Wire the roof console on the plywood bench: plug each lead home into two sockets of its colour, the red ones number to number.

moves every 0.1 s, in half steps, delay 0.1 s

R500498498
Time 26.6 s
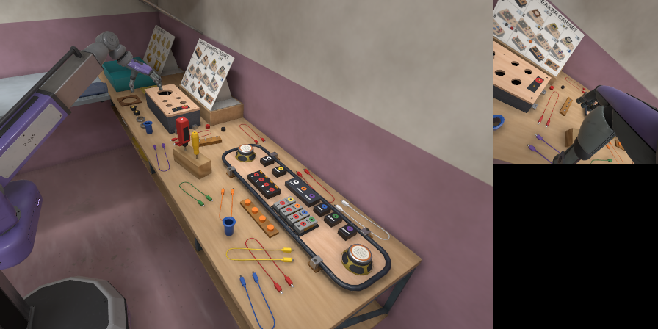C537 R397630561500600500593500536093t515490622i521603619m504605623r487605619l472601598e363589526

R500494498
R500486498e500488502
R500472496e500474500
R500458496e498460502
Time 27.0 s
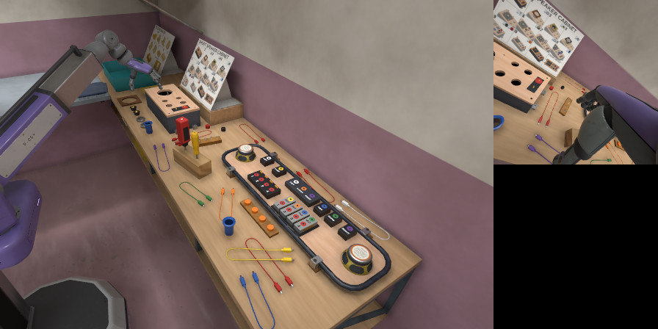C537 R397627561500600500593500536093t515490622i521603619m504605623r487605619l472601598e363586526

R498448496e500452502
R498440498e500444502
R500442498e500446504
R500446498e502450502
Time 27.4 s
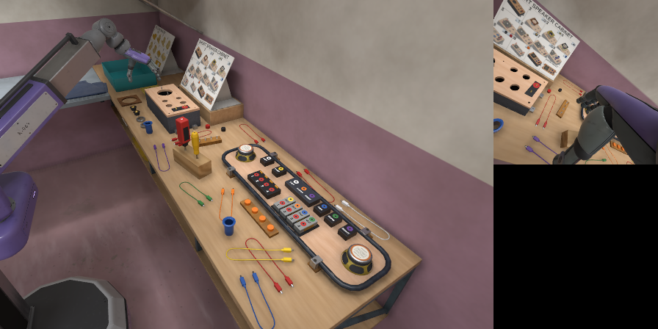C537 R397616561500600500593500536093t515490622i521603619m504605623r487605619l472601598e363575526

R500454498e500456502
R500452498e500454502
R500452498e500454502
R498452496e498454500
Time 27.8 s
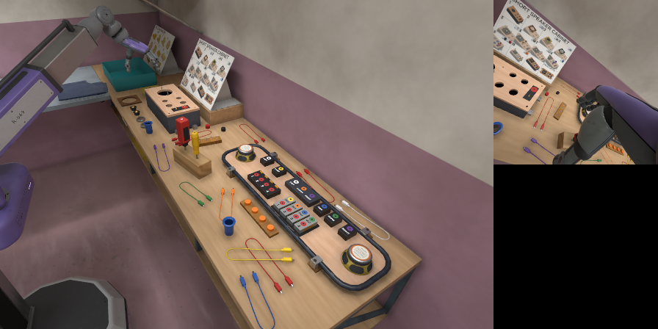C537 R397606561500600500593500536093t515490622i521603619m504605623r487605619l472601598e363566526

R498452496e498454500
R500452498e500454502
R500450498e500452502
R500452498e500454502
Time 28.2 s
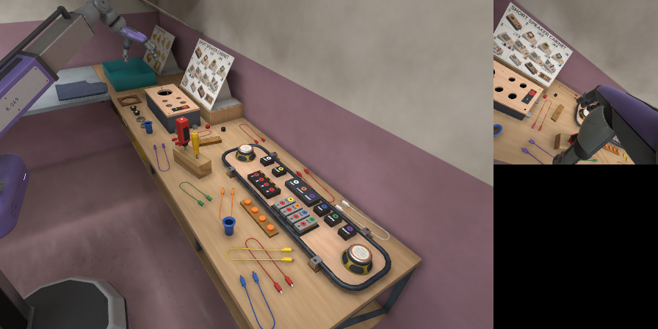C537 R397596561500600500593500536093t515490622i521603619m504605623r487605619l472601598e363556526

R500456496e500458500
R500468496e500468500
R498480496
R498492498
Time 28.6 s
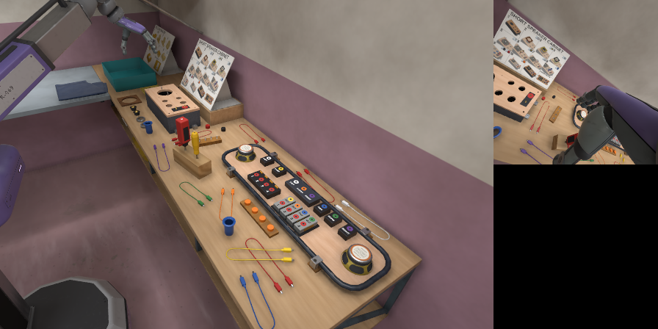C537 R397589561500600500593500536093t515490622i521603619m504605623r487605619l472601598e363549526

hold
hold
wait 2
Ri499500500m500494501r500499500
Ri497500500m500474499r500482503l500494503
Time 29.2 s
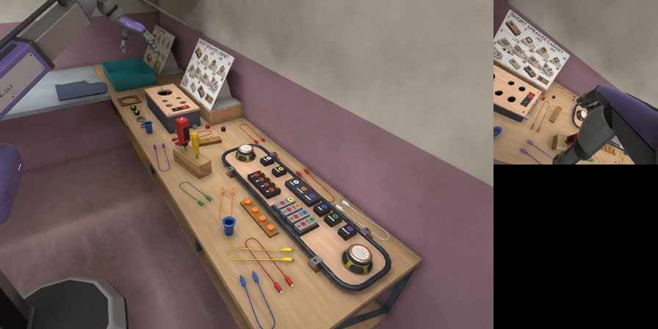C537 R397590561500600500593500536093t515490622i521603619m504604623r487605619l472601598e363549526

Ri495500500m501447484r501452496l501474507
Rm502441468r502437476l507445495
Ri497500500m502458466r503447462l509441475
Rr503471462l508458467
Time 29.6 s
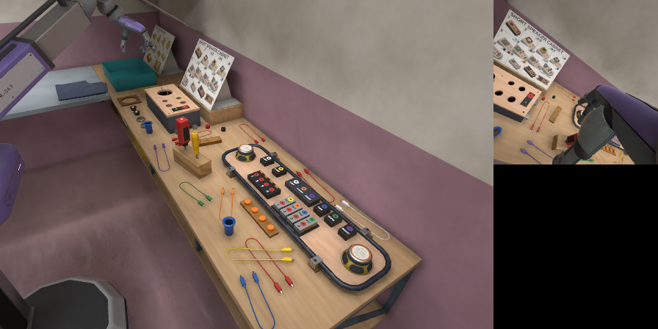C537 R397590561500600500593500536068t515490622i516603619m505542597r489542601l477550597e363549526

Rm501494490r501490482l504483476
Rr501498495l503495489
Rr500499497l502498495 B501500501
Rm500500499r501499495l501499497 B508501506
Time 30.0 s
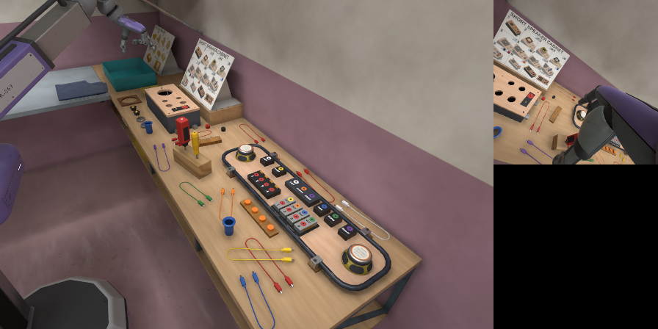C537 R397590561500600500593500536065t515490622i516603619m506536587r491532583l482533572e363549526

B520502516
B535504527
Rr500500499 B546505535
B550506538
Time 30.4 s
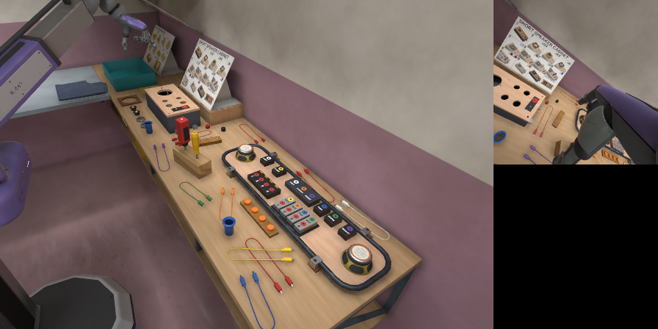C537 R397590574500600500590500543065t515490622i516603619m506536587r492531579l482532570e366549537

R502498498 B550506539
B545506535
B535504527
B520502516
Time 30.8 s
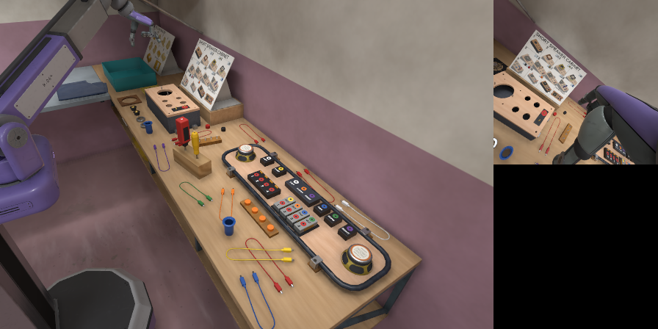C537 R397590593500600499586500551065t515490622i516603619m506536587r492532579l482532570e368549552

hold
hold
hold
hold
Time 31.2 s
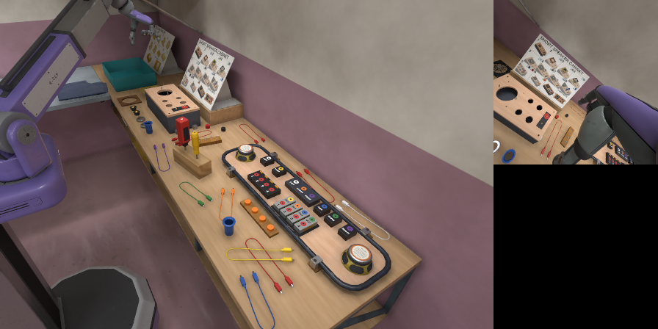C537 R395589593500600500585500552065t515490622i516603619m506536587r492532579l482532570e368549553

hold
hold
hold
R509504482501498504500t500502500i500499500
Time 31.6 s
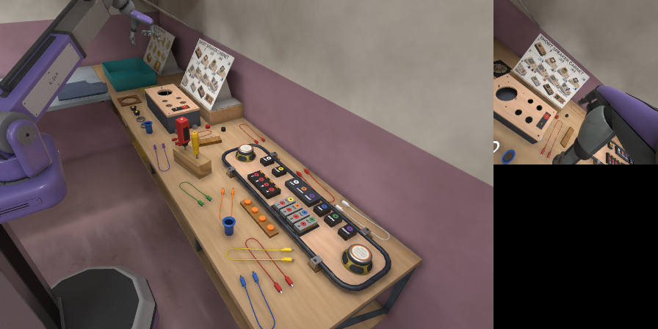C537 R396590594500600500585500552065t515490622i516603619m506536587r492532579l482532570e368549553

R520510466501496511500t500505500i500496501
R532518447501496517500t500508500i500493502
R540524433501494519500t500510500i500491503
R550532414502492523500t500511500
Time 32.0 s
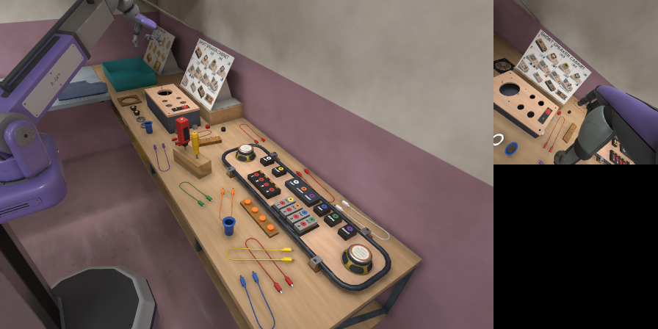C537 R401593585490599500583508555054t515498622i516597621m506536587r492532579l482532570e378551544

R558538398501492525500t500511500i500494501
R561542389504494524500t500511500i499494501
R559544388504494522500t500510500i499492501
R558548386503496520500t500507500i500493501
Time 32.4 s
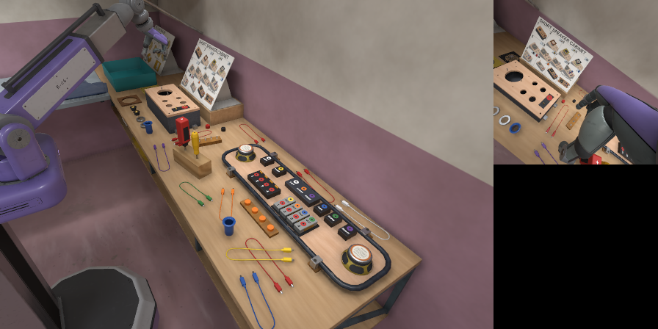C537 R412602563473596502578520560037t515511622i515588622m506536587r492532579l482532570e394558523

R558548386501496519500t500505500i500491501
R554548384501498517500t500504500i500490501
R552550386502498515500t500504500i500489500
R552552384501500513500t500505500i500491500
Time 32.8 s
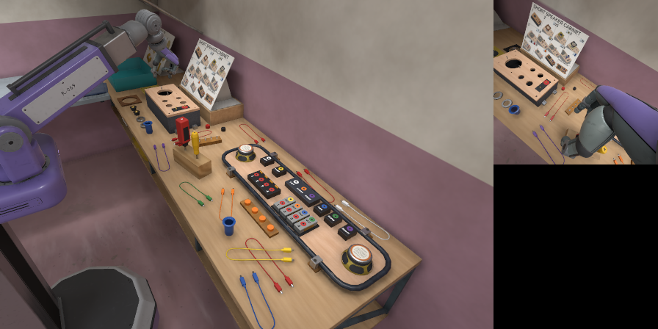C537 R423613540461592503573529562025t515517622i515577623m506536587r492532579l482532570e408568502

R552552386501502511500t500506500
R550552383501502511500t500506500i500494500
R548552385501502511500t500506500i500494500
R545552386501504511500t500503500
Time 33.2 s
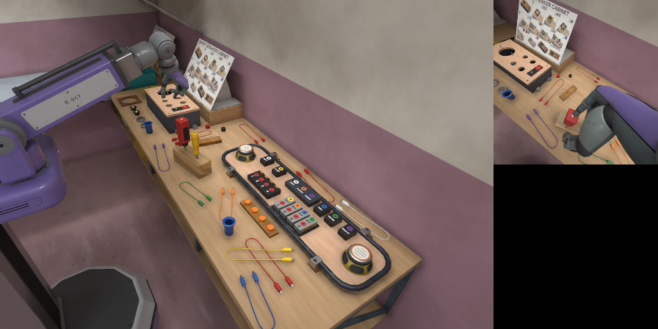C537 R433624517453588505571534561014t515523622i515569623m506536587r492532579l482532570e419578481

R545554386502504509500t500504500
R548552385504504509500t500504499i500495499
R552552386504506509500t501514496i502486497m500499497r500499496l501500498
R554552384506506508500t500502500i500501500m499500500r500500499l500500501
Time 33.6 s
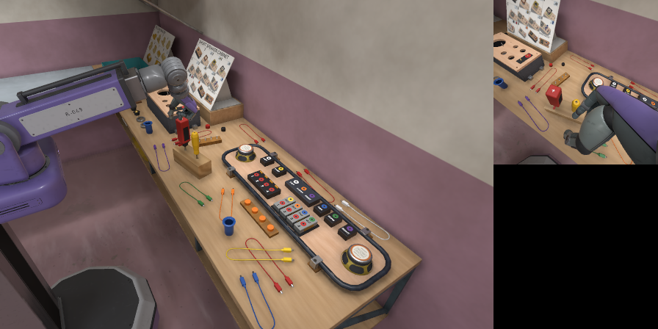C537 R443635494447584510571537560004t515529621i516562622m506536586r492531578l482532570e428588461

R554550384506506508500t500506498i500496499m500500499r500499499l501500500
R557548388509508507500t501512496i502489497m500499497r500499496l501500498
R561546391509508505500t503521491i504478493m501498496l502499496
R563546389512508503500t502516494i503484495m500498496r500499496
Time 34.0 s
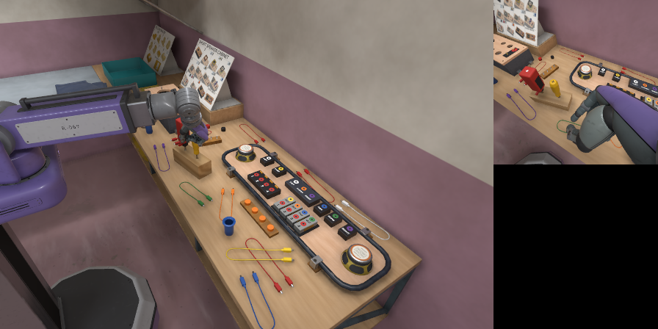C537 R455645471443580519572537559000t516541618i518552620m506535583r492531575l482532567e440598439

R565544390512508501500t499488504i497515503m500501504r500501503l500501502
R565544392513510499500t498486504i496516503m500501503r500501503l499502504
R565542392513510499500t499488504i497514503
R565542390515512498500m500501502r499500501
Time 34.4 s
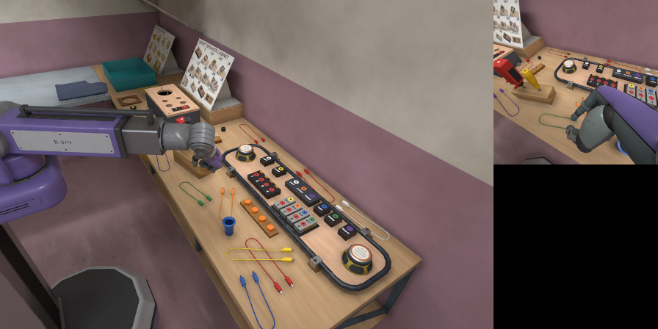C537 R468654449444577530575532557005t515530621i516565623m506535585r492531577l482533569e452608417

R563542389514512496500l500500501
R559544388514512494500
R555544387512512493500
R552546386512512493500l501500501
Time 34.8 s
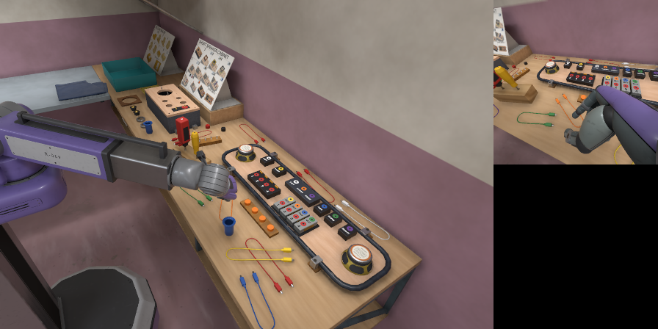C537 R481663426450575544581523554008t515529622i516567623m506536587r491531578l481532570e461619393

R550548385512512493500
R547548387513512491500
R543550386511514491500
R539552386511514491500
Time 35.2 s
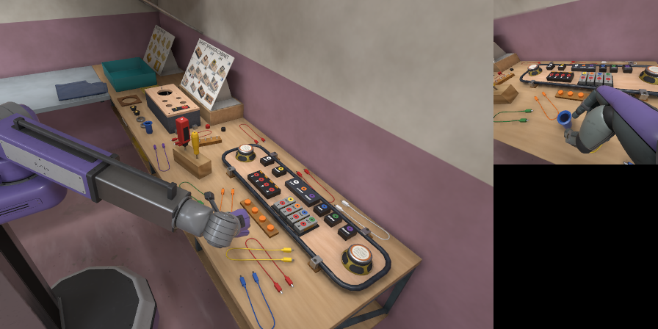C537 R492673402458572555587514548008t515529622i516567623m506536587r491531578l482532571e467631369

R535556385509514490500
R531558392509514490500
R527558400507512490500
R521554419507510491500
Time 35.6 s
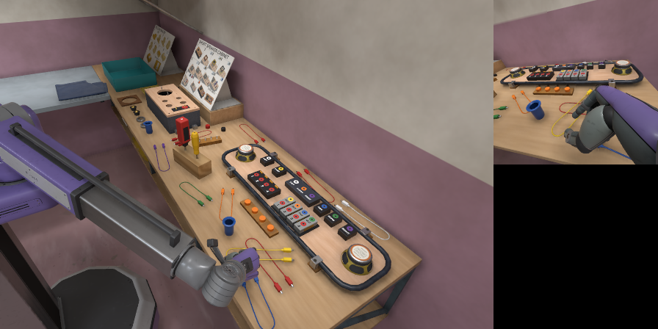C537 R499685380468570564591504540008t515529622i516567623m506536587r491531578l482532571e469645347

R516548436504508493500
R509540463503506497500
R506530481501504498500
R502518494
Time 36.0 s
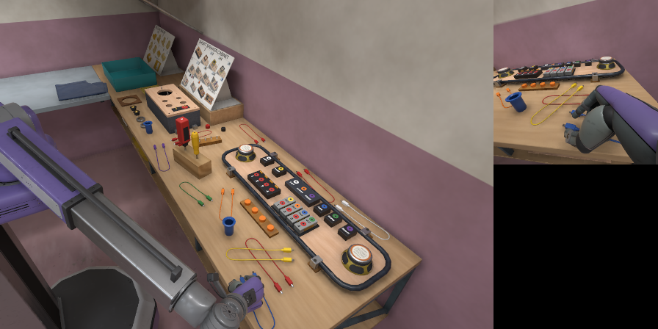C537 R502694371474569567593500536008t515529622i516567623m506536587r491531578l482532571e470655338

R500506500
hold
hold
hold
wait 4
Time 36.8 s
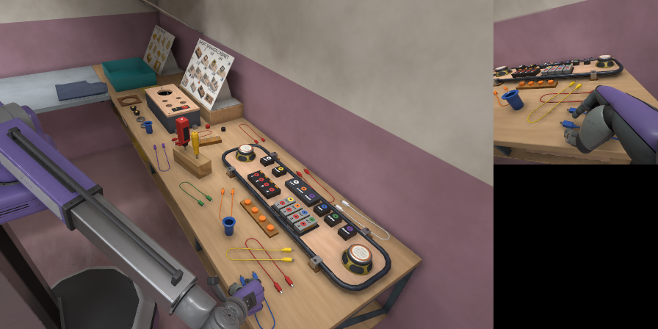C537 R502695370474570567593500536008t515529622i516567623m506536587r491531578l482532571e470655338

R499496502
hold
hold
R498498501
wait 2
R503506511
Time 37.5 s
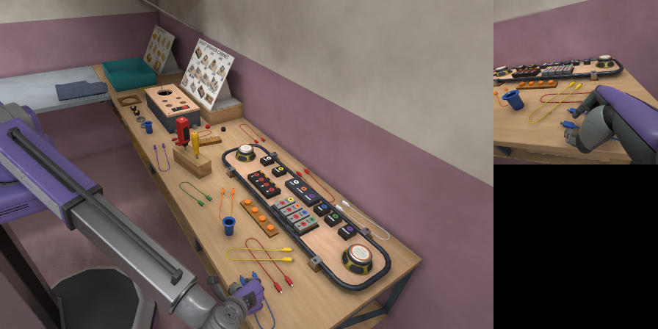C537 R502695370474570567593500536008t515529622i516567623m506536587r491531578l482532571e470655338

R508516521
R511530528500502500500
R509536526
R503536520
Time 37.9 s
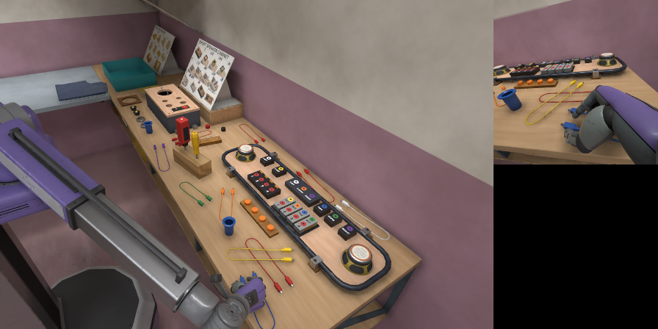C537 R504700375474570567594501535008t515529622i516567623m506536587r491531578l482532571e472660342

R499528512
R498514506
hold
Rt497499500i499500500
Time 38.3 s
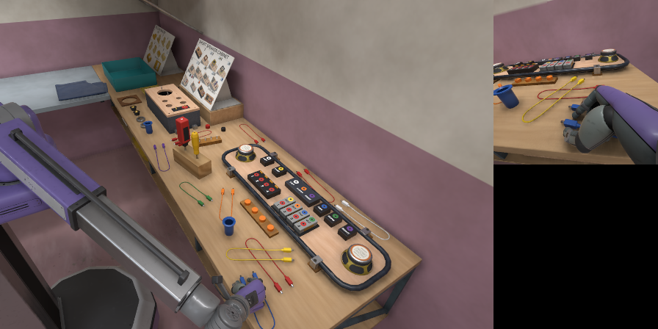C537 R504703376475569567594500535007t517529622i516566623m506536587r491531578l482532571e472663343

Rt496499500
hold
Rt497503500i500496499
Rt497504500i500495499
Ri500496499
Rt497505500i499499500
Rt497505500
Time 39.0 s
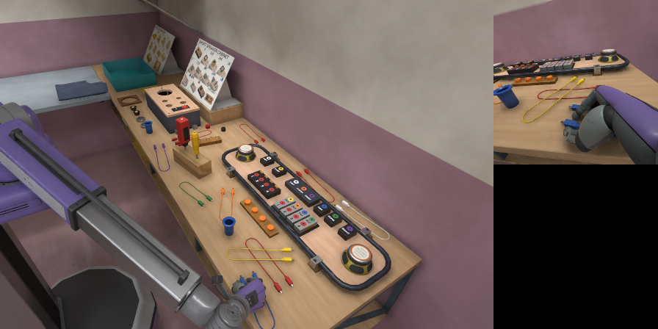C537 R504703376475569567594500535004t518531622i516564622m506536587r491531578l482532571e472663343

hold
Rt497505500i500498500
Rt497505499i501496499
Ri501495499
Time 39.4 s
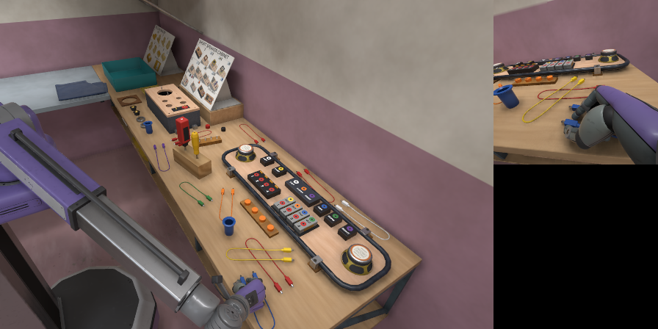C537 R504703376475569567594500535001t519534623i516564622m506536587r491531578l482532571e472663343

Ri500496499
Ri499502500
hold
Ri499503501
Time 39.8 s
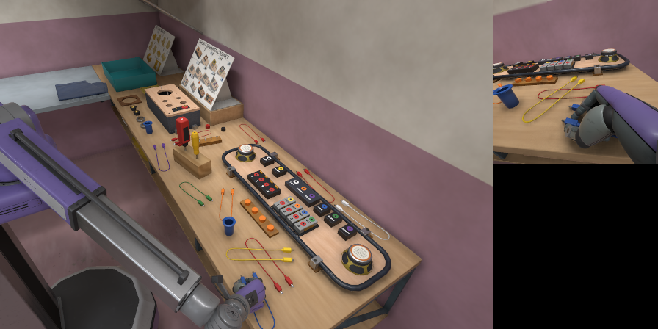C537 R504703376475570567594500535000t519536622i516561622m506536587r491531578l482532571e472663343

Ri499504501
hold
Rt497505498i500503500m500500499l501500500
Rt498513495i501494499m500499496r501499496l501499497
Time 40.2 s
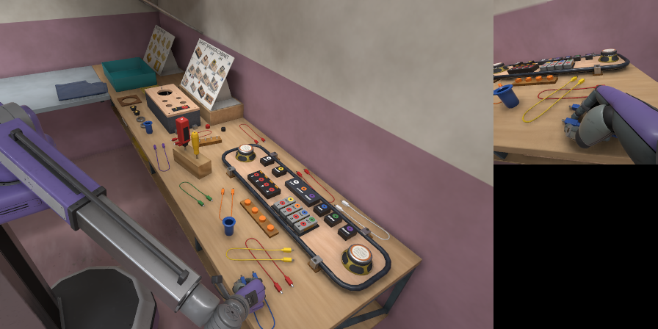C537 R504703376475569567594500535000t519536622i516561622m506536587r491531578l482532570e471663343

Rt499520491i502486496m500498496l502499496
R500498500i502485495m500498496r500499496
R500484500t500520492i503482494m500498496r500499496l502500496
R501468496m500498496r500499496l501499496
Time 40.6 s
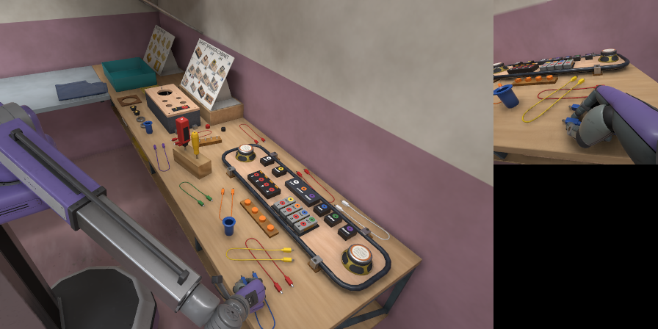C537 R504703376474570567594500535000t517540621i517561622m506534582r492530574l483531566e471662343

R502452494t500513496i501487497m500499496r500499496l501499496
R501458496t500507498i499492498m500499496r500499496l501499496
Rm501499496r500499496l501500496
Rm501499496r500499496
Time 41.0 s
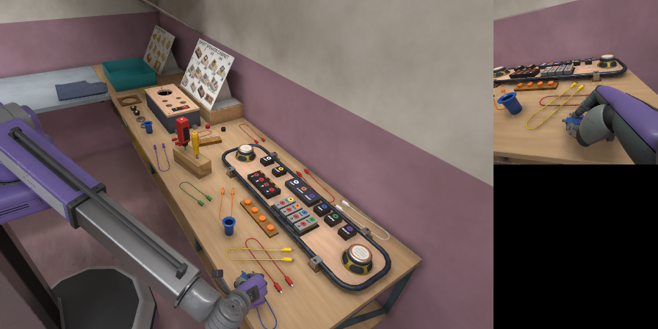C537 R504696375474570567594500535000t517539622i516562622m506533578r492529570l484530561e472656343

R500498500t501508497i501492498m500499496r500499496l500500498
Rm500499496r500500496l500500498
Rm500499496l500501498
hold
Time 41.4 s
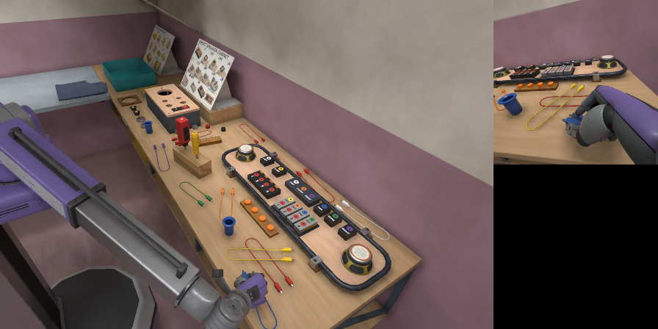C537 R505696375474570567594500535000t517539622i516562622m507532574r492528566l483530557e472656342

R499488502m500500497r500500497
R499470504499500498500
R500450506493500496500
R503438511489500495500
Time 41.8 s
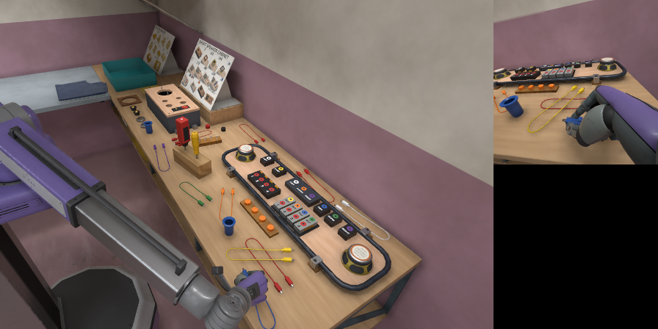C537 R505690376475571566594500535000t517539622i516562622m507532571r492528564l483531556e471651343

R505426518481500493500
R507416525476502491500
R506408529470502487500
R508406529468502482500
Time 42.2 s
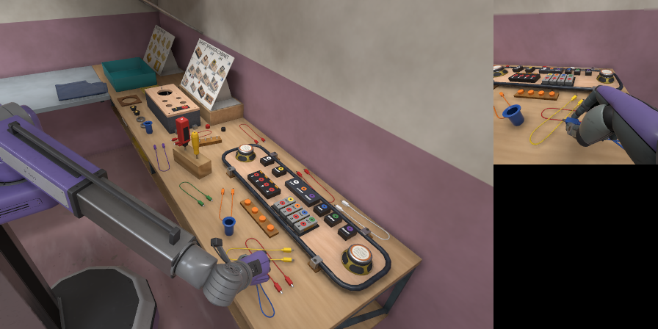C537 R506674380481582553594500534000t517539622i516562622m507532571r492528564l483531556e469631353

R510404530466502480500
R511400528466502480500
R511396528464502479500t502508497m500500499r500501498
R513394527467502478500
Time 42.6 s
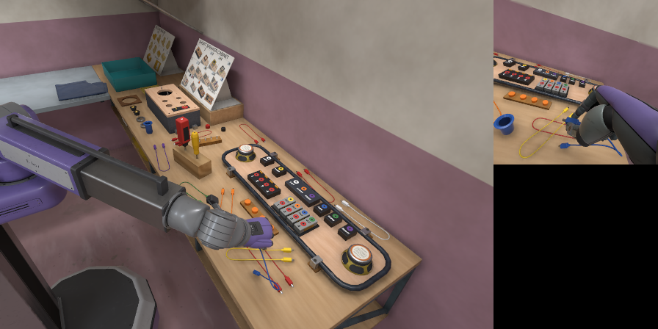C537 R509654384494595531594495534000t517539622i516562622m507532571r492528564l483531556e465609367

R515394527467502476500
R514396529469502478500t501510496i501490498
R514406531470502481500t501512495i502488497
R515424534471504485500t501514494i502486496
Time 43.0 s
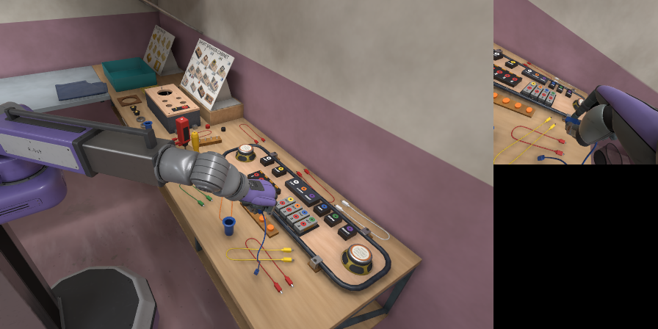C537 R513634389509599509593488535000t519540622i516562622m507532570r492529564l483531556e461590381

R514450537471508492500t501516493i503484495
R513482541473512499500t501518492i503482494
R512512545474516503500t501519491i503481494
R514532552471522506500t500513495i501488497
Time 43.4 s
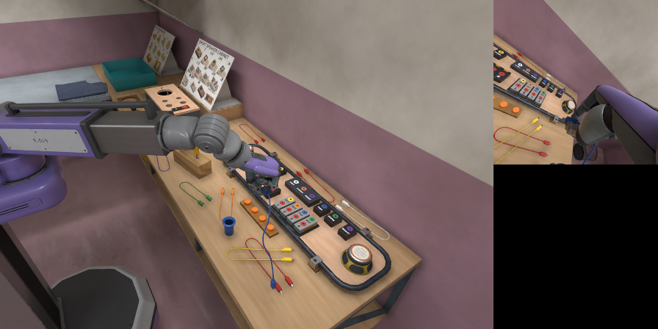C537 R516629397511599489595493529000t519540622i516561622m507532570r492529564l483531556e461585397

R515536556469524506500t500510496i502490498
R518530559468524503500t500512495i502487496
R524532561471520500500t500514494i502484495
R529544565475512499500t500516493i502482495
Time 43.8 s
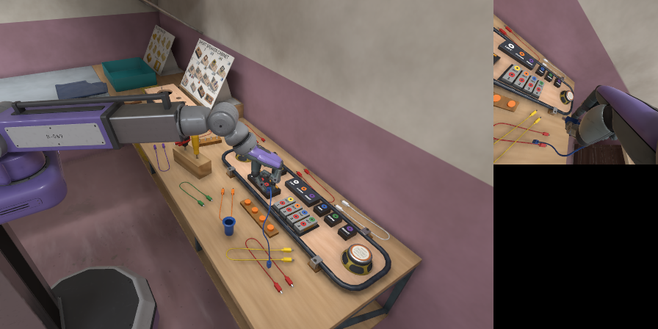C537 R520636408505594467599500514000t519540622i516562622m507532570r492529564l483531556e466590419

R535560566479506500500t500514494i502485496
R541568566481500501500t500512495i502487496
R550570564482494499500t499507498i501493499
R556568566482490497500
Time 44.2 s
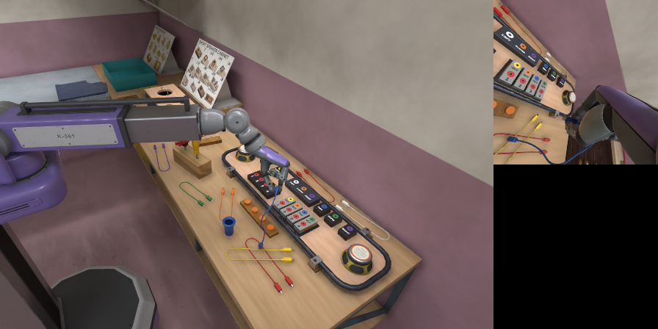C537 R529649421504588453599502513000t519540622i516562622m507532570r492529564l483531556e475603436

R560562565481488494500t499509497i501490498
R562558566481486493500t500512495i502488497
R565558564481484493500t500515494i502487497
R563560564482484491500t501517493i503485496
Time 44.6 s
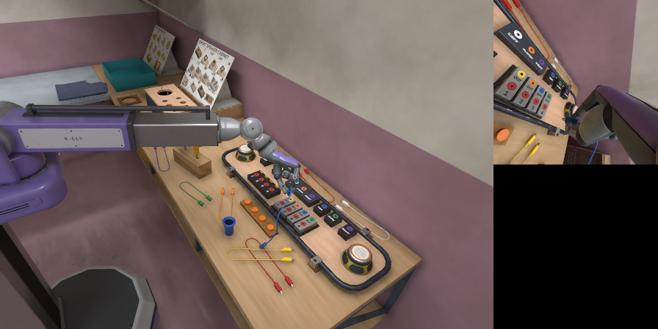C537 R543662434512581442598500521000t519539622i516561622m507532570r492529564l483531556e485617450

R559562556482484491500t501518492i503482495
R552564544486484492500t501520491i503482494
R542564529489486495500t501519492i502484495
R530560511493490496500t501517492i502486495
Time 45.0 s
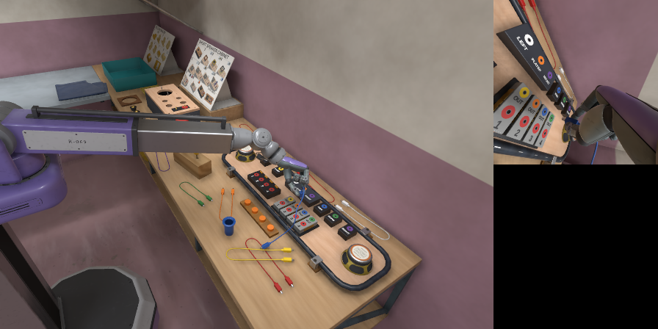C537 R554675444523573436595498532000t519540622i516561622m507532570r492529564l483531556e493632459

R521550498t500518492i502483495
R511536491t500512495i502487497
R503524490t499506498i501492498
R500508494
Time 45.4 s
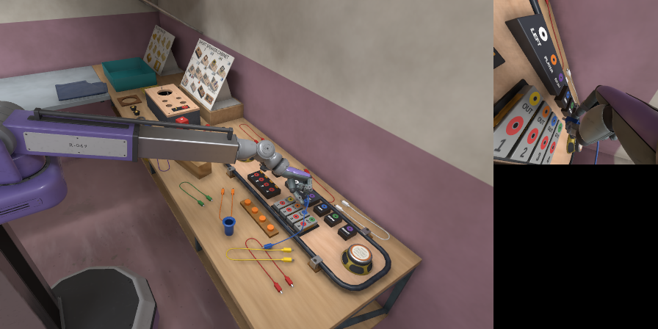C537 R557684443525572435594498534000t519539622i516561622m507532570r492529564l483531556e495640459

hold
R499496498t500508497
hold
hold
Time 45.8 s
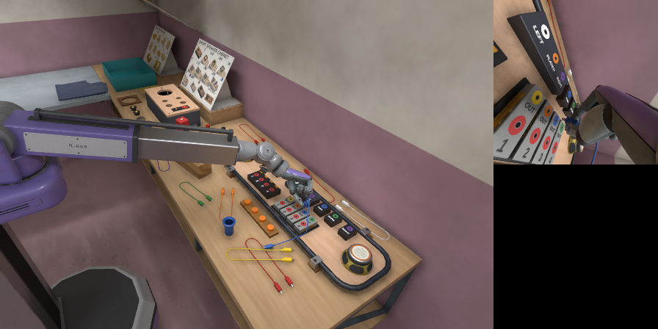C537 R558684443525572435594498534000t519539623i516561622m507532570r492529564l483531556e496641459

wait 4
R499496498
hold
hold
hold
R498502499491498504500
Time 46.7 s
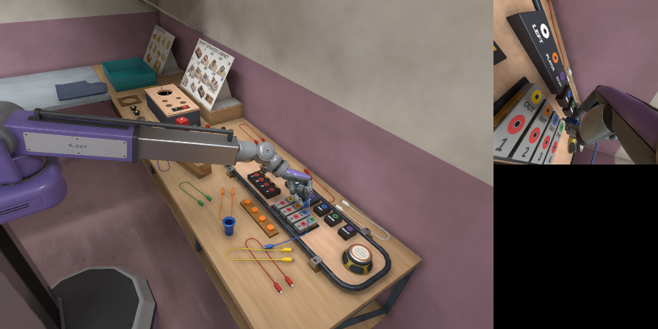C537 R558684442525572435594498534000t519539622i516561622m507532570r492529564l483531556e496640458

R498506499483498508500
R500508500480500511500
R500506500483502510500
R500508500488500507500
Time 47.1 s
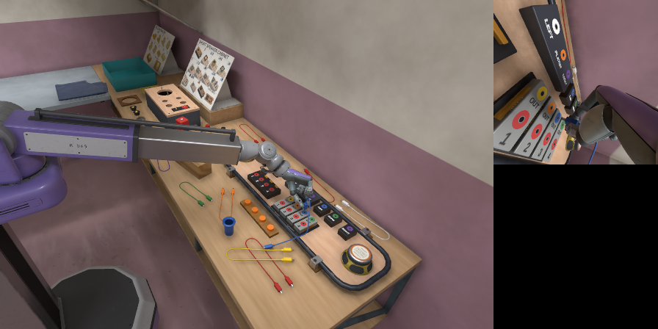C537 R558685442521565427594508534000t519539622i516561622m507532570r492529564l483531556e498642462

R498508499
R496508499
R496508499
R498508499
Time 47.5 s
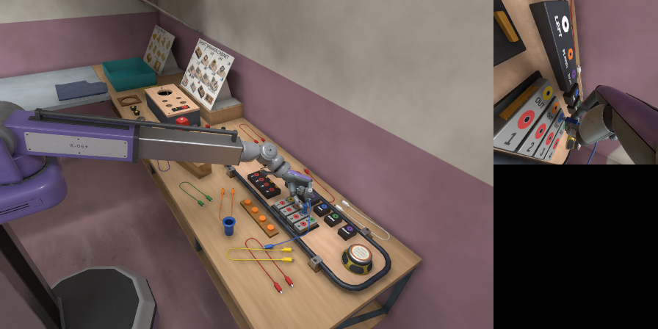C537 R558687442520563425594510534000t519539622i516561622m507532570r492529564l483531556e498644463

R498508499
hold
R499504498t500511496i501491498
Rt500513495i501489497
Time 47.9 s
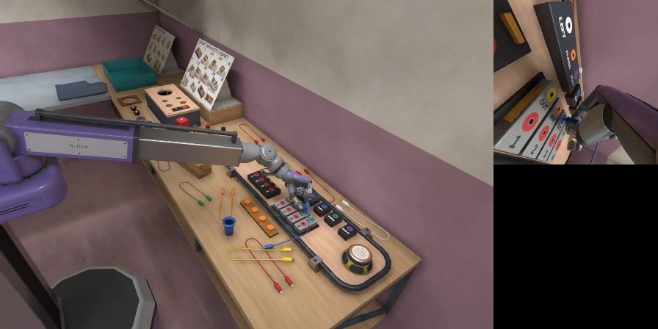C537 R558688442520563425594510534000t518539622i516561622m507532570r492529564l483531556e498645463

Rt501515494i502487497
Rt502517493i503484496
Rt502518492i503482494
Rt502519491i503481494
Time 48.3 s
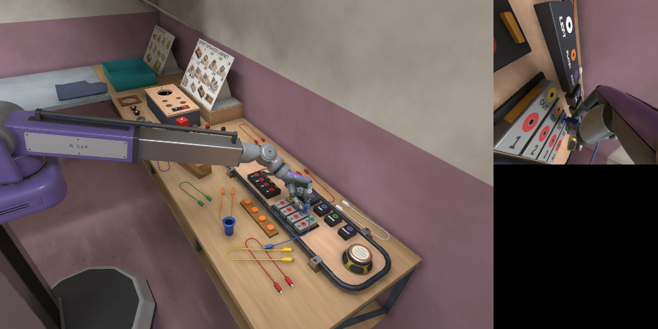C537 R558688442520563425594510534000t518540622i516561622m507532570r492529564l483531556e499645463

Ri503482494
Ri503481494
R497502497t503528485i505471488m500500501r499500500l501500502
R495502496t505535478i508463482
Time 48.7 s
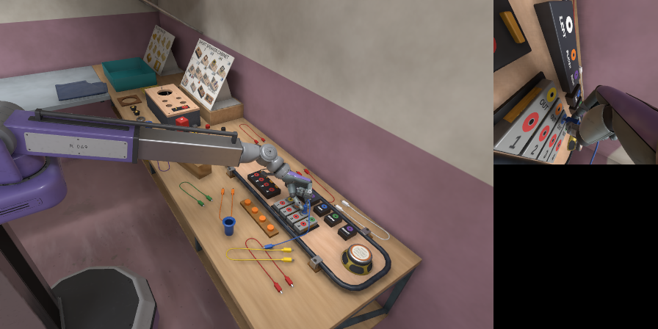C537 R557688442520563425594510534000t518540622i516561622m507532570r492529564l483531556e498645463

R495504494i508462481r499500499l501500501
Rt504536478i508461480m500500499
R497506495r500500498
R497510495
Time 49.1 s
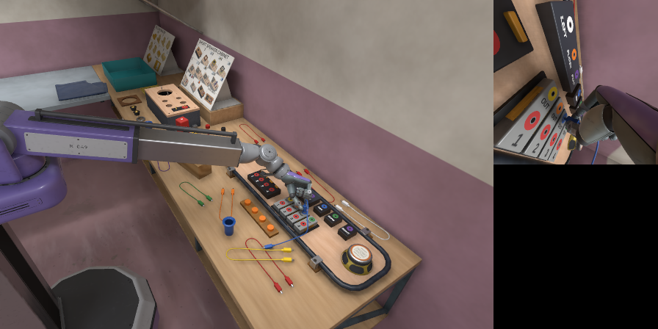C537 R557689442520563425594510534000t519541622i516561622m507532570r492529564l483531557e498645463

R497512495
R497512495
R495514494
R495516494
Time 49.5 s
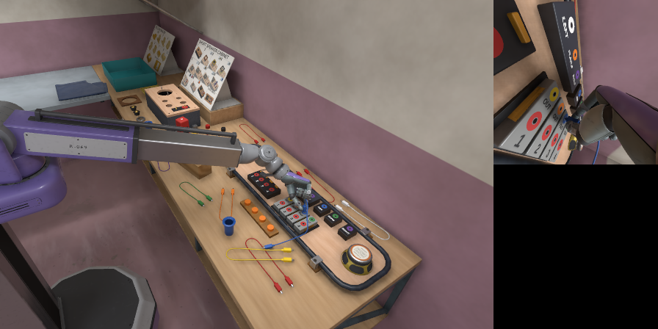C537 R557689442521563425594509534000t518542622i516562622m507532570r492529564l483531557e498646463

R496518493t503537475i508462481
hold
hold
R498516491
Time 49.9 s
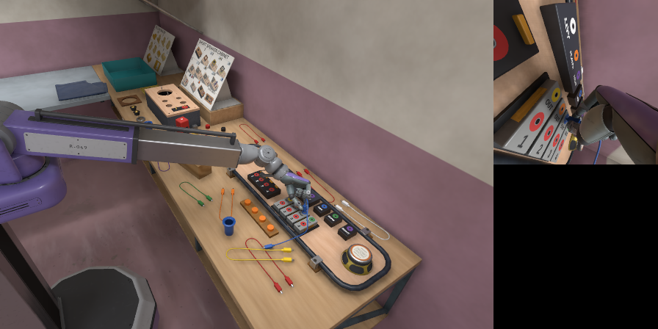C537 R557690442521563425594509534000t516544621i515564622m507532570r492529564l483531557e497647463

hold
hold
Rt506534477i508459480
hold
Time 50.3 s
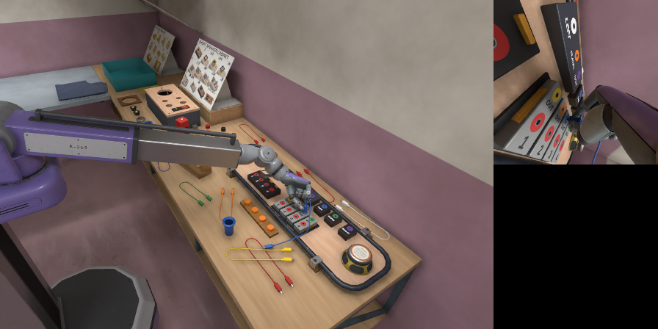C537 R557690442521563425593509534000t515545620i515565623m507533570r492529564l483531557e497647463

hold
R495508490
R493506488
R493508488
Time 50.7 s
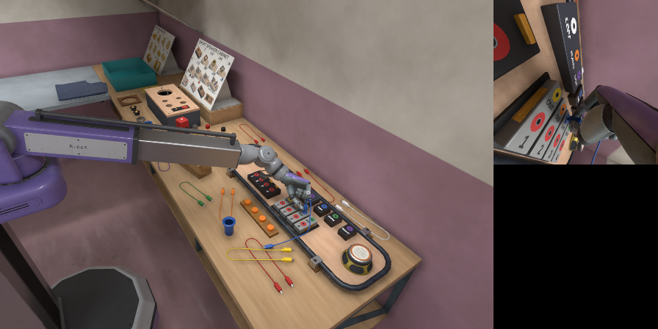C537 R556690442521563425593509534000t515546620i515566623m507533570r492529564l483531557e497647462

R495512488t506532478
R494512492
hold
hold
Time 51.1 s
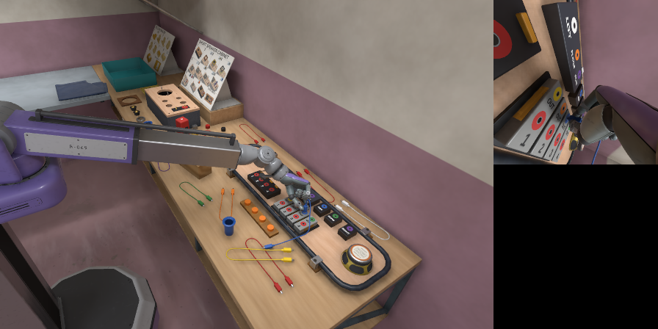C537 R556690442521563426593509534000t515546620i515566623m507533570r492529564l483531557e497647462

R495512490
R495512488
R496512486
hold
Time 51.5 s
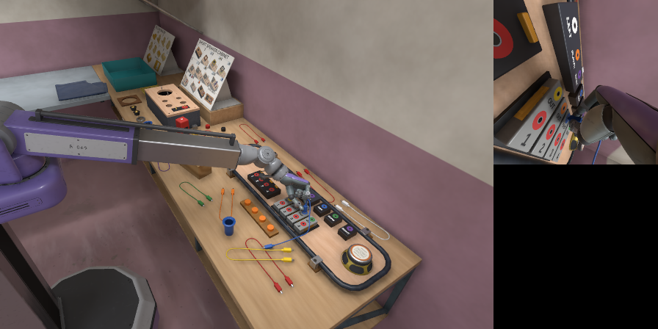C537 R556690442522563426593509534000t515547619i515567623m507533570r492529564l483531557e497647462

R498512491
R498514493
hold
hold
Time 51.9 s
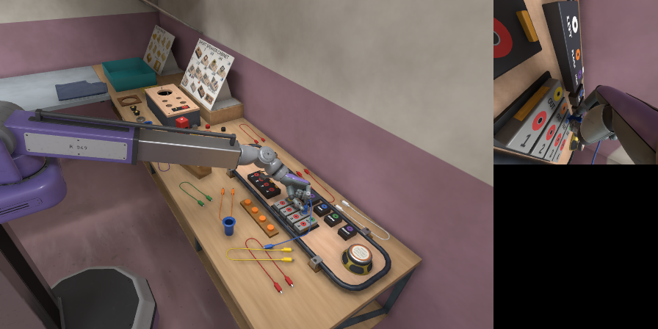C537 R556690442521563425593509534000t514547619i515567623m507533570r492529564l483531557e497647462

R495512490
hold
hold
hold
R493508490
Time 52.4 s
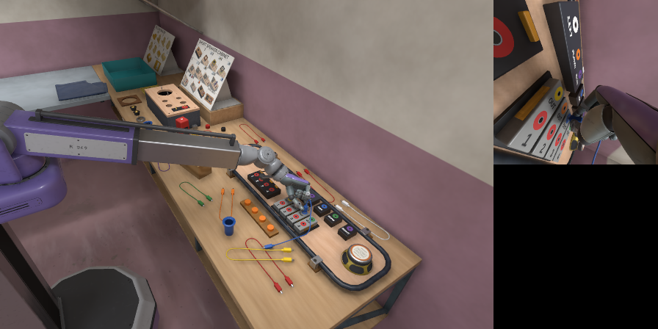C537 R556690442521563426593509534000t514547619i515567623m507533570r492529564l483531557e497647462

R490506491
R490508491t508530480
R492512491
R493512494
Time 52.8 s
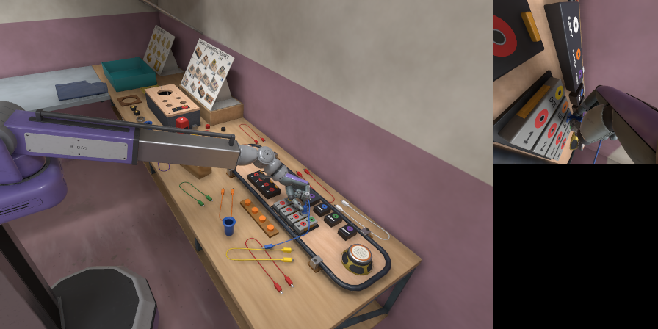C537 R556690442521563426593509534000t515548619i515568623m507533570r492529564l483531557e496647462

hold
R495512494
R496512493
R496514491
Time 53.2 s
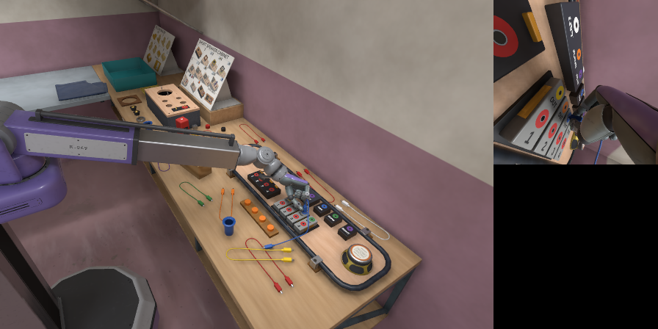C537 R556691442521563425594509534000t515548619i515568623m507533570r492529564l483531557e496647462

R497514489
hold
R495514490
R494514492
R493514494
hold
R496514493
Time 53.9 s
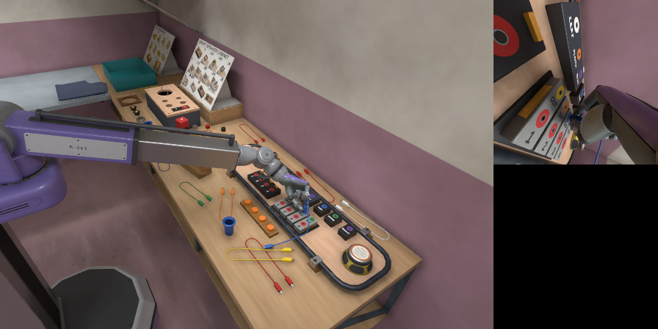C537 R556691442522563425593509534000t515548618i515569623m507533570r492529564l483531557e496648462

hold
hold
hold
R495504494
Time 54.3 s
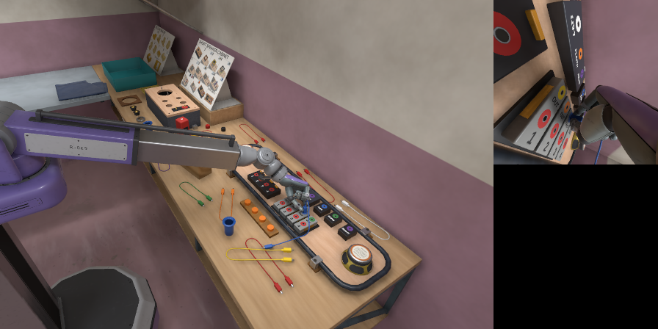C537 R556691441521563425594509534000t515549618i515569623m507533570r492529564l483531557e496648462

R497498495
R497496497
R497494497
hold
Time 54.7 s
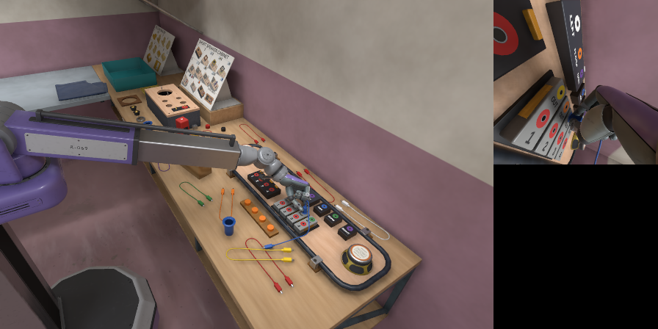C537 R556691441520563425594510534000t516548619i515568623m507533570r492529564l483531557e497647462

hold
hold
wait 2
R500496500t502516491i504475493r500500499l500500501
R506496502t499500500i500499500r499500500l499500500
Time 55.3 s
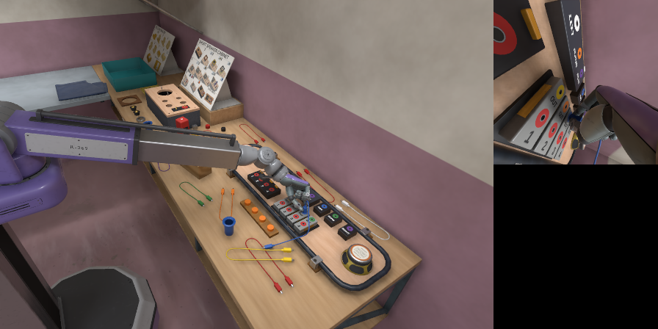C537 R556691441520563425594510534000t516548619i516568623m507533570r492529564l483531557e497647462

R506496502t500499500i500501500r499500500l501500500
R503496503i499502500r500500499l501500500
R499488512r501500500l501500500
R495476524t500501499i499502500
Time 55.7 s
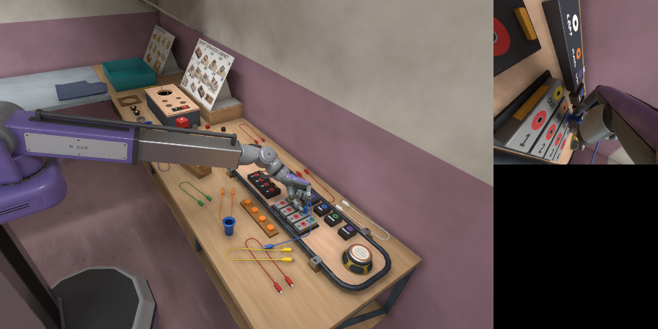C537 R557690442520563425594510534000t516544620i516570623m507533570r492529564l483531556e498646463

R489460537t500499499i499504500
R486452542t500497499i500502500m500500502r500500501l500500502
R486450540t499490502m500502506r499500505l499501505
R488452526501500502500t499487502i500498500m500501507r499502509l500500506
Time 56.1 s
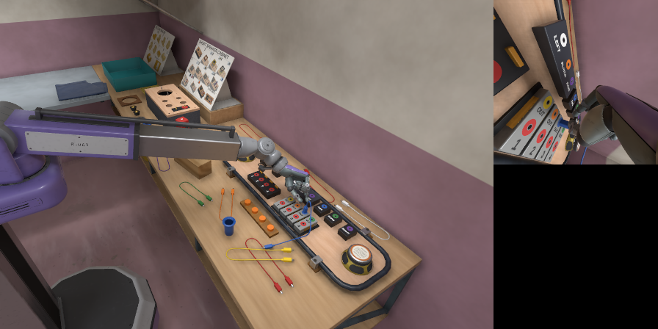C537 R555683450520563425594510534000t516543619i515572623m507532571r493529565l483531557e496639470

R484448499500496506500t499488503i499497500m499502511l500500509
R477442472498492514500m500502507r499502508l500501507
R467438443498486522500i500497500m500503505r500501503l500501504
R458442421497480530500t500498500i500497500m500501503r500501503l500501502
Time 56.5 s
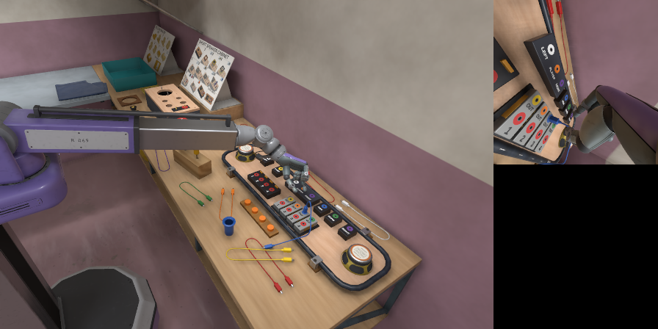C537 R551672448519564426591517537007t515530622i515570623m507535581r491531575l482532566e493627465

R448450406500476537500i500497500m499501505l500501502
R442460398500472542500r500500502l500500504
R440476397504468545500
R442490406508468544500l500500502
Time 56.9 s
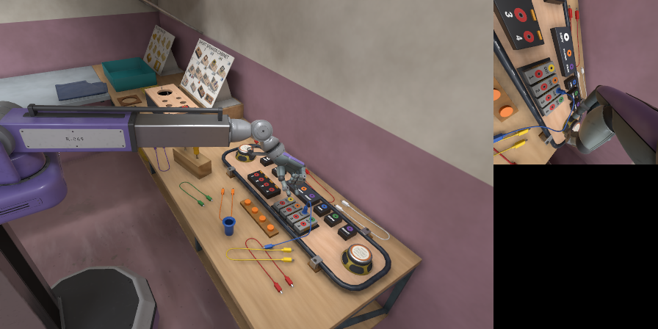C537 R540663429515568429575539553008t515529622i515567623m506536586r492531578l482532569e489613443

R448500420509474542500
R456508437508478536500
R465510455508484529500l500500501
R474508468506490523500
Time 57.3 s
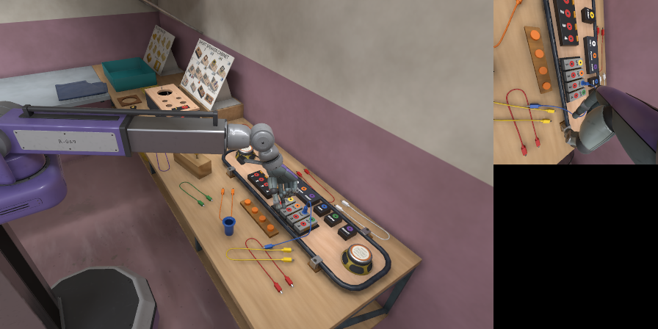C537 R530664415508576435551553568008t515529622i515567623m506536587r492531579l482532570e490609426

R486504483502496513500
hold
hold
R498498499500500500500
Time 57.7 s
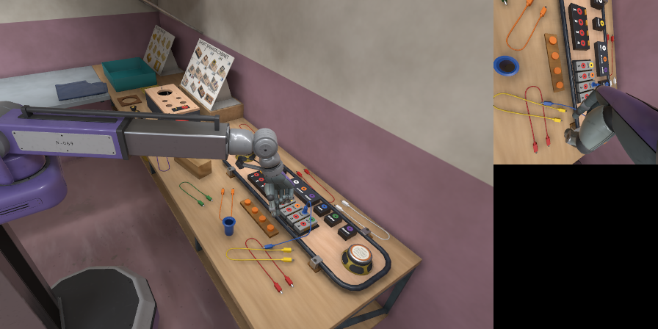C537 R528665412504577437545555571008t515529622i515567623m506536587r492531579l482532571e491609423

hold
B504499500
B514496500
B528492500
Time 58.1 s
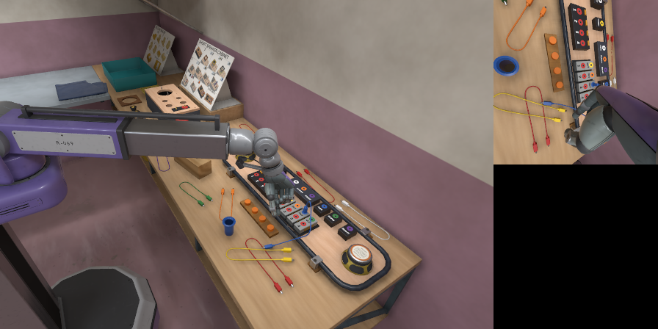C537 R529664412505577437545555571008t515529622i515566623m506536587r492531579l482532571e493609424

R504504501 B541488500
B547486501
B546486501
B539489500
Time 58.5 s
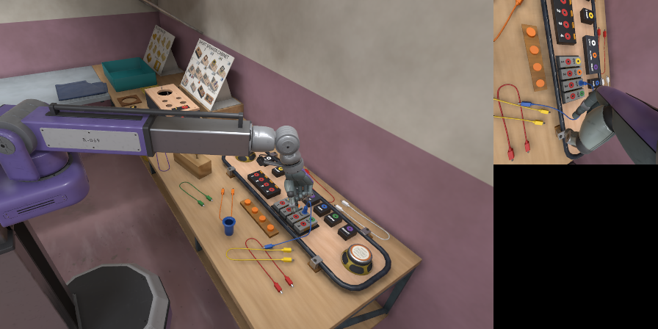C537 R548665418504577437544555571008t515529622i515567623m506536587r492531579l482532571e511609429

B527492500
B513496500
hold
hold
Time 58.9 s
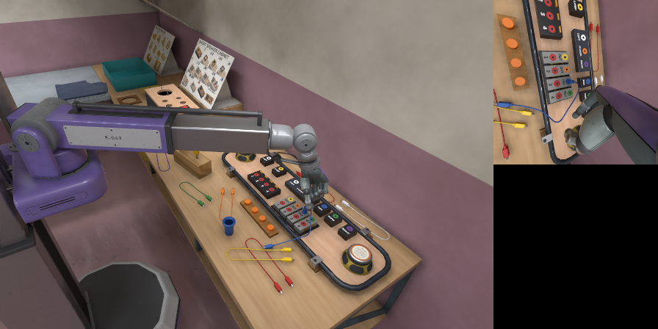C537 R555665419504577437545555571008t515529622i515567623m506536587r492531579l482532571e518609431

hold
hold
hold
hold
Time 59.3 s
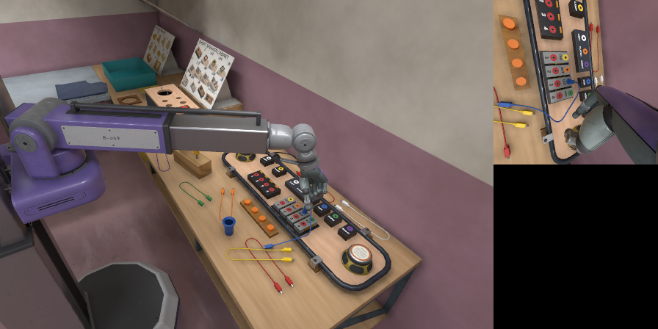C537 R555665419504577437545555571008t515529622i515567623m506536587r492531579l482532571e519609431

hold
R493500496503496505500
R488502492508490509500
R481504488515484515500
R473508486518478518500
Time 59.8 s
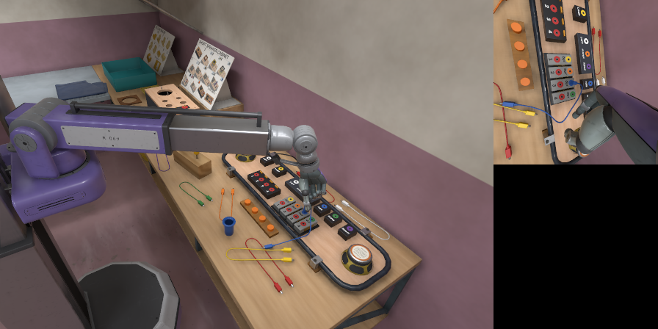C537 R553666418504581441537554576008t515529622i515567623m506536587r492531579l482532571e519609427

R465516484524472519500
R456526479527466520500
R445536474531462523500
R436542469532460526500
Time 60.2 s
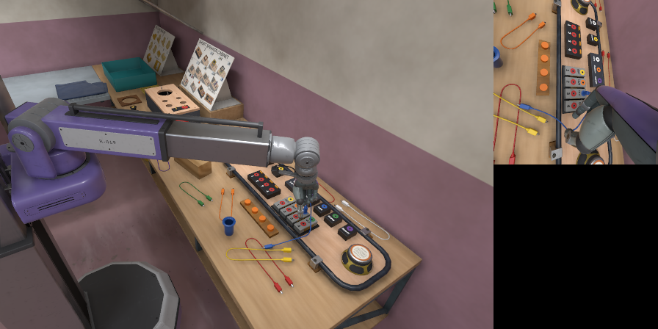C537 R545671415503590457510542590008t515529622i515567623m506536587r492531579l482532571e519613414

R434536468534460526500
R438528470536462525500
R446522472536464521500
R453520476532468518500
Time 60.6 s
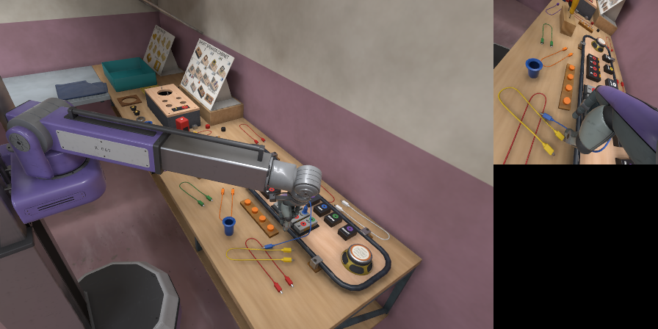C537 R532678410497598481479518596008t515529622i515567623m506536587r492531579l482532571e519621399

R461526483527474514500
R470532487522482511500
R481534494515488506500
R489530501
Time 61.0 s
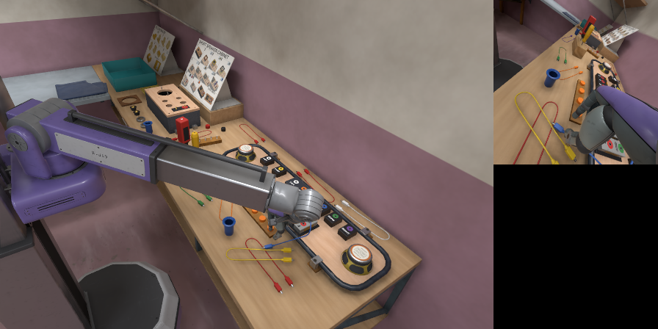C537 R526684407492600496464501593008t515529622i515567623m506536587r492531579l482532571e519631391

R495516503
hold
hold
hold
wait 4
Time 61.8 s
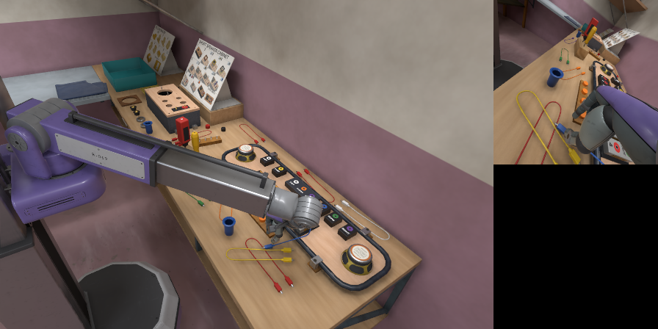C537 R525687408491600496464500593008t515529622i515567623m506536587r492531579l482532571e519633392

hold
R499500502
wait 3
R489500516500502500500
R478500533500506500500
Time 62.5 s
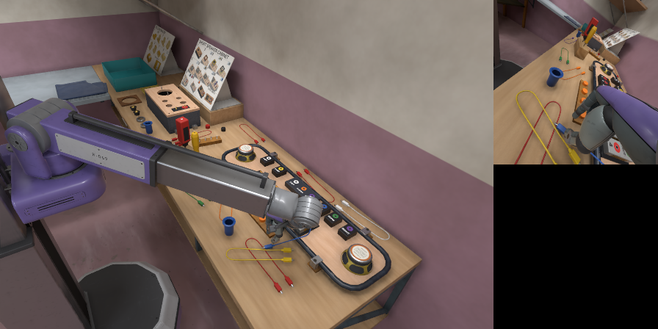C537 R525687408491600496464500593008t515529622i515566623m506536587r492531579l482532571e519633392

R465500555498508499500
R457500571496510499500
R447500589499512498500
R439500603501514498500
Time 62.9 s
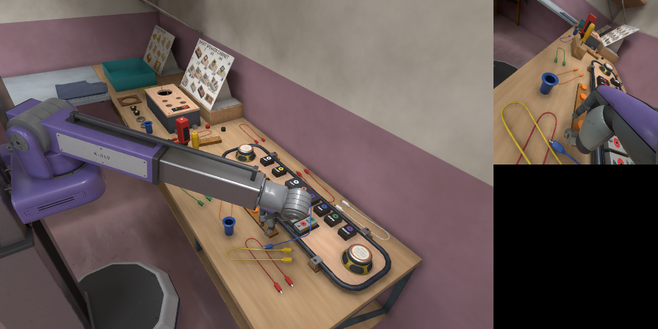C537 R518687420491599495470502595008t515529622i515566623m506536587r492531579l482532571e508633405

R432500612502512499500
R432500613502510501500
R431498615504508501500
R430498613506506502500
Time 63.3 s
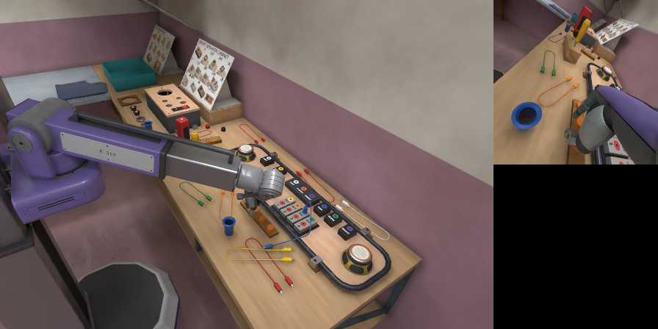C537 R505688443491600496478502597008t515529622i515566623m506536587r492531579l482532571e492633424

R430498611508502502500
R431498607508498502500
R439498597508496502500
R447498583507496504500
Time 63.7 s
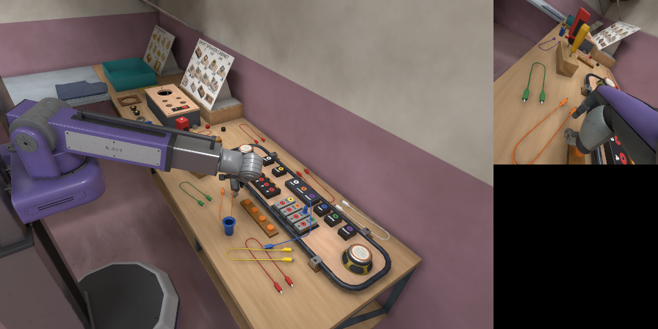C537 R491687466490600500478498598008t515529622i515566623m506536587r492531579l482532571e479633440

R457498562507496504500
R468500545
R483500524504498501500
hold
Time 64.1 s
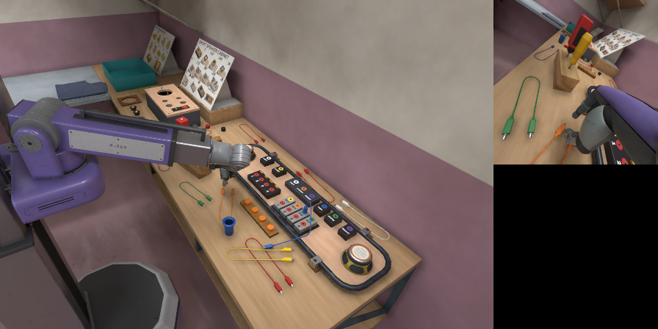C537 R483687478488599503476494597008t515529622i515566623m506536587r492531579l482532571e474634448

hold
hold
hold
hold
R501498498
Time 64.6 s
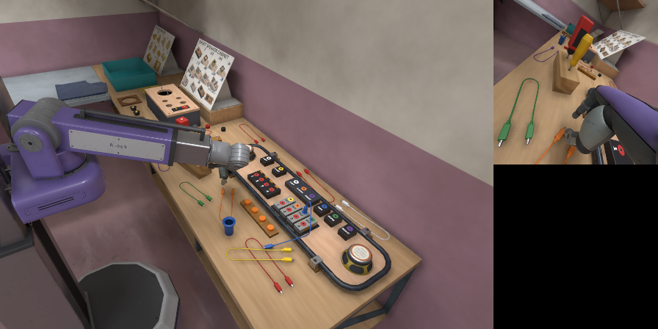C537 R482687478488599504476494597008t515529622i515566623m506536587r492531579l482532571e474634448

hold
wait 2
B500498500
B500494500
B501487500
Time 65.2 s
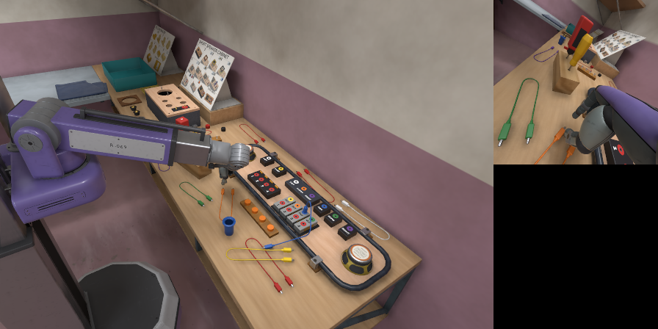C537 R483687478488599504476494597008t515529622i515566623m506536587r492531579l482532571e475634447

B502479500
B502472500
B502466500
B502460501
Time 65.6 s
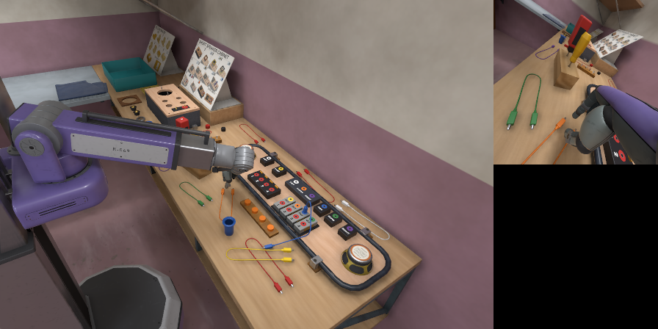C537 R488687470488599504476494597008t515529622i515566623m506536587r492531579l482532571e481634438

B503453501
B503447501
B504443500
B504439500
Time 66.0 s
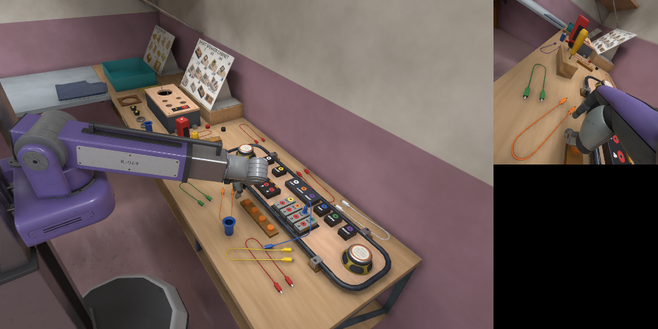C537 R500687454488599503476494597008t515529622i515566623m506536587r492531579l482532571e494634421

B504435500
B504430501
B505428501
B505426501
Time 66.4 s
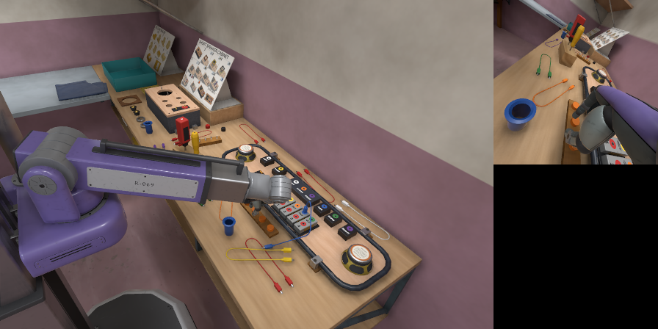C537 R516687431488599503476494597008t515529622i515566623m506536587r492531579l482532571e510634398

B505425500
B505424500
B505424501
B504426501
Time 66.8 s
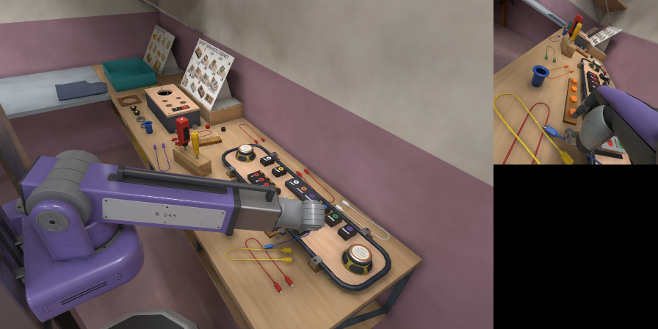C537 R534687406488599504476494597008t515529622i515566623m506536587r492531579l482532571e529634372

B504428501
B504430500
B505433500
B504436501
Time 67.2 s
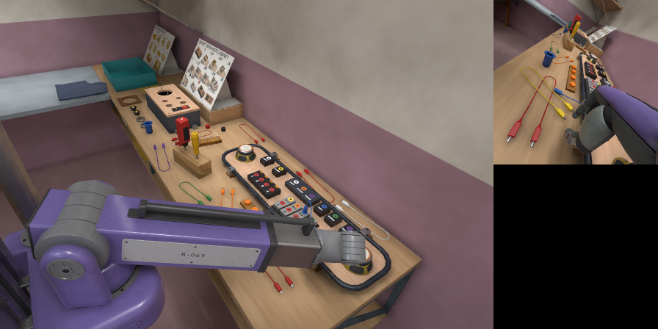C537 R552687381488599504475494597008t515529622i515566623m506536587r492531579l482532571e546634348

B504440501
B503446500
B503451500
B503456501
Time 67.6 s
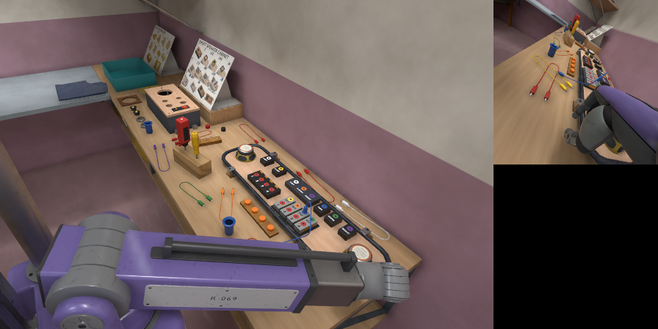C537 R566687362488599504475493597008t515529622i515566623m506536587r492531579l482532571e559634329

B503462501
B502469500
B501476500
B501483500
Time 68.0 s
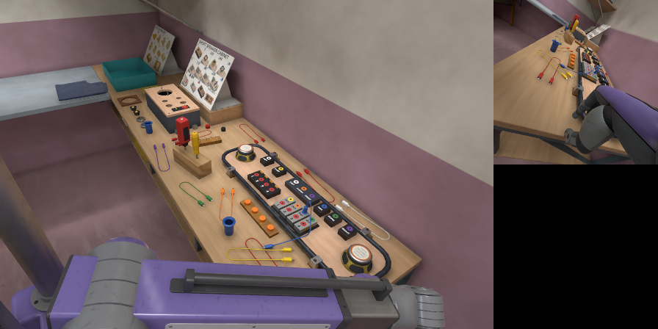C537 R575687350488599504475493597008t515529622i515566623m506536587r492531579l482532571e567634318

B501490500
hold
hold
hold
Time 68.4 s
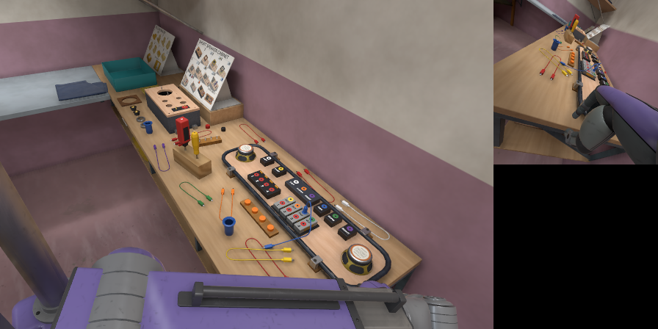C537 R577687347488599504475493597008t515529622i515566623m506536587r492531579l482532571e569634316

hold
hold
R488500511499502502500
R475502528497506503500
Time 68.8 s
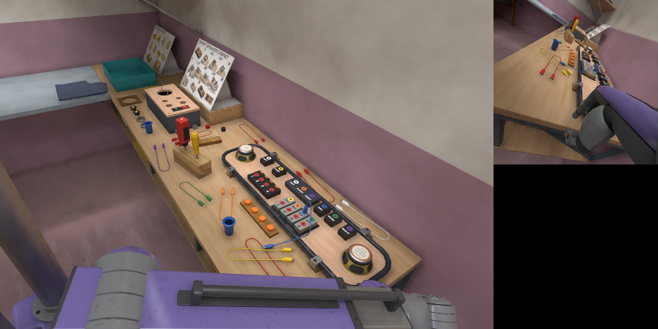C537 R577687347488599503475494597008t515529622i515566623m506536587r492531579l482532571e568634317

R459504546494508507500
R451504558495510509500
R440506576497510510500
R431508590497508510500
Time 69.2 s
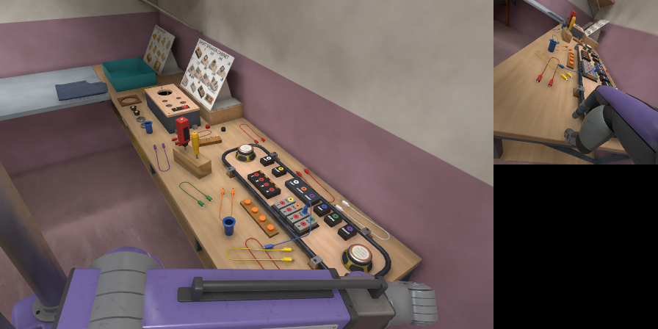C537 R568688357483599501481496598008t515529622i515566623m506536587r492531579l482532571e560635327

R427508597498504512500
R425508603500500515500
R427510605499498516500
R430514607499496518500
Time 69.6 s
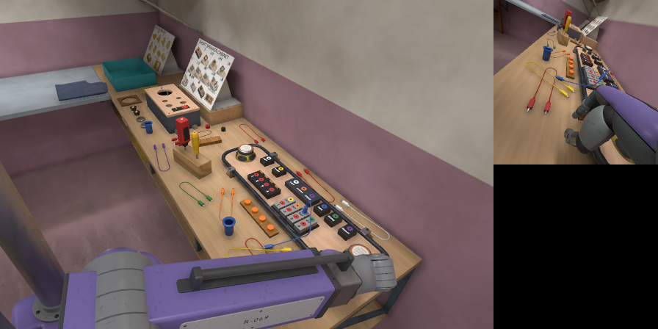C537 R553690378474597499483497599008t515529622i515566623m506536587r492531579l482532571e550637345

R434514601498496522500
R438514596496496526500
R446510582494496525500
R457510566494498521500
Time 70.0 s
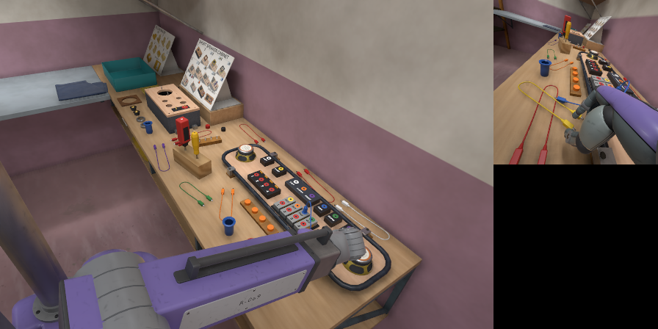C537 R539693398460591494481498598008t515529622i515566623m506536587r492531579l482532571e547642363

R469506549493500517500
R480504532494500513500
R491500516498500508500
hold
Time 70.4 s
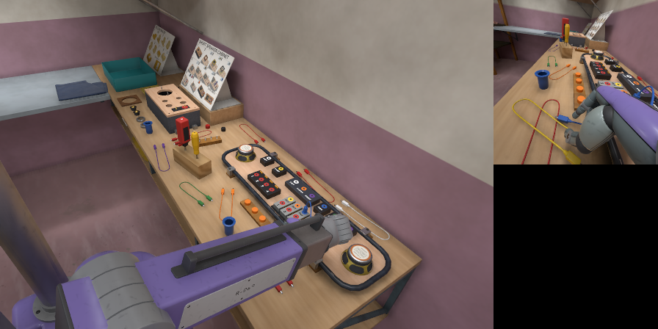C537 R532695407450586489480501598008t515529622i515566623m506536587r492531579l482532571e547645372

hold
hold
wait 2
R499500498
hold
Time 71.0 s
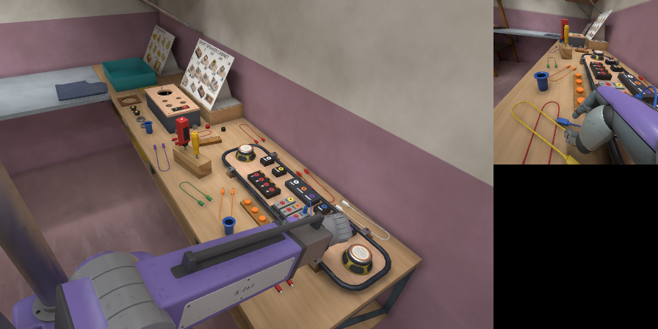C537 R532695408449586490480500598008t515529622i515566623m506536587r492531579l482532571e547645372

hold
hold
R493504504
R482514511
R475524513
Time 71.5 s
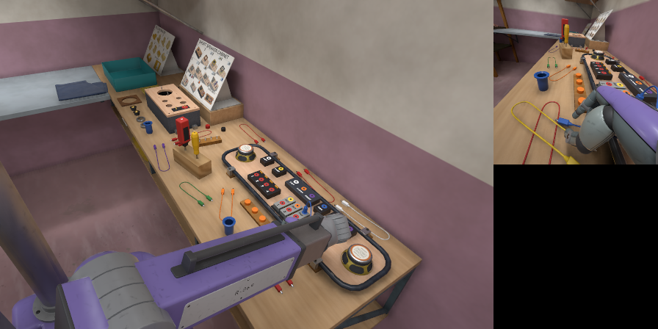C537 R531696409449586490480500598008t515529622i515566623m506536587r492531579l482532571e546646373

R476530510
R482532503
R490526499
hold
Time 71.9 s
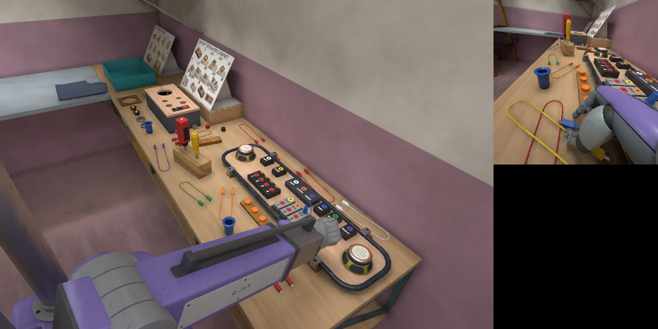C537 R527702410449586490480500598008t515529622i515566623m506536587r492531579l482532571e543652374

R499504498
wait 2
Rt499502501i501496500
Rt499503500i501495499
Rt499504500i501495499
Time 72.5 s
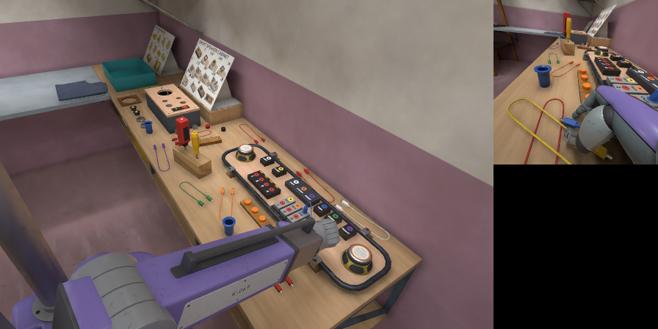C537 R527703410449586490480500598006t516530622i516565623m506536587r492531579l482532571e543652374

Rt499505500
Ri499502500
Rt499504500i499504501
Rt498505500
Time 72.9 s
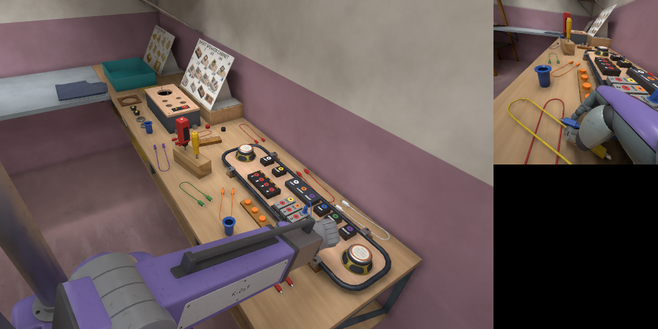C537 R527703410449586489480500598001t517533622i516562622m506536587r492531579l482532571e543652374

hold
Rt498505500i500498500
Ri501496499
Ri501495499
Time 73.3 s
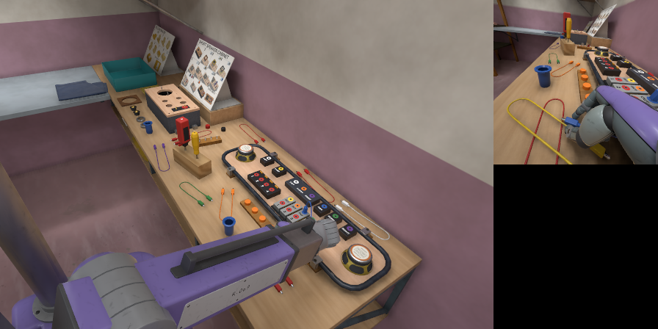C537 R527703410449586489480500598000t517535623i515564622m506536587r492531579l482532571e543652374

Ri500498500
Rt498503499i499506501
R500502500t499511496i500498500m501499498r500500498l501500499
Rt500520492i502486497m501498496r500499496l501499496
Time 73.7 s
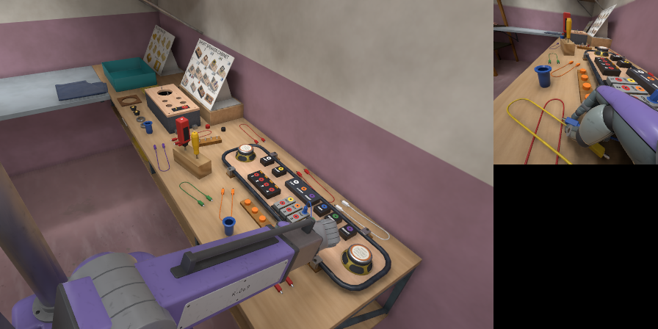C537 R527703410449586489480500598000t517537623i515564622m506536587r492531579l482532571e543652374

Rt501523490i504479494m501498496l502499496
Ri503480494m500498496r500499496l502499496
Rt501521491i503480494m500498496r500499496l502499496
R501492498m500498496r500499496l501499496
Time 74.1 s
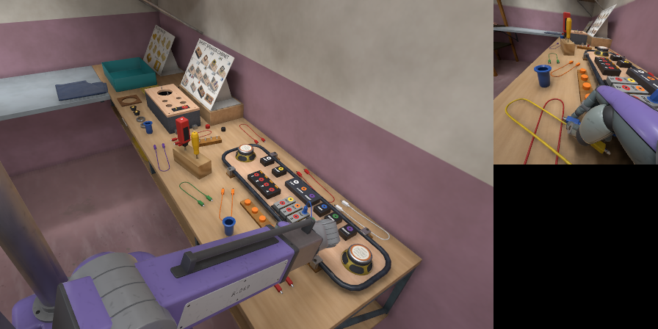C537 R527703410449586490480500598000t517541621i516562622m506535584r492530575l483531566e543652374

R502478499m500498496r500499496l501499496
R504464499t500518492i503483495m500499496r500499496l500500497
R506454500t499512495i501489497m500499496r500499496l500500497
R504460499t499510496i501491498m500499496r500499496
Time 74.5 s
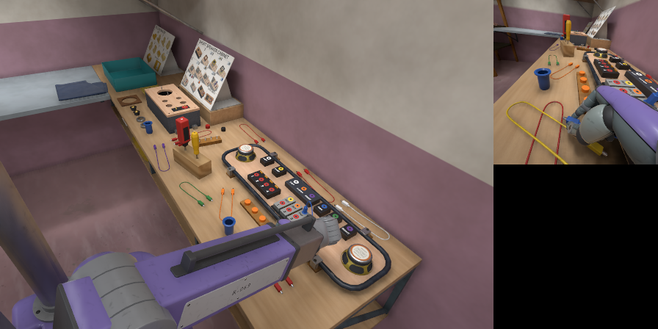C537 R527698410450586490480500598000t517541622i516563622m506534581r492529570l484530561e543647374

R502478499m501499496r500499496l500500498
Rm501499496r500499496l500501498
Rm501499496r500500496
hold
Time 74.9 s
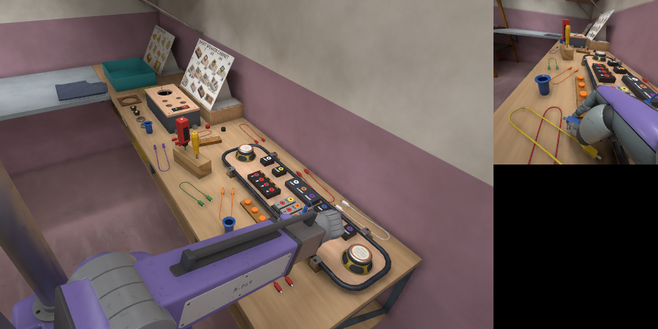C537 R528694411449586490480500598000t516541622i515564622m507534577r492528565l483531557e543645374

R501496498m500499496
R500480500501502498500
R502464501500506494500m500499496r500501498
R506458502498512485500m500499496
R512462502497516476500
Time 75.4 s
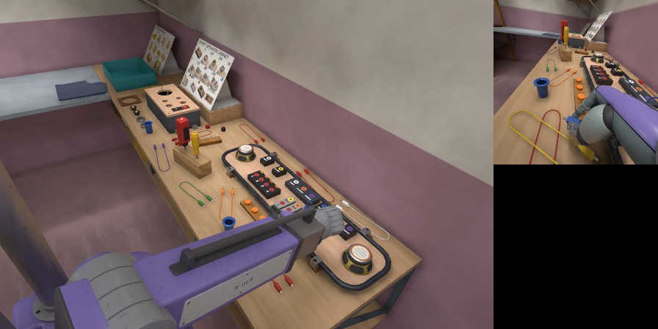C537 R529689411453588491485502599000t516542622i515564622m507533573r492529564l483531557e541639373

R520468502497520470500
R529474502496526465500t501511496i502489497m500500498
R540476499494528463500
R547476497495528461500t501513495i502487497
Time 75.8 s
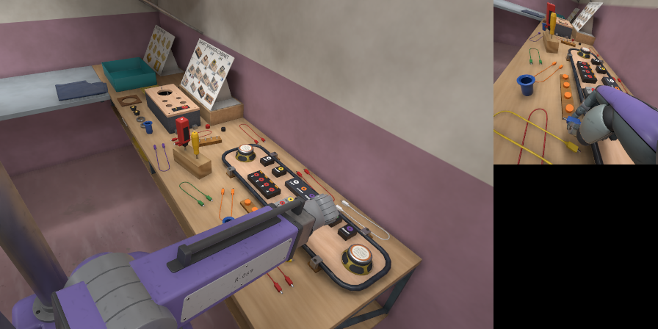C537 R535683412474596494502507600000t516542622i516564622m507533571r492529564l483531557e533629370

R557476496494528458500t502515494i502484496
R566474497494528458500t502517493i502482496
R576472496491526460500t502518491i503480494
R586468499491528460500t503520490i504478493
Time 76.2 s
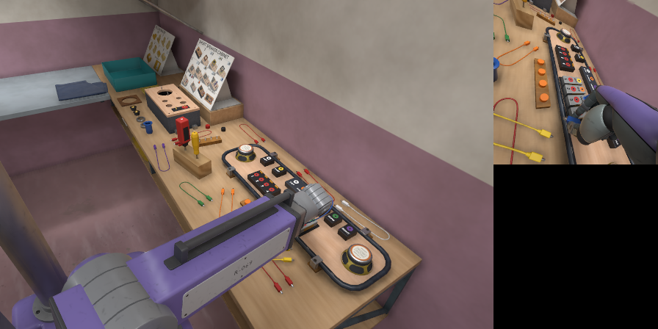C537 R549678411500600492524508597000t516542622i516563622m507533571r492529564l483531557e528622370

R592466500489528459500t503521490
R595464503489526461500
R593464509488524463500
R595464516486526464500
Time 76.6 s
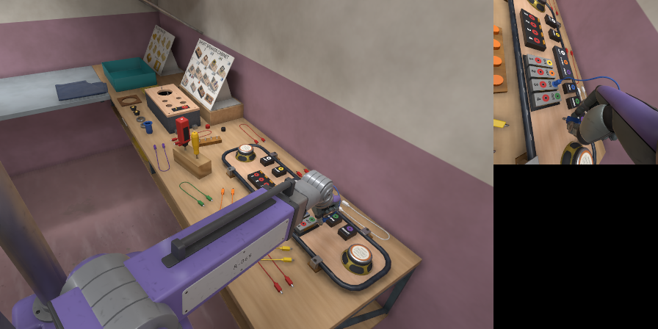C537 R569671412523596482543506590000t516542622i517563623m507533571r492529564l483531557e531618377

R592464528483526466500
R587466539481526467500
R570476552480526469500
R549486561481524473500
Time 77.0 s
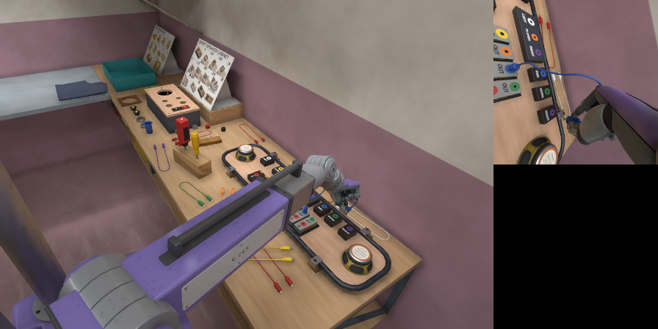C537 R587665419538586465560506580000t516542622i517563623m507533571r492529564l483531557e537616394

R525498570482522478500
R506508577481522480500t501518492i501482495r499500498l501500500
R487516579480522482500t501516493i501484496
R475524576482520484500t500509496i500491498
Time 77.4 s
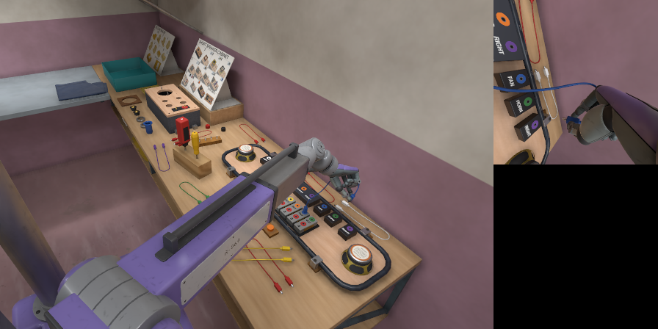C537 R589666434543574448573506568000t516542622i516564623m507533571r492529564l483531556e535621418

R464530573484518485500t501510496i501489498
R457536568486516485500t501513495i501487497l500500501
R454542555488514486500t502516493i502485496
R458544542489512488500t502518492i503483495
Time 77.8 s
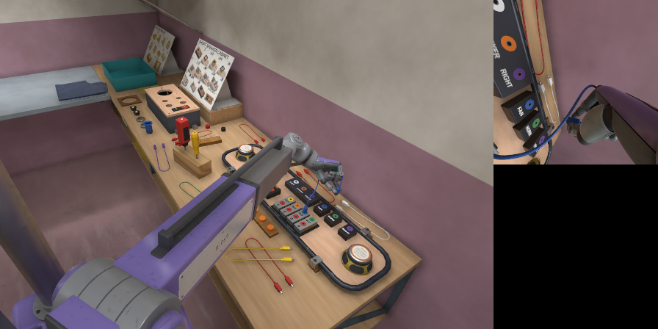C537 R581673448543563435581505559000t515541622i516563622m507533570r492529564l483531556e527632440

R468550524492508491500t502520491i503481495
R479548508493506494500t502522490i503479494
R492540493497504497500
R500530487t503519492i503482495
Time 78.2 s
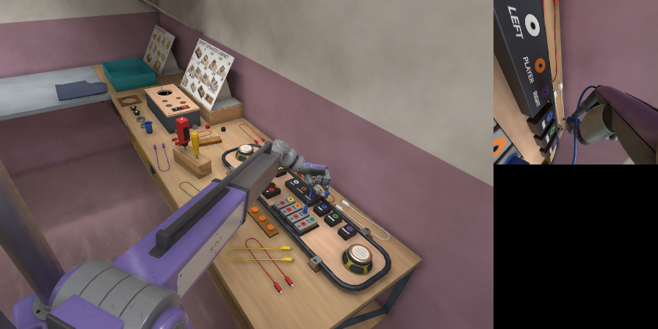C537 R576683451543557430584503554000t515541622i516562622m507533570r492529564l482531556e523644446

R503514489t502513495i502489498l501500500
Rt501511496i501493498l501500501
Rt501510497m500500501r500501500l501500502
R499498498i500494499m500500502l501500503
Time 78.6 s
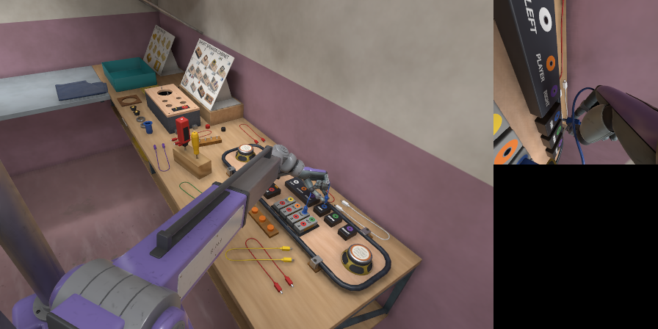C537 R577685450543558430584504554000t515540623i516562622m507533571r492529564l483531557e523645445

Rm500500503r500501501l501500503
Rt501510497m500500503r500500501l501500503
Ri501494499m500500503l501500503
Rt501509497m500500503r499500501
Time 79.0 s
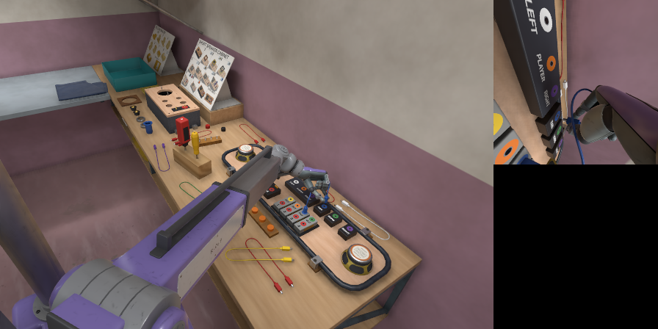C537 R576685450543558430584504554000t515540623i516563622m507533573r492529566l483531559e523645445

Rl501501503
Ri501495499m500500503r499500501
Rt501508497m500500504
Rl501500502
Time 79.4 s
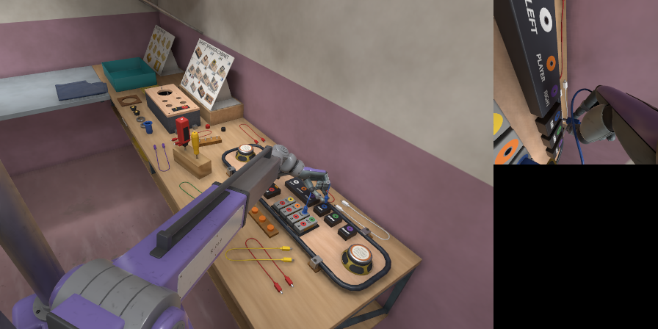C537 R576685450543558430584504554000t515540623i516563622m507533574r492529569l483531561e523645445

Ri500495499
hold
R499496496t501509497i501494499m500500502
Rt501510496
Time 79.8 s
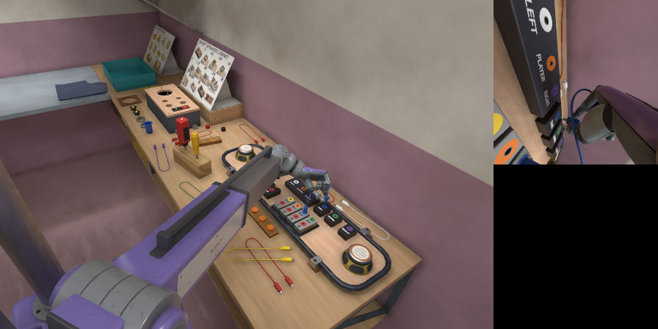C537 R576685450543558430584504554000t515540623i516563622m507533574r492529569l483531561e523645445

Ri501493498m500500501r500500498l501500500
R501498498r500500497
Rt501510496i501491498m500499500l501500499
R501500498503500497500t501512496i501489498m500499499r500500496l501500498
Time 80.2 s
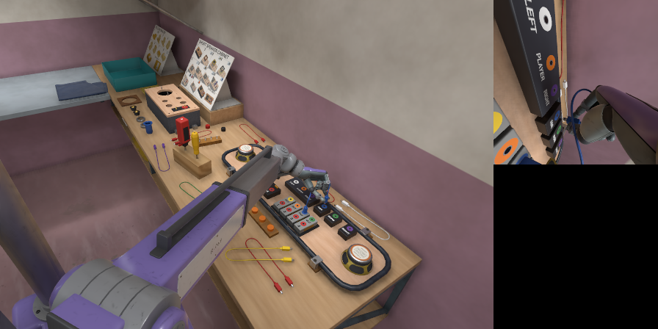C537 R576685449543558430584504554000t515541623i516564622m507533574r492529568l483531561e523645445

R501506498508500494500m500499498r500500496
R500512500510500495500t501512495m500500497r500500496l500500498
R500512500r500500496
R499510498t501511495i501491498
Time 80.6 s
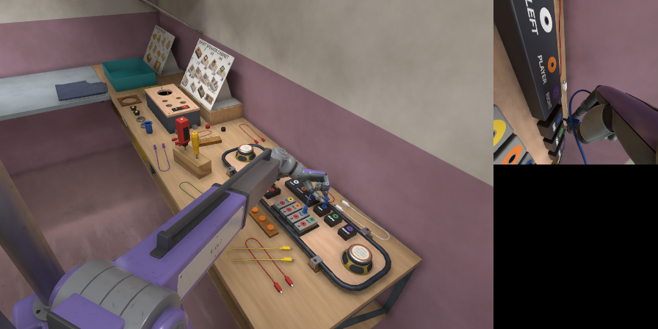C537 R577687450544560433584498554000t515541623i516563622m507533572r492529565l483531558e522648444

R499508496t501511496i501492498r500500498
R499508498t501510496m500499500l501500501
R501508498t501511496i501491498
R499506498t502512496i502489498
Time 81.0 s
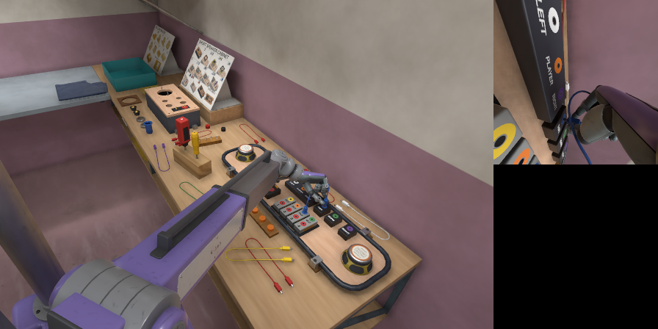C537 R577689450544560433584498554000t514541622i516564622m507533572r492529564l483531557e522650444

Rt502514494i502487497m500500499
Rt503516493i502484496l501500500
R501502496t503518492i503482495
Rt503519491i503480494m501500499
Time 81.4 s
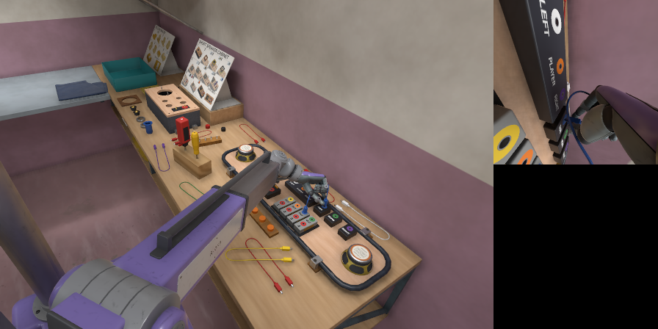C537 R576689450544560433584498554000t513542622i515564622m506533571r492529564l483530557e522650444

Rt504521490i504478493
Rt505522489i504477493m500499498
hold
hold
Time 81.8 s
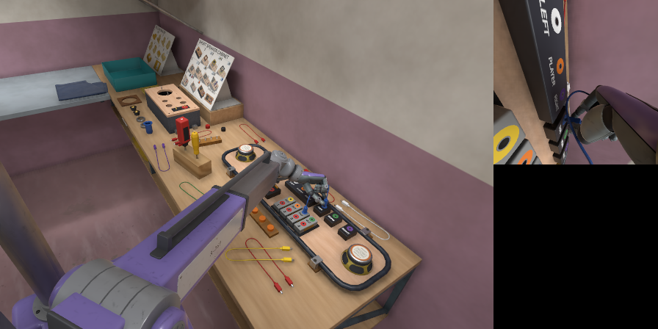C537 R577689450544560433584498554000t514543622i517564623m507533571r492529564l483530557e522650444

hold
hold
R497502495t506529483i505467487m501500499
R494504492t506531481i505465485
Rt507532481i506464485
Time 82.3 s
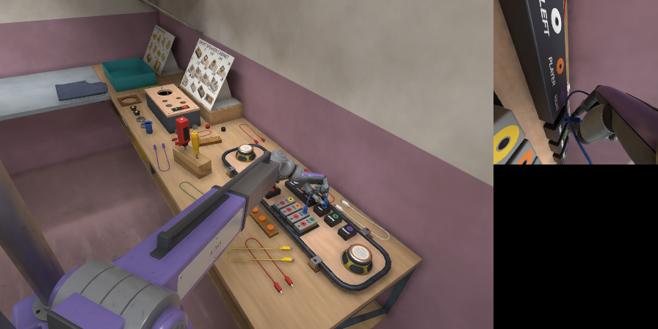C537 R576689450545560433584498554000t514544621i516564623m507533571r492529564l483530557e522650444

R496506493m500499499
R498508493t507535477i508459481
R498510493t507534478i508460482
R498512493t506533479i507461483
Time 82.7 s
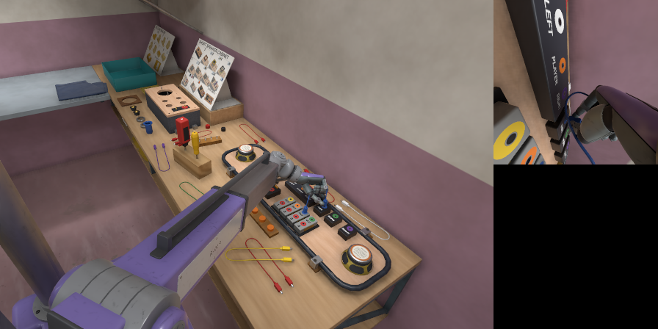C537 R576690449545560433584498554000t514545621i515565623m507533571r492529564l483530557e521651443

R498514493t506532480i507462484
R498514493t506531481i507463485
R498516491
R498516491
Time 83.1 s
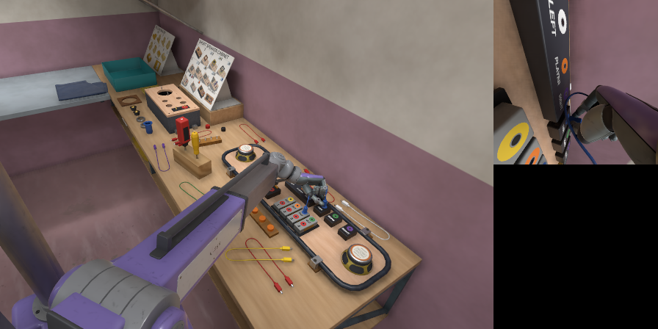C537 R576691449545559433584497554000t513545621i515565623m507533571r492529564l483530557e521652443

Rt507530482i507463485
R496510493
hold
hold
Rt507531481i507462484
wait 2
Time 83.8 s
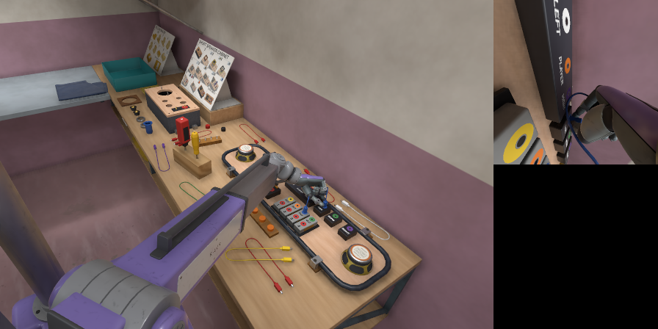C537 R576692449545559433584497554000t513545621i515566623m507533571r492529564l483530557e521652443

R498504493
R499500496t508531480i508460483
R499498496
R499496496
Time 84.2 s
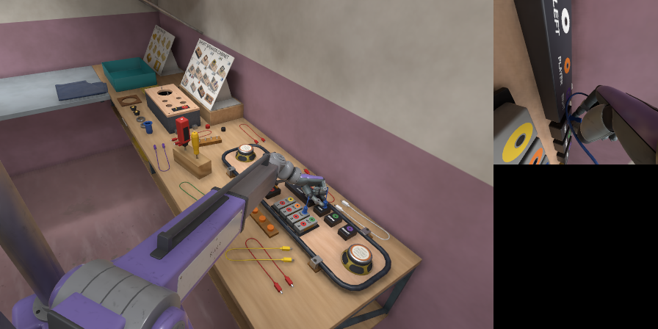C537 R576691449545560433584498554000t514545621i515566623m507533571r492529564l483530557e521652443

hold
hold
Rt506531481i507462485
hold
Rt506530481i507463485
Rt505529482i506464486
Rt505529483i506465486
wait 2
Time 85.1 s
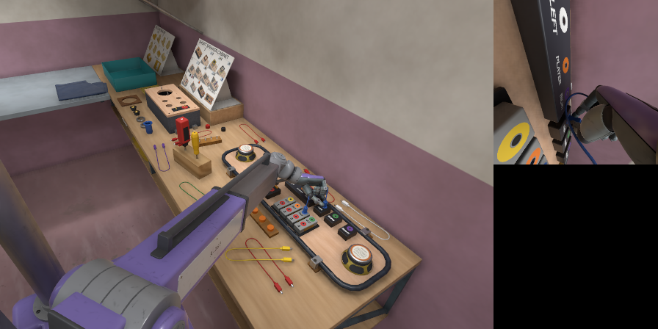C537 R576691449544560433584498554000t515545621i516565623m507533571r492529564l483530557e521651443

R499500498t504524486i505469489m500499500r499500500l500500501
R502500501t502509494i502481495m500501503r499500504l501499504
R502498501t500491499i500496499m500501508r499501510l500501507
R500496500t501485500i500502500m500503513r500501507l500501509
R491486508t501485501r500501504
R484474518i499503500r500501503
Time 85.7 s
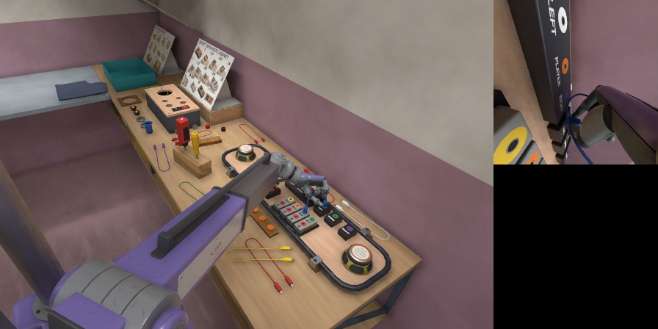C537 R576691450544560433584498554001t515534621i515566622m507535581r492530572l482531564e521651444

R476460532t500496501m499501505r500501503l500501502
R470450545t500504500i500502501r499502505l500502505
R466442552t501514497i501492499m500499500r500500501l501501503
R463440554t502524491i503480495m500498496r500499497l501500499
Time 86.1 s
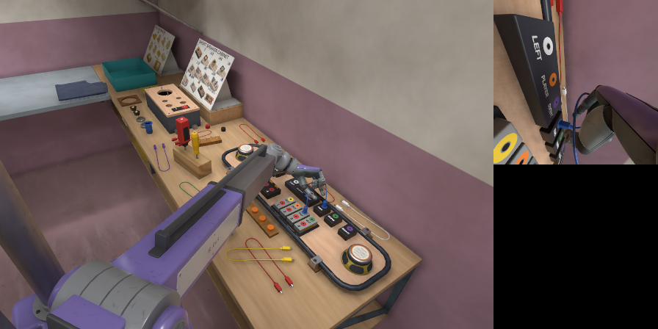C537 R571683457544560433584498554007t515530622i515568623m506536587r491531577l482532569e517643452

R465446546502500501500t503525489i504475492l502499496
R468458538504498499500t499489503i499507501m500501502r500500502l500501502
R459482538504496499500r500501503l500501502
R445502544506494502500
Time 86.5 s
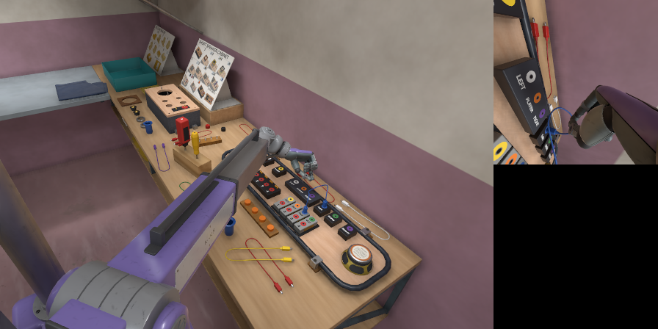C537 R564673467545561435584497555000t516540619i516558621m506535585r492530576l482532568e510636460

R427524549508492502500l500500502
R411538546510490503500l500500502
R397544536509490505500
R390542519507490504500
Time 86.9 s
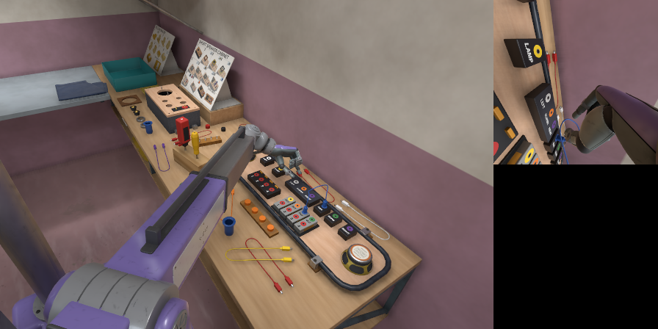C537 R548679477548565441580496560007t515529622i515566623m506536587r492531578l482532570e495641464

R384530498505492504500
R378520482501492504500
R378506470499494504500
R377496465499494504500
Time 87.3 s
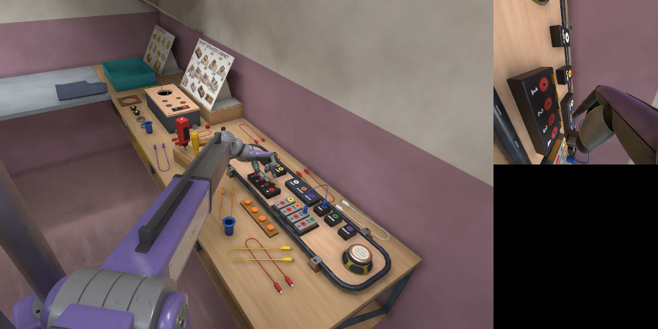C537 R524686477550567445576496564008t515529622i515566623m506536587r492531578l482532570e474644459

R376492467499496504500
R376492473499496504500
R374494483499494504500
R374498489501494504500
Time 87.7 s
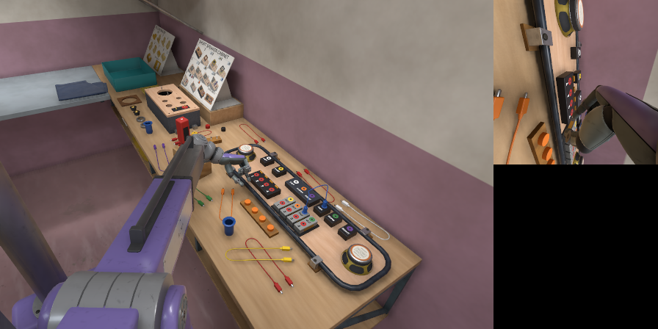C537 R498685471551568447574498568008t515529622i515566623m506536587r492531578l482532570e452642452

R380506495501494504500
R390516496501496504500
R415526499501496504500
R437534500
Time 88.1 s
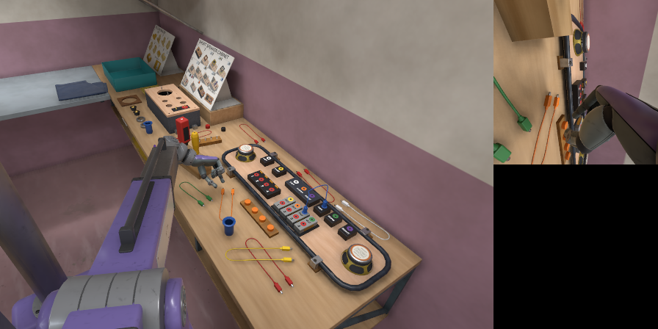C537 R474687471552569450571499571008t515529622i515566623m506536587r492531578l482532570e433644450

R463536499499498502500
R482530499
R496516499
R501506498
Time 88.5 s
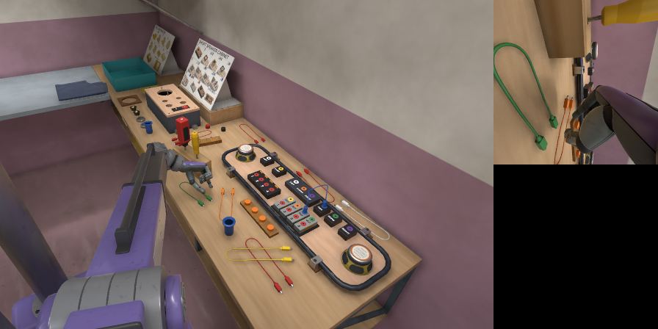C537 R467694471552570450570500572008t515529622i515566623m506536587r492531578l482532570e428649450

hold
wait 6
R502498499
hold
hold
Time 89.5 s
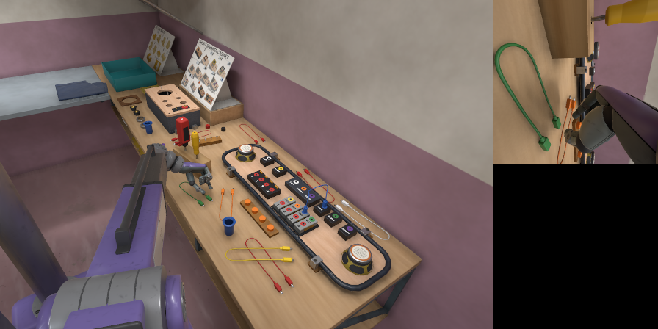C537 R467694471551570450570500572008t515529622i515566623m506536587r492531578l482532570e429650450

hold
R503508497
R504520495
R504530495501502502500
R503532497
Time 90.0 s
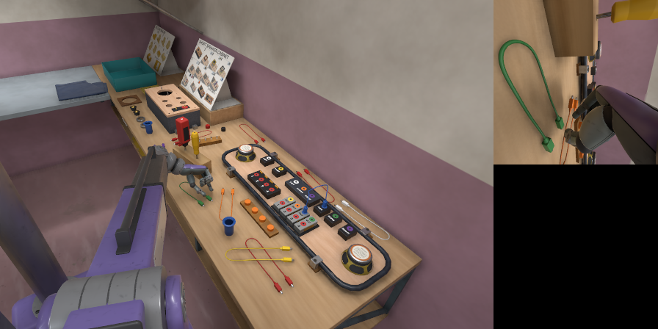C537 R468698470551570450570500571008t515529622i515566623m506536587r492531578l482532570e429653450

R503530497
R501524498
R501514498
hold
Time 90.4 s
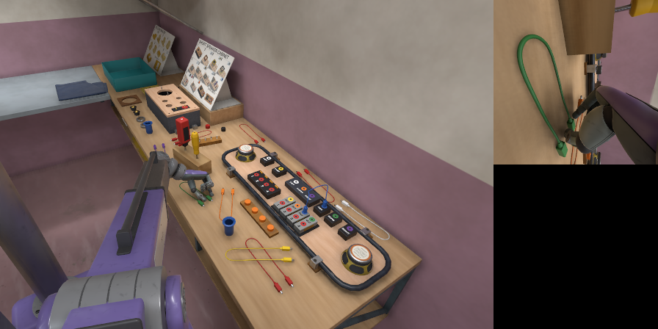C537 R468703470550570450570500571007t514529622i515566623m506536587r492531578l482532570e430657450

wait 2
Rt502504500
Rt502506500i500499500
hold
Rt502506500
Rt502505500i500498500
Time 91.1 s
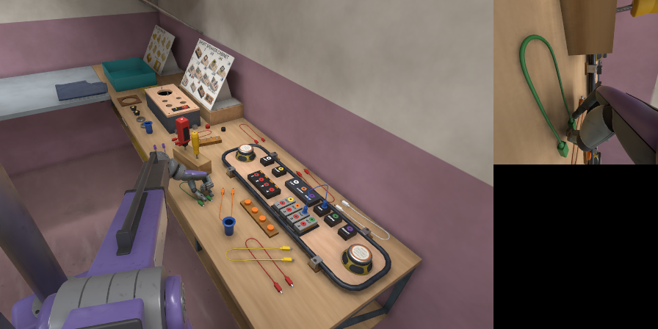C537 R468703470550571450570500571003t513533622i515566623m506536587r492531578l482532570e430657450

Rt502505500
Ri500497500
Ri501496499
Ri501495499
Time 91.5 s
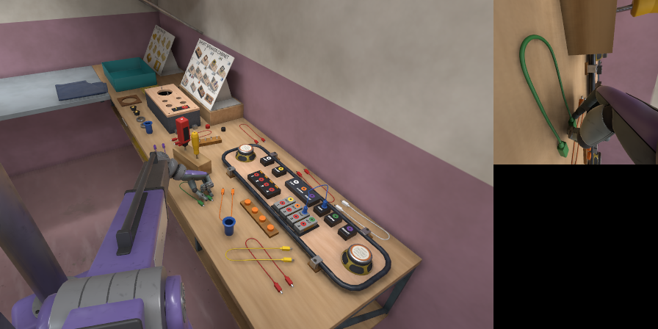C537 R468703470550570450570500571000t513536623i515564622m506536587r492531578l482532570e430657450

Ri500497499
Ri500501500
Ri499503500
Ri499503501
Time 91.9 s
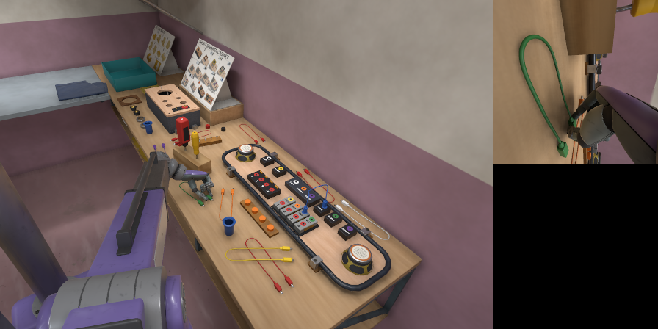C537 R468703470550570450570500571000t513536623i516563622m506536587r492531578l482532570e430657450

Ri499503501
hold
Ri500498500
Ri501496499
Ri501495499
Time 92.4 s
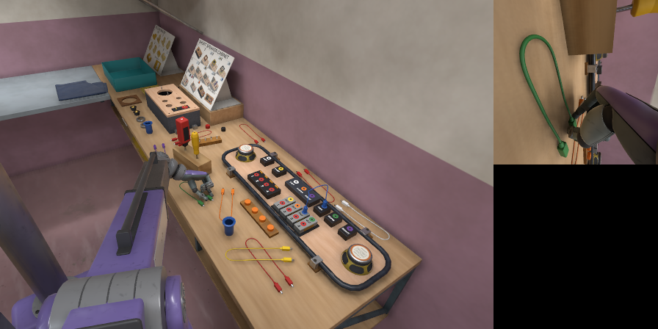C537 R468703470550570450570500571000t513536623i515564622m506536587r492531578l482532570e430657450

Ri500497499
Ri500501500
Ri499502500
Ri499503501
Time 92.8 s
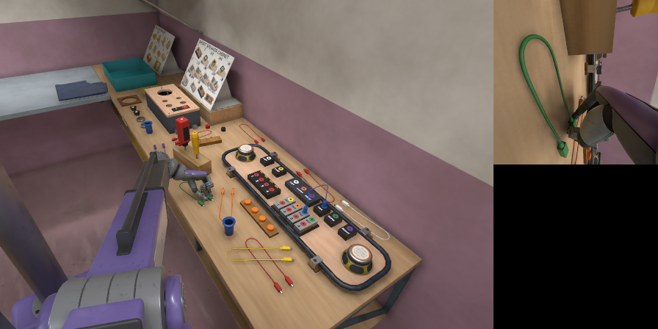C537 R468703470550570450570500571000t513536623i516563622m506536587r492531578l482532570e430657450

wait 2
Ri500498500
Ri500496499
Ri501495499
Ri500497499
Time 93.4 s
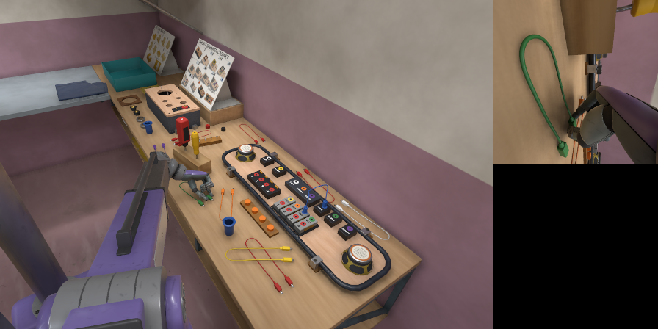C537 R468703470550570450570500571000t513536623i516563622m506536587r492531578l482532570e430657450

Ri500501500
hold
Ri499503501
hold
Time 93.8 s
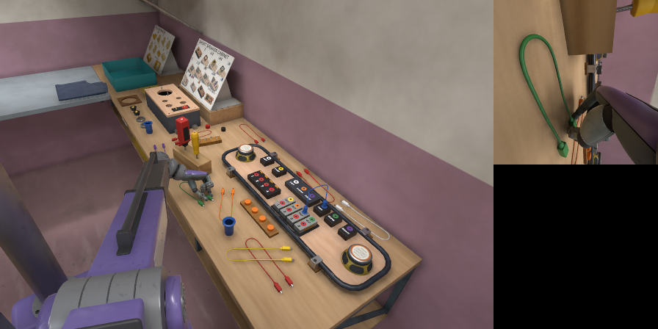C537 R468703470550570450570500571000t513536623i516563622m506536587r492531578l482532570e430657450

Ri500502500
Ri500498500
hold
Ri500499500
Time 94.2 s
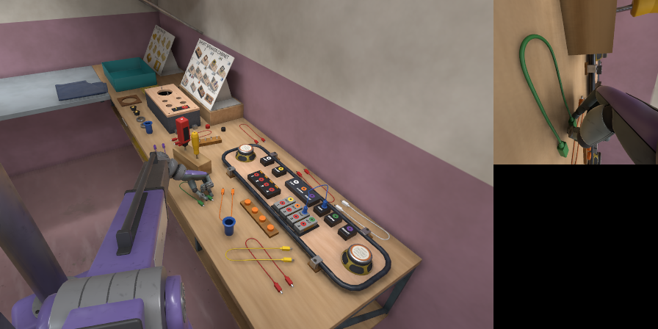C537 R468703470550570450570500571000t513536623i515565622m506536587r492531578l482532570e430657450

Ri500498500
Ri501495499
hold
hold
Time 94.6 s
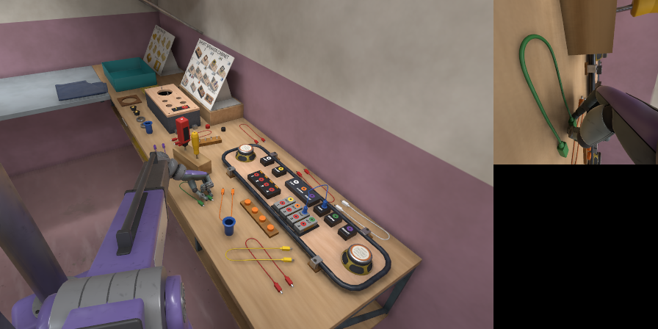C537 R468703470550570450570500571000t513536623i516562622m506536587r492531578l482532570e430657450

Rt502503499i499504501
Rt503510496i500497499m500499498r500499498l500500499
Rt504518492i502488497m500498496r500499496l501499497
Rt504521491i503482495m500498496l502499496
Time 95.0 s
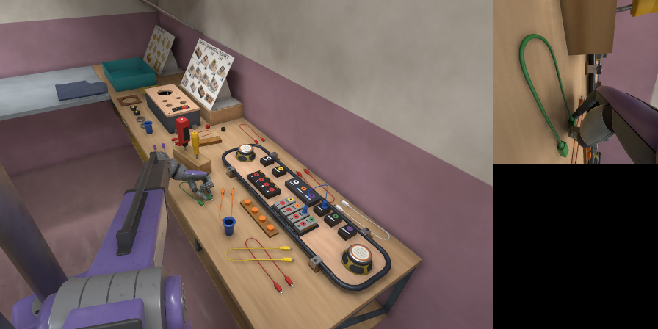C537 R468703470550570450570500571000t514540621i516562622m506536586r492531577l482532569e430657450

R501492498t503518492i503481495m500498496r500499496l502499496
R501478498m500498496r500499496l502500496
R501462498t503516494i503484496m500498496r500499496l501499496
R501454498t502512496i501492498m500498496r500499496l501499496
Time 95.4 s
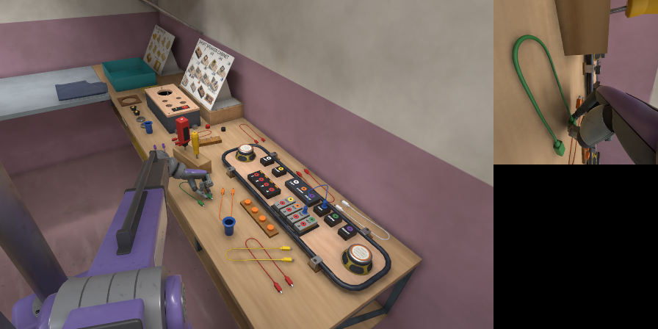C537 R468700470550571450570500571000t514539621i516560622m506535583r492530572l484531563e430654449

R501460498t502510497i500495499m500498496r500499496l500499496
Rm501499496r500499496
Ri500496499m501499496r500499496l500500498
Ri501495499m501499496r500499496l501501498
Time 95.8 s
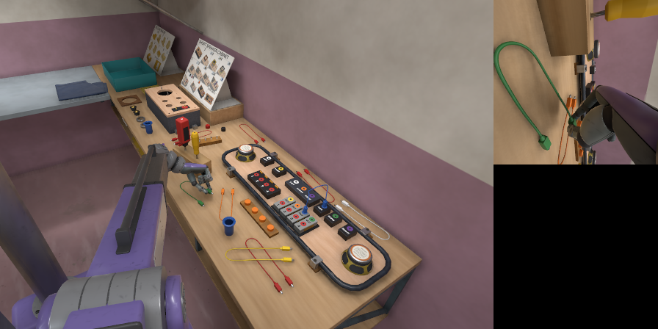C537 R468695470550571450570500571000t514538622i516561622m507534579r492528568l483530559e430649449

Ri501494499m500499496r500500496
R502494499
R502478499m500499496l500501499
R505460497501498504500m500499496r499500497
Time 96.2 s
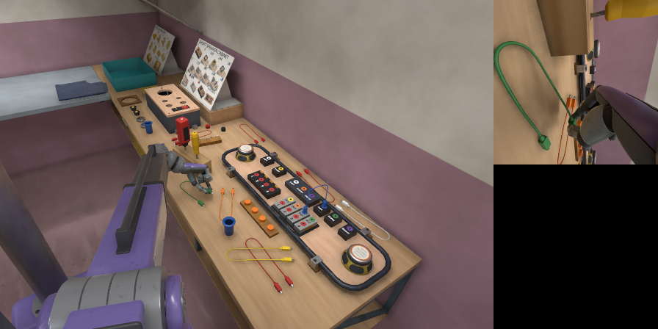C537 R468693470550571450570500571000t514539622i516561622m507533576r492528566l484531557e430648449

R508446494503498509500
R512436489506498516500m500499496r500501498
R517428484508496521500
R520422481509494526500
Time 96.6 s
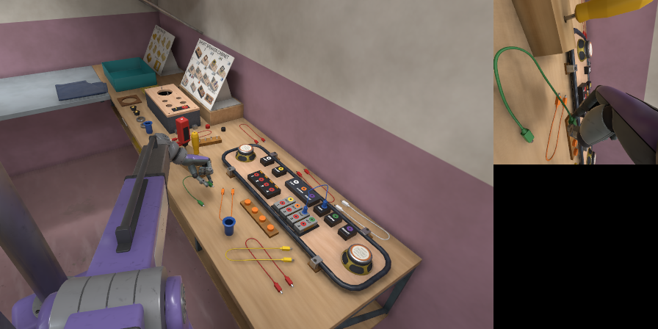C537 R470681469544577454568505573000t514539622i516561622m507532572r492529564l483531556e435634445

R521418477512492529500t502512496i501491498m500500498
R520416475516492532500t502514495i501489497
R519414472517492532500t503516493i502487496
R519412472518490530500t503517492i503484495
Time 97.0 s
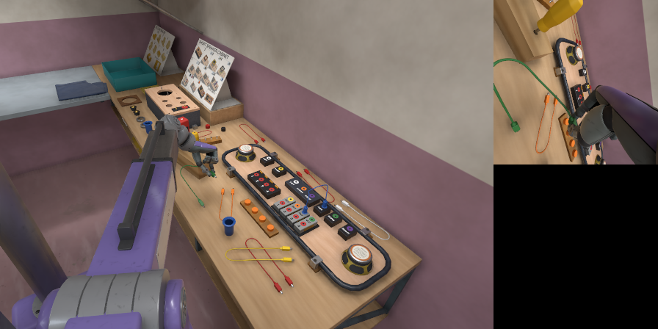C537 R473665464528589464562512577000t513540622i516562622m507532570r492529564l483531556e447613433

R517408472516490530500t503519491i503482494
R516406469516492530500i503480494
R519400466519492529500
R521400465517492528500t504518492
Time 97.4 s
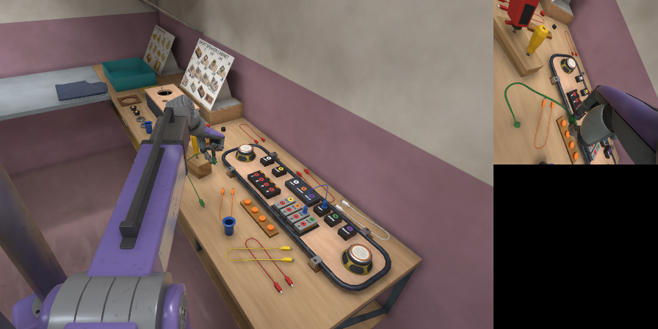C537 R476646459510597477554514583000t513541621i516561622m507532570r492529564l483531556e459595420

R532404464513492527500
R543408463511492526500
R561420462510492524500
R576432462509492519500
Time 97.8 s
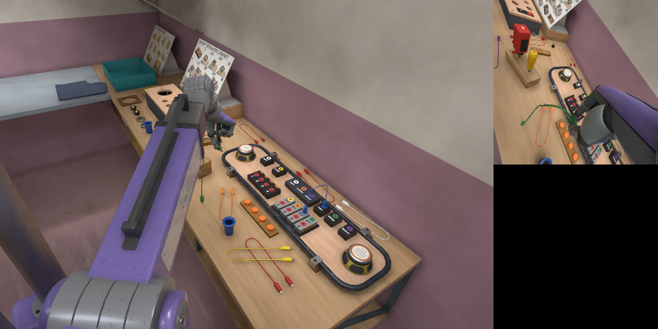C537 R484627452493599486546516587000t513540621i517561622m507532570r492529564l483531556e474579408

R589450462506494516500
R596462460504494514500
R599476455501492511500
R597486450498492508500
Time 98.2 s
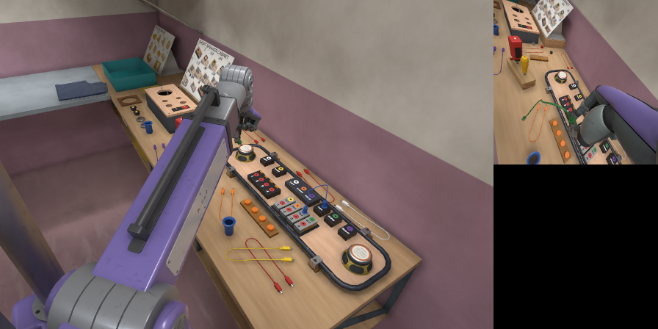C537 R502619444483598489540517590000t513540621i517561622m507532570r492529564l483531556e494573400

R589502439492490506500
R579514432488488505500
R565528423482484503500t505519492
R550538417479480502500
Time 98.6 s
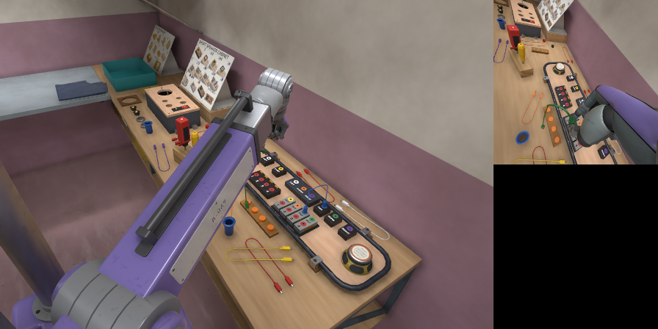C537 R519622430481596480531525592000t513540622i517561622m507532570r492529564l483531556e511574393

R535544412478476504500
R525546409479472506500
R519546410486470511500t505518492i502483495
R516542417496472513500
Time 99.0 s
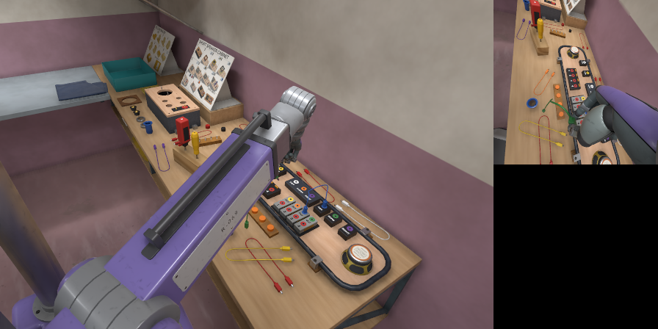C537 R525631412482592464512538592000t513540622i517561622m507532570r492529564l483531556e519581384

R520534433514478517500t505517492i502485495
R527524452528486517500t504517493i502486496
R538518478537500515500t504517493i502487496
R548518500539512516500t504516493
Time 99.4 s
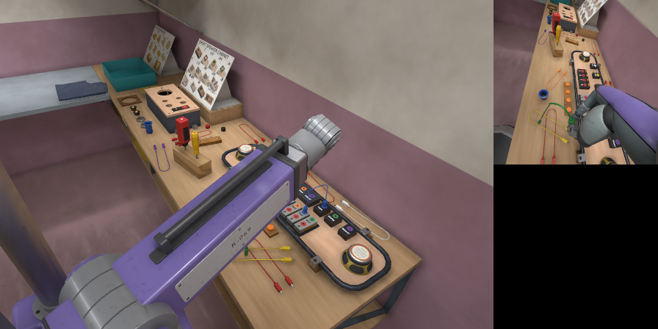C537 R530637402475594478499523597000t514539622i516560622m507532570r492529564l483531556e529589369

R556522517537524517500i502488496
R561526527533532516500
R567530535526540516500
R568536539520542518500i502487496
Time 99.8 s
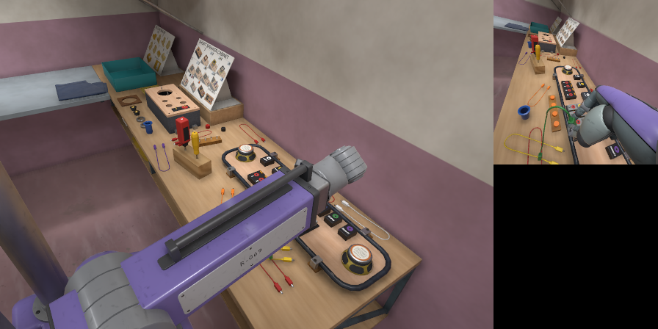C537 R542642409462592506518501598000t514539622i516560622m507532570r492529564l483531556e539599363

R567544541517544520500t503517493
R567552541515544521500i502485496
R566558539510544522500t504519492i503482495
R564566538510544522500i503481494
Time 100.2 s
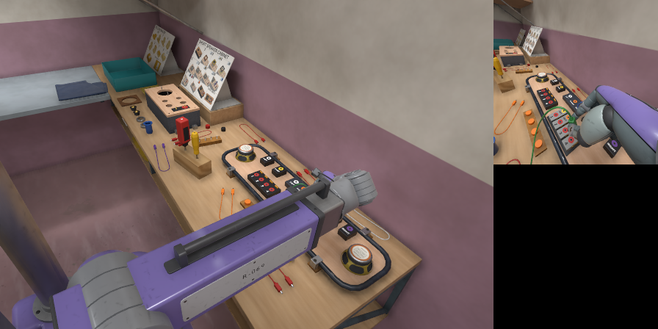C537 R556653418453584528547497588000t513539622i516561622m507532570r492529564l483531556e548612364

R559574539508546521500t504522491i503480494
R556582538506544521500t504521491i503482494
R544582534504538520500t504520492i503483495
R531580530506530516500t504518493i502486496
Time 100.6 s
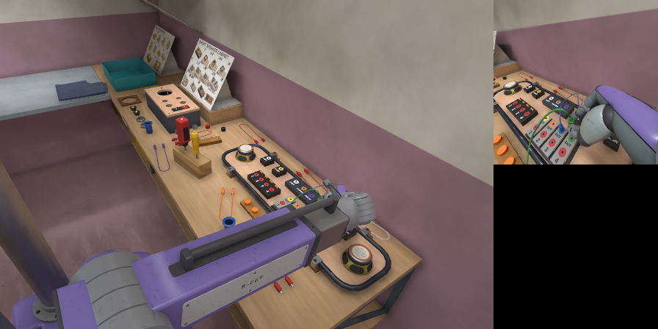C537 R567669426451574546570502571000t513539622i517560622m507532570r492529564l483531556e553629367

R515570525503524511500t504516494i502487496
R504560522500516506500t504514495i501489497
R497544516499510504500t503513496i501491498
R495532511t503515494i501487496
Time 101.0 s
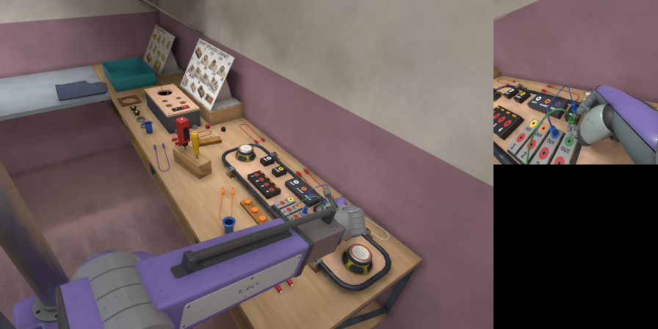C537 R569681431453570553578506562000t514540622i516562622m507532570r492529564l483531556e553640371

R494516505500502500500t503511496i502489498
Rt502509497i501492498
Rl500500501
hold
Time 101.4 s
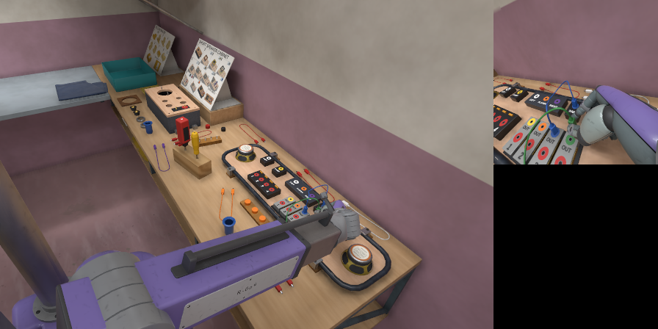C537 R569684432453570553579506561000t513539623i516561622m507533570r492529564l483531556e552642372

Ri501493499m500500501l501500502
Rt502509497i501494499m500500502
Rt502508497i501495499m500500503r499500500l501500503
Rm500500503r499500501l500500503
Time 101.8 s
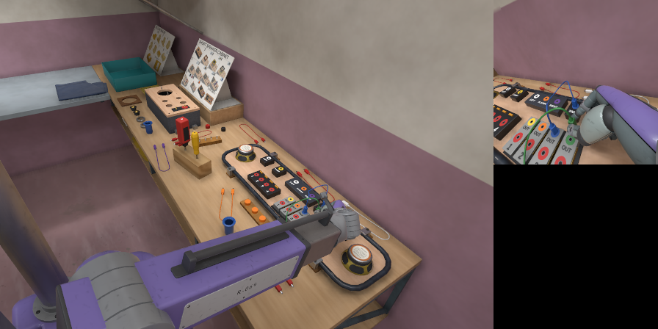C537 R569684432453570553579506561000t513539623i516561622m507533571r492529565l483531557e552642372

Rt502507497m500500503r499500502l500500504
Rt502508497m500500503
hold
R495500496501500502500t502510496i501493498m500500501r500500498l501500501
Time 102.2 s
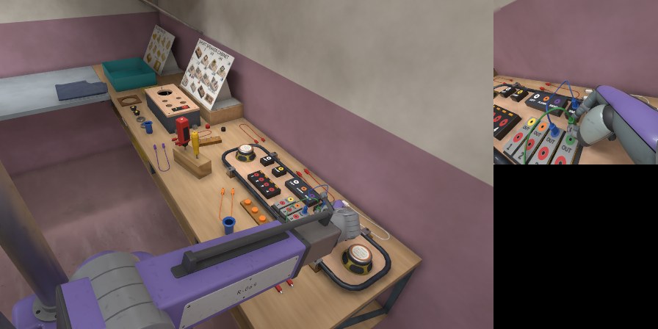C537 R569684432453570553579506561000t514539622i516561622m507533574r492529568l483531560e552642372

R489502495501500504500t502511496i501492498m500500499r500500497l501500499
R483504493500500506500i501491498m500500498r500500496
R481506492500500508500m500500497l501500498
R485506493500500506500i501490498r500500497
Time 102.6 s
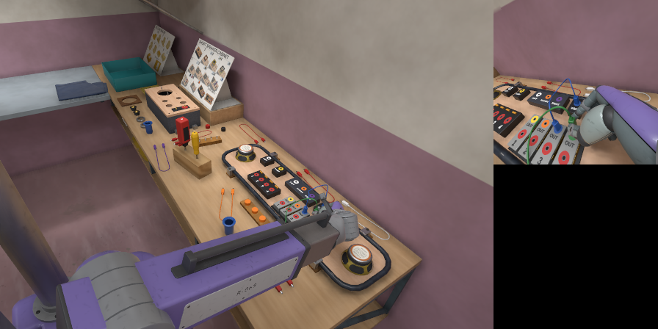C537 R566685431450568553578509561000t514540622i516562622m507533572r492529565l483531558e551643371

R493508496
R497508497
R499508498
R499508498
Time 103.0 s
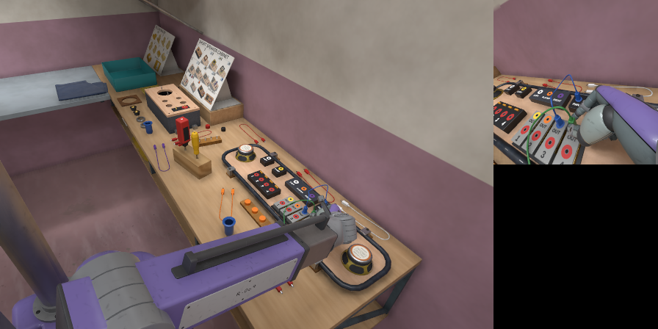C537 R564687431449568554578510561000t514539622i516561622m507533571r492529564l483531557e550645371

R501510498
R501508498i501492498
Rt501512496i501491498
Rt501513495i502489497m500500499
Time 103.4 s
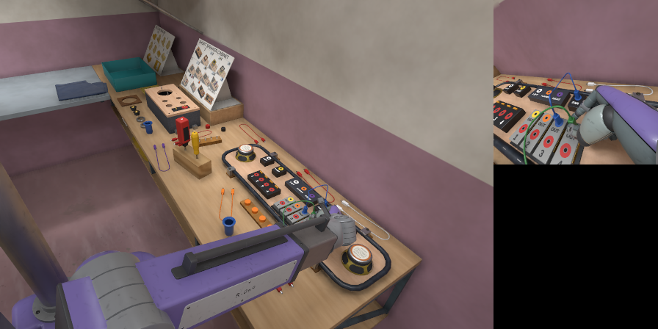C537 R565688431449567554578510561000t514539622i516561622m507533571r492529564l483531557e550646371

Rt501515494i502487496
Rt501517493i502485496
Rt502520491i503481494
Rt502521490i503479493
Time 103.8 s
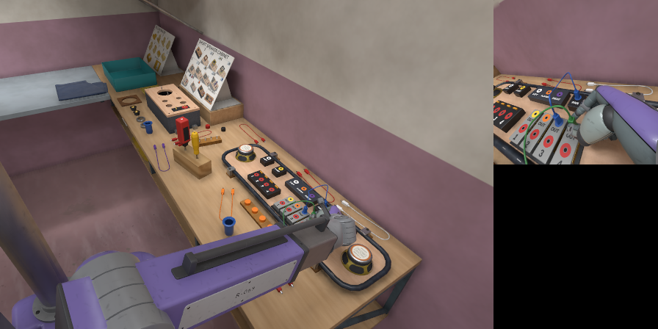C537 R565688431449567554578510561000t514540622i517561622m507533570r492529564l483531557e550646371

Ri503480493
Rt502520491i502481494
hold
R499502498t503525488i503475491
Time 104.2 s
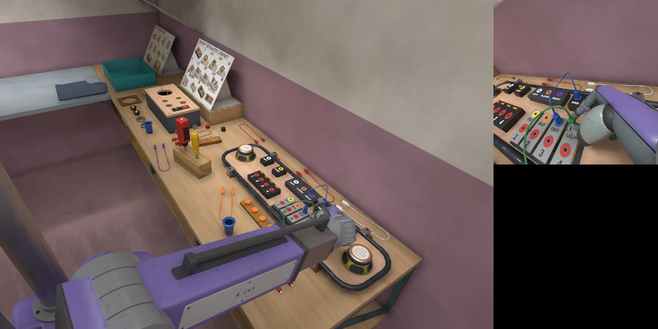C537 R565688431449567554578510561000t514540622i517561622m507533570r492529564l483531557e550646371

R497504497t505536478i506463482m500500501
R497504497t506538476i507462480
R497506497t507540475i506461479m500499500
Rm500500499
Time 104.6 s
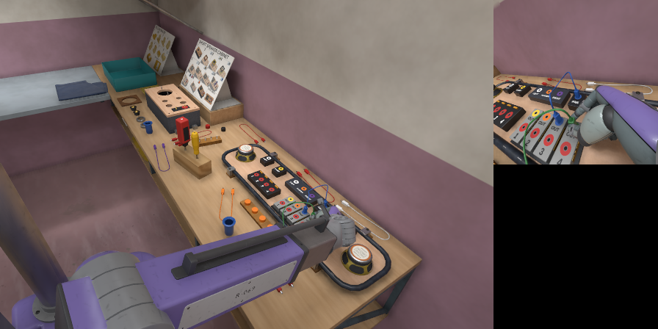C537 R564688430449567554578510561000t512540622i517559622m507533571r492529564l483531557e550646370

R499510498
R498512499t510541474
R498514499
R496516499
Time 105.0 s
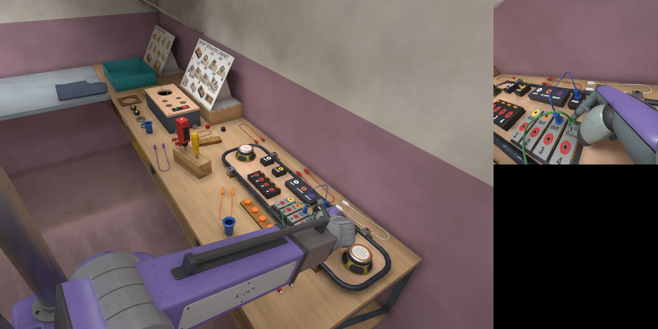C537 R564689430450567554579510561000t512540622i518559622m507533570r492529564l483531557e550647370

R496518499
R496520499
R496522499
hold
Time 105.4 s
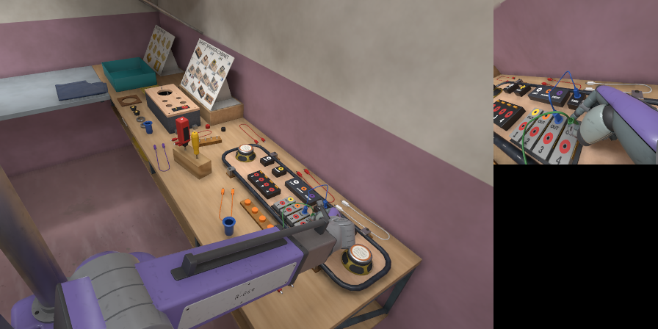C537 R564689430450567555579509561000t513540622i518559622m507533570r492529564l483531557e550647370

hold
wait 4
R498514506
R501510511
hold
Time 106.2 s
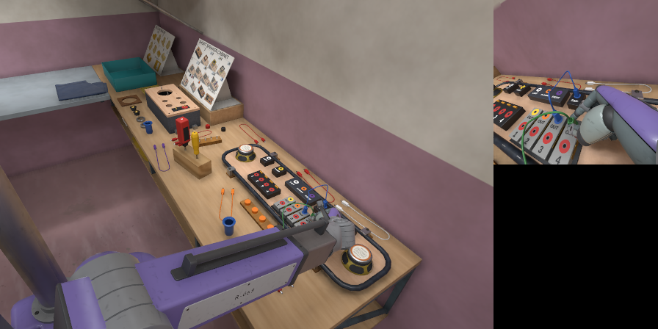C537 R564689430450567554579509561000t513539622i518559622m507533570r492529564l483531557e550647370

R500514506
hold
R501514502
R499514502
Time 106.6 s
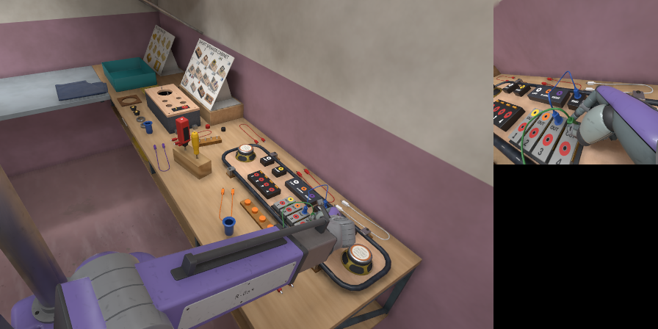C537 R564689431449567554578510561000t514539623i517559622m507533570r492529564l483531557e550647371

R497514503
R494514505
hold
R497510503
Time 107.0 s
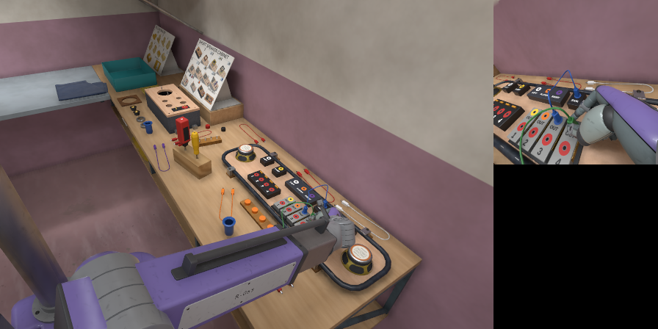C537 R564690431449567554578510561000t514539623i517559622m507533570r492529564l483531557e550648371

R499510504
R501510502
hold
R499510502
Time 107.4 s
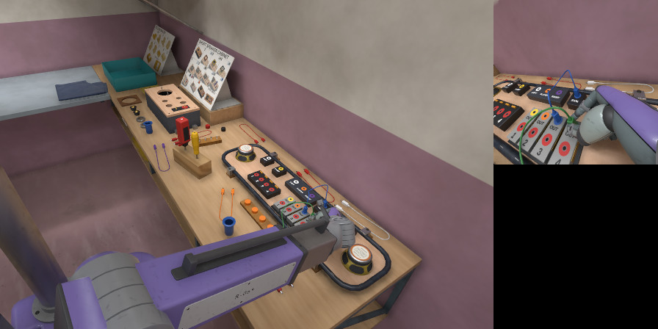C537 R565690431449567554578510561000t515539623i517559622m507533570r492529564l483531557e551648371

R497510503
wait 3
R498504501
R500500500
R500500500
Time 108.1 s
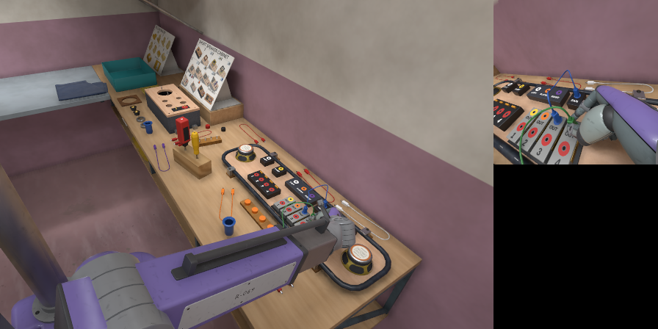C537 R565690431449568554578510561000t514539623i517559622m507533570r492529564l483531557e551647371

R500498500
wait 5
Rt504523490i503480493r500500499
Rt499500500i500499500r500500501l501500500
Rt500499500i500501500r499500500l499500500
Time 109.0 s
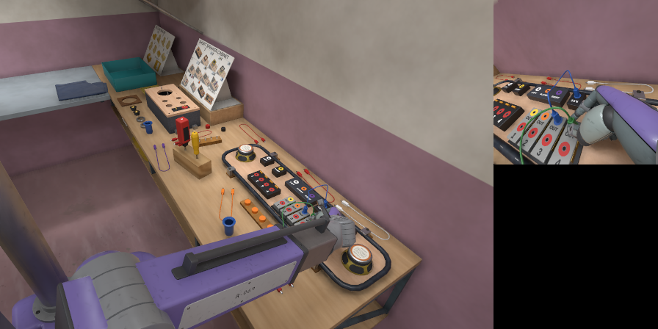C537 R565690431449568553578510561000t514539623i518560622m507533570r492529565l483531557e551647371

Ri499500500r500500499l499500500
Rt500500499i499500500r500500499l501500500
Rt500500499i499501500l501500500
Rt500496499i499505500m500500501r500500501l501500501
R501498498t501490499i499510501m500500503r499501507l500499505
Ri499508501m500500508r499501506l500500509
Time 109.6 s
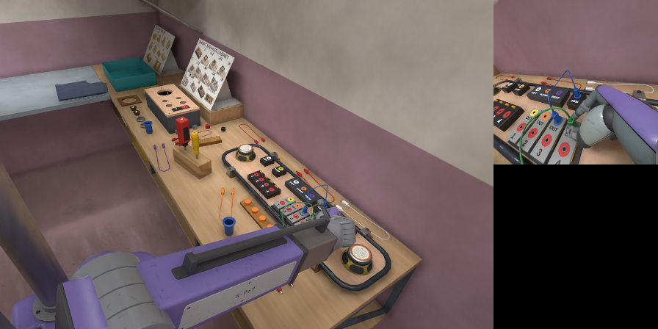C537 R565690431449568553578510561000t514534622i516563622m507533571r492529565l483531557e551647371

Rt501495500i499504501m500502512l500500506
Ri500499500m500501507r500500505l500500505
Ri500497500r500500505l500502507
R504492493t500501500i500497500m499501503
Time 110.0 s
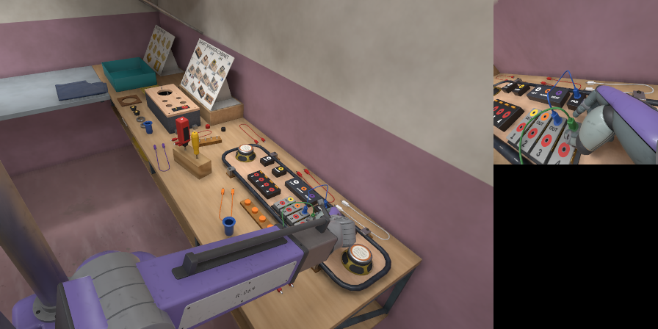C537 R565690431449568554578510561009t515528622i515569623m507534581r492530573l482530564e551647371

R511480484m499502504r500501503l500502504
R520466475m500501503l500501502
R529452465m500501503r500501501
R530444463m500501503
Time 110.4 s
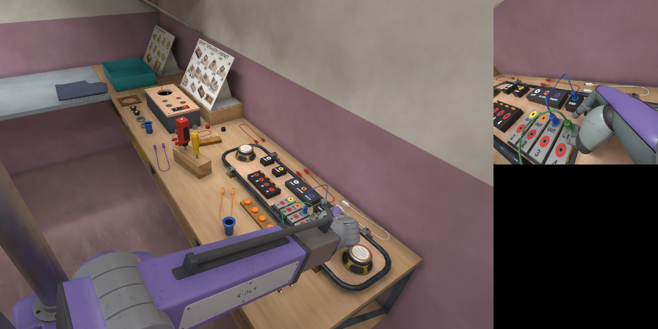C537 R568685428449568553578510561008t515528622i515567623m506535584r492531577l482532569e554642367

R524440468499500502500l500500501
R508442467496500505500
R486442462493500510500
R459450454483500516500
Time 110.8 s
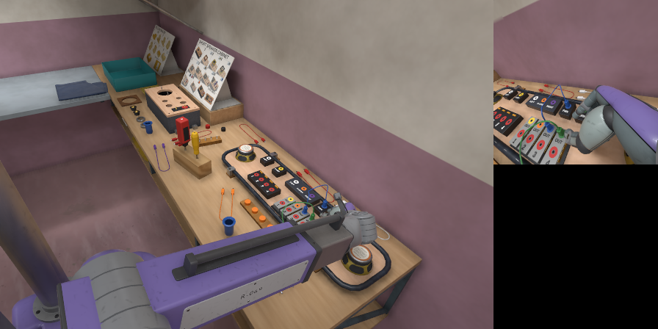C537 R571673421448567552578513561008t515528622i515567623m506536587r492531578l482532570e555631362

R436462449471502519500
R421478456459508517500
R420490468450512512500
R424498481445516502500
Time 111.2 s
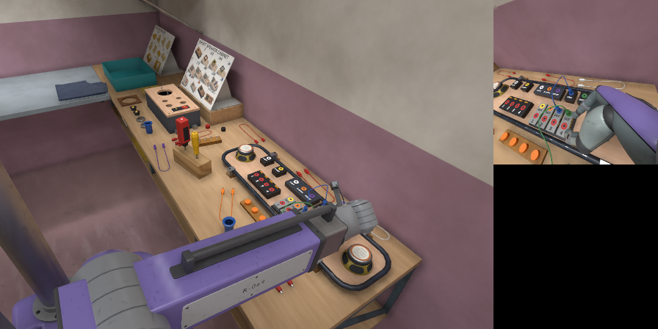C537 R558667411442571539578535552008t515528622i515567623m506536587r492531578l482532570e544619361

R435504493443520493500
R446508500443522487500
R455512505445524481500
R459516504448524478500
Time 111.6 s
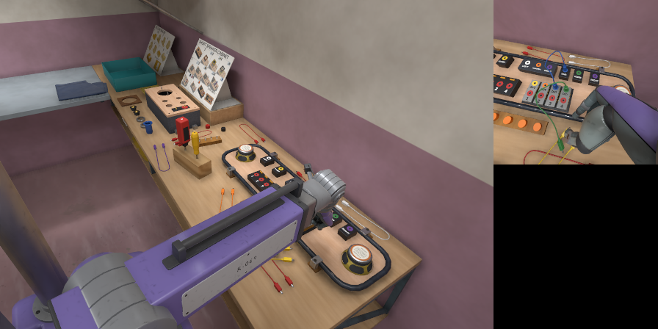C537 R546669409450585517586546523008t515528622i515567623m506536587r492531578l482532570e528612375

R460520501449524476500
R463524499449524476500
R465526498449524474500
R468528497452524471500
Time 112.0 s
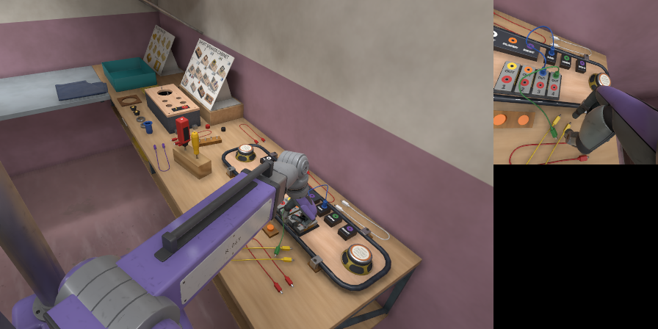C537 R539673408466594492594534493008t515528622i515567623m506536587r492531578l482532570e514615392

R468528497457522470500
R472532496462520472500
R476538497470516474500
R484538497480510482500
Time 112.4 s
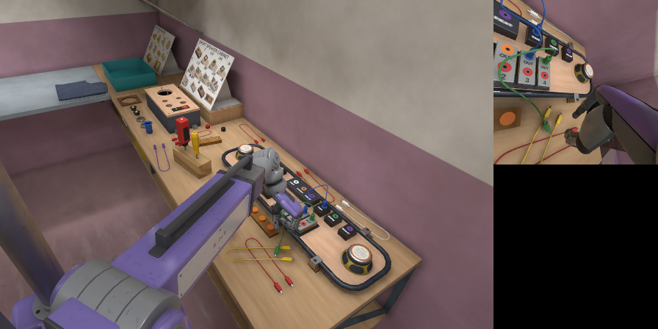C537 R533679407482593469595509471008t515528622i515567623m506536587r492531578l482532570e503626405

R490536497488506490500
R497526497
R499514498
hold
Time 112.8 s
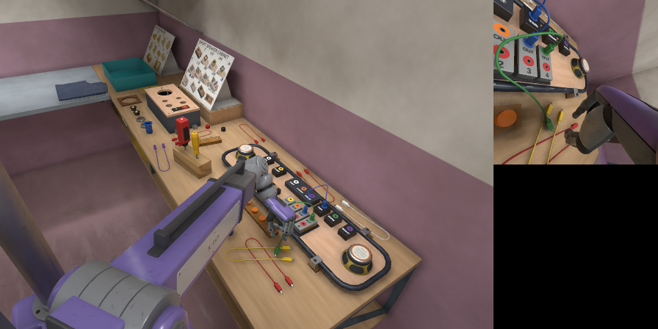C537 R532686406487592462594500467008t515528622i515567623m506536587r492531578l482532570e501633408

hold
hold
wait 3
R502510501498502499500
R504524501493506502500
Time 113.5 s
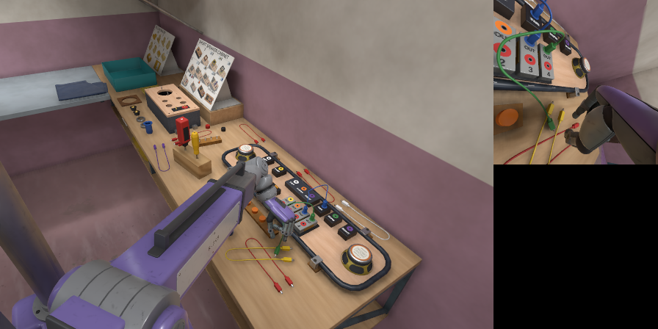C537 R532687406487592463594500467008t515528622i515567623m506536587r492531578l482532570e502634408

R503536503491508503500
R504544501488510505500
R504546501490510505500
R504544501493508504500
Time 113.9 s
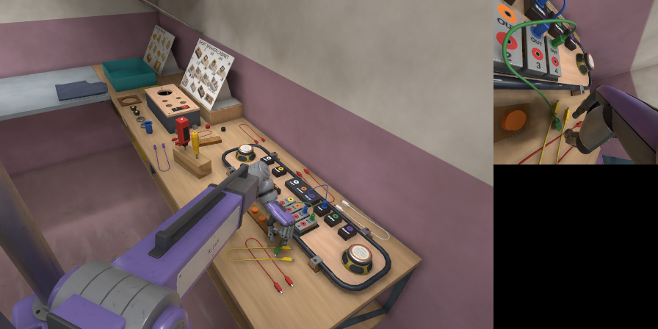C537 R532694407482589457592500462008t515528622i515567623m506536587r492531578l482532570e505642414

R500536500
R500526500
R501514498500500500500
hold
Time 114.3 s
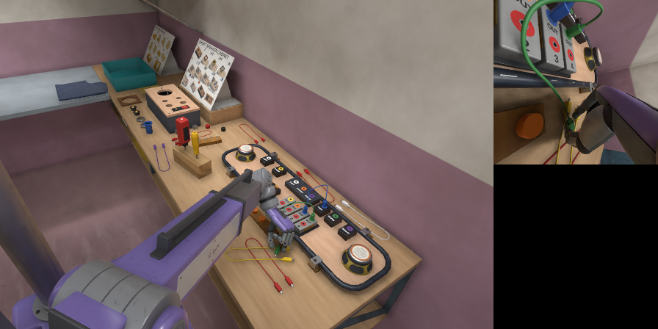C537 R532702407480587455591500459008t515528622i515567623m506536587r492531578l482532570e506648416

hold
hold
hold
Rt500504500i500496500
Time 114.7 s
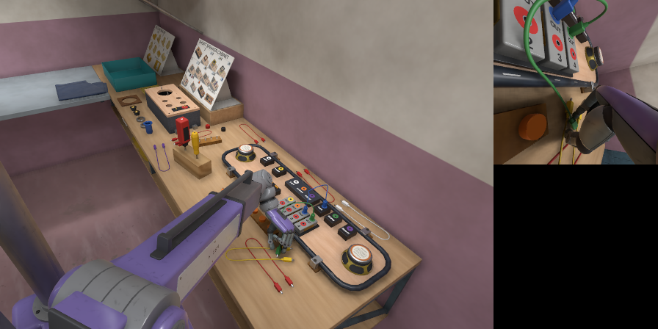C537 R532702407480587455591500459008t515528622i515567623m506536587r492531578l482532570e506648416

Rt501505500i501495499
Rt501505500i501495499
Rt500505500
Rt500505500i500502501
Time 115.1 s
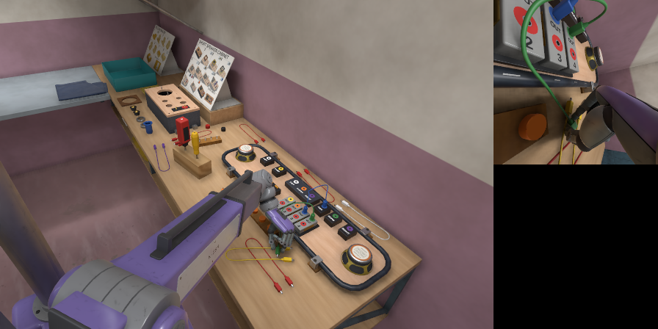C537 R532702407480587455591500459001t515533622i516562622m506536587r492531578l482532570e506648416

Ri499505501
Rt501507497i500499500m500500499r500500499l501500500
Rt502515494i502487497m500498496r500499496l501500497
Rt502520491i503479494l502499496
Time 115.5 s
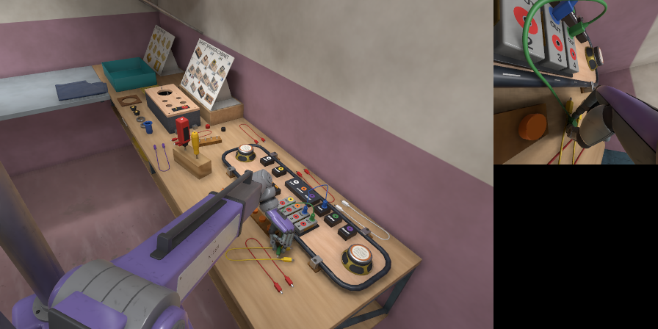C537 R532702407480587455591500459000t516539621i516564623m506536586r492531578l482532570e506648416

Rm500498496r500499496
R499490498m500498496r500499496l502500496
R499476498m501498496r500499496l501499496
R501464498m501498496r500499496
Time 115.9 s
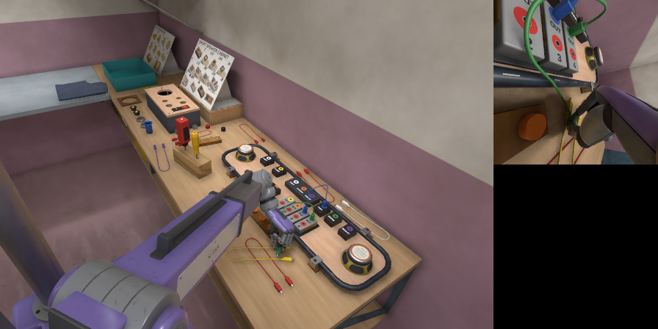C537 R532701407480587455591500459000t516540620i516562622m506534582r492530573l483531565e506646416

R501456498m501499496r500499496l501499496
R501462498m500499496r500499496l501500496
R499478498
Rm500499496r500499496l500500498
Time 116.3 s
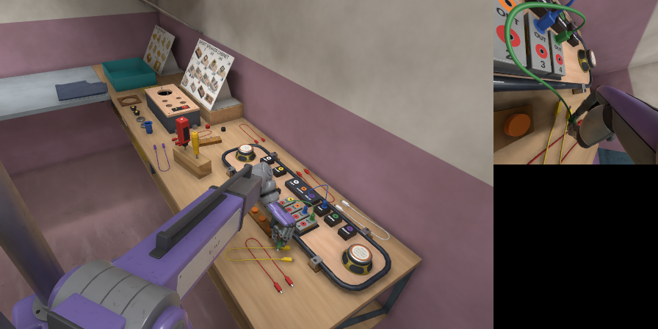C537 R532693407480587455591500459000t516540620i516562622m507534579r492529569l484530560e506641415

Rm500499496r500499496l500500498
hold
R501496498m500499496r500500497l500501499
R502480499501498504500m500499496
R507464498503496509500
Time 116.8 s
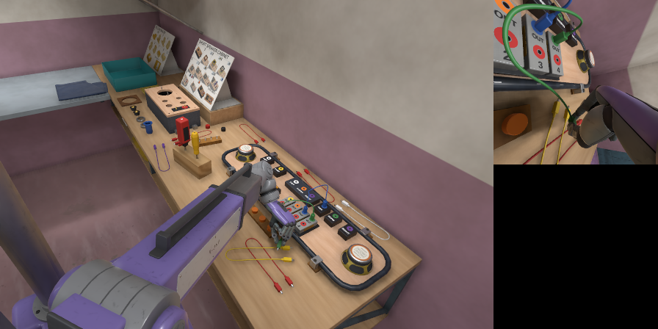C537 R532693407480587455591500459000t516540620i516562622m507533574r492528565l483531557e506639415

R512456495509492517500m500500497r499501498
R517458493513490525500
R522460490518484530500
R526464491521480534500
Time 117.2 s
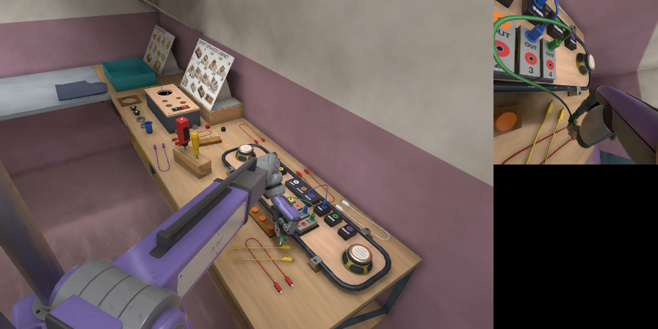C537 R535684407470587460592516465000t515541620i516562622m507532571r492529564l483531557e513628410

R530466492525476535500
R531468495530476534500
R535468496531474528500
R537470496534472525500
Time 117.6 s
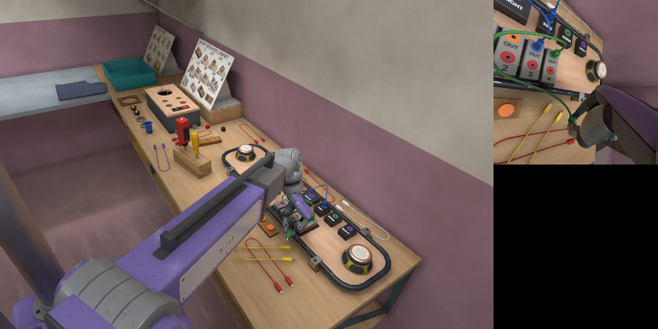C537 R540678406455584469589543486000t515541620i516562622m507532571r492529564l483531556e525618399

R542470498535472523500
R547472497538472520500
R555472498539472516500
R559474497540474514500
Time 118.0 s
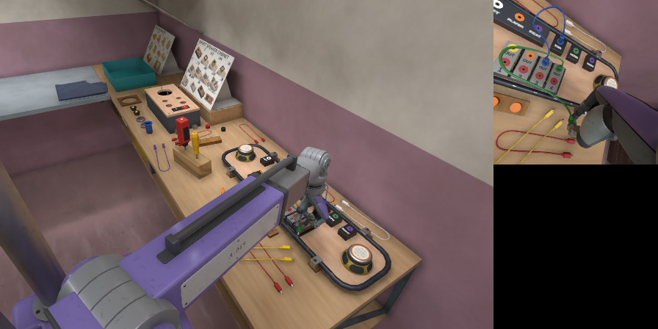C537 R549672406448583481581556517000t515541620i516562622m507532571r492529564l483531556e538612388

R567478499543474511500
R575482502543474509500
R582488506544474507500
R587492509544476507500
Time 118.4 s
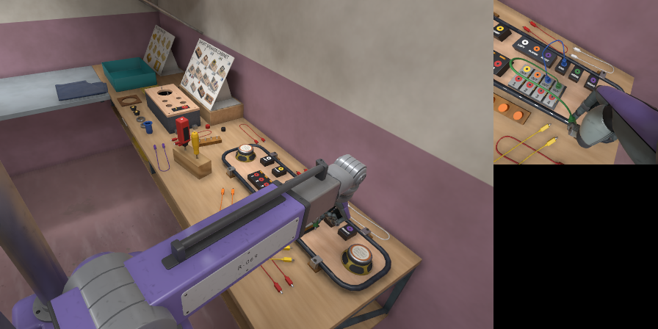C537 R563668408443582495571552548000t515541620i516562622m507532571r492529564l483531556e556612377

R589498516544476505500
R589504525544476505500
R581510537544474505500
R572512547544474507500
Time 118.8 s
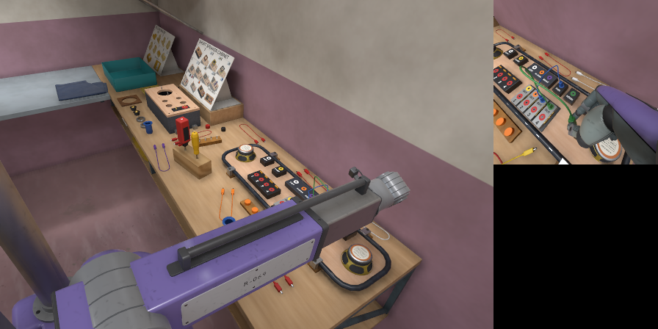C537 R581668413439579509558536573000t515541620i516562622m507532571r492529564l483531556e579619372

R560516558542474506500
R549522565542472506500
R531532570538474505500
R517542568534478504500
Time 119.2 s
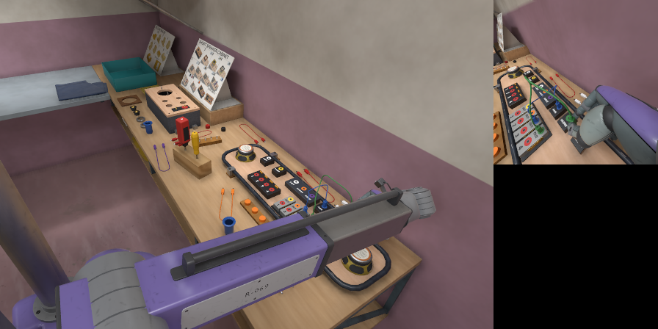C537 R593671425433572519540513591000t515541620i516562622m507532571r492529564l483531556e597632378

R498548554526484504500
R487548538518490503500
R479540521508496500500
R480530511
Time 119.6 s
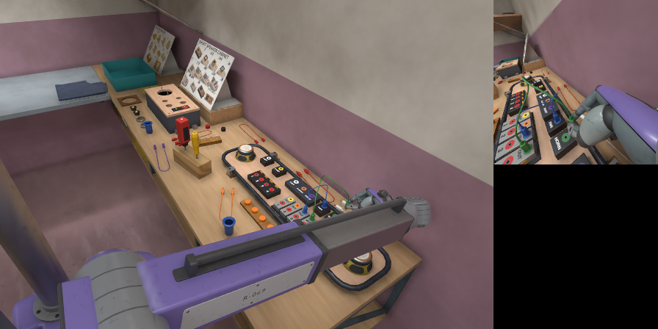C537 R593681436430567523530499595000t515541620i516562622m507532571r492529564l483531556e601645385

R487516502
hold
hold
hold
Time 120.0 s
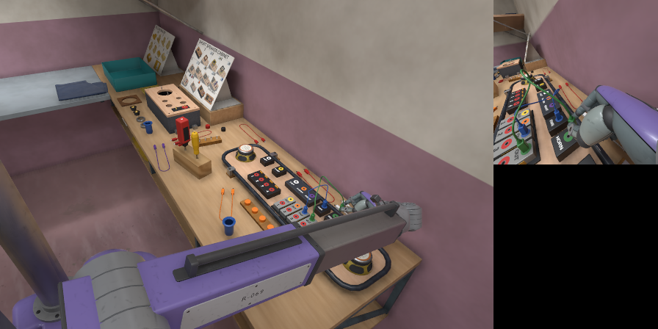C537 R591684437430567524531498595000t515541620i516562622m507532571r492529564l483531556e599647385

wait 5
R496496499
hold
hold
hold
R491500495499500502500
R483504493498500501500
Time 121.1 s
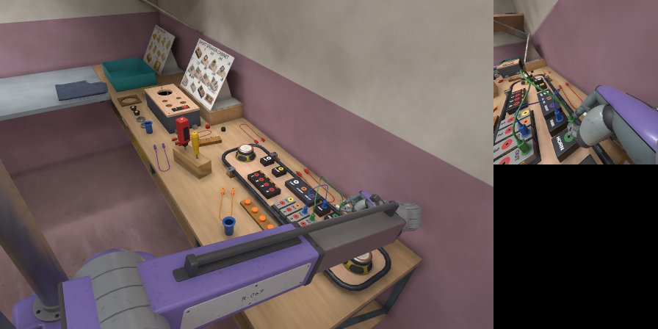C537 R591684437430567524531498595000t515541620i516562622m507532571r492529564l483531556e598647385

R480504492495500503500
R481504492
R487506494
R495508496
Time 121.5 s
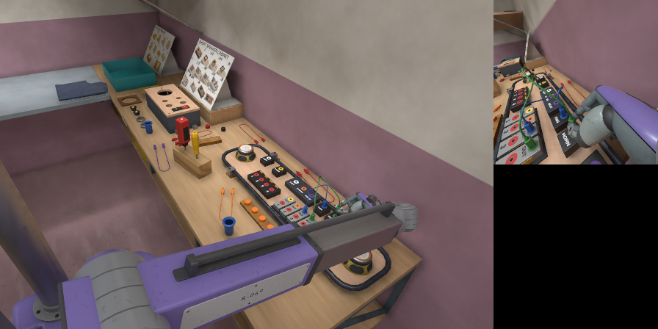C537 R587685436429567522531501595000t515541620i516562622m507532571r492529564l483531556e595648385

R499508498t503517492m500500499
R501508498
R499508498
R499508498
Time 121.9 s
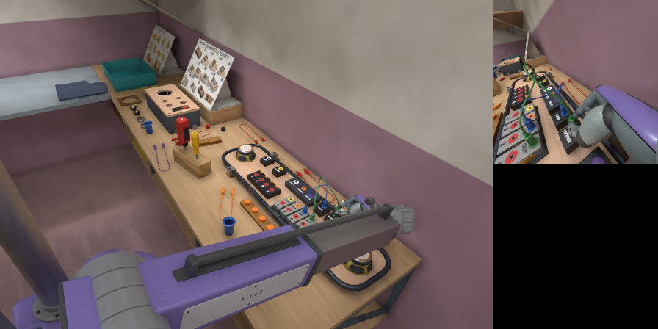C537 R587687435429567522531501595000t516541620i516562622m507533570r492529564l483531556e595650385

R499506498
hold
hold
hold
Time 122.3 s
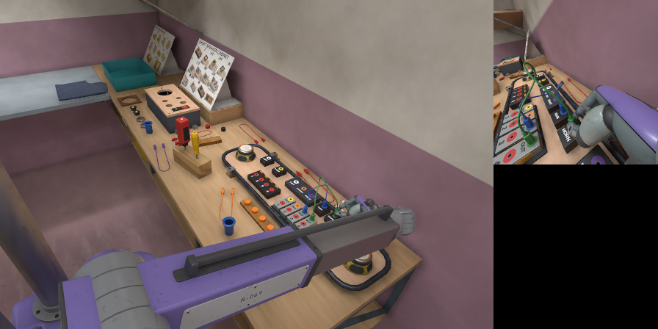C537 R587688435429567522531501595000t517541620i516562622m507533570r492529564l483531556e596651385

hold
R497502497t503525486i505471488l501500501
R497502495t504532480i507463483
R497504495i507463482
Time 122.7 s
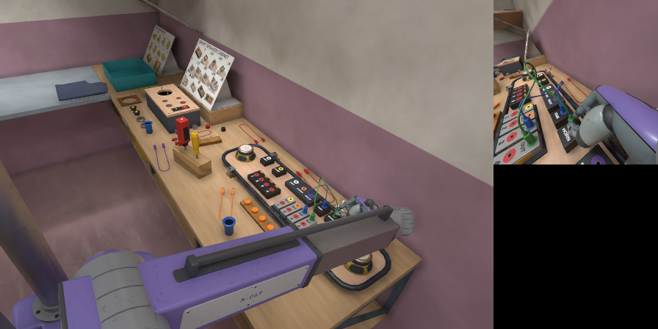C537 R587688435429567522531501595000t517541620i517562622m507533570r492529564l483531557e595651384

R497504495t504532480
R497506497i507462481
R497510497
R497512497
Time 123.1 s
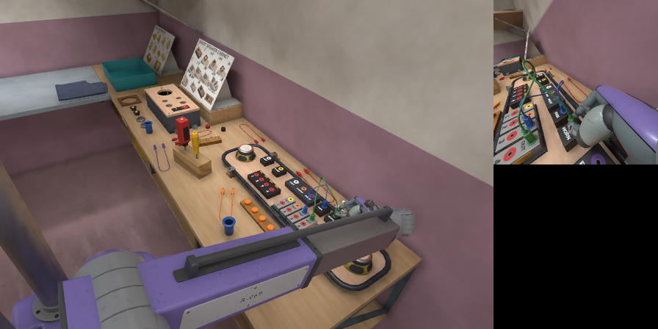C537 R587689435429567523531501595000t516542620i516562622m507533570r492529564l483531557e595651384

R497512495
R497514497
R495512496
R495512496
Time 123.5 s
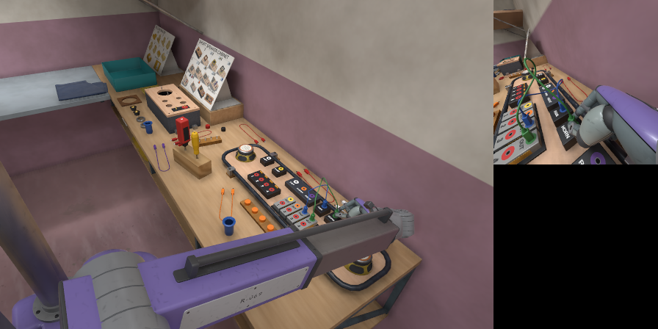C537 R587690435429567523531500595000t516542620i516562622m507533570r492529564l483531557e596652384

hold
hold
hold
hold
hold
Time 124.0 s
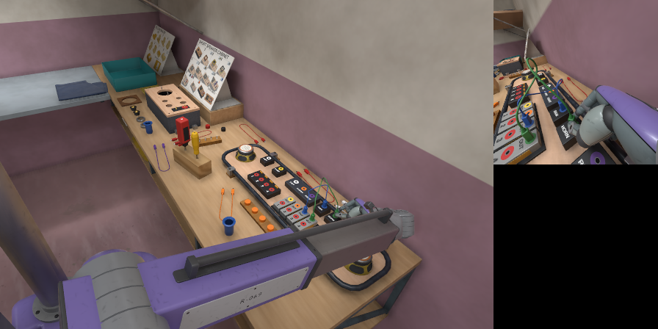C537 R587690435429566523531500595000t517543619i516563622m507533570r492529564l483531557e596652384

hold
R495506496
R497500497
R497498497
R497496497
hold
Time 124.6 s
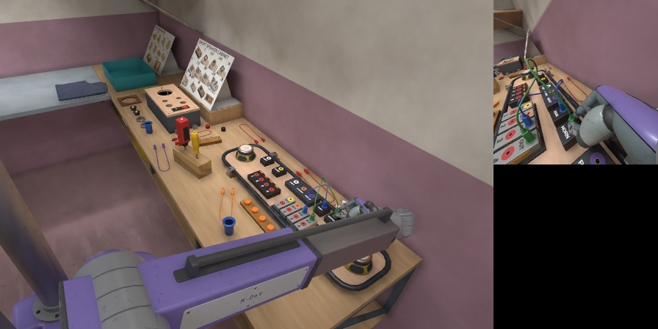C537 R587690435429567522531501595000t516542620i516562622m507533570r492529564l483531557e596652384

hold
R497498497
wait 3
Rt503516492i504479493r500500499
R499498498t501500500i500499500r500500499l500500499
Rt500499500i499500500r499500500l499500500
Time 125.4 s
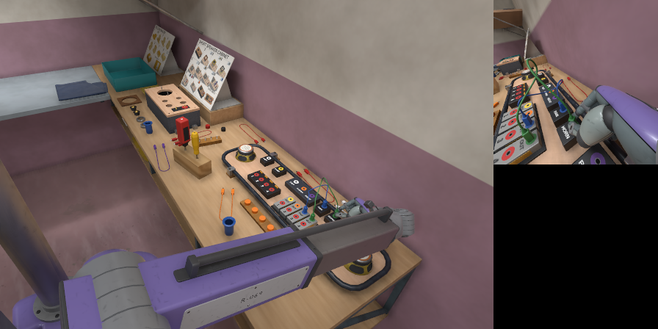C537 R587690435429567522531501595000t516542620i517564623m507533570r492529564l483531556e595652384

Ri499500500r499500500l500500501
Rt500499500i499500500r500500501l500500501
Rt500499500r501500500l501500500
Rt500497500i500503500
Rt500497500r500500499
hold
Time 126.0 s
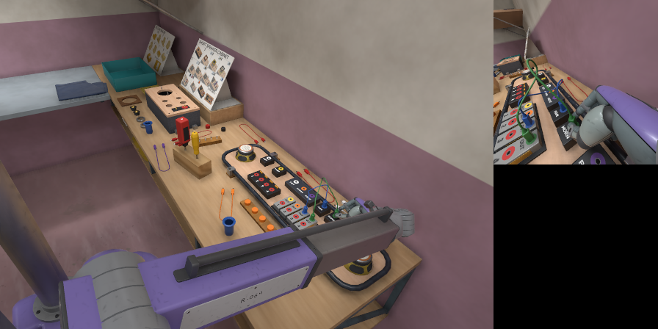C537 R587690435429567522531501595000t515539620i515566623m507532570r492529565l483531556e596652384

Rt500495501m500500503r500500503l500499504
Rt500493501m500502511r500501506l500499507
Rt500493501m500501508l500500506
R505490497t500495501m500500508l500502509
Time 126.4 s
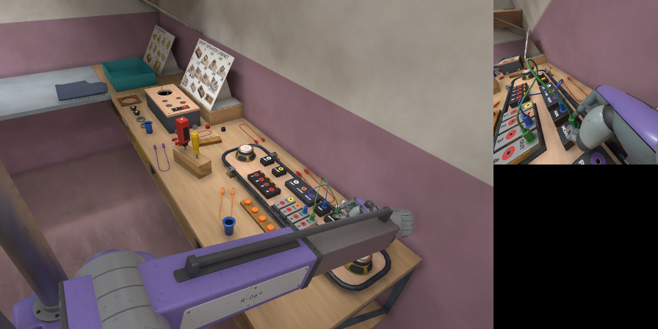C537 R587690435429567522531501595003t515533621i516568623m507533576r492529569l482530561e596652384

R514478494i500499500m500501506r499502505
R531464488t500498501r499502505
R544450484r499501503
R552442480i499499500m499501503r500501503l500501502
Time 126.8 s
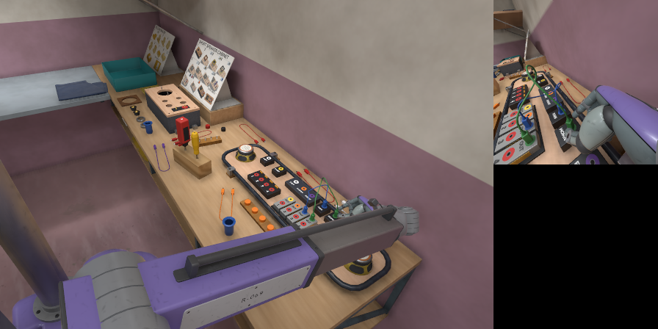C537 R591685434429567522531501595007t515529622i516567623m507534583r491531575l482532568e601646383

R554438481m499502503r500500502
R544436484r500500502l500500502
R530434490498502499500
R511426497496508499500l501500501
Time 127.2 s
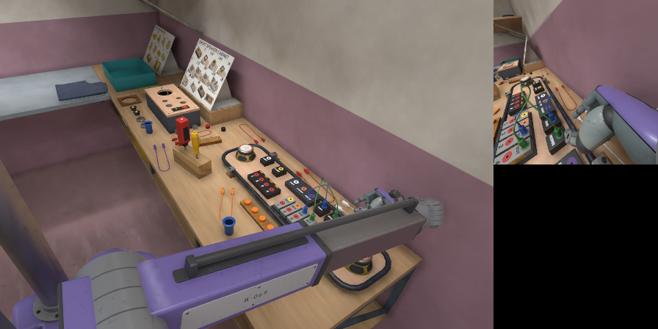C537 R601672431429567522531501595008t515528622i515567623m506536586r491531578l481532570e609635381

R494414505492514498500l501500501
R471412512489520497500
R448420522484526497500
R426438530482530497500
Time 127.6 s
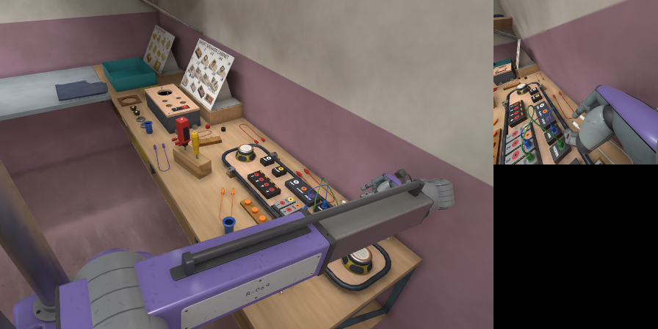C537 R599656432433570525541507591008t515528622i515567623m506536587r491531578l482532570e599617382

R407458537480534496500
R396480540481534494500
R386498539483532495500
R382510538485530495500
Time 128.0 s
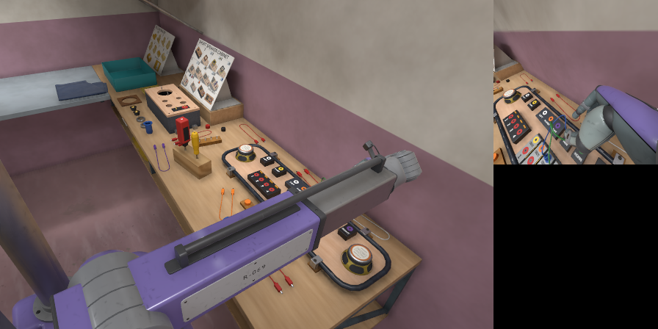C537 R580649441442576530562517577008t515528622i515567623m506536587r491531578l482532570e570608388

R379518535485530493500
R378526530486530492500
R377530526488528492500
R377534526490526493500
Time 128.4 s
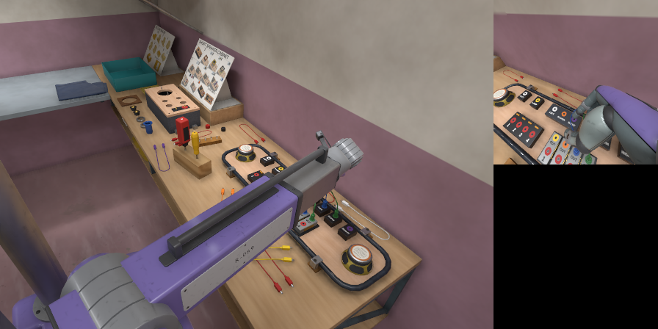C537 R556654448452581533577521560008t515528622i515567623m506536587r491531578l482532570e539609394

R380538525492524493500
R380542525492522491500
R380546525494522492500
R384548526494524492500
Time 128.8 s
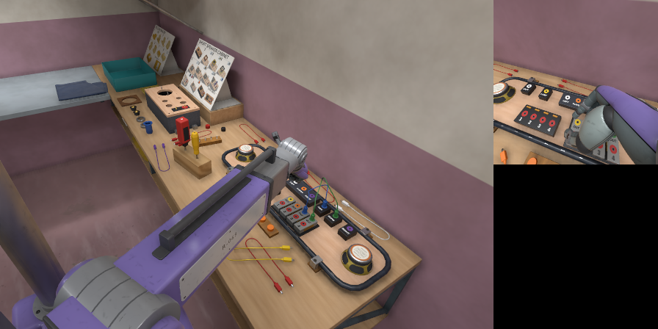C537 R531663454463586535588519544008t515528622i515567623m506536587r491531578l482532570e511615400

R388552527497524491500
R390556532499524489500
R393558535502524488500
R399558537504522487500
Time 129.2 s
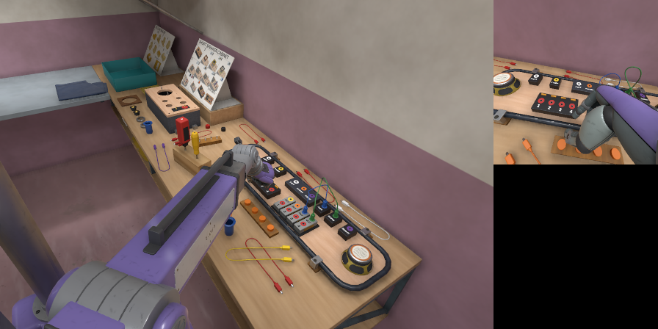C537 R509674460476589539595514528008t515528622i515567623m506536587r491531578l482532570e485625407

R407560537508520486500
R423558533510516488500
R443556529509512490500
R466548523508506494500
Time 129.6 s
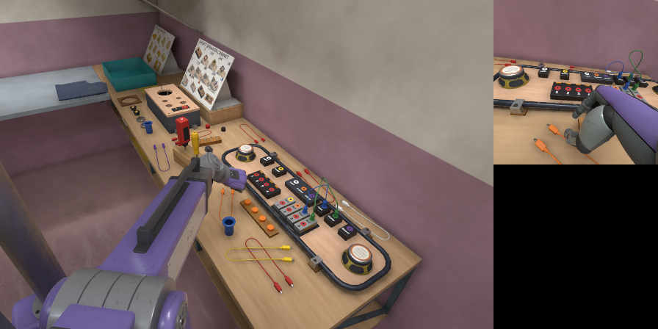C537 R491687468490589545599503516008t515528622i515567623m506536587r491531578l482532570e466638414

R485538516505504497500
R496524507
R502510501500500500500
R502502499
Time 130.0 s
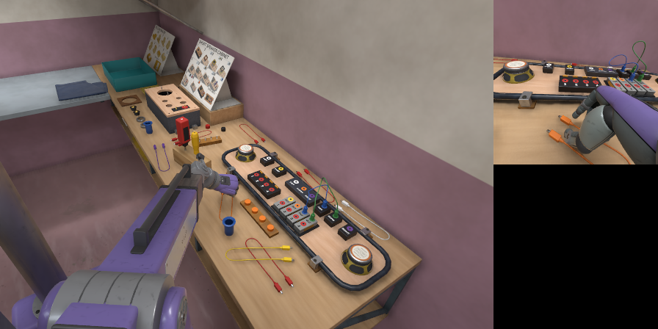C537 R488694471493587548599500514008t515528622i515567623m506536587r491531578l482532570e463644416

hold
R501498498
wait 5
R502500499
hold
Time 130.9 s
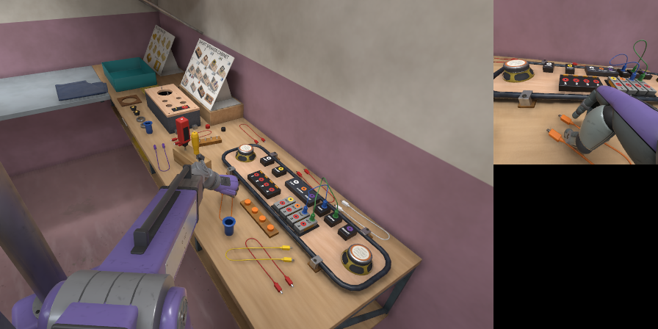C537 R488694471493587548599500514008t515528622i515567623m506536587r491531578l482532570e463644416

hold
hold
R511504505
R519514512498502499500
R524526518
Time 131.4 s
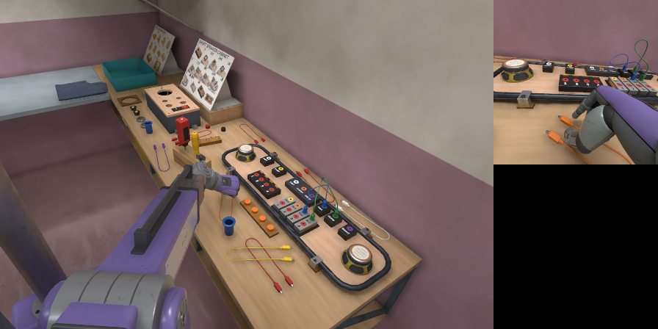C537 R490696473493588548599500513008t515528622i515567623m506536587r491531578l482532570e465645418

R522532517498502501500
R515532513498500501500
R506526508
R501514502
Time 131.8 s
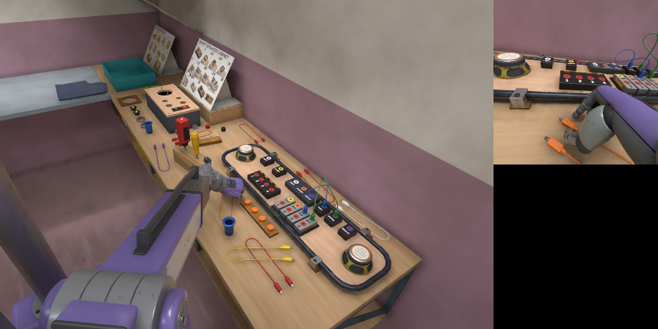C537 R493703476493588546599501513008t515528622i515567623m506536587r491531578l482532570e468651422

R500504500
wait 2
Rt499502500i501498500
Rt499504500i501496499
hold
Rt499504500i500498500
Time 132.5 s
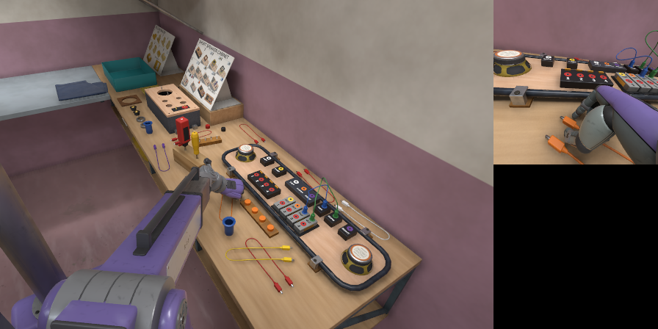C537 R493703476493588546599501513005t516530622i516564622m506536587r491531578l482532570e468651422

Rt498504500i499502500
Rt498504500
Rt498504500i500499500
R502502499t498505500i500496499
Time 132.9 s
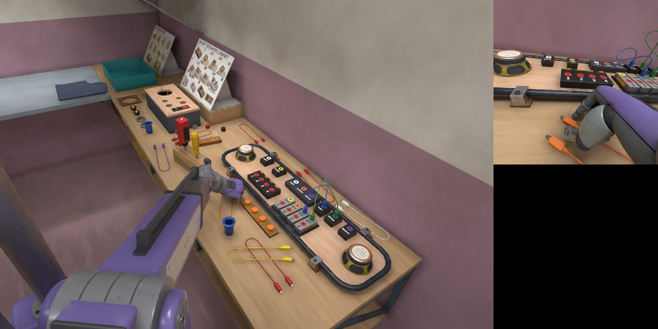C537 R493703476493588546599501513002t517533622i515565623m506536587r491531578l482532570e468651422

Ri501495499
Rt498504500
Ri500503501
Rt498504499i499505501
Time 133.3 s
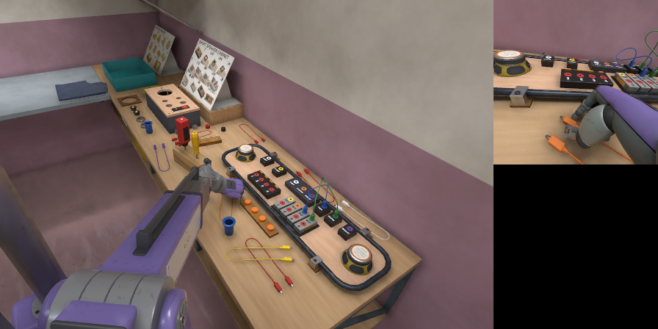C537 R493703476493588546599501513000t517535623i516561622m506536587r491531578l482532570e468651422

Rt499511495i500496499m500499497r500499497l501500498
Rt500520491i502484495m501498496r500499496l501499496
Rt500521491i503481495m501498496r500499496l502499496
Rt501518492m500498496r500499496l502499496
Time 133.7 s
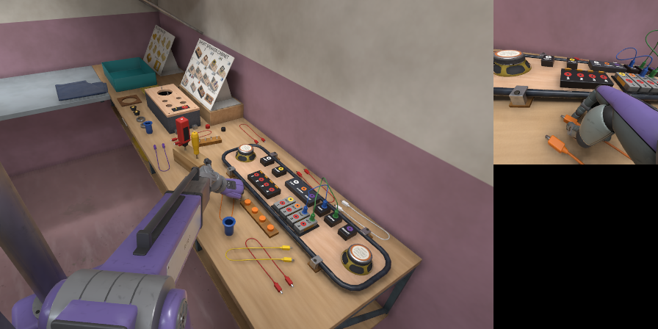C537 R493703476493588546599501513000t517541620i516562622m507535584r491530575l482531567e468651422

R501492498i503482495m500498496r500499496l502500496
R501478496m500498496r500499496l501499496
R500464494t500515494i502485496m500499496r500499496l501499496
R500454492t500509497i501492498m500499496r500499496l501499496
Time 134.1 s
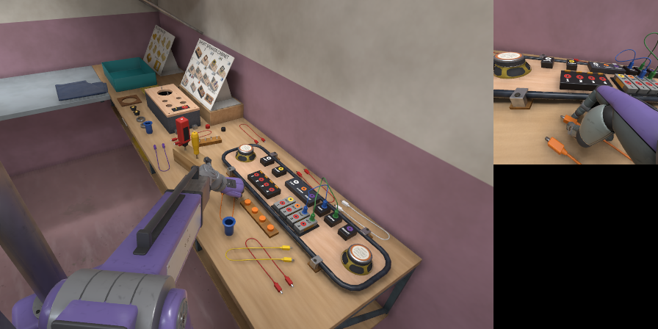C537 R493700476493588546599501513000t517540621i516562622m506533580r492529571l484530562e468648422

R500460492t500507498i501494499m500499496r500499496
Rm501499496r500499496
R501494498m501499496r500499496l500501499
Rt500509497i501491498m500499496r500500496
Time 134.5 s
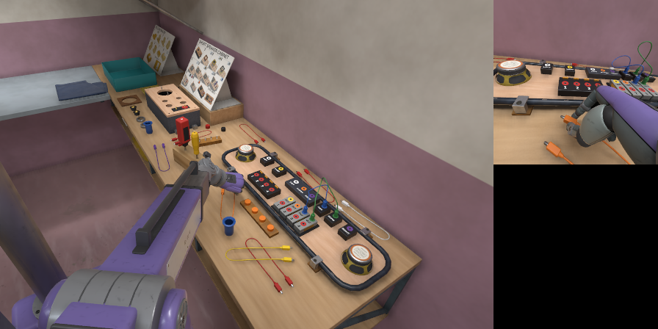C537 R493695475493588546599501513000t516540622i516562622m507533576r492528568l484530558e468644421

Rt501509497m500499496l500501499
R501494498
R498478499501500498500m500500497r500500497
R498460501499498498500
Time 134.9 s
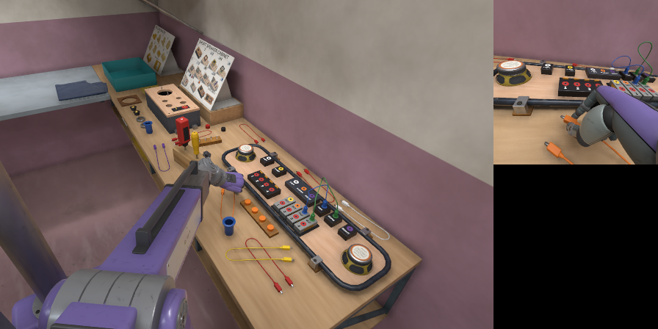C537 R493693475494588546599500513000t516540622i516563622m507532572r492528566l483531557e467643421

R492440506493496494500
R486428511490494491500
R478412516486488485500
R471402519480484482500t502511496i502489498m500500499r500501498
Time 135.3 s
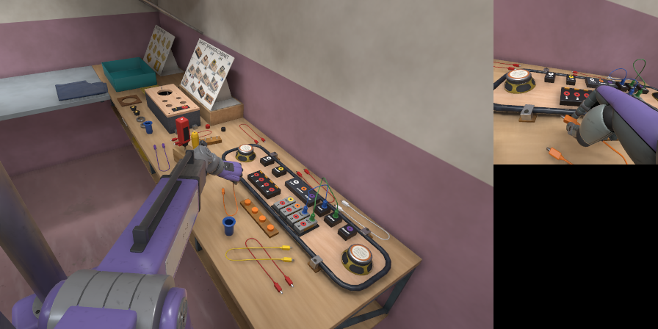C537 R490679477497592540598495518000t516540622i516563622m507532571r492528565l483531557e464631424

R469396520479482479500t501510497i501490498
R466392521477480479500t502512495i502488497
R468392517479480479500t502515494i502487497m500500499
R468392516479480479500t502517493i502485496
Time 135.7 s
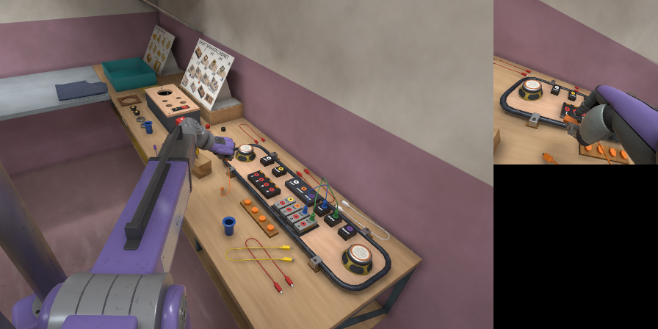C537 R484657481507597525593485533000t517540622i516562622m507532570r492529564l483531557e456613430

R473392513481480480500t502518492i503482495
R476392511481480480500t502520491i503480494
R482398505480482482500
R487408500480484482500
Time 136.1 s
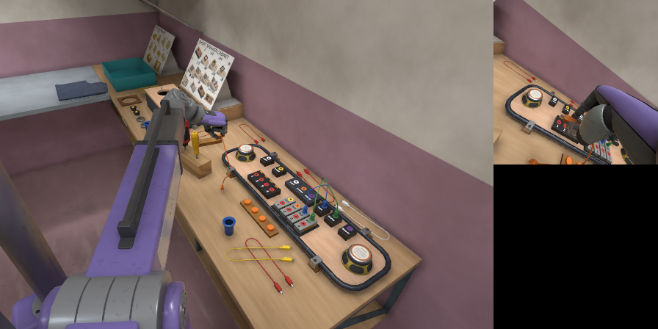C537 R479636483518598512585478548000t517541622i516562622m507532570r492529564l483531557e450595434

R493426494479488485500
R499444489479494487500
R508472481476500491500
R516498474475508494500
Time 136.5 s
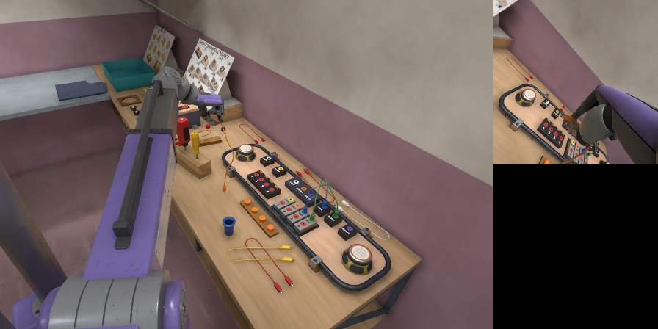C537 R479624480527596499580478556000t517541622i516562622m507532570r492529564l483531557e447585437

R525522464470516495500t502513494i502486496
R532532457466522496500t502511495i502489497
R533526453463522497500t502514494i502486496
R533514453463522497500t502516493i503484496
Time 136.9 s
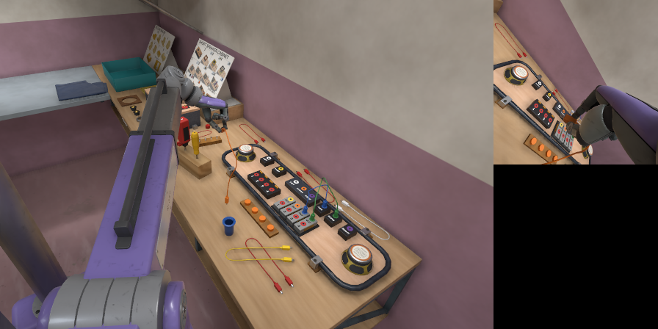C537 R485629471527592473587488549000t518541622i516563622m507532570r492529564l483531557e450588443

R532516455464518495500t502518492i503482495
R529526461468514497500t502519491i504479494
R527548464474512496500
R528568469478510498500i502480494
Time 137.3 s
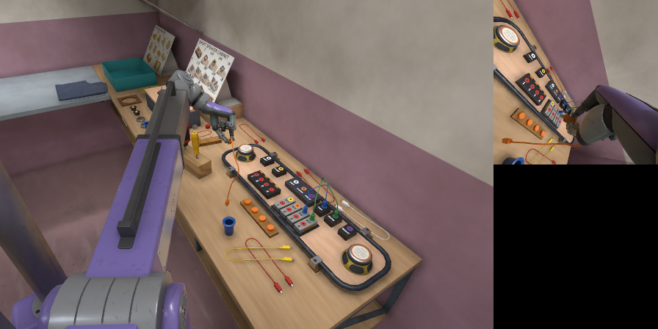C537 R491635462526583451591496541000t518541622i519562622m507532570r492529564l483531557e454594447

R537584474480506498500t502517492i500484495
R551590478480502496500t502519491i500482494
R563586484481498494500t502520490i502481494
R576578491483494495500
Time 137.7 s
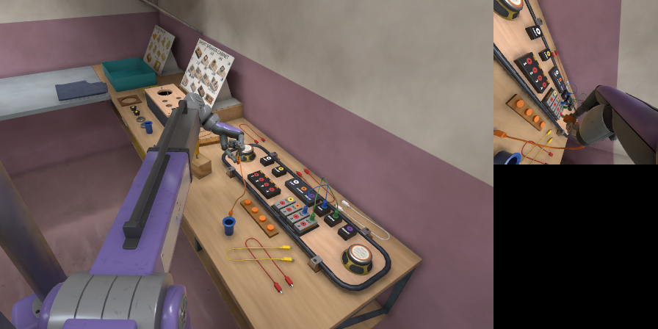C537 R500653458527574438592499539000t518541622i516562622m507532570r492529564l483531557e462612449

R587566497483492495500
R594556501481490494500
R597546504481488494500
R599542503481486494500
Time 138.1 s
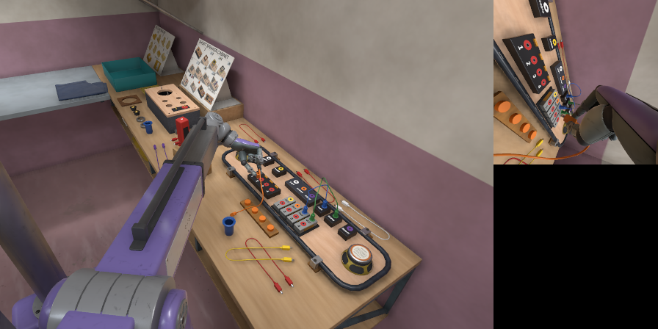C537 R519665458533564431589502545000t518541621i516562622m507532570r492529564l483531557e476626453

R601542497481486494500
R600542493483486495500
R592542486485488495500
R581540480487490494500
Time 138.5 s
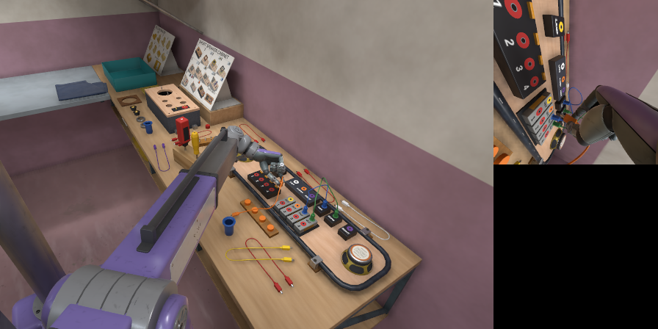C537 R540674456541553426585506552000t518541621i516562622m507532570r492529564l483531557e491637453

R566540476491492495500
R547536475494494498500
R530530476496496499500
R519524479498498499500t501513495i502486497
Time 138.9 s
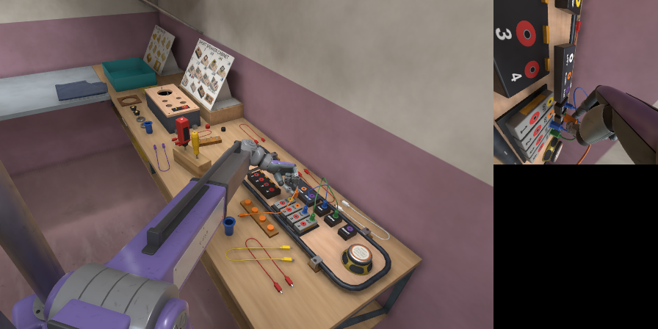C537 R551682452545548425583507555000t518541621i516562622m507532570r492529564l483531557e500646449

Rt500508497i501492498
R502502494t500507497
Rt500509496
hold
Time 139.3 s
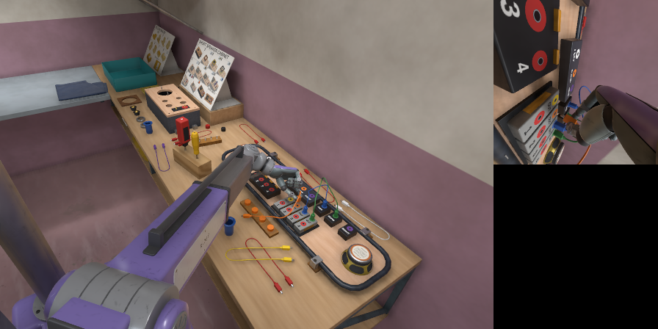C537 R552684450546548425583507555000t518540622i516562622m507532570r492529564l483531557e500648448

hold
hold
hold
hold
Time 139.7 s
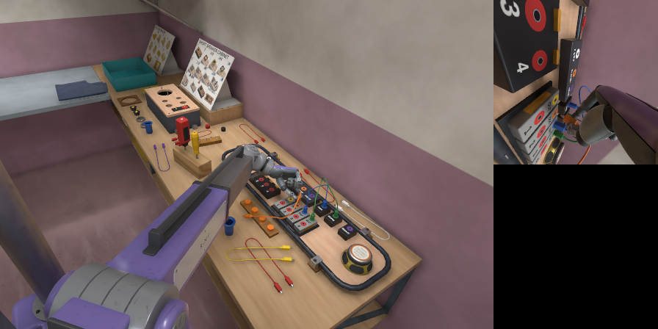C537 R552684450546548425583507555000t518540622i516562622m507532570r492529564l483531557e500647448

R500502500494500498500
R500506500488500498500
R500508500486500498500
R498506499486500498500
R499508498
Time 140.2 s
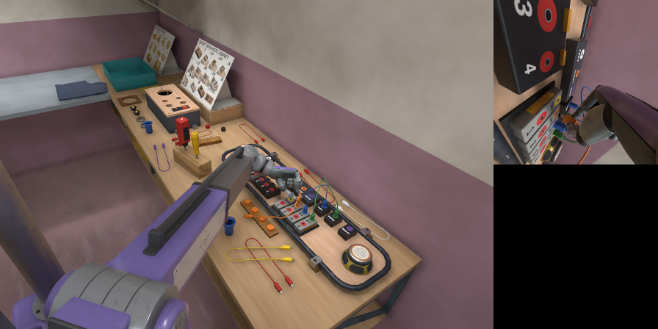C537 R552685450546541421583510554000t518540622i516562622m507532570r492529564l483531557e500651450

R501508498
R501508498
R501508498
R499510498
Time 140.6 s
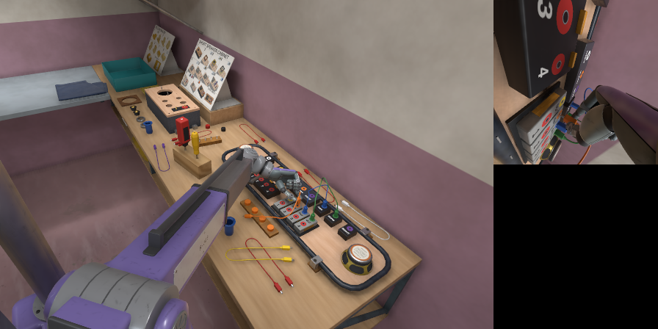C537 R552687451546539420583512554000t518540622i516562622m507532570r492529564l483531557e500653451

R499508498
hold
R501502498t501511496i501490498
R501502498499500502500t502513495i502488497
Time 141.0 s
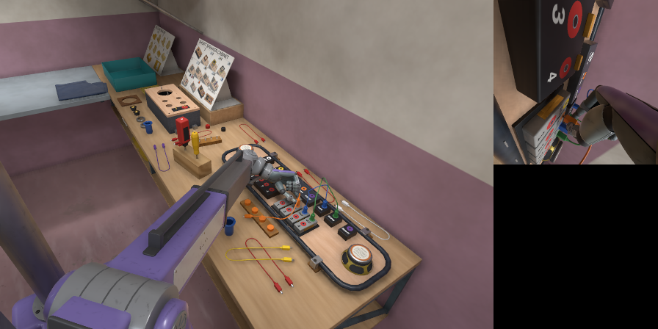C537 R552688451546539420583511554000t517540622i516562622m507532570r492529564l483531557e500654451

Rt502515494i502485496
R501500496t503517492i503483495
Rt503519491i503481494
Ri503480494
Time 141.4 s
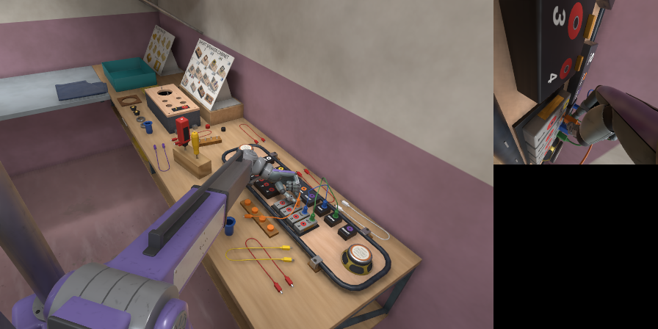C537 R552688451546539420583512554000t517541621i516562622m507532570r492529564l483531557e500654451

hold
hold
R499502496t505528484i506469488m500500501
R498502493t506535478i508462482
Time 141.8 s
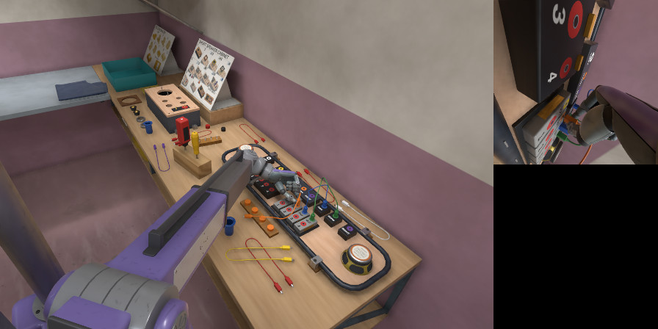C537 R552688450546539420583512554000t517541621i516562622m507532570r492529564l483531557e500654451

R498504493t506535477i508461481
Rt505535478
R499508496t505533479i508463483m500500499
R499510496t505532481i507465484
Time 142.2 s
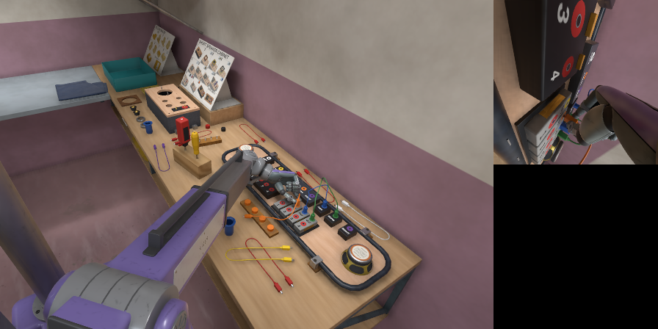C537 R551689450546539420583512554000t517542621i516562622m507532571r492529564l483531557e500655451

R499510496t504530483i506467486
R498510493t504528484i506468487
R498510493t504527485
R498510493
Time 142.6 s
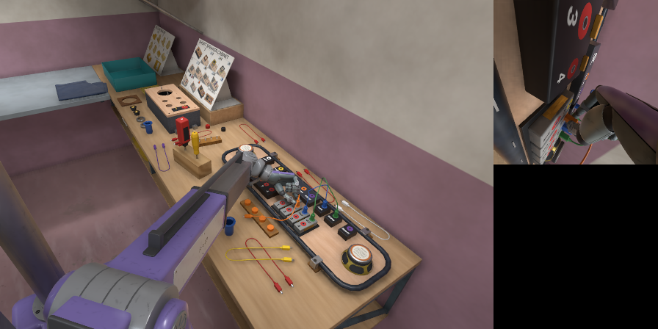C537 R551690450547539420583512554000t517543621i516563622m507533570r492529564l483531557e500656451

R498512493
Rt505528484
Rt504530482i507465485
Rt504531481i507463484
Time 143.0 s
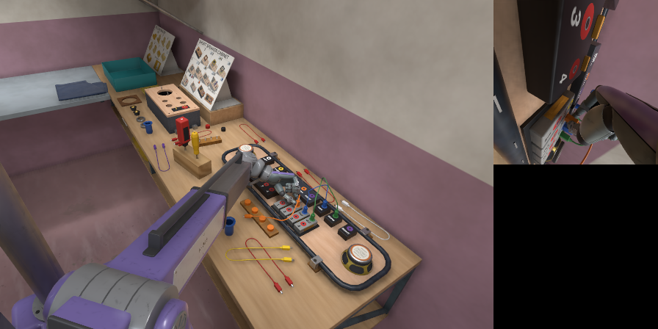C537 R551690450547539420583511554000t516543621i515564622m507533570r492529564l483531557e499656451

Rt504532480i507462483
Rt506533478i508460481
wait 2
R499504496t506534477i508459480
R499500496
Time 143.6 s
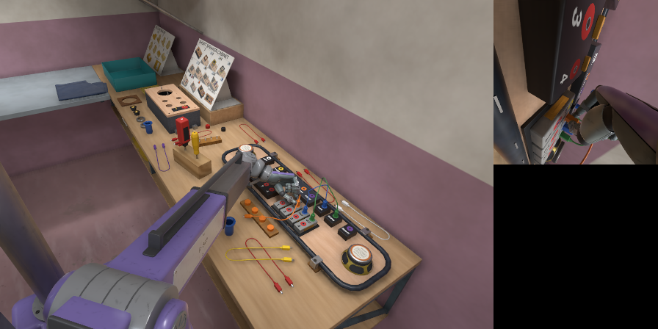C537 R551690450547539420583511554000t515544620i515564623m507533570r492529564l483531557e499656451

R499498496
R499498498
hold
hold
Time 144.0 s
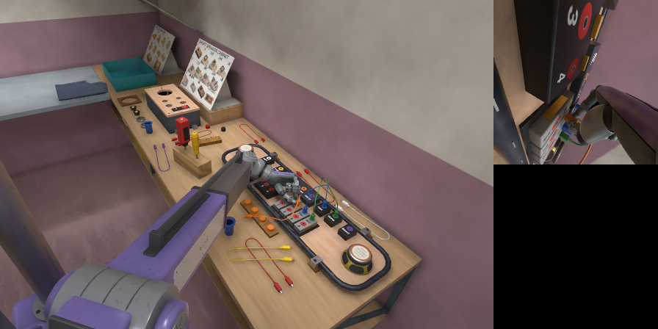C537 R551690450546539420583512554000t517544621i516564622m507533570r492529564l483531557e500655451

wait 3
R501498498t502519490i504478493r500500499
R502498499t499500500i500501500r500499500l500499500
Rt500499500r499500500l499500500
R501498502r500500499l500501500
R494492513t500500499i499500500r500501500l500501500
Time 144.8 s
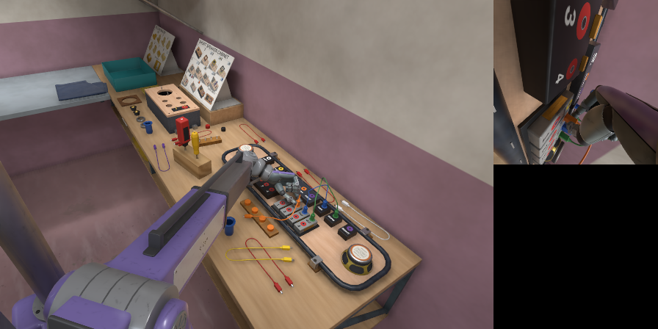C537 R552690450546539420583512554000t517540622i516565623m507533570r492529565l482531556e500655451

R486482525i500501500l501500500
R476472539t500497499i500505500m500500501r500500501l501500501
R472466546t499490500m500500503r499501506l500500507
R473462542t499489501m500502511r499501507l500500506
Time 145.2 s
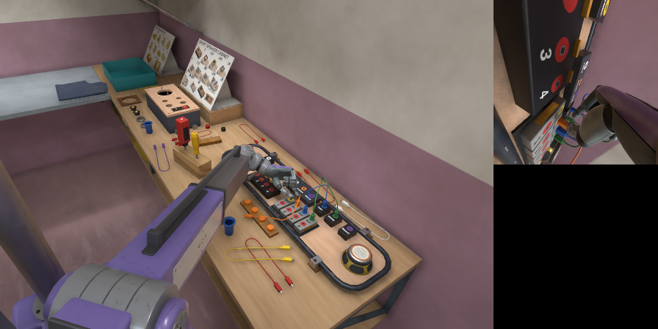C537 R547685458546539420583512554000t517537621i515569623m507532571r492529566l483531558e497651458

R480458532501500502500t499491501i499500500m500501508r499501505l499501509
R492450514505500512500i500499500m499503511r500501503
R500440500506498521500i500498500m499502507r500501503
R505434485511496533500i500497500m499502507r500501503
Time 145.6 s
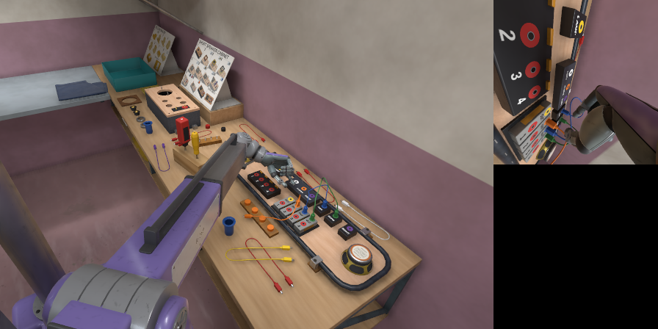C537 R545675462543544421582517555008t515529622i515569623m506535583r492531573l482532566e496640461

R506438475516492543500i500498500m500501503r500501503l500501502
R503446470521488548500m500501502l500501502
R495454467525484549500r500500502l500501502
R484466470527482550500r500500502l500500503
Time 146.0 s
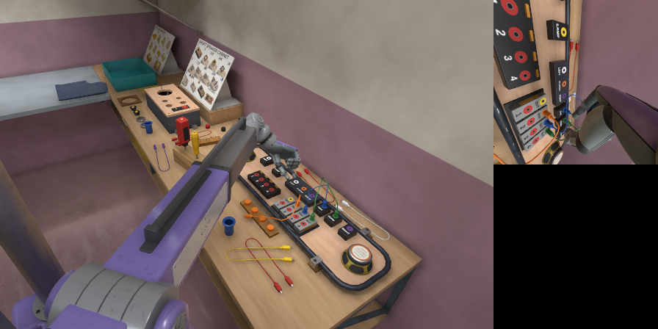C537 R545665457531566432568534565008t515529622i515567623m506536586r492531576l482533568e505618448

R475478474529480550500
R462492480529480548500
R451506481529478548500
R443516483529478548500
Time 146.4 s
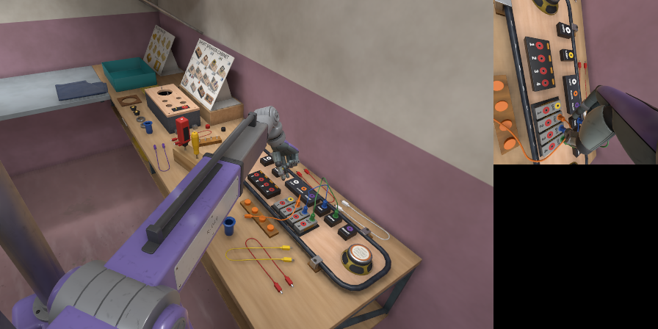C537 R537664454514586451544539581008t515529622i515567623m506536586r492531578l482532570e511608431

R437522481529478548500
R434522478529480550500
R433516472529480550500
R434506468531480549500
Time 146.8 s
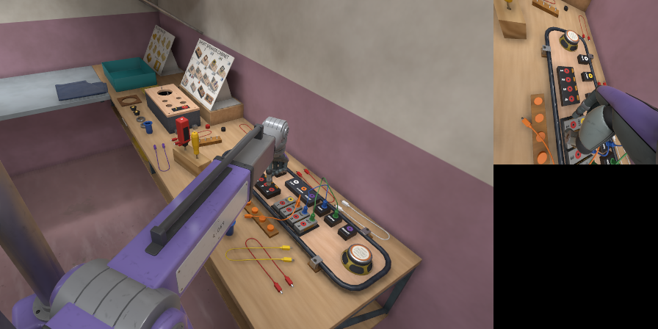C537 R522668451488595470518532593008t515529622i515567623m506536586r492531578l482532570e515611416

R439496465534482548500
R448490466533484543500
R457490470531486536500
R466500475527488529500
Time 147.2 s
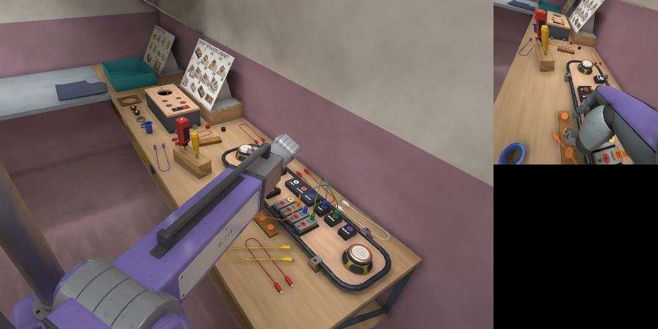C537 R510667445464592489500512599008t515529622i515567623m506536586r492531578l482532570e519616402

R474510482522492523500
R483522489514496515500
R490526493506498508500
R495518496
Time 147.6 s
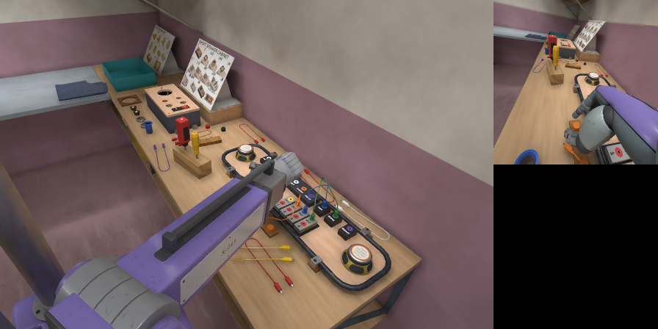C537 R506670443454589497495500600008t515529622i515567623m506536586r492531578l482532570e520623396

hold
R501500498
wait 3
R501498498502500501500
hold
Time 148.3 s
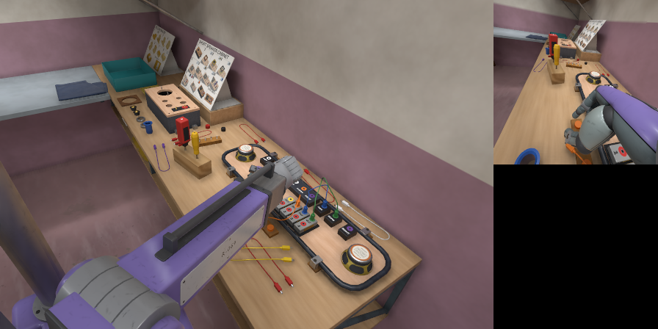C537 R506671443453588497495500600008t515529622i515567623m506536586r492531578l482532570e520624396

hold
R499498498
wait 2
R513496498
R525494499
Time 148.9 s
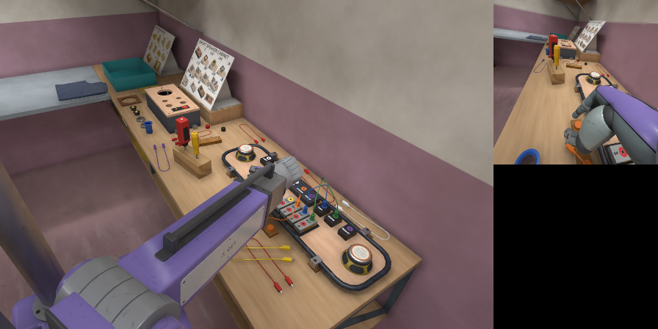C537 R506671443453588498495500600008t515529622i515567623m506536586r492531578l482532570e521624396

R537492501
R544492501
R548490500
R548490500
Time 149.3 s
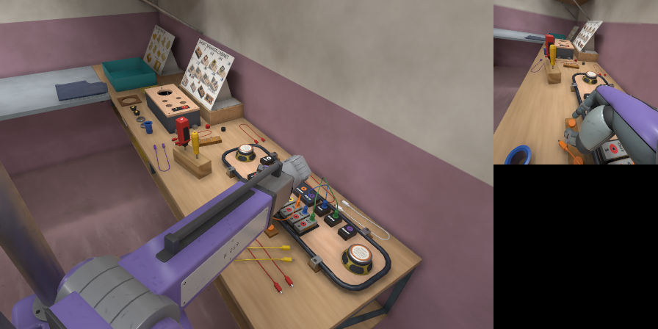C537 R514670444453588498495500600008t515529622i515567623m506536586r492531578l482532570e528623397

R540492499
R530494498
R515496498
R507496498
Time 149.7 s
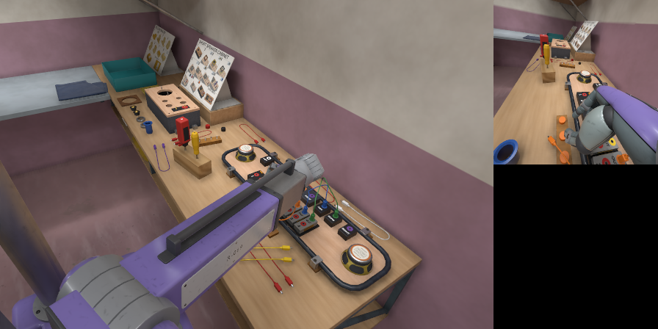C537 R521669444453588498495500600008t515529622i515567623m506536586r492531578l482532570e534623398

hold
hold
hold
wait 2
R499500498496506501500
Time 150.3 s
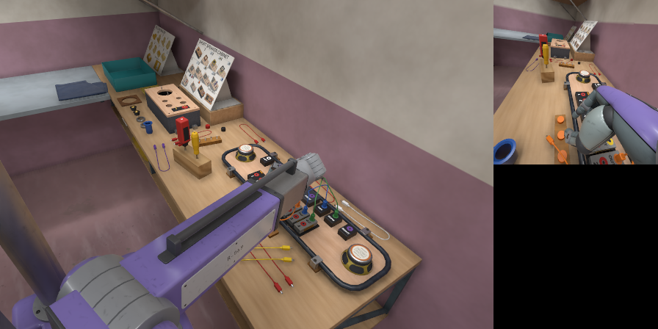C537 R522668444453588498495500600008t515529622i515567623m506536586r492531578l482532570e534623398

R497502497489514503500
R495502494483522507500
R493504494478528510500
R492504493473536513500
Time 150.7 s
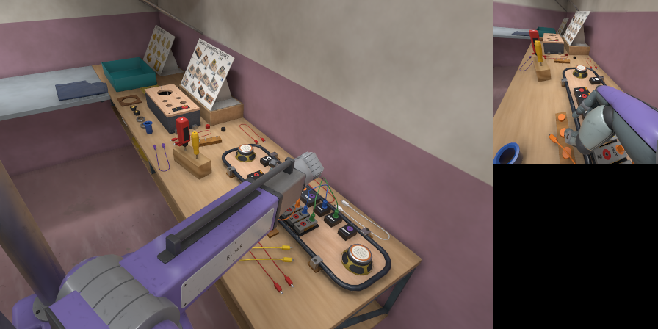C537 R521669444449586495509511599008t515529622i515567623m506536586r492531578l482532570e532622398

R489506495470544516500
R489506495468548516500
R489508495468548517500
R487508494468550517500
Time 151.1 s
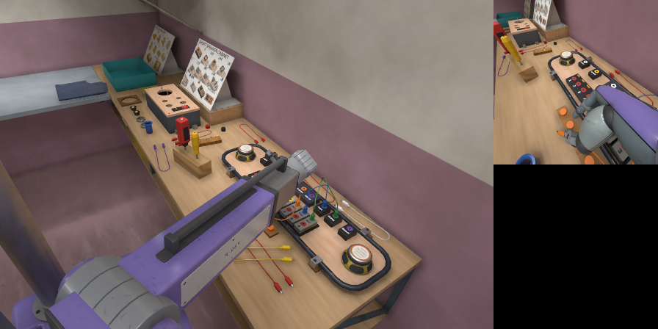C537 R518671443437578495537535586008t515529622i515567623m506536586r492531578l482532570e527621399

R487508494468550517500
R487508494468550517500
R489510495468552517500
R489512495468552517500
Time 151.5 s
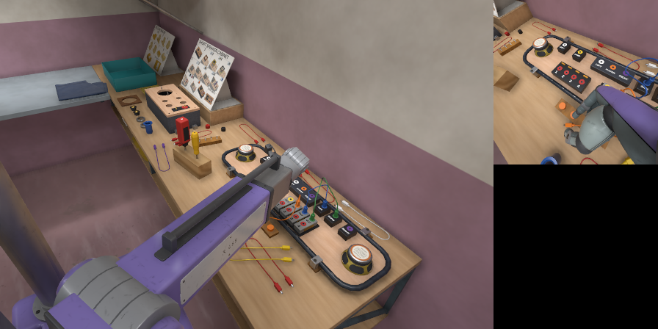C537 R515673442427569503557558558008t515529622i515567623m506536586r492531578l482532570e523621401

R489512495468552516500
R491512495468550516500
R489512495468552516500
R491514495469552514500
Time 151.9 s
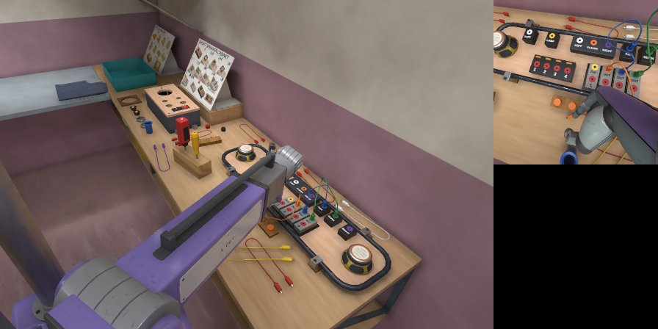C537 R513676442423562516564574520008t515529622i515567623m506536586r492531578l482532570e520621404

R492514493469552514500
R493514494469552514500
R493514494467552511500
R493516494467552511500
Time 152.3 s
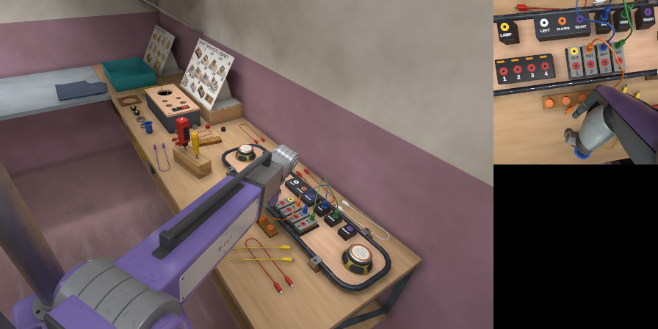C537 R511679442427561531557580479008t515529622i515567623m506536586r492531578l482532570e519623407

R493516494467552511500
R495516494468552509500
R495516494466552509500
R495516494466552509500
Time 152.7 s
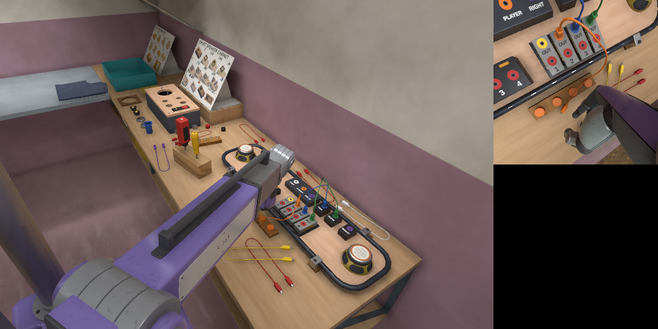C537 R511683441436564542536574443008t515529622i515567623m506536586r492531578l482532570e518625412

R495516494467552507500
R495516496467552507500
R493518496467552507500
R495518496467552507500
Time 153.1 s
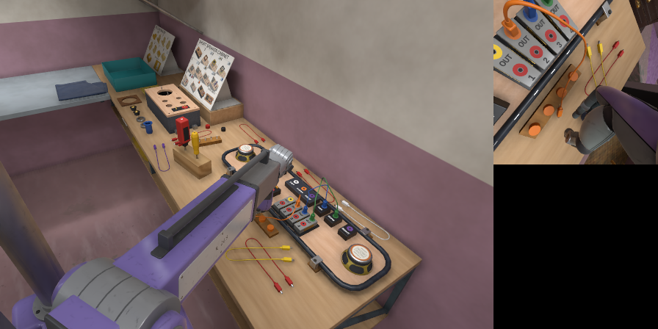C537 R510687441450572547506558419008t515529622i515567623m506536586r492531578l482532570e518629417

R494516498467550507500
R496514501467550507500
R496514501469546507500
R496514501473540507500
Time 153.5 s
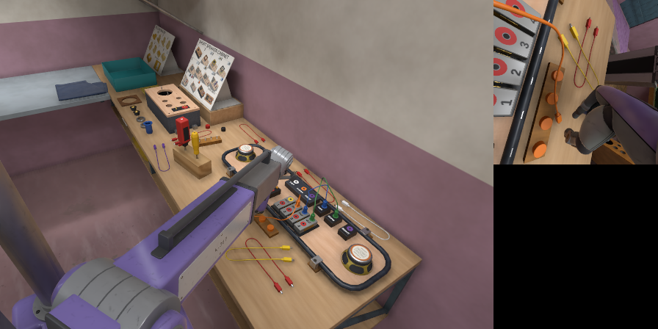C537 R509691441463581545474537411008t515529622i515567623m506536586r492531578l482532570e520633422

R498512501478532504500
R498506501484524504500
R498504499489516503500
R501500498496508501500
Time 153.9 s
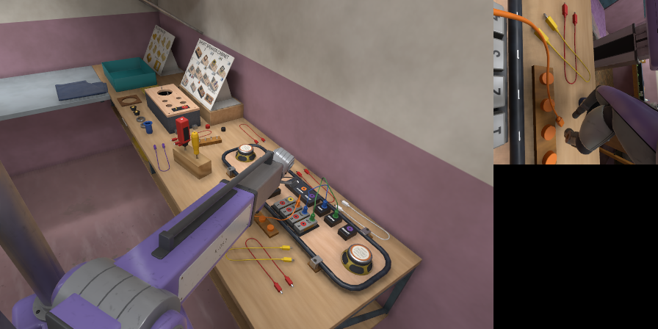C537 R509693442468586540457525413008t515529622i515567623m506536586r492531578l482532570e522636425

R501498498
hold
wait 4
R499508498499500498500
R498520499
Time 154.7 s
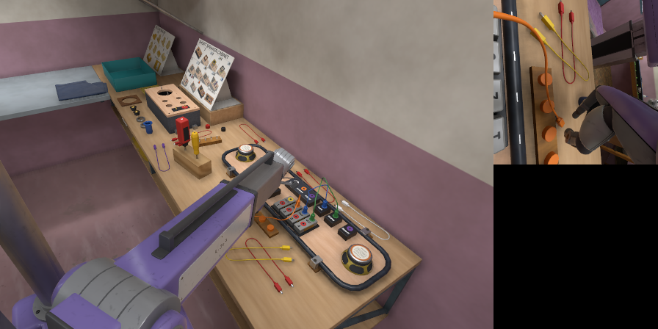C537 R509693442469586540456525414008t515529622i515567623m506536586r492531578l482532570e522636425

R496530499497502495500
R498532499498502493500
R499528498
R499524498
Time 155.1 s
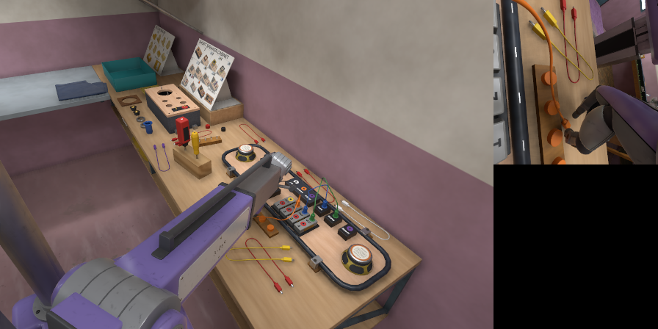C537 R509700442473588539456525414008t515529622i515567623m506536586r492531578l482532570e520641425

R499514498
Rt501500501
hold
hold
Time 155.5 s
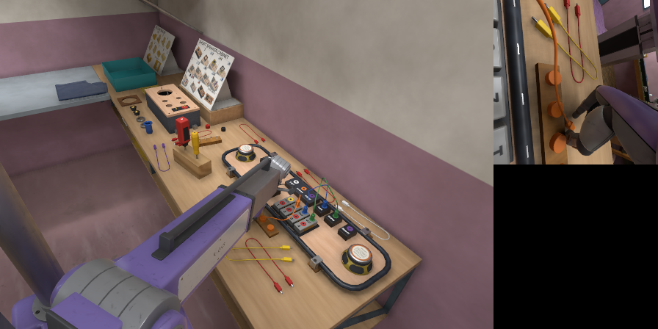C537 R509701442473588540456526414009t513528622i515567623m506536586r492531578l482532570e520642425

Ri500499500
Rt502504500i500496499
Rt502505500i501495499
Ri500497500
Rt502506500i500501500
hold
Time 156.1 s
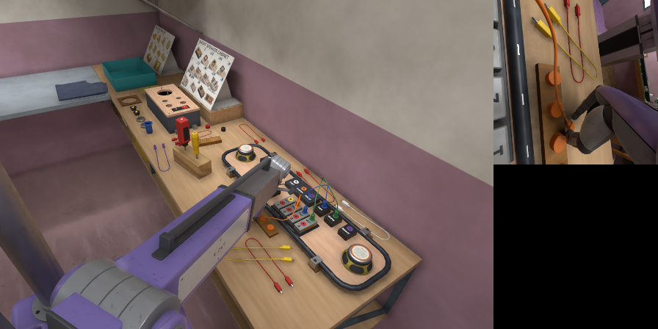C537 R509701442473588540456526414006t513528622i516563622m506536586r492531578l482532570e520642425

Rt502507500i500499500
Rt502507499i500496499
Rt503508499i501495499
Rt503507499
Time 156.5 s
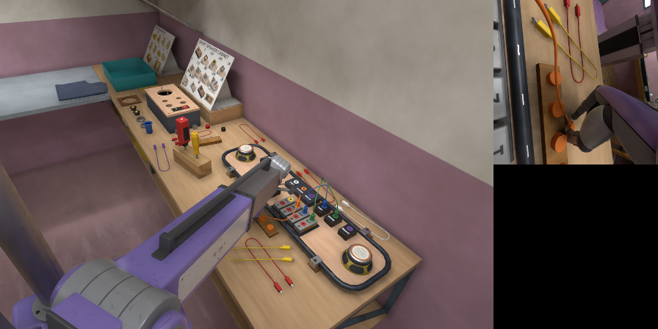C537 R509702442473588540456526414001t513533622i516561622m506536586r492531578l482532570e520643425

Rt501504500i499503501
Rt501504498r500500499l501500500
Rt502511495i501494498m500499496r500499496l501499497
Rt503518492i503486496m500498496l502499496
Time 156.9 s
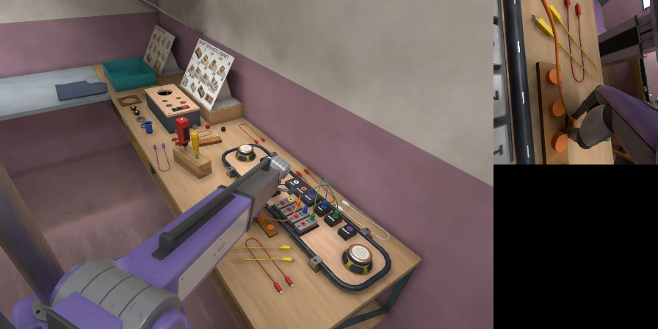C537 R509702442473588539456525414000t514536622i516561622m506536586r492531578l482532570e520643425

Ri503484495m500498496r500499496
R501490498t502515494m501498496r500499496l502500496
R501478498i502483495m501498496r500499496l501499496
R501462498t501512495i501486496m500499496r500499496
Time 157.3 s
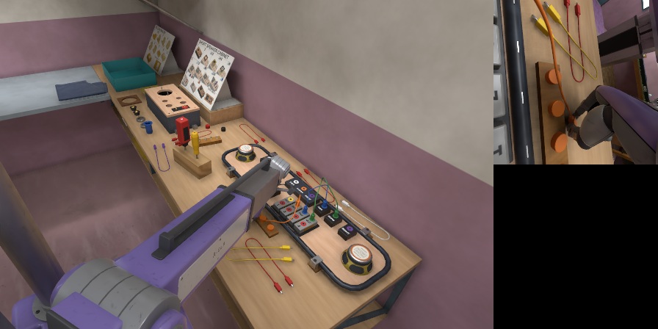C537 R509701442473588539456525414000t515539621i517560622m507534581r492530573l483531565e520641425

R501454498t500506498i500493498m500499496r500499496l501499496
R501462498t500504499i500496499m500499496r500499496l501500496
R499480498t501504499m500499496r500499496
Rt501507498i501492498m500499496r500499496l500500498
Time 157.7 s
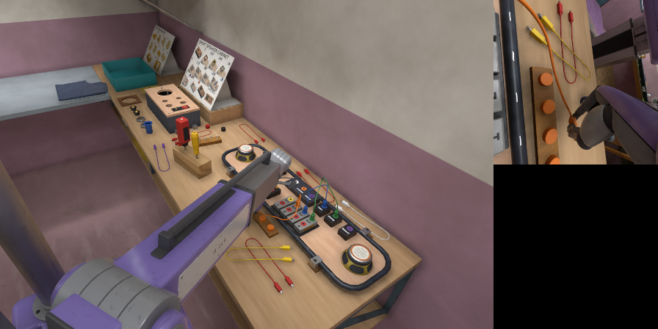C537 R509694442473588539456525414000t514538621i516561622m507533577r492529569l484530560e520636425

Rm500499496r500500496l500500498
R501498498
R501494498m500500497r500500497l500501499
R504478501504496501500
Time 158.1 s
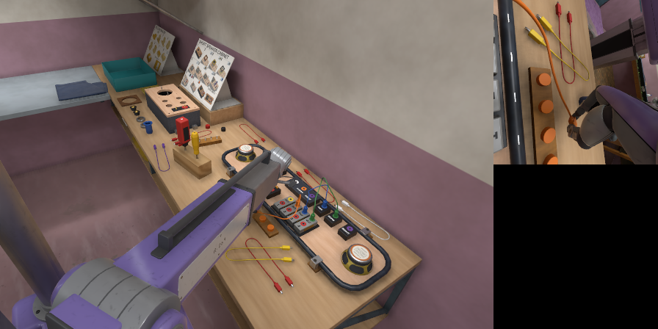C537 R509693442473588539456525414000t514538621i516560622m507532573r492529565l483530557e520635425

R505464506508492502500
R510458509514484502500
R512460514520478504500
R517460520524470503500
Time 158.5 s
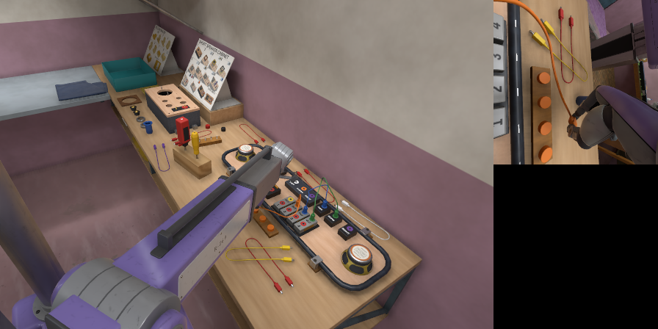C537 R510687444468585543463531412000t514538621i516560622m507532571r492528564l483531557e522629425

R518464522529466502500
R520468523531464501500
R522470525531462501500
R522474525530462498500
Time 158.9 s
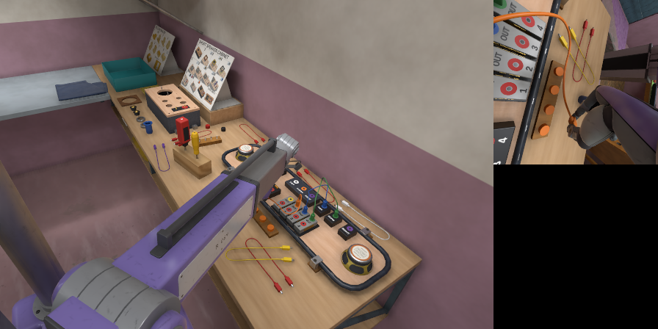C537 R513679449455575550483548414000t514538621i516560622m507532571r492528564l483531557e525623426

R521476527530460498500
R523476528528460496500
R522478530529460494500
R524482532527460493500
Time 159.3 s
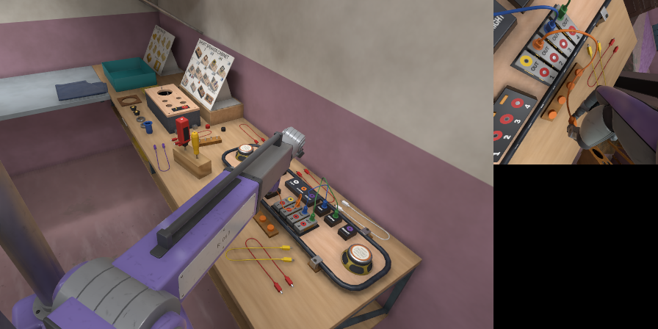C537 R517674455442565549508564424000t514538621i516560622m507532571r492528564l483531557e529619428

R524484532526460491500
R525484537524460489500
R524486539524460489500t501508498i502491498m500500499r499501498
R527490543523458486500t500507498i501492498
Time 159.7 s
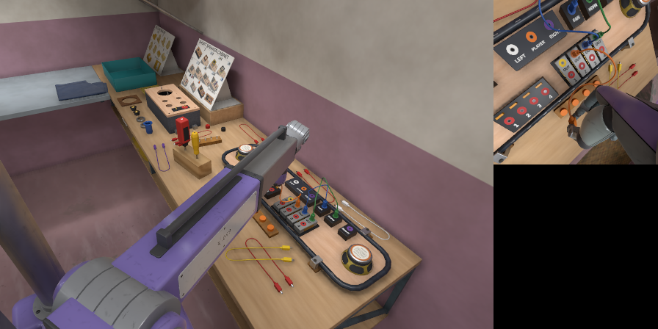C537 R522671463433561542532575443000t514538621i516560622m507532571r492528564l483531557e532616434

R528492546521458485500t500508498i501491498
R527494550520458483500
R526496552520460483500t502511496i502489497
R526498552521458485500t502513495i502487496
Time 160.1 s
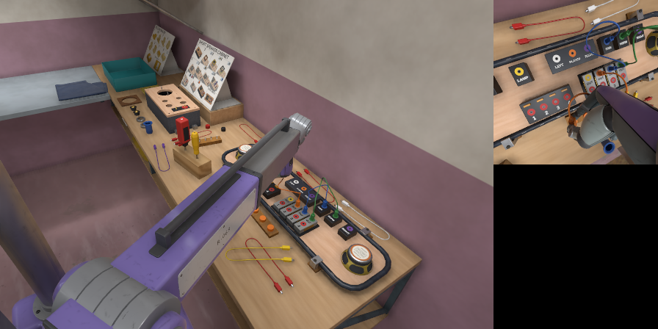C537 R528670472428563529554577467000t513537622i516559622m507532570r492529564l483531556e535615442

R529500550521458485500t504520492i503485495
R530502547520458487500t504522491i503482494
R530504540522458490500t504524490i503480493
R534506533523458492500
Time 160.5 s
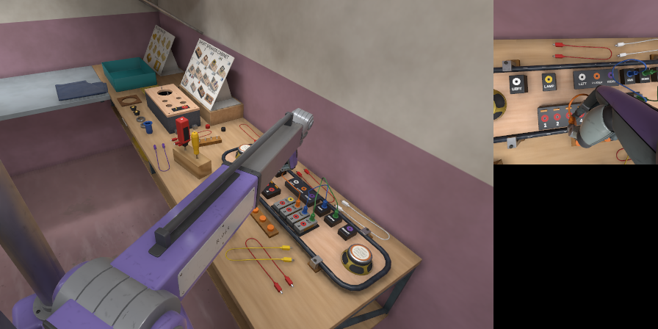C537 R534671483427567516567574497000t514539622i517560622m507532570r492529564l483531556e540616450

R535508523526460495500t503520492i503481494
R538508513528460496500t504521490i504479493
R541506504530462498500
R543504496532462499500t504518492i503482494r500500499
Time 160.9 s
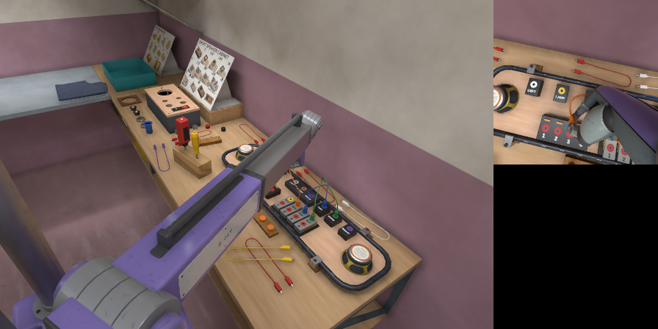C537 R541673487426567507566569530000t514540622i518561622m507532570r492529564l483531556e549620450

R548502487534464500500t504520491i501479493
R548502481536466498500t503514495i499486496
R549502477538468499500t503516493i500484495
R552502472540470498500t504518492i502481494
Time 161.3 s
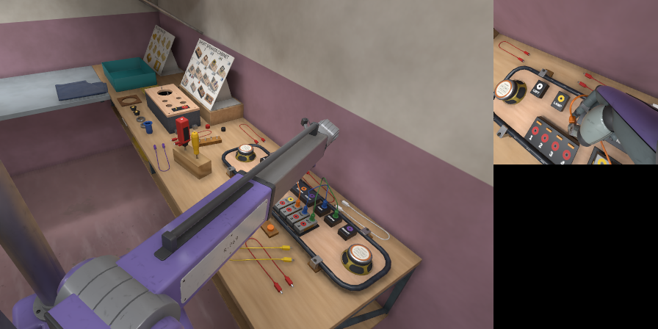C537 R551674485425566503554558561000t513540622i517562622m507532570r492529564l483531556e562625441

R553502470541474496500t504520491i503479493
R552504466542478492500t504521490i503478493
R550506465543482490500
R546510466539486489500
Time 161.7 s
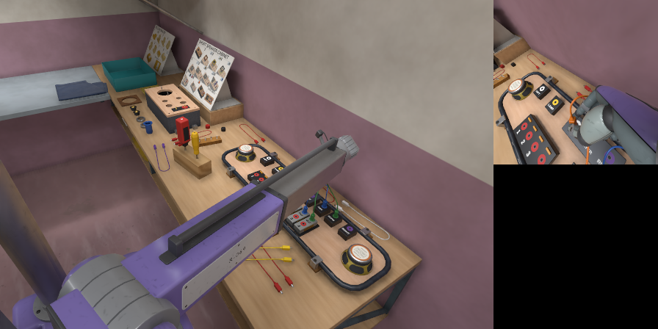C537 R562676479427568509543534584000t513540622i516561622m507532570r492529564l483531556e573632428

R536514471534488489500
R524522476530492490500t504520492i503483495
R514528481523496492500t504518493i503485495
R502530488514498496500t504516494i502487496
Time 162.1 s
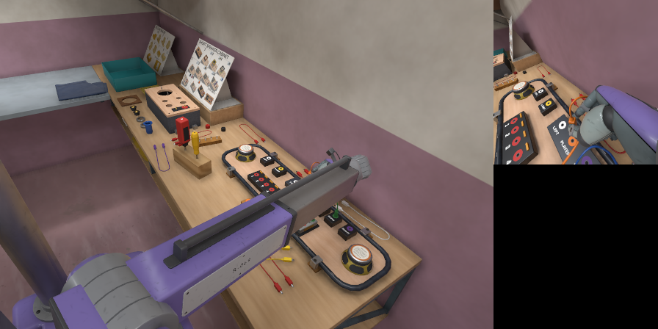C537 R569679475431569520538510592000t513539622i516560622m507532570r492529564l483531556e578641419

R493524494507498498500t503513495i501490497
R492512498t502508498i500495499m500500501l501500502
Rt502509497i501492498m500500504r500501502l501500504
Rt503511496i502490498m500500502r500501501l501500503
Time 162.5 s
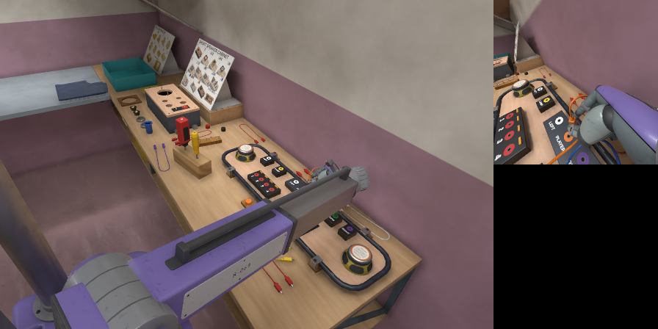C537 R568684474432569523537506593000t513539622i516562622m507532571r492529564l483531557e577645418

Rt503512495i502489497r500500499l501500501
Rm500500499
Rt502512496i501489497m500500498l501500499
Rr499500498
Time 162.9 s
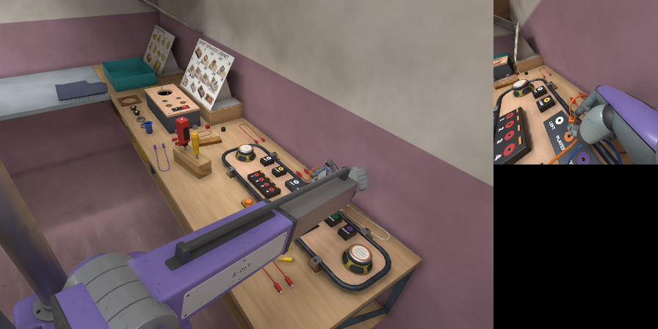C537 R568684474432569523537506593000t514540622i516562622m507533572r492529565l483531558e577645418

hold
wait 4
R499496496
hold
hold
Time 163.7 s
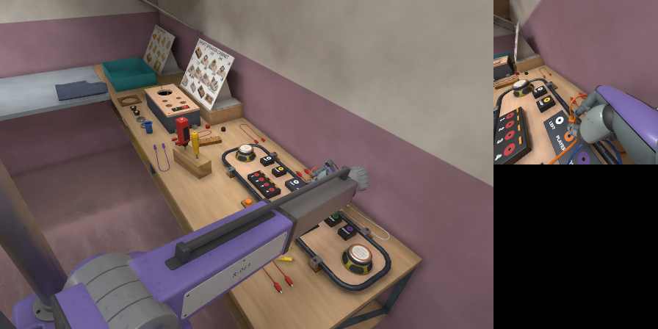C537 R568684474432569523537506593000t514540623i516562622m507533571r492529565l483531557e577644418

R497498497
R491500495499500496500
R484502491496500493500
R480504490496500493500
R480504490496500493500
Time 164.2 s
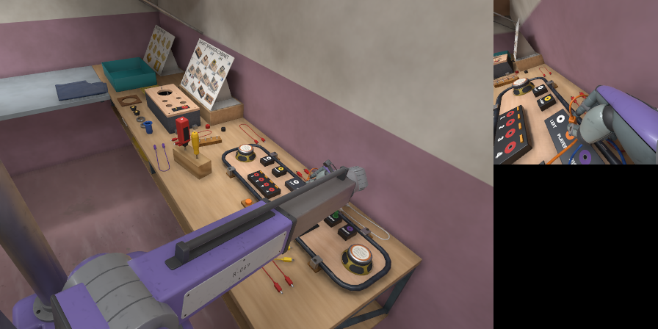C537 R566685473434572522537506593000t514540622i516562622m507533571r492529565l483531557e573644417

R487506494
R495506496
R499508498
R499508498
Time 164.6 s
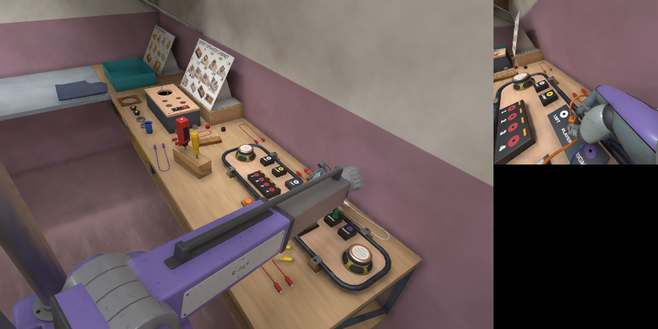C537 R564687472436574521537507593000t514540622i516562622m507533571r492529565l483531557e571645417

R499508498
R499508496
Rt502512495i502487497r500500498
Rt501515494i502485496
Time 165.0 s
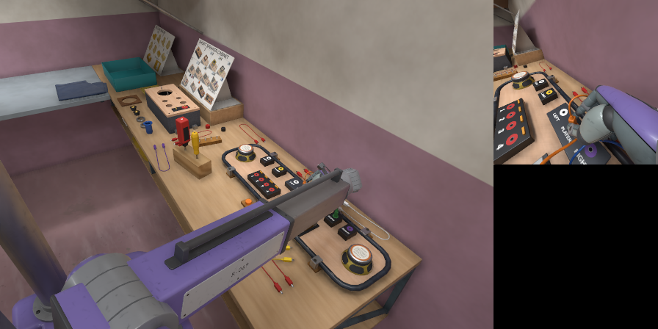C537 R564689472436574521537507593000t515540623i516562622m507533571r492529565l483531557e571646417

Rt502517493i503483495
Rt502518492i503481495
Rt502520490i503479493
Rt503522489i504477492
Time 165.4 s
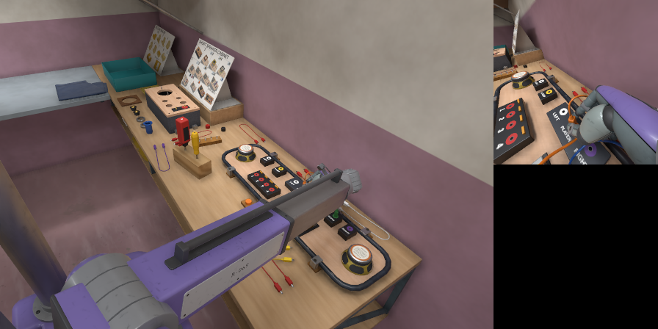C537 R564689472436574521537506593000t515540622i516562622m507533571r492529564l483531557e571646417

Rt503521490i504479493
hold
Rt503521490
R500500500t505521490i497479492
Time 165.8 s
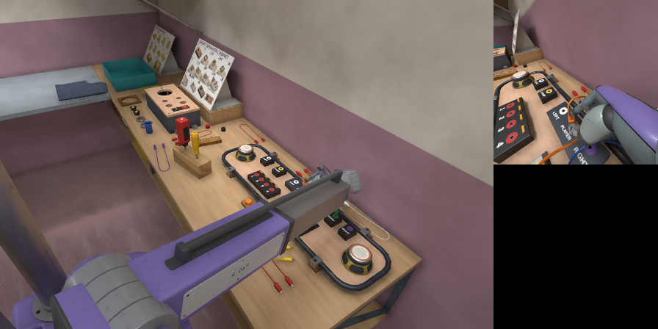C537 R564689472436574521537507593000t512541622i521560622m507533570r492529564l483531557e571646417

hold
hold
Rt507520491i504481494m500500501r499500500l500500501
Rt506509496i502490498m500500505r499500503l501499504
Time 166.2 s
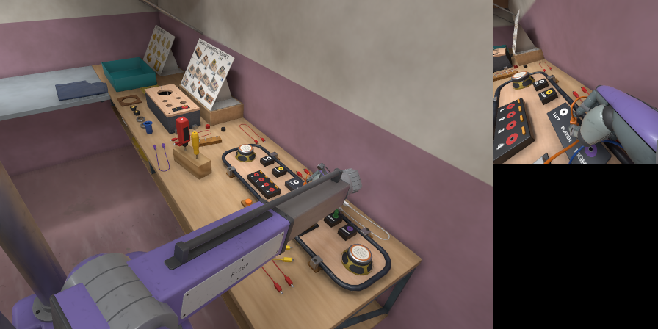C537 R564688472436574521537506593000t511540622i516560622m507533570r492529564l483531557e571646417

Rt504494499i499502500m500502512r499501506l500501507
Rt503487500i497508501m500503513r500502511l500502512
Rt503487500i497509501
Ri498507501m499503507r500502507l500501507
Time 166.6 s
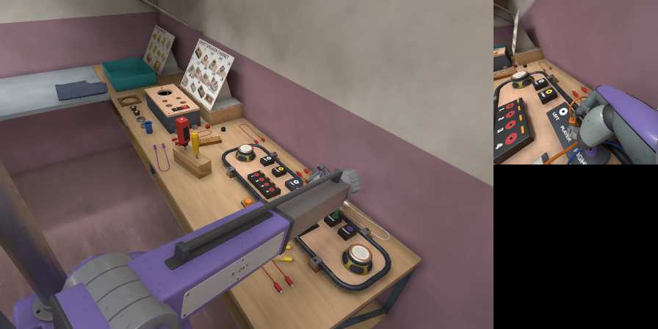C537 R564689472436574521537507593002t515533622i516565623m507534582r492530573l482532565e571646417

Rt500494500i499502500m499502505l500500504
Rt500496500m500502505l500500502
Ri500499500m500501503
hold
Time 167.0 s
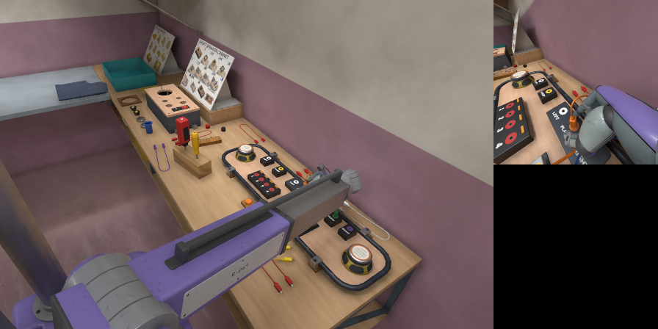C537 R564689472436574521537507593013t515524622i515568623m506537589r492532578l482532570e571646417

Rt501500500i500498500m500500499
Rt501510498i502490498m500499497r500499497l501500499
Rt500501500i501500500m500499498r500500499l500501501
Rt499500500i500499500
Rt500504499i501494499m500499498r500499498l500500499
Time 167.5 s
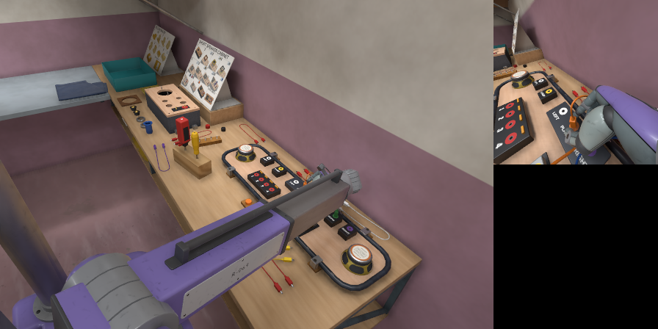C537 R564689472436574521537507593008t516527621i516565623m506536587r492532578l482532570e571646417

Rt501514496i502484496m500498496r500499496l501499496
Rt499500501i499504501m500501501r499500500l500500501
Rt499495502i498508501m500501502
Rt499491503i498511501l500501502
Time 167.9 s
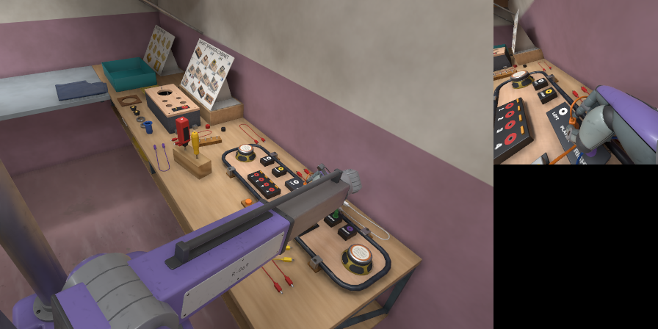C537 R564689472436574521537507593004t515531621i515565623m506536586r491531577l482532570e571646417

R501496498t499496501i499505500r500500501l501501501
R504494501t500498500i500501500
R503492503i500498500
R502494501l500500501
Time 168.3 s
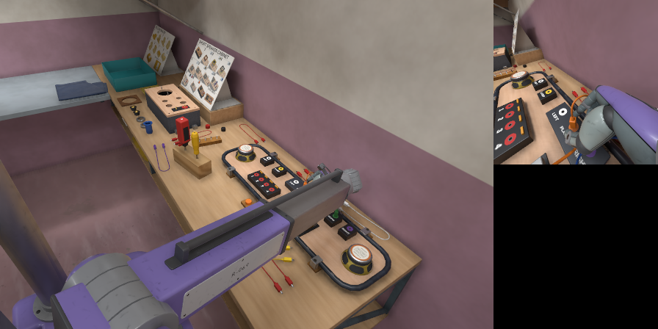C537 R565689473436574521537507593010t515527622i515569623m506536587r491532579l482533570e572646418

Ri500499500
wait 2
Rt500503500i501496499
Rt500504500i501494499
Rt500504500i501496499
Rt500504500i500501500
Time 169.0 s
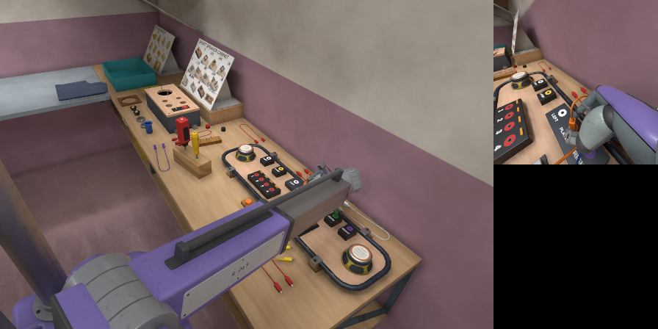C537 R565688473436574521537507593004t515530622i516563622m506536587r491532579l482532571e572646418

Rt500504500
Rt500504500i499503501
Rt500504500i499507501
Rt500504500
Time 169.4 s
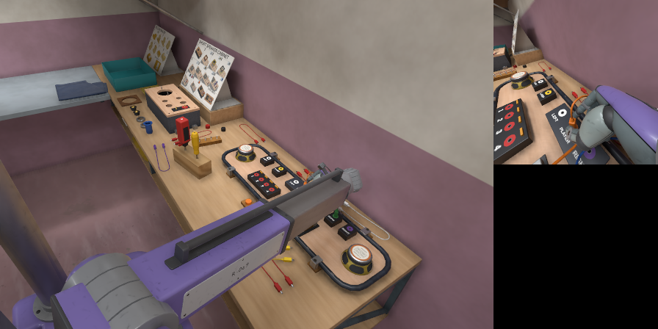C537 R565688473436574521537507593002t515535622i515567623m506536587r491532579l482532571e572646418

Rt499500500i499500500
Rt500507497i501489498m500499498r500499498l501500499
Rt501515494i503480496m500498496r500499496l501499496
Rt502519491i503477494m500498496l502499496
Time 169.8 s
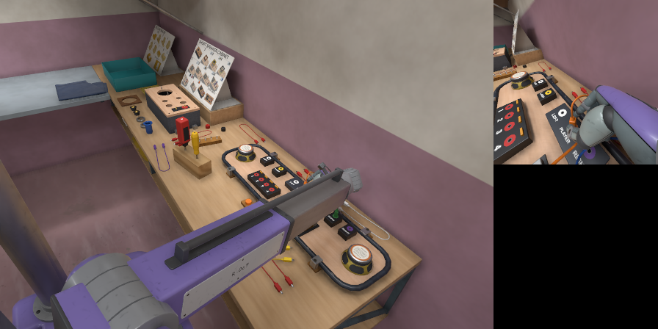C537 R565688473436574521537507593000t515539621i516562622m506535585r491531578l482532569e572646418

Ri503483495m500498496r500499496l502499496
Rt502516493m500498496r500499496l502500496
Rt502518493i503482495m501498496r500499496l501499496
Rm501499496r500499496l501499496
Ri503481494m501499496r500499496l501499496
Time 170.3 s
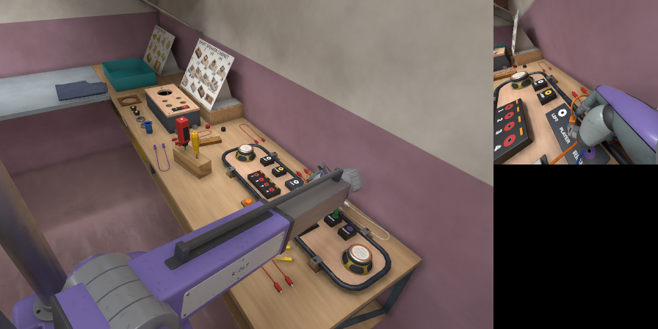C537 R565688473436574521537507593000t515539621i516561622m507533581r491530573l483531563e572646418

Rt503522491i503480493m500499496r500499496
Rm500499496r500499496l500500498
Rt503526488i504476491m500499496r500499496
R497498495t505536478i507464482m500499496r500500496l500501499
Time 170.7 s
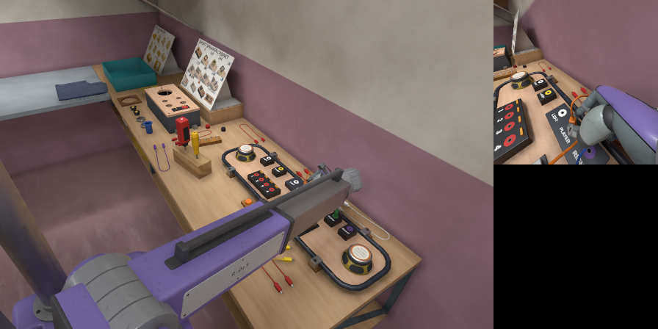C537 R565688473436574521537507593000t515539621i516561622m507533577r492528569l484530559e572646418

R496498493t506538476i508462480m500499496r500500496l500501499
R496500493i508461480m500499496l500501499
R495502494m500500496r500500497
R497506495
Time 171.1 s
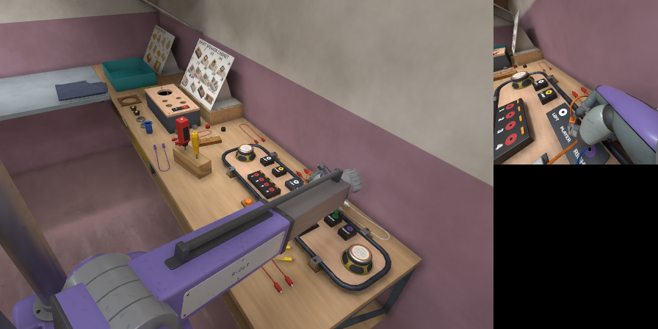C537 R564688472436574521537506593000t514540621i516560622m507532573r492528566l483531557e571646417

R497508495
R497510495
R497512497
R497514497
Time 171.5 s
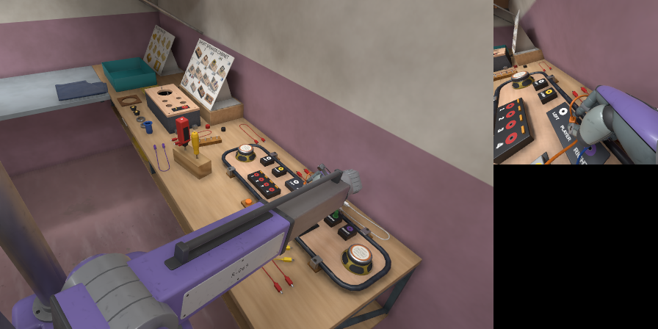C537 R564689472436574521537506593000t515541621i517561622m507532571r492528565l483531557e571647417

R497516497
R497514497
hold
R497510495
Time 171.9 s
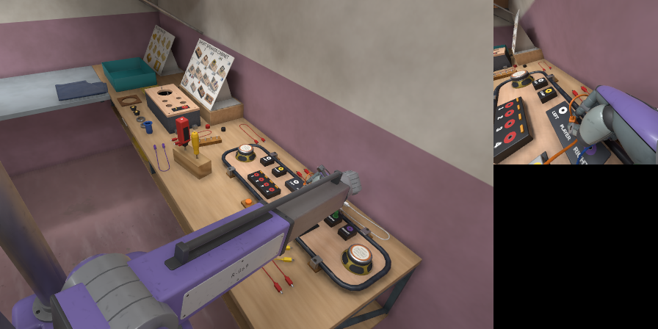C537 R564690472436574521537506593000t515541621i517561622m507532571r492528565l483531557e571648417

hold
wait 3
R497506497
R499500498
R499498498
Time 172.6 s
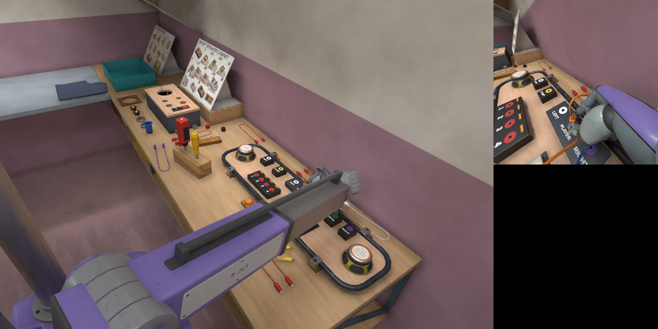C537 R564690472436574521537506593000t515541621i517561622m507532571r492528565l483531557e571647417

R499496496
hold
hold
R499498496
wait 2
Rt506533479i507463482l500500502
Rt503517491i503478493m500501507r500500503
Rt501496499i500498499m500500510r500502510l500499509
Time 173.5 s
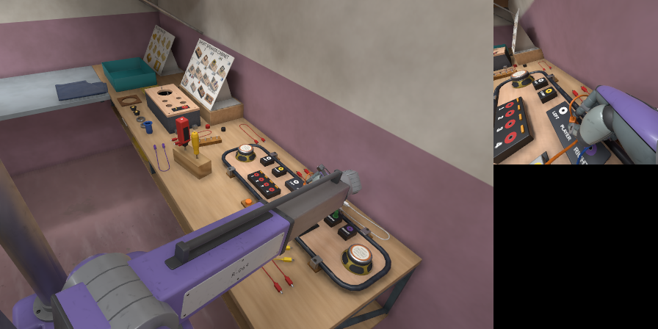C537 R564690472436574521537506593000t514541621i516561622m507533572r492528566l483531557e571647417

Rt501488501i499505501m500502509r500502509l500501512
Rt501487501i499506501
Rt500489501i499506501m499504508r500501503
Rt500495500i500503500r499501503
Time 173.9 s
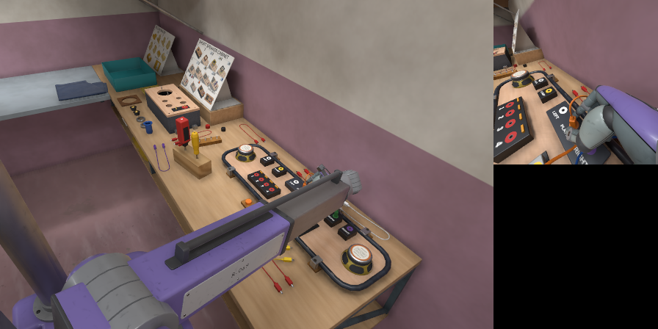C537 R564690472436574521537507593007t515529622i515567623m507535582r492531576l482532568e571647417

Rt500499500i501500500l500501502
R501496498t500501500i500499500m500501503l500501502
Ri500499500
R506488495
R515476492
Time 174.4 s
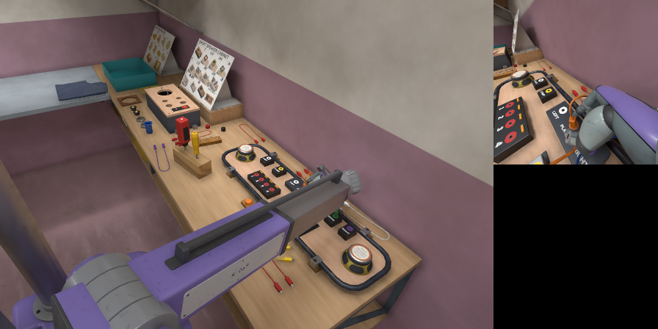C537 R564689472436574521537507593008t515529622i515567623m506537587r491531578l482532570e572646417

R529458488m500500499
R543440484
R552428480
R556420481500502500500
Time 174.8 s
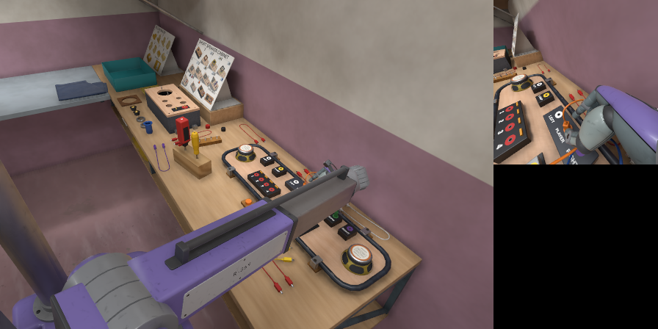C537 R571680469436574521537507593008t515529622i515567623m506537587r491531578l482532570e579637415

R551426484498512501500
R543436488493526504500
R536450490490540505500
R535460488489550507500
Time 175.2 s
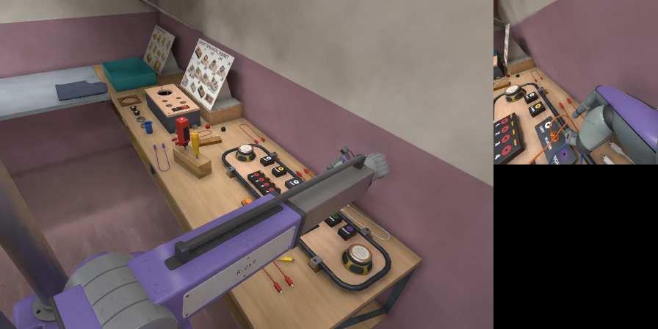C537 R581667467437574526548511587008t515529622i515567623m506537587r491531578l482532570e582625411

R535464479489558507500
R534468471491562508500
R529472461494564507500
R523474451496564505500
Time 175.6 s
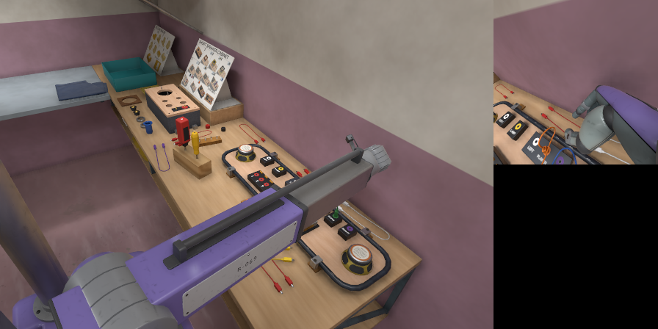C537 R589660463448573545578520559008t515529622i515567623m506537587r491531578l482532570e574618404

R515478438496564505500
R507482423496564505500
R495490413495560503500
R485496410494552500500
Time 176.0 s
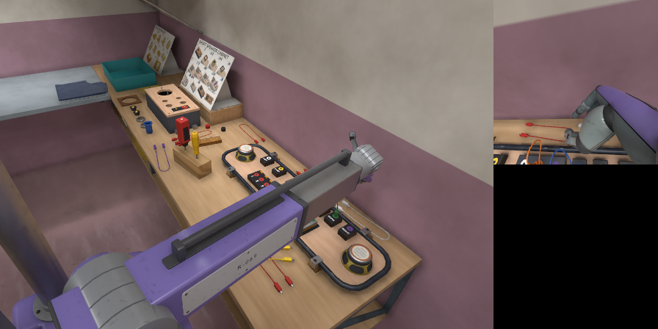C537 R593656451469572562595524519008t515529622i515567623m506537587r491531579l482532570e561614394

R481500417492540500500
R483504432492528500500
R489504455492518500500
R494502477
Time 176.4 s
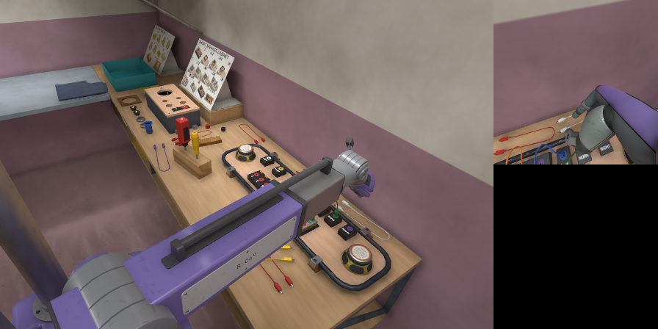C537 R590656436486575564597525493008t515529622i515567623m506537587r491531579l482532570e551613386

R498500493
R499500498
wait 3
B499502500
B495508500
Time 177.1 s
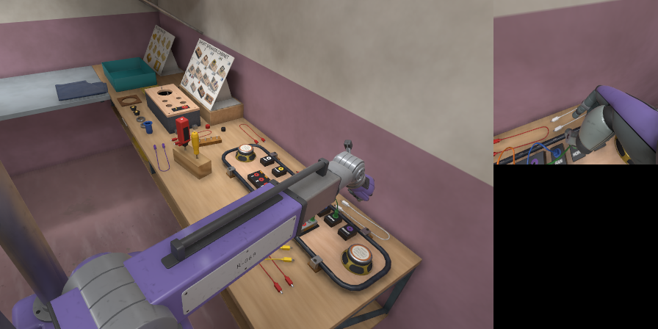C537 R590657435487576563597524490008t515529622i515567623m506537587r491531579l482532570e550613386

B489517500
B482527500
B477535500
B473542500
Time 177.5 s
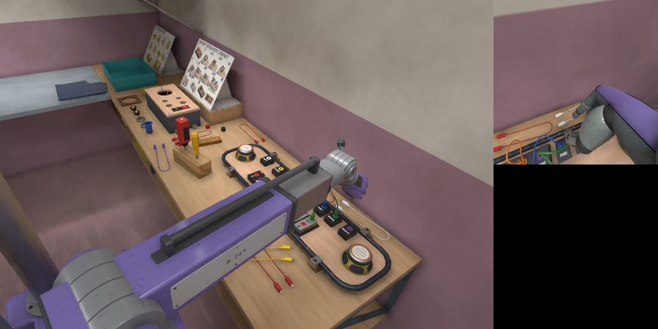C537 R581657438487576563596525491008t515529622i515567623m506537587r491531579l482532570e539613391

B471546500
B468550500
B467551500
B467552500
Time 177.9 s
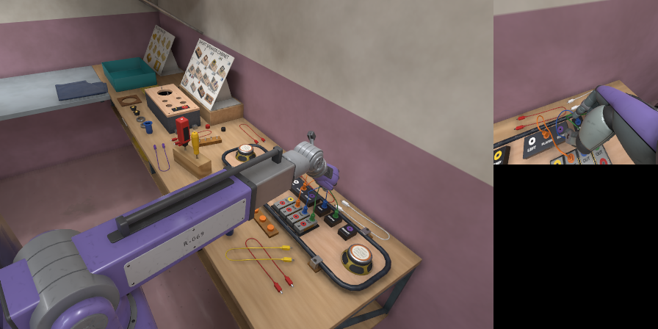C537 R560657448487576563596525491008t515529622i515567623m506537587r491531579l482532570e517613401

B469549500
B471545500
B474540500
B479533500
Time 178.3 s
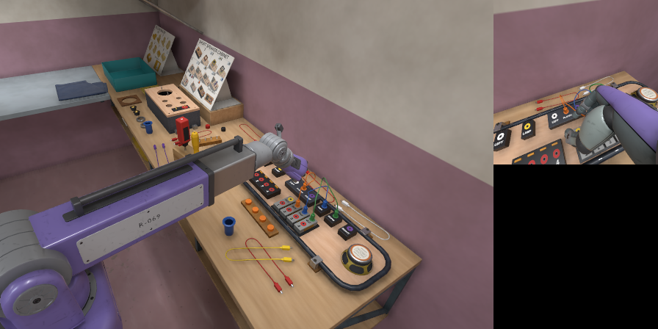C537 R538657459487576563597524490008t515529622i515567623m506537587r491531579l482532570e497613411

B484525500
B490516500
hold
hold
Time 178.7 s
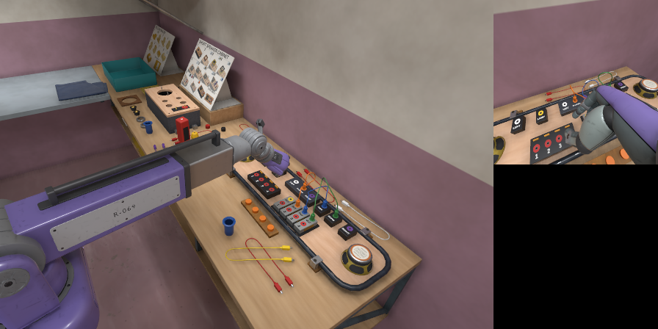C537 R528657463487576563597524490008t515529622i515567623m506537587r491531579l482532570e489613414

hold
R497504489497506503500 B500501500
R492508477494514505500
R492514464492524506500
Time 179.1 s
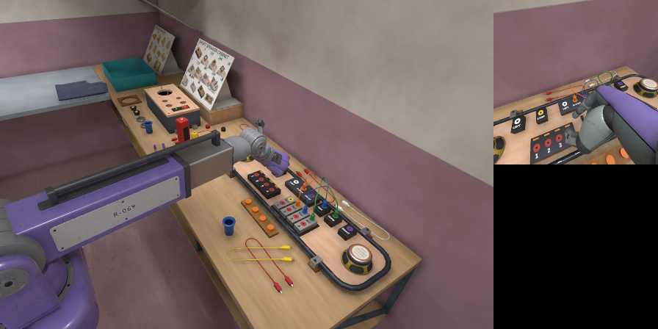C537 R528658462488577563596526487008t515529622i515567623m506537587r491531579l482532570e488613414

R493522452490532505500
R496530436488542505500
R497538426487550500500
R501544421487556496500
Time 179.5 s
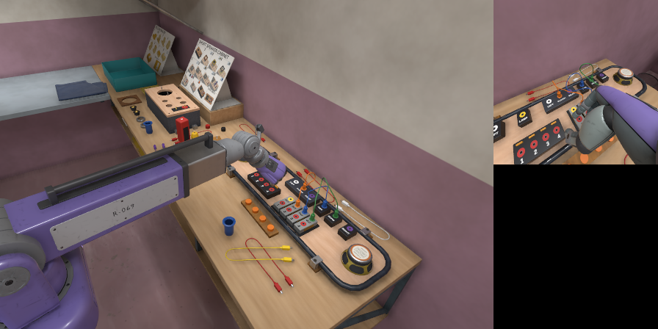C537 R528663451500581559589527462008t515529622i515567623m506537587r491531579l482532570e482616412

R504546418486558492500
R504548418488558492500
R504548418490558491500
R505546420490560491500
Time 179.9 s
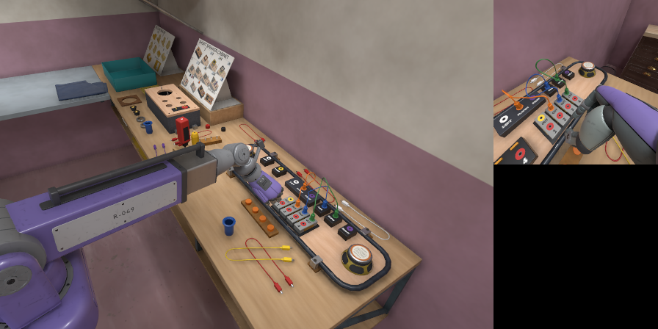C537 R529673435526585547567519429008t515529622i515567623m506537587r491531579l482532570e477625412

R505542422488560490500
R502540423489560488500
R502538425489558486500
R500536431489554486500
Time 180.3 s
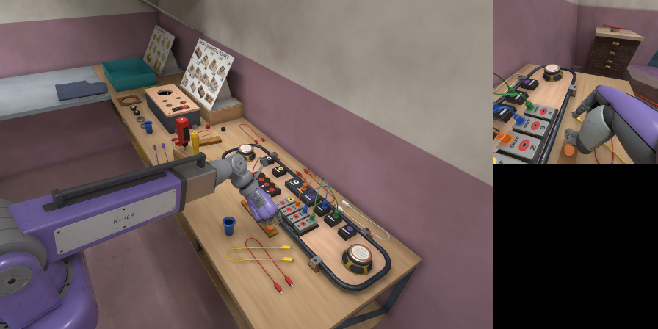C537 R531682418548584526533510406008t515529622i515567623m506537587r491531579l482532570e477634413

R500536437489550486500
R500540444491542487500
R502542452493534489500
R503538468496522493500
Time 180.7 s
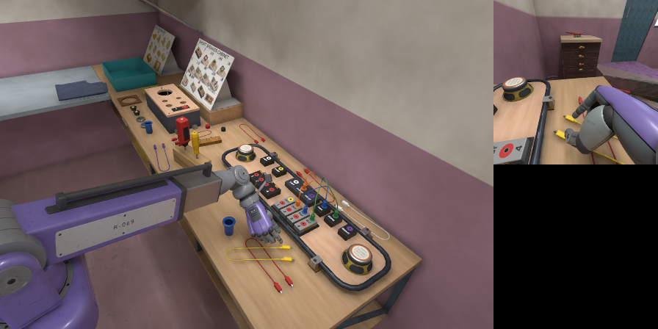C537 R531689405561579503503502400008t515529622i515567623m506537587r491531579l482532570e481645414

R504530480497510497500
R503516490498504499500
hold
hold
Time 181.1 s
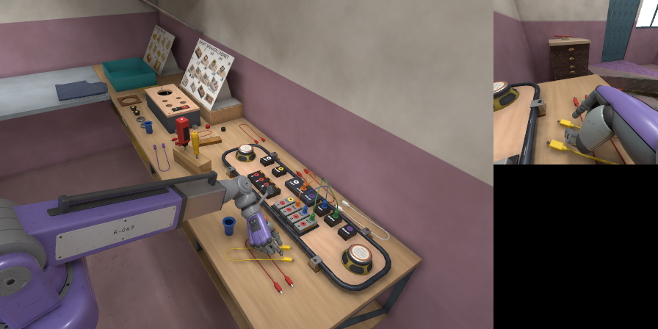C537 R532695402563578497495500400008t515529622i515567623m506537587r491531579l482532570e482649415

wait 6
R501500498
hold
hold
R499500498
hold
hold
R507506490
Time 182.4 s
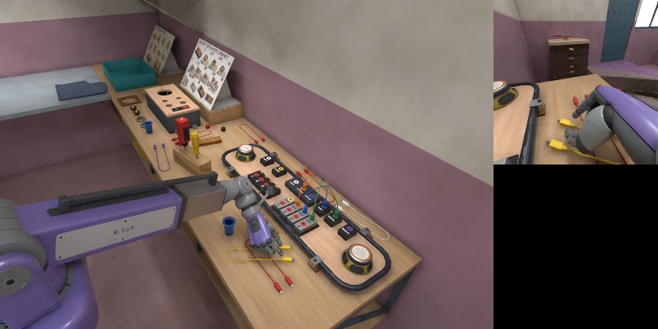C537 R532695402562578497495500400008t515529622i515567623m506537587r491531579l482532570e482650415

R514514481
R519526479
R518532480499502502500
R514532488
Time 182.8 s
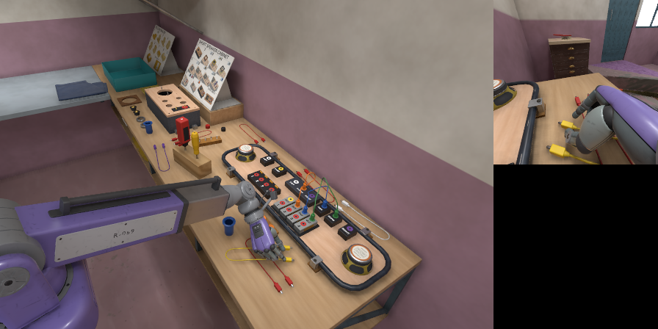C537 R536700398562578496494500400008t515529622i515567623m506537587r491531579l482532570e486654412

R508526494
R503514497
R501506498
hold
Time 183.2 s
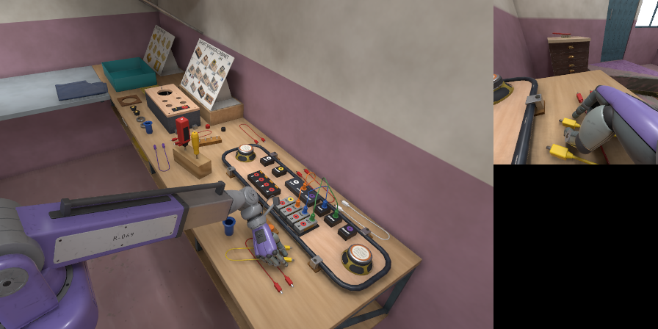C537 R536703397562578496494500400008t517529621i516567623m506537587r491531579l482532570e487657412

Ri500498500
Rt499507498i501491498m500499498r500499497l501500499
Rt499514495i502484496m500498496r501499496l501499496
Rt500520493i503480494m500498496
R501494498t500515495m500498496r500499496l502499496
R498480499t500512496m500498496r500499496l502500496
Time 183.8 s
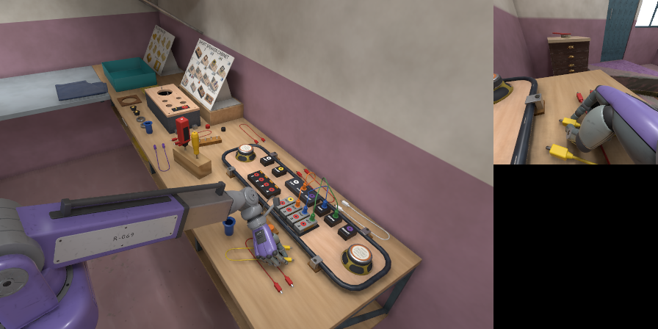C537 R537703397562578496494500400000t517536619i516558621m506535583r492531575l482532566e487657412

R496464499t500509497i501489497m501499496r500499496l501500496
R492454500t500503499i501496499m501499496r500499496l501499496
R492460498t500501500i500498500m500499496r500499496l500499496
R496478499m500499496r500499496l500500496
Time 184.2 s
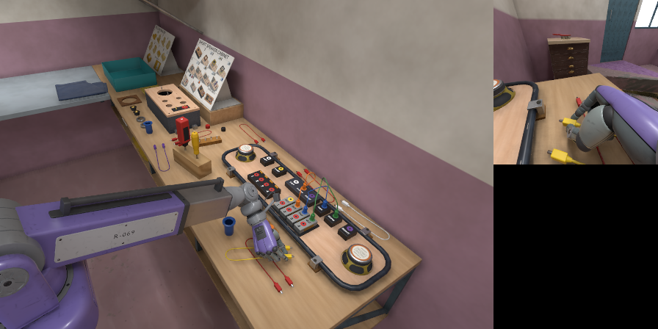C537 R536696397562579496494500400000t516536620i516559621m507533578r492529571l484531561e486650411

Rt500504499i500495499m500499496r500499496l500500497
Rt501508498i501492498m500499496r500499496
Rt501509498i501491498m500500496r500500496l500500499
R501496498t501510498
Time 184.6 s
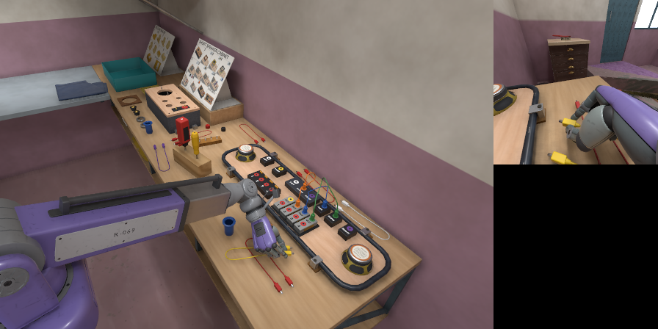C537 R535695397562579496494500400000t516535621i516558622m507532573r492528567l483531558e486649412

R498480499500498500500m500500497r500500497
R498460501498496501500m500500498r500500497
R494440505493492504500
R491426508488486507500
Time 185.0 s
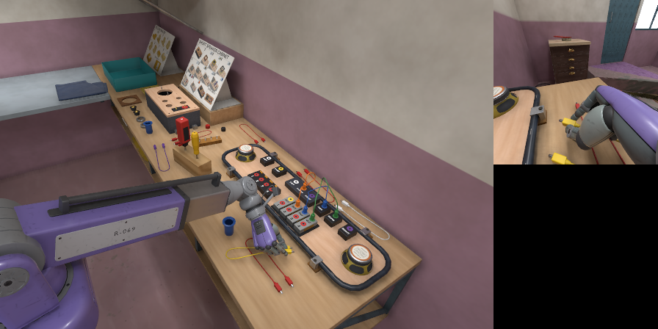C537 R535690398561579496496498400000t516536622i516558621m507532570r492528565l483531557e485644412

R484414512480480511500t501511496i501491498r500501498
R479402515473476513500t502513495i502489497
R478396518468472516500t502516494i502487496
R476394518466470517500t503518493i503485495
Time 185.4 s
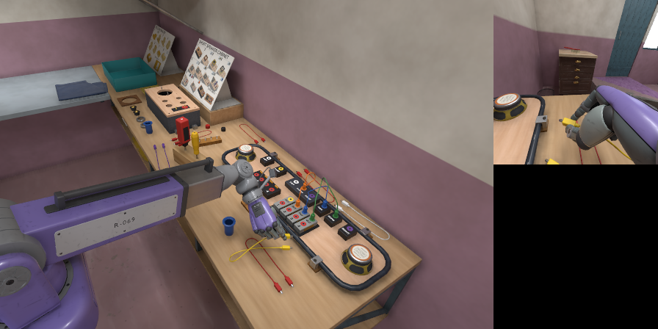C537 R531672401555583492511483402000t516536622i516558621m507532570r492529564l483531557e479629414

R475392520465468519500t503519492i503483494
R477392520465468519500t503521491i503481493
R482392520464470516500
R484392520464472514500
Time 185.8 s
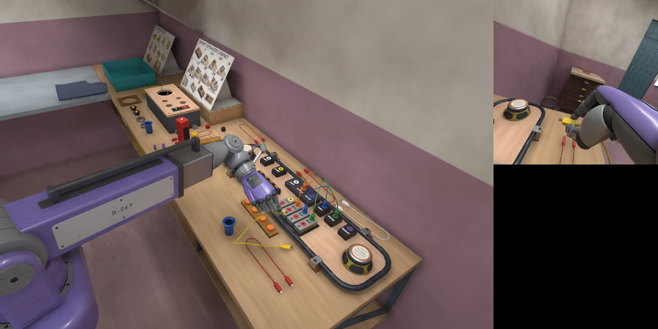C537 R526650405546587483536464414000t517537621i516558621m507532570r492529564l483531557e473614417

R485392521464472514500
R487392523464472514500
R485392523464474514500
R480396523466476515500
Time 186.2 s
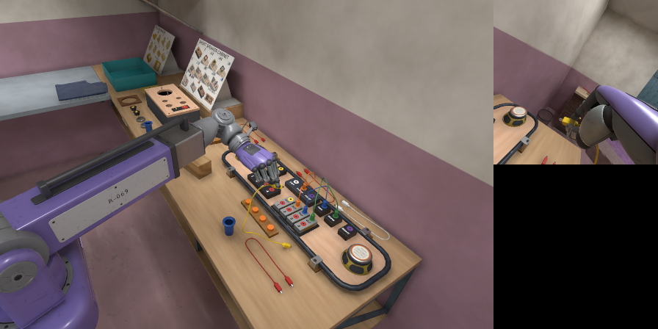C537 R523628409541586470556450434000t517537622i516558621m507532570r492529564l483531557e468599421

R470398522466478515500
R460404521468480516500
R446424519472484517500
R434446520478488516500
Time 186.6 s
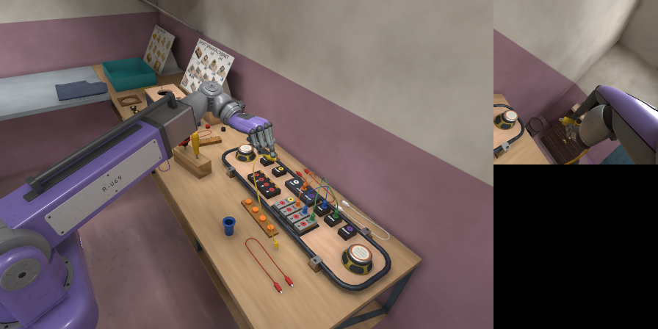C537 R516608414537582456570444456000t517537622i516558621m507532570r492529564l483531557e460585425

R415472518482490518500
R402490519488492519500
R397508523492494519500
R400516528495494517500
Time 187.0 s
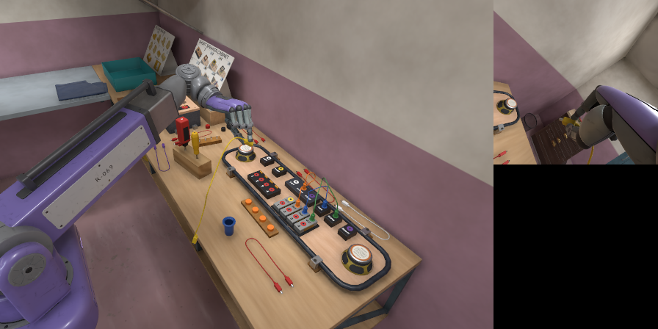C537 R498603418530581450580450467000t517537622i516558621m507532570r492529564l483531557e445581428

R406516541495488515500
R415512554497484516500
R431502571498478512500
R447494586500472508500
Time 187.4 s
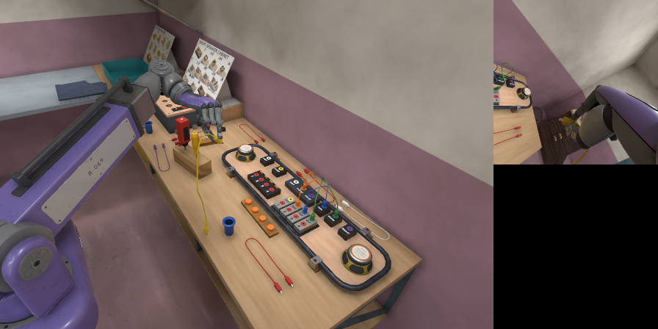C537 R479606428527582450587457476000t517537622i516558621m507532570r492529564l483531557e430581434

R462488599501466504500
R473488603501464502500
R484496602499464502500
R492508596496464501500t503521490
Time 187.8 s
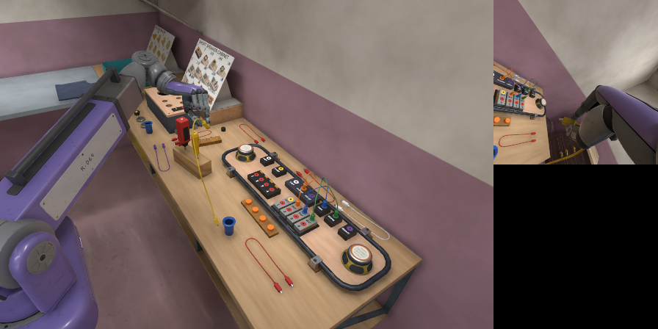C537 R472604448536583456591459498000t517537622i516558621m507532570r492529564l483531557e422578444

R503528582493470502500
R512546564493474504500
R525570543490480505500
R534586527488484507500
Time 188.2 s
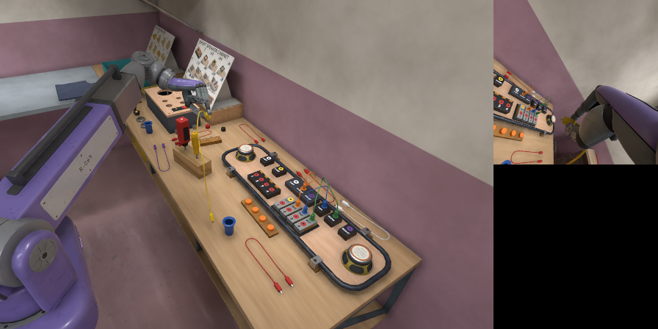C537 R473611464543581459590462518000t518538621i516559622m507532570r492529564l483531557e422585452

R542596513485488508500
R548600502483490507500
R552598493485490508500
R557592490484490510500
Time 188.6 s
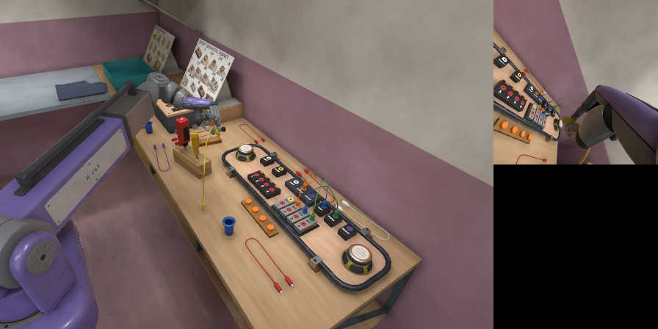C537 R481631466542578453590469530000t518538621i516559622m507532570r492529564l483531557e430601454

R566586490484492510500
R572582490485492508500
R578576492485488508500
R583568496485486508500
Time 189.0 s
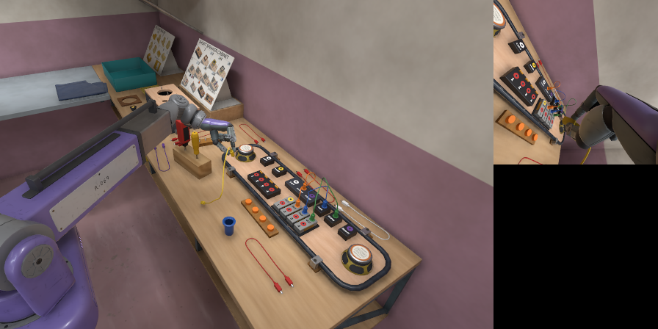C537 R495649464540574447590479538000t518538621i516559622m507532570r492529564l483531557e444615454

R588560499486486506500
R592554500488486505500
R596550500488484505500t500520490
R597546498489484503500
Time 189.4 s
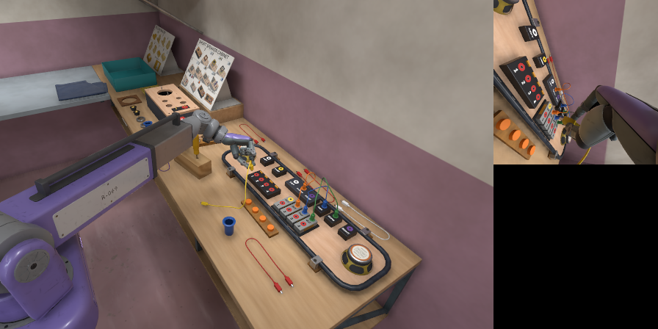C537 R514662464542570443586488549000t518538621i516559622m507532570r492529564l483531557e461625454

R597546496489484503500
R596546493491484502500
R589548489494486500500
R580546484494488500500
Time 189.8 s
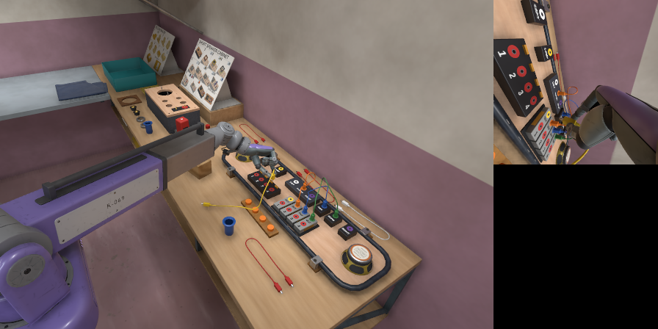C537 R534672464547567442581494558000t517538621i516559622m507532570r492529564l483531557e477634453

R564542482496492499500
R548538481498494499500
R530530484
R519524485500498500500t500514494i502487496l501500500
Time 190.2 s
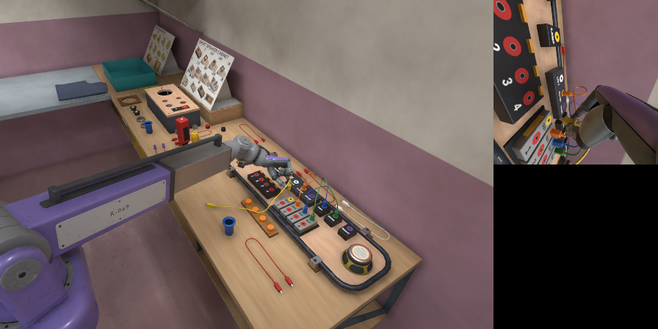C537 R546681460550565442578496563000t517538621i516559622m507532570r492529564l483531557e487641450

R507512490500498500500t499508497i501492498
R502504494i501490497
Rt500507497
hold
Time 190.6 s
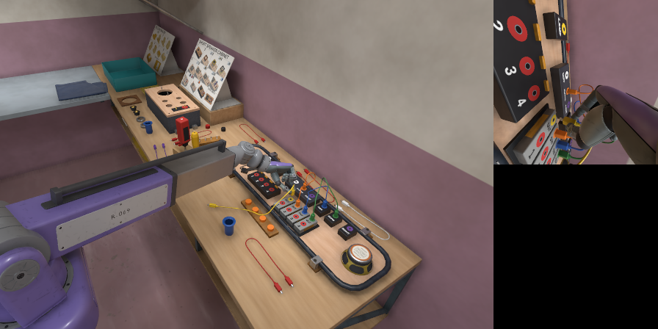C537 R548684459550565443577496563000t517538621i516560622m507532570r492529563l483531556e488643449

hold
hold
Rt500509497i501492498
hold
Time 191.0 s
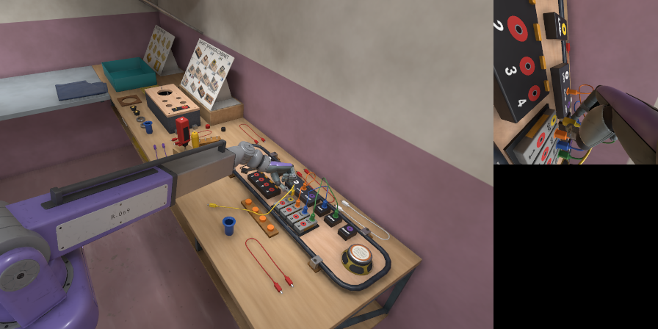C537 R548684459550565443577496563000t517537621i516559622m507532570r492529563l483531556e488643449

hold
hold
hold
hold
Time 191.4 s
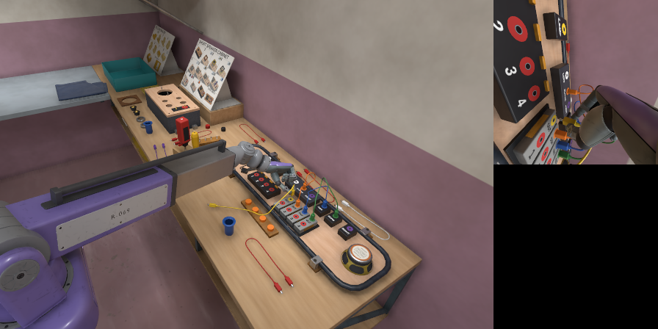C537 R548684459550565443577496563000t517538621i516560622m507532570r492529563l483531556e488643449

hold
hold
hold
hold
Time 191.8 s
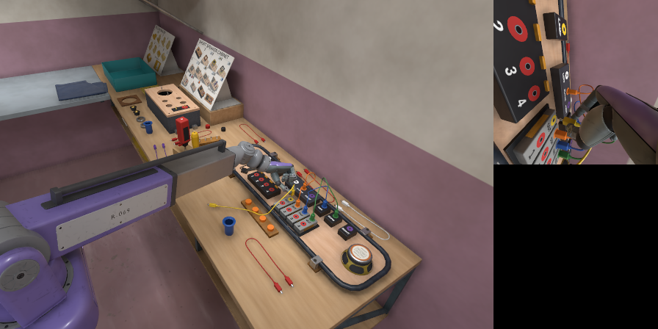C537 R548684459550565443577496563000t517538621i516560622m507532570r492529563l483531556e488643449

R497502497494500500500
R495506496487500500500
R495508496489500501500
R499508496
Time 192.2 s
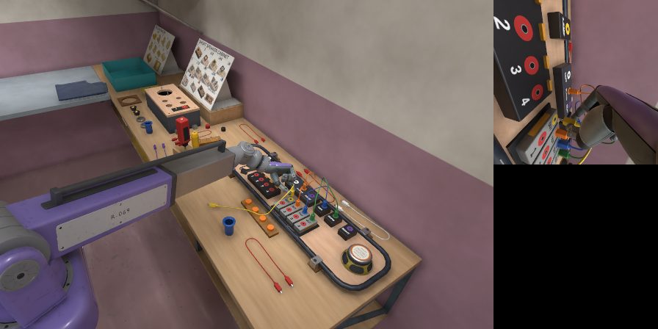C537 R547685459550562439577500564000t517538621i516560622m507532570r492529563l483531556e487645450

R499508496
R499508496
R499508498
R501508498
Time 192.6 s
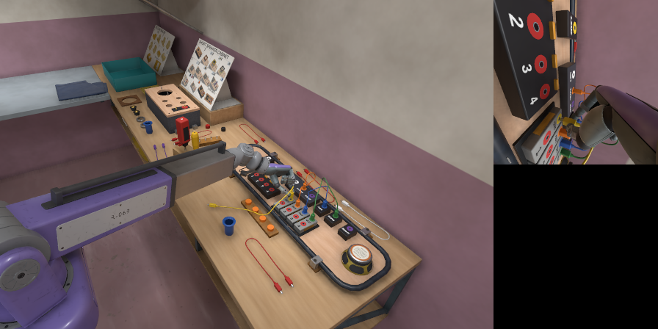C537 R547687459550561439577501564000t516538621i516560622m507532570r492529563l483531556e487646450

Rt502509497i502489497
Rt502511496i502486496
R499502496t503513495i503484496
Rt503515494i503483495
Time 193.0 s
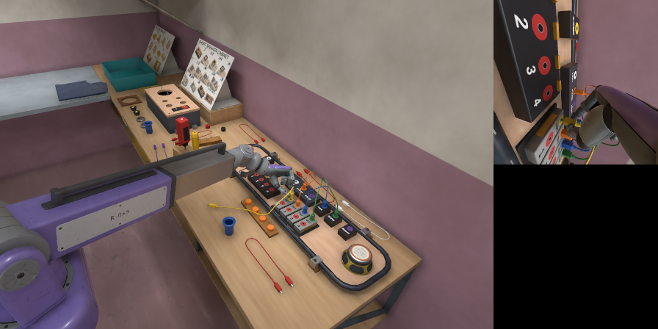C537 R547688459550561439577501564000t516538621i516560622m507532570r492529563l483531556e487647451

Rt503517493i503481494
Rt503520491i503480493
hold
Ri503481494
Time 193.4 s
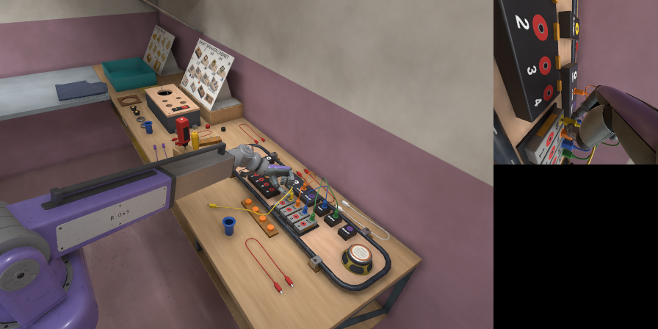C537 R547688459550561439577500564000t516538621i516559622m507532570r492529563l483531556e487647451

hold
hold
hold
R500504494t505530483i506471487m500500501r499500500l501500502
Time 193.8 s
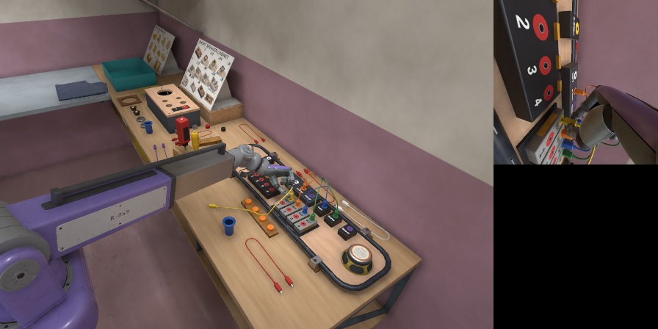C537 R547688459550561439577500564000t516537621i516559622m507532570r492529563l483531556e487647451

Rt507536477i508464481
R500506494t507536476i508463480l501500501
R499508496t506537477i508461479r500500499
R499512496t506536477i508462479m500500499
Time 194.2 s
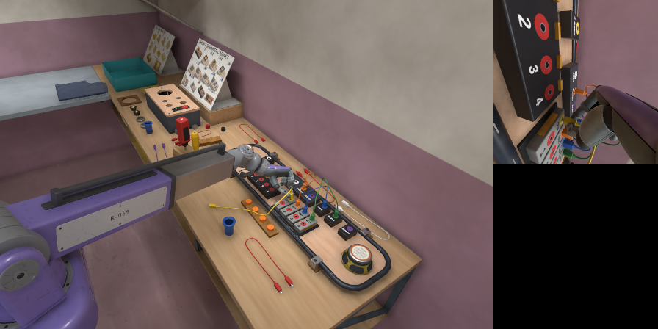C537 R547688459550561439577500564000t517539620i516559622m507532571r492529564l483531557e487648450

R500514494
R500516492
R500516492
R500512494
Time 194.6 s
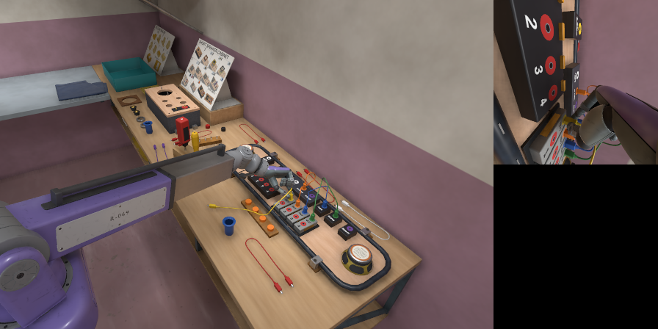C537 R547689458550561439577500564000t516540620i516560622m507532570r492529564l483531557e487649450

R498514493
hold
R500514494t506533479i509458477
hold
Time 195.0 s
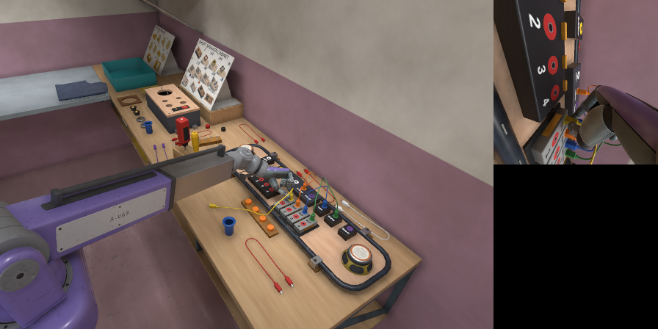C537 R547690458551561439577500564000t514541620i516561622m507532570r492529564l483531557e487649450

hold
R500512494
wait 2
R499508496
R501504496
R501502498
R501500498
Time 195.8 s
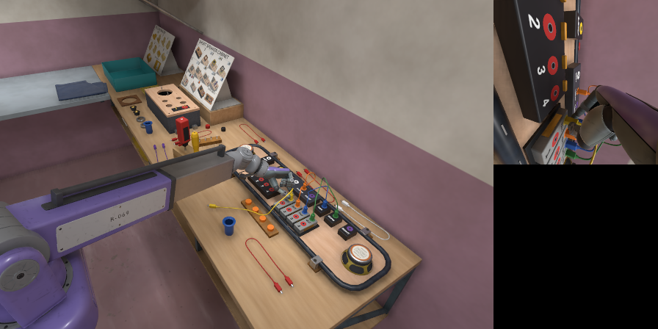C537 R547690459550561439577500564000t515541620i516561622m507532570r492529564l483531557e487649450

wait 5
Rt502518491i504477492l500501500
Rt499500500i500499500r500501500l501500500
Rt500499500i500501500r500500501l500499500
Rr500499500l500499500
Rt501500499i500501500r500499500
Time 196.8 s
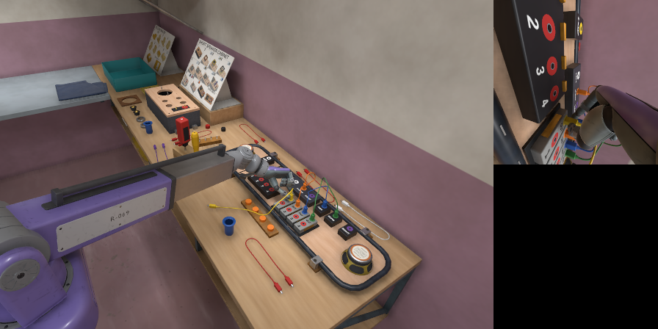C537 R547690459550561439577501564000t514539620i516563622m507532570r493529565l483530557e487649450

Rt501500499r500500499
Rt501495500i499504501m500500501r500501500l500501501
R499498498t501490501i499506501m500500503r500500503l501499504
Rm500502511r499501509l500501507
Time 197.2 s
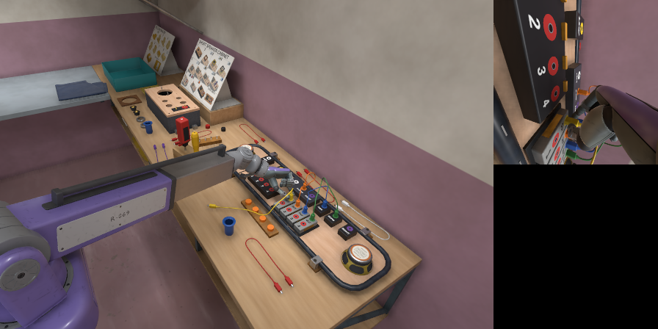C537 R547690459550561439577501564000t515536620i515565623m507532570r493529565l482530557e487649450

Rt500494501i500501500m500501508l500500508
R495492503i500498500m500501508l500502509
R488480511m500501506r500501503l500501506
R479466523t500500501r500501503l500502505
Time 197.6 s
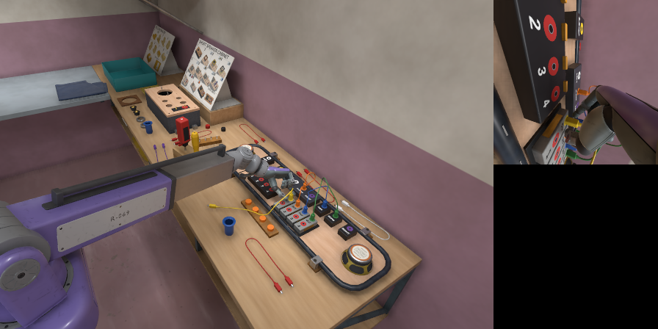C537 R546689459550561439577501564007t515528621i515567623m507533580r492530574l482531566e486648451

R471456533r500501503l500501502
R466448536m499502504l500501502
R468444530l500501502
R466440515507494506500
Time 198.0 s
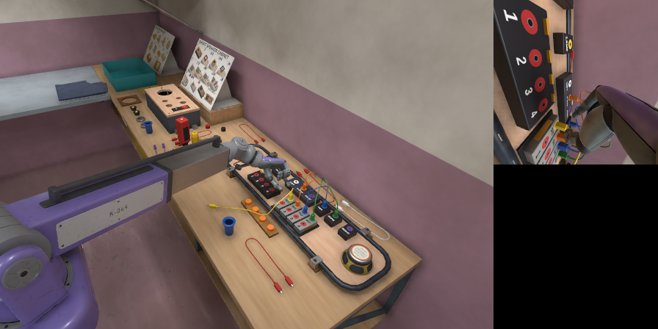C537 R540680466550561439577501564007t515528622i515567623m506535585r492531577l482532569e481639457

R454438501513488512500m500501501
R438444484523482520500
R423458473529476528500
R417478465535474536500
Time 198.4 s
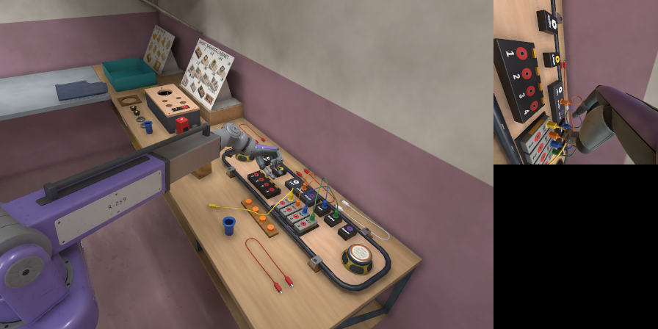C537 R529670467548573451571501571008t515528622i515567623m506536587r492531578l482532570e472625445

R417498465536476540500
R424516467534478546500
R434528470533482552500
R440536471530484553500
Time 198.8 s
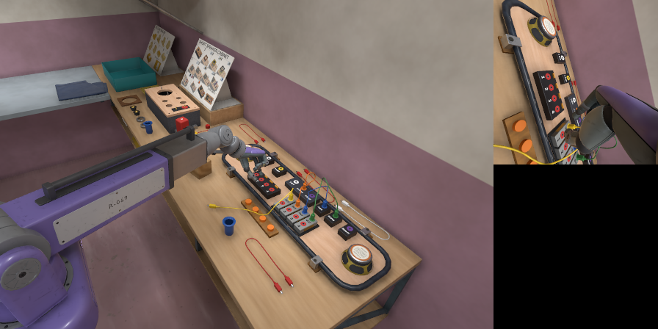C537 R512671461530593478557501582008t515528622i515567623m506536587r492531578l482532570e469620425

R442538472530486555500
R440534471527488556500
R436530468527488556500
R431524467528486554500
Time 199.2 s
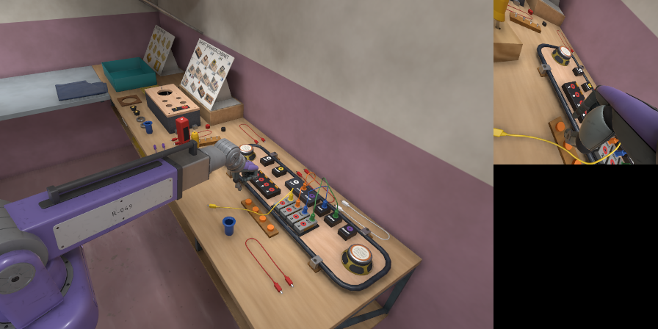C537 R498679457495600498548504588008t515528622i515567623m506536587r492531578l482532570e474625411

R433518467525486547500
R437518473523486540500
R446528480519488533500
R460534488514492523500
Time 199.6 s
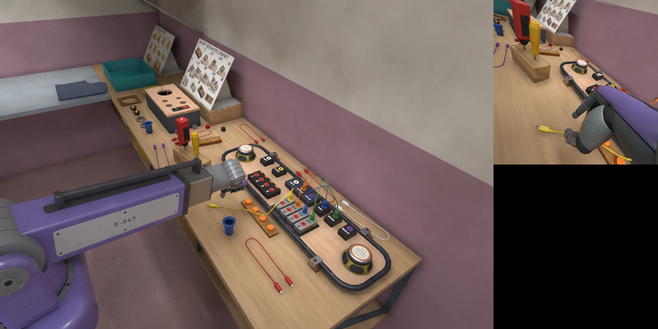C537 R484683452464593513538502592008t515528622i515567623m506536587r492531578l482533570e476633401

R476534495509496513500
R490526499
hold
hold
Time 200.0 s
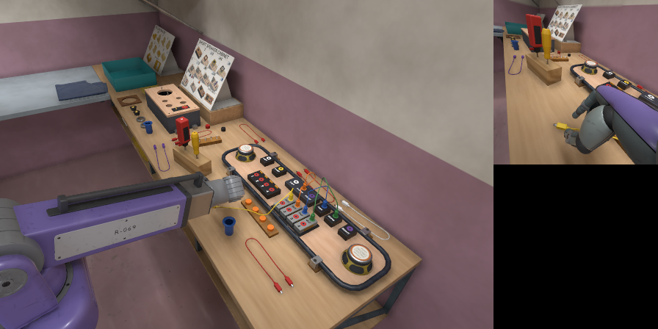C537 R479689451457589517536500593008t515528622i515567623m506536587r492531578l482533570e475639400

hold
hold
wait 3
R498506506502498507500
R498516512505494512500
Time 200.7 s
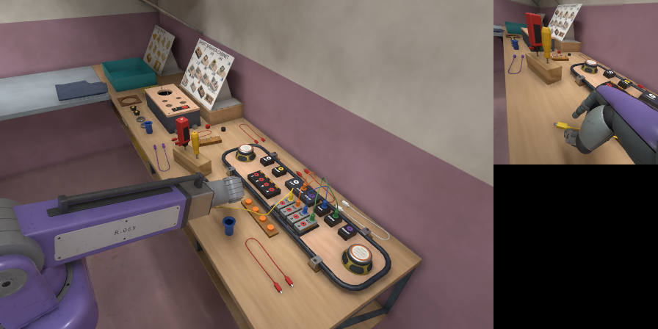C537 R479689452455588517535500593008t515528622i515567623m506536587r492531578l482533570e476639400

R499526516506490516500
R497532516506488521500
R498532514507486525500
R498532512507486525500
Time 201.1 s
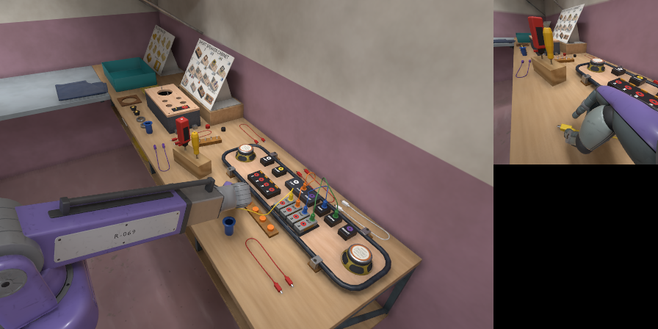C537 R478695455442580516528500596008t515528622i515567623m506536587r492531578l482533570e484648404

R497532510506488521500
R496532505506490516500
R495530503
R496524501
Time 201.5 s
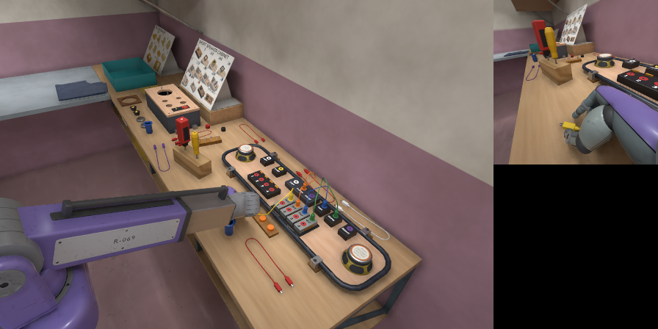C537 R477702457432572515521500598008t515528622i515567623m506536587r492531578l482533570e490658407

R496514499
Rt499500500
hold
Rt497499500
hold
Rt497502500i500496499
Rt498504500i501494499
Ri501496499
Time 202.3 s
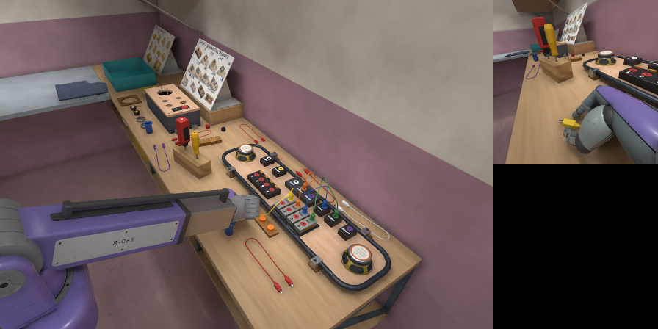C537 R477703457432572515521500598007t517529622i515566623m506536587r492531578l482533570e490660407

R498502499i500500501
R498502499500500500500t497504500
hold
Rt497504500i500499500
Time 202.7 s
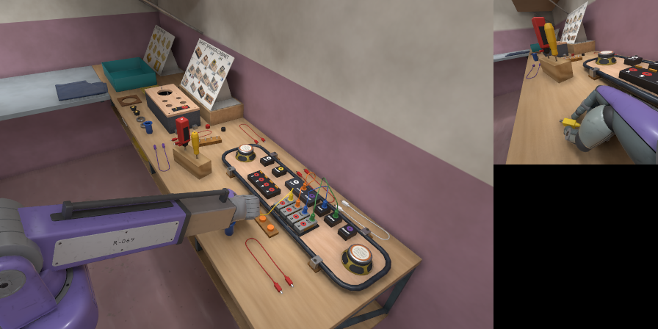C537 R476703457432572514521500598002t518532622i516563622m506536587r492531578l482533570e490660407

Rt497505500i500496499
hold
Rt497504500
Rt497502499i499507501
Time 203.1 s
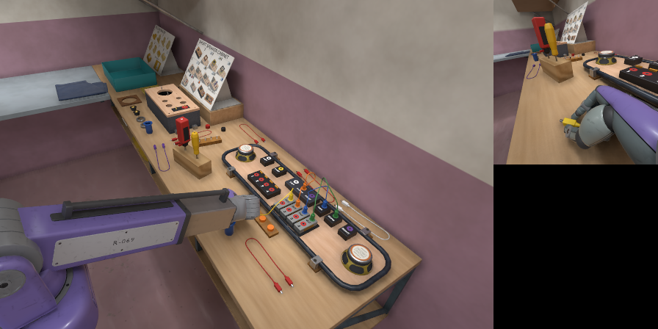C537 R476703457432572514521500598000t518535623i516560622m506536587r492531578l482533570e490660407

Rt497508497i500499500m500499498r500500499l501500499
Rt499516493i502490498m500498496r500499496l501499496
Rt500520491i503483495m500498496
R500494500t500521491i503481494m500498496r500499496l502499496
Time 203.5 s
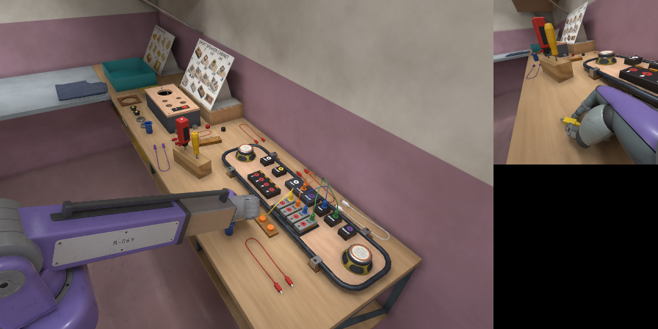C537 R476703457432572514521500598000t518539621i516561622m506535584r492531576l482532568e490660407

R502480499i503481494m500498496r500499496l502500496
R505464497t500517493i502484495m500498496r500499496l501500496
R506452495t499511497i501490498m501499496r500499496l501499496
R506460495t499509497i500492498m501499496r500499496l500499496
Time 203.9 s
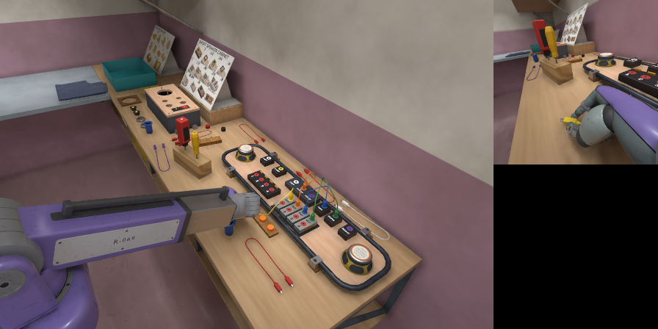C537 R477699457432572514521500598000t517540621i516562622m506533581r492529572l483531563e490655407

R503478497i501492498m501499496r500499496l500500496
Rt499511496i501491498m500499496r500499496l500500497
Rt500511496m500499496r500499496l500500498
Rm500499496r500500496
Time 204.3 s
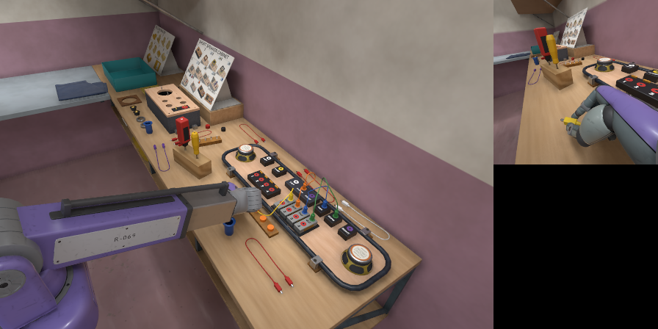C537 R478695457432572514521500598000t516539622i516562622m507533577r492528567l483531558e490653407

R501494498m500499496
R504480501499500498500m500499496
R507466504496500493500
R517464513490502484500m500500497r500501498l501500500
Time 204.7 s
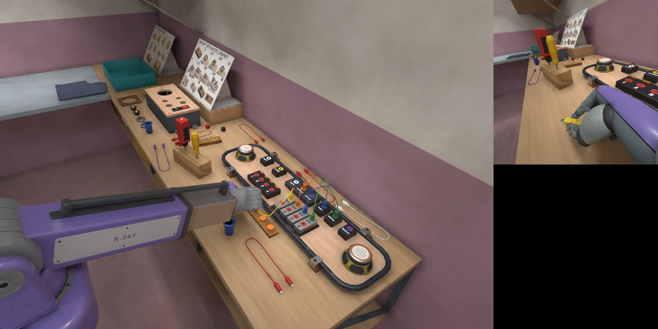C537 R478693457433573514521501598000t516539622i516562622m507532573r492528565l483531557e490649408

R529468523487502475500
R540474533485502466500
R551478540483504459500
R556480544482504457500t500512496i501490498m500500499
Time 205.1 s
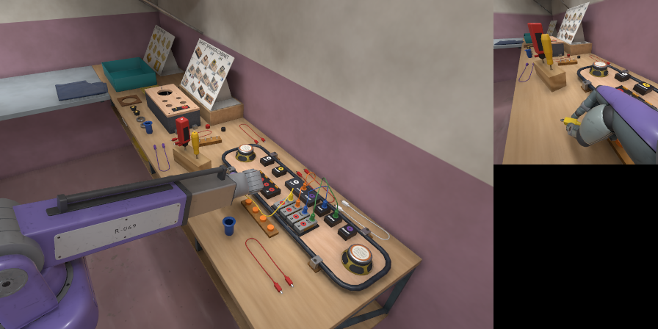C537 R485687462448585507523506597000t516539622i516562622m507532571r493529564l483531557e490637416

R559480547483504453500t501514495i502488497
R560478549485504452500t501516493i502486496
R564476552485506452500t502518492i503483495
R564478552485506452500t502520491i503481494
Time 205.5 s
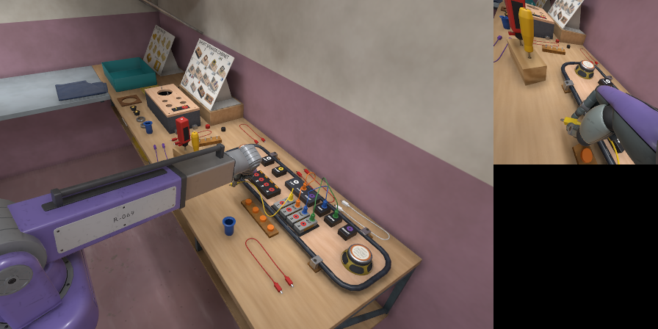C537 R499684472478597497528510595000t516540622i516562622m507532571r493529564l483531557e488628430

R564482552485506452500t502521490i504479493
R564486552486504450500
R563488554486504450500
R561488554486502450500
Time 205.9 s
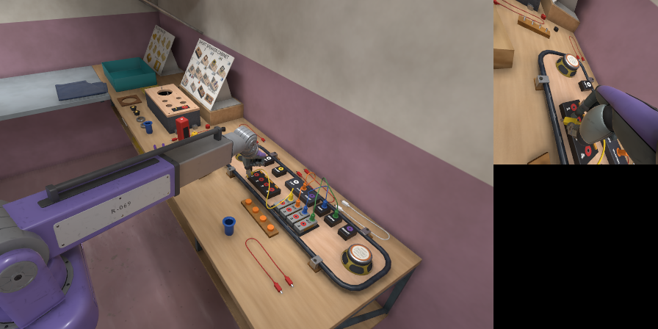C537 R513681483511598486535509593000t515540622i519561622m507532570r493529564l483531557e486625445

R563486554486500450500
R562484558488496450500
R561486560490494451500t505521490i500479493
R556492558492492456500
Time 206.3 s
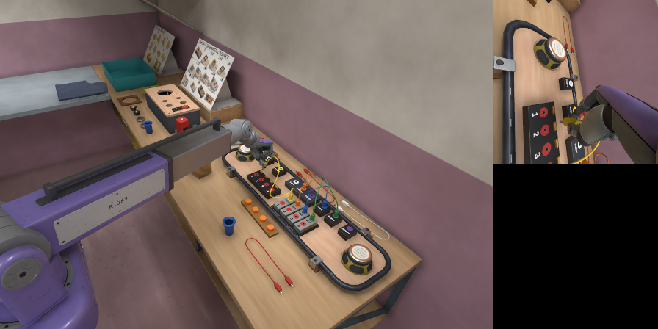C537 R528677495543588478537506593000t514541622i519561622m507532570r493529564l483531557e485627460

R552502551495492461500
R545518537497494470500
R538532520498494479500
R529534507497496489500
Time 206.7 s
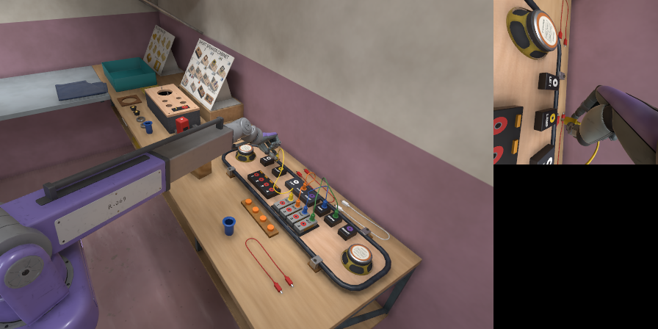C537 R539679505564574477533501594000t517540622i516561622m507532570r493529564l483531557e487636468

R520526498500498494500t503518492i503483495
R510516495501500498500t501512495i501489497m500500499r499500498
Rt501510496i501492498
Rt500510496i501491498
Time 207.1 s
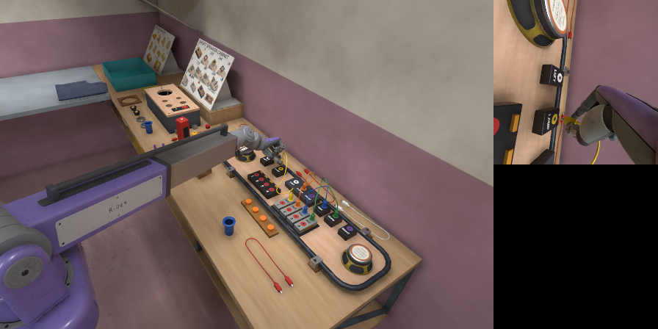C537 R543684505567571477532500595000t517540622i516562622m507532570r492529564l483531557e489640469

hold
hold
hold
hold
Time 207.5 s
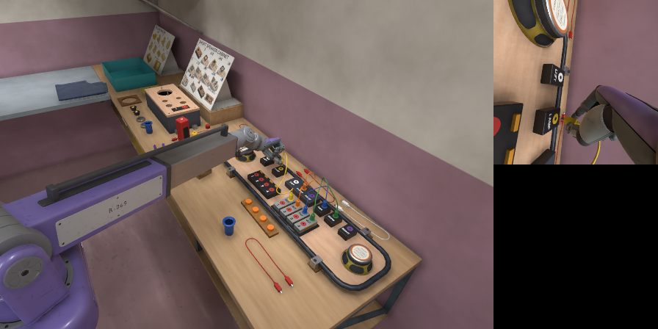C537 R542684505567571477532500595000t517540622i516562622m507532570r492529564l483531556e489640469

hold
hold
R499496498
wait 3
R499500498492500498500
R497504497487500496500
R499508498
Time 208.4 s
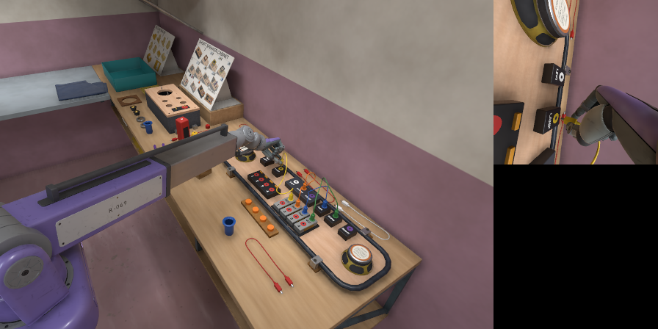C537 R542684505568569474532504595000t517540622i516562622m507532570r492529564l483531556e488640470

R499508498
R501508498t499510496
R499508498
R499508496
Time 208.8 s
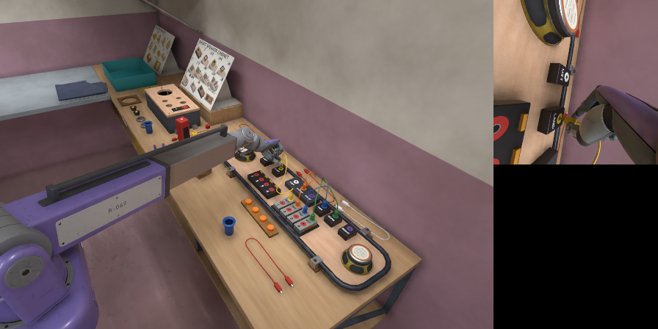C537 R542687505568568473532505595000t516540622i516562622m507532570r492529564l483531556e488642471

R499508496
hold
Rt500511496i502489498
Rt501513495i502487497l500500501
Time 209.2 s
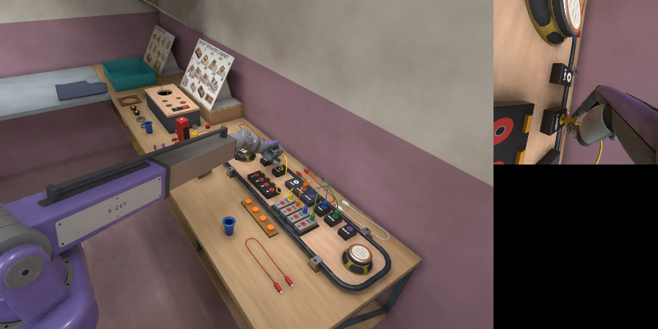C537 R542687505568568473532505595000t516540622i516562622m507532570r492529564l483531556e488643471

Rt501515494i502485496
Rt502518492i503483495
Rt502520491i503481494
Rt502521490i504479493
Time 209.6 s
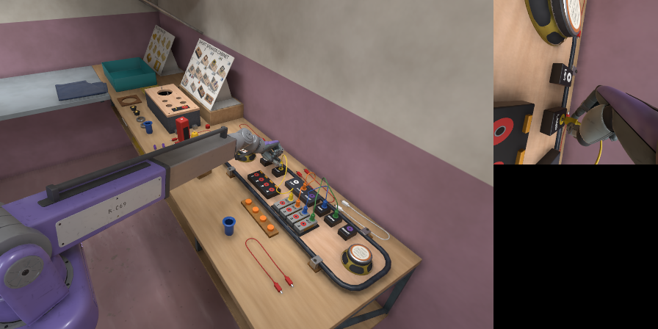C537 R542687505568568473532505595000t516540622i516562622m507532570r492529564l482531557e488643471

hold
hold
hold
hold
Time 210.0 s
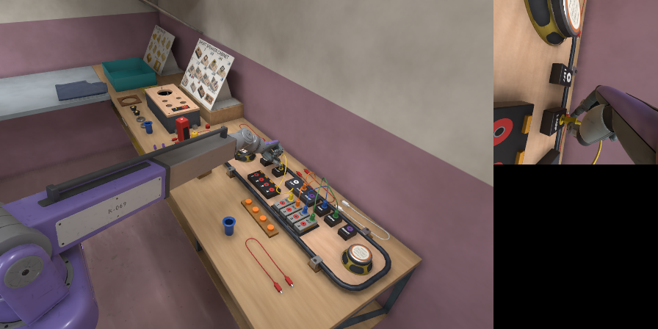C537 R542687505568568474532505595000t516541622i519562622m507532570r492529564l482531557e488643471

R500502494t504529484i503468486m500500501r500500499
R498504491t506536477i505460480
R498506491t506537476i506460479
R500506492
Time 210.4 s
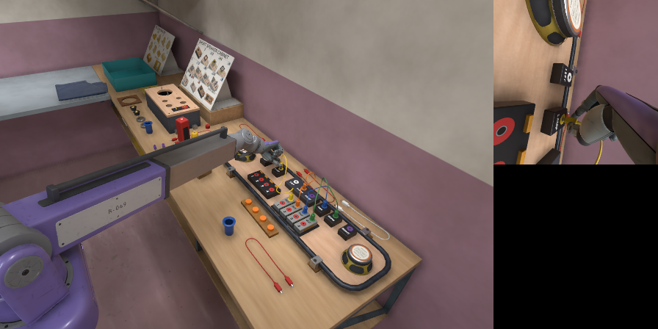C537 R542688505568568474532505595000t516542622i516562622m507532570r492529564l483531557e488644470

R500508494
R500510494i508461480
R500512492
R502514492
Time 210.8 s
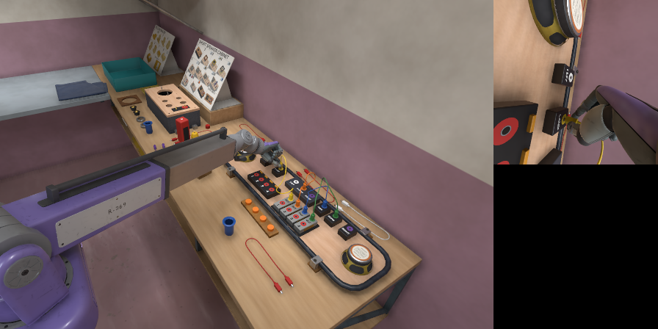C537 R541688505568568474532504595000t516542621i516562622m507532570r492529564l483531557e488644470

R502516492
R502518492
R503518490
R503518490
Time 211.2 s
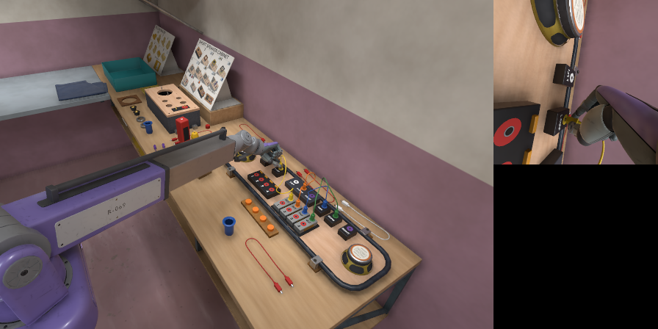C537 R541689504569568474532504595000t514543621i516563622m507533570r492529564l483531557e487645470

hold
hold
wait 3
R507512492
R511508493
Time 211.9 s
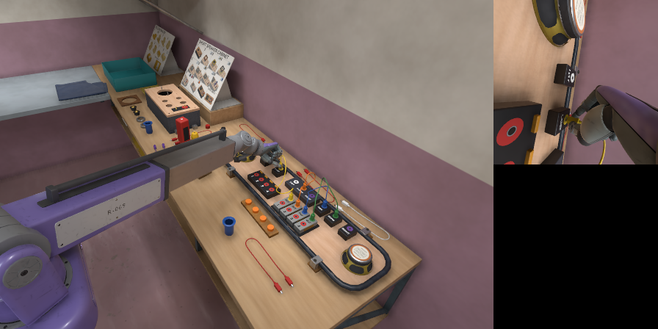C537 R541689504569568474532504595000t514543621i515564622m507533571r492529564l483531557e487645470

R511512493
R506512493
R502510494498500501500
R502510494
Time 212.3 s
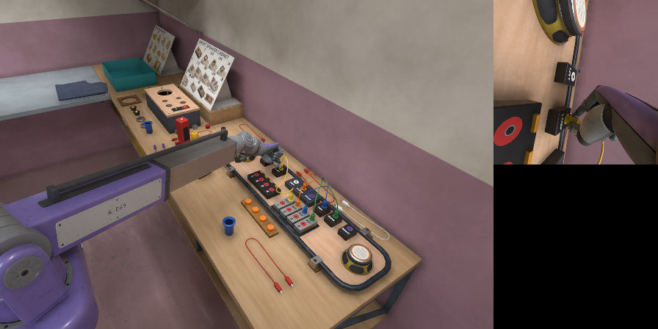C537 R542690504568568474532504595000t515543621i516563622m507533571r492529564l483531557e488646470

R502510492
R503510490
R505510489
R507510490
R507510492t507534477i509458479m500500499
R506512495
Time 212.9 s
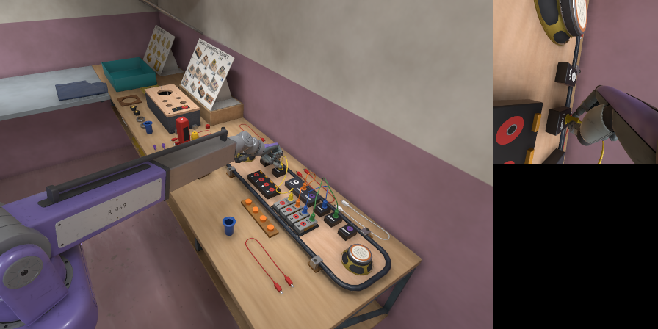C537 R542690504568568474531505595000t514544621i515564622m507533570r492529564l483531557e488646470

hold
R504512495
hold
R504512493
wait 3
R504506495
R504502495
R503500497
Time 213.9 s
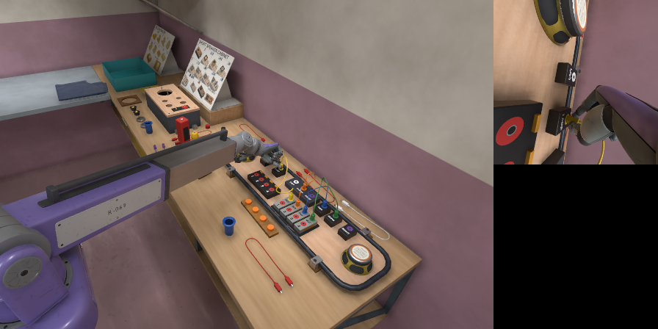C537 R542690504568568474532505595000t514544621i515564622m507533570r492529564l483531557e488646470

R501498496
R501498496
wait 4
R502498499t502519490i504477493
R502498501t500499500i500499500r500500501l500500501
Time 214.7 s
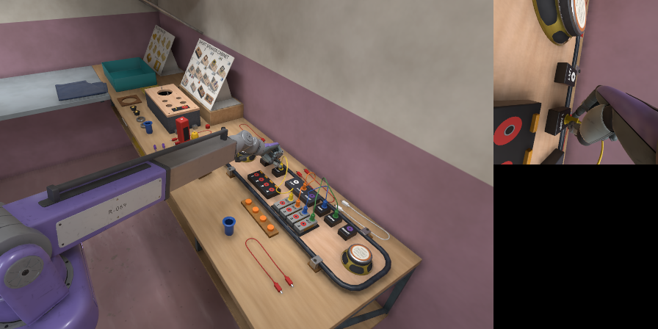C537 R542690504568568473532505595000t515543621i516563622m507533570r492529564l483531557e488645470

Ri500501500r500500499l499500500
R500496500i499501500r500500499l501500500
R491486503t500501499i500501500r500500499l501500500
R477472508t500500499i500502500l501500500
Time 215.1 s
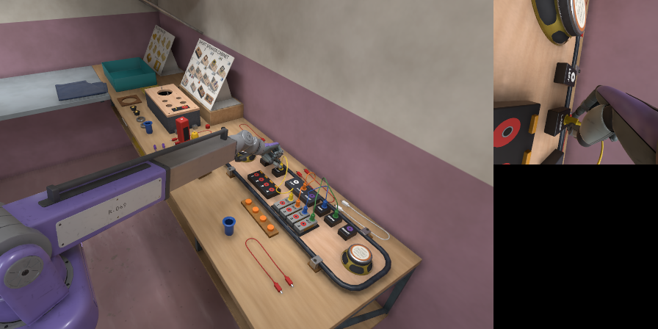C537 R542689505568568473532506595000t515540622i515565623m507533570r492529564l482531557e488644471

R461454513t500497499i500505500m500500501r500500501l500500501
R451440519t500492500i500506500m500500503r500499505l500501505
R444432521t500489501m500502511r499501510l500500505
R446432519502502501500i499501500m500501507l500501509
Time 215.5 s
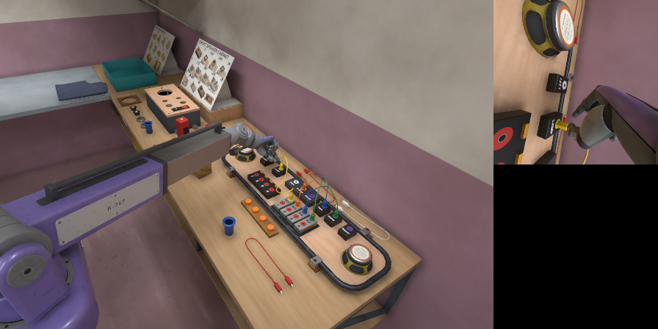C537 R534680508568568473532506595001t515535621i516570623m507533572r492528567l482531559e479635474

R458442515508506507500m499503510r499502507l500501507
R476456510519512512500i500498500m499502507r500502505l500502507
R486466506528516519500i500497500m500502507r500501503l500500504
R488476505535522523500i500497500m500501504r500501502l500501504
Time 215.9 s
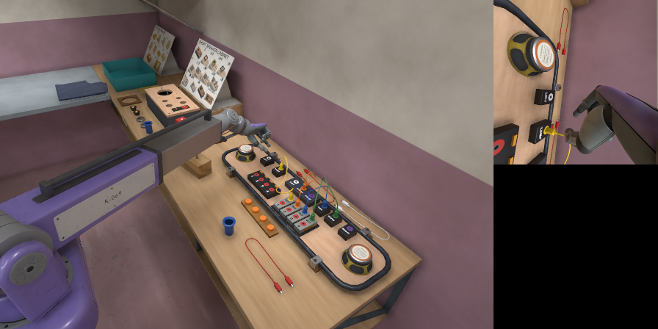C537 R526670512562574476537499593008t515529622i515570623m506535583r491530576l482532567e475626474

R491480503539526529500l500500502
R491482502543528532500m500501501l500501502
R496482499544530534500i500499500
R500482494544532534500
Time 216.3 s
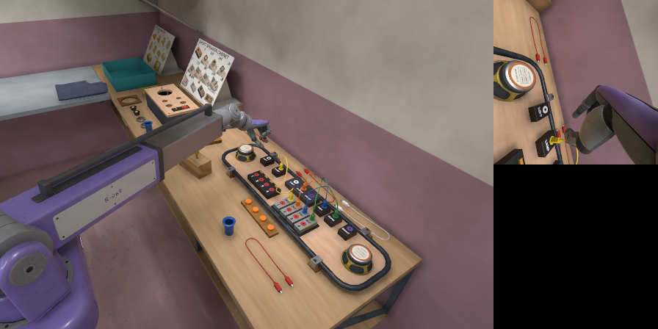C537 R523667513542590489555484582008t515529622i515567623m506536586r491531578l482532570e478621471

R503480490542532534500
R505478489540532535500
R511478483540532535500
R517476478537532536500
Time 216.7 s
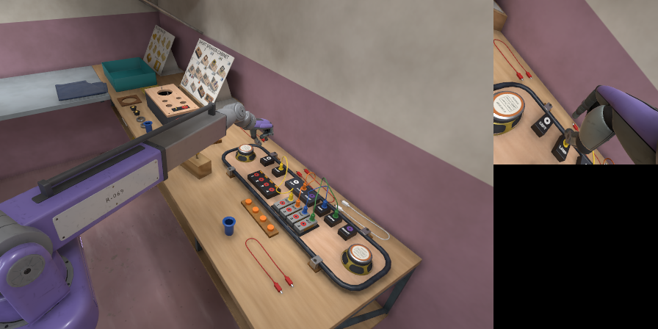C537 R523663513518598511577479561008t515529622i515566623m506537586r491531578l482532570e483617465

R519478472530530532500
R520478468523526528500
R518480468518520522500
R517482470513514519500
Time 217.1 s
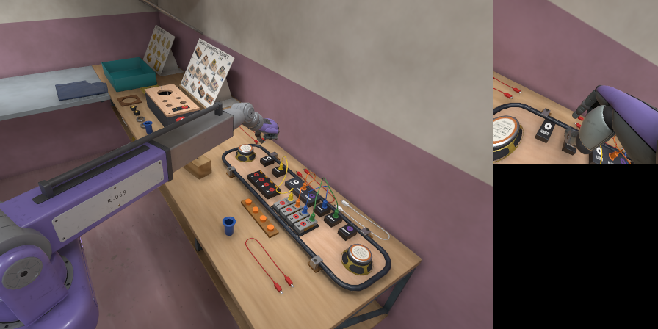C537 R527659508501596529591487540008t515529622i515566623m506537586r491531578l482532570e489614458

R510490482505508510500
hold
hold
hold
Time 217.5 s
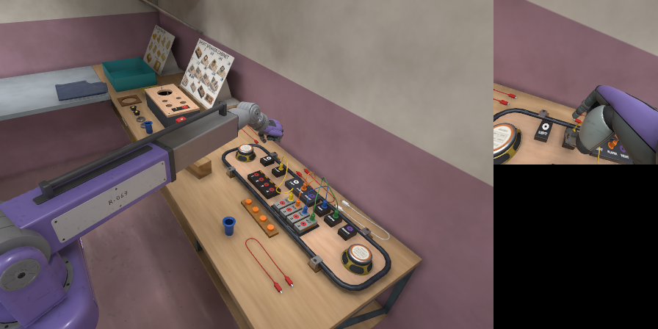C537 R528658506496594533593492535008t515529622i515566623m506537586r491531578l482532570e490613456

hold
B503499500
B512499500
B526499500
B539499500
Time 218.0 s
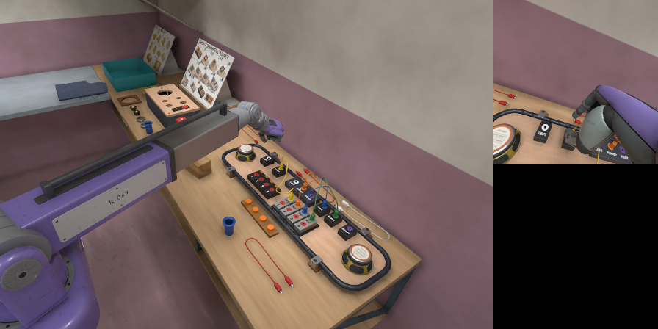C537 R531657506497594533593491535008t515529622i515566623m506537586r491531578l482532570e495613458

B547499499
B550499499
B550499499
B546499500
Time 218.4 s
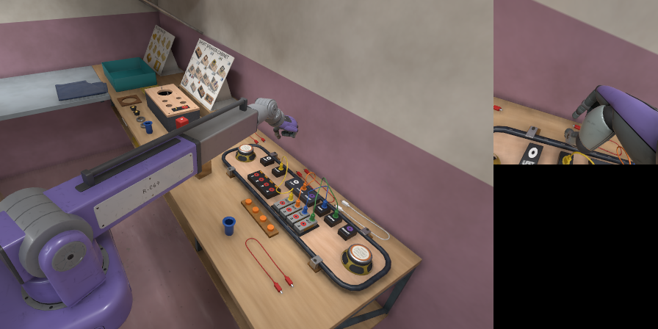C537 R548658517497595532593491535008t515529622i515566623m506537586r491531578l482532570e512613469

B536499500
B523499500
hold
hold
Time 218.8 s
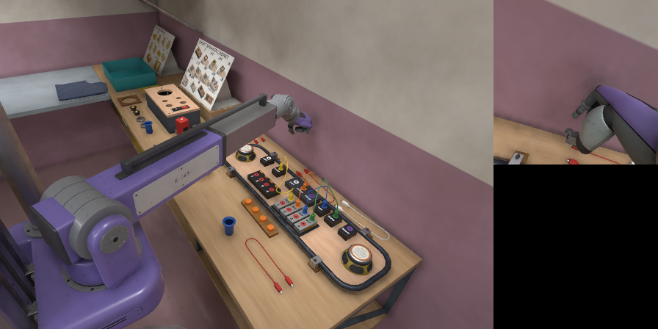C537 R560658524496595532593492535008t515529622i515566623m506537586r491531578l482532570e521612474

hold
hold
hold
hold
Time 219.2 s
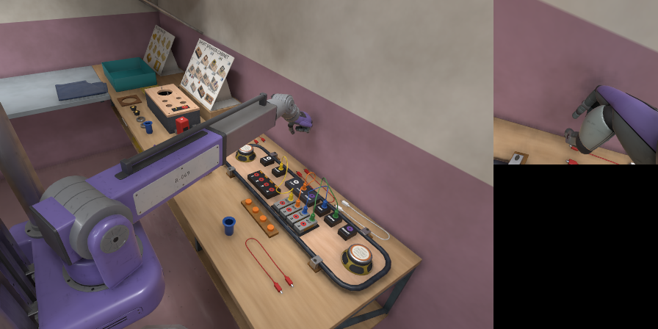C537 R560658523497595532593492535008t515529622i515566623m506537586r491531578l482532570e522613474

hold
R499498496
R498500485494504498500
R498502472490510497500
R500498466495522503500
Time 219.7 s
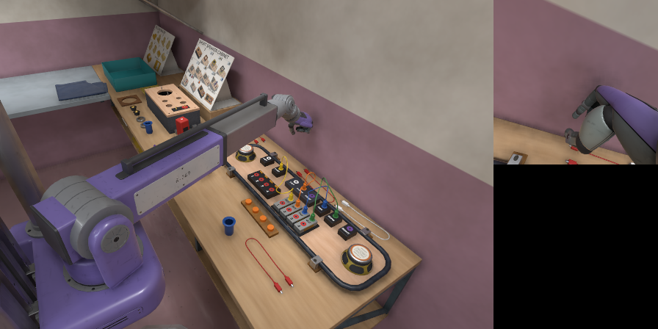C537 R560658522498595530594492533008t515529622i515566623m506537586r491531578l482532570e520612473

R504494466505532510500
R509490469518540516500
R514488473529542521500
R515486477535544523500
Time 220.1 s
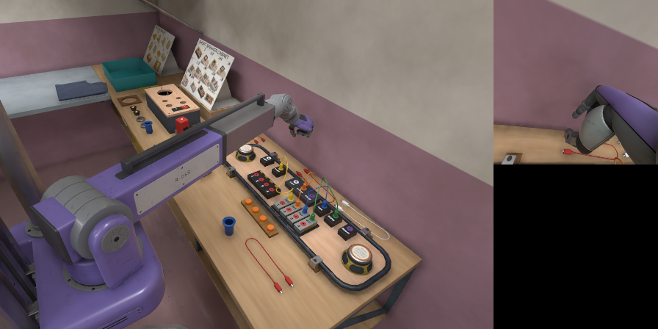C537 R561657516498593537599498510008t515529622i515566623m506537586r491531578l482532570e520611470

R516486480538544526500
R518486482540542527500
R520488481540540527500
R522490482541536529500
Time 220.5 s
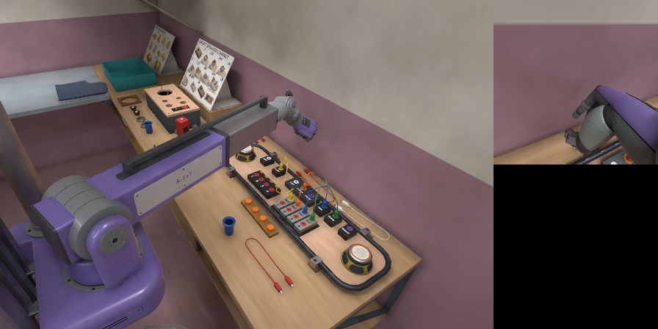C537 R565654513497579562597518482008t515529622i515566623m506537586r491531578l482532570e523611464

R522492483541534529500
R524498482538530526500
R522506483534522520500
R522522483526506510500
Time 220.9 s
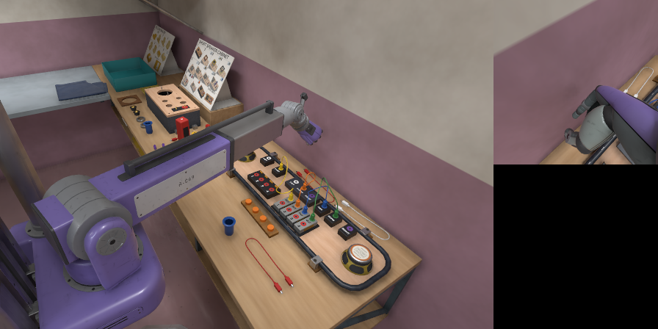C537 R570653511500558582585543469008t515529622i515566623m506537586r491531578l482532570e527614457

R519540485519492499500
R514558488504478487500
R507568490491466474500
R500574492481460465500
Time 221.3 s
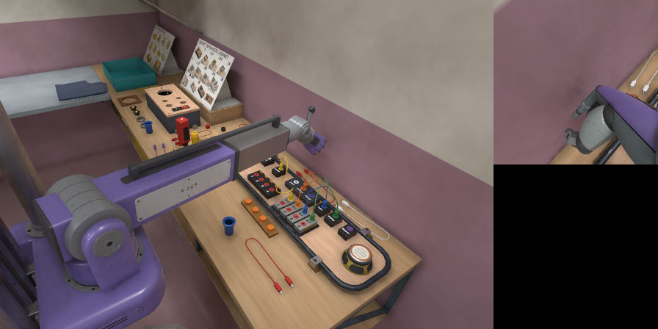C537 R573663509495551586588542480008t515529622i515566623m506537586r491531578l482532570e532627451

R498578493478460460500
R498578493476460462500
R497576495475464463500
R497570497478470468500
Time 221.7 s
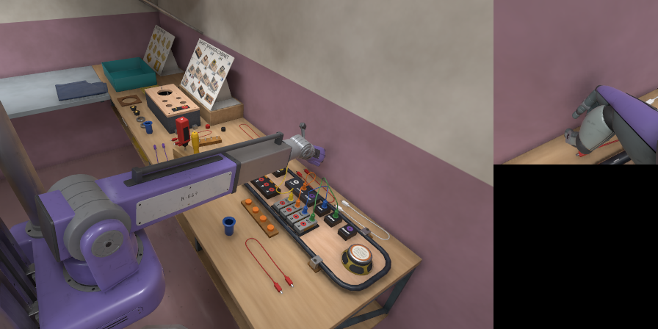C537 R573680508487566574599516503008t515529622i515566623m506537586r491531578l482532570e533641450

R496564499481476473500
R498550499487484481500
R500536500495492490500
R500520500
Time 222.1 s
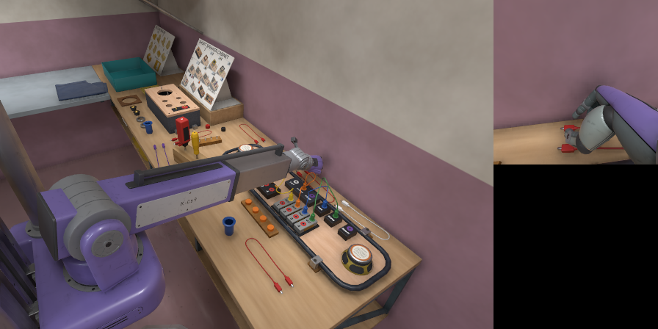C537 R572693508489576564599500517008t515529622i515566623m506537586r491531578l482532570e533650451

R501506498500500500500
hold
hold
hold
hold
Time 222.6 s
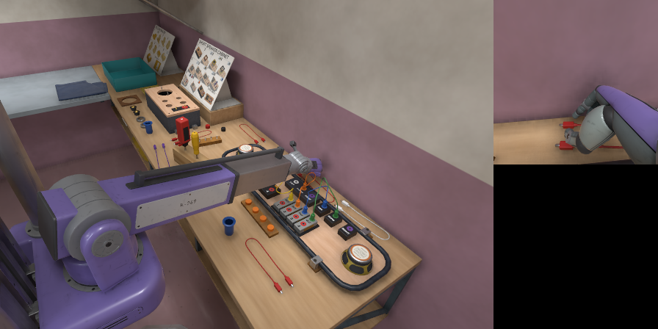C537 R572695508489576564598500517008t515529622i515566623m506537586r491531578l482532570e534651451

hold
R507504504498504499500
R514514510498510499500
R515526513496518499500
R511532512497520497500
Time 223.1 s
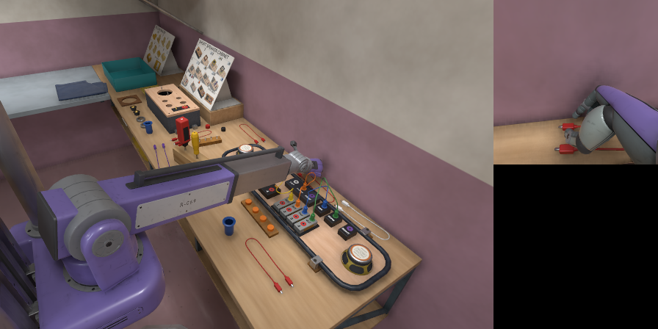C537 R575698510493577563599500511008t515529622i515566623m506537586r491531578l482532570e534654455

R505530510499514498500
R500524506
R498514501
hold
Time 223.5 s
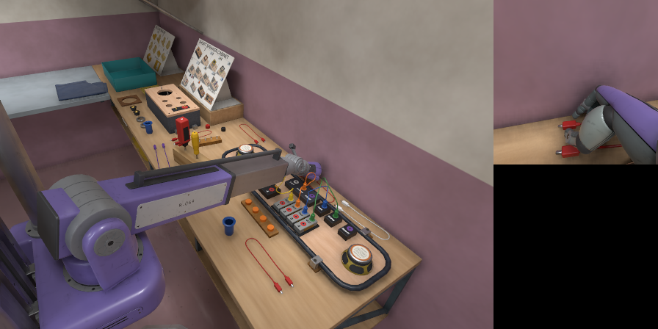C537 R576703511498578563600499505007t516530621i515566623m506537586r491531578l482532570e533658458

hold
Rt498498501
hold
Rt498501501i500499500
Rt498503501i500497500
hold
Rt498504500i500496499
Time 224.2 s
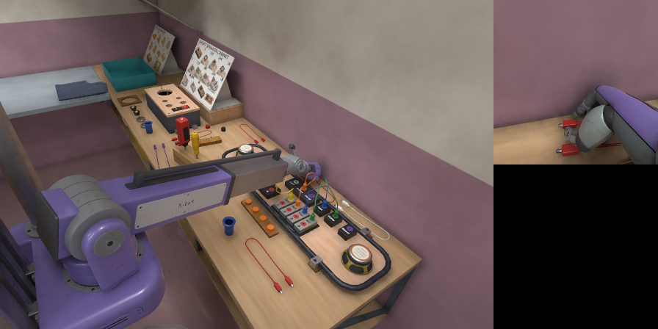C537 R575703511498578563600499505003t517532622i515564623m506537586r491531578l482532570e532658458

Rt498505500i501495499
Ri500498500
Rt498505500i500502501
Rt498503498i499504500
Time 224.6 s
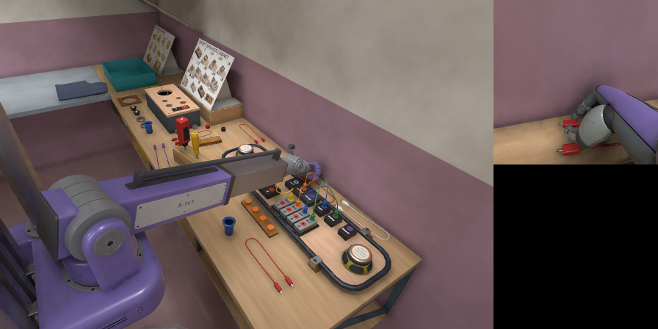C537 R575703511498578563600499505000t517535623i516562622m506537586r491531578l482532570e532658459

Rt499511495i501495499m500498497r500499497l501499498
Rt500521491i503482495m500498496r500499496l501499496
R501492496t500522491i503479494m500498496r500499496l502499496
R502478494t500519493i503480494m500498496r500499496l502499496
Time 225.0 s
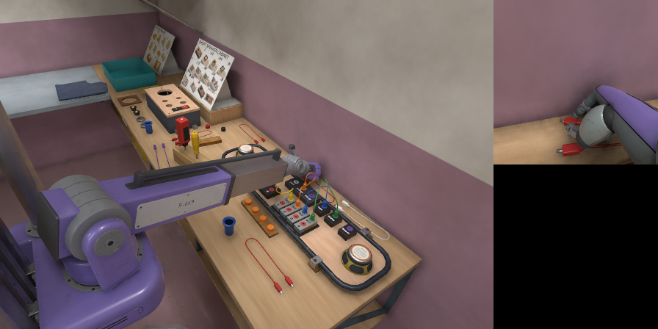C537 R575703511498578563600499505000t517540621i516562622m506535583r492530575l483531567e532658459

R502462492t501515494i503483495m500498496r500499496l502500496
R502452492t500509497i502490498m500499496r500499496l501499496
R502458492t500507497i501493498m500499496r500499496l501499496
R502476494m500499496r500499496l500499496
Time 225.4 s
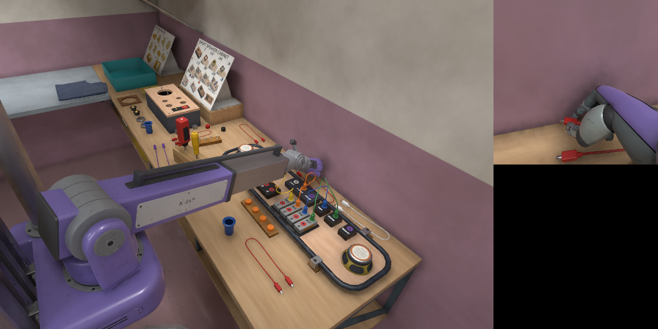C537 R576695510498578563600499505000t517539622i516562622m506534579r492529571l484530562e533651457

Rm500499496r500499496
Rm500499496r500499496
Rt500509497m501499496r500499496l500501499
R499494498m501499496r500500496l500501499
R497478495
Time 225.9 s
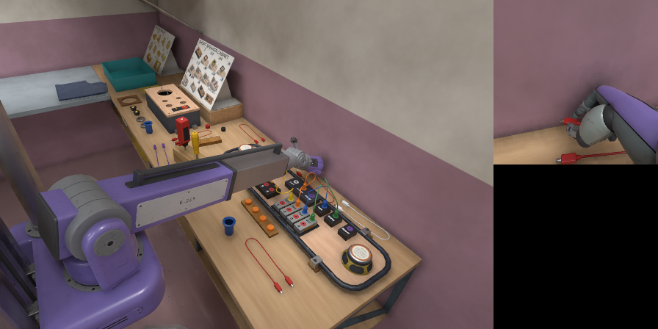C537 R576695510498578563600499505000t517539622i516562622m507532573r492528566l483531558e533651457

R497458491500502500500m500500497l501501499
R496440484500506500500
R494428477499510502500r500501497
R491416468498514501500
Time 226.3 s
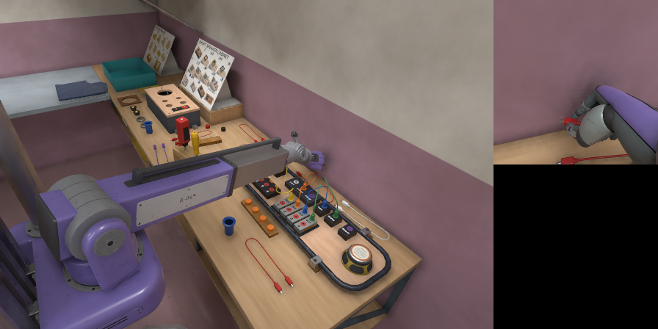C537 R575684508500578562600500501000t517539622i516562622m507532570r492528565l484531556e531641456

R491404462498516499500
R490398457501518498500t501511496i501491498
R488396455501520496500t501513494i501489497
R488396455501520496500t501515493i502486496
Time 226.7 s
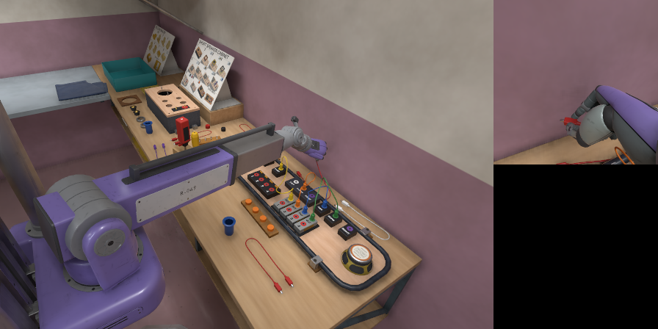C537 R574664500508578562599499488000t517540622i516562622m507532570r492529564l484532556e524624451

R488396457502520494500t502517493i503484496
R488394463505518491500t502517492i503481494
R487392473505514489500t502518492i503480494
R485390487505508489500
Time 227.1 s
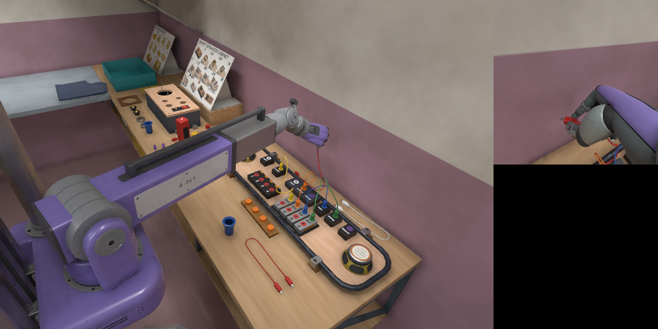C537 R572643492520576562597494476000t518541621i516562622m507532570r492529564l484532556e517608447

R482390503505502489500
R481396522506494487500
R480402540506486487500
R477410556504480487500
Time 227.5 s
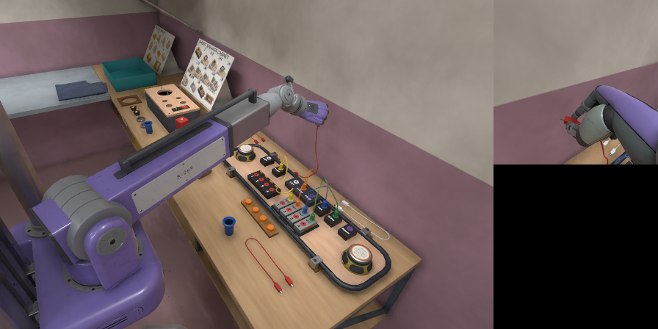C537 R568621496524572565597487478000t518541621i516562622m507532570r492529564l484532556e512594448

R477414564502476486500
R475418570503474484500
R472422573505472485500
R470426572503472484500
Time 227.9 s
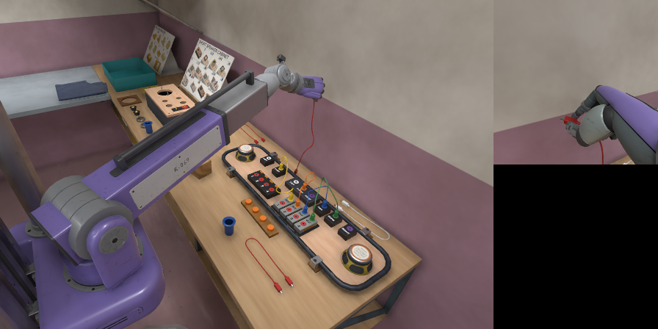C537 R563605511520569570597477496000t518541621i516562622m507532570r492529564l484532556e511583455

R468426572503472482500
R462430572503474482500
R455434566503476482500
R443442552503482488500
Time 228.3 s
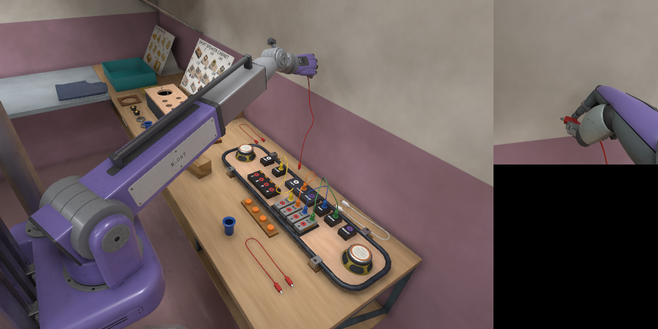C537 R555590527515566573593465513000t518541621i516562622m507532570r492529564l484532556e509575464

R432456532503488497500
R415466512508494509500t500515493i503483495
R405472497511498518500t499509497i502490498m500500499
R399470489515498525500t498507497i501491498
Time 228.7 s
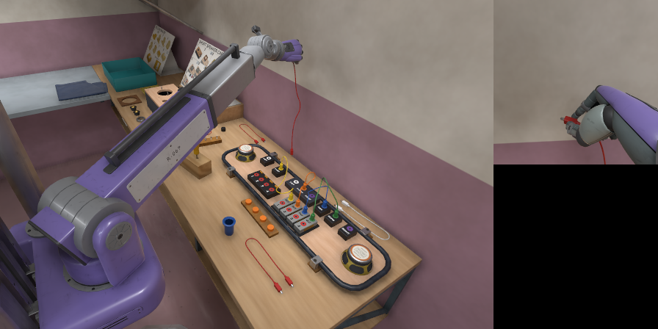C537 R538583532509563577593468516000t518540621i516562622m507532570r492529564l484532556e497569465

R398466486518496530500t499510496i501489497
R396466484518494532500t500513494i502487496
R397466482517494534500t501516493i503485496
R399472476514494538500t501517492i503483495
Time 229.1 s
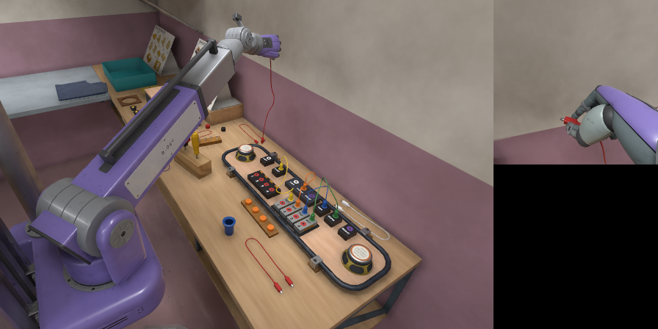C537 R517576529493554584598487516000t518540621i516562622m507532569r492529564l484532556e483564459

R400478470511492541500t501519491i503481494
R404492459504492543500i502480494
R409504448498492543500t501518492
R423524437487492542500
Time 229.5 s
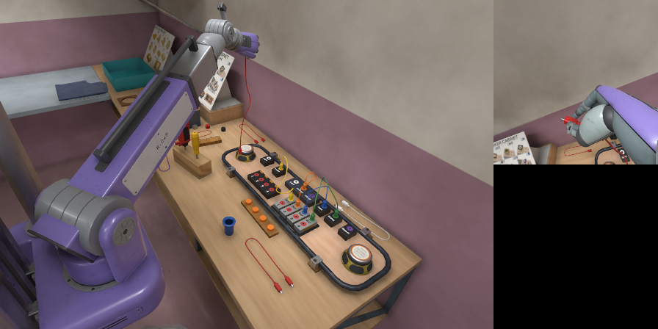C537 R496574522475546586597515520000t518540621i516562622m507532569r492529564l484532556e472560450

R438540429478492537500
R458556423469494533500
R472564419465494527500
R487568417464494523500
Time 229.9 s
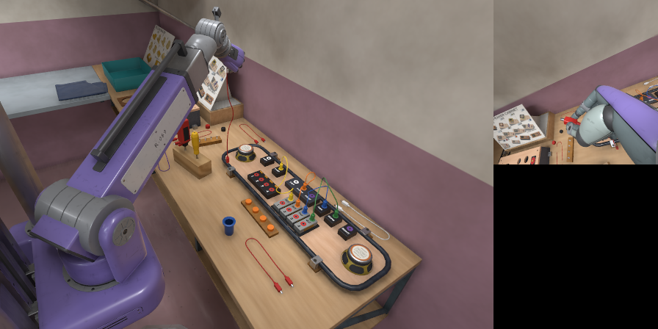C537 R485585507461553576589541518000t518540621i516561622m507532569r492529564l484532556e469560440

R493570417461496520500
R500568415459496517500
R505568414460496515500
R507566414461496511500
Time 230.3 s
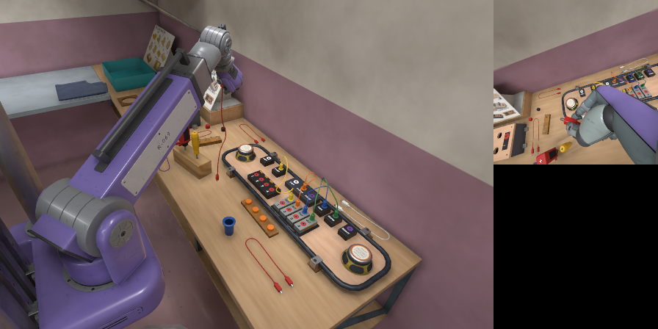C537 R484600489452565559583555508000t518540621i516561622m507532569r492529564l484532556e473564434

R509566413459496511500
R512564412460496509500
R516564411458496508500
R518564411458496506500
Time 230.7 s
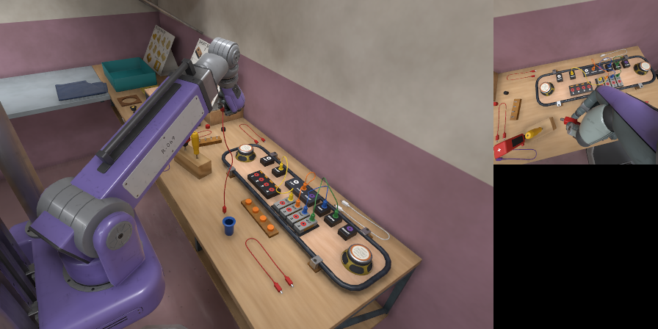C537 R485613471446574539579561494000t518540621i516561622m507532569r492529564l484532556e477569430

R523566415460494503500
R526568418460494501500
R532570420459494496500
R540570428461492491500
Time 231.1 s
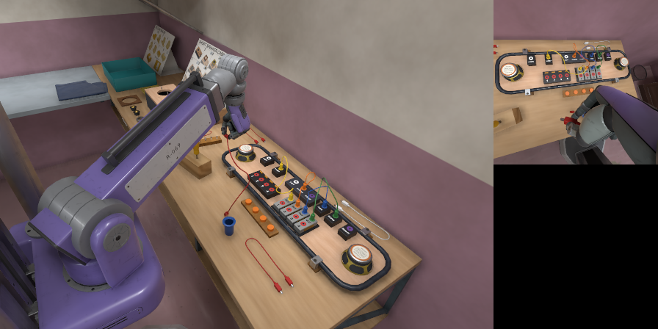C537 R490627454444581516579558480000t518540621i516561622m507532569r492529564l484532556e481578428

R546574436463488485500
R553576447465484479500
R559576457468480474500
R564574467469474470500t502519491i503482494
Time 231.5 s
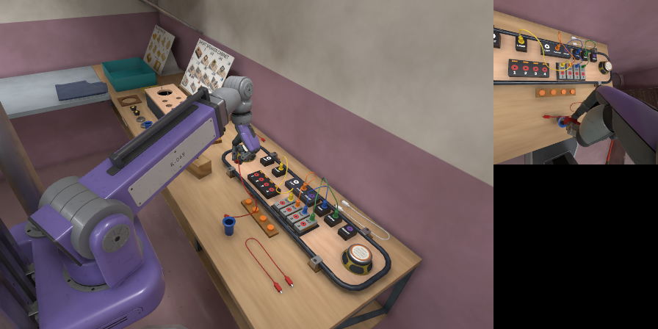C537 R501643442455589491588542477000t518540621i516561622m507532569r492529564l484532556e484590430

R565568478472470467500
R564560488475468465500
R561552493477466466500
R556546502476464468500
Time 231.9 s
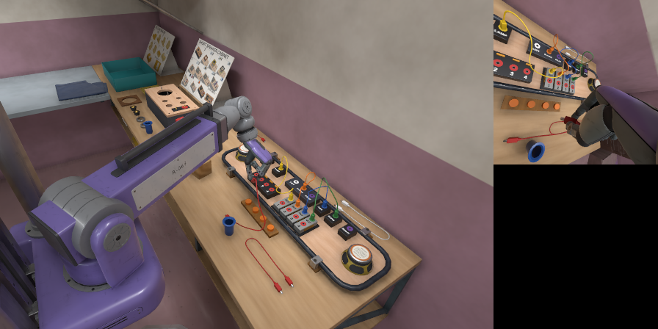C537 R514656439480592467598518491000t518540621i516562622m507532569r492529564l484532556e483604433

R554542508478462468500
R550538513478460470500
R545536518479458473500
R539534522481458473500
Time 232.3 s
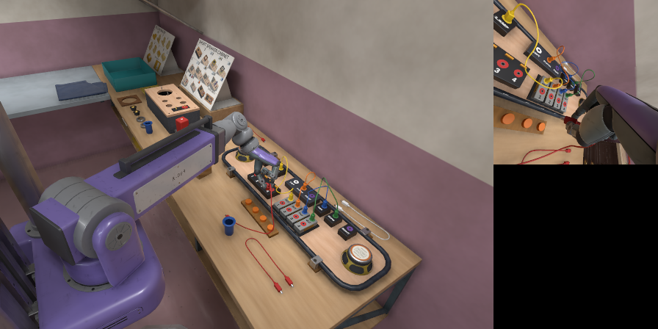C537 R525664441509587451598499517000t518540621i516562622m507532569r492529564l484532556e480616436

R536534525480458475500
R533536531480456477500
R527538535480456477500
R521540533481458480500
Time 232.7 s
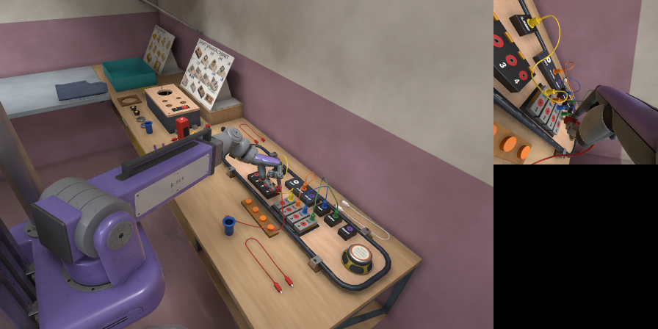C537 R532671447538576447588489546000t518540621i516562622m507532569r492529564l484532556e478628437

R518540530482460484500
R516544524485466487500
R514544517488472490500
R508528509493482494500
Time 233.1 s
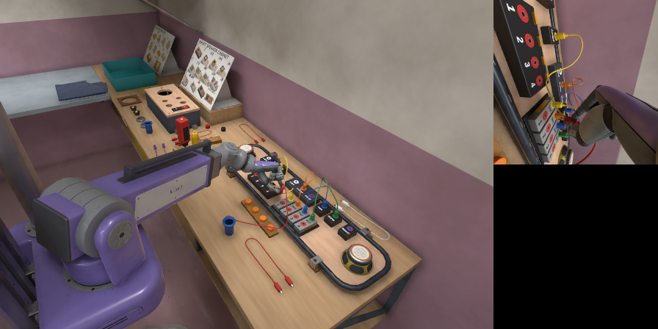C537 R536679453557565450573487567000t518540621i516562622m507532569r492529564l484532556e477639437

R504510501t500516493i503484496
Rt500514494i502487497
Rt499507497i501493498
hold
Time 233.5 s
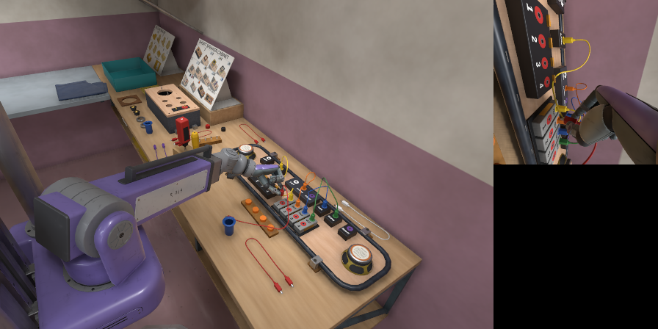C537 R537680454559564451571487569000t518540621i516562622m507532569r492529564l484532556e477641436

hold
hold
R502500499
hold
hold
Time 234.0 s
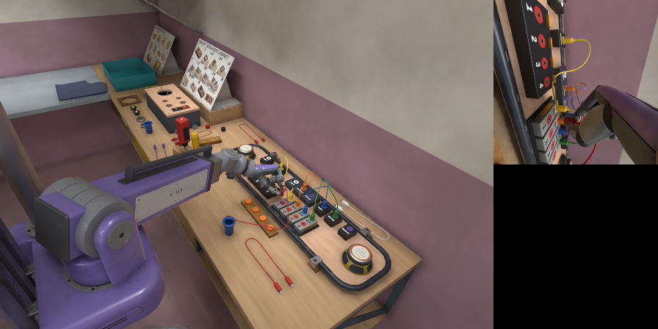C537 R537681454559564451571487569000t518539621i516562622m507532569r492529564l484532556e477641436

hold
R506510495500498500500
R508520494498496499500
R506518495
hold
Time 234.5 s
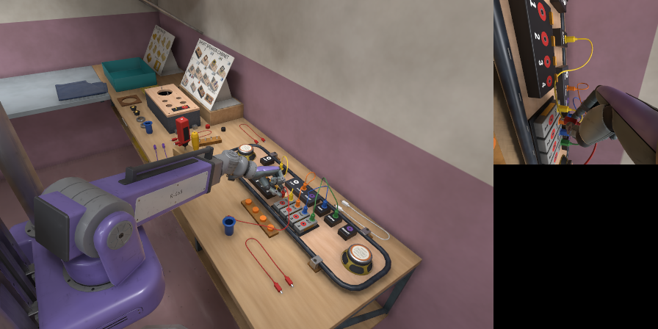C537 R538683453560563452570488571000t518539621i516562622m507532569r492529564l484532556e478644436

hold
hold
hold
hold
hold
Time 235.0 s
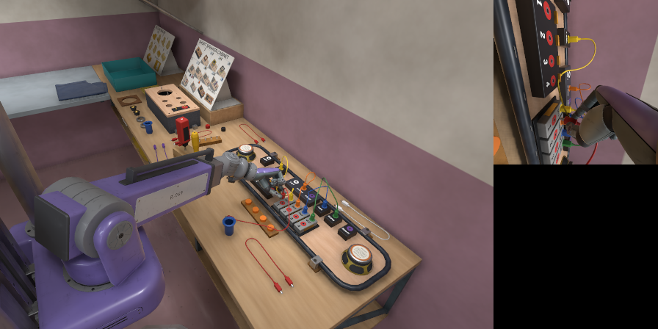C537 R538684453560563452570488571000t518539621i516562622m507532569r492529564l484532556e478644436

R501500498493500502500
R502504499486500504500
R502506499482500505500t498510497i501491498
R501506498482500505500
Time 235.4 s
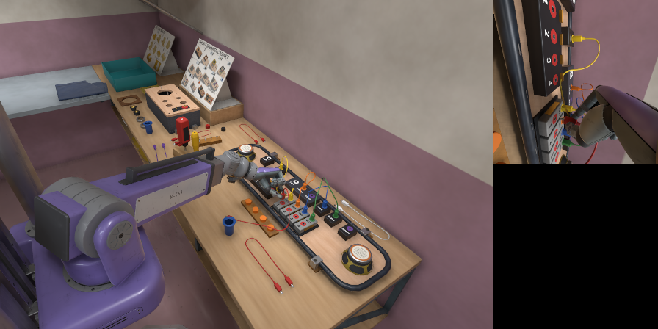C537 R538685453559561447570495571000t518539622i516562622m507532569r492529564l484532556e479644438

R501508498489500503500
R501510498
R501508498
R499508498
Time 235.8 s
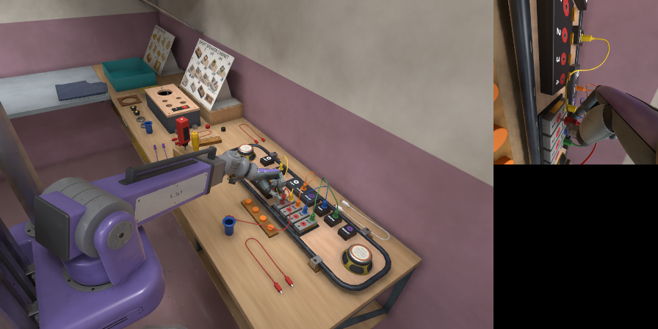C537 R538687453558558444570500572000t517539622i516562622m507532569r492529564l484532556e479645440

R499508498
R501510498
hold
Rt501513495i502488497
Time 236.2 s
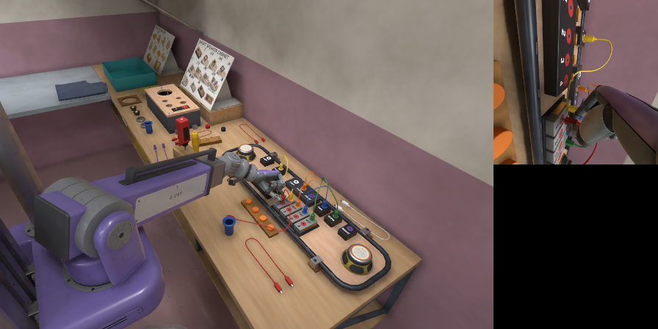C537 R538688453558558444570499572000t516539622i516562622m507532569r492529564l484532556e479647440

Rt501515494i502486496
Rt502517493i503484496
Rt502519492i503482495
Rt502520491i503480494
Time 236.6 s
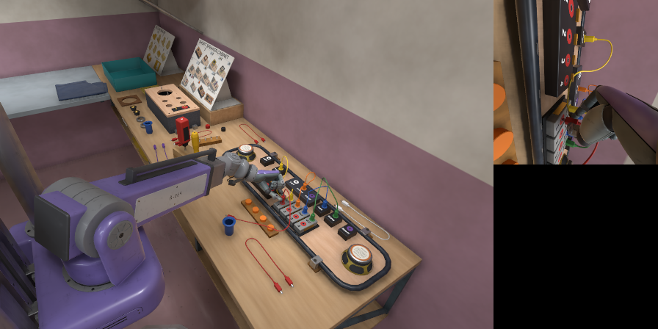C537 R538688453558558444570499572000t516540622i516562622m507532569r492529564l484532556e479647440

Rt502522490i503479493
hold
hold
hold
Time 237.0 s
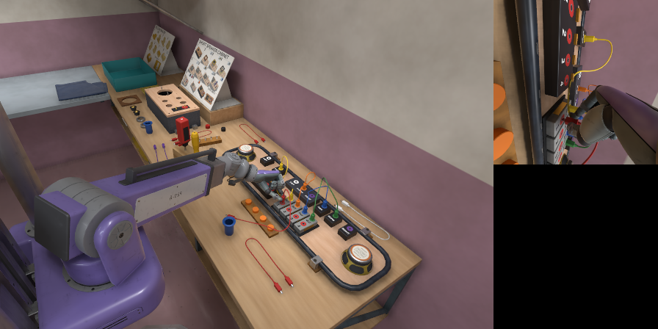C537 R538688453558558444570499572000t515541622i516562622m507532569r492529564l484532556e479647440

hold
R499502496
R498502493t504531483i506468487m500500501l500499502
R498504493t506537476i508461480
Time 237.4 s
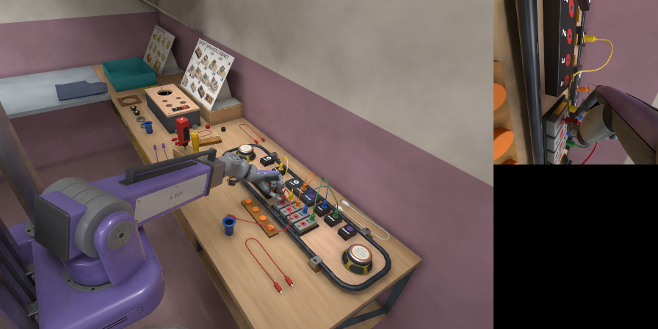C537 R538688453558558444570499572000t515541622i516562622m507532570r492529564l483531556e479647439

R498506493i508460480l500500501
Rt506537475
R500508494i508459479
R500512494
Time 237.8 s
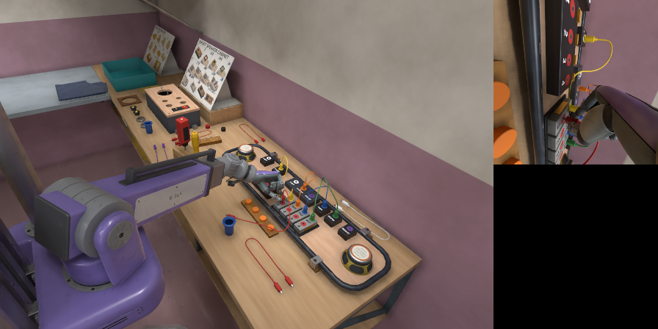C537 R537689453559558444570499572000t515543621i516563622m507533570r492529564l483531556e479647439

R500514494
R500514494
R500516492
R500516492
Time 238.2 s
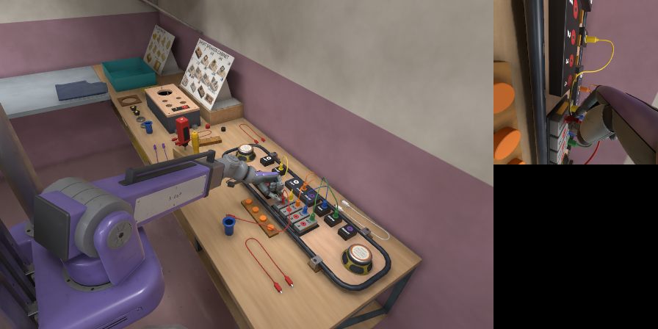C537 R537690453559558444570499572000t514544620i515564622m507533570r492529564l483531556e478648439

R502516492
R502512492
hold
Rt508534478m500500499
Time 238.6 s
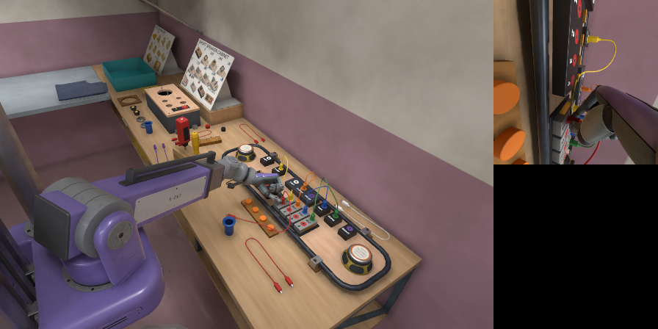C537 R537691453559558444570499572000t513545620i515565623m507533570r492529564l483531556e478649439

hold
hold
hold
hold
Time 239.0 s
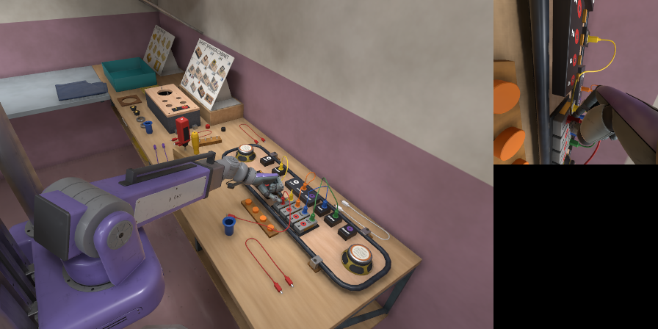C537 R537691453559558444570499572000t513545620i515565623m507533570r492529564l483531556e478649439

hold
hold
hold
hold
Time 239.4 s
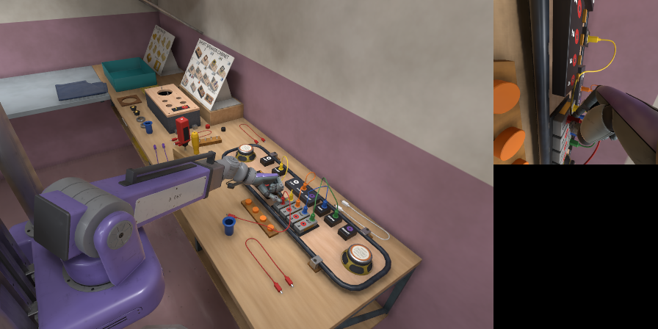C537 R537691453559558444570499572000t513545620i515565623m507533570r492529564l483531556e478649439

hold
hold
R502504494
R501502496
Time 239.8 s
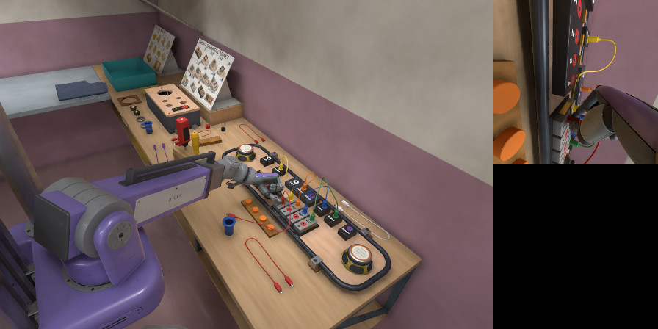C537 R537691453559558444570499572000t513545620i515565623m507533570r492529564l483531556e478649439

R501500496
R501500496
R499500496
hold
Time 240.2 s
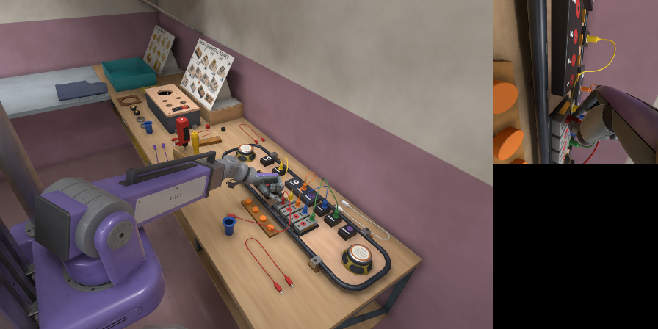C537 R537690453559559444570499572000t514545621i516565623m507533570r492529564l483531556e478649439

hold
hold
hold
hold
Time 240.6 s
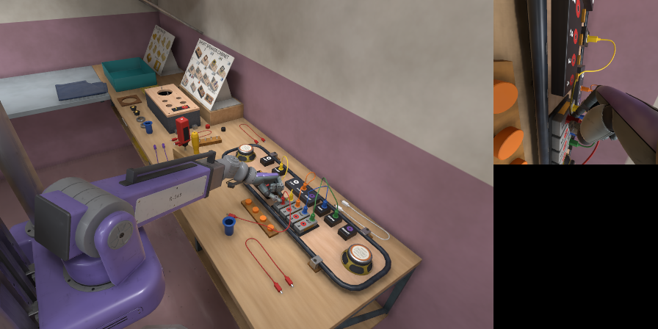C537 R537690453558559444570499572000t514545621i516565623m507533570r492529564l483531556e478648439

hold
hold
hold
hold
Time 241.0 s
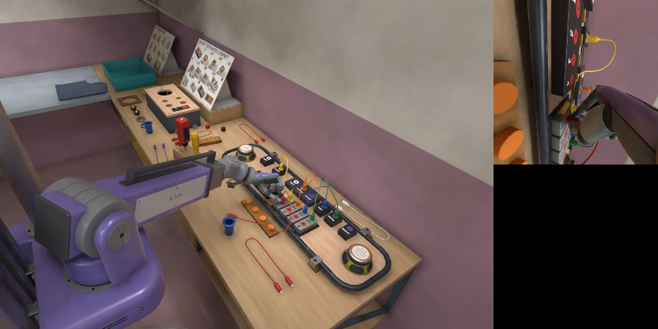C537 R537690453558559444570499572000t514545621i516565623m507533570r492529564l483531556e478648439

hold
hold
hold
hold
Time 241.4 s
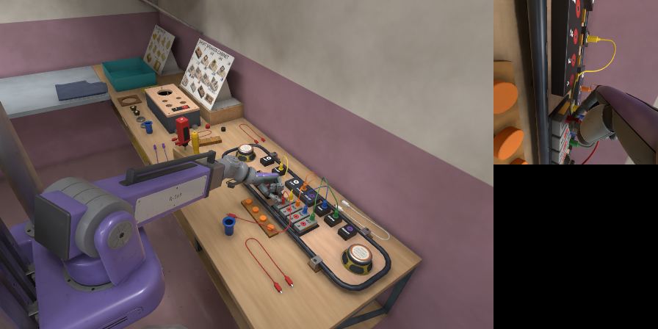C537 R537690453558559444570499572000t514545621i516565623m507533570r492529564l483531556e478648439

hold
R502500499t507534477
R504500501t506528482i507462484m500500502r500500501l500500502
R504500501t503509494i503480494m500500506r499500503l500500505
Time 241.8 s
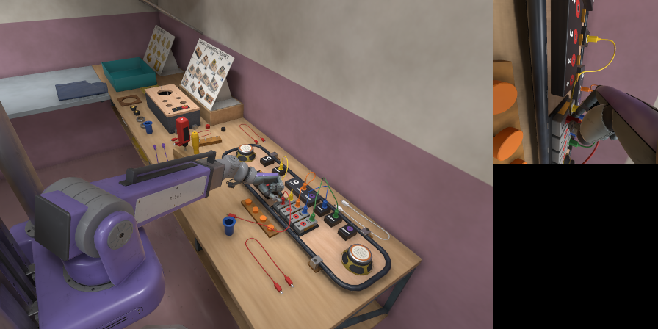C537 R537690453558559444570499572000t514544621i516564622m507533570r492529564l483531556e479649439

R501498502t501490500i500498500m500502510r499501511l500499510
R493490508t501486501i500503500m499503513r499501508l500500510
R482478518t500486501i499505501l500501509
R469462528m499502507r500501503
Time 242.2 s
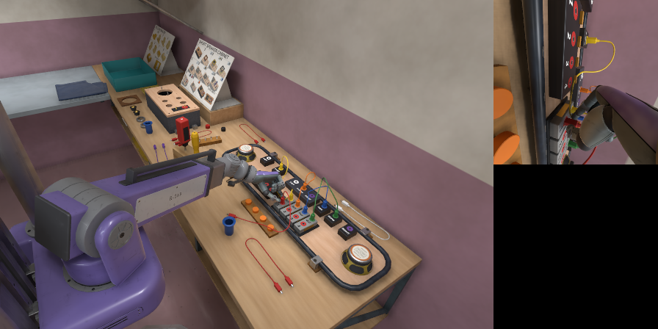C537 R536688455558559444570500572004t515531622i515565623m506535583r491530574l482531566e478647441

R461454534t500497500i500502500r500501503l500502504
R464450531499498502500r500501503l500501502
R467456521500496506500l500501502
R465472513504490514500
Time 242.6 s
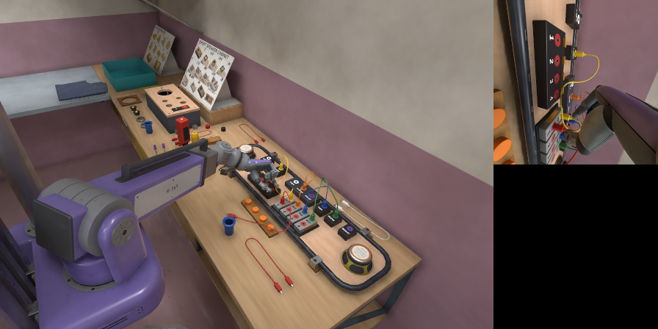C537 R529679462558560444569501573009t515528622i515567623m506536587r491531578l482532570e472639446

R460494507506484521500
R453514503510480528500
R447526503514478536500
R445532509520478544500
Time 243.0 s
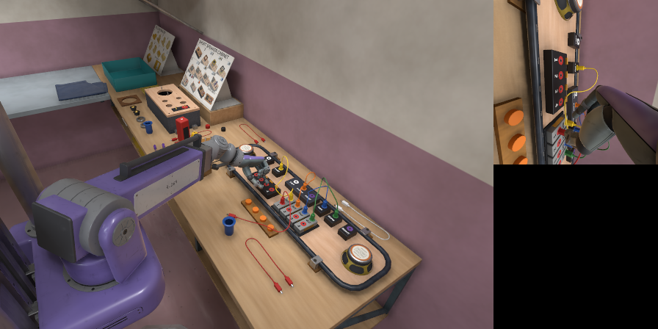C537 R519682464552573456558508581009t515528622i516567623m506536587r491531578l482532570e469633439

R449532516523482549500
R464522529522490552500
R481514536519498556500
R491506539516500559500
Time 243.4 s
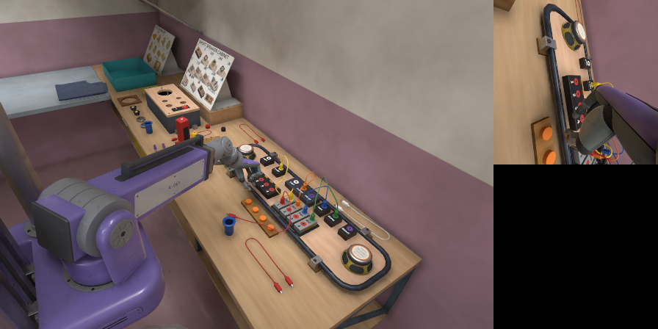C537 R510687469526592471547514587009t515528622i516567623m506536587r491531578l482532570e475630437

R490502533515500561500
R482498520518498560500
R472494504522498559500
R462494489530498555500
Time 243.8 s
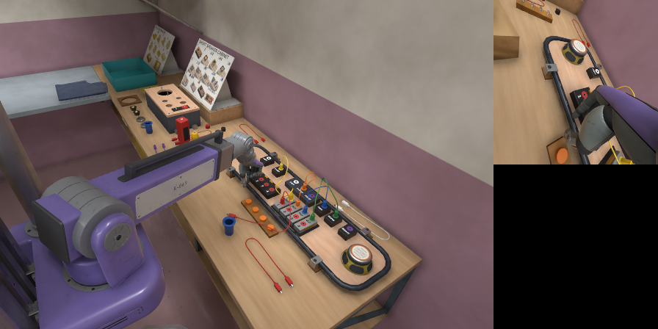C537 R504688475486598483539521590009t515528622i516567623m506536587r491531578l482532570e489628437

R454494478535498550500
R454494472539502545500
R459496471537506538500
R466504475533508529500
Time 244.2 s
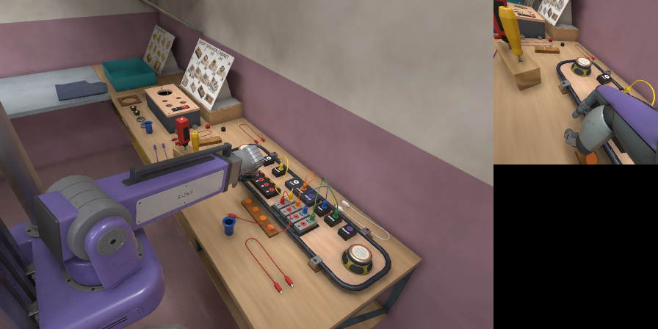C537 R494687471457590507534509594009t515528622i516567623m506536587r491531578l482532570e493634422

R472514481527510521500
R482522490517508513500
R490524497508504507500
R496518499
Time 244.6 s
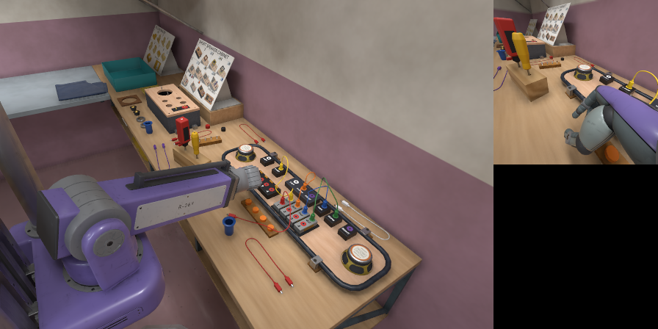C537 R489690470449583521538500592009t515528622i516567623m506536587r491531578l482532570e491641415

hold
hold
hold
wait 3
R503482497502498501500
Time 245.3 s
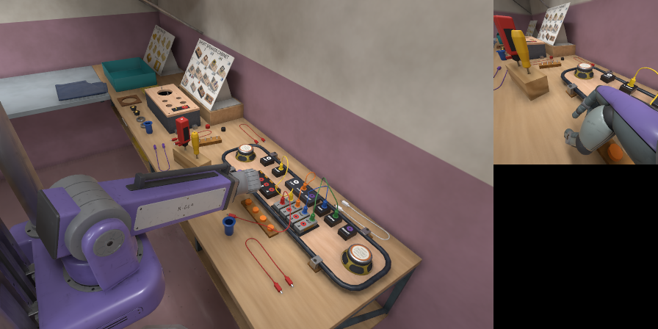C537 R489691470449583521538500592009t515528622i516567623m506536587r491531578l482532570e491642415

R508466494501492502500
R517452484504482507500
R527448473507472511500
R543444452516464511500
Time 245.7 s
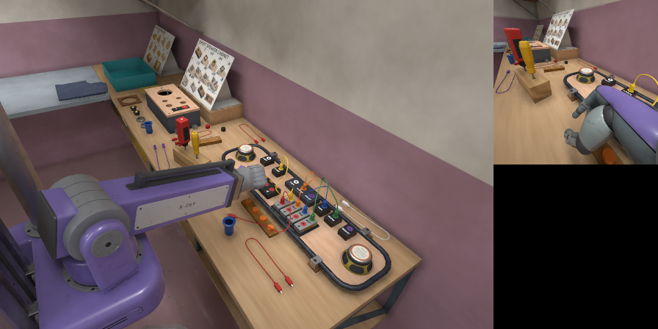C537 R492683467443580517528499596009t515528622i516567623m506536587r491531578l482532570e498637414

R552446438520464510500
R554452431521474508500
R545464432520486504500
R531478445515500500500
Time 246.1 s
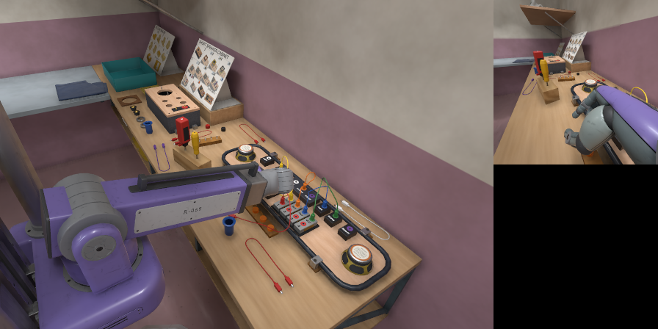C537 R502673454437575517510486598009t515528622i516567623m506536587r491531578l482532570e514635405

R518490460509510497500
R507496477502510499500
hold
hold
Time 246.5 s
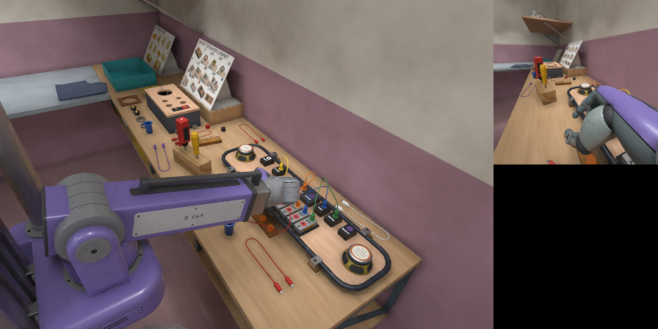C537 R505672449438575524515482597009t515528622i516567623m506536587r491531578l482532570e513635398

hold
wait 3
R498500499
hold
hold
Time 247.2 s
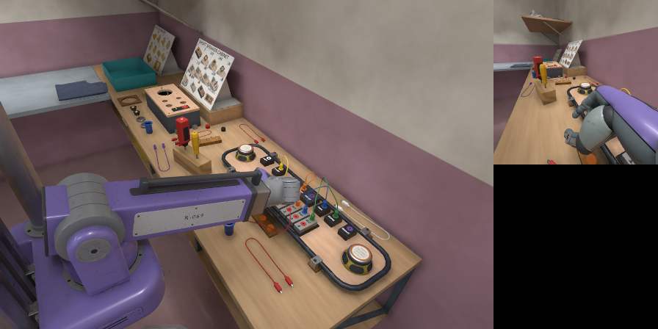C537 R504672449438575523515482597009t515528622i516567623m506536587r491531578l482532570e513635399

R501498498
hold
B498503500
B492513500
B485526500
R494498500501500498500 B480534499
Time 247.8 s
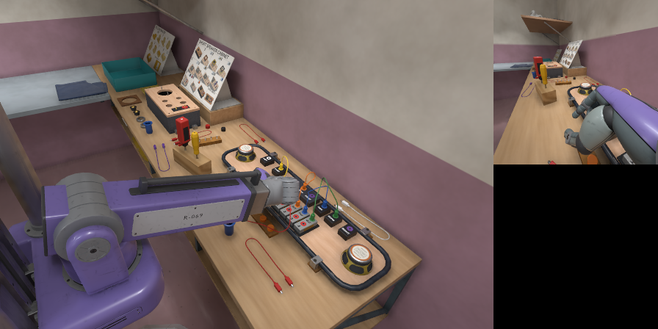C537 R502672450438575523515482597009t515528622i516567623m506536587r491531578l482532570e508635401

B481533499
B485526500
B493513500
R505500497
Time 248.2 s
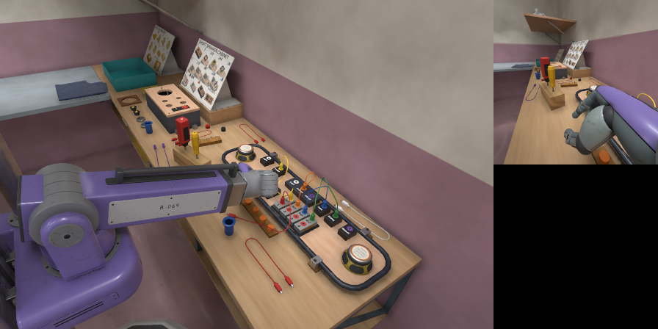C537 R488672458439576523515482597009t515528622i516567623m506536587r491531578l482532570e497635407

hold
hold
hold
hold
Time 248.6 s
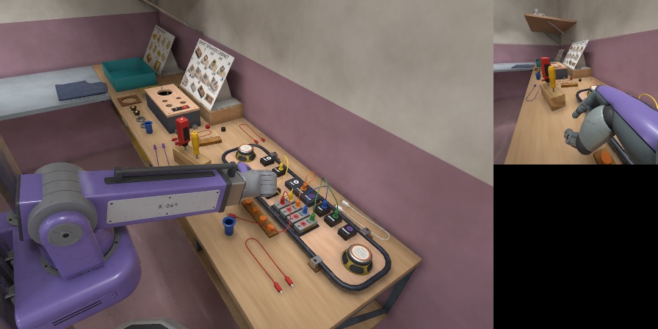C537 R489672457439575524515482597009t515528622i516567623m506536587r491531578l482532570e497635407

hold
R514508496499504504500
R524516490498508508500
R518516476505508512500
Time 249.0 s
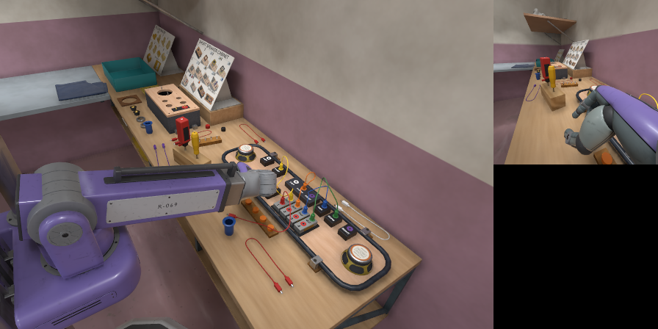C537 R490673457438575524517483597009t515528622i516567623m506536587r491531578l482532570e499636406

R502510459513508512500
R489504445519510512500
R487502440518512509500
R501510446507512506500
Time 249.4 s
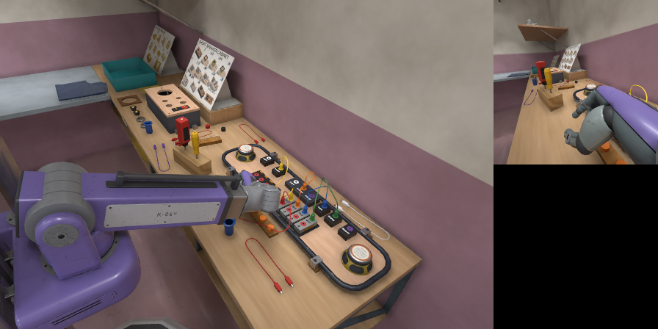C537 R490675449434566535525475594009t515528622i516567623m506536587r491531578l482532570e497643394

R523522459493512502500
R548538472477512500500
R566550482466512496500
R564558490464510494500
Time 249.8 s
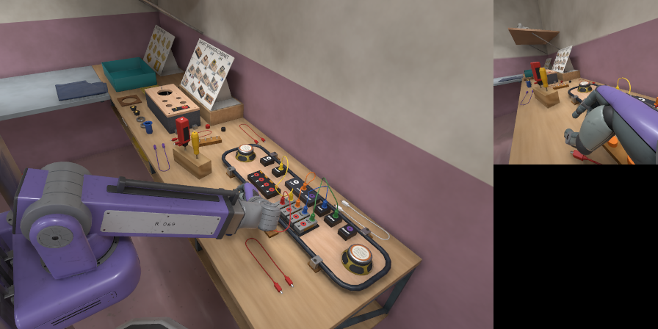C537 R497681441436568536534483592009t515528622i516567623m506536587r491531578l482532570e501645390

R551560496469510493500
R525552501478506496500
R505538504488504497500
R495520503
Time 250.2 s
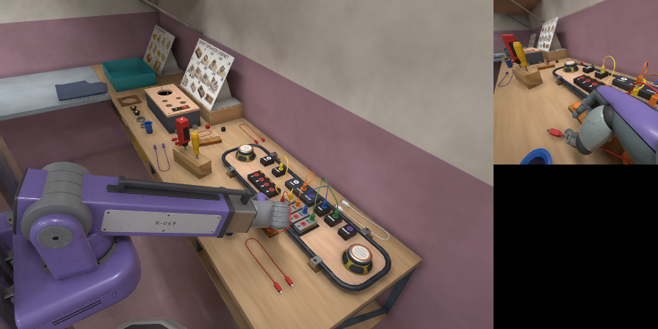C537 R505693440440576526539500592009t515528622i516567623m506536587r491531578l482532570e505648393

hold
hold
R501498498
hold
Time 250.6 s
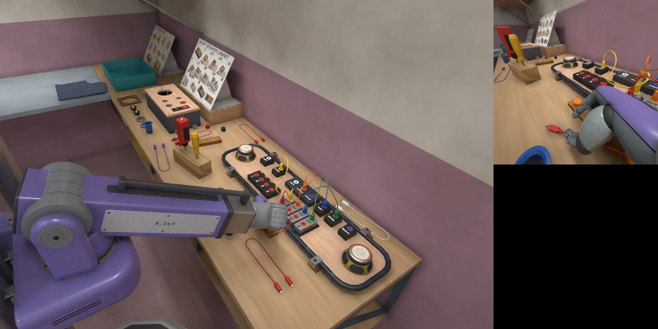C537 R505695441441577526540500592009t515528622i516567623m506536587r491531578l482532570e504649393

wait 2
R491502503
R479508508499500498500
R469514512
R463518514499500496500
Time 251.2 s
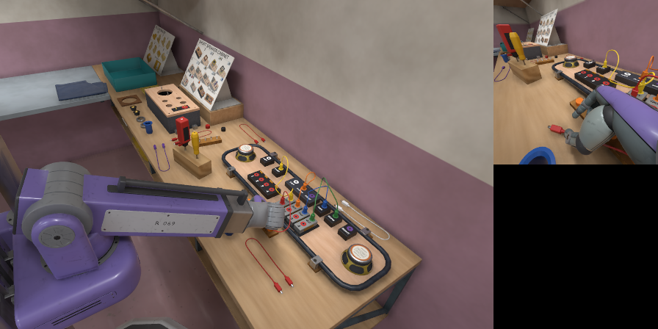C537 R501696442442577525540500592009t515528622i516567623m506536587r491531578l482532570e501650395

R467524511497502495500
R474528509497502495500
R486526506
R493522504
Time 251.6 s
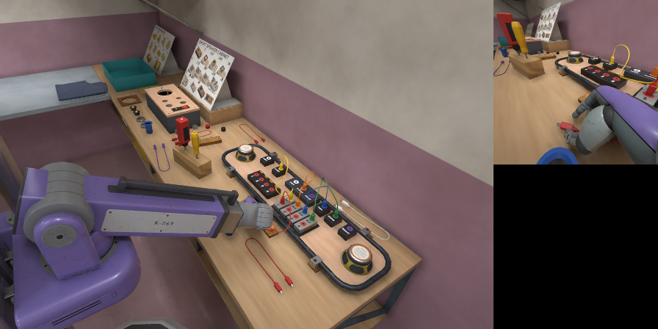C537 R496702445444579525541500591009t515528622i516567623m506536587r491531578l482532570e495653396

hold
R499504498
Rt499502500i500499500
Rt500518494i502482496m501499497r500499497l501500498
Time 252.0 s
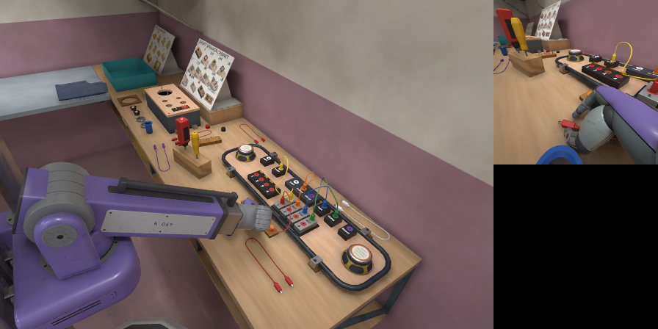C537 R496703445444579525541500591008t517529621i516567623m506536587r491531578l482532570e495654397

Rt502531486i505467488m501498496r500499496l502499496
R498502499t503530485i506468487m500498496r500499496
Rt502520491i504478491m500498496r500499496l502499496
R501492498t501511496i502487496m500498496r500499496l501499496
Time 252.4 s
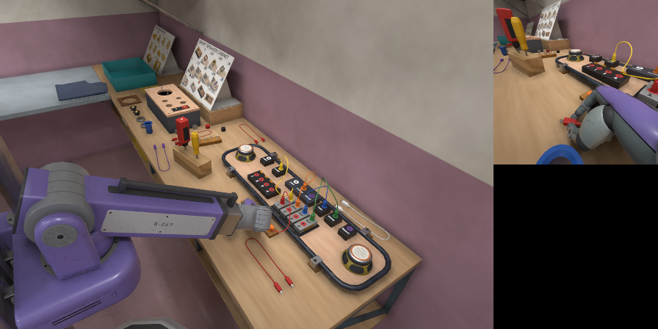C537 R496703445444579525541500591000t516538619i516559621m506534582r492530575l483531566e495654397

R503480497m500499496r500499496
R505464497t501509497i502490497m500499496r500499496l501499496
R505454497t500503499i500496499m500499496r500499496l501500496
R505460497t500501500i499498500m500499496r500499496
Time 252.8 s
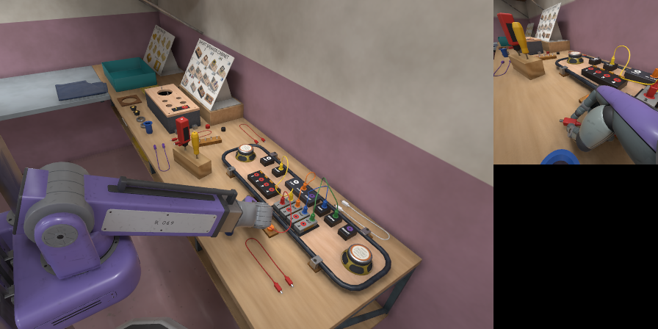C537 R497697445444579525541500591000t516537620i517560622m506533577r492529570l484530561e495649396

R503478497m500499496r500499496l500500497
R501494498t501504499i501495499m500499496r500499496l500500498
Rt501508499i501492498m500500496r500500496
Ri501492498l500501499
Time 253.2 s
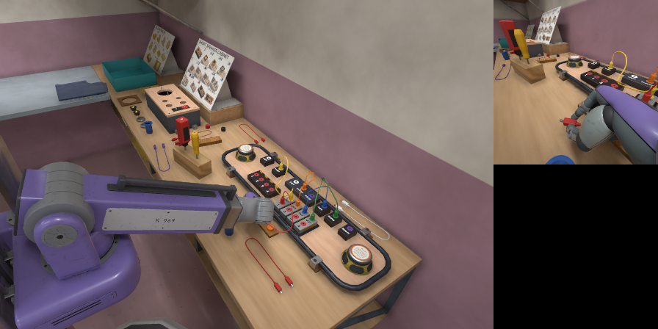C537 R497695444444579525541500591000t516536620i516560622m507532572r492528566l483530557e495647396

Rt501508498m500501498r500500497
Rt501509497m500500498r500500497
R500496500
R499482502496500499500r500501498
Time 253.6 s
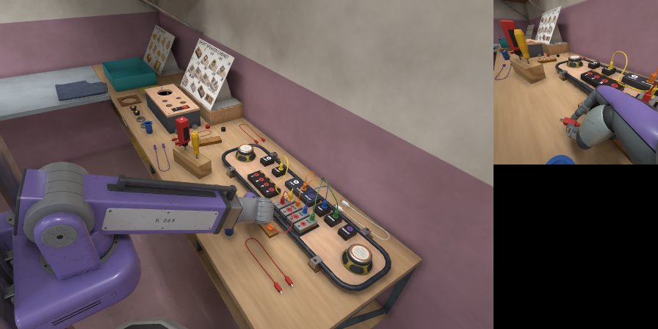C537 R497695444444579525541500591000t516537621i516560622m507532570r492528564l483531556e495647396

R496470507488500499500
R491472516478500496500
R489484524469500493500
R489494530462504489500
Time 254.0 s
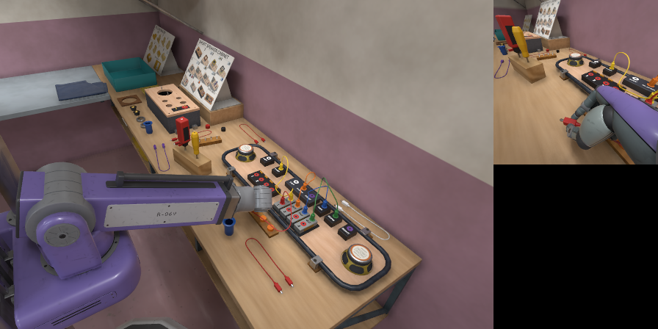C537 R496690447447584513541512590000t516537621i516560622m507532570r492529564l483531556e493639403

R491500537457506483500
R494500542457508475500t501509497i501491498
R498496549459510469500
R498492556464512466500
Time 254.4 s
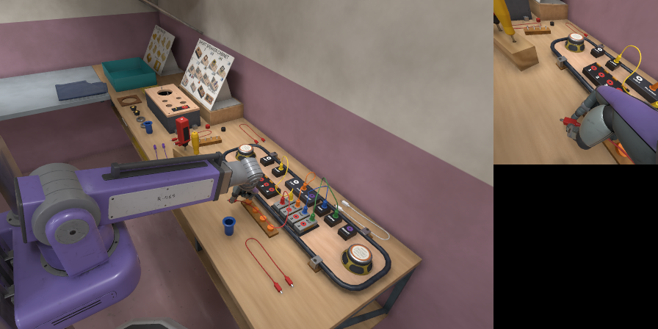C537 R495691455460591489549532581000t516537621i516560622m507532570r492529564l483531556e485631420

R498490562467512463500t502512496i502489497
R496488563469512464500t502514494i502487496
R497488566469514464500t502512495i502489497
R502490565469516464500t502513494i502487496
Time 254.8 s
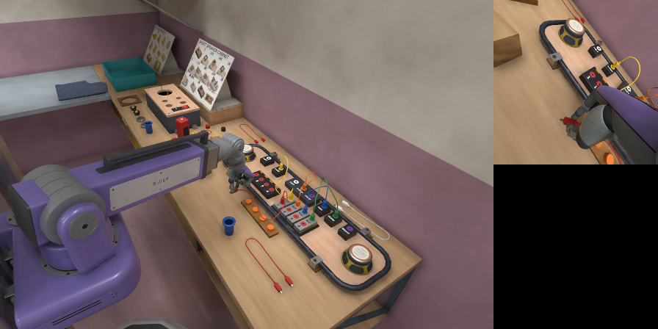C537 R495689468482594470565535568000t516538621i516560622m507532570r492529564l483531556e474627442

R509492563467518465500t502515494i503484496
R520490560467522465500t502517493i503482495
R531486559468524466500t502518491i503480493
R539478559471524464500t502519491
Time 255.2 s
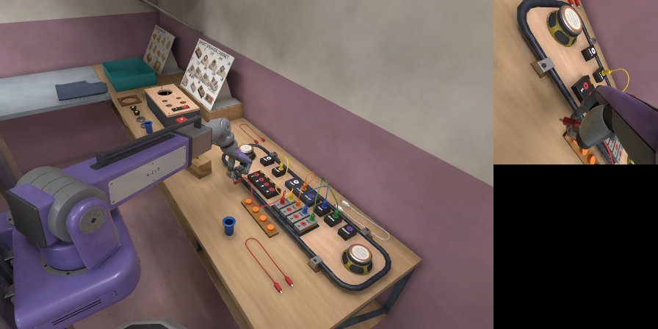C537 R499687480498586450582530549000t517538621i517559622m507532570r492529564l483531556e468629467

R545472561473524465500i502482494
R546466562475524464500
R547468560478524462500
R542474550483522466500
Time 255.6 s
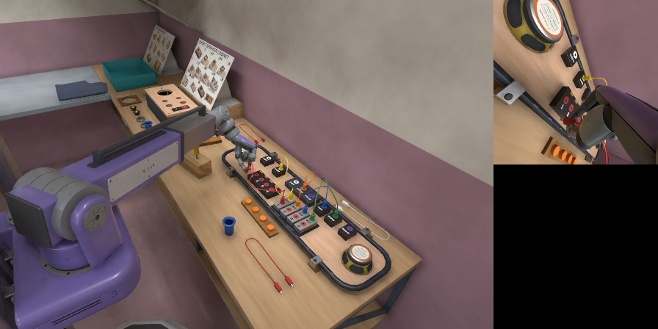C537 R509680493509575435595514529000t517539621i516560622m507532570r492529564l483531556e470631492

R535486537486518471500
R528502519490514476500
R524518503493510481500t502517493i503483495
R515526490495506488500t501511496i501489497
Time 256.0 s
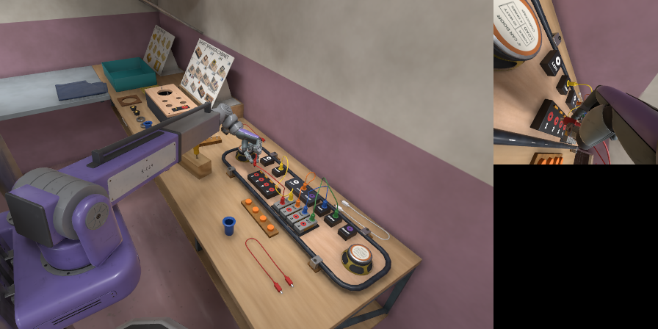C537 R515680498514568428598499518000t517538621i516560622m507532570r492529564l483531556e472638503

R508524486t501508497i501493498
R503514488
R500504492
hold
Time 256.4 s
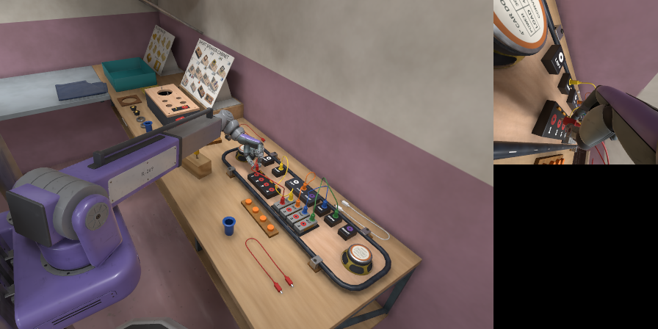C537 R517683496515567427599497517000t517537621i516560622m507532570r492529564l483531556e473642503

hold
hold
hold
hold
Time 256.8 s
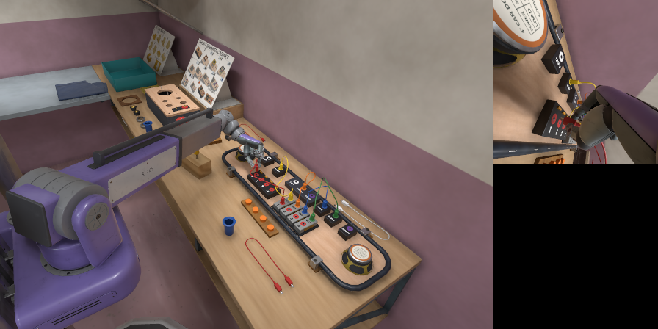C537 R517683496514567427599497517000t517537621i516560622m507532570r492529564l483531556e473642502

hold
R501504498493500504500
R502510499487500509500
R502514499489500509500
R501510498
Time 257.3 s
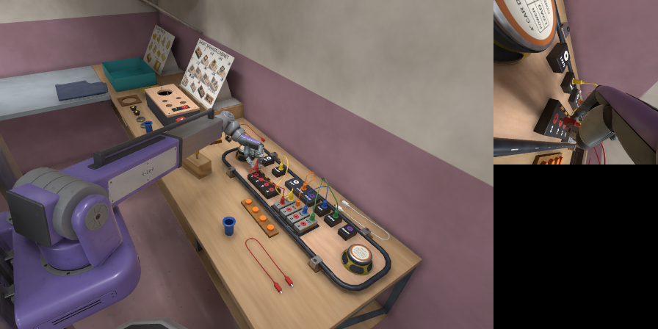C537 R517685496512562423599502517000t517537621i516560622m507532570r492529564l483531556e474644505

R499508498
R499506498
R498508499
R499508498
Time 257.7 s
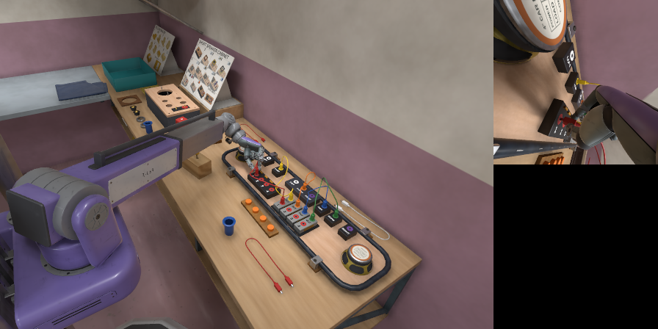C537 R517687496511562423599503517000t517538621i516560622m507532570r492529564l483531556e474646505

R499506498
Rt501511496i501491498
Rt502513495i502489497
Rt502515493i502486496
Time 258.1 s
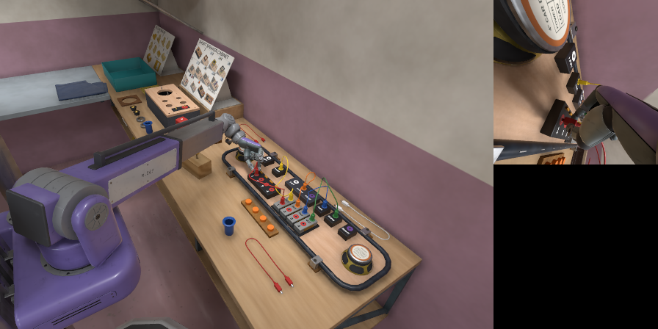C537 R517688496511562423599503517000t516538621i516560622m507532570r492529564l483531556e474647505

Rt503517492i503484495
Rt503518492i503481494
Rt503519491i503480493
hold
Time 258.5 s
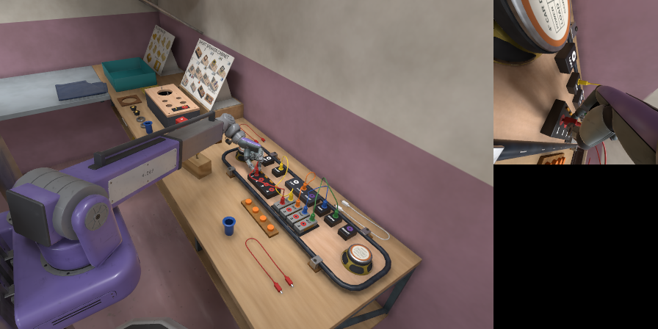C537 R517688496511562423599503517000t516539620i516561622m507532570r492529564l483531556e474647505

hold
R497502495t505528484i506470487m500500501l501500502
R495502494t506534478i508463481l501500501
R495504494t506534478i508462481
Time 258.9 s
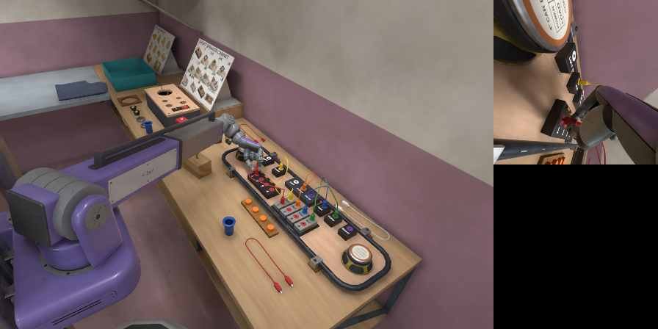C537 R516688496512562423599503517000t516540620i516560622m507532570r492529564l483531557e474647505

R497506497i508462480
R497508497i508461480m500500499
R497510495
R497512495
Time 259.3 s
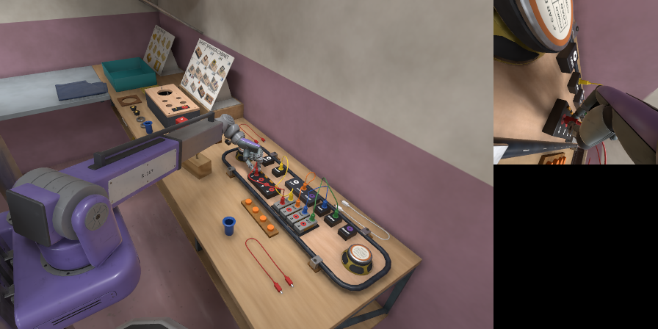C537 R516689496512562423599502517000t517541619i516561622m507532570r492529564l483531556e474648505

R497512495
R497510495t505531480i509459479
R495510494
R495512494i508460480
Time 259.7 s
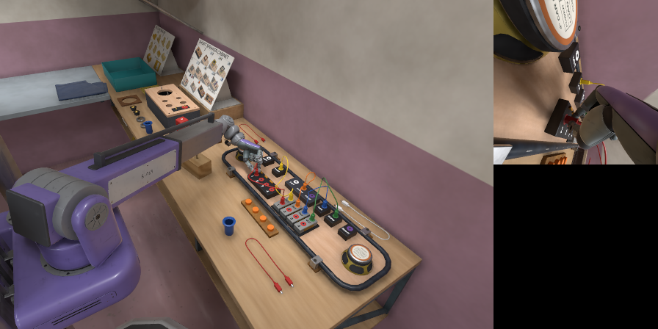C537 R516690496512562423599502517000t516542619i516562622m507532570r492529564l483531556e473648505

hold
R497512495t505530481i509459479
hold
hold
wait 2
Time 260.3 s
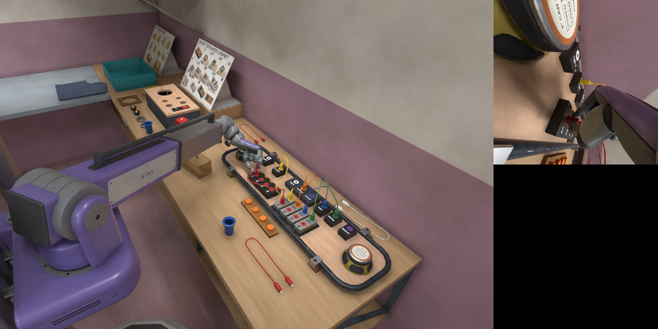C537 R516690496512562423599502517000t515543619i516562622m507532570r492529564l483531556e473649505

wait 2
R497506497
R497502497
R499500498
R499498498
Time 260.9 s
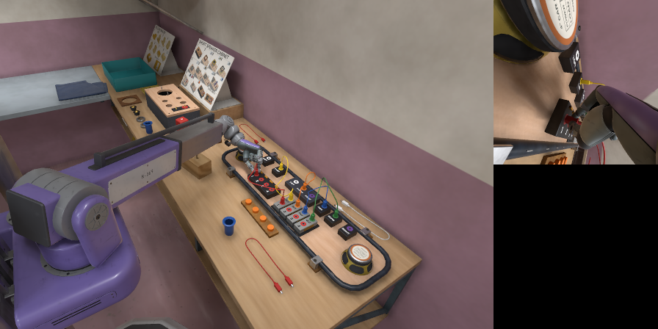C537 R516690496512562423599502517000t516542619i516562622m507532570r492529564l483531556e473648505

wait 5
Rt502517492i504478493r500500499
R499498498t499500500i500501500r500501500l499500500
Rt500499500r499500500l499500500
R499498502r499500500l501500500
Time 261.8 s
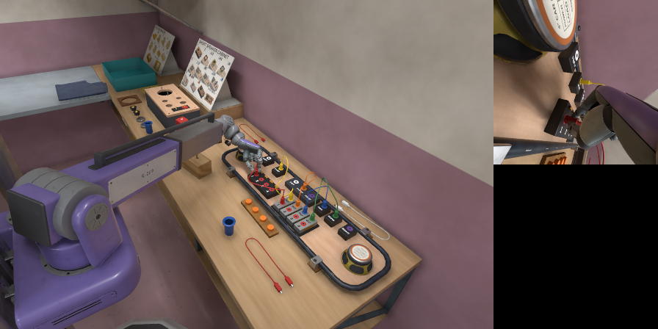C537 R516689496512562423599503517000t516541620i516565623m507532570r492529564l482531556e473648505

R499488510t500499500i500499500r500499500l501500500
R497474524i500499500
R494458540t500495500i499504501m500500501l500500501
R491448552t499491501m500500503r500501505l500499505
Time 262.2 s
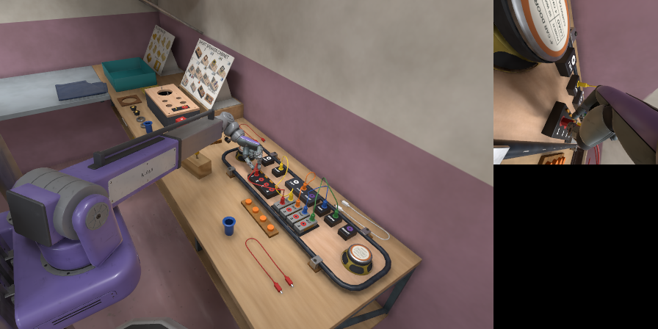C537 R515685501511562423599503517000t516539620i516565623m507532570r492529564l483531556e473644509

R490442555t499491502i499503500m500502510r499501506l500500510
R492440554t499493502i500499500m500501507l500500506
R499440539503500497500m500503511r499502508l500502508
R510438524508498494500r500502507
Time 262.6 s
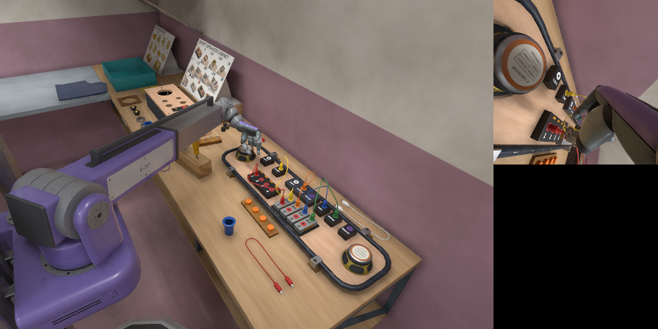C537 R514673512512563423599502517005t515530622i515567623m507534579r492530572l482531564e472634519

R530430503515492490500m500502507r500500504l500501506
R556422487523488486500m499502504r500500502
R578424469533486489500r500500501l500501502
R592436456539486495500l500501502
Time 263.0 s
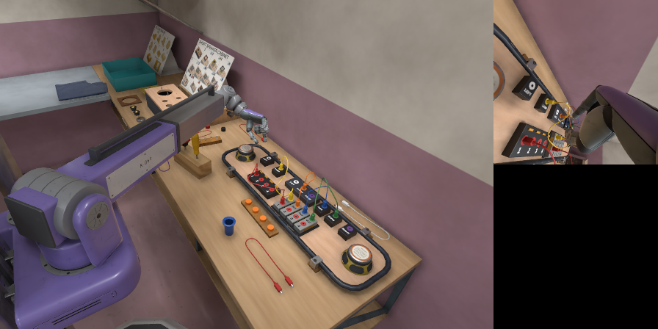C537 R525659511522573435597492523007t515529622i515566623m506536586r492531578l482532569e477620511

R595454447541488504500m500500501
R592470444540490514500
R585484444537492523500
R581492445538492528500t500499500
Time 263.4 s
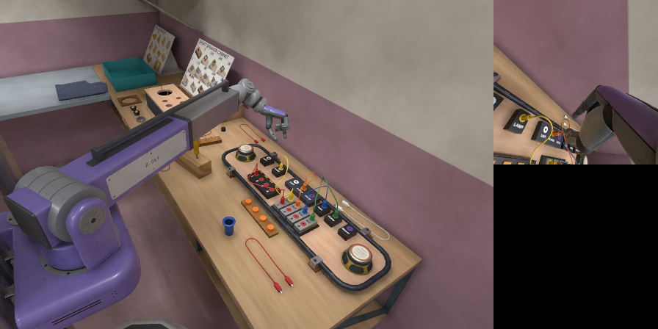C537 R543653501518589459596494528007t515529622i515566623m506536587r492531578l482532570e495608490

R576492447539492530500
R571492450540494533500
R570488452543494531500
R569484456545494530500
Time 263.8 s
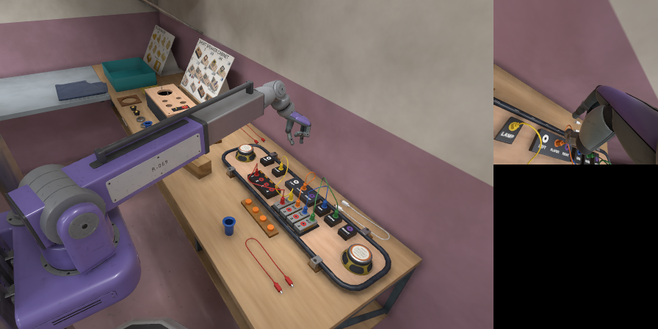C537 R558652493498599486594507532008t515528622i515566623m506536587r492531578l482532570e516601469

R570476454548492527500
R572472453550492523500
R575468449551494517500
R578470446552498513500
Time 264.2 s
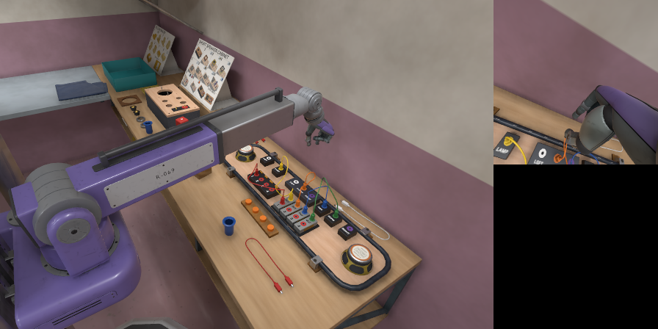C537 R572647485481596519591510540008t515528622i515566623m506536587r492531578l482532570e537598446

R581478438553500511500
R582492433552502509500
R575516430546504505500
R567540430539506503500
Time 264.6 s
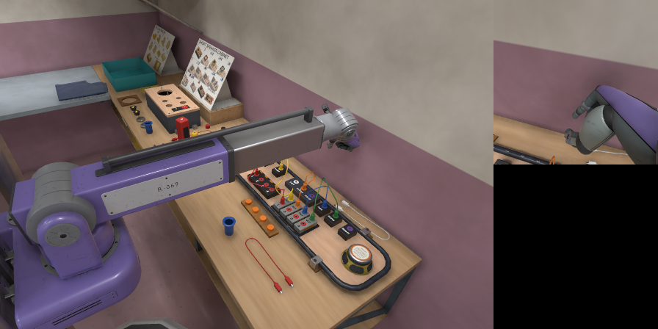C537 R589646473476583551591501542008t515528622i515566623m506536587r492531578l482532570e554606423

R555568433530508505500
R546592436524510505500
R532610447517512505500
R519616456511510505500
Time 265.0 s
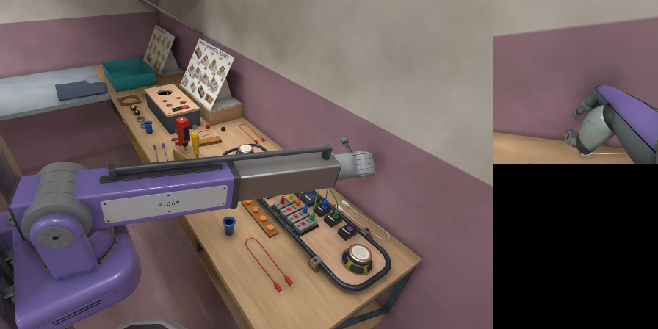C537 R599663461477571566593497535008t515528622i515566623m506536587r492531578l482532570e562627408

R508616467507508506500
R501612475502506507500
R498594487
R498578493499504504500
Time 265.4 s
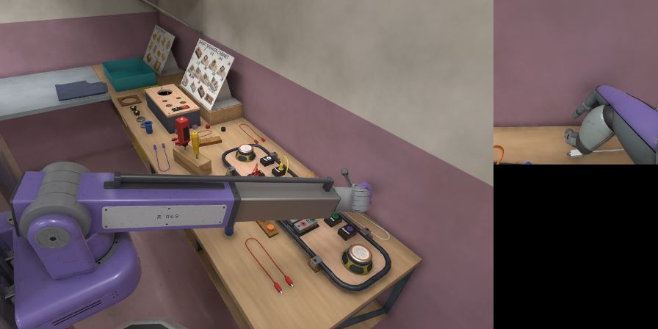C537 R600686456477568570595500531008t515528622i515566623m506536587r492531578l482532570e563648403

R498556499
R499538502
R499518502
R500504500
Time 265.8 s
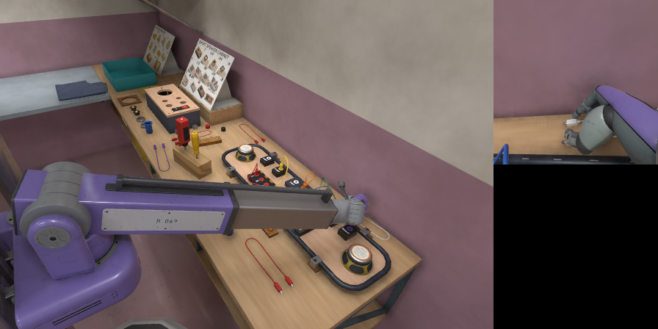C537 R600695456477568570595501530008t515528622i515566623m506536587r492531578l482532570e563656404

hold
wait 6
R496496499
hold
hold
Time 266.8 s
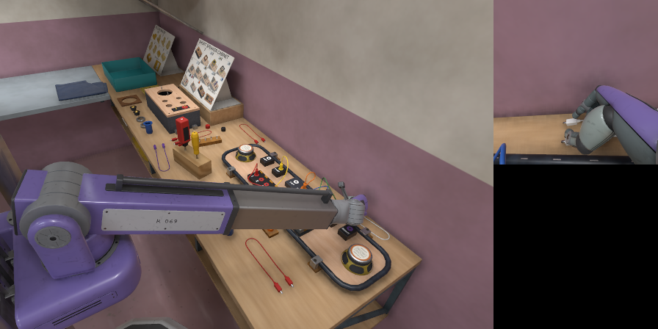C537 R600695456477568570595501530008t515528622i515566623m506536587r492531578l482532570e563655404

hold
R507488490499500498500
R517476478496500493500
R527462464493498488500
R534454456492498483500
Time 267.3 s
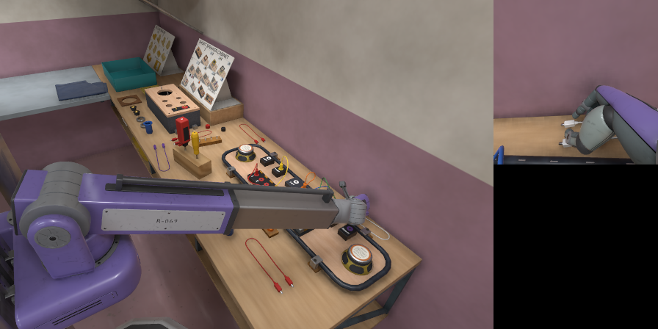C537 R603692454479570568595499530008t515528622i515566623m506536587r492531578l482532570e565652401

R541444445489498480500
R545434434486498477500
R540432428482496476500
R532434428482494478500
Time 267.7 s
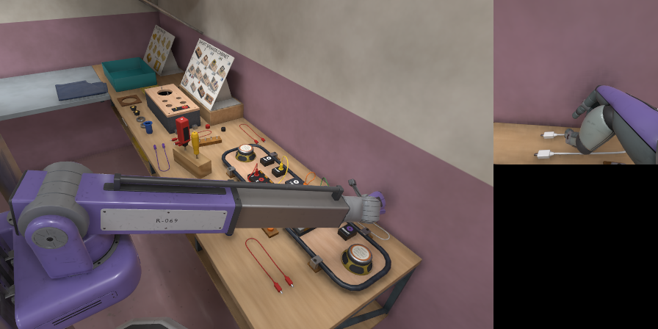C537 R612681442489578562594488532008t515528622i515566623m506536587r492531578l482532570e569640392

R517444436480492482500
R503456447479492486500
R485474464478490491500
R469492478480488498500
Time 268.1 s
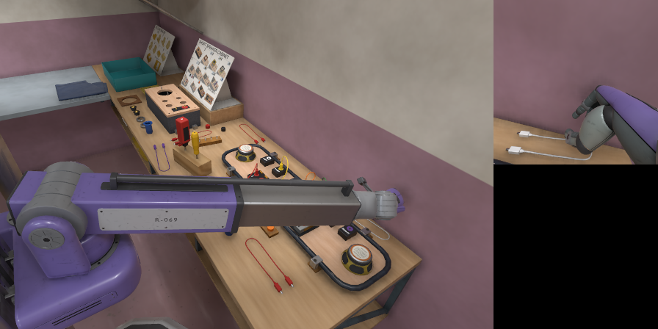C537 R615671429496587549590482540008t515528622i515566623m506536587r492531578l482532570e569629386

R462506493482488503500
R462512501486490504500
R476510503493494504500
hold
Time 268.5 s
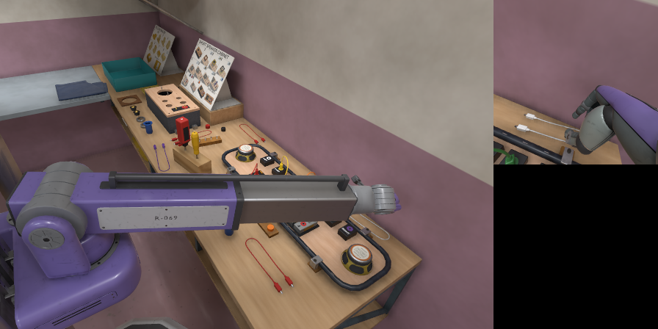C537 R608673427491592538587488548008t515528622i515566623m506536587r492531578l482532570e565628387

R498498499
hold
hold
B501496500
B505485500
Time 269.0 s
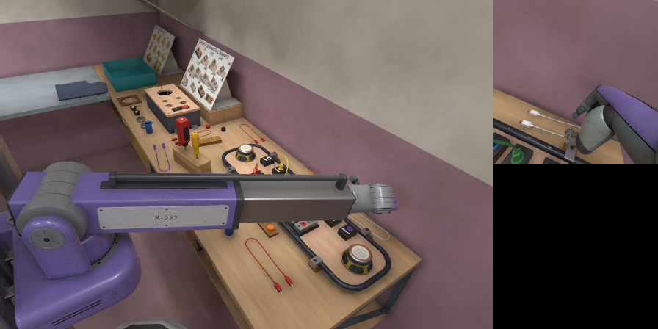C537 R608673428490592538587489549008t515528622i515566623m506536587r492531578l482532570e566628387

B510470500
B514457500
B516449500
B516448499
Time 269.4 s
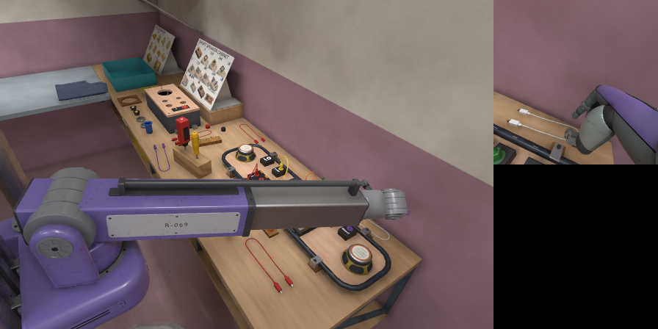C537 R618673418490592538587489549008t515528622i515566623m506536587r492531578l482532570e579628376

B514455499
B510467500
B505483500
hold
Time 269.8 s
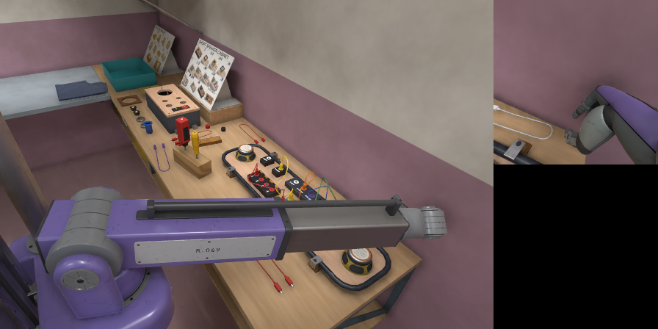C537 R632673406490592538587489549008t515528622i515566623m506536587r492531578l482532570e590628366

hold
hold
hold
hold
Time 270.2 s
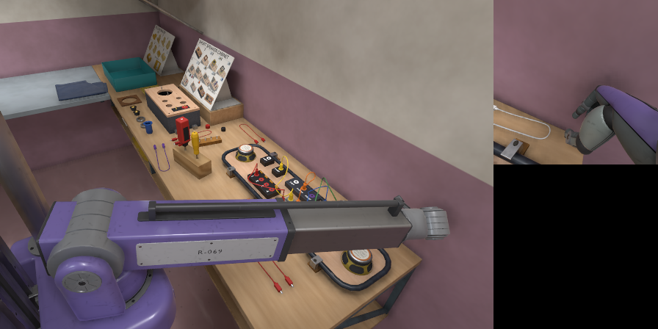C537 R632673406490592538587489549008t515528622i515566623m506536587r492531578l482532570e590628366

hold
R490504514501500504500
R477510529502502507500
R460516545510502507500
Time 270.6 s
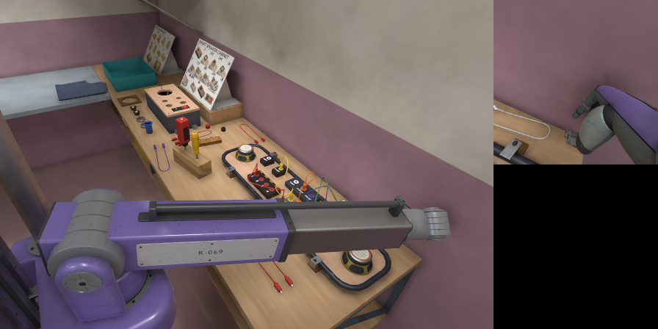C537 R631674408489592538587491548008t515528622i515566623m506536587r492531578l482532570e589629368

R447520551519502506500
R441522560531504501500
R439526566540508499500
R445536582536508506500
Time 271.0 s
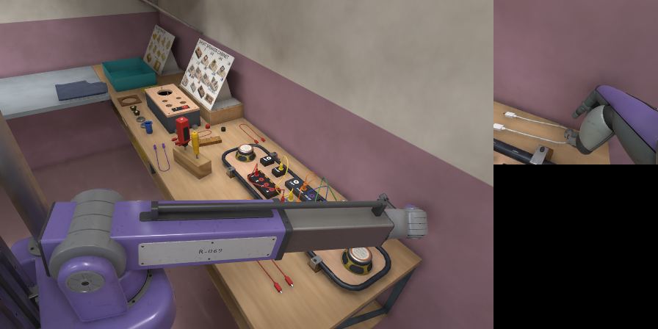C537 R621678420488584553588485544008t515528622i515566623m506536587r492531578l482532570e578639373

R452546599527504516500
R459550605517500522500
R461548599510498524500
R465540585504496522500
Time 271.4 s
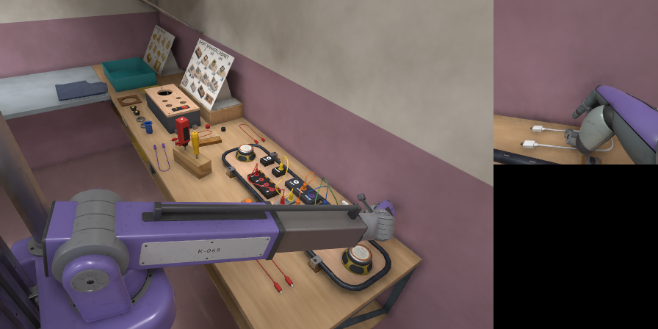C537 R611687440481572566591488540008t515528622i515566623m506536587r492531578l482532571e574651388

R469534570501496519500
R477522550498498514500
R484514533499498510500
R491506516
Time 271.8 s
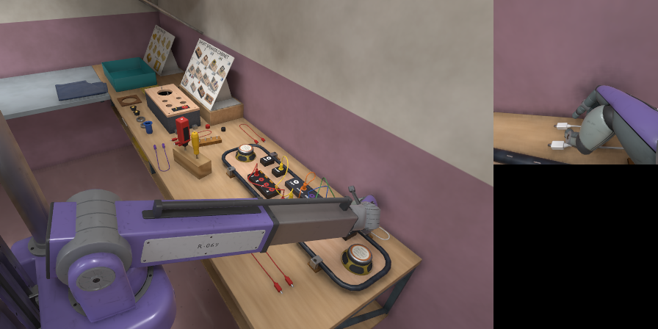C537 R605694454470569566591500541008t515528622i515566623m506536587r492531578l482532571e573655398

hold
hold
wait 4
R502506509
R503516518499502498500
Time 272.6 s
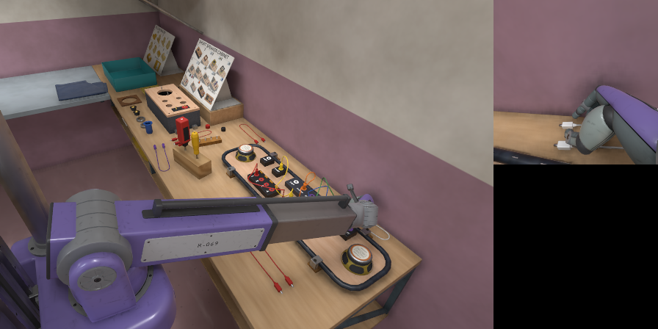C537 R604695456469568566591501542008t515528622i515566623m506536587r492531578l482532571e574655399

R503526524497504497500
R500532521497504497500
R498532514
R498524508
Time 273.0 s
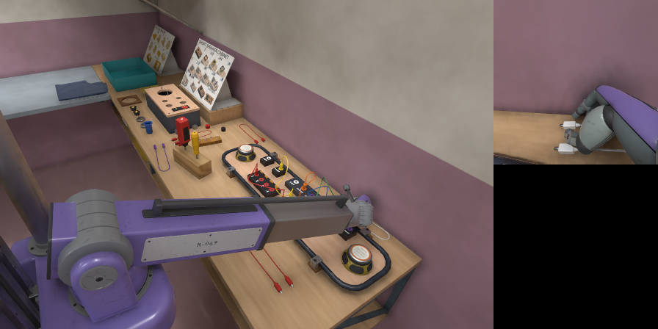C537 R605702460472570565592500540008t515528622i515566623m506536587r492531578l482532571e573661404

R498512501
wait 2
R498502499t498499501
hold
Rt498502501i500496500
Rt499504500i501495499
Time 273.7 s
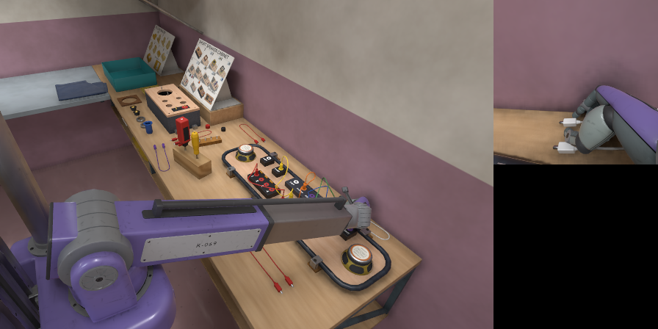C537 R605703461472570565592500540007t517530622i515566623m506536587r492531578l482532571e573662404

Rt498504500i501495499
Rt498505500
Rt498505500i500502501
Ri499504501
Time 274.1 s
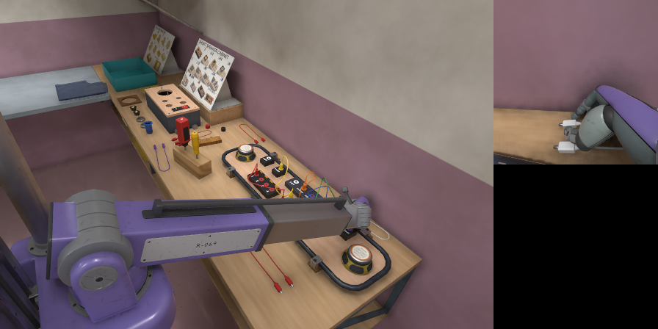C537 R605703461472570565592500540001t518533622i516561622m506536587r492531578l482532571e573662404

Rt497505500i499503501
Ri500498500
Ri501496499
Ri501495499
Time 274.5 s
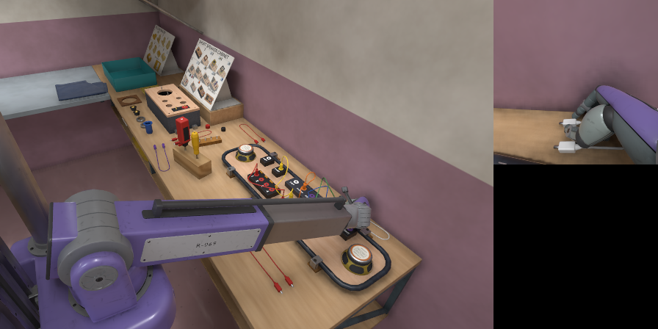C537 R605703461472570565592500540000t518536623i516563622m506536587r492531578l482532571e573662404

Rt497503499i500499500
Rt498511496i501493499m500499498r500500498l501500499
Rt499519492i502485496m500498496r500499496l501499496
Rt500523489i504479493l502499496
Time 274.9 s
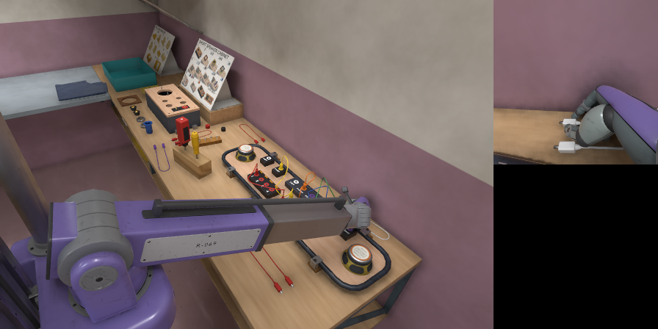C537 R605703461472570565592500540000t518538622i516561622m506536586r492531578l482532570e573662404

R501492498t500522490i504479493m501498496r500499496l502499496
R501478496i503479493m501498496r500499496l502500496
R502464494t499518492i499482494m501498496r500499496l501499496
R502454492t500512496i497489497m500499496r500499496l501499496
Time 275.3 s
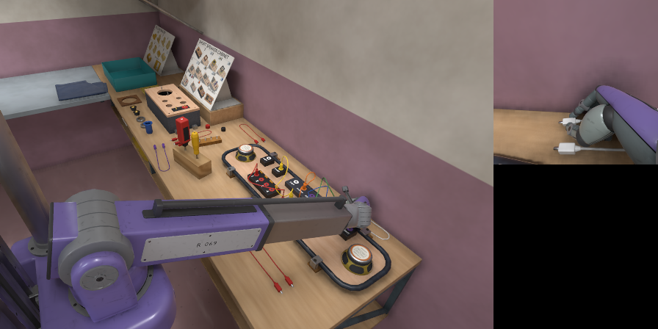C537 R605701461472570565592500540000t517539622i520561622m507534582r492530573l484531564e573659404

R502458492t500510496i499491497m500499496r500499496l500499496
R501476496m500499496r500499496
Rm500499496r500499496l500500497
Rm500499496r500499496
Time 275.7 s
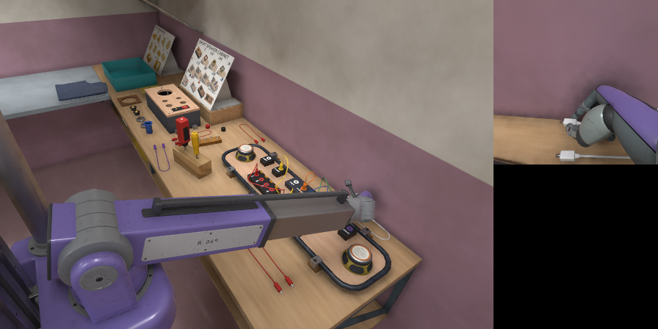C537 R606695460472570565592500540000t516538622i516561622m507533578r492529569l483530560e574655403

R499498498m500499496r500500496
Rt499512496m500499496l500501499
hold
R498488499498500499500m500500497r500500497
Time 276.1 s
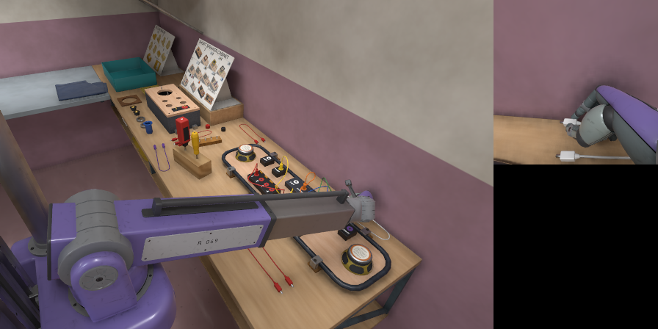C537 R606695460472570565592500540000t516538622i516561622m507532573r492528566l483531557e574655403

R494470498494500500500
R488456499489504501500
R482450497481508501500i501492498m500501498r500501498
R480442496473512498500
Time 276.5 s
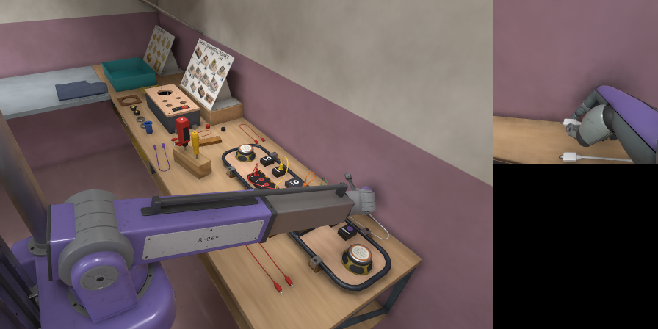C537 R604688460473575560593504537000t515538623i516561622m507532571r492528564l483531557e571645405

R481430494468518495500t501513495i502490498
R484416491470522489500t501515494i502488497
R488402490472524481500t501517493i502486496
R490390493478522477500t501518492i502485496
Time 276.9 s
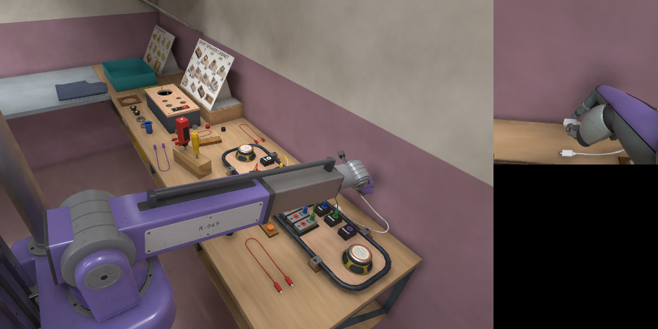C537 R601672458487588546597503522000t516538622i516560622m507533570r493529564l483531557e560626412

R490388497486518477500t502519491i503483495
R489386503492512479500t502520491
R488390507497506480500
R484390512499500481500
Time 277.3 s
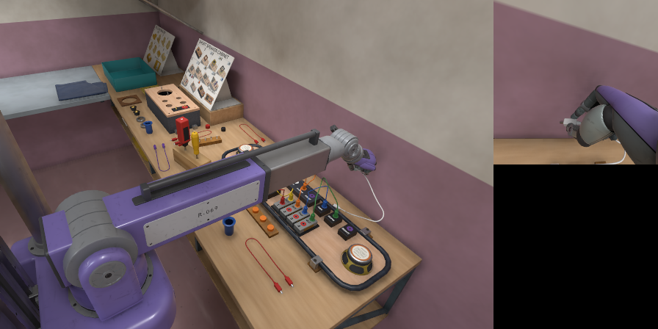C537 R600650458504592540599490513000t516539622i517560622m507533570r493529564l483531557e550608416

R479392515503496484500
R476394518503490488500
R470396523505486491500
R469400528506482493500t502518492
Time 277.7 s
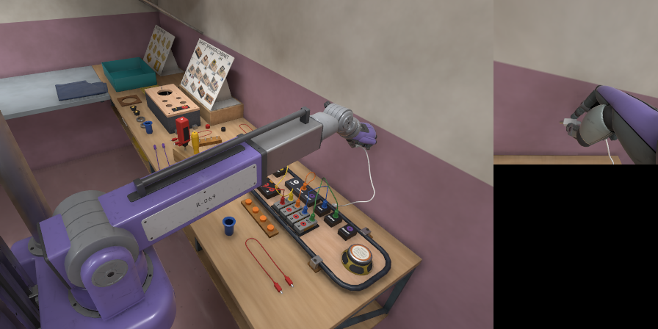C537 R595628462511590542596480518000t516539622i517560622m507533570r493529564l483531557e544592418

R466404532510478495500
R462406537511474497500
R459410542511472499500
R458414550513470500500i501485495
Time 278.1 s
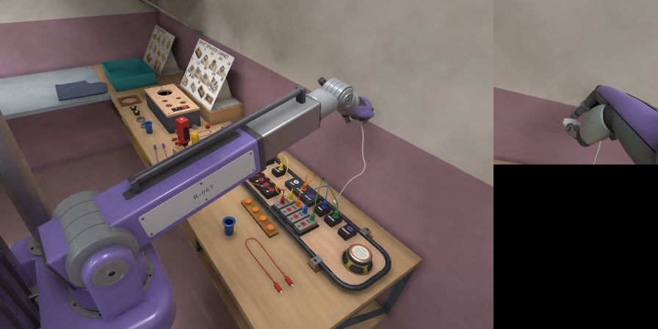C537 R588609470505587548591476533000t516539622i517560622m507533570r493529564l483531557e541578419

R456418556516468503500
R458426559517466505500
R459430563517466507500t502521490i503480494
R457434569518464509500
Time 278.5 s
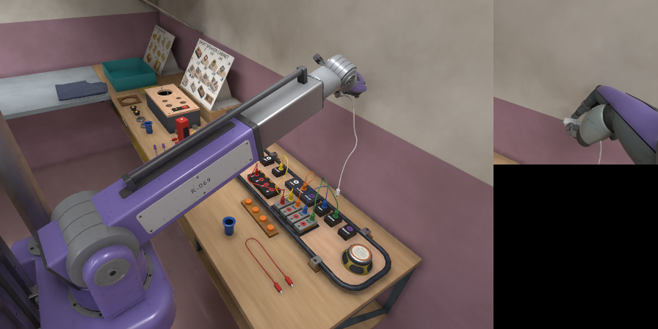C537 R578593483491582557582474551000t516540622i516561622m507533570r493529564l483531557e543568423

R456438573521464513500i504479493
R453444574525464516500
R451448575526464518500i503481494
R448454572527464521500i501480493
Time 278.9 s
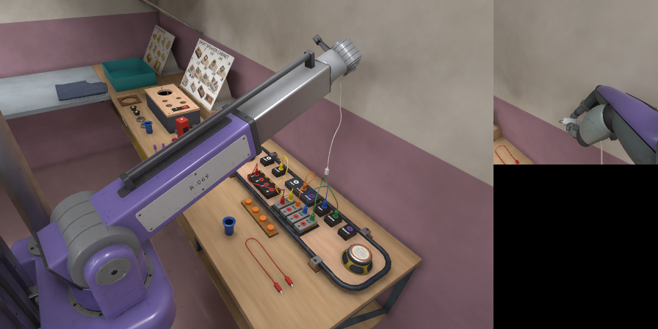C537 R568581499468571563570472566000t516539622i519561622m507533570r493529564l483531557e548563432

R442460569528466525500
R438466561529468529500
R432472553528470531500
R427482537530474534500
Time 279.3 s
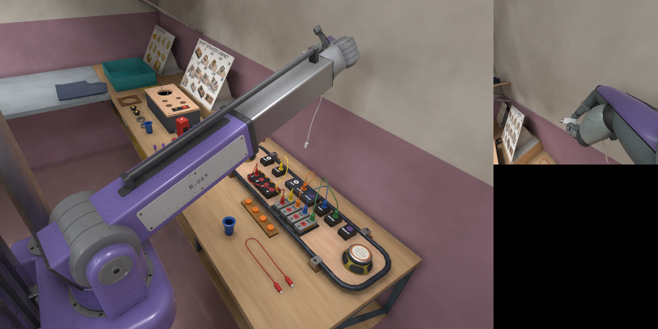C537 R554573513442550565559470575000t516539622i516561622m507533570r493529564l483531557e551565442

R421490521529476538500
R413498506528480539500
R412502489525484543500
R406510472520486545500
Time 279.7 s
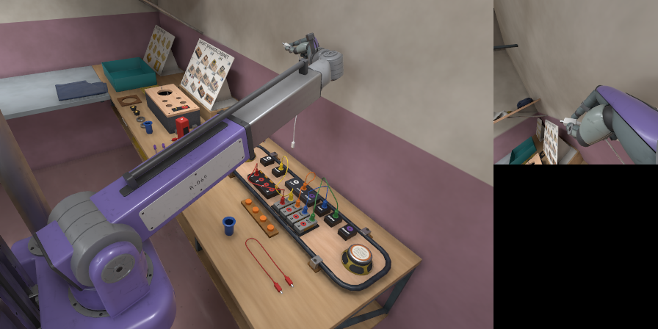C537 R536571515424519562556471578000t516539622i516561622m507533570r493529564l483531557e543578445

R405514460516488546500
R406516450509490546500
R409516442505490547500t501518492i503482495l501500500
R413516435497488545500t501520491i503480494
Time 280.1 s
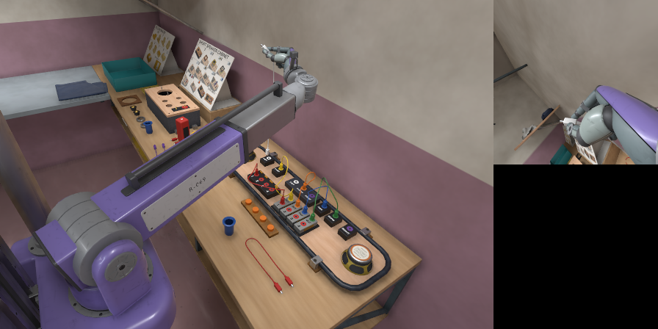C537 R517573506419488557558484580000t516539622i516561622m507533570r493529564l483531557e525590437

R414518431491486543500t501521490i503479493
R418518432484484539500r499500499
R421520435477482537500t501520490i503482494
R431522442468482532500
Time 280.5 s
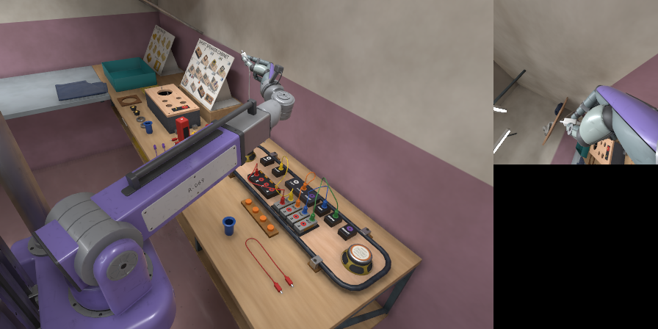C537 R500577493420469551551510586000t516539622i516561622m507533570r492529564l483531556e509596424

R446522451461482526500
R460524459456486521500t501520490i503479493
R472528467456490516500
R485534473452494513500
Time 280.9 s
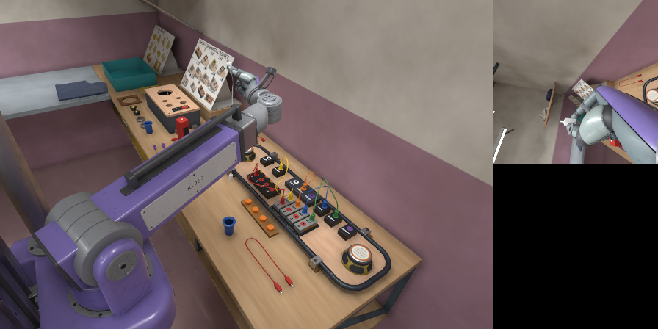C537 R490583484420470552538542582000t516540622i516561622m507533570r492529564l483531556e502592415

R495536476451498511500
R504540478450502508500
R513542479451508504500
R523544480451512502500
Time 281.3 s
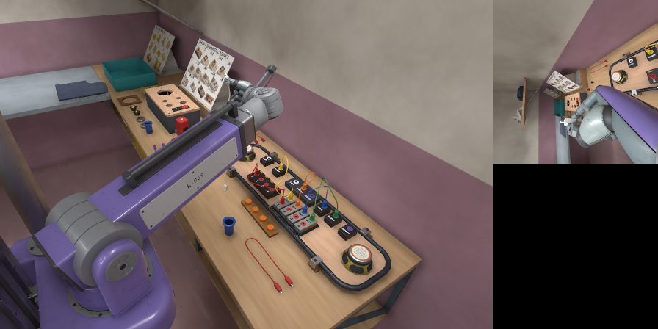C537 R491592480423485562536570561000t515540622i516561622m507533570r492529564l483531556e501587412

R529544479452514500500
R535544479453516497500
R542546477454520495500
R549546477457522491500
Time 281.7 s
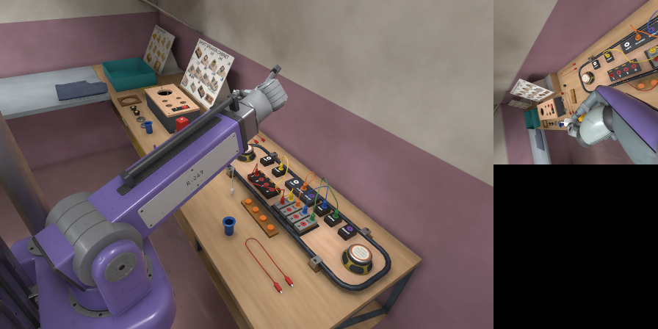C537 R498603477431508572542586530000t515540622i516561622m507533570r492529564l483531556e503582412

R555544476457524490500
R560542474456524487500
R562540472459524484500
R566540474460524480500
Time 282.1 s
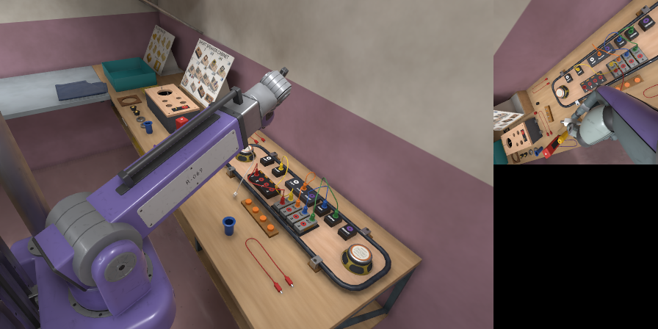C537 R511613472446536576551586496000t515540622i516561622m507533570r492529564l483531556e505579414

R568538474461522478500
R569538477459518476500
R569536478458514471500
R567538484459508469500
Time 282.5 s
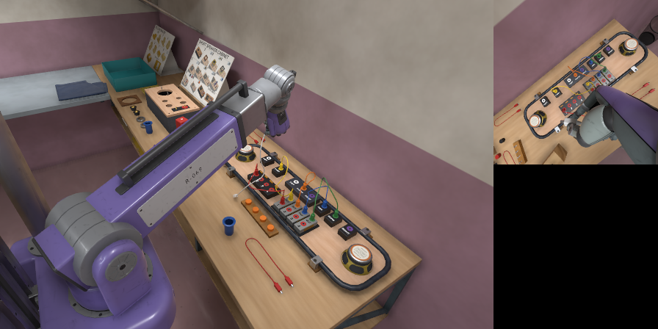C537 R526622467464564568562571466000t515540622i516561622m507533570r492529564l483531556e508578421

R564538489461502468500
R559540497461496468500
R553538503460488467500
R547540510461482470500
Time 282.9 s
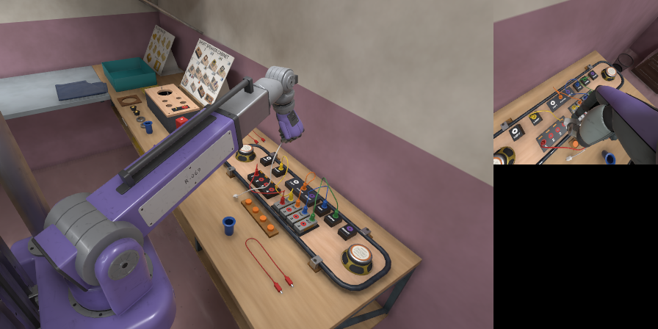C537 R539631465480586546576544451000t515540621i516561622m507533570r492529564l483531556e511581433

R541540516460478472500
R534540518461476476500
R531540522463474479500
R522534519472478483500
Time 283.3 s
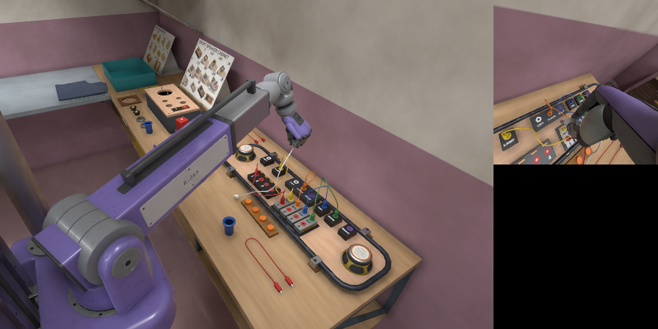C537 R548640468491598518588517456000t515540622i516561622m507533570r492529564l483531556e512589446

R510516509484488491500
R500502500t501517492i503481494
Rt500511496i502488497
Rt500509497i502490498
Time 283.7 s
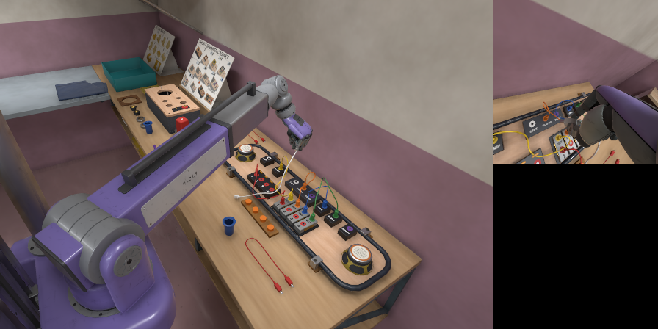C537 R549642469494599511591510460000t515540622i516561622m507533570r492529564l483531556e511592450

R502502501499498498500
R508516509488488492500
R515532521472478488500t500511496i501491498
R517542528465470485500t500513495i501491498
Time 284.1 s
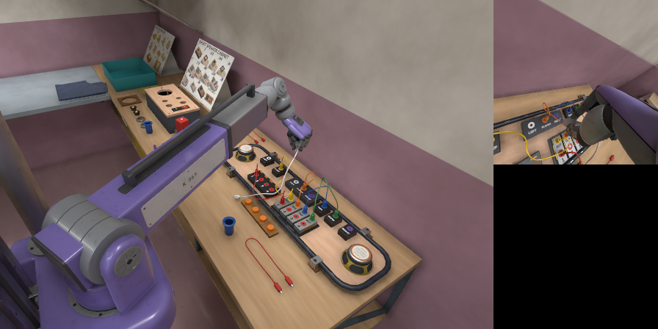C537 R551646471498600501594502467000t515538622i517560622m507533570r492529564l483531556e511597455

R514544531462468487500t501514494i501489497
R511546528462468487500t501516493i502487496
R507548531464470489500t501514494i502489497
R506548531464470489500t501511496i502490498
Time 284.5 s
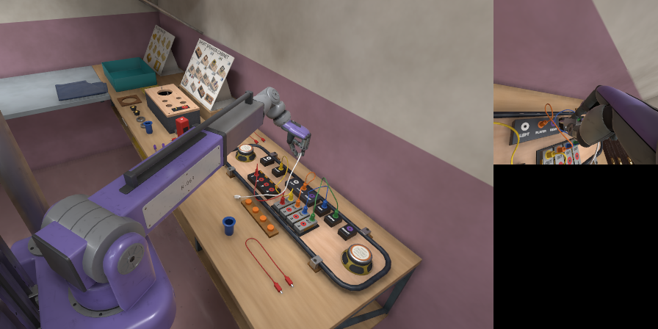C537 R554656477509596475599488490000t515539622i516561622m507533570r492529564l483531556e509609466

R504550530463468491500
R500554529463468491500t501510496
R500558529463468491500
R498560527464470494500
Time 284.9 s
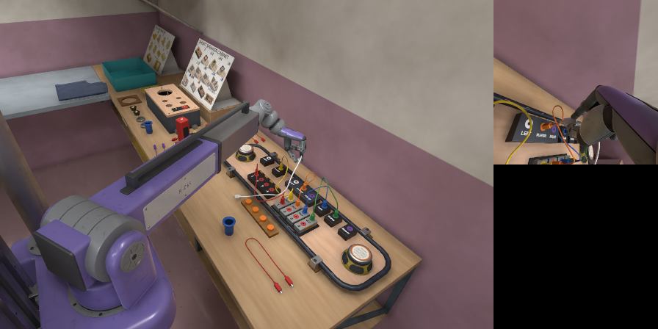C537 R555667483523585453597483517000t515538622i517561622m507533570r492529564l483531556e505624475

R498560520468474495500
R499558512474478497500
R498552506478482498500t501512496i501492498
R502542499486488498500
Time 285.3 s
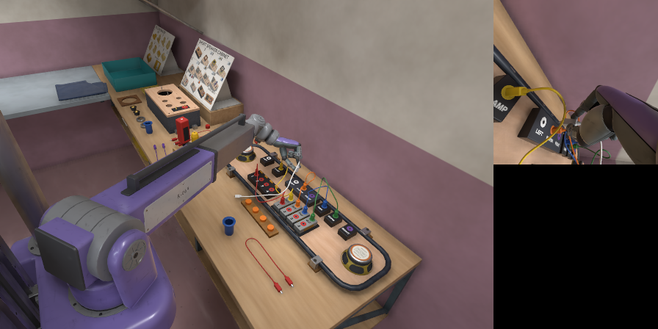C537 R555679486534573441592486536000t515538622i517561622m507533570r492529564l483531556e502638480

R504532493494492500500
R502516492498496499500i501490498
hold
R499498498i501491498
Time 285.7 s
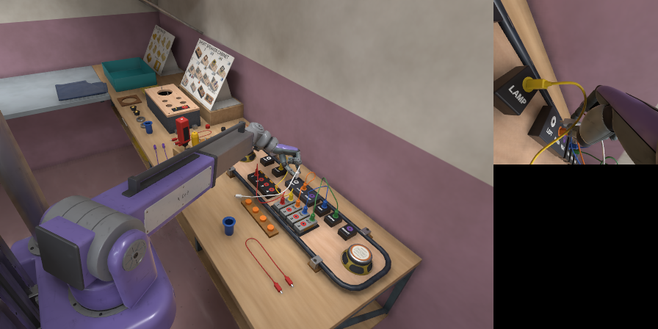C537 R556683485537571440591486540000t515538622i517560622m507533570r492529564l483531556e502643479

Rt501511496
Rl500500501
Rm500500501
Rl501500502
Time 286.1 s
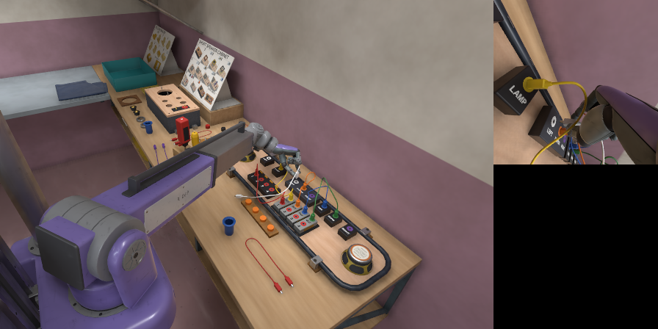C537 R556683485537571440591486540000t516538622i517560622m507533571r492529564l483531557e502643479

hold
Ri500492498
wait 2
R501500498
R501506496498500501500
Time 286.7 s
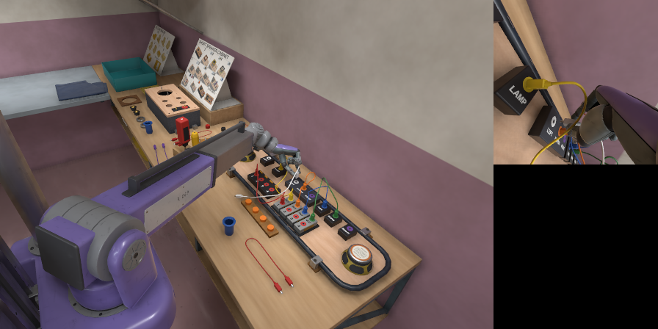C537 R556683485537571440591486540000t516538623i516560622m507533571r492529564l483531557e502643479

R504512495
R503512497
R501510498
R499508498
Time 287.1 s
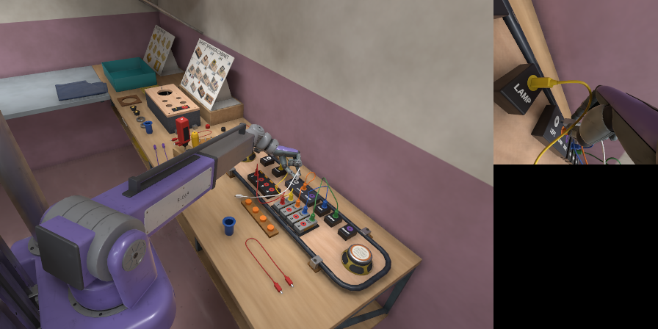C537 R556686485536571439591487540000t516538623i516560622m507533571r492529564l483531557e503645479

R499508498
R499508498
R499508498
Rt501512496i502491498r500500499
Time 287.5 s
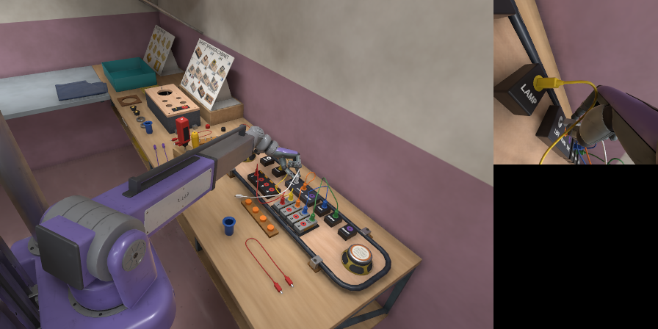C537 R556688485536571439591487540000t515538622i516561622m507533571r492529564l483531557e503647479

Rt502514495i502488497l501500501
Rt502516494i502486496
Rt502517493i502484496m500500499l501500500
Rt503518492i503483495
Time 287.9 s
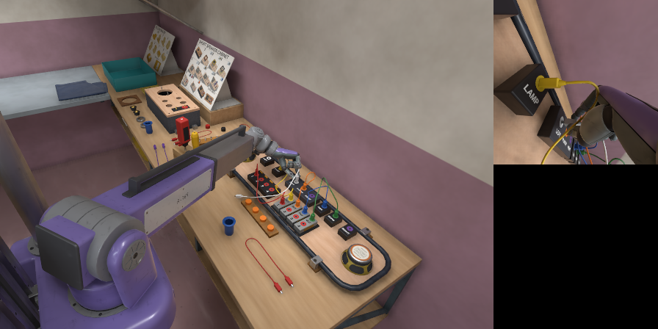C537 R556688485537571439591487540000t514539622i516561622m507533571r492529564l483531557e503647479

Rt503520491i503481494
Ri503482494
Rt503519492
hold
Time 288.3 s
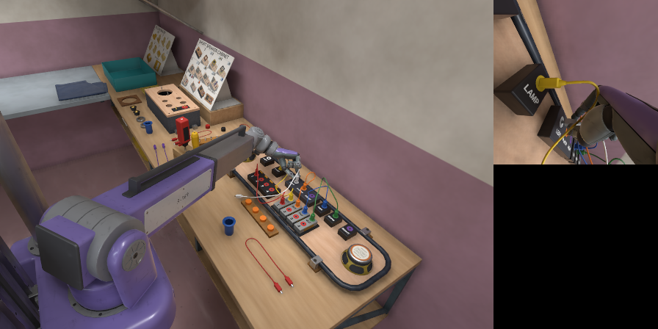C537 R556688485537571439591487540000t514539622i516561622m507533570r492529564l483531557e503647479

R499504496t505529485i505471488m500500501l501500501
R497504497t507538476i508461480
R497504497t507538475i508460479
R497506495
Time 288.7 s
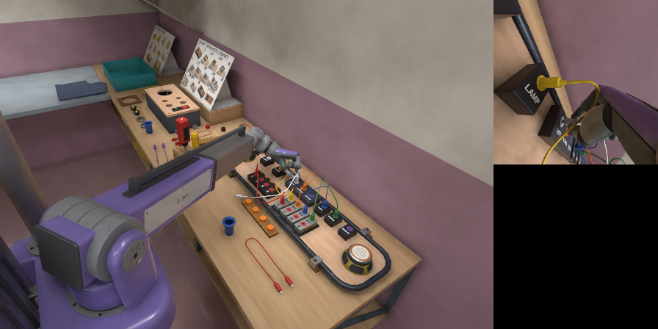C537 R556688485537571439591487540000t514541622i516561622m507533571r492529564l483531557e502647479

R497508495m500500499
R497510495
R499512496
R498512493
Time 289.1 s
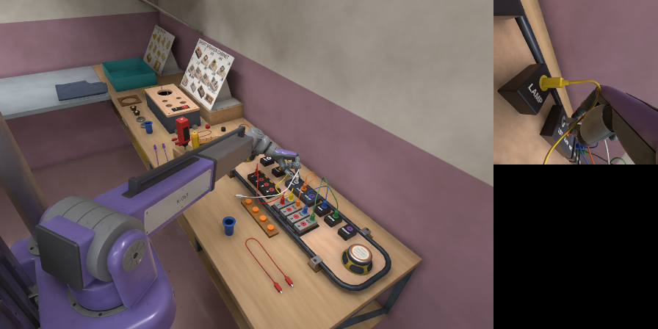C537 R555689485537571440591487540000t513542621i516562622m507533570r492529564l483531557e502648479

R498514493
R498514493
R500514494
R500514494
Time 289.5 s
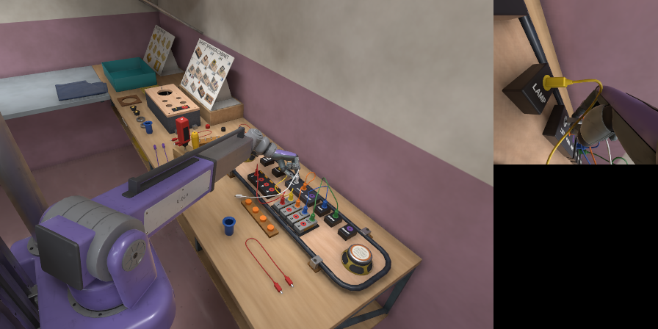C537 R555690485537571440591486540000t511544620i516563622m507533570r492529564l483531557e502649479

R500514494
hold
hold
hold
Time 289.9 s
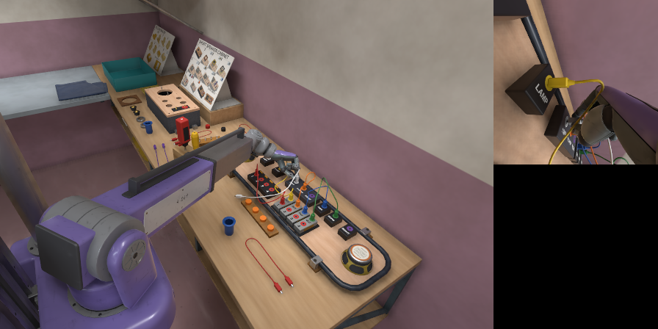C537 R555690485537571440591486540000t510545619i516564623m507533570r492529564l483531557e502649479

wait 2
R499508489
R498506487
R497510489t511532479
R498512491
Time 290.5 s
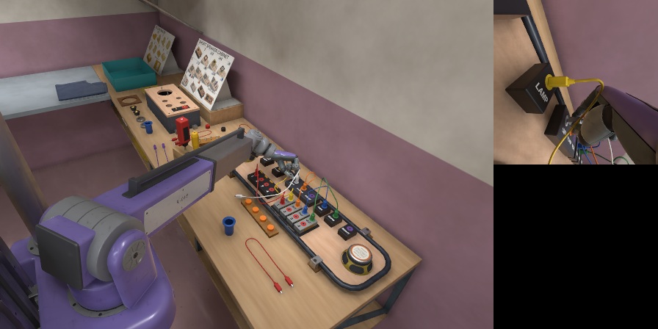C537 R555690484537571440591486540000t510546619i516565623m507533570r492529564l483531557e501649478

R498514493
hold
R498508493
R498508491
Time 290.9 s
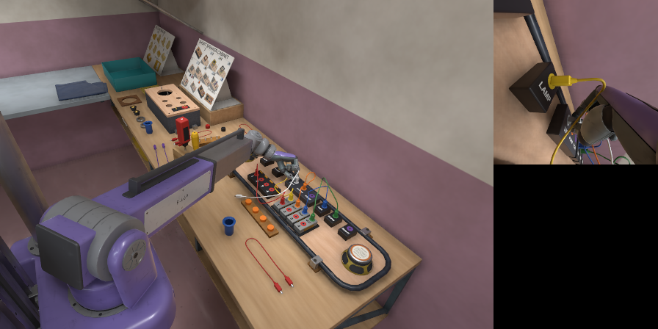C537 R555691484537571440591486540000t511546619i516565623m507533570r492529564l483531557e501650479

R499508489
hold
R501510490
R502510492
R502510494
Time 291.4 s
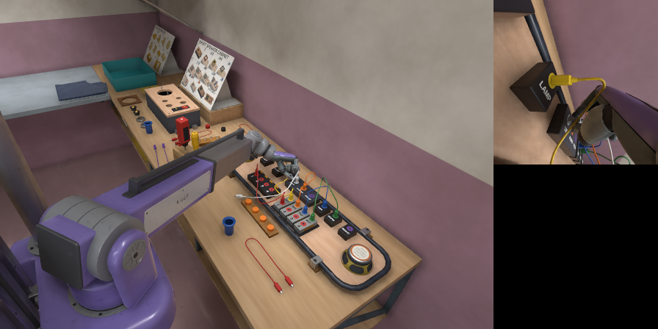C537 R554691484537571440591486540000t511546619i516566623m507533570r492529564l483531557e501650478

hold
hold
R500510492
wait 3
R500504494
R499500496
R499498498
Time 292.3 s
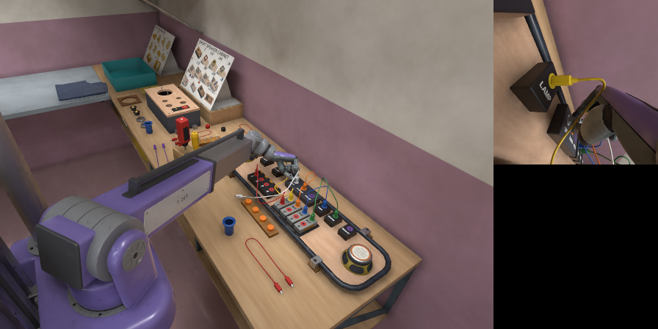C537 R554691484537571440591486540000t511546619i516566623m507533570r492529564l483531557e501650478

R499496498
hold
hold
hold
hold
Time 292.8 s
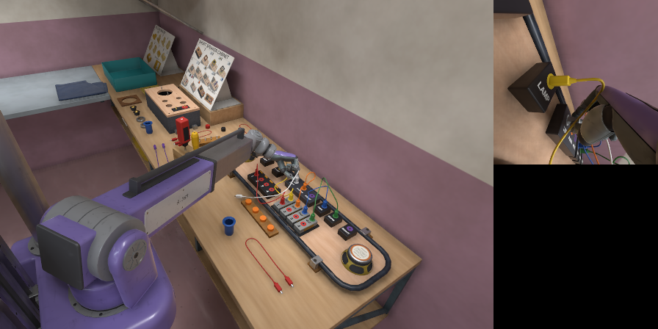C537 R555691484537571440591487540000t512546619i516565623m507533570r492529564l483531557e501649479

hold
R501498498t508528482i507459481m500500501r499500500l500500501
R504498501t506512493i504474492m500500506r499501504l500500502
Rt503491501i500494499m500502512r499501506l500500508
R501496502t502485502i498503500m500503514r499502512l500501512
R495488511t502484502i497504500
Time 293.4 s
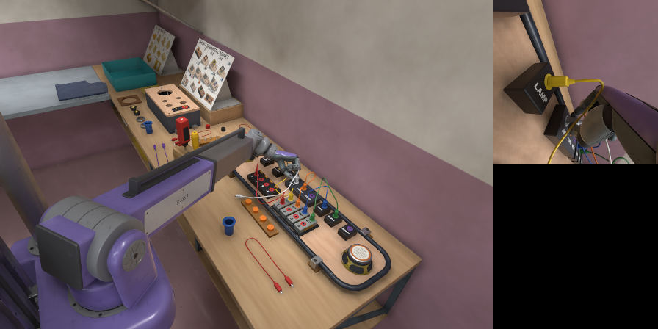C537 R555690485536571439591487540000t514538620i517564623m507534580r491530571l482531563e502649479

R489474516i498504500m500502506r500502507
R487460517t500496500i499502500r500501502
R490450514499500502500i499500500l500501502
R492434506500498506500i500499500l500501502
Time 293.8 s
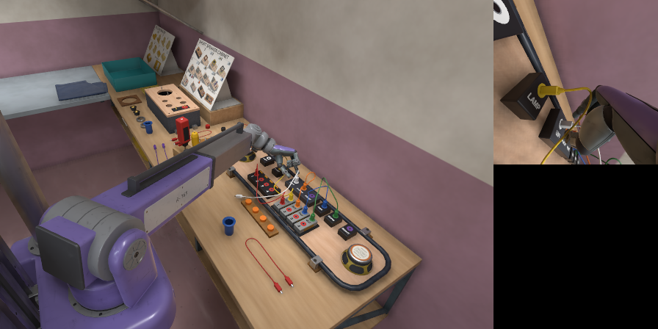C537 R553684488536571439591488540009t515527622i515567623m507536586r491531578l482532569e500643482

R490422497503494511500t500501500
R483418487508488523500
R473418479513480533500
R462428474517472541500
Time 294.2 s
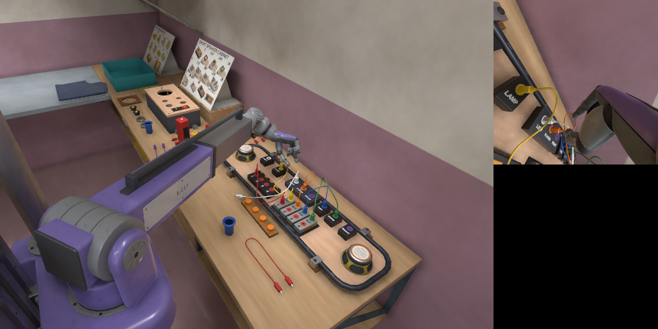C537 R549668487530579446588499547008t515528622i515566623m507536586r491532578l482532570e501623476

R453442476521468544500
R444452477523464544500
R438460478523462542500
R430468477523460542500
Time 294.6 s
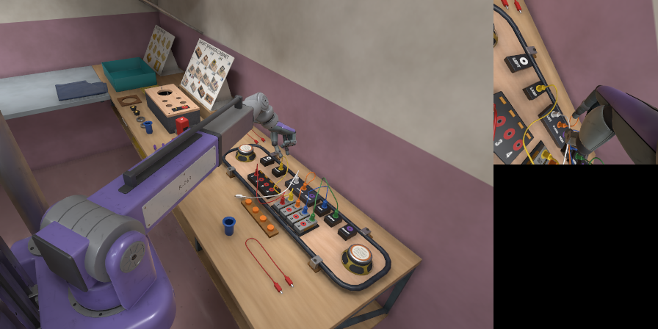C537 R538658484515592464571515569008t515528622i515566623m507536586r491532578l482532570e501606458

R426476476523460542500
R422484475521460542500
R419494470519460541500
R417504469517458541500
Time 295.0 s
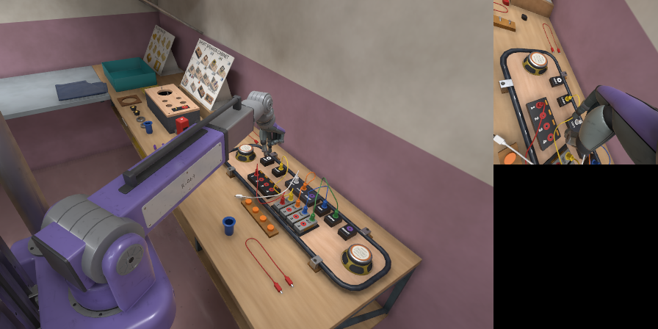C537 R521655479496598480543520588008t515528622i515566623m507536586r491532578l482532570e501601442

R418512468517458542500
R420518468519458543500
R422524467519458543500
R430528469520460539500
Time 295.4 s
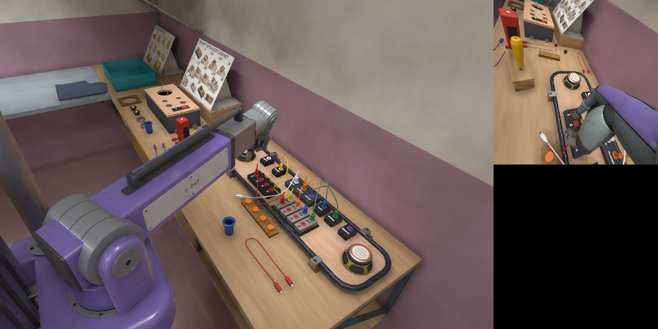C537 R504658474474596488510515598008t515528622i515566623m507536586r491532578l482532570e503607431

R438534471519464535500
R449540477518470530500
R459548482514478525500
R474546488508488515500
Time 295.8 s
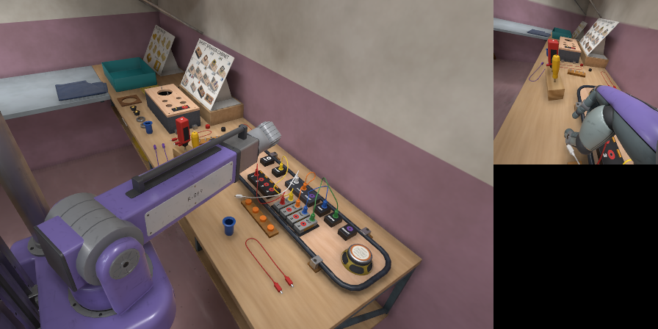C537 R492666469457590492487502599008t515528622i515566623m507536586r491532578l482532570e505619426

R485536494504494507500
R493520496
hold
hold
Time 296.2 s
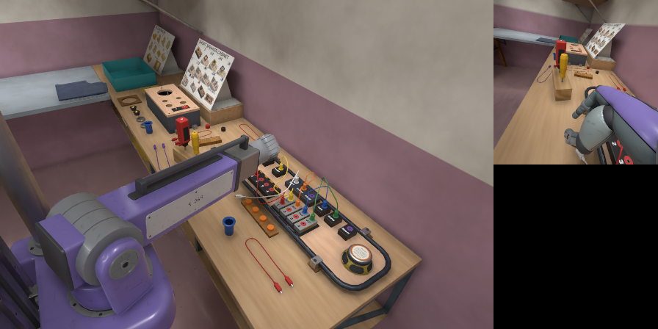C537 R490671469454588493484500599008t515528622i515566623m507536586r491532578l482532570e505624426

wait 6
R501500496
hold
hold
hold
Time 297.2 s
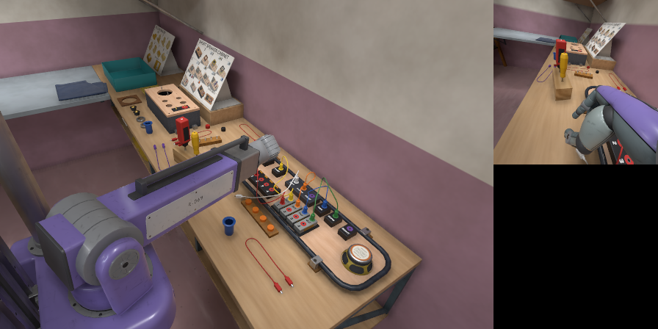C537 R490671469454588492484500599008t515528622i515566623m507536586r491532578l482532570e505624426

R498498499502500492500
R494498500505500485500
R489504501503500474500
R488512499502500465500
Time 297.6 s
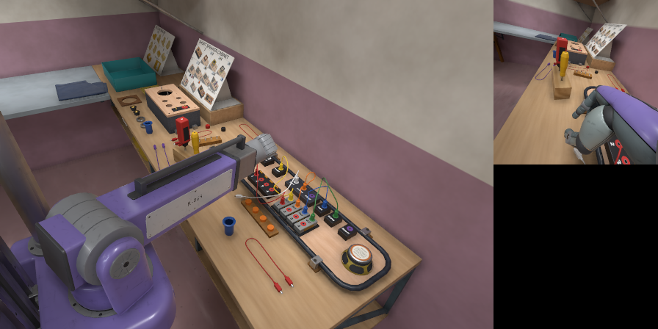C537 R489672469463593494484500599008t515528622i515566623m507536586r491532578l482532570e501623425

R487522494498500458500
R491532489492502450500
R500544487488510449500
R509550490491520454500
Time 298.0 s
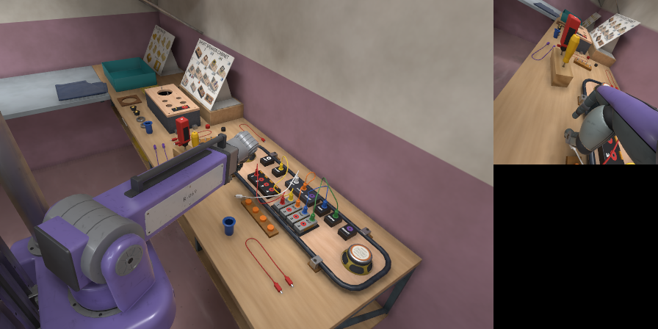C537 R489679468495599489488510599008t515528622i515566623m507536586r491532578l482532570e486622424

R519550493499534475500
R524546497509546498500
R525538499516552517500
R525528499519550527500
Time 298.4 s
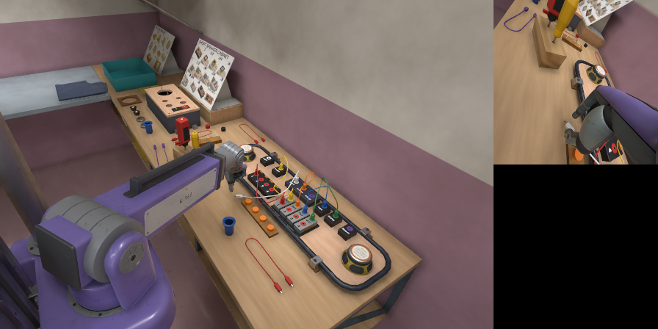C537 R493689468497600493518507598008t515528622i515566623m507536586r491532578l482532570e482630421

R525518499521544529500
R526514497519540528500
R523508499516532523500
R521504498513526518500
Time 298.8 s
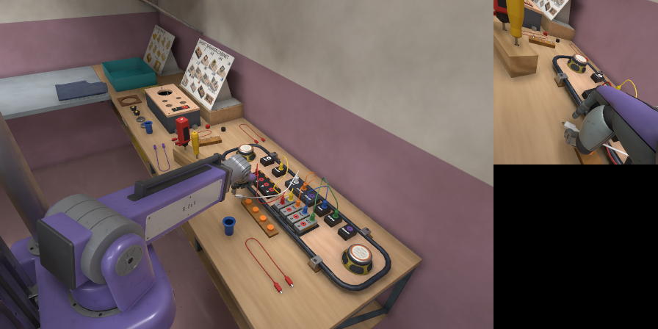C537 R498692468478597510544501590008t515528622i515566623m507536586r491532578l482532570e487636416

R516502496511520514500
R512502495507514510500
R507500498505508506500
R502498499
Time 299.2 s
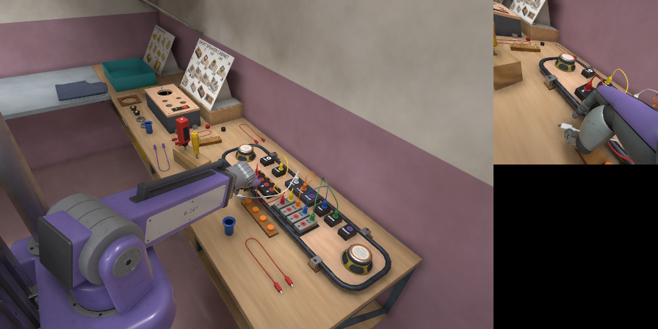C537 R500692468472594518554500584008t515528622i515566623m507536586r491532578l482532570e489638414

hold
hold
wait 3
R502508501500498500500
R503522503501496502500
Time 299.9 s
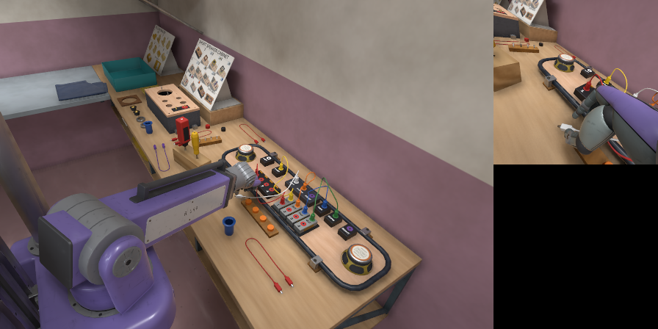C537 R500693468472594518553500585008t515528622i515566623m507536586r491532578l482532570e489639414

R505532504501496502500
R505536504501496502500
R502532501501498502500
R501524498
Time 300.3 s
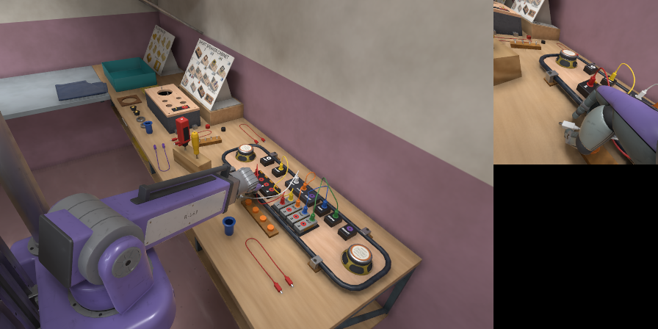C537 R501700470470594518551500586008t515528622i515566623m507536586r491532578l482532570e491645416

R501512496
hold
R501498498
hold
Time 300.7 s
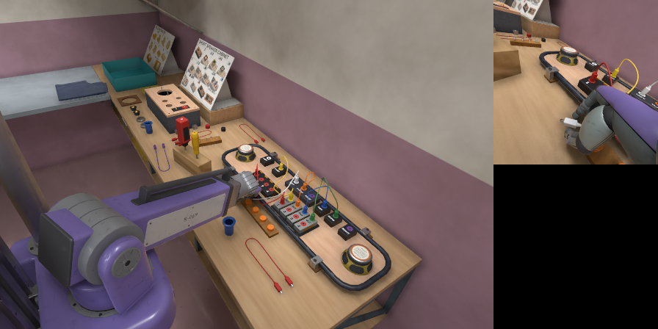C537 R501702469470594518551500586008t515528622i515566623m507536586r491532578l482532570e491647416

hold
Rt500502500i501496499
Rt500504500i501495499
Ri500497499
Rt500504500i500502500
Rt500504500i499504501
hold
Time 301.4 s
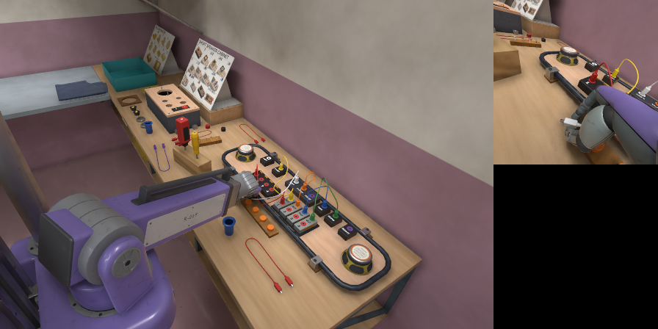C537 R501702469470594518551500586002t515533622i516563622m507536586r491532578l482532570e491646416

Rt500504501i500507501
Rt500503500i500505500
Rt500503499i500496499
Rt501508496i502486498m500499497r500499497l501500498
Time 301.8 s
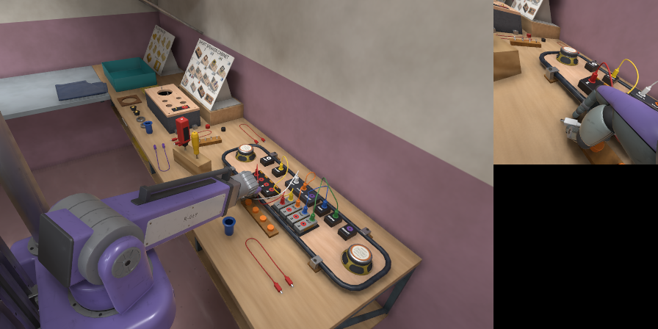C537 R501702469470594518551500586001t515537622i515570623m507536586r491532578l482532570e491646416

Rt500501500i500497500m500500501r500500499l500500501
Rt500497501i500504501
Rt500507498i500495499m499500500r500500499l501500500
Rt502516494i502485497m500498496r500499496l502499497
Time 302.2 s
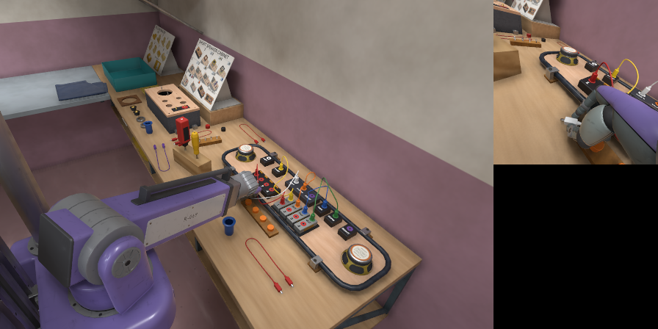C537 R501702469470594518551500586000t515538622i516566623m507536587r491532578l481532570e491646416

Rt502521491i503479494
Rt502520491i503481494m500498496r500499496l502499496
R501492498i503481494m500498496r500499496l502499496
R501478498i503481494m500498496r500499496
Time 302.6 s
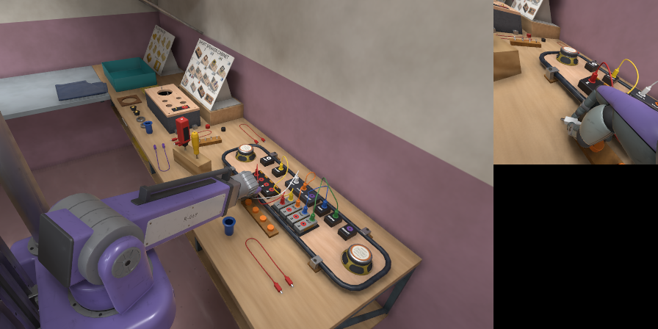C537 R501702469470594518551500586000t516541621i516562622m506535584r491531574l483531566e491646416

R501464498t502520491m500498496r500499496l501499496
R501454498m500499496r500499496l501500497
R501460498m501499496r500499496l501500497
Rm501499496r500499496
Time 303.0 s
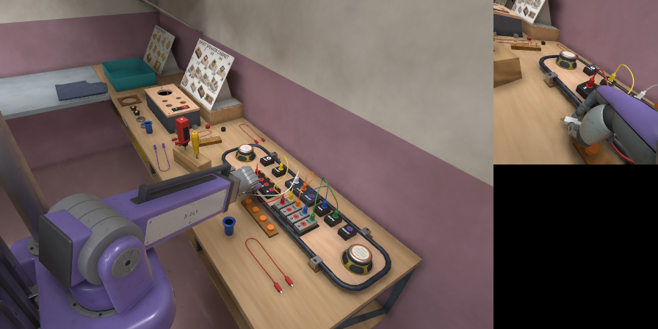C537 R501694470470594518551500586000t516541621i516562622m506534580r492529570l483530561e491640415

R501494498m501499496r500499496l500501498
hold
Rm500499496r500500496l500501499
R499496498m500499496l500501499
R494486498497498497500
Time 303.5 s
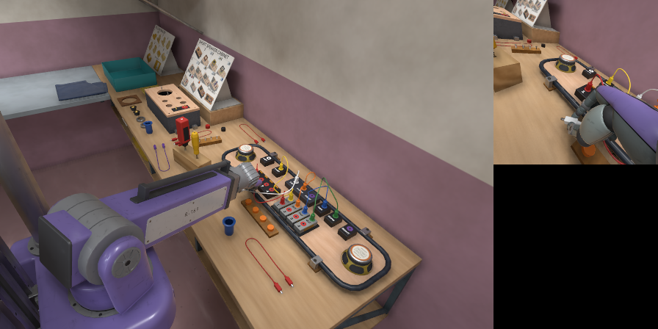C537 R501693470470594518551500586000t516541621i516562622m507533576r492528566l483531558e491639415

R488476497494496492500m500499496r500500497
R482480497487492486500m500499496
R478492498483490480500
R475502501480488475500
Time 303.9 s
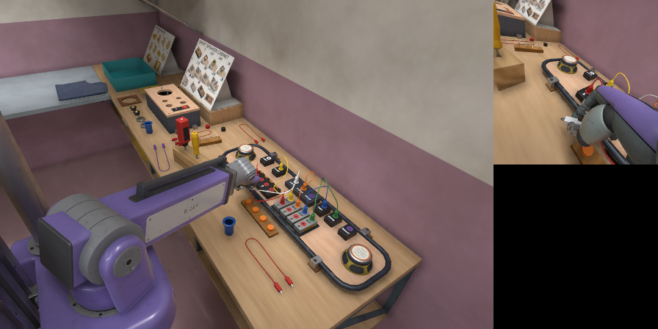C537 R498690469476596511548502588000t516541621i516562622m507532572r492528564l483531557e486634418

R473506500480486469500
R474506505481484465500
R476502512482484461500
R477496520485482458500
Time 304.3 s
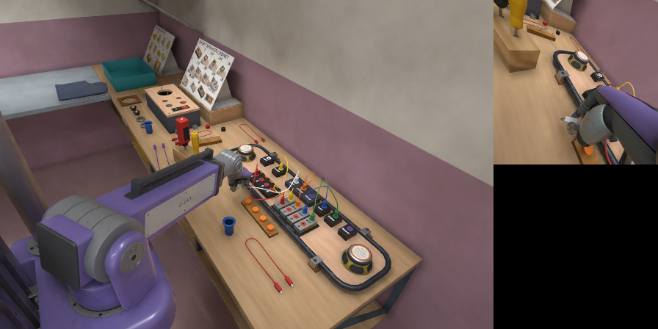C537 R494692470498600496540505592000t516541621i516563622m507532571r492528564l483531557e475633424

R477490529488480457500
R480482540491480458500
R482476553497480462500
R490468570499482466500
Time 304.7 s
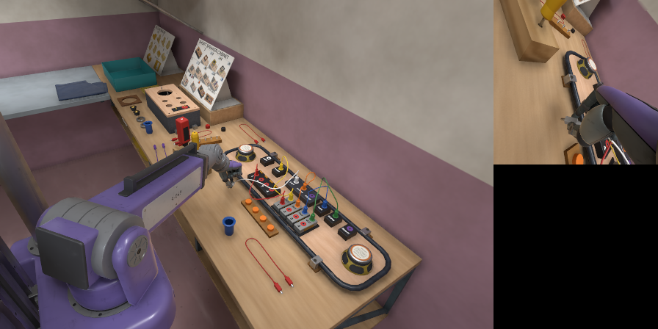C537 R490689477529595490528502596000t516541621i516563622m507532571r492528564l483531557e463633432

R501464582502484473500
R518464589503490484500
R532468591501496490500
R549474587498504493500
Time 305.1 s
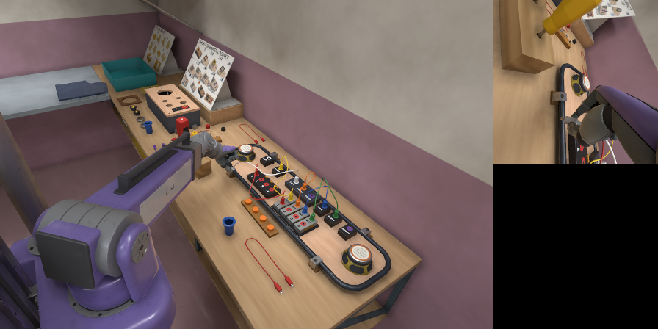C537 R492682494544589493519498598000t516541621i516563622m507532571r492528564l483531557e463630448

R561480584494510492500
R569486577491516487500
R572490573487520480500
R574490568488524471500
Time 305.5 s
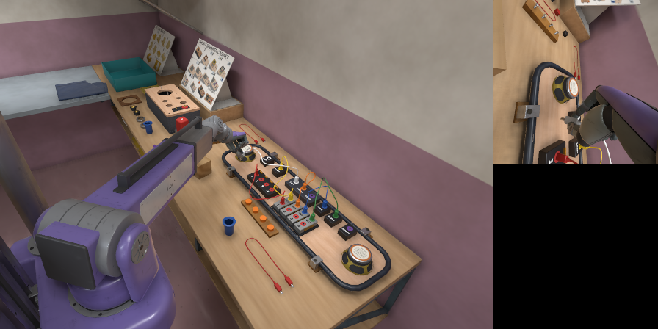C537 R505679511550585484527502596000t516541621i516563622m507532571r492528564l483531557e470629470

R576492562489526466500
R571498550492526464500
R563506539495524467500
R554518522498518472500
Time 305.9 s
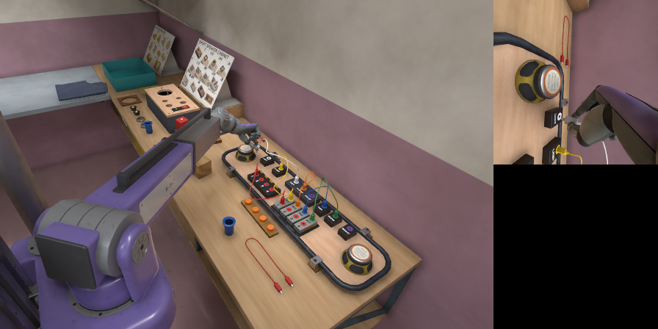C537 R521677523563571468544501590000t516541621i516563622m507532571r492528564l483531557e474635490

R546526507500512479500
R535530496500506487500
R521522492
R510514493
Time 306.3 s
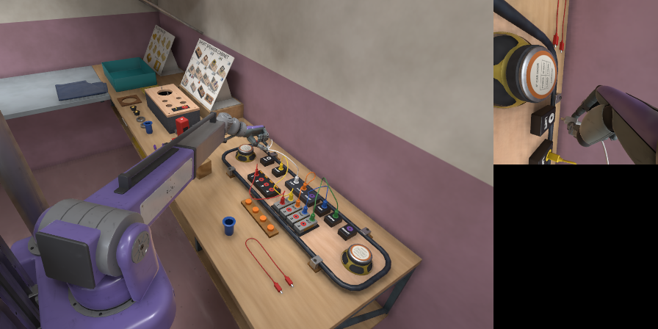C537 R530682525568563462551496586000t516541621i516563622m507532571r492528564l483531557e477644494

hold
hold
hold
hold
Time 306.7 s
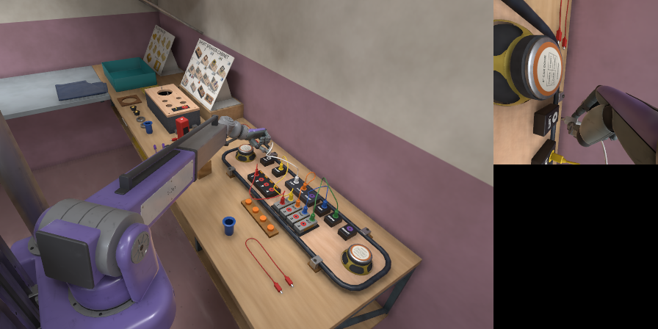C537 R530684524569562462551496586000t516541621i516563622m507532571r492528564l483531557e478645494

hold
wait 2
R501504498501500498500
R501510498501500496500
R501512498
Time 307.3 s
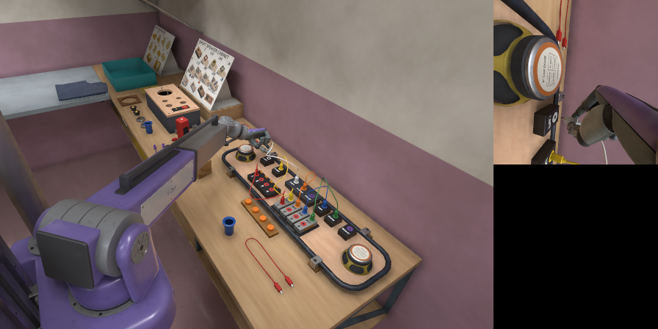C537 R530685524569562462551495586000t516541621i516563622m507532571r492528564l483531557e477646494

R501510498
R501508498
R501508498
R499508498
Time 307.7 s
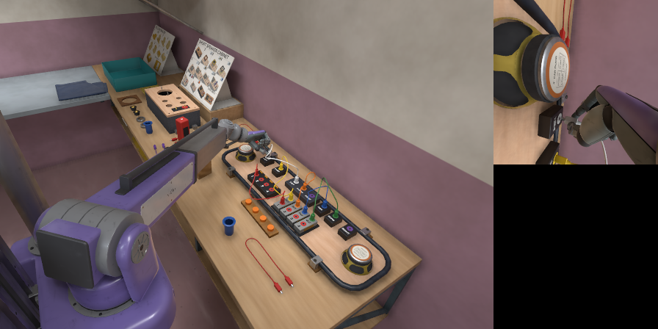C537 R531687524570561463551495586000t516541621i516563622m507532571r492528564l483531557e477648494

R499510496
hold
hold
hold
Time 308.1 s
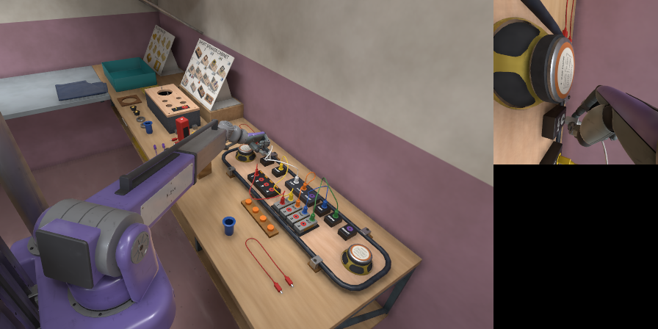C537 R530688524570561463551494586000t515542621i516563622m507532571r492528564l483531557e477650494

hold
hold
R501502496t506528485i506469488r500501499l501500501
R500504494t507534478i508461482
Rt507535478i508461481
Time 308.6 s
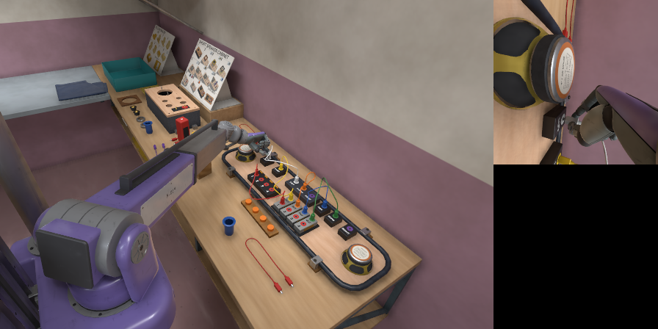C537 R530689524570561463551494586000t515543621i516563622m507532571r492529564l483531557e477650494

R500506494t507534478i508460481m500500499
R500508494
R500508494
R502510494
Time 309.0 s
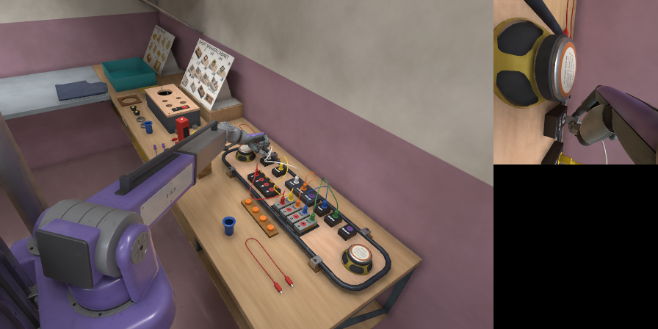C537 R530689524570561463551494586000t515544620i515564622m507533570r492529564l483531557e477650493

R502512494
R502514494
R500510494
Rt507532479i509459480l501500500
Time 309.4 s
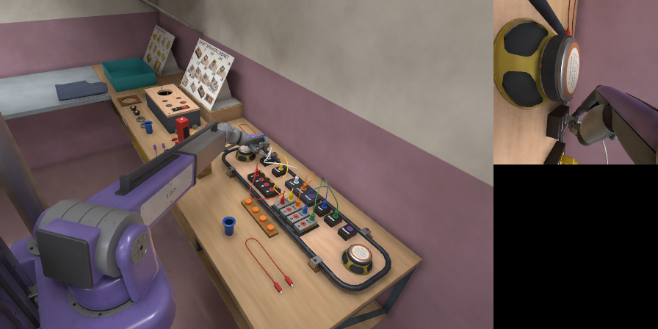C537 R530690524570561463551494586000t515545620i515565623m507533570r492529564l483531557e477651493

R502510492t507531480i508459481
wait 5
R502504494
R502500494
R501498496
R499496496
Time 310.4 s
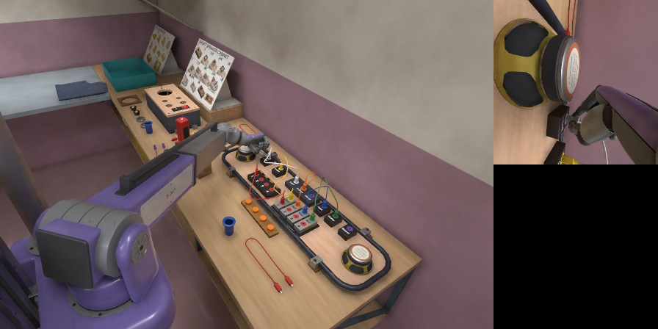C537 R530690524570561463551494586000t515545620i515564623m507533570r492529564l483531556e477651493

Rt507531480i509458480
hold
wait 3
R501498498t503517492i504477493
R502498501t499500500i500501500r500500499
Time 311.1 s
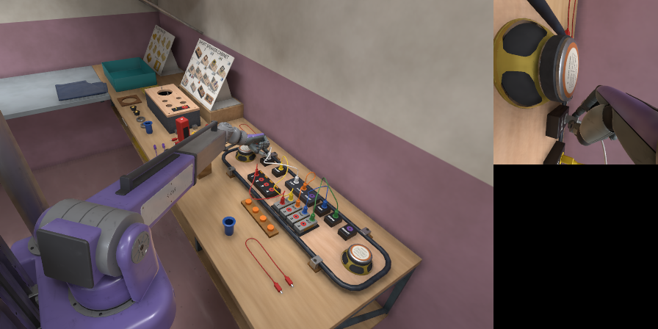C537 R530690524570561463551494586000t516544620i515564622m507533570r492529564l483531556e477651493

Rt500499500i500501500r500500499
R500496500r499500500
R490486505t501500499i499500500r499500500
R478474510i500501500r499500500
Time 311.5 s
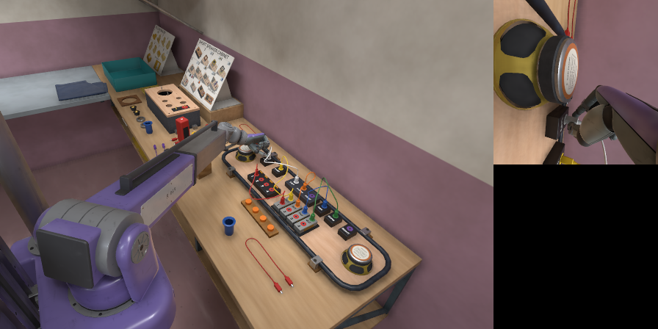C537 R529689524570561463551495586000t516541621i515566623m507533570r492529565l483531556e476650494

R461458518t500496499i499505500m500500501r500500501l500500501
R451450523t500490501i500505500m500500503r500500505l500500502
R444442527t499488501i500502500m499502511r500499506l499500506
R443438529502500501500i500499500m500501508r499501509l500500510
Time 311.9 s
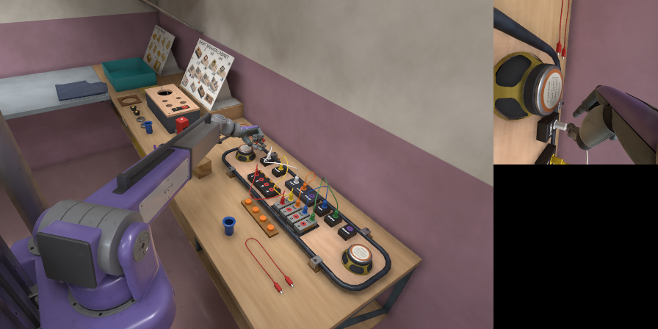C537 R520680529570561463551495586003t516534621i515571623m507533574r492529569l483531559e468642498

R447440524509504505500t499495501i500498500m500501508r499502508l499501507
R450444521519508512500i500498500m500501506l500501505
R448454522529510521500i500497500l500501504
R439466522536514527500r500501502l500501505
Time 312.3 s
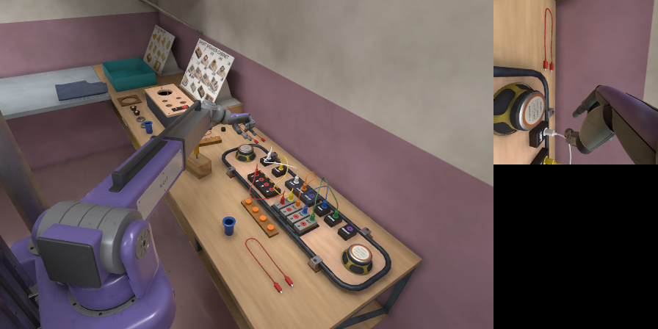C537 R509669535563571468555489583007t515529622i515568623m507534583r491531577l482532567e461630501

R433472524542516533500m500502503
R426474526546516536500
R422476525544514536500
R420478524544514536500
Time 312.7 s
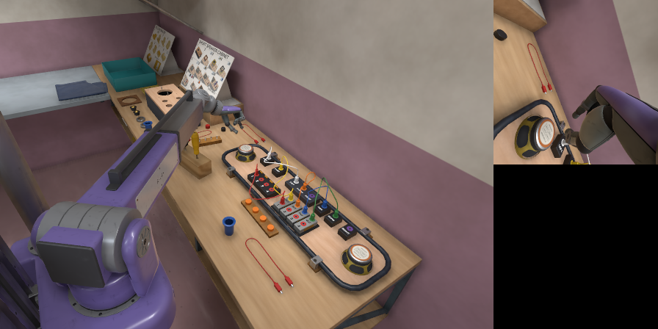C537 R493665541540591487568480571007t515529622i515566623m507536586r491531579l482532570e454621500

R425480520538510534500
R430482517533506529500
R442486512525502522500
R454490509518498516500
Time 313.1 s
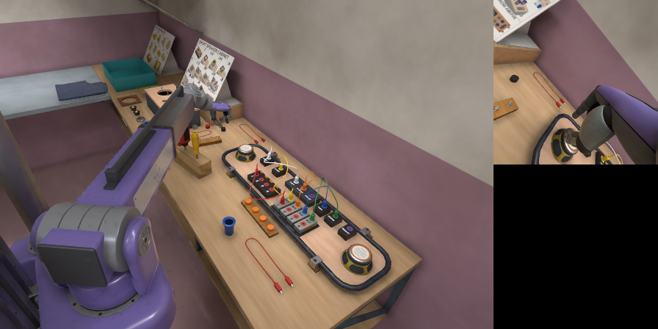C537 R478662546521597508576479562007t515529622i515566623m507536586r491531579l482532570e447617496

R474494503510498507500
R490496499
hold
hold
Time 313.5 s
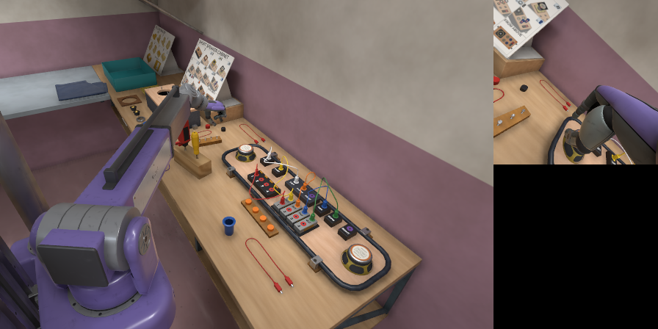C537 R474661547518598513576478561007t515529622i515566623m507536586r491531579l482532570e445616495

hold
B498502500
B493509500
B486519500
B479529500
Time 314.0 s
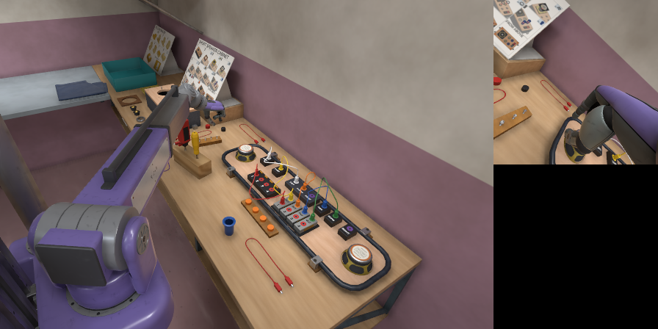C537 R470661549517598513576479562007t515529622i515566623m507536586r491531579l482532570e441617497

B474535500
B471539500
B470540500
B472538500
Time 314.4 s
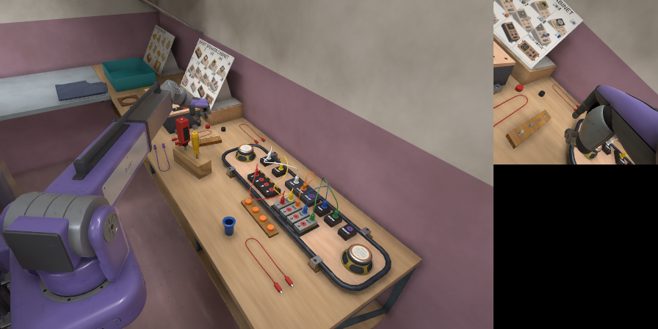C537 R452661556518598513576478562007t515529622i515566623m507536586r491531579l482532570e423616504

B475533500
B481525500
B488515500
hold
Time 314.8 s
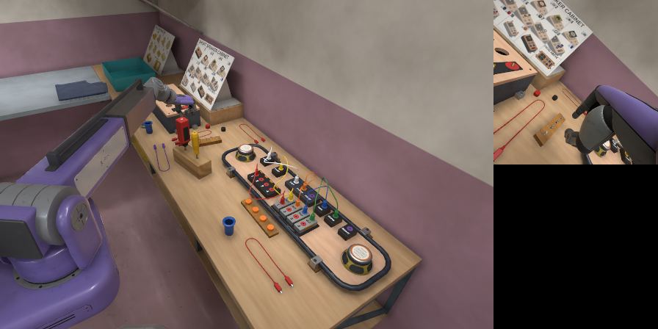C537 R439661561518598513576478561007t515529622i515566623m507536586r491531579l482532570e410616509

hold
hold
hold
hold
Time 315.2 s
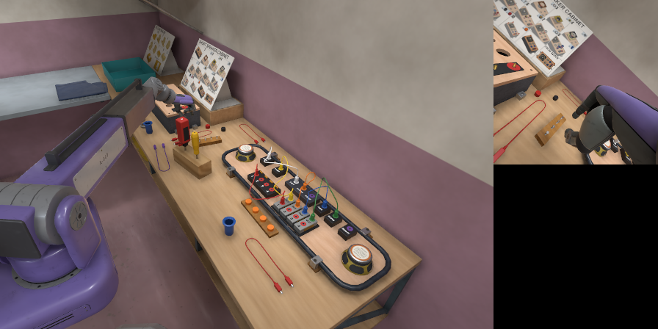C537 R439661561518598513576478562007t515529622i515566623m507536586r491531579l482532570e410616509

hold
hold
R486504498505502504500
R467512499508502507500
R447522497516504511500
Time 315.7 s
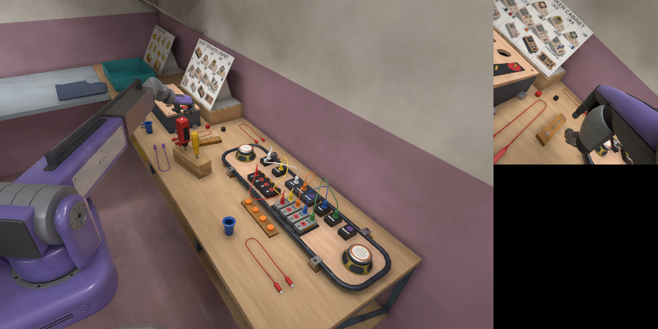C537 R437662561516598514577478560007t515529622i515566623m507536586r491531579l482532570e408618508

R435528494522504517500
R423538486531506524500
R416548480537508532500
R419554472541512537500
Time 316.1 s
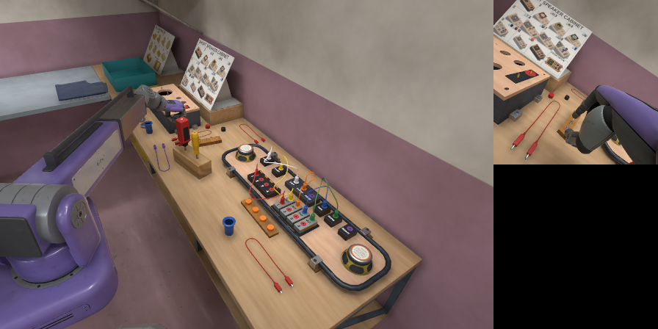C537 R423669560504595531582479554007t515529622i515566623m507536586r491531579l482532570e399627500

R430558467543514540500
R443560467538516540500
R455562470532516539500
R467564478526512533500
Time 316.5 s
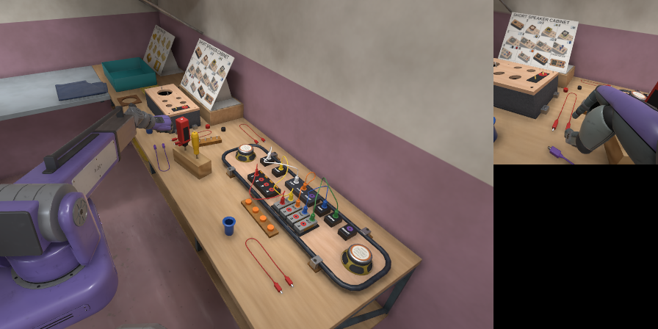C537 R408681555485581557591489540007t515529622i515566623m507536586r491531579l482532570e393641487

R477564487519510527500
R488552497509506517500
R498536501504502507500
R502518501501500502500
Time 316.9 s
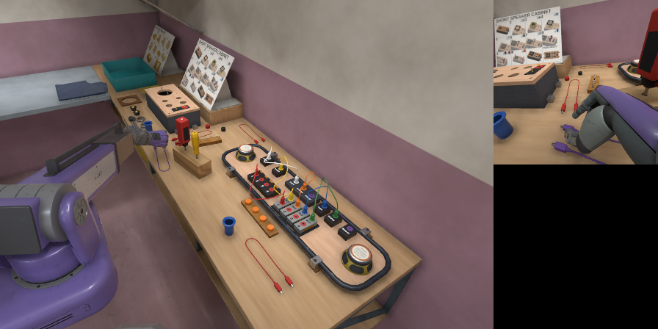C537 R403693553476571567594500534007t515529622i515566623m507536586r491531579l482532570e392653484

hold
hold
hold
hold
hold
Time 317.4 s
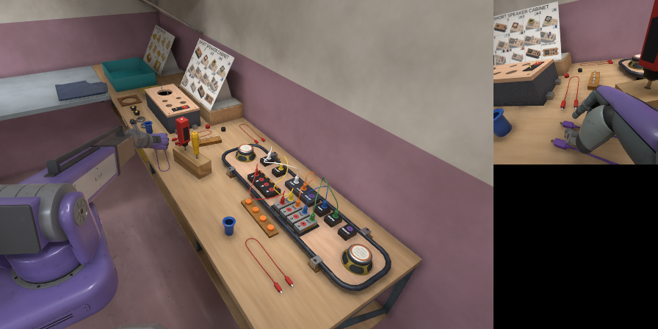C537 R404695554476570567594500534007t515529622i515566623m507536586r491531579l482532570e392653484

hold
R506506508
R512516516498502499500
R513528520
R509534519496502499500
R506532514
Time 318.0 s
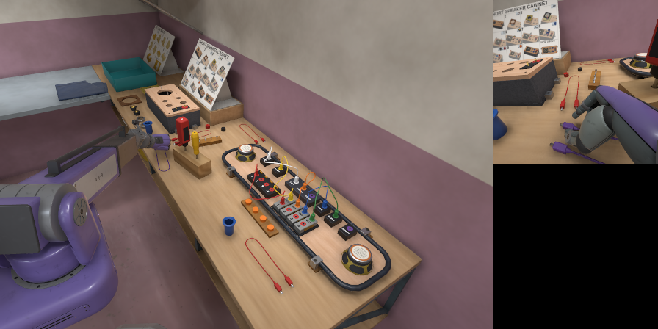C537 R406699557477571566594500533007t515529622i515566623m507536586r491531579l482532570e393658489

R502524509
R499512502
hold
R500502500
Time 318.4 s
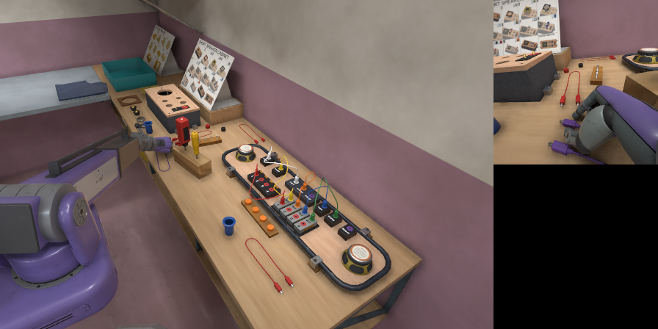C537 R406703559477572566594500533006t517530622i515566623m507536586r491531579l482532570e393660491

Rt498498500
hold
Rt498502500i500496499
Rt499503500i501495499
Ri500496500
Rt498503500i500501500
Rt498503500
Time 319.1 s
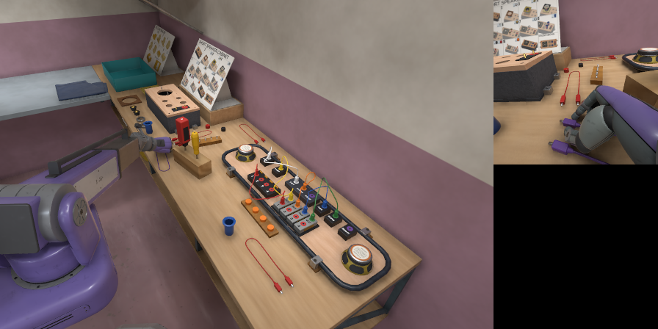C537 R406703559477572566594500533003t517531622i516562622m507536586r491531579l482532570e393660491

Rt498503500i500499500
Rt498504500i501496499
Rt498504500
Rt497504500i500497499
Rt497504500i499504501
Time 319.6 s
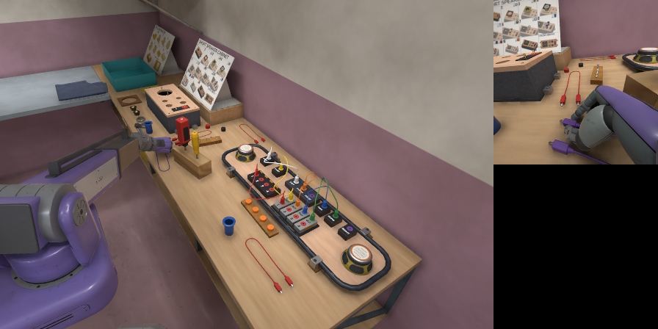C537 R406703559477572566594500533000t518534622i516560622m507536586r491531579l482532570e393660491

Rt498501499i499508501
Rt498509497i500499500m500500499r500499497l500500499
Rt499518493i502486497m500498496r500499496l501499496
Rt500521491i503480494
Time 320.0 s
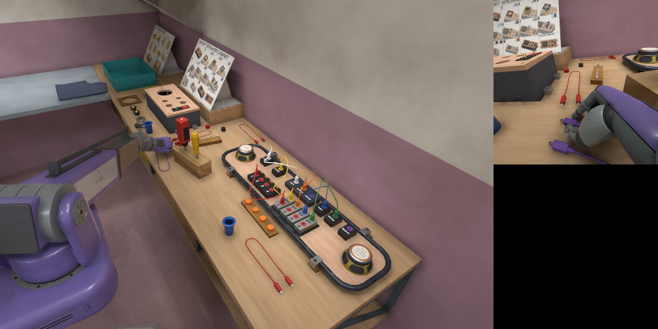C537 R406703559477572566594500533000t517538621i516563622m507536586r491531578l482532569e393661491

R501492496m500498496r500499496l502499496
R502480494t501518492i503480494m500498496r500499496l502500496
R502464494t501516494i503484495m500498496r500499496l501500496
R502452492t500510497i501490498m500499496r500499496l501499496
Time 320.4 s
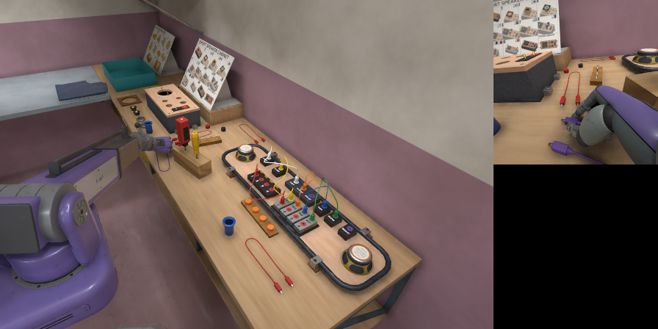C537 R406701558477572566595500533000t516540621i516562622m507534582r491530573l484531564e393658490

R502458492t500508498i501492499m500499496r500499496l500499496
Rm500499496r500499496l500500496
Rm500499496r500499496l500500497
Rm500499496r500500496
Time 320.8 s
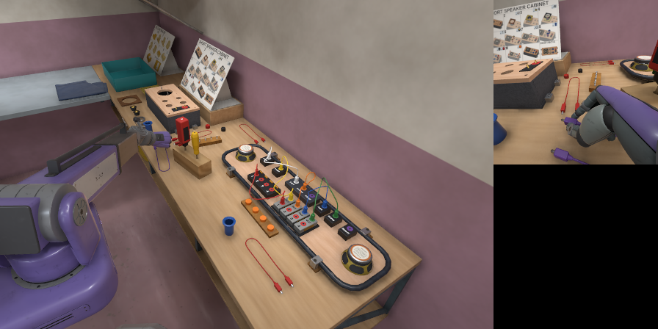C537 R406695558477572566595500533000t516539622i516562622m507533578r492529569l483531559e394653489

Rt501510496i501493498m500499496r500500496l500500499
R501494498m500499496r500500496
R502478501502502501500
R502458501503502503500m500500497r500500497
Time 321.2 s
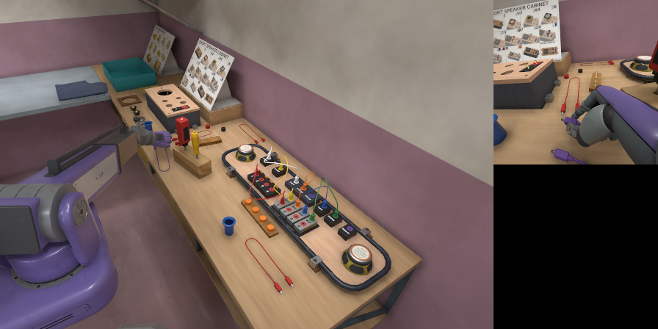C537 R406694558477572566595500532000t516539622i516562622m507532573r492528565l483531557e394652489

R504440501505504506500
R506428502506508508500
R507412504509512513500
R509402505510514515500t501511496i501492498m500500499
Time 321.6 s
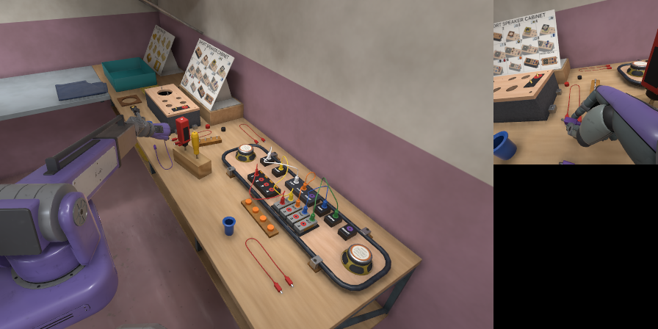C537 R407679559477567570596505527000t516539622i516562622m507532571r492528564l483531557e394640489

R510394503513516520500
R510392503514518523500t502512495i502489498
R510390503515520525500t502513494i502486496
R508392502515520527500t502515493i503483496
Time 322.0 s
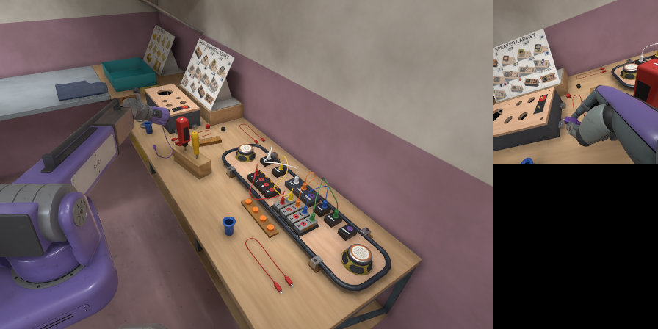C537 R409657560476557579597518516000t517541621i516563622m507532570r492528564l483531557e395623489

R506390500516520530500t502517492i503481494
R504390499516518530500t502519491i503480494
R502390499516516532500
R500392500513516533500
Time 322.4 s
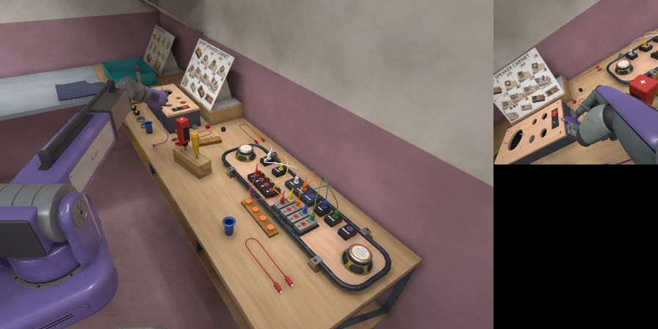C537 R410634561476543587592538506000t517541621i516562622m507532570r492528564l483531557e396605488

R501392498513514535500
R500390494511514532500
R504390487508512529500
R506392481505510526500
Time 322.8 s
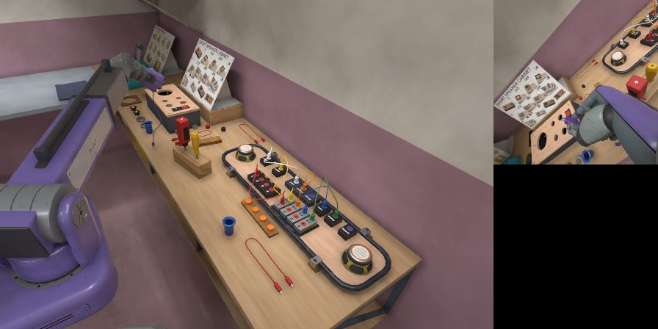C537 R410612560477531592582558501000t517541621i516562622m507532570r492528564l483531557e397586487

R513394468503506520500
R521400456497504512500
R534412441491502504500
R544424429485502495500
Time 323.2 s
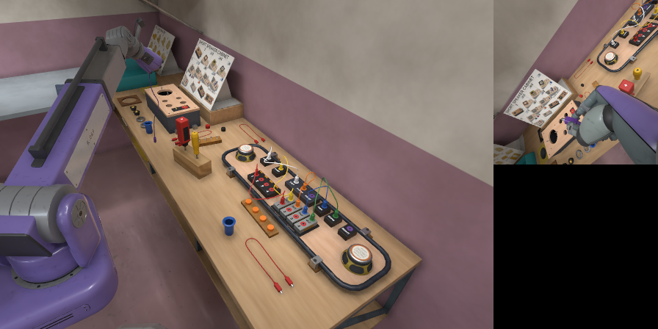C537 R414591552478531592576565496000t517541621i516562622m507532570r492528564l483531557e402567480

R548442420481500486500
R554454416478500481500
R559466413477500479500
R562474410475500478500
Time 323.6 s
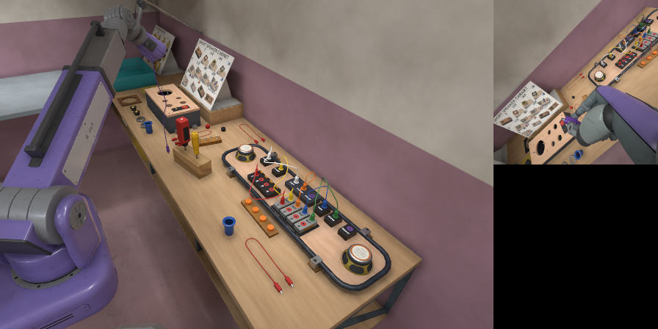C537 R425582535482546587582555488000t517541621i516562622m507532570r492528564l483531557e408555469

R562482410474500476500
R562488410471498477500
R564494410471498477500
R564496410471498477500
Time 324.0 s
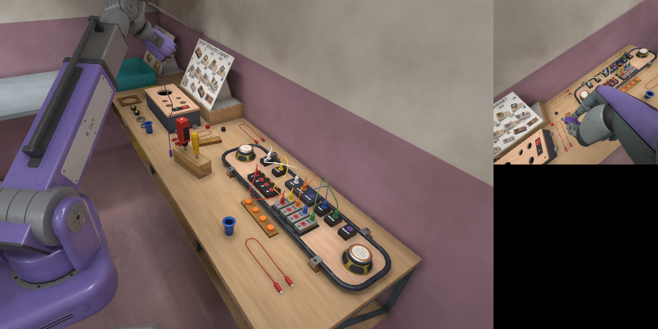C537 R437580516489564576590539480000t517541621i516562622m507532570r492528564l483531557e414551459

R566500411471500479500
R565504413471500479500
R567510413470498481500
R569512414468496480500
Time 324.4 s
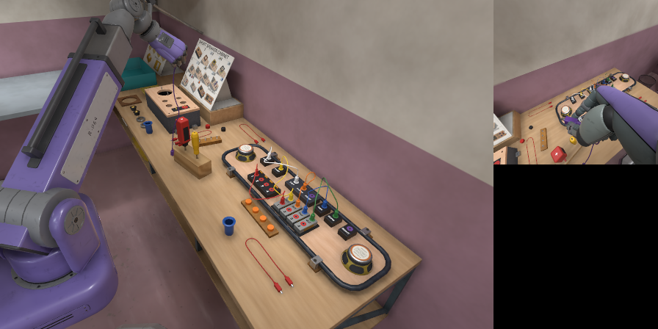C537 R451581498498579562594522475000t517541621i516562622m507532570r492528564l483531557e420550449

R572514419470496481500
R574518419470496483500
R577522423470494483500
R580526427470494483500
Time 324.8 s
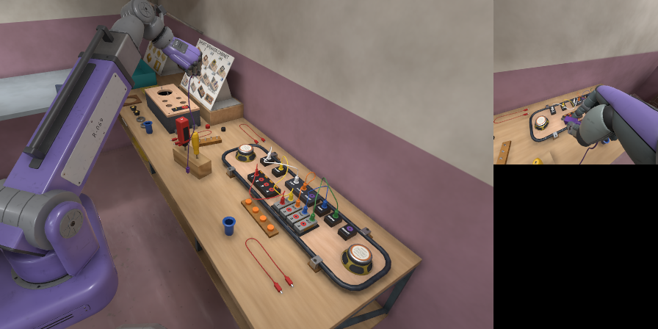C537 R466585481506589545597505476000t517541621i516562622m507532570r492528564l483531557e428553441

R582528432470492483500
R584530435472492483500
R584532435473492486500
R586534435473492486500
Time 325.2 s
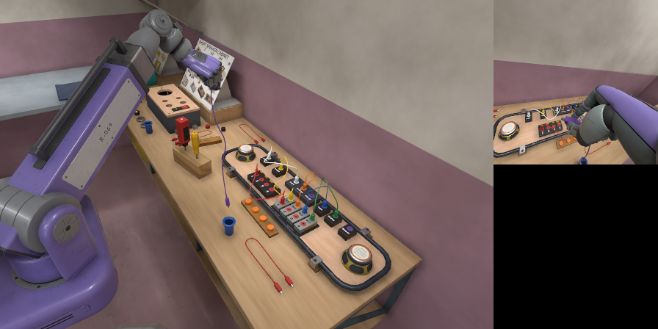C537 R482591467513595527598491482000t517541621i516562622m507532570r492528564l483531557e439558435

R585534437473492486500
R585534437474492488500
R586534435476494491500
R584534433476494491500
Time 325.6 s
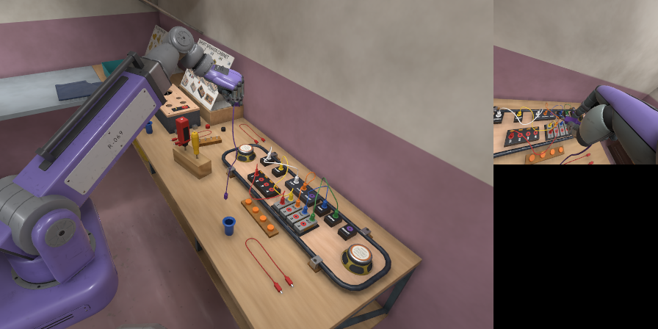C537 R500598454519598511598482490000t517541621i516562622m507532570r492528564l483531557e450565428

R581532430477496493500
R578530425478500496500
R575528422480504498500
R572526417481510501500
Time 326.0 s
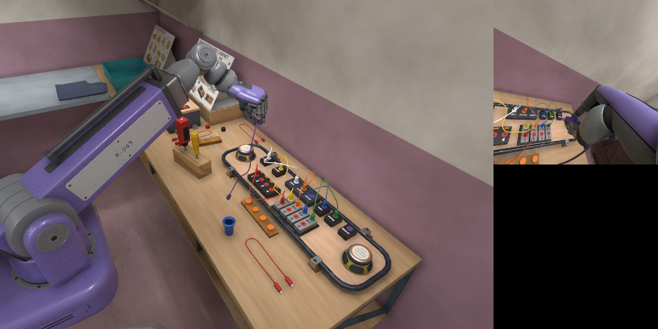C537 R516604439521598497597478494000t517541621i516562622m507532570r492528564l483531557e462570421

R565522413484516504500
R561516407485522508500
R553510403488530513500
R548506406489538518500
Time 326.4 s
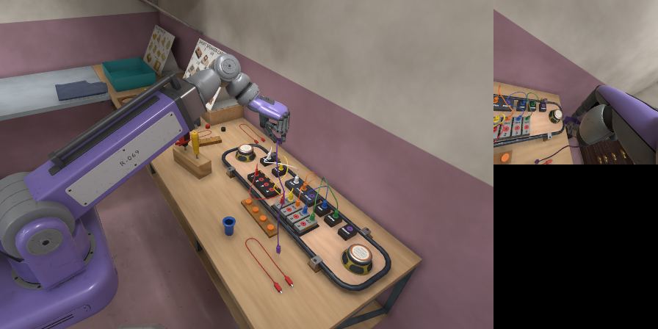C537 R528608421514598485597483482000t517541621i516562622m507532570r492528564l483531557e475571414

R543502425489540518500
R540502449489536518500
R541510481487526515500
R550520508483516514500
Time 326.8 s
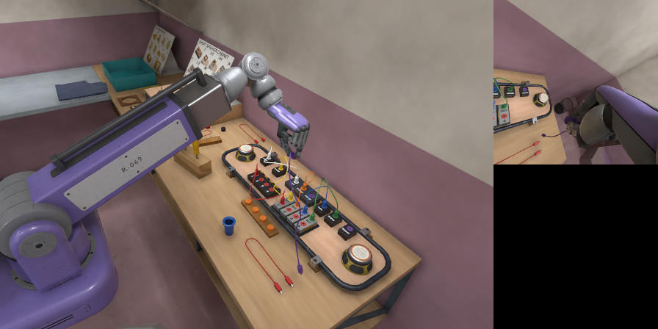C537 R535609410497597476591493460000t517541621i516562622m507532570r492528564l483531557e491569416

R558534538480502511500t503516492i503484495
R562548558479490508500t502510496i501490498m500500499l501500500
R559558569479482506500t501509496i501491498
R552562572480476505500t501511495i502488497
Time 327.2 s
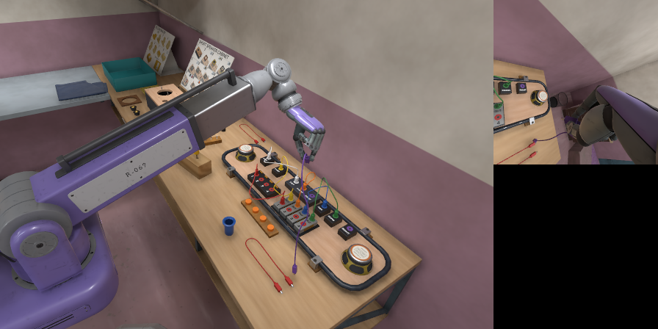C537 R547618420491592462593494464000t518541621i516563622m507532570r492528564l483531556e505577430

R548566572480472503500t501513494i502486496
R543570573482472503500t501515493i502484496
R539572572483472501500t502517492i503482495
R535574573485470502500t501519491i503479494
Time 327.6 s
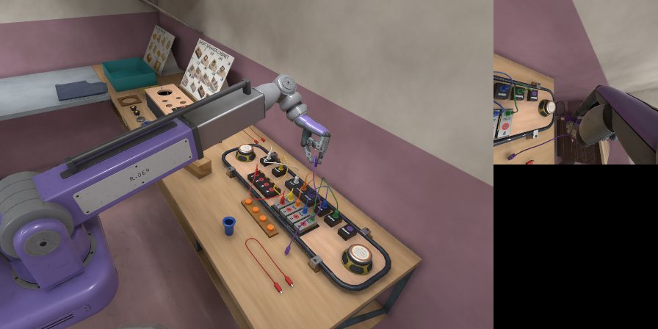C537 R557632435497586449598493483000t518541621i516563622m507532569r492528564l483531556e511592446

R530578569485468502500
R525582570485468502500
R522584567485470502500i503481494
R519584564487470502500
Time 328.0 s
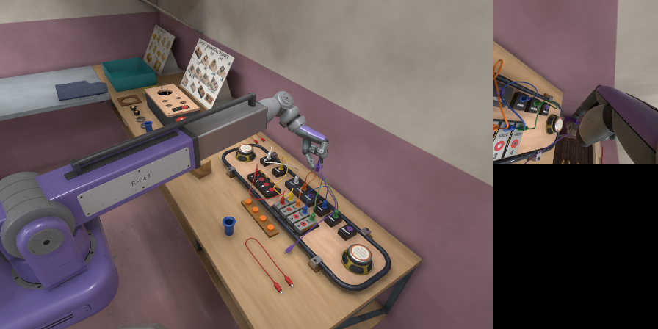C537 R563649449508579439600494505000t518541621i516562622m507532569r492528564l483531556e513608458

R516588561487470502500
R511584553489472503500
R505554533493482502500
R501520511
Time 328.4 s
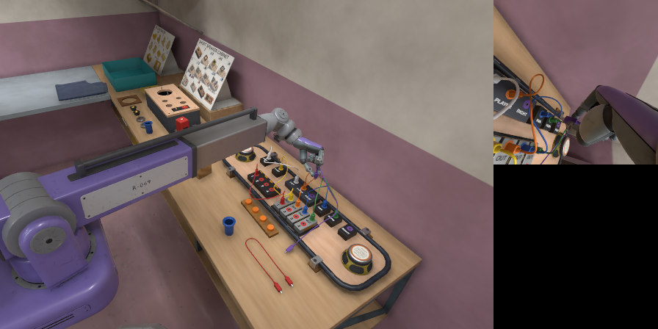C537 R566665460517573434597498523000t518541621i516562622m507532569r492528564l483531556e514623466

hold
Rt500513494i502487496
Rt499508497i501492499
hold
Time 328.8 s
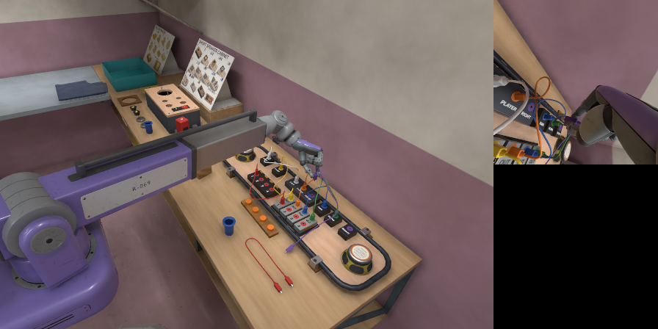C537 R566665460518574435597497524000t517541621i516563622m507532569r492528564l483531556e513624466

hold
R503530511496490499500
R505564526494482500500
R505574526491482502500
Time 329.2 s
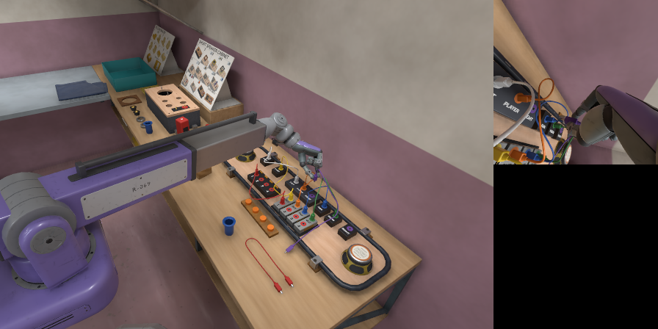C537 R567672463522572434596498530000t517541621i516563622m507532569r492528564l483531556e513630467

R504562514493486502500t501511495i502489497
R502548501t501509496i501492498
R502534494500496500500
R500518492500498500500i501491498
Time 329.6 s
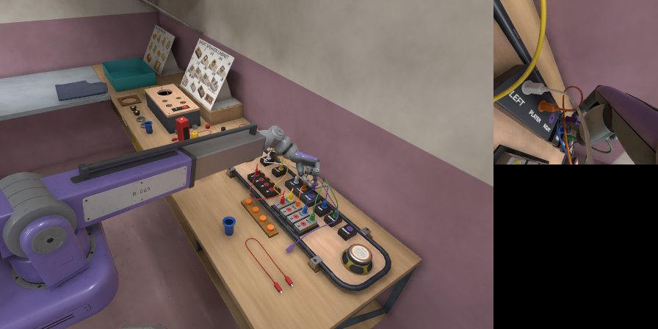C537 R568683465526570433593500536000t517541621i516564622m507532569r492528564l483531556e513640468

Rt499507497
hold
hold
hold
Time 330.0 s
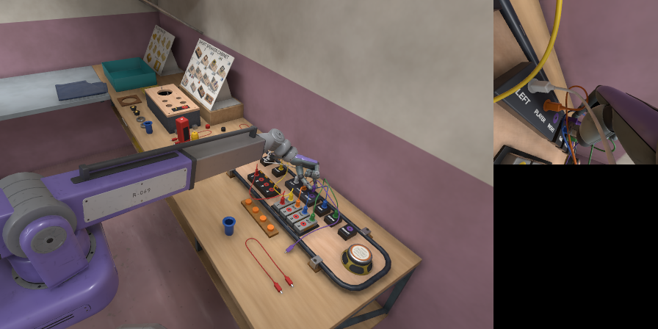C537 R568684464526570433593500536000t516541621i516563622m507532569r492528564l483531556e513641467

hold
hold
R499504498497500497500
R499512498493500494500
R499514498
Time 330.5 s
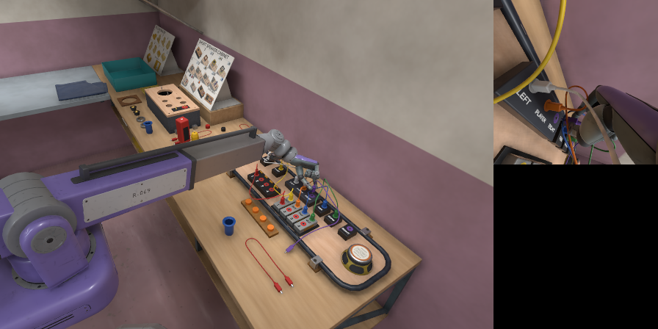C537 R568685464527568432593499536000t516541621i516563622m507532569r492528564l483531556e513643468

R499510498
R499508498
R499508498
R499508498
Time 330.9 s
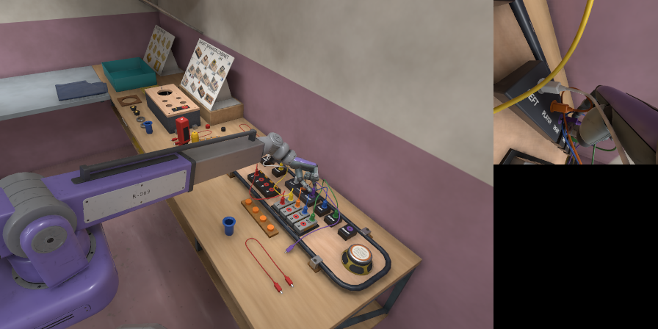C537 R568687464528567431593499536000t516541621i516563622m507532569r492528564l483531556e512645468

R499508498
Rt501509497i502489498
R499504496t501511496i502486497
Rt502513495i502484496
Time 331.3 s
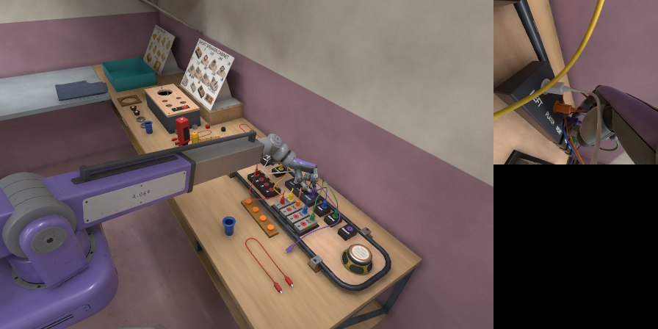C537 R568688464528567431593499536000t515541621i516563622m507532569r492528564l483531556e512646468

Rt503516493i503482495
Rt503518492i503480494
Rt503519491i504479493
hold
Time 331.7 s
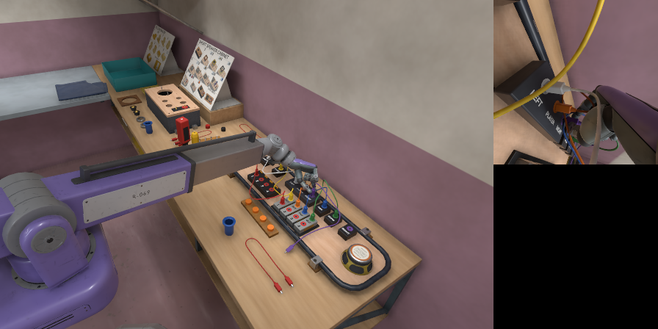C537 R568688464528567431593498536000t515541621i516563622m507532569r492528564l483531556e512646468

hold
hold
R497504495
R493506494t505527485i504468487m500500501r500501499l501500502
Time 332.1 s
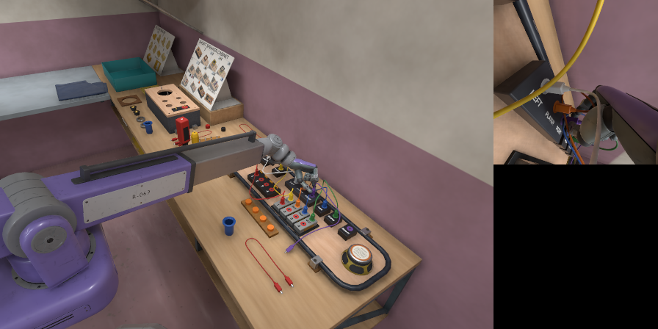C537 R568688464528567431593498536000t515542621i518563622m507532569r492528564l483531556e512646468

Rt506534478i506460481
R495508494i506459480l500500501
R497510495t506534477i508459480
R497512495
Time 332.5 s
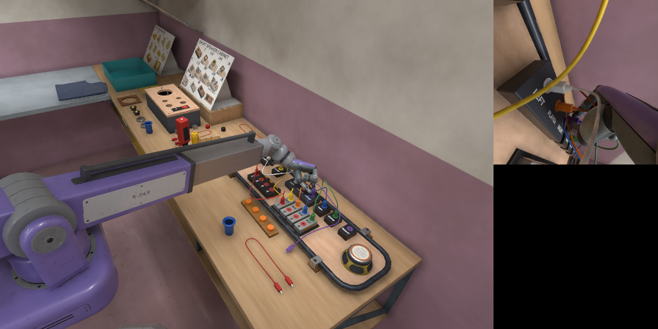C537 R568689464528567431593498536000t514544620i516564622m507533570r492529564l483531557e512647468

R496514493
R496516493
R496518493
R496518493
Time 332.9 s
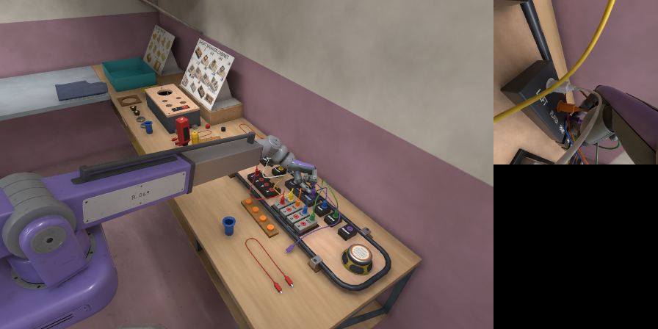C537 R567690464529567432593498537000t513546619i515565623m507533570r492529564l483531557e511648468

R496518491
R498516491
hold
hold
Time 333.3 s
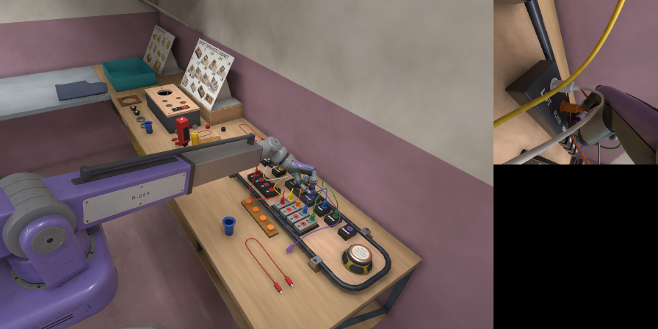C537 R567691464529567432593498537000t513546619i515566623m507533570r492529564l483531557e511649468

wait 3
R497506495
R497502495
R497500495
R497500495
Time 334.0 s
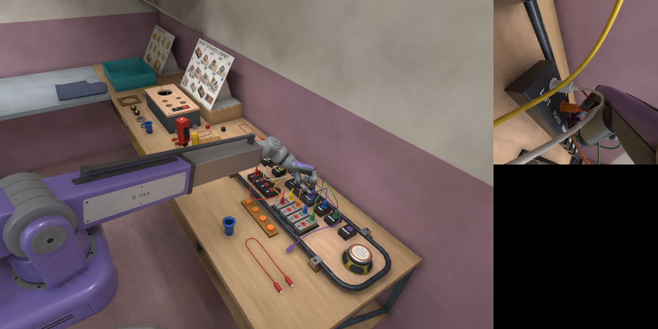C537 R567690464528567432593498537000t514546619i515566623m507533570r492529564l483531557e511648468

R497500497
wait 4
R501500498t506527483i507460483m500500501r499500500l500500502
R502500499t504511494i504475493m500502505r500500504l501499505
R502500499t502491501i501494499m500501511r499501507l500500509
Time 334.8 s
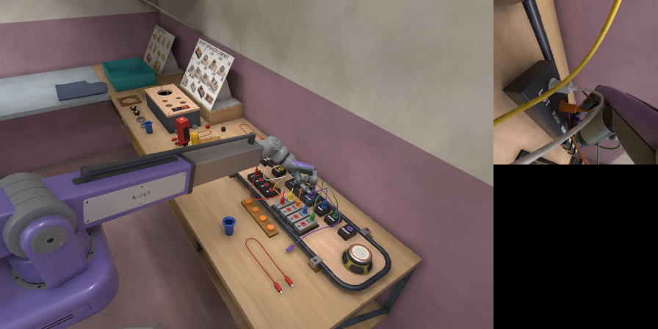C537 R568690464528567431593498536000t514544620i516564623m507533571r492529566l482530558e512648468

R500498500t501485502i499502500m500501509r499502512l500502512
R495488509t500485502i498504500m500503511
R491476518t500486502i498504500m500503508r500501505
R489462522t500489501i499503500
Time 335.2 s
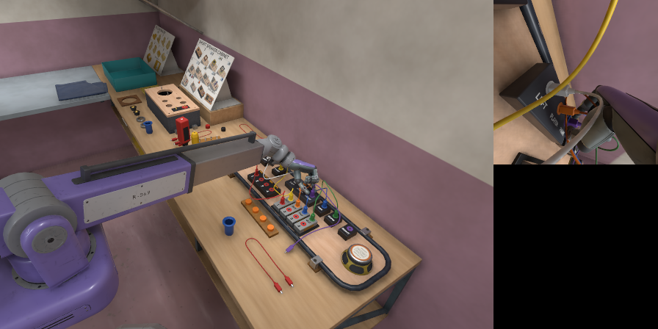C537 R567688466528567431593499536005t515530621i515565623m507536584r491531578l482532569e512646470

R491450518t500491501i499503500l500500502
R494434507502504499500i499504500
R497422497507510496500t500501501i500501500
R494418486512520493500t500505500i500499500
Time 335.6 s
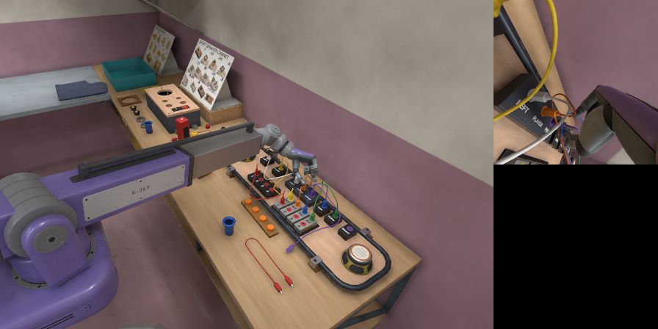C537 R566676469526568432594497533015t515522622i515568623m507537587r491531578l482532570e511635472

R488424476517528491500t500506500
R484436462522538488500
R478448446525546486500
R470460425524552490500
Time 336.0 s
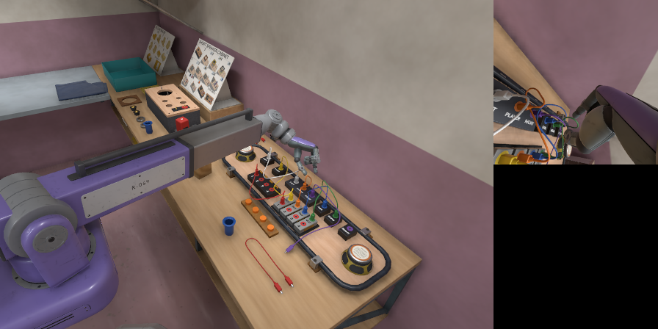C537 R562663462516577438599486508009t515528622i515567623m507537587r491531578l482532570e510623470

R463468406520556495500
R455478391516558503500
R451488383510560507500
R450504379509560511500
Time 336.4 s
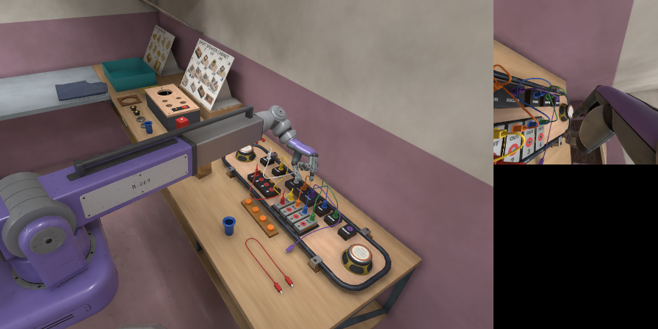C537 R553659442492584446593487466008t515528622i515567623m507537587r491531578l482532570e511616457

R455522383509560513500
R466540388509562511500
R478558396510562507500
R490574412509556505500
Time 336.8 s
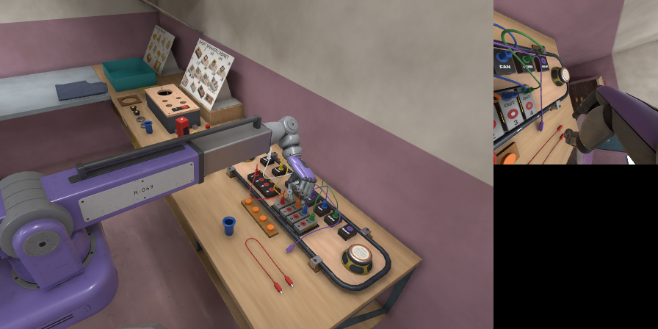C537 R545666420467586462572497430008t515528622i515567623m507537587r491531578l482532570e519620441

R497584424508550502500
R502584444504538501500
R501574463502526499500
R502554480501514498500
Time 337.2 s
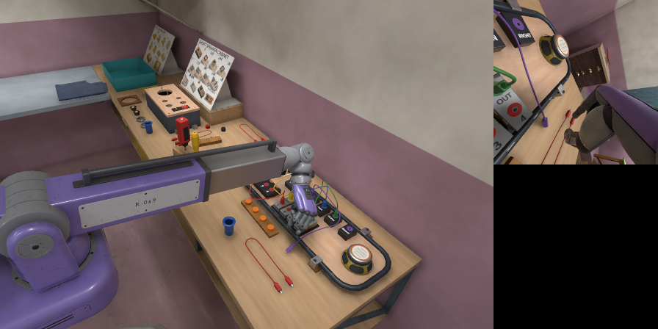C537 R544683409458587476549500413008t515528622i515567623m507537587r491531578l482532570e528633430

R500536492
R499520496
hold
hold
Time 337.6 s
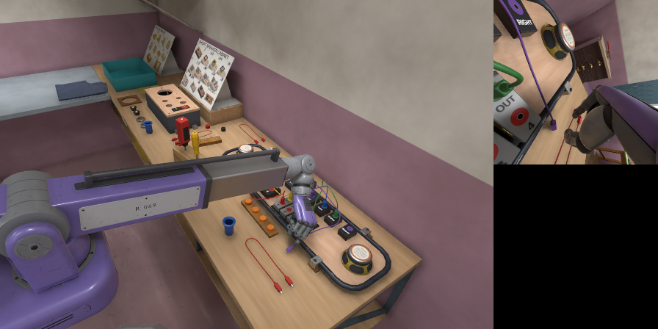C537 R544689408457588477547500412008t515528622i515567623m507537587r491531578l482532570e529638429

hold
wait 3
R495512496504498493500
R492528498511496484500
R490540497513494477500
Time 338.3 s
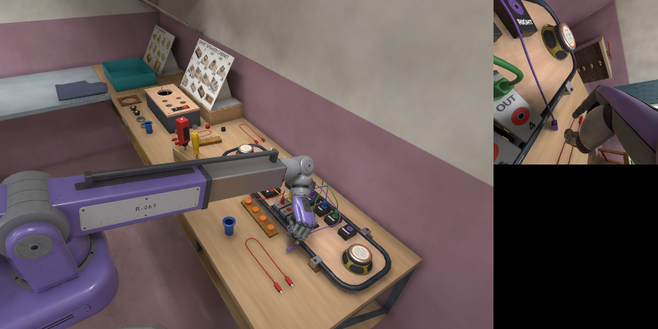C537 R544691408462590479548500412008t515528622i515567623m507537587r491531578l482532570e525639428

R490544497514494475500
R493542496509496484500
R497532497
R500520500
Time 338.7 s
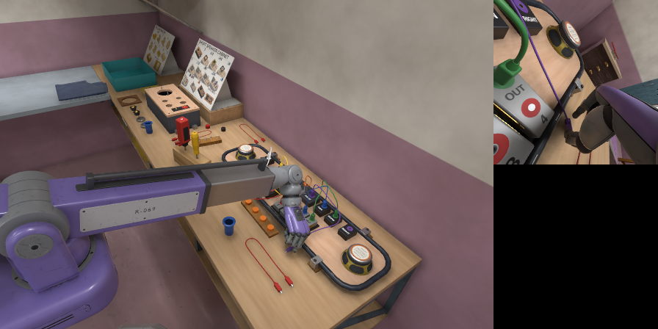C537 R543700407473595484551500414008t515528622i515567623m507537587r491531578l482532570e519645425

hold
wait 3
R499498498t500502500i500498500
Rt500505499i501494499
hold
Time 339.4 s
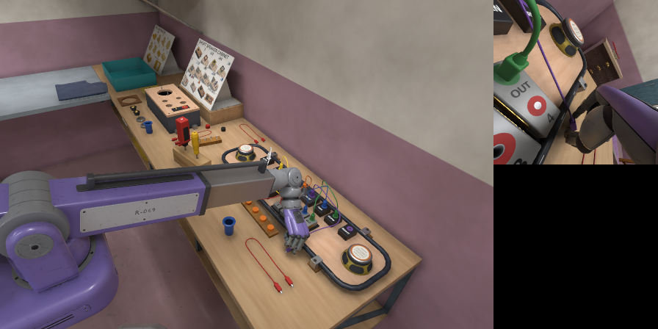C537 R543701408473595484551500414007t515529622i515566623m507537587r491531578l482532570e519645425

Rt500505500
Ri500501500
Rt500503500i499503500
Rt500504500
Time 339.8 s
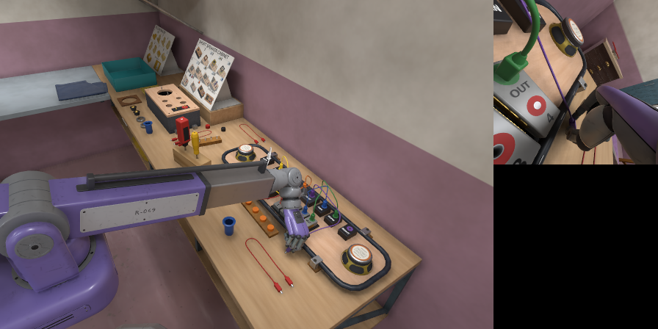C537 R543701408473595484551500414000t515534622i516562622m507537587r491531578l482532570e519645425

Rt500504500i500503501
Ri500504501
Rt501507498i501498500m500499499r500500499l501500499
Rt500501500i500501500m499500500r499500500l500501500
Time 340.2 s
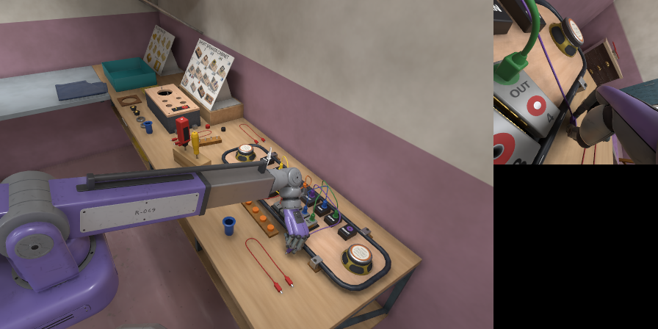C537 R543701408473595484551500414000t515538622i516566623m507537587r491531578l482532570e519645425

Ri500498500r499500500
Rt500504498i500497499
Rt501512495i501488498m501498496r501499496l501499498
Rt502519491i503481495l502499496
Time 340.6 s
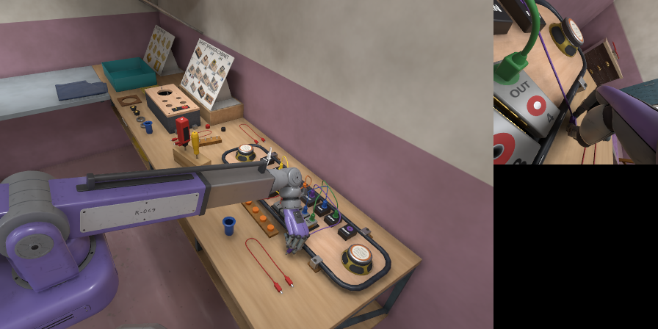C537 R543701408473595484551500414000t515540621i516564622m506537587r491531578l481532570e519645425

Ri503481495m501498496r501499496
R501496498t502519491i503481494m500498496r500499496l502500496
R501484498m500498496r500499496l502500496
R499470498m500498496r500499496
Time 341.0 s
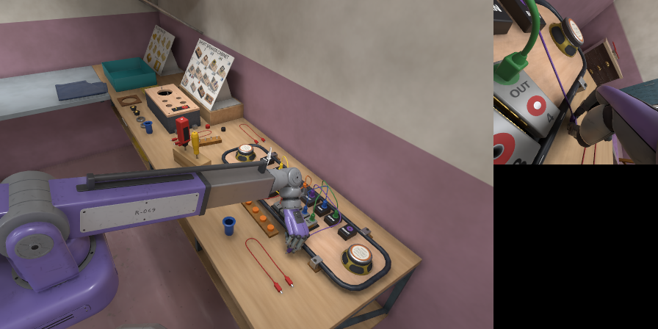C537 R543701408473595484551500414000t516541621i516562622m506535584r492530573l483531565e519645425

R499458498m500498496r500499496l501499496
R499454498m500498496r500499496l500499496
R498468499
Rm500499496r500499496l500500497
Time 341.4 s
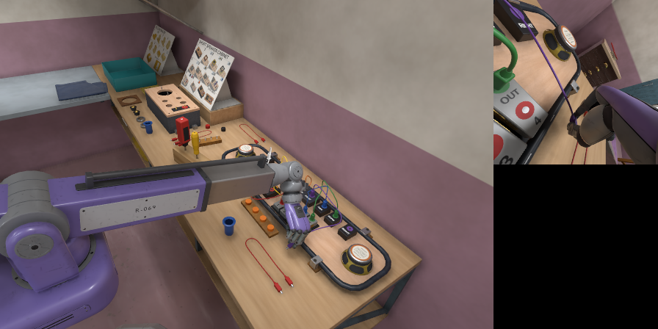C537 R543693408473595484551500414000t516541621i516562622m506534581r492529569l483530560e518638425

Rm501499496r500500496
R501500498
Rm500499496r500500497
R503488497502498499500
R505472497506496502500t502519492m500499496r500500497
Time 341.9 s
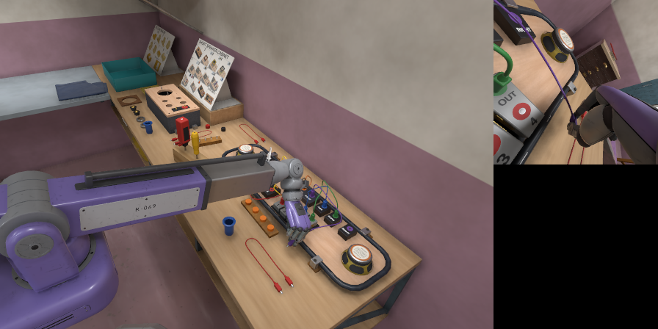C537 R543692408473595484551500414000t516541621i516562622m507533577r492528565l483531557e518637424

R512462495513492504500m500499496
R520466495521484508500
R531476494527478508500m500499496
R537484494533472508500
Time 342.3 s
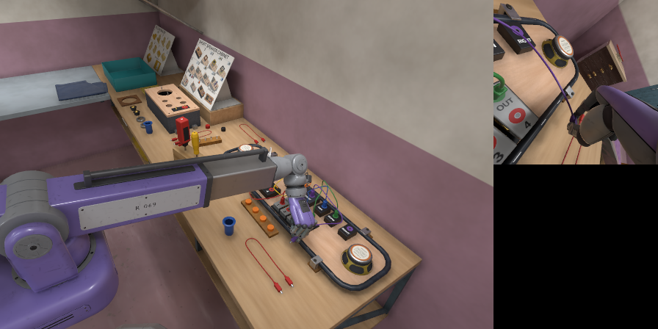C537 R546686407470595492557511419000t516541621i516562622m507533573r492528564l483531557e521629418

R542490491538470505500
R546492493539468503500
R550494494540466499500
R552494494539466495500
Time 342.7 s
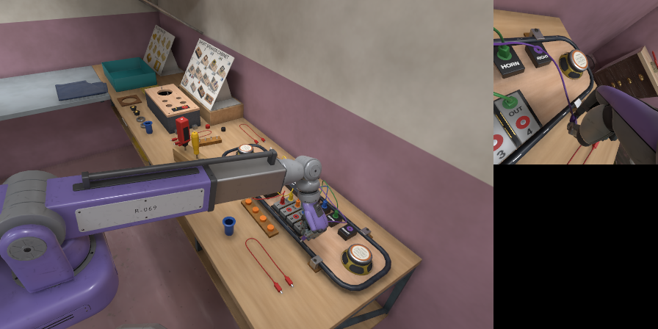C537 R555684407466594510572532439000t516541621i516563622m507532571r492528564l483531557e528624405

R552496492540468493500
R552498494540468491500
R554498495541468489500
R556500495541470487500
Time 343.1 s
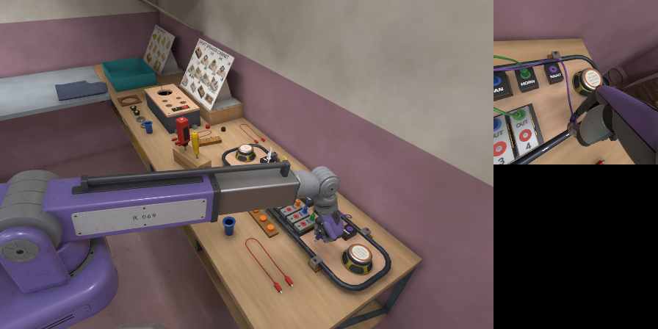C537 R566684407466590527585542468000t516541621i516563622m507532571r492528564l483531557e535624390

R559498497540470485500
R560496501541470483500
R561488505539470480500
R560482509537470480500
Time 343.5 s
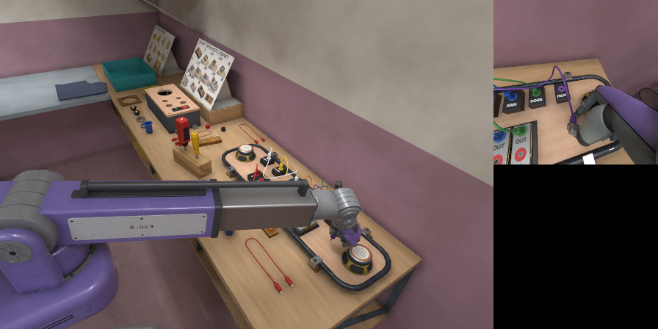C537 R579683408467583544593537499000t516541621i516563622m507532571r492528564l483531557e545629377

R561478512534470477500
R561476514533472474500
R553480518531476474500
R544488519526480474500
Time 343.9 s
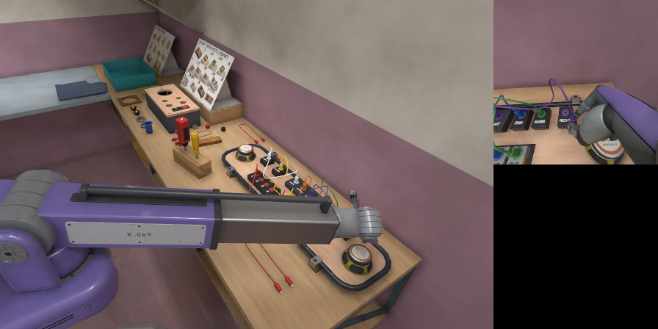C537 R592678411470577556595518526000t516541621i516563622m507532571r492528564l483531557e557633369

R533502524519484478500
R521520527516488482500
R511530528510492488500
R500532521506496493500
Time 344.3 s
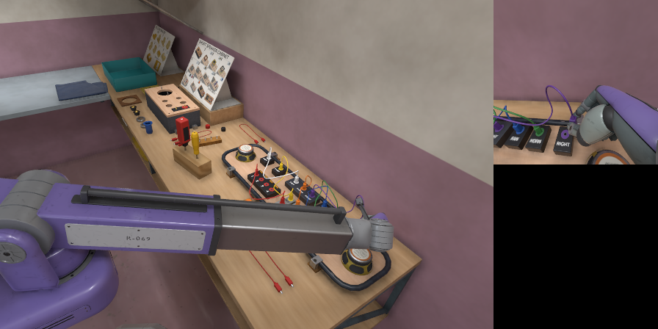C537 R598680416474573563593501537000t516541621i516563622m507532571r492528564l483531557e562641369

R496520513
R494510507
R498500501
hold
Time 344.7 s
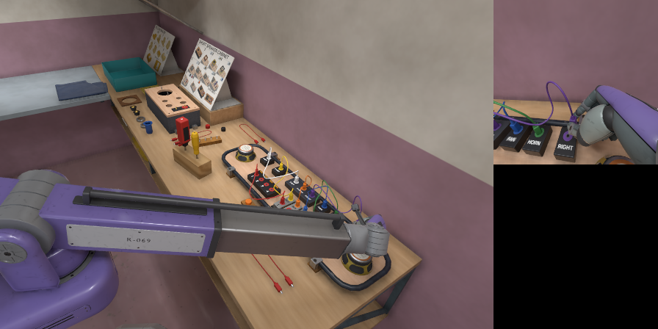C537 R598684419475573564592498538000t516541621i516563622m507532571r492528564l483531557e561645371

hold
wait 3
R498498499t501518492i503480494m500500499
hold
R496498501
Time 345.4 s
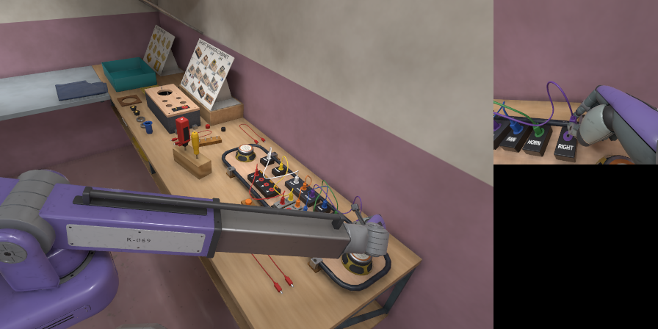C537 R598684419475573564592499538000t515541621i516563622m507532571r492528564l483531557e562645371

hold
hold
hold
R493500502
R486502506502500501500
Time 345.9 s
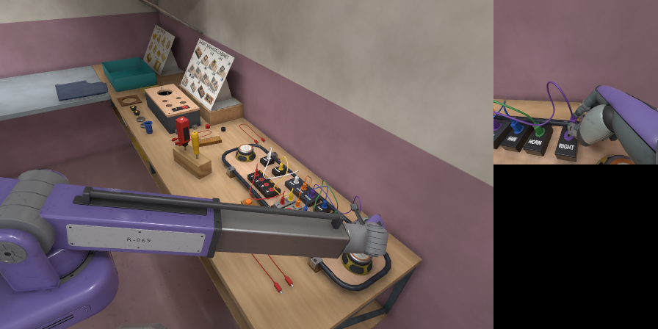C537 R598684419475573564592499538000t515541621i516563622m507532571r492528564l483531557e561645371

R481502509504500501500
R481504507
R488506505502500501500
R495508503
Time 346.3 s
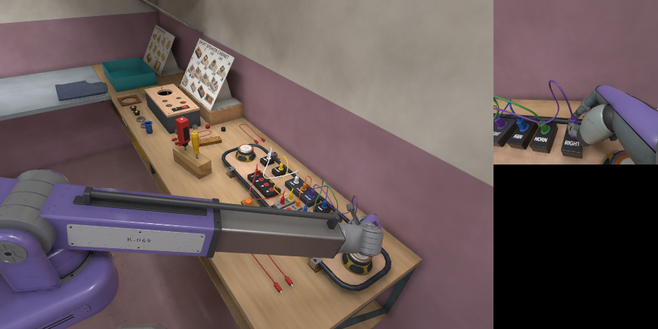C537 R594685421474572565592498538000t515541621i516563622m507532570r492528564l483531557e558646372

R498508499
R499508498
R497508497
R498508499
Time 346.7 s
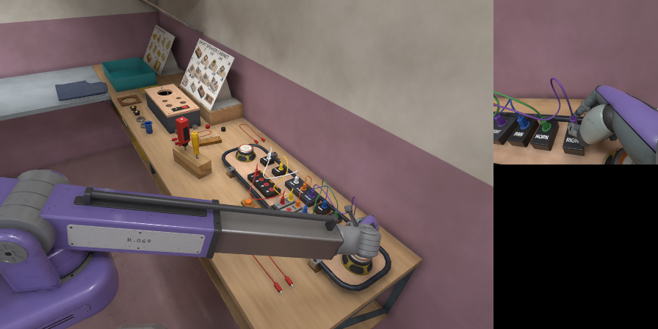C537 R594687421474571565592498538000t515541621i516562622m507532570r492528564l483531557e558648372

R498506499
hold
hold
hold
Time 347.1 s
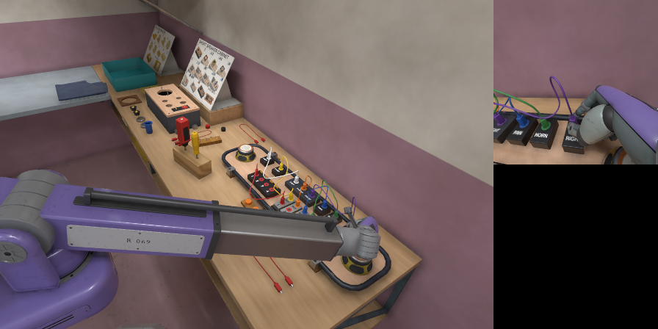C537 R594688421474571565592498538000t515541621i516562622m507532570r492528564l483531557e558649372

hold
R498504499t503528485i505470488r499501499
R496504501t505534478i508462482
R496506501t505535477
R498508501i507461481
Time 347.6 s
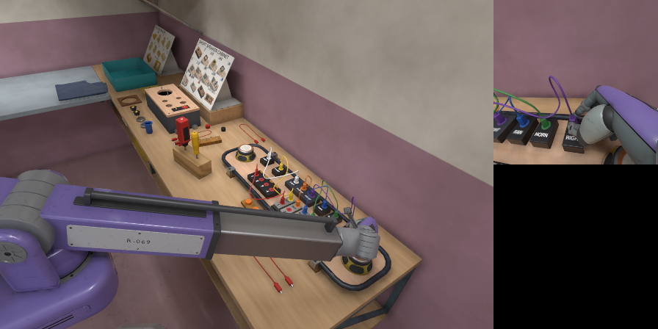C537 R594688421474571565592498538000t516542621i516563622m507532570r492529565l483531557e558649372

R498510499t505534478i508460480r500500498
R496512499
R496514499
R496516499
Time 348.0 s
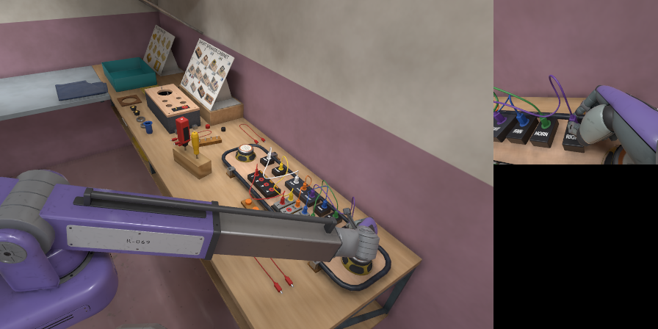C537 R594689421475571566592498538000t516543621i516563622m507532570r492529564l483531557e558650372

R498518501
R498520501t505535477i507461481
R496520501
R496520501
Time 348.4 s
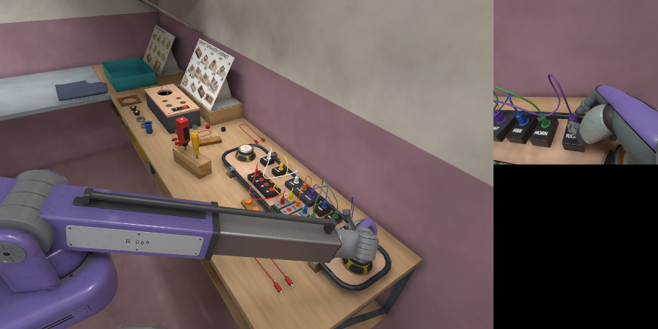C537 R594689421475571566593497538000t517543621i517563622m507532570r492529564l483531557e558651372

hold
hold
R498518501
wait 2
R498516499
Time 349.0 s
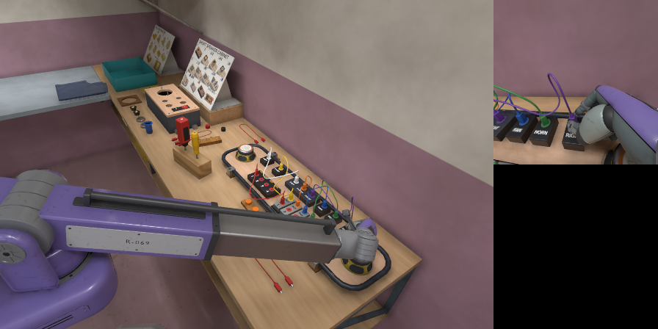C537 R593690421475571566593497538000t518544620i517563623m507532570r492529564l483531557e558651372

R499516498
hold
R499516498
hold
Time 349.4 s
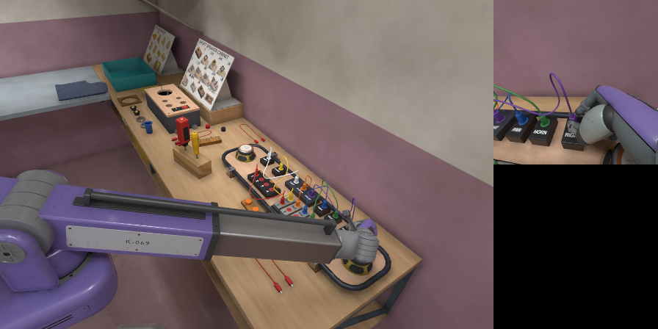C537 R594690420475571566592498538000t517544620i517564623m507532570r492529564l483531557e558651371

R496512501
hold
R495512503
R497512503
hold
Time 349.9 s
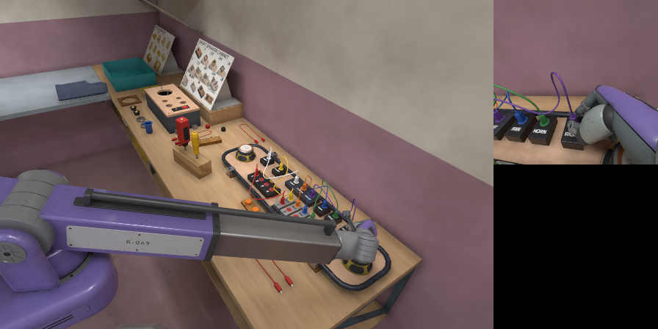C537 R594690420475571566593498538000t517544620i517564623m507532570r492529564l483531557e558651372

R500514500
hold
hold
R496514501
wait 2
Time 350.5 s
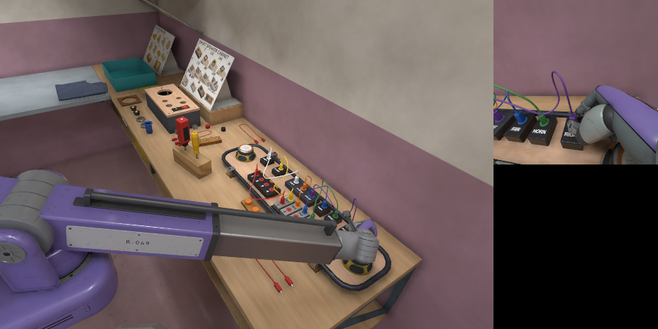C537 R594691420475571566593498538000t518544620i517564623m507532570r492529564l483531557e558652371

hold
R496508501
R496504501
R496502501
R496500499
hold
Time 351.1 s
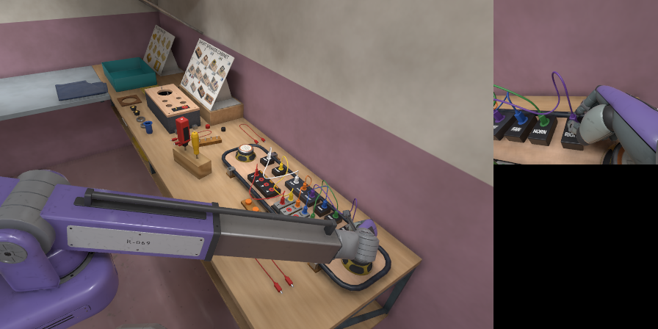C537 R594690421475571566592498538000t517544620i516564623m507532570r492529564l483531557e558651372

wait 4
R498500499t502518490i503478493r500500499
R500500500t500499500i500499500r500500501l500500501
R502500501i500501500r499500500l500500499
R502498499r500500499l501500500
R505486489t500500499i500501500r500500499l501500500
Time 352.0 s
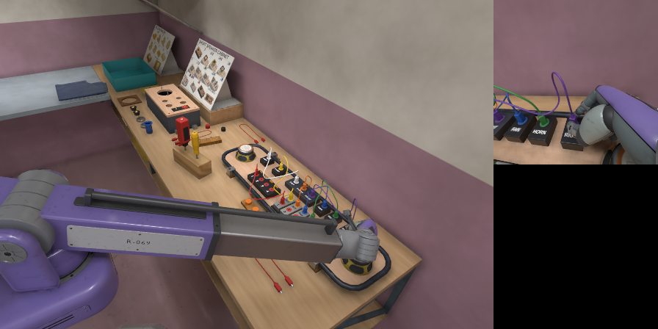C537 R594690421474571565592498538000t517541621i516566623m507532570r492529565l483531556e558651372

R509470478i500501500
R514450460t500497499i500505500m500500501r500500501l500500501
R517438451t499491500m500500503r499501505l500500505
R520430445t498489502i499504500m500502511r499501506l500499507
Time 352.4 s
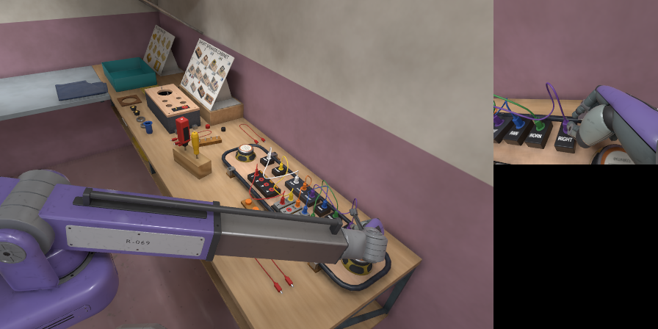C537 R597682414474571565592498538000t517538620i516569623m507532571r492529566l483530558e561643366

R517432449t498491502i499501500m500502508l500501509
R506444458495492494500i499499500m500501505r500502508l500501505
R493460469489484488500i500498500m500501506l500501504
R481476473482474482500t500499500i500497500r500501503
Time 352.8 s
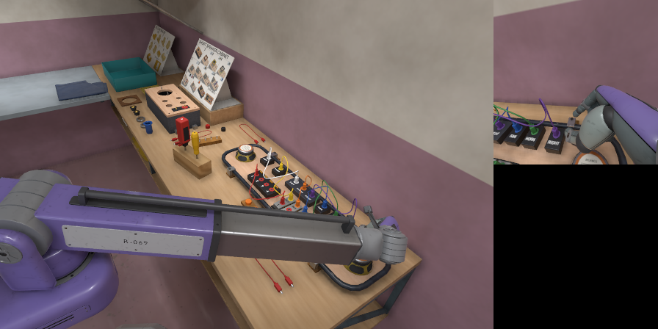C537 R599670405474575561590496543007t515529622i515570623m507534580r492531575l482531565e563632358

R472494473477468479500i500497500r500501502l500501505
R465506471474460476500m499502504
R458512471472454475500r500500502l500501502
R456518473470450475500l500501502
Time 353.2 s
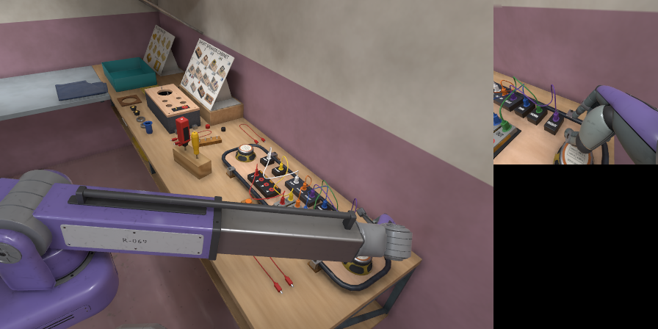C537 R592672398474588540575492566007t515529622i515567623m506535586r492532578l482532569e562628357

R455520474470448475500m500501501
R454522478470446475500
R454520480471446477500
R452518486473446479500
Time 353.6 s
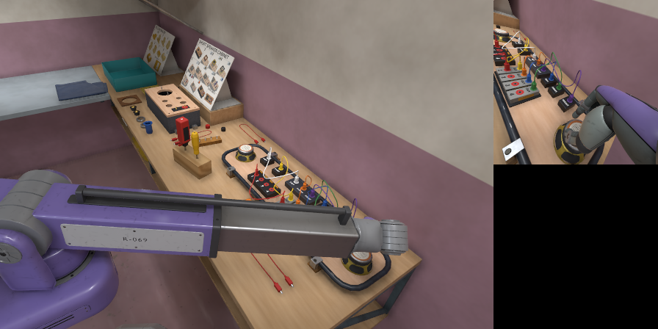C537 R583677392482598511544498590008t515529622i515567623m506536587r492531579l482532570e558626359

R451516490472444483500
R449514496471444485500
R448512499471444485500
R447510503470444487500
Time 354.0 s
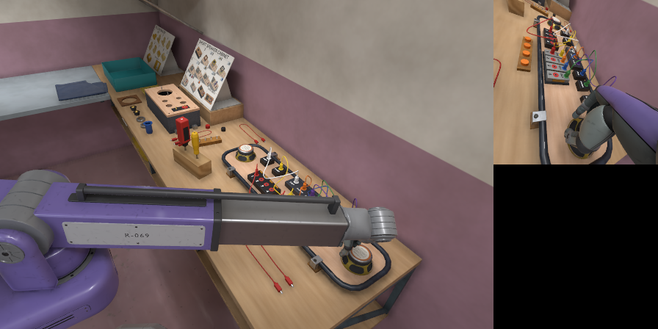C537 R574680390494599487506514599008t515529622i515567623m506536587r492531579l482532570e553624367

R446510505469444491500
R446510507470444495500
R444510505470442497500
R445510503471442500500
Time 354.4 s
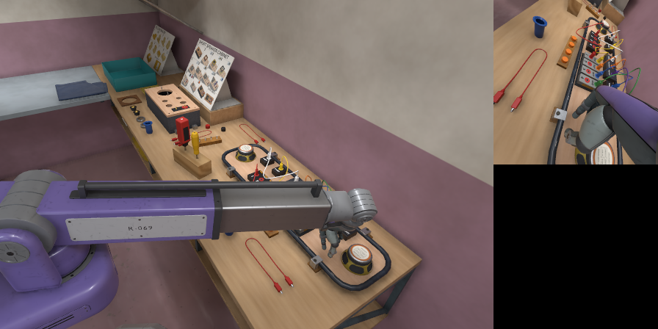C537 R563683391509594466469535588008t515529622i515567623m506536587r492531579l482532570e546623379

R446510501470444502500
R448512499470444504500
R449512496469444507500
R450512492469444512500
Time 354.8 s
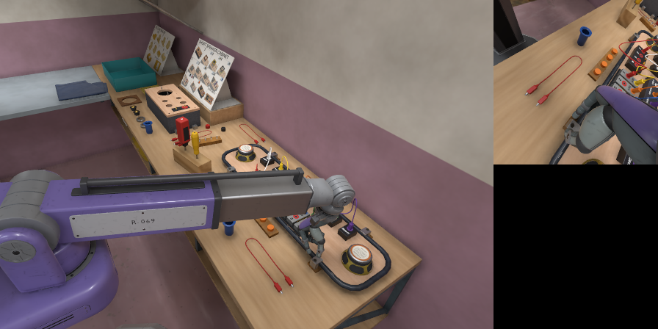C537 R553685390524586454437550559008t515529622i515567623m506536587r492531579l482532570e537625392

R451510490471444514500
R453508488470446518500
R454508487469446520500
R456508485470448523500
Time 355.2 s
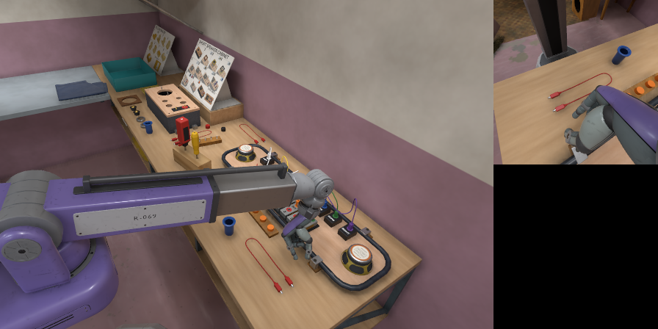C537 R544687387534579448415549519008t515529622i515567623m506536587r492531579l482532570e529631402

R456506485469450526500
R458506486469452528500
R458506486470452531500
R460508486470456533500
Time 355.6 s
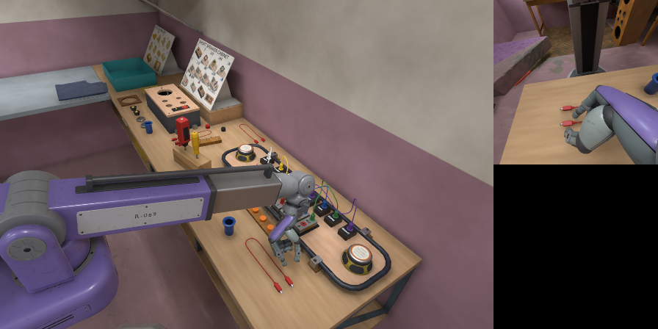C537 R536688384538574445408532478008t515529622i515567623m506536587r492531579l482532570e520638410

R463510485470462533500
R468514487473468528500
R474520488478474525500
R482526489487484517500
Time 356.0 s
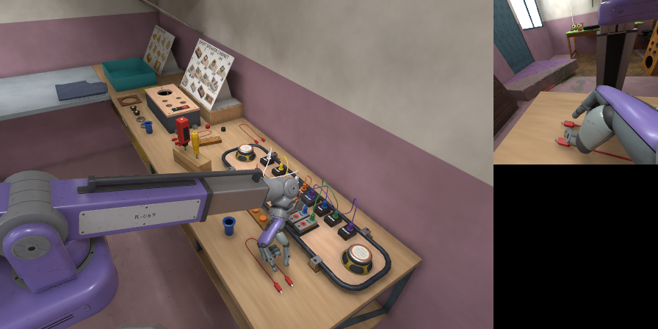C537 R529691382537571441413506452008t515529622i515567623m506536587r492531579l482532570e513648415

R488528490493492510500
R493518494
hold
R501500498500500500500
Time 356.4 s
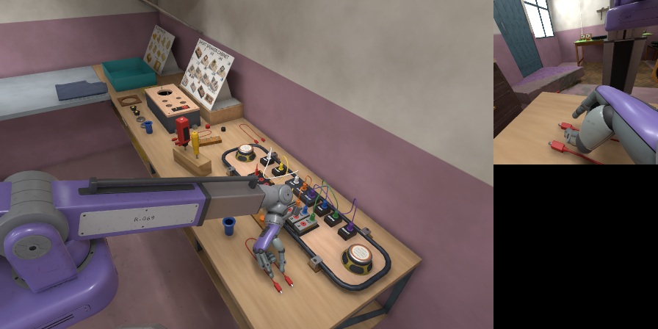C537 R528695381536571440414500448008t515529622i515567623m506536587r492531579l482532570e511653415

hold
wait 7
R499508489
R497518480
R497528476500502500500
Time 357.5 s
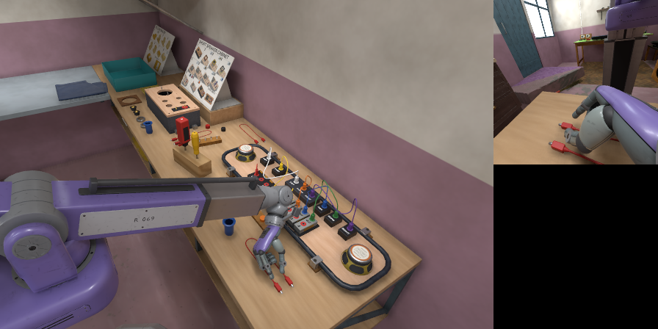C537 R527697379536571440414500448008t515529622i515567623m506536587r492531579l482532570e511655414

R500534477
R501532484500502500500
R501524490
R501512496
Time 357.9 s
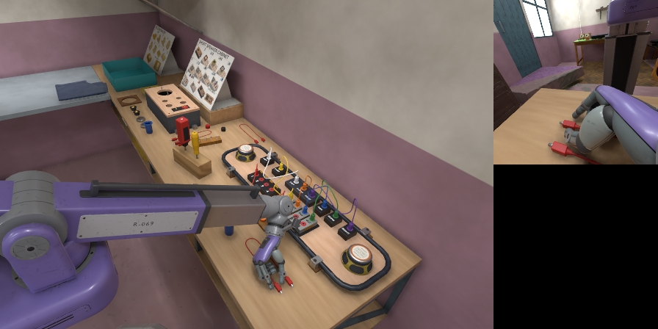C537 R528703375535571439414500450007t516529622i515567623m506536587r492531579l482532570e512660411

hold
R501504498t498499500
Rt497499500
hold
Rt498502500i500496499
Rt498504500i500494499
Ri500496499
Ri500499500
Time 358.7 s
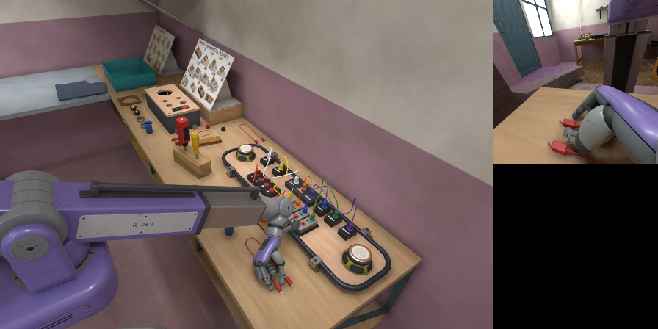C537 R528703375536571439414500450004t517530622i516564622m506536587r492531579l482532570e512661411

Rt498504500
Ri500501500
Rt497504500i500499500
Rt497505500
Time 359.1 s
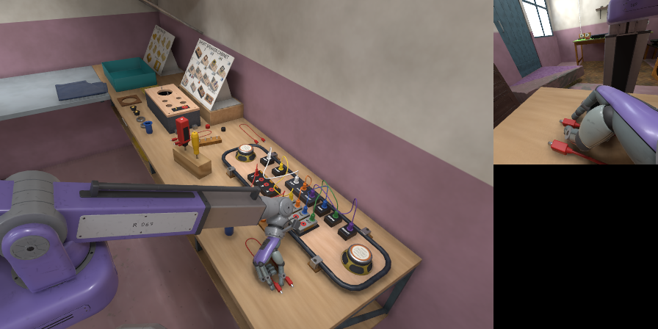C537 R528703375536571439414500450002t518533622i516563622m506536587r492531579l482532570e512661411

Ri499500500
Ri500498500
Ri501495499
Rt497503499
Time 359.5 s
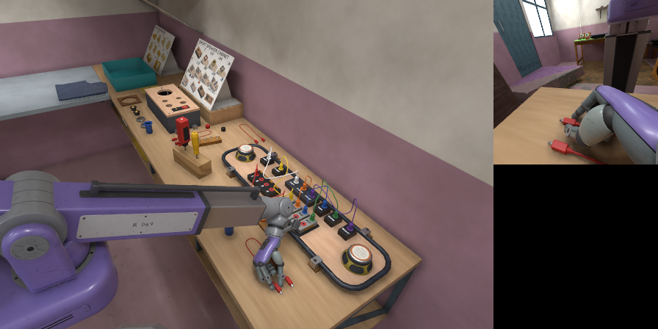C537 R528703375536571439414500450000t518536623i516562622m506536587r492531579l482532570e512661411

hold
Rt497506498m500500499r500500499
Rt498514494i501490497m500499496r500499496l501500497
Rt499521491i503482495m500498496l501499496
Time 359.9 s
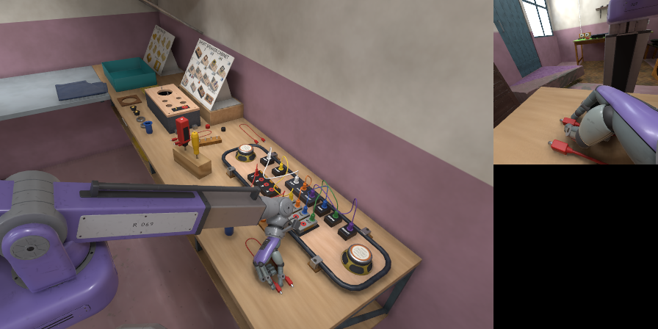C537 R528703375536571439414500450000t519537622i516560622m506536586r492531578l482532570e512661411

R499494498t499520491i503481494m500498496r500499496
R498480499i503481494m501498496r500499496l501499496
R497464503t500517493i502483494m501498496r500499496l501499496
R496454505t500511496i501489497m501499496r500499496
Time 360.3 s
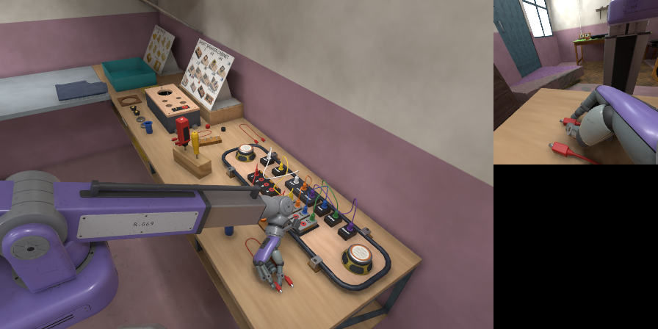C537 R527700376536571439414500450000t517538621i517560622m507534581r492530573l483531564e512657411

R497462503t500508497i501491498m500499496r500499496l501500496
R498480501m500499496r500499496l501500496
Rm500499496r500499496
Rt501510497m500499496r500499496l500500497
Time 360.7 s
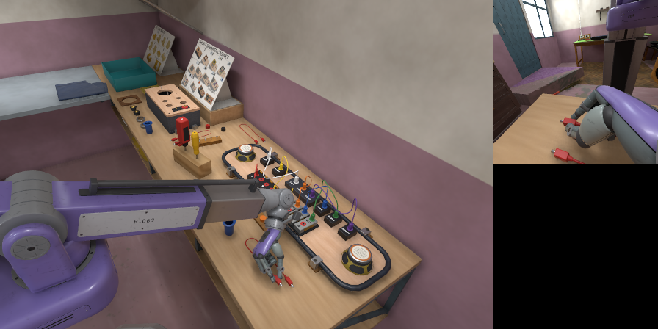C537 R527695376535571439414500450000t517537622i516560622m507532576r492529569l484531560e511653412

Ri501492498m500499496r500499496
R501496498
R500484500507502498500m500500497r500500497l500500499
R501468504514504496500
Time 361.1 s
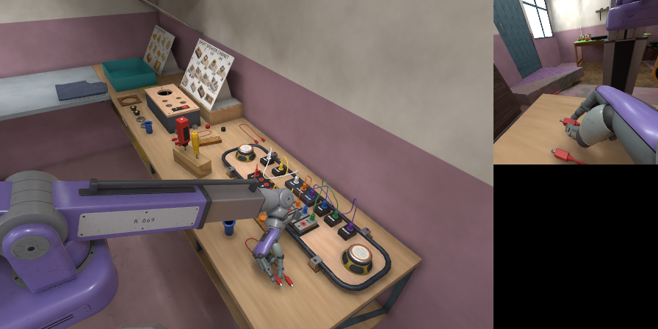C537 R527694377536572440413501450000t517537622i516559622m507532572r492528566l483531557e511652411

R502454509520504495500
R504446514527506493500
R505436518536508492500
R506430521540512491500t502512496i501491498m500501499r500501498
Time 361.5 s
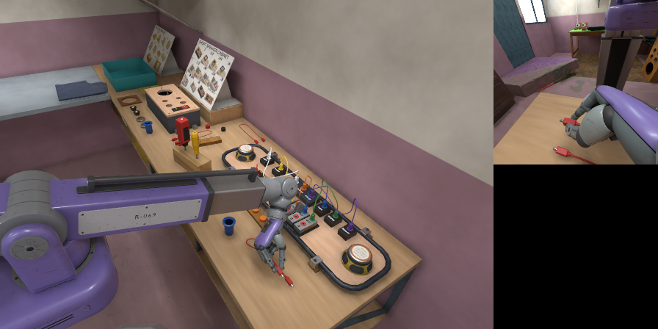C537 R528684380537580453412514455000t517537622i516559622m507532571r492528565l483531557e511636408

R507432525545514490500t502514494i501489497
R508440529547516489500t502516493i502487496
R509450532546518491500t502517493i502485496
R511456534546520493500t502518492i503482494
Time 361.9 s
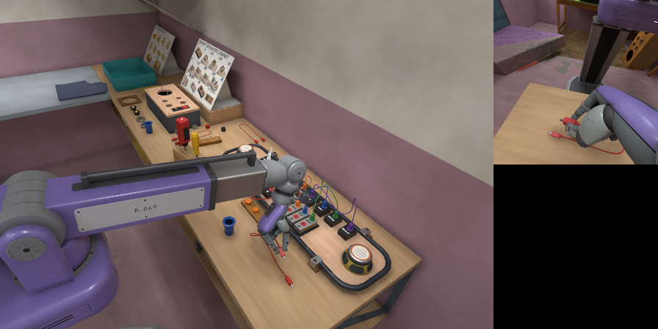C537 R530671387539589476409532473000t518539622i516560622m507533570r493529564l483531556e512617400

R513466535547522497500t502520491i503480493
R512474537546524499500
R512482539546524501500
R510488543546524505500
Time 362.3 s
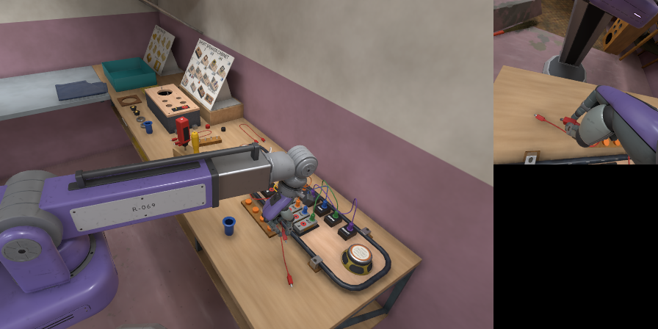C537 R532666396538593499407538500000t519538622i516560622m507533570r493529564l483531556e515608392

R512494543545522509500
R514500546546522514500
R515506548545520515500
R516508546545518515500
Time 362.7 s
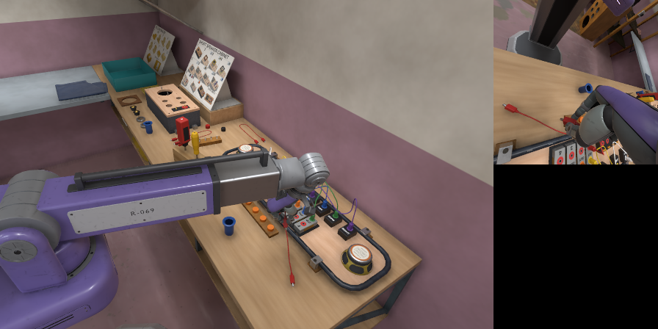C537 R535665407532592523407526525000t519538622i516560622m507533570r493529564l483531556e521610385

R513510548547516516500
R512512545548516514500
R509512542545516509500
R506512535541518504500
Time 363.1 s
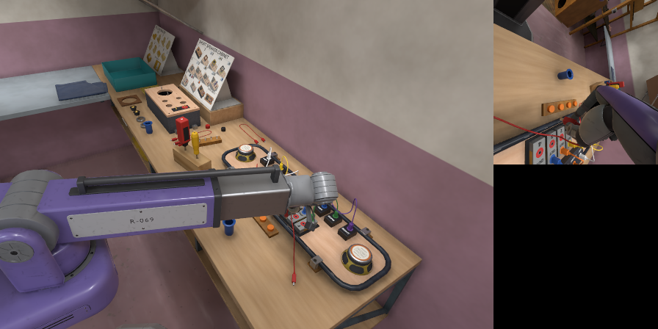C537 R537667417528583548409507541000t519538622i516560622m507533570r493529564l483531556e525619379

R504512530533516501500
R504514530527514500500
R507518540519510499500t501517493i503483495
R511522553513506500500t500510496i502490497
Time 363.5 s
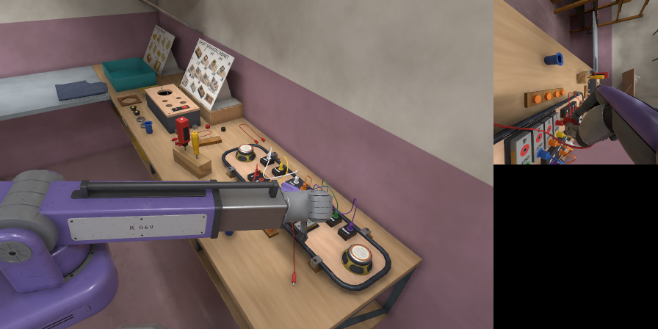C537 R539669425533573560414498551000t519539622i516560622m507533570r493529564l483531556e524627378

R515532563t499508497i501492498
R516540565t499511496i501490498r499500499
R517546555t500514495i502488497
R515544542t500516494i502486496
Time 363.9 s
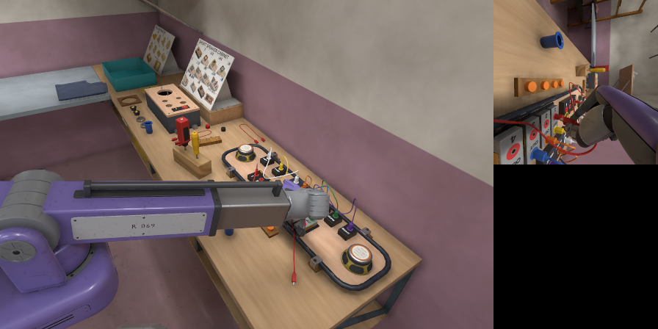C537 R543677438533571561414496551000t518538622i516559622m507533570r492529564l483531556e527634388

R511536528t501518492i503484495
R508528517t501519491i503483494
R504516507t500512495i501490497
Rt500508497i501493498
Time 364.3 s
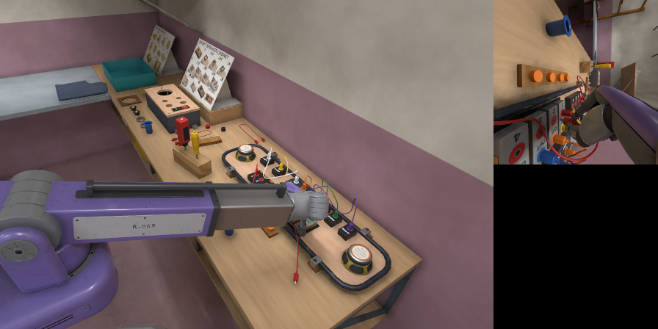C537 R545684442534571561414496551000t519539622i516560622m507533570r492528564l483531556e530640392

Ri501491498
hold
hold
hold
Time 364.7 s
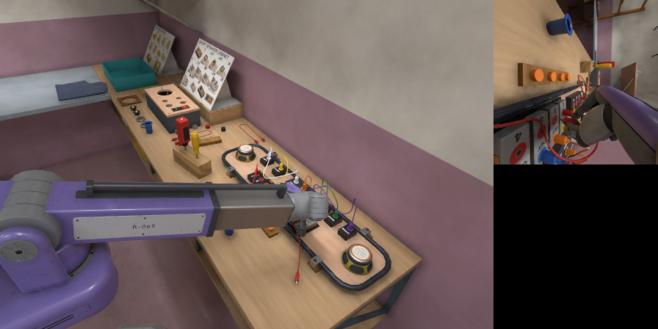C537 R545684442534571561414496551000t519538622i516560622m507533570r492528564l483531556e530640392

R498498499
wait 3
R498500499497500495500
R498502501495500488500
R498502501494500484500
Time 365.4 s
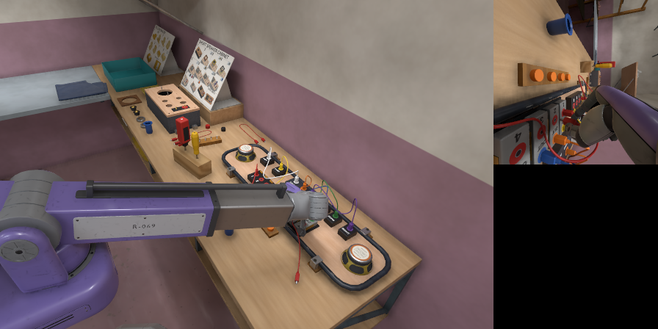C537 R544684443535571561414499551000t519537622i516560622m507533570r492528564l483531556e528639393

R498504501496500484500
R498506499
R498508499499500496500t498511496i502491498
R499508498
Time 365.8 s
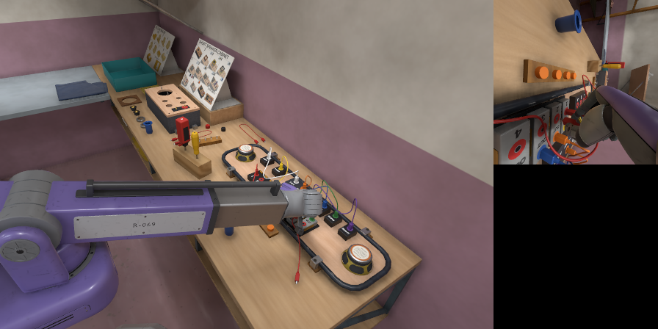C537 R544685443541569559414507551000t519537622i516560622m507533570r492528564l483531556e526640394

R499508498
R501510498
R501510498
hold
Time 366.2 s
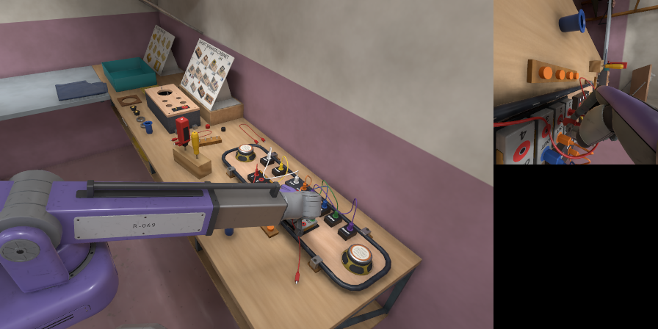C537 R544687443542569559414508551000t516538622i517560622m507533570r492528564l483531556e526641394

Rt500513495i501488496
Rt501515494i501486496
Rt501517493i502484495
Rt502519492i503482494
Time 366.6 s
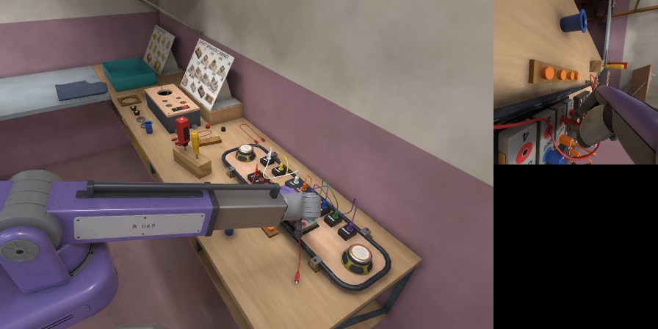C537 R544688443542569559414508551000t515538622i516560622m507533570r492528564l483531556e526642394

Rt502521491i503479493
Ri504478492
hold
Ri504479493
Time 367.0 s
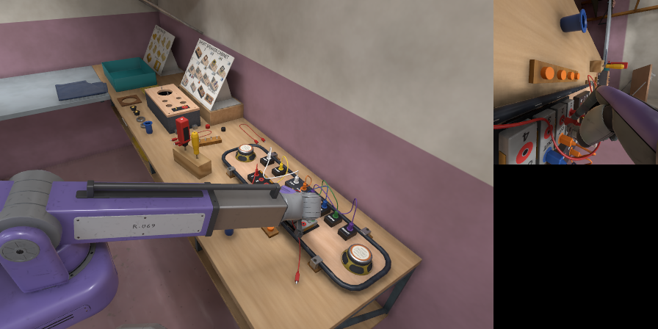C537 R544688443542569559414508551000t515539622i516560622m507533570r492528564l483531556e526642394

hold
hold
hold
R503504497t504530484i500469486m500500501l501500501
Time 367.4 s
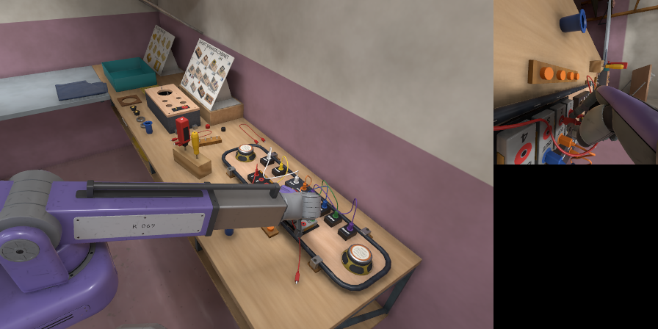C537 R544687443541569559414507551000t516539622i522559622m507533570r492528564l483531556e525642394

R506504493t506537476i502461479
R506506493t507538475i503461478m500499500
R506506495m500500499
R505508497
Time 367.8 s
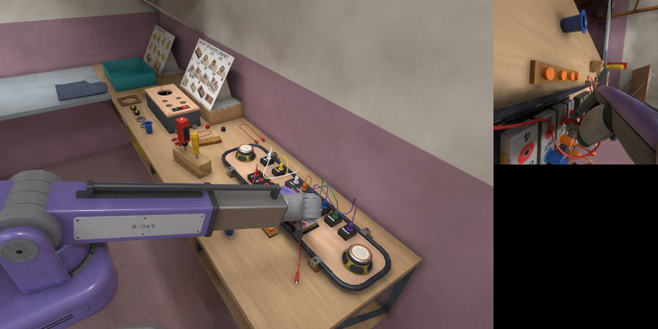C537 R544688442541569559414507551000t515540622i517560622m507532571r492528564l483531556e526642393

R505510497i508461479
R504512499
R506514500
R506516500
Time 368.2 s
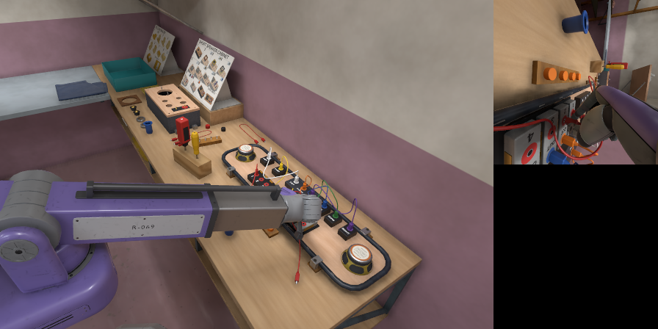C537 R544689442541569559414507551000t514540622i516560622m507533570r492528564l483531556e526643393

R507514498
hold
R507514498
hold
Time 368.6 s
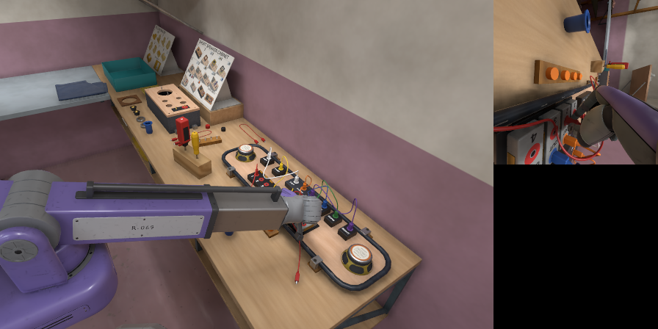C537 R545690442541569560414507551000t514540621i516560622m507533570r492528564l483531556e527644393

hold
Rt508536476
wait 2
R504506499
R502502499
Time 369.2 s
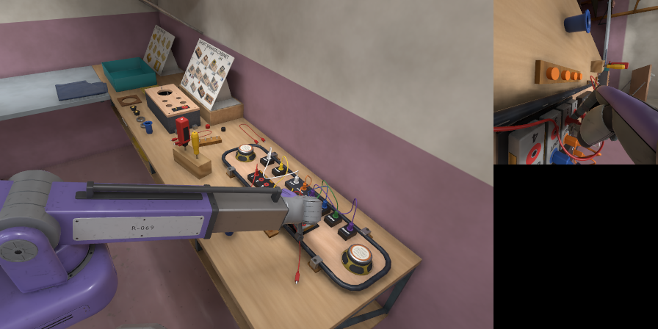C537 R545690442541569560414507551000t513541621i516561622m507533570r492528564l483531556e527644393

R500500500
R501500498
R501500498
hold
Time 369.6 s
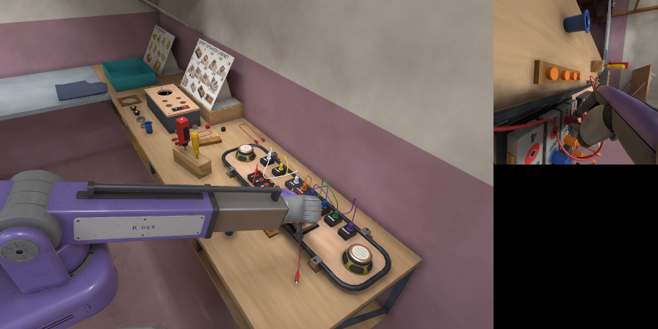C537 R545690442541569559414507551000t513540621i516561622m507533570r492528564l483531556e526643393

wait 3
Rt503520490i504478492
R501500498t500501500i500501500r500500501l501500500
Rt500499500r500501500l499500500
Rr500500499l499500500
Rt500499499i499500500r500500499l501500500
Rl501500500
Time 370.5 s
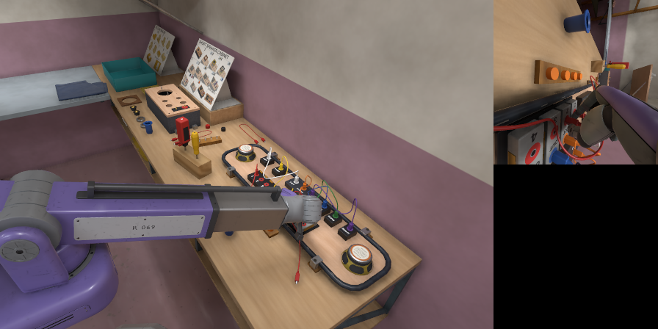C537 R545690442542569559414508551000t513538621i515564622m507533570r492529564l482530556e526643393

Rt500495500i499503501m500500501r500500501l501500501
Rt501490500i499507500m500502505r499501505l500500506
Rt501491501m500501510r499501506l500499507
Ri500503500m499502512r499502510l500501507
Rt501498501i500499500m499501507l500501505
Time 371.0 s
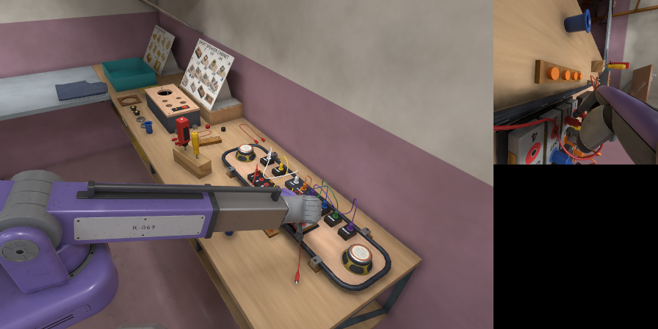C537 R545690442542569559414508551007t514530622i515570623m507534577r492529569l482530561e526643393

Ri500497500m499502505r500501506
Rt501500500i500497500m500501503r500501504l500502506
Rm500501503l500501506
R496490493m500501503
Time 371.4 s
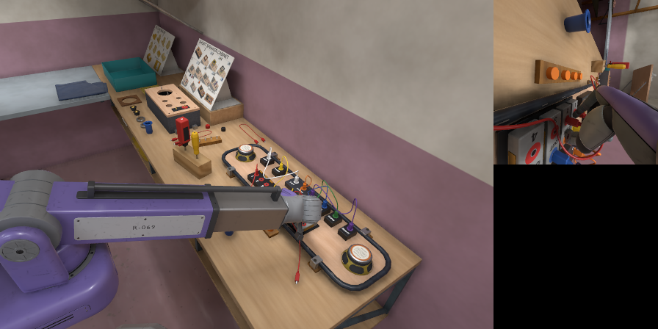C537 R545690442542569559414508551008t515528622i515567623m506535584r491531577l482532567e526643393

R488478484
R481462472
R473450463m500500501
R470440460498498499500
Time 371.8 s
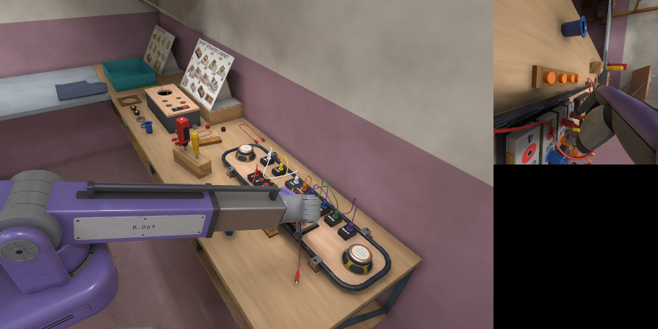C537 R542685438542569559415508551008t515529622i515567623m506536586r491531578l482532570e522638388

R473434463496494501500
R480440467487488500500
R484454468478480498500
R485470464468472495500
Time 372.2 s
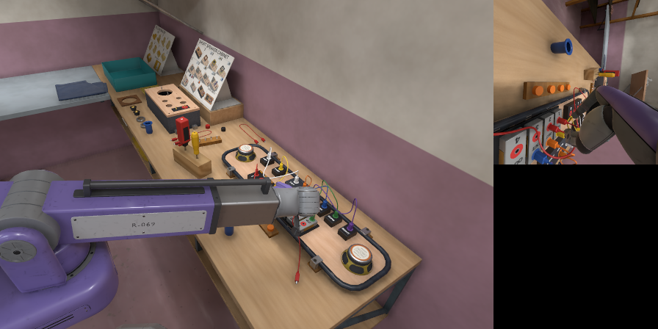C537 R537673431539573557412511545008t515529622i515567623m506536587r491531578l482532570e520625386

R486484454457470496500
R490500447448470493500
R496512443443474489500
R502528442442480485500
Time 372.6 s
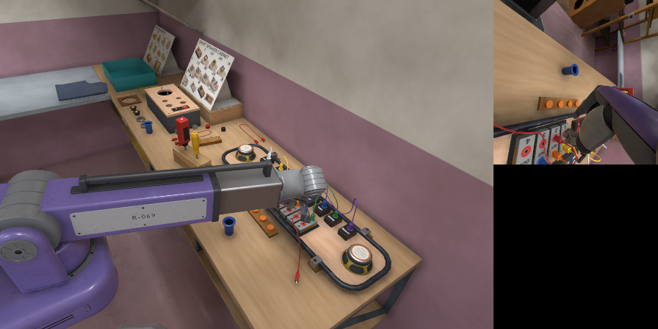C537 R535671421532586540406526521008t515529622i515567623m506536587r491531578l482532570e521616392

R506540443441484481500
R506550443440484478500
R507554442440482478500
R505550439440480484500
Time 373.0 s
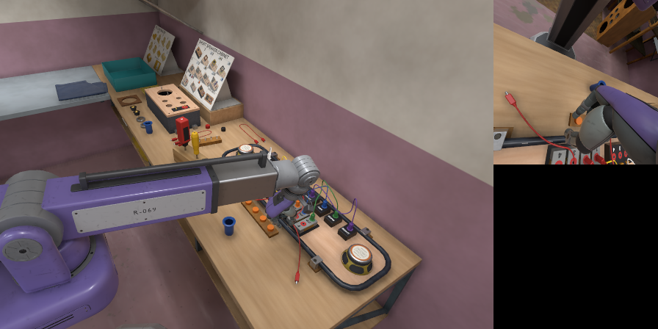C537 R536680408541591508409542495008t515529622i515567623m506536587r491531578l482532570e516621400

R503542438440478493500
R503532440439480503500
R502522444438482511500
R503514449439488516500
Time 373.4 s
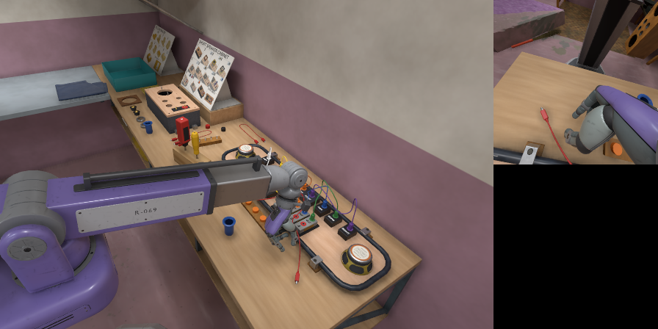C537 R537687394545586477413536465008t515529622i515567623m506536587r491531578l482532570e516632409

R501510454441492516500
R500512465447494516500
R500518473456496514500
R499526481468500511500
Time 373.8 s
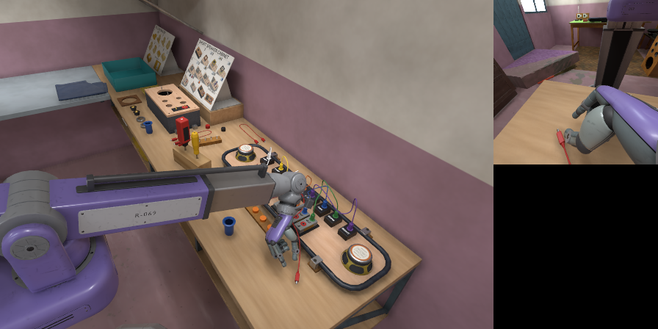C537 R537690385538576448413510451008t515529622i515567623m506536587r491531578l482532570e520646416

R500532487481500507500
R498526493491500504500
hold
hold
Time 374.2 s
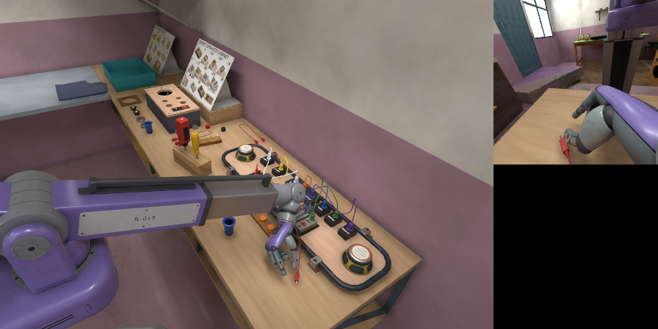C537 R537695382535571439413500450008t515529622i515567623m506536587r491531578l482532570e521654417

hold
hold
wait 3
R502498499507506498500
R507496498511512497500
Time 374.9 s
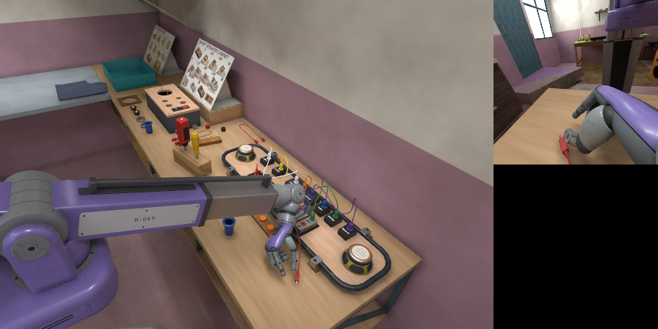C537 R537695382535571439413500451008t515529622i515567623m506536587r491531578l482532570e522653417

R511492497518520497500
R514490496524526497500
R518488495530532496500
R520486495533538495500
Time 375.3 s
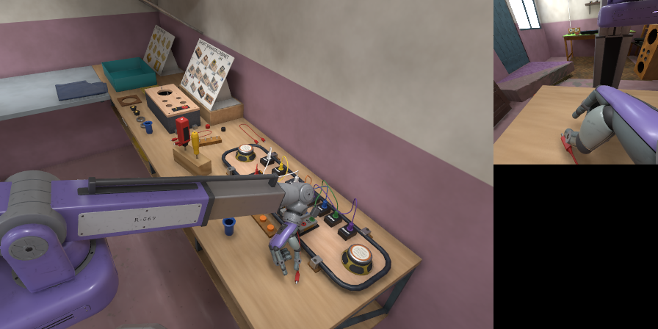C537 R539694382528578444407508465008t515529622i515567623m506536587r491531578l482532570e530646411

R522486496535544496500
R524488497537546496500
R526490497536544498500
R524492497531540501500
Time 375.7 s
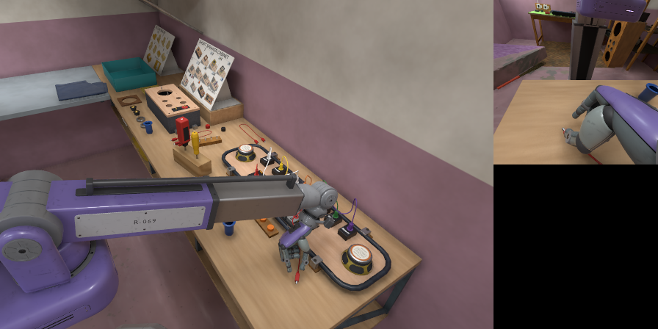C537 R543692382515590459401516498008t515529622i515567623m506536587r491531578l482532570e541638397

R522494496527536502500
R520498497522530502500
R515500498516522503500
R509500498510514501500
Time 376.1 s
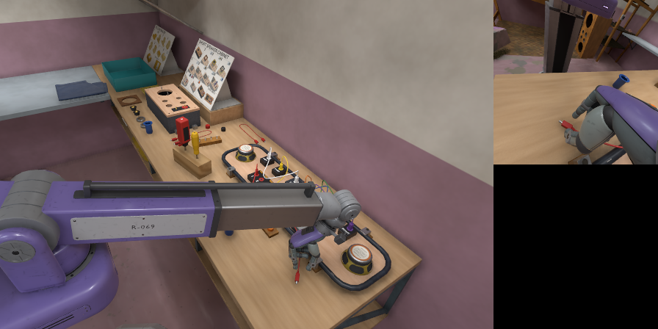C537 R548691383505596473404512525008t515529622i515567623m506536587r491531578l482532570e549636386

R505500497506506500500
R501500498
hold
R498498499500500500500
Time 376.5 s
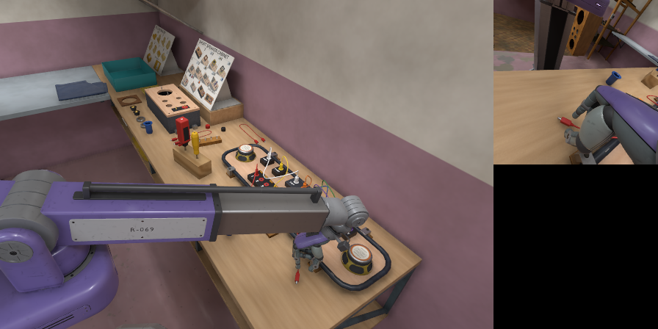C537 R549692383504597476405511529008t515529622i515567623m506536587r491531578l482532570e550636384

hold
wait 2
R498500499497506495500
R499500502495514490500
R499500502491524487500
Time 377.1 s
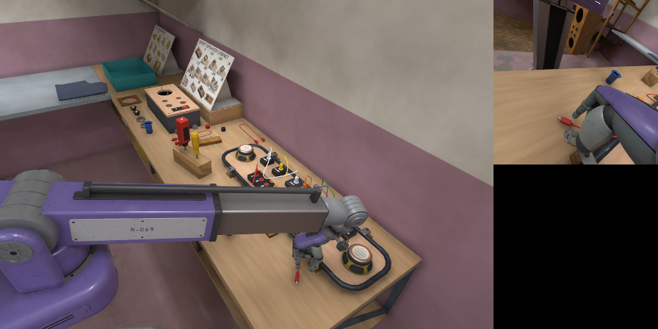C537 R549692383506596474407514533008t515529622i515567623m506536587r491531578l482532570e549636384

R501498502491530483500
R501498504488538478500
R501496504485544475500
R501496504485548473500
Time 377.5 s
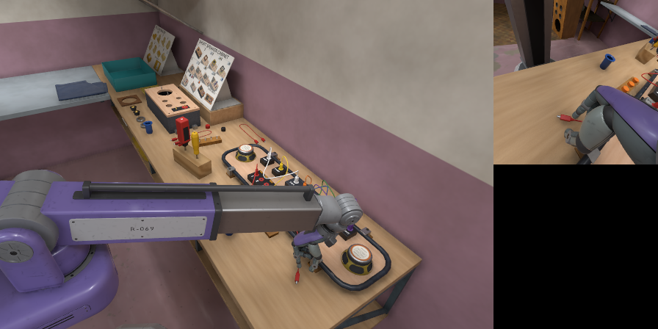C537 R549692383511592463422531554008t515529622i515567623m506536587r491531578l482532570e544633384

R499494504485552473500
R497494503485552473500
R497494503485552473500
R495494503485552473500
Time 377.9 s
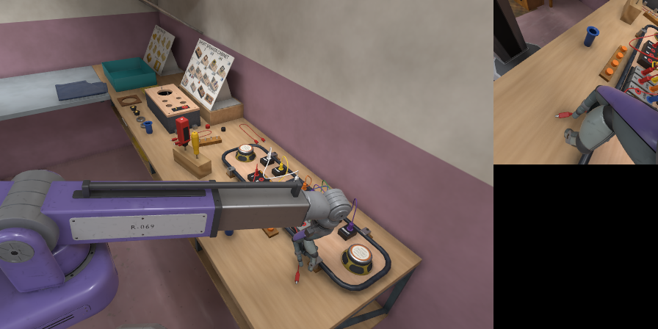C537 R549691384512585449453550573008t515529622i515567623m506536587r491531578l482532570e536630385

R494492500485554473500
R494492500487554473500
R494492500487554473500
R492494500487552473500
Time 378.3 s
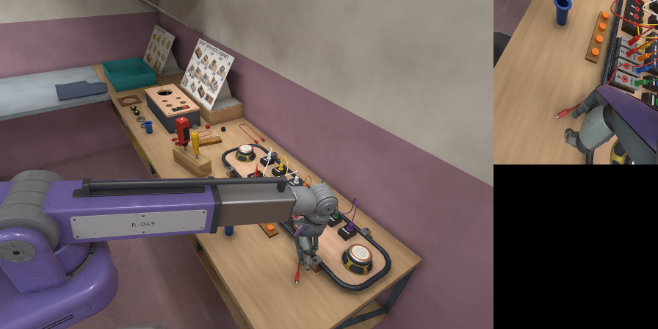C537 R548689383505578437494563577008t515529622i515567623m506536587r491531578l482532570e527629387

R492494500488552471500
R492494498490552470500
R490494497491552468500
R490496497491550468500
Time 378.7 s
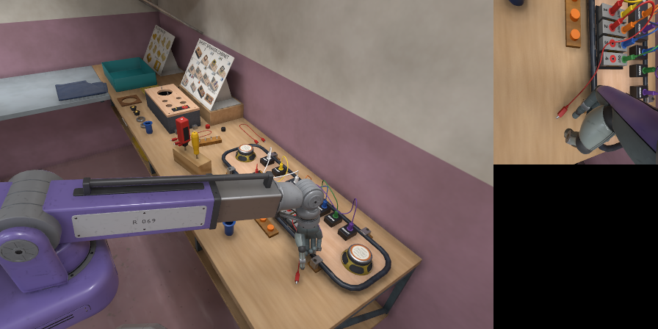C537 R546688383495572431535566567008t515529622i515567623m506536587r491531578l482532570e519628390

R490498499489550468500
R492500498491550466500
R492500500492550464500
R492502498494548463500
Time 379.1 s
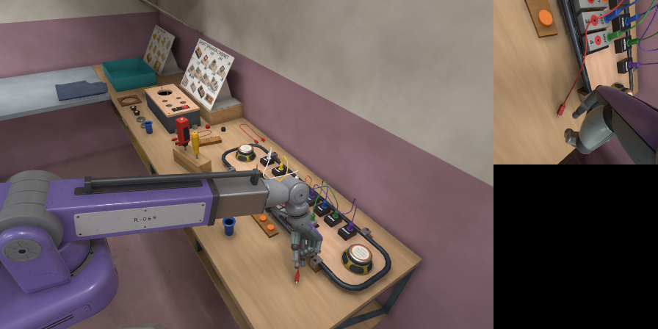C537 R544688383487570430570557543008t515529622i515567623m506536587r491531578l482532570e511631395

R494504500495548461500
R496504499497546460500
R496506499497546460500
R498510499500544458500
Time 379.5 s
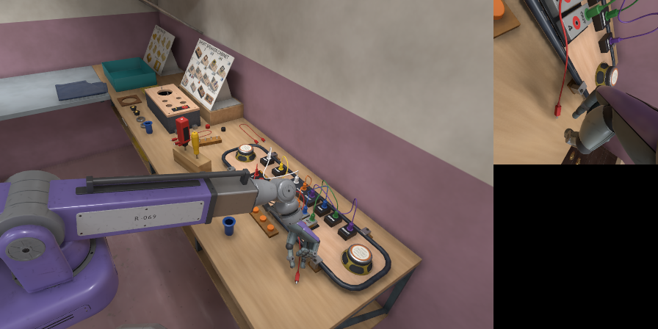C537 R543689383483572433593535514008t515529622i515567623m506536587r491531578l482532570e505635399

R499512502500542456500
R500512500502538457500
R500510500504534457500
R500510500504528464500
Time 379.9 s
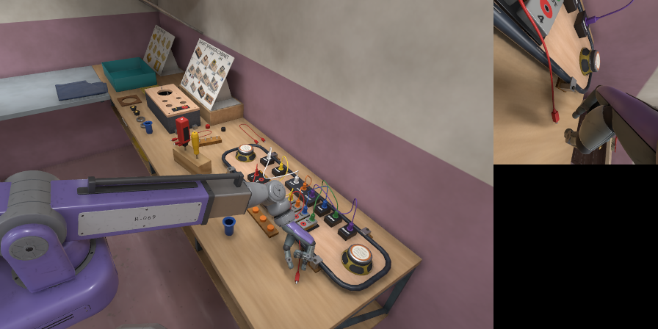C537 R544692383488578438599505488008t515529622i515567623m506536587r491531578l482532570e500642404

R500510500503524470500
R500508500502516478500
R500506500503512484500
hold
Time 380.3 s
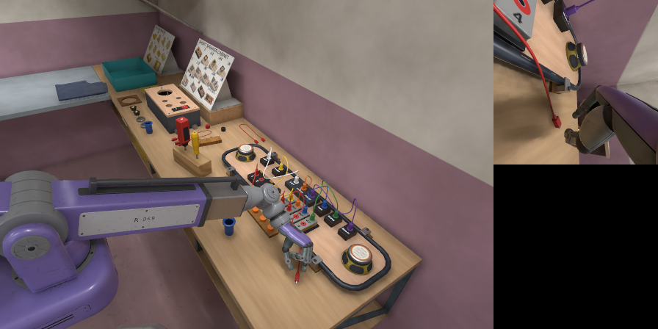C537 R544694384494580441596488475008t515529622i515567623m506536587r491531578l482532570e498646406

hold
R501498498500500500500
hold
hold
R498500499
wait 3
R501510498
R499520498
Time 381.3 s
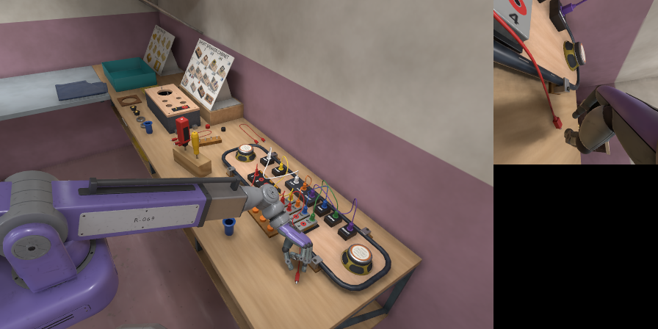C537 R544694384494581441596487474008t515529622i515567623m506536587r491531578l482532570e499647406

R499530498
R501532498
R502528501
R500522500
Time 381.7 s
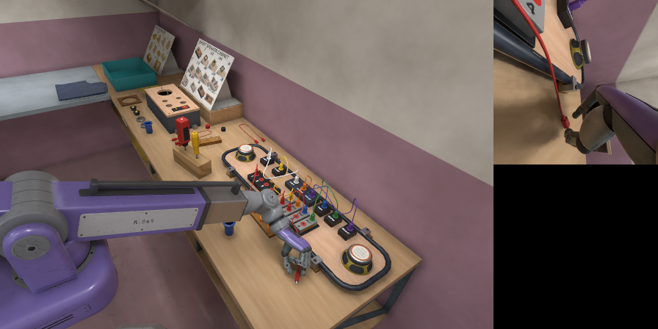C537 R544701384494580441596487474008t515529622i515567623m506536587r491531578l482532570e499653406

hold
R499504498
hold
Rt502498501
Rt503498501
Rt502502501i501496500
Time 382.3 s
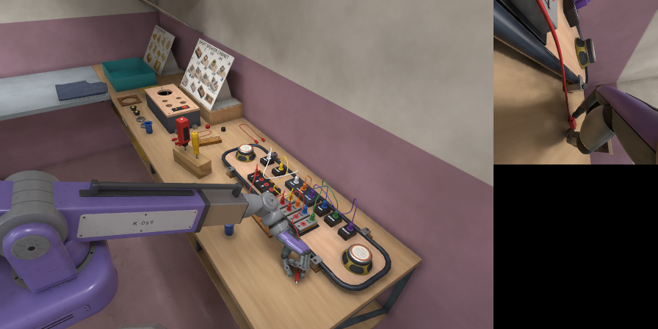C537 R544703384494580441596488474006t513530621i515567623m506536587r491531578l482532570e499654407

Rt502503500i501495499
Rt502504500i501495499
Rt502504500
Ri499502500
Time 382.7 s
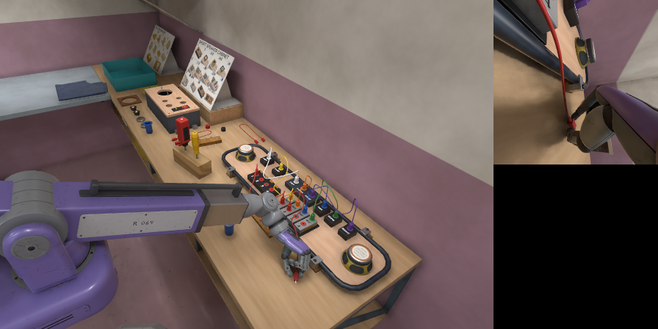C537 R544703384494580441596488474001t513533622i516561622m506536587r491531578l482532570e499654406

Rt502504501i499504501
Rt502504500
Rt503504500
Ri500498500
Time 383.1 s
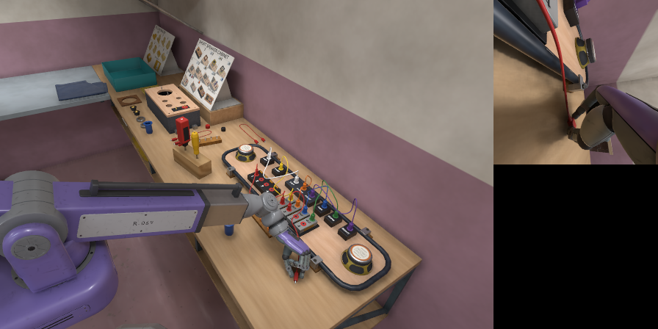C537 R544703384494580441596488474000t512536622i515565623m506536587r491531578l482532570e499654406

Ri501496499
Ri501495499
Rt502502500i500498500
Rt502501500i499506501
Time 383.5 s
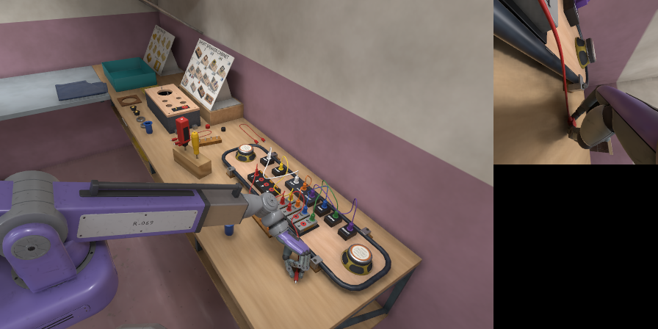C537 R544703384494580441596487474000t513536622i516562622m506536587r491531578l482532570e499654406

Rt503509497i500498500m500499498r500499498l501500499
Rt504518493i502486497m500498496r500499496l501500497
Rt505522490i504479494m500498496l502499496
Rt504517493i503485496m500498496r500499496l502499496
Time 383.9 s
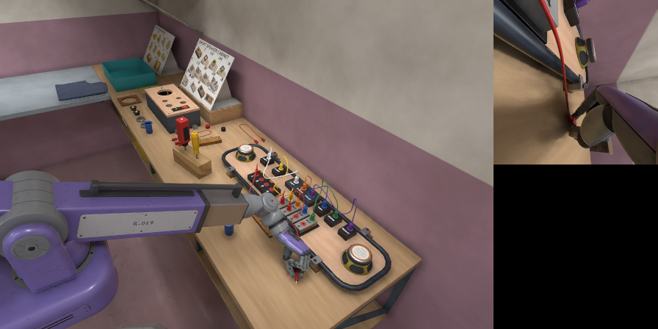C537 R544703384494580441596487474000t513540621i516561622m506536585r491531576l482531567e499654406

Rt503513496i501492498m500498496r500499496l502500496
R501492498t503511497i499494499m500498496r500499496l501499496
R501478498m501498496r500499496l501499496
R501464498m501498496r500499496l500499496
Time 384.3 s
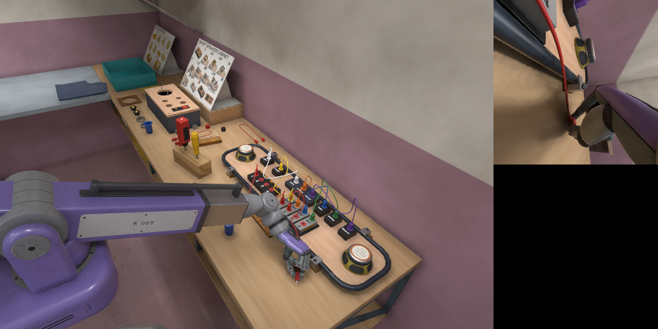C537 R544701384494581441596487474000t514540622i516562622m506535582r492529572l484530562e499653406

R498454499m500499496r500499496
R498462499t501511496m500499496r500499496
R498478499m500499496r500499496l501501498
R501494498m500499496r500500496
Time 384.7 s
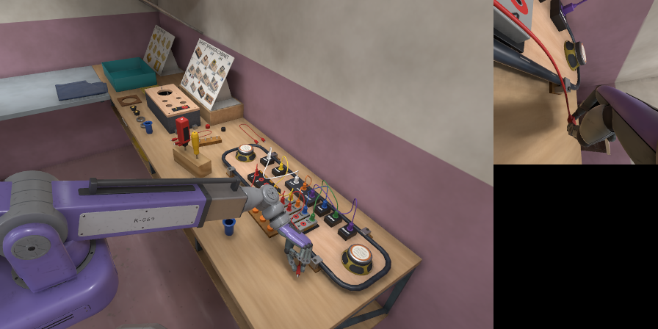C537 R544694384494581441596487474000t515540622i516562622m506534579r492528568l483530559e498647406

Rm500499496r500500496l500501499
Rm500499496l500501499
R498496499m500499496r500500497
R497480503501500498500m500499496
R495462509503500497500m501499496r500501497
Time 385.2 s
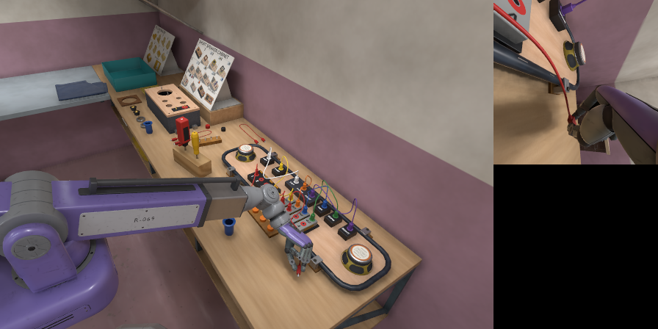C537 R544694384494581441596487474000t514540622i516562622m506533574r492528565l483531556e498646406

R487448521510502495500
R480444534517502491500
R472440552525502485500
R465440569530502482500
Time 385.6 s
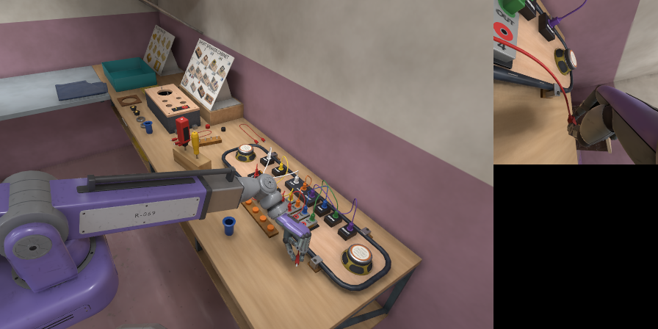C537 R541684390498586448595485472000t514540622i516562622m507532571r492529564l483531556e493635408

R464442579534502483500t501513495i502490498m500500499
R465446584534500483500t501515494i502488497
R468450587534498483500t501517493i502486496
R469452591534496485500t502518492i502483495
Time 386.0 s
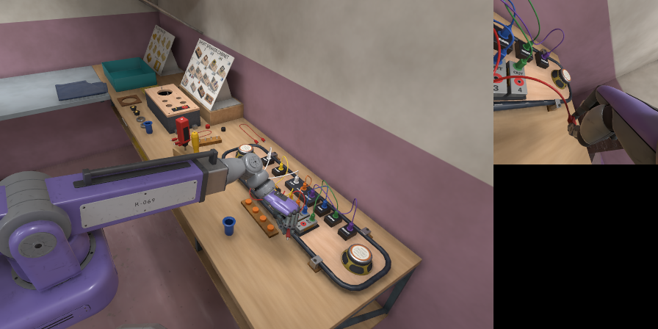C537 R535672407510595469592480467000t513541622i516563622m507533571r492529564l483531556e482624414

R474454590531492486500t504519491i503480494
R475456593531490486500t504520491
R477458593529490488500
R479458594529490488500i503480494
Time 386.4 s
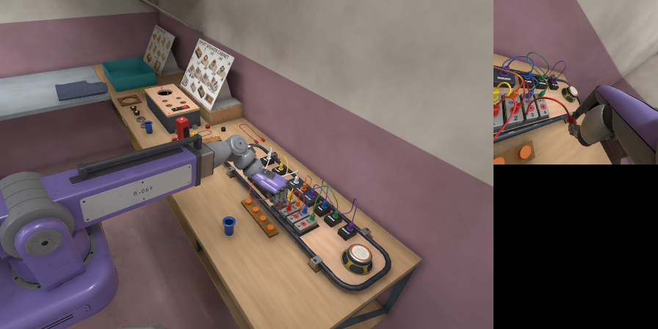C537 R530663427521597491592478467000t513541621i516562622m507533571r492529564l483531556e473617421

R480458596529488488500
R479462594528488489500
R479466594528488489500
R476470595531490488500
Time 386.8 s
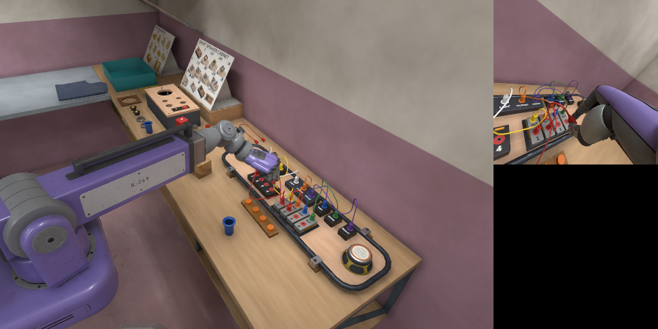C537 R525655448528595512592476469000t513541621i516562622m507533571r492529564l483531556e467613429

R477480593534492489500
R476492589540494493500
R481514573543500496500
R483538558544504498500
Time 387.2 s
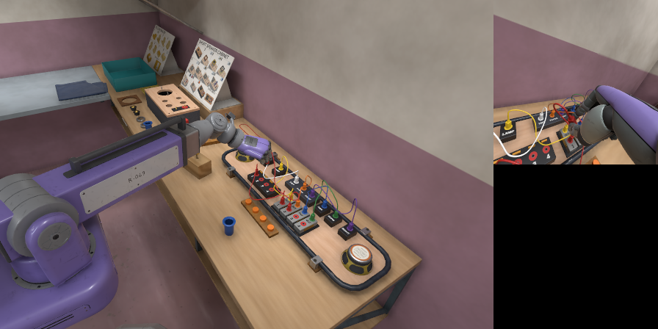C537 R521652468533587536592478468000t513541621i516562622m507533571r492529564l483531556e462615436

R491564539545510503500
R495584526544514507500
R501592517537514509500
R505590512529512508500
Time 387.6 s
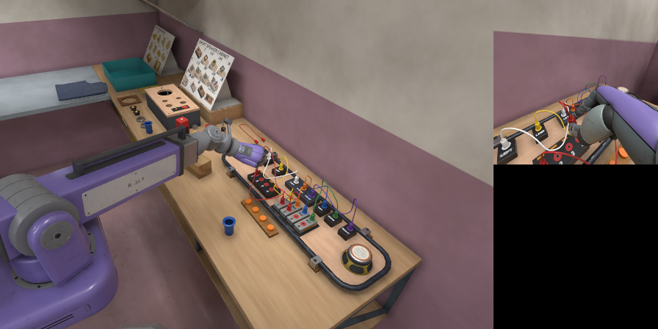C537 R519666477536573558589491456000t513541621i516562622m507533570r492529564l483531556e461631438

R509578511519508508500
R509564511511504505500
R509546511505502504500
R507530510i503481495
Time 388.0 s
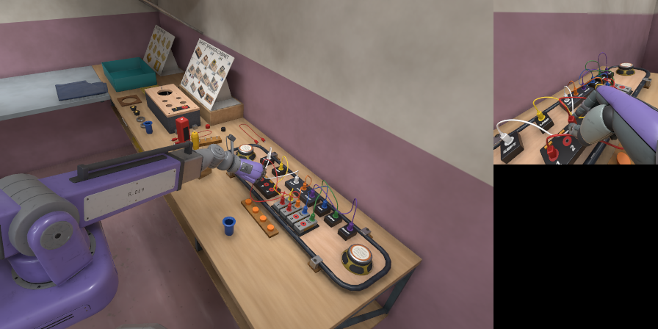C537 R521681481536567565587501451000t513541621i516562622m507533570r492529564l483531556e464643440

R503516505502500501500t504513495i502488497m500500499
Rt503510497i501491498
Rt503511496
hold
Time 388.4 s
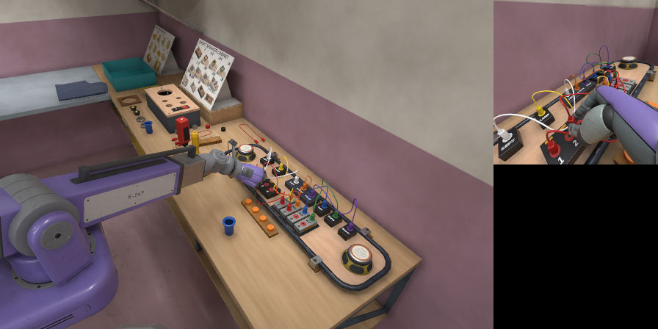C537 R521684482536567566587502451000t513540622i516562622m507533570r492529564l483531556e464645441

hold
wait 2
R501502504503500503500
R499504512507500504500
R497506516508500507500
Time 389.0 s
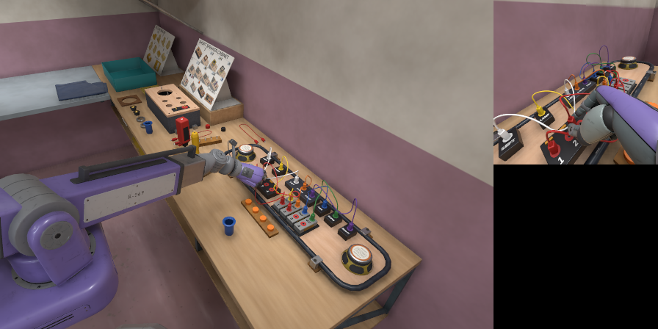C537 R521685483535566566587504451000t513540622i516562622m507533570r492529564l483531556e465645442

R498506514507500506500
R500508508505500504500
R499510502
R499510498
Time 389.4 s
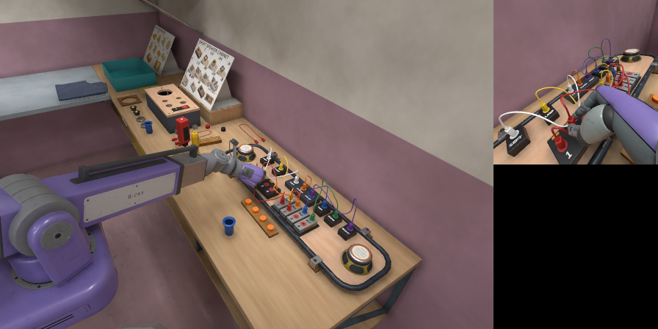C537 R521686486533564569587508451000t513540622i516562622m507533570r492529564l483531556e465646443

R499508498
R499508498
R501508498
R501508498t502514495i501489498
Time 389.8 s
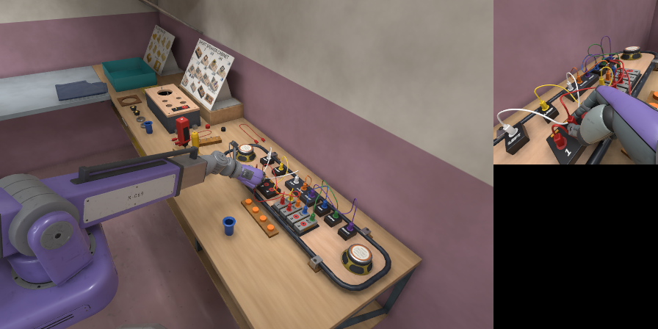C537 R520688485533564569587508451000t514540622i516562622m507533570r492529564l483531556e465648443

Rt502516494i502487497
Rt502518493i502484496
Rt502520491i503482495
Rt502521490i503481494
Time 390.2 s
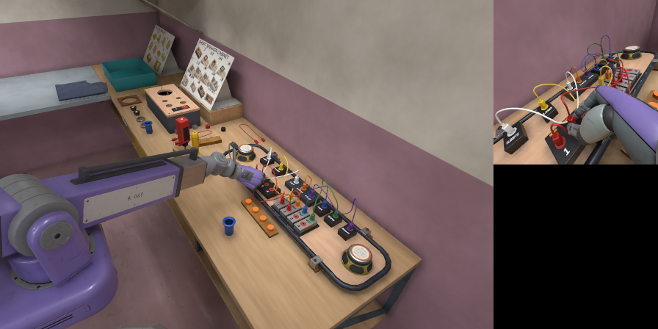C537 R520689485533564569587508451000t515540622i516561622m507533570r492529564l483531556e465648443

Rt502521491i503483495
Rt502519492i503484495
hold
Rt502520491i502482494
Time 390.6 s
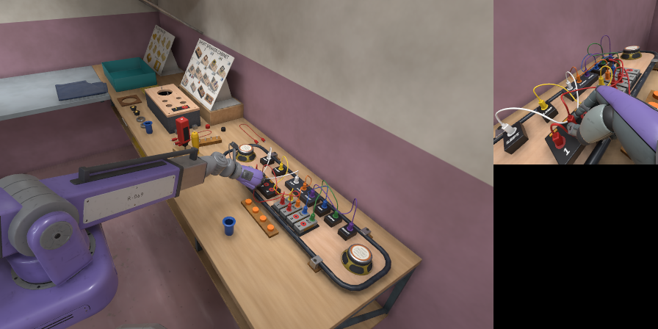C537 R520689485533564569587508451000t516541622i517562622m507533570r492529564l483531556e465648443

Rt502522490i502479494
R500502500t504532482i505469487m500500501r500500499l500500502
R498504501t506539475i508461481
R497504503t506539474i508460480m500499500
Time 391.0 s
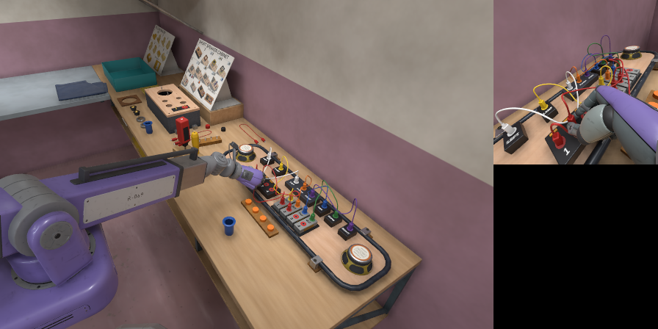C537 R520689485533564569587508451000t516542622i516562622m507533571r492529564l483531556e465648443

R497506503l501500501
R497508503
R498510501
R499512502
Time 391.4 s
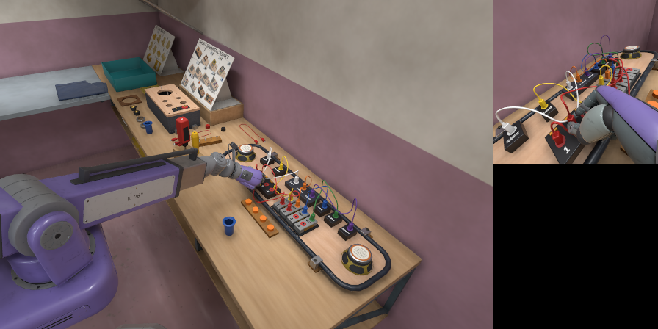C537 R520689485533564569587508451000t516542622i516562622m507533571r492529564l483531557e464649443

R499514504
R498516506
R498516506
R498518506
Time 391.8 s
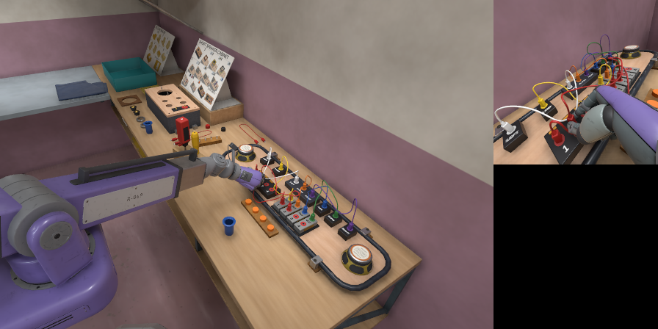C537 R520690485533564569587508451000t516542622i517562622m507533571r492529564l483531557e464650443

hold
R499512504
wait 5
R499506504
R499502502
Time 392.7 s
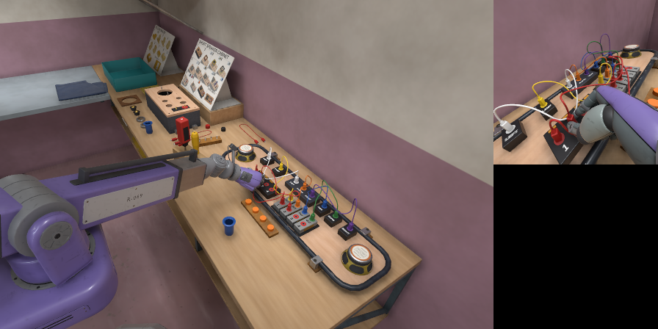C537 R520691485534564569587508451000t516542622i517562622m507533571r492529564l483531557e464650443

R499500502
R498498499
hold
hold
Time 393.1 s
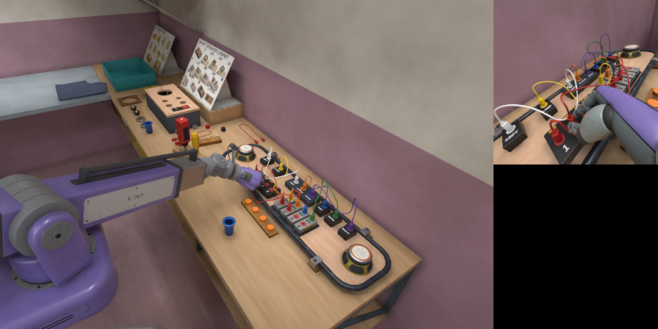C537 R520690485533564569587508451000t515542622i516562622m507533571r492529564l483531557e464650443

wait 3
Rt506535478i507463483m500500501r499500500
R500500500t503517490i503478493m499501507r499500504l500500502
Rt501495498i500497499m499500510r499501510l500499509
Rt500487500i499504500m499502508r499501507l500501512
R498498499t500486500i499505500m500501505l500501510
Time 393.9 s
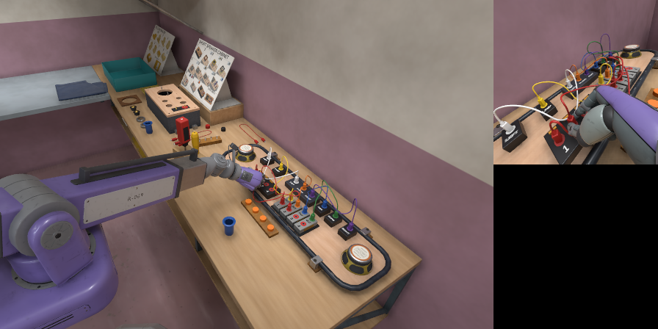C537 R520690485533564569587508451000t516538621i516563622m506533579r492530572l483531564e465650443

Rt499488501i499505501m500501503r500501503
R499498498t499495501m500501503r500501503
Ri500501500m500501503r500501503
R498492491i500499500m500501503l500501502
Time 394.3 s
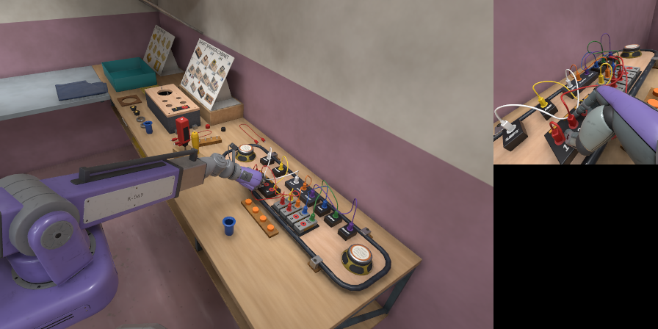C537 R520690486533564569587508451009t515527622i515568623m506535583r491531577l482532569e464650443

R493480481t500501500m500501503r500500501l500501502
R485464466i500499500m500501503
R478450454t500501500
R476442445
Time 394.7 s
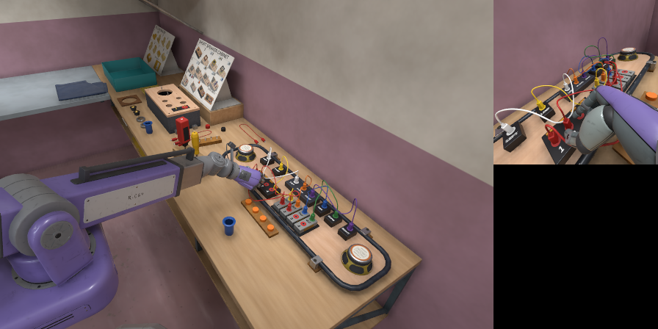C537 R517684480533564569587508451008t515528622i515567623m506536586r491531578l482532570e461644437

R475442443
R480442455497498497500
R487444473491494495500
R496446491482488491500
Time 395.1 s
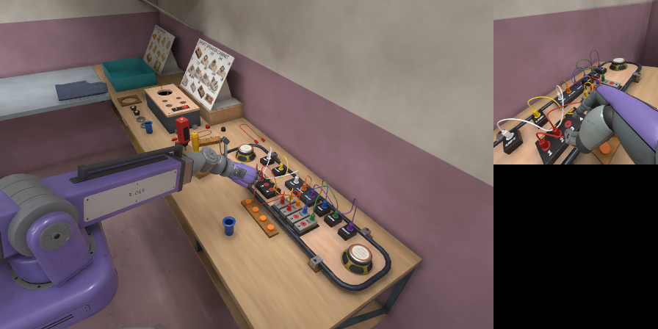C537 R513672471532566568588506453008t515528622i515567623m506536586r491531578l482532570e457634428

R502452501470482487500
R507456504461478482500
R513458504456474481500
R519464499452474480500
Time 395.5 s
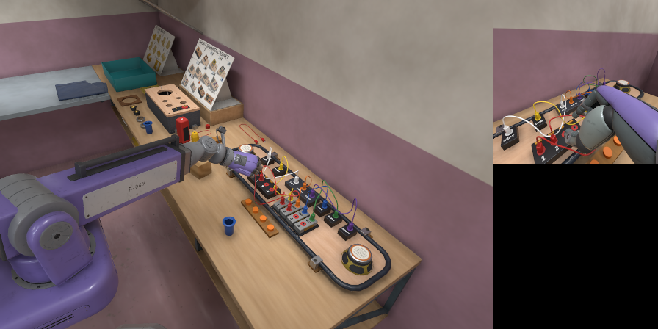C537 R514664471531578554593485468008t515528622i515567623m506536586r491531578l482532570e457626430

R526468495447474480500
R532474489447474480500
R539478482447474482500
R545482474445476482500
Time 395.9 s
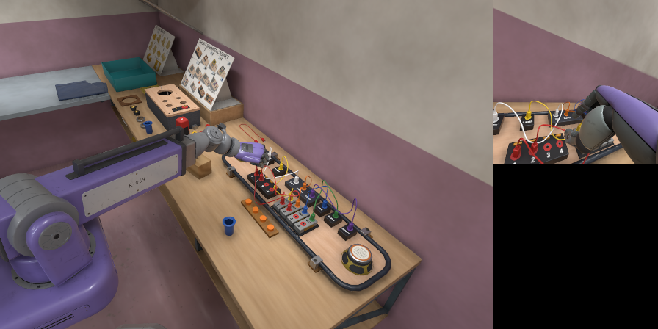C537 R520659469534590528594466495008t515528622i515567623m506536586r491531578l482532570e462621432

R554484466444478484500
R562490458444480486500
R570496447443482488500
R569500441447484489500
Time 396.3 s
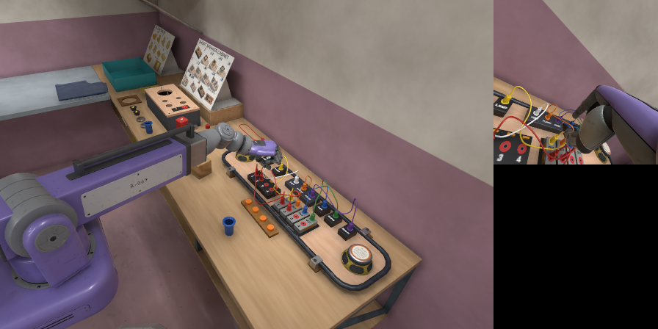C537 R533657459542591497588460524008t515528622i515567623m506536586r491531578l482532570e472619432

R566502438455488491500
R556504444464492494500
R545506455474496497500
R528504469484498499500
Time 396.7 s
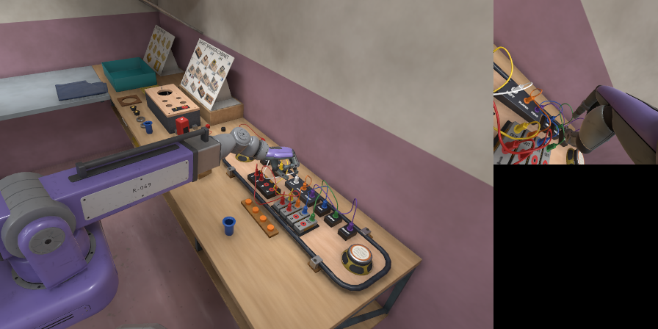C537 R545658448547585476585465540008t515528622i515567623m506536586r491531578l482532570e481620428

R511502484492498500500
hold
hold
hold
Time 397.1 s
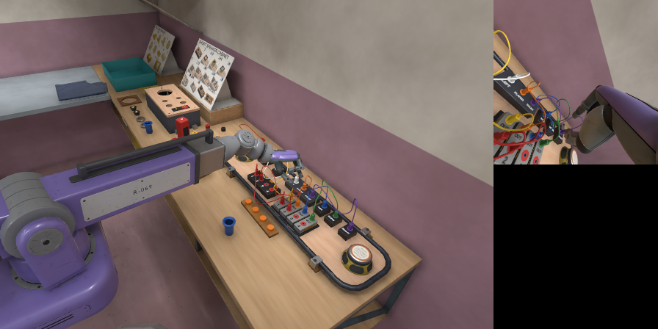C537 R547658446547584473584467542008t515528622i515567623m506536586r491531578l482532570e482620427

R501498498
B500503500
B501509500
B503517500
B504524500
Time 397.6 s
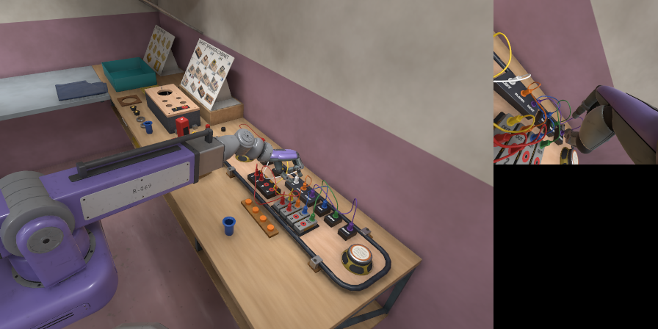C537 R546658449547584473584466542008t515528622i515567623m506536586r491531578l482532570e481620430

B504531500
B505537499
B506543499
B507548499
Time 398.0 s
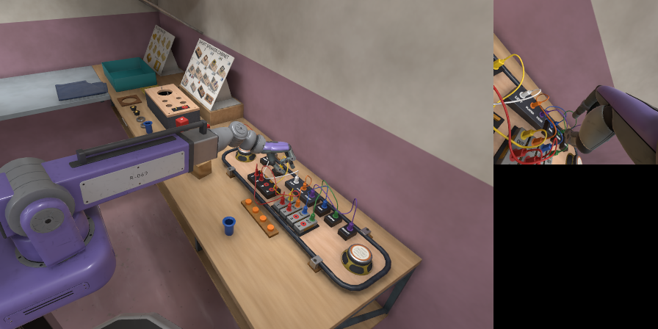C537 R540658462547584473584466542008t515528622i515567623m506536586r491531578l482532570e475620444

B508554500
B508559500
B509563499
B509567499
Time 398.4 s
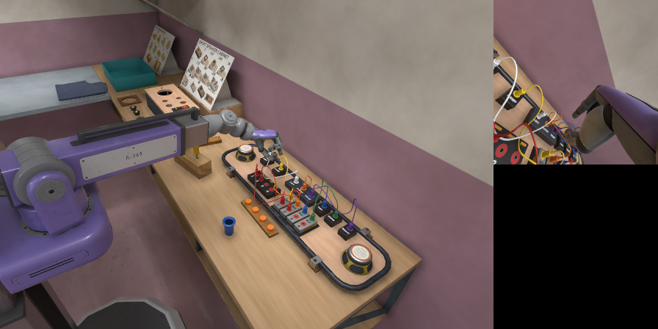C537 R530658484547584473584466542008t515528622i515567623m506536586r491531578l482532570e466620466

B510570499
B510571499
B511573499
B510574499
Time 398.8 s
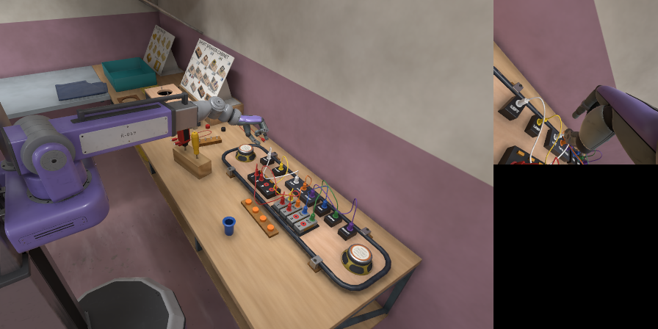C537 R518658512547584473585467542008t515528622i515567623m506536586r491531578l482532570e454620494

B510574499
B510575499
B511573499
B511572499
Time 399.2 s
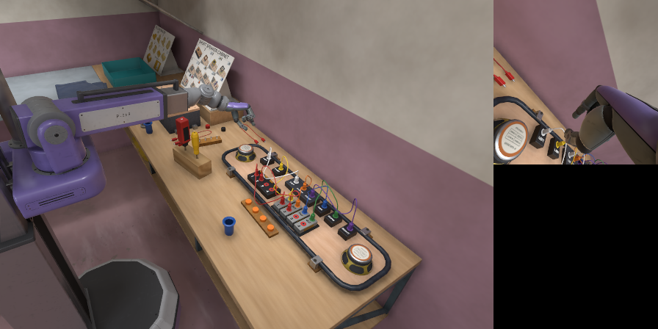C537 R506658540547584473585466541008t515528622i515567623m506536586r491531578l482532570e442620522

B510570500
B509567500
B509563499
B508558499
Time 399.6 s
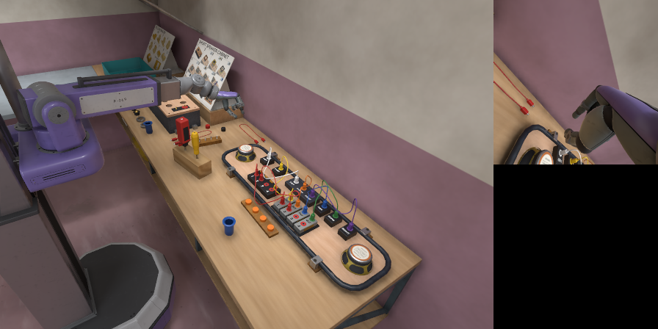C537 R495658566547584473585466541008t515528622i515567623m506536586r491531578l482532570e431620548

B508554499
R499498498 B507549500
B506543500
B505537500
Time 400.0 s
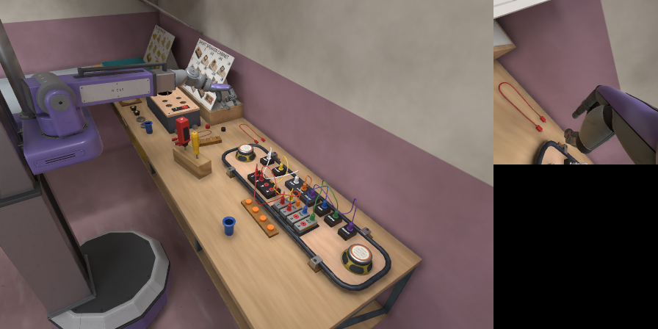C537 R487658585547584473585467541008t515528622i515567623m506536586r491531578l482532570e422620567

B504530499
B503524499
B502517500
B502510500
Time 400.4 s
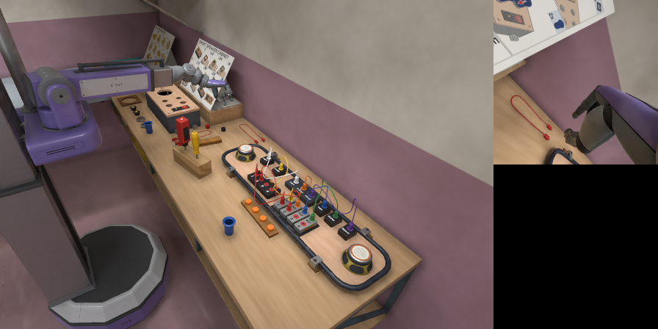C537 R483658595547584473585467541008t515528622i515567623m506536586r491531578l482532570e418620577

hold
hold
hold
hold
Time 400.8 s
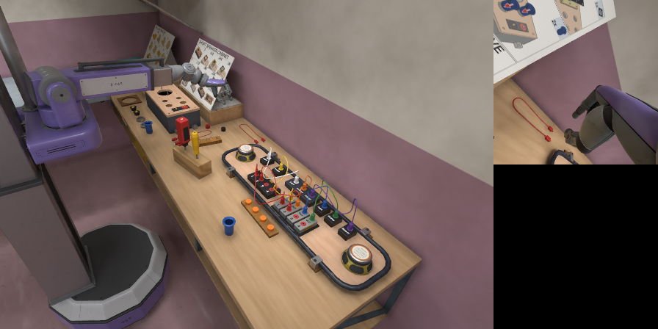C537 R483658595546584473585467541008t515528622i515567623m506536586r491531578l482532570e418620578

hold
hold
R506504493493496502500
R511512489484492504500
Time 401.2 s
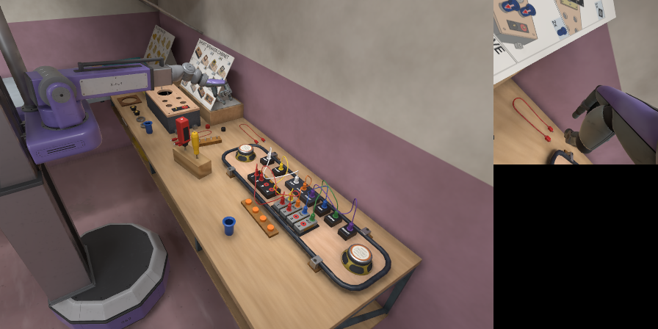C537 R483658595546584472585468542008t515528622i515567623m506536586r491531578l482532570e418620578

R521524483478488506500
R530536475471486507500
R545554465472486505500
R559566458474488503500
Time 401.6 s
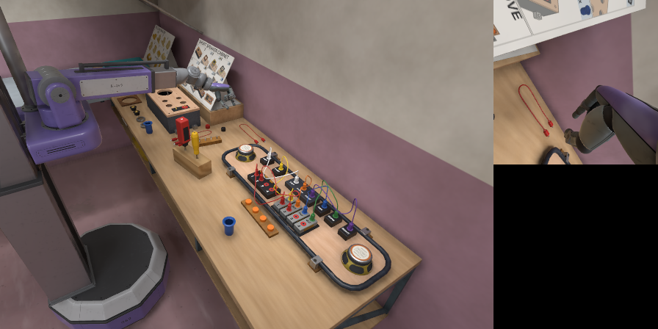C537 R489666590546579461581480555008t515528622i515567623m506536586r491531578l482532570e425625576

R579572455481498503500
R591570457482510503500
R594566462482516505500
R588560466479516507500
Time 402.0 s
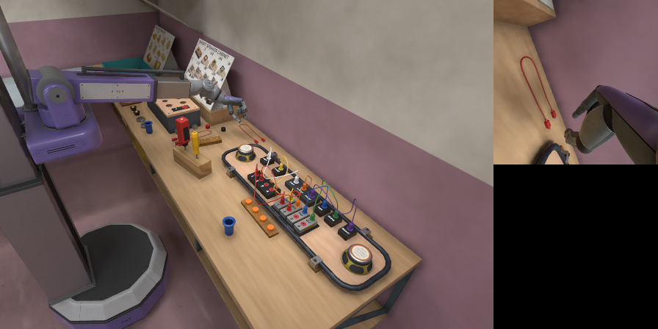C537 R507681581542574448584491554008t515528622i515567623m506536586r491531578l482532570e443638576

R572556474481512507500
R549554480486510506500
R526546489
R510532494496502501500
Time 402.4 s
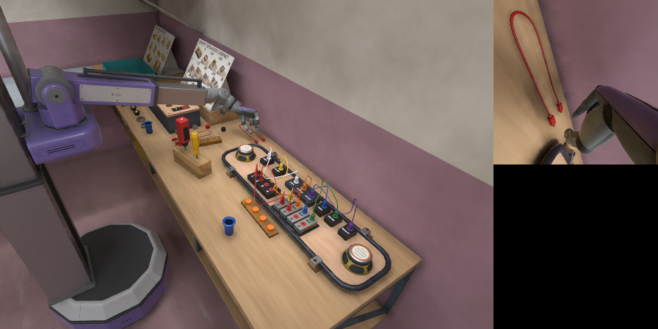C537 R518692577535570438587500548008t515528622i515567623m506536586r491531578l482532570e457647580

R501516498
hold
hold
R501498498
R501498498
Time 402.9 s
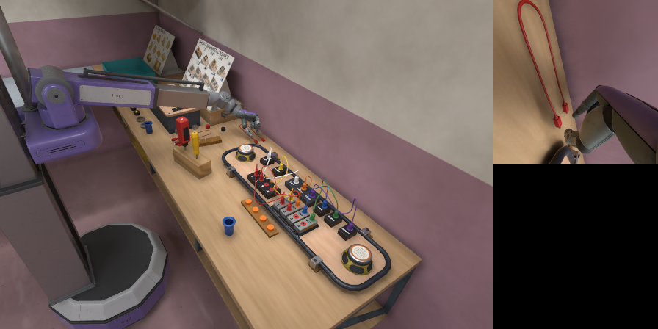C537 R518695577535570437588500548008t515528622i515567623m506536586r491531578l482532570e457650580

hold
hold
R501508496497500497500
R506518493493500496500
R506528493490502493500
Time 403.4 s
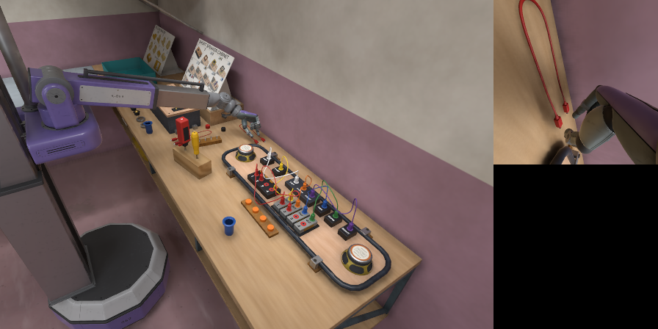C537 R519697577536567435588500548008t515528622i515567623m506536586r491531578l482532570e457652580

R504532495488502492500
R501532498
R500524500
R498514499
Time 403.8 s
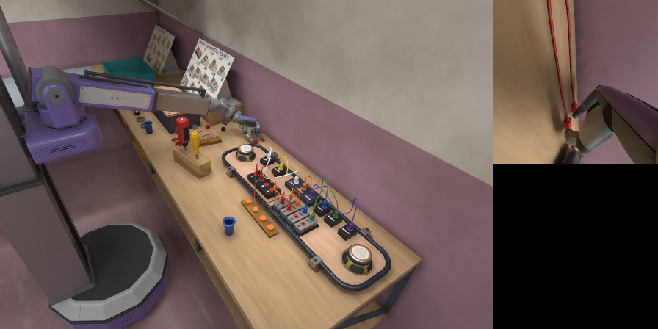C537 R519703576537563431588500548008t515528622i515567623m506536586r491531578l482532570e458660582

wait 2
Rt501500500
hold
Rt501504500i500497500
Rt501505500i501496499
Rt501505500i501496499
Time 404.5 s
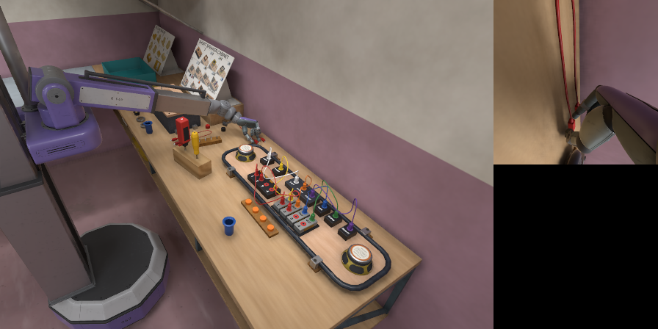C537 R519703576537563431588500548004t514531622i515564622m506536586r491531578l482532570e457660582

Rt501505500i500498500
Rt501505500i499502501
hold
Rt501504500i500499500
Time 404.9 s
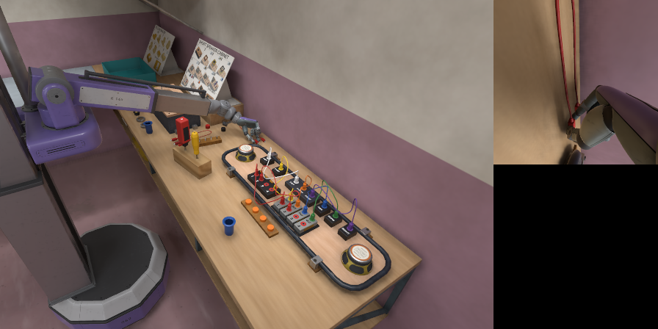C537 R519703576537563431588500548000t514536622i515564623m506536586r491531578l482532570e457660582

Ri501496499
Ri501495499
hold
Rt502508497m500500499r500500499l501500500
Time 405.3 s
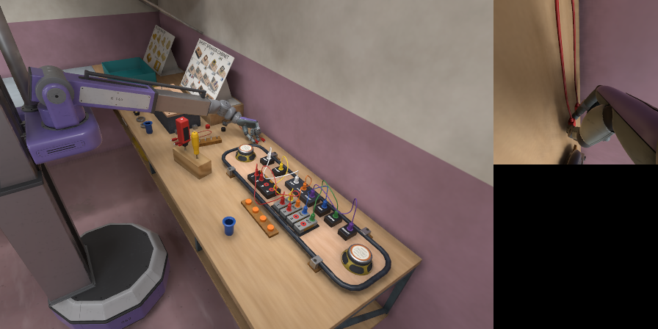C537 R519703576537563431588500548000t514537623i516561622m506536587r491531578l482532570e457660582

Rt503516494i501490498m500498496r500499496l501499496
Rt502513495i501492499l502499496
Rt502508497i501494499m500498496r500499496
R499490498m500498496r500499496l502500496
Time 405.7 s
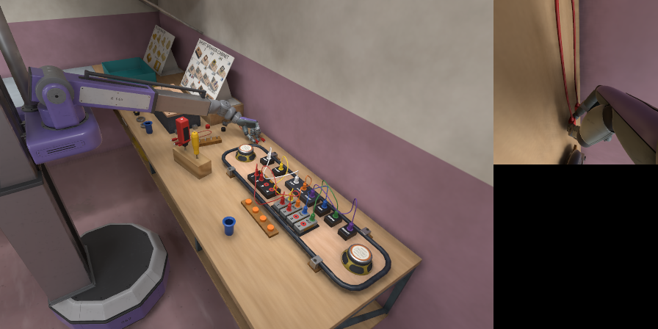C537 R519703576537563431588500548000t514539622i516561622m506535584r492530575l483531566e457660582

R499476498m500498496r500499496l501499496
R499462498t501508497m500498496r500499496
R501454498m500499496r500499496l501499496
R501460498m500499496r500499496
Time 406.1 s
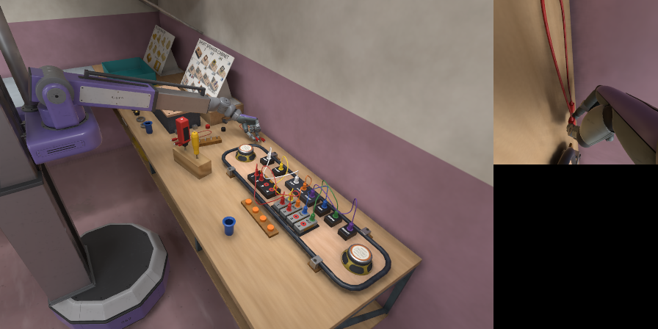C537 R519697576537563431588500548000t515539622i516561622m506534580r492529571l483530562e457655582

R499478498m501499496r500499496l501500497
Rm501499496r500499496
Rm500499496r500500496l500501498
Rm500499496r500500496
R501496498m500499496l500501499
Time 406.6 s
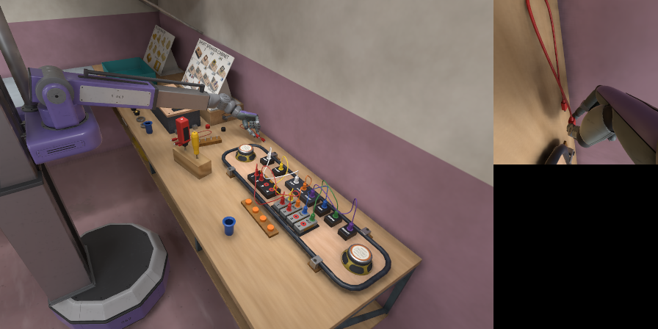C537 R519695576537563431588500548000t515539622i516561622m507533575r492528566l483531557e457653582

R501478498
R502458494504502501500m500500497r500501497
R501438490508506500500
R502426484515508500500
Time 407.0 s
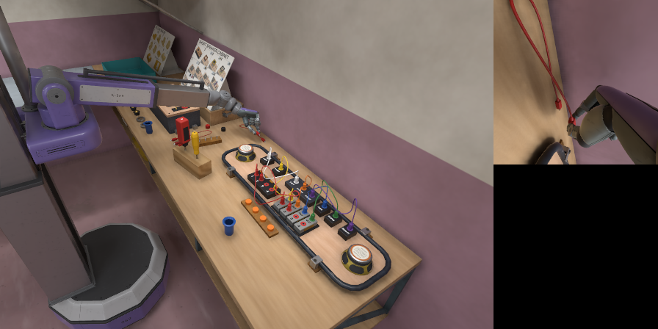C537 R520688575536565432589499546000t515539622i516561622m507532571r492529564l483531556e458646581

R503410480520508502500
R505398476527510501500
R503390474531512500500
R503386474535512499500i501494499m500500499
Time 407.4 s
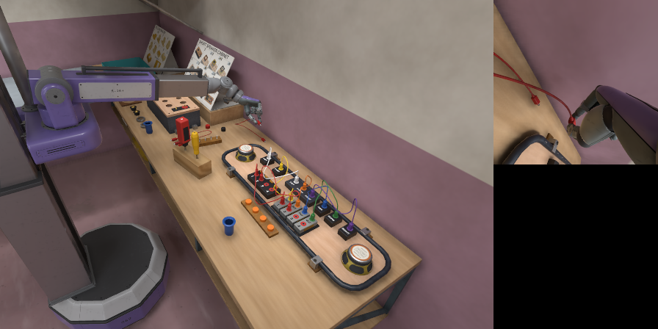C537 R520668572531576443592492539000t515539622i516561622m507532571r492529564l483531556e459626574

R503386476537510500500
R502386480540510499500i501492498
R503386480543508495500t501511496i501490498
R506388485543508493500t501513495i501488497
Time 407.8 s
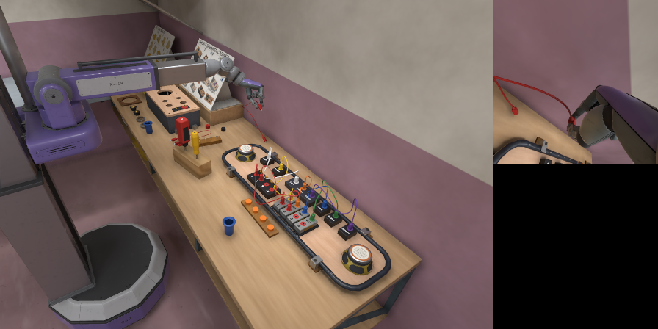C537 R521646569528589465594482529000t515539622i516561622m507532570r492529564l483531556e459605564

R508388486543508493500t502515494i502486496
R508390488544508491500t503517492i502484495
R505388481542508491500t503519491i503482494
R501390473540506490500
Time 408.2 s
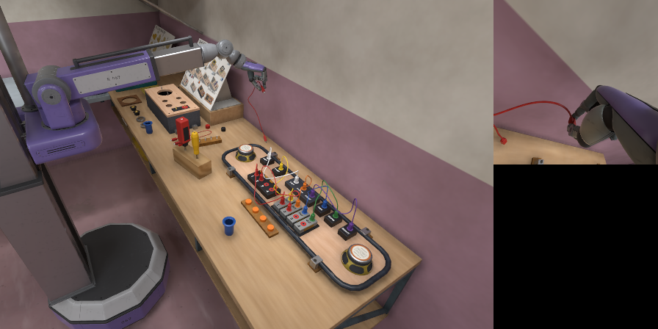C537 R523623567532594491594470516000t514540621i516561622m507532570r492529564l483531556e458587553

R496394462536506491500t503518492
R487402451531508492500
R473410439524508494500
R464422430518506497500
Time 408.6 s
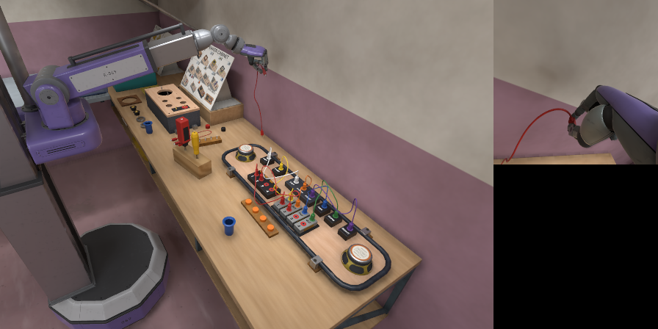C537 R520603558537592511593463503000t514540621i517561622m507532570r492529564l483531556e453573541

R455436423511504499500
R450446418506504502500
R446456412501504502500
R444466412498504506500
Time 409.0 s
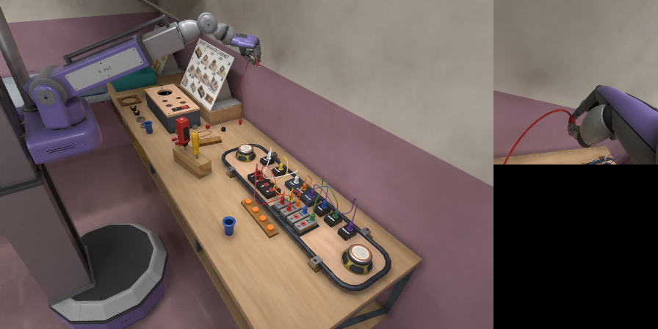C537 R511591542537592515593463499000t514540621i517561622m507532570r492529564l483531556e443565526

R444476410494504507500
R445484408490504507500
R447490406487504509500
R450496405487502511500t505517492
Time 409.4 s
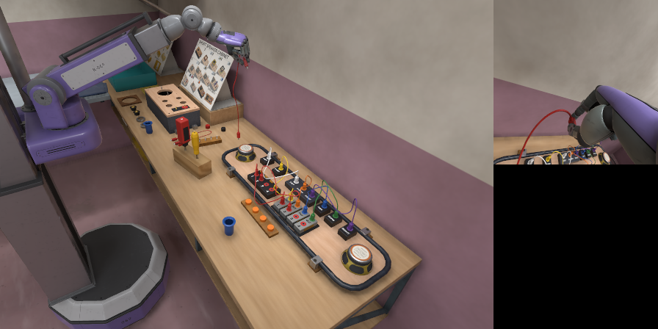C537 R499587523533594509594467498000t514540621i517561622m507532570r492529564l483531556e434560513

R453500402484502512500
R457506401482502512500
R459510399480502513500
R464514399479502515500
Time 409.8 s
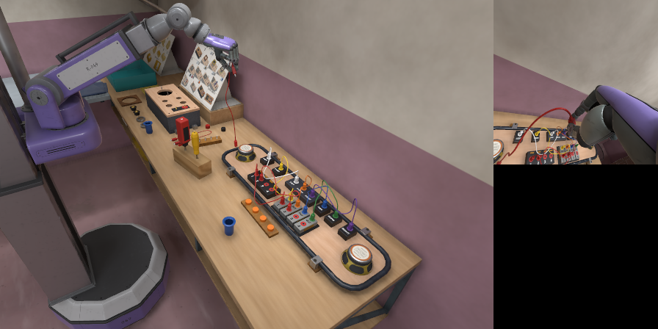C537 R490588503526597498597474501000t515539621i517561622m507532570r492529564l483531556e428558500

R464516399479504517500
R464520399481502517500
R463524401480502519500
R463526402482502520500
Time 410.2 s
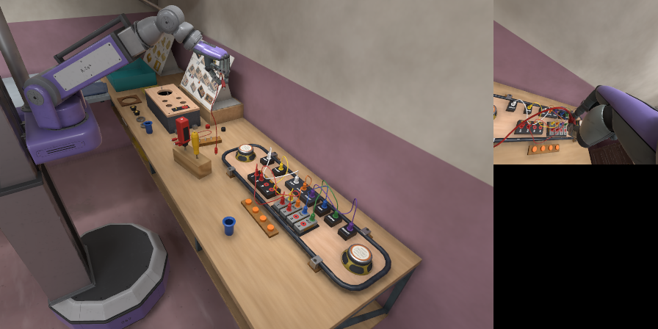C537 R482592482514598485599486502000t515539621i517561622m507532570r492529564l483531556e425558488

R462532404482500520500
R461538408484500520500
R460546414488500522500
R458556420490500520500
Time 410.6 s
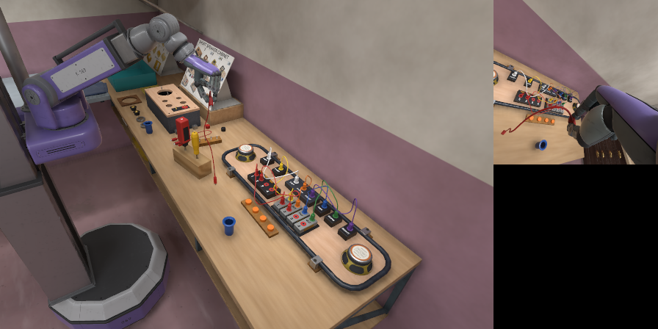C537 R473600462501597475600500503000t515539621i517561622m507532570r492529564l483531556e423562477

R462568429495498517500
R468580443500498515500
R484588460506500510500
R503592480513502504500
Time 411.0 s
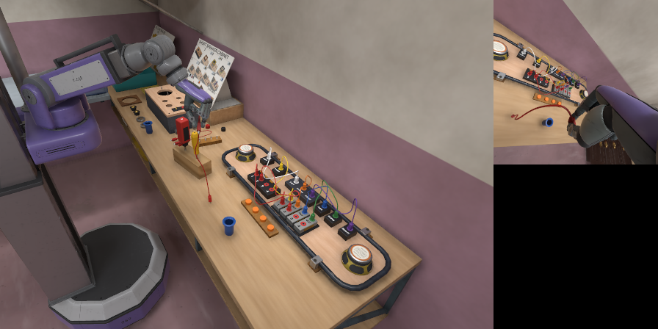C537 R467616450491596475599510504000t515539621i517561622m507532570r492529564l483531556e422573467

R528592497520506495500
R547590511525510490500
R561580521530512488500
R570572526533514486500
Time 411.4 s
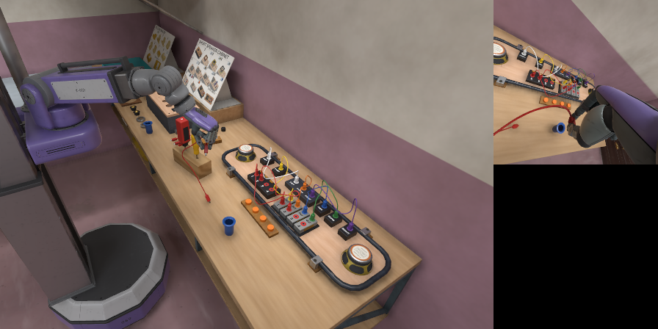C537 R475635452495600492600505499000t515539621i517561622m507532570r492529564l483531556e427588462

R577566528535518485500
R581564531536520483500
R583562531538522484500
R583560531537524485500
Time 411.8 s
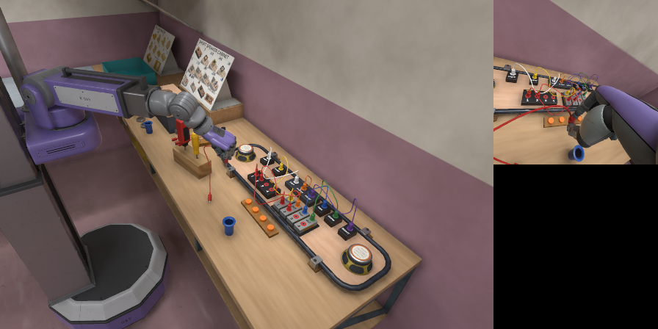C537 R492649458505598518599497486000t515539621i517561622m507532570r492529564l483531556e438602460

R583560531537524485500
R581562531537524487500
R577566530537526487500
R574570531536526489500
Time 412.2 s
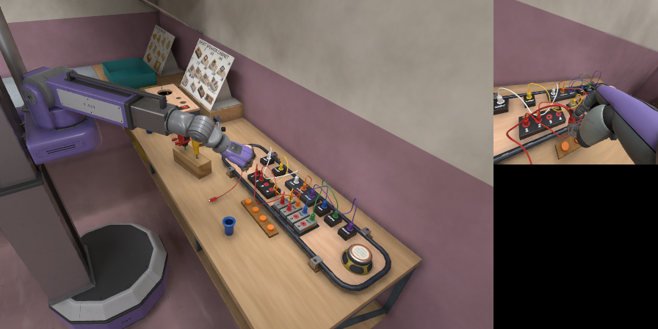C537 R509662465518590540595495469000t515539621i517561622m507532570r492529564l483531556e449618459

R564572530531524492500
R557568526527520493500
R543562524520516495500
R531552523513512497500
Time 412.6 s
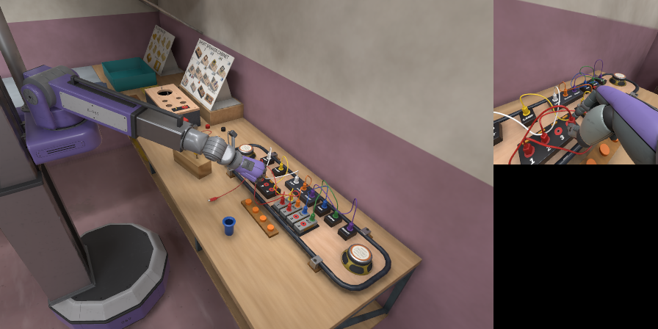C537 R521677471528580554589499455000t515539621i517561622m507532570r492529564l483531556e457634462

R517542519509506498500
R510530515t504514494i501485495
R504516507501502498500t503508497i500492498
Rt503506498i500494499
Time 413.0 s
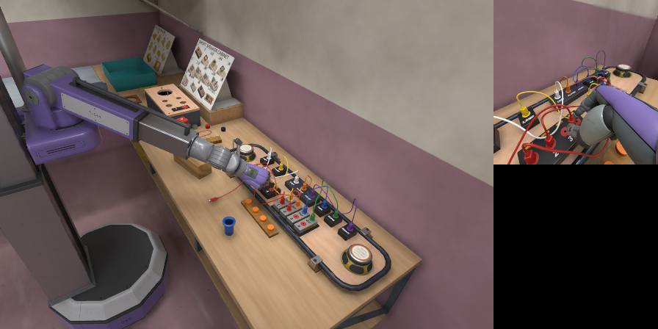C537 R524684474530577556588500452000t516539622i516561622m507532570r492529564l483531556e459641464

Rt501506498
hold
Rt500509498i501491498
hold
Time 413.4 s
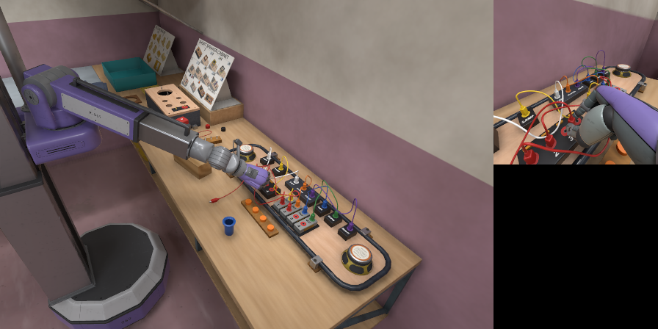C537 R524684474531577556588500452000t516538622i516561622m507532570r492529564l483531556e459641464

hold
hold
Ri501494498
Rt500509497i501495499m500500501r499500499
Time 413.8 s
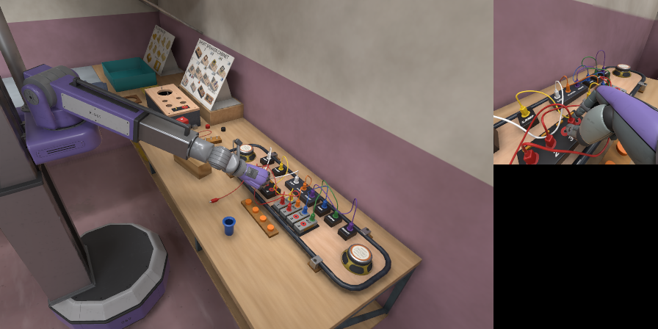C537 R524684474531577556588500452000t516538623i516561622m507532570r492529564l483531556e459641464

Rt500508497m500500502r499500500l501500502
Rt500509496i501492498
Ri501490498m500500501r500500499
R499498502m500500499l500500501
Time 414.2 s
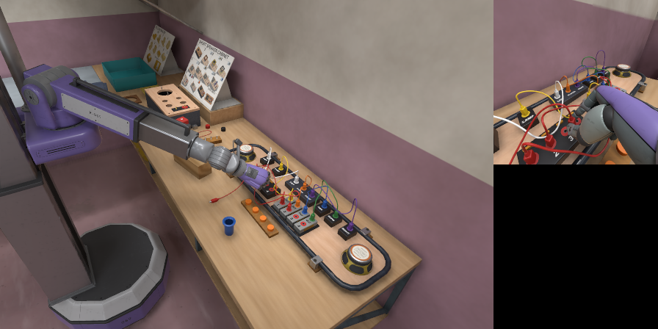C537 R524684474531577556588500452000t515539622i516562622m507532572r492529565l483531557e459641464

hold
hold
hold
R502502509504500501500
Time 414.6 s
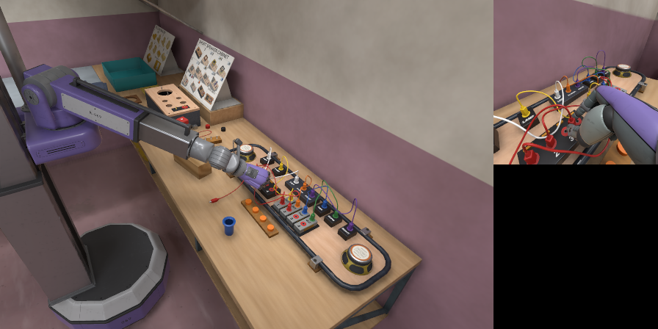C537 R524684474531577556588500452000t515538622i516560622m507532571r492529565l483531557e459641464

R506504516506500502500
R509506519506500502500
R508508517506500502500
R503508511
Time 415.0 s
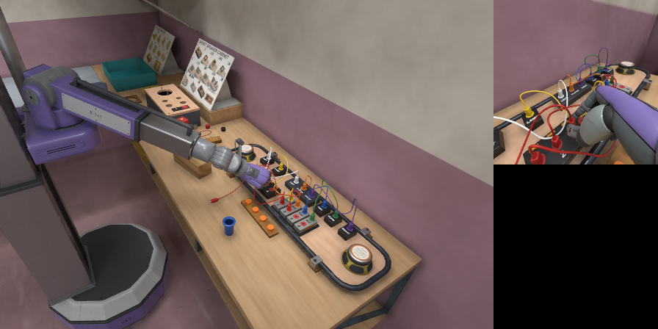C537 R525685478530575559588503452000t515538622i516560622m507532571r492529565l483531557e461642466

R501508504
R499508502
R500508500
R498508499
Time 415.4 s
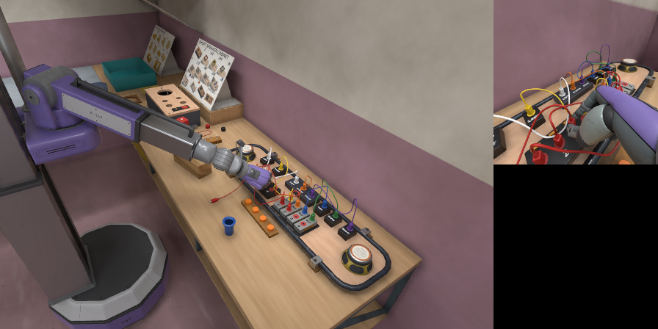C537 R526687478530575559588503452000t515538622i516560622m507532571r492529565l483531557e462644466

R498510499
R498508501t501512496m500500499l501500500
Rt501513495i502490497
Rt501515495i502488497
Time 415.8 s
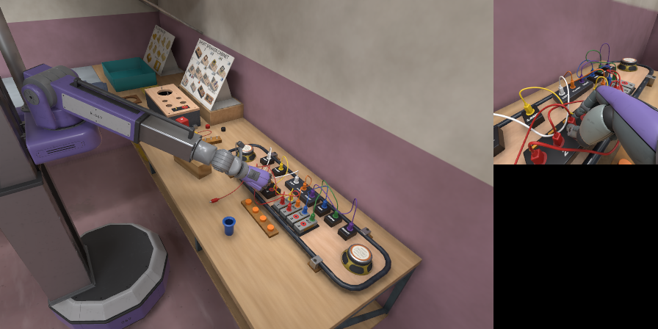C537 R525688478530575559588503452000t515539622i516561622m507532570r492529564l483531557e462645466

Rt501517493i502485495
Rt501519492i502482494
Rt501520491i503479493
hold
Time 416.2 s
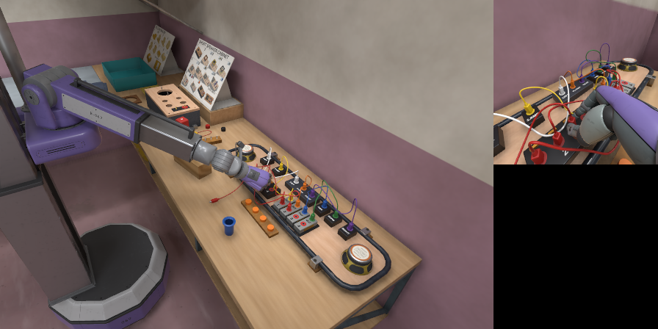C537 R525688478530575559588503452000t515540622i516561622m507532570r492529564l483531557e462645466

hold
Rt504529484i506469487m500500501l501500501
R497506503t504533481i507465484
R497508503i507466484
R497508503t503530483i506469486
R497510503t503526487i505473489m500500499
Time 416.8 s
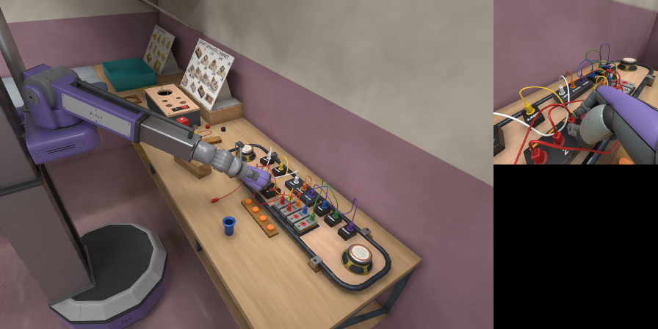C537 R525688478530575559588503452000t515540622i516560622m507533571r492529564l483531557e461645466

R499514504t502523489i504477491
R499516504t502522490i504479492
R499518504t501521491i503479493
R499516504t502527487i501472489
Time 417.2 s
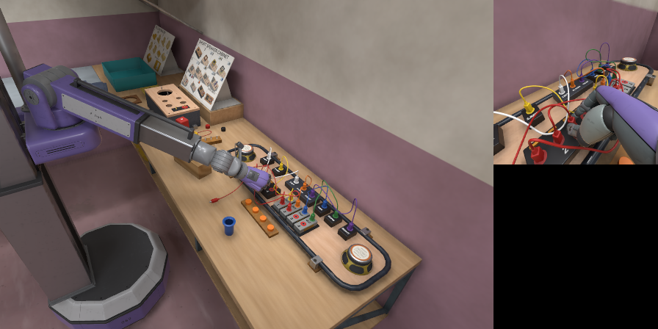C537 R525689478530575559588503452000t516540622i524560622m507533570r492529564l483531557e461647466

R501514504t504535479i499464481
Rt505531482i504466484
R499518504t504528485i503473489
Rt504523489i503478492
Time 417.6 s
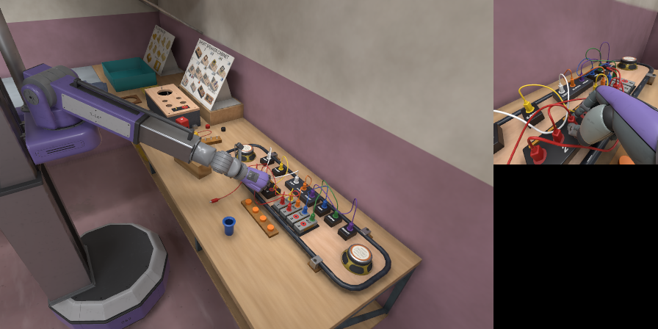C537 R525690478530575559588503452000t514541622i517561622m507533570r492529564l483531557e461647466

Rt503520490i502480493
Rt502519491
Rt502524488i500473490
Rt504532481i505463482
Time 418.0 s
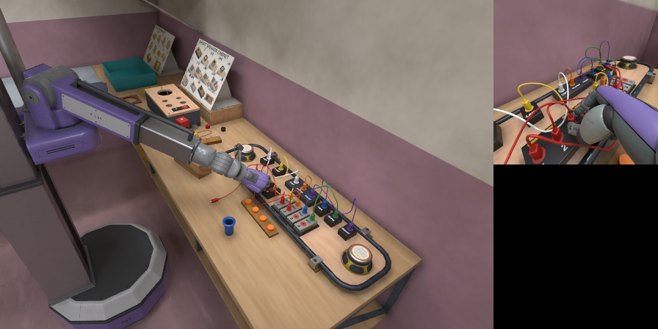C537 R525691478530575559587503452000t515542621i517563622m507533570r492529564l483531557e461647466

Rt506534478i507459479
Rt505534479i505461481
Rt505533480i506463482
Rt505532481i506463483
Rt504530483i505466485
Rt504529484i505467486
R499512504t504527485i505468487
R499514504t503526487i504469488
Rt503525487i504470488
R499514504t503524488i504471489
hold
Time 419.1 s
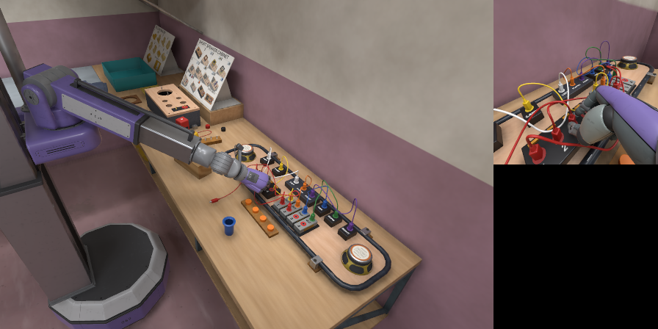C537 R525691478531575559588502452000t516542621i517563622m507533570r492529564l483531557e461648466

R499514504
Rt504526486
Ri504470488
hold
Rt504528484i505469487
Rt504529483i505467486
Rt505532481i506464484
R499508502t505535478i507460481
R499502502t506535477i508460480
R499500502
R500498500t506533479i507462482
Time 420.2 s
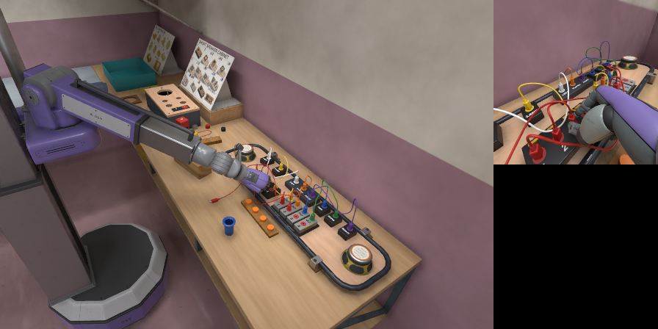C537 R525690478530575559588503452000t515543621i516563622m507533570r492529564l483531557e461647466

Rt506531481i506465484
Rt506530482i506467486
Rt505528484i505469488
Rt504522489i503477492r500500498l500500499
hold
Rt504518492i503481495
Rt505521490i504477493l501500501
Rt506528484i506470488
Rt506530482i506469487
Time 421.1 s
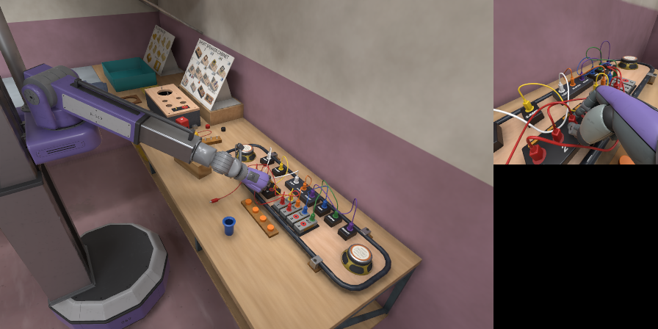C537 R525690478530575559588503452000t515542621i516562622m507533570r493529563l483531556e461647466

R498500501t507536477i507463483
R498502501t508537475i508461481
R497502503
Ri508460480
R499504502
R499506502
R497508503
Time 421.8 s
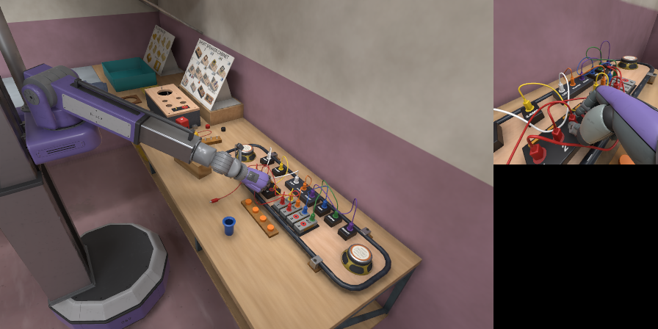C537 R525690478530575559588503452000t515543621i516563622m507533570r493529563l483531556e461647466

R497510503
R497512503
R499514504
R499514504
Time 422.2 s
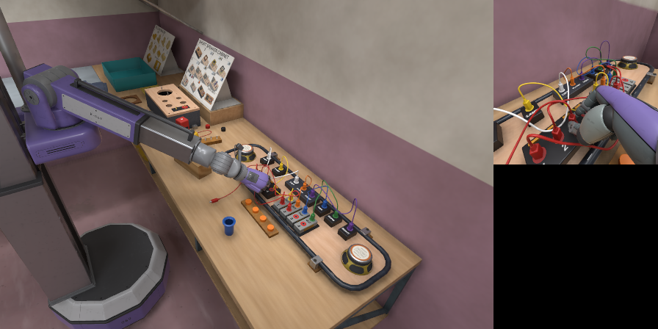C537 R525691478530575559588503452000t516543621i516563622m507533570r493529563l483531556e461648467

R499516504
Rt505535477
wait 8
R499516504
hold
R498516506
R500518508
hold
R500518506
R503518505
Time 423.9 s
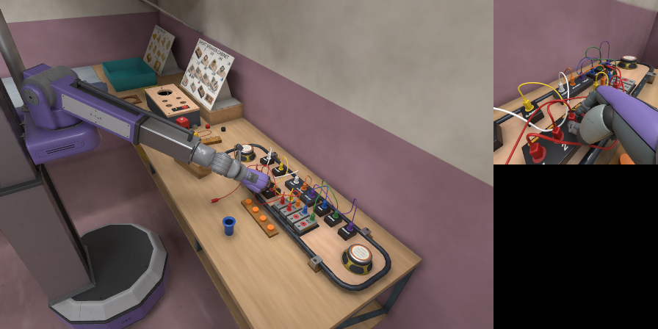C537 R525691478531575559587502452000t516543621i517563622m507533570r493529563l483531556e461648467

R501518502
hold
R501518504
hold
R500518506
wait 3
R503516505
hold
R501516502
R503518503
hold
R505518505
R504518507
hold
R502520507
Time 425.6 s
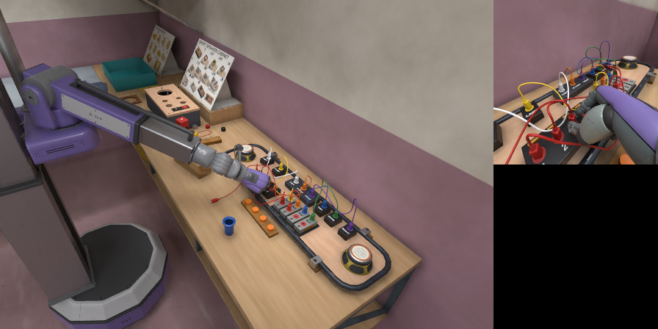C537 R525691478531575559587502452000t516543621i517563622m507533570r493529563l483531556e461648467

R501520504
hold
hold
R503520505
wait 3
R505514505
R507510506
R507514506
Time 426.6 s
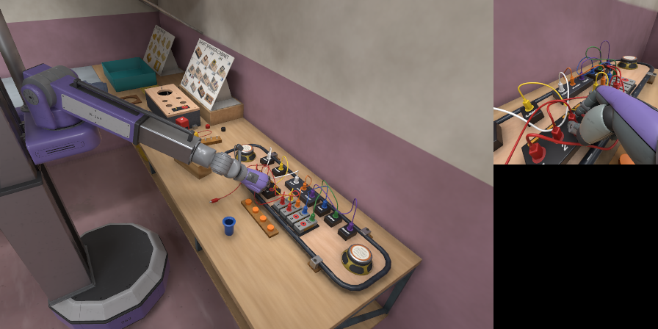C537 R525691478530575559588503452000t516543621i516563622m507533570r493529563l483531556e461648466

R505518505
hold
R503518503
hold
R505520505
R504520507
R506520510
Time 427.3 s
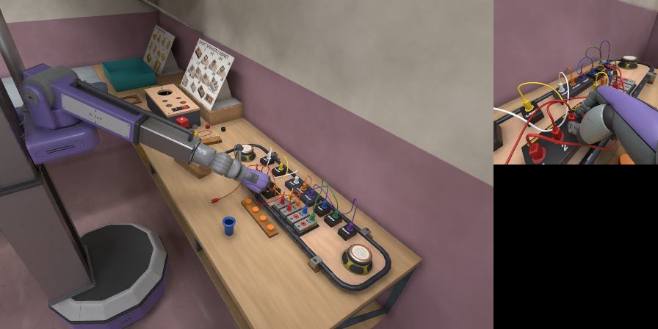C537 R525691478531575559587502452000t516543621i516563622m507533570r493529563l483531556e461648466

R506520508
R507520506
R507520504
R505522504
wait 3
R506520508
hold
hold
R503514505
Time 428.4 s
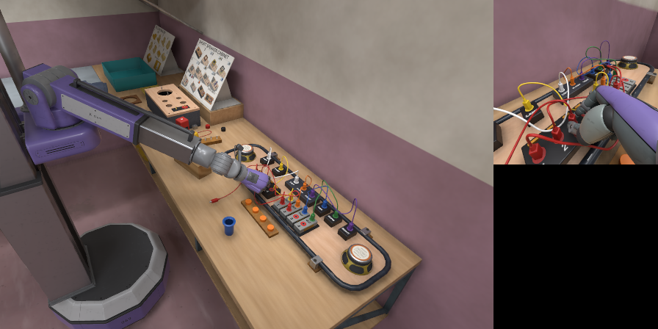C537 R525691478531575559588502452000t516543621i516563622m507533570r493529563l483531556e461648466

R501508502
R500502500
R500500500
R500500500
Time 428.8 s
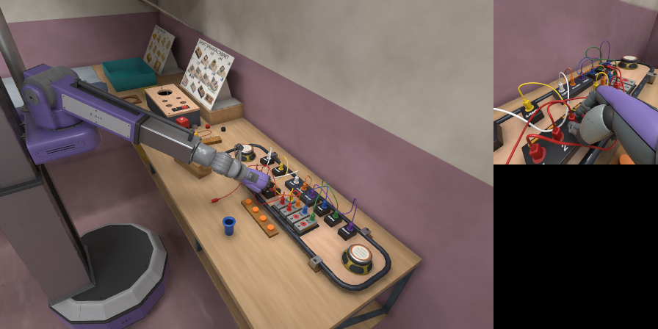C537 R525691478530575559588503452000t515543621i516563622m507533570r493529563l483531556e461647466

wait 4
R501500498t503520490i503478493
R503500497t499500500i500499500r500500501l500500501
Rt500499500i500501500r499500500l499500500
R501498496r500500499l500500499
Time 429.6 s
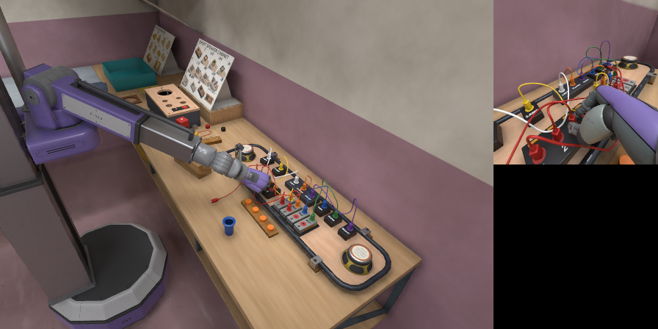C537 R525690478530575559588503452000t515540622i516563622m507533570r493529564l483531556e461647466

R497486489t500501499i500501500r500500499l501500500
R491472479t500501499i500502500l501500500
R484454467t500497499i500505501m500500501r500500501l500500501
R480442461t500491499i499506500m500500503r500500503l500500506
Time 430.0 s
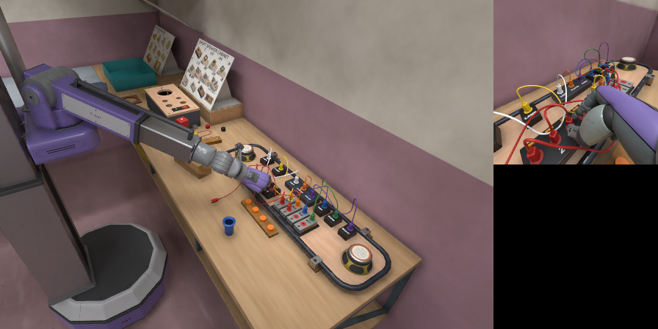C537 R524687475530575559588503452000t515539621i516565623m507533570r493529563l483531556e460643463

R478434469t500490500i499504500m500502511r499501509l500501510
R477430479501504502500t500492501i500501500m500501507l500500507
R469418493500510508500i500499500m499503511l500501508
R454412508498514514500i500498500m499502507r500501503l500501506
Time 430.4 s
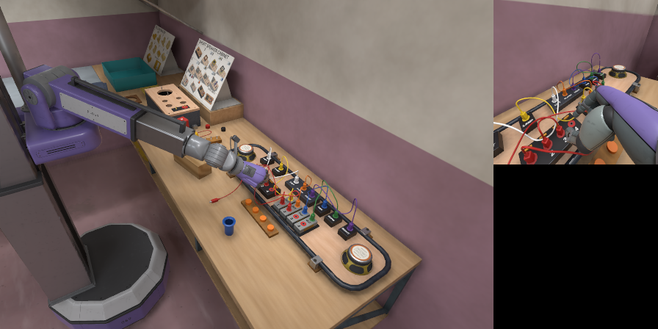C537 R520673469530575559587505450007t515529621i515569623m507534578r492529572l482531564e455629460

R436418522494520521500i500498500m499502507r500501503l500501506
R423436530489522526500i500498500m500501503r500501503l500501502
R417464537479524531500m500501502r499501503l500501502
R416490539471522536500l500501502
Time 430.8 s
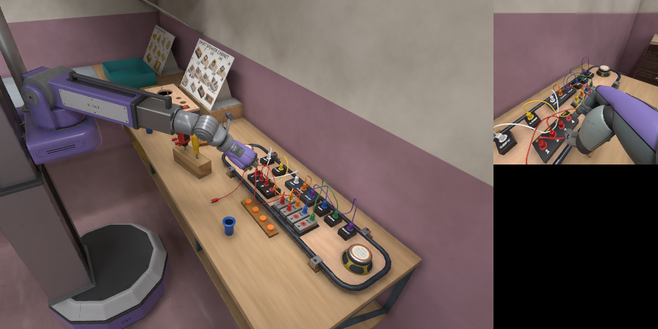C537 R506658473525583550577514438008t515528622i515567623m506536586r492531576l482532569e444612473

R428510534470516533500
R441522527469510531500m500500501
R455524521472506525500
R469520514480504519500
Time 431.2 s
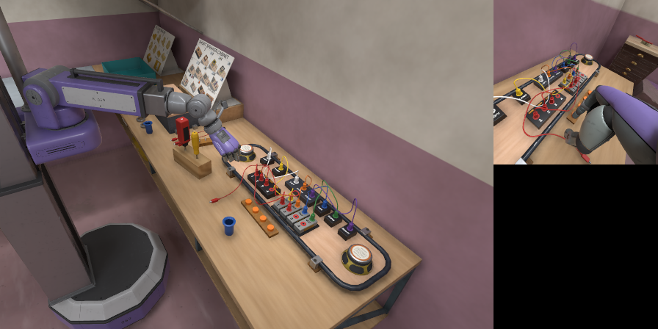C537 R491661479510595529566515427008t515528622i515567623m506536587r491531578l481532571e440609487

R483512508489502511500
hold
hold
hold
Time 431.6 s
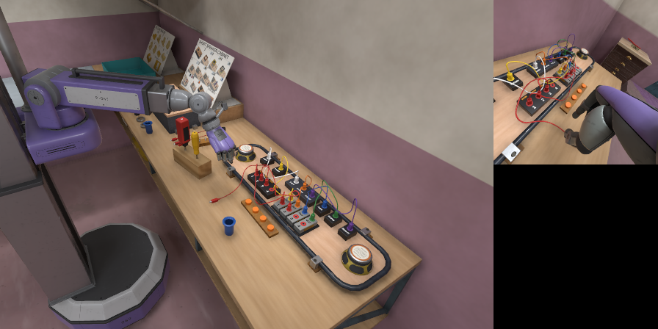C537 R488663480504598522564514424008t515528622i515567623m506536587r491531578l481532571e440610490

hold
hold
R499502502
hold
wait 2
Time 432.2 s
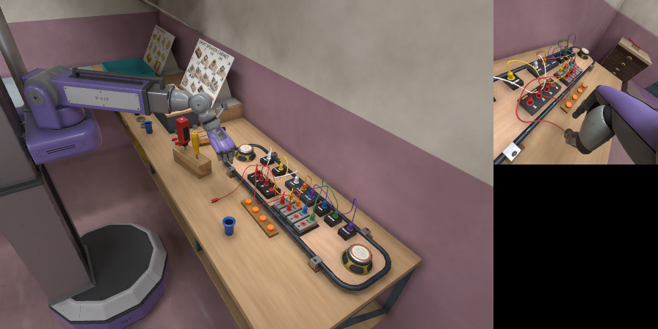C537 R488664480504598522564514425008t515528622i515567623m506536587r491531578l481532571e440610491

B500496500
B500486500
B500471500
B500456500
B500446501
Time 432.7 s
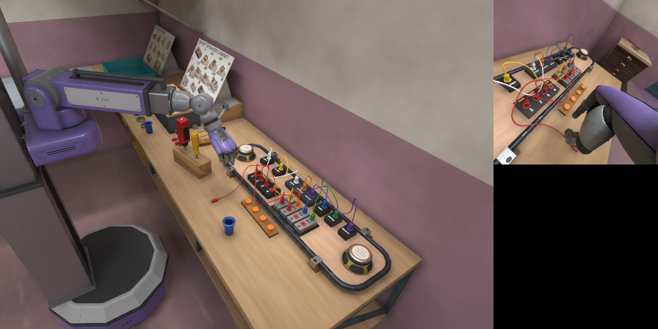C537 R492663474504598522564514425008t515528622i515567623m506536587r491531578l481532571e446610481

B500441501
B500442501
B500447500
B500456500
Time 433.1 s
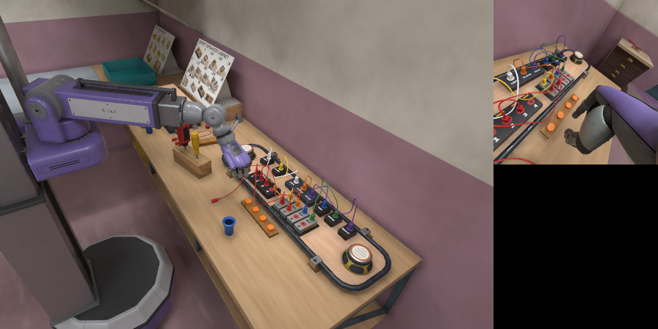C537 R505664453504597522564514425008t515528622i515567623m506536587r491531578l481532571e458610461

B500469500
B500484500
hold
hold
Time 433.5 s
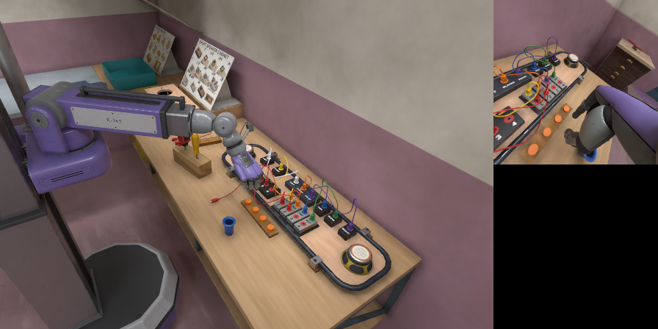C537 R511664443504597522564514425008t515528622i515567623m506536587r491531578l481532571e463610454

hold
hold
hold
hold
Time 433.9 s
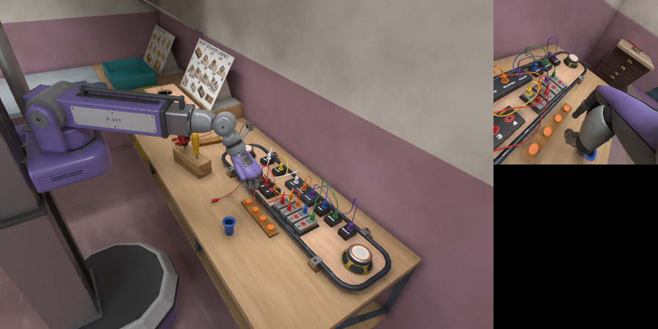C537 R510664444504597522564514425008t515528622i515567623m506536587r491531578l481532571e463610454

hold
R483500508496504507500
R467502516490508514500
R445506526483512522500
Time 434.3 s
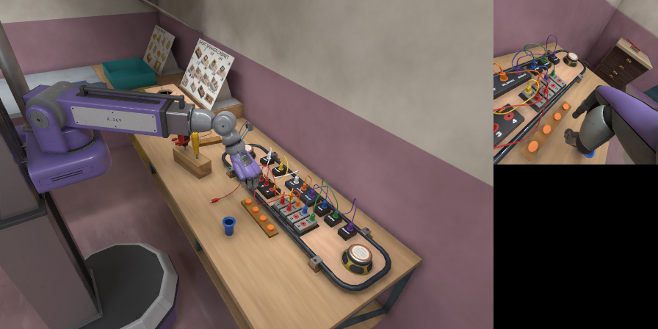C537 R507664445500598519562514423008t515528622i515567623m506536587r491531578l481532571e462610457

R428510536478516527500
R408512545469522535500
R396510552466524540500
R399500550466526540500
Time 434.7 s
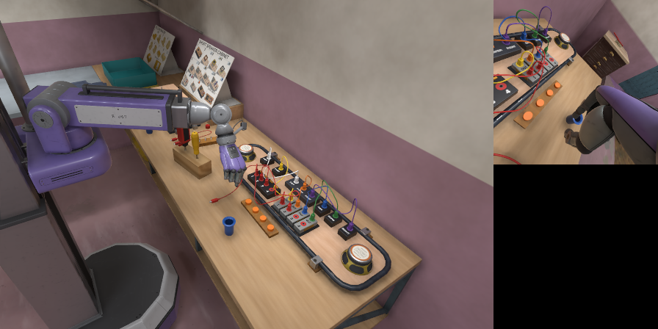C537 R489666453480598501547511413008t515528622i515567623m506536587r491531578l481532571e458612473

R410496545468524539500
R428502536474520534500
R444514530478516527500
R465524519487512517500
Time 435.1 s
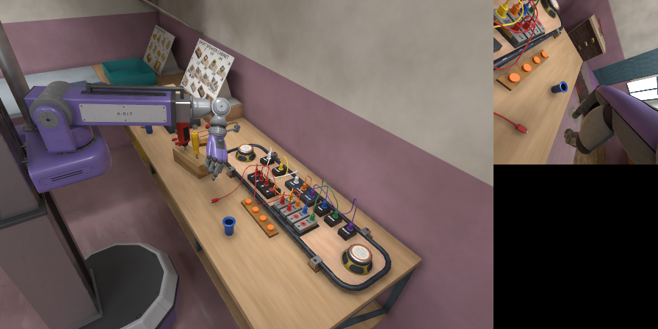C537 R473667460458590487533501405008t515528622i515567623m506536587r491531578l481532571e457617487

R483530510493506509500
R494520500499502504500
R498508499
hold
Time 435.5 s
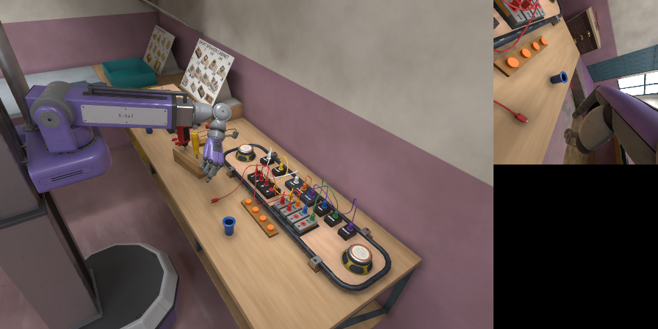C537 R470671461454588485530500405008t515528622i515567623m506536587r491531578l481532571e457621489

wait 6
R499498498
hold
hold
hold
R497510510499494504500
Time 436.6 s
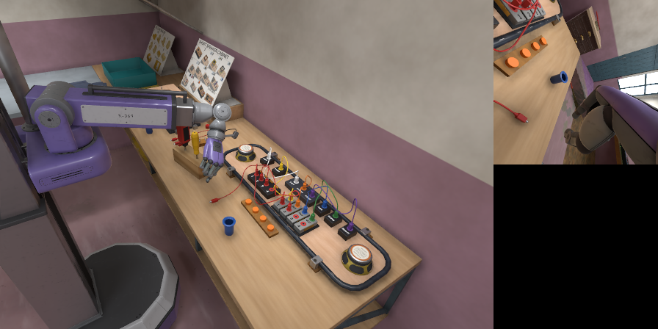C537 R470671461454588486530500405008t515528622i515567623m506536587r491531578l481532571e457621489

R494522523496486507500
R490536537495480509500
R488542544495476511500
R489538540495478511500
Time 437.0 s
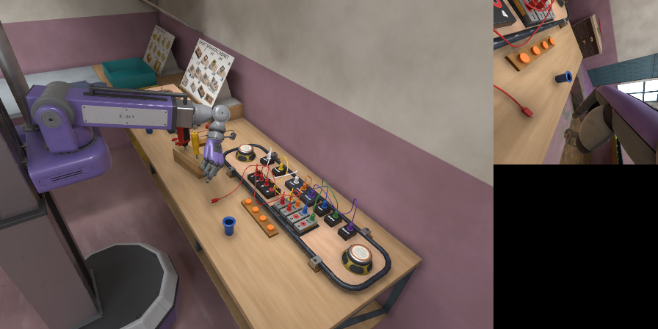C537 R469676466452585478540499408008t515528622i515567623m506536587r491531578l481532571e455628496

R491532533495482509500
R495518519499488504500
R498506508
hold
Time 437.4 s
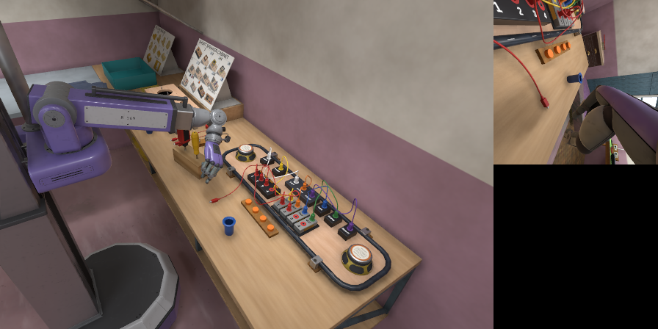C537 R467681472450582470550499414008t515528622i515567623m506536587r491531578l481532571e452632501

hold
R499498498
hold
B500499500
B500490500
B500476500
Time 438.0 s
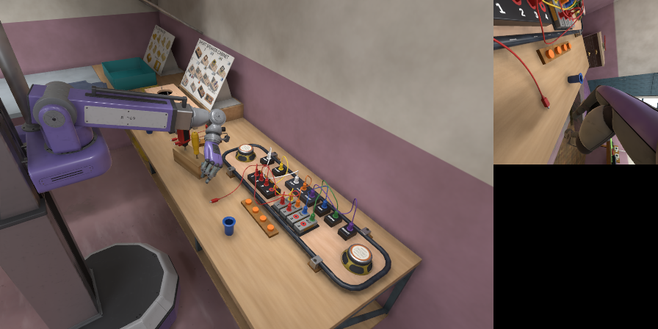C537 R467681472451582470550499414008t515528622i515567623m506536587r491531578l481532571e453632500

B500465500
B500464500
B500474500
hold
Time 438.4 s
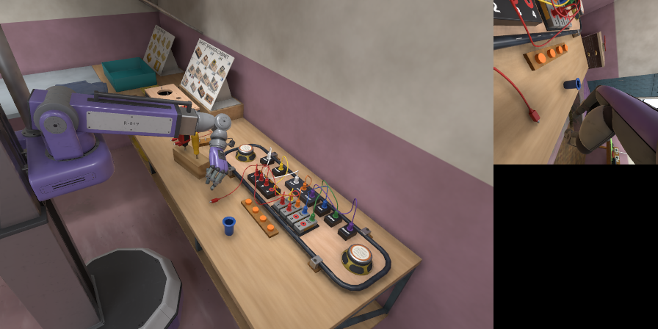C537 R475681460450582471550499413008t515528622i515567623m506536587r491531578l481532571e460632488

hold
hold
hold
hold
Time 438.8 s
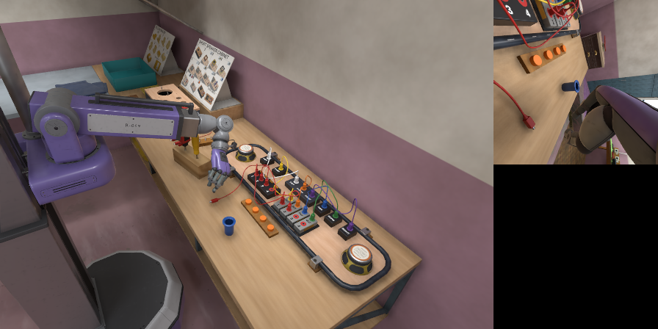C537 R475681460451582470550499413008t515528622i515567623m506536587r491531578l481532571e460632488

R501500498
hold
hold
R500510506499500504500
R503522513496498507500
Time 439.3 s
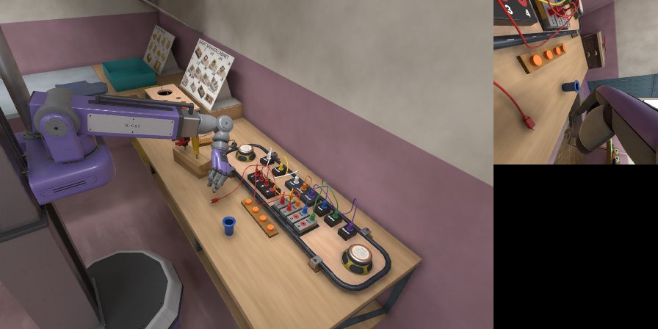C537 R475682459450582470550499413008t515528622i515567623m506536587r491531578l481532571e460633489

R505534520494498513500
R506540522492500514500
R509542521491504516500
R510538517494506515500
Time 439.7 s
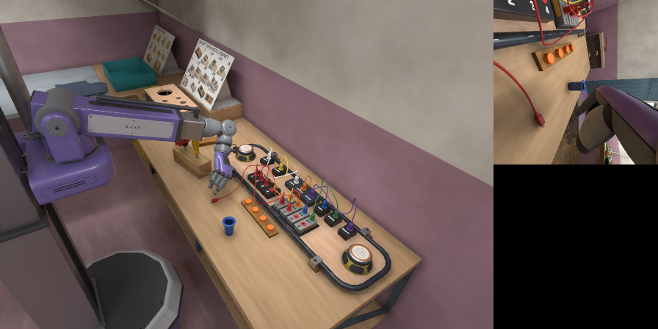C537 R476689463443575466551499414008t515528622i515567623m506536587r491531578l481532571e466642495

R509530513497506512500
R506520508498506508500
R503510503
hold
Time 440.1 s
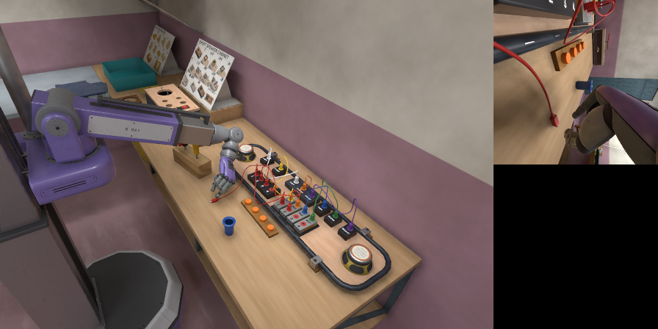C537 R477694466436570467547500412008t515528622i515567623m506536587r491531578l481532571e472648497

hold
hold
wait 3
R499510498
R499522498
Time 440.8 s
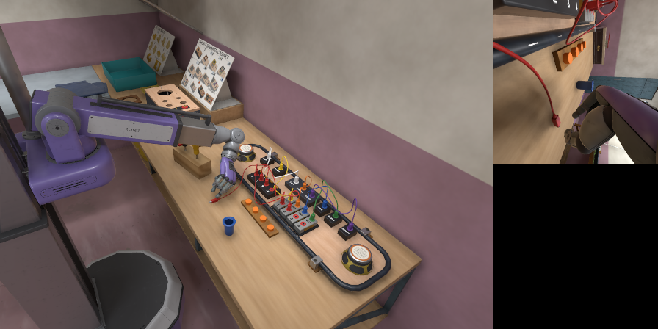C537 R477695466436570467547500412008t515528622i515567623m506536587r491531578l481532571e472649497

R499530498
R499532498498502499500
R499530498
R500524500500500500500
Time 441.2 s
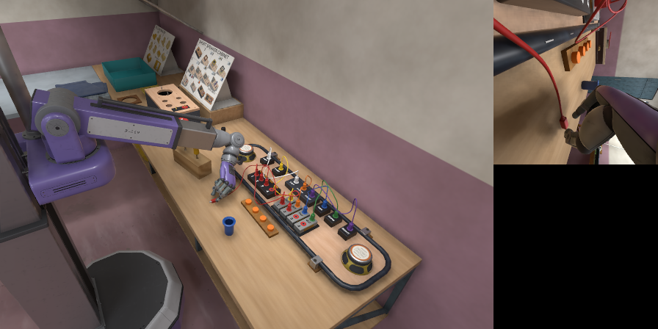C537 R477701466436569467546500411008t515528622i515567623m506536587r491531578l481532571e472655497

R500512500
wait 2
Rt501502500i500498500
Rt501505500i500495499
hold
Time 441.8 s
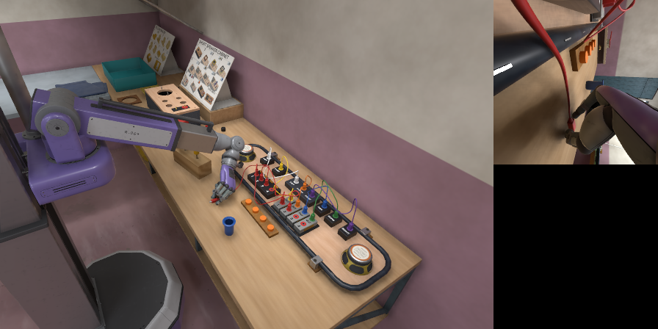C537 R477703466436569467546500411007t514529622i515566623m506536587r491531578l481532571e472656497

Rt501505500
Rt502505500i500501500
Rt502505500i500503501
Rt502505500
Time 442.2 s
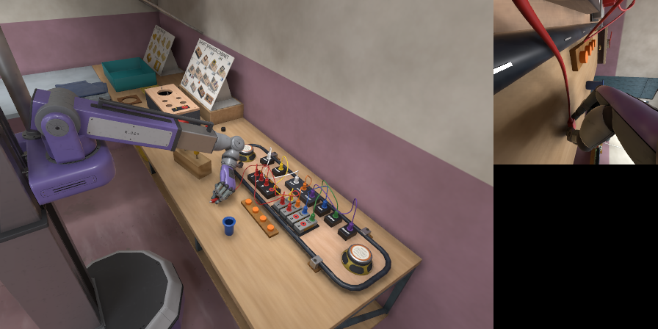C537 R477703466436569467546500411001t513533622i516562622m506536587r491531578l481532571e472656497

hold
Ri500498500
Ri500496499
Ri500495499
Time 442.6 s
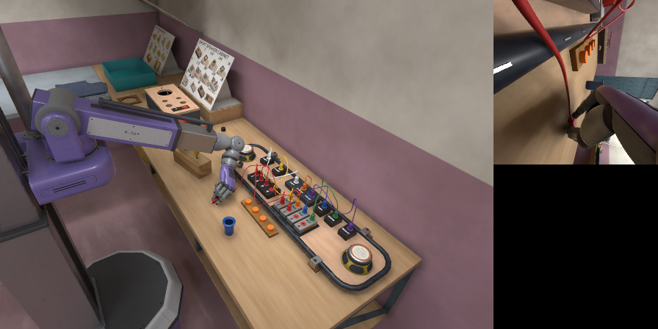C537 R477703466436569467546500411000t514536622i516564622m506536587r491531578l481532571e472656497

hold
Rt502504498i500503500l501500500
Rt503512495i501495499m500499497r500499497l501499498
Rt504519491i502486496m500498496r500499496l502499496
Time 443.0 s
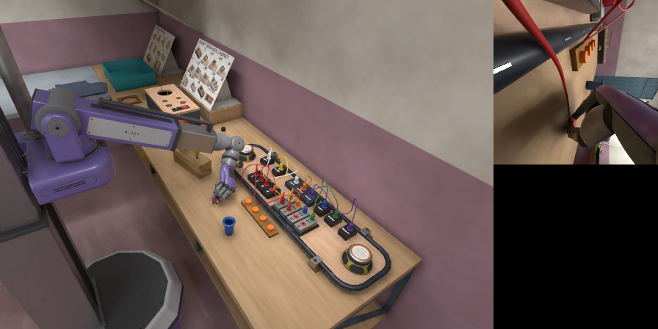C537 R477703466436569467546500411000t514537622i516563622m506536587r491531578l482532570e472656497

Rt503515494m500498496
R500496500t501507498i501492498m500498496r500499496l502500496
R500484500t501505499i501494499m501498496r500499496l502500496
R499472498m501498496r500499496
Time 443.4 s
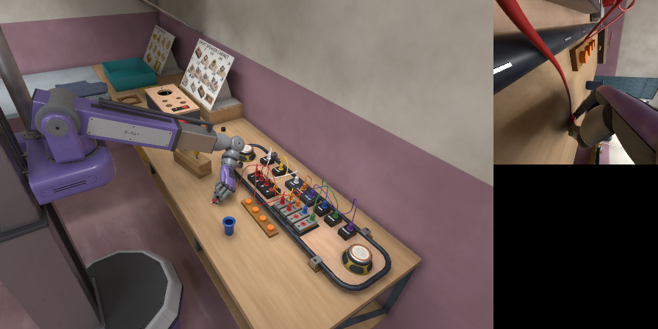C537 R477703466436570467546500411000t514539621i516562622m506535583r491530574l483531565e472655497

R499460498m500498496r500499496l501499496
R499456498t500509497i501492498m500499496r500499496l500499496
R498468499t500510497i501492498m500499496r500499496
Rm500499496r500499496l500500497
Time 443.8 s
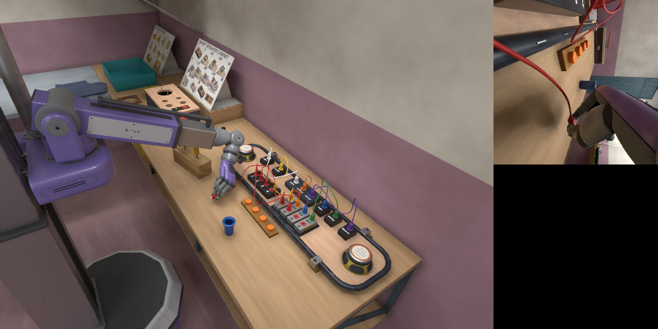C537 R477695466436570467546500411000t514539621i516562622m506534580r491529570l483530560e472648497

Rm500499496r500500496
Ri501491498m500499496r500500496l501501498
Rm501499496r500500496
R502490499502498501500m501499496
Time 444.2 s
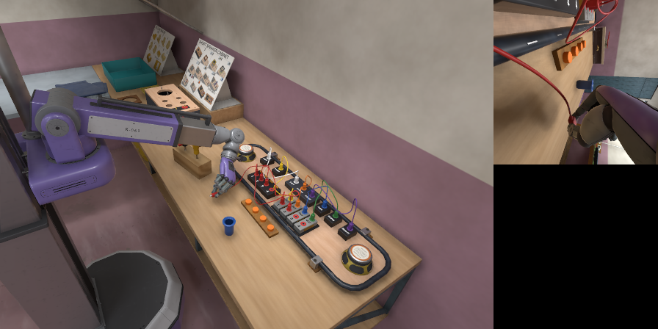C537 R477695466436570467546500411000t514539622i516562622m507533576r492528566l483531557e472648497

R505474497506496500500m500499496r500500497
R507464496513490499500
R512466493521484498500m500500496
R518476488528478495500
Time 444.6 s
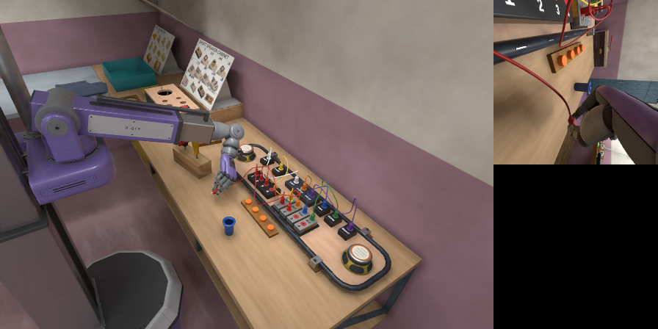C537 R479689465439573469552507415000t514539622i516562622m507532572r492528565l484531556e470641494

R525482486533474495500
R529486485534470491500t502510497i502490498l500500501
R532486484537470487500t502512496i502487497
R533486478537468486500t502514495i502485496
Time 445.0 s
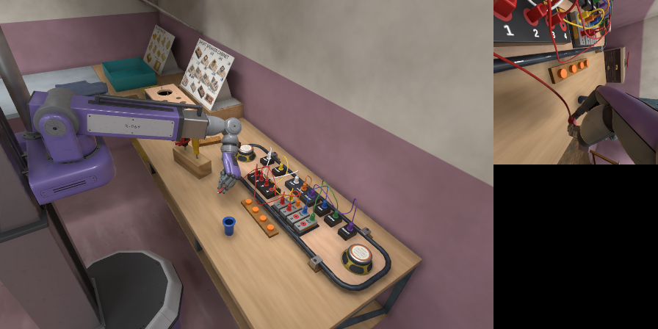C537 R485686463448582476568523431000t514539622i516561622m507533570r492528565l483531556e466631484

R537486473536468481500t503518493i502485496
R541484457535472479500t503519492i502485495
R542482439534476474500
R541482422532484476500t503517493i502486496
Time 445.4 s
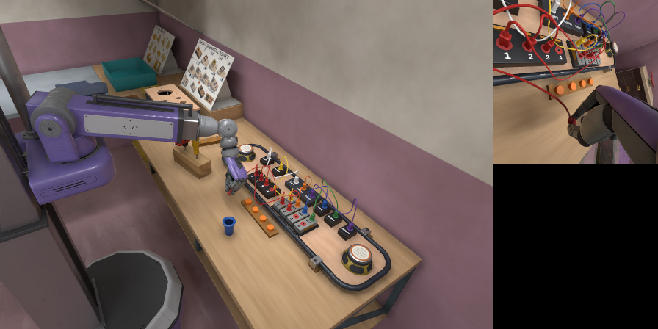C537 R494684455464593489584527453000t513540622i516561622m507533570r492528565l483531556e462624467

R540486409529492477500t503519492i503482495
R540492403528496481500t503520491i503480494
R540498403527500485500t504520491i504479493
R546502411530500490500t504520491i503482494
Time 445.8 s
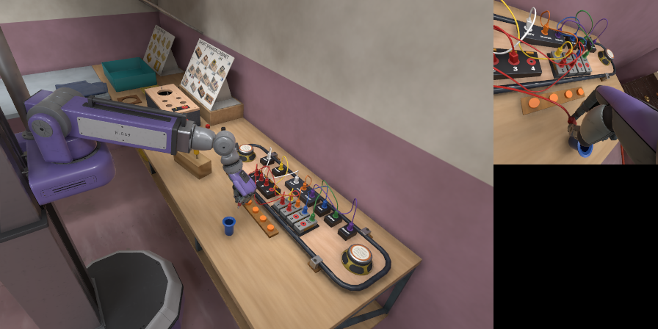C537 R503682437476597508589525462000t513539622i516560622m507533570r492528565l483531556e463622443

R555506424534498491500t503517493i502486496
R567506438538492492500t503514495i500489497
R577502455540488492500t504519491i502482494r500501498
R587496470541482489500t505521491i503479493
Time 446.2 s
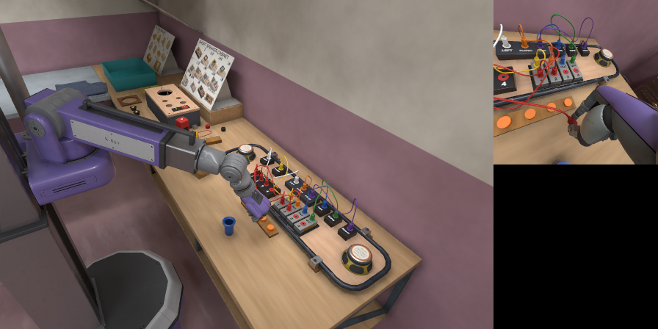C537 R516683425480593532592529473000t513540622i516561622m507533570r492528564l483531556e475625420

R592490484541478487500
R595486494542476483500t505522490
R595484502541476480500
R588486506537476479500
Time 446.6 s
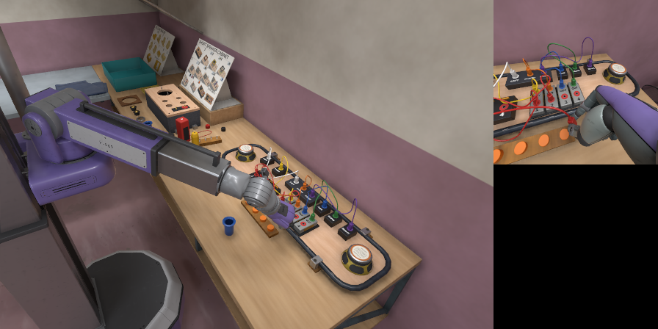C537 R536680423483582554597522496000t513540622i516561622m507533570r492529564l483531556e493630403

R575490513531478478500
R562500517526482480500
R545512523521486483500
R530522525516492488500
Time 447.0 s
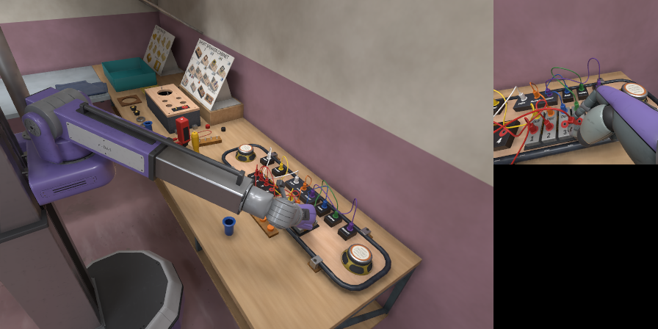C537 R549680427485573567599508513000t513540622i516561622m507533570r492529564l483531556e506638396

R514526523508496494500
R501520517503498497500t505519492i503482494
R497510510t504513495i502489497
Rt503511497i501491498
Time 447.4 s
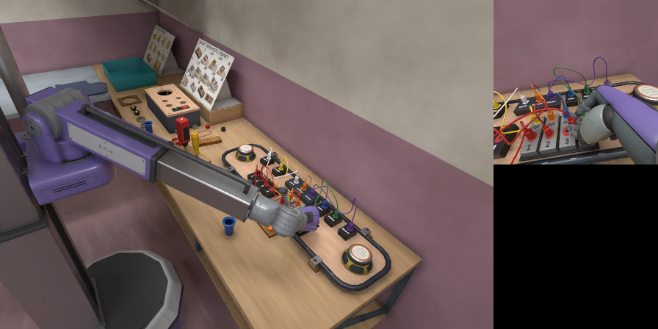C537 R551684430486571569599504515000t513540622i516561622m507533570r492529564l483531556e508644397

hold
hold
Rt503511496
Rt503510497i501494499m500500501r500500499
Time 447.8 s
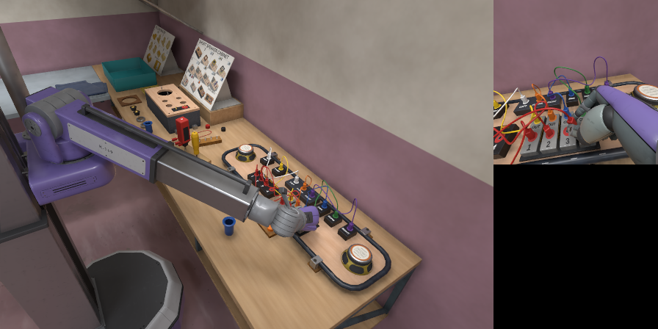C537 R551684430486571569599504515000t514539623i516561622m507533570r492529564l483531556e508644397

Rt502508497i500496499m500500503r500501500l501500503
Ri500497499m500500505r499500502l501500505
Rm500500505r499500503l500500506
Rt501507497m500501505r499500503
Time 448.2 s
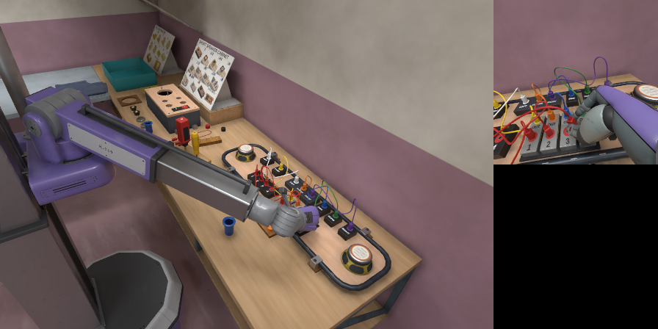C537 R551684430486571569599504515000t514539623i516562622m507533573r492529567l483531559e508644397

Rt501508498i501494499
Rt501509497i501492498m500500502r500500499l501500501
Rt501511496i501491498m500499499r500500497l501500499
R498496501m500499497r500500496l501500498
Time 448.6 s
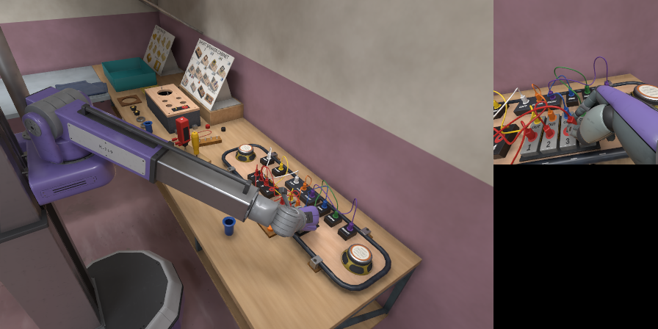C537 R551684430486571569599504515000t514539623i516562622m507533575r492529569l483531561e508644397

Ri501491498m500499497r500500496l501500498
Ri501490498m500499497r500500496l501500498
Ri501491498r500500496
Rt501510496i501492498m500500498r500500497
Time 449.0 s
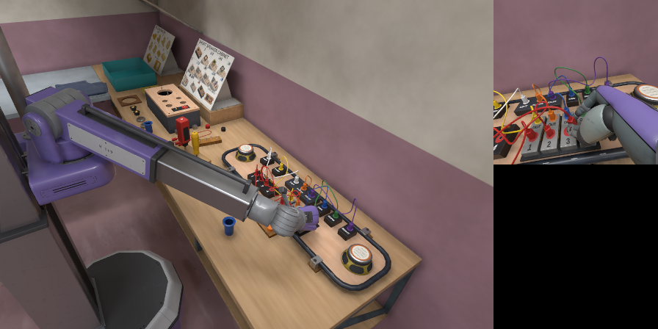C537 R551684430486571569599504515000t514539623i516561622m507533572r492529565l483531558e508644398

R499500502502500501500t501511496m500500499l501500501
R498504508507500504500t501512496i501491498
R496508513514500508500m500500499l501500500
R495510517518500509500t502511496i502490498
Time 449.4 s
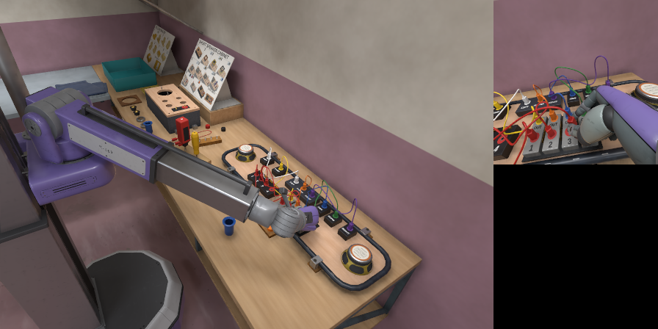C537 R551685432484567573599506516000t513539623i516561622m507533572r492529565l483531557e509646397

R495510517518500509500m500500498
R495510511
R497510503
R498508499502500501500
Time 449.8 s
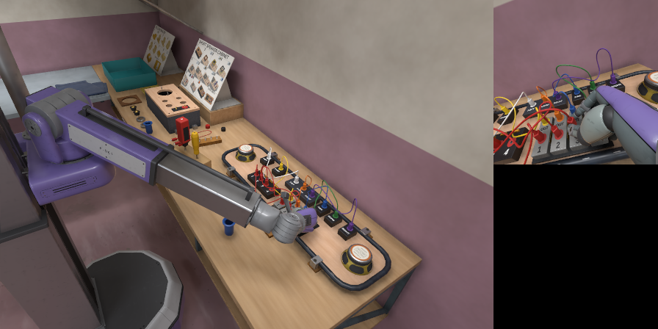C537 R550687434482560578598509516000t513539623i517561622m507533571r492529565l483531557e509650397

R500508500
R498508499500500500500
R498510501
Rt502515494i501489497
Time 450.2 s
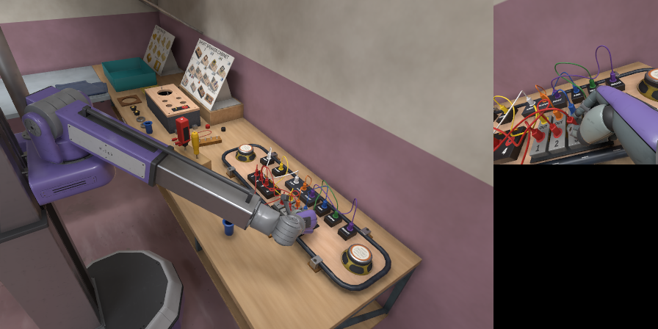C537 R550689434482560578598509516000t514539623i517561622m507533571r492529565l483531557e509652397

Rt502517493i501487496
Rt502519492i502485496
Rt502520491i502482494
Rt502522490i503480493
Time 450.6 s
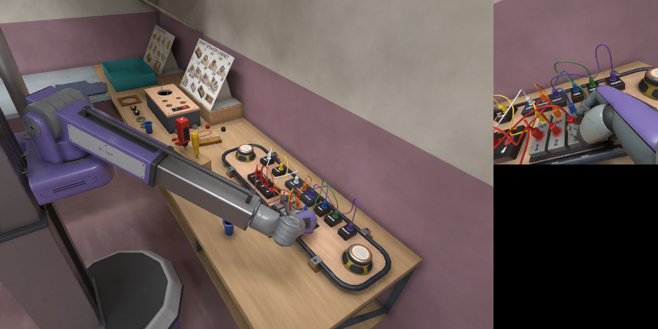C537 R550689434482560578598509516000t515540622i516561622m507533570r492529565l483531557e510652397

Ri503478493
Ri504479493
hold
hold
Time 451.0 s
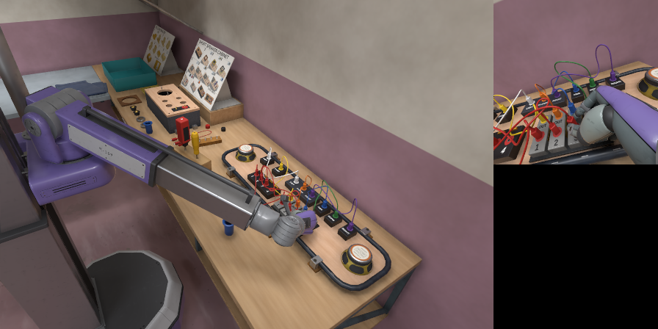C537 R550689434482560578598509516000t515539623i519560622m507533570r492529565l483531557e510652397

Rt503524489
hold
R499500502t505533482i502473488m500500501
R498500499t507541474i504464481
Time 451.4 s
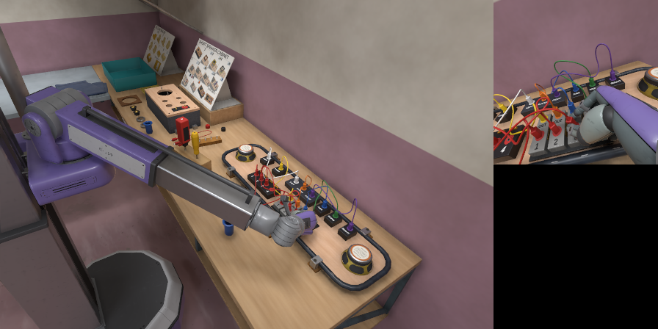C537 R550689434481560578598509516000t515539623i519559622m507533570r492529565l483531557e509652397

R498502499t507541473i505463480m500499500
R498504499t508542473i508461479
R498506499m500500499
R498508501
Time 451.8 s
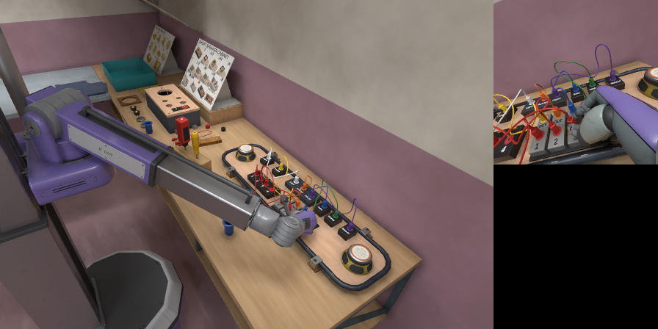C537 R550689434482560578598509516000t514540623i516560622m507532571r492529565l483531557e509653397

R498510501
R498512501
R498512501
R496512501
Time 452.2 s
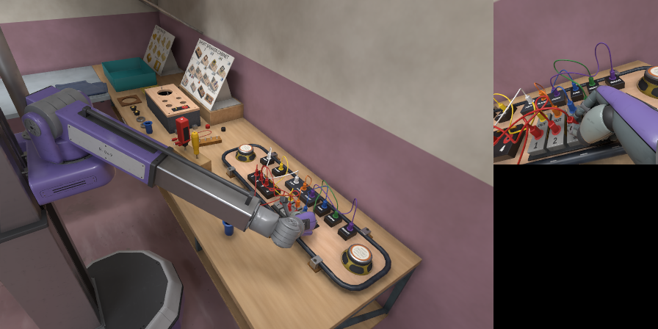C537 R550690434482560578598509516000t514540623i516560622m507533570r492529565l483531557e509654397

R496512501
hold
hold
hold
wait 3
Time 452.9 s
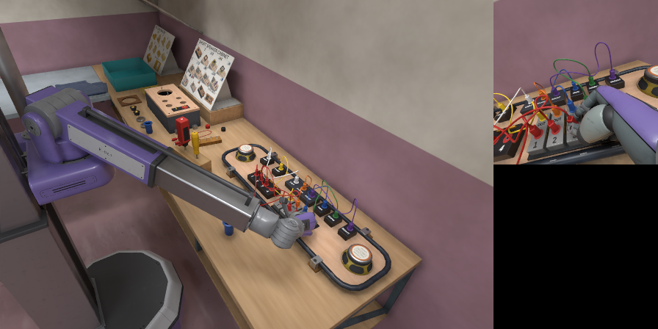C537 R550690434482560578598509516000t515541622i517561622m507533570r492529565l483531557e509654396

hold
R498506501
R498500501
R498498501
R499498502
hold
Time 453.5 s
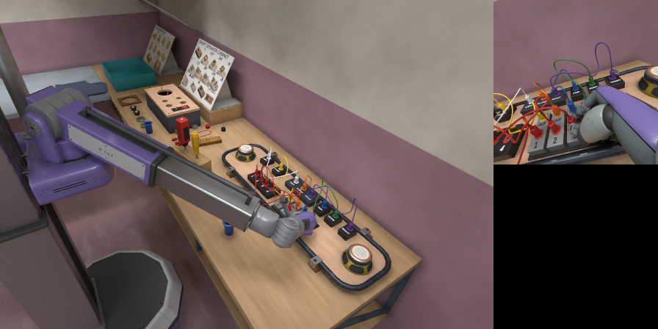C537 R550690434482560578598509516000t514541623i516560622m507533570r492529565l483531557e509653397

R498498499
hold
Rt508538476i507464482r500500498
Rt507535479i506467485
Rt505528486i504475491m500499498r500500497l500500499
Rt505522490i503481494
Rm500499499r499500498
Rl501500501
Rt502512496i501490498r499500500l500500501
Rt499500500i500499500r501500500l500500501
Rt500499500i500501500l501500500
Rl501500500
Rt500500499i500501500
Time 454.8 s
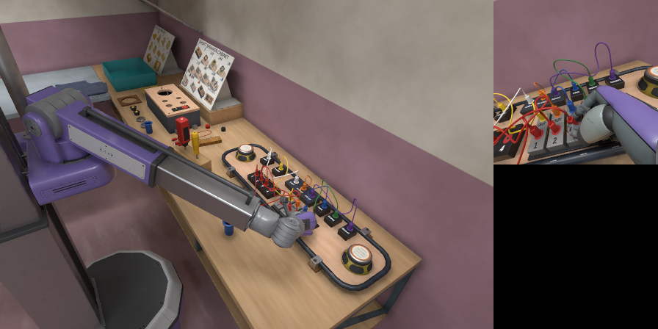C537 R550690434482560578598509516000t514538623i517563623m507532570r493529563l483531556e509653397

Rt500500499i500501500
Rt500496499i499504500m500500501r499500501l500500501
Rt501490499i499508500m500501507r499500503l500500505
Rm500502509r499501509l500499508
Rt501494500i499503500m500501507l500501508
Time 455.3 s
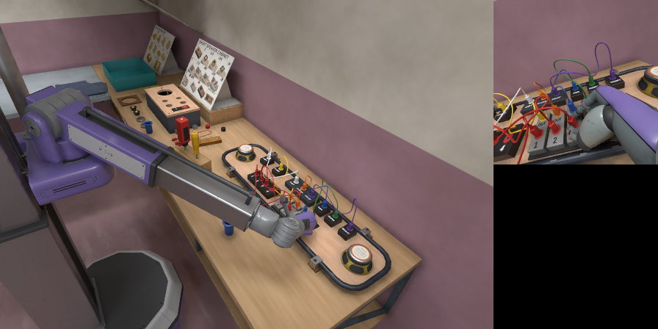C537 R550690434482560578598509516006t514530622i516570623m507533575r492529567l483530559e509653397

Ri499499500m500500507l500501505
Ri499497500m500501506r499501503l500501503
Rr499501503l500502504
Ri500498500m499501503
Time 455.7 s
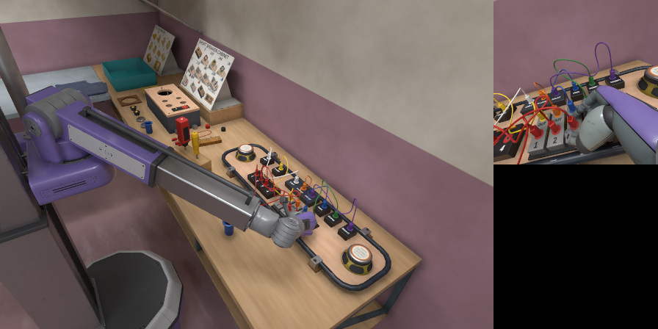C537 R550690434482560578598509516008t515528622i515568623m507534583r491530574l482531565e509653397

Rm499501503r500501503l500501502
Ri500499500m500501503r500501503l500500502
R500492494l500500502
R503480482m500502501l500500503
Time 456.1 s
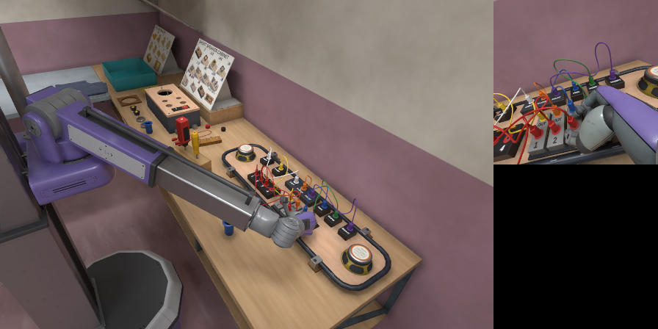C537 R550690433482560578598509516008t515528622i515567623m507535586r491531577l482532568e509653396

R508466465
R510454451
R512446441
R513442439
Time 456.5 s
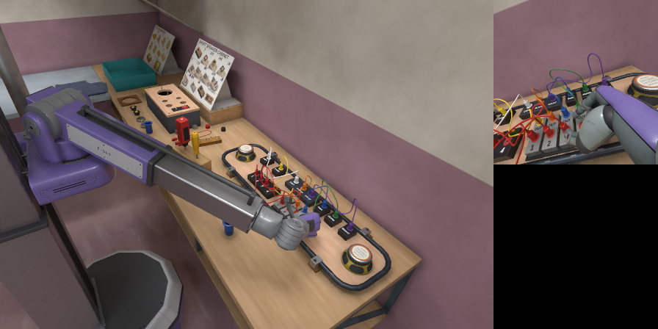C537 R552681424482560578598509516008t515528622i515567623m506537586r491532578l482532570e511646388

R512442451499500502500
R504440470497500503500
R496428491492502508500
R490414507486504513500
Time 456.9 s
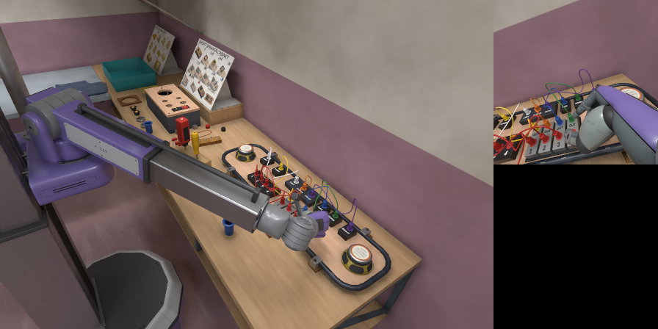C537 R553669417480561576598513515008t515528622i515567623m506537586r491532578l482532570e513633383

R485404525480506519500
R478404540476508525500
R476410556473512530500
R476424570470514533500
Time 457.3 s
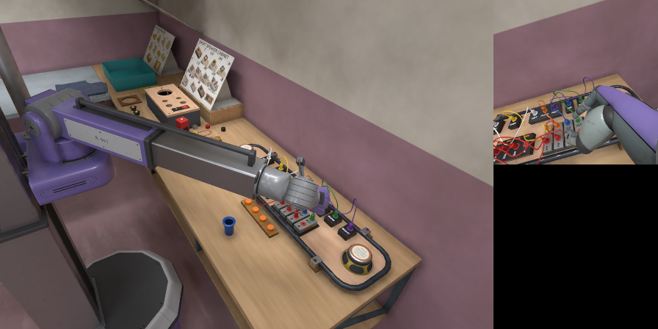C537 R549650424474569567595531506008t515528622i515567623m506537586r491532578l482532570e512609395

R479442583467516534500
R482460593466516534500
R486480600467514530500
R491498607469512529500
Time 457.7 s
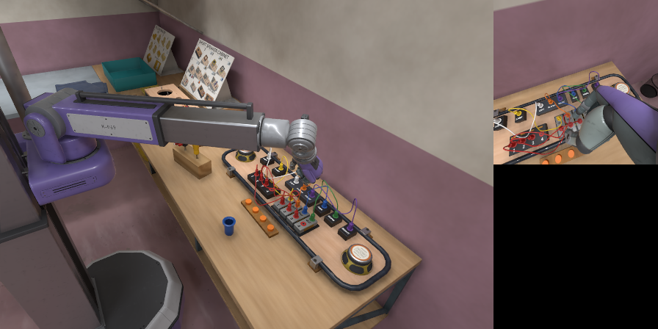C537 R545642441463576553585551485008t515528622i515567623m506537586r491532578l482532570e514593421

R492512602472510525500
R495520592475508522500
R496520574481506517500
R496518557486502513500
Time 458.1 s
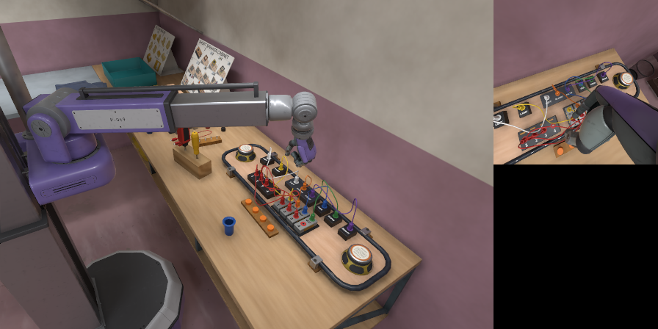C537 R544646460454578542574560470008t515528622i515567623m506537586r491532578l482532570e519592445

R496512536492500508500
R498506516
R499500504500500500500
hold
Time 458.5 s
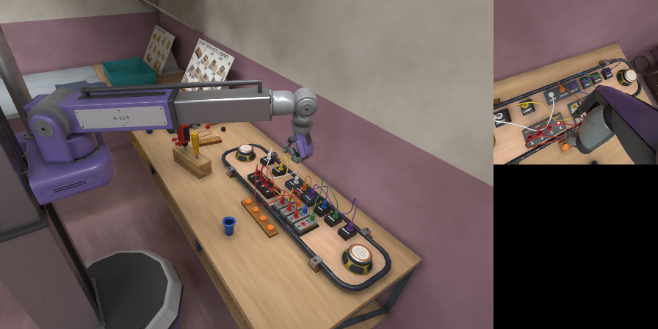C537 R544648465451578539572561467008t515528622i515567623m506537586r491532578l482532570e521594451

hold
B499502500
B497508500
B494516500
B491525500
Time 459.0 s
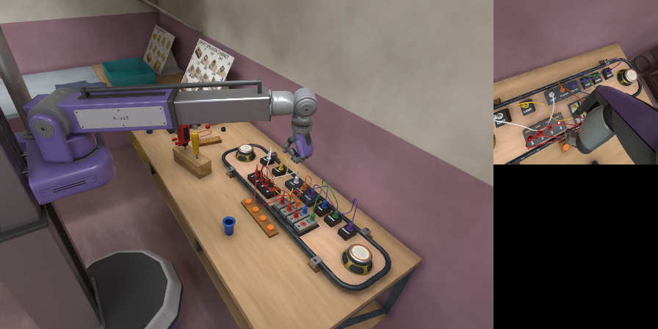C537 R542648466451578539572561468008t515528622i515567623m506537586r491532578l482532570e518594453

B488533499
B485541499
B483547499
B481553500
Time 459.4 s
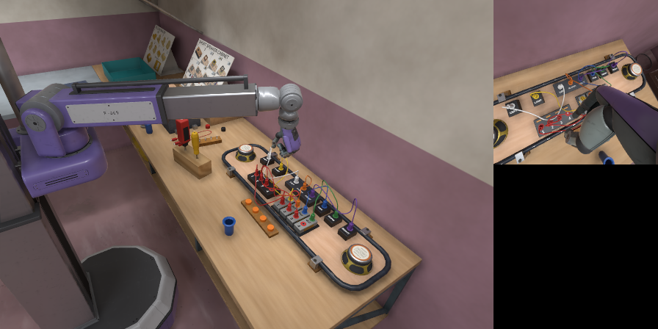C537 R530648475451578540572561468008t515528622i515567623m506537586r491532578l482532570e505594464

B479558499
B477562499
B476564499
B475567500
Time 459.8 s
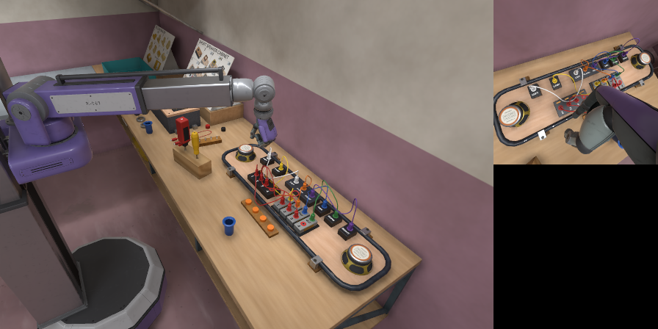C537 R510648491451578540572561467008t515528622i515567623m506537586r491532578l482532570e484594480

B476567499
B476566499
B477564499
B478560500
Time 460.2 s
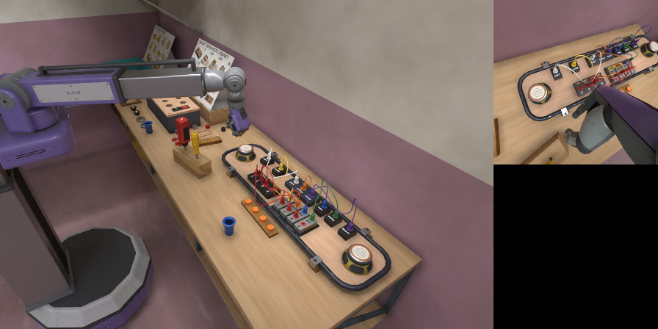C537 R487648510452578540572561467008t515528622i515567623m506537586r491532578l482532570e461594498

B479556499
B481551499
B484544499
B487537500
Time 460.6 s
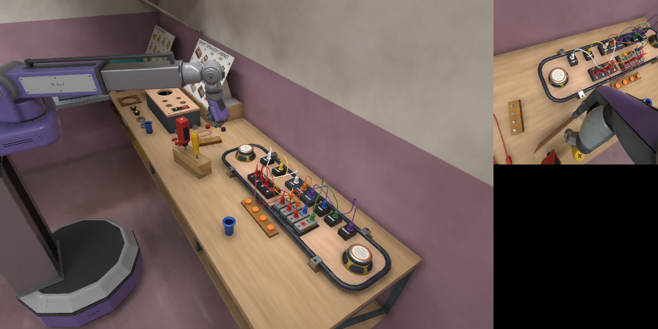C537 R467647525452578540572561467008t515528622i515567623m506537586r491532578l482532570e443594513

B489529500
B492521500
B495512500
hold
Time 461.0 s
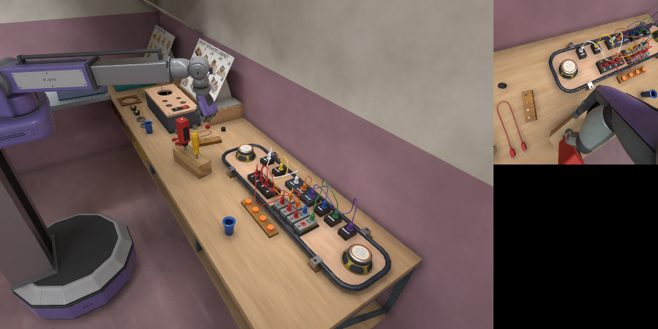C537 R458647532452578540572561467008t515528622i515567623m506537586r491532578l482532570e435594519

hold
hold
hold
hold
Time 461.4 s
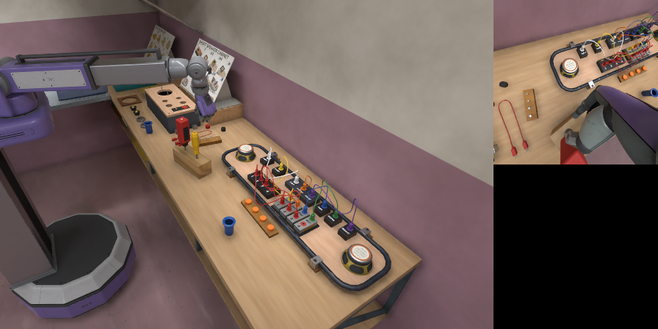C537 R458648532452578540572561467008t515528622i515567623m506537586r491532578l482532570e435594519

R495502511494502500500
R491506525487504503500
R485508539481506503500
R480510551475508501500
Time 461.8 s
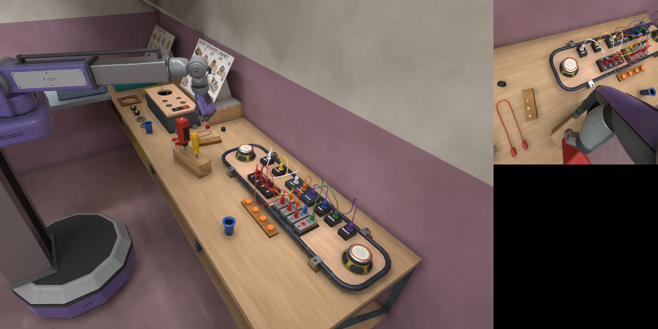C537 R457649535452580536570560462008t515528622i515567623m506537586r491532578l482532570e434594526

R473516561466512501500
R464520571461516500500
R457530575456520501500
R449542573456522501500
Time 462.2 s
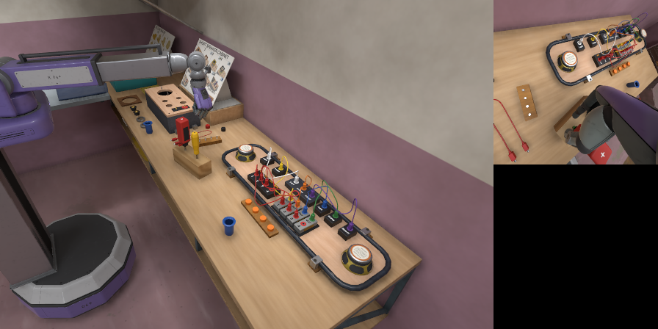C537 R451653548454586520566549442008t515528622i515567623m506537586r491532578l482532570e428598550

R442558569458526501500
R435570563460528504500
R431582554460528504500
R431586548460528504500
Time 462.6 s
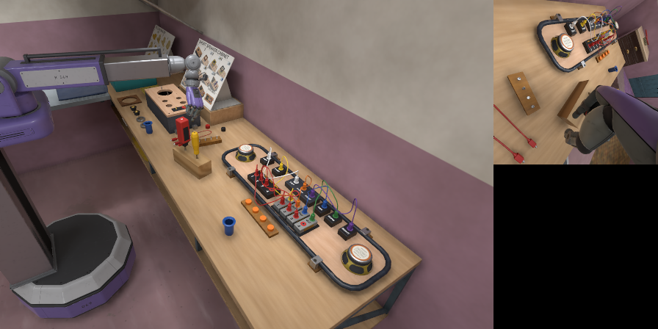C537 R439666561455589502552528419008t515528622i515567623m506537586r491532578l482532570e420614575

R431588539465526501500
R438586531467522499500
R453578520475516500500
R466566511482510499500
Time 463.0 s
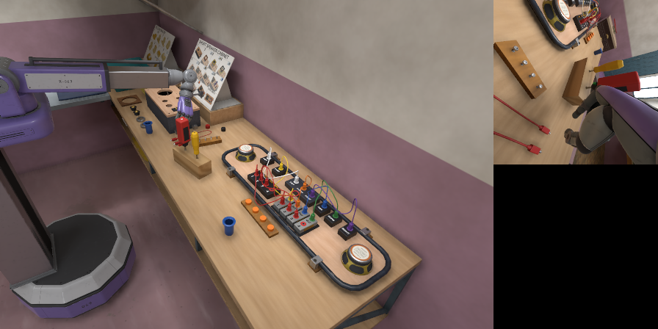C537 R426684568454588487537506407008t515528622i515567623m506537586r491532578l482532570e413634589

R480550505490506499500
R489536501
R496520499
R499504498500500500500
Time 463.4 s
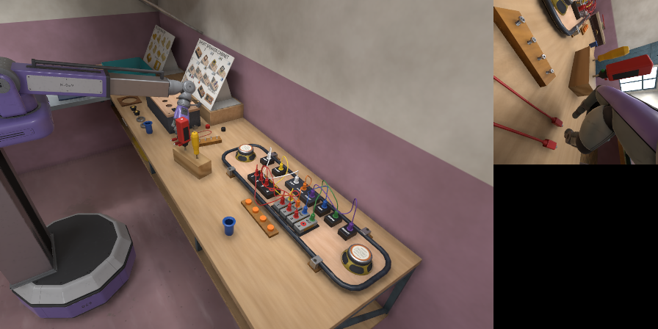C537 R422694570454587483533499406008t515528622i515567623m506537586r491532578l482532570e411643592

hold
hold
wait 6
R499500498
hold
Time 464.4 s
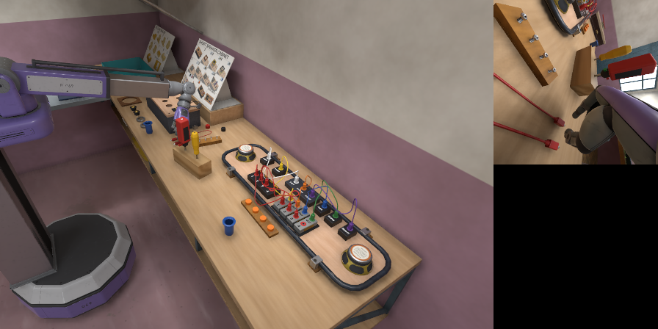C537 R422694569454587483533499406008t515528622i515567623m506537586r491532578l482532570e411643592

hold
hold
R499508496
R500520494501500498500
R502528494503500497500
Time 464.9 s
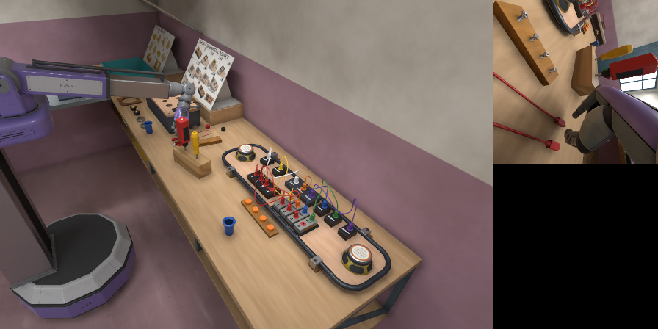C537 R422696569454587483533499406008t515528622i515567623m506537586r491532578l482532570e411645591

R502532494
R499528496
R499522498
R498512499
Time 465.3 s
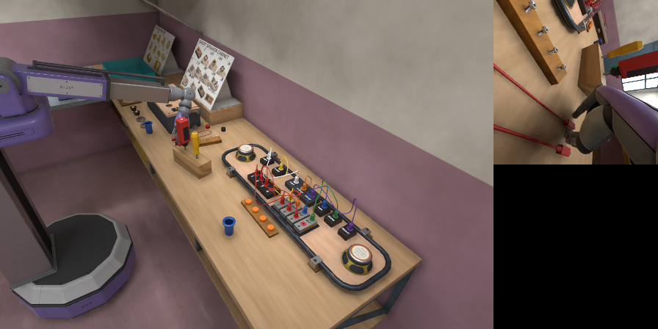C537 R423702568455588484533500406008t515528622i515567623m506537586r491532578l482532570e411649590

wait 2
Rt501501500i500499500
Rt501505500i501496499
Ri501495499
Ri500497500
Rt501505500i499502500
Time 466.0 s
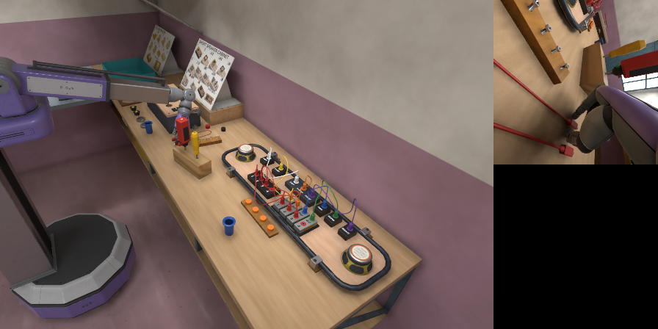C537 R423703569455588484533500406003t513531622i516563622m506537586r491532578l482532570e411650590

Rt502505500
Rt502505500i500499500
Rt502505500i501496499
Ri501495499
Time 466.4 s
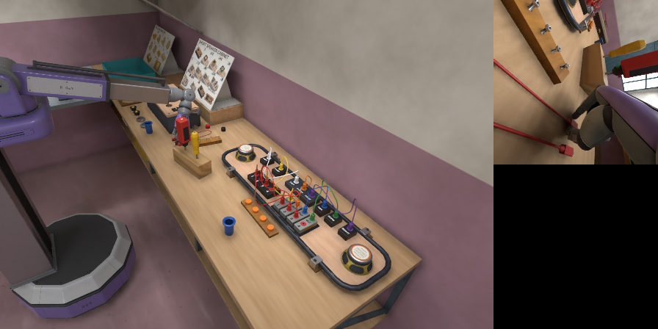C537 R423703569455588484533500406001t513534622i516564622m506537586r491532578l482532570e411650590

hold
Rt502502499i499506501
Rt503510496i500499500m500499499r500499498l501500500
Rt504517493i502490498m500498496r500499496l501499497
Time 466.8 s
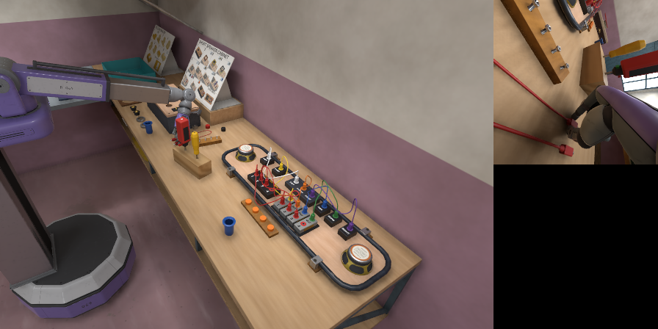C537 R423703569455588484533500406000t513536622i516564622m506537586r491532578l482532570e411650590

Rt504521491i503481495l502499496
R501498498t503515494i502485496m500498496r500499496
R501486498t503517493i502484495m500498496r500499496l502500496
R499470498t502510496i501491498m500498496r500499496l501499496
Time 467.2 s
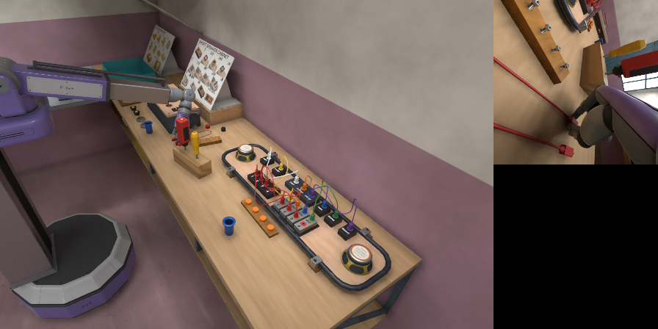C537 R423703568455588484533500406000t514540621i516562622m506535583r491531575l483531566e411649590

R498458499t501507498i500496499m500498496r500499496l501499496
R498454499m501499496r500499496l501499496
R498468499t501506498i501494499m501499496r500499496
R499486498t501507498i501492499m501499496r500499496l500500498
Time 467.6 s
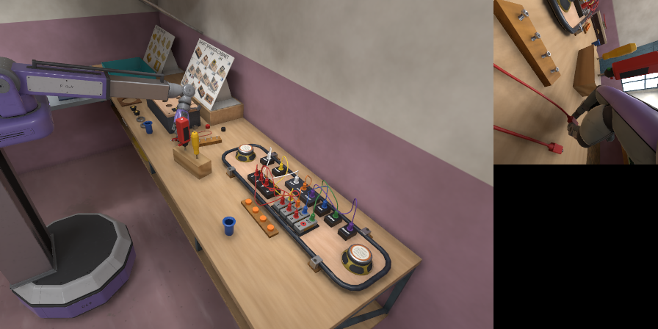C537 R423695568455588484533500406000t515540621i516564622m506534580r492529570l484530561e411643590

Rt500507498m500499496r500499496l500501498
Rt500509497i501491498m500499496r500500496
Rm500499496r500500496l500501499
R501490498m500499496l500501499
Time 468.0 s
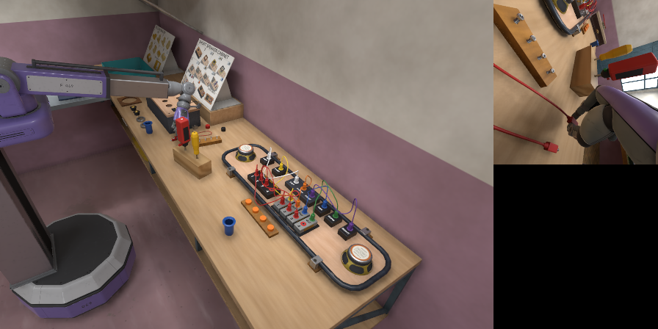C537 R423694568455588484533500406000t514540621i516563622m507533576r492529567l483531558e411642590

R501472498502498499500m500499496r500500497
R499454496506498500500m500499496r500500497
R498440493510496501500
R499428489516492502500
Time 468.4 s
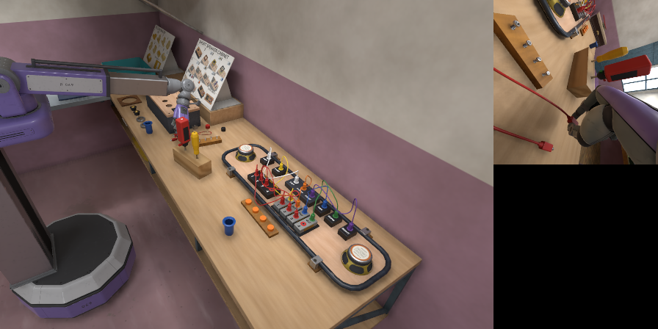C537 R423688568455588486534502406000t514540621i516563622m507532571r492529564l483531556e410634588

R497418487522488502500
R494410484527486501500
R492404483529484500500t501511496i502489497
R492404483532480498500t501513495i502487497
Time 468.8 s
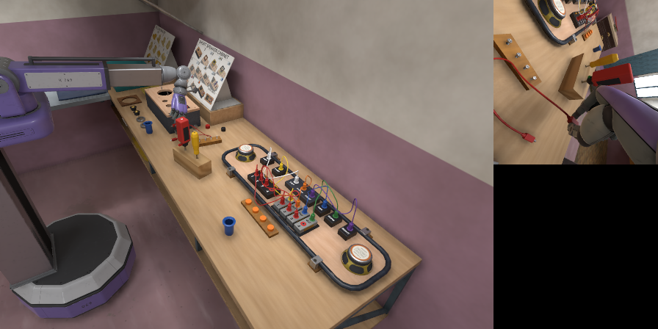C537 R422671566455589497542518411000t514540621i516563622m507532571r492529564l483531556e406615579

R492404483532480496500t501515494i502485496
R490404485532480496500t502517493i503482495
R490402485533478494500t502518492i503480494
R489398489535478493500t502519491i503479493m500500499
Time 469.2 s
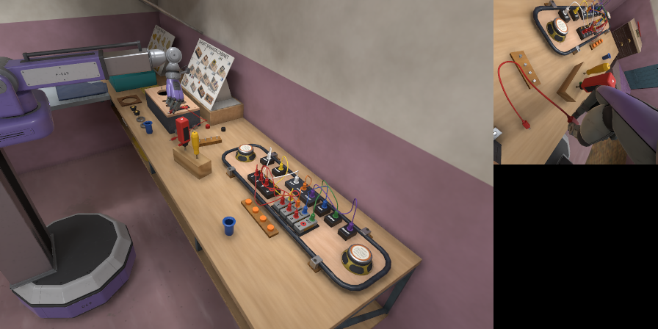C537 R421651564457590511555535424000t514541621i516563622m507532571r492529564l483531556e400595567

R488396491535478493500
R488398491535478493500
R489398493534478490500
R492398492534478489500
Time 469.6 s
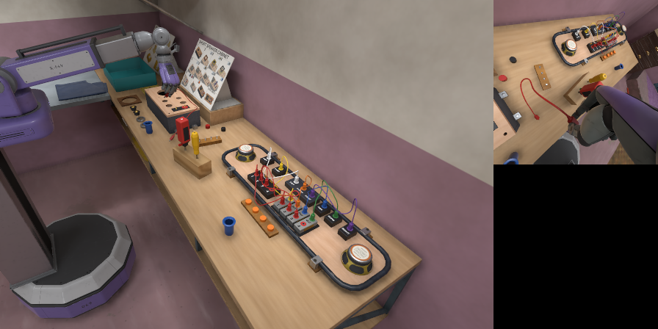C537 R419630563459588526568548445000t514542621i516563622m507532570r492529564l483531556e393576554

R494398490537480485500
R495402486536480483500
R499408481535482478500
R502422478531486477500
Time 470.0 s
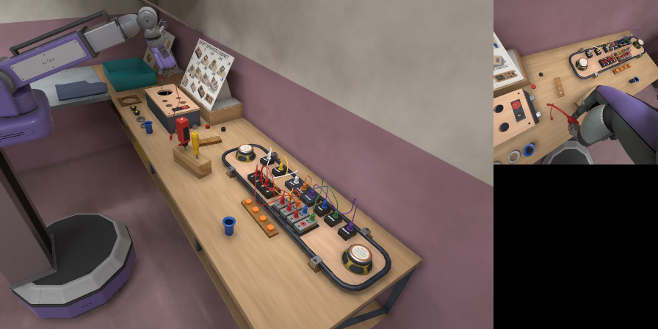C537 R418609561464584541581550468000t514542621i516563622m507532570r492529564l483531556e388562540

R504438476527490476500
R506454479522494479500
R506464479517498482500
R504476485512500487500
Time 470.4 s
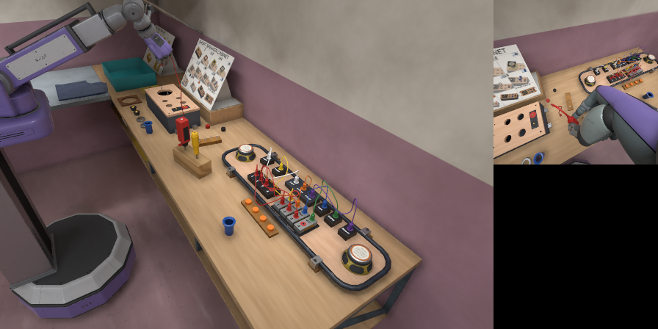C537 R419597557474580554590541482000t513542621i516563622m507533570r492529564l483531556e383557530

Rt502513495i502486497
R499498498502500499500t501508497i501491498
hold
hold
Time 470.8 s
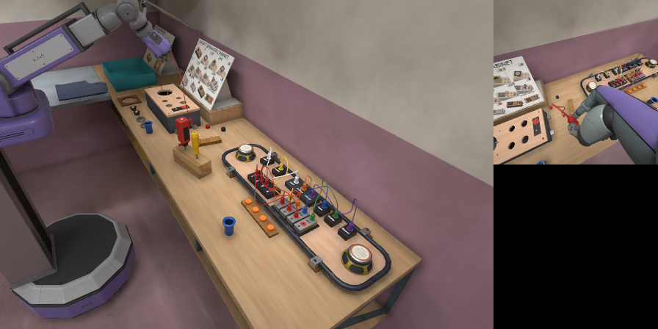C537 R420595556478579557591537484000t513541622i516563622m507533570r492529564l483531556e381557528

Ri501492498
hold
R500500500
hold
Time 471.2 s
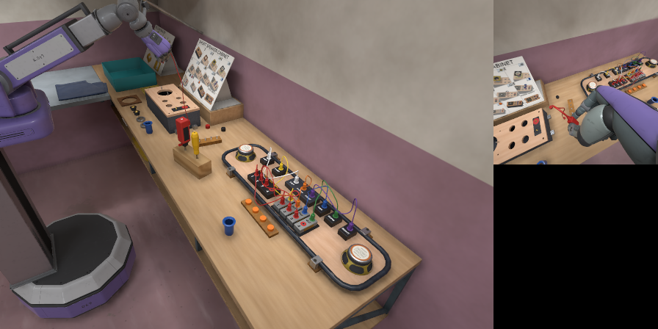C537 R420595556478579557591537484000t513541622i516563622m507533570r492529564l483531556e382557528

hold
R498500499
hold
hold
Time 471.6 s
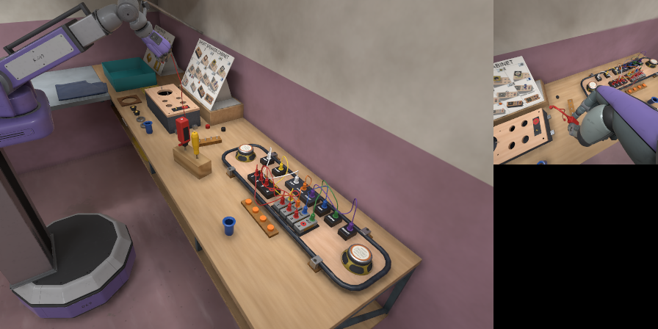C537 R420595556478579557591537484000t513541622i516563622m507533570r492529564l483531556e381558528

hold
hold
B502495500
B505486501
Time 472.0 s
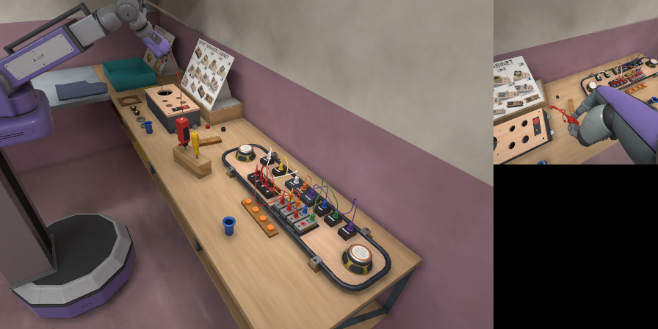C537 R420595556478579557591537483000t513541622i516563622m507533570r492529564l483531556e382558528

B509475501
B513464501
B517455502
B520448502
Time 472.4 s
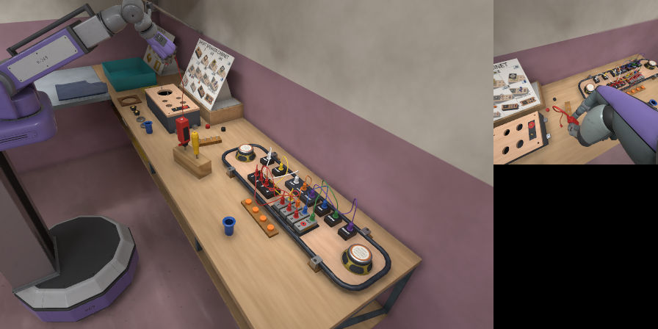C537 R429595549478579557591537484000t513541622i516563622m507533570r492529564l483531556e393558519

B522441502
B523437503
B523436503
B524436503
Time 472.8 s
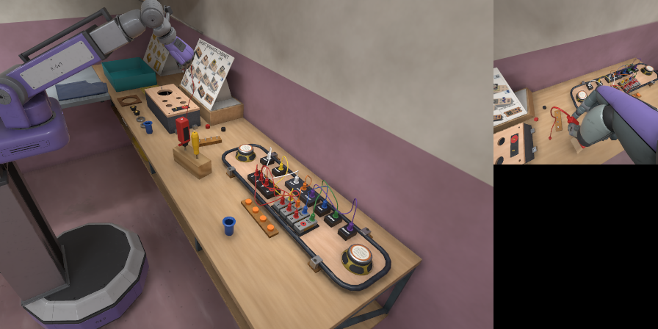C537 R450595533477579556591537484000t513541622i516563622m507533570r492529564l483531556e415558503

B523439502
B522442502
B519449502
B516456502
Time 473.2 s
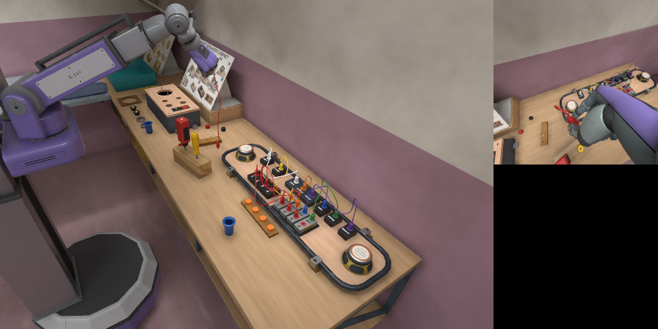C537 R471596517477579556591538485000t513541622i516563622m507533570r492529564l483531556e435558487

B513464502
B509475501
B505487501
hold
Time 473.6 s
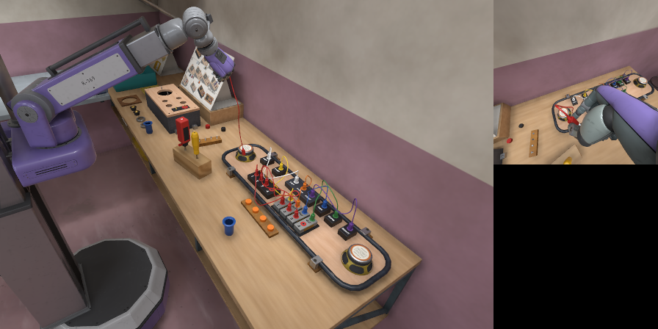C537 R482596509476579556591538486000t513541622i516563622m507533570r492529564l483531556e444558481

hold
hold
hold
hold
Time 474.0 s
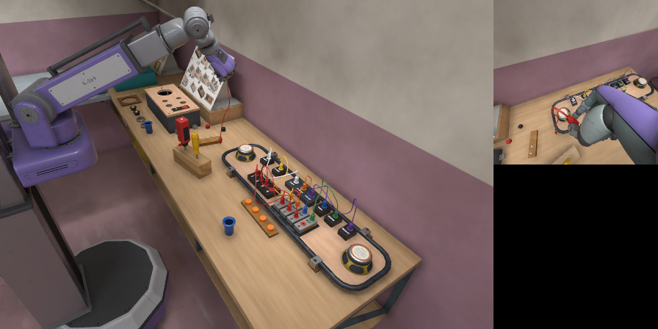C537 R482595510476579556592537486000t513541622i516563622m507533570r492529564l483531556e444558481

hold
hold
hold
hold
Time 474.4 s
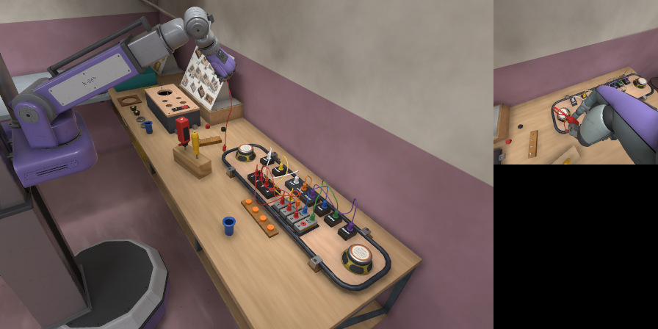C537 R482595509476579556592537486000t513541622i516563622m507533570r492529564l483531556e444558481

hold
hold
hold
hold
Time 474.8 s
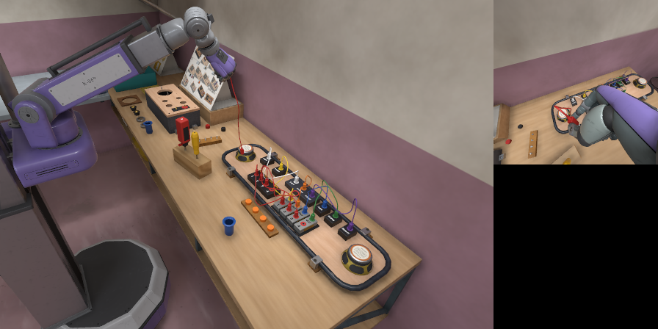C537 R482595509476579556592537486000t513541622i516563622m507533570r492529564l483531556e444558481

hold
hold
hold
hold
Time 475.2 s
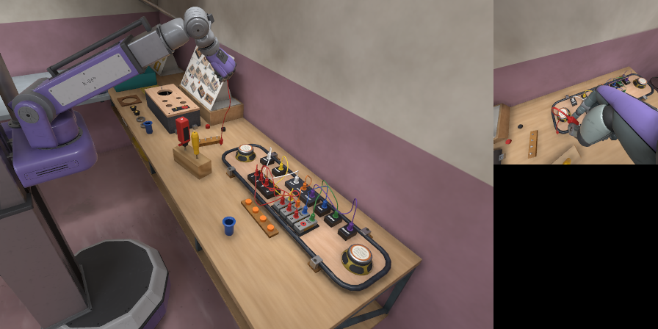C537 R482595509476579556592537486000t513541622i516563622m507533570r492529564l483531556e444558481

hold
hold
hold
hold
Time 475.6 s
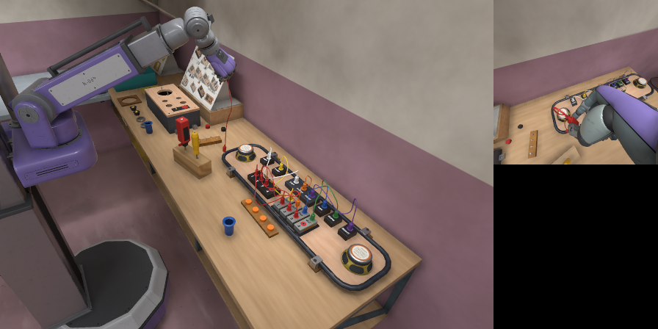C537 R482595509476579556592537486000t513541622i516563622m507533570r492529564l483531556e444558481

hold
hold
hold
hold
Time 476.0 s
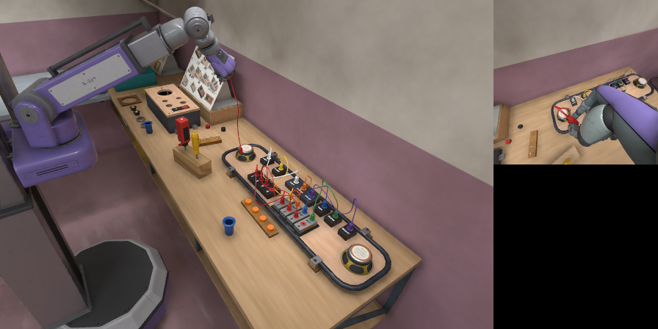C537 R482595509476579556592537486000t513541622i516563622m507533570r492529564l483531556e444558481

hold
hold
hold
hold
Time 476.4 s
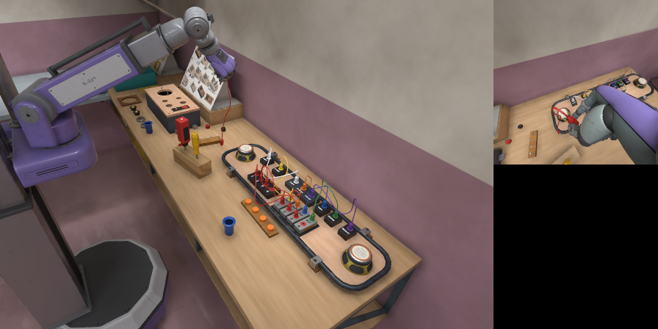C537 R482595509476579556592537486000t513541622i516563622m507533570r492529564l483531556e444558481

hold
hold
hold
hold
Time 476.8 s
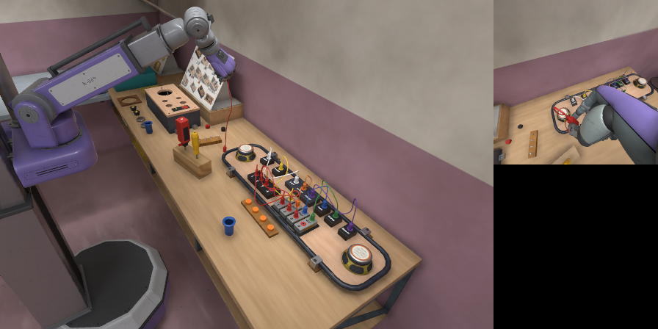C537 R482595509476579556592537486000t513541622i516563622m507533570r492529564l483531556e444558481

hold
hold
hold
hold
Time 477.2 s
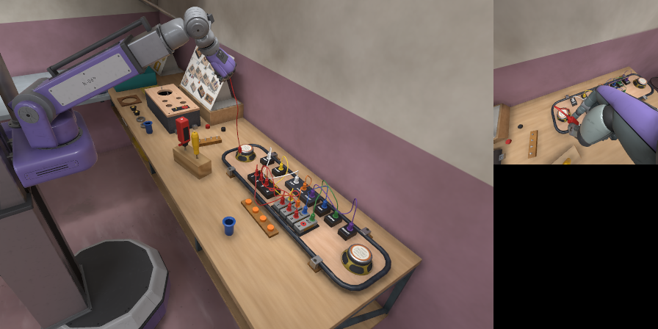C537 R482595509476579556592537486000t513541622i516563622m507533570r492529564l483531556e444558481

hold
hold
hold
Rt502510496
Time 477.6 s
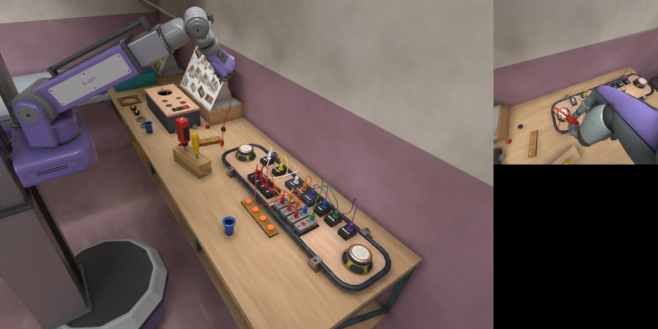C537 R482595509476579556592537486000t513541622i516563622m507533570r492529564l483531556e444558481

hold
hold
hold
R499498496
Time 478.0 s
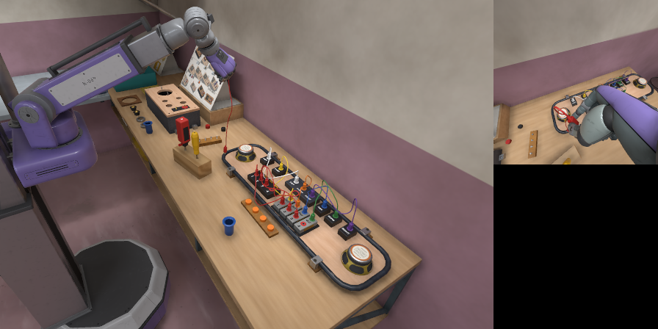C537 R482595509476579556592537486000t514541621i516564622m507533570r492529564l483531556e444558481

R502498480499504498500
R505498462499510496500
R508498444498514493500
R512496431496518493500
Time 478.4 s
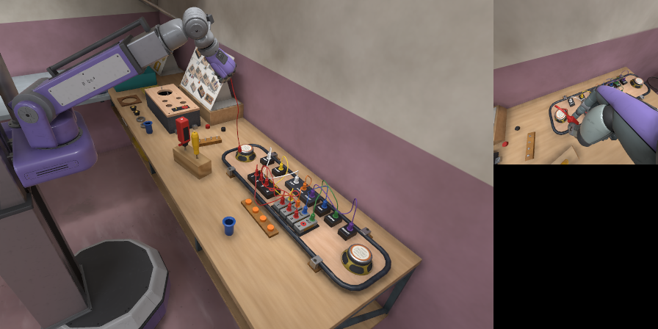C537 R483595504480580557592536481000t514541621i516564622m507533570r492529564l483531556e443558476

R515496415497520491500
R518496405497524489500i502490498
R520498397496526486500t502512495i502487497
R522500396496528486500t502514494i502485496
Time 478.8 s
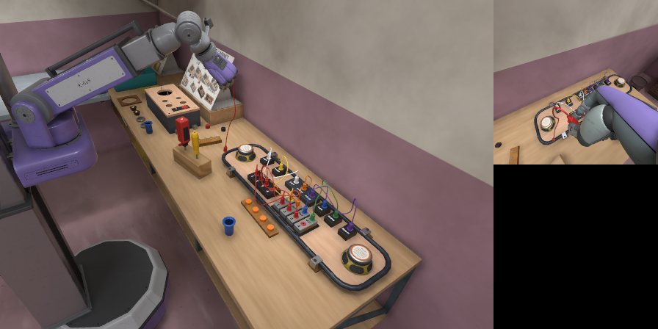C537 R487595487495582557590529467000t514541621i516564622m507533570r492529564l483531556e440559465

R523502394496528486500t502516493i502483495
R522502396496528486500t503518492i503481495
R520504396494528486500t503520491i503480494
R520506396493528488500
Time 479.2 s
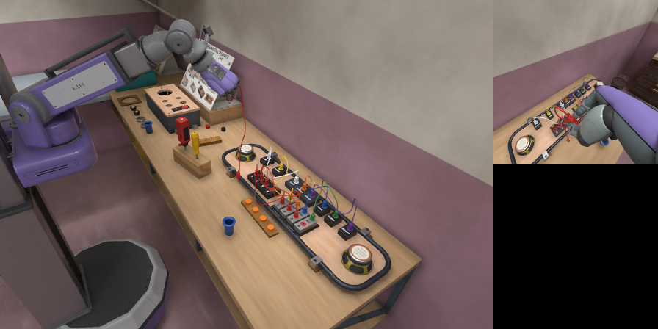C537 R492595465514583554584519449000t514542621i516563622m507532570r492529564l483531556e437561452

R519508395493528488500
R516510396493528488500
R514512396493528489500
R510512395492528491500
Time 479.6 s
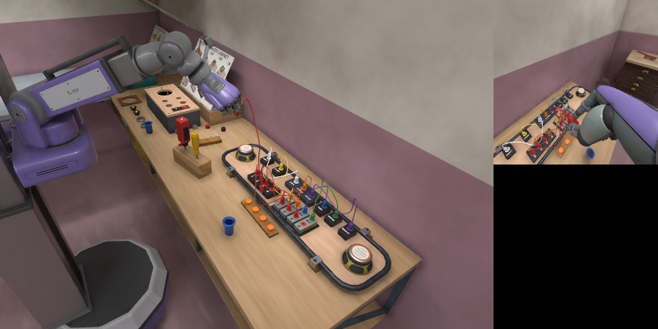C537 R497597443530583546574510433000t514541621i516563622m507533570r492529564l483531556e436565442

R508514394492528491500
R506516395492528491500
R506518395492528491500
R505518397492526491500
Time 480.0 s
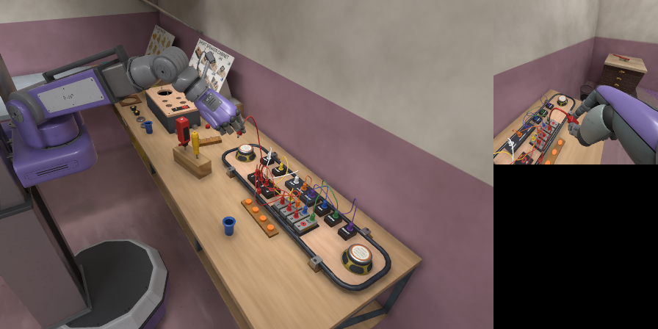C537 R499600421543583536560503420000t514541621i516563622m507533570r492529564l483531556e436569431

R505522397492526493500
R505526397492524493500
R509530398490522491500
R514532402489520488500
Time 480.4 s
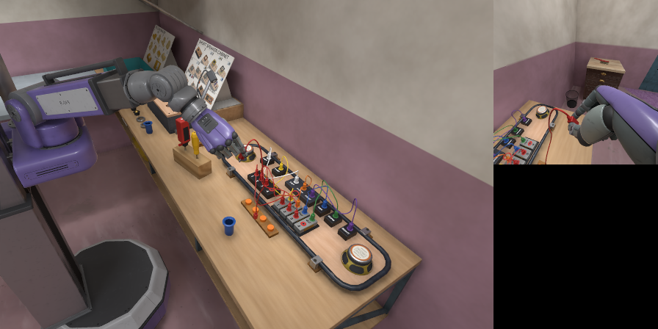C537 R500605399552582524546496411000t514541621i516563622m507533570r492529564l483531556e438575420

R524538405489518486500
R532544412490514485500
R546552422489508482500
R558558438490504478500
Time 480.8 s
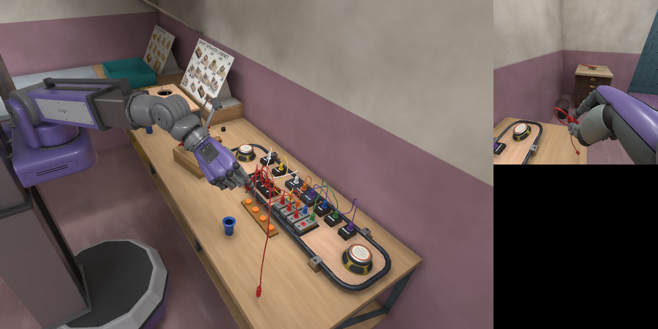C537 R506613379562578512535486407000t514542621i516563622m507533570r492529564l483531556e443587409

R569564456490500476500
R575570472491496474500
R576576489493494475500
R575582499496494478500
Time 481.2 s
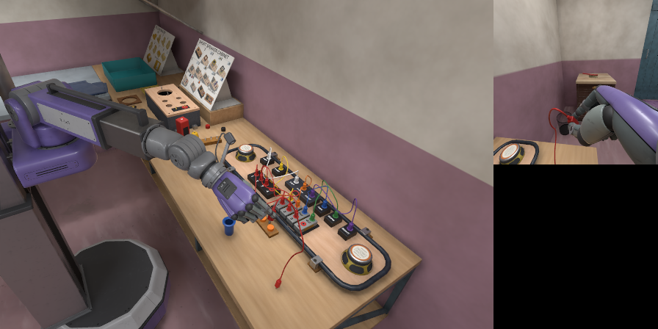C537 R521626370574567509533475409000t514542621i516563622m507533570r492529564l483531556e452606403

R568584510499494481500
R563588519503496484500
R555590527505496489500
R548592535510494495500
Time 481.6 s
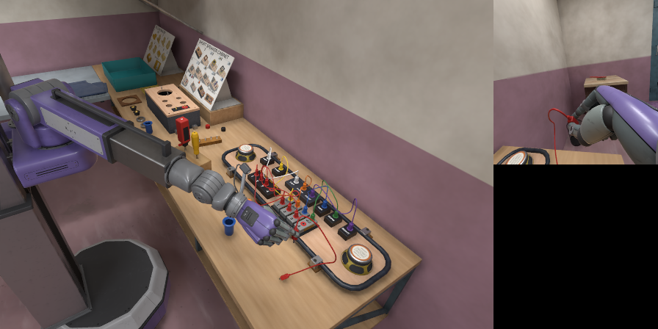C537 R535644372581557511533471410000t514542621i516563622m507533570r492529564l483531556e463625403

R540592541513492500500t503518492i503482495
R533588549517490505500t503516493i503484496
R527580558520486510500t502514494i502486497
R523574569522482511500t502516493i502484496
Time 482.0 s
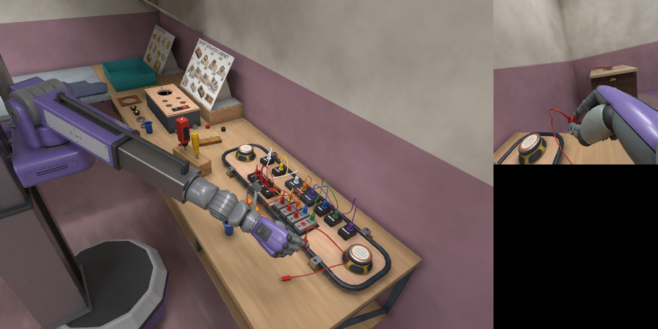C537 R543663381580556522539481410000t514541621i516563622m507533570r492529564l483531556e469639406

R522562580522476511500t503518492i502482495
R520550587524472509500t504521490i503480494
R518538593523468507500i503481494
R517528597522468502500
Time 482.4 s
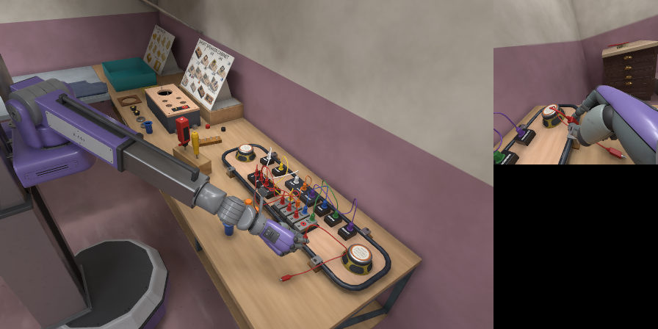C537 R547675399570556544554498416000t513541621i516562622m507533570r492529564l483531556e474645410

R516520594519468499500
R516516586517472499500
R516518572513478498500
R516520559509484497500
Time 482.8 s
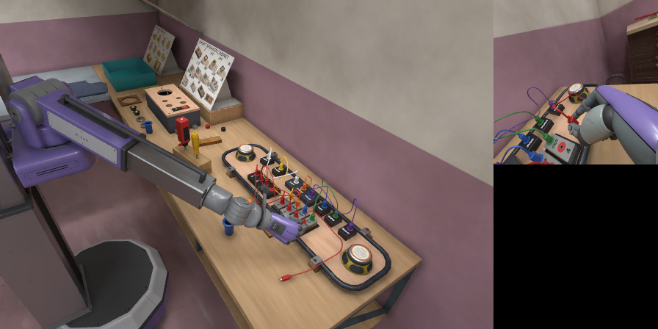C537 R551680418559549564570508429000t514542621i516563622m507533570r492529564l483531556e478650415

R513520541505490497500
R510516528t503514494i502487497
R506510514t502509497i501492499
hold
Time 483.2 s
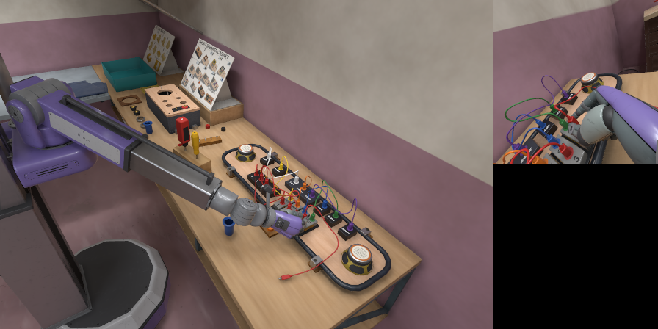C537 R553684426556546569574509434000t514542621i516563622m507533570r492529564l483531556e481654418

hold
hold
hold
hold
hold
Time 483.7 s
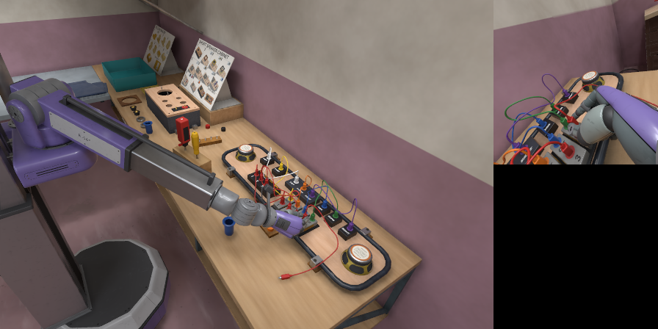C537 R554684426556546569574509434000t514541622i516563622m507533570r492529564l483531556e481654418

hold
hold
R498496501
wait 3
R500504500509500498500
R500512500516500496500
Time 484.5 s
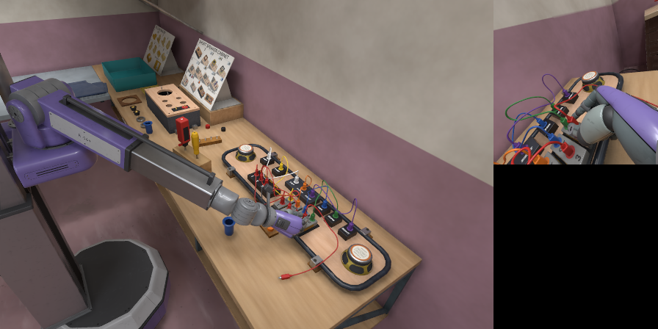C537 R554684426556545569574509434000t514541622i516563622m507533570r492529564l483531556e481655417

R501514498513500498500
R500512500
R499508502
R499508502
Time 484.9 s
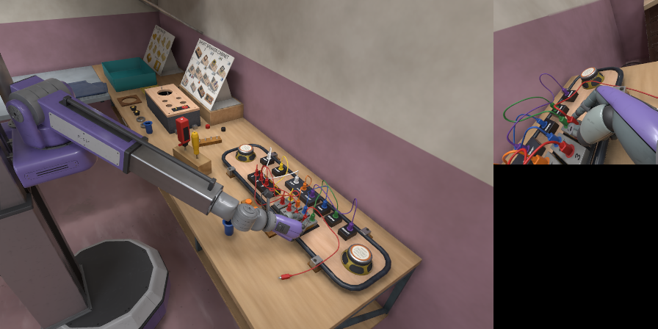C537 R554687426556539573574514435000t514541622i516563622m507533570r492529564l483531556e481659416

R498508501
R498508501
R498506501t500512495i501491498
Rt500514494i501489498
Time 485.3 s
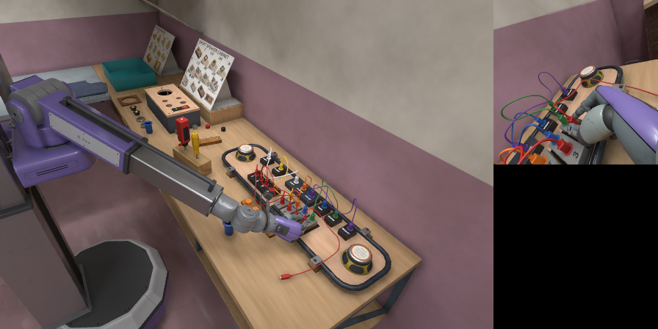C537 R554688426557539572575513435000t515540622i516563622m507533570r492529564l483531556e481660416

Rt500516493i502487497
Rt501517492i503484496
Rt501519491i503482495
Rt501521489i502481494
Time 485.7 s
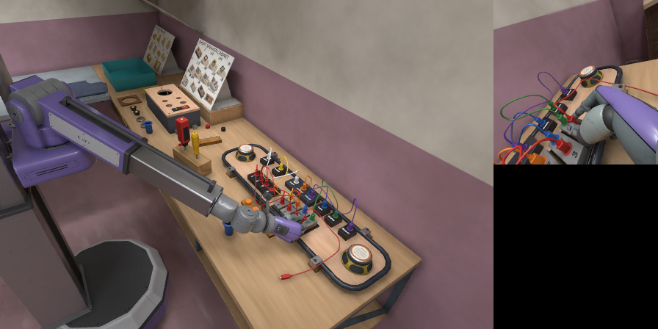C537 R554689426557539572574513435000t515541622i517562622m507533570r492529564l483531556e481660416

Ri502481494
hold
Rt501520490
Rt504529484i506469488m500500501l501500502
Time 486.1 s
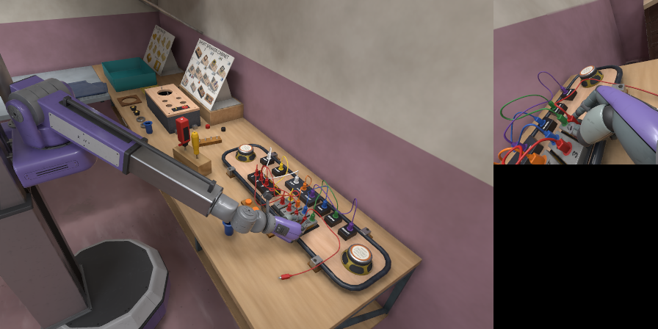C537 R554689426557539572574513435000t515542621i516563622m507533570r492529564l483531556e481660416

R499504504t505535477i507461482
R498506506i508461481l501500501
Rt506536476i508461481m500500499
R499508504i507462482
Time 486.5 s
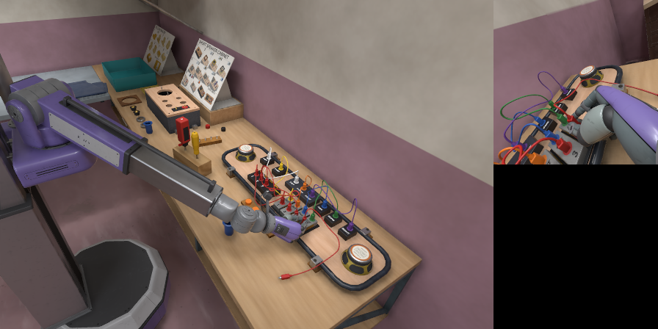C537 R553689426557539572574513435000t514543621i516562622m507533571r492529564l483531557e481660416

R499510504t506535477i507463482
R499512504t505533479i506464484
R501512504
R501514504t505532480i506465485
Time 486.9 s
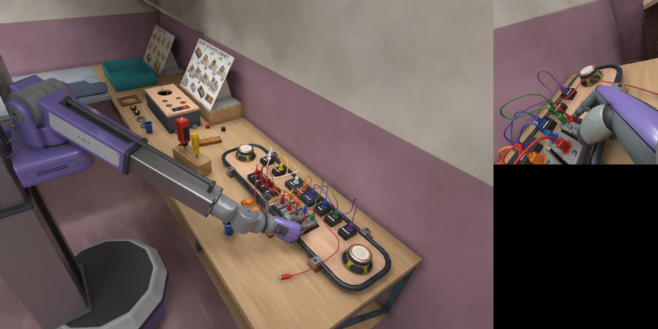C537 R553689426557539572574513435000t514543621i517563622m507533570r492529564l483531556e481661416

R500514506t504531481i505466485
R500516506t504530482i505467486
Rt503529483i505468487
Ri504469487
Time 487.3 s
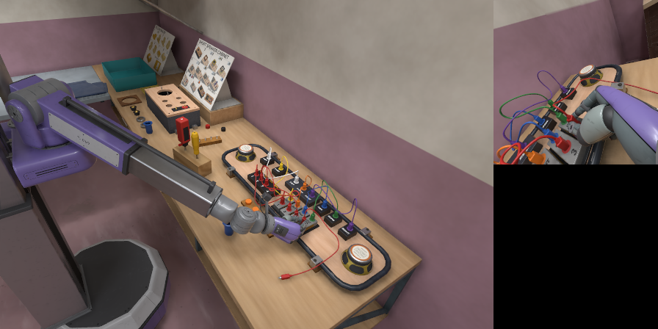C537 R553690426557539572574513434000t515543621i517563622m507533570r492529564l483531556e481662416

Rt504529483
hold
Rt505533480i505464484
Rt505535477i505461481
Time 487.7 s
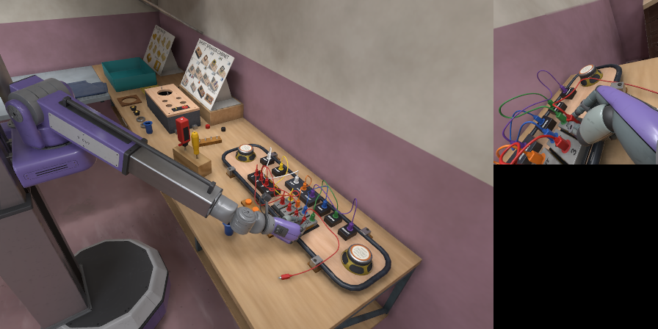C537 R553690426557539572574513434000t516543621i518563623m507533570r492529564l483531556e481662416

Ri506461481
hold
hold
hold
R502510507
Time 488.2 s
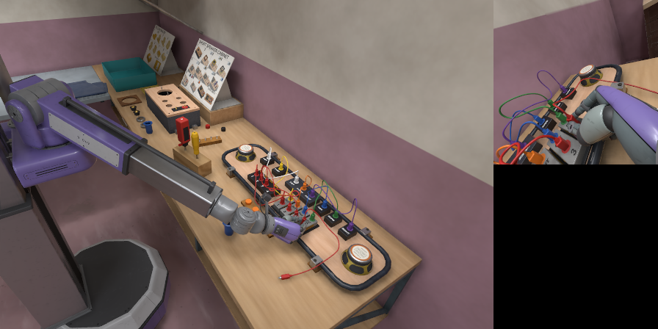C537 R553690426557539572574513434000t516543621i517563622m507533570r492529564l483531556e481662416

R501510504
hold
hold
R500512508
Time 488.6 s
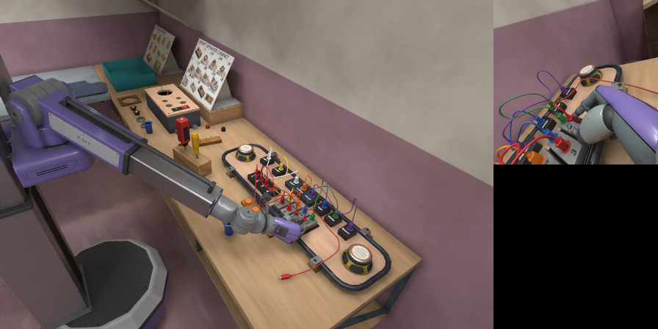C537 R553690426557539572574513434000t516543621i517563622m507533570r492529564l483531556e481662416

hold
R502512509
hold
R501508502
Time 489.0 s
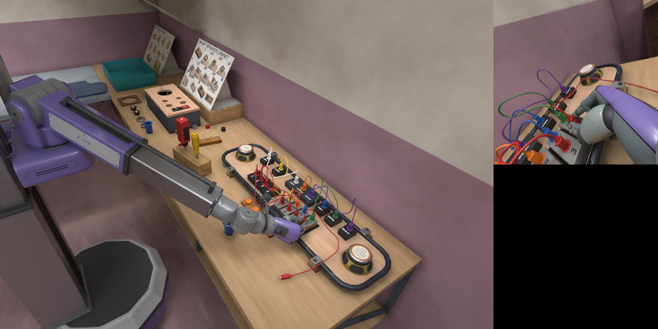C537 R553690427557539572574513434000t515543621i517563622m507533570r492529564l483531556e481662417

hold
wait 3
R500508506
hold
hold
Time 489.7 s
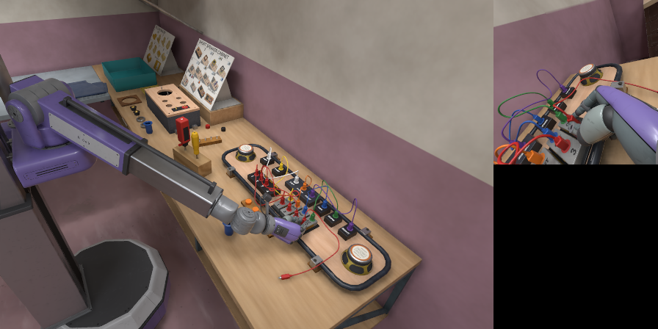C537 R553690427557539572574513434000t515543621i516563622m507533570r492529564l483531556e481662417

R499502504
R499498502
R499498502
R499496502
hold
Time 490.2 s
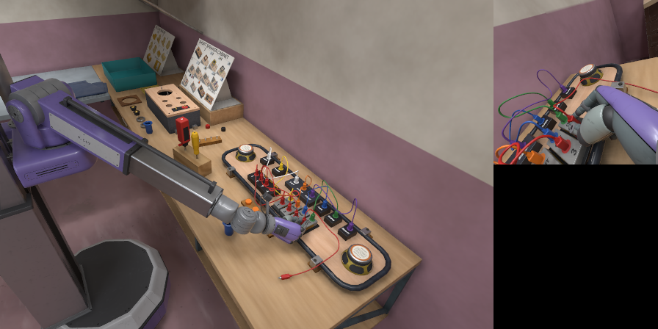C537 R554690427556540572574513435000t513543621i516563622m507533570r492529564l483531556e481661417

Rt508533480i507464484
Rt506526486i505471489r500500498l500500499
Rt505518492i503480494m500499499
Rt505517493i503482495
Rt506521490i504477493l501500501
Rt506525487i505473491
Rt506528484i505469488
Rt506530482i505467486
Rt504516492i503483495
R500498500t501500500i501500500r499500500l499500500
Rt501499500i500501500r499500500l499500500
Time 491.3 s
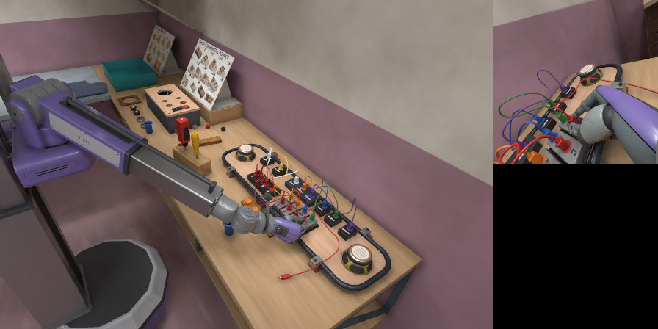C537 R554690427556540572574514435000t514542621i516563622m507532570r492528563l483531556e481661416

Rr500500499l501500500
R494494492t501500500i500501500r501500500l501500500
R487486481t500499500i499501500m500500501r501500501l501500501
R474476469t500495500i499505501m500500502l500500502
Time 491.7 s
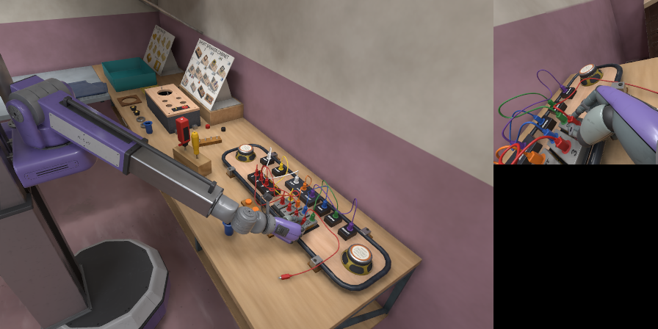C537 R553689425556540573575514435000t514539622i516565623m507532569r493528563l483531555e480660415

R464468458t501489500m500500503r499501505l500499505
R463462456498498499500i499503500m500502508r499501505l500500506
R471458464i500499500m500501507r499502510l500501510
R476450474492492498500i500498500m499503511l500501506
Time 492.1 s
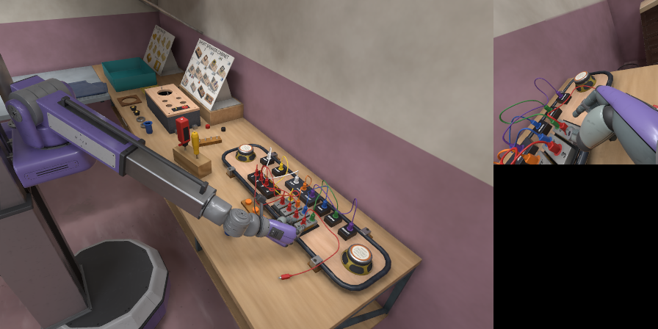C537 R547683417556540573575513435006t515530622i515570623m507533575r492529569l483531561e474654408

R479436487483482495500i500497500m499502506r499501506l500500506
R475424499473472492500m500503505l500500504
R470422510467466490500m500501503r500501503l500500504
R463428518462460489500m500501504r500501502
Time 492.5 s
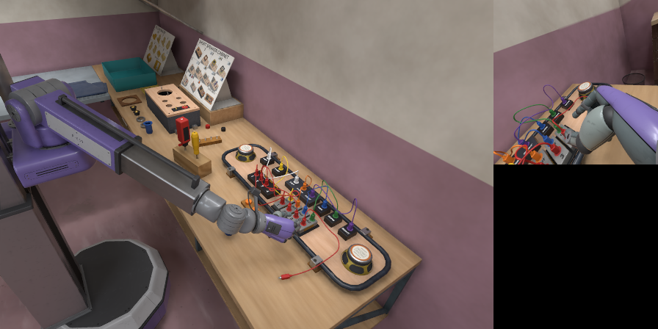C537 R542670415547548574584502445007t515529622i515567623m506536583r491530576l482531568e472641403

R457436527460456488500l500501502
R452450534461454491500
R446462542463452491500l500501501
R442474549463450491500l500501501
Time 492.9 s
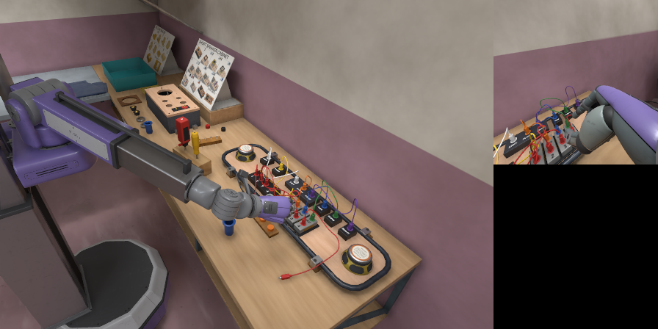C537 R532659421529566569595484475008t515529622i515566623m506536586r491532578l482532570e468628403

R438484555465450490500
R434494562467448490500
R429504571471446493500
R425514578473446494500
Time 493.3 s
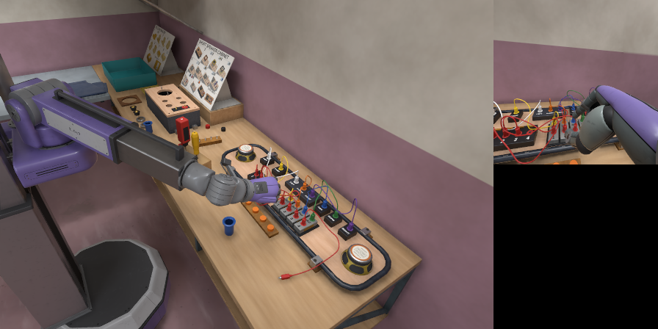C537 R518657432512581558596475515008t515529622i515566623m506536586r491532578l482532570e464622409

R419524583476446495500
R423528577482450497500
R432528569486458498500
R443524558490466499500
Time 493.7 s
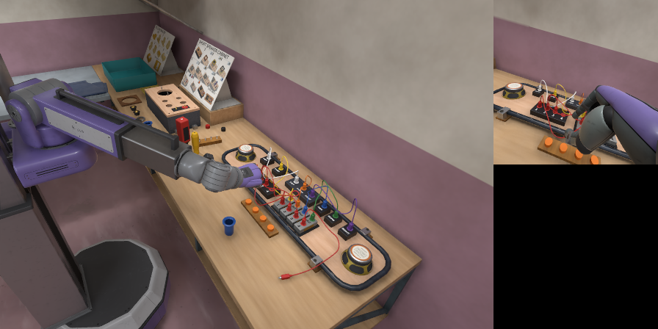C537 R502662447496589546583477551008t515529622i515566623m506536586r491532578l482532570e460623419

R455520545494476500500
R473514529498484501500
hold
hold
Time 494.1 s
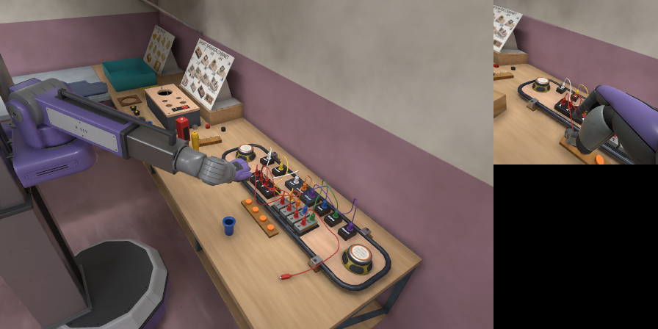C537 R494666455490591541574480564008t515529622i515566623m506536586r491532578l482532570e458624424

hold
hold
hold
B500497500
B500490500
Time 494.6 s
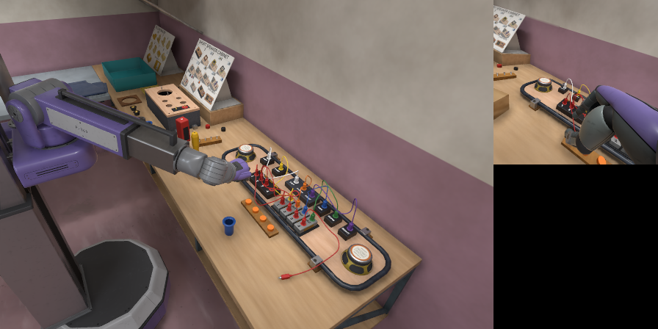C537 R494666455489591541574480564008t515529622i515566623m506536586r491532578l482532570e459624423

B501482500
B502475500
B502469499
R500500500 B502463499
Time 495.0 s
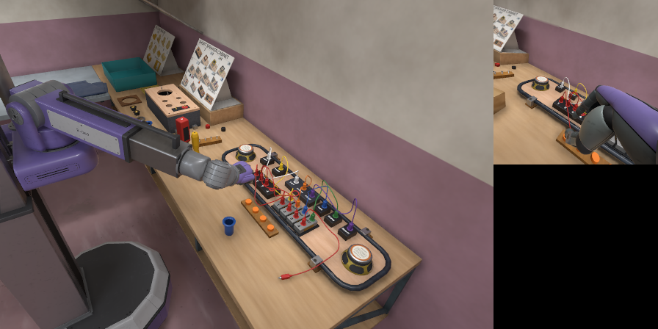C537 R499666448490591541574480564008t515529622i515566623m506536586r491532578l482532570e464624416

B502456500
B502450500
B503444499
B503439499
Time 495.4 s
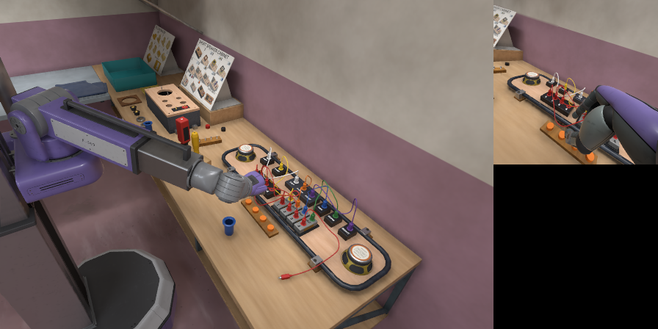C537 R509666433490591541574480564008t515529622i515566623m506536586r491532578l482532570e475624399

B503436499
B503432499
B504430499
B504427500
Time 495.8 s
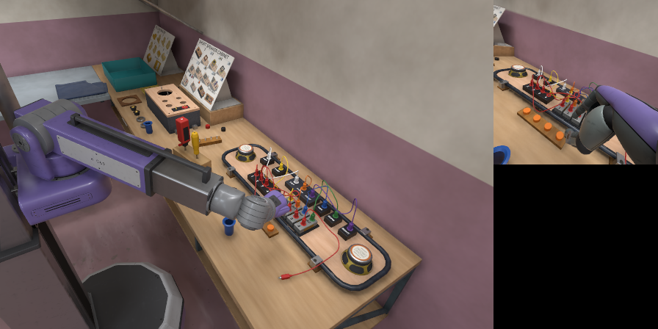C537 R525666409490591541574480564008t515529622i515566623m506536586r491532578l482532570e491624375

B504425500
B504424499
B504424499
B504424499
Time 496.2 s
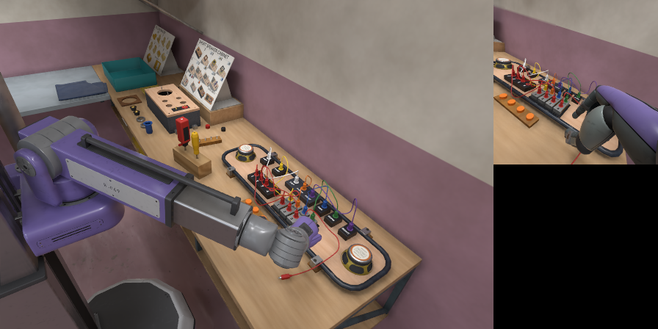C537 R543666383490591541574480564008t515529622i515566623m506536586r491532578l482532570e509624349

B504426499
B504428499
B503430499
B503435499
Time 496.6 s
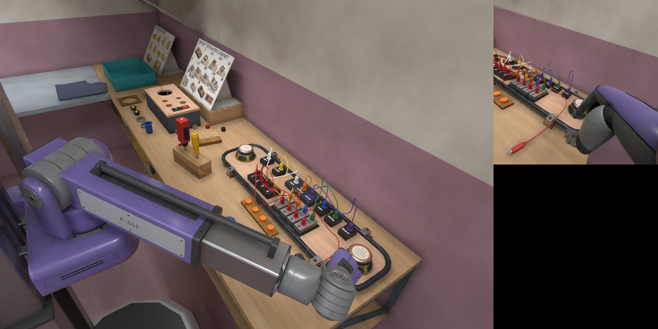C537 R560666358490591541575480563008t515529622i515566623m506536586r491532578l482532570e526624324

B503438499
B503443500
B503449500
B503453499
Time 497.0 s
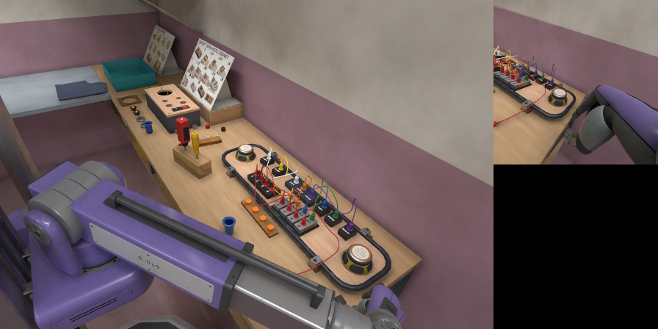C537 R574666336490591541575480563008t515529622i515566623m506536586r491532578l482532570e540624304

B502459499
B501466500
B501473500
B501480500
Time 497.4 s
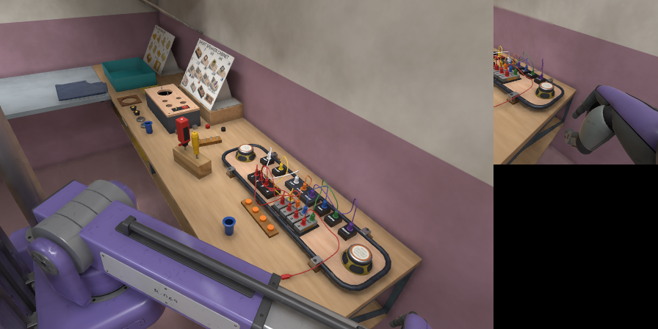C537 R584666323490591541575480563008t515529622i515566623m506536586r491532578l482532570e548624291

B501487500
hold
hold
hold
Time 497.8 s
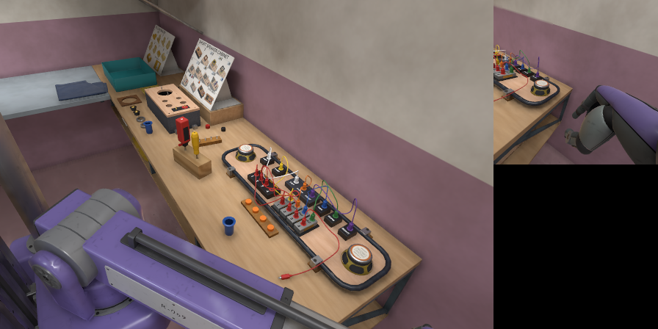C537 R586666319490591541575480563008t515529622i515566623m506536586r491532578l482532570e550624289

R491500516496494499500
R481504532493488496500
R467508549488480490500
R460512555484474483500
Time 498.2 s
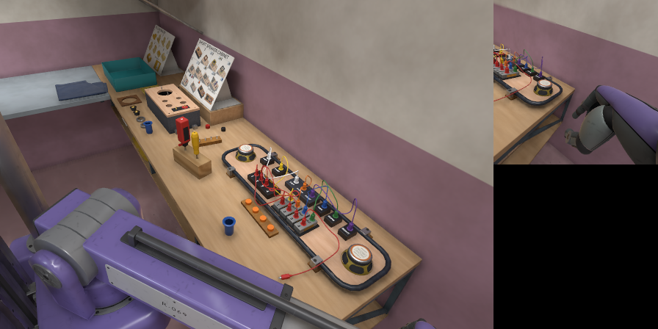C537 R584667323490592537571480568008t515529622i515566623m506536586r491532578l482532570e548624294

R455516558480466476500
R453520555477462471500
R452522551476458468500
R453522547476456466500
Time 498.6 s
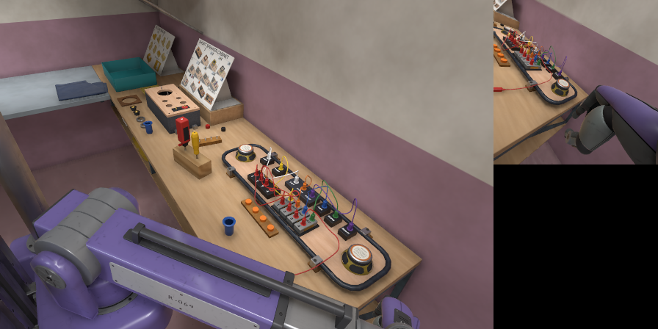C537 R575671334500598522548481585008t515529622i515566623m506536586r491532578l482532570e540624307

R453520547478452467500
R455518548479450471500
R454516552480448474500
R453514555482446476500
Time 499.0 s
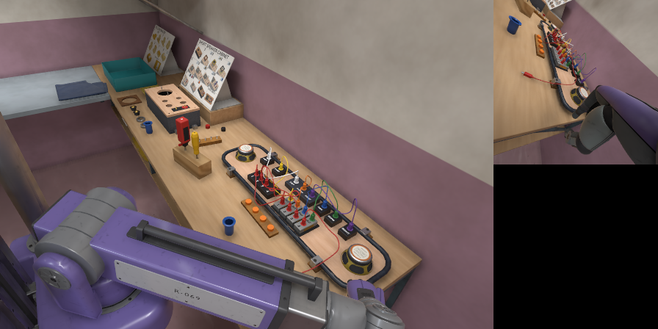C537 R566675344517598509512489599008t515529622i515566623m506536586r491532578l482532570e533624318

R447510562484442483500
R443506569488442492500
R437502578489440503500
R432498580487442511500
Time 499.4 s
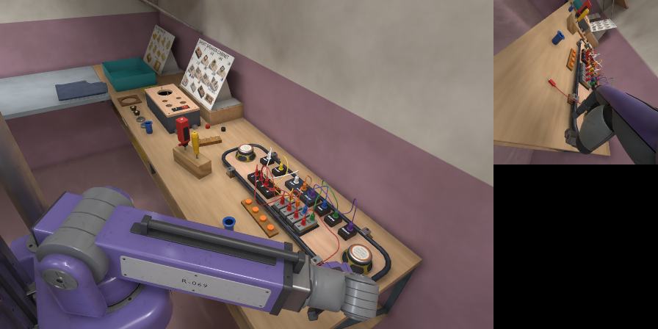C537 R555677357525597507471501596008t515529622i515566623m506536586r491532578l482532570e530623333

R426494579486444521500
R422490576484448529500
R425488566481454532500
R430488557479460531500
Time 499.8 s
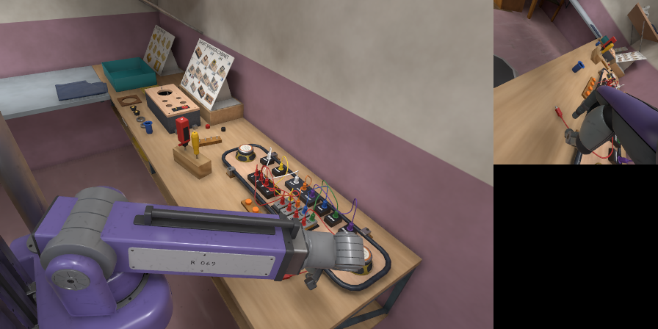C537 R539676373509600502437504577008t515529622i515566623m506536586r491532578l482532570e531621352

R442494544479468529500
R453502533481478524500
R467514522485486517500
R480522511491492510500
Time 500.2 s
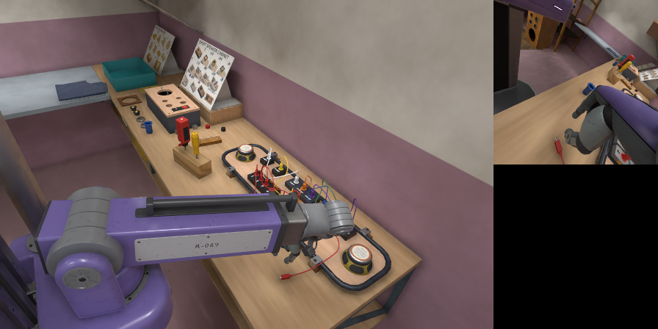C537 R527676381492599488421501562008t515529622i515566623m506536586r491532578l482532570e531623367

R493516504
R498504499499500504500
hold
hold
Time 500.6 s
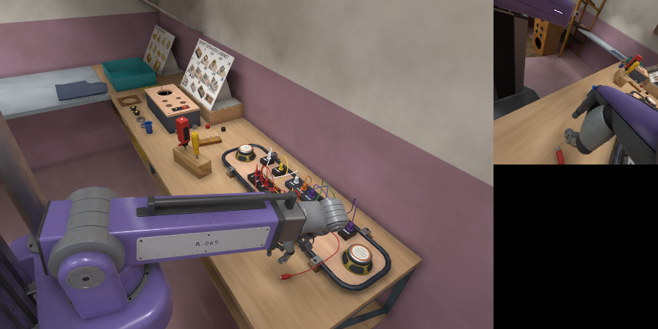C537 R525679382489598485420500560008t515529622i515566623m506536586r491532578l482532570e532626369

hold
hold
R500500500
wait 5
R501500496
hold
hold
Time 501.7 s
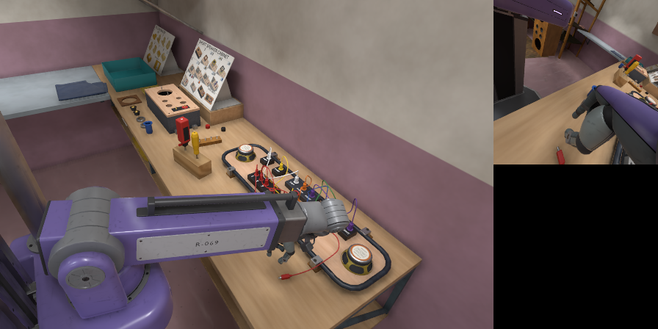C537 R526679382489598485420500560008t515529622i515566623m506536586r491532578l482532570e532626368

hold
R505502497497506495500
R510506493496514491500
R518510488493524488500
R523514486490530485500
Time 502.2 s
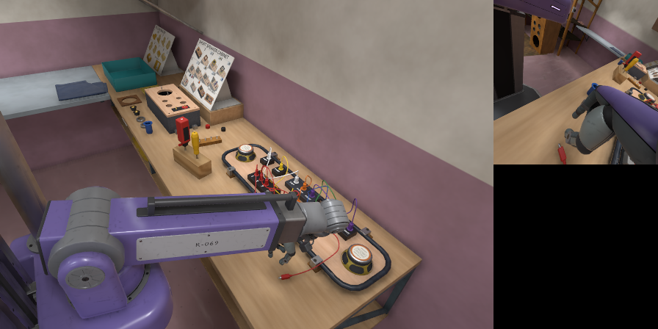C537 R527680381491598484424504565008t515529622i515566623m506536586r491532578l482532570e531625366

R530516481485538481500
R536516477483544479500
R544514471484550477500
R547512467483554479500
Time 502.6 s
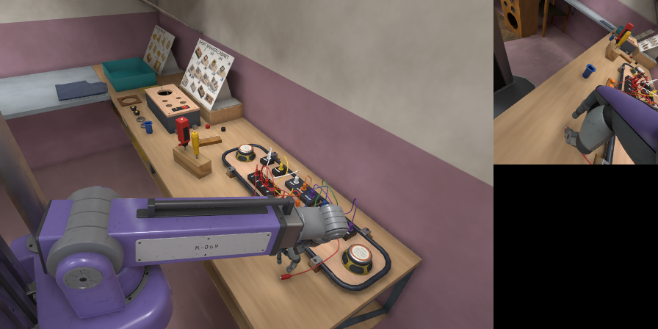C537 R534683377498597474447521582008t515529622i515566623m506536586r491532578l482532570e529625362

R547510466483556481500
R550508464484556483500
R551506460483556485500
R551504458485556487500
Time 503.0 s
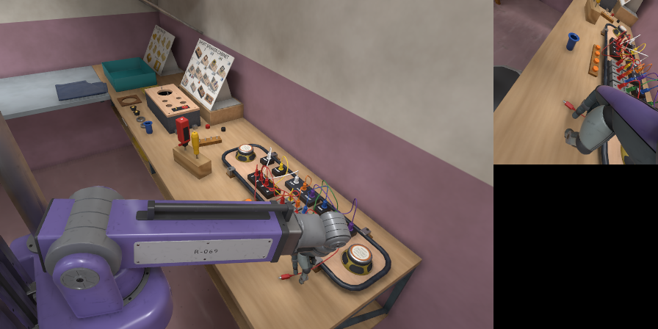C537 R544686369497593464486535592008t515529622i515566623m506536586r491532578l482532570e529625357

R552504456484558489500
R552504456485558494500
R552504455484560498500
R550504454484558500500
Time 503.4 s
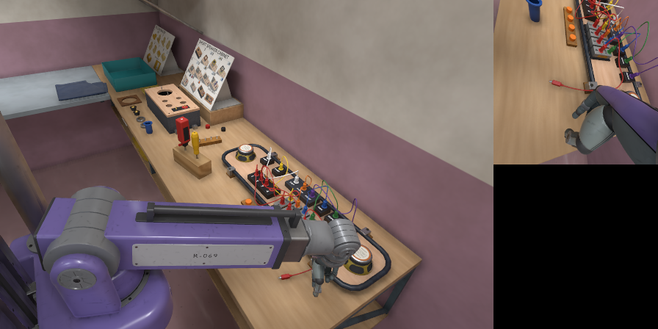C537 R555687360485589457525545586008t515529622i515566623m506536586r491532578l482532570e535625353

R550504456483556501500
R547504457482554503500
R542504462484548506500
R534502468486540506500
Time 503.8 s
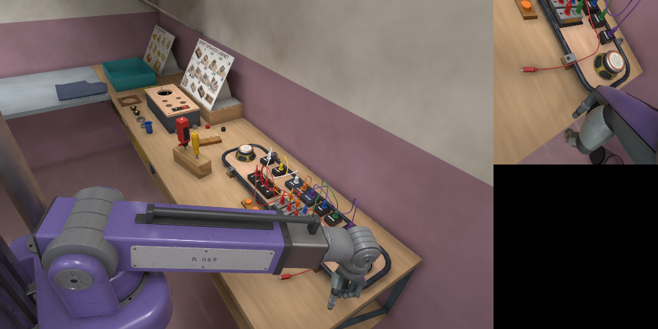C537 R564688351466583457554555563008t515529622i515566623m506536586r491532578l482532570e545626350

R525500476488532505500
R519500483491522504500
R509498490495512503500
R504498495
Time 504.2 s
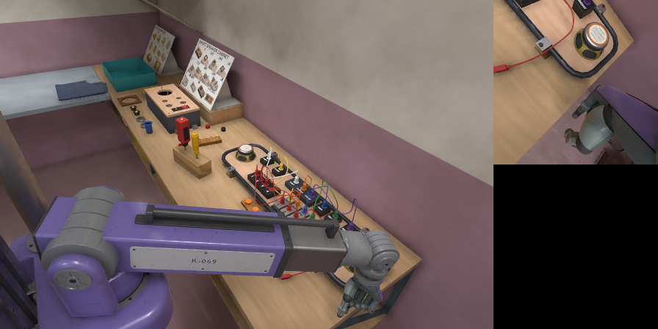C537 R569688347454579459564561547008t515529622i515566623m506536586r491532578l482532570e552627349

hold
hold
hold
B499502500
B498508500
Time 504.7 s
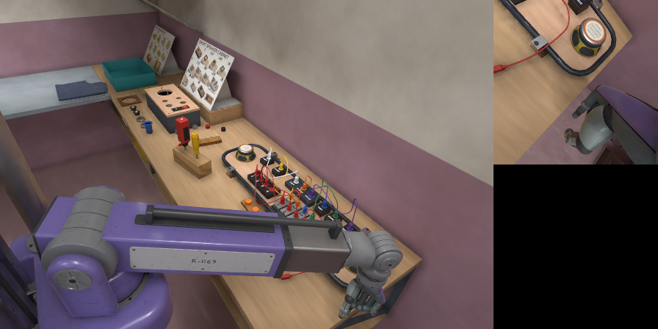C537 R569688346454579459564562546008t515529622i515566623m506536586r491532578l482532570e552627349

B495519500
B493530500
B490540500
B488548499
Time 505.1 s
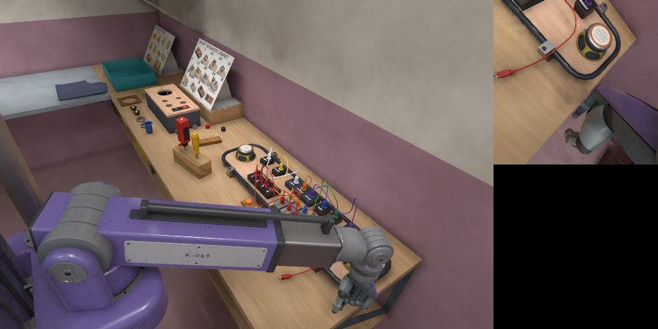C537 R562688353454579459564562546008t515529622i515566623m506536586r491532578l482532570e543627357

B486555499
B485559500
B484564500
R498498501 B484566499
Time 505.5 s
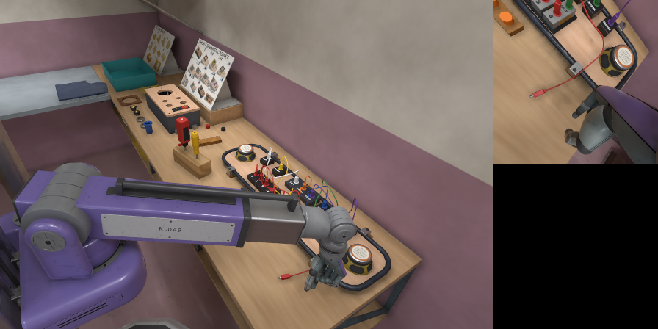C537 R545688370454579459564562546008t515529622i515566623m506536586r491532578l482532570e526627375

B483568499
B483566500
B484563500
B486559500
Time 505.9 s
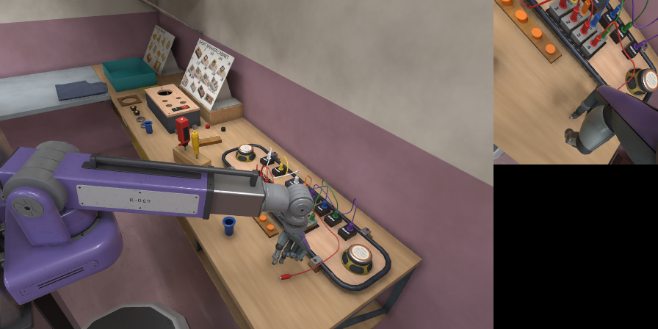C537 R525688390454579459564562546008t515529622i515566623m506536586r491532578l482532570e505627395

B487553499
B489545499
B491536500
B494525500
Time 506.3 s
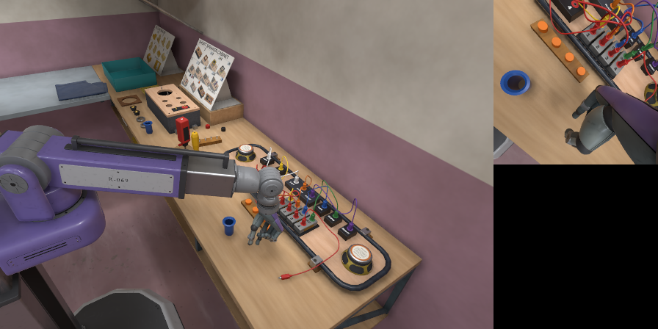C537 R509688405454579459564562546008t515529622i515566623m506536586r491532578l482532570e492627409

B496516500
hold
hold
hold
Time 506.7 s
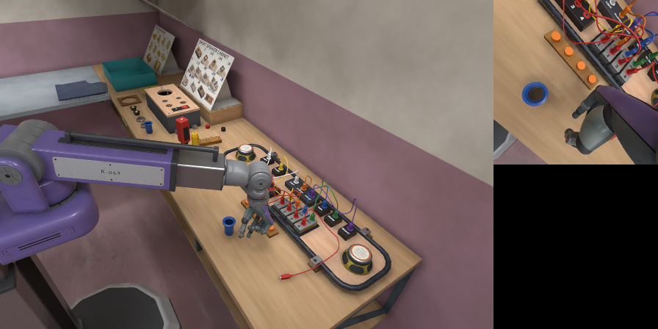C537 R505688409454579459564562546008t515529622i515566623m506536586r491532578l482532570e489627411

hold
hold
R504500495496508499500
R511502489492518498500
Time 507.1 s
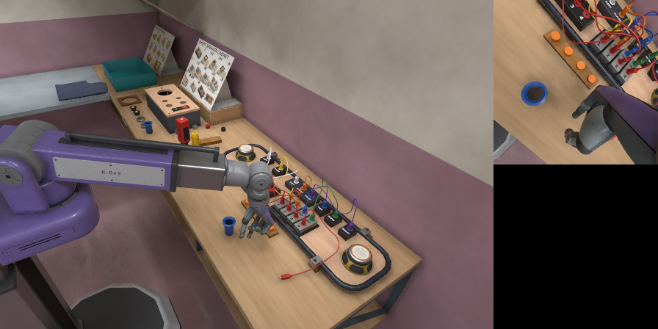C537 R506688409453579459564562546008t515529622i515566623m506536586r491532578l482532570e489627412

R519504483488528497500
R525504476487536494500
R533504470484544491500
R538504467482552489500
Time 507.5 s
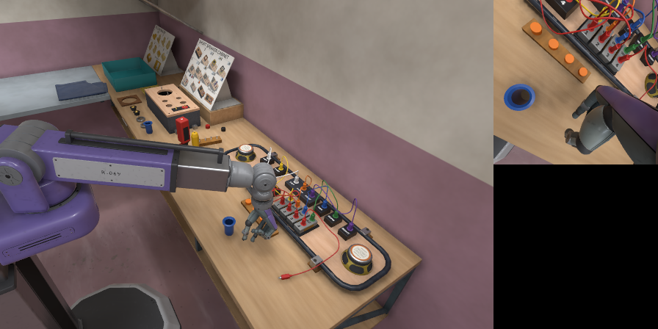C537 R510689405447577464574563525008t515529622i515566623m506536586r491532578l482532570e493628411

R541504464482558489500
R542502462483558487500
R542502460481558484500
R540502459482560483500
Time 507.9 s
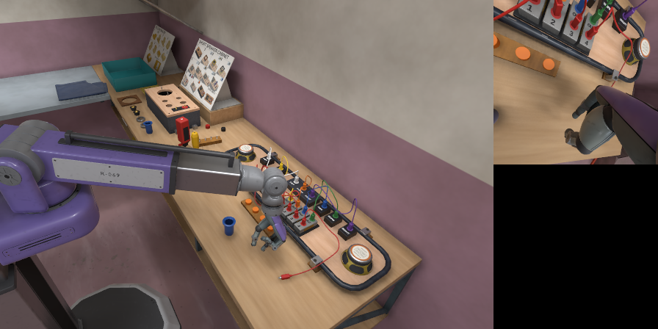C537 R518690398441578477581557486008t515529622i515566623m506536586r491532578l482532570e501630408

R540502459482560483500
R540502461480558484500
R538504461479558486500
R535504462477558485500
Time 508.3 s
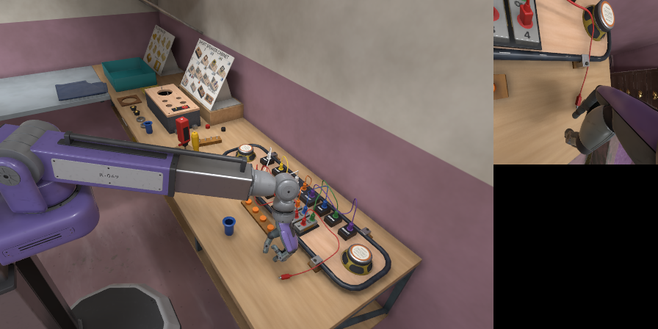C537 R527691390444582491572543445008t515529622i515566623m506536586r491532578l482532570e510632406

R532506465475556487500
R529506471470556488500
R525508478469552491500
R521508483469548493500
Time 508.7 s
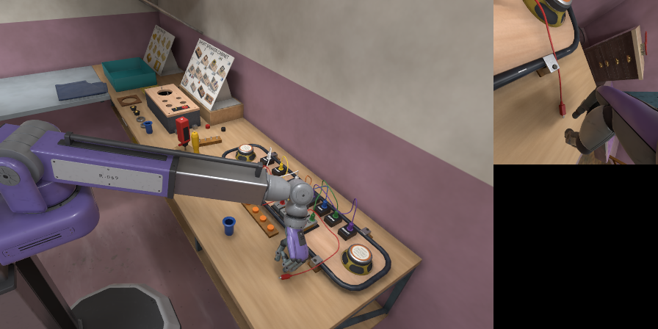C537 R534692384449586498546525415008t515529622i515566623m506536586r491532578l482532570e520636406

R517508490470540496500
R511506497471530498500
R508502502477522500500
R503502503485514500500
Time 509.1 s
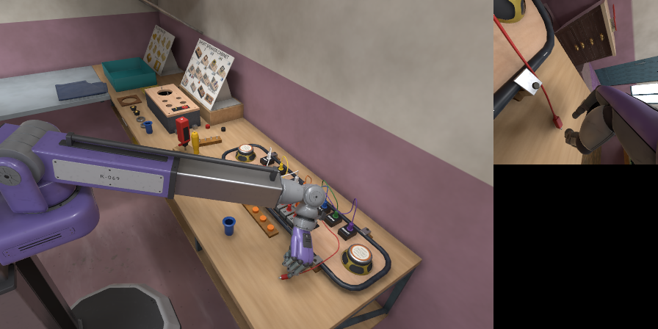C537 R537694382450587493522505402008t515529622i515566623m506536586r491532578l482532570e529642411

R499500502494506500500
hold
R498498499500500500500
hold
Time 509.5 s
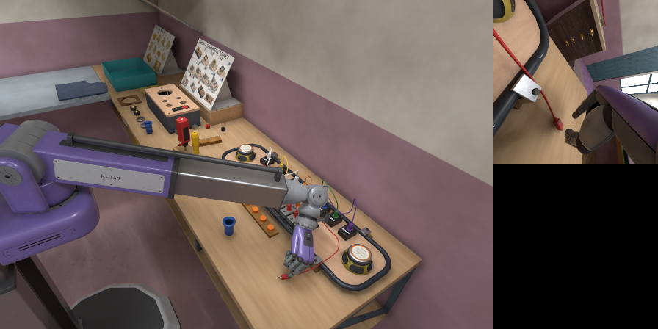C537 R538694382450586491517500402008t515529622i515566623m506536586r491532578l482532570e530643412

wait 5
R498498501
hold
hold
hold
R498508499
R498520499
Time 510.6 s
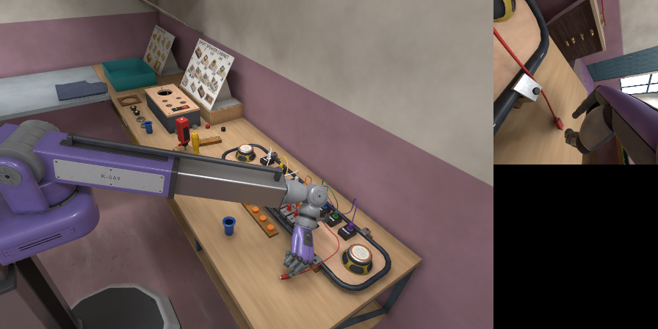C537 R538695382450586491517500402008t515529622i515566623m506536586r491532578l482532570e530644412

R498530499501500498500
R498532499
R499530498
R499524498
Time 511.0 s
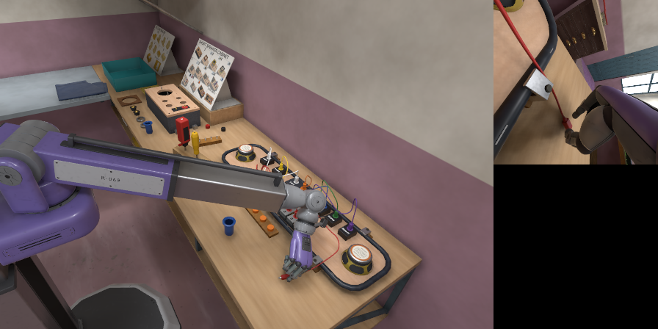C537 R537701382451587491517500402008t515529622i515566623m506536586r491532578l482532570e530649412

R498512499
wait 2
Rt501499501
hold
Rt501502501i500496500
Rt501504500i501495499
Rt501505500i501495499
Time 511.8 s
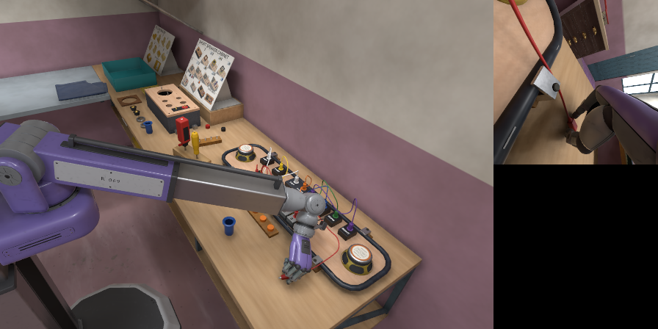C537 R537703382451587492517500401006t514530622i515565623m506536586r491532578l482532570e530651412

Rt501505500
Rt501505500i499502501
Rt502505500i499504501
Rt502505500i499503501
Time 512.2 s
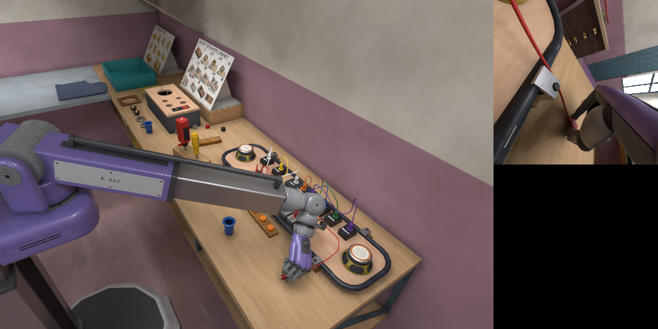C537 R537703382451587492517500401001t513533622i516562622m506536586r491532578l482532570e530651412

Ri500498500
Ri501496499
Ri501495499
hold
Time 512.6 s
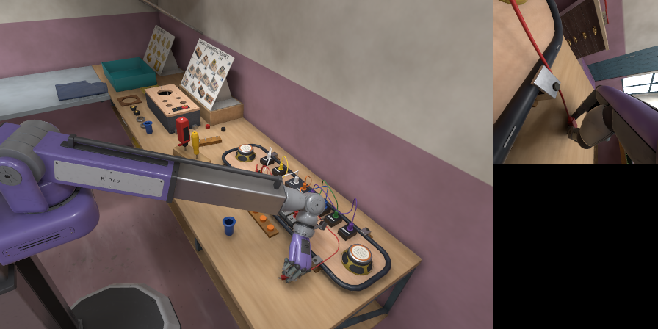C537 R537703382451587492517500402000t513535623i516561622m506536586r491532578l482532570e530651412

Rt502502499i499507501
Rt503510496i499500500m500500499r500499498l501500499
Rt504517493i501491498m500498496r500499496l501499496
Rt504521491i503482495l502499496
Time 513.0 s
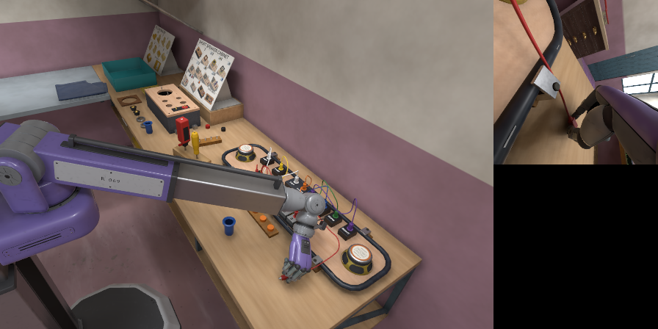C537 R537703382451587492517500402000t514539621i516564622m506536586r491531578l482532570e530651412

Rt503515494i502486496m500498496r500499496l502499496
R500492500t502508497i501493498m500498496r500499496l502500496
R500478500t502506498i501496499m500498496r500499496l501499496
R498464499t501506498m500498496r500499496l501499496
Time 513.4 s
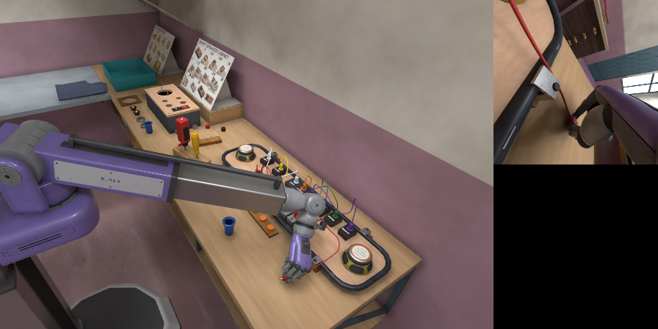C537 R537702382451587492517500402000t514540621i516563622m506535583r492530573l484531564e530649412

R498454499m500499496r500499496l500499496
R498462499m501499496r500499496
R498478499m501499496r500499496l500500498
Rm500499496r500499496l500501498
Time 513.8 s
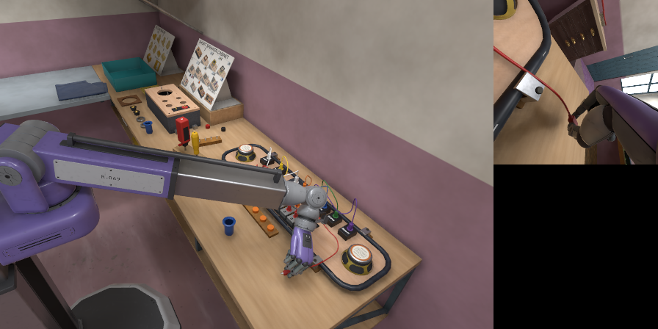C537 R537695382451587492517500402000t515540621i516563622m507534579r492529569l484530559e529643412

Rm500499496r500500496
Rm500499496r500500496l500501499
R498496499m500499496
R499480502502500499500i500494499m500499496r500500497
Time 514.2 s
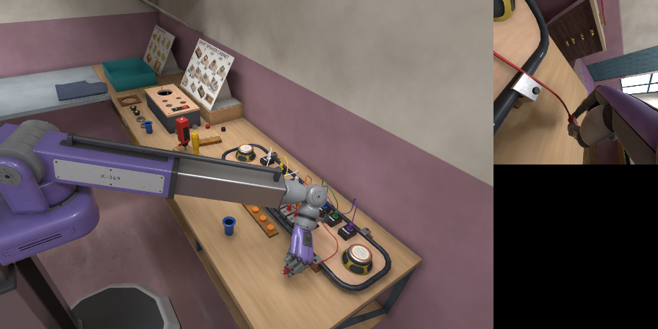C537 R537695382451587492517500402000t515540621i516563622m507533575r492528566l483531557e529643412

R500462508505498497500
R497448520512492495500m500500497
R495442532521486491500
R493440546528482487500
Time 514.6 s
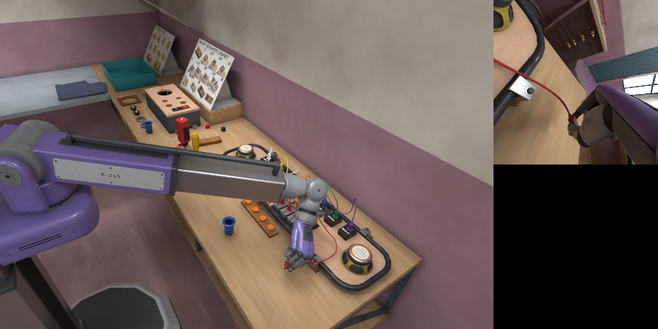C537 R537687385453588495521505402000t514540621i516564622m507532571r492528565l483531556e526633412

R493436556533478484500
R491438564534474482500
R489442570534472481500t500508497i501491498
R490444574535472479500t501510496i502489497
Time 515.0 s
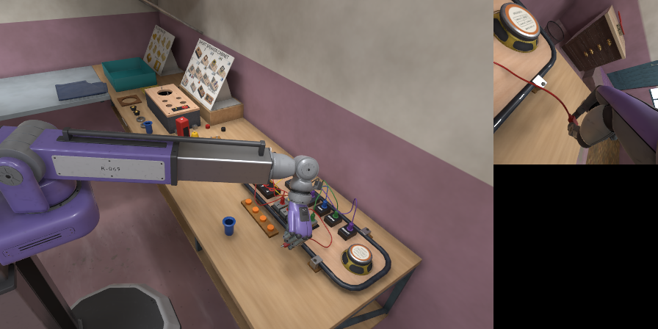C537 R536675398463592508539524411000t514540621i516564622m507533570r492528565l483531556e514617415

R489442576536474477500t501512496i502487497
R488444580534474476500t502514494i502485496
R485446585532474474500t502516493i502483495
R484450587532474474500i503482495
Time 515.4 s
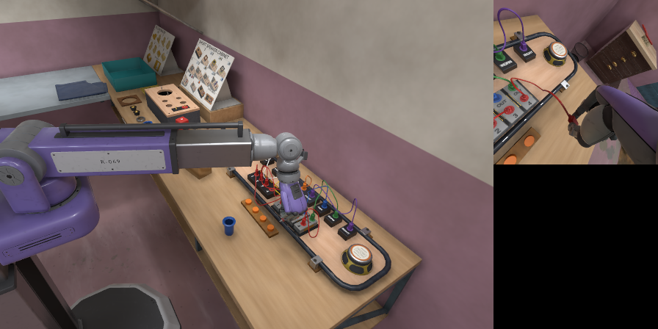C537 R535663415475594524559535427000t514541621i516563622m507533570r492528565l483531556e501605418

R483456591532476474500t503516493i503481495
R484466595532476474500
R483478597532476476500
R482492595534476476500
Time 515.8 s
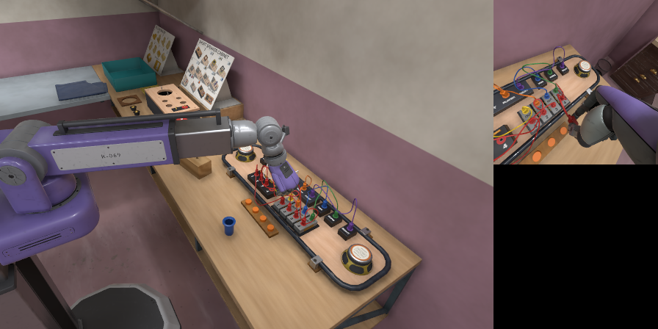C537 R532655434486590541577536447000t514540621i516561622m507533570r492528564l483531556e489602422

R482506595536476475500t503518492i503484495
R482520588537476473500
R484528581537478473500
R486534567537484471500
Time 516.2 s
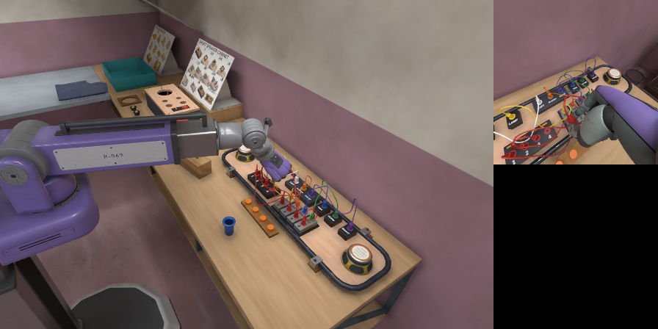C537 R529657454493580560590530470000t514541621i517562622m507533570r492528564l483531556e480611425

R489538553536490466500
R495548534533500463500
R500556516529510464500
R504566501520518472500
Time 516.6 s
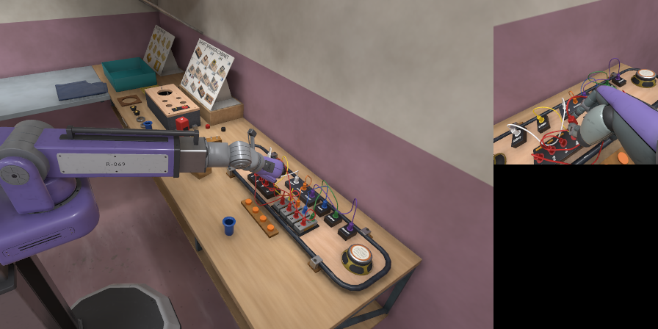C537 R528664465507564576597514480000t514541621i517562622m507533570r492528564l483531556e471629425

R506574493512520478500
R505572497506518487500
R505562504502514494500
R506544510
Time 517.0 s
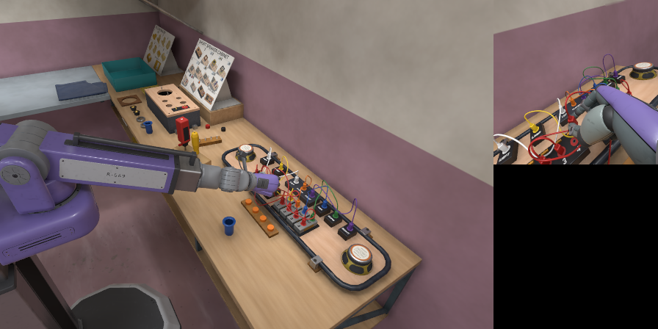C537 R530678465524556579595503469000t513541621i517562622m507533570r492528564l483531556e467645427

R504532509t503511495i500489497l501500500
R500518506500502500500t503507497i500495499
Ri500495499
R500498500
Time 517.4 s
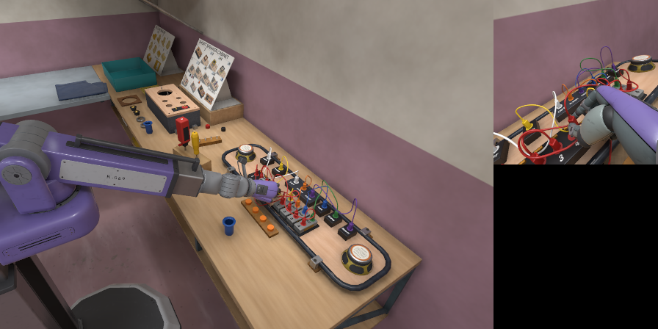C537 R531684467527556579594502466000t514541621i516564622m507533570r492528564l483531556e468649429

hold
hold
hold
hold
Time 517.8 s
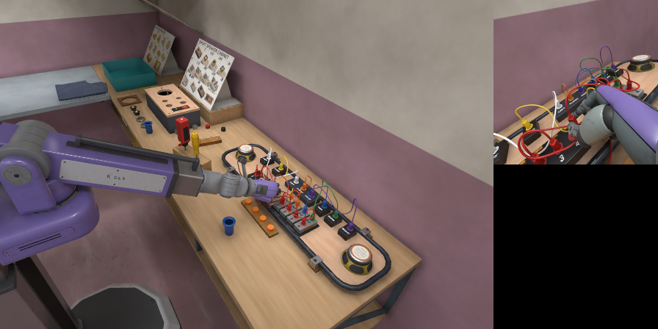C537 R531684467527556579594502466000t515541621i516564623m507533570r492528564l483531556e468649429

hold
R496502507501500496500
R494506513502500492500
R493510517503500490500
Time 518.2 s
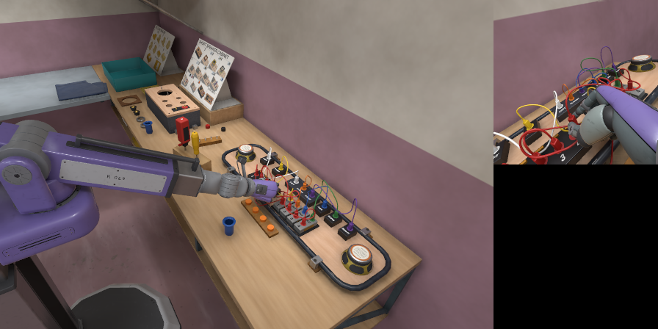C537 R530685468528555579594500466000t515541621i516564623m507533570r492528564l483531556e467650430

R496512515503500490500
R497510510
R499510502
R498510499
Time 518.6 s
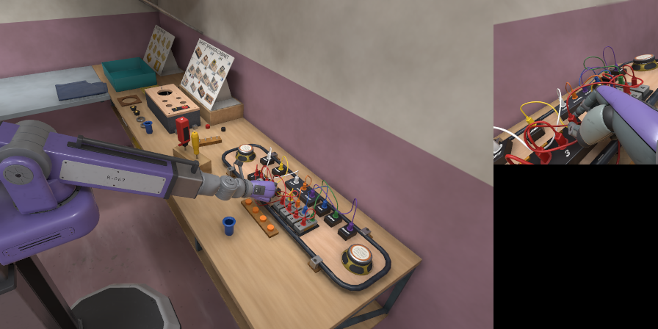C537 R530687470531552579594496466000t515541621i516564623m507533570r492528564l483531556e466654431

R498510499
R498508499
R499508498
R501508498t501508497i501491498l500500501
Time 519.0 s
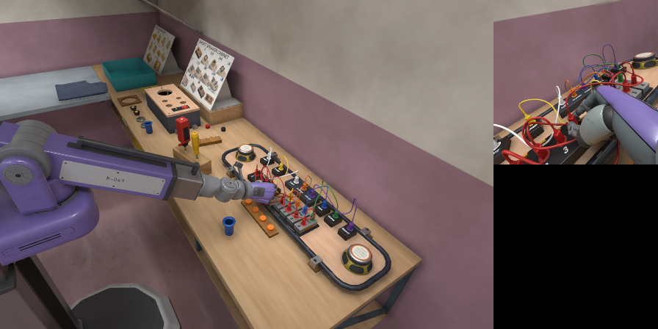C537 R529689470530552580594496466000t516542620i516564623m507533570r492528564l483531556e466656431

R500504500t501510497i501489498
Rt500512495i501487497
Rt501513494i502485496
Rt501517493i503481495
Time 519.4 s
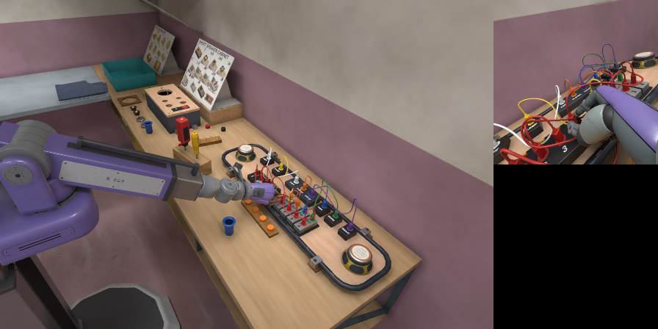C537 R529689470531552580594496466000t517543621i516564623m507533570r492528564l483531556e466656431

Rt501518492i503479494
hold
hold
R498502501t502522489i504475492r500501499
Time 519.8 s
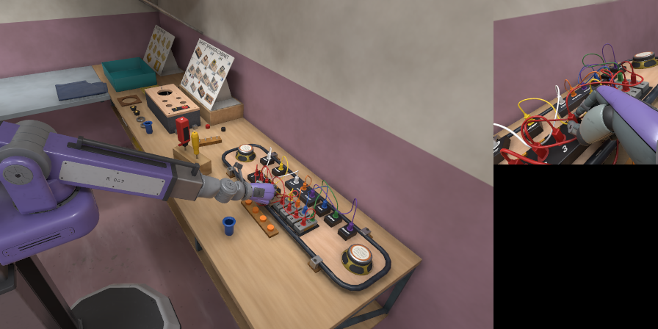C537 R529689470531552580594496466000t517543621i515564622m507533570r492528564l483531556e466656431

R498504501t504532480i507462484m500500501l501500502
R498506501t505534478i508460482l501500501
R498506501t505534477i508460481
R498508501i508459481m500500499
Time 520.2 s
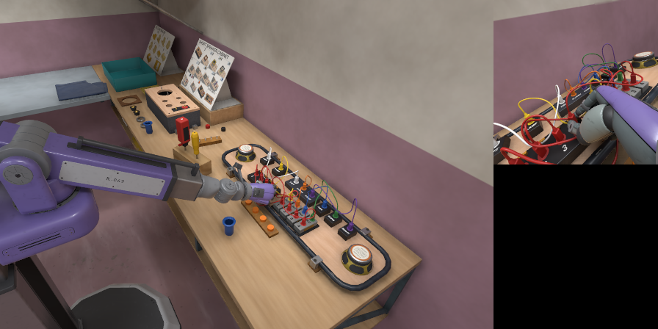C537 R529690470531552580594496466000t517544620i516564623m507533571r492529564l483531557e466656431

R498510501
R499512502
R499512502
R499514504
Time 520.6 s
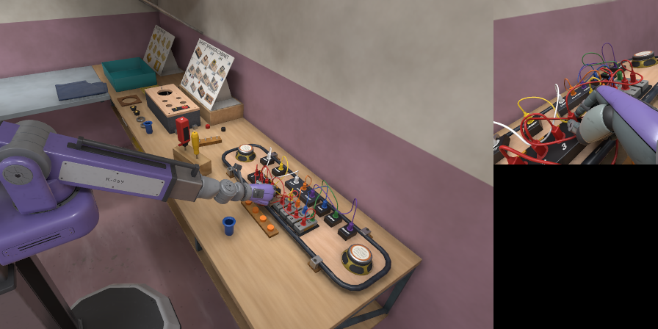C537 R529690470531552580594496466000t519545620i516565623m507533570r492529564l483531557e466657431

R497514503
hold
R499512504
R499510504
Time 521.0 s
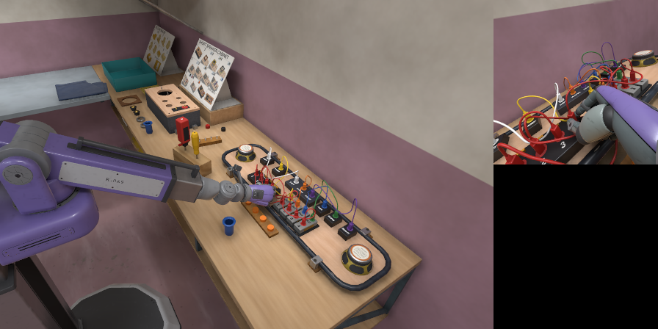C537 R529691470531552580594496466000t520546620i516565623m507533570r492529564l483531557e466658432

hold
hold
hold
hold
R497502503
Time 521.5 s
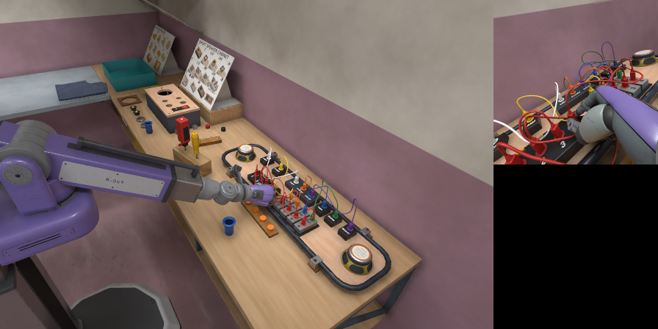C537 R529692470531552580594496466000t520546620i515565623m507533570r492529564l483531557e466658432

R497500503
R498498501
R498496501
hold
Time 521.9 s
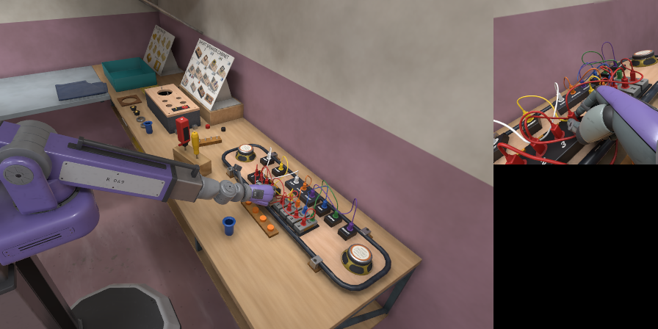C537 R529691470531553579594496466000t519546620i515566623m507533570r492529564l483531557e465658432

hold
R496498501
hold
hold
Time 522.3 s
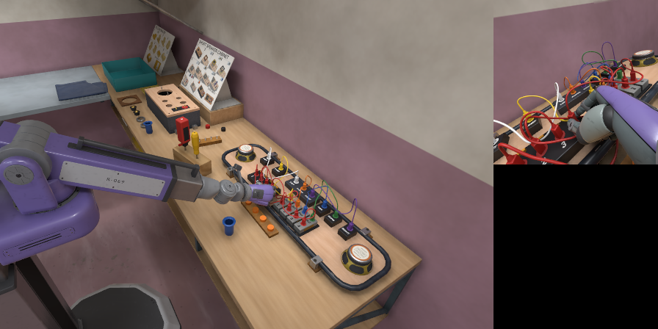C537 R529691471531553579594496466000t518546620i515566623m507533570r492529564l483531557e465657432

R501498498t503532479i508458481
R505498497t501521487i506468488m500500503r499500502l500500502
R505498497t498498498i502489497m500500508r499499506l500500508
R504496495t497481502i500505500m500502510r499501508l499501512
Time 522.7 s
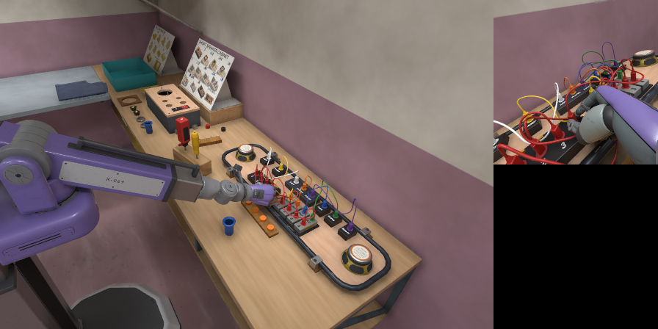C537 R529691470530552580594496466000t518543620i515564622m507533573r492529567l483531559e466658431

R496488484t496479502i499508501
R489476472t497479502i499510501m500501504r500501504
R482464453t499490501i500505501m500501503r500501503l500501504
R479454442t500497500m499501504r500501503l500501503
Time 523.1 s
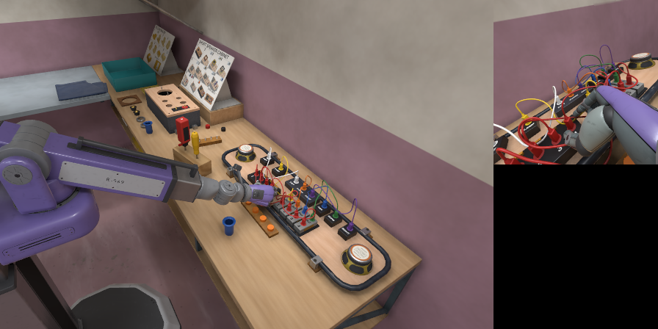C537 R528687465530553579594497466017t515522622i515573623m507534581r492530575l482532568e464654427

R476450437t500502500i500499500m499501504
R479452442500498500500m499502506r500501501
R487448459499494498500m500501503l501500501
R494444478497488495500m500501502
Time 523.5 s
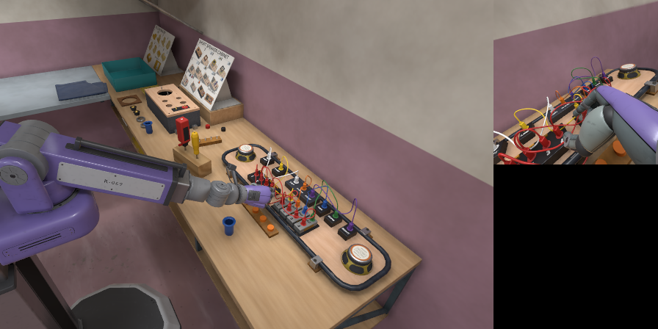C537 R524677454529553580595496468016t515523622i515572623m506536587r492531578l482532570e459645417

R500440494492476492500
R499436502487464488500
R497436503479454486500
R491442502475448487500
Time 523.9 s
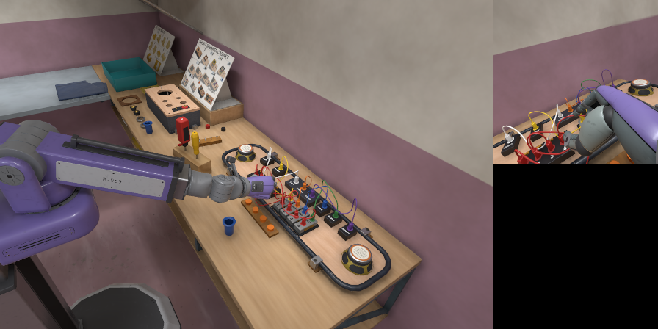C537 R523665454515559579599487491016t515524622i515572623m506536587r492532578l482532570e464634412

R486452498470446488500
R481460493467446491500
R478468490465450492500
R475476485460452495500
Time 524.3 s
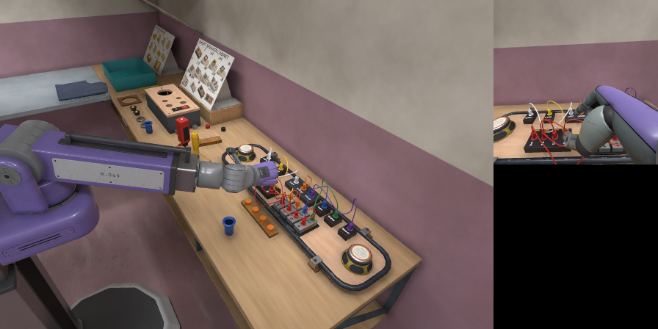C537 R518657452492576565594483531016t515524622i515572623m506536587r492532578l482532570e473622407

R473484484455456496500
R475490487451462499500
R480498499447472498500
R485504510441482494500
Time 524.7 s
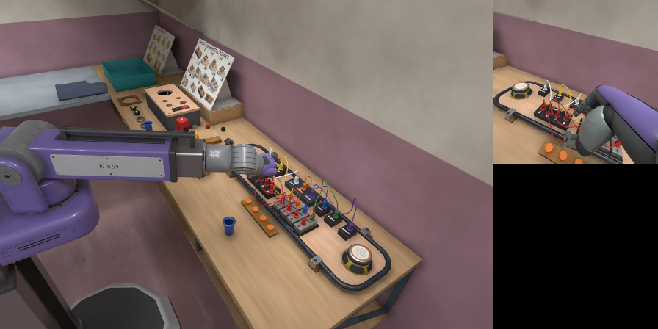C537 R513656448481593531581497558016t515524622i515572623m506536587r492532578l482532570e477610412

R493510527441494488500
R498510543442502478500
R502508559447506467500
R505502572451504459500
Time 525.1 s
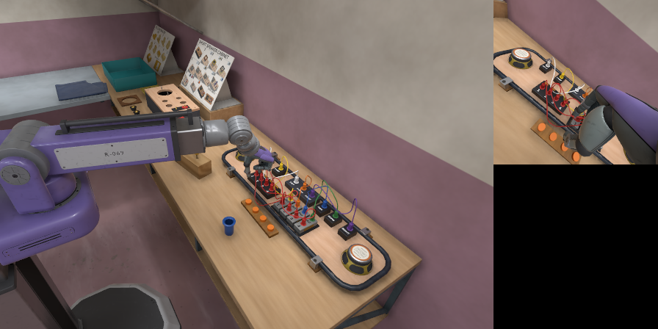C537 R513658455494599492582510557016t515524622i515572623m506536587r492532578l482532570e471605433

R502500584457500455500
R500498591458496451500
R496500590457494453500
R498502582456492457500
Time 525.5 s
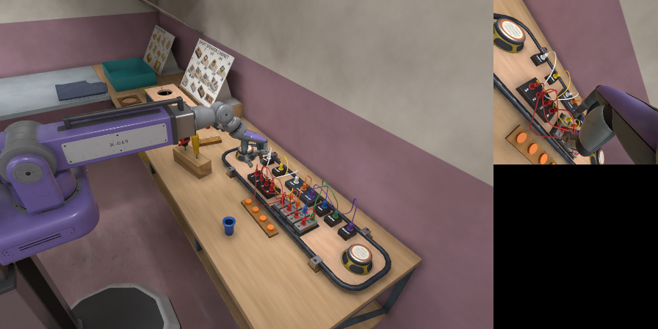C537 R514658471525589461583501556016t515524622i515572623m506536587r492532578l482532570e459610459

R501506565452496462500
R506506545453500466500
R510502525458506472500
R509498511465508478500
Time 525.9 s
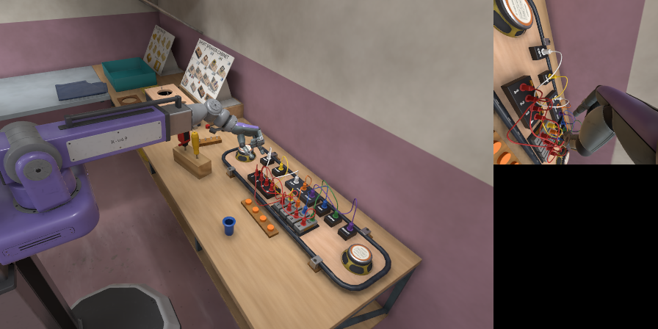C537 R516658481544564437583499556016t515524622i515572623m506536587r492532578l482532570e454620478

R508496502473508484500
R505496497482508489500
R503496497490504493500
hold
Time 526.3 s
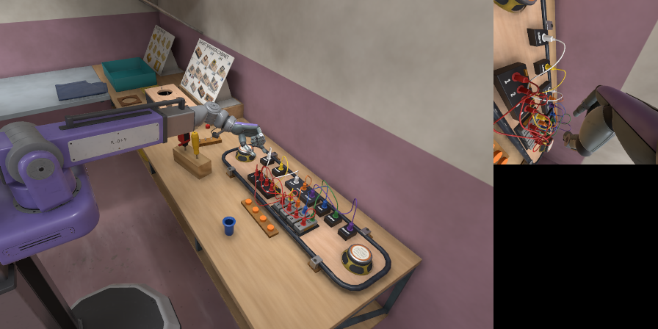C537 R517657482546550426585500552016t515524622i515572623m506536587r492532578l482532570e454625485

hold
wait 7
R501498496
hold
hold
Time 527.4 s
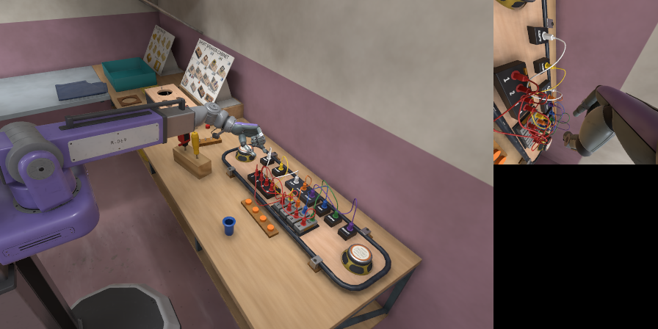C537 R517657481546550426585500553016t515524622i515572623m506536587r492532578l482532570e454625484

hold
R505490491502500499500t500504500i500495500
R512484478507500498500t501504499i501491499
R525490463510500493500t502517495i503479496m500499497r500499497l501500498
R535498448513500485500t500502500i500499500m501500500r499500500l500500501
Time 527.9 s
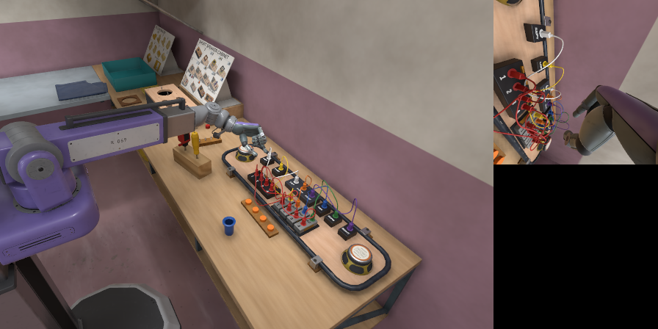C537 R519655479546551428585497552009t515527622i516565623m506536587r492532578l482532570e456623480

R547502428513498477500t500506499i500495499m500500499r500500499l501500500
R555500414514494471500t499494502i498509501m500500501r500500501l500500502
R557492398513488466500
R556486389512482464500i499506501m500500501
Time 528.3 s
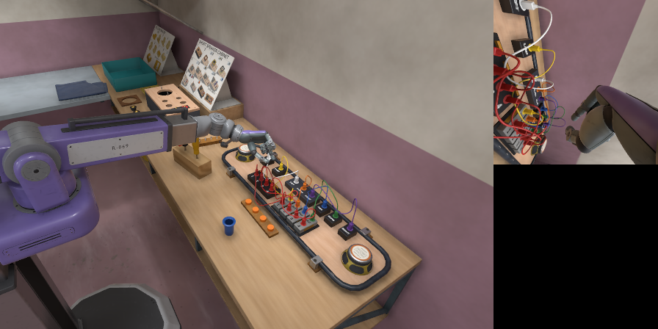C537 R530655464556549434582478553003t515532621i516562622m506536586r492531578l482532570e460629463

R551490385510480470500
R546498386510482480500
R551498398511494489500
R560494419514508494500
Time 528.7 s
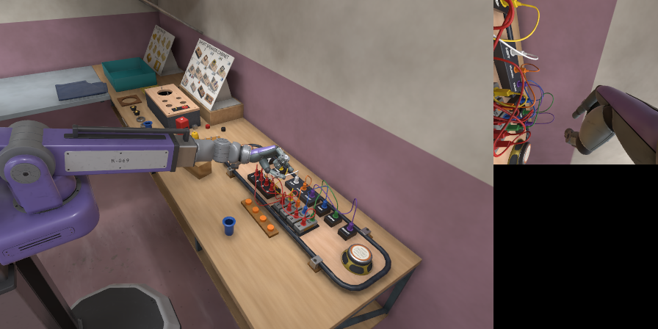C537 R541654441572542445569460560008t515529622i515567623m506536587r492531578l482532571e465634439

R567490446517524499500
R568492465518536503500
R559504489519540514500
R549518510518538524500
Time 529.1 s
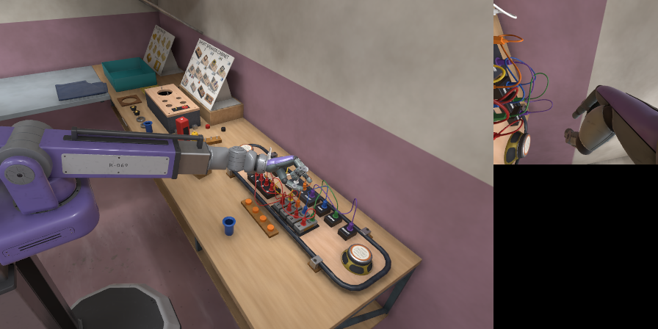C537 R554653431562549439578454541008t515529622i515566623m506536587r492531578l482532571e480632441

R535538531519534536500
R522554548521528545500
R508566562521518551500
R499570564519510551500
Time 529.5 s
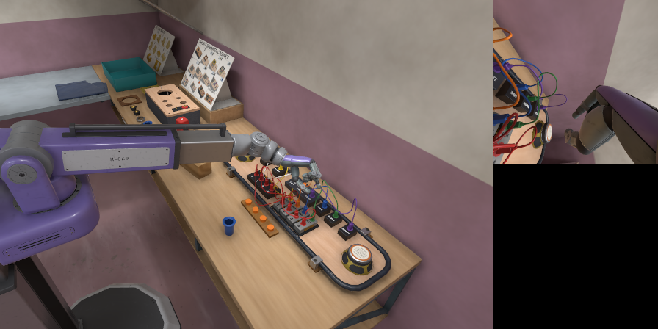C537 R560663437531571436595473517008t515529622i515566623m506536587r492531578l482532571e496628454

R495570548515504542500
R494566528512500530500
R495554505509498519500
R496538493
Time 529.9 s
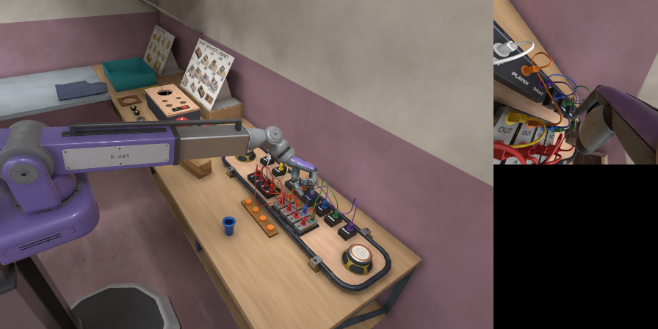C537 R558678447509582443599498513008t515529622i515566623m506536587r492531578l482532571e504631458

R498518491
R499506496502500501500
hold
hold
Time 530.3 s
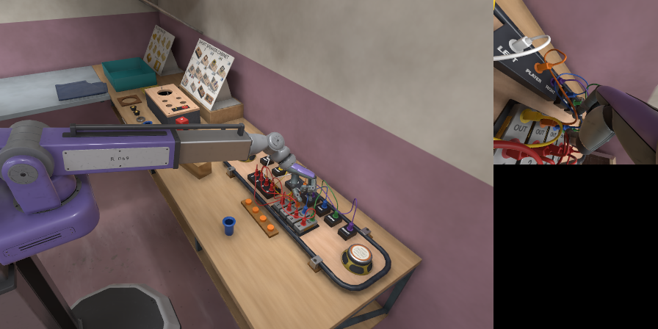C537 R558682445507583445599500513008t515529622i515566623m506536587r492531578l482532571e504633457

Rt500500501
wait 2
R500506494
R501514488
R500522484
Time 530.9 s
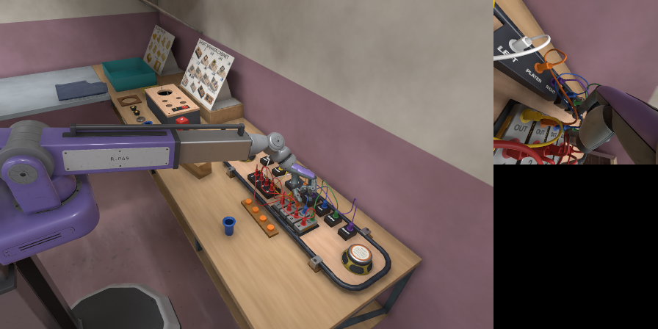C537 R558683445507583445599500513008t515529622i515566623m506536587r492531578l482532571e505635456

R501524482
R500520484t500500499
R501514488
R500508492
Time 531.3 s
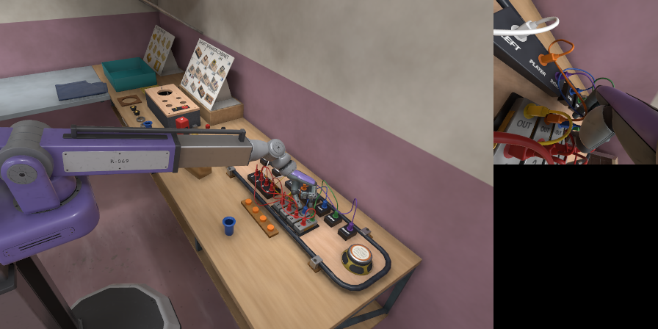C537 R559687442507583445599500513007t515529622i515566623m506536586r492531578l482532571e505638454

hold
Rt500499500
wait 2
Rt500503500i501496499
Rt500504500i501495499
Ri500497500
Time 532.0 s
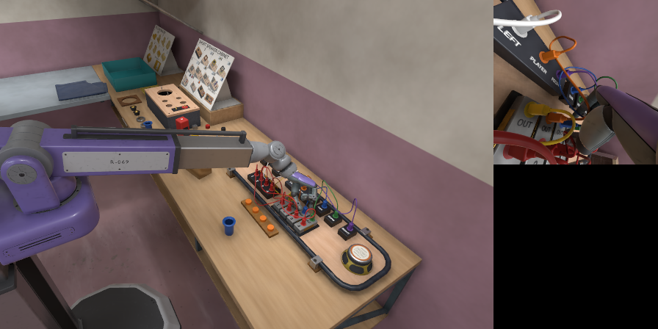C537 R559688442507583445599500513006t515529622i516564622m506536586r492531578l482532571e505638454

Rt500504500i499502500
Rt500503500
Rt500503501i500499500
Rt500504500i501496499
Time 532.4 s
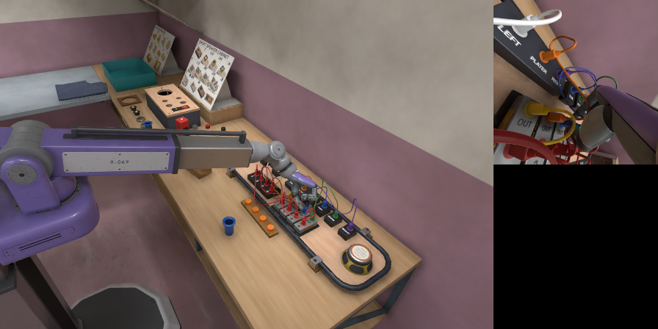C537 R559688441507583445599500513002t515534622i515564623m506536586r492531578l482532571e505638454

Rt500499500i501495499
hold
Ri499503501
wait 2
Ri500498500
Ri500496499
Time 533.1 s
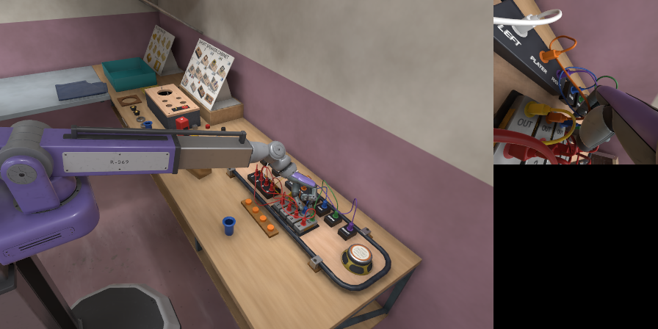C537 R559688441507583445599500513001t515533622i516561622m506536586r492531578l482532571e505639454

Ri501495499
hold
Ri499503501
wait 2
Ri500498500
Ri500496499
Ri501495499
Rt500503499i500498499
Rt501511497i501491498m500499498r500499497l501500498
Rt502518493i502484495m500498496r500499496l502499496
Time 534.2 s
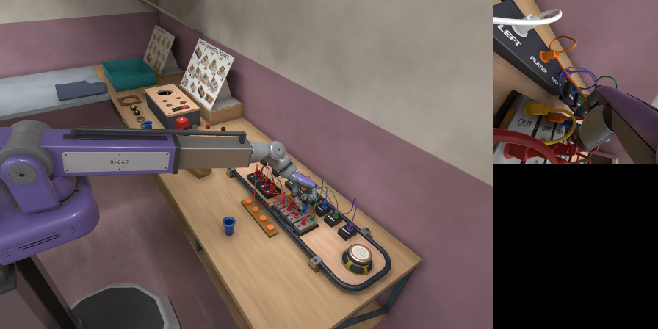C537 R559688441507583445599500513000t515534622i516559621m506536586r492531578l482532571e505639453

Rt503520492i503482494m500498496r500499496
Rt503521492i504481493m500498496r500499496l502499496
Rm500498496r500499496l502499496
Ri501480493m500499496r500499496
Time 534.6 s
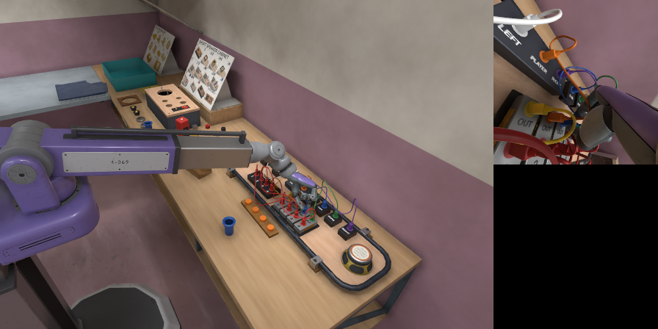C537 R559688441507583445599500513000t515537621i524557622m506534581r492530574l483530566e505638453

Rt503520491i493483493m500499496r500499496l501499496
Rt504521491m501499496r500499496
Rt505518493i495486494m501499496r500499496l500500497
Rt504514496i491492497m501499496r500499496
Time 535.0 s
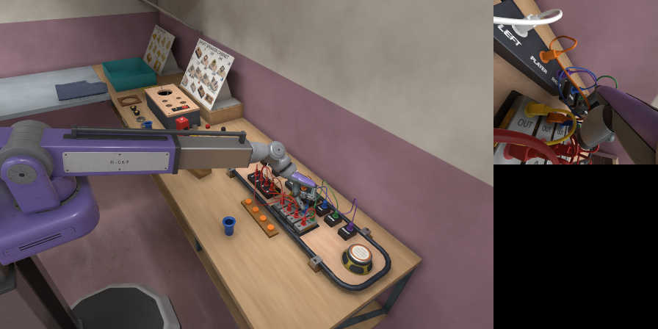C537 R559688441508583445599500513000t512538621i528553621m507533577r492529570l484529561e505639453

Rt505516495i492489496m500499496r500499496
R500498494t507522491i499480492r500500496l501501499
R500500492t507524490i501479491m500500497
R500502494t507525489i503479491l500501499
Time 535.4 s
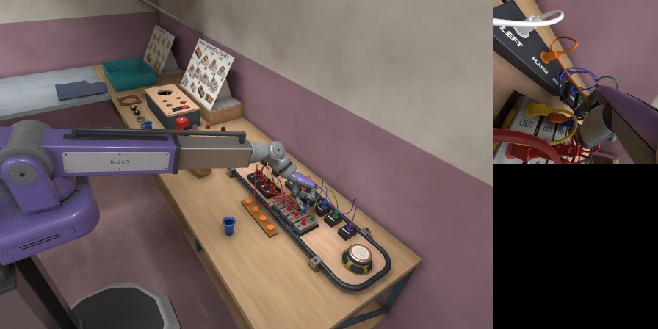C537 R559688442508583445599500514000t510536622i517555621m507532573r492528567l483530559e505639453

R500502494m500501498r500500497l500501499
R500504494
R500506492
R500508492
R500508492
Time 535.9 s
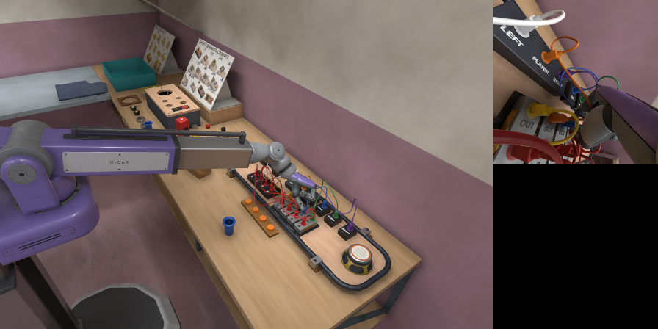C537 R559689442508583445599500513000t509536622i517555621m507533570r492528565l483531557e505639454

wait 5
R500504494
R499502496
R499500498
R498498499
hold
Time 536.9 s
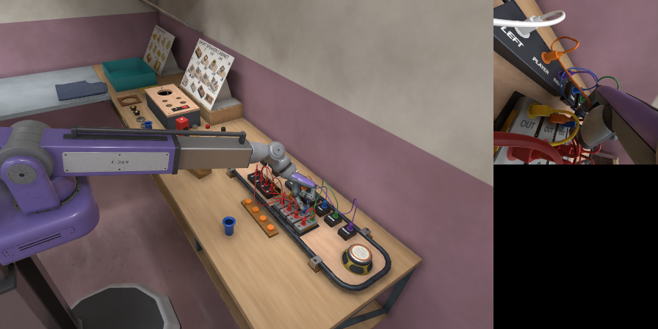C537 R559689442508583445599500513000t509536622i517556621m507533570r492528565l483531557e505639454

hold
hold
Rt508517493i502487495m500500504r499501502l500500502
Rt507502498i499501500m500502509r499502508l500500508
Rt507492500i498511502m499502513r499501508l499501512
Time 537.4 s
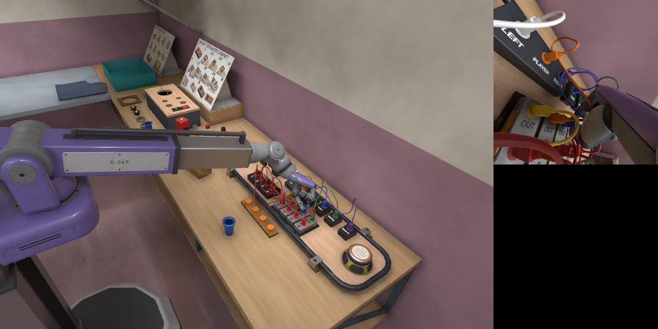C537 R559689442507583445599500513000t509536622i517557621m507533574r492529567l483531559e505639454

Rt506490500i497512502m499502511r500501505
Rt505490500i498512501m499503509r500501503
Rt502493500i499504500m500503507r500501503l501501504
Rm500503506l501501502
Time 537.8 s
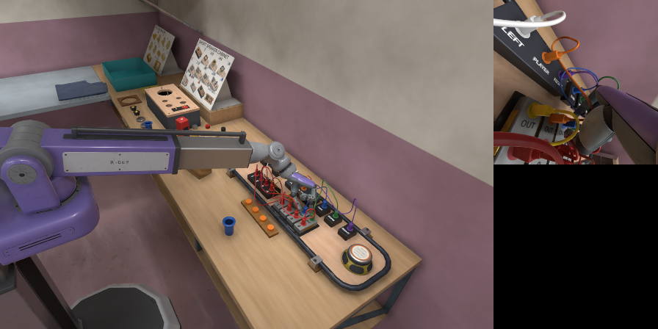C537 R559689442507583445599500513012t516526622i515570623m506536586r492531575l482532568e505639454

Rr500501503l501501502
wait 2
Rt499500500m500500499l500500501
Rt499501500
hold
Rt499501500m500499499
Rt499501500m500499499
Rm500499498
R499498498t499501500
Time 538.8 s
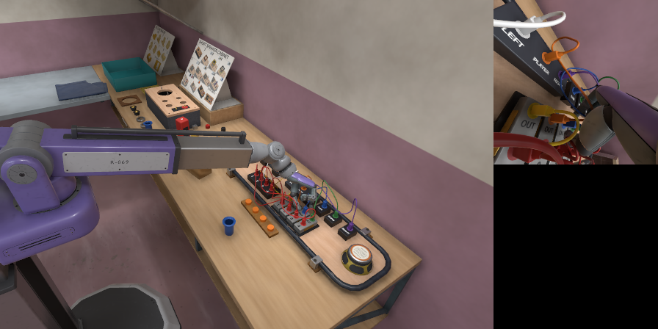C537 R559689442507583445599500513011t515526622i515568623m506537587r492532578l482532571e505639454

R497496495t500501501
R497494495
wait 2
R499498498
hold
Rt500503499i500502500
Rt500506499i500498500
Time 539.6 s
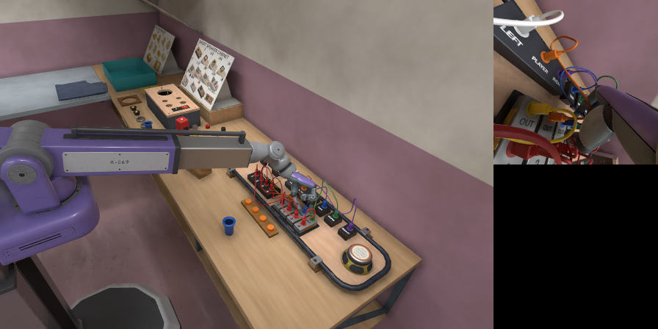C537 R559688442507583445599500513010t515528622i515569623m506536586r492532578l482532571e505639454

Ri500499500
Rt500504500
Rt500503500i500498500
Rt500503500
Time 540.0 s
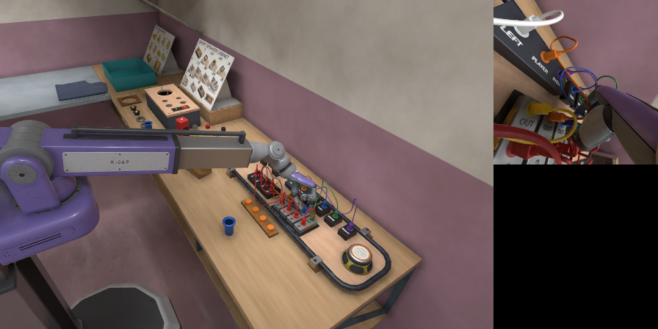C537 R559688442507583445599500513003t515534622i515567623m506536586r492532578l482532571e505639454

Rt500503500i500498500
Rt500501500i500496499
Rt500498500i501496499
hold
Ri500502501
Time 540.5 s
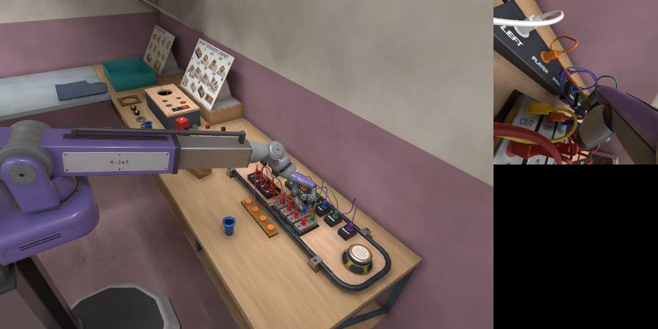C537 R558688442507583445599500513001t515534622i516563622m506536586r492532578l482532571e505639454

Ri499504501
Ri499502501
Ri500498500
Ri501495499
Ri501495499
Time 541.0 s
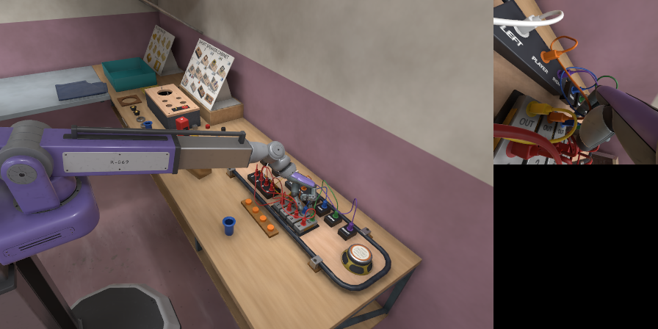C537 R559688442507583445599500513001t515533622i516563622m506536586r492532578l482532571e505639454

hold
Ri499502500
Ri499503501
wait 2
Ri500498500
Ri500496499
Ri501495499
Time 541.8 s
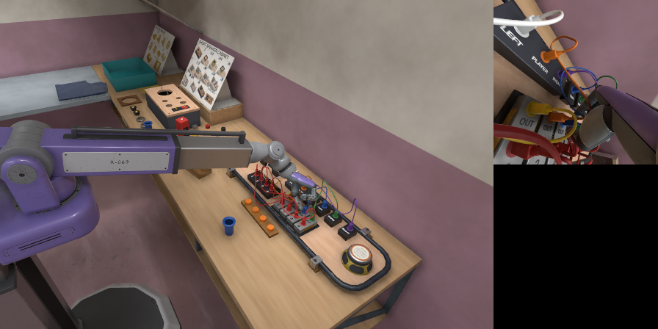C537 R559688442507583445599500513001t515533622i516562622m506536586r492532578l482532571e505639454

Ri500497500
Ri500502500
Rt501504499i500503500l501500500
Rt501513497i501493499m500499498r500499497l501500498
Rt502520493i502484496m500498496r500499496l502499496
Rt502522491i503480494m500498496r500499496
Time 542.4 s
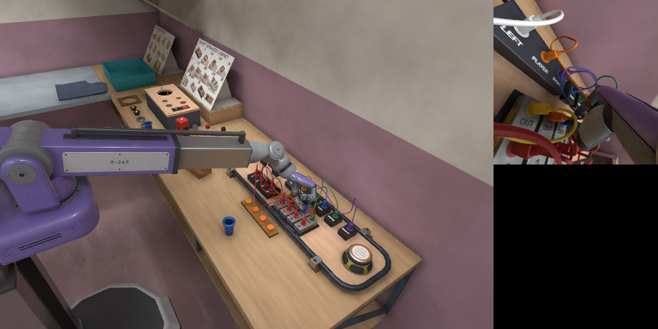C537 R558688442507583445599500513000t515537621i516561622m506535584r492531576l482532569e505639454

Rt503522491i503480494m500498496r500499496l502499496
Rt503522491m500498496r500499496l502499496
Rt503522491m500499496r500499496
Rt503523490i503480493m500499496r500499496l501499496
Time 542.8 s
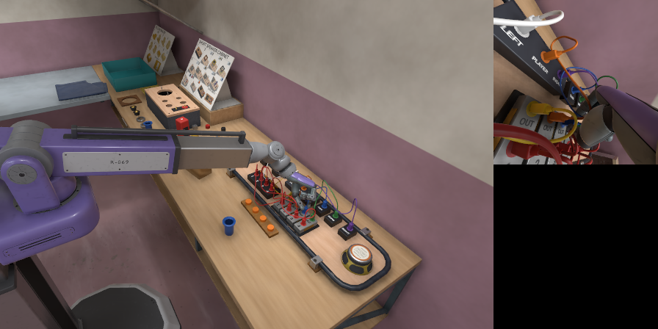C537 R559688442508583445599500513000t515538622i516560622m506533579r492530572l484530563e505639454

Rm501499496r500499496l501500496
Rm501499496r500499496
Rt503523490m500499496r500499496l500500498
Rm500499496r499499496l500500498
R499500498t505534482i506468486m500500496l500501499
R497500497t507539476i508462480r500500497l500501499
R497502497t507539476m500500497
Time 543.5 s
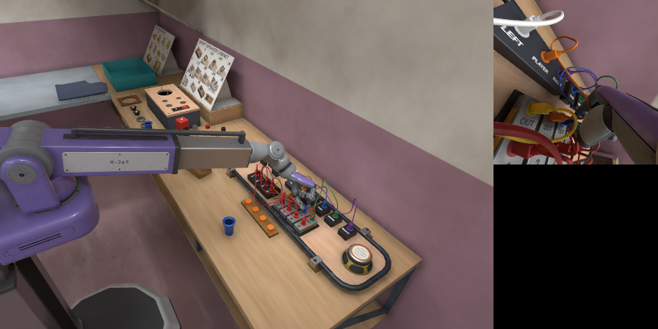C537 R558688442508583445599500513000t514539622i516560622m507532573r492528566l483530558e504639454

Rt507539475i508461479r500501497
R497504497m500500498l501500500
R497508497
R497510497
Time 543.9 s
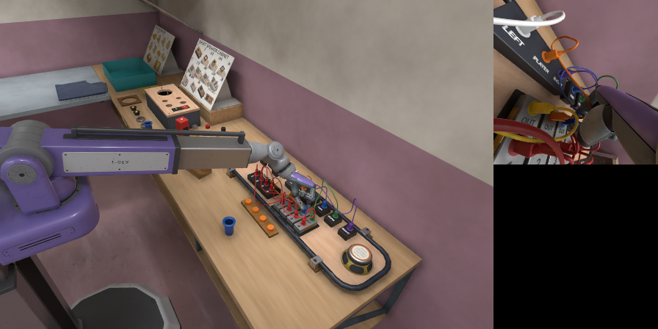C537 R558688442508583445599500513000t513540621i516561622m507533570r492529564l483531557e504639454

R497512497
R497514495
R497516495
R497516495
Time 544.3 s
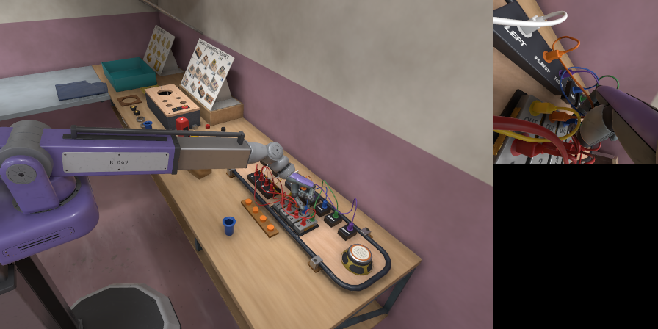C537 R558689442508583445599499513000t512541621i516561622m507533570r492529564l483531557e504640454

R497516495
R498516493
hold
hold
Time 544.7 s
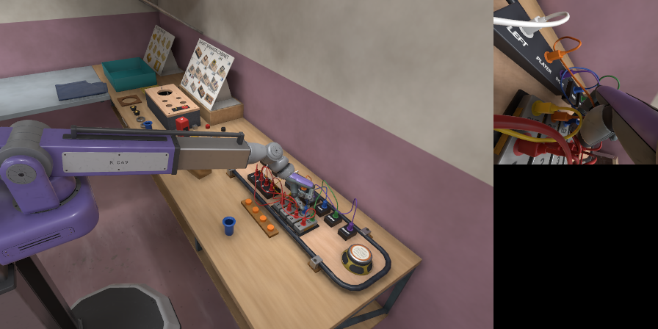C537 R558689442508583445599499513000t511542621i516562622m507533570r492529564l483531557e504640454

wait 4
R500516494
R499516496
R498516493
hold
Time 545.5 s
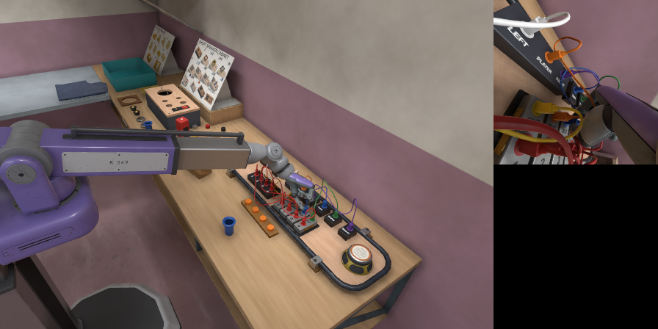C537 R557689442508583445599499513000t511542620i516562622m507533570r492529564l483531557e504640454

R499516489
hold
R501516490
R502518492
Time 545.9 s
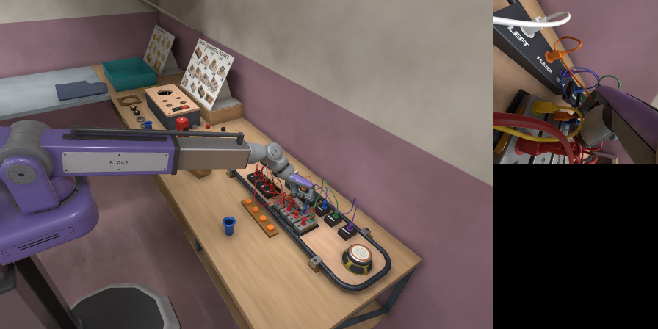C537 R557689442509583445599499513000t511542621i516561622m507533570r492529564l483531557e504640454

hold
R502518494
R500518492
hold
hold
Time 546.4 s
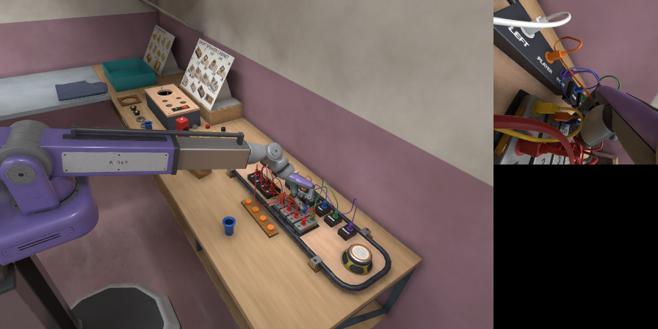C537 R557689442509583445599499514000t510542620i516561622m507533570r492529564l483531557e504640454

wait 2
R500510494
R499502496
R499500496
R499498496
hold
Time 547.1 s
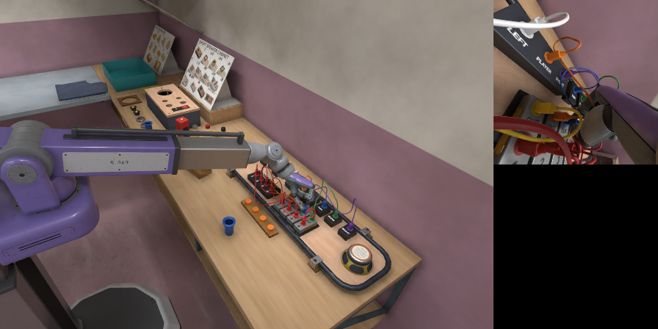C537 R558689442508583445599499513000t511541621i516561622m507533570r492529564l483531557e504640454

hold
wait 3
R499498498t509534480i507463482m500500501r499500500l500500502
Rt506517491i504478492m500501507r499500503
Rt504496499i500498499m500502512r499501509l500500507
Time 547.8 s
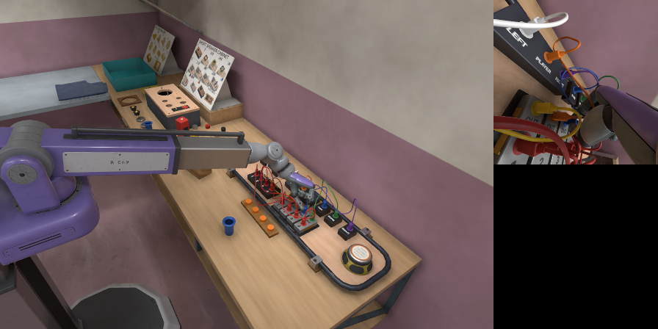C537 R558689442508583445599500513000t513541621i519561622m507533572r492529565l483531558e504639454

Rt502488501i497505501m499503513l500501509
Rt501486501i491507500m499502507r500501505
Rt501488501i495506500m499504510r500501503
Rt501491501i496503500m500503508r500501503l500501502
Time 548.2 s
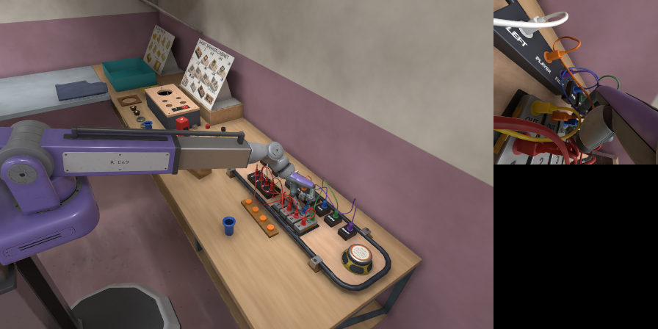C537 R558689442508583445599500513008t515528622i515567623m506536584r491530574l482531566e504639454

Ri499500500m500503508r500501503l500501502
R497490503r500501503l500501502
R497476512t500499500l500501504
R496456524t499500500i499498500m500500501
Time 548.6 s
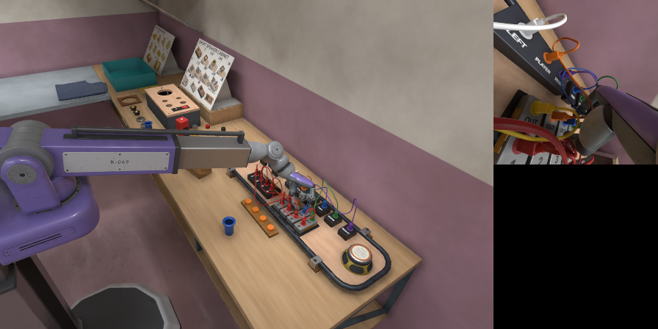C537 R557687443507583445599500513014t516524622i515568623m506538591r491531578l482532568e503638455

R494438536t500501500m500499499
R492426543t499503500i500499500m500498496l500500501
R492420543t500504500
R490424537499496504500m500499497
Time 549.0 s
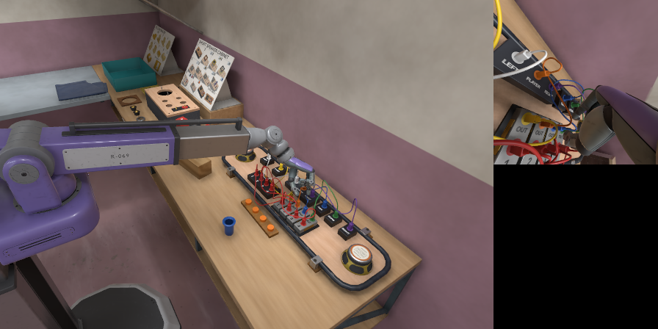C537 R556673451508583445599500513010t515527622i515567623m506537588r491531578l482533570e502626462

R485436523497486512500
R481450509494474521500
R476460506494464528500
R472468505496456528500
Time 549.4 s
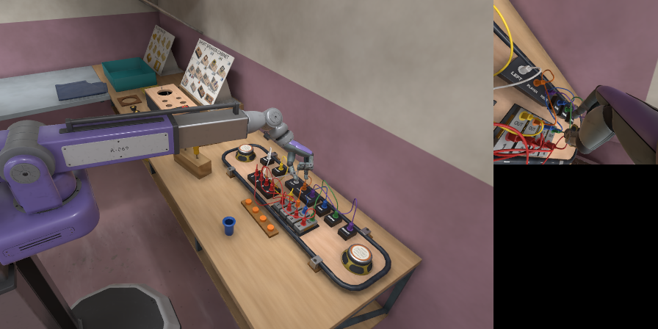C537 R552662455506582443595513529008t515528622i515567623m506536587r491531578l482532570e501614462

R469474508498450529500
R468478512499446527500
R469482516499442525500
R468486518501440519500
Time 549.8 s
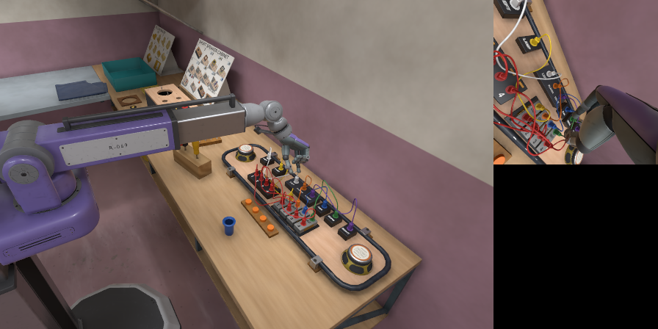C537 R546658458512583445573530561008t515528622i515567623m506536587r491531578l482532570e499606456

R467490520504440516500
R466494524504438514500
R465498528507438510500
R465502528508438508500
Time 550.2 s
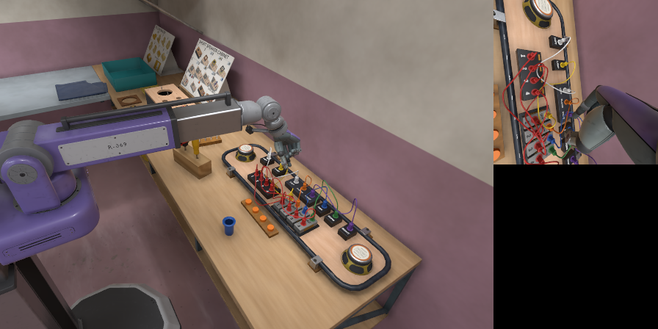C537 R540657464527586456537533587008t515528622i515567623m506536587r491531578l482532570e496603452

R465506528509438507500
R464512523511438505500
R466516518513438506500
R468520510513438504500
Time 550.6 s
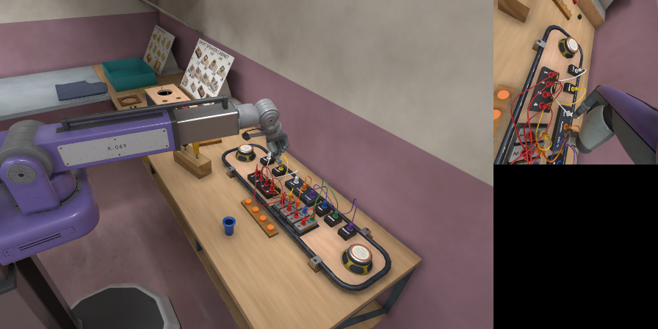C537 R534659470539589476494528596008t515528622i515567623m506536587r491531578l482532570e495605447

R472522503513438504500
R475524493514440502500
R478524483516440502500
R481524472520440501500
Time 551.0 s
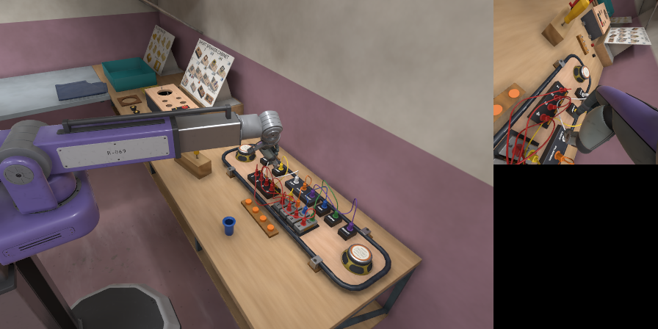C537 R528663470543590504454518587008t515528622i515567623m506536587r491531578l482532570e499611439

R487524465523442500500
R492524462526442497500
R494524463528444495500
R497528466529450493500
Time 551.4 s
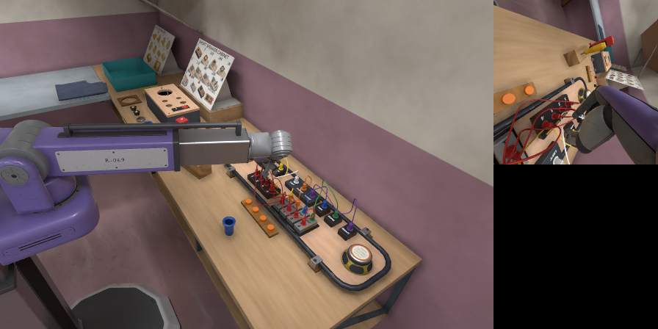C537 R526668465537586536423507563008t515528622i515567623m506536587r491531578l482532570e506619427

R503532474529456493500
R508542488524466494500
R512550503520474495500
R512550518513484497500
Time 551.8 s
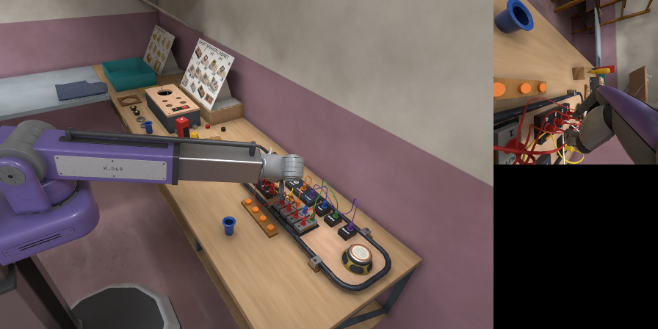C537 R527676463528575560409501542008t515528622i515567623m506536587r491531578l482532570e515631421

R511544522507492498500
R506528516
R500512506
R498500499500500500500
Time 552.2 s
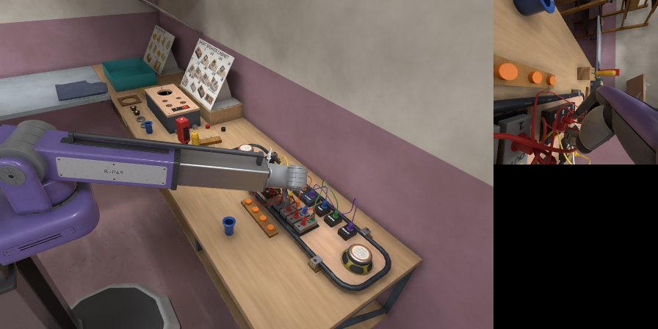C537 R529682466526573563408500538008t515528622i515567623m506536587r491531578l482532570e518638423

hold
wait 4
R498498501
hold
hold
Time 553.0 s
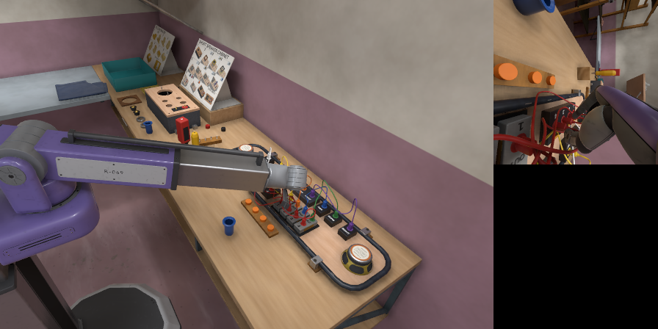C537 R529682467526573563408500538008t515528622i515567623m506536587r491531578l482532570e518638423

hold
R503504505
R506512510
R506520514
R506522514
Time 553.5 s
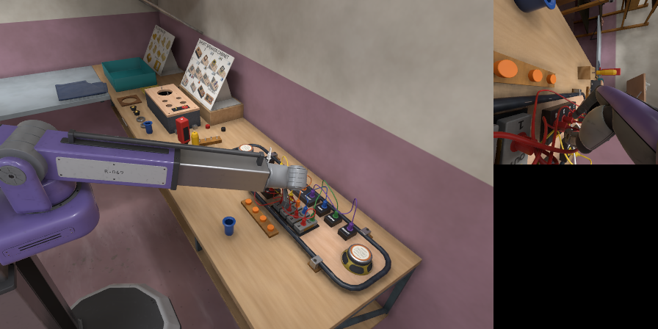C537 R529684468526573563408500538008t515528622i515567623m506536587r491531578l482532570e519640425

R506518514
R506512510
R501506504
hold
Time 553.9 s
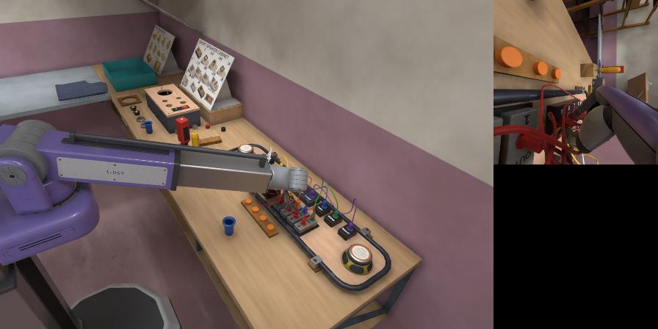C537 R531688471526573563408500538008t515528622i515567623m506536587r491531578l482532570e520643427

R498498499
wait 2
Rt500504500i501496500
Rt500505500i501494499
Rt500505500
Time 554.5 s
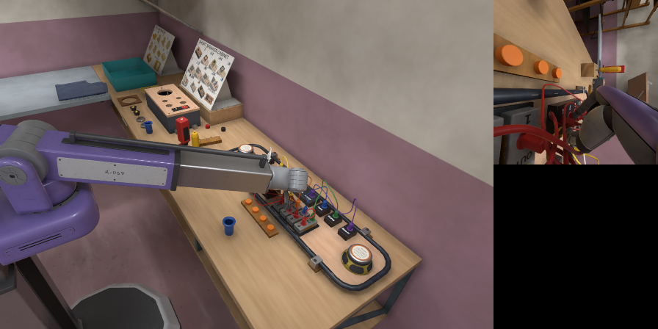C537 R531688471526573563408500538004t515531622i516563622m506536587r491531578l482532570e520643427

Rt499505500i500496500
Rt500505500i500502501
hold
Rt500500499i500499500
Rt500500499i500495499
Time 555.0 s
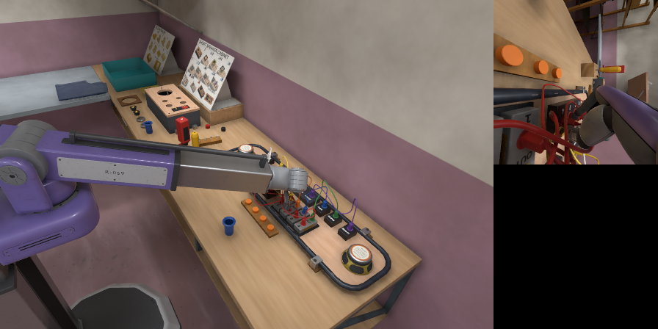C537 R531688471526573563408500538000t515535622i516562622m506536587r491531578l482532570e520643427

hold
Rt500506498m500500499
Rt502514495i502489497m500499496r500499496l501499498
Rt502521492i503482494m500498496l501499496
Rt503522491i504480493m500498496r500499496l502499496
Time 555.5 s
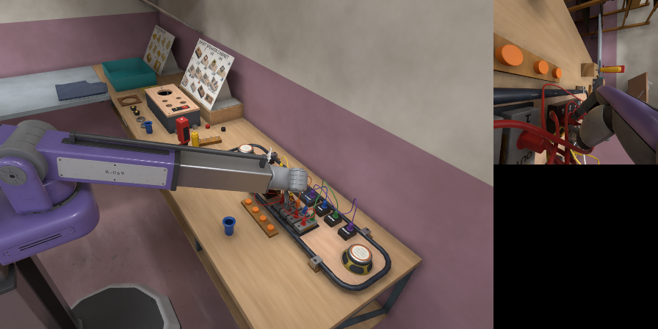C537 R531688471526573563408500538000t515537621i516559622m506535584r492531576l482532568e520643427

Rm500498496r500499496l502499496
Rm501498496r500499496l501500496
Rt502521491m501499496r500499496l501499496
Rm501499496r500499496l501499496
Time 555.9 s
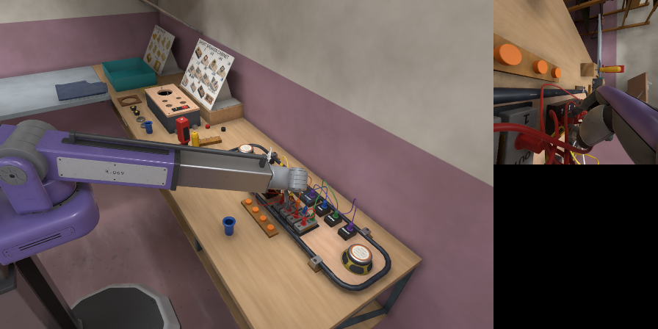C537 R531688471526573563408500538000t516538622i525558622m507533580r492530572l483531563e520643427

Rm500499496r500499496l501500496
R501500498m500499496r500499496
R502500499m500499496r500499496l500500498
Rm500499496r500500496l500500498
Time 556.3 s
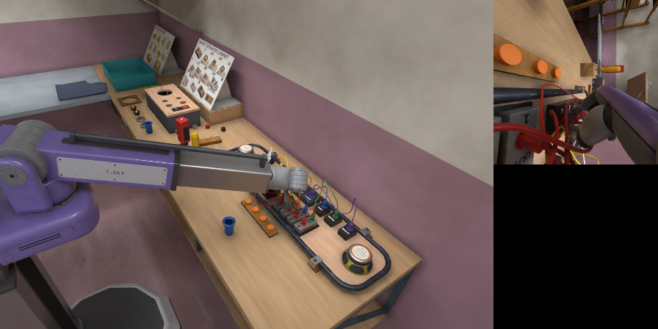C537 R531688471526573563408500538000t515538622i526558622m507532575r492528568l484531559e520643427

R501502498
Rm500500497r500500497
hold
Rm500500497r500500497
hold
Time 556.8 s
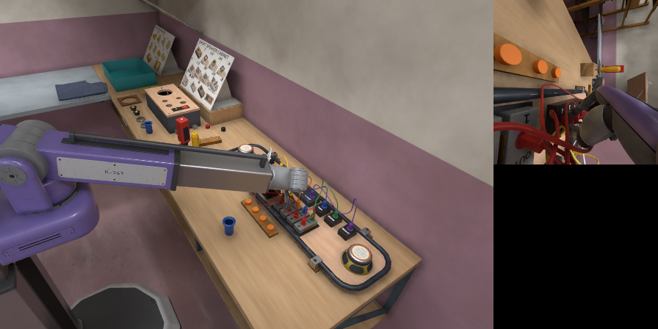C537 R531688471526573563408500538000t515538622i526558622m507532570r492528565l483531556e520643427

hold
R504502499t504529484i496473487m500501501r500501498l500500502
R506502500t506537477i497464480m500501501l500500501
R506502500t507537477i500462479m500501500
R504502501t508538476i505461478m500500499
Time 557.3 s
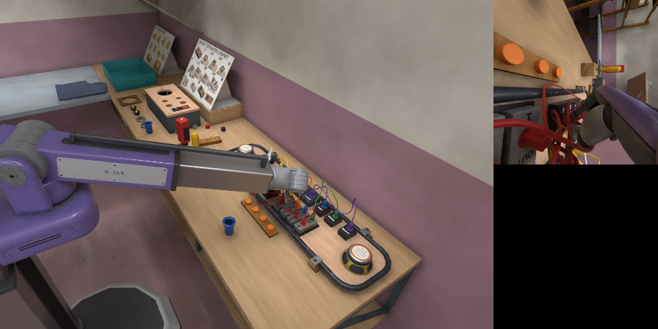C537 R531689471526573563408500538000t513539621i518559622m507533571r492529564l483531557e521643427

R504502501
R504504501t509538476
R506506502
R506506502
R506508502
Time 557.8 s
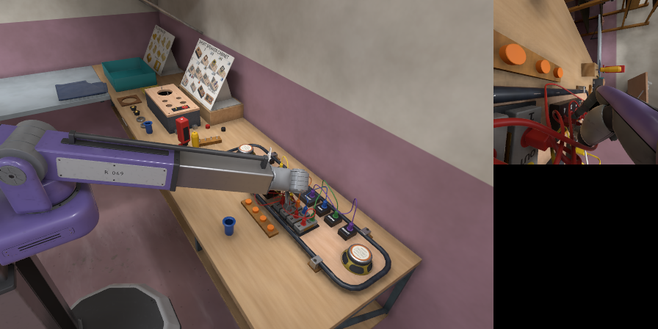C537 R531689470526573563408500538000t511540621i517559622m507533570r492529564l483531557e521644427

hold
R508510502
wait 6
R503508503
R500508500
R500510500
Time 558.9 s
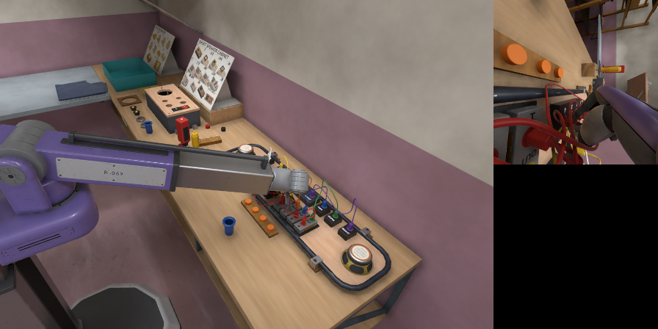C537 R531689470526573563408500538000t510540621i517559622m507533570r492529564l483531557e521644427

R502512501
hold
R504512499
hold
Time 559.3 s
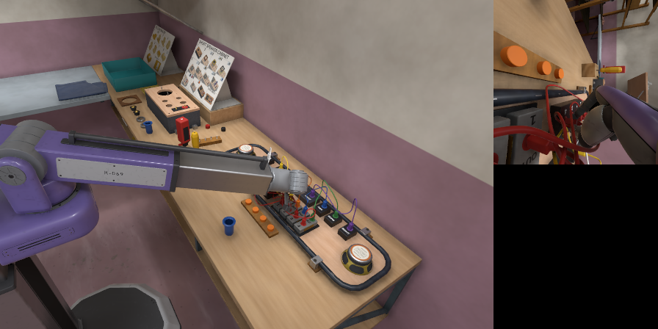C537 R531689470526573563408500538000t509540621i517559622m507533570r492529564l483531557e521644426

R506512502
R507512504
R507512506
R505512505
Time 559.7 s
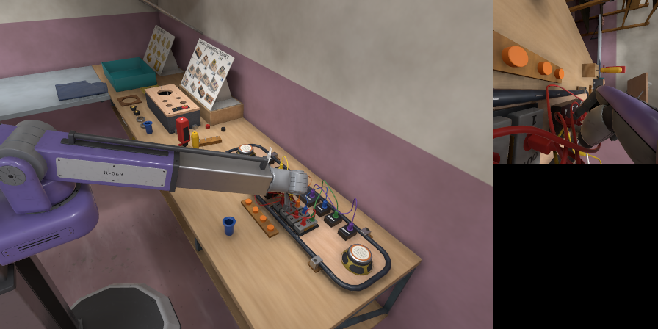C537 R531690470526573563408500538000t509540621i516559622m507533570r492529564l483531557e521645426

R503512505
R501512502
hold
R503514503
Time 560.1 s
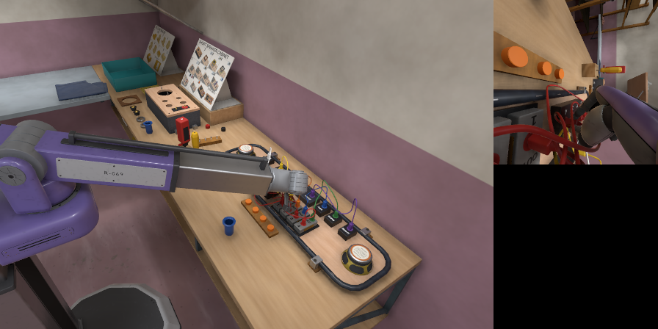C537 R531690470526573563408500538000t509540621i516559622m507533570r492529564l483531557e521645426

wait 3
R505512504
hold
hold
R501506502
R499500502
R499498502
R500496500
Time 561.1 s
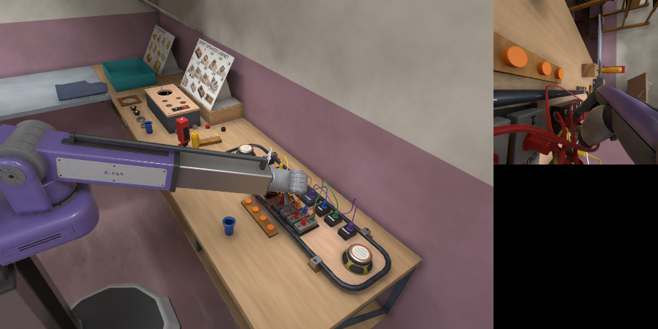C537 R531689470526573563408500538000t510540621i517559622m507533570r492529564l483531557e520644426

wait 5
Rt510534480i507464481m500500501r499500500l500500502
Rt507516492i503481493m500501507r499500504
Rt505493499i499504500m500502509r499501510l500501508
Rt504484501i497513501m499502513r500501508l500502512
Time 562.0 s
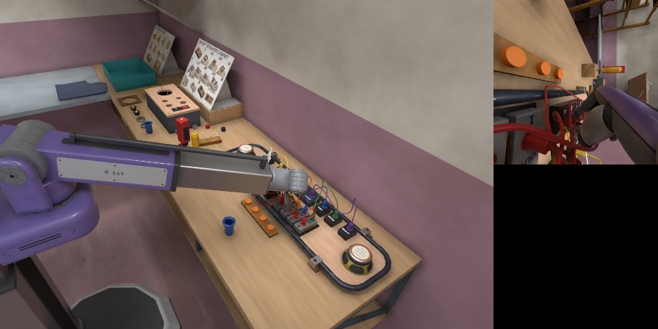C537 R531689470526573563408500538000t511539621i519559622m507533573r492529566l482531558e520644427

R499500498t504483501i496515501m499503509r500501505
Ri497512501m499502507r500501503
Rt500496500i499503500r500501503l500501504
Rr500501503l500500502
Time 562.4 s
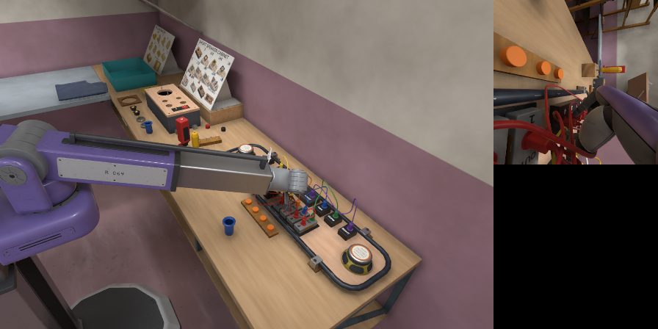C537 R531689470526573563408500538017t516522622i515573623m506536585r492531575l482532568e520644426

Rm500500501l500500502
Rt500501500
R496490493
R492476483
R486460469
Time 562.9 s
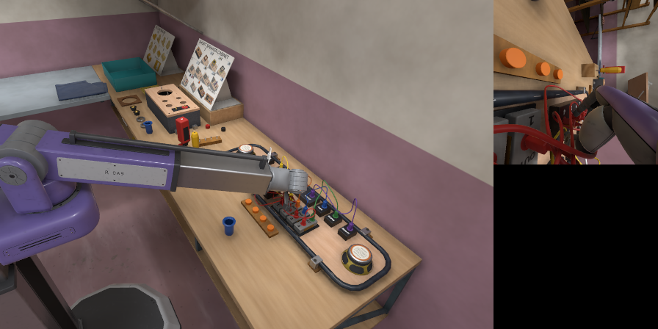C537 R530687469526573563408500538015t515524622i515572623m506536586r492531578l482532570e520642425

R481444457
R479432449
R477424448
R483422443500504500500
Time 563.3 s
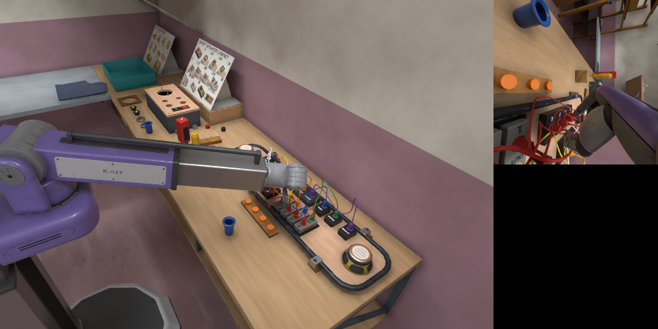C537 R526674459527573563408500538015t515524622i515572623m506536586r492531578l482532570e515631417

R490420437502510501500
R498428425501520502500
R500446409501528502500
R500472396500534500500
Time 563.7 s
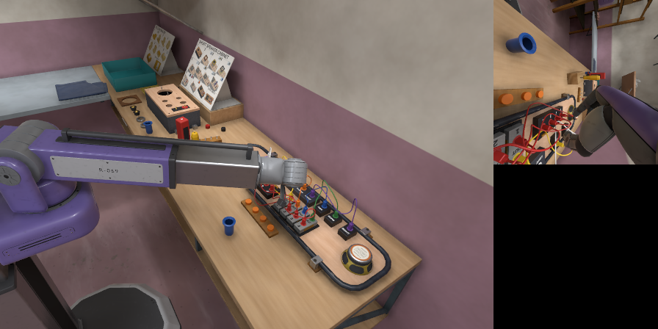C537 R526660444534573559413499550015t515524622i515572623m506536586r492531578l482532570e509619402

R498498389500536500500
R501520399501534498500
R508532417501530496500
R520534443501524496500
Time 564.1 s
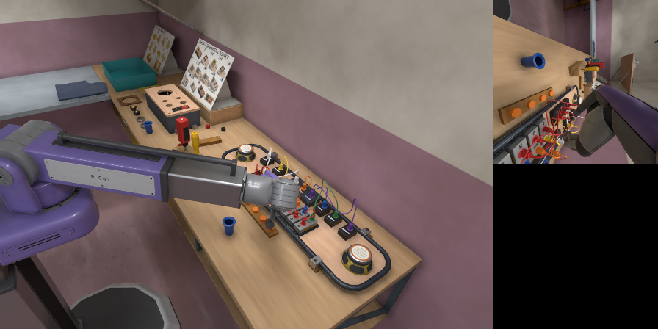C537 R527663423548572550428500569015t515524622i515572623m506536586r492531578l482532570e500621384

R527526470501516496500
R524516488501510496500
R511508497501504498500
hold
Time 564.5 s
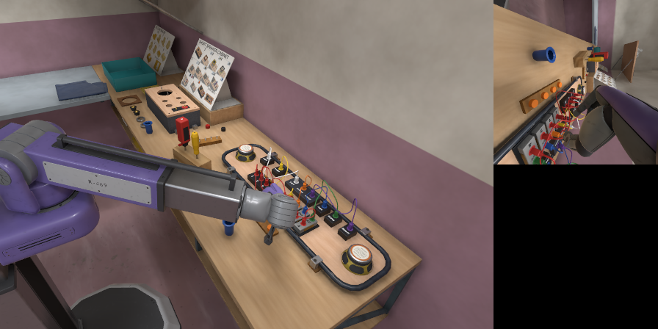C537 R532667419553571547434500575015t515524622i515572623m506536586r492531578l482532570e501625380

hold
hold
hold
hold
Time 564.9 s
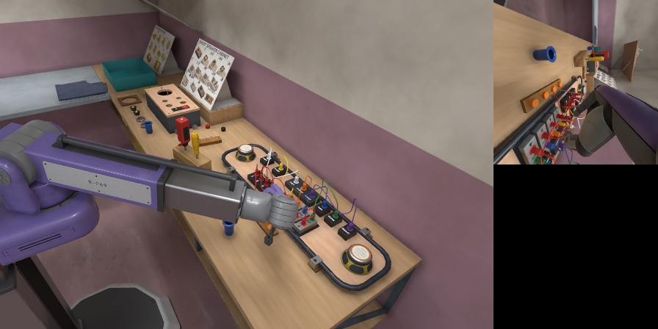C537 R532667419553571547434500575015t515524622i515572623m506536586r492531578l482532570e501625380

hold
hold
hold
hold
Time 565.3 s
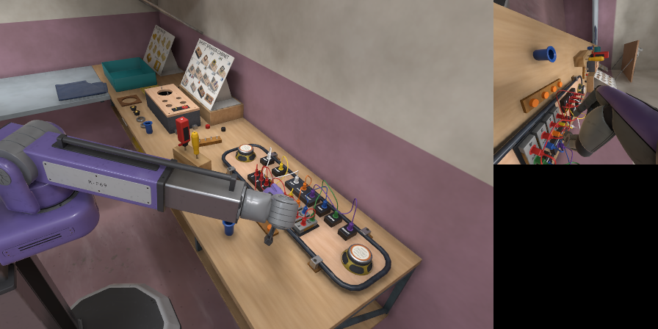C537 R532667419553571547434500575015t515524622i515572623m506536586r492531578l482532570e501625380

done
